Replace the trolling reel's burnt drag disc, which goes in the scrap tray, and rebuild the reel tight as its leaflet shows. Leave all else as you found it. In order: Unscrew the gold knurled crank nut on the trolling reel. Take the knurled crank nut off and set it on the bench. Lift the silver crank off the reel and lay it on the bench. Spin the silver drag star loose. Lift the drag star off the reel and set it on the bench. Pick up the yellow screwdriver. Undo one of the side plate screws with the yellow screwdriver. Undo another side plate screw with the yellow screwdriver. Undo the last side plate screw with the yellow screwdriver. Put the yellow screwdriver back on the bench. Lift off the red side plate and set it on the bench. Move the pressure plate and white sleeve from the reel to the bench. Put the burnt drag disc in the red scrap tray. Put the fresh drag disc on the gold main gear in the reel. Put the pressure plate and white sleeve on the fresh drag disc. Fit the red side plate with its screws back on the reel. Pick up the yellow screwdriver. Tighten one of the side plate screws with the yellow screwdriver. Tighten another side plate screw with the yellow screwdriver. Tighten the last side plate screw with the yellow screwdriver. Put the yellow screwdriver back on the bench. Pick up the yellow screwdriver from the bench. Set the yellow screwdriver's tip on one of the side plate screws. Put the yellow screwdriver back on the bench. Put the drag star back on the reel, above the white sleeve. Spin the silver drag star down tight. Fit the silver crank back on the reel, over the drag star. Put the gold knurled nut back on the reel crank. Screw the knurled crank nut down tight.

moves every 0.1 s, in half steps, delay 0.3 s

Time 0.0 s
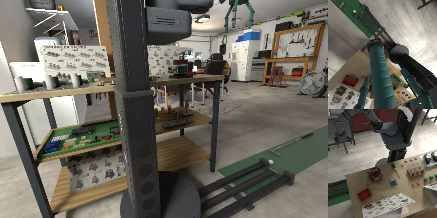C517 R607460483500600500541500409128e566368444

hold
B501500501
B503500505
B506500511
B509500517
B512500523
B515500528
B518499533
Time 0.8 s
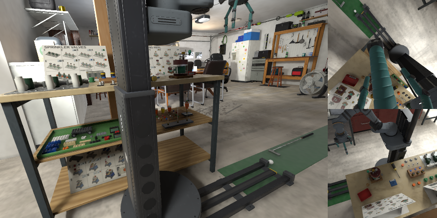C517 R607460485500600500542500409128e567368446

B521498537
B524498543
B527497547
B531495553
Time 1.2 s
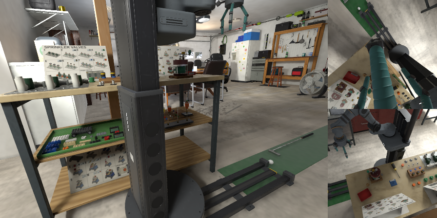C517 R606460497500600500549500413128e569368455

B533494556
B536492561
B539489565
B541486568
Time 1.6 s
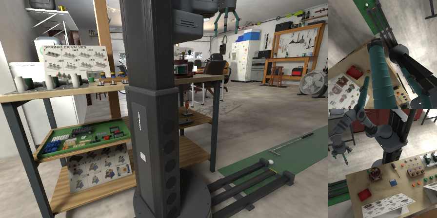C517 R604460516500600500561500421128e573368469

B543483572
B544480575
B544477576
B545474580
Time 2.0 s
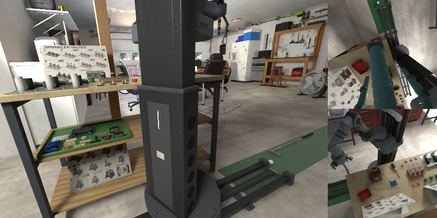C517 R598460543500600500577500436128e578368494

B544470582
B542466583
B541464585
B539462586
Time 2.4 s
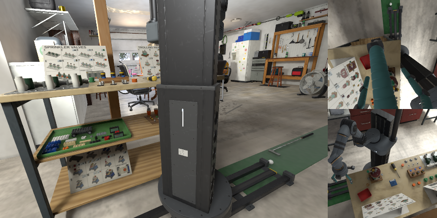C517 R589460564500600500588500453128e580368508

B537459587
B533457587
B529456587
B526456587
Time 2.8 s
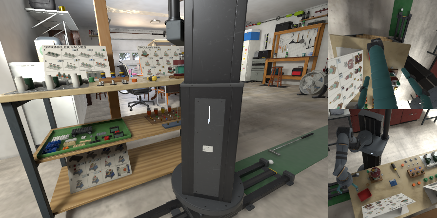C517 R574460583500600500598500480128e581368529

B522457585
B518458585
B514460583
B510462581
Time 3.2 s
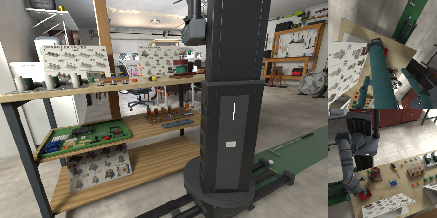C517 R560460589500600500600500503128e580368537

B507465578
B505467577
B503470573
B501473570
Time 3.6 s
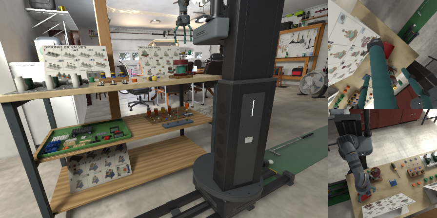C517 R544460587500600500596500528128e576368541

B499477566
B498480563
B498483560
B498485555
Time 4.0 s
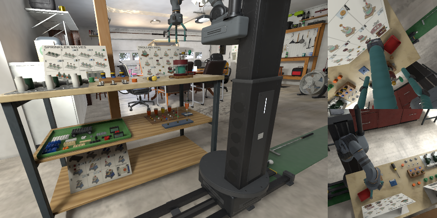C517 R529460576500600500588500548128e570368538

B497488551
B497490546
B498492541
B498493536
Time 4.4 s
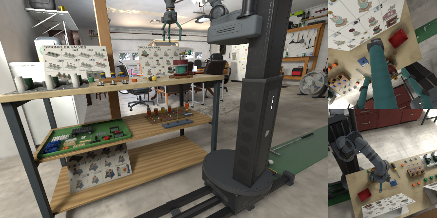C517 R517460562500600500577500563128e565368533

B498495530
B498497525
B499498520
B499498515
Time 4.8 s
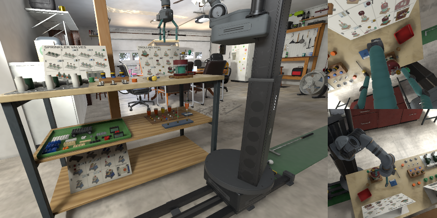C517 R509460550500600500569500573128e560368527

B499498509
hold
hold
hold
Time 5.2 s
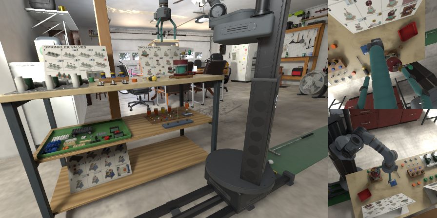C517 R505460543500600500564500577128e558368523

hold
hold
R502500499500504500500
R503500498500510500500
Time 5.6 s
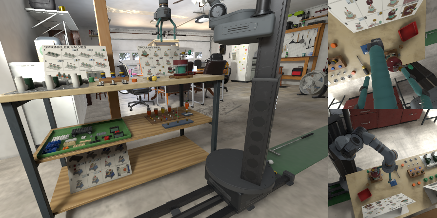C517 R505460543500600500564500577128e558368523

R506500494500516500500
R508500490500524500500e512498500
R512498488500532500500e514498501
R515498489500536500500e516496500
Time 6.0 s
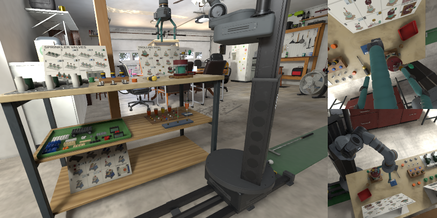C517 R506460542500600500566500575128e558368523

R515498486500542500500e518496499
R518500483500548500500e521496497
R522500482500552500500e524494498
R526498480500556500500e527494498
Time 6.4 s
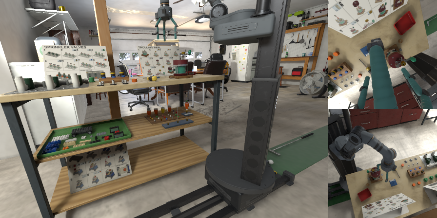C517 R508460540500600500581500558128e561367522

R527498479498560501500e528494497
R528498477498562501500e528494497
R530500476499564498500e528494497
R532500476499564498500e531494498
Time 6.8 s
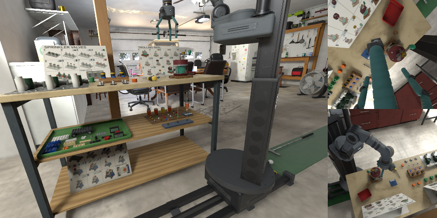C517 R513459536500600501598500518128e568366521

R533500478500564500500e533494497
R533500478500564500500e533494497
R531500477498562501500e531496498
R531500477497560499500e531496498
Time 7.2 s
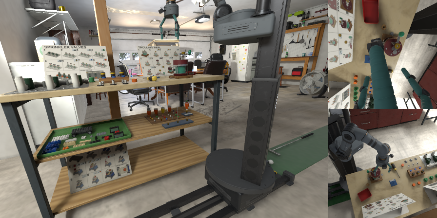C517 R519459531500600500597500476128e573365521

R532500479499556498500e530496496
R529500483500552500500e528496497
R528500484500548500500e526496496
R523500484497542499500e522498499
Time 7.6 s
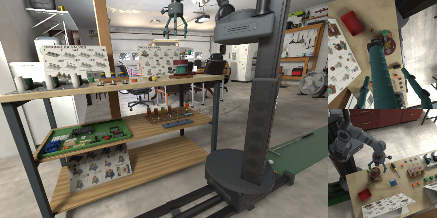C517 R527459526500600500572500431128e582363520

R520502486497536499500
R517502490500528500500
R514500492500522500500
R510500494499514498500
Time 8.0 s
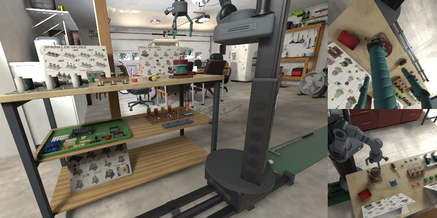C517 R532459523500600500547500412128e586363519

R505500497499508498500
hold
hold
R500502500
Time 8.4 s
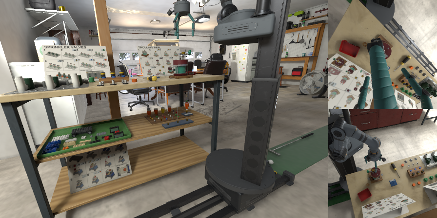C517 R535460521500600500531500405128e589362519

R500512500e501514502
R500528500e503530501
R500542500e502542499
R500546500e502546499
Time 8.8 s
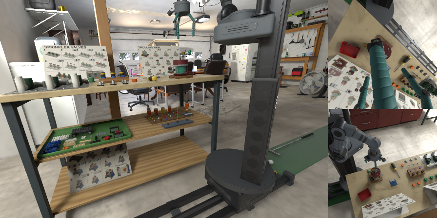C517 R535460521500600500530500405128e589362519

R498542501e503546501
R500530500e503532501
hold
hold
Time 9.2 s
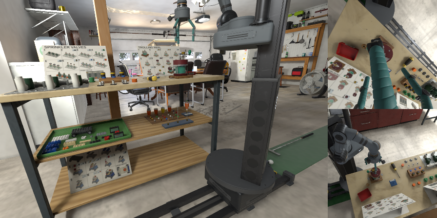C517 R535470521500600500530500405128e589373519

hold
hold
hold
R501502502500500500460
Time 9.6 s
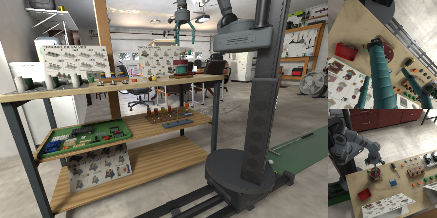C517 R535471521500600500530500405128e589374519

R503502501500500500460
R504502502500500500460
R504500502500500500460
R503500501500500500460
R503502501500500500460
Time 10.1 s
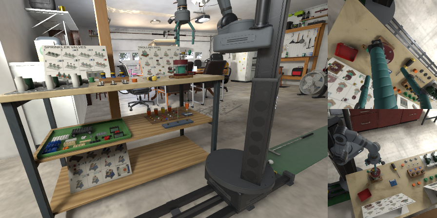C517 R536472521500600500530500405119e589374519

R503502501500500500460
R504502502500500500460
R504502502500500500460
R503502501500500500465
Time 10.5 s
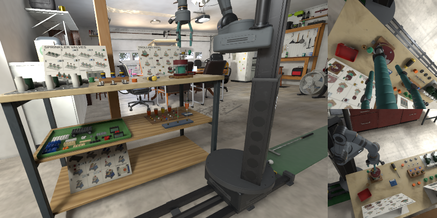C517 R536472522500600500530500405084e590374519

R501502502
hold
R503500501
hold
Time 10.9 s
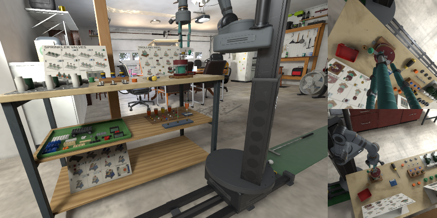C517 R537472522500600500530500405044e590374519

hold
hold
R498520501
R497538502
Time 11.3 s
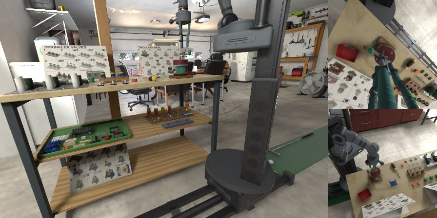C517 R537472522500600500530500405036e591374519

R497540502
R498532501
R500520500501502502500
R502508499
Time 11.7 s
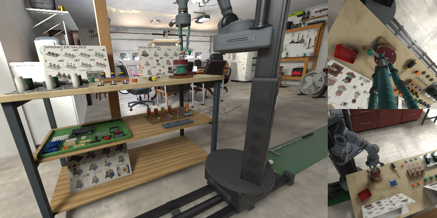C517 R537478522500600500530500405036e588375519

R502502499
hold
hold
R498500501500500500483
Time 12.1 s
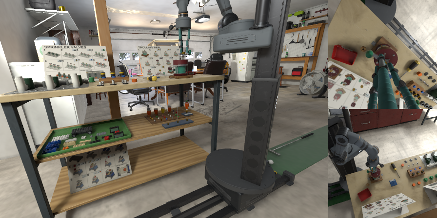C517 R537481522500600500529500404036e586375519

hold
hold
hold
hold
hold
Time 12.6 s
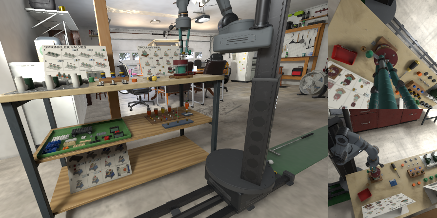C517 R537481522500600500529500404025e586375520

R500500500500498500493
R500500500500498500504
hold
hold
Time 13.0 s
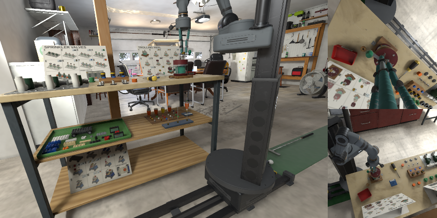C517 R537481522500600500529500404023e586375520

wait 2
R500500500500466500500
R500500500500432500500
R500500500500418500500
R500500500500416500500
R500500500500404500500
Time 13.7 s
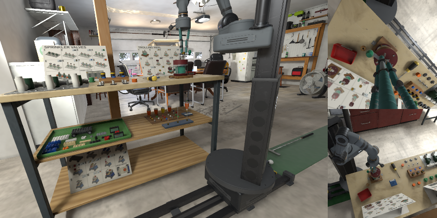C517 R537481522500600500544500410023e586375520

R500500500500392500500
R500500500499384498500
R500500500499382498500
R500500500500384500500
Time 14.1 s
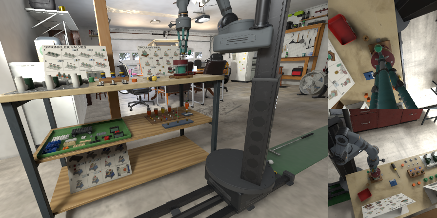C517 R537481522500600500586500449023e586375519

R500500500500384500500
R500500500500384500500
R500500500500386500500
R500500500500384500500
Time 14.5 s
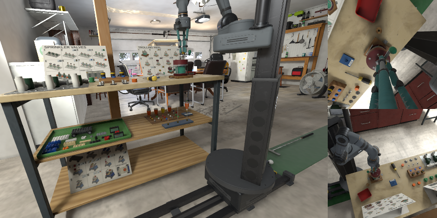C517 R537481522500600500595500533023e586375519

R500500500500382500500
R500500500500384500500
R500500500500384500500
R500500500500384500500
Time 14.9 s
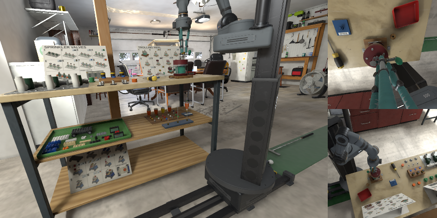C517 R537481522500600500536500593023e586375519

R500500500500384500500
R500500500500384500500
R500500500502384499500
R500500500502384499500
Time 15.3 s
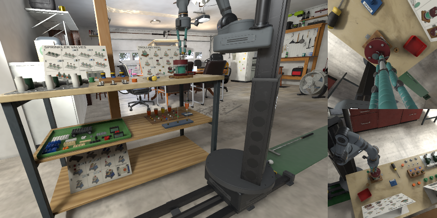C517 R537481522500600500452500588023e586375519

R500500500500384500500
R500500500500382500500
R500500500500394500500
R500500500502434499500
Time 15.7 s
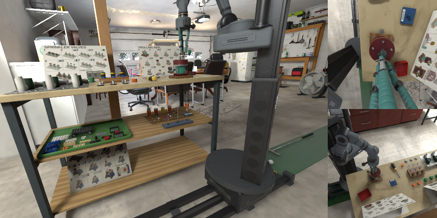C517 R537481522500600500402500521023e586375519

R500500500502476499500
R500500500500496500500
hold
hold
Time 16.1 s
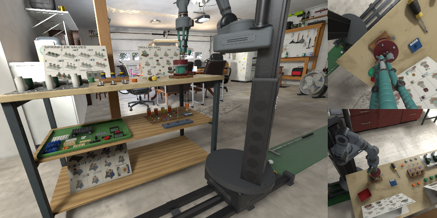C517 R537481522500600500413500450023e586375519

R500500500500500500510
R500500500500500500508
hold
hold
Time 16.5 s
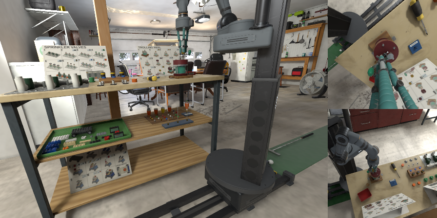C517 R537481522500600500414500450024e586375519

R500500500500508500500
R500500500500550500500e504506502
R500500500500594500500
R503500501500616500500
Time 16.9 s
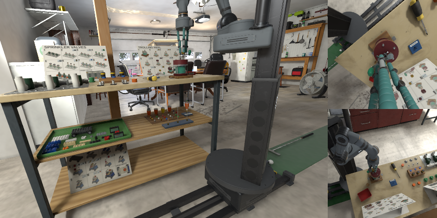C517 R537481522500600500413500450031e586375519

R500500500500620500500
R500500500500620500500
R500500500500622500500
R500500500500620500500
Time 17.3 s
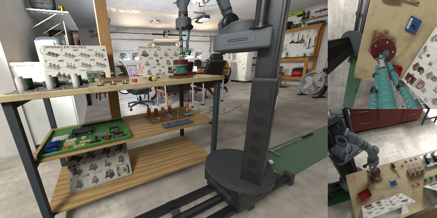C517 R537481522500600500404500527031e586376520

R500500500500618500500
R500500500501620502500
R500500500501622502500
R500500500500620500500
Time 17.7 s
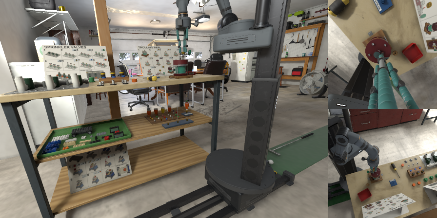C517 R537481522500600500451500587031e586375520

R500500500500620500500
R500500500500620500500e504504502
R500500500501620502500
R502500499501620502500
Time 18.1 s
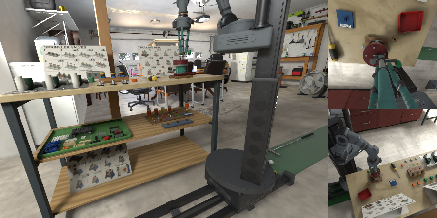C517 R537481522500600500538500593031e586375519

R500500500501620502500
R498500501500620500500
R500500500498618501500
R500500500500618500500
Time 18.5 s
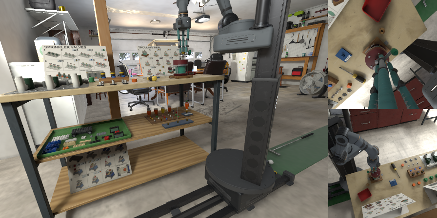C517 R537481522500600500596500527031e586375519

R500500500500620500500
R499500498501620502500
R500500500501612502488
R500500500500572500500
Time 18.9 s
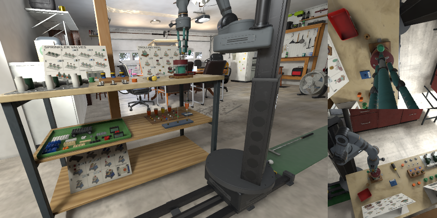C517 R537481522500600500582500442031e586375520

R500500500
hold
hold
hold
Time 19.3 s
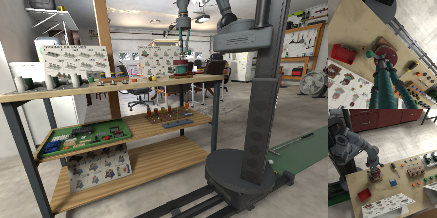C517 R537481522500600500530500405025e586375519

R500500500500492500494
R500500500500450500500
R500500500500406500500
R500500500500384500500
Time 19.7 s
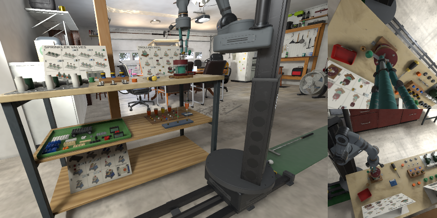C517 R537481522500600500531500405023e586375519

R500500500500380500500
R500500500500378500500
R500500500500380500500
R500500500500380500500
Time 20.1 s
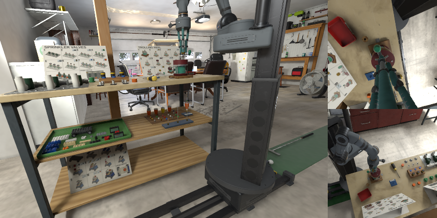C517 R537481522500600500590500455023e586375519

R500500500500380500500
R500500500500380500500e504506502
R500500500500380500500
R500500500500378500500
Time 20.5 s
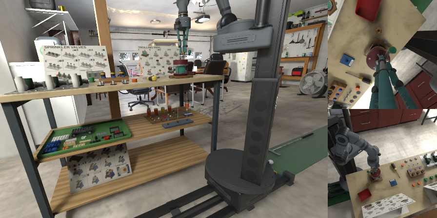C517 R537481522500600500595500532023e586375519

R500500500500380500500
R500500500500380500500
R500500500500380500500
R500500500500380500500
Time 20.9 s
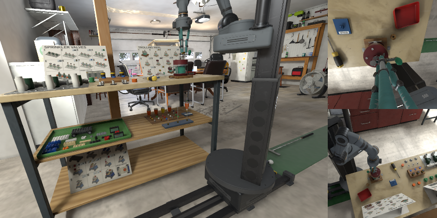C517 R537481522500600500523500597023e587375520

R500500500500380500500
R500500500502378499500
R500500500502380499500
R500500500500380500500
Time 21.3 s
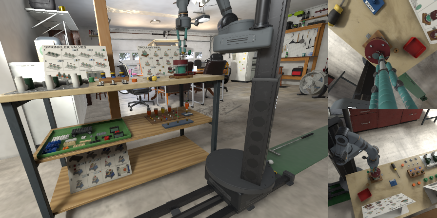C517 R537481522500600500448500585023e587375520

R500500500500380500500
R500500500500380500500
R500500500500388500500
R500500500502428499500
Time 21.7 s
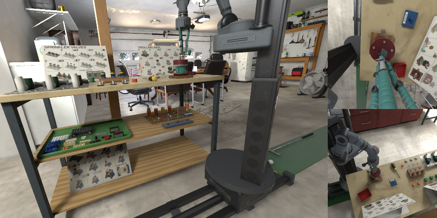C517 R537481522500600500401500512023e586375520

R500500500502474499500
R500500500500496500500
hold
hold
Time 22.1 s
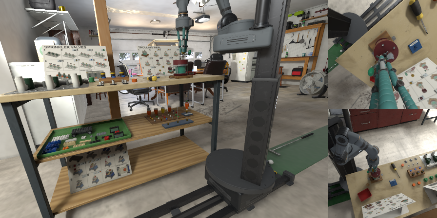C517 R537481522500600500413500450023e586375519

R500500500500500500510
R500500500500500500508
hold
hold
R500500500500508500500
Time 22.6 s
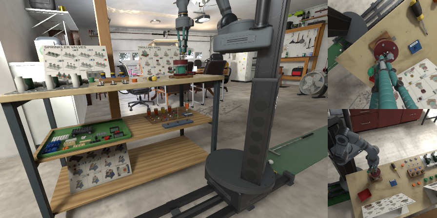C517 R537481522500600500414500449024e586375519

R500500500500550500500
R500500500500594500500
R500500500500616500500
R500500500500620500500
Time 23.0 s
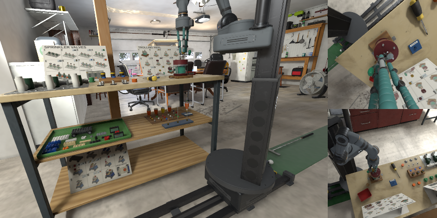C517 R537481522500600500413500451031e586375519

R500500500500620500500e504504502
R500500500500622500500
R503500501500620500500
R500500500500620500500
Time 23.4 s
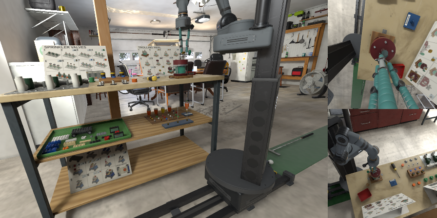C517 R537481522500600500404500527031e586375519

R499502498500622500500
R499500498501620502500
R500500500501620502500
R501500502500620500500
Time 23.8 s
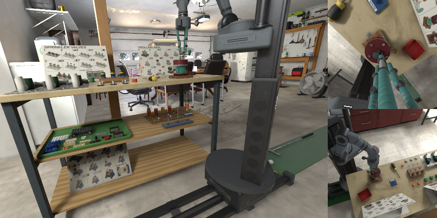C517 R537481522500600500472500596031e586375520

R500500500500620500500
R500500500500620500500
R500500500501620502500e504506502
R500500500501620502500
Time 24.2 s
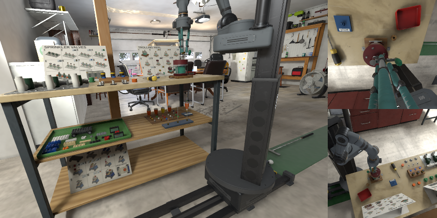C517 R537481522500600500548500588031e586375519

R502500499500620500500
R500500500500620500500
R497500499500620500500
R500500500501620502500
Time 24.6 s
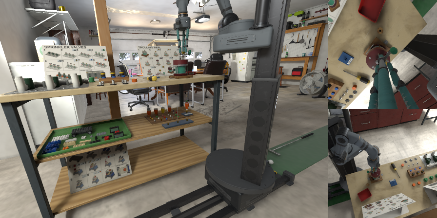C517 R537481522500600500599500517031e586376520

R503500501501620502500
R500500500500612500488
R498500501500570500500
R500500500500526500500
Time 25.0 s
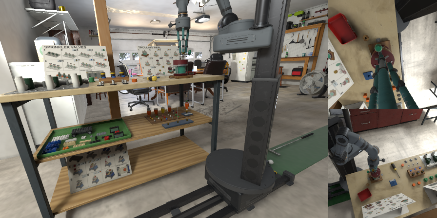C517 R537481522500600500575500433031e586375520

hold
hold
hold
R500500500500492500493
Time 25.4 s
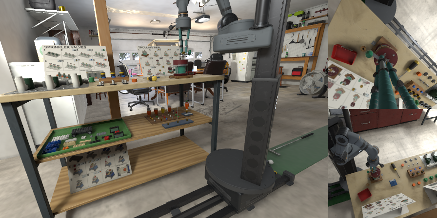C517 R537481522500600500529500404025e586375520

R500500500500450500504
R500500500500404500500
R500500500500382500500
R500498500500382500500
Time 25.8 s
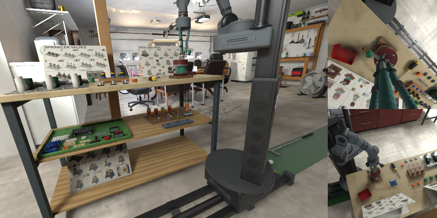C517 R537481522500600500532500405024e586375520

R500498500500380500500
R500498500500380500500
R500498500500378500500
R500498500500378500500
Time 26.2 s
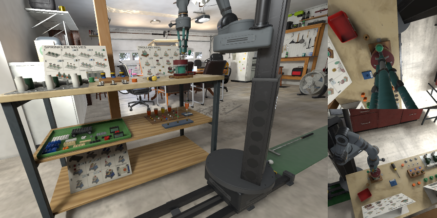C517 R537481522500600500594500465024e586375519

R500498500500378500500
R500498500500380500500
R500500500500380500500
R500500500500378500500
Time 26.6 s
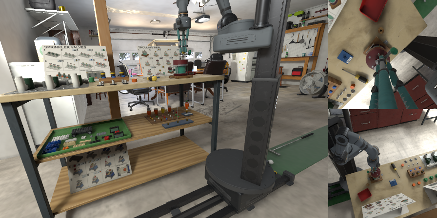C517 R537481522500600500591500542024e586375519

R500500500502380499500
R500500500502380499500
R500500500500378500500
R500500500499380498500
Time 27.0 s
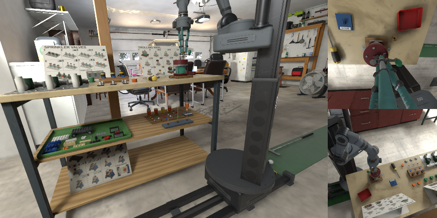C517 R537481522500600500523500597024e586375519

R500500500500382500500
R500500500500380500500
R500500500502378499500
R500500500502378499500
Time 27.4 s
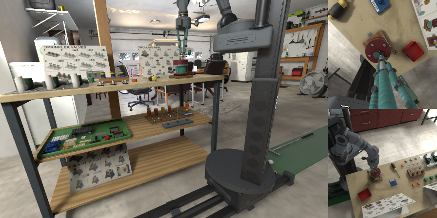C517 R537481522500600500439500579024e586375519

R500500500500380500500
R500500500500388500500
R500500500500428500500
hold
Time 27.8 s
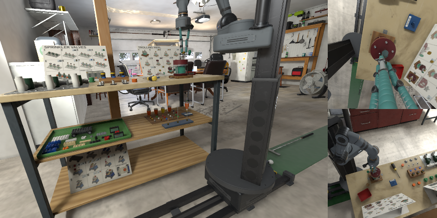C517 R537481522500600500400500501024e586375519

hold
R500500500500500500500
hold
R500500500500500500510
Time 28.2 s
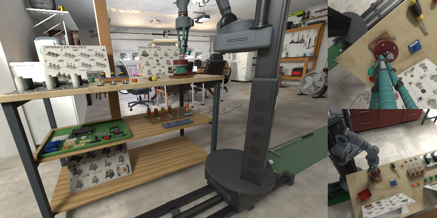C517 R537481522500600500414500450024e586375519

R500500500500500500507
hold
hold
R500500500500508500500
R500500500500550500500e504506502
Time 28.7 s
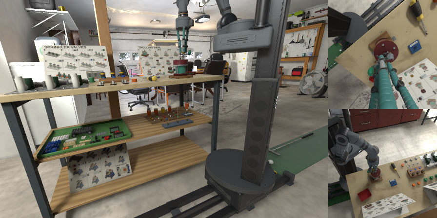C517 R537481522500600500414500449031e586375519

R500500500500594500500
R503500501500616500500
R500500500500622500500
R500500500500622500500
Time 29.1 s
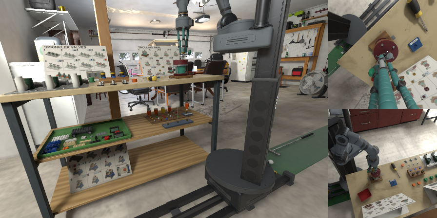C517 R537481522500600500407500463031e586375520

R500500500500620500500
R500500500500620500500
R500500500500618500500
R500500500500620500500
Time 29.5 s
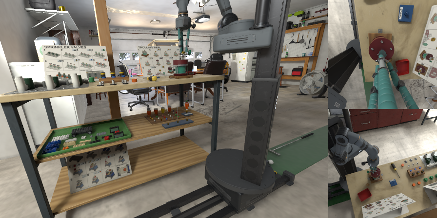C517 R537481522500600500419500558031e586375520

R500500500500620500500
R500500500500620500500
R500500500501622502500e505504501
R500500500501622502500
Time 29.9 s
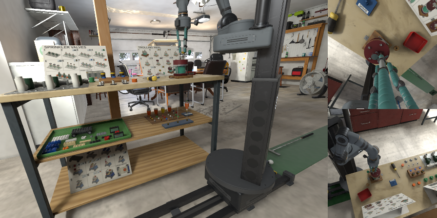C517 R537481522500600500483500598031e586375519

R502500499500620500500
R500500500500620500500
R498500501500620500500
R500500500501620502500
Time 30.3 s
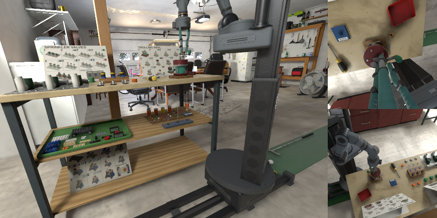C517 R537481522500600500566500575031e587376520

R502500499501622502500
R500500500500620500500
R499500498500620500500
R500500500500620500500
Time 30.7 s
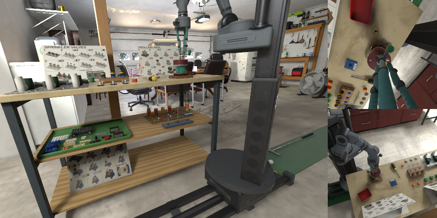C517 R537481522500600500600500494031e586375520

R500500500500610500488
R500500500500570500500
R500500500500526500500
hold
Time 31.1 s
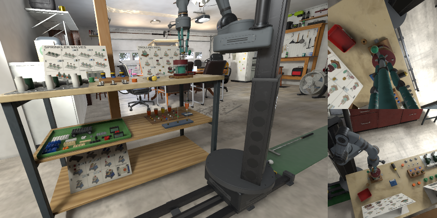C517 R537481522500600500549500413031e586375519

hold
hold
R500500500500492500494
R500500500500450500500
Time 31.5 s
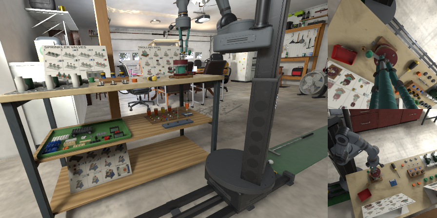C517 R537481522500600500530500404023e586375519

R500500500500404500500
R500500500500384500500
R500500500500380500500
R500500500500380500500
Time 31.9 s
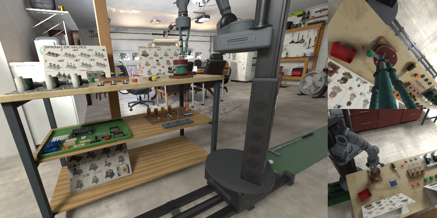C517 R537481522500600500544500410023e586375519

R500500500500380500500
R500500500500382500500
R500500500500380500500
R500500500500380500500e506506503
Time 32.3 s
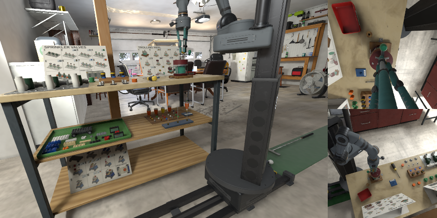C517 R537481522500600500597500477023e586375519

R500500500500380500500
R500500500500380500500
R500500500499378498500
R500500500499380498500
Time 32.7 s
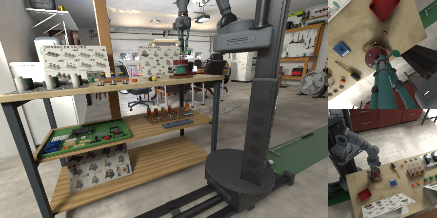C517 R537481522500600500579500561023e587375519

R500500500500380500500
R500500500500378500500
R500500500500380500500
R500500500500380500500
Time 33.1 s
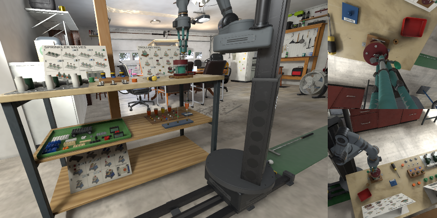C517 R537481522500600500502500600023e587375520

R500500500500380500500
R501500502500380500500
R501500502500378500500
R500498500500380500500
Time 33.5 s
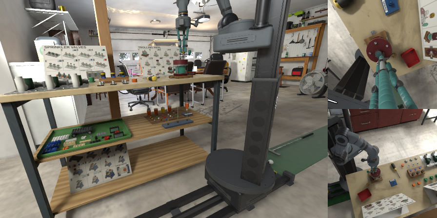C517 R537481522500600500423500563023e587375520

R500494500502388499500
R500496500502430499500
R500498500500474500500
hold
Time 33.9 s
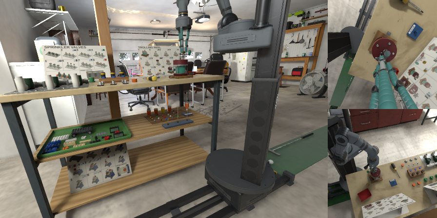C517 R537481522500600499402500479023e587375520

hold
R500488500
R498478497
R486480480500496500500
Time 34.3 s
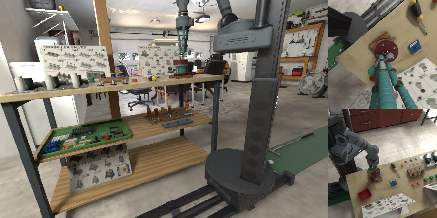C517 R537480522500600500414500449023e587375519

R471490462500492500500
R451506441502490499500
R440522426500488500500
R440538422500488500500
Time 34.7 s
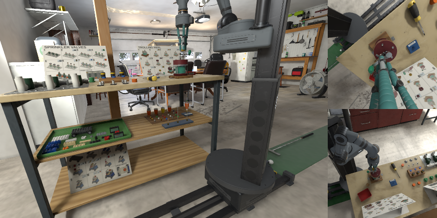C517 R536477521500600500414499449023e587374519

R446552427498488501500e431532469
R457574442499486503500e431540469
R468592456499486503500
R474598467498488504500
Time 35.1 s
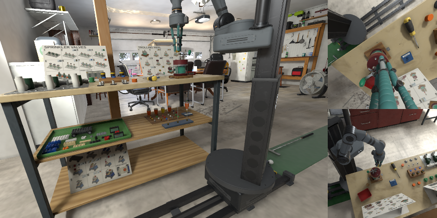C517 R524481506501600500419501442023e574377513

R478602471497488502500
R481594476498488501500
R483582480499490503500
R489568485499494503500
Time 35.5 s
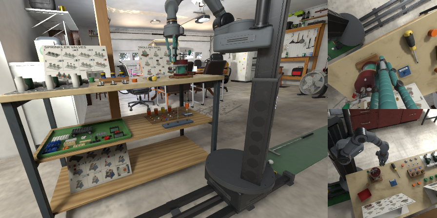C517 R517499496501600501425501434023e559386506

R496552493
R499532498
R501518502500500500513
hold
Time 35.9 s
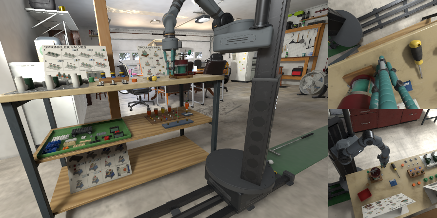C517 R513517491501600500430501429023e547397501

hold
R500500500
hold
hold
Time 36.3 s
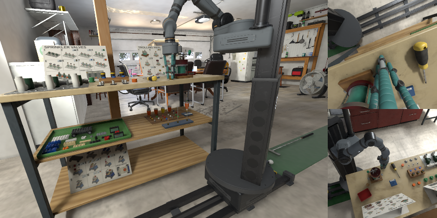C517 R513522491501600500430501429032e545400501

R500482500
R500464500500506500500
R503448505501536502500
R508440509500568500500
R510432513500588500500
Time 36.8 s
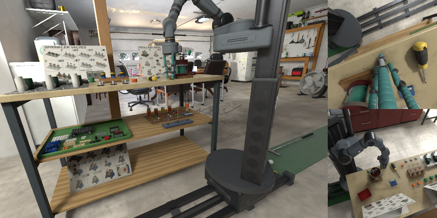C517 R513521491501600500430501429036e546399501

R513430518500596500500
R516430519500598500500
R517430520499598498500
R515430521499598498500e548476523
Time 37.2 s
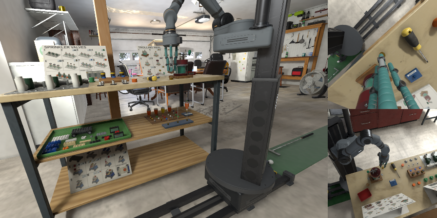C517 R514508493500600500406500465036e553391503

R516430523499600498503
R522434529502598499500
R526440533502598499500
R531452542499598498500
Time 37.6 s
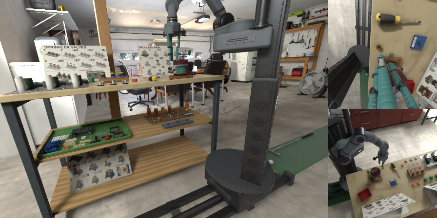C517 R517493497499600500407500537036e564384508

R539462551499598498500
R544472555500596500500
R545478557502598499500
R543482554501592497500
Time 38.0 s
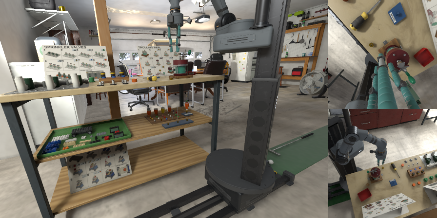C517 R523480504499600500456500590039e575378513

R537484548499582498500
R526488536500560500500
R519492524502540499500
R510496513502522499500
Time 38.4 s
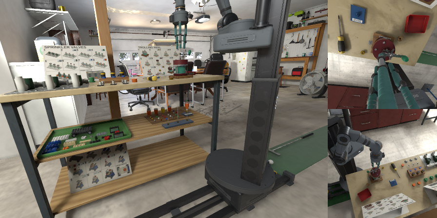C517 R533474517500600500533500595039e588375519

R504498507502512499500
R502500503
hold
hold
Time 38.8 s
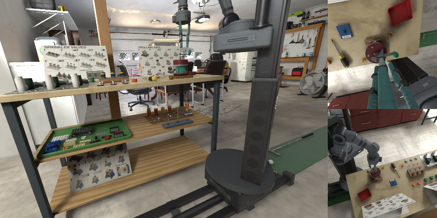C517 R537472522500600500556500583039e591374519

hold
R502518499500496500500
R505536497500494500500
R506546494500494500500
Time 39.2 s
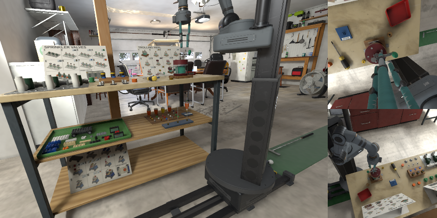C517 R537472522500600500558500581039e591374519

R504544495498494501500
R503538498
R501528502
R500518500
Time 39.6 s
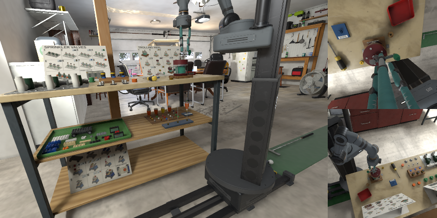C517 R538480522500600500555500584039e589375519

R500508500500500500479
R498502501
R497500502
hold
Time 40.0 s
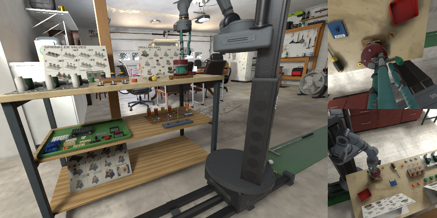C517 R538486521500600500554500584039e585377520

hold
hold
hold
R499500498500500500493
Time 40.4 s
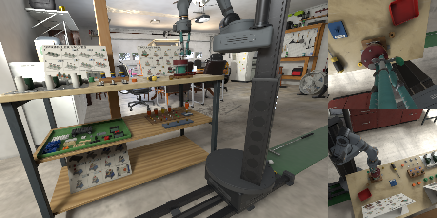C517 R538486522500600500554500584024e585377520

R499500498500500500504
hold
hold
R499490498
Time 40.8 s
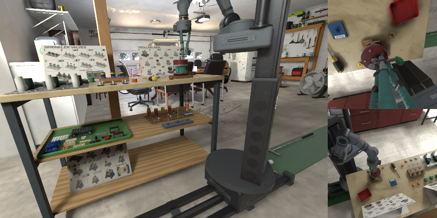C517 R538486522500600500554500584023e585377520

R500478500
R500468500
R497466502500502500500
R479474512500518500500
R460484526500538500500
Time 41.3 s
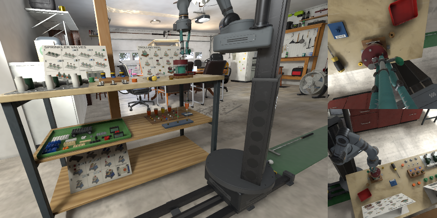C517 R538483522500600500554500584023e586376520

R437500539500552500500
R420514549501560502500e432534522
R413522553503566501500
R416528554504568502500
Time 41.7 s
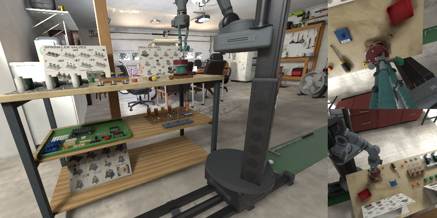C517 R534478524500600500565500576023e585376520

R416540551502570503500
R423558547502570503500
R439574538502568503500
R453588530502568503500
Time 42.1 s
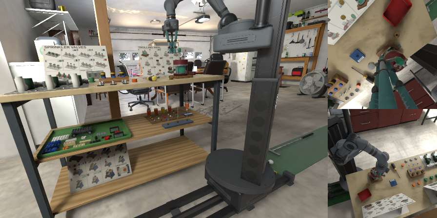C517 R516482535501600500593499538023e568384526

R460596523502568503500
R464596521504568502500
R467588519501560502500
R472578516501550502500
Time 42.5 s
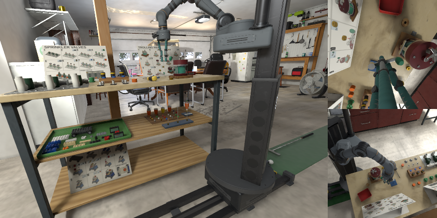C517 R501499544501600499598499481023e549399532

R484564512502530503500
R491548505
R498530501
R500516500500500500510
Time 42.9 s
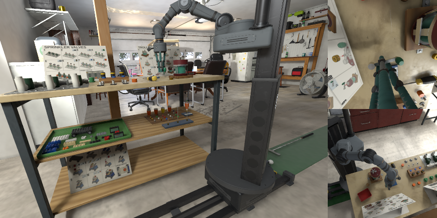C517 R495516548501600499584499445022e542409535

R500508500500500500507
hold
hold
hold
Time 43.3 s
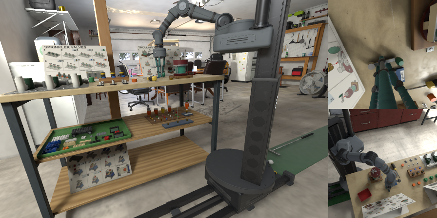C517 R494523548500600500581500441024e539414535

hold
R500482500
R502464499
R507448496
R516442491
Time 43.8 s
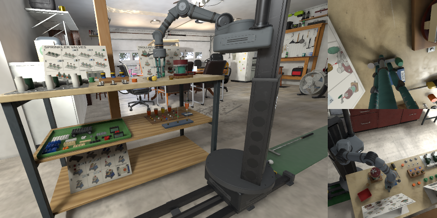C517 R494524548500600500581500442030e539414535

R525430483
R533424478e548446483
R541418476e554444482
R547418473499500498535e556444481
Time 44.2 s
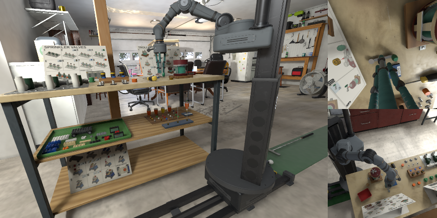C517 R496513547499600500581501442030e543406534

R554426466e561444478
R563438461e567448477
R572450453
R578460452
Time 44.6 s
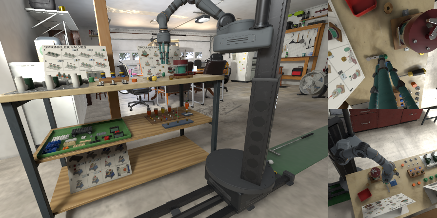C517 R504496542499600501581501442030e555394530

R578468452
R575474454
R565478460
R551482468
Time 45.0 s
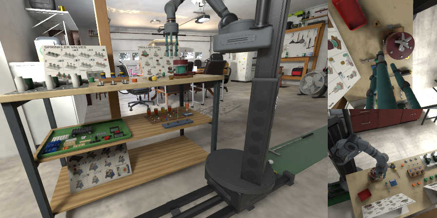C517 R521484532499600501581502442064e576381523

R535486477
R523492484
R514496492
R507498496
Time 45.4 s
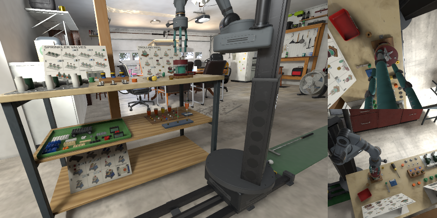C517 R533480524499600501581502442065e585377520

R503500498
hold
hold
hold
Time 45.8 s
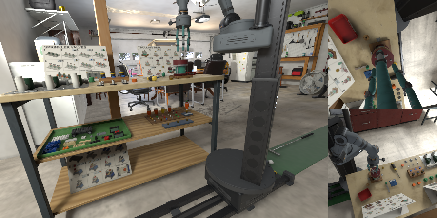C517 R537478522499600500581501442065e588376520

R503508482
R507516464
R509526455
R507534461
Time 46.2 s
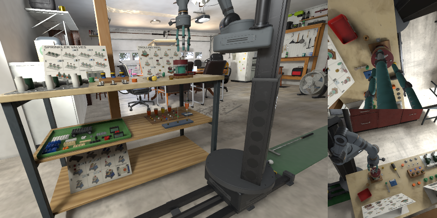C517 R537478522500600500581500442065e588376520

R504536479
R502532492
R504518495
R508506490
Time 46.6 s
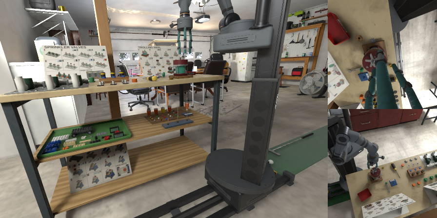C517 R539485513500600501581500442065e587376517

R509500488
R512500488
R518500487
R522500487
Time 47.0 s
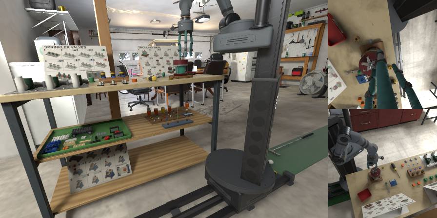C517 R539488512499600500581501442065e585377516

R522500490
R522500494
R527500503499494498500
R537500511499486498500
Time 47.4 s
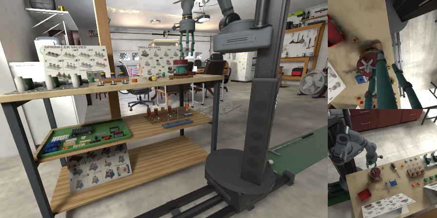C517 R542488510499600501581501442065e587376515

R535498521499484498500
R531498528499486498500
R520500537500486500500
R510500541502484499500
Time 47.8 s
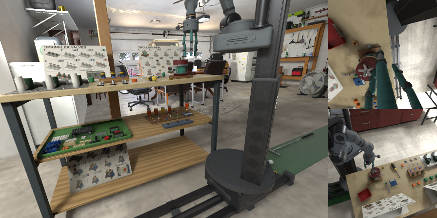C517 R548488511500600500585500447065e592375516

R499500542502484499500
R487500540500484500500
R477500532500484500500
R470500524502486499500
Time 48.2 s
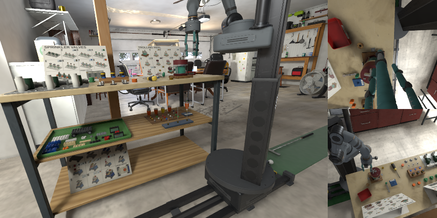C517 R552488520500600500591500459064e595375519

R466500513503486501500
R463500501501484502500
R466500490501484502500
R472500479500484500500
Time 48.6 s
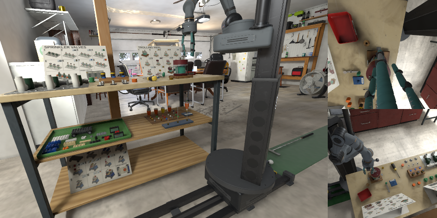C517 R547488525501600500595499468063e592376521

R481500472500484500500
R490500471500486500500
R498500480500490500500
R500500493
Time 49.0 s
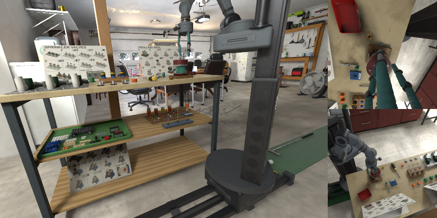C517 R541488523500600500598500480064e586377520

hold
hold
R507500489500494500500
R515500478500488500500
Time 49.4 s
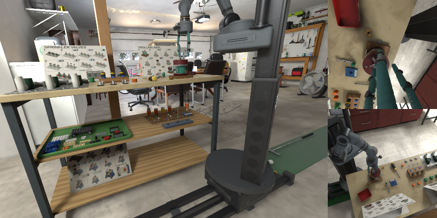C517 R540488519500600500599500486065e585377519

R524498477500484500500
R532498484500484500500
R536500498500484500500
R536500507498484501500
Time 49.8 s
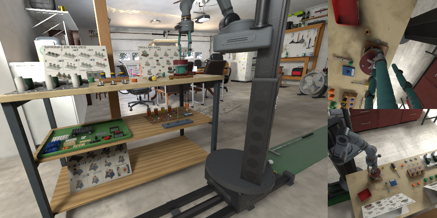C517 R542488517500600500600500492065e586376518

R533500517497484499500
R530500527499484498500
R521500536501486497500
R513500541502486499500
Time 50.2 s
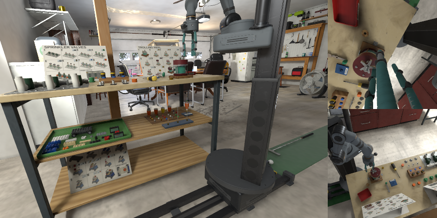C517 R549488516499600500600501504065e593375518

R498500540500484500500
R487500540500484500500
R476500535500484500500
R468500528502486499500
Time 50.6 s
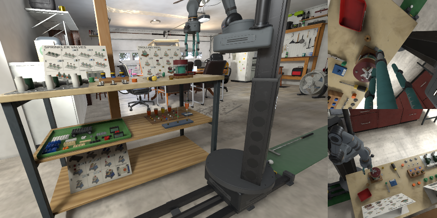C517 R553488524500600500599500516065e597374520

R463500517502486499500
R462500506501484502500
R464500493501484502500
R468498484500486500500
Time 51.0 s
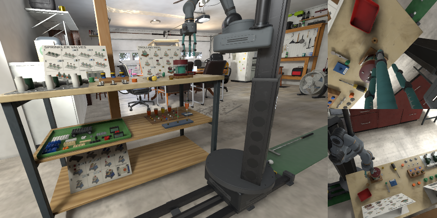C517 R548488531500600500596500527064e592376523

R474498476500484500500
R485500470501484502500
R497500467501484502500
R508500470500484500500
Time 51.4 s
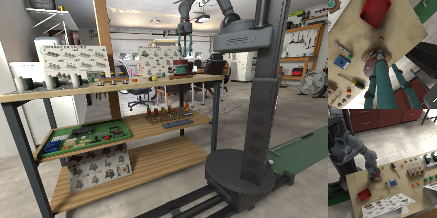C517 R540487529500600500592500538063e586377523

R518500475500484500500
R526500480500484500500
R532500491499484498500
R533500501497484499500
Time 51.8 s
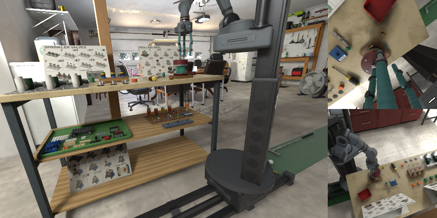C517 R540488523500600501587500549064e585376520

R531500514497484499500
R530500524499484498500
R522498533500486500500
R512500537500486500500
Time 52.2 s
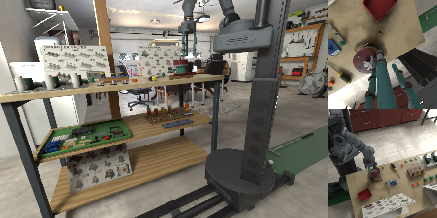C517 R546488522499600500580500560065e591375519

R500500539502484499500
R489500541502484499500
R477500536502484499500
R469500530500486500500e476512514
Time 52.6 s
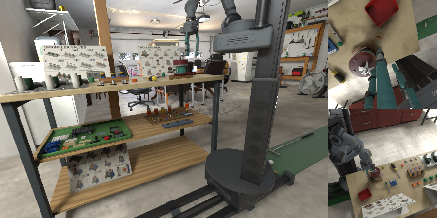C517 R550487528499600500573501568065e595375521

R460500519500486500500e474514511
R458500508503484501500
R459500496503484501500
R461500486501484502500
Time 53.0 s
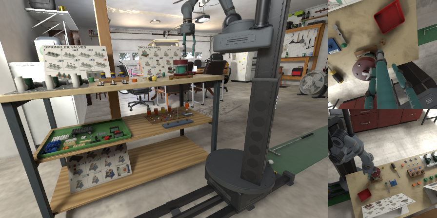C517 R545487536500600499564501576065e591376525

R470500476501484502500
R478500471501486502500
R490498467500486500500
R500498465500484500500
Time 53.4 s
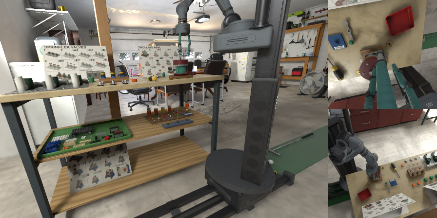C517 R537487534500600500554500584064e584379525

R512500470500484500500
R521500476498486501500
R515500486498492501500
hold
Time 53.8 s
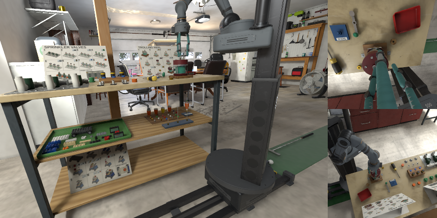C517 R536487527500600501543499590063e583378521

hold
R499500503499500498500
hold
R500500500
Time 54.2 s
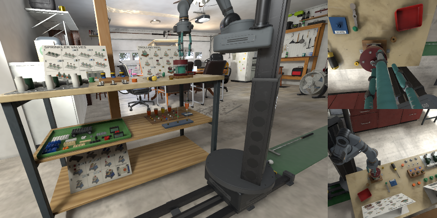C517 R538487525499600500539500592065e585377521

R497500499500500500490
R491500496
R484498493500502500500
R487498494
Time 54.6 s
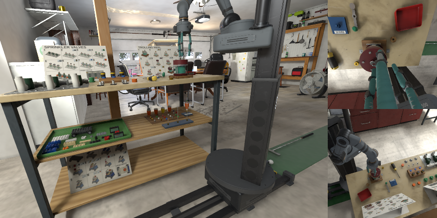C517 R538487525500600500540500592065e585377521

R495500499500502500500
hold
R501500502500500500476
hold
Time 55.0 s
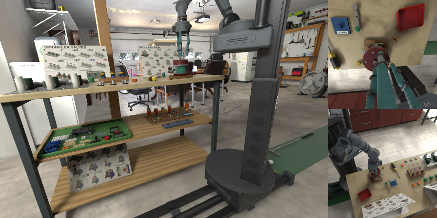C517 R535487524500600500540500591055e583378521

hold
hold
hold
hold
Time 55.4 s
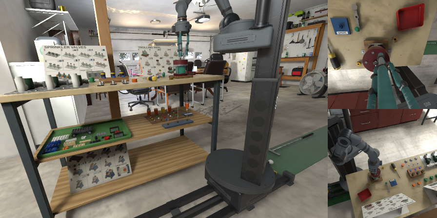C517 R535487524500600500541500591040e583378521

R500500500500500500493
hold
hold
R500498500
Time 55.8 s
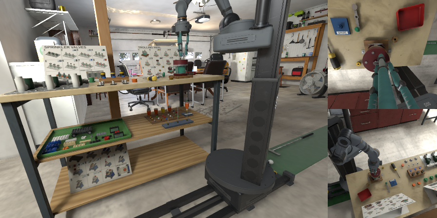C517 R535487524500600500541500591036e583378521

hold
R500496500
R500496500
R500496500
hold
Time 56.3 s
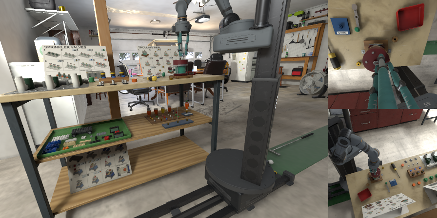C517 R535487524500600500541500591036e583378521

hold
hold
R499488498
R500474500
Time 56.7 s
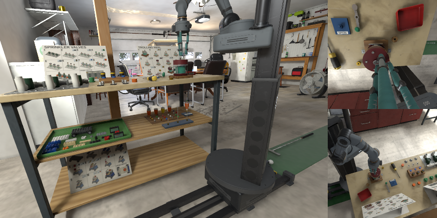C517 R536486524500600500541500591036e583378521

R500462500
R497460499
R479468496502498499500
R457484490502494499500
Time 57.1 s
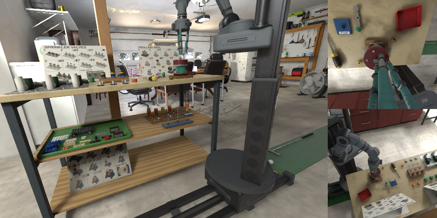C517 R535482524500600500541500591036e585377520

R432502487500490500500
R416518484500490500500
R411528483500490500500
R411536483501488502500
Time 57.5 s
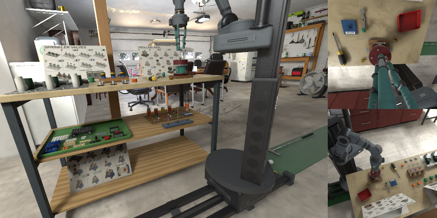C517 R529477523500600500538500593036e583376520

R419550485500488504500
R432568487500490504500
R447582489500490504500
R459588494501488502500
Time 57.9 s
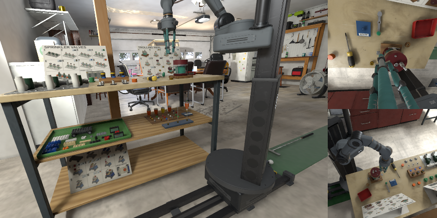C517 R511483519501600500530500595035e565382518

R466592494499488503500e446558499
R468592493499490503500e455558499
R474582495499490503500e462556499
R477570497499492503500e465550500
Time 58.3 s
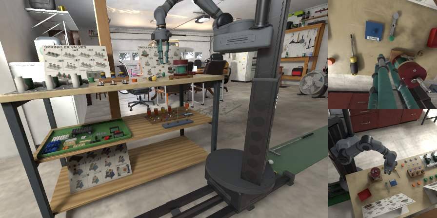C517 R500501517501600500522500598035e549392517

R487556498
R495544499
R497526499
R500514500501500502514
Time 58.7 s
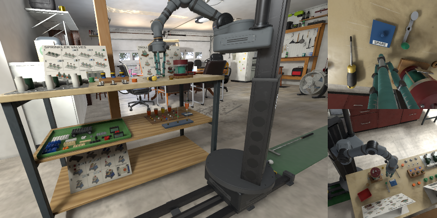C517 R494518516501600500516500599036e539405516

hold
hold
hold
hold
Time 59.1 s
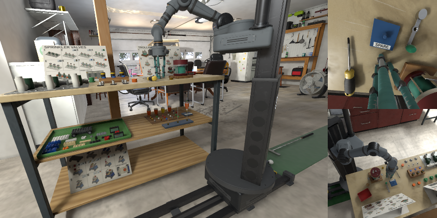C517 R494523516500600500516500599041e537409516

hold
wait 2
R500484500
R500466500503496501500
R500448500512476505500
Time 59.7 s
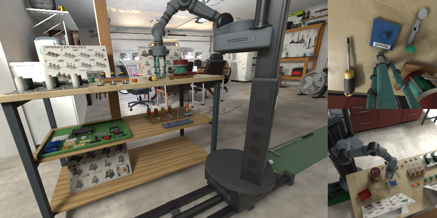C517 R494523516500600500516500599050e537409516

R498436497524452509500
R494424485534438510500
R490422471541434506500
R485426455545434501500
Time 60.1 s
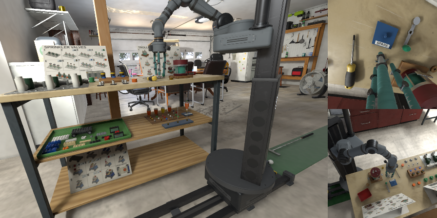C517 R494515516496600506504494600050e540404515

R479434445547434498503
R479448436550432494500
R479462433553432488500
R479478433558432480500
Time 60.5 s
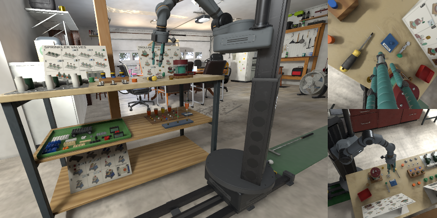C517 R492499509483594530458466584050e548394503

R477492433560432476500
R481508432563436473500
R489520434562442471500
R504542440549462481500
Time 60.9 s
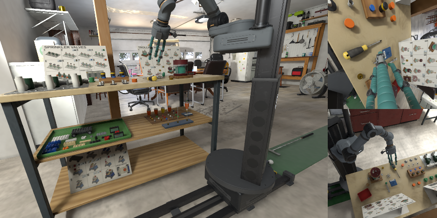C517 R487491495471580552422449535053e547393484

R518562448531482493500
R524564465519494501500
R525554479512498505500e504560456
R519538489
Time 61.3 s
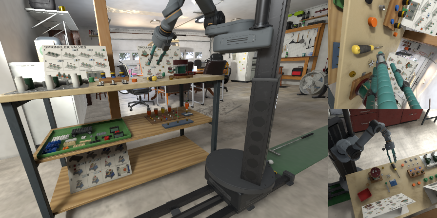C517 R487498481462562569410459487053e540404461

R512524493502500503500
R505514497
R503510498
R502504499
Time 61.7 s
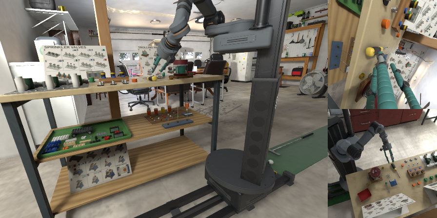C517 R491508477459555573411458482053e540417449

hold
hold
R487506501513500506500
R476512502526500513500
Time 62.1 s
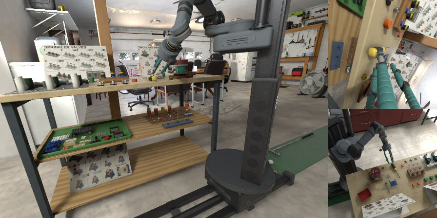C517 R492510477459555573411458482053e540419448

R473522505530500515500
R475530508524500514500
R481534516514498508500
R489536516
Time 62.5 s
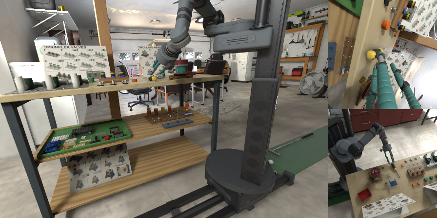C517 R488511477457544579414455477053e538426443

R494526513
R496514505498500501485
R498508501
R500504500
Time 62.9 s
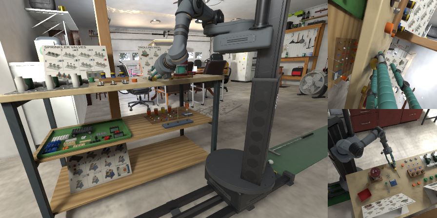C517 R485519480455534582416453473053e534440439

hold
hold
hold
hold
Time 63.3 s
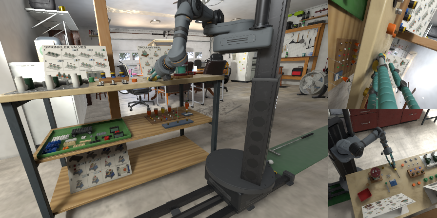C517 R484520480455534582416453473040e533442440

hold
R502476496490500494500
R505450493480500489500
R507434491472500484500
R508430493468500481500
R506432494466500481500
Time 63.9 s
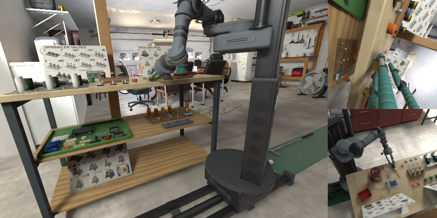C517 R484518480455537581415453474039e534438441

R506440494466502481500
R503444498466502481500
R501448502466502481500
R501452506465502479500
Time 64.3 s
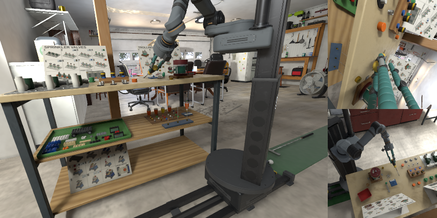C517 R486504478461560569410460484039e538412454

R501454509465500479500
R497460511466500481500
R495462515466502481500
R493466516466502481500
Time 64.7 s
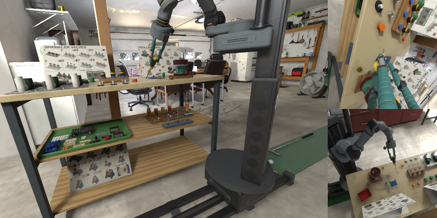C517 R487492479473584548404472495039e543392474

R492468518466500481500
R493474520466500481500
R492478521466500481500
R490486522466500481500
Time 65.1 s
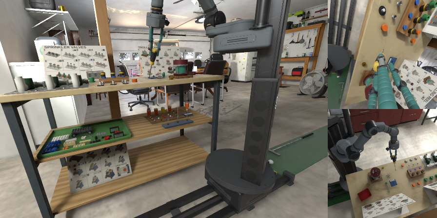C517 R486484481485595528401484500039e544387485

R490492522466500481500
R488500523466500481500
R488506523468500484500
R490508518474500487500
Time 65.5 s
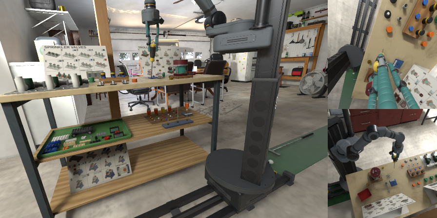C517 R484479486501600498400501502039e538389499

R495508512483500491500
R498504504491500496500
hold
hold
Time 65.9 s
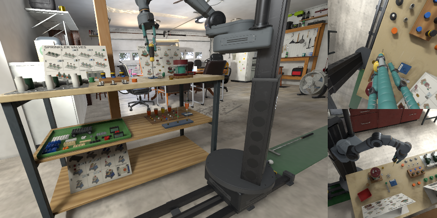C517 R482480490512597478401512500039e531395506

hold
R506510483512500505500
R511518471520500507500
R510520473516500504500
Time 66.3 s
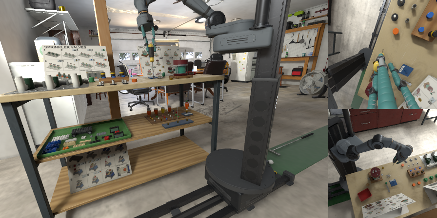C517 R482481490514596474401514500039e529397507

R504518491508500502500
R499514505510500506500
R498516508518500510500
R498514504524500514500
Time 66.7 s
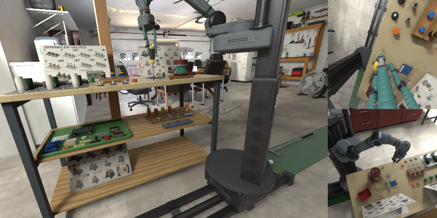C517 R483483486510598484401511501039e532394502

R498512501527500514500
R498512504527498514500
R497514506523498512500
R499522505513500506500
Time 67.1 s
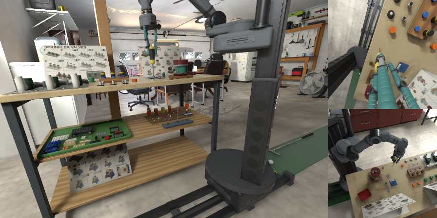C517 R483484487502600497400502502040e537390497

R498534504503500501500e494516501
R499542503
R501542502
R499528498499500498500
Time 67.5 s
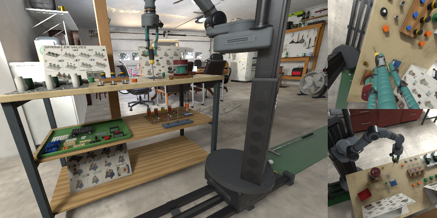C517 R483485488494599510400493501039e539389494

R502518496
R502510499
hold
hold
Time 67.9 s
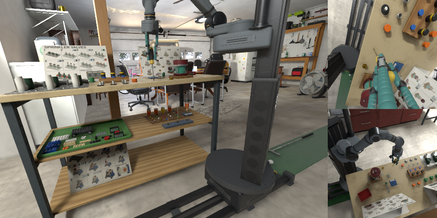C517 R482493488496600509400495501038e536393495

hold
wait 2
R501500502500500500493
hold
R500500500
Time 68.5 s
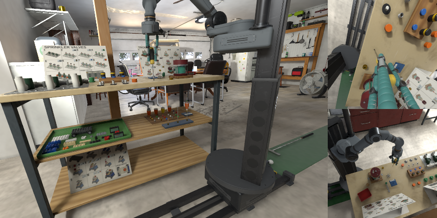C517 R483494488495600509400495501038e536393495

hold
hold
hold
R501502497497500499490
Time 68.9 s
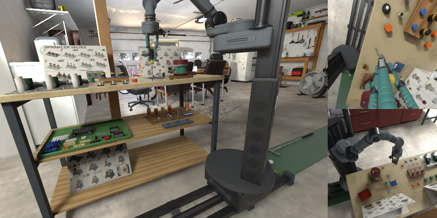C517 R483494488495600509400495501033e537393495

R503504494496500498490
R504506491494500497490
R507510489493500495500
R507512489493500495510
R509514488491500493500
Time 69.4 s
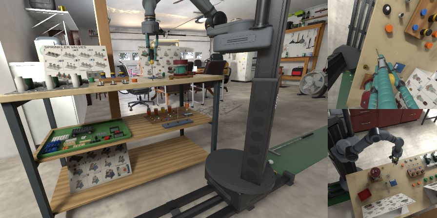C517 R483494487496600507400496501032e536393495

R507514489493500495497
R504506491496500498494
R505502493
R502502496
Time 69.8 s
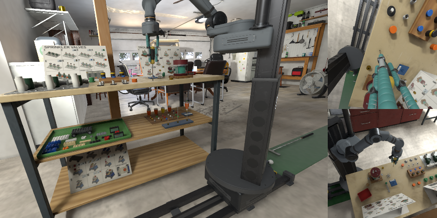C517 R484495484499600502400499502038e536394496

hold
hold
hold
hold
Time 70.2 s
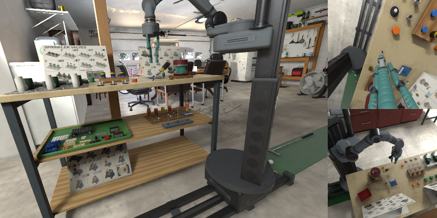C517 R485496483500600500400500502032e535394495

hold
hold
R511482507
R524466514
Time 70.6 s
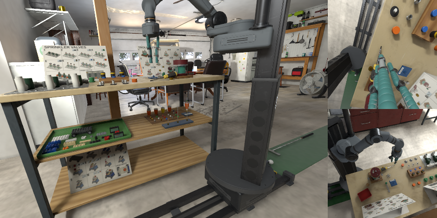C517 R485497483500600500400500502032e535394496

R520460511
R507464505
R498476501
R499486498
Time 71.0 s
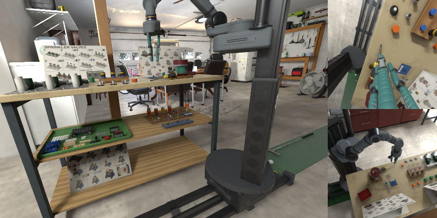C517 R488492485500600500400500502032e540390497

hold
R500498500
hold
R498500501500500500484
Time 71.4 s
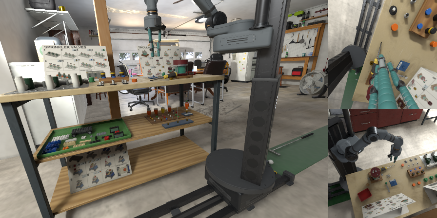C517 R488487485500600500400500502032e541389498

R500500500
hold
hold
hold
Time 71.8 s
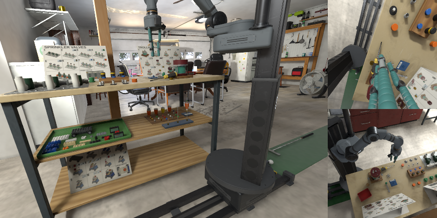C517 R488487485500600500400500502030e541389497

hold
hold
R500502500
hold
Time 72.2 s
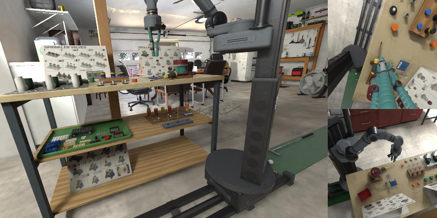C517 R489487485500600500400500502016e541389497

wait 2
R517512506500500500540
R534526515500500500540
R546534519500500500540
R549536520500498500540
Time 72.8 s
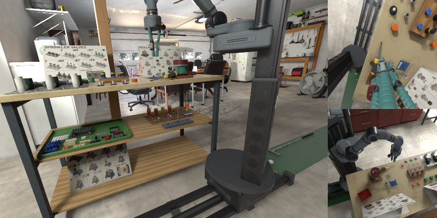C517 R489487485500600500400500502016e541389497

R551538519500498500534
R548536518
R548534518
R545532518500498500500
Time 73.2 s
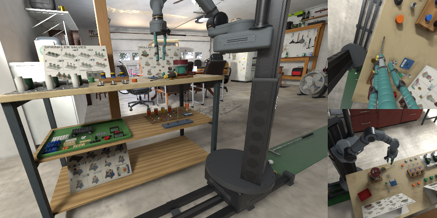C517 R497494489500600500400500501039e545388500

R536526514
R524518509
R515510505499500498500
R506506503
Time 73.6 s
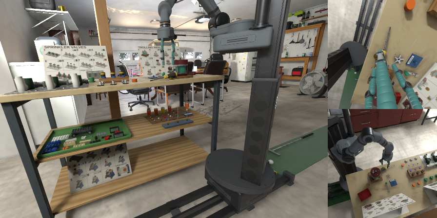C517 R507502493499600500400499500064e549388503

hold
hold
hold
R501518502500498500497
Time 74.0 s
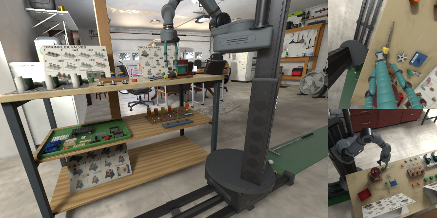C517 R511504494500600500400500500064e550388504

R502540503
R505554504
R502556503
R501548502
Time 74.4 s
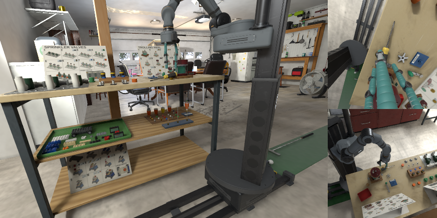C517 R511507494500600500400500499062e549388503

R500536500
R500522500
R500512500
hold
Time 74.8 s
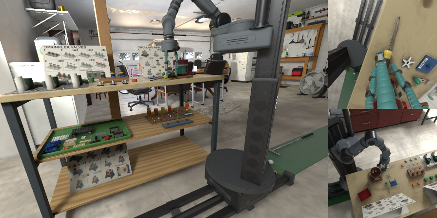C517 R512519495500600500400500499061e543396502

hold
hold
R500500500500500500477
hold
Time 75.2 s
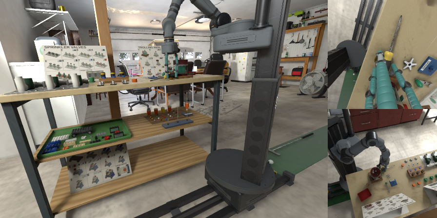C517 R512521495500600500400500499061e542397502

hold
hold
hold
hold
hold
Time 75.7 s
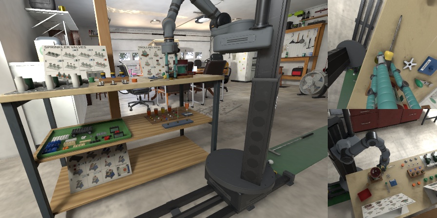C517 R511521495500600500400500499047e542397502

hold
R500500500500500500490
hold
hold
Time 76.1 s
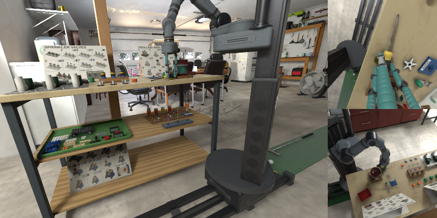C517 R511521495500600500400500499046e542397502

hold
hold
R500476500
R497454499500504500500
R478448494500518500500
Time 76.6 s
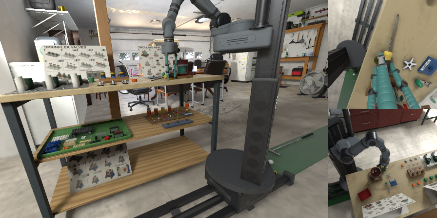C517 R511521495500600500400500499045e542397502

R460458491500536500500
R448478486503560501500
R443494485504580502500
R445500486502588503500
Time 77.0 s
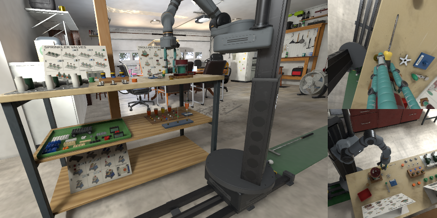C517 R507511494500600500401500513045e544392503

R445500486501590506500
R444500487501590506500e474522487
R444500487503590505500e473528486
R444500487501590506500e470524485
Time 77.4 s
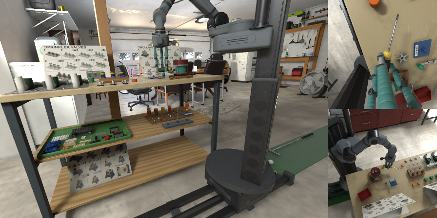C517 R497510491500600502422499563045e539395500

R445506486501584506500
R453524488500560504500
R463542492500534504500
R479550496500514504500
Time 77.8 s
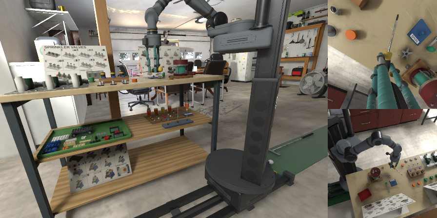C517 R485510488499600504479496598045e532400497

R493544500
R500528500
R502514499
R502506499500500500500
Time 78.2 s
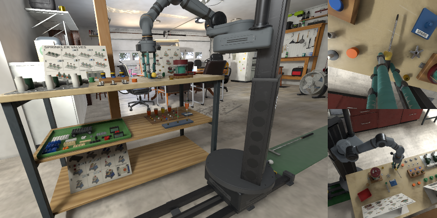C517 R478519487498600504502496600045e525408494

hold
hold
R500500500500500500515
hold
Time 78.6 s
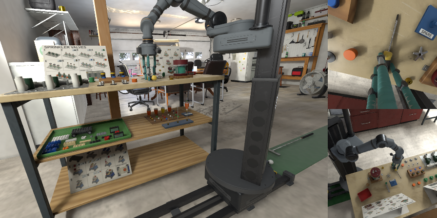C517 R478522487497600504502496600045e524410494

hold
hold
hold
hold
hold
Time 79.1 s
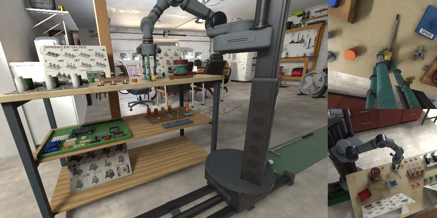C517 R478522487497600504502496600058e524410494

hold
R500482500497500499500
R502464499496500498500
R502452499495500496500
R502448499496496498500
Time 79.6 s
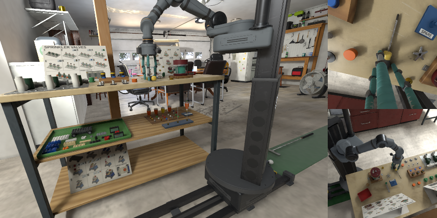C517 R478522487498600504502496600060e524410494

R499444503515472505500
R500444504537446511500
R502444496544436511500
R502444496543434507500
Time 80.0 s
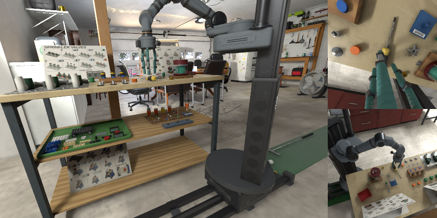C517 R478511487498600502498497600060e526405495

R503444498546434499500
R505448497548438495492
R507458491551438491500
R511472491552438486500
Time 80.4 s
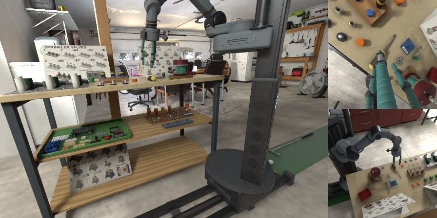C517 R479499487484595528455468583060e534396486

R511490491554440482500
R510504489557442478500
R508514486559446475500
R510522482557452474500
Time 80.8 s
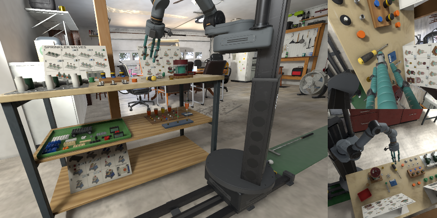C517 R481491486472582550423450539052e539393476

R521544481540470486500
R533564481523488500500
R530562485513498506500e499566447
R525548488507500505500
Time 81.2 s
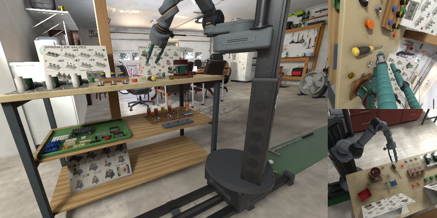C517 R484495483463564567409460488052e537400460

R517534493504502502500
R510524494
R504512495500500500500
R503506498
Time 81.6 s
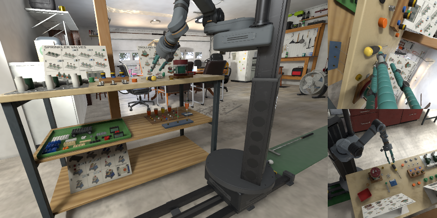C517 R490507480459555573411458482052e536413447

hold
hold
hold
R488506503513496506500
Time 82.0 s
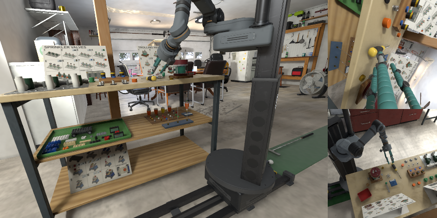C517 R491510479459555573411458482052e536416445

R474512504527494514500
R470520504528492516500
R474528506522494515500
R480534514512496509500
R486536515
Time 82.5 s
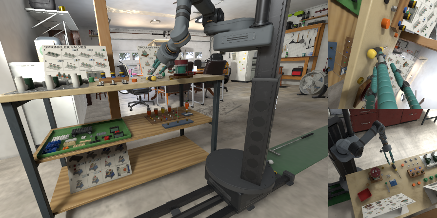C517 R488511480455546577414456476052e535423441

R492528510500498500500
R496516505500498500484
hold
R501502502
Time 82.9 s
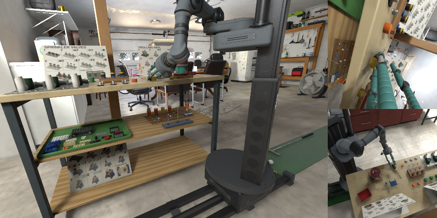C517 R483518482451534580417453469052e532437438

hold
R500502500
hold
R500500500500500500496
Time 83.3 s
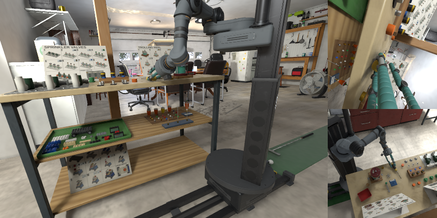C517 R483520482450534579418453468041e531439438

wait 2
R502476499490500494500
R502450496479500487500
R505434497471502482500
R506432499469502479500
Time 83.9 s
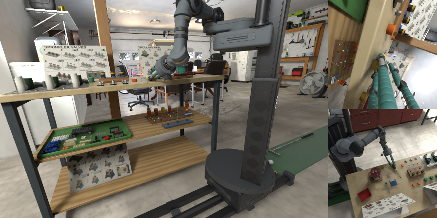C517 R483520482450534579418453468040e531439438

R503434501469502479500
R502438503469502479500
R501442506466502478500
R501446509466502478500
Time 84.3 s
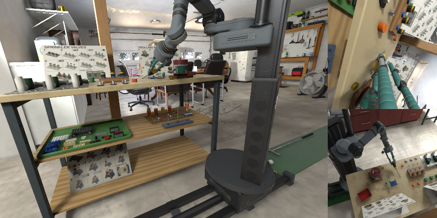C517 R484508481455555570412458477039e534414449

R496452514466502478500
R495456515466500478500
R492458518467500480500
R492460521467500480500
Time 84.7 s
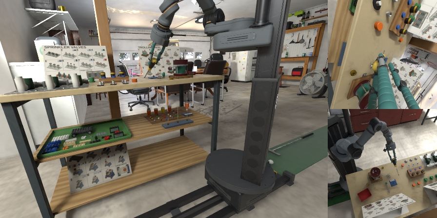C517 R484495483466577554406468487039e539393467

R490464522467500480500
R488470523467502480500
R487476526466502478500
R487482526466500478500
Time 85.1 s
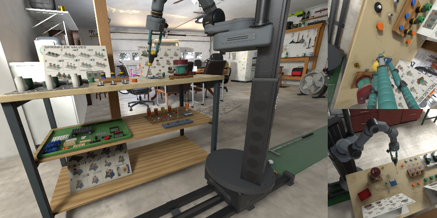C517 R483485487481594530402483493039e542383486

R486488527467500480500
R484492528466500481500
R484500528466500481500
R484506528468500481500
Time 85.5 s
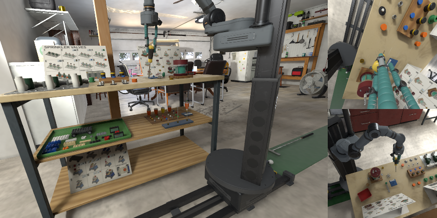C517 R481480491496600508400496496039e538385494

R487508521476500486500
R491506512486500492500
R497502506494500497500
hold
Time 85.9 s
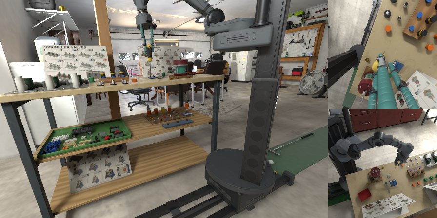C517 R478480497511598483401511496039e527395506

R500500500
hold
R502502499
R506510499502500503500
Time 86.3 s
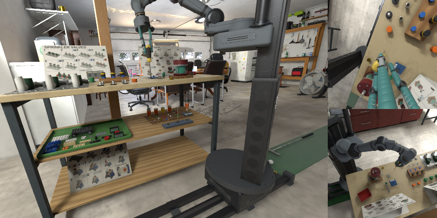C517 R476480499515596476401514495039e523399509

R510518497501500506500
R510520497
R504520500502500503500
R498516504514500508500
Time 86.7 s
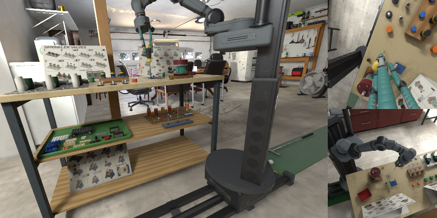C517 R477482499514596476401513495039e524399509

R497516506526498513500
R497516506533498513500
R496516505534500515500
R497516502534500515500
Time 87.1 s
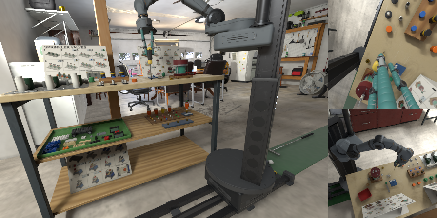C517 R478484499508598481400507496040e529393507

R497516502530500515500
R497526502
R498536504
R499540505501500497500
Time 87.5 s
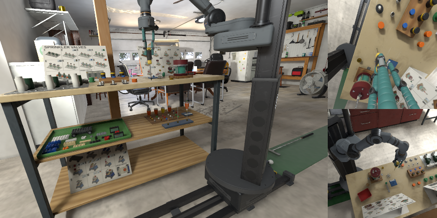C517 R477484500498600502400498496039e533389501

R500530500
R502522496500500500500
R502512499
hold
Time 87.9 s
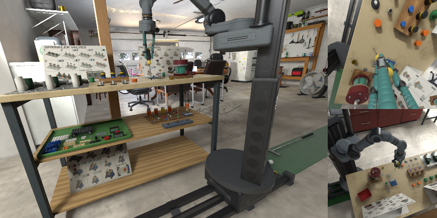C517 R477490500495599509400495496036e533390498

hold
hold
R502504499
R501508497
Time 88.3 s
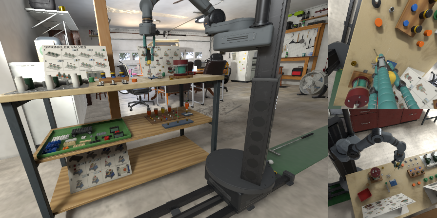C517 R477493500495599509400495496036e532390498

R501506497499500498500
R500502500
hold
hold
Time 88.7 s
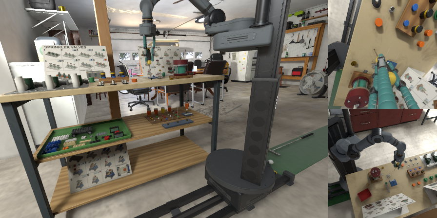C517 R477494500495599509400495496036e532390498

R500500500500500500496
hold
hold
R502502496497500499500
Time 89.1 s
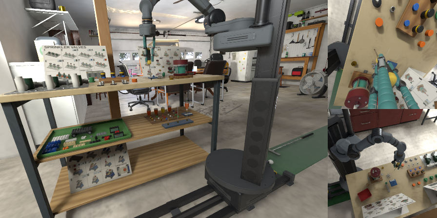C517 R477494500495600508400496496036e531391499

R506504490495500499500
R507508489494500497500
R507510489493500495500
R507512489491500493500
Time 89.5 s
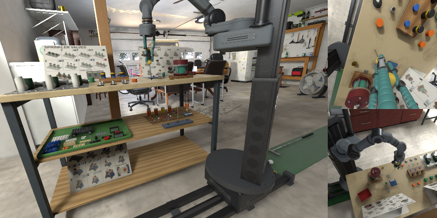C517 R477494499496600507400496496033e531391499

R506512490493500495500
R506508490
R507504491497500499500
hold
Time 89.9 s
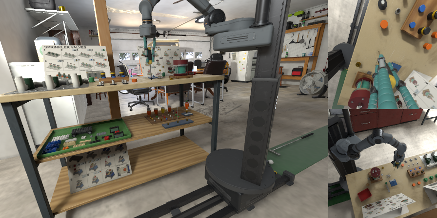C517 R479496497499600501400499496032e531392499

hold
hold
R506482499
R511466496
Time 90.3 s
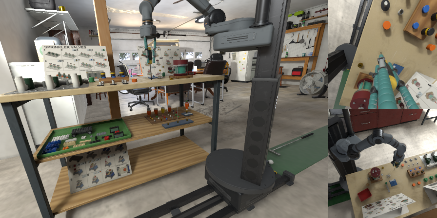C517 R480496495500600500400500496032e530392499

R510460497
R503466498
R498474501
R498484501
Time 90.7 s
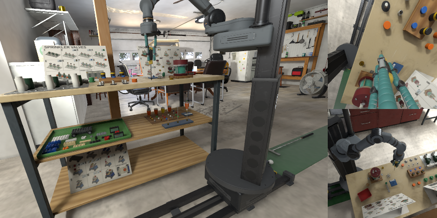C517 R481492495500600500400499496032e532390499

hold
hold
R500500500
R500500500500500500490
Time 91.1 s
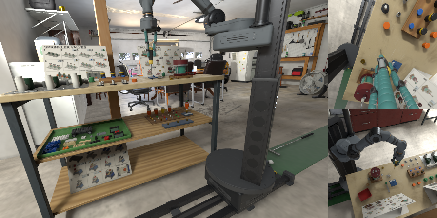C517 R481487495500600500400500496032e535388499

R500500500500500500484
hold
hold
hold
hold
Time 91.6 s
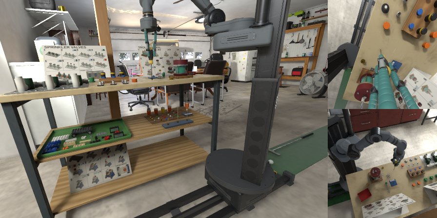C517 R481487495500600500400500496032e535388499

hold
hold
hold
R500502500
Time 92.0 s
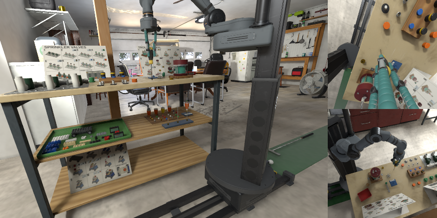C517 R481487495500600500400500496031e535388499

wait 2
R500478500500542500500
R501452502500584500500
R505436501500606500500
R514434504502614499500
R522436506502618499500
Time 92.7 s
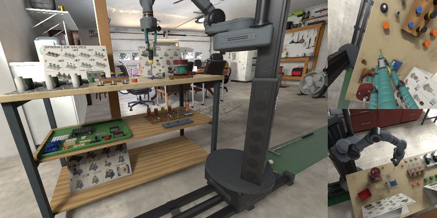C517 R481485495500600500400500508031e535387499

R528438509500618500500
R537444511499618498500
R540448513499618498500
R548452514500618500500
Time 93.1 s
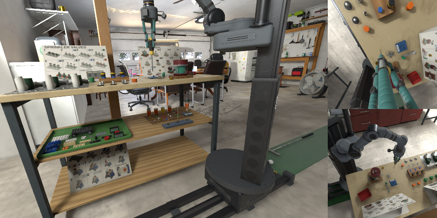C517 R485470496499600500448500585031e543380498

R550456515502616499500
R553458515501616497500
R553460515499618498500
R556464516499618498500
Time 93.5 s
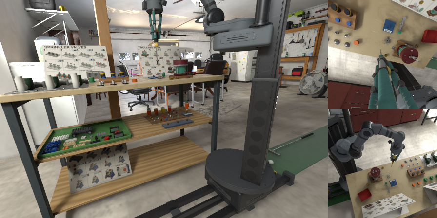C517 R493460498499600500522501598031e551375499

R560468516501618497500
R561476517501618497500
R561482517501618497500
R564490518501616497500
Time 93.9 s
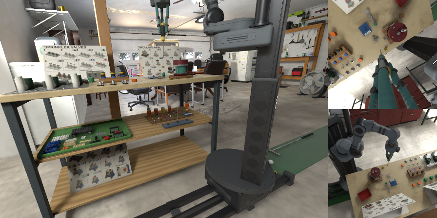C517 R504451502499600499589501546031e563371498

R566496517501616497500
R566502517501616497500
R561506517501610497500
R549508516501588497500
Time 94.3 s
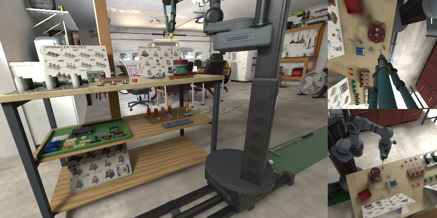C517 R518447506500600499592500461031e575370495

R534506510501564497500
R519504505501538497500
R509502504501520497500
R504500502502508499500
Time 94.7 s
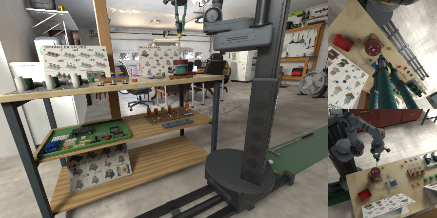C517 R530448509499600499538499407031e585370489

hold
R500500500500500500500
hold
R498502501
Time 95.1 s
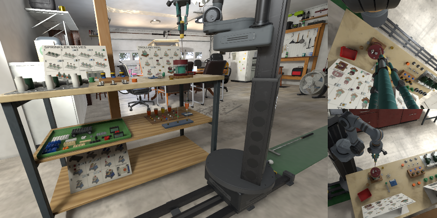C517 R533449510500600499519499402031e586371487

R497514502
R497526502
R497528499
R497520499
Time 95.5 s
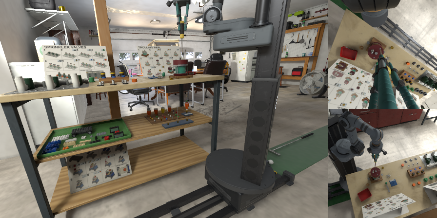C517 R533449510501600499519499402031e586371487

R500514500
R502510499
R500508500
R500506500500494500500
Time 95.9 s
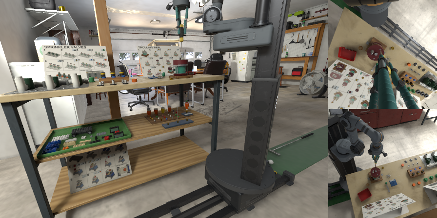C517 R532454510501600500519499402031e585370487

R500506500497466499500e503500517
R500508500497438499500
R500508500497424499500
R500508500500420500500
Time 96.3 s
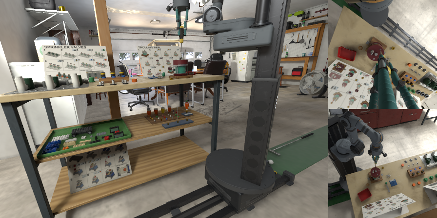C517 R532456510500600500521500402031e585370487

R500508500500418500500
R500508500499418498500
R499508503499418498500
R499508503499420498500
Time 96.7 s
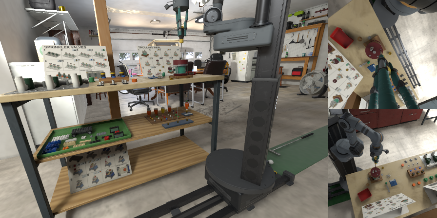C517 R532456510500600500566500425031e586370491

R501508502500418500500
R501508502500418500500
R499508503500418500500
R498508504500416500500
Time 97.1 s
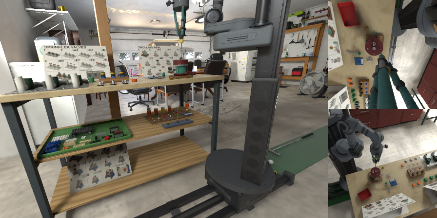C517 R532456510501600500597499475031e587370495

R498508504500404500500
R498508504500388500500
R499508503500380500500
R499508503501380502500
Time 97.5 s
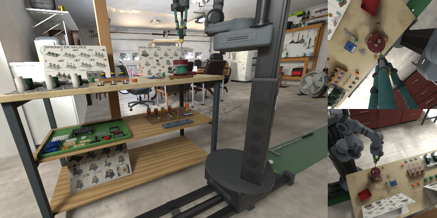C517 R532456510501600500590499543031e588370500

R498508504501378502500
R498508504500376500500
R495508503500378500500
R497508502501378502500
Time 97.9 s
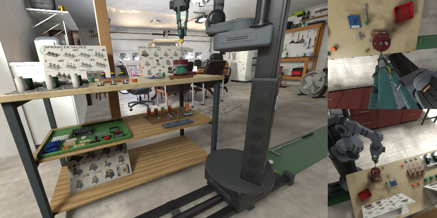C517 R533456510500600500535499594031e589370504

R497508502499378503500
R497508502499378503500
R497508502499380503500
R497508502499378503500
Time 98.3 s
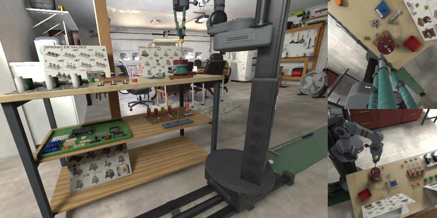C517 R533456510501600500448500586031e589370508

R496508500499378503500
R496508500499388503500
R496508500499428503500
R496508500499472503500
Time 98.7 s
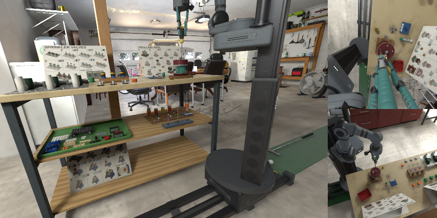C517 R533456510500600500400500502031e590370512

hold
hold
R500498500
R503492501499508503500
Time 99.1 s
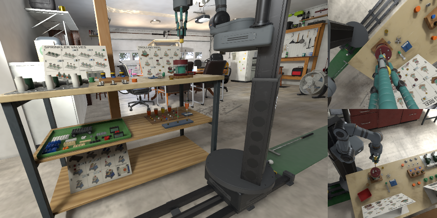C517 R533456510500600500408500460031e590370512

R502490499498550501500
R502494499500596500500
R498498501500616500500
R498500501500620500500
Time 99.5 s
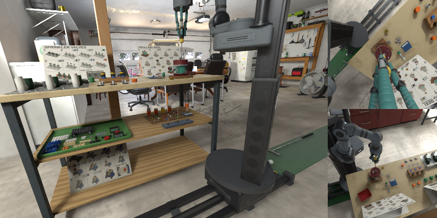C517 R533455511499600500406499466031e591370512

R500500500500620500500
R500500500502618499500
R500500500502620499500
R499500498500620500500
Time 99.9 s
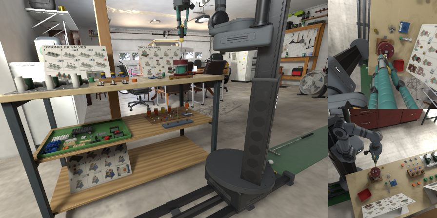C517 R533454511499600500408499539031e591370511

R499500498501620502500
R500500500501620502500
R500498500500618500500
R500500500500620500500
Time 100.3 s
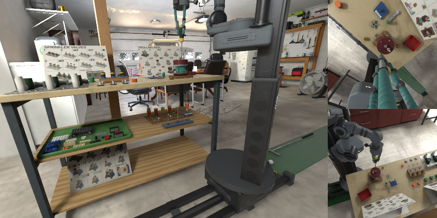C517 R533455510500600500483500599031e591370506

R500500500500622500500
R499500498501620502500
R499500498503620501500
R500500500502620499500e492500479
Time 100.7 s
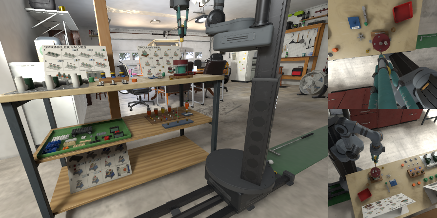C517 R533454511500600500557500582031e590370503

R500500500500620500500
R498500501501618502500
R500500500501620502500
R499498498502620499500
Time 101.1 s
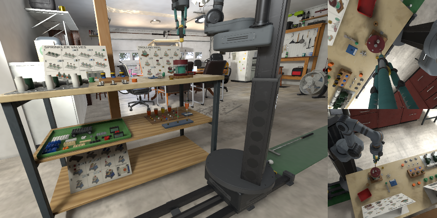C517 R533454510501600500600499505031e589370497

R500498500502622499500
R498500501502612499500
R500508500500568500500
R500512500500516500500
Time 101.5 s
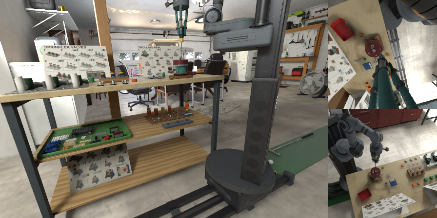C517 R532454510500600500567500426031e587371491

R500510500500454500500
R500506500500406500500
R500506500500382500500
R501506502500378500500
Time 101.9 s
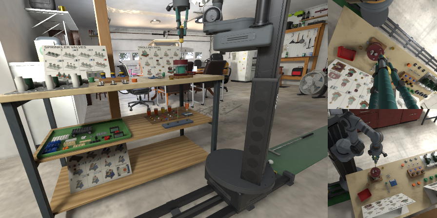C517 R532456511501600500522500402031e585370488

R501506502500378500500
R499504503499378498500e511500538
R499504503499378498500
R499504503500378500500
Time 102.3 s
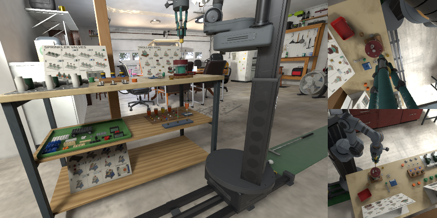C517 R532456510501600500584500446031e587370492

R501504502500378500500
R499506503500376500500
R499506503500376500500
R499504503500378500500
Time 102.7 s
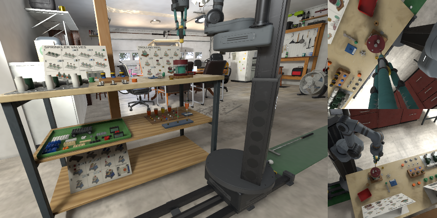C517 R533456510501600501591499541031e589370501

R499506503500378500500
R499506503500378500500
R498506501500378500500
R498506501500378500500
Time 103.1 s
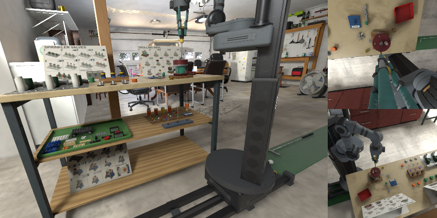C517 R533456510500600501535499594031e590370505

R498506501500378500500
R498506501498378501500
R498506501498378501500
R498506501498378501500
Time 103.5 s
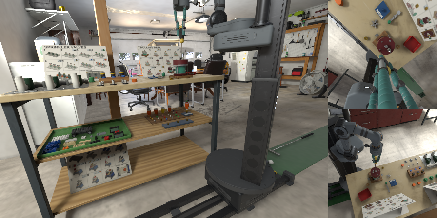C517 R533456510500600501448500585031e590370509

R498506501500378500500
R499506498500386500500
R500506500500426500500
R500506500
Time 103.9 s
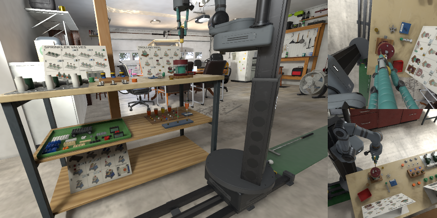C517 R533456510500600500401500513031e590370511

R500506500498494501500
hold
hold
R500498500
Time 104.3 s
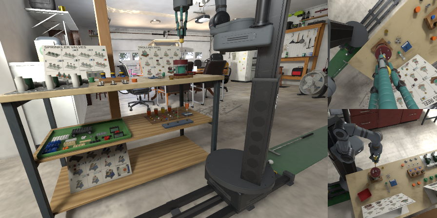C517 R533456510500600500409500460031e590370512

R501492502500508500500
R501490502500550500500
R500494500501594502500
R499498498501614502500
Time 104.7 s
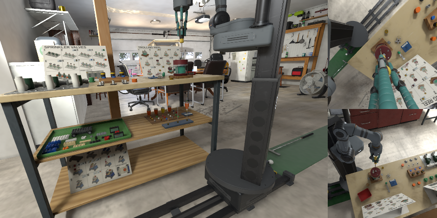C517 R533455511500600500408500461031e591370512

R498500501500620500500
R500500500500620500500
R500500500500620500500
R500500500500620500500
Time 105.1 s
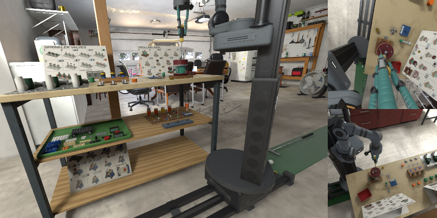C517 R533454511499600500404499527031e591370511

R499500498500620500500
R499500498501620502500
R500500500501622502500
R500500500500620500500
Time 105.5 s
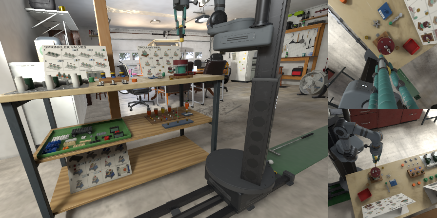C517 R533454511500600500461500592031e591370509

R500498500500620500500
R500500500503618501500
R500500500503620501500
R499500498500620500500
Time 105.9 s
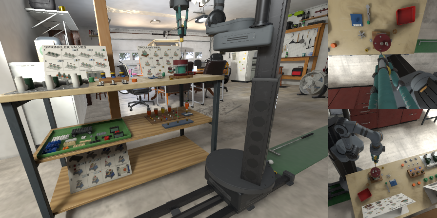C517 R533454511500600500548500588031e590370504

R500500500500618500500
R500500500501620502500
R500498500503622501500
R499498498502620499500
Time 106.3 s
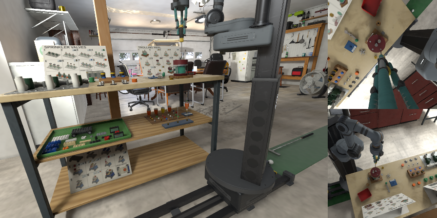C517 R532454510501600500598500518031e589370499

R499500498500620500500
R500500500500618500500
R501500502502612499500
R500506500502570499500
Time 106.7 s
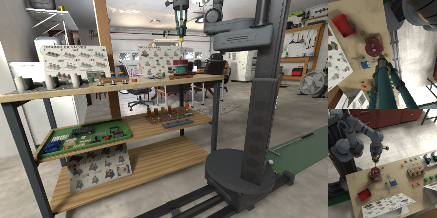C517 R532454510500600500575499434031e587371492

R499512498502516499500
R500510500500454500500
R501506502498404501500e513500530
R501506502498384501500
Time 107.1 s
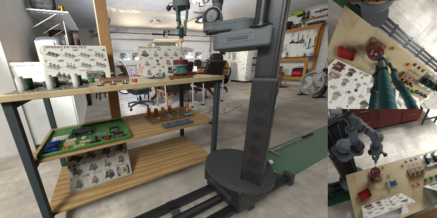C517 R532455510501600500520500402031e585371487

R501506502500380500500
R498506501500378500500
R498506501500378500500
R499506503500376500500
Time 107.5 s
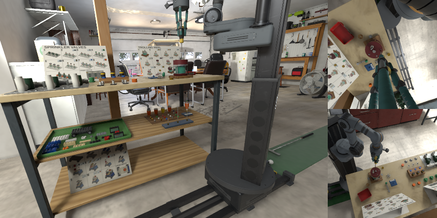C517 R533456510500600500577500437031e586370491

R499506503500378500500
R499506503500378500500
R498506504500380500500
R498506504500378500500
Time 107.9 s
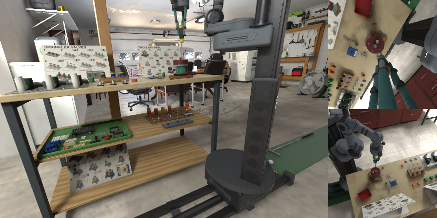C517 R533456510500600501595499532031e589370499

R499506503500376500500
R499506503500378500500
R498506501500378500500
R498506501500380500500
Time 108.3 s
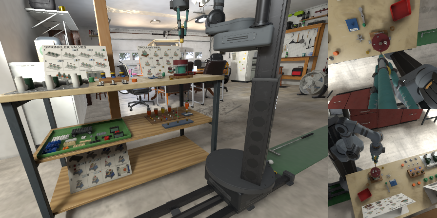C517 R533456510501600501545499589031e589370503

R498506501500378500500
R498506501498378501500
R498506501498378501500
R498506501500378500500
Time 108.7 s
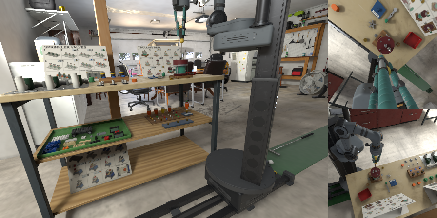C517 R533456510500600501458499591031e590370507

R498506501500378500500
R498506501500378500500
R498506501498386501500
R500506500498428501500
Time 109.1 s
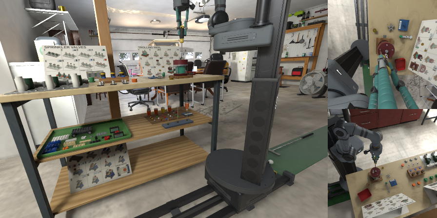C517 R533456510500600501403500524031e590370510

hold
hold
hold
R498498501
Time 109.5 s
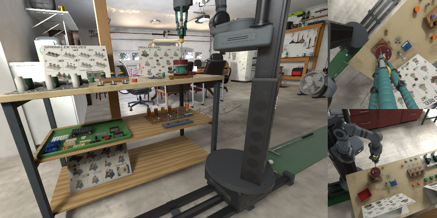C517 R533456510500600500408500460031e590370512

R498492501500508500500
R500490500500548500500
R500494500500594500500
R500498500500616500500
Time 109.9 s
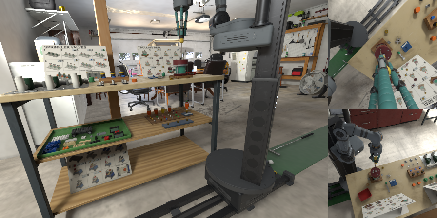C517 R533455511500600500408500460031e591370512

R500500500500620500500
R500500500500620500500
R500500500501620502500
R500500500500622500500
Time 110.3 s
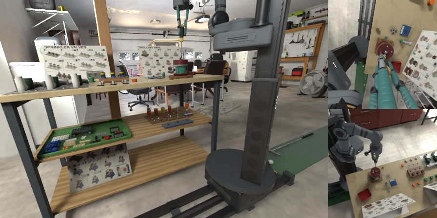C517 R533454511500600500404500527031e591370511

R499500498500620500500
R499500498500620500500
R500500500503620501500
R500500500501620502500
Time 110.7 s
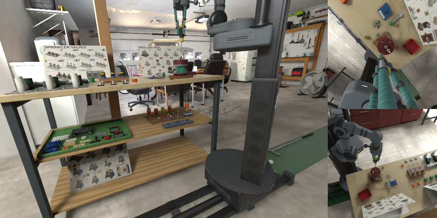C517 R533454511500600500461500592031e591370508

R500500500500620500500
R500500500500620500500
R500500500502618499500
R499498498503620501500
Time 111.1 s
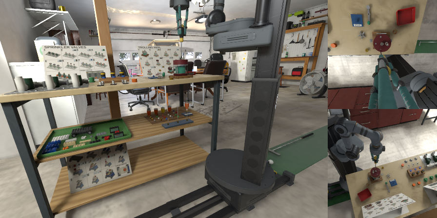C517 R532454511500600500548500588031e590370504

R500498500501618502500
R500500500501618502500
R500500500500620500500e491500477
R500500500502620499500
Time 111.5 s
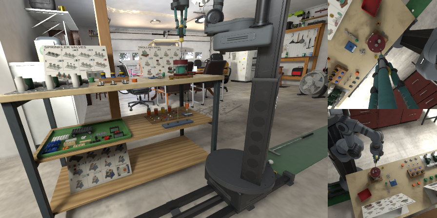C517 R532454510500600500599500517031e589370498

R500500500502618499500
R499500498500622500500
R499500498501612502500
R500506500503568501500
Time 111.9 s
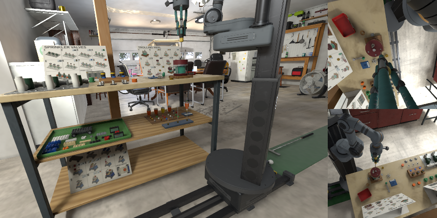C517 R532454511501600500575499434031e587370493

R501512502502516499500
R500510500501454497500
R500506500500406500500
R501506502500382500500
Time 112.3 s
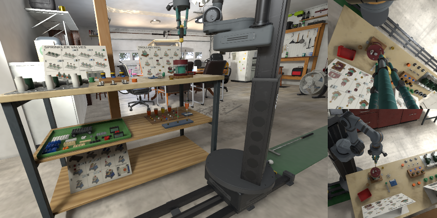C517 R532455510500600500521500402031e585371487

R501506502498378501500
R499506503499378498500
R499506503499376498500
R499506503500380500500e511500538
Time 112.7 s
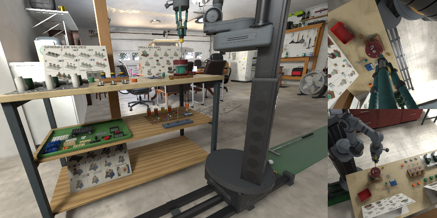C517 R532456510500600501577500436031e586370491

R501506502500378500500
R499506503500376500500
R499506503500376500500
R499506503500380500500
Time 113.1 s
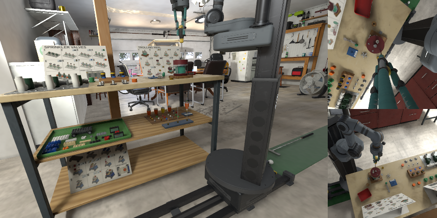C517 R533455510501600501598499520031e588370498

R499506503500378500500
R499506503500378500500
R497506502500376500500
R497506502500378500500
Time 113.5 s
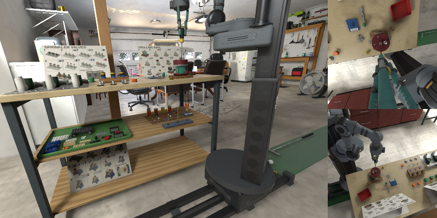C517 R533455510500600501545499589031e590370503

R498506501500378500500
R498506501500378500500
R498506501498378501500
R498506501498380501500
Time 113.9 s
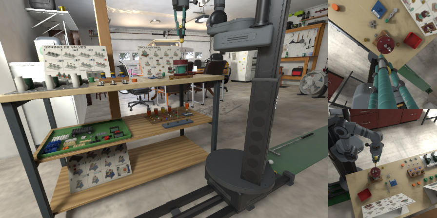C517 R533455510500600500457500591031e590370508

R498506501498378501500
R500506500500378500500
R500506500500386500500
R500506500500428500500
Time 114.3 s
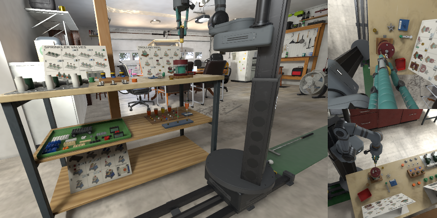C517 R533455510500600500403500524031e590370511

R500506500498474501500
hold
hold
R500498500
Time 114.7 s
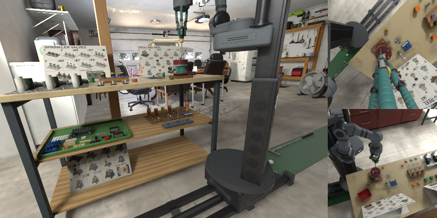C517 R533455510500600500408500460031e590370512

R500490500500506500500
R500490500500548500500
R500496500500594500500
R500500500500616500500
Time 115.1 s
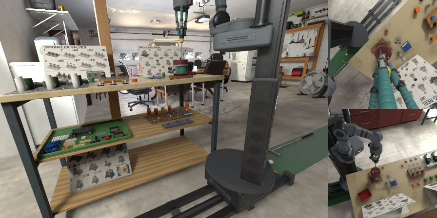C517 R533455510500600500408500460031e591370512

R500500500500620500500
R500500500500620500500
R499498498501620502500
R500498500501620502500
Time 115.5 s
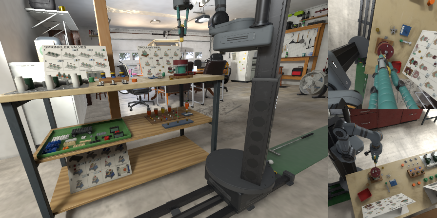C517 R533454511500600500404500527031e591370511

R500500500500620500500
R500500500500620500500
R500500500500618500500
R500500500500620500500
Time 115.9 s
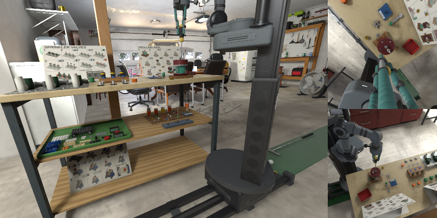C517 R533454511499600500461499592031e591370509

R500500500500620500500
R500500500503618501500
R500500500503620501500
R499500498501620502500
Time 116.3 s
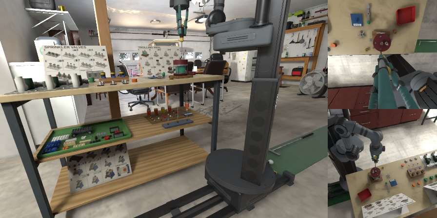C517 R533454511500600500548500588031e590370504

R499500498500620500500
R498500501500618500500
R498500501502620499500
R500498500502620499500
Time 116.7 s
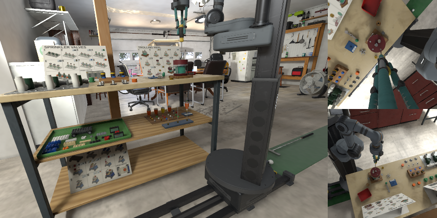C517 R533454510500600500599500517031e590370499

R502498499503620501500
R500500500501620502500
R500502500500612500500
R500506500502570499500
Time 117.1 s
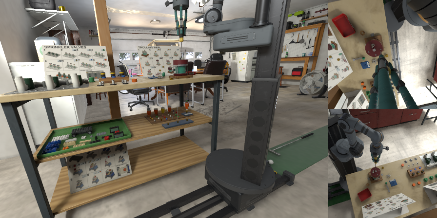C517 R532454511501600500575499434031e587371493

R500512500502516499500
R500510500500454500500
R500506500500404500500
R498506501500382500500e514500536
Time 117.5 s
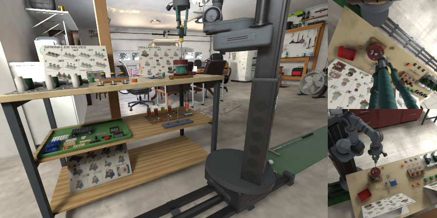C517 R532455510500600500521500402031e585370487

R499506503499380498500
R499506503500378500500
R501506502500378500500
R501506502500378500500
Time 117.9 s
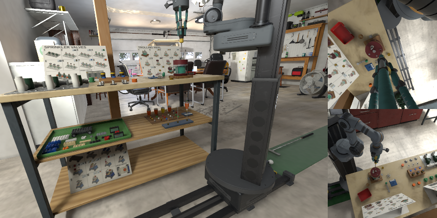C517 R532455510501600501577500437031e586370491

R499506503500378500500
R499506503500380500500
R498506504500378500500
R498506504500376500500
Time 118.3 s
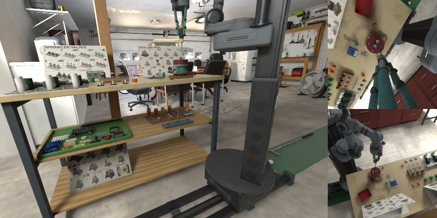C517 R533455510500600501598500521031e589370497

R498506504500378500500
R499506503500378500500
R498506501500376500500
R498506501500378500500
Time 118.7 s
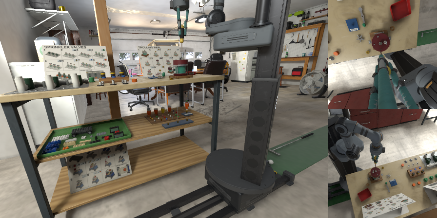C517 R533455510500600500535500594031e590370504

R498506501500376500500
R499506503498378501500
R499506503498378501500
R498506501500376500500
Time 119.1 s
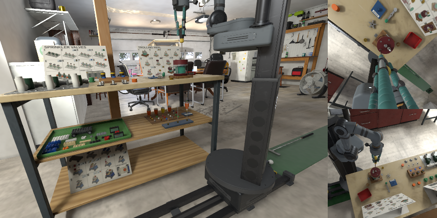C517 R533455510500600500458500591031e590370507

R497506499500378500500
R498506501500380500500
R500506500498388501500
R500506500498428501500
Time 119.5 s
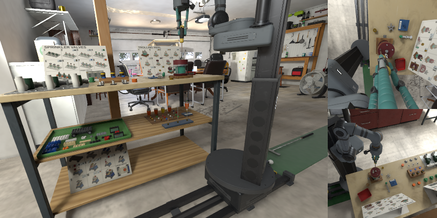C517 R533455510500600500403500523031e590370511

R500506500500472500500
R499506498500494500500
hold
R500504500
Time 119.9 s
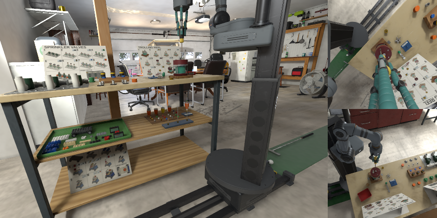C517 R533455510500600500409500460031e590370512

R501498502
R501490502500508500500
R500490500500550500500
R500494500500594500500
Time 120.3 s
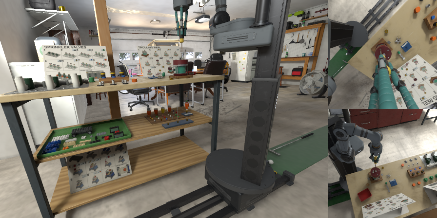C517 R533455510500600500409500459031e590370512

R500500500500614500500
R500500500500618500500
R499500498500620500500
R499500498501622502500
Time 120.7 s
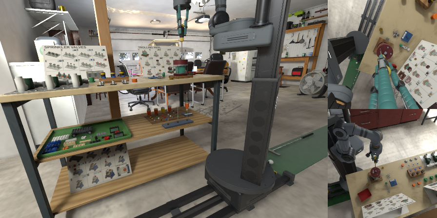C517 R533454511500600500400500505031e591370512

R500500500501620502500
R500500500500618500500
R500500500500620500500
R500500500500620500500
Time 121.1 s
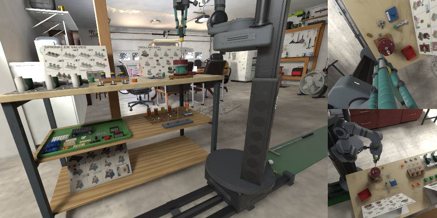C517 R533454511499600500451499587031e591370508

R500500500500620500500
R500498500500620500500
R500500500503620501500
R499500498503618501500
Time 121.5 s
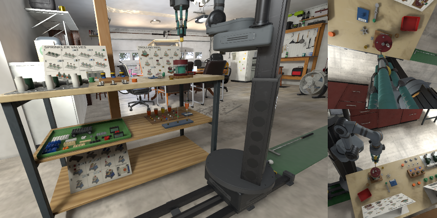C517 R533454511500600500527500596031e591370505

R499500498501620502500
R500500500500620500500
R500500500500620500500
R500498500502620499500
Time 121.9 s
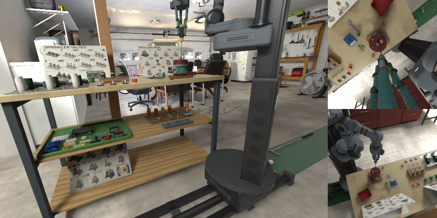C517 R533454510500600500592500539031e590370500

R500498500502622499500
R499500498503620501500
R499500498501618502500
R500500500500612500500
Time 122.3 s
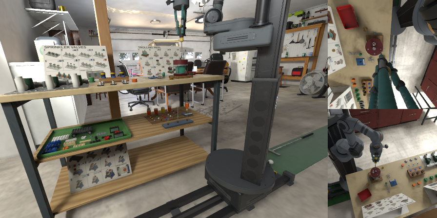C517 R533454511500600500588500452031e588370494

R500506500502570499500
R500512500502516499500
R500510500500454500500e507500519
R501506502500406500500
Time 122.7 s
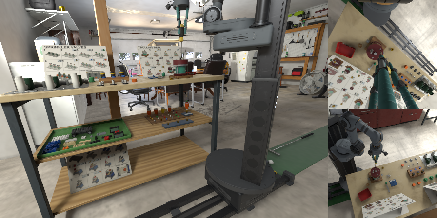C517 R532454510500600500524500403031e585371487

R499506503500382500500
R499504503499378498500
R499504503499378498500
R501506502500376500500
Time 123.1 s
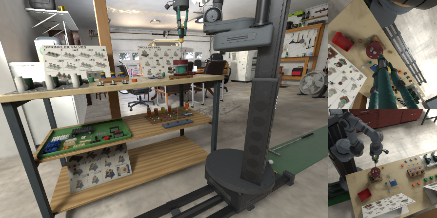C517 R532455510500600501561500421031e586370489

R501506502500378500500
R499506503500378500500
R499506503500378500500
R499506503500378500500
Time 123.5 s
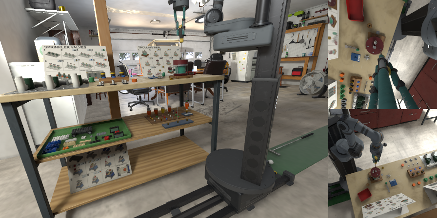C517 R533455510500600501600500499031e588370496

R499506503500378500500
R499506503500378500500
R499506503500378500500
R498506501500376500500
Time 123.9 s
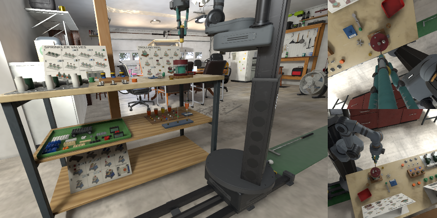C517 R533455510500600501563500577031e590370501

R498506501500378500500
R498506501500378500500
R498506501500378500500
R498506501500378500500
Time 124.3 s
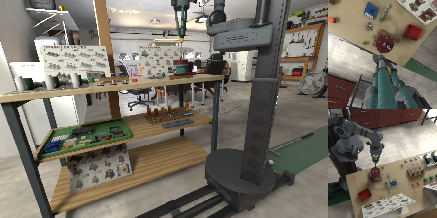C517 R533455510500600500479500598031e590370506

R498506501500378500500
R498506501500378500500
R498506501500376500500
R498506501500384500500
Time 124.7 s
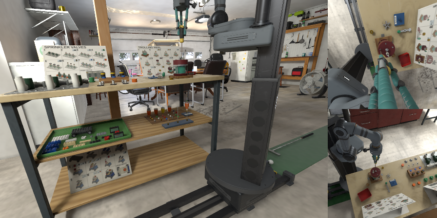C517 R533455510500600500411500545031e590370510

R500506500500428500500
hold
R500506500500494500500
hold
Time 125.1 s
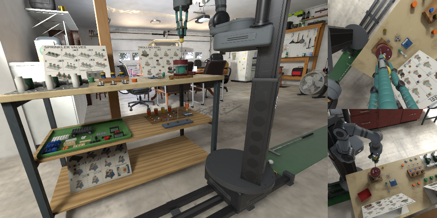C517 R533455510500600500408500461031e590370512

hold
R501496502
R501486502500508500500
R500482500500546500500
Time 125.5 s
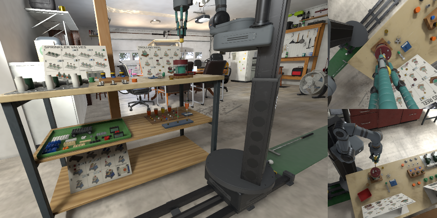C517 R533455510500600501409500459031e590370512

R499486498500588500500
R498488501500608500500
R498488501500614500500
R498490501500614500500
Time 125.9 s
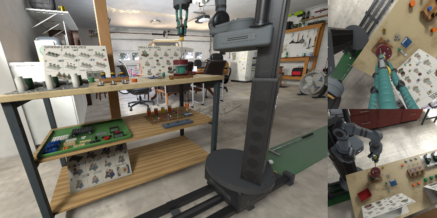C517 R533452510500600500400500492031e591370512

R497490502500612500500
R495492503500614500500
R493494504501614502500
R491496505501612502500
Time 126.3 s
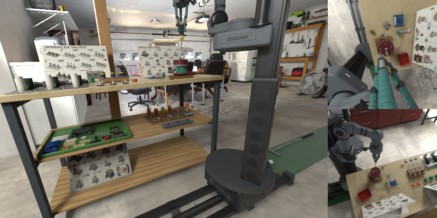C517 R532450511500600500428500569031e591370509

R490496506500612500500
R489498504500614500500
R489500504502614499500
R491500505503614501500
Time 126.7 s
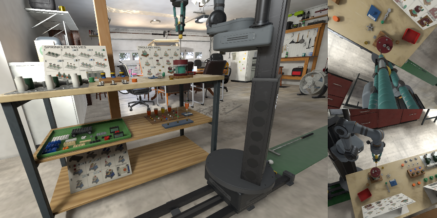C517 R531449512500600500494500600031e590370507

R491500505503614501500
R491500505501614502500
R490500506500612500500
R490500506500614500500
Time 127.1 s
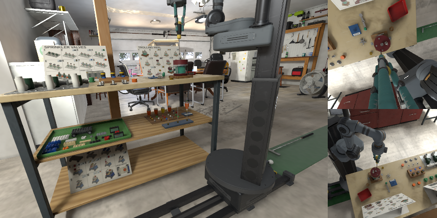C517 R529449513500600500571500570031e586370503

R490500506503614501500
R491498505503614501500
R490498503503612501500
R490500503502612499500
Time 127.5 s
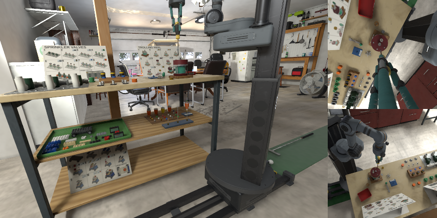C517 R526449514500600499600500493031e583370499

R491500505500606500500
R491500505500592500500
R493500504503574501500e490500494
R497500502503550501500
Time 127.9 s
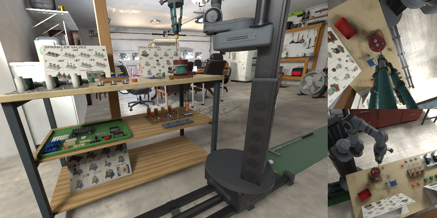C517 R524449515500600499554499416031e578370493

R498500501500530500500
R500498500500514500500
R498498501500504500500
R500500500
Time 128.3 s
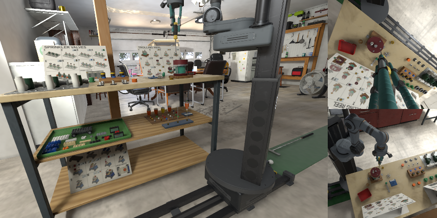C517 R523449516500600500518500402031e577370492

hold
R500502500
R496514500
R494526501
R496528500
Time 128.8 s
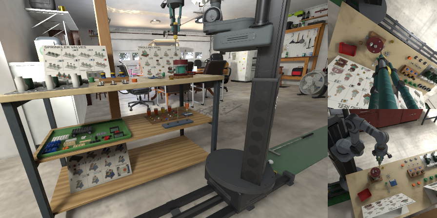C517 R523449516500600500514500401031e576370492

R498522501
R502514499
R502510499
R500506500
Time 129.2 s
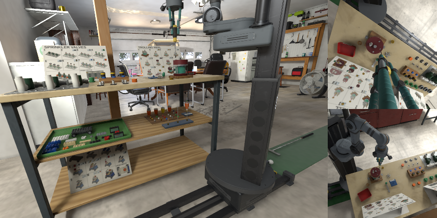C517 R522453516501600500514500401031e575370492

R500506500500496500500
R498508501500468500500
R498510501500438500500
R498510501500422500500
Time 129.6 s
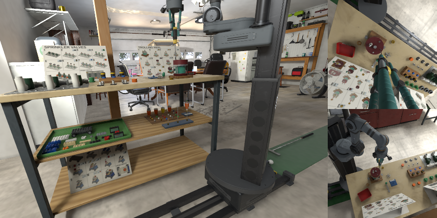C517 R522456516500600500515500401031e574370492

R500508500498418501500
R501508502498420501500
R498508501500420500500
R498508501500418500500
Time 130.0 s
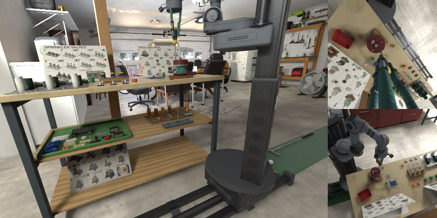C517 R522456516501600500550500413031e575370494

R498508501500418500500
R499508503500418500500
R499508503500418500500
R499508503500420500500
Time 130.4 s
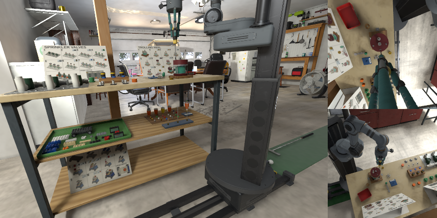C517 R522456516500600500590500456031e576370497

R498508501500418500500
R498508501500402500500
R499508503500386500500
R499508503498378501500
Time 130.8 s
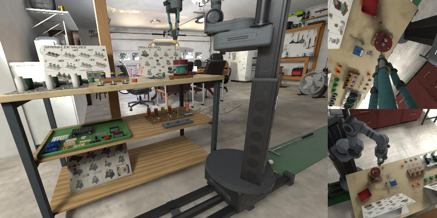C517 R522456516500600500599500515031e577370500

R499508503498378501500
R497508502500380500500
R497508502500378500500
R498508501500378500500
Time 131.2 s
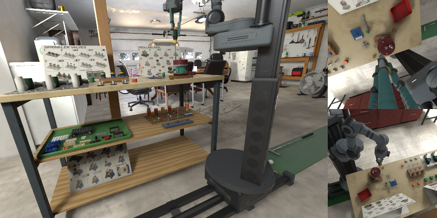C517 R523456516500600500558500581031e579370504

R498508501499380503500
R498508501498378501500
R498508501498380501500
R497508499500378500500
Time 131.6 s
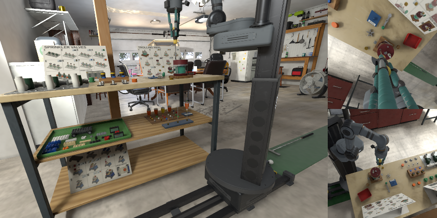C517 R523456516500600500473500596031e579370508

R499508498500378500500
R500508500498376501500
R498508501498386501500
R498508501498428501500
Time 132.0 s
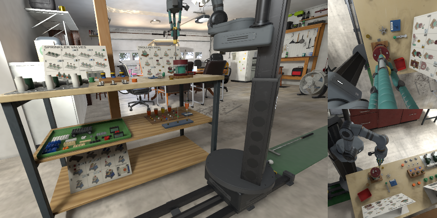C517 R523456516500600500408500540031e580370511

hold
hold
hold
R499500498
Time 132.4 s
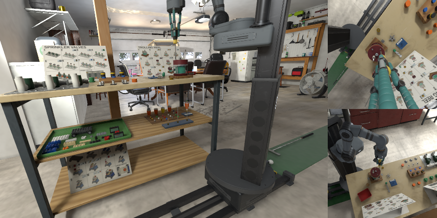C517 R523456516500600500406500466031e580371512

R500492500500506500500
R500490500500548500500
R500494500498594501500
R500498500500618500500
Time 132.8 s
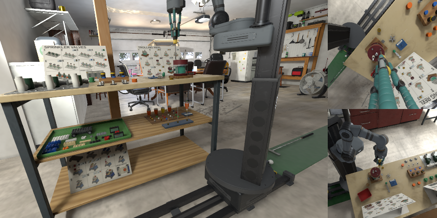C517 R523456516500600500406500465031e580371512

R498500501500618500500
R500500500500620500500
R500500500500620500500
R500500500500620500500
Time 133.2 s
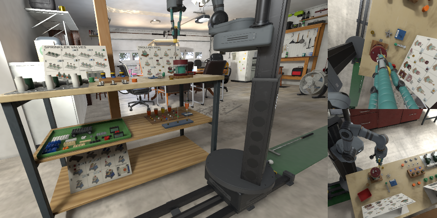C517 R523454516500600500402500522031e581370511

R500500500502618499500
R499500498502620499500
R499500498501620502500
R500500500501620502500
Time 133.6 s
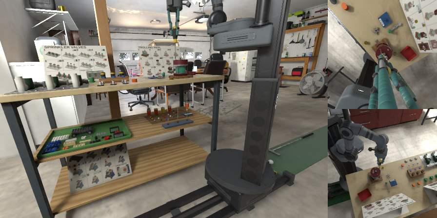C517 R523455516500600500466500594031e580370508

R500498500500620500500
R500498500500618500500
R498500501503620501500
R500500500503622501500
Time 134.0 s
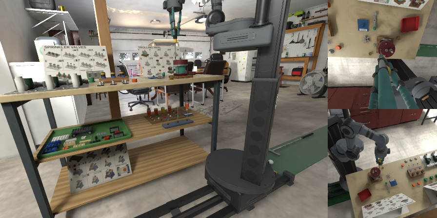C517 R522455516500600500543500590031e579370505

R499500498500620500500
R499500498500618500500
R500500500502618499500
R500500500503620501500
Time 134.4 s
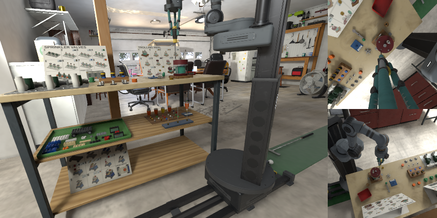C517 R522455516500600501597500523031e578370500

R500500500503620501500
R500500500501620502500
R500500500500612500500e492500486
R500506500500570500500
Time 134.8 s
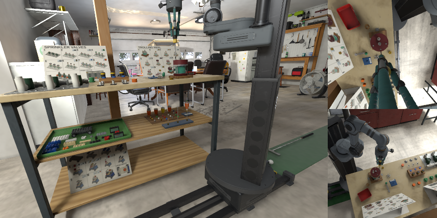C517 R522455516500600500579500439031e576370495

R500512500502516499500
R500510500500454500500
R500508500500406500500
R500506500500384500500
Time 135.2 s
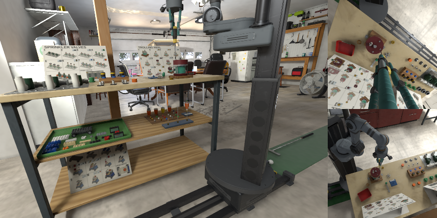C517 R522455516500600500515500401031e574370492

R501506502500378500500
R499506503499376498500
R499506503499378498500
R499506503500378500500
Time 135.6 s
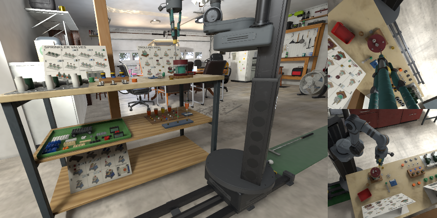C517 R522456516500600501565500424031e575370495

R501506502500378500500
R499506503500378500500
R499506503500378500500
R499506503500378500500
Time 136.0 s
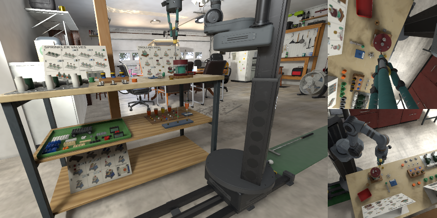C517 R522456516501600500600499505031e577370499

R499506503500378500500
R498506504500378500500
R498506504500378500500
R499506503500378500500
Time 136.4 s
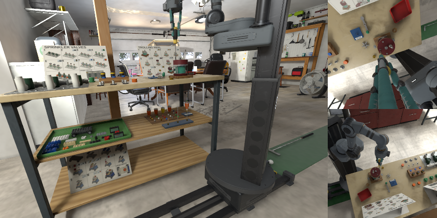C517 R523456515500600500559499581031e578370504

R499506503501378502500
R498506501500378500500
R497506502500378500500
R498506501500380500500
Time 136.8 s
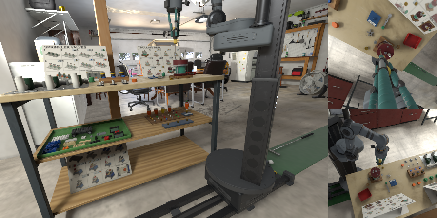C517 R523456516500600500473500596031e579370508

R498506501498378501500
R500506500498378501500
R500506500500386500500
R500506500500428500500
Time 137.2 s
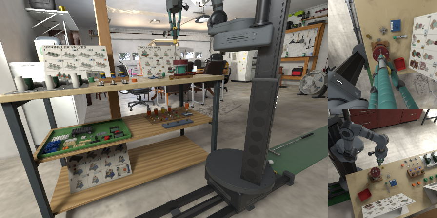C517 R523456516500600500408500539031e580370510

hold
R498506501500494500500
hold
R498504501
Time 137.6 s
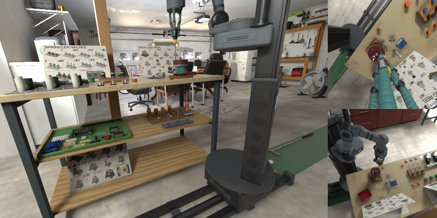C517 R523456516500600500406500466031e580371512

R500498500
R501492502498508501500
R501490502498550501500
R500494500500594500500
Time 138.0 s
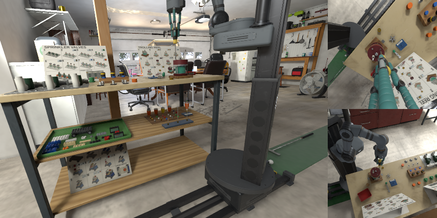C517 R523456516500600500407500464031e580371512

R499498498500616500500
R499500498500618500500
R500500500500618500500
R500500500500620500500
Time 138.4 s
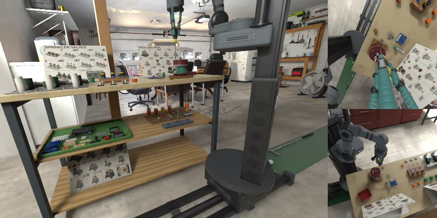C517 R523454516500600500400500500031e581370512

R500500500500620500500
R500500500502618499500
R500500500502620499500
R499500498501620502500
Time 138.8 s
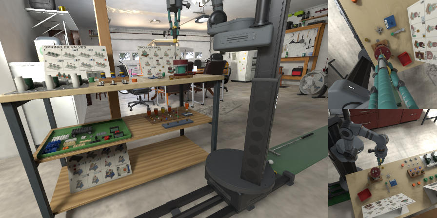C517 R523454516499600500437500578031e580370509

R499500498501620502500
R500498500500620500500
R500498500500620500500
R500500500501620502500
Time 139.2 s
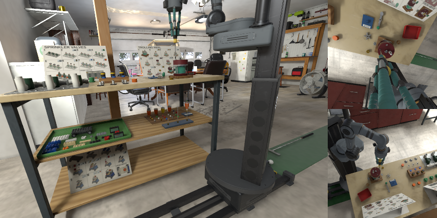C517 R522454516500600500521500598031e580370506

R500500500503620501500
R500500500502620499500
R497500499500620500500
R499500498500620500500
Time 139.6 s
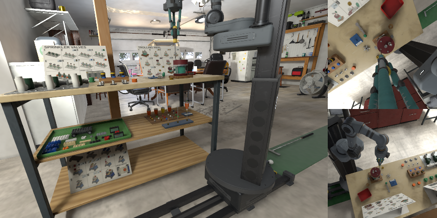C517 R522454516500600500589500545031e579370501

R500500500502620499500
R500500500503622501500e494500482
R500500500503620501500
R500500500500610500500
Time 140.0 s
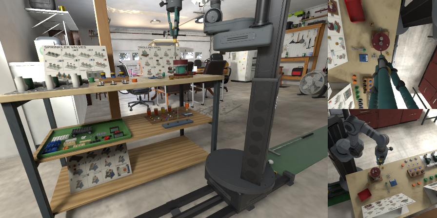C517 R522454516500600500591500458031e576370497

R500506500500570500500
R500512500502516499500
R500510500502454499500
R500508500500406500500
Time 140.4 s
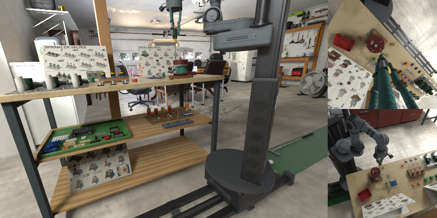C517 R522455516500600500525500403031e575370493

R501506502497382499500
R501506502497378499500
R501506502500378500500
R500506500500378500500
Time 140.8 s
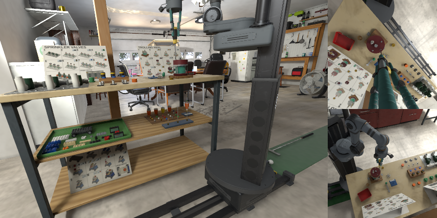C517 R522456516501600501548500412031e575370493

R499506503500378500500
R499506503499378498500
R499506503500376500500
R499506503500376500500
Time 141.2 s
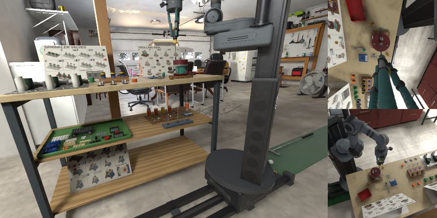C517 R522456516500600501598500482031e577370498

R499506503500378500500
R499506503500378500500
R499506503500378500500
R499506503500380500500
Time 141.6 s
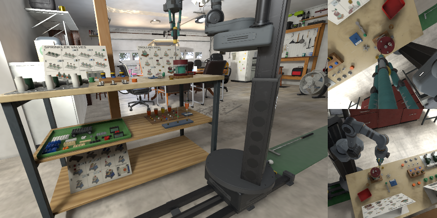C517 R522456516500600500567500574031e578370504

R499506503500378500500
R498506501500378500500
R498506501500376500500
R498506501500376500500
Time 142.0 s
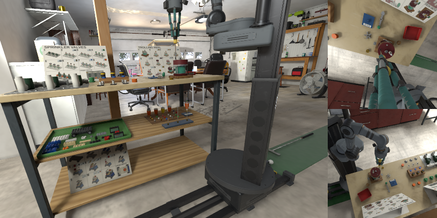C517 R523456516500600500496500600031e579370507

R498506501498378501500
R498506501498378501500
R498506501500376500500
R500506500500386500500
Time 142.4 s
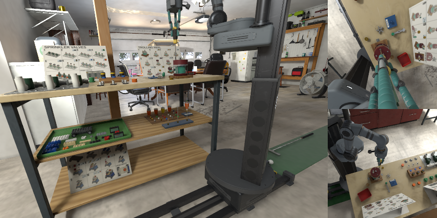C517 R523456516500600500419500559031e580370510

R500506500500428500500
hold
hold
hold
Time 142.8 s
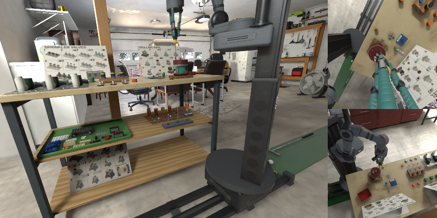C517 R523456516500600500403500476031e580371512

R501498502
R501492502498506501500
R501490502498548501500
R500494500500594500500
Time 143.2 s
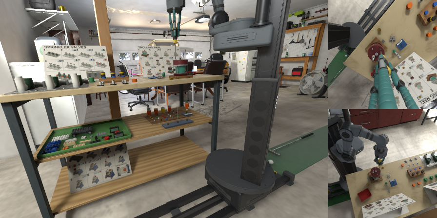C517 R523456516500600500407500464031e580371512

R499498498500616500500
R497500499500620500500
R500500500500620500500
R500500500502620499500
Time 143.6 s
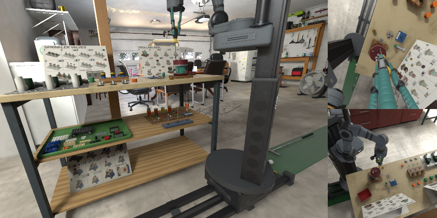C517 R523454516500600500401500510031e581370512

R500500500502620499500
R499500498500620500500
R499500498501620502500
R500500500501620502500
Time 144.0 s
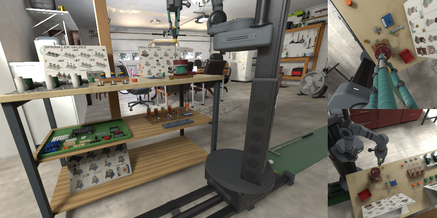C517 R523454516500600500446500584031e580370509

R500500500500618500500
R500498500500620500500
R500498500503620501500
R499500498503620501500
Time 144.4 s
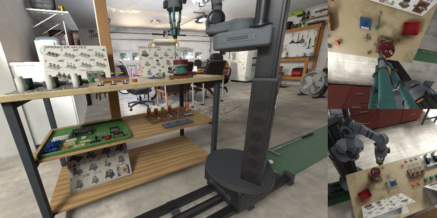C517 R522454516500600500532500595031e580370506

R499500498500620500500
R500500500500620500500
R500500500501620502500
R500500500503622501500
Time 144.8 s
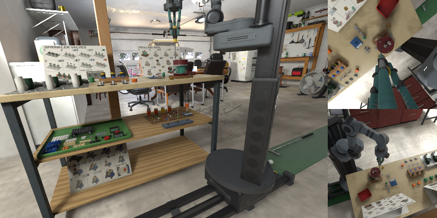C517 R522454516500600501594500534031e578370501

R500498500502620499500
R500500500500620500500
R499500498501618502500
R500500500502612499500e494500485
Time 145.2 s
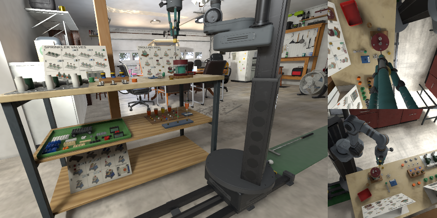C517 R522454516500600500585500447031e577370496

R500506500502570499500
R500512500500516500500
R500510500500454500500
R500508500500404500500
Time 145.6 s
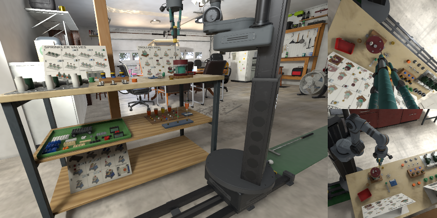C517 R522454516500600500518500402031e575370492

R498506501499382498500
R499506503499380498500
R501506502497380499500
R501506502498376501500
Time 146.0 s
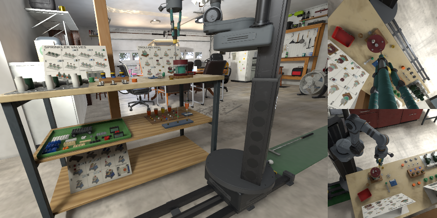C517 R522456516500600501558500418031e575370493

R501506502500376500500
R499506503500378500500
R499506503500378500500
R499506503500376500500
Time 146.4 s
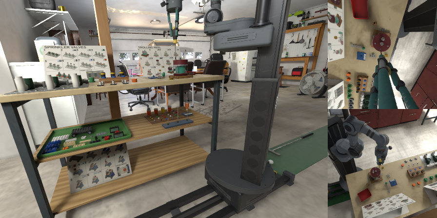C517 R522456516500600500600500494031e577370498

R499506503500378500500
R499506503500378500500
R499506503500378500500
R499506503500378500500
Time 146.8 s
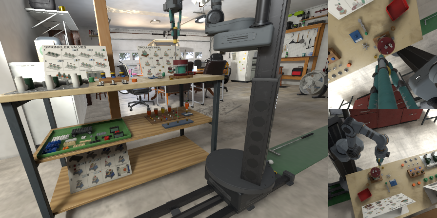C517 R523456516500600500567500574031e578370503

R499506503500378500500
R498506501500378500500
R498506501500378500500
R498506501500380500500
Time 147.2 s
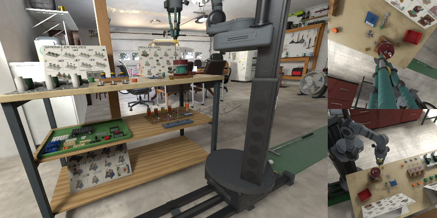C517 R523455516500600500484500599031e579370507

R498506501500378500500
R498506501498376501500
R498506501498378501500
R500506500500386500500
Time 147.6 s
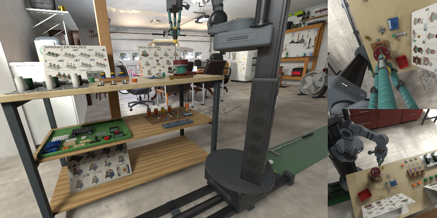C517 R523455516500600500413500549031e580370510

R500506500500428500500
hold
hold
hold
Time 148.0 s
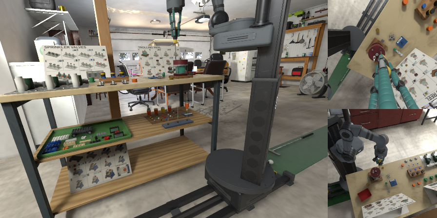C517 R523455516500600500405500469031e580371512

R500498500
R501492502500506500500
R501490502500548500500
R500494500500594500500
R499498498500616500500
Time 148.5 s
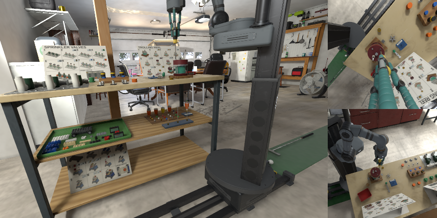C517 R523455516500600500406500465031e581371512

R497500499500620500500
R499500498501620502500
R500500500501620502500
R500500500500620500500
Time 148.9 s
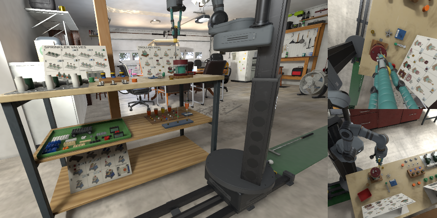C517 R523454516500600500405500532031e580370510

R500500500500620500500
R500500500500618500500
R500500500501620502500
R500500500501620502500
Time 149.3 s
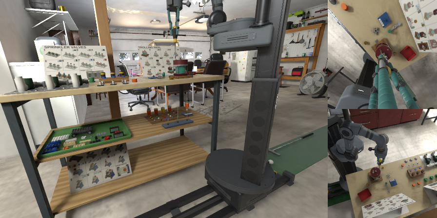C517 R523454516500600500456500590031e580370508

R499500498502620499500
R499498498500620500500
R499500498500620500500
R500500500501620502500
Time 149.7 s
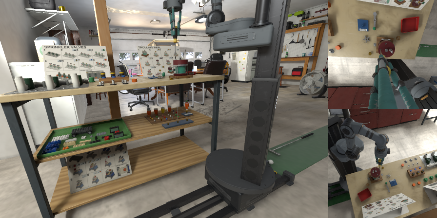C517 R522454516499600500542500591031e580370505

R500500500502620499500
R500498500502620499500
R500500500502620499500
R500500500503620501500
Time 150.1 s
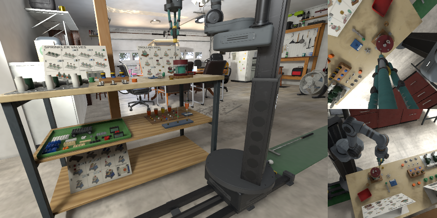C517 R522454516500600500597500523031e578370500

R500500500503620501500
R499498498501620502500
R499500498500612500500
R500506500500570500500
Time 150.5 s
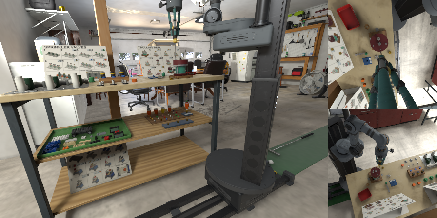C517 R522454516501600500579500438031e576370495

R500512500502516499500
R500510500502454499500
R500508500500404500500e510500524
R501506502497382499500
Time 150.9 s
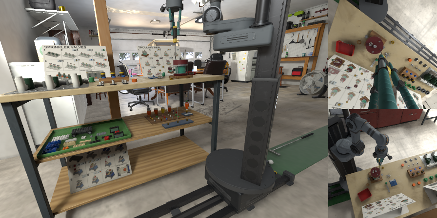C517 R522455516500600500516500401031e574370491

R500506504497380499500
R501506502500380500500
R500506500500378500500
R499506503500378500500
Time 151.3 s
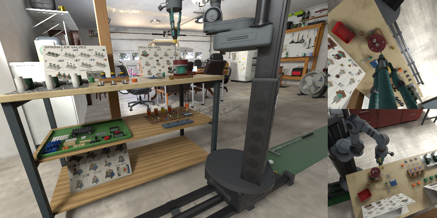C517 R522455516500600500574500433031e576370496

R499506503499376498500
R499506503500376500500
R499506503500378500500
R499506503500378500500
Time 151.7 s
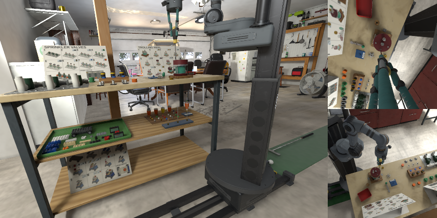C517 R522455516500600500599500515031e577370500

R499506503500378500500
R499506503500378500500
R499506503500378500500
R499506503500378500500
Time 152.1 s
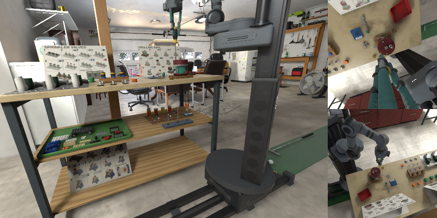C517 R522455516500600500559500581031e578370504

R499506503500378500500
R498506501500378500500
R498506501500378500500
R498506501500378500500
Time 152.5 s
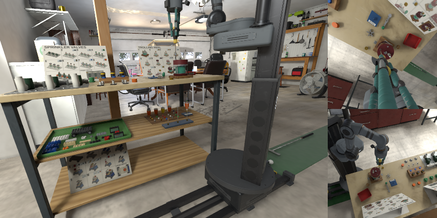C517 R523455516500600500473500596031e579370507

R498506501500378500500
R498506501498378501500
R498506501498386501500
R500506500500426500500
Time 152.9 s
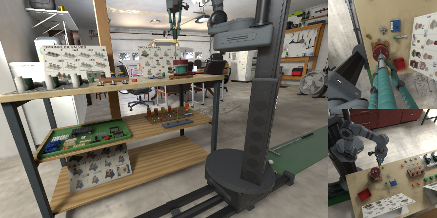C517 R523455516500600500408500539031e580370510

hold
hold
hold
R501498502
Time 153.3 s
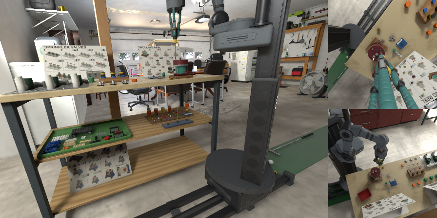C517 R523455516500600500406500466031e580371512

R501492502498508501500
R500490500500548500500
R500494500500594500500
R499498498500616500500
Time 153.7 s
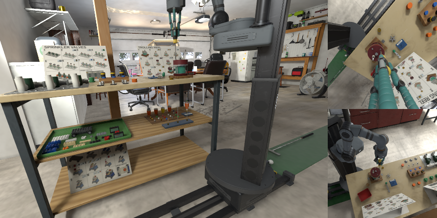C517 R523455516500600500407500464031e580371512

R499500498500620500500
R500500500500620500500
R500500500500618500500
R500500500500620500500
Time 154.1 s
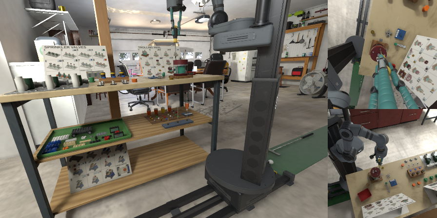C517 R523454516500600500402500521031e581370511

R500500500502620499500
R498500501503618501500
R497500499501620502500
R499500498501622502500
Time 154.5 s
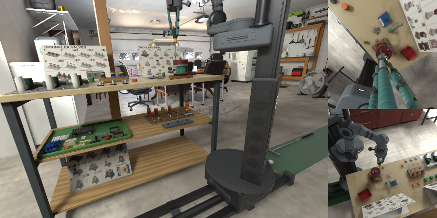C517 R523454516500600500456500590031e580370508

R502500499500620500500
R500498500500618500500
R500500500500620500500
R500500500503620501500
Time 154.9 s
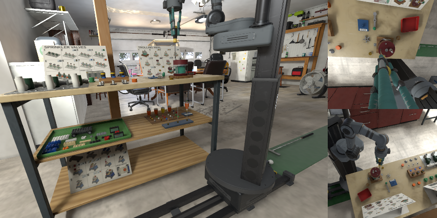C517 R522454516500600500543500590031e579370504

R500500500503620501500
R499498498502620499500
R499500498500620500500
R498500501501620502500
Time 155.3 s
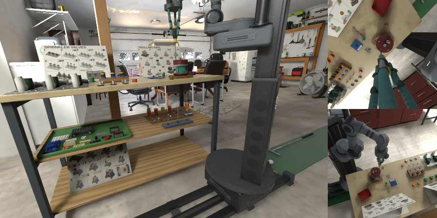C517 R522454516500600500597500523031e578370500

R500500500503618501500
R500498500502620499500
R499500498500612500500
R500508500500570500500
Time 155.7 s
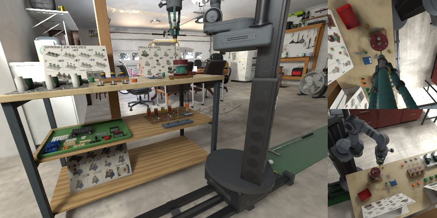C517 R522454516500600500579500439031e576370495

R501512502502518499500
R500510500502454499500
R500508500500404500500
R501506502498384501500e514500529
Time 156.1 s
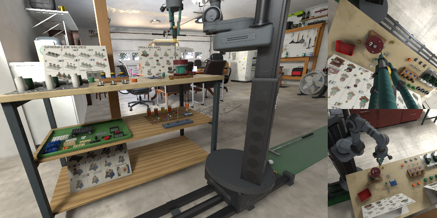C517 R522455516500600500516500401031e574370491

R501506502497378499500
R499506503499378498500
R500506500500378500500
R501506502500378500500
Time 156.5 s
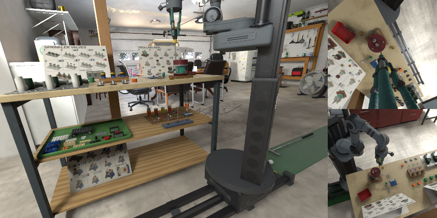C517 R522455516500600501566500425031e575370494

R499506503500378500500
R499506503500378500500
R499506503500378500500
R499506503500378500500
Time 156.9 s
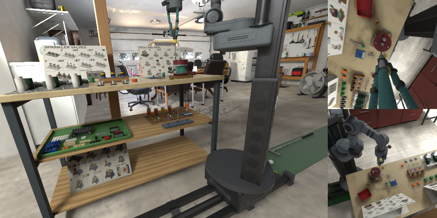C517 R522455515500600501600500505031e577370499

R499506503500378500500
R499506503500376500500
R499506503500378500500
R499506503500378500500
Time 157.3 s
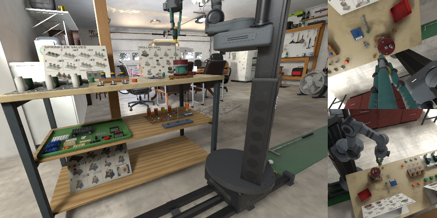C517 R523455516500600501559500581031e579370503

R498506501500378500500
R498506501500378500500
R498506501500378500500
R498506501500378500500
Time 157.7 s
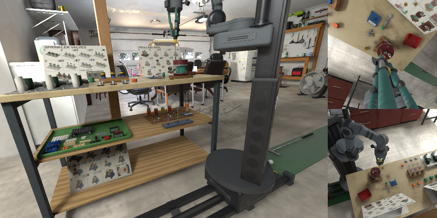C517 R523455516500600500474500596031e580370507

R498506501500378500500
R500506500500378500500
R500506500500388500500
R500506500500428500500
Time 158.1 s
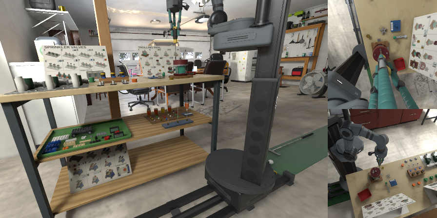C517 R523455516500600500408500539031e580370510

hold
R498506501500494500500
hold
hold
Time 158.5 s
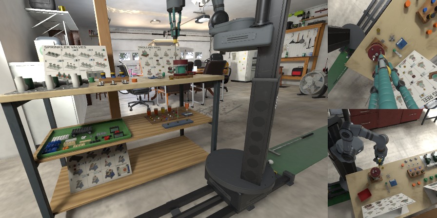C517 R523455516500600500406500466031e580370512

R501496502
R501488502500508500500
R500482500500548500500
R499484498500590500500
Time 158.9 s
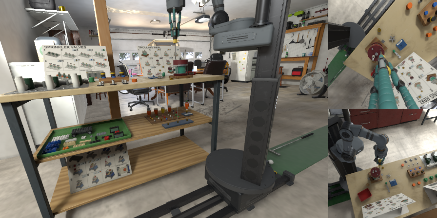C517 R523455516500600500407500464031e580371512

R499488498500610500500
R498490501500614500500
R502490503500616500500
R503490505500616500500
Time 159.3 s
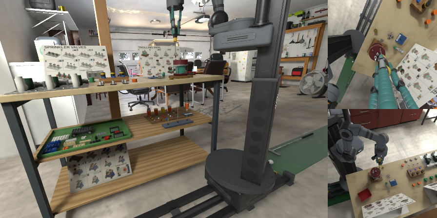C517 R523452516500600500400500509031e581370511

R501490506500616500500
R501492509502614499500
R502496511503614501500
R503498510501614502500
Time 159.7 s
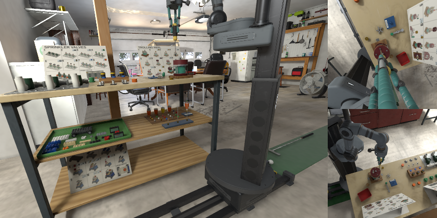C517 R523450517500600500434500575031e581370509

R504498511501616502500
R504500511500616500500
R503500510502614499500
R502500511502614499500
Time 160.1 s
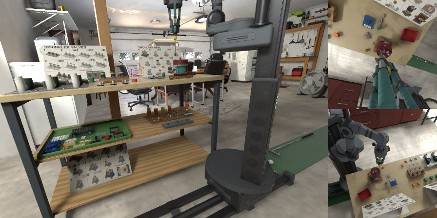C517 R523449519500600500513500599031e580370506

R504500511503616501500
R504500511501616502500
R504500511501616502500
R504500511502616499500
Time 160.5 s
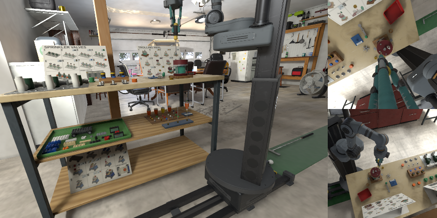C517 R524449521501600500584500554031e579370503

R503500510502614499500
R502498511502616499500
R502498511503614501500
R503500510503608501500
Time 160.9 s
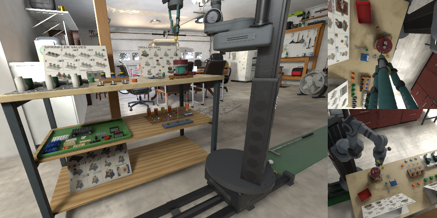C517 R525449524500600500596500471031e578370499

R504500507500594500500
R502500508500576500500
R501500506502552499500
R502500503502532499500
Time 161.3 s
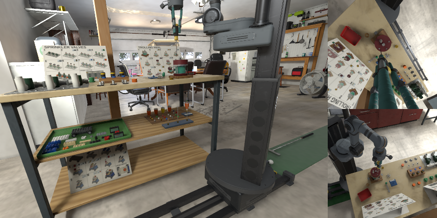C517 R525449526500600500542500409031e575370496

R500500500500514500500
R500500500500504500500
hold
hold
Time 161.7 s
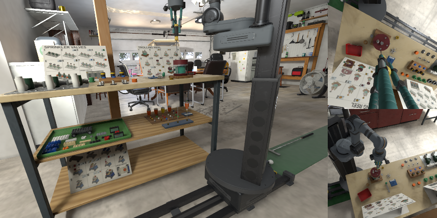C517 R526449527501600500501500400031e574370494

R497514499
R493526500
R495526499
R498520501
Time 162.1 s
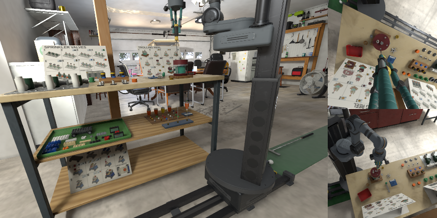C517 R525449527500600500499500400031e574370494

R500514500
R502510499
R500508500
R500506500498496501500
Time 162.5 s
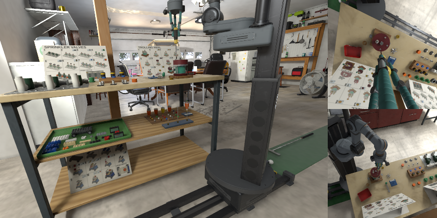C517 R524455527501600500499500400031e572370495

R500508500498468501500
R500510500498436501500
R499510498497422499500
R500508500499420498500e511502519
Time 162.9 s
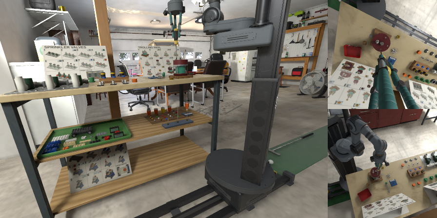C517 R525456527500600500503500400031e572370495

R500508500500420500500
R501508502498420501500
R501508502497418499500
R498508501499420498500
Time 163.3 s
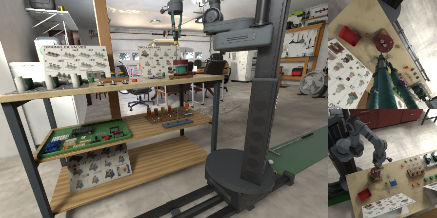C517 R525456527501600501556500417031e574370497

R500508500499420498500
R500508500500420500500
R501508502498418501500
R501508502500416500500
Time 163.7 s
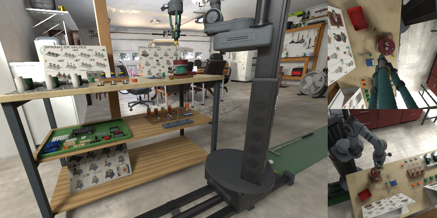C517 R525456527500600500593500463031e575370501

R498508501499402498500
R498508501499386498500
R499508503500380500500
R501508502498380501500
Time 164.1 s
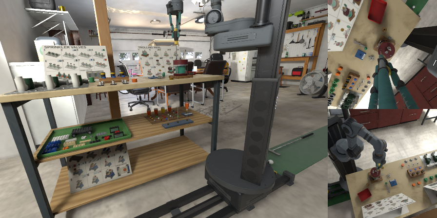C517 R525456527500600501597500524031e577370503

R499508503498378501500
R498508501500376500500
R498508501500378500500
R498508501500380500500
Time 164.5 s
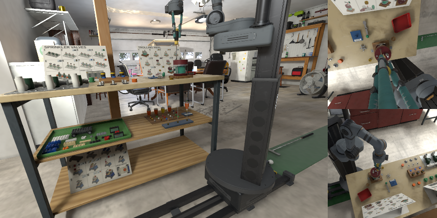C517 R525456527500600500544500590031e579370507

R498508501500378500500
R498508501500378500500
R498508501498378501500
R498508501498378501500
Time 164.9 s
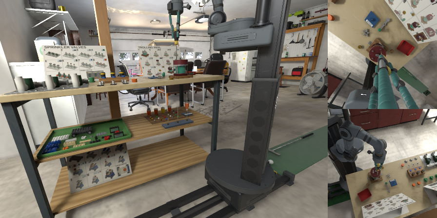C517 R525456527500600500456500590031e580370511

R500508500500378500500
R499508498500386500500
R500508500499428498500
R498508501497474499500
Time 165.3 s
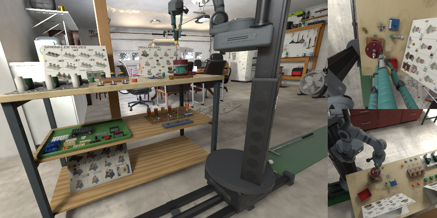C517 R525456527500600500401500511031e582371514

hold
hold
R499500498
R500492500500506500500
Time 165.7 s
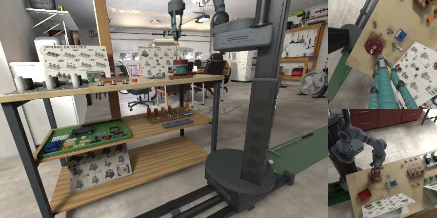C517 R525456527500600500402500479031e582371515

R500490500500548500500
R500492500500596500500
R500498500500616500500
R498500501500618500500
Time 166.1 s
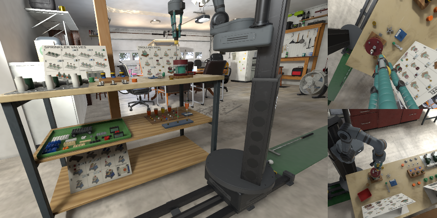C517 R525455527500600500400500494031e582371515

R499500498500618500500
R499500498500620500500
R500500500503620501500
R500500500503620501500
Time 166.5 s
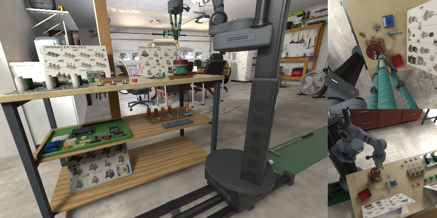C517 R525455527500600500424500565031e581371513

R500500500500620500500
R500500500500620500500
R500500500500620500500
R500500500501620502500
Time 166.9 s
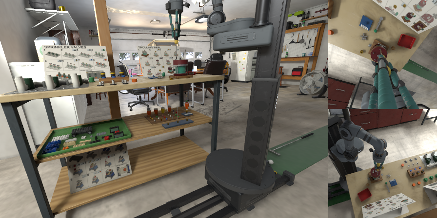C517 R525455527500600500503500600031e581370510

R500498500503620501500
R500498500502618499500
R499500498500620500500
R499500498500620500500
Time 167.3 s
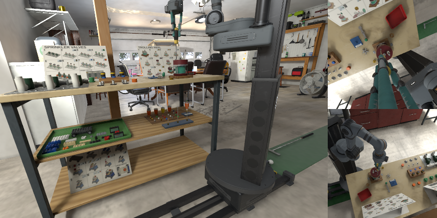C517 R525455527500600500580500560031e579370506

R500500500503618501500
R500500500503618501500
R500500500502620499500
R500500500500620500500
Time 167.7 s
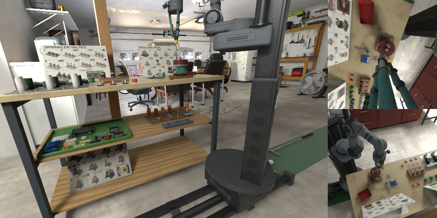C517 R525455527500600500597500475031e577370502

R500500500500622500500
R500500500502612499500
R499506498502570499500
R499512498502516499500
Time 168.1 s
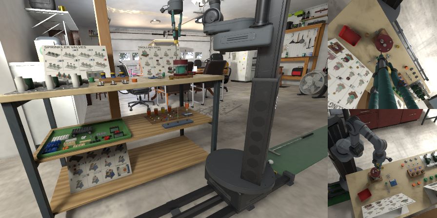C517 R525455527500600500541500409031e574370497

R501510502500454500500
R501512502500404500500
R499512503499382498500
R499512503499378498500
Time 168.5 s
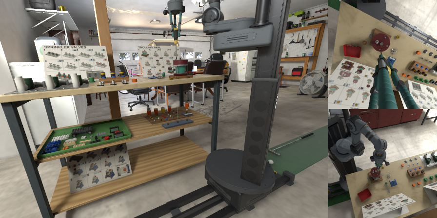C517 R525455527500600500506500400031e572370495

R499512503500378500500e516500528
R500512504500378500500
R500512504500376500500
R499512503500378500500
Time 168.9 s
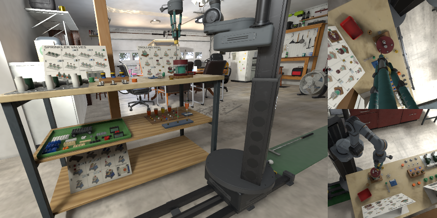C517 R525455527501600500578499438031e574370498

R499512503500376500500
R498512504500376500500
R498512504498378501500
R498512504498376501500
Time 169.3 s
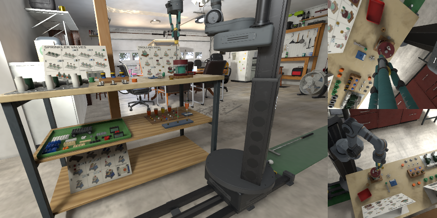C517 R525455527501600501594499534031e578370504

R498512501498376501500
R498512501500376500500
R498512501500376500500
R498512501497376499500
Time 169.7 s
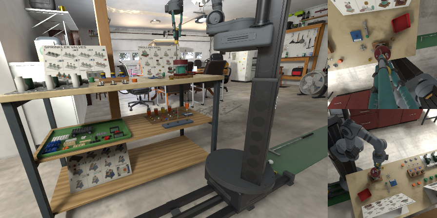C517 R525455527500600501533499594031e579370508

R498512501497376499500
R500512500497378499500
R500512500499378498500
R500512500499376498500
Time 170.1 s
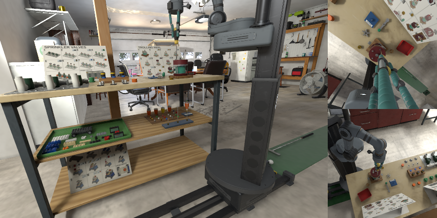C517 R525455527500600501456499590031e581370511

R500512500499374498500
R502512499499384498500
R502512499499428498500
R500512500499472498500
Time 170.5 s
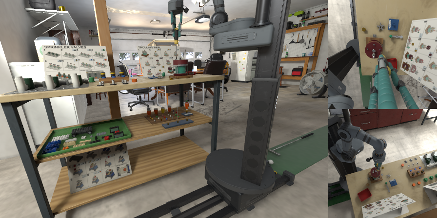C517 R525455527499600501402499522031e582370514

hold
hold
R498504501
R498498501499508498500
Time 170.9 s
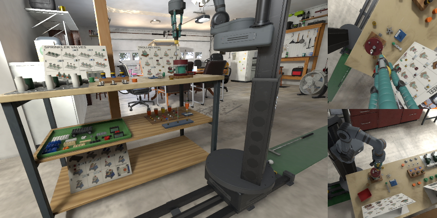C517 R525455527499600501402499479031e583371515

R497496499499548498500
R499496498500594500500
R500498500501616502500
R500500500501618502500
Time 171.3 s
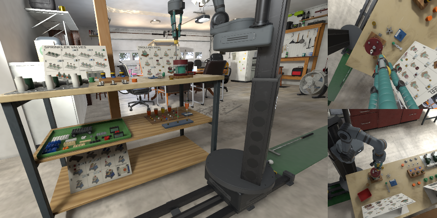C517 R525455527500600500401500485031e582371515

R500500500500620500500
R500500500500622500500
R500500500500620500500
R500500500500620500500
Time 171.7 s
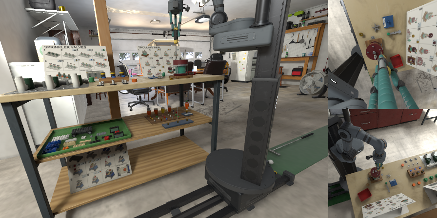C517 R525454527499600500423499564031e581370513

R502500499500620500500
R502500499500618500500
R500500500503618501500
R500500500503620501500
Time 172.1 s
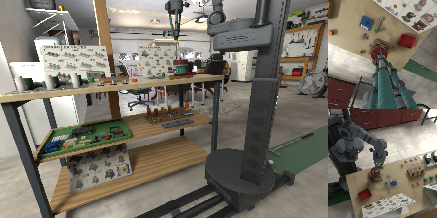C517 R525455527500600500503500600031e580370510

R499500498500620500500
R499500498500620500500
R500500500502620499500
R500500500503620501500
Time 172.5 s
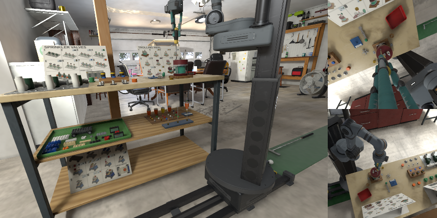C517 R525455527500600501580500560031e579370506

R500498500501620502500
R500498500501620502500
R500500500502620499500
R500500500502620499500
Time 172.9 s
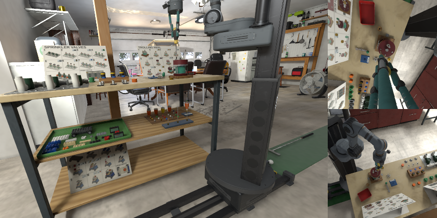C517 R525455527500600500597500475031e576370502

R499500498500620500500
R500500500500612500500
R503506501502570499500
R500512500502516499500
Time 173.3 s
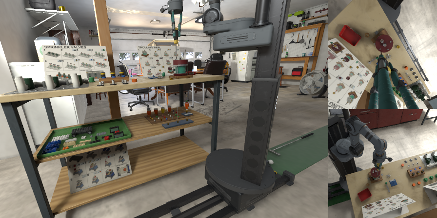C517 R525455527500600500541500409031e574370497

R500512500500454500500
R500508500500406500500
R500508500497384499500
R498508501497378499500
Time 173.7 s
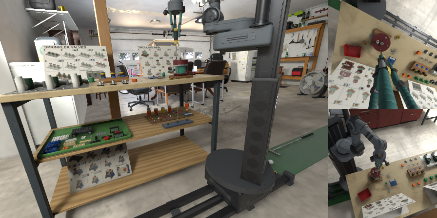C517 R525456527501600501506501400031e572370495

R500506500499378498500
R502506499500376500500
R501506502498376501500
R501506502497378499500
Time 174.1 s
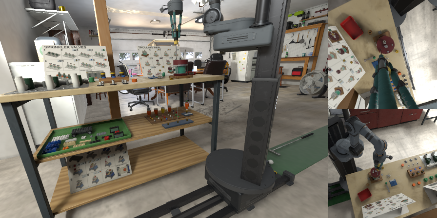C517 R525456527501600500578500438031e574370498

R499506503499380498500
R500506500499378498500
R501506502500376500500
R501506502500378500500
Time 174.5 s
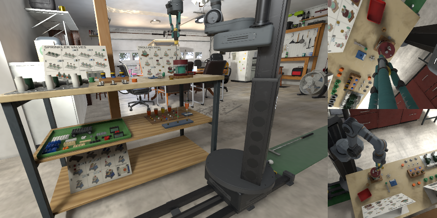C517 R525456527500600500597500523031e577370502

R499506503499378498500
R499506503499378498500
R499506503500376500500
R501506502500378500500
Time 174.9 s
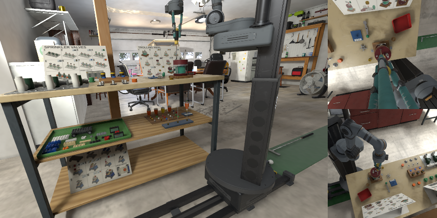C517 R525456527500600500533500594031e579370508

R500506500500378500500
R498506501500380500500
R498506501500378500500
R500506500500378500500
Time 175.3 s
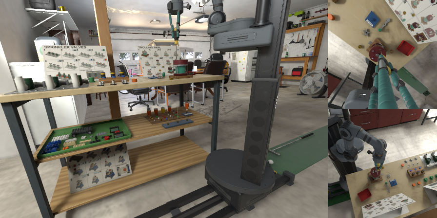C517 R525456527500600500456500590031e580370511

R500506500500378500500
R500506500500384500500
R500506500499426498500
hold
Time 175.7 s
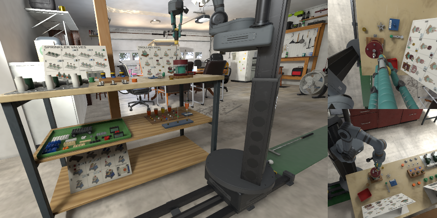C517 R525456527500600500401500511031e582371514

hold
R500506500500498500500
hold
hold
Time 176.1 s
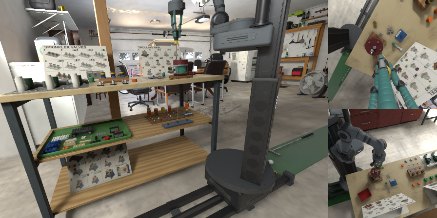C517 R525456527500600500402500479031e582371515

R500498500
R500492500500508500500
R500490500500550500500
R500494500500594500500
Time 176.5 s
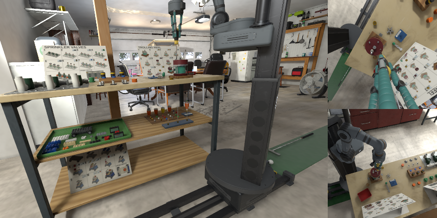C517 R525456527500600500402500478031e582371515

R497500499500616500500
R497500499500620500500
R500500500500620500500
R502500499500618500500
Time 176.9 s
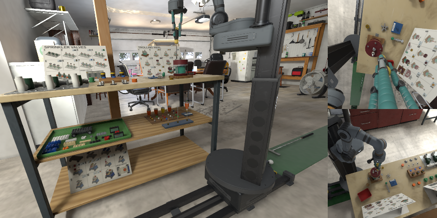C517 R525454527500600500403500525031e582371514

R500500500501620502500
R500500500501620502500
R500500500500620500500
R500498500500620500500
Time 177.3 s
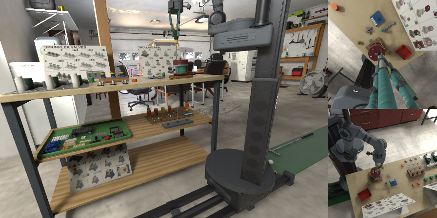C517 R525454527500600500459500591031e581370511

R500500500502620499500
R499500498502620499500
R499500498500620500500
R500500500501618502500
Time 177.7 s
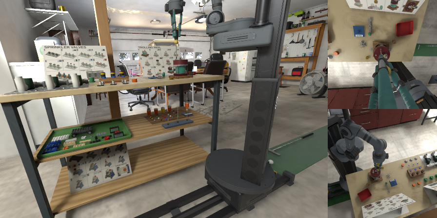C517 R525454527500600500546500589031e580370508

R500500500503620501500
R500498500502622499500
R499498498500618500500
R500500500501618502500
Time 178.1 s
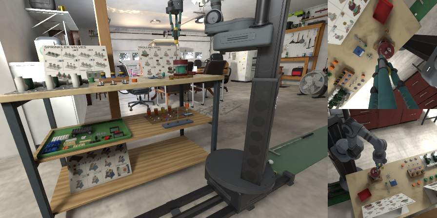C517 R525455527500600500598500519031e578370503

R500500500503620501500
R500500500502620499500e489500485
R499500498502620499500
R498500501500610500500
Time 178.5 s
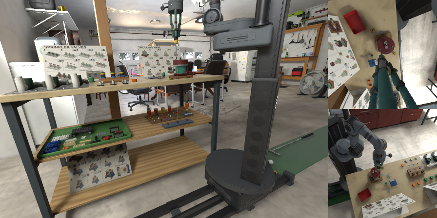C517 R525454527500600500576500436031e575370499

R500506500500570500500
R500512500500518500500
R500510500500454500500
R500508500500404500500
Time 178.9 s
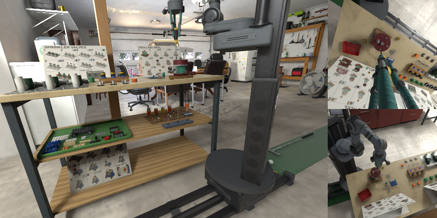C517 R525455527500600500504500400031e573370495

R500508500499384498500
R501506502497380499500
R501506502497378499500
R501506502500376500500
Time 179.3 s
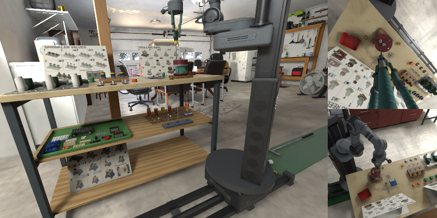C517 R525456527500600501544501410031e573370496

R500506500500378500500
R501506502500380500500
R499506503499378498500
R499506503499376498500
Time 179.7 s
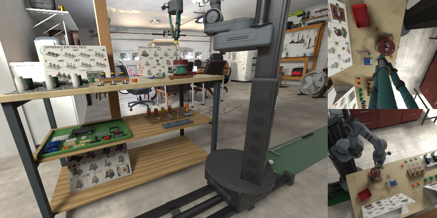C517 R525456527500600501598500479031e576370500

R499506503500378500500
R501506502500378500500
R499506503500378500500
R499506503499378498500
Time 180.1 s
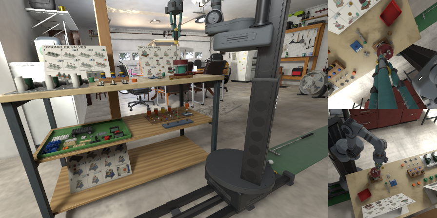C517 R525456527501600501578499563031e578370505

R499506503499378498500
R498506501500378500500
R500506500500378500500
R498506501500378500500
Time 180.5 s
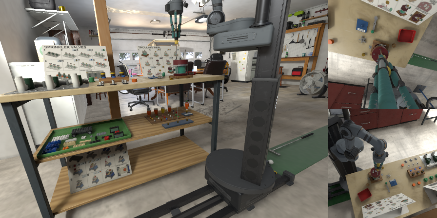C517 R525456527500600500499500600031e579370509

R499506503497378499500
R499506503497378499500
R500506500500378500500
R501506497500388500500
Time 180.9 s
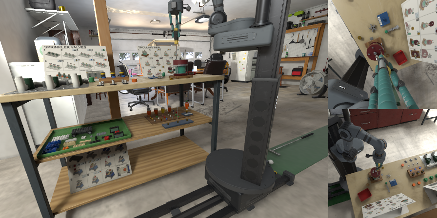C517 R525456527500600501421500562031e581370512

R500506500500426500500
hold
hold
R500506500
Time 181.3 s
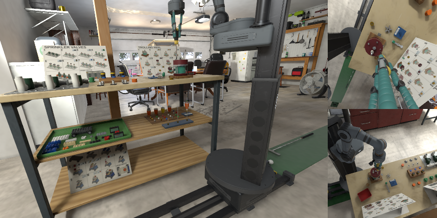C517 R525455527500600501401500484031e582371515

hold
hold
R498498501
R498492501499506498500
R498490501500548500500
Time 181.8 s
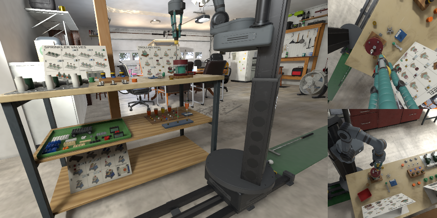C517 R525455527500600501402500479031e582371515

R500496500501594502500
R502498499501616502500
R500498500500618500500
R500500500500620500500
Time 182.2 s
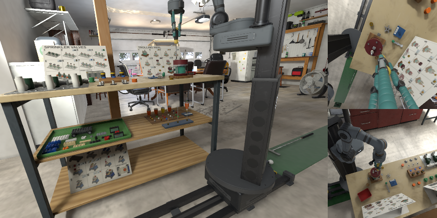C517 R525454527500600500400500504031e582371515

R500502500500620500500
R499500498500622500500
R499498498500620500500
R500500500501620502500
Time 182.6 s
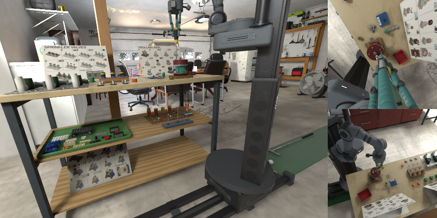C517 R525454527500600500440500580031e581370512

R500500500501620502500
R500498500500618500500
R500500500502620499500
R500500500502620499500
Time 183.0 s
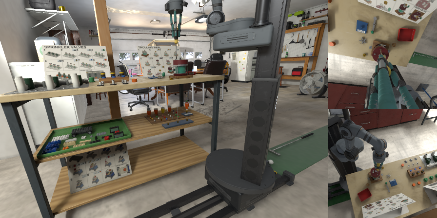C517 R525454527500600500525500597031e580370509

R499500498503622501500
R499500498501620502500
R500500500500618500500
R500498500500620500500
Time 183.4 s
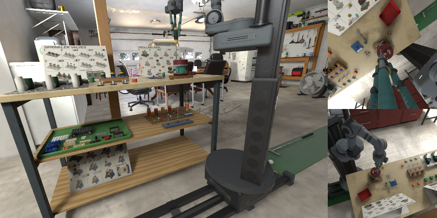C517 R525454527500600500592500540031e578370505

R500500500502620499500
R500500500502620499500
R500500500503620501500
R500498500503620501500
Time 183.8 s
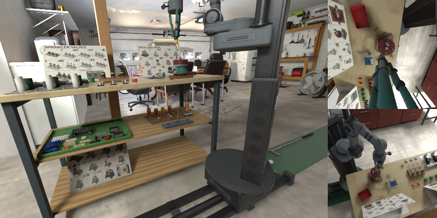C517 R525454527500600500583500444031e575370499

R499500498500612500500
R499506498500570500500
R500514500502516499500
R501510502502454499500
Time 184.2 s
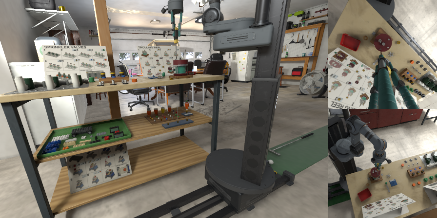C517 R525454527500600500520500402031e573370495

R501512502499406498500
R500512504499382498500e512500528
R500512504499376498500e514500529
R502512503500378500500
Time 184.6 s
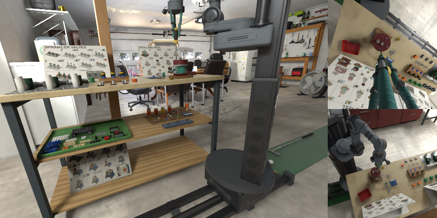C517 R525455527500600500523501403031e573370494

R501512502502378499500
R499512503502378499500
R498512504500376500500
R499512505500376500500
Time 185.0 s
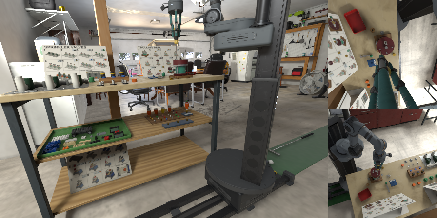C517 R525455527500600500590500457031e575370500

R498512504500376500500
R498512504500378500500
R498512504498378501500
R499512503498378501500
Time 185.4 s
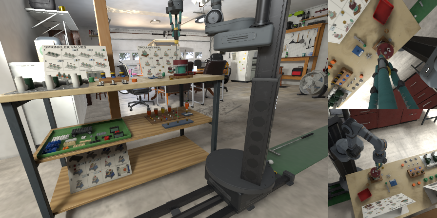C517 R525455527501600500590499544031e577370504

R498512501499376503500
R498512501498378501500
R498512501498378501500
R498512501498378501500
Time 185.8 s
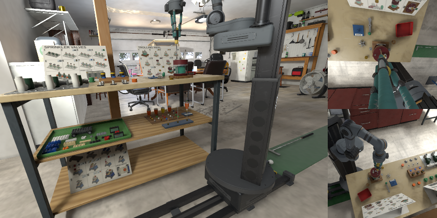C517 R525455527501600501522499598031e579370508

R497512499498376501500
R497512499499376498500
R497512499499376498500
R500512500497378499500
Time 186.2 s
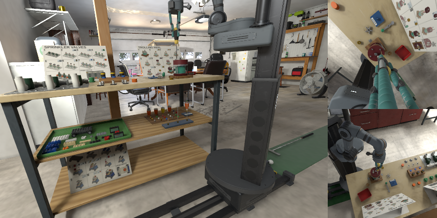C517 R525455527500600501438499578031e581370511

R502512499497386499500
R502512499497426499500
R500512500499472498500
hold
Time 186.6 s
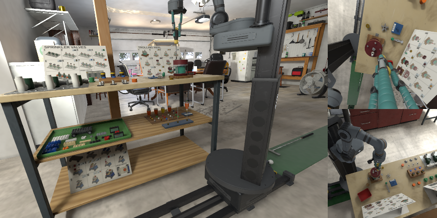C517 R525455527500600501400500500031e581371514

hold
R500504500
R498498501499506498500
R498498501500548500500
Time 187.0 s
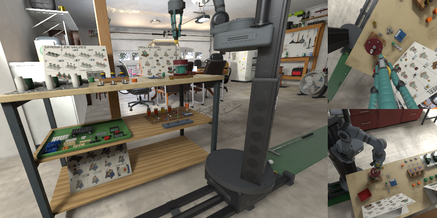C517 R525455527500600501402500479031e582371515

R500498500500594500500
R502498499500616500500
R500498500501620502500
R500500500501620502500
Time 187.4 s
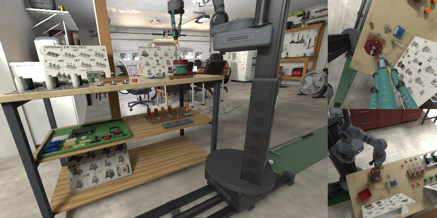C517 R525454527500600500400500503031e581371515

R499500498500618500500
R499500498500620500500
R500500500500620500500
R500500500501620502500
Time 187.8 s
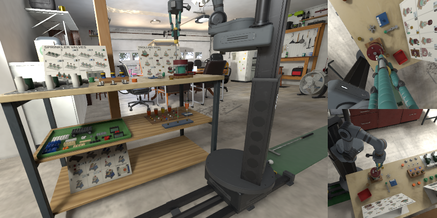C517 R525454527500600500440500580031e581370512

R500500500500620500500
R500500500500620500500
R500500500502620499500
R500500500503620501500
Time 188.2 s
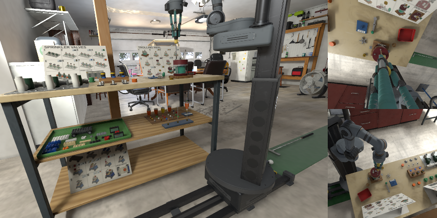C517 R525454527500600500525500597031e580370509

R501500497503620501500
R501498497500620500500
R500498500500620500500
R498500501500620500500
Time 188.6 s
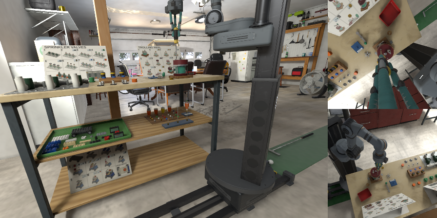C517 R525454527500600500591500541031e578370505

R500500500502618499500
R500500500502620499500
R499500498503620501500
R500500500503620501500
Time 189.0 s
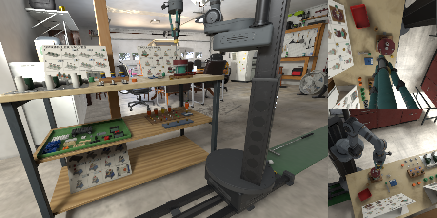C517 R525454527500600499589500454031e576370501

R502500499502612499500
R500506500500570500500
R500512500500518500500
R500512500500454500500
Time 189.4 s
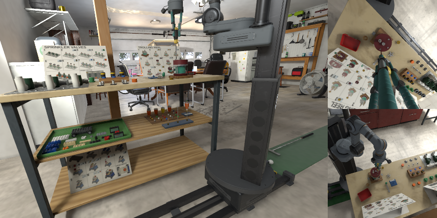C517 R525454527500600500520500402031e573370496

R500512500500404500500
R498512501499380498500
R499512503499378498500
R500506500497378499500
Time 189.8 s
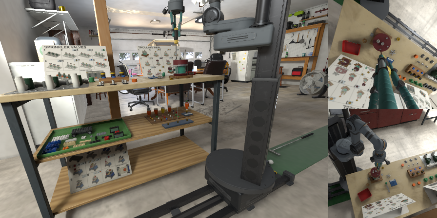C517 R525455527500600501523501403031e573370495

R502506499498378501500
R500506500500378500500
R500506500499376498500
R499506503499376498500
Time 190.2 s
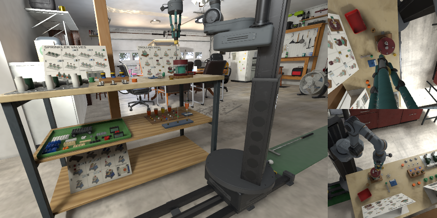C517 R525455527500600501590500457031e575370499

R501506502497378499500
R501506502500378500500
R501506502500376500500
R501506502499376498500
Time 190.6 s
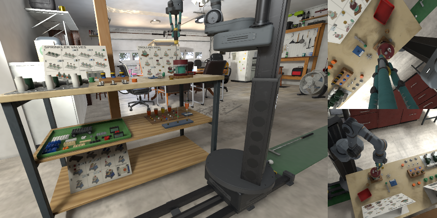C517 R525455527500600501590500544031e577370503

R499506503499378498500
R501506502500378500500
R500506500500378500500
R500506500500376500500
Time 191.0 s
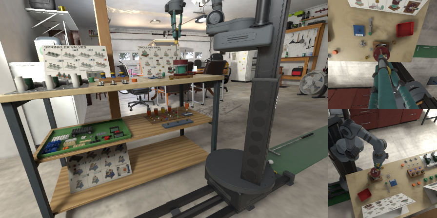C517 R525455527500600500522500598031e579370507

R498506501500376500500
R499506503500378500500
R498506501500378500500
R500506500500378500500
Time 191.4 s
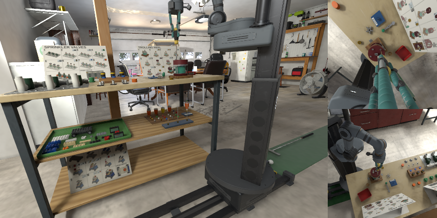C517 R525455527500600500437500578031e581370511

R500506500500386500500
R500506500500426500500
R500506500500472500500
hold
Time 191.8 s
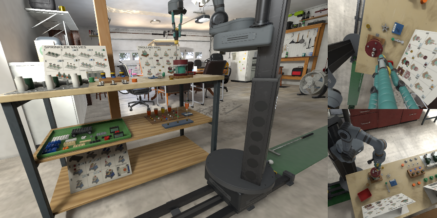C517 R525455527500600500400500500031e581370514

hold
R500498500
R500492500500506500500
R500490500500548500500
R500494500500594500500
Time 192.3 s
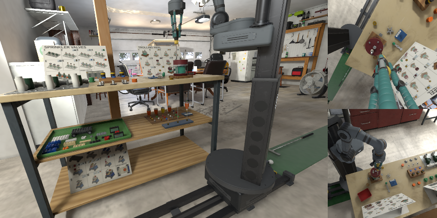C517 R525455527500600500402500479031e582371515

R500498500500616500500
R497500499500620500500
R499500498500620500500
R500500500500620500500
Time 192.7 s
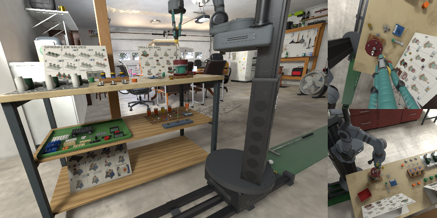C517 R525454527500600500401500514031e582370514

R500500500500618500500
R500500500502620499500
R500500500502620499500
R500500500501620502500
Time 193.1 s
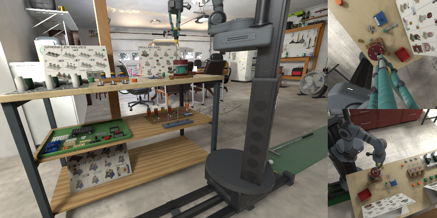C517 R525454527500600500449500586031e581370511

R500500500501620502500
R500500500500620500500
R499500498502620499500
R499500498502620499500
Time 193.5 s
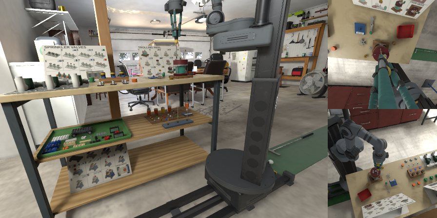C517 R525454527500600500536500593031e580370507

R500498500503620501500
R500498500501620502500
R500500500501622502500
R500500500502618499500
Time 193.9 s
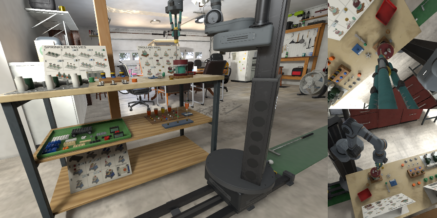C517 R525454527500600500595500530031e577370503

R500500500502618499500
R497500499500618500500
R500500500500620500500
R500500500502612499500
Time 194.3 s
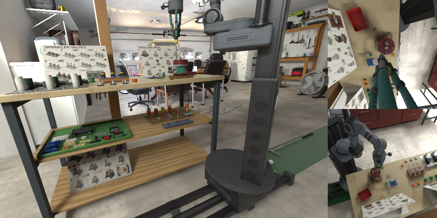C517 R525454527500600500583500444031e575370498

R500506500502570499500
R500512500502516499500
R500510500500454500500e508500514
R500506500498406501500
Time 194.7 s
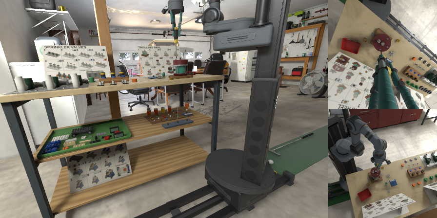C517 R525454527500600500510500401031e572370494

R501504502498384501500
R500504500497378499500
R500504500499378498500
R500504500497378499500
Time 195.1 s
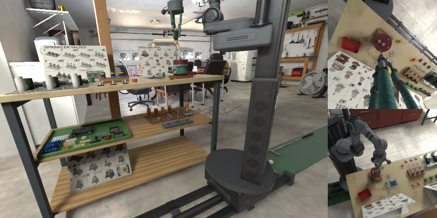C517 R525455527501600501534501406031e573370496

R501504502497378499500
R501504502497378499500
R500504500500378500500
R502504499500378500500
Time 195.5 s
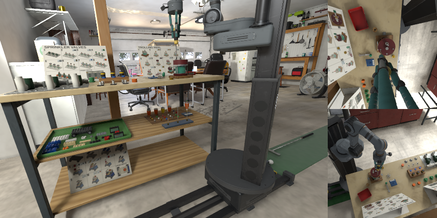C517 R525455527501600501595500468031e575370500

R501504502499378498500
R501504502499378498500
R501504502499378498500
R501504502499378498500
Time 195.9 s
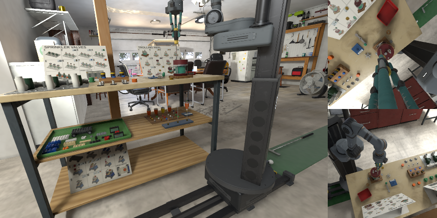C517 R525455527500600501584499554031e578370504

R501504502499378498500
R501504502499378498500
R501504502500378500500
R500504500500378500500
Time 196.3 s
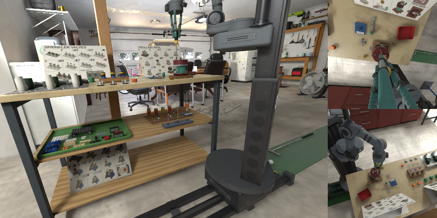C517 R525455527500600501511499599031e580370509

R500504500499378498500
R499504503499378498500
R501504502500378500500
R501504502500388500500
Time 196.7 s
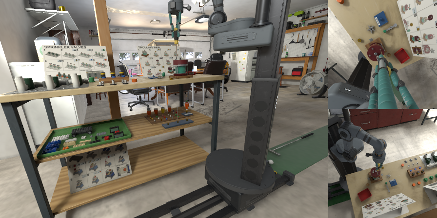C517 R525455527499600500429499570031e581370512

R500504500500430500500
R500504500500472500500
hold
hold
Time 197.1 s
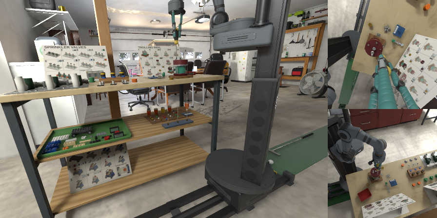C517 R525455527500600500401500484031e582371515

R498496501
R500484500500500500500
R504468491506502503500
R504454479515504510500
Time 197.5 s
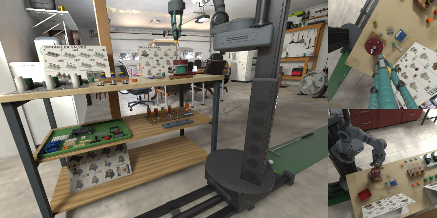C517 R525455527500600500402500478031e582371515

R494444462524506514500
R477444453528508516500
R454464446531508517500
R437490444532508519500
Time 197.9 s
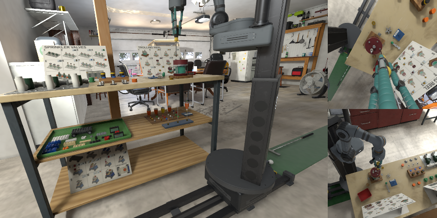C517 R526448524495600508402496480031e589370511

R429512442532506519500
R426526441531506521500
R430540444530508524500
R432554443530506524500
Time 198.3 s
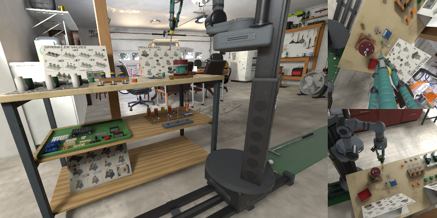C517 R518442514485595528402489484031e587370505

R434568443530504524500
R440580445529504525500
R445590449528504523500
R449596453527504522500
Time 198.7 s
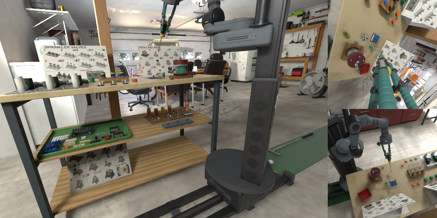C517 R502450502472581551404477485031e571370492

R455602459525504523500
R459606466525502523500
R470610476525500518500
R480612486525500515500
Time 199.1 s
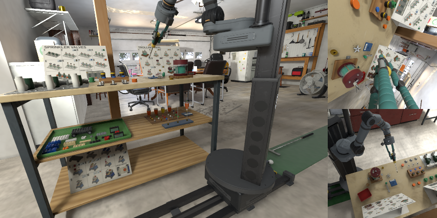C517 R490468491462562569408464482031e548380467

R491608496522500515500
R498602504519500512500
R501586506514500508500
R501570506509498504500
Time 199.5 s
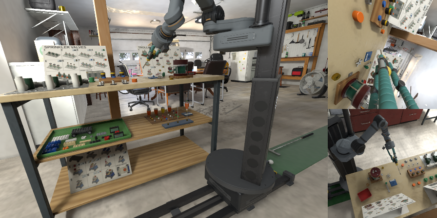C517 R482492485455541580414455475031e531407443

R500552504504498502500
R501538502
R501520502
R501506502
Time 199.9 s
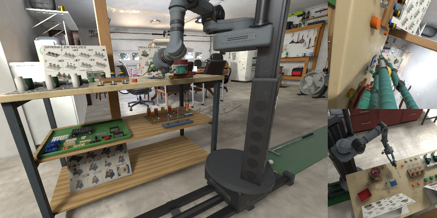C517 R482510485453528584418452470031e526433433

hold
hold
R500500500500502500510
hold
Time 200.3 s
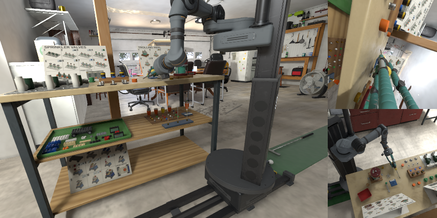C517 R482515485452527583418452469031e525438433

R500500500500502500500
hold
hold
R500500500500500500509
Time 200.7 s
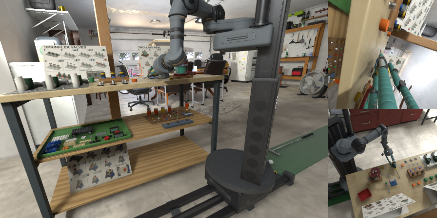C517 R482515485453528584418452470039e525438433

hold
hold
hold
hold
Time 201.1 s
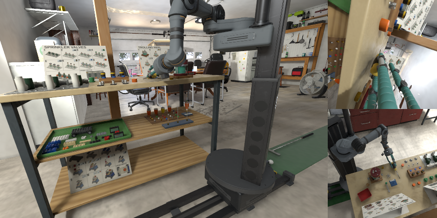C517 R482515485453528584418452470045e525438433

hold
R500478500
R501454502
R504436502
R506426503500500500540
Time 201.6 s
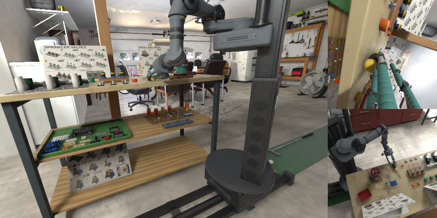C517 R482515485453528584418452470050e525438433

R510420506495502499540
R515422510487504498540e532404546
R517430513476504498540e539394563
R519440517468506498540e541390573
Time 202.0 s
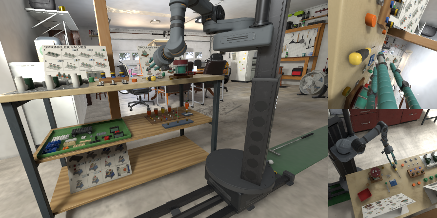C517 R482503486453528584418452470051e527425435

R522446515465508495540e542396580
R523448512464510493536
R522448515464512493500
R524448516464512493500
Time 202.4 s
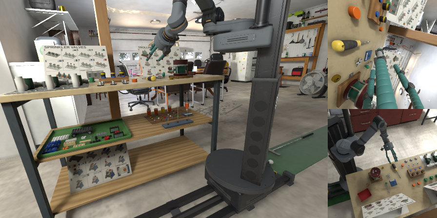C517 R486488488456543578416449481081e535402448

R524448516464512493500
R521454513468510493500
R511472507482506497500
hold
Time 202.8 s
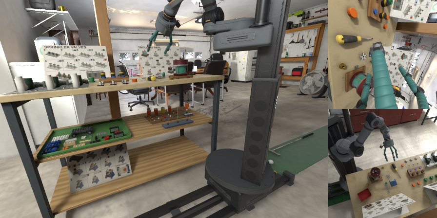C517 R491476491463565566413451500116e546382467

R498500497500502500500
hold
hold
hold
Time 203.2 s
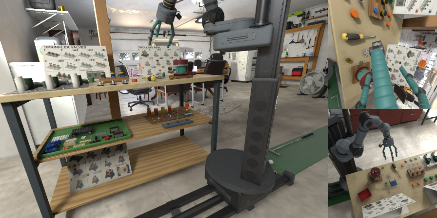C517 R494470493468576557412454512117e554376478

hold
R501502502
R506504510498502497500
R519510524495506491500
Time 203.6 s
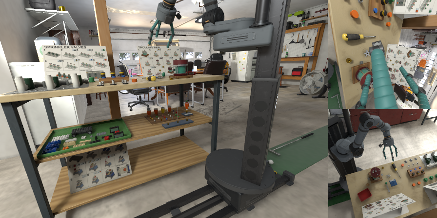C517 R494470493468576557412454512117e554376478

R530516540492508486500
R544522551488512484500e510500550
R557524557483516480500e516502563
R567526558478516478500e523500567
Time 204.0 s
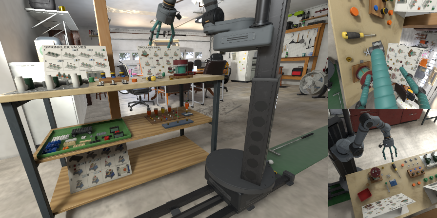C517 R496471495471578556411457514117e554376480

R571528554472516479500e531498572
R571524546469518483500e538496573
R568520541466518485500e542496572
R563516533464516491500e547498568
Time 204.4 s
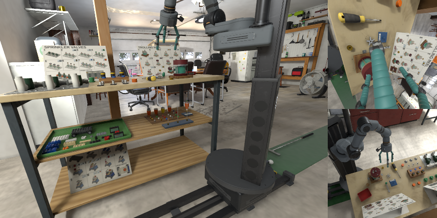C517 R508476507488586549408472528117e557376491

R555510526465516495500e554498564
R545504518468514500500e552498553
R536500514472512503500e549498543
R526498513477510504500e541498534
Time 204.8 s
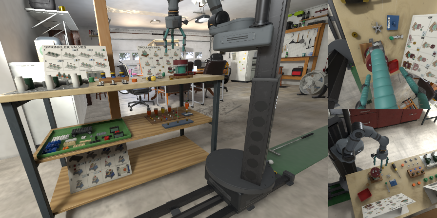C517 R522481515502596527410490543117e567375506

R517498509481508504500e534500526
R510496506486508504500
R506498503492504502500
R504500502497502502500
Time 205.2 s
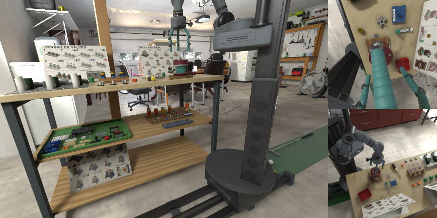C517 R530481519502600507415498552117e577375516

R500500500
hold
hold
R500524500
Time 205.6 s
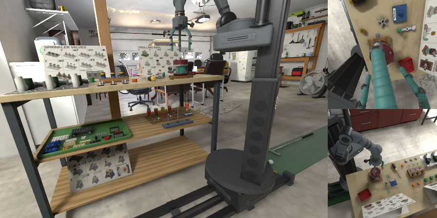C517 R532481520500600500417500555117e581375519

R500548500
R500564500
R499568503
R501560502
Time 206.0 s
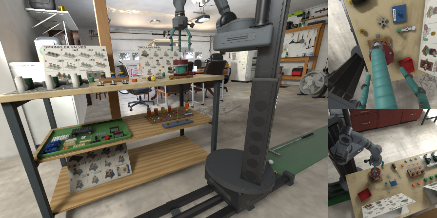C517 R531482520500600500417500555117e580375519

R500546500
R502526499
R502512499
R500504500
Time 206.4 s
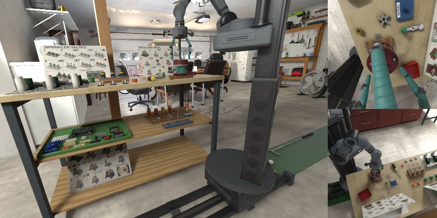C517 R531496520501600500417500555117e571379519

hold
hold
R500500500500500500482
hold
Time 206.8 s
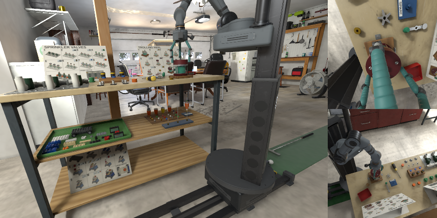C517 R531500520500600500417500555117e569381519

hold
hold
hold
hold
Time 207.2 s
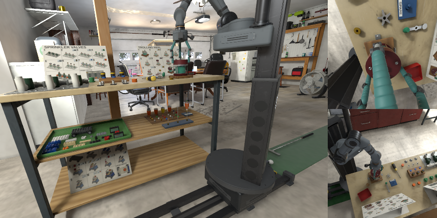C517 R531500520500600500417500555104e569381519

R500500500500500500494
R500498500
R500496500
R500492500
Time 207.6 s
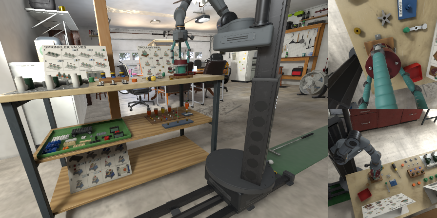C517 R531500520500600500417500555103e569381519

R500492500
R500494500
hold
hold
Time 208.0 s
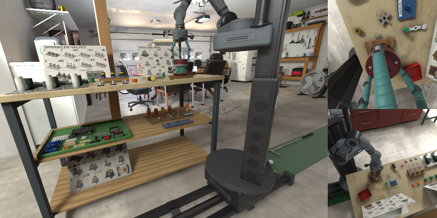C517 R531499520500600500417500555103e570381519

hold
R500480500
R500458500
R500440500
R500430500
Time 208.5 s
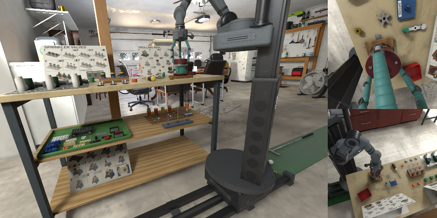C517 R532498520500600500417500555103e571380519

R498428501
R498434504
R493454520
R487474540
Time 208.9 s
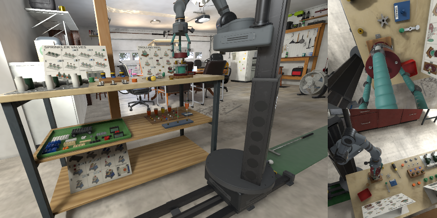C517 R531487520500600500417500555103e577376519

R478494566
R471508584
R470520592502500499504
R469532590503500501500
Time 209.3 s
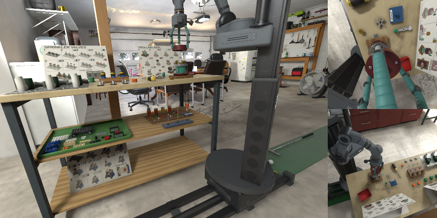C517 R530476524500600500416500555104e581374520

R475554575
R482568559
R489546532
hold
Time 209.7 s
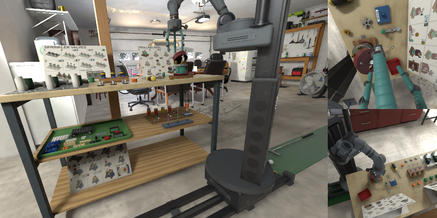C517 R523480542501600499416502555098e572379528

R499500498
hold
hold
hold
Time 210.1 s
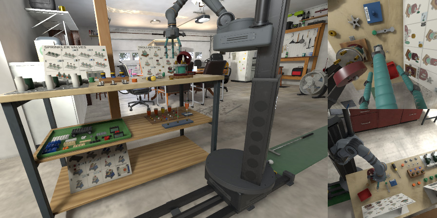C517 R521489551501600499417501555098e567384533

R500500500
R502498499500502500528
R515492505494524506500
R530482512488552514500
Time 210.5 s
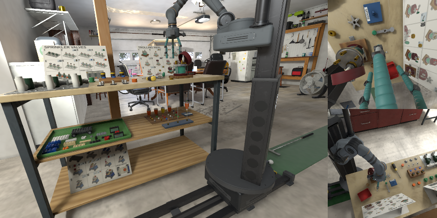C517 R521489551500600500416500555098e567384533

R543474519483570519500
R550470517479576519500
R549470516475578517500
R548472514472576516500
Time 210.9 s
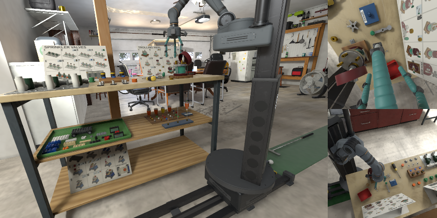C517 R523488552495600496428499570114e573382534

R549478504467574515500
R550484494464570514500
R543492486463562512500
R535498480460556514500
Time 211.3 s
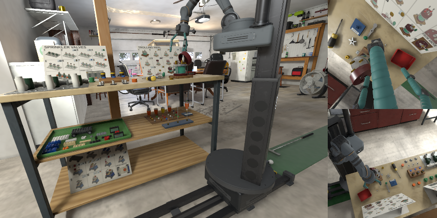C517 R535481555475596486484510598126e595376537

R526502473457550514500
R522506471454550513500
R521506469453548511500
R520508467450546510500
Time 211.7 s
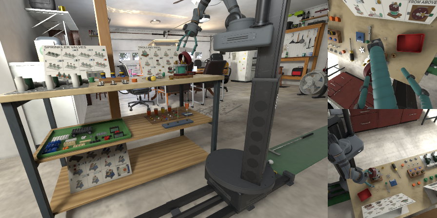C517 R543479553459588477522534591126e604375537

R517508467448542510500
R515510466447540508500
R511518459447536505500e510540545
R508524451451530503500e508550537
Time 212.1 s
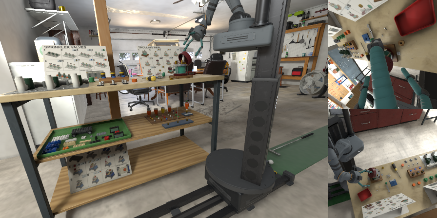C517 R548481546441574467547564560126e610378543

R501528451462522502500e496550528
R494528457472516500500e487544517
R491524468483510498500e487536505
R492518479489506497500e486524504
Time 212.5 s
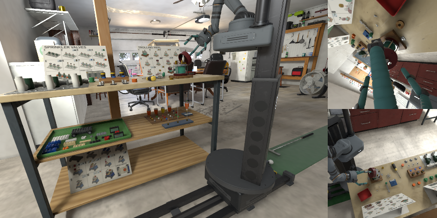C517 R550484537428557460555582517126e613386552

R495510487493502500500e490512503
R496506493
hold
R499500498499500498500
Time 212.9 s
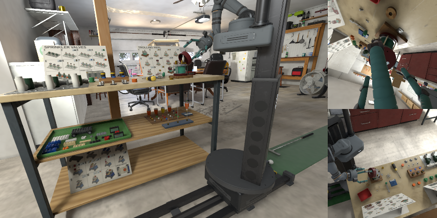C517 R549490530425550458556583499126e609395555

hold
R500500500500500500500
hold
hold
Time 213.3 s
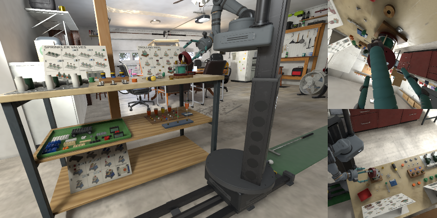C517 R548490530424550457556583498126e609395555

R487506494
R474514487
R468518484
R470518485
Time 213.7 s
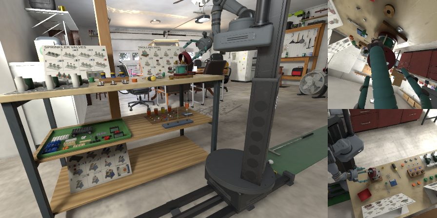C517 R548490530424550457556583497126e609395555

R474516487
R480512489
R487506494
R494504497
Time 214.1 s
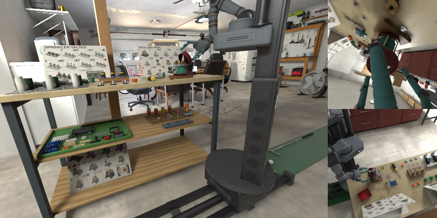C517 R542493526425550457556583498126e602398554

hold
R499500498
R500500500500500500470
hold
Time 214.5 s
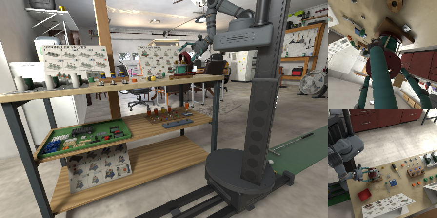C517 R539495525424550457556583498126e598400554

hold
hold
hold
hold
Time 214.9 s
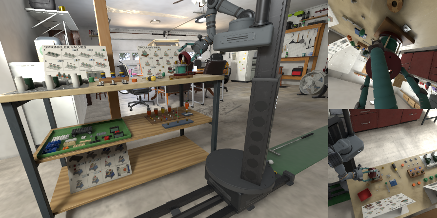C517 R539495525424550457556583498117e598400554

hold
hold
hold
R500500500500500500490
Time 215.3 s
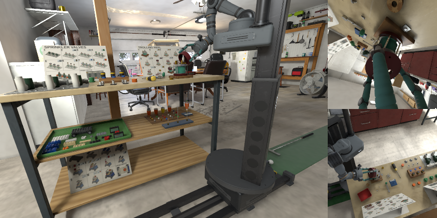C517 R539495525424550457556583498103e598400554

hold
hold
hold
hold
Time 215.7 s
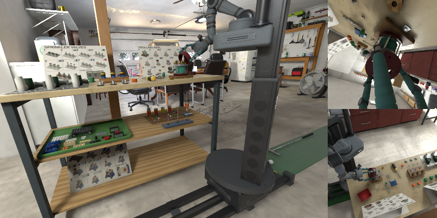C517 R539495525424549457556583498102e598400554

R504498502504500491500e510476478
R506496503510500482500
R509494504513500479500e517444450
R507492505513500479500e516454451
R509492507513500479500e515456454
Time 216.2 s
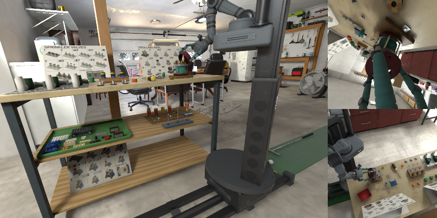C517 R539495525426552458558582498102e599398552

R507490505513500479500e511460456
R507488505512500477500e514462457
R507486505514500476500e511466456
R507486505513500479500
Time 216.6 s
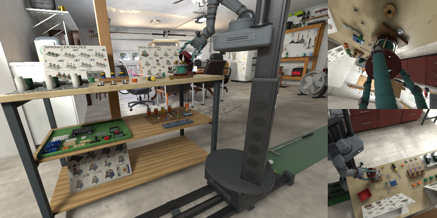C517 R541494526437569464572569506102e602386540

R506484503513500479500e505468465
R507482505513500479500e507472468
R507480505512500477500e504474472
R507474505512500477500e502476476
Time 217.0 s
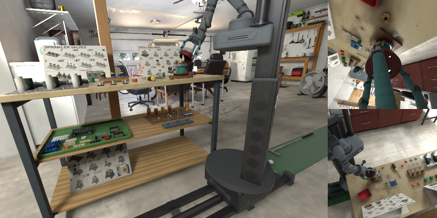C517 R543491527448580470581557512102e604380534

R509472507513500479500e502478476
R509472507513500479500e501484478
R510474506512500477500
R514474508513500474500
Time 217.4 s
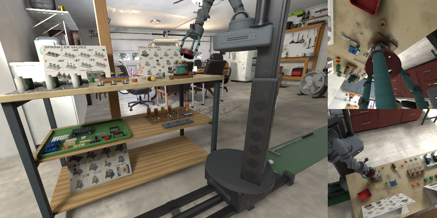C517 R545486528462590478589542516102e606374527

R519474512514500476500
R530478524514500476500
R545482534514500476500
R554494540511502475500
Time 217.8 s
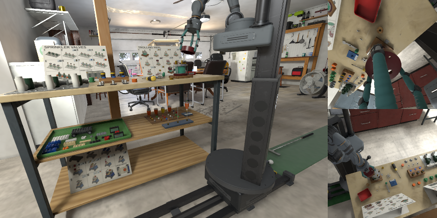C517 R547480529477596487595526520102e606371523

R558510540512502477500
R556534539507500484500
R554554538
R552564534501500497500
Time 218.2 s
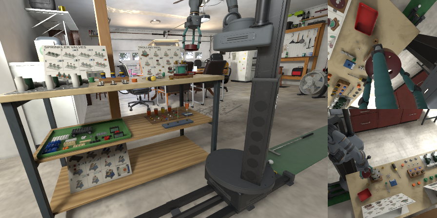C517 R555476536493600497597508521102e606370522

R549568532e490520531
R545570529e491528536
R542570529e486530539
R535574524e479538540
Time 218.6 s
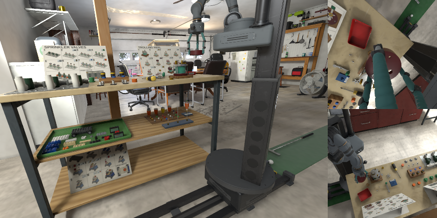C517 R566487544500600500598501521102e604372526

R522580515e471546538
R511580507
R505574501
R502562499
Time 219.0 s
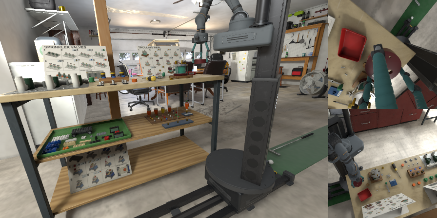C517 R574503551500600500598500521102e600379534

R499548498
R500530500
R500514500
R500504500
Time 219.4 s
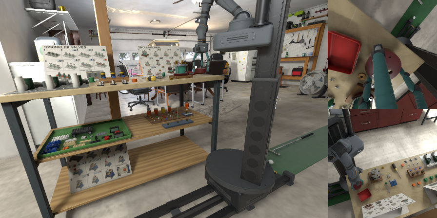C517 R576519551500600500598500521102e591389541

hold
hold
R500500500500500500515
hold
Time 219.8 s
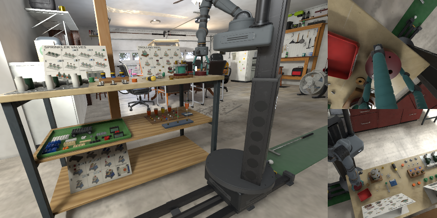C517 R575524552500600500598500521102e588393543

hold
hold
hold
hold
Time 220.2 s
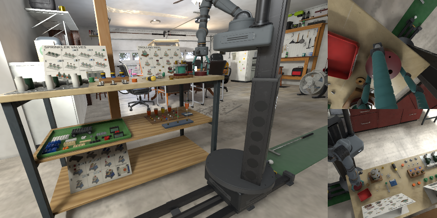C517 R575524552500600500598500521117e588393543

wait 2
R500482500
R500462500
R500446500
R496444500499498498500
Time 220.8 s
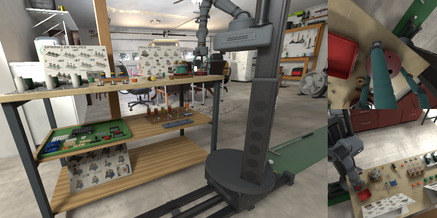C517 R575523551500600500598500521117e588393543

R477454504499482498500
R452468509500464500500
R426484513500450500500
R408496517499444498460
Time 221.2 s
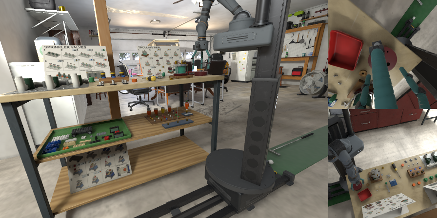C517 R574511552500600500597500526117e594384538

R397504519499440498460
R393506519500438500460
R396506520501438502460
R396508520501436502460
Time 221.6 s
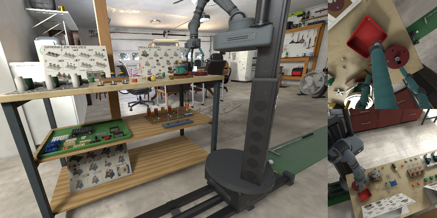C517 R558509555500600500582500558116e588385539

R399512517501438502460
R403514517501442502460
R423520515501456502460
R444526512501472502460
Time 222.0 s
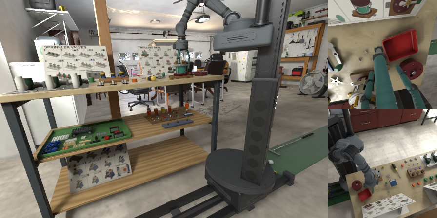C517 R535511558501600499546500589085e572391542

R471528506501486502460
R491526501502496503467
R500518500
R503510501501502502500
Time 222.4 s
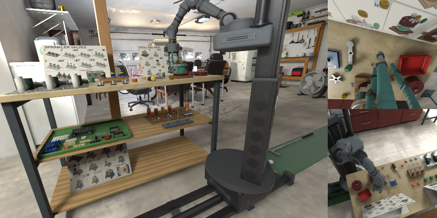C517 R520515561501600499519501598049e558399544

hold
hold
hold
hold
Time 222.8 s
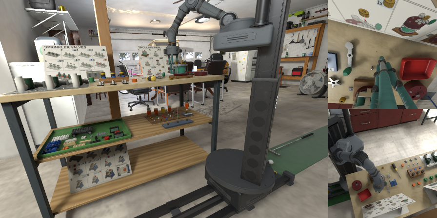C517 R520519561500600500519500598021e557402544

R502504499500504500500
R501508497500508500500
R501510497500506500500
R500510500
R500510500e503512501
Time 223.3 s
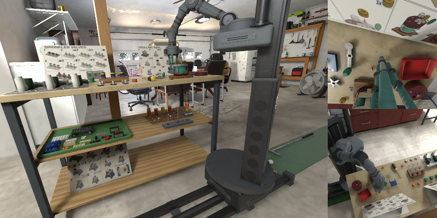C517 R520519561500600500520500598021e557402545

R500510500
R502510499
R500508500
R498506501
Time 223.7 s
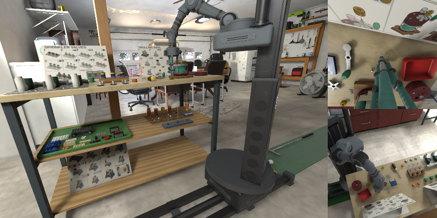C517 R520521561500600500523500597021e556404545

R498504501
R500502500
R500502500
hold
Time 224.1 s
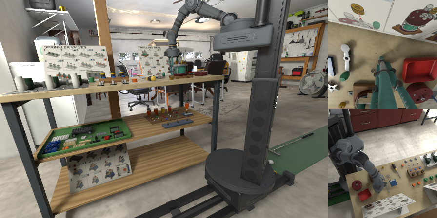C517 R520523561500600500523500597020e556405545

R500502500
R500504500
hold
R500500500
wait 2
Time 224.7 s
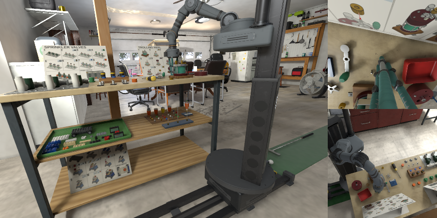C517 R520524561500600500523500597021e556406545

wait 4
R500500500500502500490
hold
hold
hold
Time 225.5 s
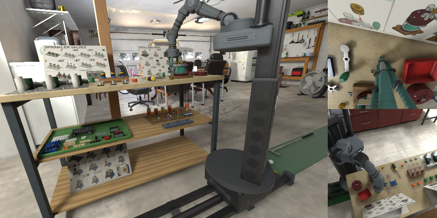C517 R520524561500600500523500597020e556406545

R500500500500498500497
hold
hold
R500482500
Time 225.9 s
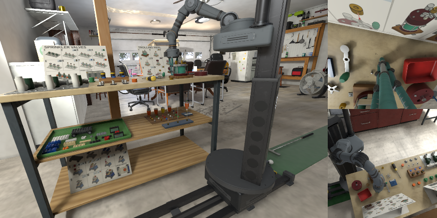C517 R520524561500600500523500597012e556406545

R500468500500500500496
R500466500500500500508
R502476499
R500484500
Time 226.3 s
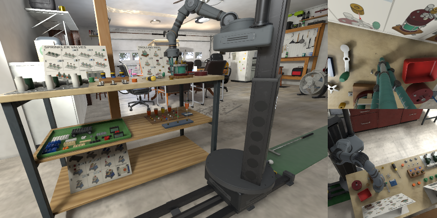C517 R520523561500600500523500597011e556405545

R500492500
hold
hold
hold
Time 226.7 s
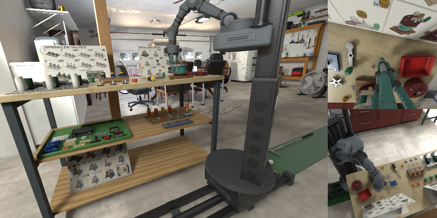C517 R520517561500600500523500597012e558401544

R514486504497536502500
R527472507490574503500
R536466509487588505500
R539470507484588505500
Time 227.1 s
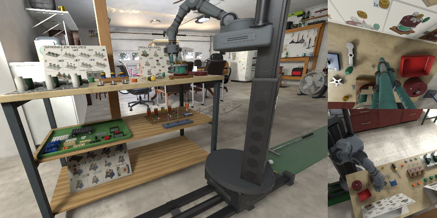C517 R521515561499600499532501595012e560400544

R541474504482588501500
R543478502482588497500
R548482499481588495500
R551486496479588496500
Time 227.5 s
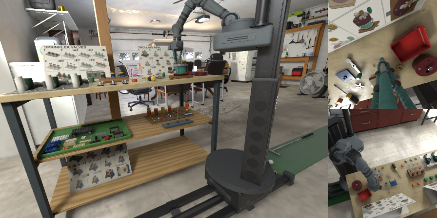C517 R528509563493599492579510561012e568395547

R552490493478588494500
R551496491476586491500e545492513
R550498490475586489500e545496513
R548498488474584487500e542494512
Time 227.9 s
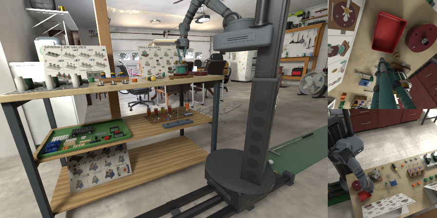C517 R540505562487598482599511489012e580390550

R547496486473584486500
R545496485472582484500
R543494486471582482500
R541494487470582480500
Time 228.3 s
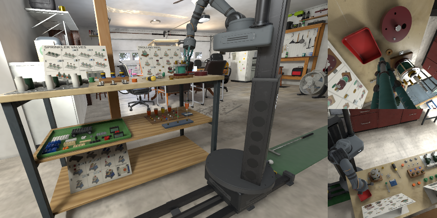C517 R549505560482595475578498437012e588389552

R539492487469582479500
R534492487468580477500
R532492488467578475500
R533492490464578475500
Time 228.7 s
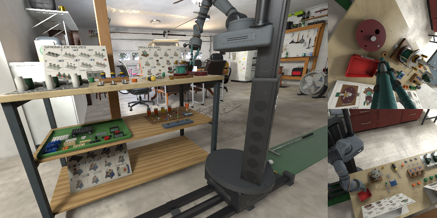C517 R558504557476591467525473407012e595388555

R533490492463576473500
R532492495462576471500
R528494497461574469500
R530498499460572468500e528516523
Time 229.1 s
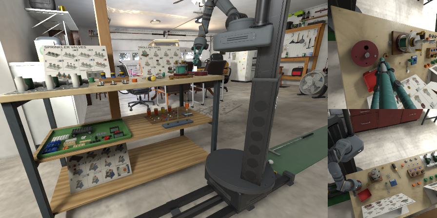C517 R566502555470587460464451420012e601387558

R539512500456570468500e536530537
R550528503453566472500
R545536506458554476500
R533538504467538480500
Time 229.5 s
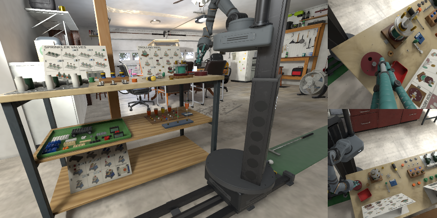C517 R572501554466581453420448469012e607388562

R519530501479524484500
R512520500488516491500
R508512502494510494500
R504506502496506498500
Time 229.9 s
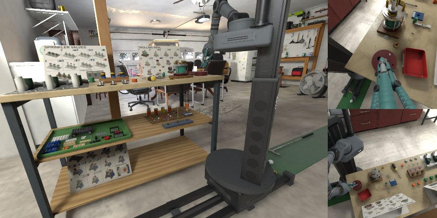C517 R581508555459572444409460514012e615400574

R501502502499502498500
hold
hold
R500502500
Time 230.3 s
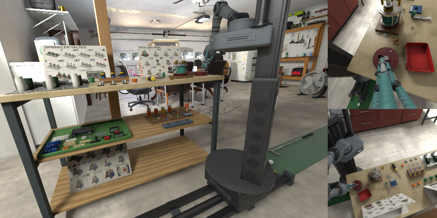C517 R582511555458571443409464523012e617403577

R499506503
R499508503
R501508502
R501508502500500500500
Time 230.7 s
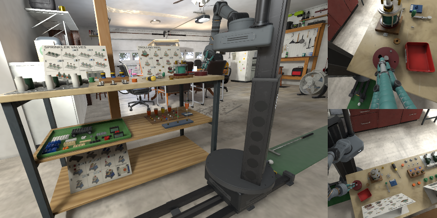C517 R582511556459571443409465522012e617403577

R500508500
R498506501
R500506500
R500504500
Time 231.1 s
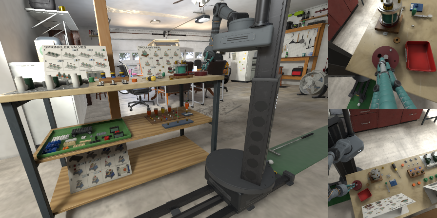C517 R582513556459571443409465522012e617405578

R500502500
R500502500
hold
R500502500
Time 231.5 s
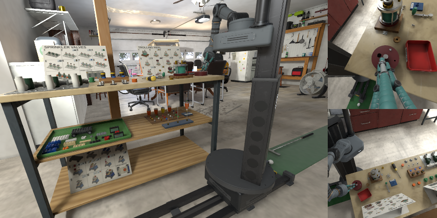C517 R582514556459571443409465522012e616406579

R500502500
R500502500
R500500500
hold
hold
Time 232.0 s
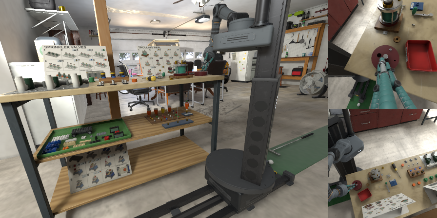C517 R582514556459571443409465522012e616407579

hold
hold
hold
hold
R501502502
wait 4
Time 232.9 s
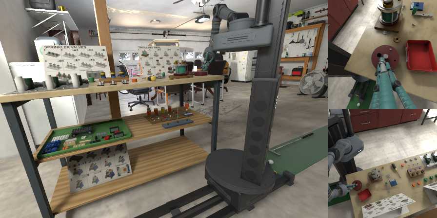C517 R582514556459571443409465522012e616407579

hold
R500502500
hold
hold
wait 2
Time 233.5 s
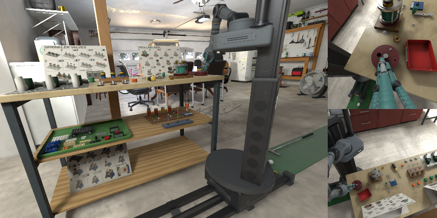C517 R582515556459571443409465522012e616407579

hold
R499500498
R498500497
hold
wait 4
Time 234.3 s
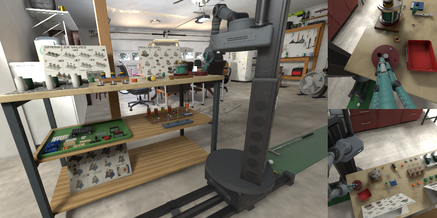C517 R582515556459571443409465522012e616407579

R500500500492500507500
R501500502485500511500
R504500502484500512500
R504500502484500512500
R501500502484500512500
R501500502485500511500
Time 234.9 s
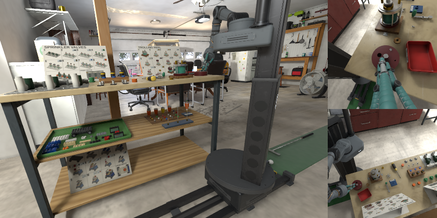C517 R582515556456566439410462524012e618411581

R501500502491500508500
hold
hold
hold
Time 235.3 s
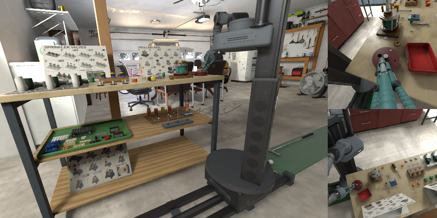C517 R583514556451555432414458528012e621420585

hold
R501502502491500505500
R502502503484500512500
R502502503480500514500
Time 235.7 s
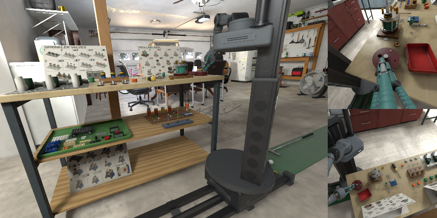C517 R583514556450553431414457529012e622421585

R502502503482500513500
R501502502482502513500
R501502502482502513500
hold
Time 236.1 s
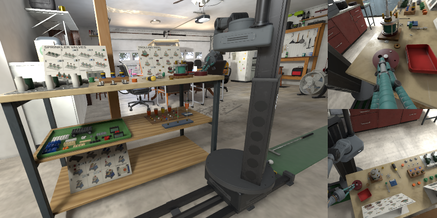C517 R583515557447542426417455533012e623430588

R500500500497500502500
R500500500500500500500
hold
hold
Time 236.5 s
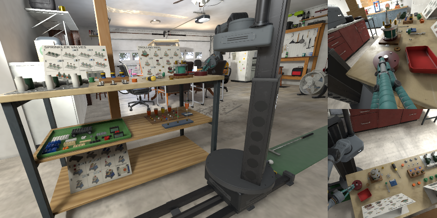C517 R584515558444529422421452539012e626441589

R500500500500500500510
R500500500500500500505
hold
R500502500
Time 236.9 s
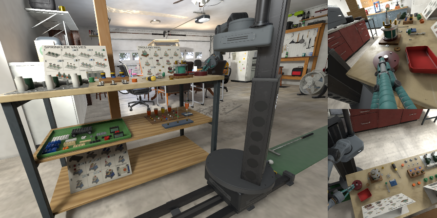C517 R584515558444529422421452539012e626441589

hold
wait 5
R497478499
R493454500504500500503
R476450498515496498500
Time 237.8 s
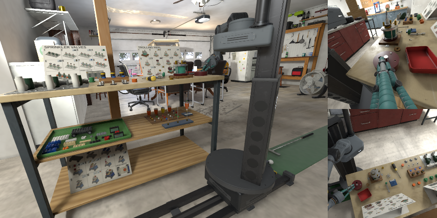C517 R584515558444529422421452539016e626441589

R460462495528492497500
R451472496537490497500
R450478497542490496500
R450480497544486495500
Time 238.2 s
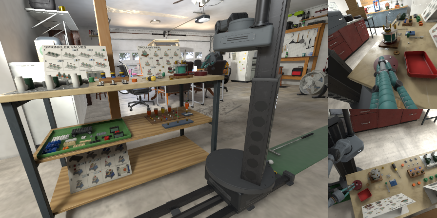C517 R582508557444533424421451536020e624430588

R450484497543486494500
R449488495542484492500
R445492493542482492500
R438496490544476495500
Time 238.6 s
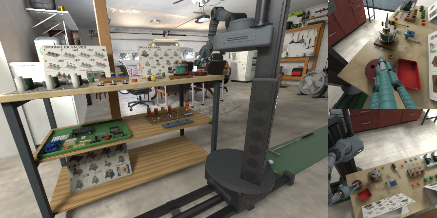C517 R571502556452557433417445513020e611408580

R431502489545468497500e436452426
R427508487545462497500
R426512485543460498500
R426514485541458495500
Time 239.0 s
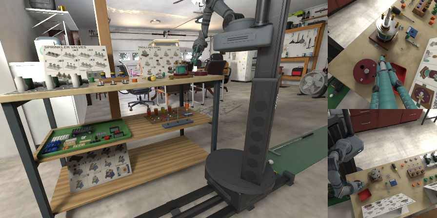C517 R558501555464578449415450484020e597392566

R426514485542456492500
R425514483541454490500
R427514482539456487500
R432514487533458485500
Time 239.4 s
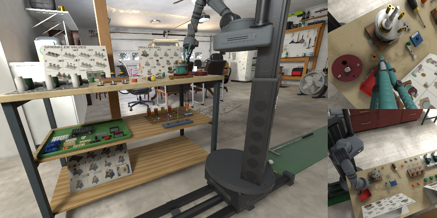C517 R543503552478592468424464446020e582386551

R438516490529462486500
R451526492521472488500e414514460
R465542492512486493500e420520478
R482548492e440524493
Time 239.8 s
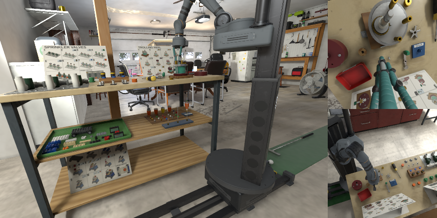C517 R527506548494599490446489417020e563385538

R495540499e464522502
R504528502e480516505
R504518502e487510505
R500512500e492506502
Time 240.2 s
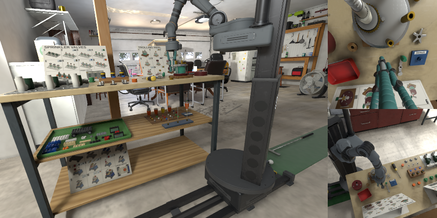C517 R519514546501600500457500410020e547390533

Re496504500
R500502500
hold
hold
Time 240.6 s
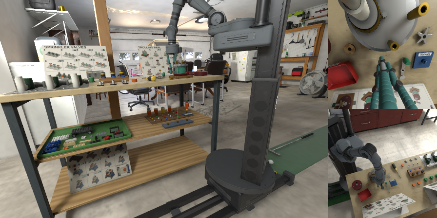C517 R519518546500600500457500410020e543392534

hold
R498504501
R499508503
R499510503
R501512502
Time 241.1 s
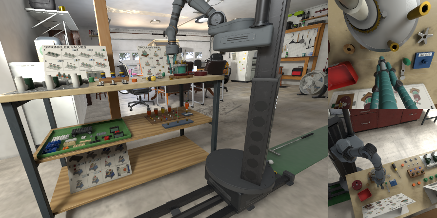C517 R519519546500600500457500410020e543393534

R500510500
R500510500
R500510500
R500508500
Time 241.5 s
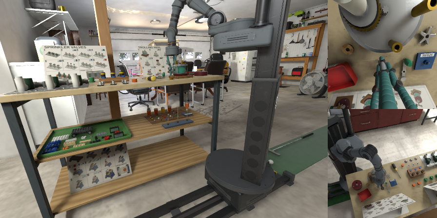C517 R519521547500600500457500410020e542394535

R500506500
R500504500
R500504500
hold
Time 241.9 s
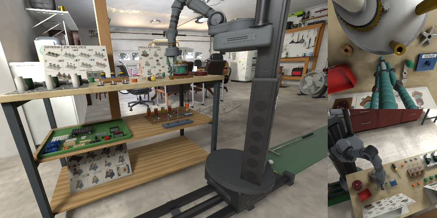C517 R519523547500600500457500410020e541395536

R500502500
R500502500
R500502500
R500502500
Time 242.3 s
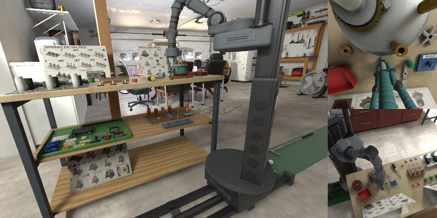C517 R519524547500600500457500410020e540396536

R500502500
R500504500
R500500500
hold
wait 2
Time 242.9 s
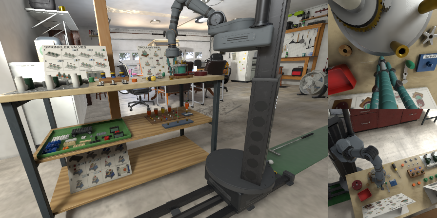C517 R519524547500600500457500410020e540396536

hold
hold
hold
R498500501500500500490
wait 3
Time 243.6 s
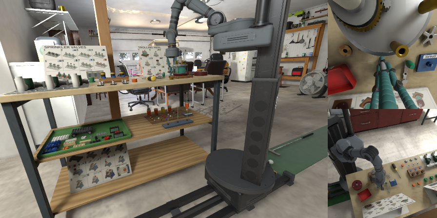C517 R519524547500600500457500410020e540396536

hold
hold
hold
hold
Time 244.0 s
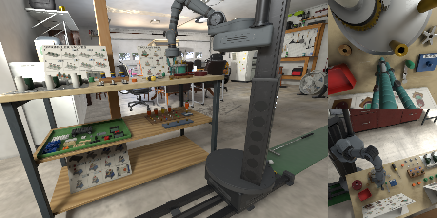C517 R519524547500600500457500410012e540396536

R500482500
R500468500
R500466500
R502474499
R500484500
R498492501
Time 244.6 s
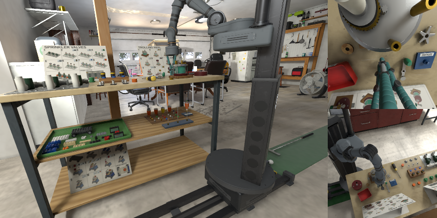C517 R519519547500600500457500410012e542394535

hold
hold
hold
R511480503494516506500
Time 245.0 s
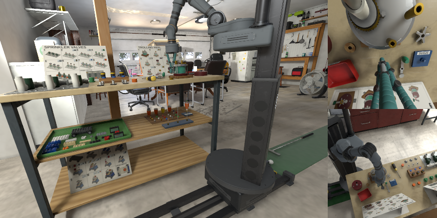C517 R519516547500600500457500410012e544391534

R527460507485532511500
R548450514480546514500
R562450515473554513500
R576460516468560512500
R584474516465562511500
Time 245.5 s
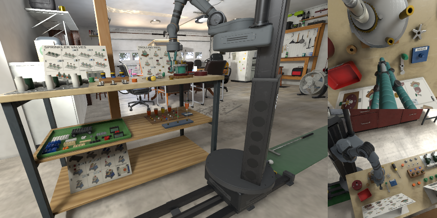C517 R521512547496600496447495415012e550388535

R589482517462562511500
R590484519460560507500
R591484521455558503500
R588490520454554501500
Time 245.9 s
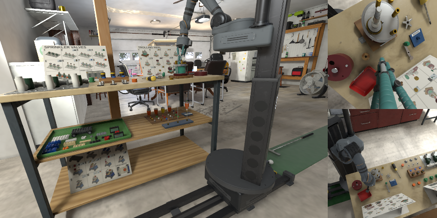C517 R536504551482596480419474448012e570382544

R584508520457546502500
R575524517462534502500
R557536515469524502500
R538538510478516501500
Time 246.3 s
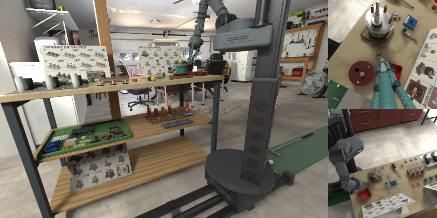C517 R555501555466586462408462497012e591385558

R525532506484512500500
R516524504488508500500
R511518503493506500500
R506512503496504500500
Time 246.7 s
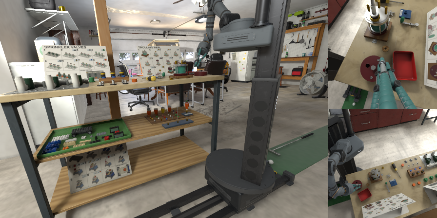C517 R568507558455575451410463524012e605397574

R504506502
R503502501
hold
hold
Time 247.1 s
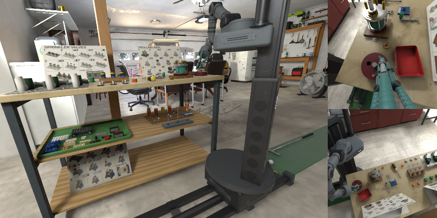C517 R571512559453571448412464532012e608404579

hold
R500504500
R500508500
R500510500
R500510500
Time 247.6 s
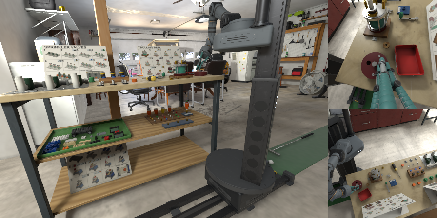C517 R571512559453571448412464531012e609404579

R500506500
R500504500
hold
hold
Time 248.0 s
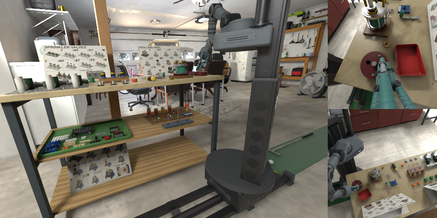C517 R571514559453571448412464531012e608405580

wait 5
R500502500
R500504500
hold
hold
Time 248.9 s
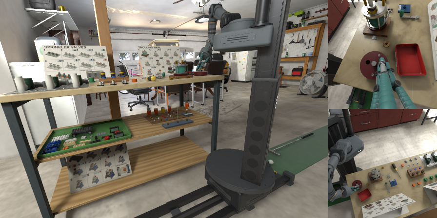C517 R571514559453571448412464531012e608406580

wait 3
R501500502492500507500
R502500503485500511500
R503500505485500514500
R502500503485500514500
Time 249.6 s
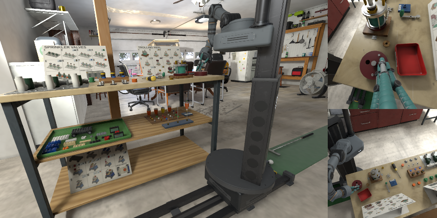C517 R571515559452570447412464531012e609408581

R501500502485502514500
R501500502486500513500
hold
R500502500498500504500
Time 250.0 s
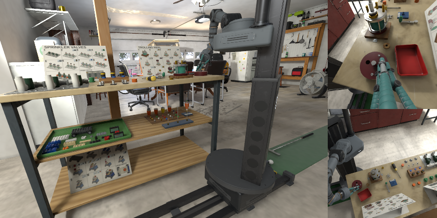C517 R572515560447560440415460535012e612415585

hold
R500500500500502500500
hold
hold
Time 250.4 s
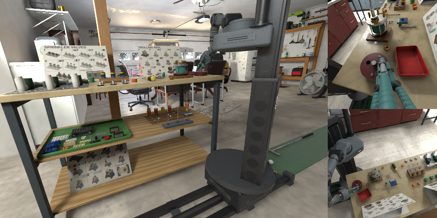C517 R572515560444553436418457538012e615420587

R499500498
R498500497
hold
hold
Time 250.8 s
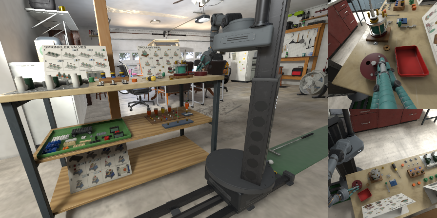C517 R572515560443553437418457539012e615420587

hold
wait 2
R501502502494500506500
R501502502488500512500
R504502502485500514500
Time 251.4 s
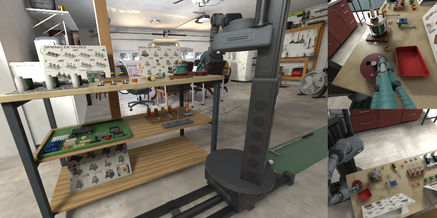C517 R572515560443553437418457538012e615420587

R502502503483500515500
R502502503485500514500
R501502502485500514500
R501502502485500514500
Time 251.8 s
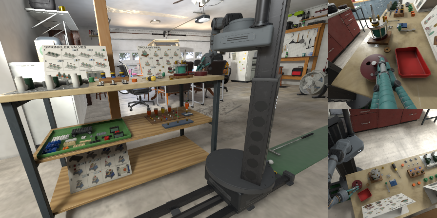C517 R572515560439542432421455542012e617427589

R501502502486500513500
R501502502492502507500
hold
hold
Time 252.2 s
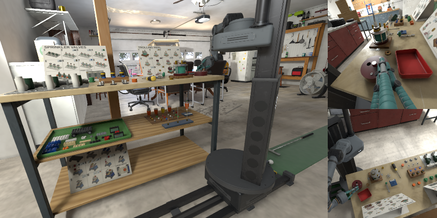C517 R572515561436527428426452547012e620440590

hold
R500500500500500500500
hold
hold
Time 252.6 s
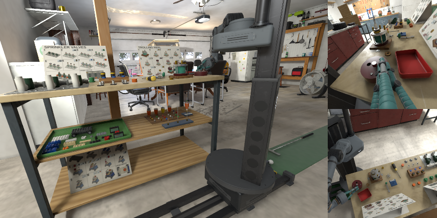C517 R573515561435524428427452549012e621444590

R500502500500500500505
hold
hold
R500502500
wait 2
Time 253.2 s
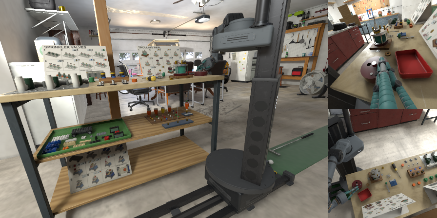C517 R573515561435524428428452549016e621444590

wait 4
R500500500
R500498500
hold
hold
hold
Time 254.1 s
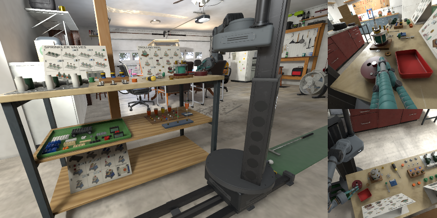C517 R573515561435524428428452549016e621444590

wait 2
R500478500
R498456501502500499509
R494450497510498497500
R488456491518498492500
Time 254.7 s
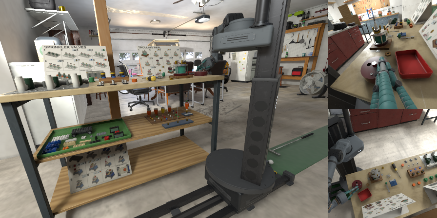C517 R573514561435524428428452549017e621443590

R483466487525496488500
R483472487530494485500
R484474489532494484500
R484476489532494484500
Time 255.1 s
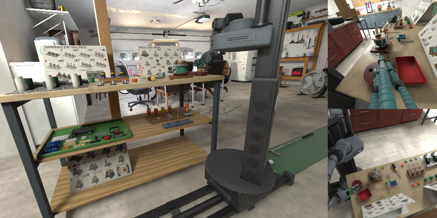C517 R571505560437534430425450544026e619428589

R486476488529494483500
R486472488529492483500
R484464484534486487500
R480454482539480491500
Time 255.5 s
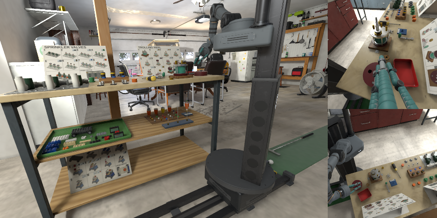C517 R567499557445557439418451529026e611405580

R479448480539476491500e472420389
R478446478537474492500
R482448481534472491500
R483452482530474492500
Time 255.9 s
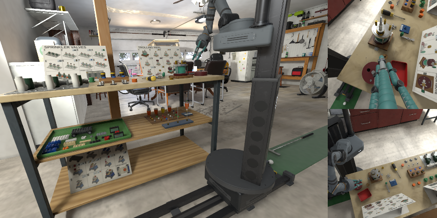C517 R563491554457577453411454506026e603386562

R485464486521480492500
R490476492515486494500
R495486499507492496500
R496492498503494498500
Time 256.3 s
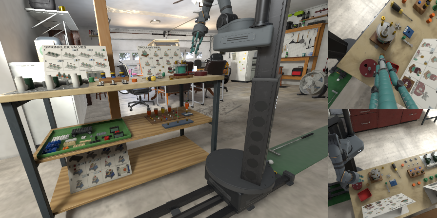C517 R559480549470590468410462479026e600373537

hold
hold
hold
hold
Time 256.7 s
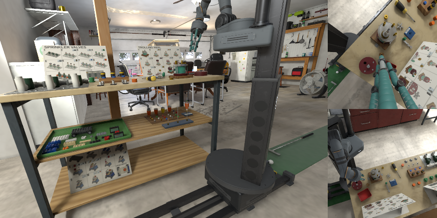C517 R558477548474592471410466471026e599371530

hold
R499500498503492501500
R497502495505480501500
R492502491508466502500e495502503
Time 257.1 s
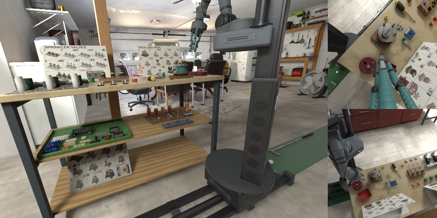C517 R558477548474592471410466471026e599371530

R487502486511452503500e495502503
R486502485515438505500e491502501
R484502481516426507500e487502498
R480502477517418506500e485502495
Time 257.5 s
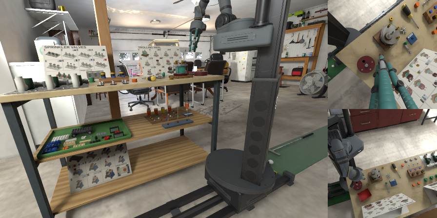C517 R557477547479593471418467454026e598371530

R476500475518410508500e484502493
R472500472518404510500e483502491
R471500471518402510500e484502489
R467498468517400509500e484504484
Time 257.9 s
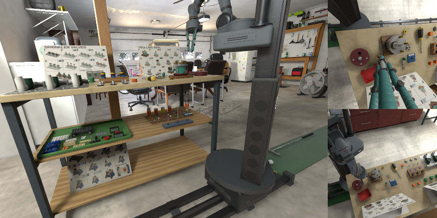C517 R553478542491596474459473413026e596372529

R467496464517402509500e485504483
R466496462514406508500e489504481
R468494461512412509500e489502481
R471494462511420507500e492502482
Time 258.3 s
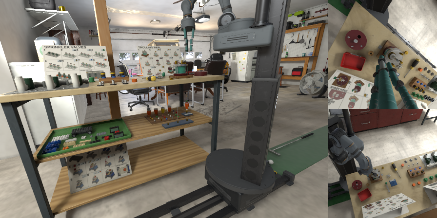C517 R547477536500599484532485406026e592372527

R473494462510430506500e494502482
R479496468507442505500e494504485
R483496475505456504500e497500488
R487496482504470502500e499500491
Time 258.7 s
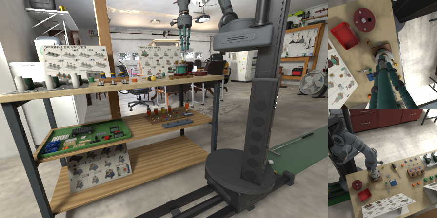C517 R540476527502600496582496443026e589373522

R494498490501486502500
hold
hold
R500500500500500500500
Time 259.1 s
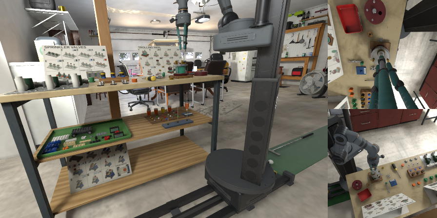C517 R537475522500600500595500470026e588373519

hold
R500510500
R500532500
R500552500
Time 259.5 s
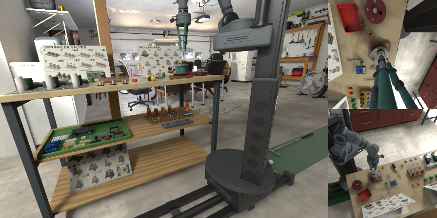C517 R537475522500600500595500470026e589373519

R499566498
R499568498
R500558500
R500542500
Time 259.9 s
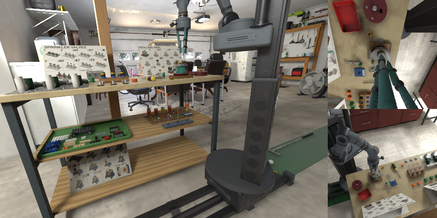C517 R537484522500600500595500470026e585375520

R500522500
R500510500
hold
hold
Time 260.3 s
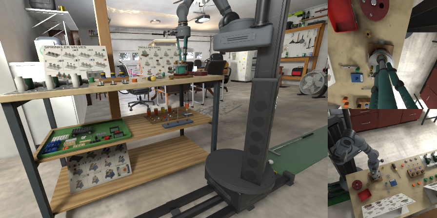C517 R537495522500600500595500470026e578378520

hold
R500500500500500500487
hold
hold
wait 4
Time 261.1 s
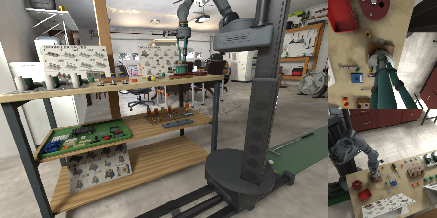C517 R537496522500600500595500470026e577379520

hold
hold
R499500498500500500496
hold
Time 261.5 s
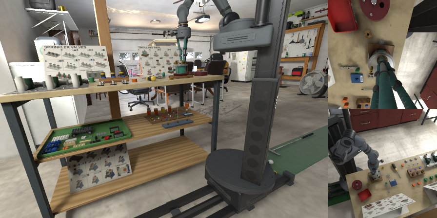C517 R537496522500600500595500470015e577379520

hold
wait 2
R499484498
R500466500
R500448500
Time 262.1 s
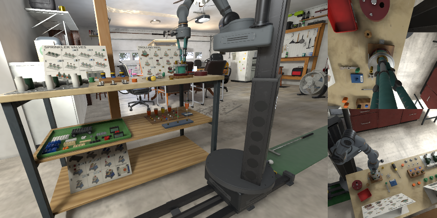C517 R537496522500600500595500470015e577379520

R500440500
R500438500499500498500
R496444498
R481462488
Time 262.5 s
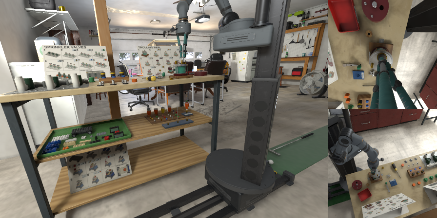C517 R537486522499600500595501470015e583375520

R464484477
R444506463
R431524453
R426538448
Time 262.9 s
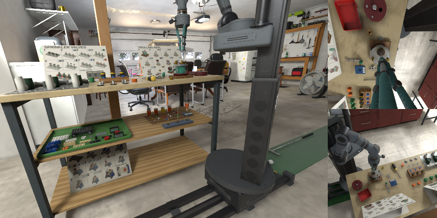C517 R534477520500600500595500470015e586374519

R429546451
R435560457
R443570462e434544478
R448578466
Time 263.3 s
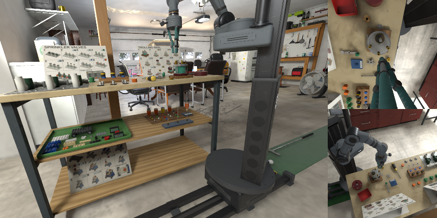C517 R520483510502600500595498470015e571377515

R450582467
R453582467
R455580471
R460572475
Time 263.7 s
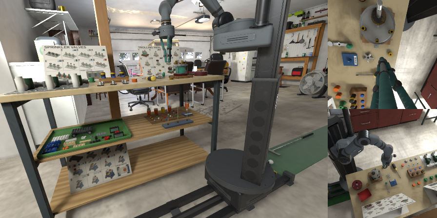C517 R508498502502600500595498470015e554387510

R466564478
R479552487
R490542494
R497526499
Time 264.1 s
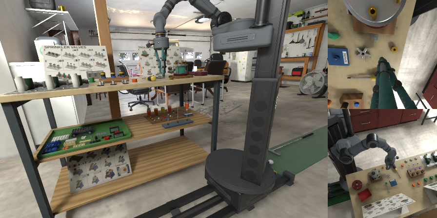C517 R499515496502600500595498470015e540399505

R500514500499500503511
hold
R501502502500500500500
hold
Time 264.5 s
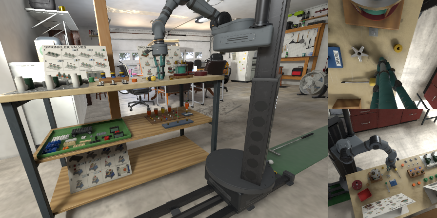C517 R496523494500600500595499470015e535406503

hold
hold
R501488502
R501472502
R500460500
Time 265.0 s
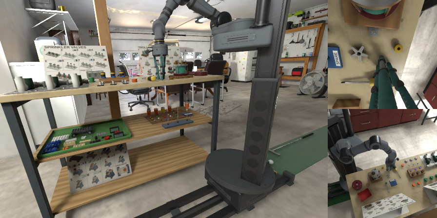C517 R496523494500600500595500470026e535406503

R500456500
R509450507
R520444514
R535434524
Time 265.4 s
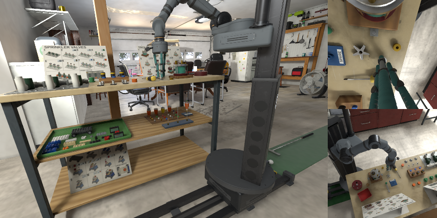C517 R497518495500600500595500470026e537402503

R546428531
R552424534
R555424535
R554424538
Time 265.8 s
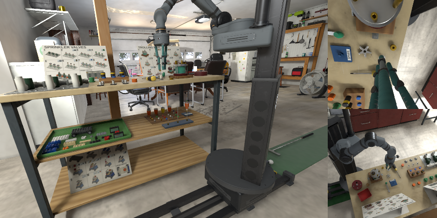C517 R501506498500600500595500470026e545394506

R554424538
R557424538
R561430541501500497517
R568454546
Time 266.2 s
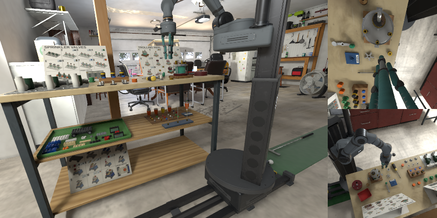C517 R512489505499600500595501470026e561382512

R574486552
R568524548
R554554538
R533572520
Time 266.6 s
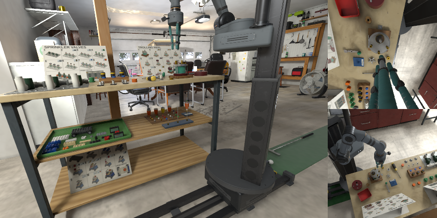C517 R525475514499600500595501470031e579375516

R510574506
R500564500e468524505
R499548498
R503530501
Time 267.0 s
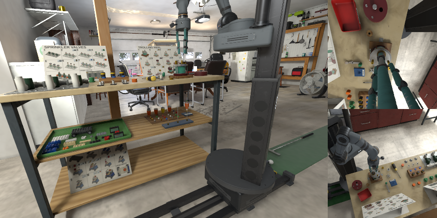C517 R537485522500600500596500470043e583375520

R500516500
R497508499
R498504501
R500502500
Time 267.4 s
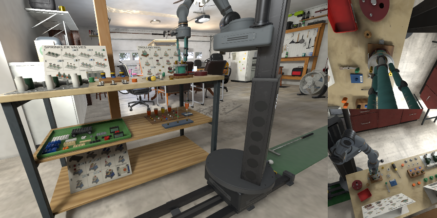C517 R537496522500600500595500470043e577379520

hold
R500502500
R500500500500500500487
hold
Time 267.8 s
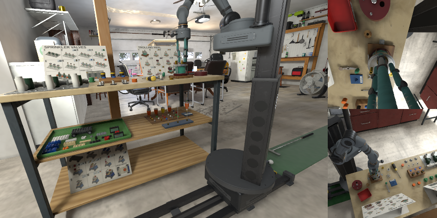C517 R537497522500600500595500470043e576380520

hold
hold
hold
hold
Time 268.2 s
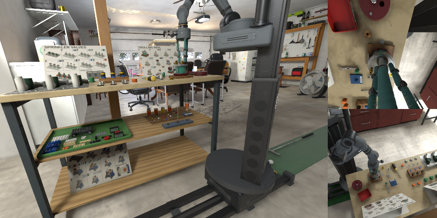C517 R537497522500600500595500470038e576380520

R500484500500500500496
R500464500
R500446500
R500436500
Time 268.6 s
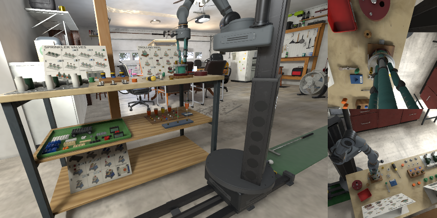C517 R537497522500600500595500470032e576380520

R500434500
R501440502
R507456519499502498500
R513476541499504498500
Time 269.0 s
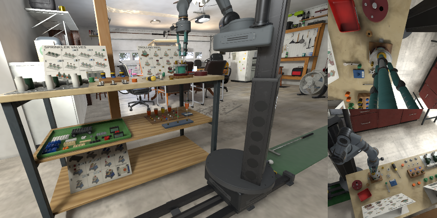C517 R537485522499600500595500470032e583376520

R520508565500506500500
R523534579
R527548586502506499500
R527552586502506499500
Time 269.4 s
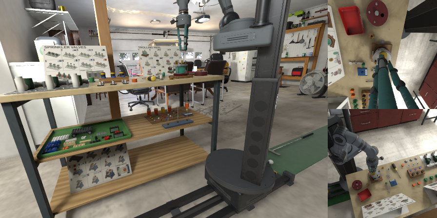C517 R539477528500600499595500469032e589373521

R527552586501506502500
R526552587501506502500
R527550586503506501500
R525550583503506501500
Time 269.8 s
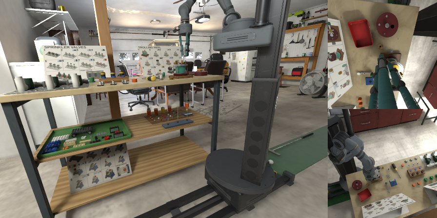C517 R544487546501600499594499465032e587376529

R521544571
R518536559503504501500
R514524543
R509516527
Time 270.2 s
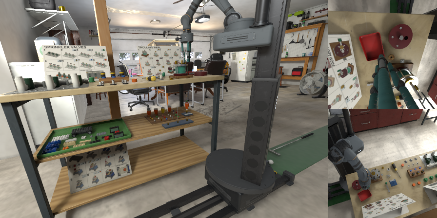C517 R550498564500600499592499461032e585382540

R505508516
R502504508500502500500
hold
R500502500
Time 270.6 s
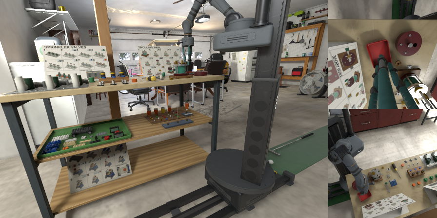C517 R552503573500600500591500459032e584387547

hold
hold
R497522499
R496544500500498500500
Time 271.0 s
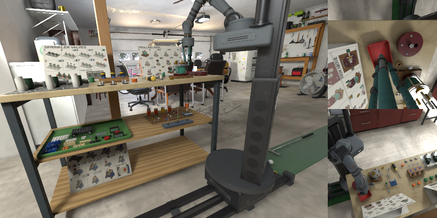C517 R553504573500600500591500459032e584387548

R493560500
R493564500e478542518
R497558499
R501542502
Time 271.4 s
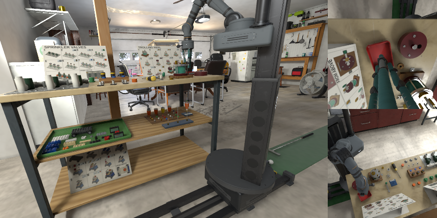C517 R552510573500600499591500459032e582390550

R501526502
R500514500500500500510
R501506497500500500507
hold
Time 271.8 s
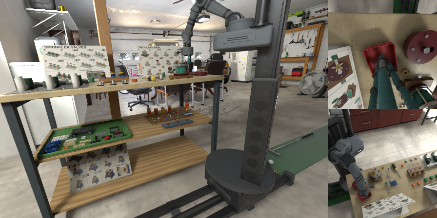C517 R551521573500600499591500459032e577398553

R500500500
hold
hold
hold
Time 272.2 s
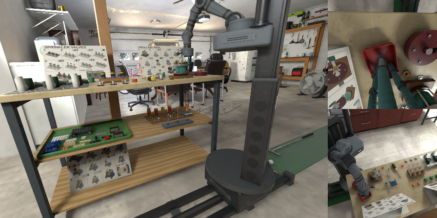C517 R551522573500600500591500459039e576399554

R500488500
R500474500
R502466499
R501462497500500500503
R497466479500506500500
R493472456500512500500
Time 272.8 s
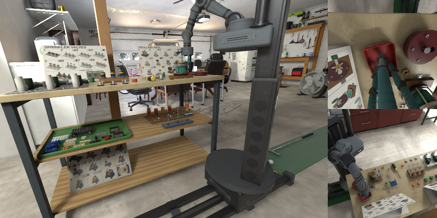C517 R551520573500600500591500459039e578397553

R488482428499516498500
R488492412499518498500
R487498415500516500500
R490500427500514500500
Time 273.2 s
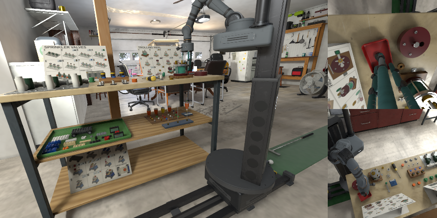C517 R550512567499600500589501454042e579390546

R494500446499510498500
R496500465497508499500
R496500481
R498500489
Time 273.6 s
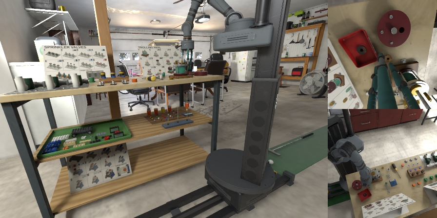C517 R548511551500600501584501445042e577387538

R500500496500500500500
hold
hold
R500520500
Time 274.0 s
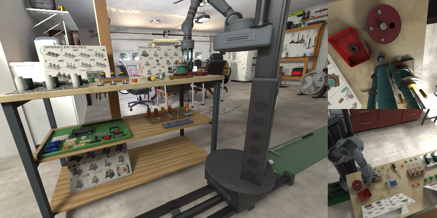C517 R548511546500600500581500442042e576387535

R502542499
R501548497
R499542498
R500528500
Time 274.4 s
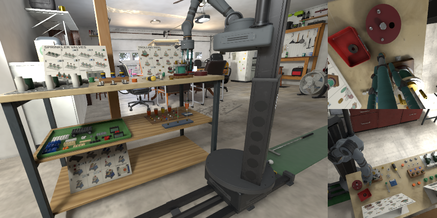C517 R548513546500600500581500442042e575388535

R503516501
R500508500e506506499
R500504500
hold
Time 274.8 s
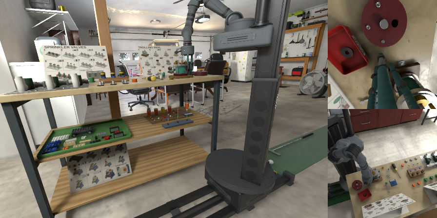C517 R548522545500600500581500442042e569394538

R500502500
hold
R500502500500500500488
R500500500
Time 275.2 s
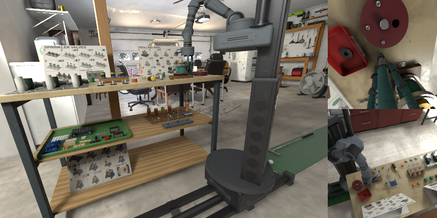C517 R548523545500600500581500442042e570395537

hold
hold
hold
hold
hold
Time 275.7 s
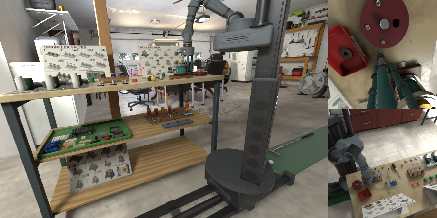C517 R548523545500600500581500442042e570395537

hold
hold
R500500500500500500494
hold
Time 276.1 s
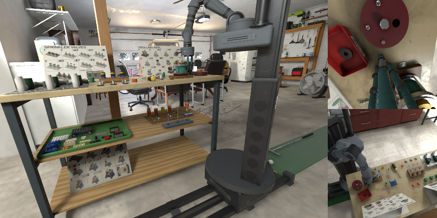C517 R548523545500600500581500442034e570395537

hold
R500488500
R500474500
R500458496500496500500
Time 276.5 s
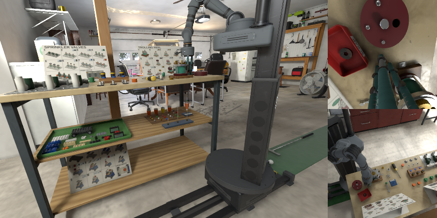C517 R548523545500600500581500442034e570395537

R497444490500492500500
R493428483499488498500
R491418480499486498500
R489412477499486498500
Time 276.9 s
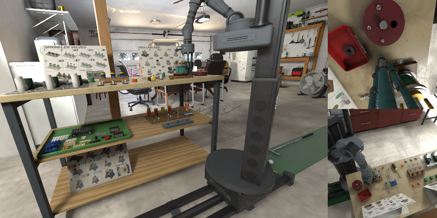C517 R547514544499600500583501444034e574389535

R488410475499486498500
R486408476499484498500
R485410474499484498500
R481416464499484498500
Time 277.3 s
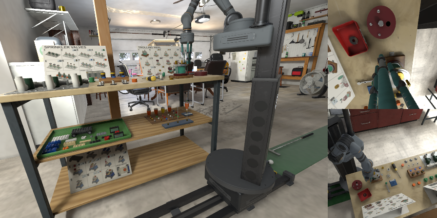C517 R546498540499600500588501452034e581381530

R478430455499486498500
R474460448499488498500
R472492444499488498500
R478510455499492498500
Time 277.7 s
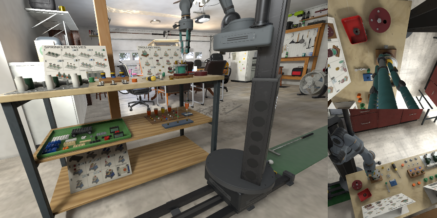C517 R542479534499600500593501463034e591374524

R486514471500496500500
R494512485
R499508494
hold
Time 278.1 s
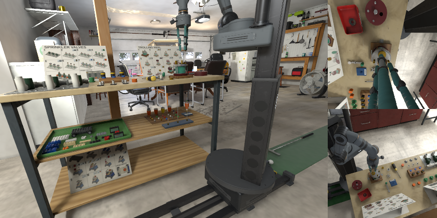C517 R537478523500600500595500470034e587373520

hold
hold
R500502500
R500504500
R502508499
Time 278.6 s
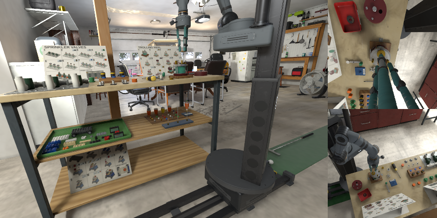C517 R537479522500600500595500470034e586374519

R502510499
R500510500
R500510500
R500512500
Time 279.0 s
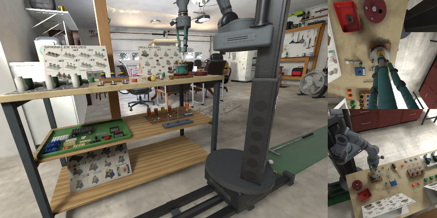C517 R537480522500600500595500470034e586374519

R500512500
R500512500
R500510500
R500510500
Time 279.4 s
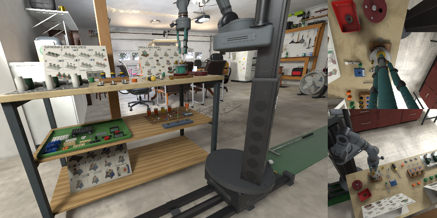C517 R537483522500600500595500470034e584374520

R500512500
R500510500
R500506500
hold
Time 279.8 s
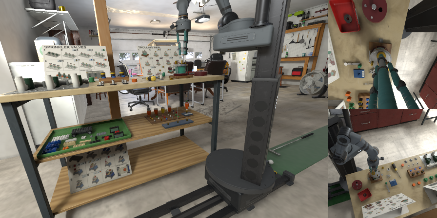C517 R537485522500600500595500470034e583375520

hold
R500502500
R500516500
R500530500
R500536500
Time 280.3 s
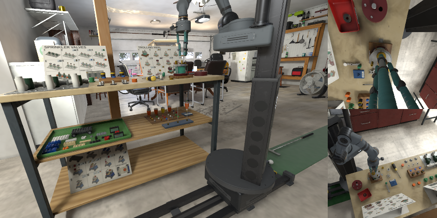C517 R537486522500600500595500470034e583375520

R500534500
R500528500
R502522499
R500514500
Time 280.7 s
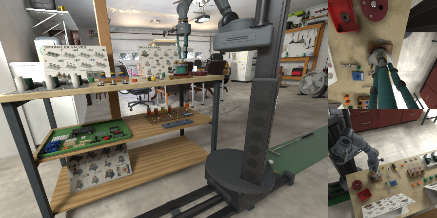C517 R537492522500600500595500470034e579377520

R500508500
R500504500
R500504500
hold
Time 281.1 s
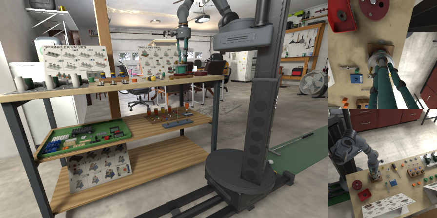C517 R537497522500600500595500470034e576379520

hold
R500500500500500500510
R500500500500500500508
hold
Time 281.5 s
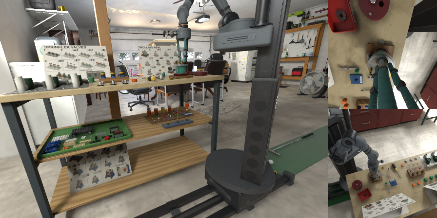C517 R537497522500600500595500470034e575379520

hold
hold
hold
R500482500
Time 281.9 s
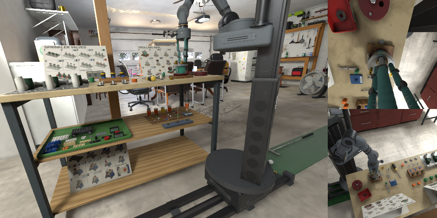C517 R537497522500600500595500470042e575379520

R500464500
R500446500
R500438500
R500434500
R496440498
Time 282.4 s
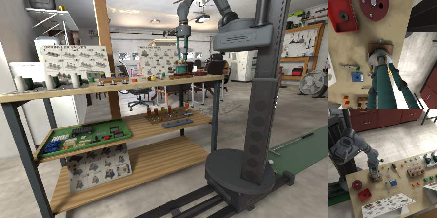C517 R537490522500600500595500470042e580376520

R481454488
R463470476
R441494463
R428516452499500498484
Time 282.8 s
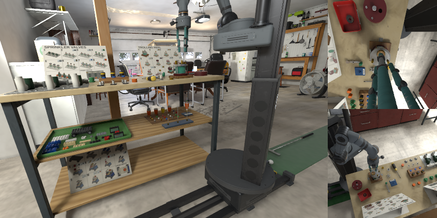C517 R536478521499600500595501470042e586373519

R427538450e419530480
R431554453e422534478
R435564457e424540477
R435568457
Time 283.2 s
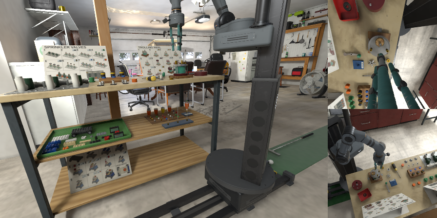C517 R524479513501600500595499470038e577375516

R435568457
R439564459
R448556466
R458546471
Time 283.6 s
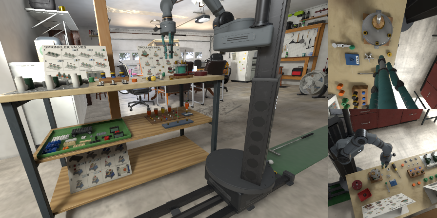C517 R510492503502600500595498470026e559384511

R470532480
R479522487
R487512494
R494506497
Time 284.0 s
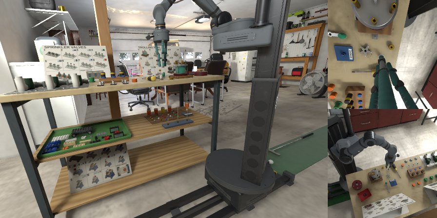C517 R499504496501600500595499470026e545393506

hold
hold
hold
R499522498
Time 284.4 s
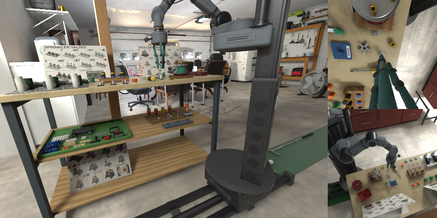C517 R497506495501600500595499470026e542396504

R496544498
R495558496
R496560498501500502500
R499552498
R500538500
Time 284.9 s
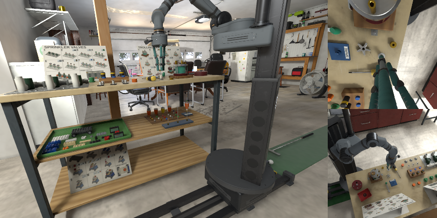C517 R496512494501600500595499470026e538400503

R500522500
R500510500
R500504500
hold
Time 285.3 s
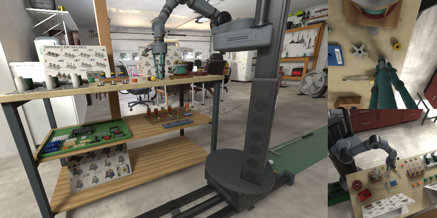C517 R496522494500600500595500470026e535405502

hold
R500500500500500500487
hold
hold
hold
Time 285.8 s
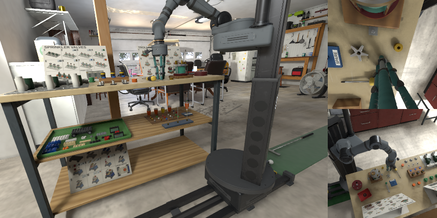C517 R496523494500600500595500470026e535406502

hold
R500500500500500500496
hold
hold
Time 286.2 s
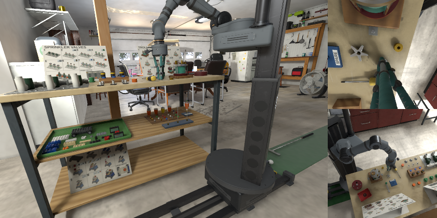C517 R496523494500600500595500470015e535406502

R500488500
R501476502
R507458505
R516446511
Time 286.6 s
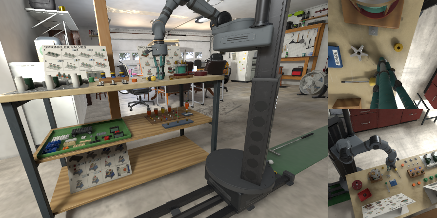C517 R496523494500600500595500470015e535406502

R530434520
R541426527
R544422532
R546420531
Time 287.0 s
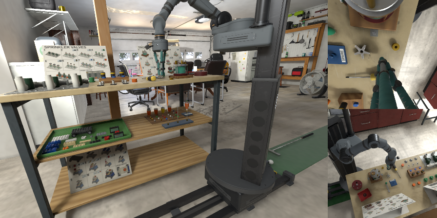C517 R497515495499600500595501470015e540400504

R546420531
R550420533
R557428538
R563438544
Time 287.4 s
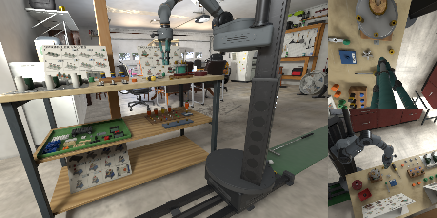C517 R507498502499600500595501470015e553388509

R571454549
R573472550
R569482547
R559488542
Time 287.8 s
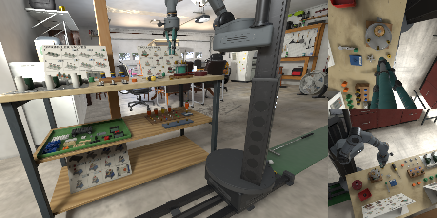C517 R518482510499600500595501470015e570378514

R543496530
R528504521
R515506510
R505506504
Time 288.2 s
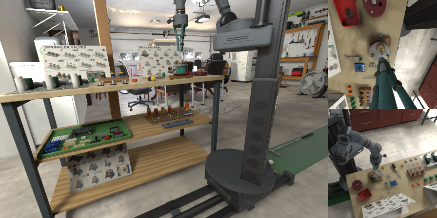C517 R534478520499600500595501470015e586373519

hold
R500502500
hold
hold
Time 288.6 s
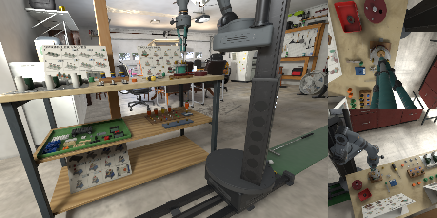C517 R537479522500600500595500470015e587373519

hold
R500502500
R500504500
R500508500
R500510500
R500512500
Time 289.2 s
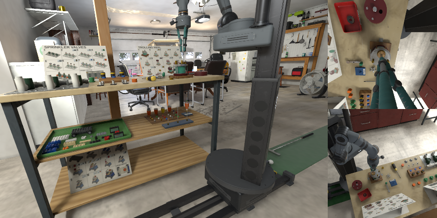C517 R537479522500600500595500470015e587373519

R500512500
R499512498
R499510498
R500510500
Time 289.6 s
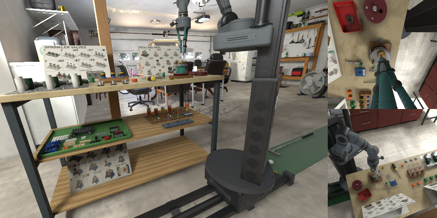C517 R537481522500600500595500470015e585374520

R500512500
R500512500
R500512500
R500508500
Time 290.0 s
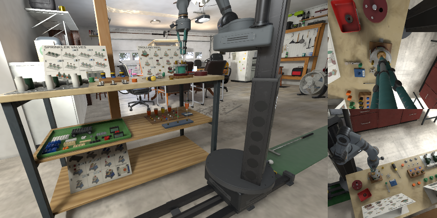C517 R537484522500600500595500470015e584374520

hold
hold
R500520500
R500538500
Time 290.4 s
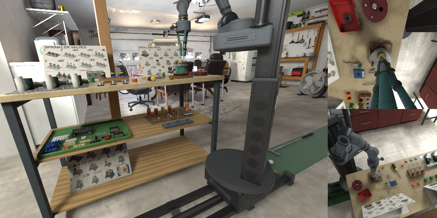C517 R537486522500600500595500470015e583375520

R500542500e479520503
R500534500
R502522499
R500510500
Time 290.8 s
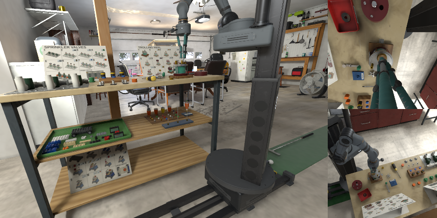C517 R537491522500600500595500470015e580376520

R500504500499500498500
hold
hold
R500500500500500500511
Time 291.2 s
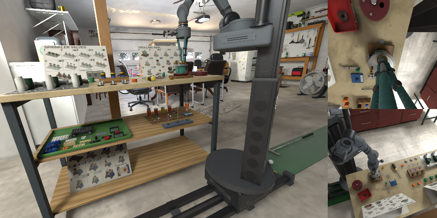C517 R537495522500600500595500470015e577379520

hold
hold
hold
hold
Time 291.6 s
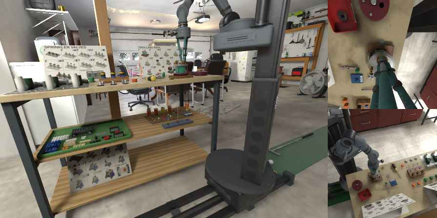C517 R537496522501600500595499470019e577379520

hold
R500484500
R500466500
R500452500
R500444500
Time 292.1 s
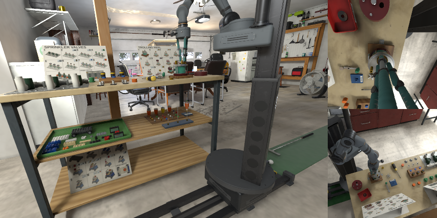C517 R537494522501600500595499470026e578379520

R500442500
R502446503500496500500
R517462513500482500500
R533480525500468500500
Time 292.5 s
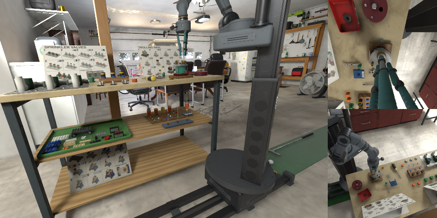C517 R537484522500600500595500470026e583376520

R553504539499456498500
R565526548501446497540
R569542550502442499540
R565550548500440500540
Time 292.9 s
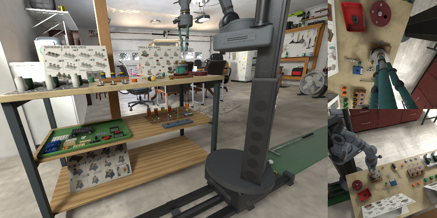C517 R543478527500600500600500491026e593373521

R565556548500438500540
R565558548500440500540
R562556547500442500540
R559552542502444499540
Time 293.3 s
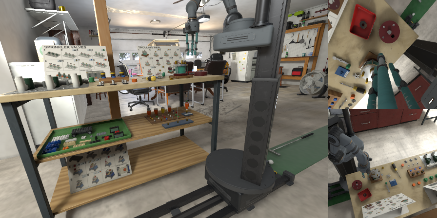C517 R556487537500600500596500529046e597373524

R551544535502452499540
R541536530500460500540e508520525
R528526521500472500500e510516517
R520516514502482499500e505510509
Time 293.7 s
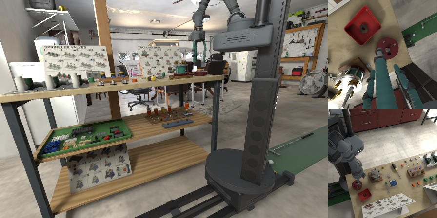C517 R569499546500600500575500566082e598376530

R510508508502490499500e505508504
R502506503e499504503
R503502501500498500500
hold
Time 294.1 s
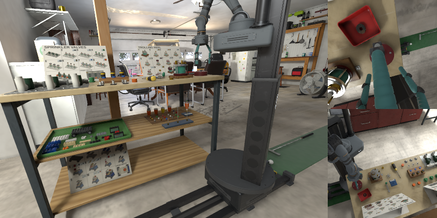C517 R575504550500600500561500579117e599379534

hold
R500500500
R500504500
R500522500
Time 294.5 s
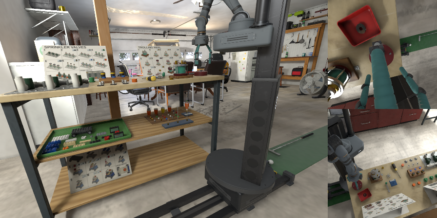C517 R575505551500600500560500580117e599380535

R500544500
R499560498
R499564498
R500556500
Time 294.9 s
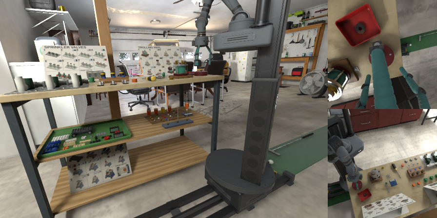C517 R575508551501600500560500580117e598381536

R500542500
R500524500
R500512500
hold
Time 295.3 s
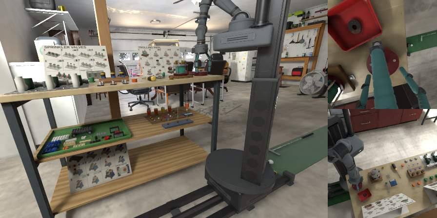C517 R575521551501600500560499580117e589389542

hold
hold
R502500499500500500479
hold
hold
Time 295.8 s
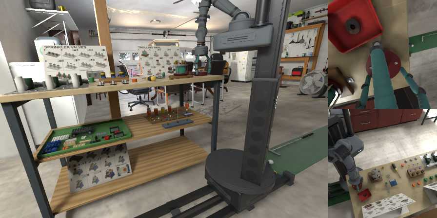C517 R575523551501600500560500580117e587392543

hold
hold
hold
hold
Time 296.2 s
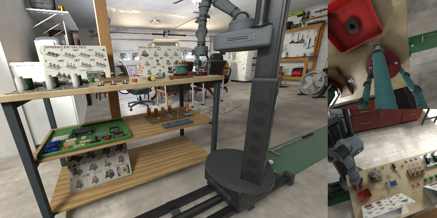C517 R575523550501600500560500580103e587392543

R500500500500500500490
hold
hold
hold
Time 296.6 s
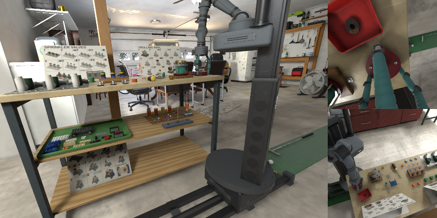C517 R575523550501600500560500580103e587392543

hold
R500490500
R498476501500498500500
R493456495500482500500
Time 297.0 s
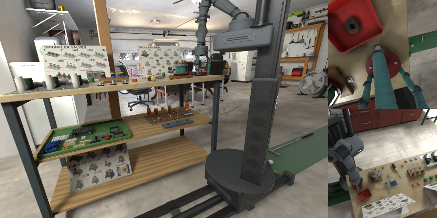C517 R575523550501600500560500580102e587392543

R484440489500466500500
R472428479500452500500
R462422474500444500500
R455416471499438498500
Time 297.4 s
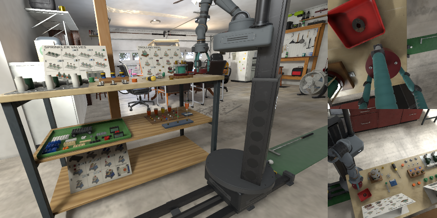C517 R574516550500600500552500585102e589388541

R454414469499436498500
R453412467499436498500
R451414468500436500500
R447418464500436500500
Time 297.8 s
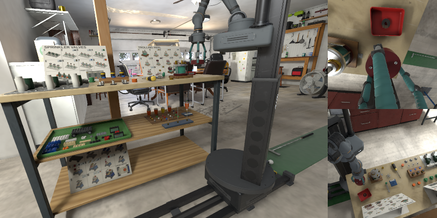C517 R566499544500600501512499599102e596378531

R441428458499436498500
R428448452499436498500
R418470446499436498500
R415488441499436498500
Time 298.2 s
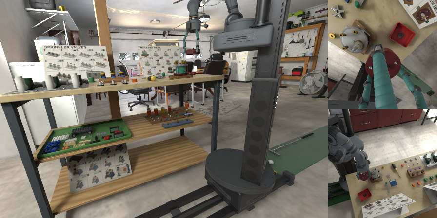C517 R555480537500600501465499594102e601372523

R418500444498440501500
R440524457499458503500
R464544475499480503500
R485548490499492503500
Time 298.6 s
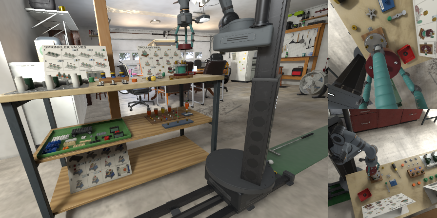C517 R538475525501600501425500567102e591373520

R496538498
R501522502
R501510502
R500504500
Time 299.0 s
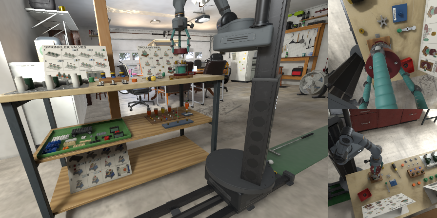C517 R531483520500600501416500554102e580376519

hold
hold
hold
R502518499499498498500e495514503
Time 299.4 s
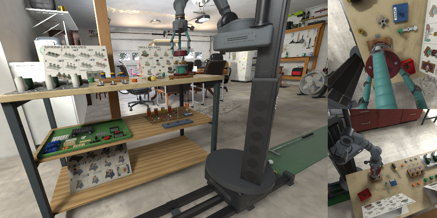C517 R531486520500600500416499555102e579376519

R502536499e483520503
R502538499498498501500
R500528500498498501500
R500516500
hold
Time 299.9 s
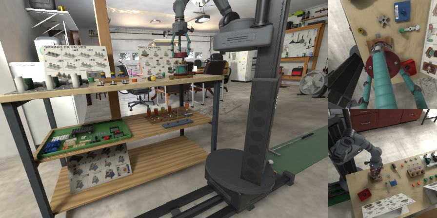C517 R532490520501600500416501554102e577379519

hold
hold
R500502500
R500506500
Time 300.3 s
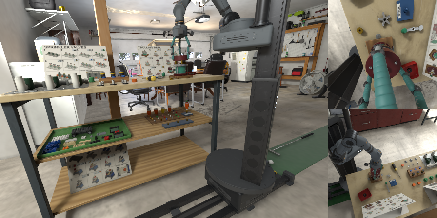C517 R531494520500600499415501553102e575380519

R500510500
R500512500
R502512499
R502510499
R500510500
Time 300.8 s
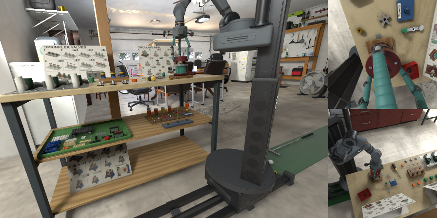C517 R531495520500600500415501553102e574381519

R500510500
R500510500
R500510500
R500510500
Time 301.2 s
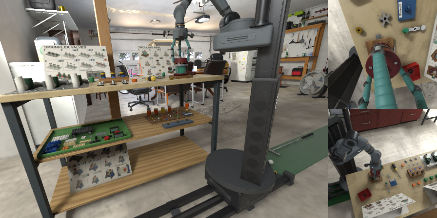C517 R532497520501600500415501553102e573382519

R500508500
R500506500
hold
R498500501500500500500
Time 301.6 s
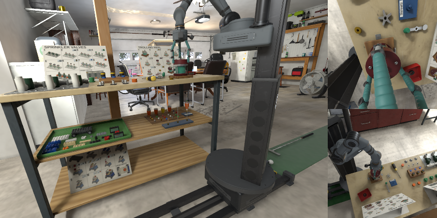C517 R531500520500600499416501554102e571383520

R500500500
hold
hold
hold
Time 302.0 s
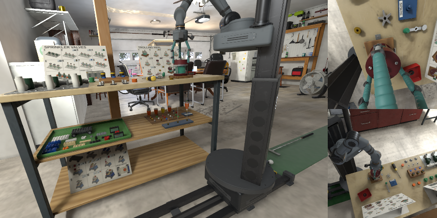C517 R531500520500600500415500553102e571383519

hold
R500500500497498499515
hold
hold
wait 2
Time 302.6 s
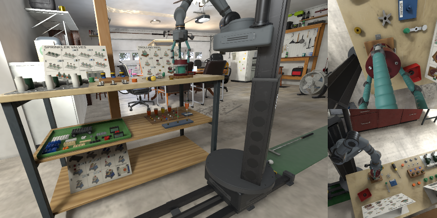C517 R531500520500600500415500553103e571383519

hold
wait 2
R500484500
R500464500
R500444500
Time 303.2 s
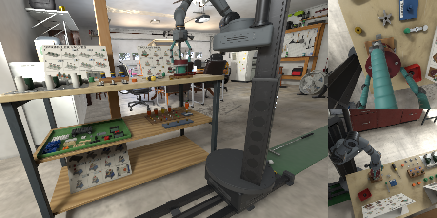C517 R531500520500600499415500553117e571383520

R500436500
R500436500
R496438498502498499500
R480448486512492505500
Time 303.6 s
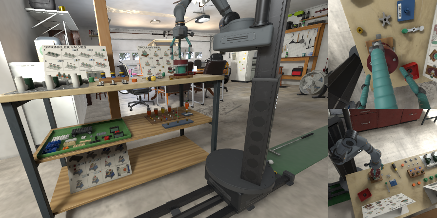C517 R531493520500600499415500553117e575380519

R465462472525484511500
R449478460534480515500
R438490453539478514500
R434500451539478514500
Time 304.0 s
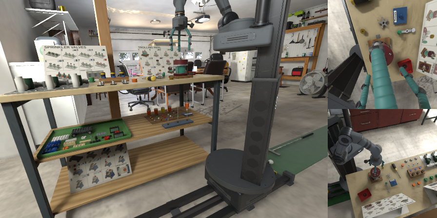C517 R530480519498600502414497550117e582375518

R433506449539478514460
R430514444539476512460
R422524439541476511460
R416534436542478508460e419560397
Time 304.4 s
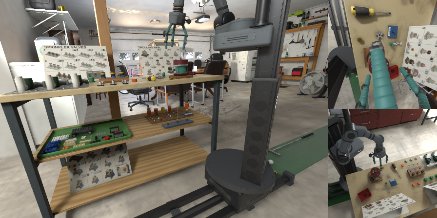C517 R518477510485595527409476533117e576376507

R415542434543478507460e417580386
R419552434544478504460
R429562435542480505465
R455576443534486506500
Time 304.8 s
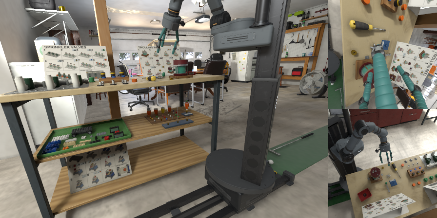C517 R502481497472582550407464508096e559385488

R484584454522492506500
R507574473513496506500
R519560484507498505500
R517542490505500504500
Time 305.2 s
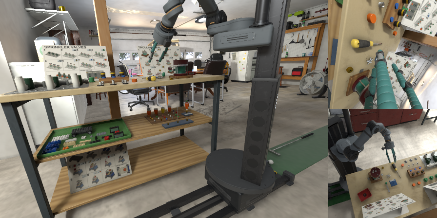C517 R487495483462563568409462485060e543405463

R513526495
R508516498
R505508501500500500500
R503504501
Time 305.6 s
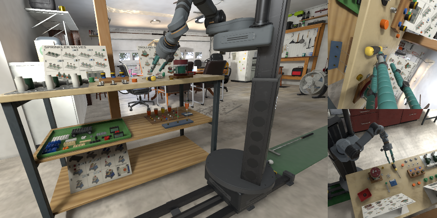C517 R489507478459556572411459481052e541419452

R500502500
hold
hold
R487506501513500506500
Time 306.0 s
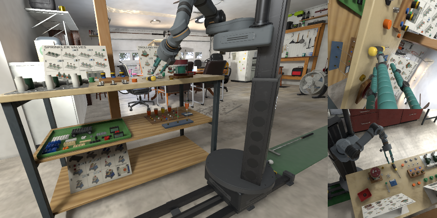C517 R490510478459555573411459481052e541421451

R472512500525500515500
R468522500528500516500
R471528506523500512500
R480534514514498508500
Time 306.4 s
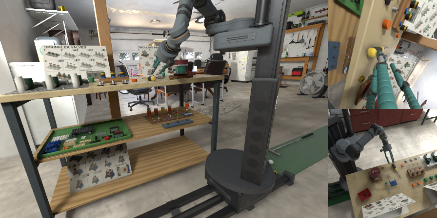C517 R489511478457549576412457479052e540423449

R489536516
R494526510
R497514506500500500485
R498506501
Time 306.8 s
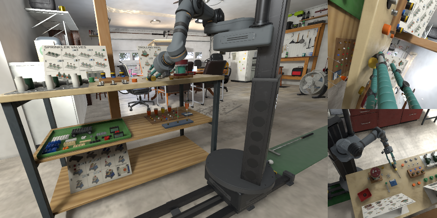C517 R483517480454535582416454473052e535439442

R500504500
R500502500
hold
R500500500500500500496
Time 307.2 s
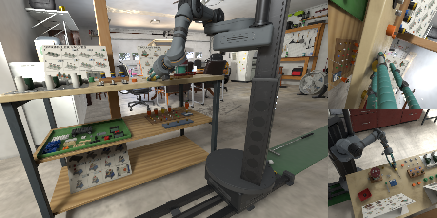C517 R483520481454534582416454472045e534443443

hold
hold
hold
R502476499490500494500
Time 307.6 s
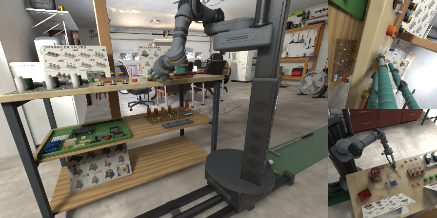C517 R483520481454535582416454472039e534443443

R502450496477500488500
R505434497469500483500
R505430501468500481500
R503434501467502480500e523392575
R502438503466502481500
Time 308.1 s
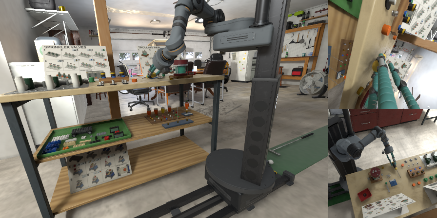C517 R483513480456546577413456477039e535433446

R500444507466502481500
R499446510467502480500
R499452514467502480500
R497456515466500481500
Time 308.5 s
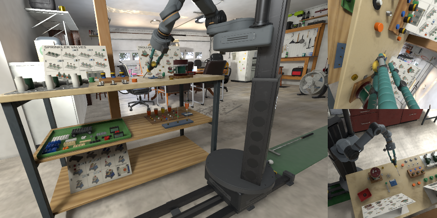C517 R484499481464570562408464487039e540409462

R496460521466500481500
R493462523466500481500
R491466524466500481500
R489470525466500481500
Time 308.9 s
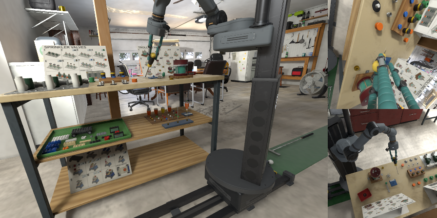C517 R484489483476588542403476495039e543394478

R490476527467502480500
R488480528466500481500
R487488529466500481500
R485494530466500481500
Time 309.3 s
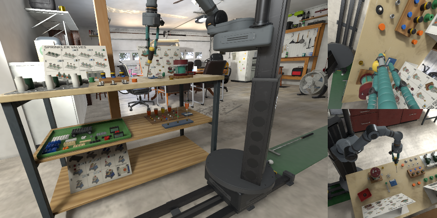C517 R482482489490598517400490499039e542389492

R484500528467500483500
R485504530469500483500
R488506523476500486500
R492506514483500491500
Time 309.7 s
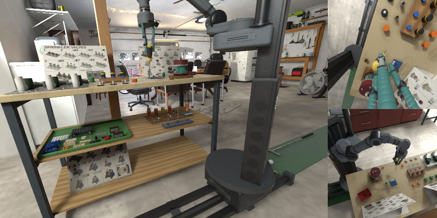C517 R479480495506599491400506500039e534393503

R496504505
hold
R500500500500500500500
R501500502
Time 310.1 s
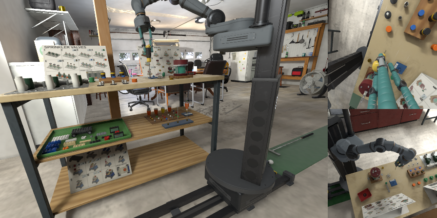C517 R476481499515596475401515498039e524401511

hold
R500502500
R498510501499500498500
R497520502
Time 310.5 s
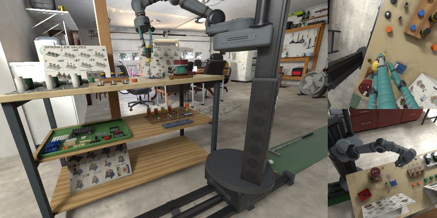C517 R476481499515596475401515498039e524402512

R497522502499500498500
R500520500503500501500
R498514501514500508500
R498514504528500516500
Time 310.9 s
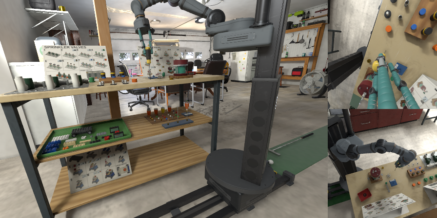C517 R476484499516595474401516498039e523404512

R494516506534498519500
R496516505534498519500
R496516505534500519500
R497518506533500517500
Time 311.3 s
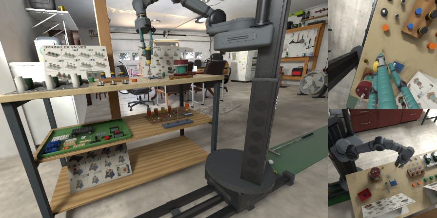C517 R476484500507599489400507500039e528398507

R498528504
R499540503
R500550504e493524504
R501556502
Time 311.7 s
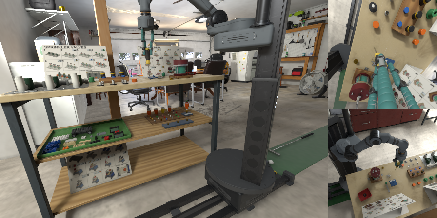C517 R475484500494599509400494500039e534393501

R502552499499500498500
R502536499498500497500
R502512499
hold
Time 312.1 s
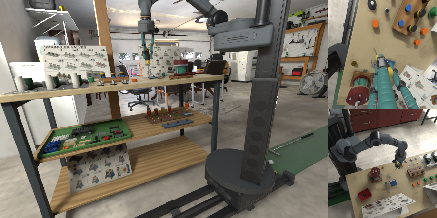C517 R475491501495599509400495500036e534396502

hold
hold
hold
R500500500501500502500
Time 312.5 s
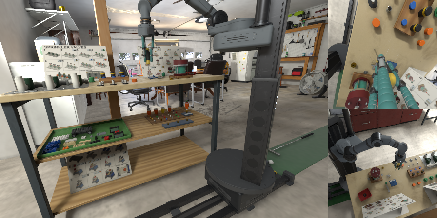C517 R475494501496600508400496500036e532398502

hold
hold
hold
R500500500500500500497
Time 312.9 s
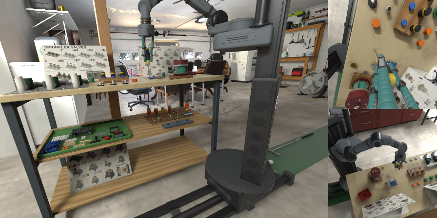C517 R475494500495600508400495500036e532398502

hold
R501502497499500498500
R503504494496500498497
R506506490494500497500
R506510490494500497500
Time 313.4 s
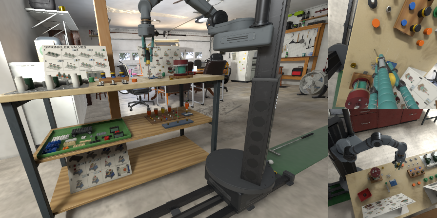C517 R475494500495600508400495500033e532397502

R506512487493500495496
R508514486491500493490
R508516486493500495500
R508518490
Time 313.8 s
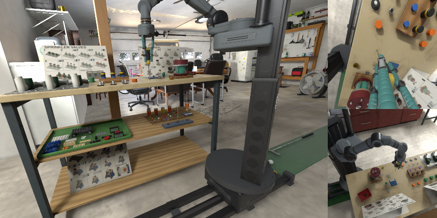C517 R476494498498600503400498500032e532398503

R505518493499500498510
hold
hold
R501504502500500500496
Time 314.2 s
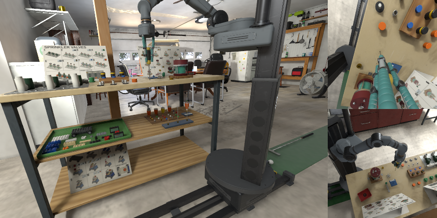C517 R477494496499600500400499500031e532398503

R503498501
hold
hold
hold
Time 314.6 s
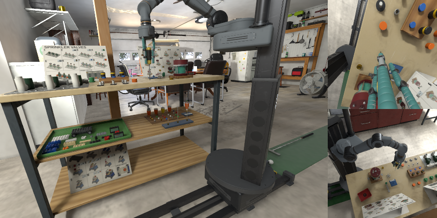C517 R478497496500600500400500501040e531399503

hold
hold
hold
R500482500
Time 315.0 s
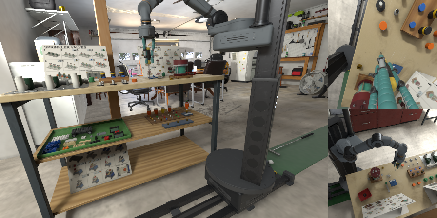C517 R478497496500600500400500500032e531399503

R500466500
R502460499
R502466499
R500476500499500498500
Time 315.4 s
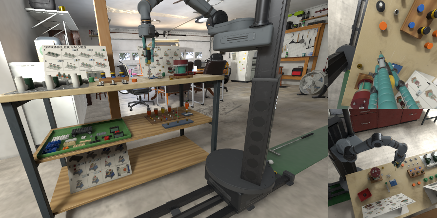C517 R478493496500600500400500500032e532397503

R498484501
hold
R500498500
hold
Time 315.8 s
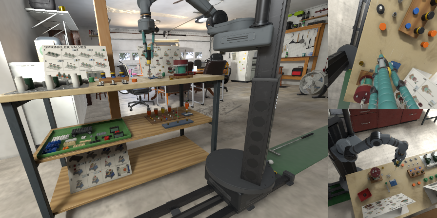C517 R478488496500600500400500500032e533395503

R500500500500500500490
R500500500500500500490
R500500500500500500490
hold
hold
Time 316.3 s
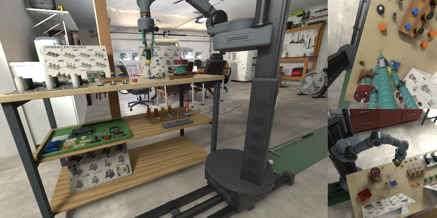C517 R478487496500600500400500500032e533395503

hold
hold
hold
hold
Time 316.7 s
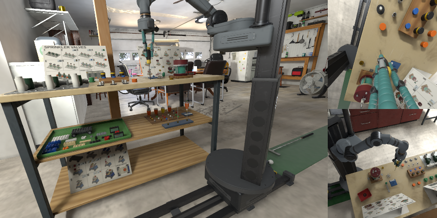C517 R478487496500600500400500500031e533395503

R500500500
hold
hold
R500500500
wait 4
R500500500
R500502500
R500504500
R500504500
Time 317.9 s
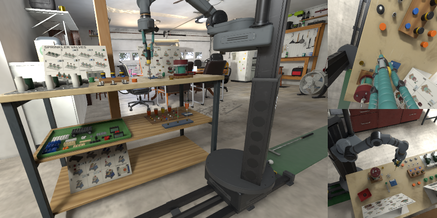C517 R478487496500600500400500500031e533395503

R500504500
R500506500
R500500500
hold
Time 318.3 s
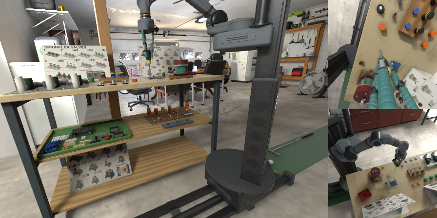C517 R478488496500600500400500500031e533395503

hold
hold
hold
hold
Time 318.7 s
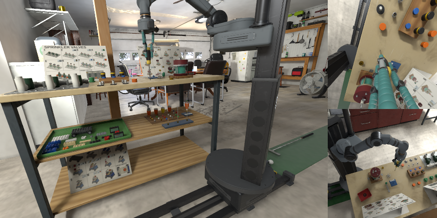C517 R478488496500600500400500500031e533395503

R503478501500498500500
R504454502500496500500
R507434505500494500500
R517424509500492500500
R530418520500490500500
R545420529500490500500
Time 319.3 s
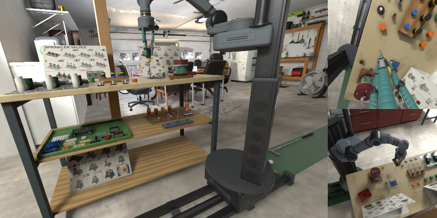C517 R478483496500600500400500499031e534393503

R559426537500490500500
R566434542500490500500
R570442545501490497500
R571448546501490497500
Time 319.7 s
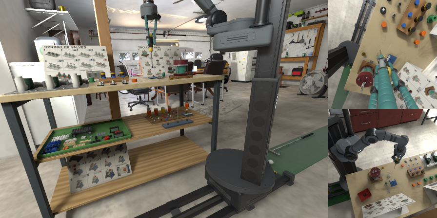C517 R484466500499600500400499492031e543385505

R575458549501490497500
R580468553499490498500
R581482552499490498500
R579494551500490500500
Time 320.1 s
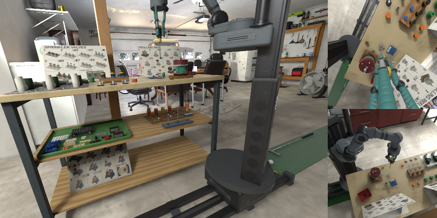C517 R499453509498600500401498485031e559377510

R568502546502492499500
R556506537501494497500
R539506523
R525504515499498498500
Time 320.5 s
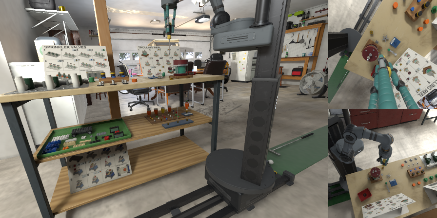C517 R515449520497600499403497477031e576372516

R515502510500498500500
R507502505
hold
R500500500
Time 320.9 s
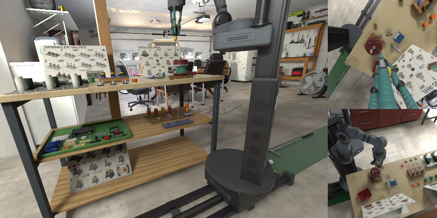C517 R525450526498600499403498474031e584371518

hold
hold
R498510501
R498522501
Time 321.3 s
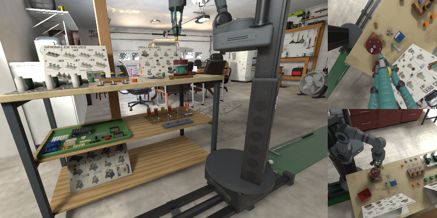C517 R526450527498600499404498474031e585371518

R498524501
R500518500
R500514500
R500510500
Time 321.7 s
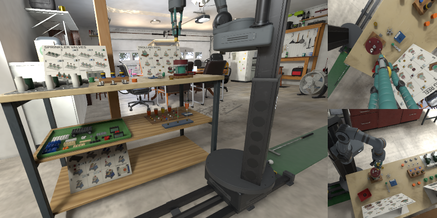C517 R525453527498600499404498474031e584371518

R500508500
R499506498500506500500
R497508499500548500500
R497508499500594500500
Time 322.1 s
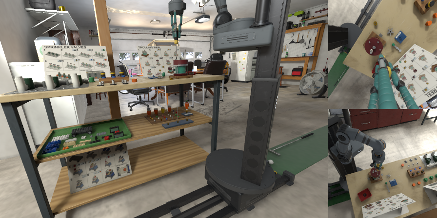C517 R525456527498600500404498474031e584372518

R498510501498616501500
R498510501499622503500
R498510501501622502500e498500501
R498510501500622500500e496502500
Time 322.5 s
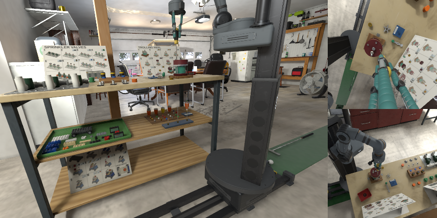C517 R525456527499600501402499519031e583371517

R498510504498622501500
R499508503501622502500
R498508501501620502500
R498508501501620502500
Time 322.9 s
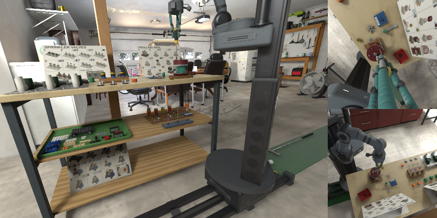C517 R525456527500600502444498583031e582371517

R499508503500622500500
R499508503500624500500
R499508503502620499500
R500508500502620499500
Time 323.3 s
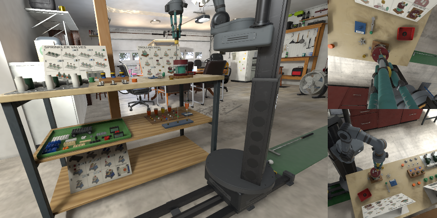C517 R525456527500600501530499596031e581371515

R501508502502620499500
R501506502502622499500
R501506502502622499500
R500506500502622499500e496498493
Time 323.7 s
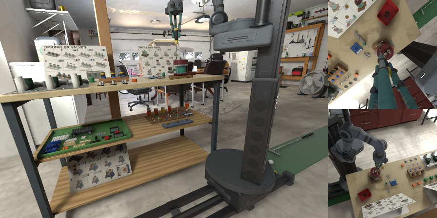C517 R525456527501600500593499536031e580371513

R500506500501622497500
R501506502499622498500
R503506501499622498500
R501506497501612497500
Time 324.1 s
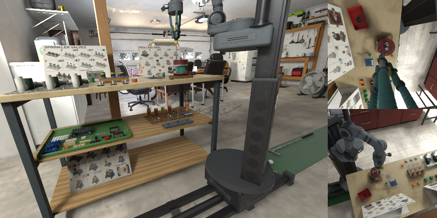C517 R525456527501600499586499449031e580370511

R501506497501572497500
hold
R502506499499504498500
hold
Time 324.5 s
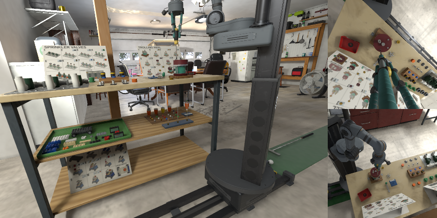C517 R525456527499600498516499401031e579370508

hold
R500498500
R499492503499492498500
R499492503499450498500
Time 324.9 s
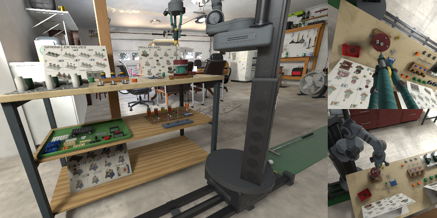C517 R525456527499600499505499400031e579370507

R500494500500406500500
R500498500500384500500
R500500500498382501500
R500500500497382499500
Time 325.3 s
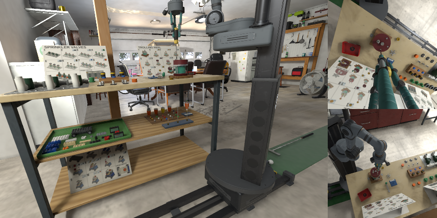C517 R525455527501600499529499404031e579370508

R500500500498380501500
R500500500500380500500
R500500500500380500500
R500500500498380501500
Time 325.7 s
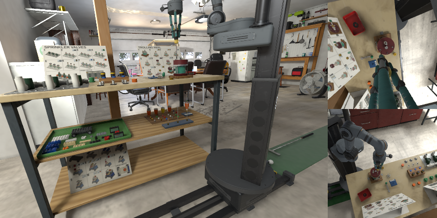C517 R525455527502600499588498452031e579370511

R500500500498380501500
R500498500500380500500
R500498500499380498500
R500500500499380498500
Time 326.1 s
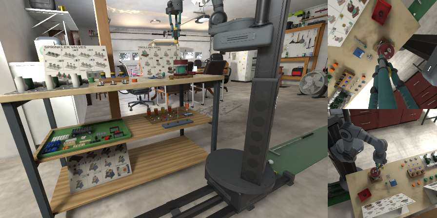C517 R525455527501600501592499539031e580370513

R500500500500378500500
R500500500500380500500
R502500499500380500500
R500500500499380498500
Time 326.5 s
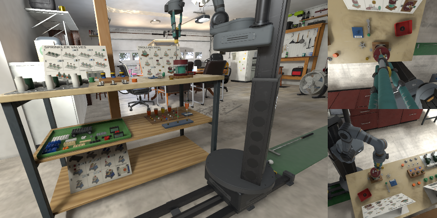C517 R525455527501600501528499596031e581371515

R500500500499380498500
R500500500500380500500
R500500500500380500500
R500498500500380500500
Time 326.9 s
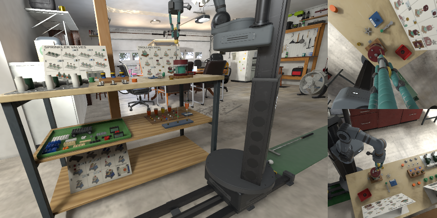C517 R525455527499600501441498581031e583371516

R500500500500388500500
R500508500500430500500
R500512500500484500500
R500510500500546500500
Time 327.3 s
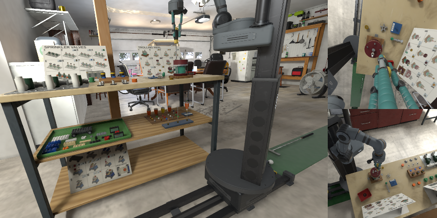C517 R525455527499600500400499505031e583371518

R500506500500594500500
R498506501500618500500
R498506501500622500500
R498506501501622502500e500502500
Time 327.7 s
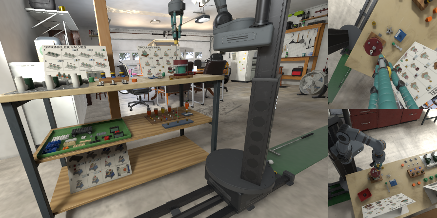C517 R525456527499600500401499488031e583371518

R498506501501622502500
R499506503499622503500
R498506501501622502500
R498506501500624500500
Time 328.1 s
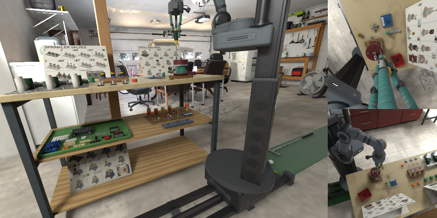C517 R525456527499600501427499569031e583371517

R498506501500622500500
R498506501501622502500
R498506501501622502500
R498506501501622502500
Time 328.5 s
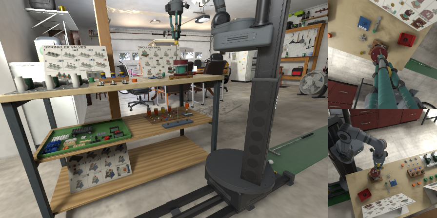C517 R525456527501600501509499600031e581371516

R498506501502624499500
R498506501502622499500
R499506503501622502500
R501506502501622502500
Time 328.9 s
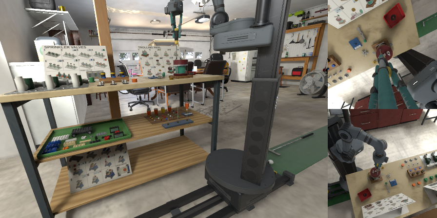C517 R525456527501600500583499555031e580371514

R500506500502622499500e498498492
R497506499502622499500
R498506501502622499500
R500506500500622500500
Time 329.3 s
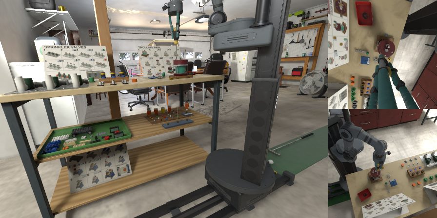C517 R525456527501600499595499469031e579370512

R500506500500614500500
R499506498500574500500
hold
hold
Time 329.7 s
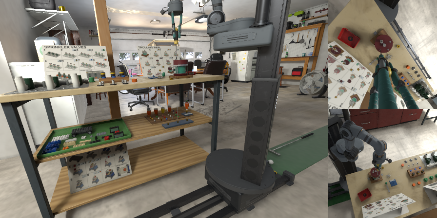C517 R525456527500600498536498407031e579370509

hold
R500498500
R501492502500494500500
R501490502500452500500
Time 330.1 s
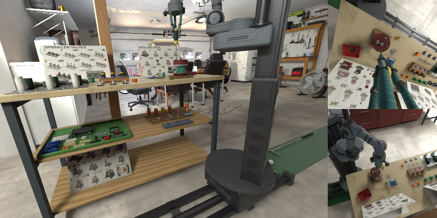C517 R525456527500600499505499400031e578370508

R500494500500406500500
R500500500499384498500
R500500500499382498500
R500500500498380501500
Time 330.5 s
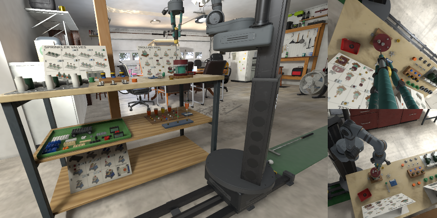C517 R525455527500600499539499408031e579370509

R500500500498380501500
R500500500498380501500
R500500500500380500500
R500500500500380500500
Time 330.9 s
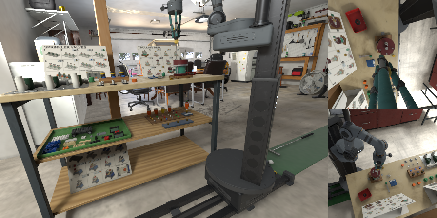C517 R525455527502600499592498462031e579370511

R500500500500380500500
R500500500497378499500
R500500500497382499500
R500500500500382500500
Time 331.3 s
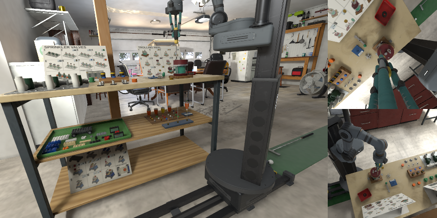C517 R525455527501600501581498559031e581371514

R500500500500380500500
R502498499500380500500
R500498500500380500500
R500500500500380500500
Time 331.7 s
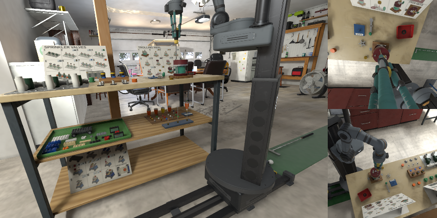C517 R525455527500600502505498600031e582371516

R500500500499380498500
R500500500499378498500
R500500500500380500500
R500500500500380500500
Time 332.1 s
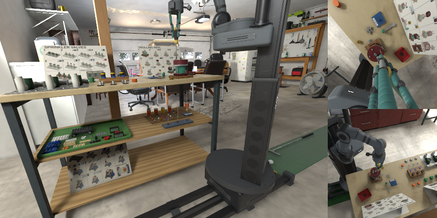C517 R525455527499600501433498574031e583371517

R500500500500390500500
R500506500500430500500
R500512500500482500500
R500510500500544500500
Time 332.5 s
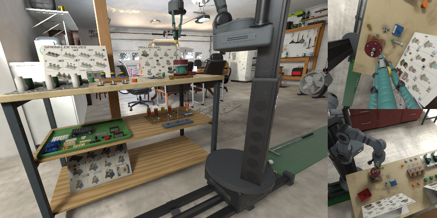C517 R525455527499600500400499495031e583371518

R500508500500594500500
R498508501500618500500
R498506501500622500500e500502500
R498506501500622500500
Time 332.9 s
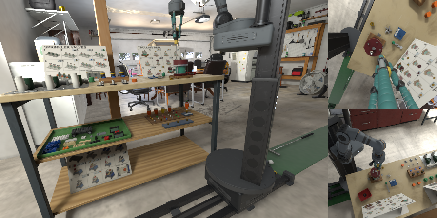C517 R525456527498600500400498509031e583371518

R501506502499620503500
R498506501501622502500
R498506501500622500500
R498506501500622500500
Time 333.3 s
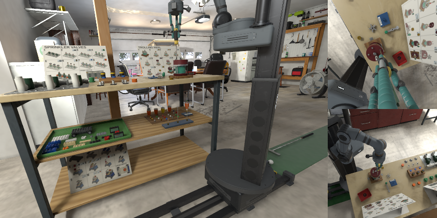C517 R525456527499600501436499577031e583372518

R498506501501622502500
R498506501501620502500
R498506501501620502500
R498506501501624502500
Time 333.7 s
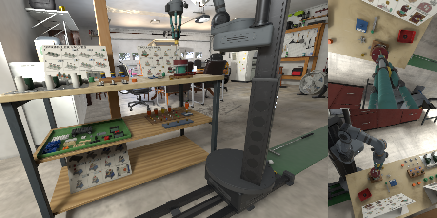C517 R525457527501600501520499598031e582371516

R498506501500622500500
R498506501500620500500
R498506501501622502500e498498497
R500506500503622501500
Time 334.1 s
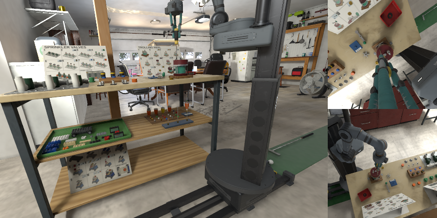C517 R525457527501600501589499546031e580371514

R498506501501624502500
R498506501500622500500
R498506501500622500500
R498506501500622500500
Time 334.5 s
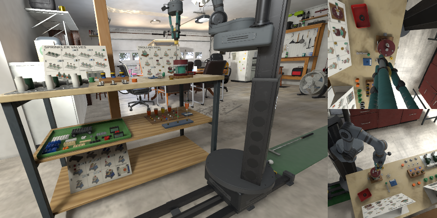C517 R525457527501600499591499459031e579370513

R498506501500614500500
R497506499502570499500
R499506498502528499500
hold
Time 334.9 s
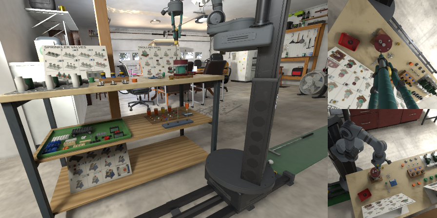C517 R525457527500600498516498401031e579370509

hold
R501498502
R500492500500492500500
R500492500500450500500
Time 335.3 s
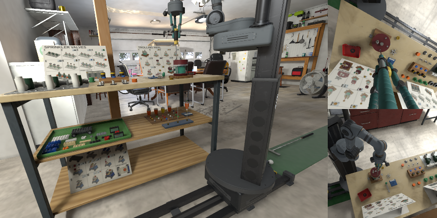C517 R525457527500600499504499400031e578370508

R500494500500406500500
R501498502499384498500e502502524
R501500502499382498500
R500500500498380501500
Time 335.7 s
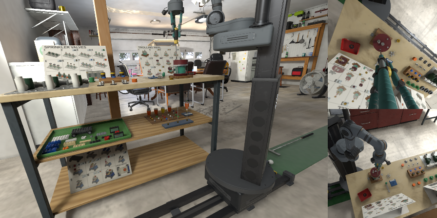C517 R525455527501600499539499408031e579370509

R499500498498380501500
R500500500500380500500
R500500500499380498500
R500500500497382499500
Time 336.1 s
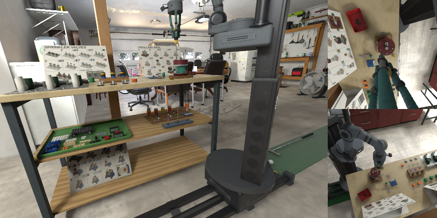C517 R525455527501600500593499462031e580370513

R500500500498382501500
R500500500498380501500
R502500499500380500500
R500500500500378500500
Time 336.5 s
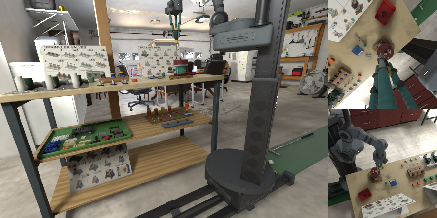C517 R525456527501600501587499549031e580371514

R500500500499380498500
R500498500499380498500
R500498500500380500500
R500500500500380500500
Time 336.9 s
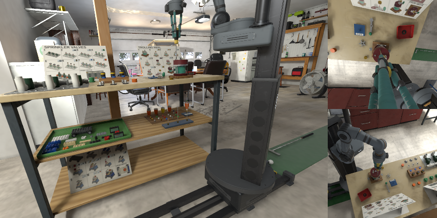C517 R525456527500600501516499599031e582371516

R501500502500380500500
R500500500500380500500
R500500500500380500500
R500500500500380500500
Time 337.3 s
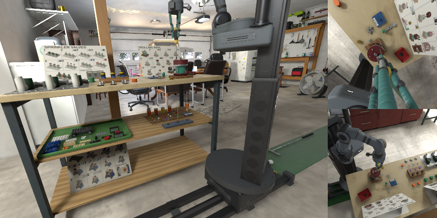C517 R525455527499600501425499566031e583371518

R500500500500388500500
R500506500500430500500
R500512500500484500500
R500510500500546500500
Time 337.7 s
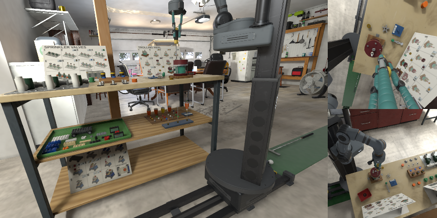C517 R525456527499600499401498484031e583372519

R500508500500594500500
R498508501500616500500
R498506501500622500500
R498506501500622500500
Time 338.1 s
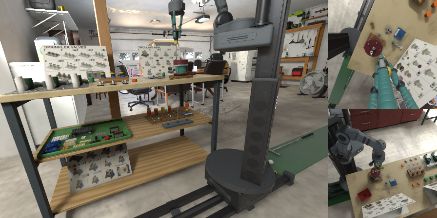C517 R525457527498600500400498509031e583372518

R498506501501622502500e498502501
R498506501501622502500
R499506503499622503500
R498506501499620503500
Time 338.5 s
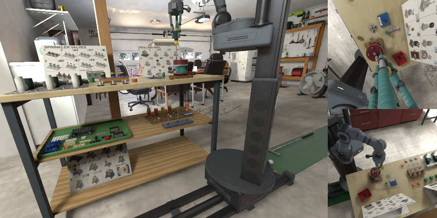C517 R525457527500600501444499583031e582371517

R497506499501624502500
R497506499501624502500
R498506501501622502500
R498506501501622502500
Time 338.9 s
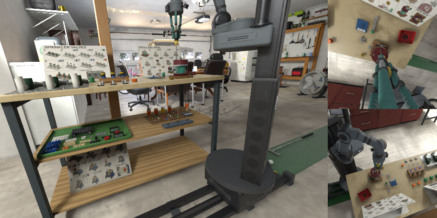C517 R525457527500600501520499598031e582371517

R497506502501622502500
R498506501501622502500
R498506501501620502500
R498506501501622502500
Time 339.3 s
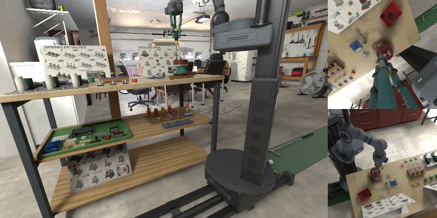C517 R525457527501600501589498545031e581371515

R498506501500622500500
R498506501500622500500
R498506501502622499500e498500492
R497506499502622499500
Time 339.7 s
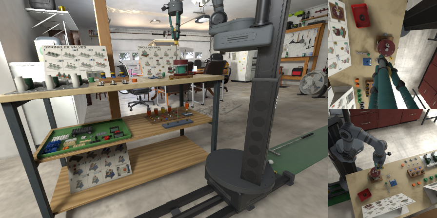C517 R525457527501600499591498459031e580371513

R498506501501614502500
R500506500501570502500
R497506499500528500500
hold
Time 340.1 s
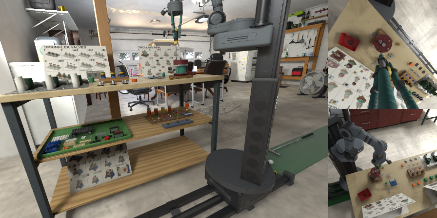C517 R525457527501600498525498403031e579370511

R498506501
hold
R502498499
R500492500500492500500
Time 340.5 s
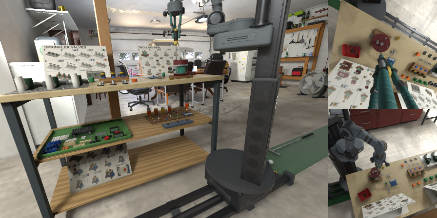C517 R525457527501600498504498400031e578370510

R500492500500450500500
R500496500500406500500
R501498502500386500500
R501500502500380500500
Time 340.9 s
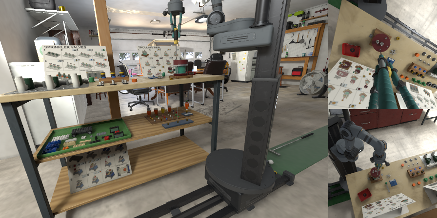C517 R525456527501600499511498401031e579370510

R500500500498380501500
R500500500498380501500
R502500499500382500500
R500500500500380500500
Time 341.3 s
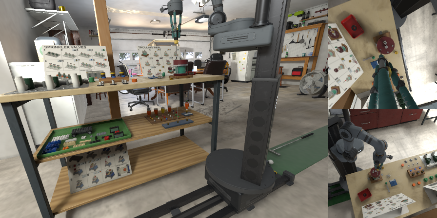C517 R525456527501600500582499443031e580371512

R500498500499380498500
R500498500499380498500
R500500500500380500500
R500500500500378500500
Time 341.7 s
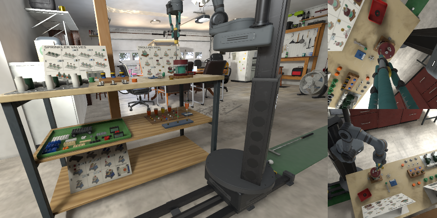C517 R525456527501600501596499528031e581371514

R502500499499380498500
R500500500499382498500
R500500500500380500500
R500500500498380501500
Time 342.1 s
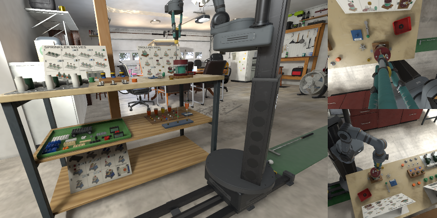C517 R525456527500600502538498593031e582371515

R500500500499380498500
R500500500499380498500
R500500500500380500500
R500498500500380500500
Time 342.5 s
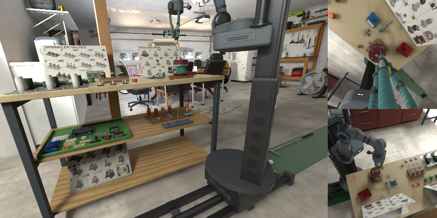C517 R525456527499600501451499587031e583371517

R500498500500378500500
R501502502500388500500
R500508500500430500500
R500512500500484500500
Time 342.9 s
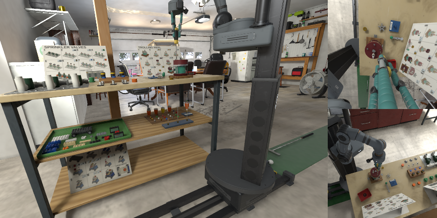C517 R525455527499600500401499516031e583372518

R500510500500546500500
R500508500500594500500
R498508501500618500500
R498506501500620500500
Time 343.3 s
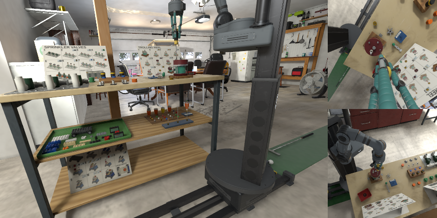C517 R525457527499600500402498480031e583372519

R498506501500620500500e498500501
R500506500501622502500
R500506500499624503500
R498506501498622501500
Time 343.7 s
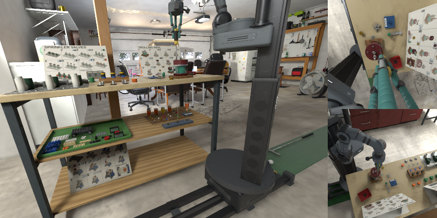C517 R525457527499600501420499560031e583372518

R497506502500622500500
R498506501500622500500
R498506501501624502500
R498506501501622502500
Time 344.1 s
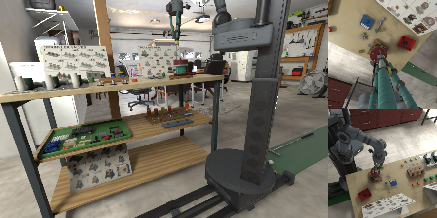C517 R525457527500600501497499600031e582371517

R498506501501622502500
R498506501501622502500
R498506501501622502500e497500499
R498506501501624502500
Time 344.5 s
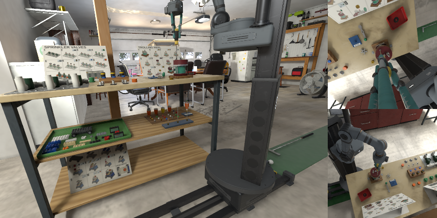C517 R525457527501600501577499564031e581371516

R498506501501622502500
R498506501500622500500
R497506499502622499500
R497506499502622499500
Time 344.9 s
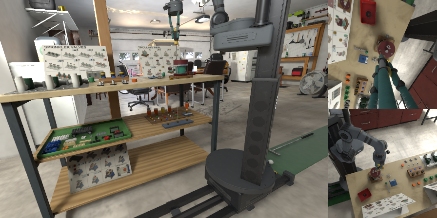C517 R525457527501600500598499480031e580371515

R498506501501624502500
R498506501501614502500
R498506501500574500500
hold
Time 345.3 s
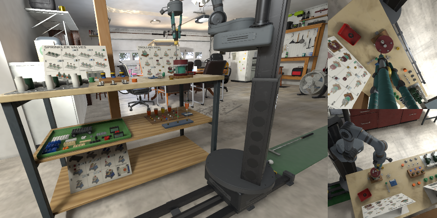C517 R525457527501600499546498411031e579370512

hold
R500506500
hold
R500498500
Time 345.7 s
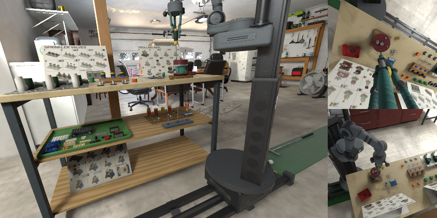C517 R525457527501600498504498400031e579370510

R500492500500494500500
R500490500500452500500
R502494499500406500500
R500500500500384500500
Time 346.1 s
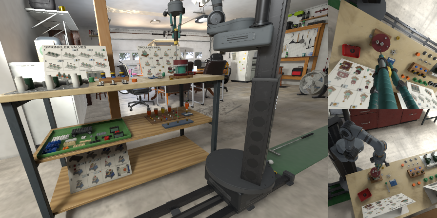C517 R525457527501600498505498400031e579370510

R501502502500380500500
R501500502498380501500
R500498500498380501500
R500498500500380500500
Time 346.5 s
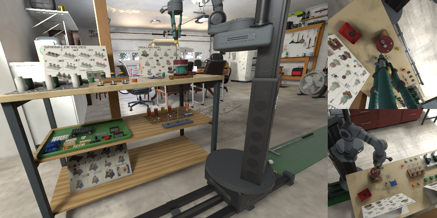C517 R525456527501600500567499426031e579370512

R500500500500380500500
R500500500499380498500
R500500500499382498500
R500500500500380500500
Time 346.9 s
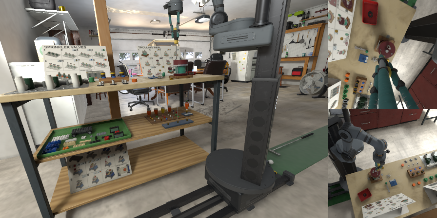C517 R525456527501600501600499507031e580371514

R500500500498378501500
R502500499499380498500
R500500500499382498500
R498500501500380500500
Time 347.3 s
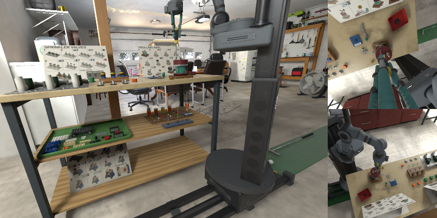C517 R525456527500600502557499582031e581371515

R500500500500380500500
R502500499500380500500
R500500500500380500500
R500500500500380500500
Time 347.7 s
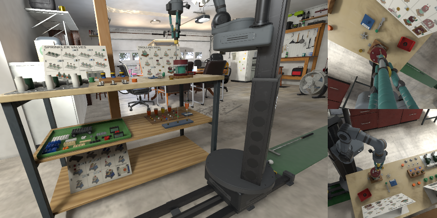C517 R525456527499600501471498596031e582371517

R500498500499380498500
R501498502499380498500
R500502500500388500500
R500508500500428500500
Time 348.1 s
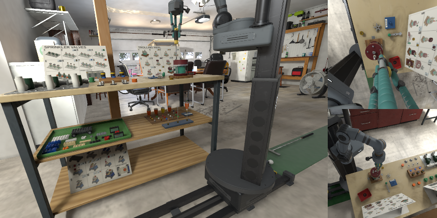C517 R525456527498600500407498538031e584371518

R500510500
R500508500
R500506500500500500500
hold
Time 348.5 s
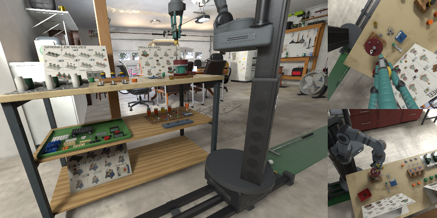C517 R525457527499600499404499474031e583372519

hold
R500508500500550500500
R500510500500600500500
R500510500500620500500e500502500
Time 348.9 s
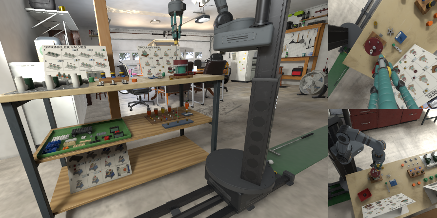C517 R525457527499600499404499473031e583372519

R498510501500622500500e497504502
R498510501500624500500
R498510501498622501500
R498510501500622500500
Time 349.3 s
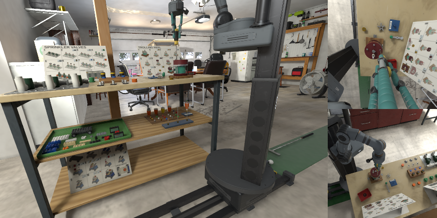C517 R525457527499600501409498541031e583372518

R498510501500622500500
R498508501501624502500
R498508501501624502500
R498508501501624502500
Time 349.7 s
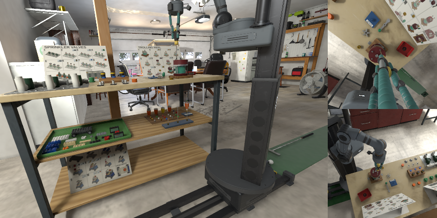C517 R525457527500600502485498599031e582372517

R498508501501620502500
R498500501500460500500
hold
hold
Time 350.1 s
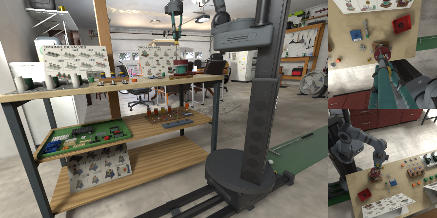C517 R525457527501600502567498574031e581371516

hold
hold
R500492500
R500482500501492502500
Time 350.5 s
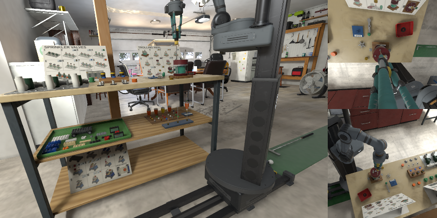C517 R525457527501600501534498594031e581371516

R500472500500454500500
R499462498498414501500
R502468492498394501500
R497484488500392500500
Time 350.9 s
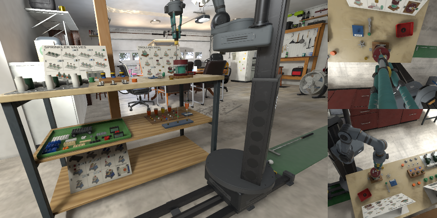C517 R525457527501600501529498596031e582371516

R493494483501392497500
R493498476499392498500
R495500475499392498500
R496500477500392500500
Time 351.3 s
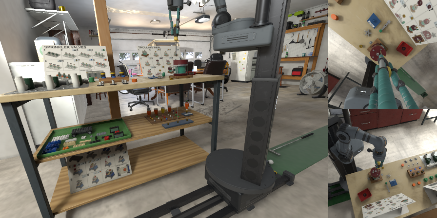C517 R524450525499600501453498588031e584371517

R496500477498396501500
R496500477498400501500
R498498480500416500500
R498498485500434500500
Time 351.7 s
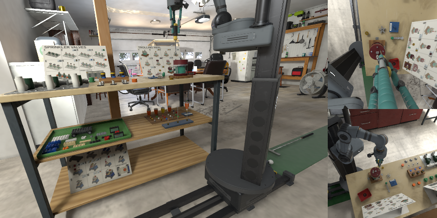C517 R523450520499600500402499519031e583371516

R498500489500454500500
R499500494500472500500
R499500498500488500500
hold
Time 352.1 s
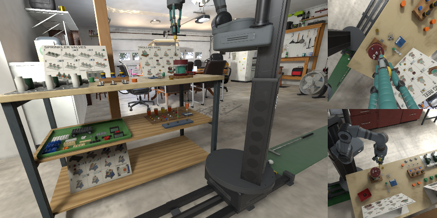C517 R523450516499600499405499468031e582372515

hold
R500510500
R499520498
R499524498
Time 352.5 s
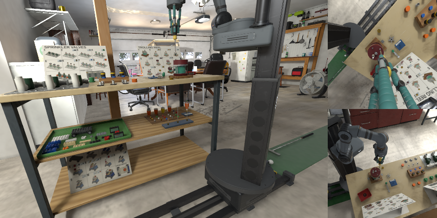C517 R523450516499600499407499463031e582372515

R499520498
R500514500499498503500
R500510500
R500508500500500500500
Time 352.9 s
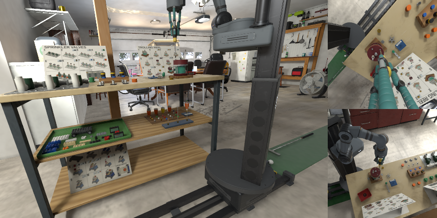C517 R522454516499600499407499463031e581372515

R498510501500508500500
R498512501499550498500
R498514501500596500500
R498514501500618500500
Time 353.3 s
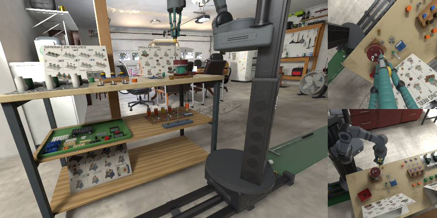C517 R522455515498600499407498463031e582372516

R498514501499620498500
R497514499499620498500
R497514499497620499500
R500514500498620501500e495502503
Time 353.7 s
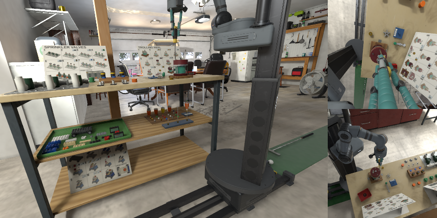C517 R522455516497600501405497531031e582371515

R499514498498622501500e496502505
R499514498498622501500
R497514499497622502500
R497514499497622502500
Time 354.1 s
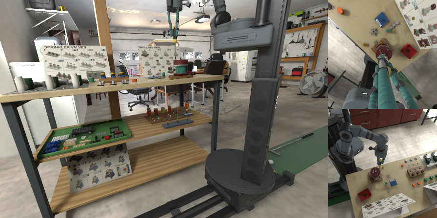C517 R522456516499600503464497593031e581371514

R497514499497620502500
R497514499498620501500
R496514498498620501500
R496512498498622501500
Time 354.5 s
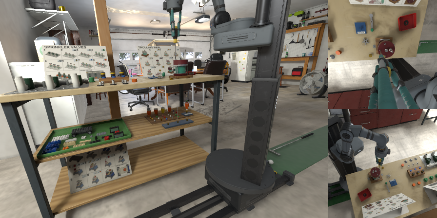C517 R522456516501600503551497586031e579371513

R497512499498622504500
R497512499498620504500
R497512499499620503500
R497512499500622500500
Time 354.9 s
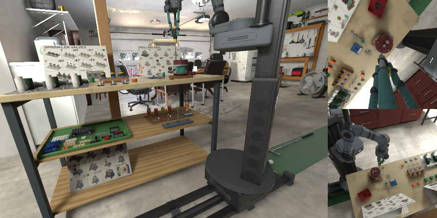C517 R522456516503600501599497514031e578371512

R497512499500622500500
R499512498498620501500e505500497
R499512498499614503500e505500497
R499512498498572501500
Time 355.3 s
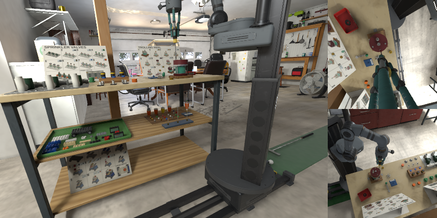C517 R522456516502600499573498432031e578371511

hold
hold
hold
R500502500
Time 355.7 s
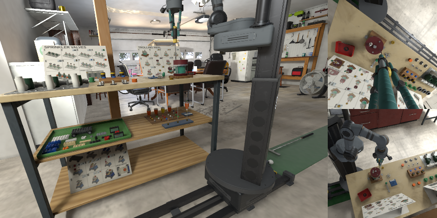C517 R522456516501600499516499401031e578370509

R501492502498494501500
R502490503498454501500
R504492502498412501500
R501494502499392503500
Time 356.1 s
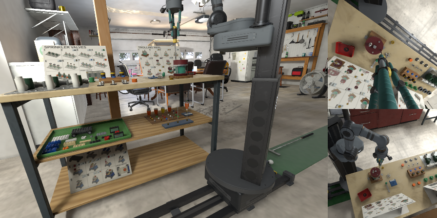C517 R522456516501600499517499401031e578370509

R501496502499388503500
R501496502500388500500
R501496502500388500500
R499496503499388503500
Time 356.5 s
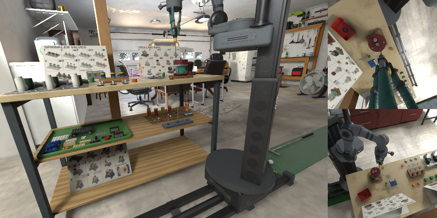C517 R522454516500600499572499431031e580371511

R499496503499388503500
R501496502498388501500
R501498502500388500500
R498498501500386500500
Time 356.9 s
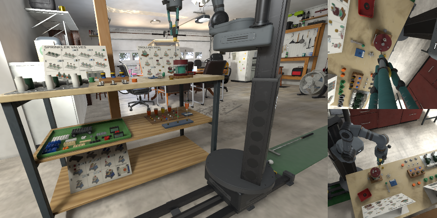C517 R522453517500600499600500508031e580371512

R498496501501388502500
R498496501499388503500
R498496501498386501500
R498496501500388500500
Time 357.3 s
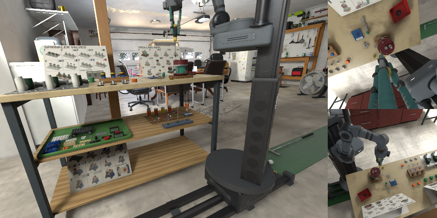C517 R522452517500600499561501579031e581371514

R497496499501388502500
R499496498501388502500
R501496497501388502500
R501496497503388501500
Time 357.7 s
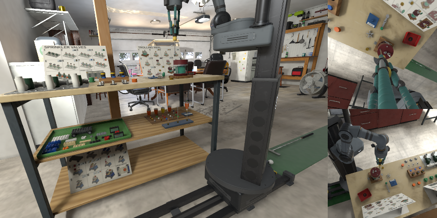C517 R522452517499600499481501598031e581371515

R500496496503388501500
R500496496500390500500
R501496497500396500500
R501498497501408502500
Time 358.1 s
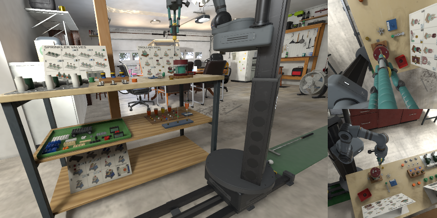C517 R522451516499600500409499542031e582371515

R501500497501428502500
R501500497500450500500
R502498499500470500500
R500500500500486500500
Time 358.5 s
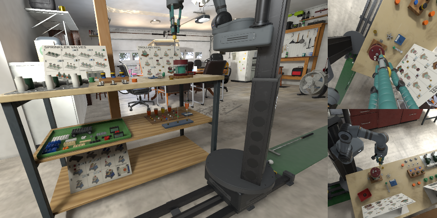C517 R522450516498600499403498476031e582372515

hold
hold
hold
R503510501
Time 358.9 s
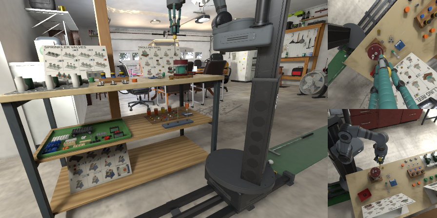C517 R522450516499600499407498463031e582372516

R504520502
R503522501
R500518500
R500514500501500502500
R500510500
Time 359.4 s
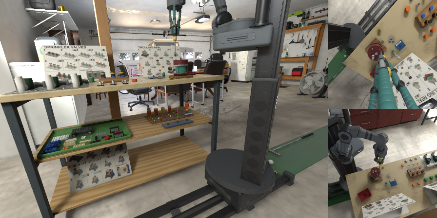C517 R523452516499600499407498463031e582372516

R500508500
R500508500500508500500
R498508501500550500500
R498510501499594498500
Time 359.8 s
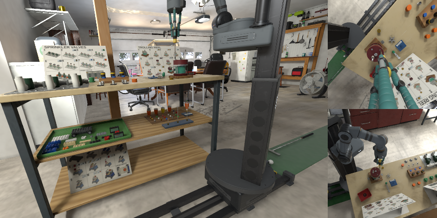C517 R523456516498600499407498463031e582372516

R498510501499616498500
R498510501500622500500e497504502
R500510500500622500500
R498510501498622501500
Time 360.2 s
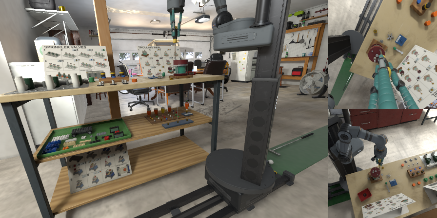C517 R523456516498600500400498497031e582372515

R498510501498622501500
R497510499499620498500
R497510499500622500500
R498510501498622501500
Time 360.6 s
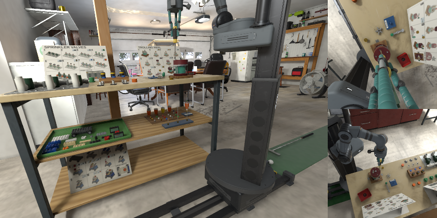C517 R523456516498600501435498576031e582372515

R498510501499622503500
R498510501499622503500
R497510499500622500500
R496510500500622500500
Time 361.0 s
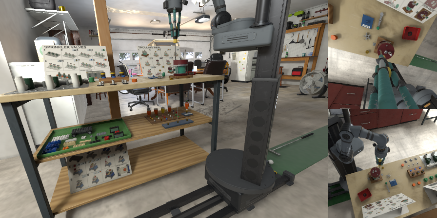C517 R523456516501600502519498598031e580372514

R498510501499620503500
R498510501499622503500
R498510501501620502500e502500503
R496510500500620500500
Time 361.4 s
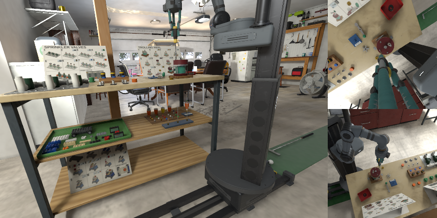C517 R522456516502600501589497546031e578371513

R497510502501622502500
R498510501501622502500
R498510501501622502500
R498510501501614502500
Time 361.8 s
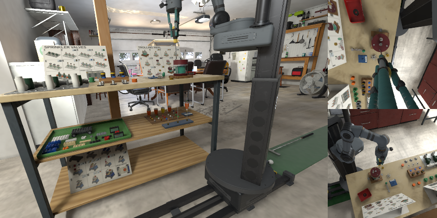C517 R522456516502600499591498459031e578371513

R497510499500570500500
R497510499500526500500
hold
R498510501
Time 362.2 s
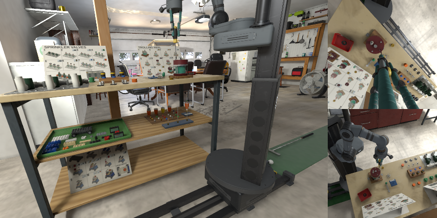C517 R523456516500600498527498404031e579371512

R498508501
R497502499
R499496498500492500500
R499494498500450500500
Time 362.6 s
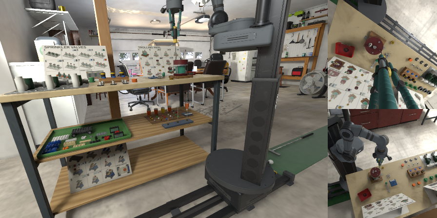C517 R522456516500600498516498401031e579371511

R502494499500406500500
R501498502500386500500
R499500503500380500500
R500500500500380500500
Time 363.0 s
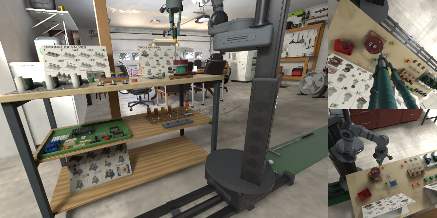C517 R522455515501600498531498405031e579371512

R500500500500382500500
R500500500499382498500
R500500500499380498500
R500500500497378499500
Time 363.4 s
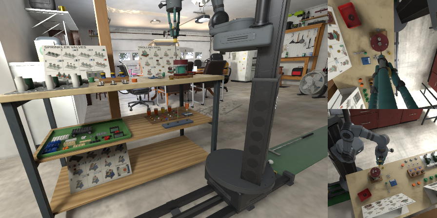C517 R522455516502600500593499463031e579371513

R500500500498380501500
R501500502500382500500
R501500502500380500500
R500500500499380498500
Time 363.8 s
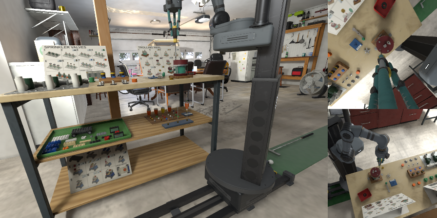C517 R522455516501600501587498549031e579371513

R500500500499380498500
R500498500500380500500
R500498500500380500500
R500500500500378500500
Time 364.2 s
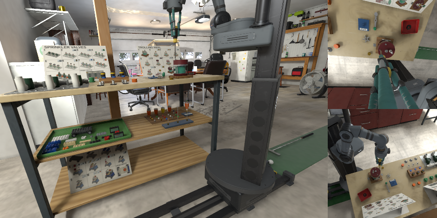C517 R522455516500600501516499599031e580371514

R500502500500380500500
R502500499500380500500
R502498499500380500500
R500500500500380500500
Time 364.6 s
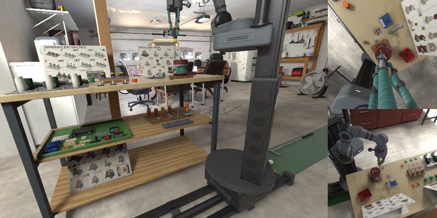C517 R522455516498600501425498566031e582372515

R500502500502388499500
R500506500502430499500
R500512500500482500500
R501510502500546500500
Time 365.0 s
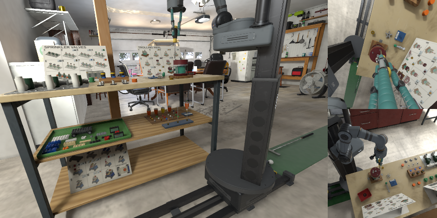C517 R523455516498600499401498484031e582372516

R501510502500594500500
R498510501500618500500e498504501
R498510501500622500500
R498510501500622500500
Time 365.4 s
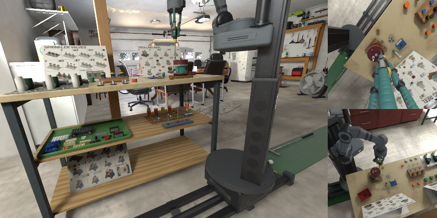C517 R523456516498600500403498477031e582372516

R500502500497622499500
R502498499500622500500
R502500499500620500500
R502500499500620500500
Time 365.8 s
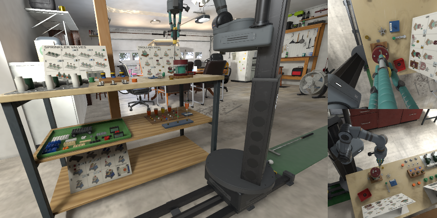C517 R522457516498600501420498560031e582372515

R500500500500620500500
R502500499499620498500
R501500497498620501500
R501500497498618501500
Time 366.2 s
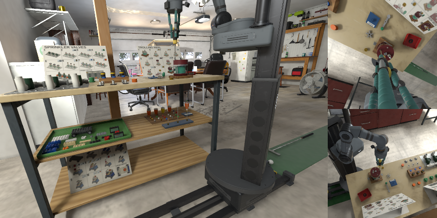C517 R522457516499600502498498600031e580372514

R501500497498620501500e496502505
R499500498498620501500
R499500498498620501500
R499498498498620501500
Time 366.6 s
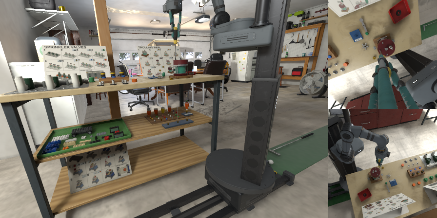C517 R522457516501600502577498564031e579371513

R498498497499620503500
R500500496499620503500
R498500497499620503500
R498500497498618501500
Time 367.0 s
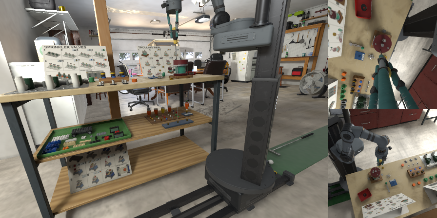C517 R523457516503600500598497480031e578372514

R495500496497610502500
R497500495498570504500
R498500497498526504500
R497500499
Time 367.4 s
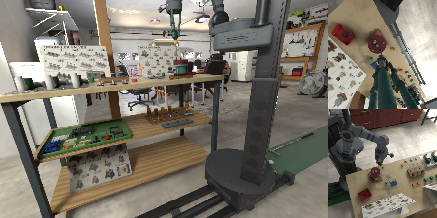C517 R523457516502600500546499411031e578371512

hold
hold
R497476499499500503500
R497452499
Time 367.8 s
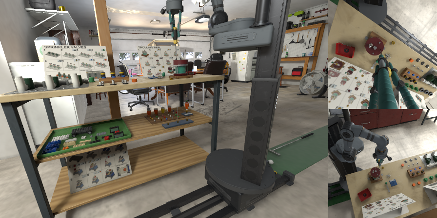C517 R523457516502600499516499401031e579371512

R493436500
R479434500
R446454499
R419480496
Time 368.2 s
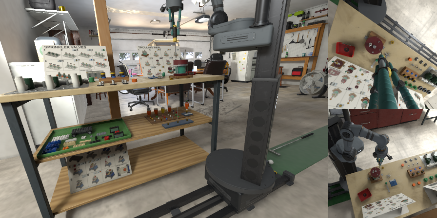C517 R522452516500600498516498401031e580371511

R416498496
R429502498
R451502499
R467500499
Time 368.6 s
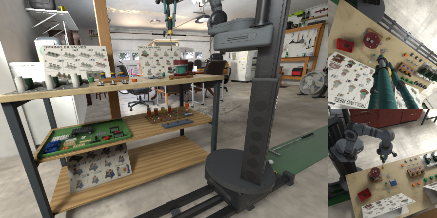C517 R512442515501600498516498401031e570372511

R481500499
R490500499
hold
hold
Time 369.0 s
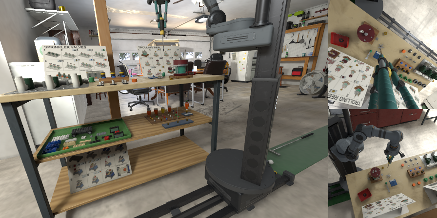C517 R501442515501600498516498401031e558375510

hold
R507500500500454500500
R516500500500406500500
R522498499498390501500e522498510
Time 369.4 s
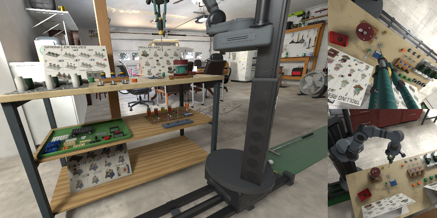C517 R499442514501600498516498401031e557376509

R522498499498388501500e523498512
R522500499498388501500e523498507
R522500499500388500500e524496505
R522500499500388500500
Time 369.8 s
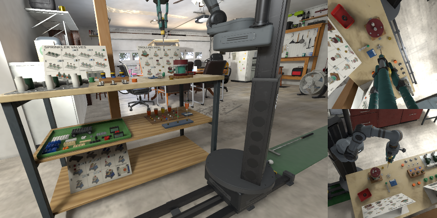C517 R503442514501600499572499431031e560375510

R523498500500388500500
R525500499499388498500
R525498499499390498500
R525500499499386498500
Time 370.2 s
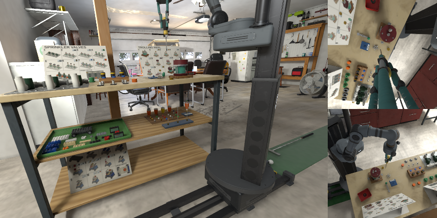C517 R508442514501600500600499508031e565374512

R524500502499388498500
R524498502499388498500
R524500502499390498500
R524502502499388498500
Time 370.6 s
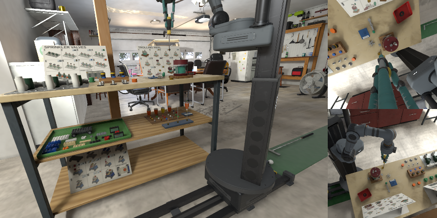C517 R513442514501600500560499580031e570373512

R524502505499388498500
R521504504499388498500
R521508504499388498500
R515512503499386498500
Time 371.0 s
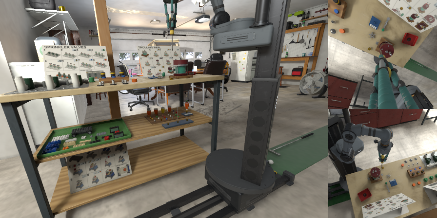C517 R518443515501600501480499598031e576372513

R512516505501390497500
R506520503501390497500
R504520502499396498500
R501516502499410498500
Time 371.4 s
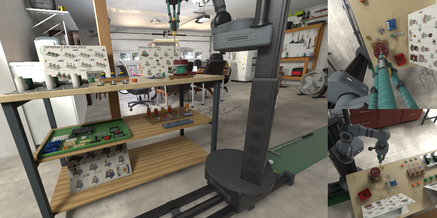C517 R522445516501600501409500542031e581372515

R501512502499428498500
R500508500500452500500
R497504499500470500500
R499502498500486500500
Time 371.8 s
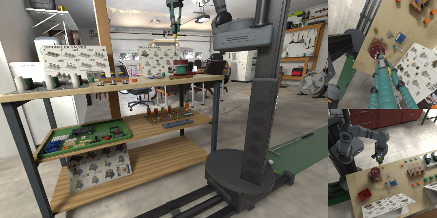C517 R523449516501600501402501482031e581372515

R500500500500496500500
hold
hold
R500512500
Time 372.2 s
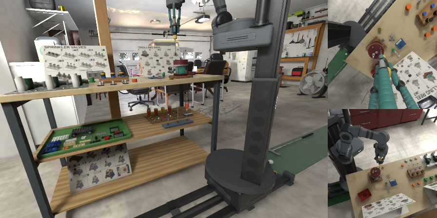C517 R523450516501600501407501463031e581372515

R498524501
R498524501
R500518500
R502514499
R500510500
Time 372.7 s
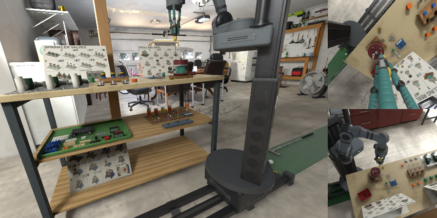C517 R523452516501600501407502463031e580372515

R500508500
R500506500500508500500
R500504500500548500500
R500504500500594500500
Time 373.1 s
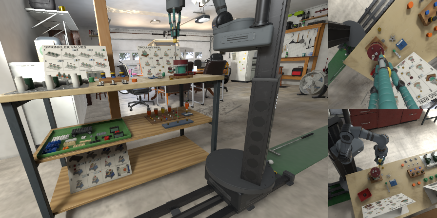C517 R522456516501600501407501463031e580372515

R500502500500616500500
R498502501500618500500e499504505
R497502499500618500500
R500502500501620502500
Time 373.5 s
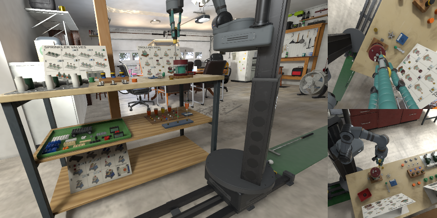C517 R523457516502600501400502498031e579372515

R500502500501620502500
R498502501501618502500
R498502501501620502500
R498502501501620502500
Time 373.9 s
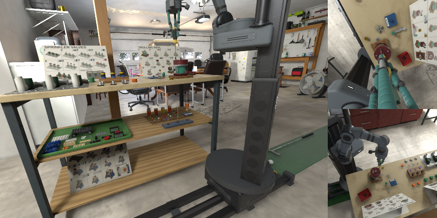C517 R523457516502600500445502584031e579373516

R497502502501620502500
R497502502501620502500
R498502501501620502500
R498502501501620502500e510500501
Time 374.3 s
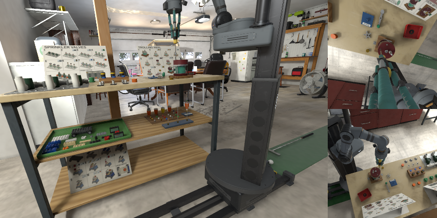C517 R523457516502600498520501598031e579372516

R498502501501622502500
R498502501501620502500
R497502499501620502500
R496502500503620501500
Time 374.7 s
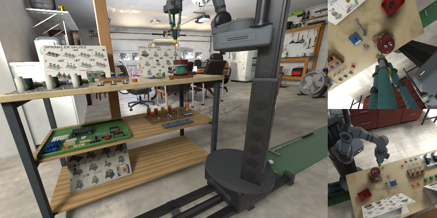C517 R522457516500600498589501545031e580372515

R496502500503620501500
R498502501501620502500
R498502501501620502500e503498498
R498502501501610502500
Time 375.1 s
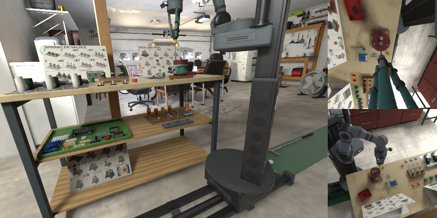C517 R522457516499600499591501458031e581371514

R498502501501568502500
R498502501500526500500
hold
hold
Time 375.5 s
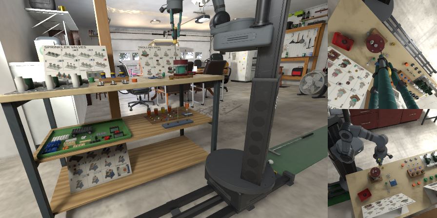C517 R522457516499600501527501404031e581371513

R500494500
R500488500501490502500
R500490500501448502500
R502496499500404500500
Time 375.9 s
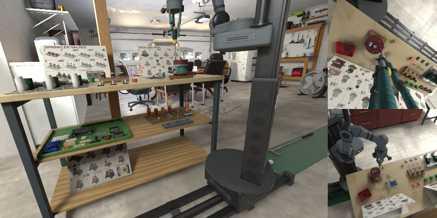C517 R522457516499600501515501401031e580371513

R502500499499384498500
R500500500499382498500
R498500501500382500500
R500498500498380501500
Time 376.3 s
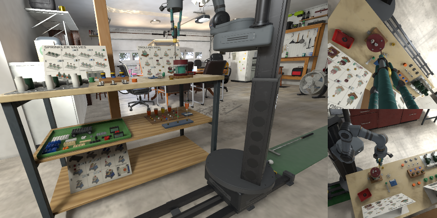C517 R522455516498600501559502419031e582371514

R502500499500380500500
R500500500500382500500
R500500500500382500500
R500500500499380498500
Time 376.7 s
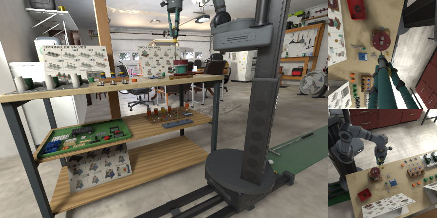C517 R522455516498600499599502484031e582371515

R501500502499380498500
R500500500500378500500
R500500500500380500500
R500498500500380500500
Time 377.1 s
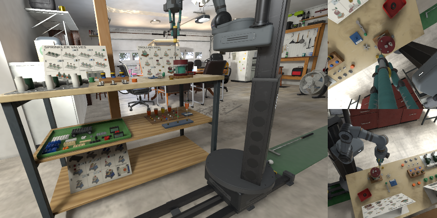C517 R522455516500600498575502567031e581372515

R501498502499380498500
R501500502499378498500
R500502500500380500500
R499500498500380500500
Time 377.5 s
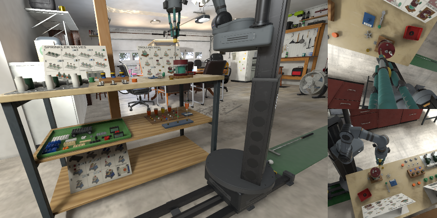C517 R522455516501600498495502600031e580372516

R500498500500382500500
R500500500500380500500
R501500502500380500500
R501500502502386499500
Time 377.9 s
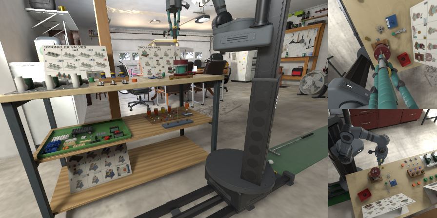C517 R522455516502600500418502558031e579372516

R500506500500430500500
R499512498500474500500
hold
hold
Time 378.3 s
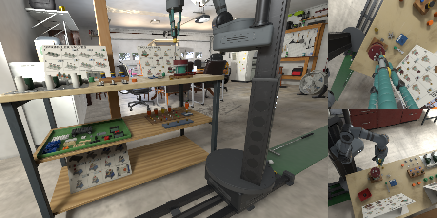C517 R523455516501600502403502474031e580372515

hold
R498502501500550500500
R500504500500600500500
R500504500501618502500e499504505
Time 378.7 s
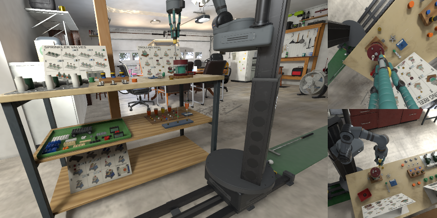C517 R523457516501600502407502463031e580373515

R500504500501620502500
R499504503499622503500
R498504501498620501500
R497504499500622500500
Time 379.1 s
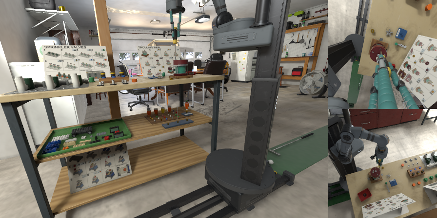C517 R522457516502600502402502519031e579373516

R497504499501622502500
R498504501501622502500
R498504501499622503500
R498504501499620503500
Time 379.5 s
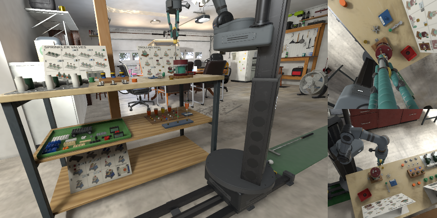C517 R523457516503600499455502589031e579373516

R498504501501620502500
R497504499501622502500
R498504501501622502500
R498504501501622502500
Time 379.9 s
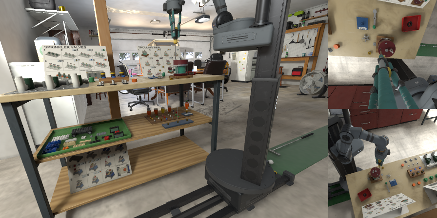C517 R523457516501600498541502591031e580372516

R498504501501620502500
R498504501501622502500e504502500
R498504501500622500500
R498504501501622502500
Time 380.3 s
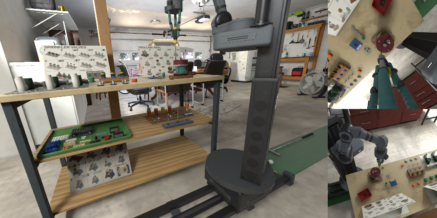C517 R523457516499600498597501524031e581371515

R498504501501620502500
R498504501500622500500
R498504501500614500500
R500504500500572500500
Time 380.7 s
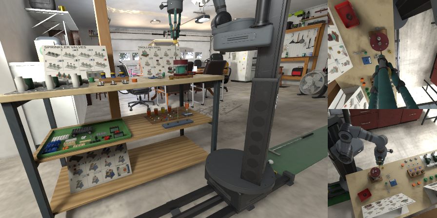C517 R523457516498600500572502431031e582371514

R500504500500526500500
hold
hold
R500496500500500500500
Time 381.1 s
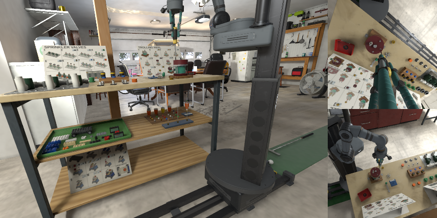C517 R522457516498600501517501401031e581371513

R500490500500492500500
R500490500500450500500
R500496500500406500500
R500500500500386500500
R500498500500380500500
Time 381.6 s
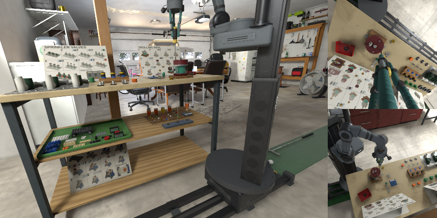C517 R522456516498600501517501402031e581371513

R500498500500380500500
R500500500500380500500
R500500500499378498500
R500500500499380498500
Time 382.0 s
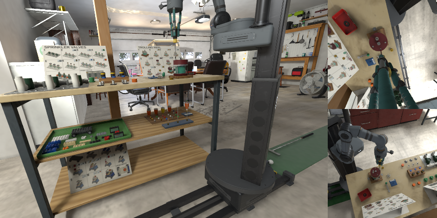C517 R522455516498600500582502443031e582371514

R500500500500380500500
R500500500500380500500
R500500500500380500500
R500500500499380498500
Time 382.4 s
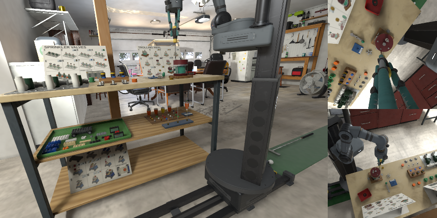C517 R522455516499600498596501528031e581372515

R501500502499382498500
R501500502500380500500
R500500500500380500500
R500500500500380500500
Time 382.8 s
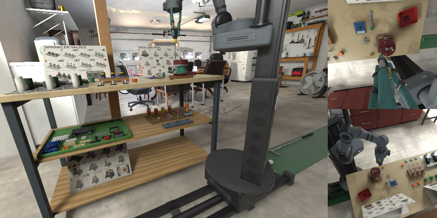C517 R522455516501600498538501593031e580372516

R500500500499380498500
R500500500499380498500
R500498500500380500500
R500498500500382500500
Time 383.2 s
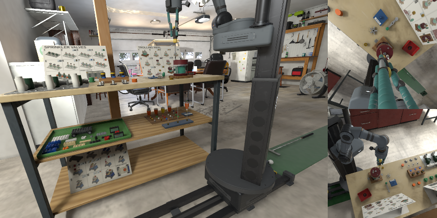C517 R523456516502600499451501587031e579372516

R500500500500380500500
R499502503500388500500
R501506502500428500500
R500510500
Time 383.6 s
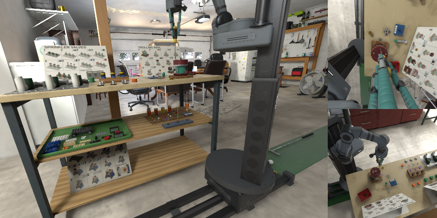C517 R522455516502600501401502517031e579373515

R499508498500496500500
R500504500
hold
hold
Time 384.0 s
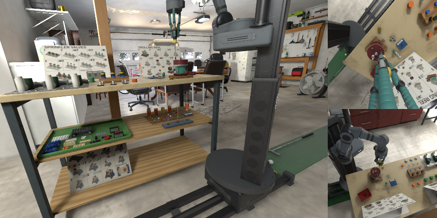C517 R523457516501600501407502463031e580373516

R498506501500550500500
R498508501500600500500e496506505
R497508499500620500500
R500506500501620502500
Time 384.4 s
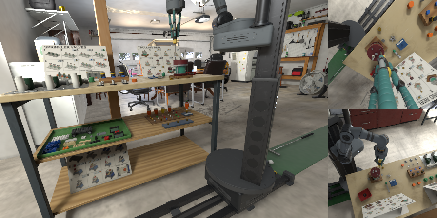C517 R523457516501600502407501463031e580373516

R500506500501622502500
R498506501500622500500
R498506501500620500500
R498506501500622500500
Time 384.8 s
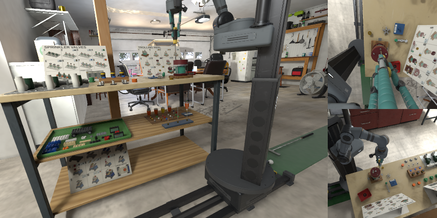C517 R523457516502600501414501551031e579373516

R498506501501622502500
R498506501501622502500
R498506501501620502500
R498506501501622502500
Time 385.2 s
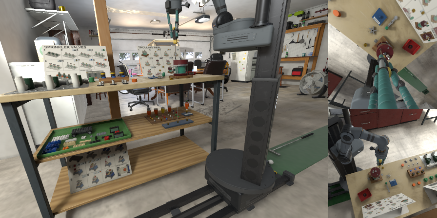C517 R523457516502600499475501597031e579373516

R498506501501622502500e507500505
R498506501501620502500
R498506501499622503500
R498506501501624502500
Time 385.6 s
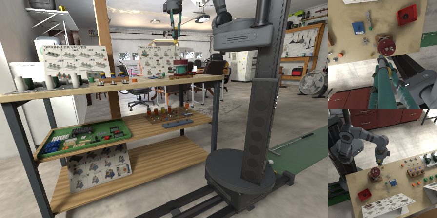C517 R523457516501600498561501579031e580372516

R496506500500622500500
R497506502500620500500
R498506501501622502500
R500506500501620502500
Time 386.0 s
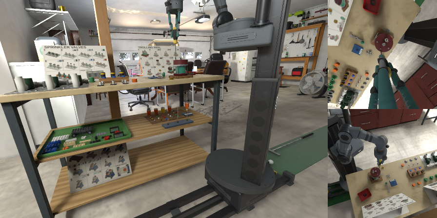C517 R523457516498600499600502502031e581372516

R498506501500620500500
R498506501500612500500
R497506499500572500500
R500506500500530500500
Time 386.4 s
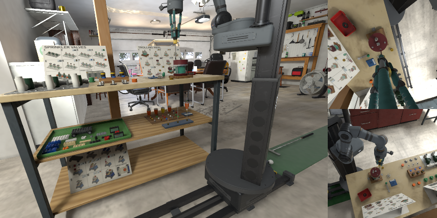C517 R523457516498600500555502417031e581371514

hold
R498500501500500500500
hold
hold
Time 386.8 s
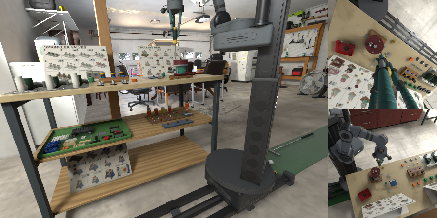C517 R522457516499600502517502401031e581371514

R500500500
hold
hold
R500494500
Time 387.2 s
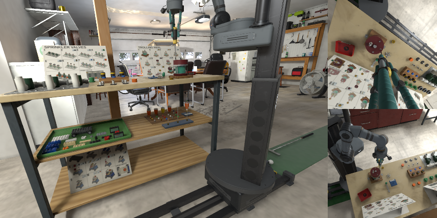C517 R522457516499600501517501401031e581371514

R500482500
R500476500501472502500
R501480497502426499500
R500486496501394497500
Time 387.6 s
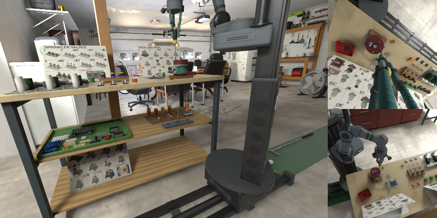C517 R522457516499600501517502401031e581371514

R498490497501388497500
R501490497501386497500
R504490495501386497500
R508490493501386497500
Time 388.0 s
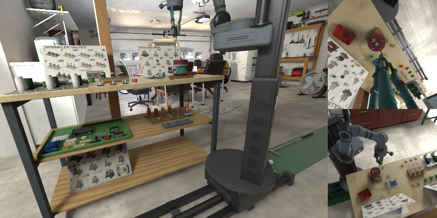C517 R522453515498600502559502420031e582371514

R508492493501386497500
R509494492501386497500
R512498493501388497500
R513500495501386497500
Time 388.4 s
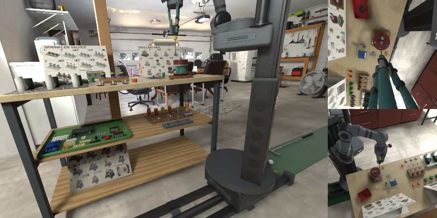C517 R523451514499600501600501492031e582371514

R513500495500384496500
R513500495500384496500
R513500495500386496500
R514500496500386496500
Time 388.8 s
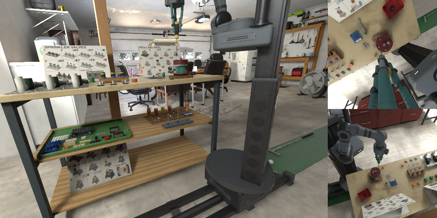C517 R525450513499600501572500569031e585371514

R512498497501386497500
R512498497499386498500
R512500497498386497500
R511500498500386496500
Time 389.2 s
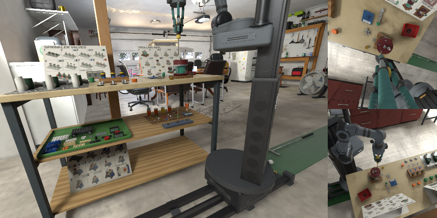C517 R528450512501600501494499600031e586371514

R508500498501388497500
R508500498501388497500
R510500497500388496500
R508500498498400497500
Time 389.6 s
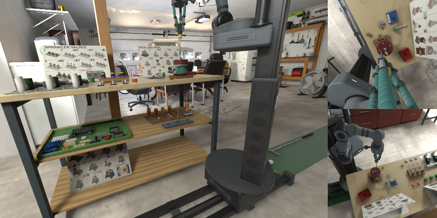C517 R531450511501600502421500561031e589370515

R505500497499418498500
R503498498499440498500
R502498499500462500500
R500500500500480500500
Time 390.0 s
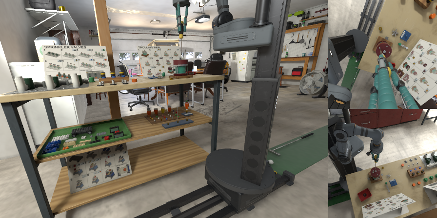C517 R533450511501600502401501486031e590370515

hold
hold
R500500500500500500500
R500510500
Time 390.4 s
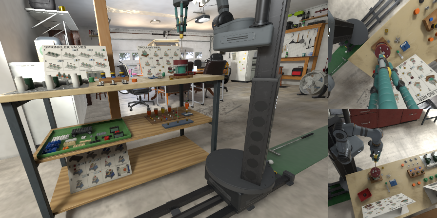C517 R533450510501600502411502455031e591370515

R500520500
R500524500
R500520500
R502514499
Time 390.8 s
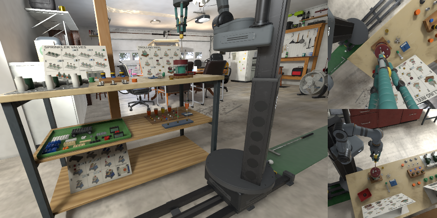C517 R533451510501600502411502454031e590370515

R500510500
R500506500
R500506500500508500500
R500506500500548500500
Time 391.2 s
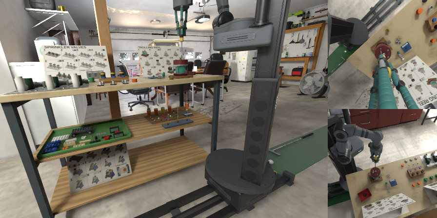C517 R533455510501600502411502454031e590370515

R500506500500594500500
R500506500500616500500
R500506500500622500500
R500504500499620498500
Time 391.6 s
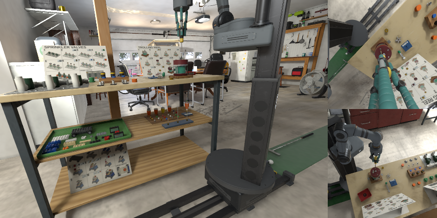C517 R533456510501600502405501468031e590370515

R500504500500622500500e497504506
R500504500500620500500
R501504502498620501500
R500504500498622501500
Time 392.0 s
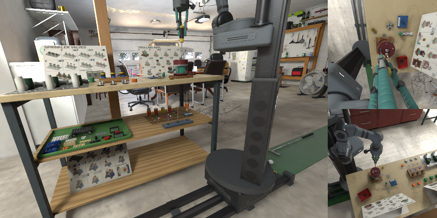C517 R533456510502600501415501552031e589370515

R499504498500622500500
R499504498500620500500
R500504500498620501500
R500504500498622501500
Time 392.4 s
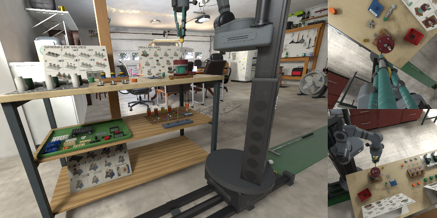C517 R533456510501600498488502599031e589371516

R497504499500622500500
R497504499500622500500
R499504498500622500500
R500504500501620502500
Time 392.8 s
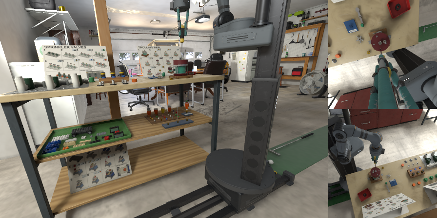C517 R533456510499600498577502563031e591370515

R500504500500620500500
R498504501500622500500
R498504501500620500500
R500504500500622500500
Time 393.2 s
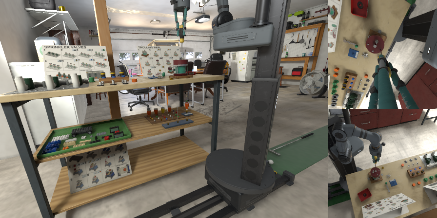C517 R533456510498600499599502490031e592370515

R500504500500612500500e498502501
R500504500500570500500
R500504500500526500500
hold
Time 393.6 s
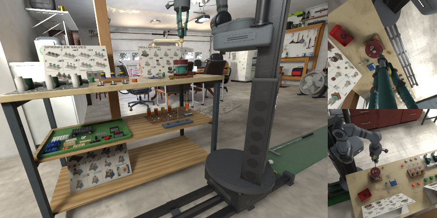C517 R533456510498600501554502416031e592370514

hold
R498496501
R498490501500492500500
R498490501500450500500
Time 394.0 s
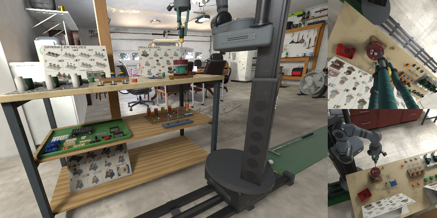C517 R533456510498600502525502403031e592370514

R500496500500404500500
R500498500499384498500
R500500500500380500500
R500500500500380500500
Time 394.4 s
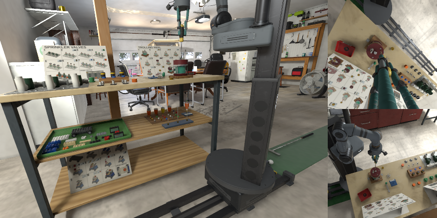C517 R533455510498600501539502408031e592370514

R502500499500380500500
R500498500499380498500
R500500500499380498500
R500500500499380498500
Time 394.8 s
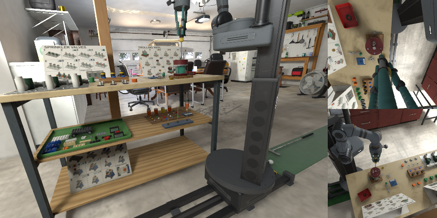C517 R533455510498600500596502472031e592370515

R500500500500380500500
R501500502500380500500
R501500502500380500500
R501500502499378498500
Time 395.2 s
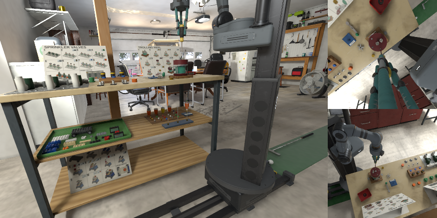C517 R533455510500600498575501566031e591370515

R500500500499380498500
R500500500500380500500
R500498500500378500500
R500498500500380500500
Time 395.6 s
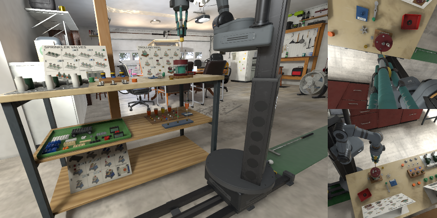C517 R533455510501600498506502600031e590371515

R500500500500380500500
R500502500500378500500
R500500500502380499500
R500498500502380499500
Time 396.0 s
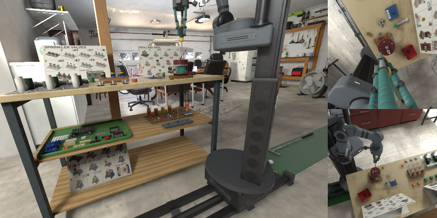C517 R533455510502600500426502568031e589371515

R500500500499388498500
R501506502499430498500
R501512502500484500500
R500510500501546502500
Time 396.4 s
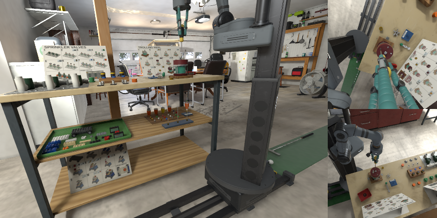C517 R533455510501600502401502484031e589371515

R500506500500594500500
R500506500500616500500
R500504500500622500500
R500504500500622500500
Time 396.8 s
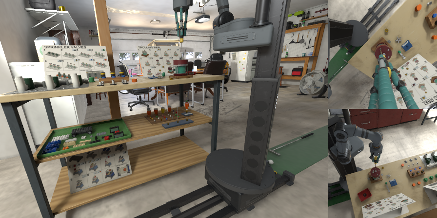C517 R533456510501600502405502468031e590371515

R498504501500624500500
R498504501500622500500e500504507
R500504500500620500500
R501504502501622502500
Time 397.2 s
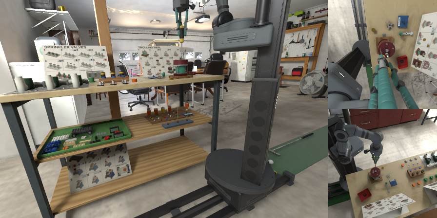C517 R533456510502600500415502552031e589371515

R500504500501622502500
R497504499500622500500
R498504501500622500500
R498504501501622502500
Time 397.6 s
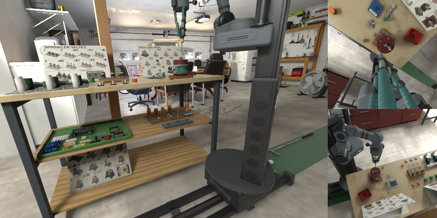C517 R533457510501600498488502599031e589371516

R500504500501622502500
R498504501501622502500
R498504501500622500500
R498504501500620500500
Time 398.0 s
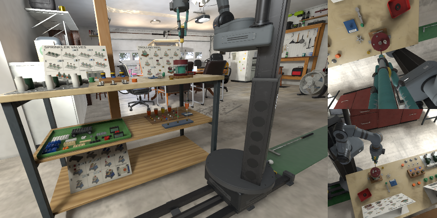C517 R533457510500600498570501572031e590370516

R500504500501620502500
R500504500501622502500
R498504501500624500500
R498504501500622500500e497502502
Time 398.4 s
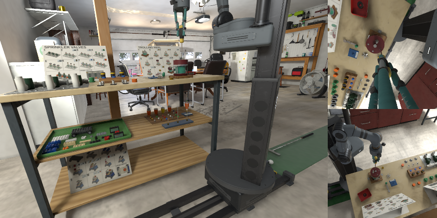C517 R533457510499600499600501490031e591370515

R498504501500614500500
R500504500501572502500
hold
R497504499500504500500
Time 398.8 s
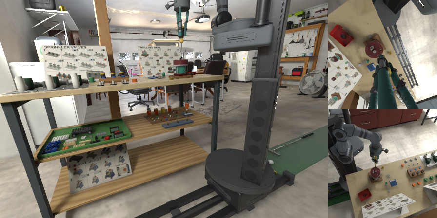C517 R533457510498600501554502416031e591370515

R498504501
hold
R500496500
R500490500500492500500
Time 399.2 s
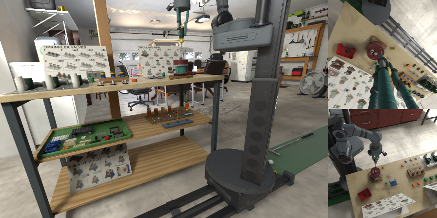C517 R533457510499600502525502403031e591370514

R500490500500450500500
R501496502500406500500
R501500502500384500500
R500500500500380500500
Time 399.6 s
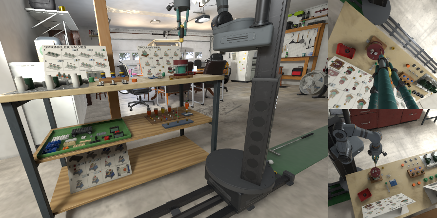C517 R533456510498600501527502404031e591370515

R500500500500382500500
R500498500499380498500
R500498500499380498500
R500500500499380498500
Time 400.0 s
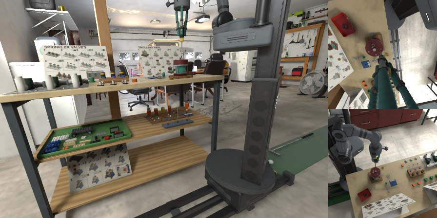C517 R533455511498600500587502451031e592370515

R502500499498378501500
R500500500498378501500
R500500500500380500500
R500500500502380499500
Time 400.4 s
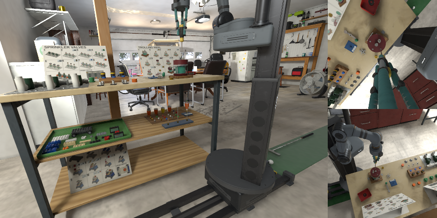C517 R533455510499600498588501547031e591370516

R500500500502380499500
R500500500499380498500
R500500500499380498500
R501500502500378500500
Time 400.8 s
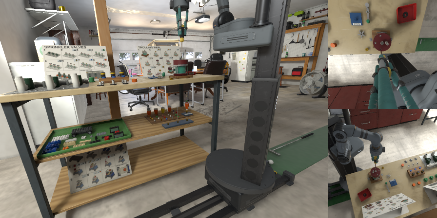C517 R533455510501600498529502596031e590371516

R500500500500378500500
R500500500500380500500
R500500500502380499500
R500500500502382499500
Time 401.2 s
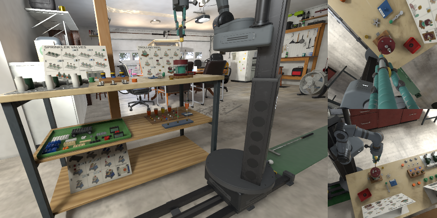C517 R533455510502600499443502582031e589371515

R502500499499380498500
R500500500499388498500
R501506502500428500500
R500512500500482500500
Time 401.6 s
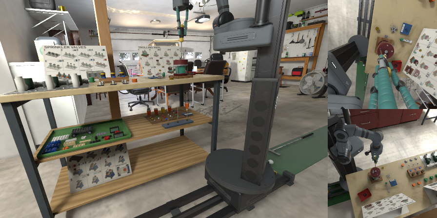C517 R533455510502600502400502507031e589371515

R500510500500546500500
R500506500500596500500
R500506500500618500500
R500506500500622500500
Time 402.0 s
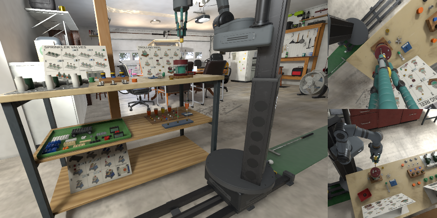C517 R533456510501600502410502456031e590371515

R500506500500622500500
R498506501500620500500
R498506501500622500500e500504507
R498506501500624500500
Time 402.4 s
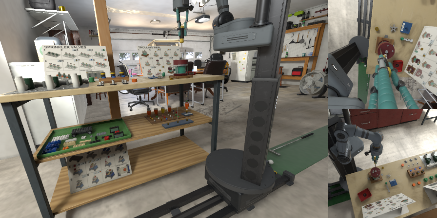C517 R533457510502600501405502532031e589371515

R501506502501622502500
R501506502501622502500
R498506501500620500500
R498506501500620500500
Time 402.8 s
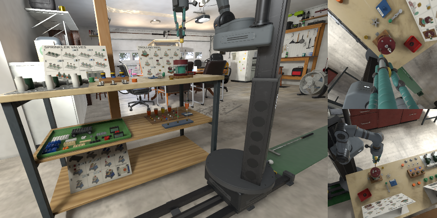C517 R533457510502600499466502594031e589371516

R498506501500620500500
R500506500500622500500
R500506500500624500500
R500506500500624500500
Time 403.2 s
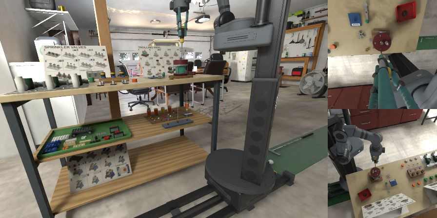C517 R533457510500600498552502585031e590371516

R498506501500620500500
R498506501500620500500
R497504499500622500500
R500504500500622500500
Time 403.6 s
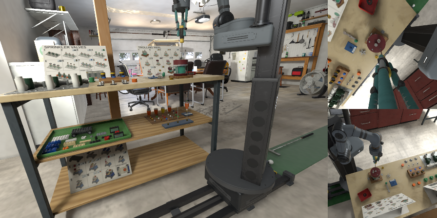C517 R533457510498600498599502512031e592370516

R500504500500622500500
R500504500500614500500e497502502
R499504498500572500500
R500504500
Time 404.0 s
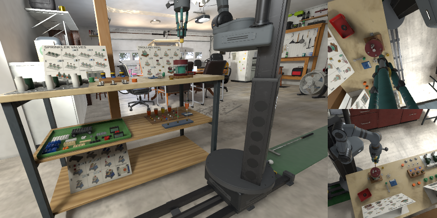C517 R533457510498600500572502430031e592370515

hold
hold
R498498501
R498490501500494500500
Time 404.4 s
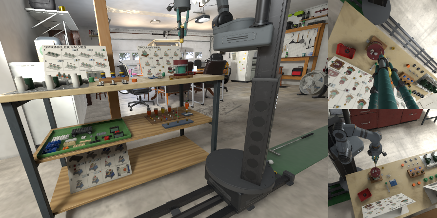C517 R533457510498600502525502403031e591370515

R500490500500452500500
R500494500500406500500
R500498500500384500500
R500500500500380500500
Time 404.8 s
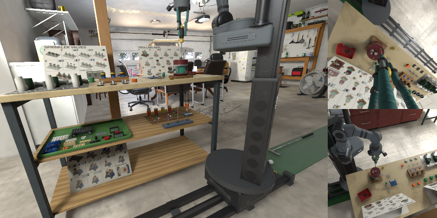C517 R533456510498600501527502404031e591370515

R500500500500380500500
R500500500499380498500
R500500500499380498500
R500500500500380500500
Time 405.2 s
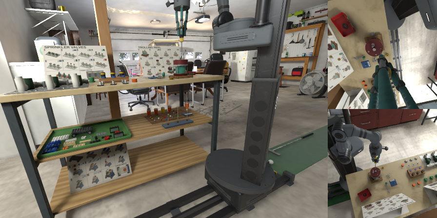C517 R533455510498600500587502451031e592370515

R500500500500380500500
R502500499500380500500
R500500500499382498500
R501500502499380498500
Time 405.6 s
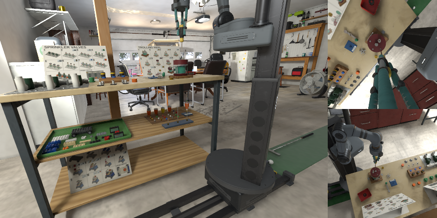C517 R533455510499600498593502537031e591370516

R501500502499378498500
R500500500500380500500
R500500500500380500500
R500500500500378500500
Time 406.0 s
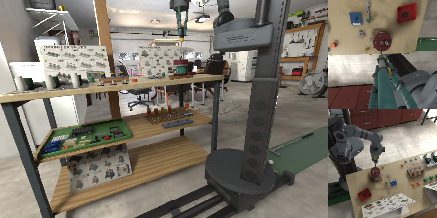C517 R533455510501600498529502596031e590371516

R500500500500378500500
R500500500500380500500
R500498500502380499500
R500498500502378499500
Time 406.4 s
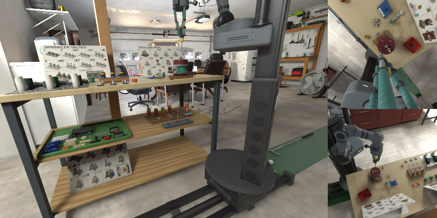C517 R533456511502600499443502582031e589371516

R500500500500380500500
R500502500499388498500
R500506500500430500500
R500512500500484500500
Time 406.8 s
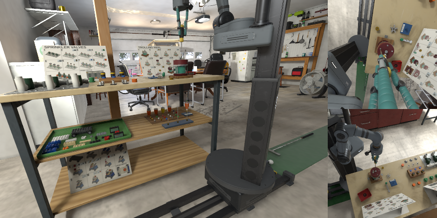C517 R533455510502600502400502506031e589371515

R502510499500546500500
R500508500500594500500
R500508500500618500500
R500506500500622500500
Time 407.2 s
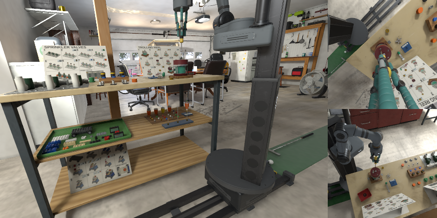C517 R533457510501600502410502456031e589371515

R500506500500622500500
R498506501500622500500e497506506
R499506503500622500500
R501506502498622501500
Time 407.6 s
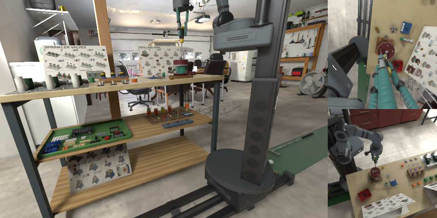C517 R533457510502600501405501532031e589371515

R501506502498622501500
R498506501500622500500
R499506498500622500500
R500506500500622500500
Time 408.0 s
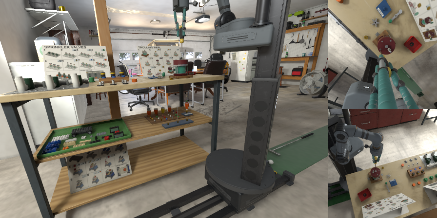C517 R533457510502600499466502594031e589371516

R500506500500622500500
R498506501498622501500
R498506501500622500500
R498506501500622500500
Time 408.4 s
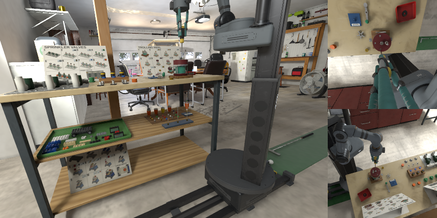C517 R533457510500600498552501585031e590371516

R500506500500620500500
R500506500501620502500
R500506500501624502500
R498506501500622500500
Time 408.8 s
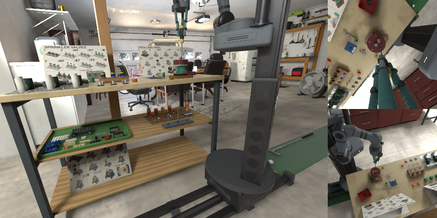C517 R533457510499600498599502512031e591370516

R498506501500620500500
R498506501500612500500
R498506501500574500500
hold
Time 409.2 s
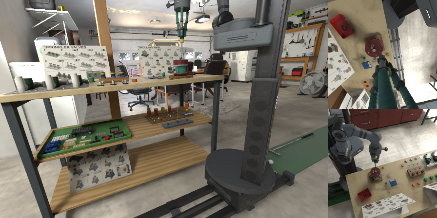C517 R533457510498600501571502430031e592370515

R500506500500506500500
hold
hold
R499498503
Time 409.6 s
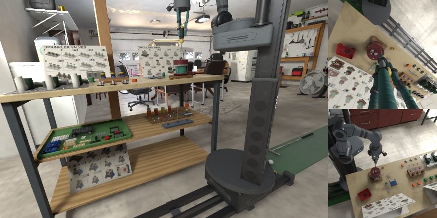C517 R533457510498600502525502403031e591370514

R499492503500492500500
R499490503500450500500
R500494500500406500500
R502498499500386500500
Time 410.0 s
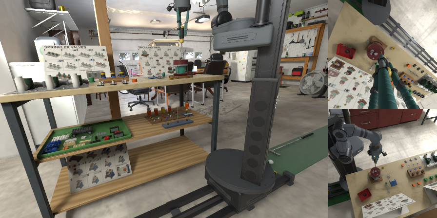C517 R533457510498600502525502403031e591370514

R500500500500380500500
R500500500499380498500
R500500500499380498500
R500500500497380499500
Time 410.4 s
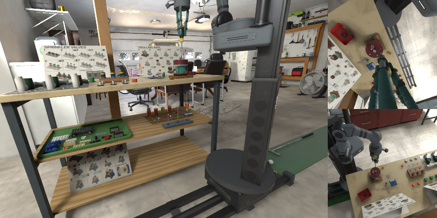C517 R533456510498600501574502433031e592370515

R500500500498380501500
R500500500500380500500
R500500500500380500500
R500500500500380500500
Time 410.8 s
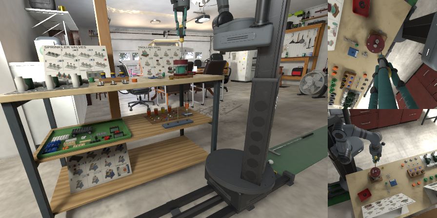C517 R533456510499600498599502516031e592370515

R500500500500378500500
R500498500502380499500
R500500500502380499500
R500500500499380498500
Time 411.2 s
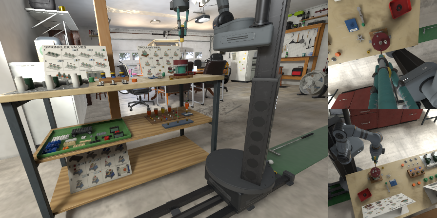C517 R533456510500600497539502592031e590370516

R500500500499382498500
R501500502500380500500
R500500500500380500500
R500500500500380500500
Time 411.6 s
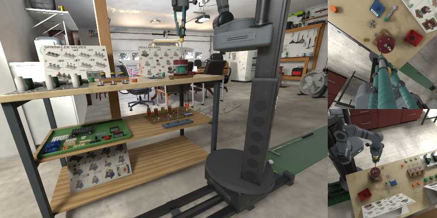C517 R533456510502600499463502593031e589371515

R500500500500380500500
R500500500500380500500
R500500500502386499500
R500506500502430499500
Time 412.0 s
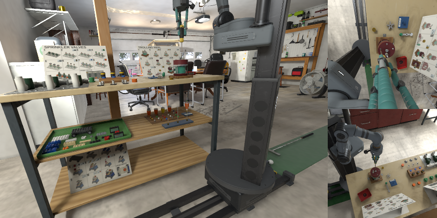C517 R533456510502600501404502529031e589371515

R500512500500482500500
R500510500500546500500
R501508502500594500500
R501508502500618500500
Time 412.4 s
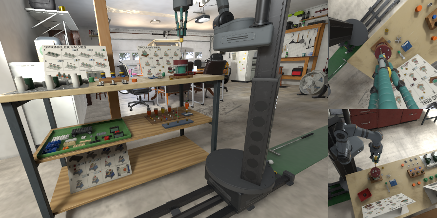C517 R533456510501600503410502456031e589371515

R500506500500622500500e496506505
R500506500500622500500
R501506502500622500500
R501506502500622500500
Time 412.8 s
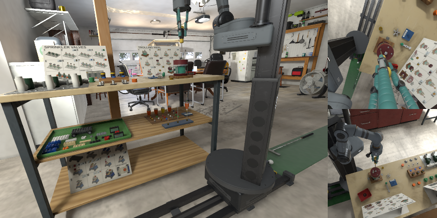C517 R533457510502600501400501510031e589370515

R498506501499622498500
R500506500500624500500
R500506500500622500500
R500506500500622500500
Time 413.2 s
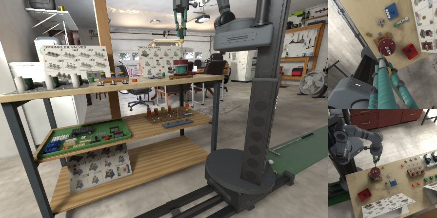C517 R533457510502600499445502584031e589371516

R500506500500622500500
R500506500500622500500
R498506501500622500500
R498506501500622500500
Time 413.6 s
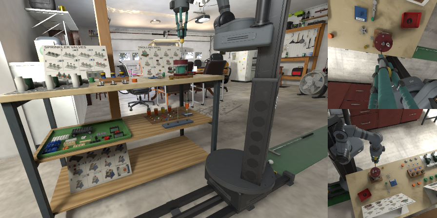C517 R533457510500600498542502591031e590371516

R498506501500622500500
R500506500500622500500e506502503
R500506500501622502500
R500506500501622502500
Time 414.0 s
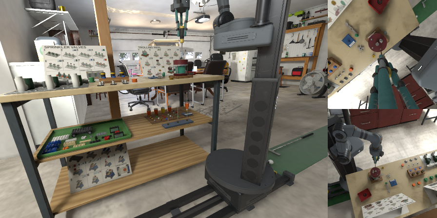C517 R533457510499600498594502534031e591370516

R498506501500622500500
R496506500500622500500
R498506501500612500500
R500506500501572502500
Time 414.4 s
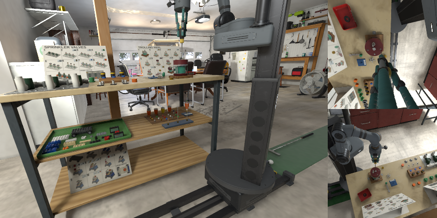C517 R533457510497600500585502448031e592370516

R500506500500528500500
hold
R498506501500502500500
hold
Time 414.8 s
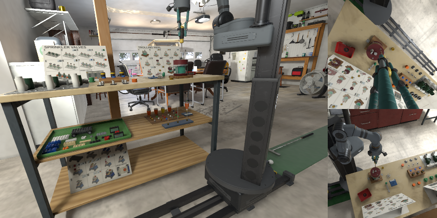C517 R533457510498600502526502403031e591370515

hold
R498498501
R499492503500492500500
R501490502500450500500
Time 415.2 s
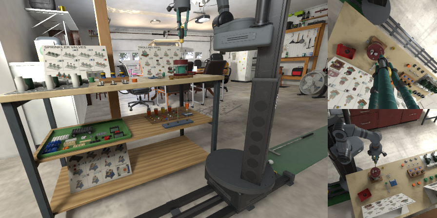C517 R533457510498600502525502403031e591370515

R502494499500406500500
R500498500500386500500
R498500501500380500500
R500500500497380499500
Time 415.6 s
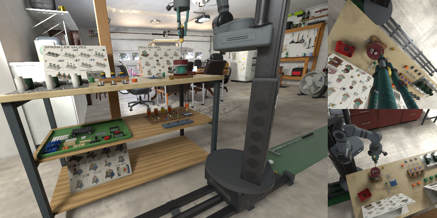C517 R533456510498600501548502412031e592370515

R502500499499380498500
R500500500500380500500
R500500500500380500500
R500500500500380500500
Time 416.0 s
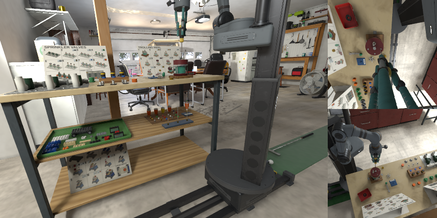C517 R533456510498600499598502482031e592370516

R500500500500380500500
R500500500499380498500
R500500500499378498500
R500500500500380500500
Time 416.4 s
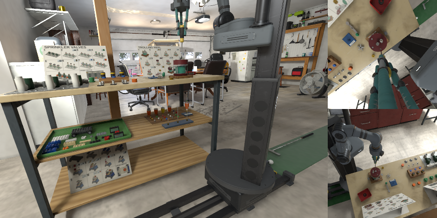C517 R533456510499600498582502557031e591370516

R500500500500380500500
R500500500500380500500
R500500500500380500500
R500500500502380499500
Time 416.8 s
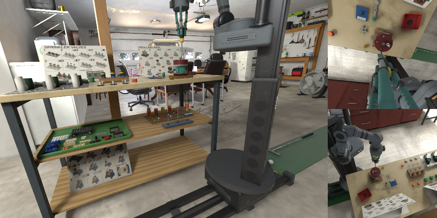C517 R533456510501600498506502600031e590371516

R500498500502380499500
R500498500499380498500
R500500500499380498500
R501500502500382500500
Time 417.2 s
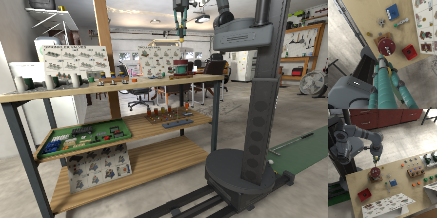C517 R533456510502600500426502567031e589371515

R500502500500388500500
R500506500500428500500
R500512500
R500510500500496500500
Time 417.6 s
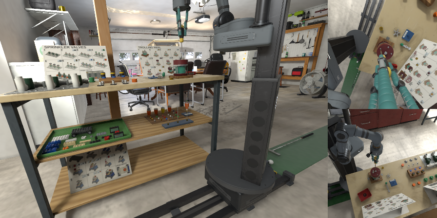C517 R533456511501600502403502474031e589371515

hold
hold
R501508502502552499500
R501510502500602500500
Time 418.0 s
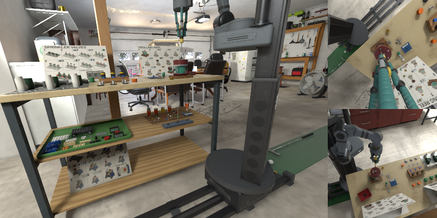C517 R533457510501600502411502454031e589371515

R501510502500618500500
R498508501500622500500
R498508501500622500500e494506506
R498508501499622498500
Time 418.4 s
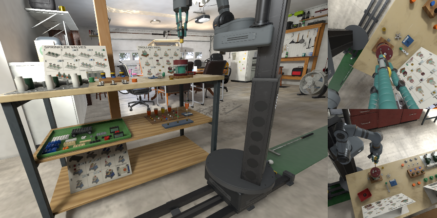C517 R533457510501600502401501488031e589371515

R501508502500622500500
R501508502500622500500
R500508500500622500500
R500508500500624500500
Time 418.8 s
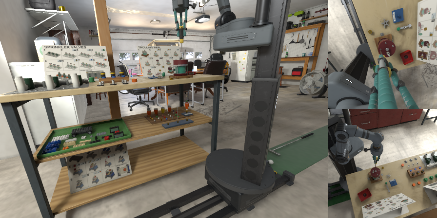C517 R533457510502600500429502570031e588371516

R500508500498622501500
R500508500498622501500
R500508500500622500500
R498508501500624500500
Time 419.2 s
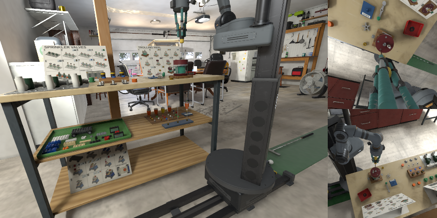C517 R533457510501600499510501599031e589371516

R498508501498624501500
R498508501498618501500
R498500501500456500500
hold
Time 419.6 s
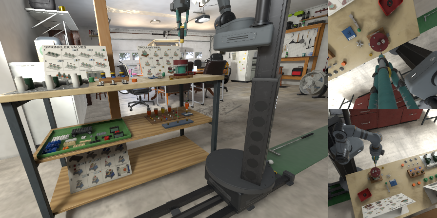C517 R533457510499600499584501555031e590371516

hold
hold
hold
R500490500
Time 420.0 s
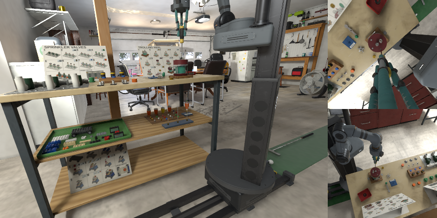C517 R533457510499600498586501552031e590371516

R502478499501494502500
R504458491507478505500
R505436481517458509500
R495434468527438507500
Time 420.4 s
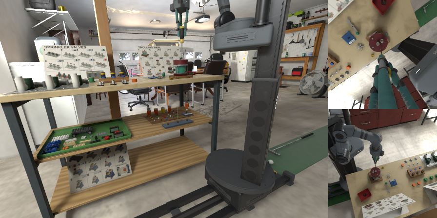C517 R533457510499600498585501553031e591371516

R473444465534422503500
R446466467541412499500
R430492467546408496500
R425512467551410491500
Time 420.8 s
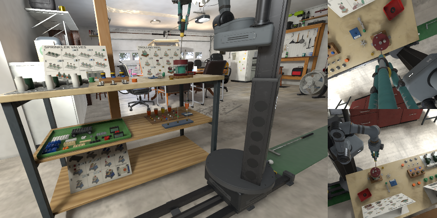C517 R532445506491599511561496579031e594370514

R422524469550412487500
R420538470553414480500
R423550471558418476500
R427564471560422472500
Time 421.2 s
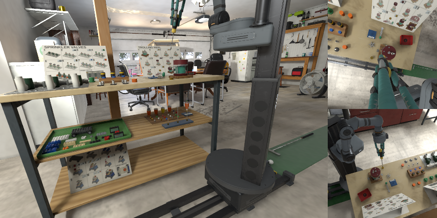C517 R520443500482593533508468594031e583370507

R429576470560426467500
R433588472561432462500
R435596476564436458500e411578392
R440600477564444458500e416596392
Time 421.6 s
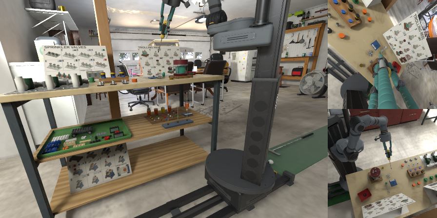C517 R503454494470578555448438560031e566375490

R449604481559454463500
R462610487547474482500
R473614493534490503500
R486610499524496514500
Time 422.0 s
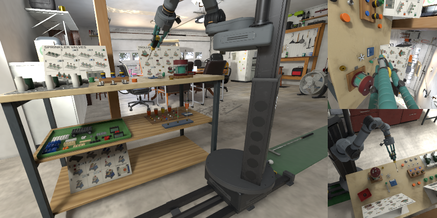C517 R489474488462558572415447498031e547391467

R497600502519498512500
R502584503512500509500
R502570503509500507500
R499552503
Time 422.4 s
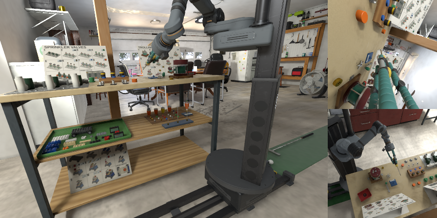C517 R482498486455537582415455473031e534419447

R500536500
R501520502
R501506502500500500500
R500500500
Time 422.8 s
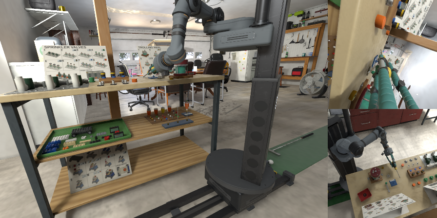C517 R482513487453527584417453469031e531438441

hold
R500500500500500500510
R501500502500500500505
R500500500501500502510
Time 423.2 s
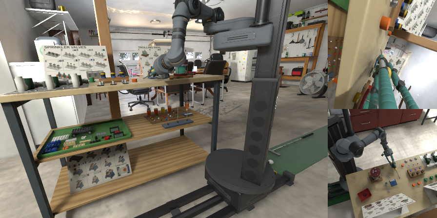C517 R482516487453528584417453470031e530440441

hold
R502500499500500500500
hold
R500500500500500500509
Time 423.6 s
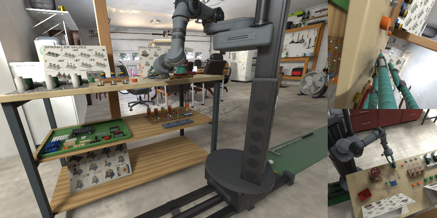C517 R482516487453528584417453470038e530440441

hold
hold
hold
hold
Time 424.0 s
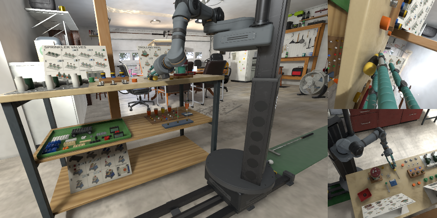C517 R482516487453528584417453470045e530440441

hold
R503480498490500494500
R509464492480500489503
R521468485477500488500
R531486477480502489500
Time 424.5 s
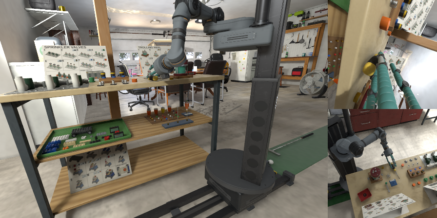C517 R482514486454530583417453471050e531437442

R529496474481502488500
R524498477484502489500e519466517
R519498484487500494500
R514500492491500496500
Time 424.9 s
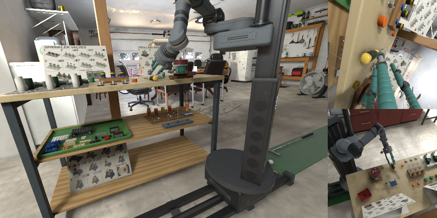C517 R487510483456545578413456477053e535425445

R508500493
R503500494498502497500
hold
hold
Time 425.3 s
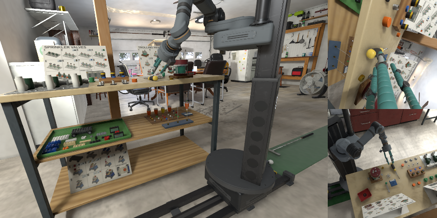C517 R491510480459554573411458481053e538419448

hold
R492506498512500509500
R483512498525502515500
R480522498528502516500
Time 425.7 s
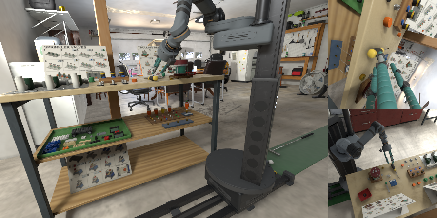C517 R491510479460555573411459482053e538418448

R481530504523502512500
R486534513514500508500
R491534517
R495526512
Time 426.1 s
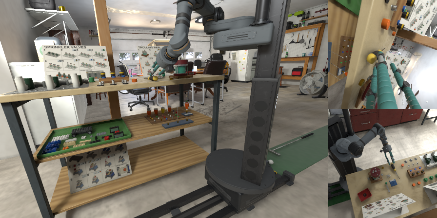C517 R488513479457539581414454476053e536429441

R497514506500500500484
R498506501
R499504498
hold
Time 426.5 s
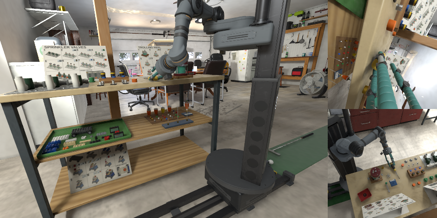C517 R486519482456534583415453474053e533440439

hold
R502476499487500494500
R502450496477500488496
R503434498470500485500
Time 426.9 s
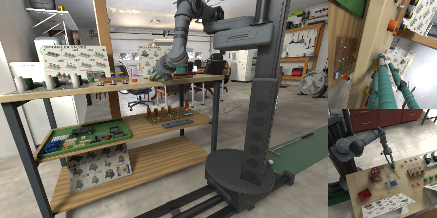C517 R486520482456534583415453474040e532441439

R503430501467500483500
R498434501466502481500
R498436504466502481500
R497442506466502481500
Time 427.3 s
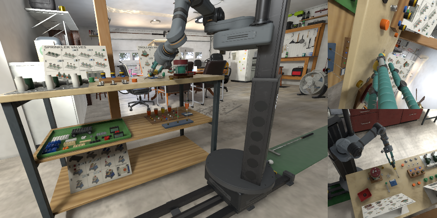C517 R486510481459552575412457481039e535424446

R496448509466502481500
R494452513466502481500
R491456517468500481500
R490458518467500483500
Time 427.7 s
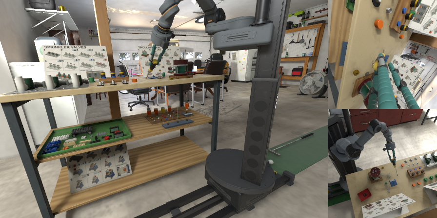C517 R486496482468575558406467492039e539400463

R491462519466502481500
R487466521466500481500
R485470525464500482500
R486476527465500484500
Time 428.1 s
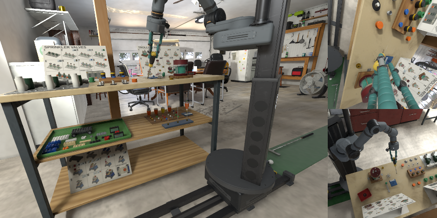C517 R485487485480591537402479499039e541388480

R487482529467500483500
R485488530466500481500
R482494529464500482500
R482500529465500484500
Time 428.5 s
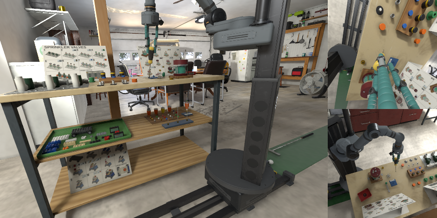C517 R482481490494599511400494503039e540385493

R485504530468500484500
R489506525474500487500
R493506516484500493500
R495504507494500497500
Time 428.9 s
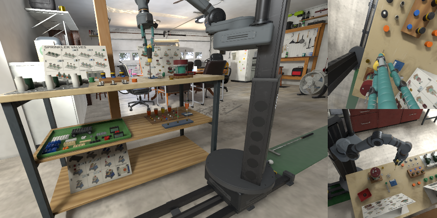C517 R478480497510598482401510502039e528394508

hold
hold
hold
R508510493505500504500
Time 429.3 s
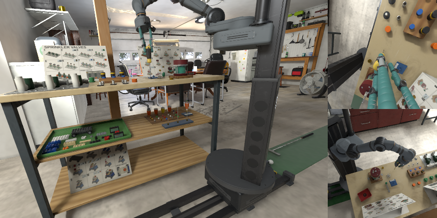C517 R477481499513596474401514501039e524398511

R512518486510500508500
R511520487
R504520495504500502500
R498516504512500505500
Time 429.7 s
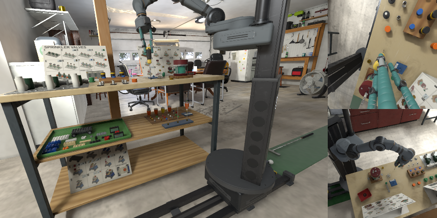C517 R477482498511597477401512502039e525398511

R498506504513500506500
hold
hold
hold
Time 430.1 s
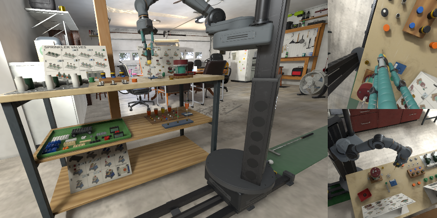C517 R478486498508598484400508502036e528395508

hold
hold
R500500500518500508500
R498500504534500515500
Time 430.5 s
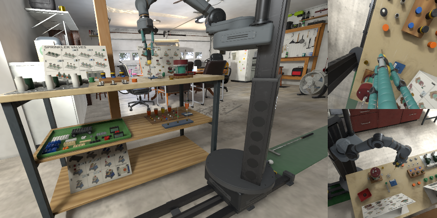C517 R478486498507599485400507503036e529394507

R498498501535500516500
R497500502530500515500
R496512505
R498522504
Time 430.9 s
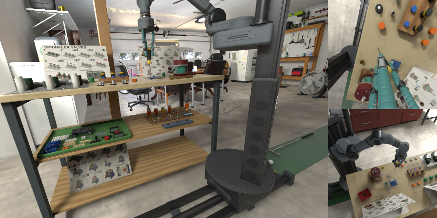C517 R478486498500600500400500503036e532391503

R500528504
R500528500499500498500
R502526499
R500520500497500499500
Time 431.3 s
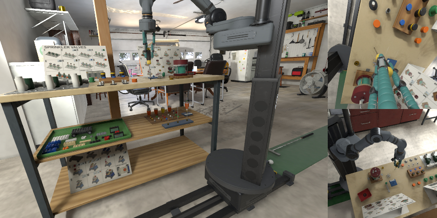C517 R477488499495599510400494503036e534389499

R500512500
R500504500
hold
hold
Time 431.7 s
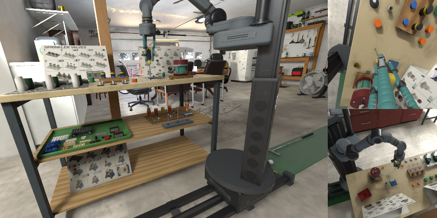C517 R477494499496600509400495503036e532392499

R500500500500500500497
R500500500500500500505
hold
R500500500500500500507
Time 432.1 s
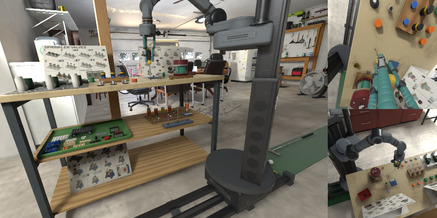C517 R478494498496600508400495503036e532392499

R500500500
R502502496499500498500
R504504491496500498500
R507508489494500497500
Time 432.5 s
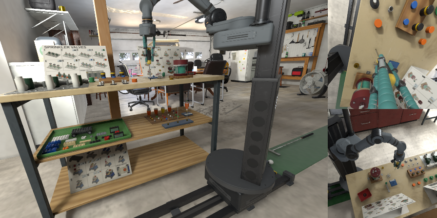C517 R478494498496600508400495503033e532392499

R507510489493500495500
R506512490490500494510
R505512488491500496500
R506508490496500498500
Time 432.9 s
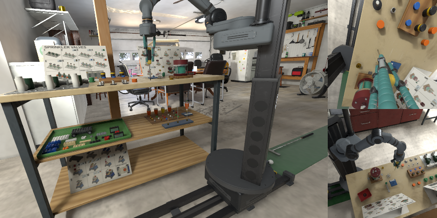C517 R479494496498600504400497503032e531392500

R505502493499500498496
hold
hold
R500502500
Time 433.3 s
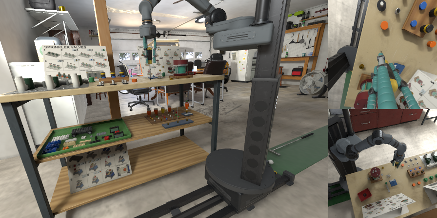C517 R480496494500600500400500503042e531393500

hold
R501504497500500500493
hold
hold
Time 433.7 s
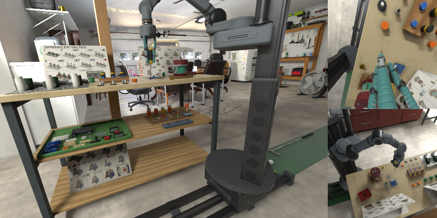C517 R480496494500600500400500504036e530393500

hold
R500502500
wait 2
R497504495504500495500
R493504488509500492500
R490504483514500492500
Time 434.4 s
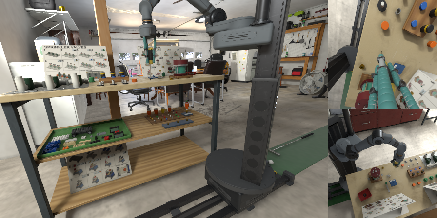C517 R480496494500600501400500503036e531393500

R490504483512500493510
R492504491507500496500
hold
hold
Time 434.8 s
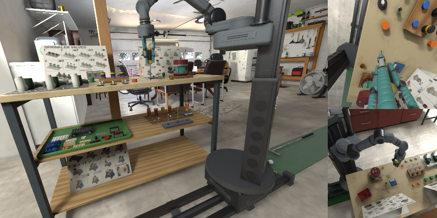C517 R479496492505600507400505504036e527395495

R500498500498500501485
hold
R500500500
hold
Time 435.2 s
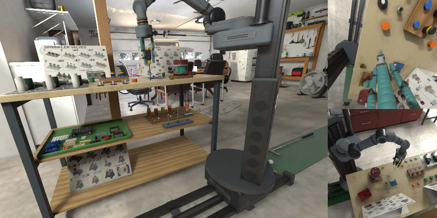C517 R478497491507599511400507504047e524397492

hold
hold
hold
R502500508495500503500
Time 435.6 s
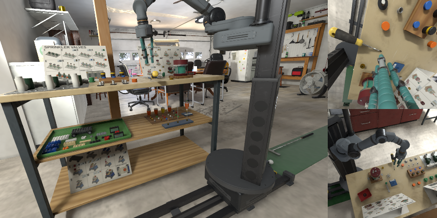C517 R478497491507599510400506504032e525397493

R502500515491500508500
R501500513492500507500
hold
hold
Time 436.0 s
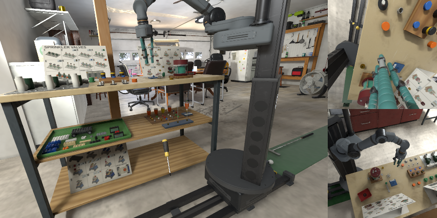C517 R478497492505600508400505504032e526396496

hold
hold
hold
R504500507493500504500
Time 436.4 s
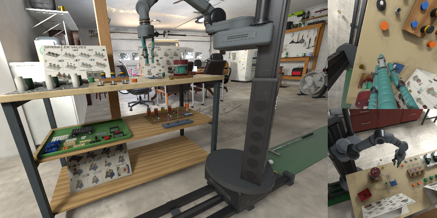C517 R478497493503600505400503504032e527395497

R508498509490500506500
R506498510491500505500
hold
hold
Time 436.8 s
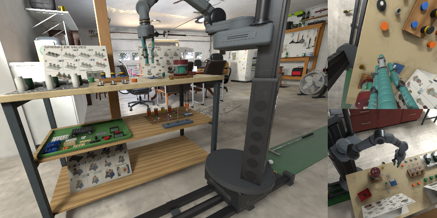C517 R478497493502600504400502504032e528395498

R499500498
R500496500
R501482502
R500468500
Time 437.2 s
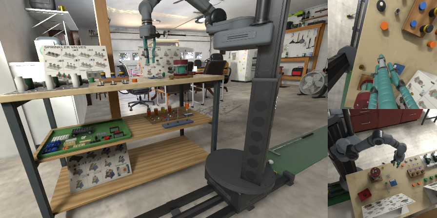C517 R479497495500600500400500504032e530394500

R500462500
R500466500
R501476502
R500484500
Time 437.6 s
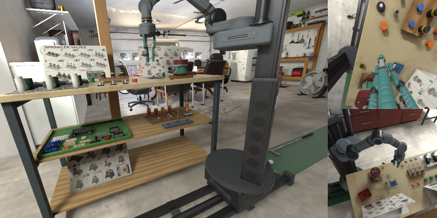C517 R479492494500600500400500504032e532391500

hold
hold
hold
R500500500500500500484
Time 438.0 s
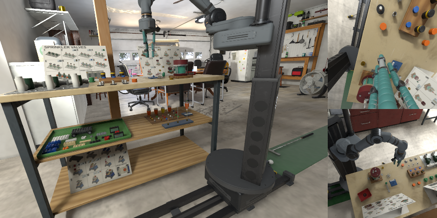C517 R479487495500600500400500504032e533390500

hold
hold
hold
hold
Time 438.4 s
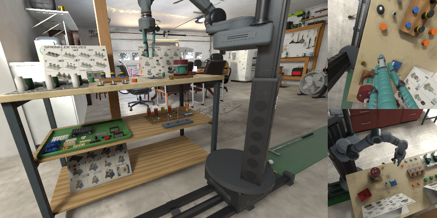C517 R479487495500600500400500504031e533390500

hold
hold
R500502500
hold
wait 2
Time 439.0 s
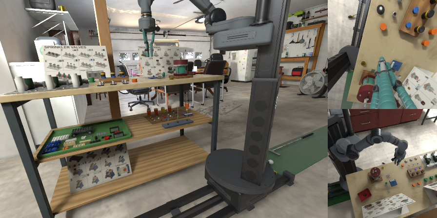C517 R479487495500600500400500504016e533390500

R501500497
R499500487
R497502467
R493504441500498500500
R492506419e486500448
R497508395e485496430
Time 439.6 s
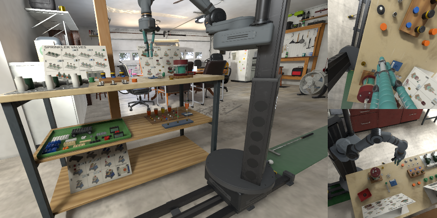C517 R479487494500600500400500504016e533390500

R502510376500498500500e487498419
R510512359e490500408
R521512346500498500500e496500398
R534512336500496500500e502500390
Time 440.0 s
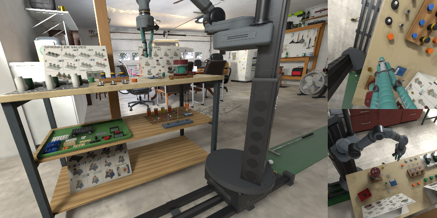C517 R478488477500600500400500503016e530390489

R546512329e514500385
R560512330501498502500e522502383
R575512331500498500500e533498383
R584512339498496501500e540498386
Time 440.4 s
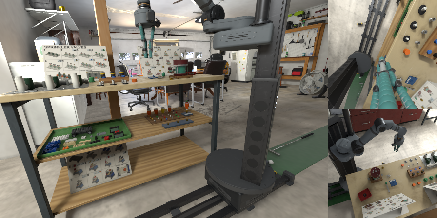C517 R484491440500600500400500500016e530390461

R595512349e548498393
R599510365500498500500e553498401
R600510381500496500500e555500412
R597510397e555500424
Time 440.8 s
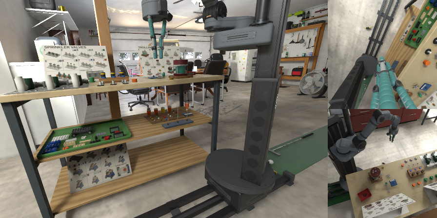C517 R498494409500600500400500499016e535390442

R589508415e552498439
R579506433497498499500e545498450
R564506451e537498464
R545504467
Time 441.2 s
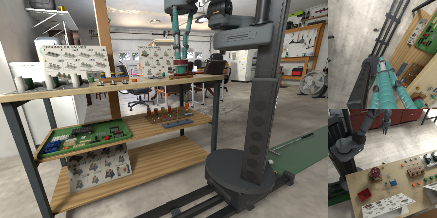C517 R519496382500600501400500497016e547390422

R526502480
R509500492
hold
R500500500
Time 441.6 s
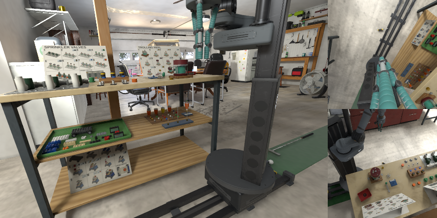C517 R533498371500600500400500496016e555390414

hold
hold
B503507500
B509519500
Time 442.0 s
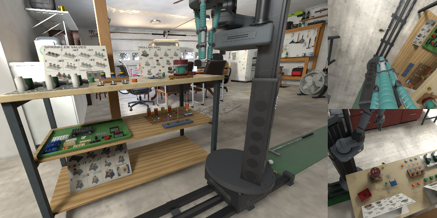C517 R535498370500600500400500496017e556390413

B517533500
B522543499
B524550499
B524550499
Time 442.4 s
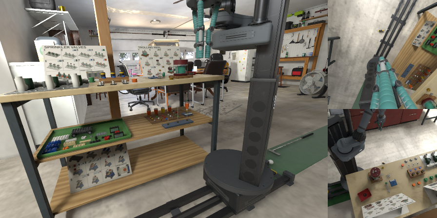C517 R531497368500600500400500496016e553390411

B522545500
B517536500
B511523500
hold
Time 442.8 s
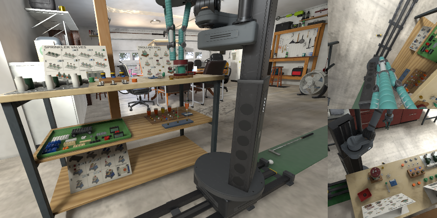C517 R508498358500600500400500496016e532390403

hold
B500500500
R500500500
R495510499e500508500
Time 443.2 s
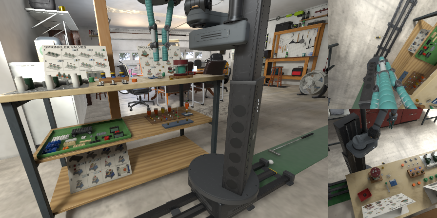C517 R499498354501600500400501497016e521390397

R497516499e498516501
R504518502e500522500
R503524501e500526500
R499532498e500532500
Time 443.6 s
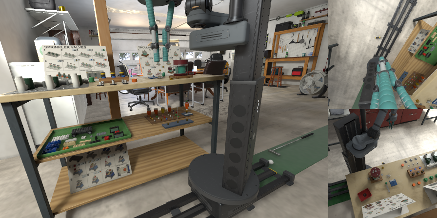C517 R499499354500600500400500497016e521391398

R497538499e499538498
R500544500e499542498
R503550501e498544497
R500548500e498544497
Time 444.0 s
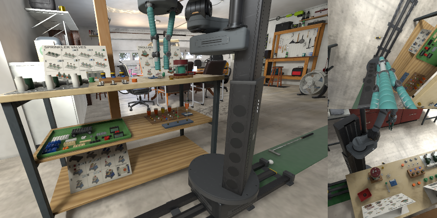C517 R499506354500600500400500496016e521398397

R500542500e499542498
R500538500e500540500
R500538500e500540500
R500540500e499540498
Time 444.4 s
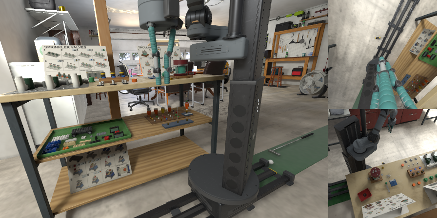C517 R499515354500600500400500497016e520405397

R500538500e499538498
R500538500e500538500
R500538500e500540500
R500540500e500540500
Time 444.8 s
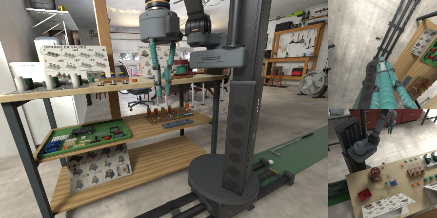C517 R500524354500600500400500496017e520414397

R500538500e500538500
R500538500e500538500
R500538500e500540500
R500540500e500540500
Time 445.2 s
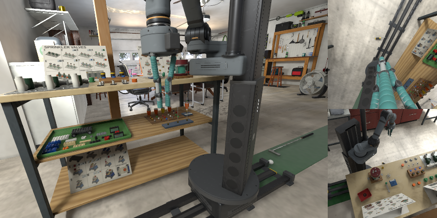C517 R500532354500600500400500496016e520422397

R500538500e500538500
R500538500e499538498
R500536500e500538500
R500536500e500538500
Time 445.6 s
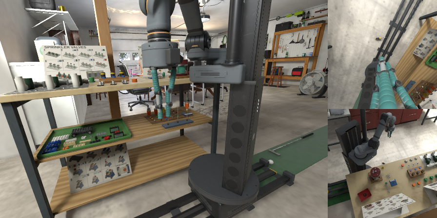C517 R500541354500600500400500496016e520431397

R500538500e500538500
R500540500e499540498
R500540500e499540498
R500536500e500538500
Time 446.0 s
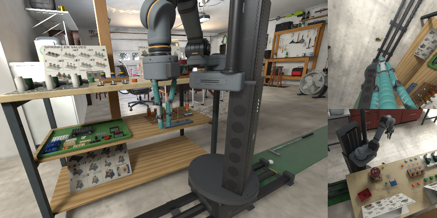C517 R500549354500600500400500496016e520439397

R500536500e500538500
R500538500e500538500
R500538500e499538498
R500538500e499538498
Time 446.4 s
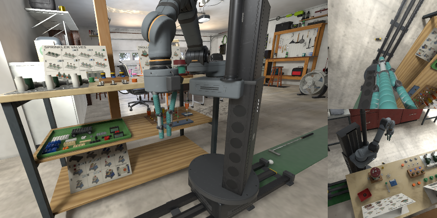C517 R500558354500600500400500496016e520449397

R500534500e500536500
R500534500e500536500
R500536500e500536500
R500536500e500536500
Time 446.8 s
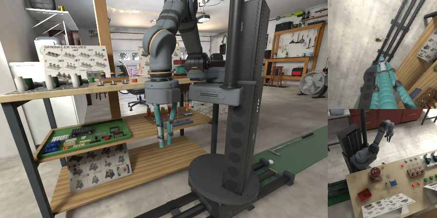C517 R500565354500600500400500496016e520455397

R500538500e500538500
R500540500e500540500
R500538500e500540500
R500540500e500540500
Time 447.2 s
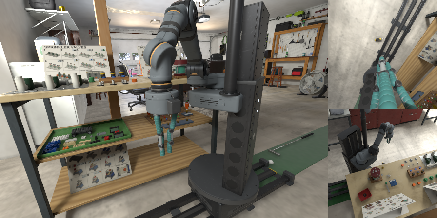C517 R500573354500600500400500496016e520463397

R500538500e500540500
R500540500e499540498
R500538500e499538498
R500536500e500536500
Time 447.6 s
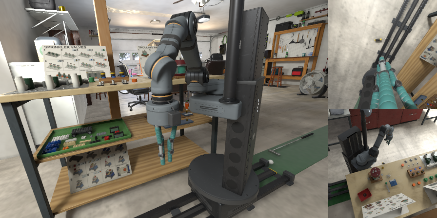C517 R500581354500600500400500496017e520472397

R500536500e500538500
R500538500e500538500
R500534500e500536500
R500528500e501532502
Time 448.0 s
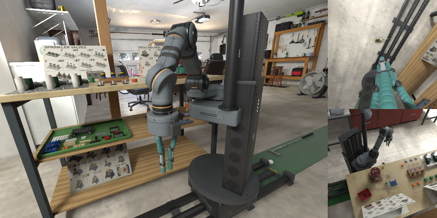C517 R500589354500600500400500496016e520480397

R500520500e502528503
R500514500e501520502
R500508500e500510500
Re499504498
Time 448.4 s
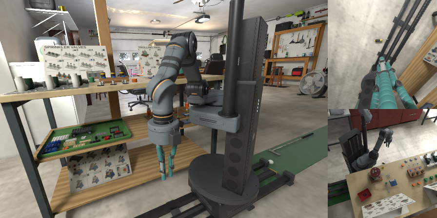C517 R500596354500600500400500496016e521487397

hold
hold
R500502500
R500508500e499506498
R501514502e499514498
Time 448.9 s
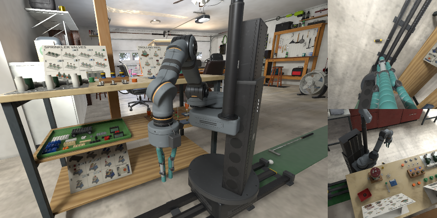C517 R500597354500600500400500496016e521490398

R501522502e500522500
R500526500e500528500
R500532500e500534500
R500540500e499540498
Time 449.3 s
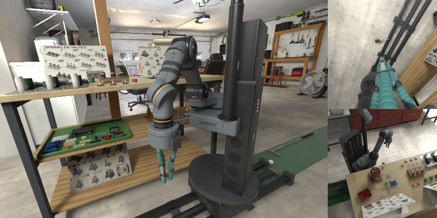C517 R500600354500600500400500496016e521491397

R500546500e498542497
R500548500e497542495
R500542500e498540497
R500538500e499538498
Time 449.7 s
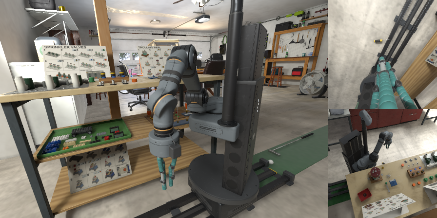C517 R500607354500600500400500496016e521498398

R500534500e500536500
R500536500e500536500
R500536500e500536500
R500536500e500536500
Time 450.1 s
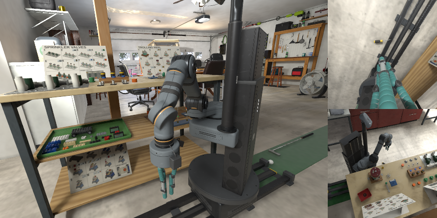C517 R500616354500600500400500496016e520507397

R500538500e499538498
R498536501e500536500
R500538500e500538500
R500540500e500540500
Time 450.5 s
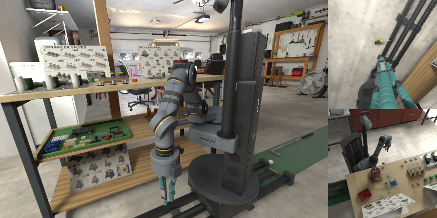C517 R500624354500600500400500496016e520515397

R500538500e502540499
R500540500e500542500
R502542499e499542498
R500536500e499538498
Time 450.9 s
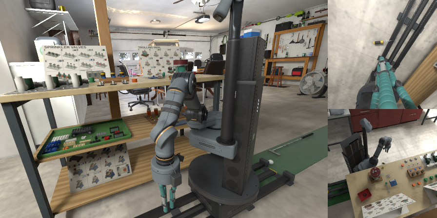C517 R499633354500600500400500496016e520523397

R500536500e500538500
R498538501e500540500
R500544500e499544498
R500544500e499542498
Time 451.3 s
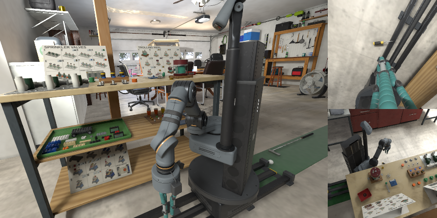C517 R500641354500600500400500496016e520531397

R500538500e500538500
R500536500e500538500
R500536500e500538500
R500538500e500540500
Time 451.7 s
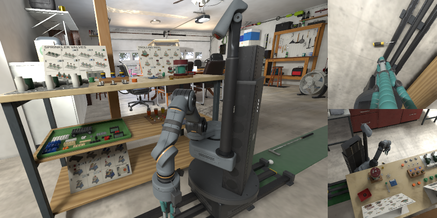C517 R499650354500600500400500496016e520540397

R500542500e499542498
R500542500e499540498
R500538500e499538498
R500536500e500538500
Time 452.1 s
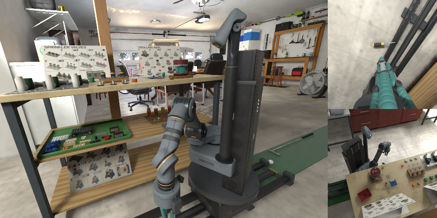C517 R499658354500600500400500496017e520548397

R500538500e500540500
R500538500e500540500
R500538500e500540500
R500540500e500540500
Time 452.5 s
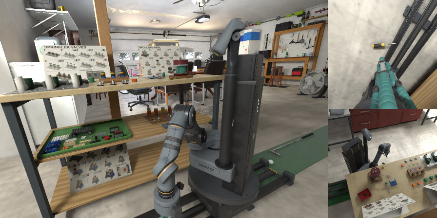C517 R499667354500600500400500496017e520557397

R500540500e500540500
R500540500e500540500
R500540500e499542498
R500540500e499540498
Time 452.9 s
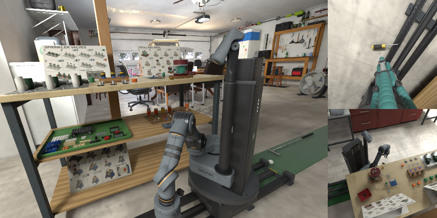C517 R499675354500600500400500496017e520565397

R500538500e500538500
R500538500e500540500
R500536500e501538502
R500530500e501536502
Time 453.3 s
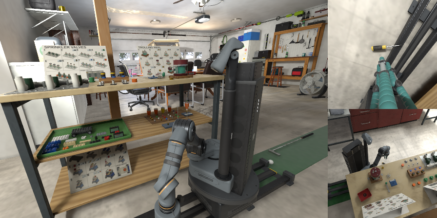C517 R499684354500600500400500496016e520574397

R500524500e502530503
R500516500e503520501
R500510500e500512500
Re499504498
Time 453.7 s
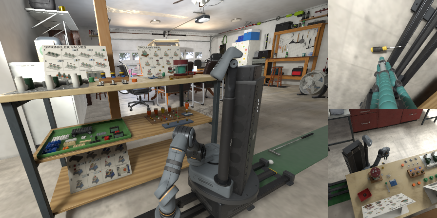C517 R499691354500600500400500496016e521582397

hold
R502502499
hold
hold
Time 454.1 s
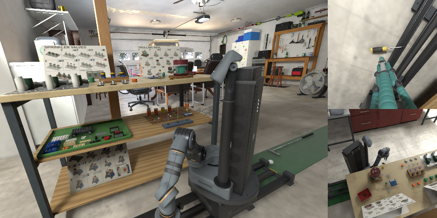C517 R499692354500600500400500496016e521585398

R505520501500502500540
R508540502500504500540
R510550501500504500540
R510550501500504500540
R512550500500506500534
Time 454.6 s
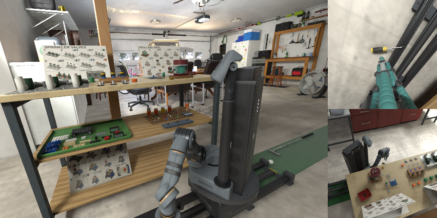C517 R500694354500600500400500497018e521585397

R510550501500506500500
R510544501500504500500
R509538499
R507528500498502501500
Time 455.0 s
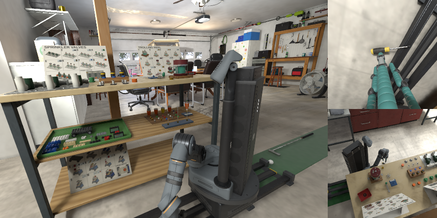C517 R502705355500600500400500501050e520590393

R505520501
R503512501500502500500
R500508500
hold
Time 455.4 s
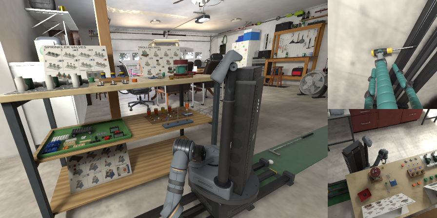C517 R504713355500600500400500503066e519595389

hold
R500500500
hold
hold
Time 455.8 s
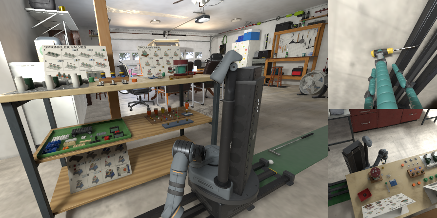C517 R504715355500600500400500504066e519596389

R503518498506500510496
R505538497512500521500
R509548495518500527500
R504546495516500528500
R501548497511498519500
R497550502504498511500
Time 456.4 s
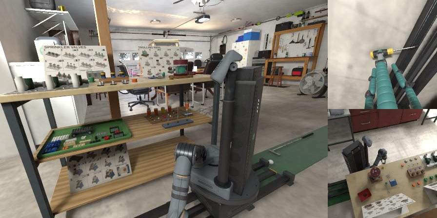C517 R505719355493600505400493504062e522599384

R493546504
R495536503
R495524503500500500500
R497512502
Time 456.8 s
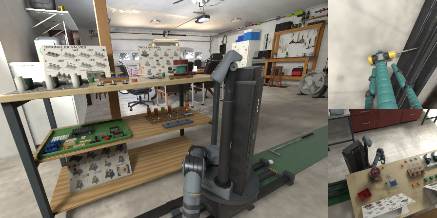C517 R505730355480597513402479502062e528608375

hold
hold
hold
R500500500500500500477
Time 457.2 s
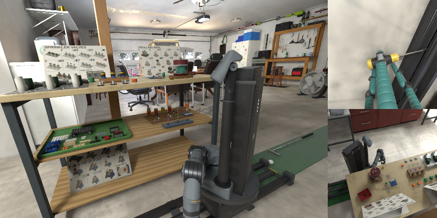C517 R504735355479597514402479502062e527613374

hold
hold
hold
hold
hold
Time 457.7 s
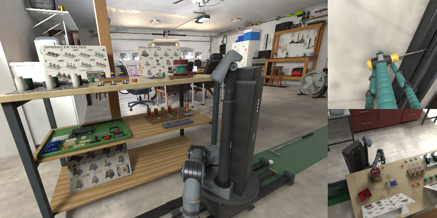C517 R504735355479597513402479502056e527613374

hold
hold
hold
hold
hold
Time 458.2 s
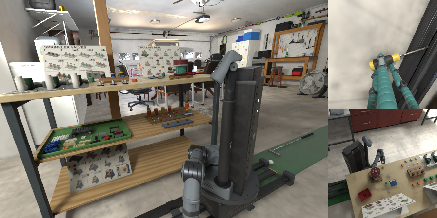C517 R504735355479597513402479502040e527613374

hold
R500500500500500500490
R500500500500500500490
hold
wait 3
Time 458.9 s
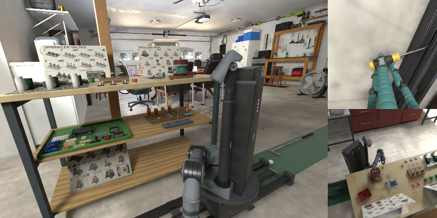C517 R504735355479597513402479502040e527613374

hold
hold
R502492499
R503478498
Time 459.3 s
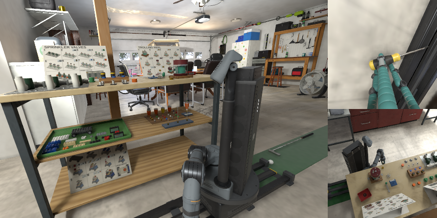C517 R504735355479597513402479502039e527613374

R504458495
R504440495
R500426496497500495500
R493416500493500488504
R488408503490502483500
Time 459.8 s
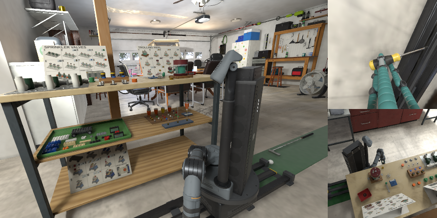C517 R504731355479597513402479502039e528609375

R487406501491500480500
R487412501492500482500
R488424503491500484500
R491442501493500488500
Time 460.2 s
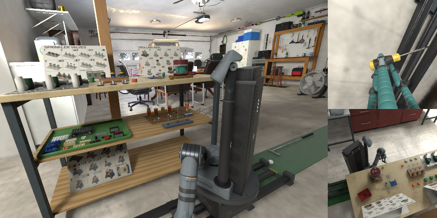C517 R503710354488599507401488503039e525592388

R493458500495500491500
R497476499
R497486499499500498500
hold
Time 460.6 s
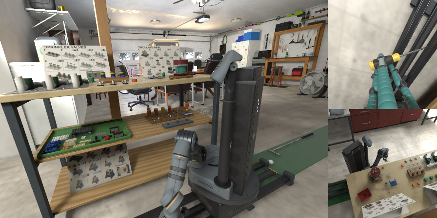C517 R501696355498600501400498503039e522586396

R498498501
hold
hold
hold
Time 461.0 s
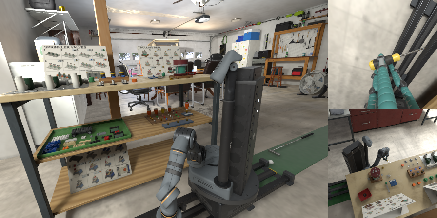C517 R501693354500600500400500503039e522585398

R500498500
R500494500e502492496
R500488500e502486496
R500480500e501480497
R500474500e499474498
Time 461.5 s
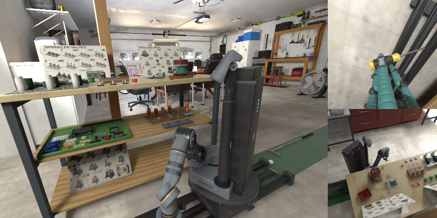C517 R501692355500600500400500503039e522584398

R499466498e499466498
R499462498e499462498
R500456500e500458500
R500452500e501454502
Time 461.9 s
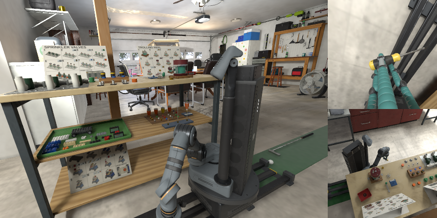C517 R501688355500600500400500503039e522580397

R500446500e502452503
R500444500e502452503
R500452500e501454502
R500456500e499456498
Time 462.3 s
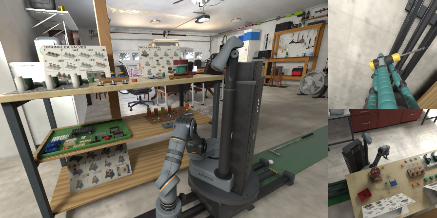C517 R500678354500600500400500503039e522571397

R500456500e500454500
R500454500e500454500
R500456500e500454500
R500456500e502454499
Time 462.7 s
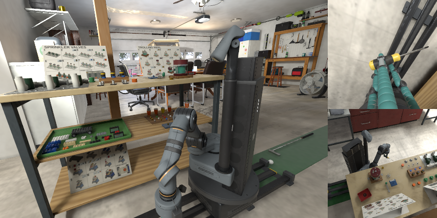C517 R501667354500600500400500503039e522561398

R500454500e502456499
R500456500e500458500
R500456500e500456500
R500456500e500456500
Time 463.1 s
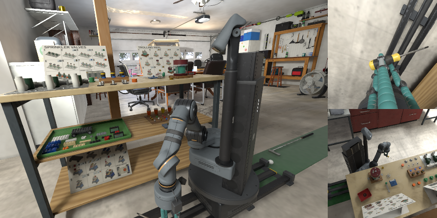C517 R501656355500600500400500503039e522549398

R500456500e500456500
R500458500e499456498
R500456500e500456500
R500452500e501454502
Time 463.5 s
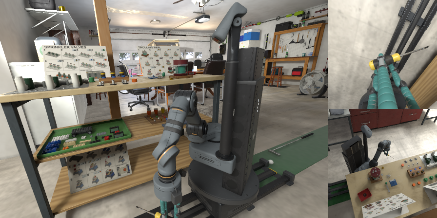C517 R501648354500600500400500503039e522542398

R500454500e500456500
R500456500e500454500
R500454500e502454499
R500456500e502456499
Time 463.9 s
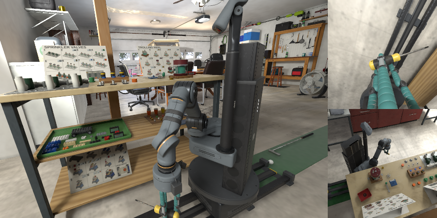C517 R501638354500600500400500503039e522532398

R500456500e500458500
R500460500e499460498
R500458500e500456500
R500458500e500456500
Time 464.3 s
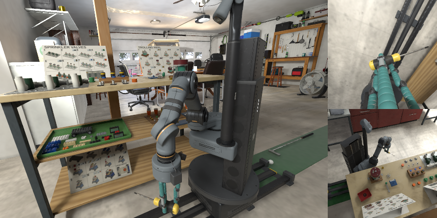C517 R501629354500600500400500503039e522522398

R500452500e500454500
R500450500e500454500
R500456500e500456500
R500458500e499456498
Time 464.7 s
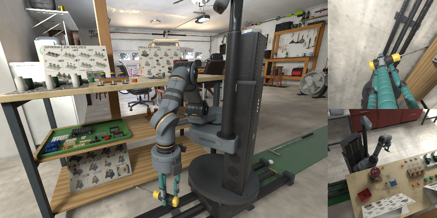C517 R501619354500600500400500503039e522513398

R500456500e500454500
R500452500e500454500
R500452500e500454500
R500454500e502454499
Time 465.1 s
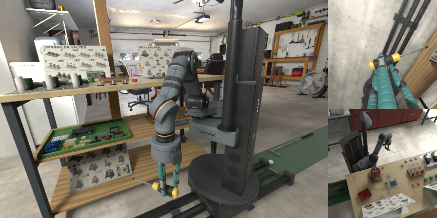C517 R501610354500600500400500503039e522503398

R500458500e501456497
R500462500e499458498
R500468500e497462495
R500476500e500470496
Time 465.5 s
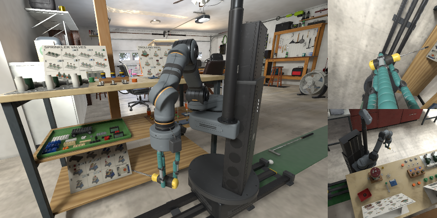C517 R501600354500600500400500503039e522494398

R501482502e500482500
R500488500e501490502
hold
hold
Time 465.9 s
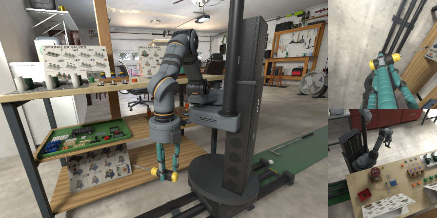C517 R501594355500600500400500503039e522486397

hold
R500496500
R500492500
R500486500e500486500
R500478500e499476498
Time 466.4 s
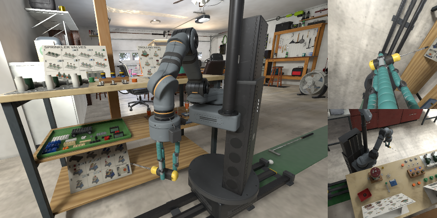C517 R501593354500600500400500503039e522484397

R500470500e499468498
R500466500e500466500
R501460502e500460500
R500454500e500454500
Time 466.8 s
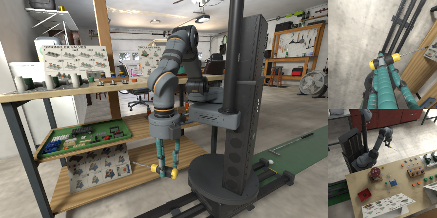C517 R501590354500600500400500503039e522482397

R500446500e501450502
R500442500e502450503
R500446500e501452502
R500452500e500454500
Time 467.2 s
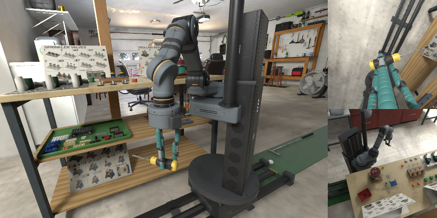C517 R501580354500600500400500503039e522470398

R500454500e502454499
R500454500e502456499
R500458500e500458500
R500460500e499458498
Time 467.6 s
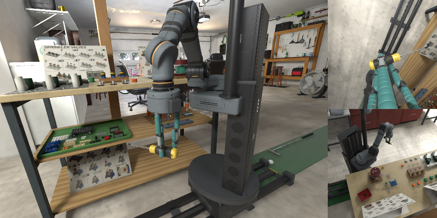C517 R501570354500600500400500503039e522462398

R500456500e500456500
R500452500e500454500
R500452500e500454500
R500456500e499454498
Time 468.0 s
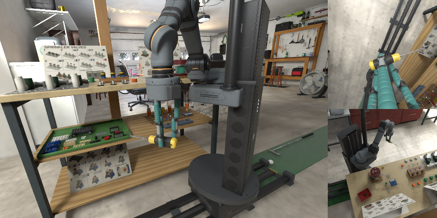C517 R501561354500600500400500503039e522453398

R500456500e499456498
R500454500e500454500
R500452500e500454500
R500452500e500452500
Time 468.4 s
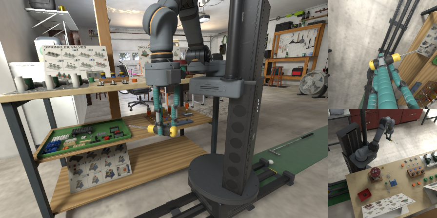C517 R501551354500600500400500503039e522443398

R500452500e502452499
R500456500e499456498
R500456500e500456500
R500456500e500456500
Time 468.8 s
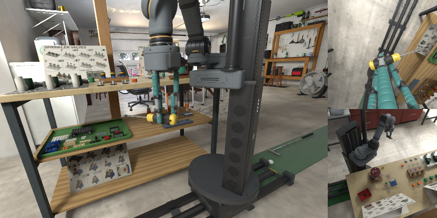C517 R501540354500600500400500503039e522433398

R500454500e500454500
R500452500e500454500
R500452500e500454500
R500452500e502452499
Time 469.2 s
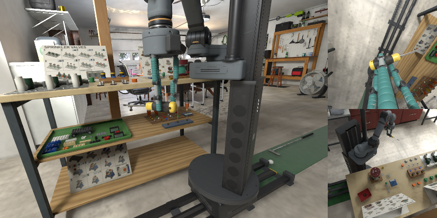C517 R501531354500600500400500503039e522424398

R501454502e502454499
R500458500e500456500
R500456500e500456500
R500454500e500454500
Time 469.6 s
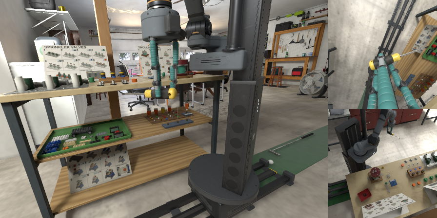C517 R501521354500600500400500503039e522414398

R500452500e500454500
R500454500e500456500
R498458501e499458498
R500462500e499458498
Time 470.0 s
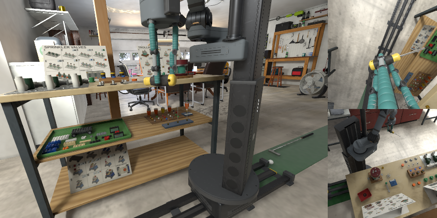C517 R501511354500600500400500503039e522404398

R500468500e499460494
R500474500e500468496
R500480500e499480498
R500486500e502488499
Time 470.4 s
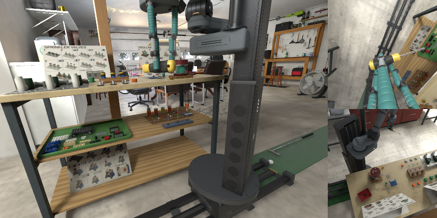C517 R501502355500600500400500503039e522394398

hold
hold
hold
hold
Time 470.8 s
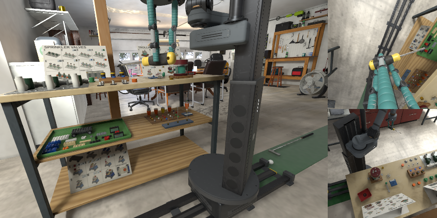C517 R500498355500600500400500503039e522389397

B498497500
B493486500
B487472500
B481460500
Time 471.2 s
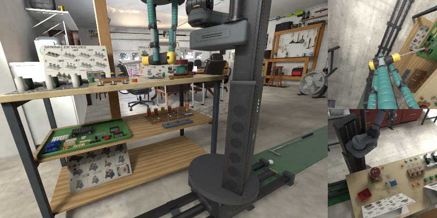C517 R501498355500600500400500503039e522389397

B477453499
B475450499
B477452499
B481460500
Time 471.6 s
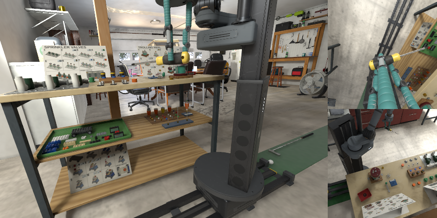C517 R516498362500600500400500503039e538389404

B486472500
B493486500
hold
hold
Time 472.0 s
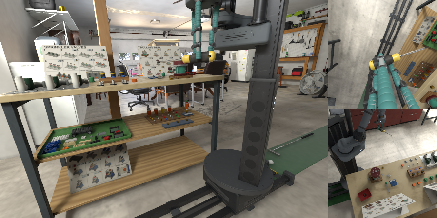C517 R534497370500600500400500504039e553389411

hold
hold
hold
hold
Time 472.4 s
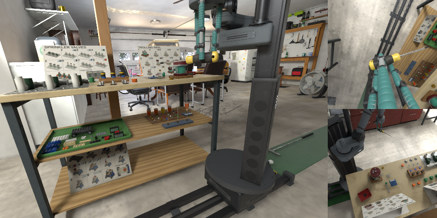C517 R534498370500600500400500504039e556389413

hold
hold
R496498505
R484498512500502500500
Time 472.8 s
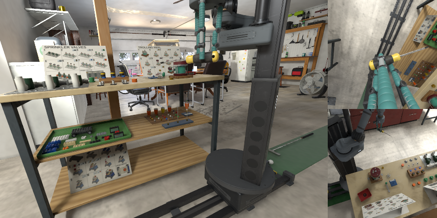C517 R535498370500600500400500504039e556389413

R469498523500506500500
R455498533500508500500
R444498547500508500500e463504540
R435496559500510500500e456506551
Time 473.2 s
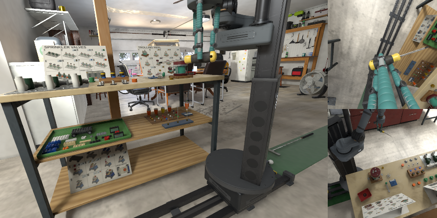C517 R533498372500600500400500505039e556389414

R427496573500512500500e454504560
R421496583500514500500e453504567
R418496597500516500500e452504577
R418496609500516500500e454504583
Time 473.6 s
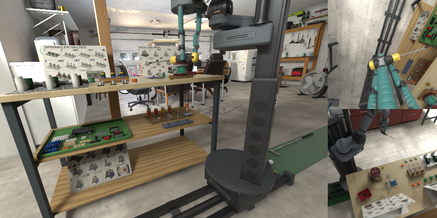C517 R520497383500600500401500512039e548390421

R421494618500518500500e458504590
R427494629500518500500e463504596
R434494636501518502500e471504601
R444494637501518502500e480502600
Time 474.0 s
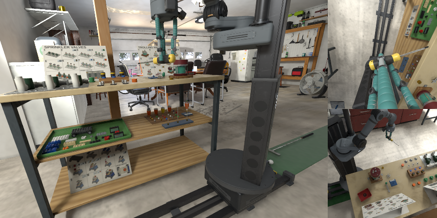C517 R502496404500600500403500523039e538391437

R454494638500520500500e484504600
R463494638500520500500e491506600
R472496635502518499500e496506593
R483496626502516499500e507504587
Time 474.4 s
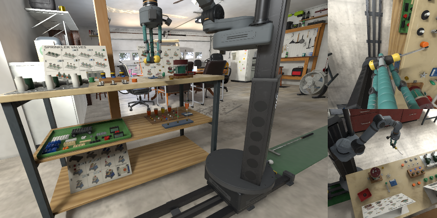C517 R489495433500600500407500536039e532391459

R492496616500514500500e511504582
R496494604501512502500e514502571
R501494592502512499500e515502561
R503496577502510499500e513506550
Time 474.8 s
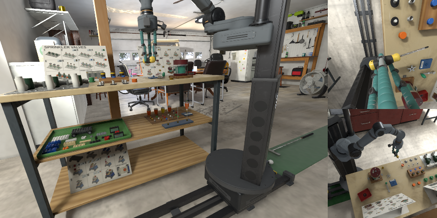C517 R483494461500600500412500548039e531393479

R503498561500508500500
R505500544500506500500
R503498528
R501500513502502499500
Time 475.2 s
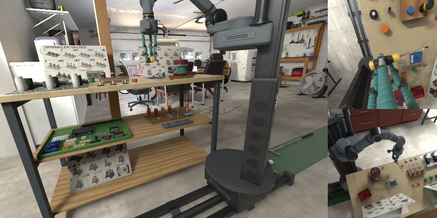C517 R483493480500600500417500555039e534393493

hold
hold
hold
R502502499
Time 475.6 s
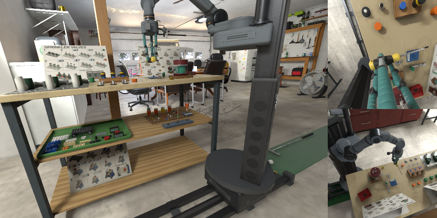C517 R484493485500600500418500557039e535393497

R502522499
R500546500
R499566498499500503500
R499576498
R500576500
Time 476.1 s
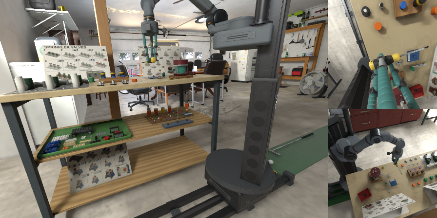C517 R484495485501600500418500557039e534394497

R500570500
R500554500
R500540500e493528500
R502524499e501522502
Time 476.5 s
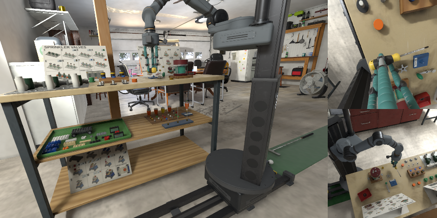C517 R484513485500600500418500557039e528404496

R502510499e500510500
R500502500
hold
hold
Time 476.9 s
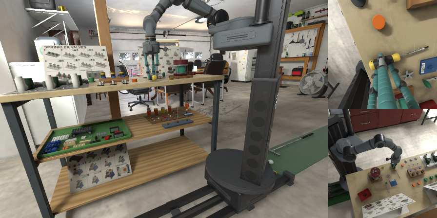C517 R484520485500600500418500557039e527408496

hold
R501500502500500500510
R500500500500500500505
hold
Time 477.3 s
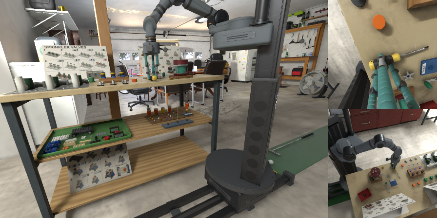C517 R484521485500600500418500557039e527408496

R500500500
R500500500500500500514
hold
hold
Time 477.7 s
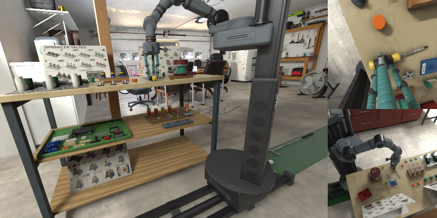C517 R484521485499600500418500557044e527408496

hold
hold
hold
hold
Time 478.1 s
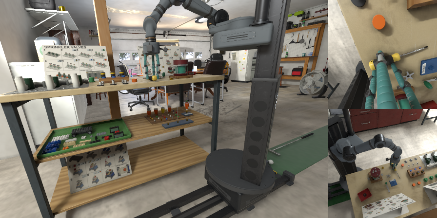C517 R484521485499600500418500557058e527408496

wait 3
R500484500
R500464500
R500452500
R500448500503500501500
R500446500516490507500
R501450497528482512500
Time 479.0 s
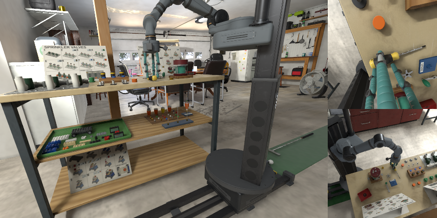C517 R484517485499600500418500557058e529406496

R499450494534478515500
R497450495537476515500
R498452497538476513500
R498452497539476512494
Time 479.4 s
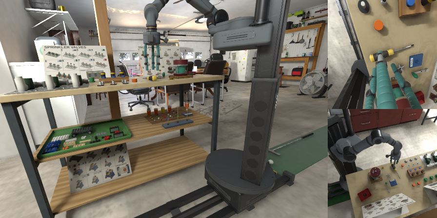C517 R484506485494599509415490551058e534398493

R498458497543476510500
R500470496543478507500
R499488494543476507500
R501504495544476504500
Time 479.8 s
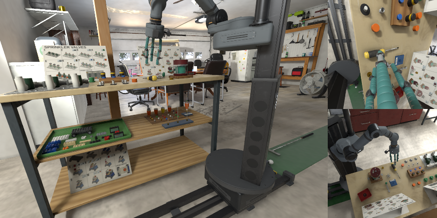C517 R484495484480592533410470530057e540393483

R503514494546478503500
R507520489543480502500
R516540484534488503500
R527560482525494506500
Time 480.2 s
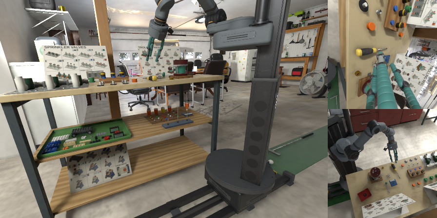C517 R484492483467575557408460500052e540398467

R529562486516498507500
R525550488509498504500
R518536492505500501500
R510524494503500501500
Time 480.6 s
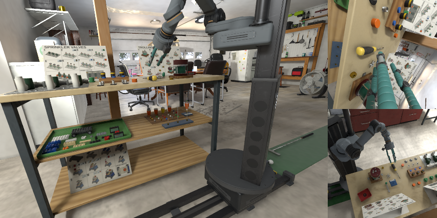C517 R487500481460560569410459484052e539408456

R505514497
R503508498500500500500
hold
hold
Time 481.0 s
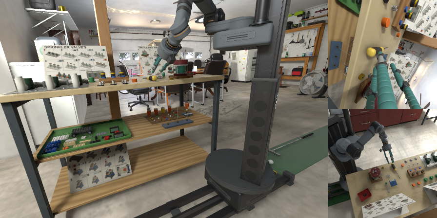C517 R491509479459555573411458481052e539417449

hold
R488506503513500506500
R477512504527500514500
R473522505528500516500
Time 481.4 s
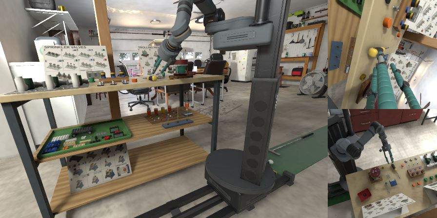C517 R491510478459555573411458481052e539418448

R475528508521500513500
R481534516514500508500
R489536516
R494528510
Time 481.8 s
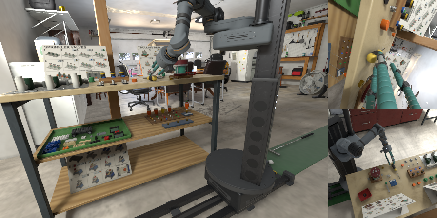C517 R487513479455539581415454475052e536429442

R497514506497498499484
R499506503
Re505506509
hold
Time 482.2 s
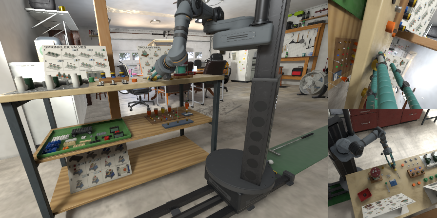C517 R485519482454534582416453473052e533440440

hold
hold
hold
hold
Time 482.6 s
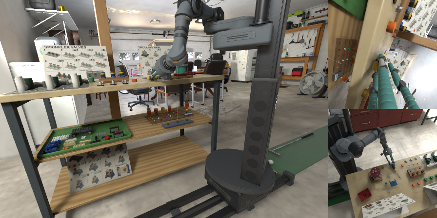C517 R485520482454535582416453473037e533440441

R500500500500500500495
hold
hold
hold
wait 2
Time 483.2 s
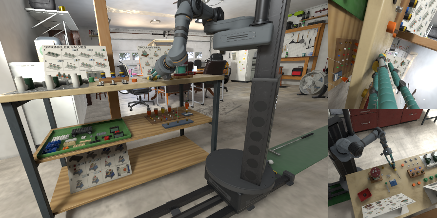C517 R485520482454535582416453473036e533440441

R501476497490500494500
R502450496480500489500
R503434498472502484500
R504430500468502481500
R502432499466502481500
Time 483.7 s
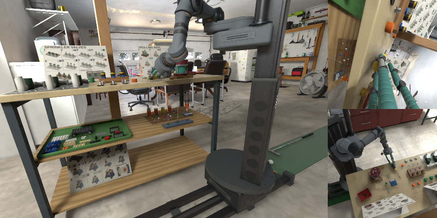C517 R484517481455540579415454475035e534437442

R501438502466502481500
R499444505467502480500
R496448509467500480500
R495452512467500480500
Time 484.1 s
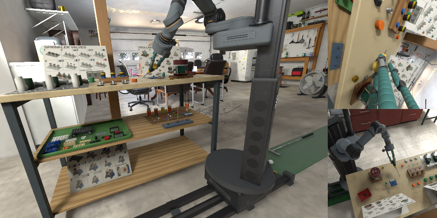C517 R485502481462565566409461486035e537410456

R495456515466502481500
R492458518466502481500
R489462520466500481500
R488466523466500481500
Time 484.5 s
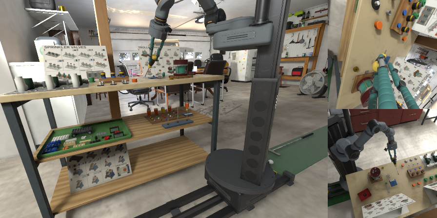C517 R485491483473584547404473494035e541393473

R489470525466502481500
R487476526466500481500
R486482527466500481500
R484488528466500481500
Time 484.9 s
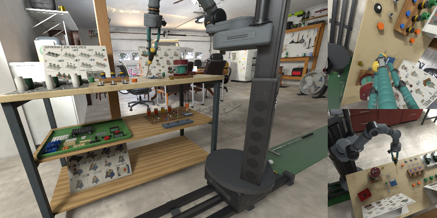C517 R483483488487596524401486500035e542386488

R484494528467500483500
R484500528467500483500
R484504528468500484500
R488506523474500487500
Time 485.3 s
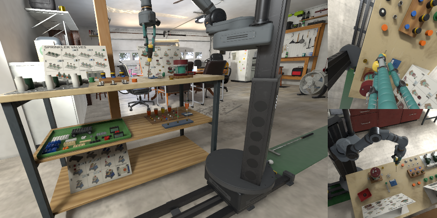C517 R479479494503600495400503502035e533389502

R493506516484500493500
R497504506494500497500
R500500500
hold
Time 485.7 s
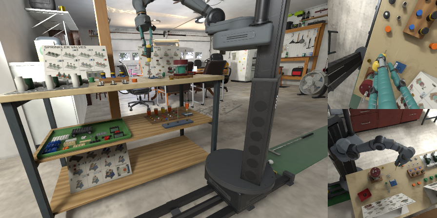C517 R477480499513596475401514500035e525398511

hold
R495512503498500497500
R493522504497500495500
R492526502
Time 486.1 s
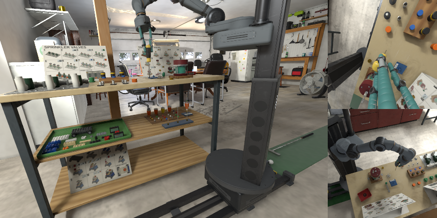C517 R477480499513596475401514500035e524399511

R497522502503500501500
R499514503514500508500
R498516504528500516500
R498516504536500518500e543462466
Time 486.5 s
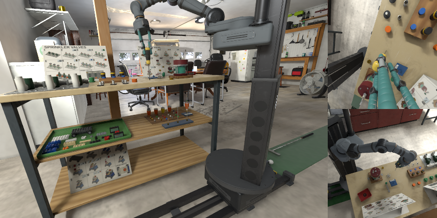C517 R475484499516595473401516500035e521402512

R499516505536498518500
R500516507536498518500
R497518506533500517500
R497528502521500508500
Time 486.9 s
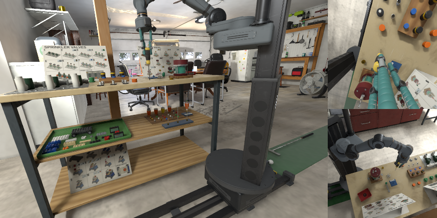C517 R475484500504600491400504502036e527396507

R498540501
R501552502498498497500
R503556501498500497500
R505556497
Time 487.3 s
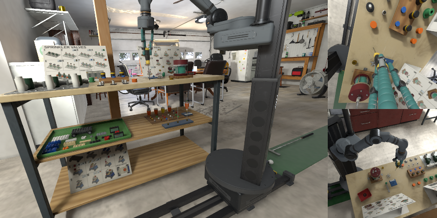C517 R474484501493599510400493502036e534391501

R501538497
R502522499499500498500
R500500500500500500500
hold
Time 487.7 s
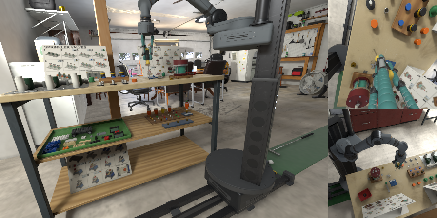C517 R475492501495599508400495502032e532394501

hold
hold
R500498500
hold
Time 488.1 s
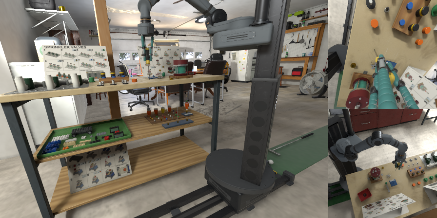C517 R475493501495600508400495502032e531394501

R500502500
R500508500
R500508500499498498500
hold
hold
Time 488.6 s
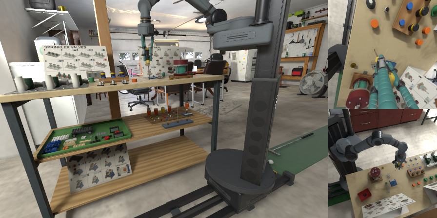C517 R475493501495600509400495502032e531394501

R499506503504500502500
R499510503506500503500
hold
R500504500503500501500
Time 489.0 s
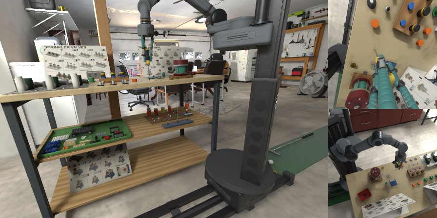C517 R475494501495600508400495501032e531395501

hold
hold
R500506500
R500512500
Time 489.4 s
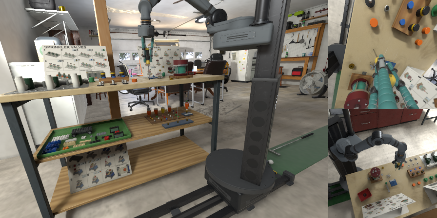C517 R474495501494599511400494501032e531395501

hold
hold
hold
hold
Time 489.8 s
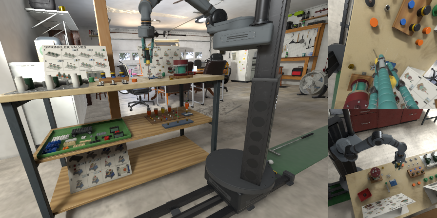C517 R475496501494599511400494501032e531395500

R500500500497500499500
R501500497494500497500
R503500494493500495500
R504502491493500495500
R505502488494500497500
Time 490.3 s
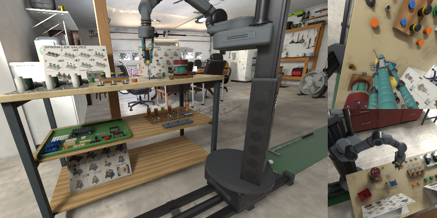C517 R475496501494599510400494501032e531396501

R506502490492500498500
R507500489491500496500
R508500490493500495500
R506500490
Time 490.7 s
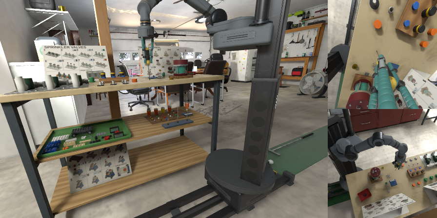C517 R475496499497600505400497501032e530396502

R506502490
hold
hold
hold
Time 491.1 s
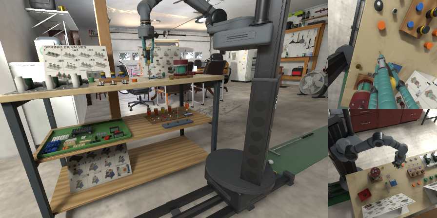C517 R477496497500600501400500501032e530396502

hold
R502482499
R503464501
R503460501
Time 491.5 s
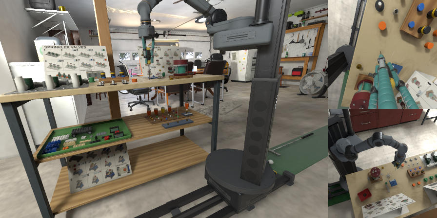C517 R477496496500600501400500501032e530396502

R503466501499500498500
R500476500
R498484501
hold
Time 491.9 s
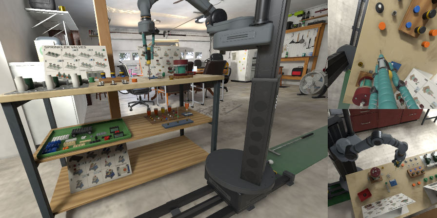C517 R478490496500600500400500501032e532393502

hold
hold
R500500500500500500490
R500500500500500500490
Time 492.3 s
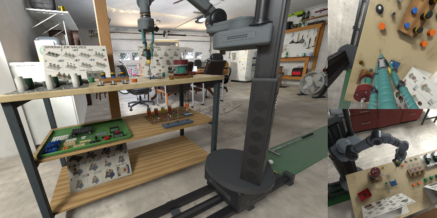C517 R478487497500600500400500501032e532392502

R502500499500500500490
hold
R500500500
hold
hold
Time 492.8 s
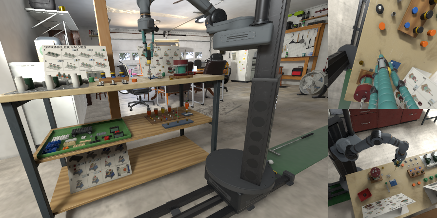C517 R478487496500600500400500501031e532392502

hold
hold
hold
R500500500
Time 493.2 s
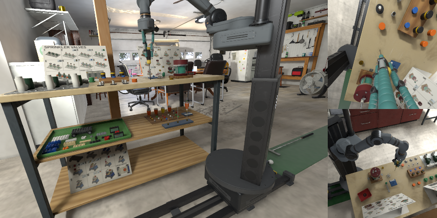C517 R478487496500600500400500501031e532392502

hold
hold
R500502500
R500504500
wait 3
R500478500500496500500
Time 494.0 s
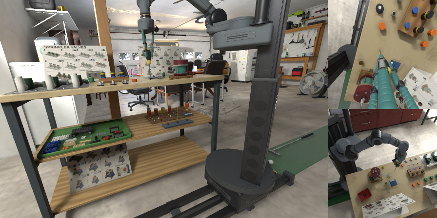C517 R478487496500600500400500501031e532392502

R503452501500492500500
R509428504501490502500
R519416509501486502500
R534410515500484500500
R547412521499484498500
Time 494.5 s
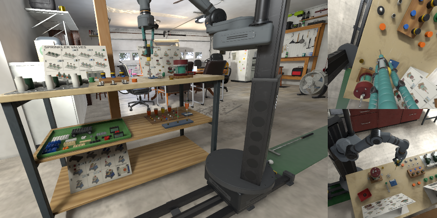C517 R478481497500600500400500497031e534390502

R559418526500482500500
R568426530500482500500
R579436532501482497500
R586450536501482497500
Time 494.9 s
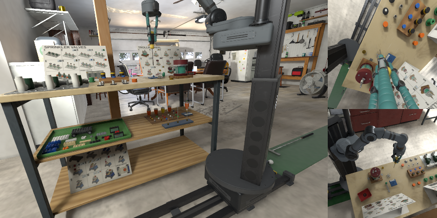C517 R486462500498600500401498485031e544382504

R589468538501482497500
R592484539501484497500
R584496537499486498500
R570506528499488498500
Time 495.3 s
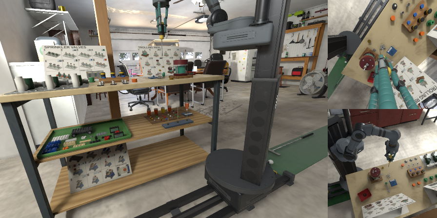C517 R505449508497600500405497470031e566372510

R550508522501492497500
R531506514502494499500
R518502508
R509500504
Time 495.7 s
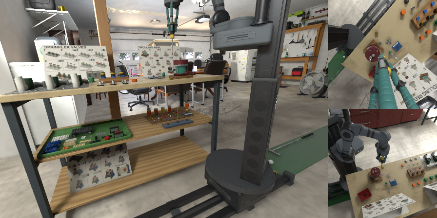C517 R520449515497600500407497462031e581369513

R504500502
hold
hold
hold
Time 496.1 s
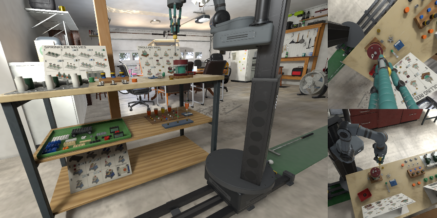C517 R523449516497600500408497461031e583369513

R500514500
R501530502
R501530502
R501520502
R500514500
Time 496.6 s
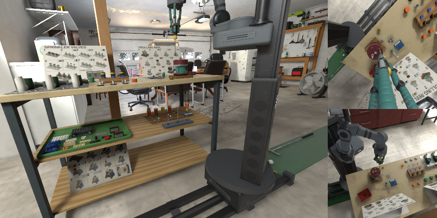C517 R523451516497600500408498461031e583369514

R500510500
R500508500
R500506500
hold
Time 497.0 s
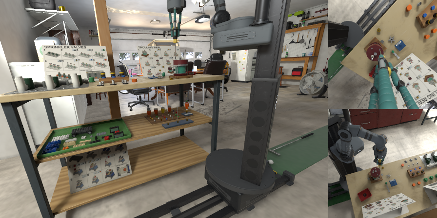C517 R523456516497600500408498461031e582369514

hold
R498508501500548500500
R498510501500598500500
R498510501500620500500
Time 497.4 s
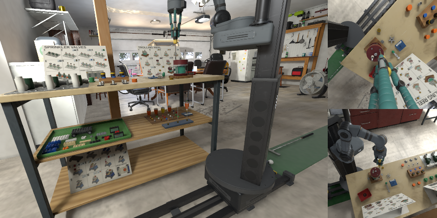C517 R523456516497600500408497461031e582369514

R498510501500622500500
R498510501500622500500
R499510503501622502500e495502499
R499510503501622502500
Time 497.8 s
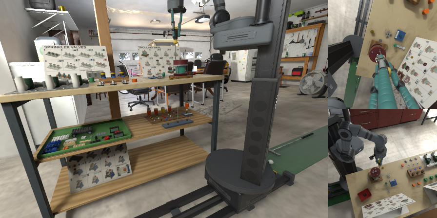C517 R523456516498600501401498517031e581369513

R498510504500620500500
R499508503500620500500
R498508501502618499500
R501508502503590501500
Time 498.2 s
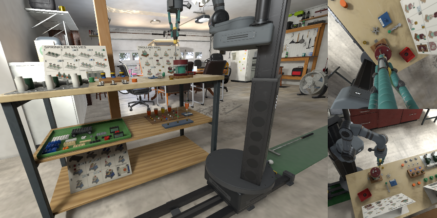C517 R523457516499600502452498588031e580369512

R498500501500458500500
R499500503
hold
hold
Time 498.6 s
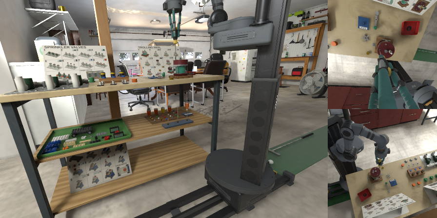C517 R523457516501600502527498596031e579369510

hold
R499504498502508499500
R501506497503516501500
R501506497503520501500
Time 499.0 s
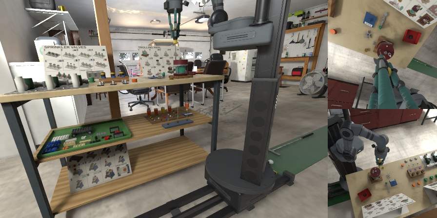C517 R523457516501600501497499600030e579369511

R500506500500520500500
R498506501499514498500
hold
hold
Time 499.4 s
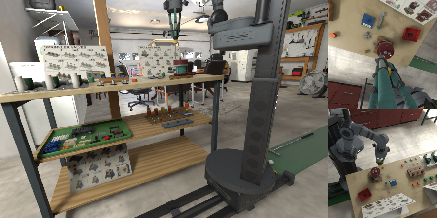C517 R523457515501600503508497600030e579369510

hold
R500506500500506500500
R500506500500510500500
R500506500500510500500
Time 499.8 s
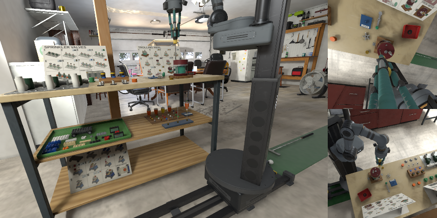C517 R523457516501600503512497599030e579369510

R500506500500510500500
R500506500500508500500
hold
hold
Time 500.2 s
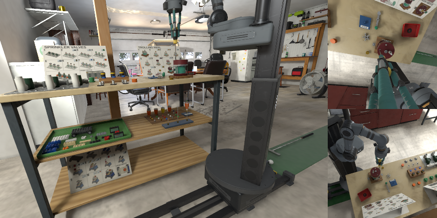C517 R523457515501600503517497599030e579369510

R500494500
R500478500500502500500
R504460491506490503500
R504438479517474509500
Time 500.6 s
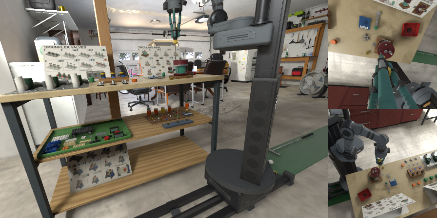C517 R523457515501600503518497598030e579369510

R497438467527456510500
R478446462532444507500
R454466462536438502500
R438488462539438500500
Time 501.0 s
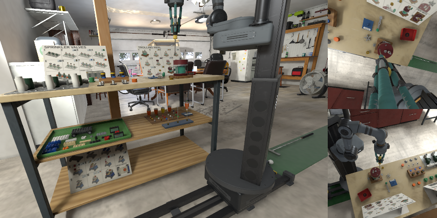C517 R523448513496599511506490599030e583368508

R431510462542438496500
R430524460544440495500
R431540462546442492500
R434552462547444489500
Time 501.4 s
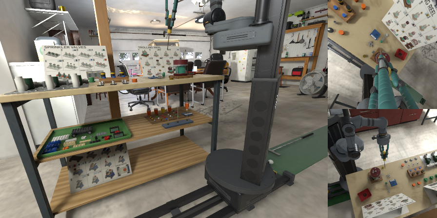C517 R513442505484593533463463585030e581368502

R437566460547446486500
R442578460550448482500
R446590462552452479500
R449598465551456477500
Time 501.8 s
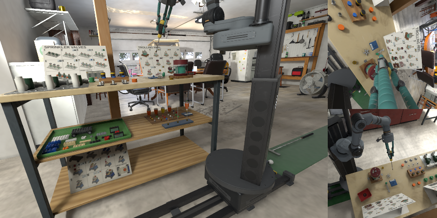C517 R498452497472579554431444546030e566370490

R457604470551462477500
R463608476549470481500
R471612482539482496500
R481612491528494509500
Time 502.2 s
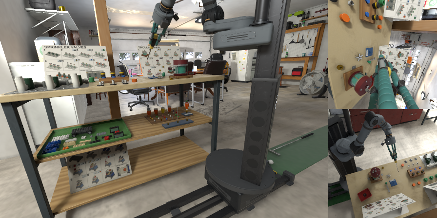C517 R487471489462559571414448497030e546381466

R492608498523498512500
R499598503519500509500
R503582505514500508500
R503568505509500507500
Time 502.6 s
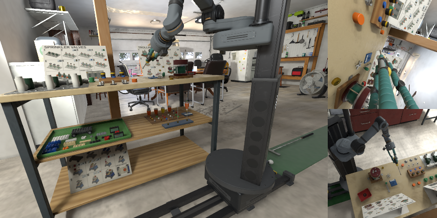C517 R481495485455538581415454474030e530408443

R500552504
R501536502
R501518502
hold
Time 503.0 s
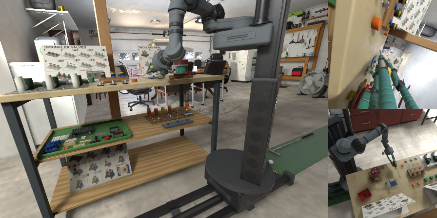C517 R481511486453527584418452469030e525433434

hold
hold
R500500500500500500510
hold
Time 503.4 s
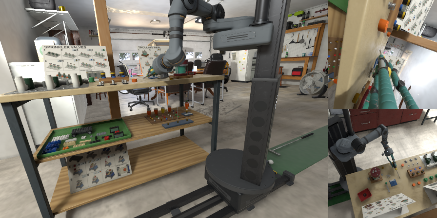C517 R481515486453528584418452470030e525437434

hold
hold
hold
R500500500500500500509
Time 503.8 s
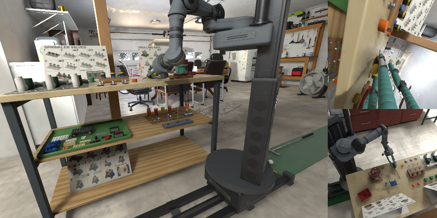C517 R481515486453528584418452470041e525437434

hold
hold
hold
hold
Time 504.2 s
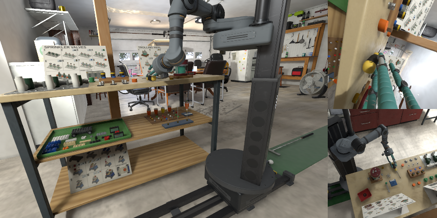C517 R481515486453528584418452470050e525437434

hold
R500478500
R500454500
R504436502
R506426503
R510422506491504505500
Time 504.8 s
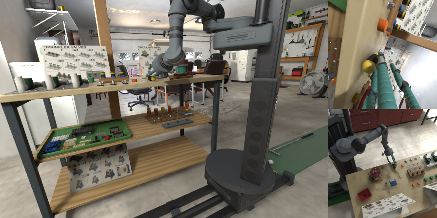C517 R481512486453528584418452470050e525432435

R515422510480508509500
R519430512467512515500
R522442515457518518500e547396579
R524448514451522519500e549404587
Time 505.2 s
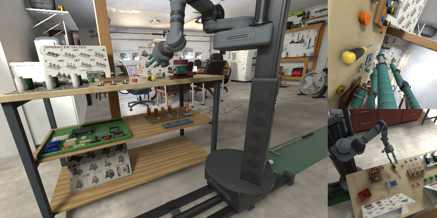C517 R482498486453530583418451471050e528420438

R524450514451524519500
R524448514450528518500
R526452513453530514500
R525450515454532513500
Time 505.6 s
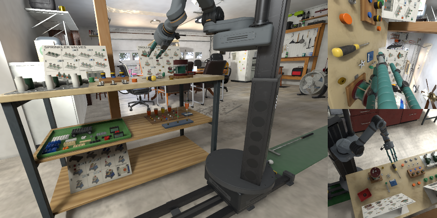C517 R487485489457549576423436498050e538397453

R521454513458530511500
R514472508474520506500
R504492502
hold
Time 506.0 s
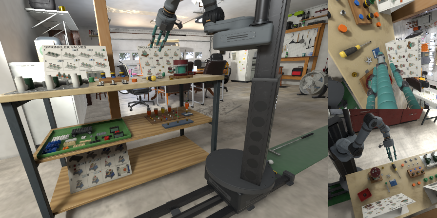C517 R492474492465569563435434537050e549380473

hold
hold
hold
R501500502
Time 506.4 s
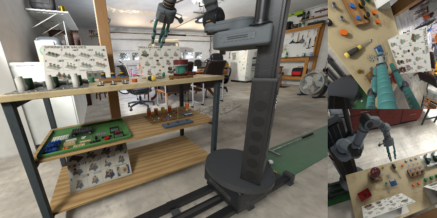C517 R494470493468576557440437550050e553377479

hold
hold
hold
R503506505497504499500
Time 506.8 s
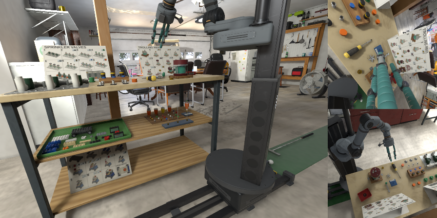C517 R494470493468576557440437550050e553377479

R510524513491512493500
R517546525484524489500
R523568535474536487500e469524534
R525584539464544486500e464534553
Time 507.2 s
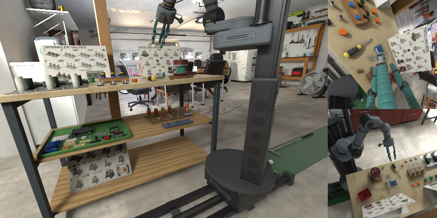C517 R495471494470577557441438552050e553377479

R523590540458552488500e463538568
R511590538453556495500e462540578
R496586537453558502500e471546589
R484576540456558507500e477548592
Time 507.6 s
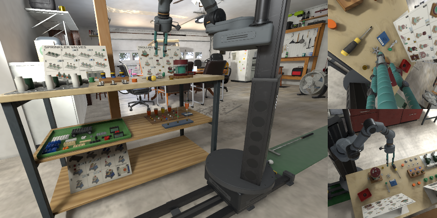C517 R500487501493589545454457578050e546382486

R477562544462552511500e488540586
R475546545469544514500e495538579
R477532536477534511500
R486518524486522508500
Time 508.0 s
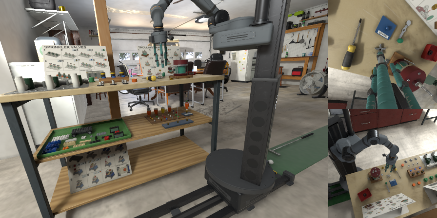C517 R498504509505599515493486599050e539392503

R493508511
hold
hold
hold
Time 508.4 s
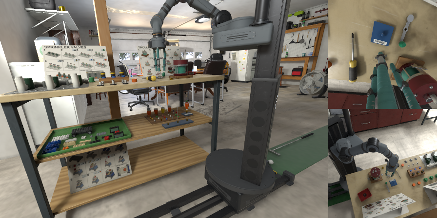C517 R494510516501600500516500599050e538398515

hold
hold
R499500498
R498500497
hold
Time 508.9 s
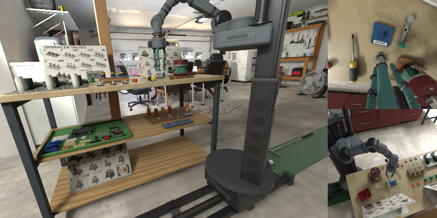C517 R494510516500600500516500599050e538398516

hold
hold
R500524500
R499548498
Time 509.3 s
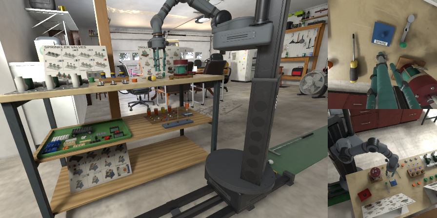C517 R494510516500600500515500599050e538398515

R499556498
R499546498499500503500
R500530500
R502516499
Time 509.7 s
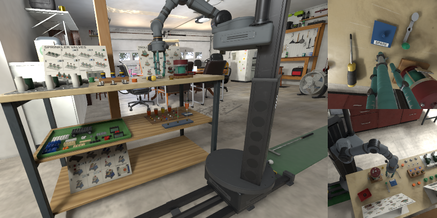C517 R494517515501600500516500599050e536401515

R500506500
hold
hold
R500500500500500500481
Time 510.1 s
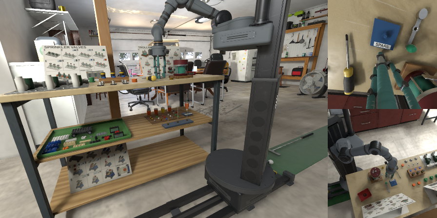C517 R494523515500600500516500599050e534405516

hold
hold
hold
hold
hold
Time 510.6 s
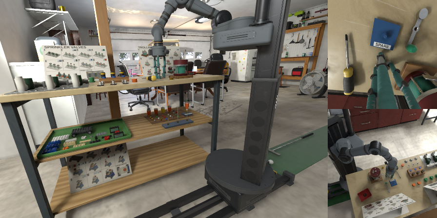C517 R494523515499600500516500599044e534406516

R500500500500500500493
hold
hold
hold
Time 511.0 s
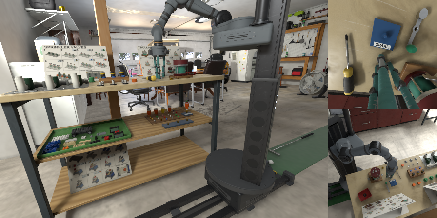C517 R494523515499600500516500599036e534406516

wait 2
R500488500
R500474500
R507456500500502500500
R515442503500506500500
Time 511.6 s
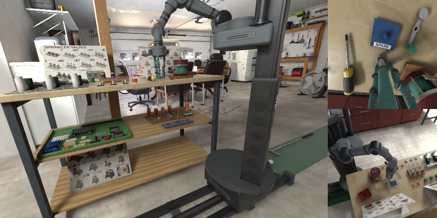C517 R494523515500600500516500599036e534406516

R529426506500510500500
R539418507501510497500
R545412509501512497500
R545412509501512497500
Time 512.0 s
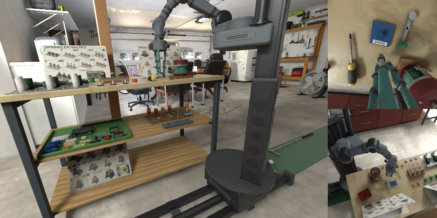C517 R496512516499600500519500598036e538399516

R545412509499512498500
R546412510499512498500
R554416513501512497500
R565428513500512496500
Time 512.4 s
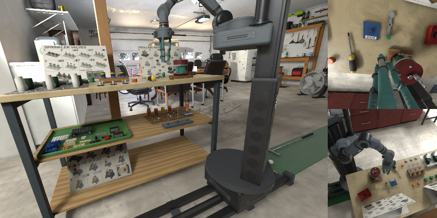C517 R505493518498600500527500596036e552386517

R578450515498512497500
R585474518499510498500
R579490516501508497500
R565498513501508497500
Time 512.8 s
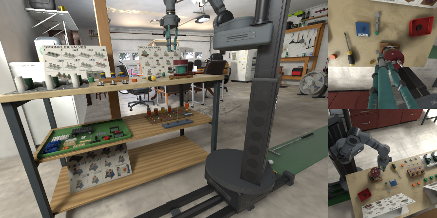C517 R518476520499600500535500594036e568376518

R543508510
R524514505499502498500
R510512501
R503508501
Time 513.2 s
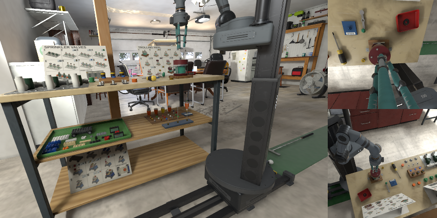C517 R533475524499600501541500591035e584371519

hold
hold
hold
R503504501
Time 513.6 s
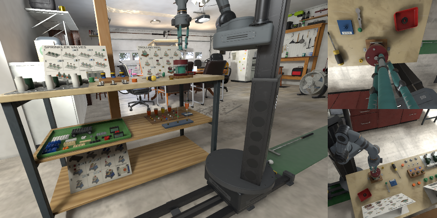C517 R535477524500600500541500591035e585371519

R504510500
R503510501
hold
R500502500
hold
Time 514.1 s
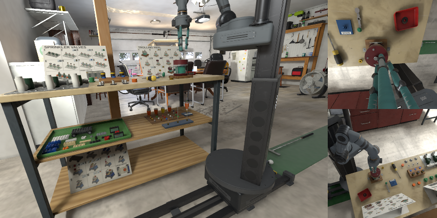C517 R536478524500600500541500591035e585371519

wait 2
R500502500
R497506499
R497510499
R497510499
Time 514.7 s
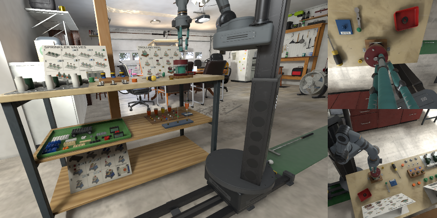C517 R536479524500600500541500591035e584372520

R500510500
R500512500
R500512500
R500510500
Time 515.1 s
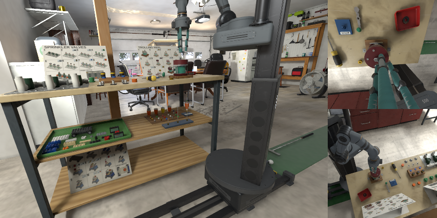C517 R535481524500600500541500591035e583372520

R500510500
R502510499
R500512500e498508504
R500512500
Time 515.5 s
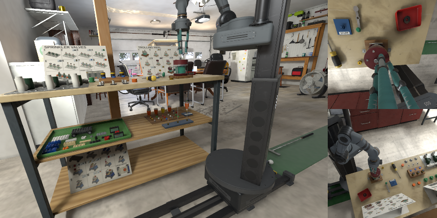C517 R535483524500600500541500591035e582373520

R502510499
R500510500
R500510500
R500506500
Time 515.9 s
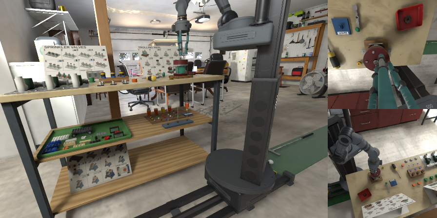C517 R535486524500600500541500591035e580374520

hold
hold
R500500500
hold
hold
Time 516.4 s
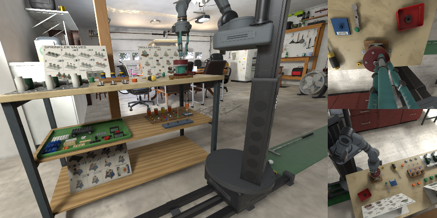C517 R535487524500600500541500591036e580374520

hold
R500500500500500500528
hold
hold
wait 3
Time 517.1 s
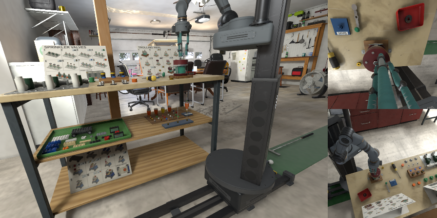C517 R535487524500600500541500591043e580374520

hold
R506502506
R510502513
R501502522
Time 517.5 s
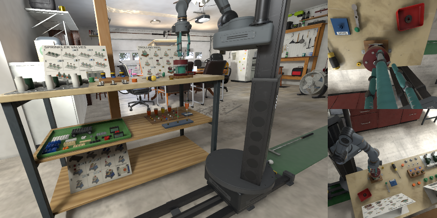C517 R535487524500600500541500591064e580374520

R487500529
R485500534
R493500536
R508500537500500500500
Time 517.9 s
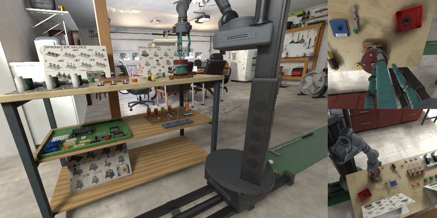C517 R536487527500600500541500591064e580374522

R519500533
R526500524
R532500516
R537500504
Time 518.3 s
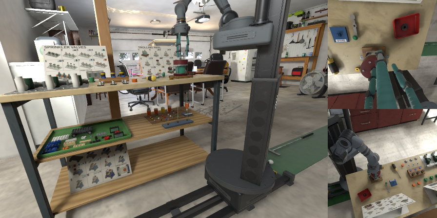C517 R536487535500600499541501591064e579375525

R536500495
R532500484
R527500475
R517500467
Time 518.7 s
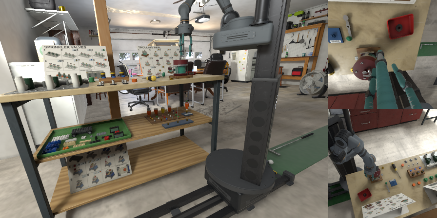C517 R542487537499600500541501591064e584374526

R507500464
R495500464
R484500465
R472500472
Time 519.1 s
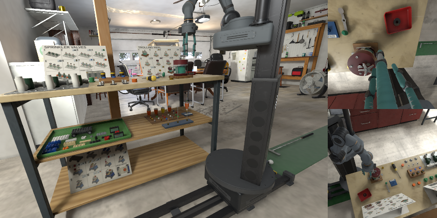C517 R547487532499600500541500591064e589373524

R467500483
R464500493
R464500502
R476500507
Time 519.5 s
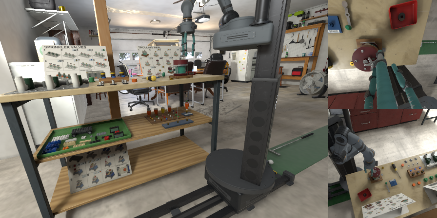C517 R543487525500600500541500591063e586372521

R490500503
hold
hold
R491500512
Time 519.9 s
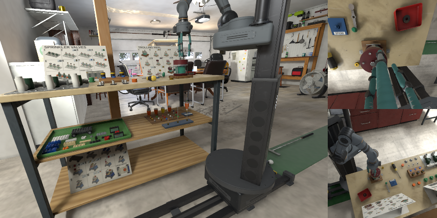C517 R537488526500600500541500591064e581374521

R481502523
R483502533
R492500537
R505500536
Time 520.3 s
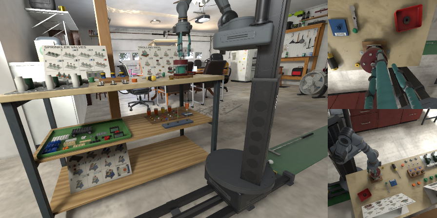C517 R536487527500600500541500591064e580374521

R515500533
R525500527
R532500519
R536500507
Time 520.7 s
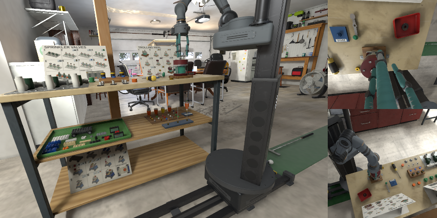C517 R535488534500600499541501591064e579375525

R537500497
R533500485
R528500477
R519500468
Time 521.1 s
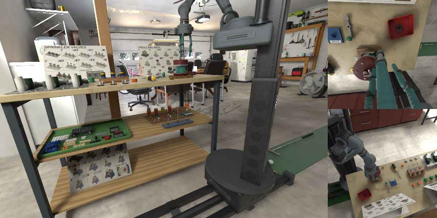C517 R543488537499600500541500591064e585374526

R509500464
R498500464
R486500464
R476500470
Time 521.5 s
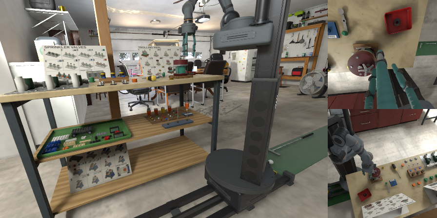C517 R547488532500600500541500591064e588372524

R469500479
R464500491
R463500503
R464502514
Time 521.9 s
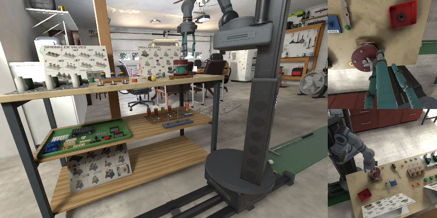C517 R544488525500600500541500591063e586372521

R471502522
R480500530
R488500535
R501500537
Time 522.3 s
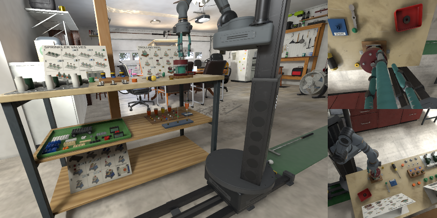C517 R537488527500600500541500591064e580374521

R512500537
R523500531
R529500522
R537500511
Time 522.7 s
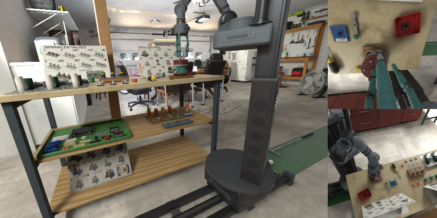C517 R535488535500600499541501591064e579375525

R538500501
R535500489
R529500478
R522500471
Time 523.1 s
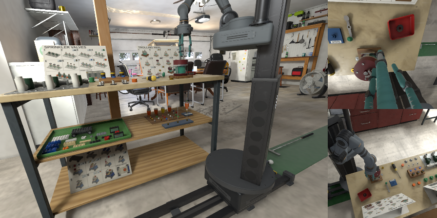C517 R541488538500600500541500591064e582374526

R512500465
R501500462
R490500464
R480500470
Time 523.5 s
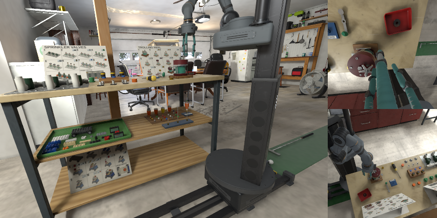C517 R547488533500600500541500591064e588372524

R471500478
R464500486
R465500495
R477500500
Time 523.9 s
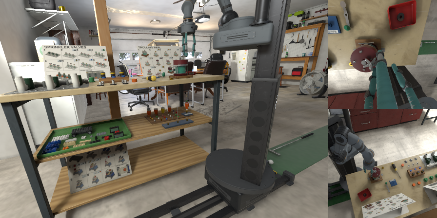C517 R544488525500600500541500591063e585372521

hold
hold
hold
hold
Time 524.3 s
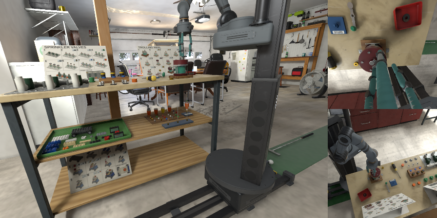C517 R539488525500600500541500591064e581373521

hold
R495500503
R491500505e498508504
R490500506
R490500506
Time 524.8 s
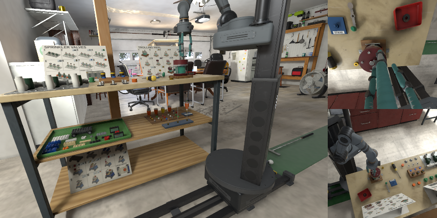C517 R539488525500600500541500591064e581373521

R489500509
R491502508
R490500511
R489500513
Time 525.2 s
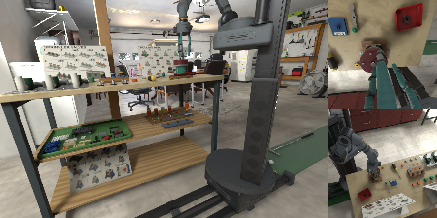C517 R537488526500600500541500591064e580375522

R489500516
R490500518
R498500501500500500500
R496500500501500502500
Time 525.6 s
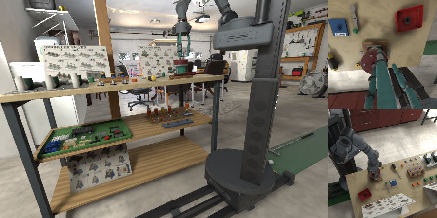C517 R536488527501600499541501591064e579375522

hold
hold
hold
hold
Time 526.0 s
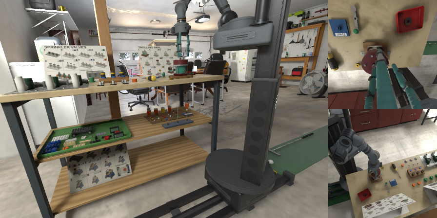C517 R535488527501600499540501592064e578375522

R496500505504502502500
R495500507
R495500512
R495500515
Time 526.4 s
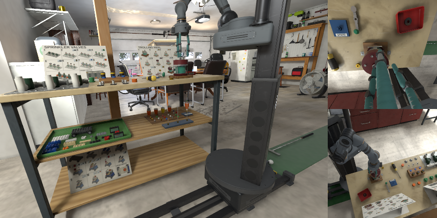C517 R535488527500600499540501592064e578375522

R493500516
R492500518
R492500518504502502500
hold
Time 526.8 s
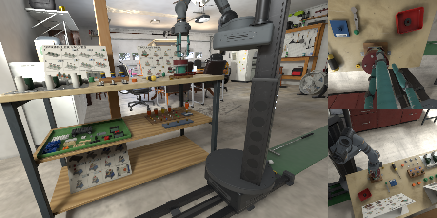C517 R535488527500600500540500592065e578375522

hold
R502494503
R511482491
R513460490
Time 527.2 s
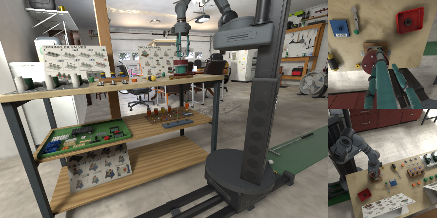C517 R535488527500600500540500592065e578375522

R503444494500506500500
R481454507500524500500
R459478522501548497500
R439510534501566497500
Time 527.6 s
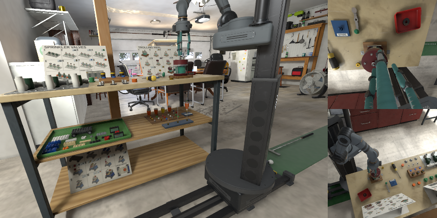C517 R537482526499600501541500591064e585372520

R426532539500576500474
R426550539501582502500
R427560538501586502500
R429566537501586502500
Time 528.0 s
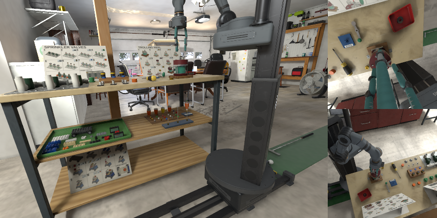C517 R529478530500600501567499575064e578374522

R432570538503586501500
R435570536504584502500
R436566533502582503500
R443558529502570503500
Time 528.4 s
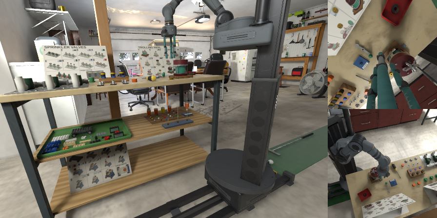C517 R513491538502600500598498521044e559383527

R454548525502558503500e463550517
R468534516502542503500
R479522512502528503500
R486512508502516503500
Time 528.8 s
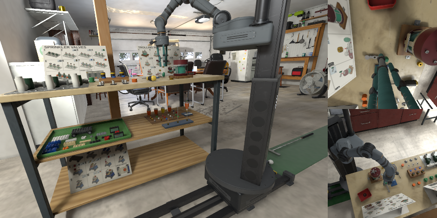C517 R499506546502600500591498458038e542398533

R493506504501508502500
R497502502
hold
hold
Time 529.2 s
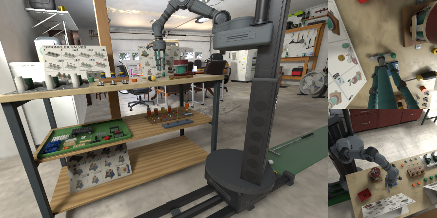C517 R495510548501600500582499442038e539402534

hold
R498524501
R495546503
R494554501
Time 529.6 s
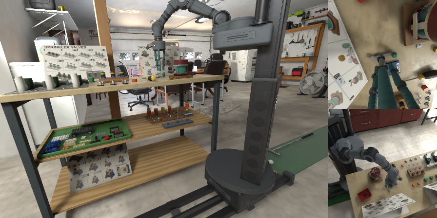C517 R494510549501600500581499441038e539402534

R496546500
R498530501
R500518500501498502500
R500508500
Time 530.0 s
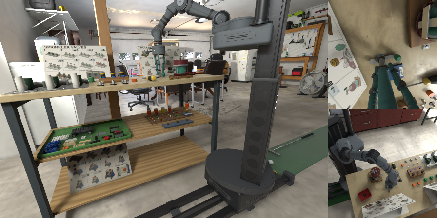C517 R493519549502600500581499441038e536407535

R500504500
R500502500
R500502500500500500480
R501502502
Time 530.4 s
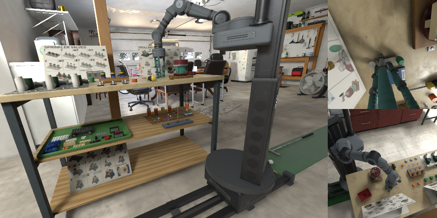C517 R493523549501600500581500442038e535410535

R502502503
hold
hold
hold
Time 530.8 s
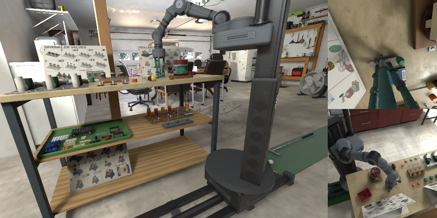C517 R493523549501600500581500442029e535410536

hold
R500500500500500500492
R500500500500500500504
hold
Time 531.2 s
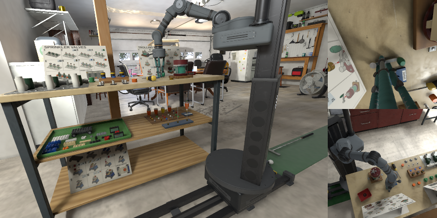C517 R494523549501600500581500442023e535410536

hold
R500488500
R501474502500498500500
R511458498500480500500
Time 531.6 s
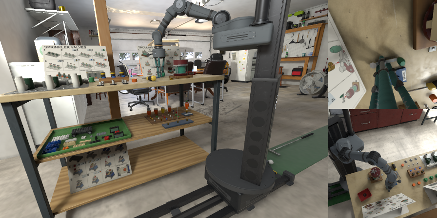C517 R494523549501600500581500442023e535410536

R526448496500460500500
R546440492499444498500
R560434488499434498500
R566432487499428498500
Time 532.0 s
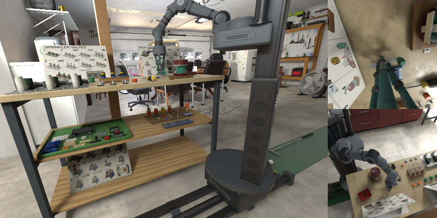C517 R495517549500600501587500450023e537407535

R571430486498426497500
R572432484498426497500
R570434477498426497500
R567438463498426497500
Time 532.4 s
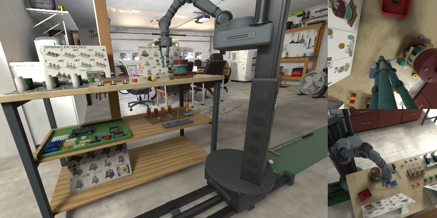C517 R510501546499600501600501505023e554390532

R564444451501424497500
R561452439501426497500
R556458433498428497500
R547464438498436497500
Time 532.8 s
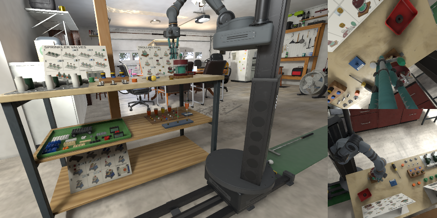C517 R522489541499600501586500551023e566381529

R540472446498446497500
R531482458498464497500
R521492472498480497500
R510500485499490498500
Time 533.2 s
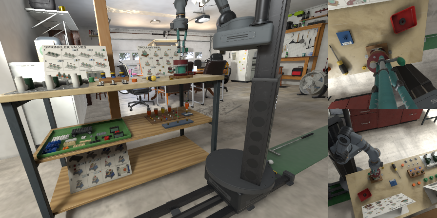C517 R535480526499600502546499589023e584372520

R503504494
R501504497
hold
hold
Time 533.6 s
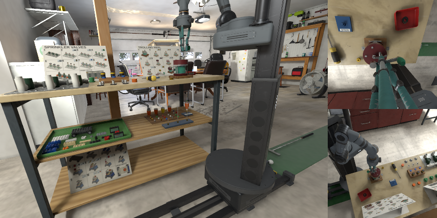C517 R538479522499600501537499593023e586371519

hold
R499500498
R498504497499500498500
R497508495
R496510498
R499512498
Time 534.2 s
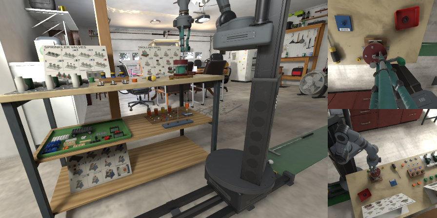C517 R538479522499600501537499593023e586371519

R500512500498500501500
R503512501
R503512501
R503512501
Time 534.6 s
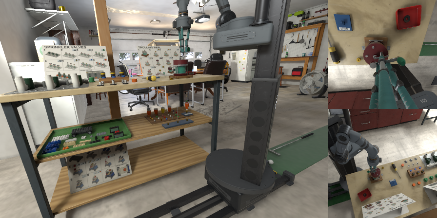C517 R537481521500600500537500593023e584372519

R503512501
R503512501
R503508501
R500500500500500500500
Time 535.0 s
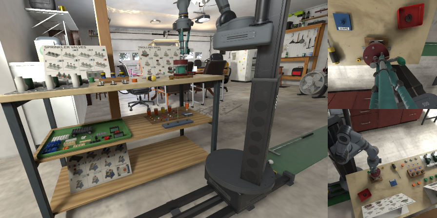C517 R537484521499600500537501593023e583372519

R503500501
hold
hold
hold
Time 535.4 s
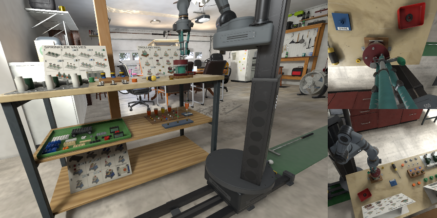C517 R537485521499600499537501593023e582372519

hold
R503500501501500497510
R503500501502500496507
hold
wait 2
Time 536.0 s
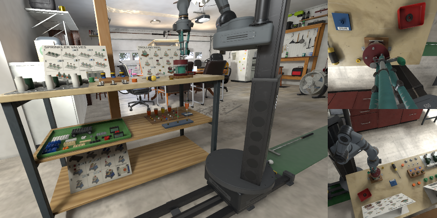C517 R537485521500600500537500593027e581373519

hold
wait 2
R500490500
R500478500
R500468500
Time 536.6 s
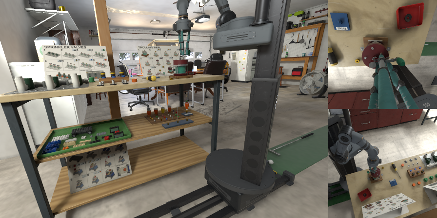C517 R537485521501600501537499593030e581373519

R499468498499498498500
R486472485499484498500
R473480465502468499500
R457494446502454499500
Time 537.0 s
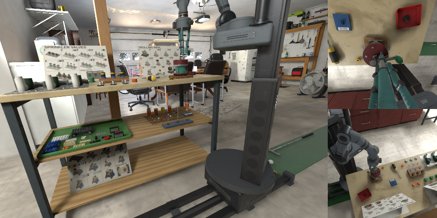C517 R537481521501600501537499593030e584372519

R447508434500446500506
R441524428500442500500
R444538428500440500500
R453558439498440501500
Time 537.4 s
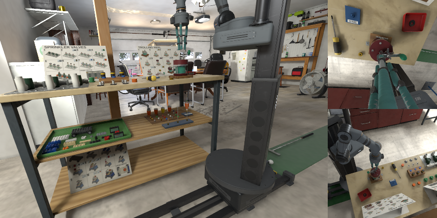C517 R531477513501600501512499599030e578372514

R463574452498440501500
R474582467498440501500
R479584473498444501500
R482574478499452503500
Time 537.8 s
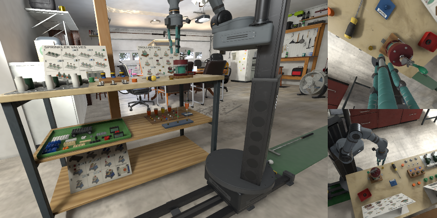C517 R520487499501600502467499595036e562377507

R485560483499462503500
R491540489498472501500
R494526494498482501500
R496516498499490503500
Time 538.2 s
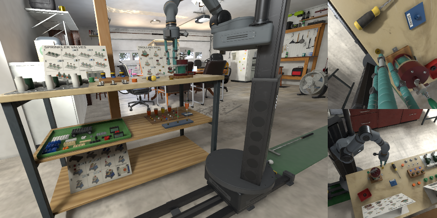C517 R515502493501600502436499577036e552384502

R499508498
R499502498500498500500
hold
hold
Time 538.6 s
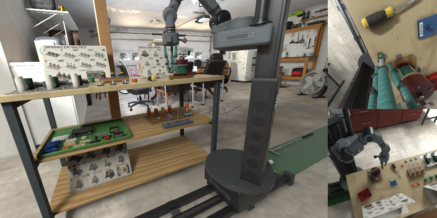C517 R514509492500600501425499566036e547388500

hold
R502518499
R501536497
R499546498
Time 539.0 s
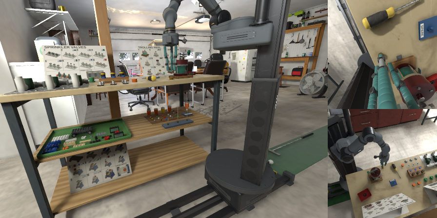C517 R514509491500600501424499565036e547388500

R499546498498500501500
R499538498
R500526500
R500516500
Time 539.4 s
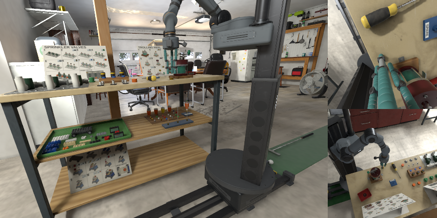C517 R514516491500600502424499565036e544392499

R500508500
hold
hold
R500500500500500500483
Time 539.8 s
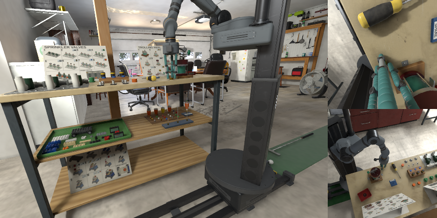C517 R514522491500600501424499566036e540396498

hold
hold
hold
hold
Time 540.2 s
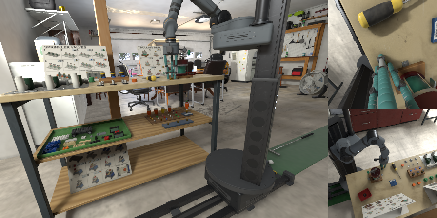C517 R514522491500600501424499566034e540397498

hold
R500500500500500500494
hold
hold
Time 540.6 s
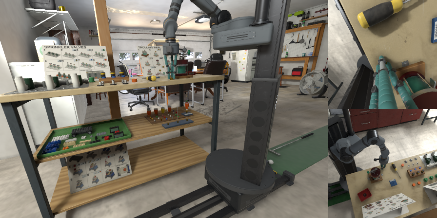C517 R514522491500600501424499566023e540397498

hold
R500488500
R500474500500498500500
R506456506500484500500
R511440515500468500500
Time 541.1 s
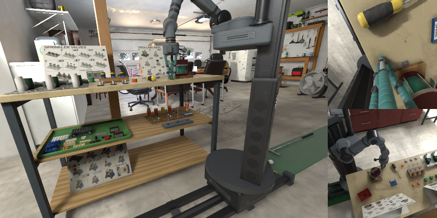C517 R514522491500600501424499566023e540397498

R519424524500454500500
R525414531501448497500
R527408538501442497500
R527408538501442497500
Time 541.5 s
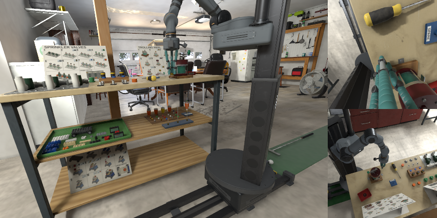C517 R514513492499600501417499556023e546390501

R530408540502440499500
R532410544502440499500
R540424553501440497500
R547444565501442497500
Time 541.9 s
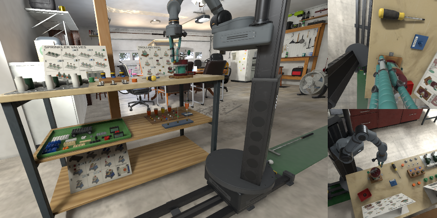C517 R520494499499600500402499518023e561378508

R549470568501446497500
R547490565502454499500
R538502549502470499500
R525506531502484499500
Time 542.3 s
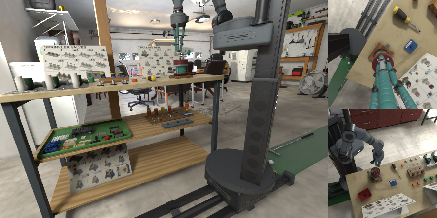C517 R528478511499600500404499474023e578371514

R512508516502492499500
R502506508
R501504502
hold
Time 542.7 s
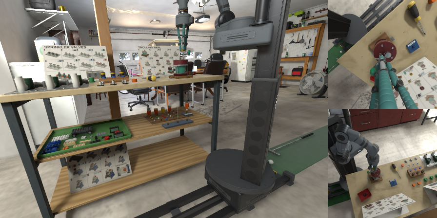C517 R537477521499600500413499451023e586370518

hold
hold
R498502501499500498500
R497506499
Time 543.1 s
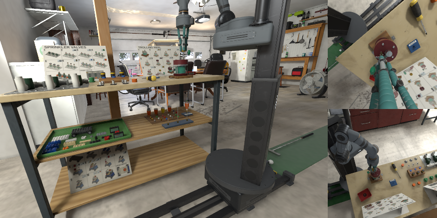C517 R537478522499600501413499450023e586371518

R497510499499500498500
R499512498
R500512500
R500510500
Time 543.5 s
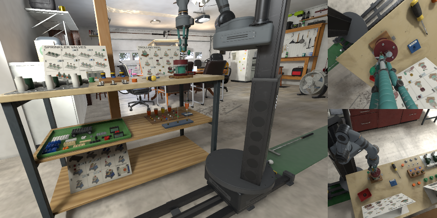C517 R537479522500600500413500450023e585371519

hold
hold
R500502500498550501500
R500502500498600501500
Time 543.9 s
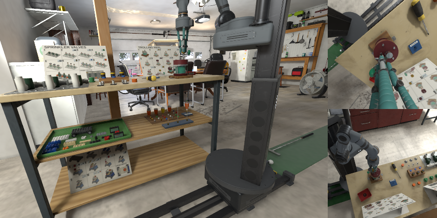C517 R537481522500600500413500450023e583371519

R500502500500620500500
R500500500500620500500
R500500500500620500500e504502502
R500500500500620500500
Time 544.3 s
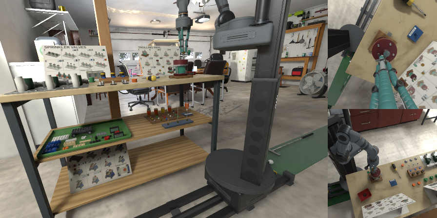C517 R537481522499600500400499494023e584371519

R500500500498622501500
R500500500498620501500
R500500500500620500500
R500500500500620500500
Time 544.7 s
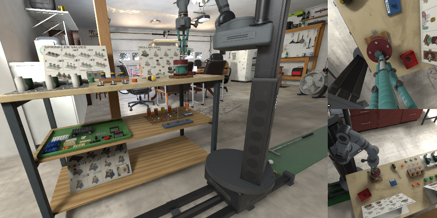C517 R537481522500600500433500574023e583371519

R500500500500620500500
R500500500500620500500
R500500500501618502500
R500500500501620502500
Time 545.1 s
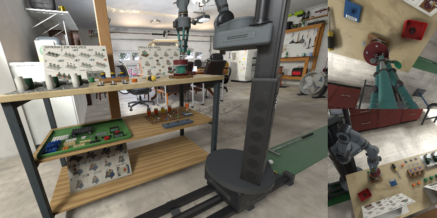C517 R537481522500600500517500598023e583371518

R500500500500620500500
R500500500500620500500
R500500500501620502500
R500500500500620500500e497500499
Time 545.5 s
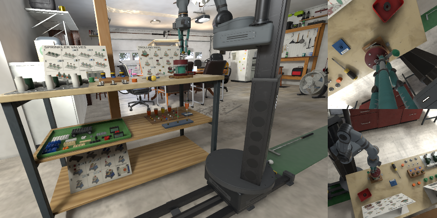C517 R537481522500600500588500548023e583370517

R502500499500620500500
R502500499500620500500
R501500497500622500500
R501500497500612500500
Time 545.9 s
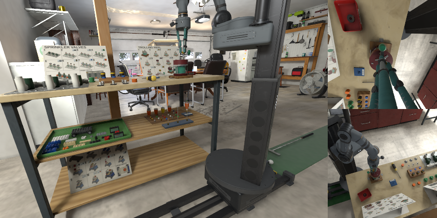C517 R537481522500600500593500462023e582370517

R501500497500572500500
R501500497500526500500
hold
hold
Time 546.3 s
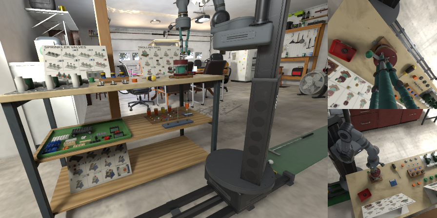C517 R537481522500600500534500406023e581369515

R501500497499500498510
R501500497499500498508
hold
R500500500
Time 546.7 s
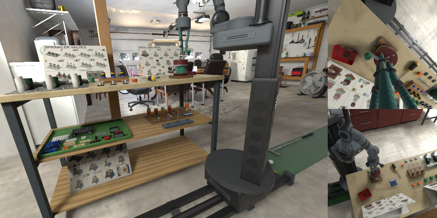C517 R537481522500600500529500404023e581369515

R500500500501490502500
R498498501500450500500
R500498500500406500500
R501498502500384500500
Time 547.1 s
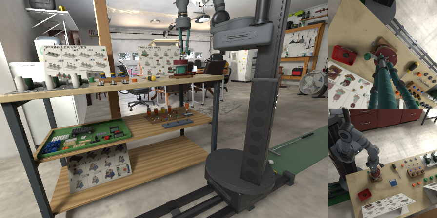C517 R537481522501600500530500405031e581369515

R501498502500380500500
R500500500500378500500
R500500500500378500500
R498500501499380498500
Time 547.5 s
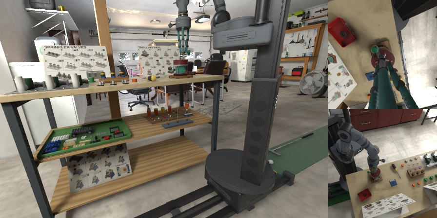C517 R537481522500600501584500445031e582370516

R498500501499382498500
R500500500498380501500
R502500499498380501500
R500500500500380500500
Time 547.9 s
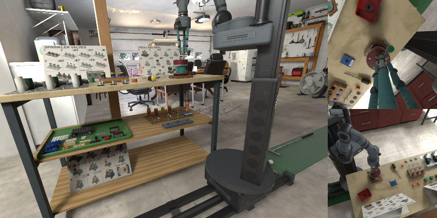C517 R537481522500600501595499532031e582370517

R498500501500380500500
R498500501499380498500
R500500500499378498500
R502500499500380500500
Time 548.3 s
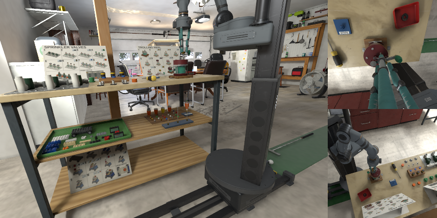C517 R537481522499600501535500594031e583370517

R502500499500380500500
R500500500500378500500
R498500501500380500500
R500500500500382500500
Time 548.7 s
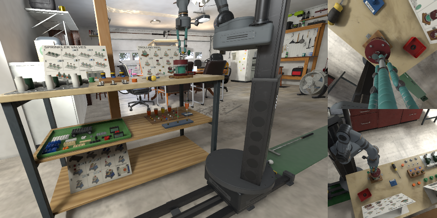C517 R537481522499600500448500585031e583371518

R500500500500380500500
R500500500500380500500
R500500500500386500488
R500500500500430500500
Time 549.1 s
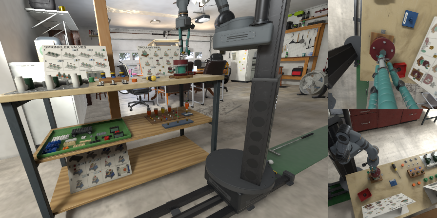C517 R537481522500600499401500513031e584371519

hold
hold
hold
hold
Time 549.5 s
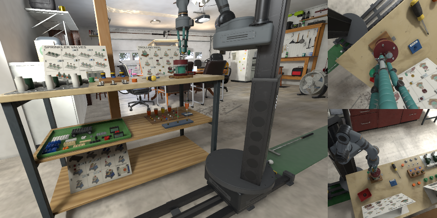C517 R537481522500600499413500450025e583371519

R500500500500508500493
R500500500500548500504
R500500500500594500500
R500500500500616500500
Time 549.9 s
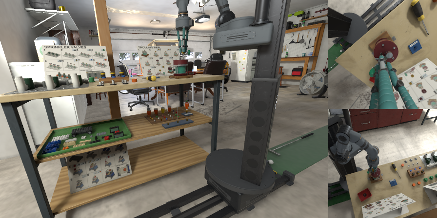C517 R537481522500600499413500451024e584371519

R500500500500622500500e501504502
R499500498500620500500
R500500500500620500500
R500500500498620501500
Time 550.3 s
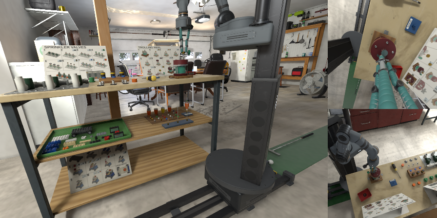C517 R537481522499600500401500517024e584371519

R500500500500620500500
R500500500500620500500
R500500500500622500500
R500500500500622500500
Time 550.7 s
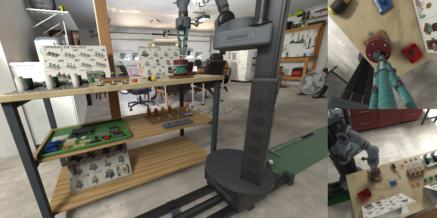C517 R537481522499600500452500588023e584371519

R500500500501620502500
R500500500501620502500
R500500500500620500500
R500500500500620500500e499500503
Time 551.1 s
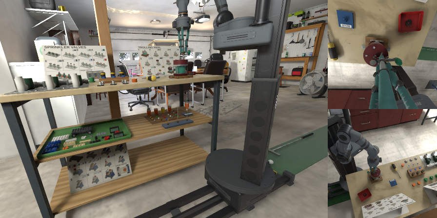C517 R537481522500600500539500592023e583371518

R500500500501622502500
R500500500501622502500
R500500500500620500500
R500500500500620500500
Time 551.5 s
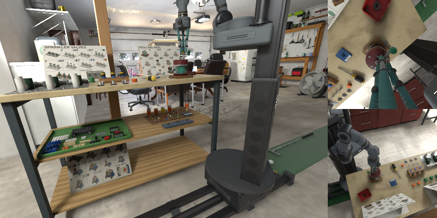C517 R537481522500600501596499527023e582370517

R502500499500620500500
R502500499500620500500
R501500497500610500500
R501500497500570500500
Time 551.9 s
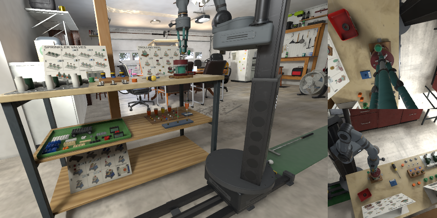C517 R537481522500600500581500441023e582370517

hold
hold
hold
R501500497500500500510
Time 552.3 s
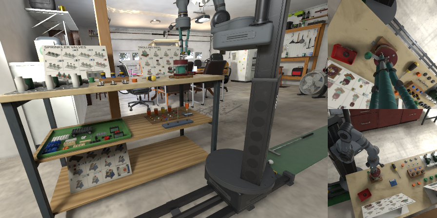C517 R537481522500600500529500404023e581369516

R501500497500500500508
hold
R500500500
R500500500500472500500
R501500502500424500500
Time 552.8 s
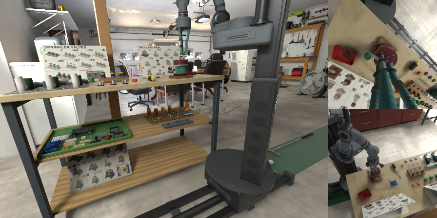C517 R537481522500600500529500404027e581369515

R500500500500392500500
R498500501500382500500
R498500501500380500500
R501500502500380500500
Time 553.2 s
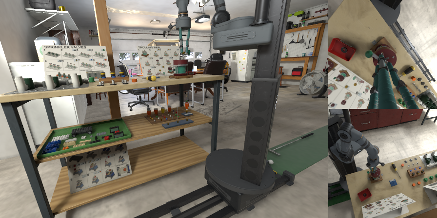C517 R537481522500600500561500421031e582370516

R500500500500380500500
R500500500500380500500
R500500500500380500500
R500500500499380498500
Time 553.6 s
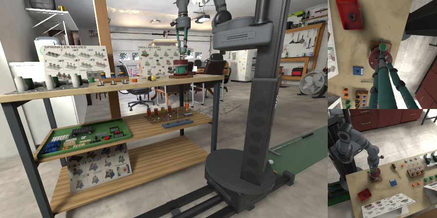C517 R537481522500600501600500498031e582370517

R500500500499380498500
R498500501500380500500
R500500500500380500500
R500500500500378500500
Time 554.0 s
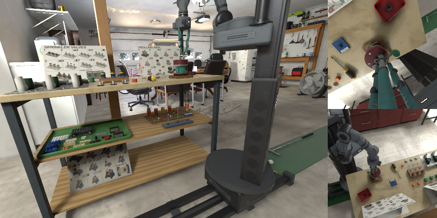C517 R537481522500600501572500569031e583370517

R501500502500380500500
R500500500499382498500
R500500500499380498500
R500500500500380500500
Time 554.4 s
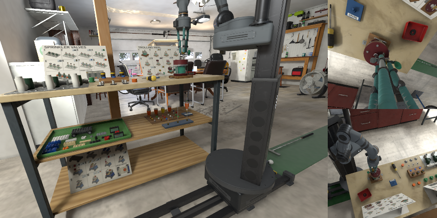C517 R537481522499600500479499598031e583371518

R500500500500380500500
R500500500500380500500
R500500500500380500500
R500500500500380500500
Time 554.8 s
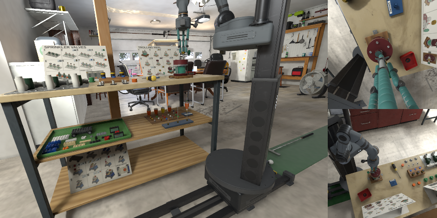C517 R537481522499600500416500555031e583371519

R500500500500406500488
R500500500500454500500
hold
hold
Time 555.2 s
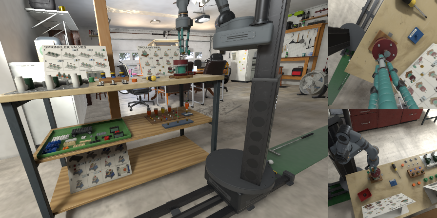C517 R537481522500600499405500468031e583371519

hold
R500500500500500500493
hold
hold
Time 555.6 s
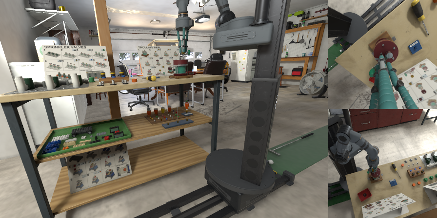C517 R537481522500600499414500450024e583371519

R500500500500528500500
R500500500500576500500
R500500500500608500500
R500500500500618500500e504504502
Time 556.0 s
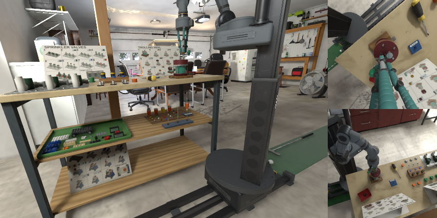C517 R537481522500600499414500450024e583371519

R500500500500620500500
R500500500500620500500
R500500500500620500500
R500500500500622500500
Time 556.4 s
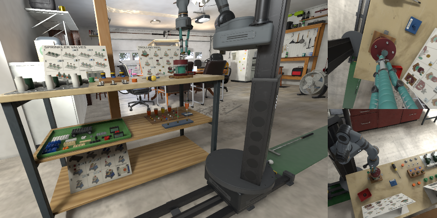C517 R537481522500600500401500517024e584371519

R500500500500622500500
R500500500500620500500
R500500500500620500500
R500500500501620502500
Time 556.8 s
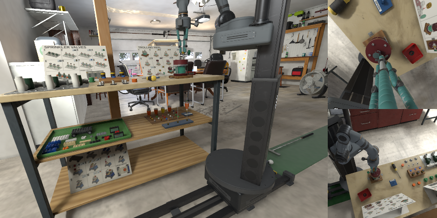C517 R537481522500600500452500588024e583371519

R500500500501620502500
R500500500500620500500
R500500500500620500500
R500500500500618500500
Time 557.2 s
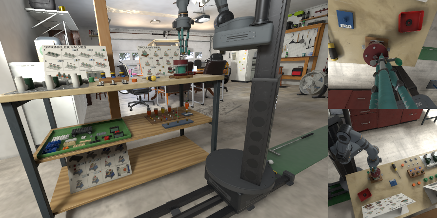C517 R537481522500600500539500592024e583371518

R500500500500622500500
R500500500501620502500
R501500497502620499500
R501500497500622500500e500500500
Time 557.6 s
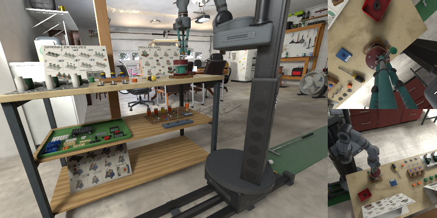C517 R537481522500600500596500527024e582370517

R501500497500620500500
R502500499500620500500
R501500497500594500500
R501500497500548500500
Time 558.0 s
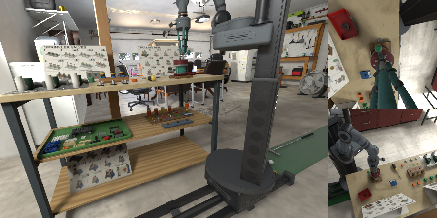C517 R537481522500600500581500442024e582370516

hold
hold
R501500497499500498510
R502500499500500500507
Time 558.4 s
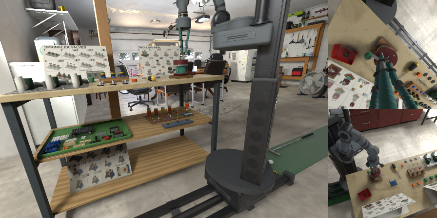C517 R537481522500600500529500404024e581370516

R500500500500498500500
hold
R500500500500492500500
R500500500500450500500
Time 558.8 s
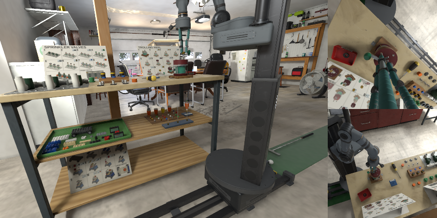C517 R537481522500600500529500404030e581370516

R500500500500404500500
R500500500500384500500
R500500500500380500500
R500500500500380500500
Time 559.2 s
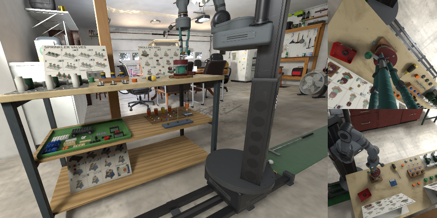C517 R537481522500600500544500410031e581370516

R500500500500380500500
R498500501499380498500
R498500501499380498500
R500500500500380500500
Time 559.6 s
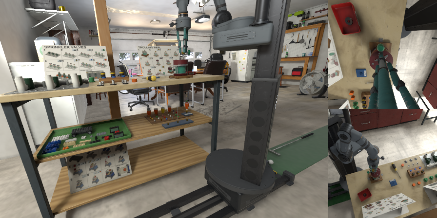C517 R537481522500600501597500476031e582370517

R500498500498380501500
R500498500500382500500
R500500500500380500500
R500502500499378498500
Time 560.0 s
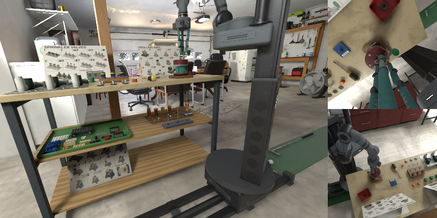C517 R537481522500600501579500562031e582370517

R501500502499380498500
R500500500500382500500
R500500500500380500500
R500500500500380500500
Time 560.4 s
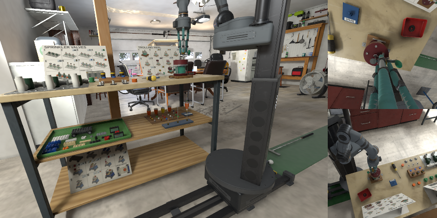C517 R537481522499600500501500600031e583371518

R500500500500380500500
R500500500500380500500
R500500500499380498500
R500500500500380500500
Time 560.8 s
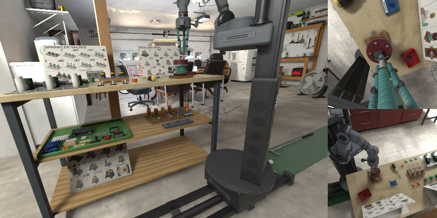C517 R537481522499600500423500563031e583371519

R500500500500388500488
R500500500500430500500
R500500500
R500500500500498500500
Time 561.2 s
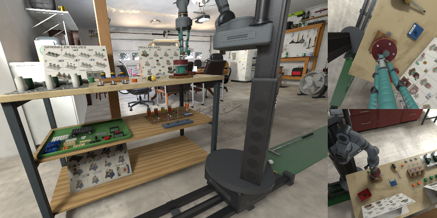C517 R537481522500600499402500479031e583371519

hold
R500500500500500500494
R500500500500508500500
R500500500500550500500
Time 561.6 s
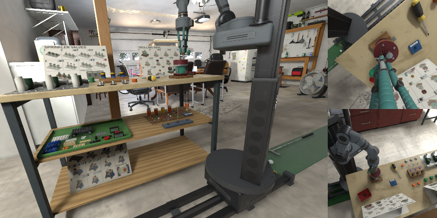C517 R537481522500600499413500450023e583371519

R500500500500594500500
R500500500500616500500
R500500500500620500500
R500500500500622500500e503502501
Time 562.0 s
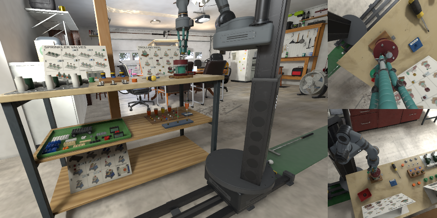C517 R537481522500600499404500473023e583371519

R500500500500620500500
R500500500500620500500
R500500500500620500500
R500500500500620500500
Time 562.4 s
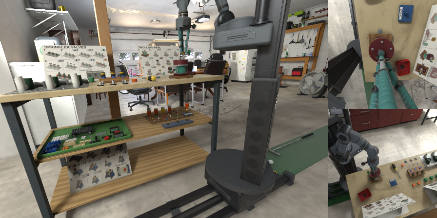C517 R537481522500600500413500549023e583371519

R500500500500622500500
R500500500500620500500
R500500500500618500500
R500500500500620500500
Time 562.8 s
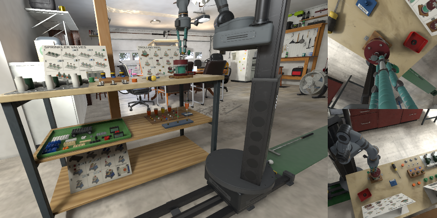C517 R537481522499600500484500599023e583371518

R500500500500622500500e501500502
R500500500500620500500
R500500500501620502500
R500500500500620500500
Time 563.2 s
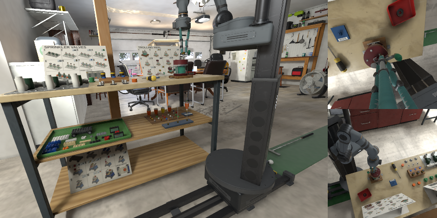C517 R537481522500600500567500574023e582370517

R500500500500622500500
R502500499500620500500
R501500497502618499500
R501498497502620499500
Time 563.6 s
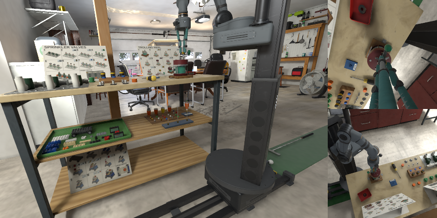C517 R537481522500600500600500494023e582370517

R501498497500614500500
R502498499500570500500e501500502
R501498497500526500500
hold
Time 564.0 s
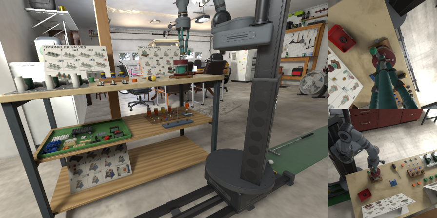C517 R537481522501600500558500418023e581370516

hold
R501498497500500500510
R501498497500500500508
hold
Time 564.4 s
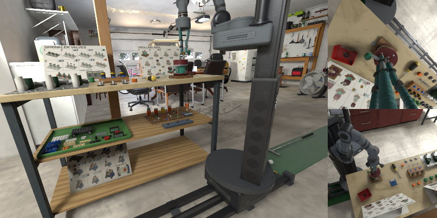C517 R537481522500600500529500404023e581370516

hold
R499502503500490500500
R499500503500450500500
R500500500500406500500
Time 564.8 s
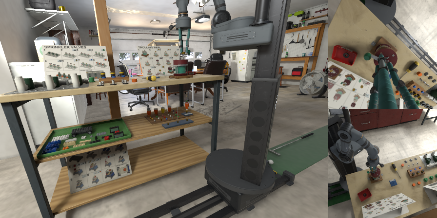C517 R537481522500600500529500404031e581370516

R500500500500382500500
R500500500500378500500
R500500500499380498500
R500500500499380498500
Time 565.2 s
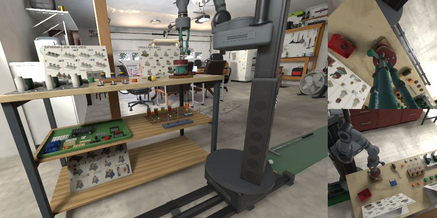C517 R537481522500600501569500428031e582370516

R500500500500378500500
R500500500498378501500
R501500502498380501500
R500500500500382500500
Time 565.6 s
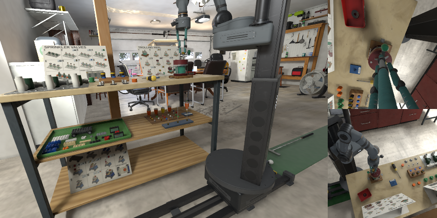C517 R537481522501600501600499498031e582370517

R498500501500380500500
R500500500499378498500
R500500500499378498500
R500500500500380500500
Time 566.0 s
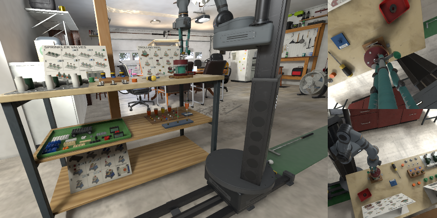C517 R537481522499600501555500584031e583371518

R500500500500380500500
R500500500500380500500
R500500500500380500500
R500500500500380500500
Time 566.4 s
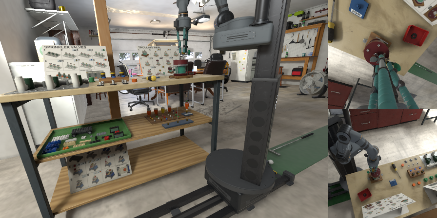C517 R537481522499600500479500598031e583371518

R500500500500380500500
R500500500500380500500
R500500500500378500500
R500500500500388500485
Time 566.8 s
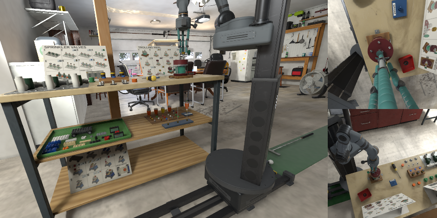C517 R537481522499600500411500545031e583371519

R500500500502430499500
R500500500502474499500
R500500500500496500500
hold
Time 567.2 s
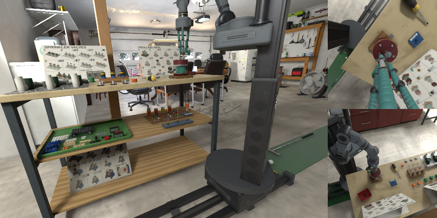C517 R537481522500600499408499460031e583371519

hold
hold
R500500500500500500490
R500500500500508500500
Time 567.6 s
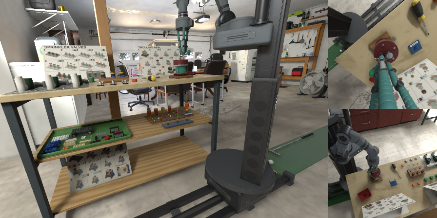C517 R537481522500600500414500450024e583371519

R500500500500548500500
R500502500500592500500
R500502500500612500500
R500502500500616500500
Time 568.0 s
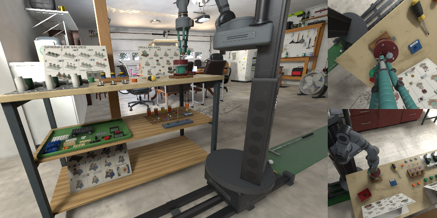C517 R537481522500600500412500452024e583371519

R500502500500616500500e504504502
R500502500500618500500
R500504500500616500500
R500504500500618500500
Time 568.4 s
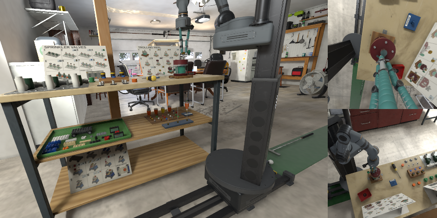C517 R537481522500600500403500525023e583371519

R500504500500616500500
R500504500500616500500
R500506500500616500500
R500506500501618502500
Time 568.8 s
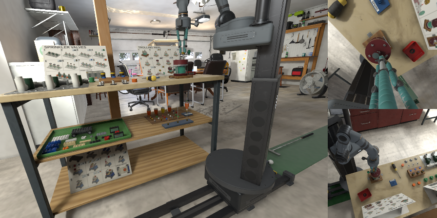C517 R537481522500600500457500591023e583371519

R500506500500616500500
R500506500500608500500
R500506500500570500500
hold
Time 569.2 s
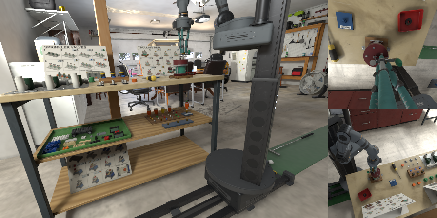C517 R537481522500600501541500591023e583371518

R500506500500504500500
hold
hold
R500506500500510500500
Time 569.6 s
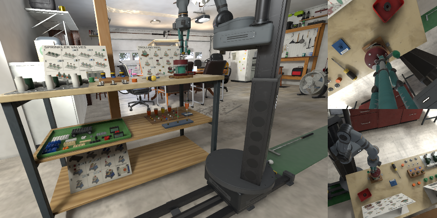C517 R537482522500600501581500558023e582371518

R500506500500520500500
R500506500500526500500
R500506500500526500500
R500506500500526500500
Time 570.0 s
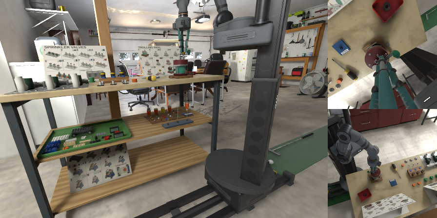C517 R537482522500600501585500553023e582371517

R500506500500526500500
R500506500500526500500
R500506500500526500500
R500506500500526500500
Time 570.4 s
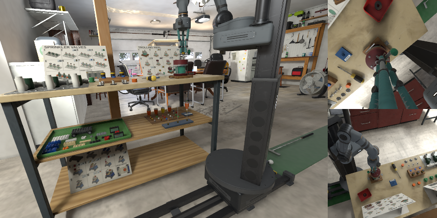C517 R537482522500600501593500536023e582370517

R500506500500526500500
R500506500500526500500
R500506500500526500500
R500506500499528498500
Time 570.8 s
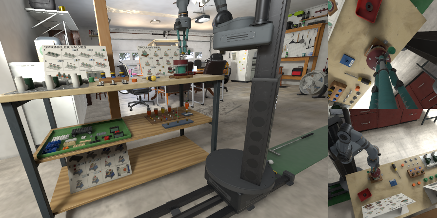C517 R537482522500600501598500519023e582370517

R500506500499528498500
R500506500500526500500
R502506499500526500500
R502506499500526500500
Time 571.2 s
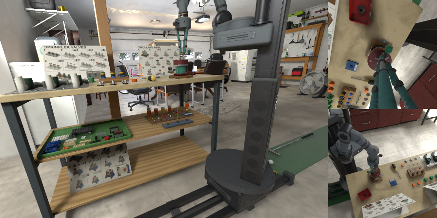C517 R537482522500600501600500499023e582370517

R502506499500526500500
R502506499500520500500
R500504500499512498500e497504506
R500504500499510498500
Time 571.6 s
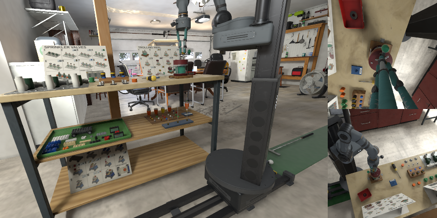C517 R537482522500600501597500477023e582370517

R502504499500508500500
R502504499500508500500
R502504499500510500500
R502504499500516500500
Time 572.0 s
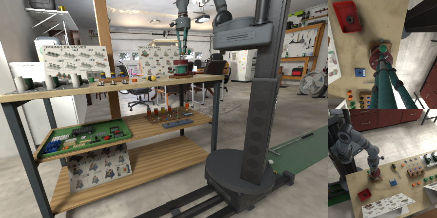C517 R537482522500600501595500468023e582371517

R502504499500522500500
R502504499500526500500
R502504499500526500500
R502504499500516500500
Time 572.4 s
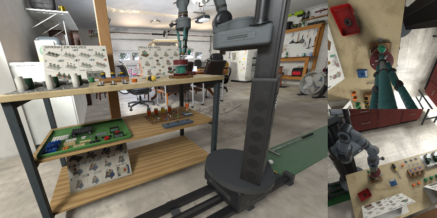C517 R537482522500600501591500458023e582370517

hold
hold
R502504499499484498500
R500504500499470498500
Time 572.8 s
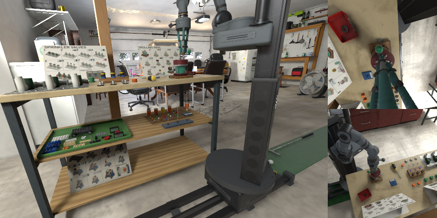C517 R537482522500600501584500445023e582370517

R502504499500464500500
R502504499500462500500
R500504500499462498500
R500504500499462498500
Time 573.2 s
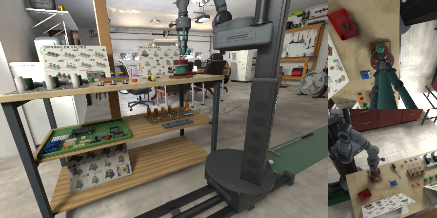C517 R537482522500600501589500454023e582370517

R500504500500462500500
R500504500500462500500
R500504500500462500500
R500504500500462500500
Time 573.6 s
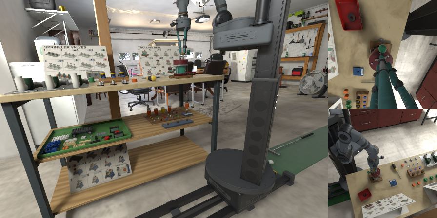C517 R537482522500600501598500479023e582370517

R500504500500462500500
R500504500500456500500
R500504500500432500500
R500504500500414500500
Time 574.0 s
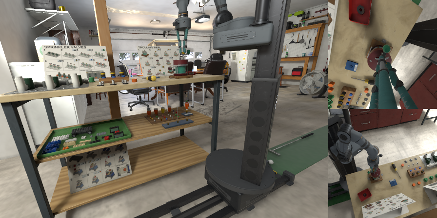C517 R537482522500600501600500508023e582371517

R500504500500438500500
R500504500500476500500
hold
hold
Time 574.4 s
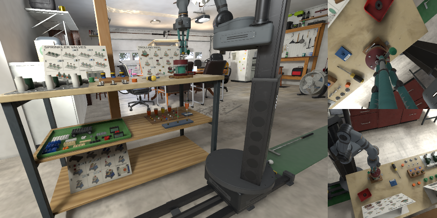C517 R537482522499600501587500549023e582371518

R500504500500508500500
R500504500500520500500
R500504500500526500500
R500504500500526500500
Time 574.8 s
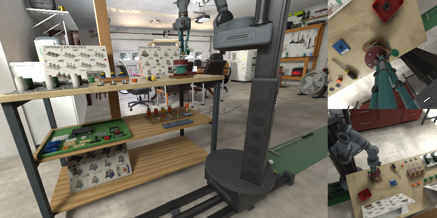C517 R537482522499600501582500557023e583371518

R500504500500524500500
R500504500500526500500
R500504500500526500500
R500504500500526500500
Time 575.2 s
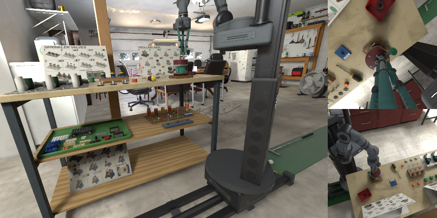C517 R537482522500600501591500542023e582371518

R500504500500526500500
R500504500500526500500
R500504500500526500500
R500504500500526500500
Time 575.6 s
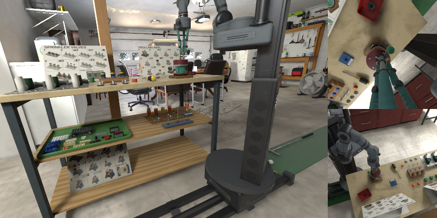C517 R537482522500600501597500524023e582371517

R500504500500526500500
R500504500500526500500
R500504500500526500500
R500500500500498500500
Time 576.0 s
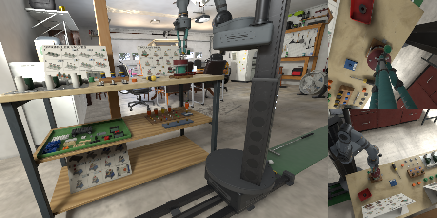C517 R537482522500600501600500504023e582370517

hold
R500500500500494500500
hold
hold
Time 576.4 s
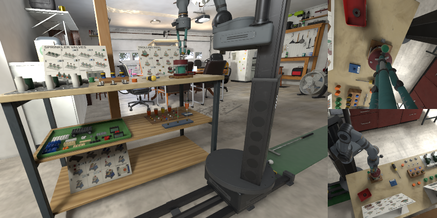C517 R537482522500600501600500493023e582370517

R500500500500510500500
R500500500497520499500
R500500500497528499500
R499500498500532500500
R501498497500532500500
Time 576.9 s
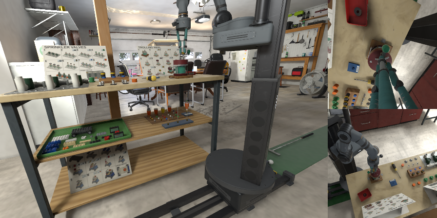C517 R537482522500600501600500493023e582370517

R501498497500528500512
R502498499500520500500
hold
R500500500
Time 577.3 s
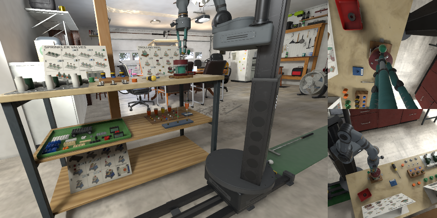C517 R537482522500600500597500474024e582370517

hold
hold
hold
R500500500500500500480
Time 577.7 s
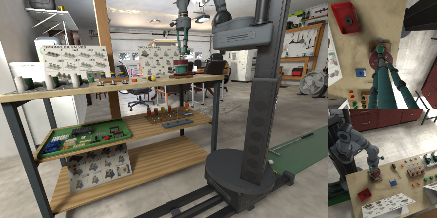C517 R537482522500600500594500466036e582370517

hold
hold
hold
hold
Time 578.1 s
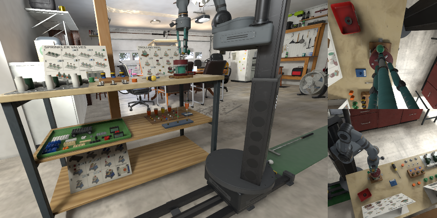C517 R537482522500600500594500466032e582370517

hold
hold
hold
hold
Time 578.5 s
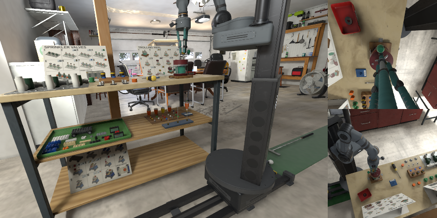C517 R537482522500600500594500466024e582370517

R502500499500502500490
R502500499500506500500
R502500499500510500500
R502500499500510500500
hold
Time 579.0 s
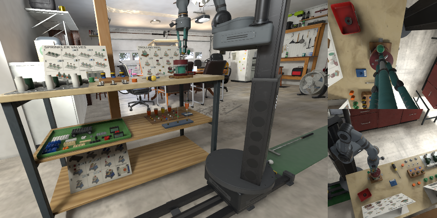C517 R537482522500600500594500465024e582370517

hold
R502502499499506498500
R502502499499510498500
R502502499500512500500
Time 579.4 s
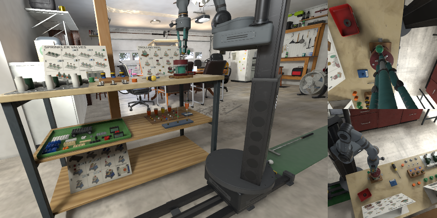C517 R537482522500600500592500460023e582370516

R502502499500510500500
hold
hold
R502502499500502500500
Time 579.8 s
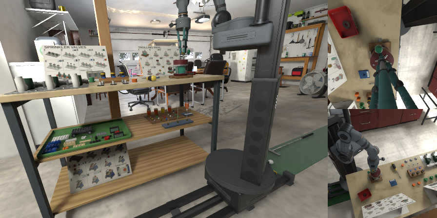C517 R537482522500600500589500455023e582370516

hold
hold
R500502500499506498500
R500502500499510498500
R502502499500512500500
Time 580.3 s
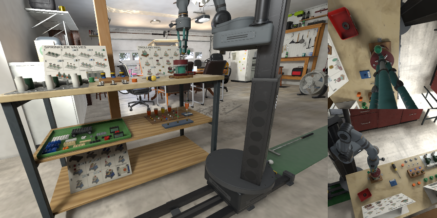C517 R537482522500600500588500453023e582370516

R502502499500512500500
R502502499500508500500
hold
hold
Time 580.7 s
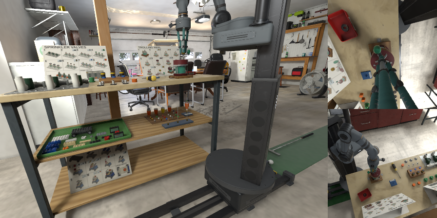C517 R537482522500600500585500448023e581370516

R500502500500506500500
R500502500500510500500
R500502500500514500500
R500502500500514500500
hold
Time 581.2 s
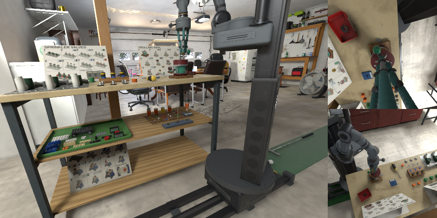C517 R537482522500600500584500445023e582370516

hold
R500502500500504500513
hold
hold
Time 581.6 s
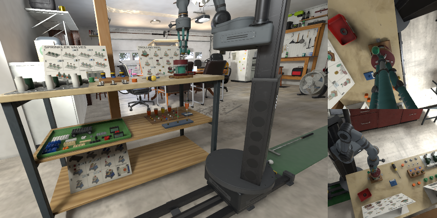C517 R537482522500600500580500440023e582370516

R499500498
hold
hold
hold
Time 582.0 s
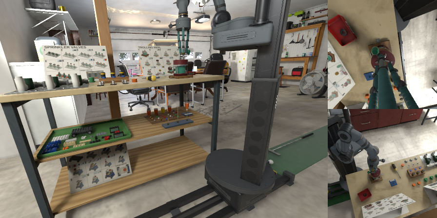C517 R537482522500600500579500439036e581370516

R500480500
R500458500
R501438502
R501428502
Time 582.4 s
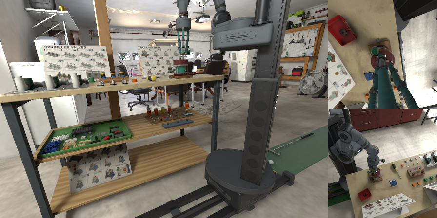C517 R537481522500600500579500439036e583370516

R498420501
R498416501
R500420500
R500432500
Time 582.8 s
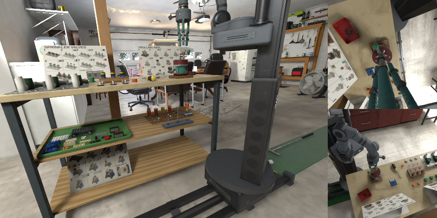C517 R537468522499600500579501439036e589369515

R500444500
R500456500
R500476500
hold
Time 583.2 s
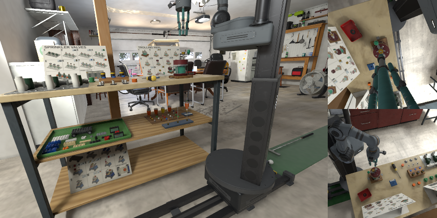C517 R537451522499600500579501439036e595368513

R500500500499500498500
hold
hold
hold
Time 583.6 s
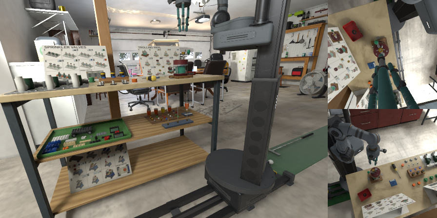C517 R537447522500600500579500439036e595368513

hold
hold
hold
hold
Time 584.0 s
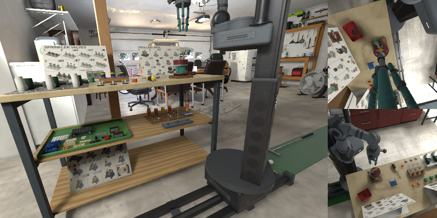C517 R537447522500600500579500439036e595368513

hold
hold
hold
hold
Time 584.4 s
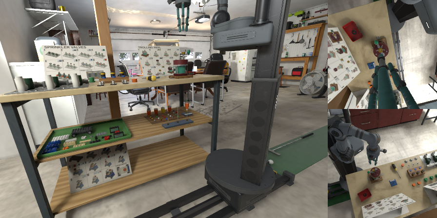C517 R537447522500600500579500439036e595368513

done
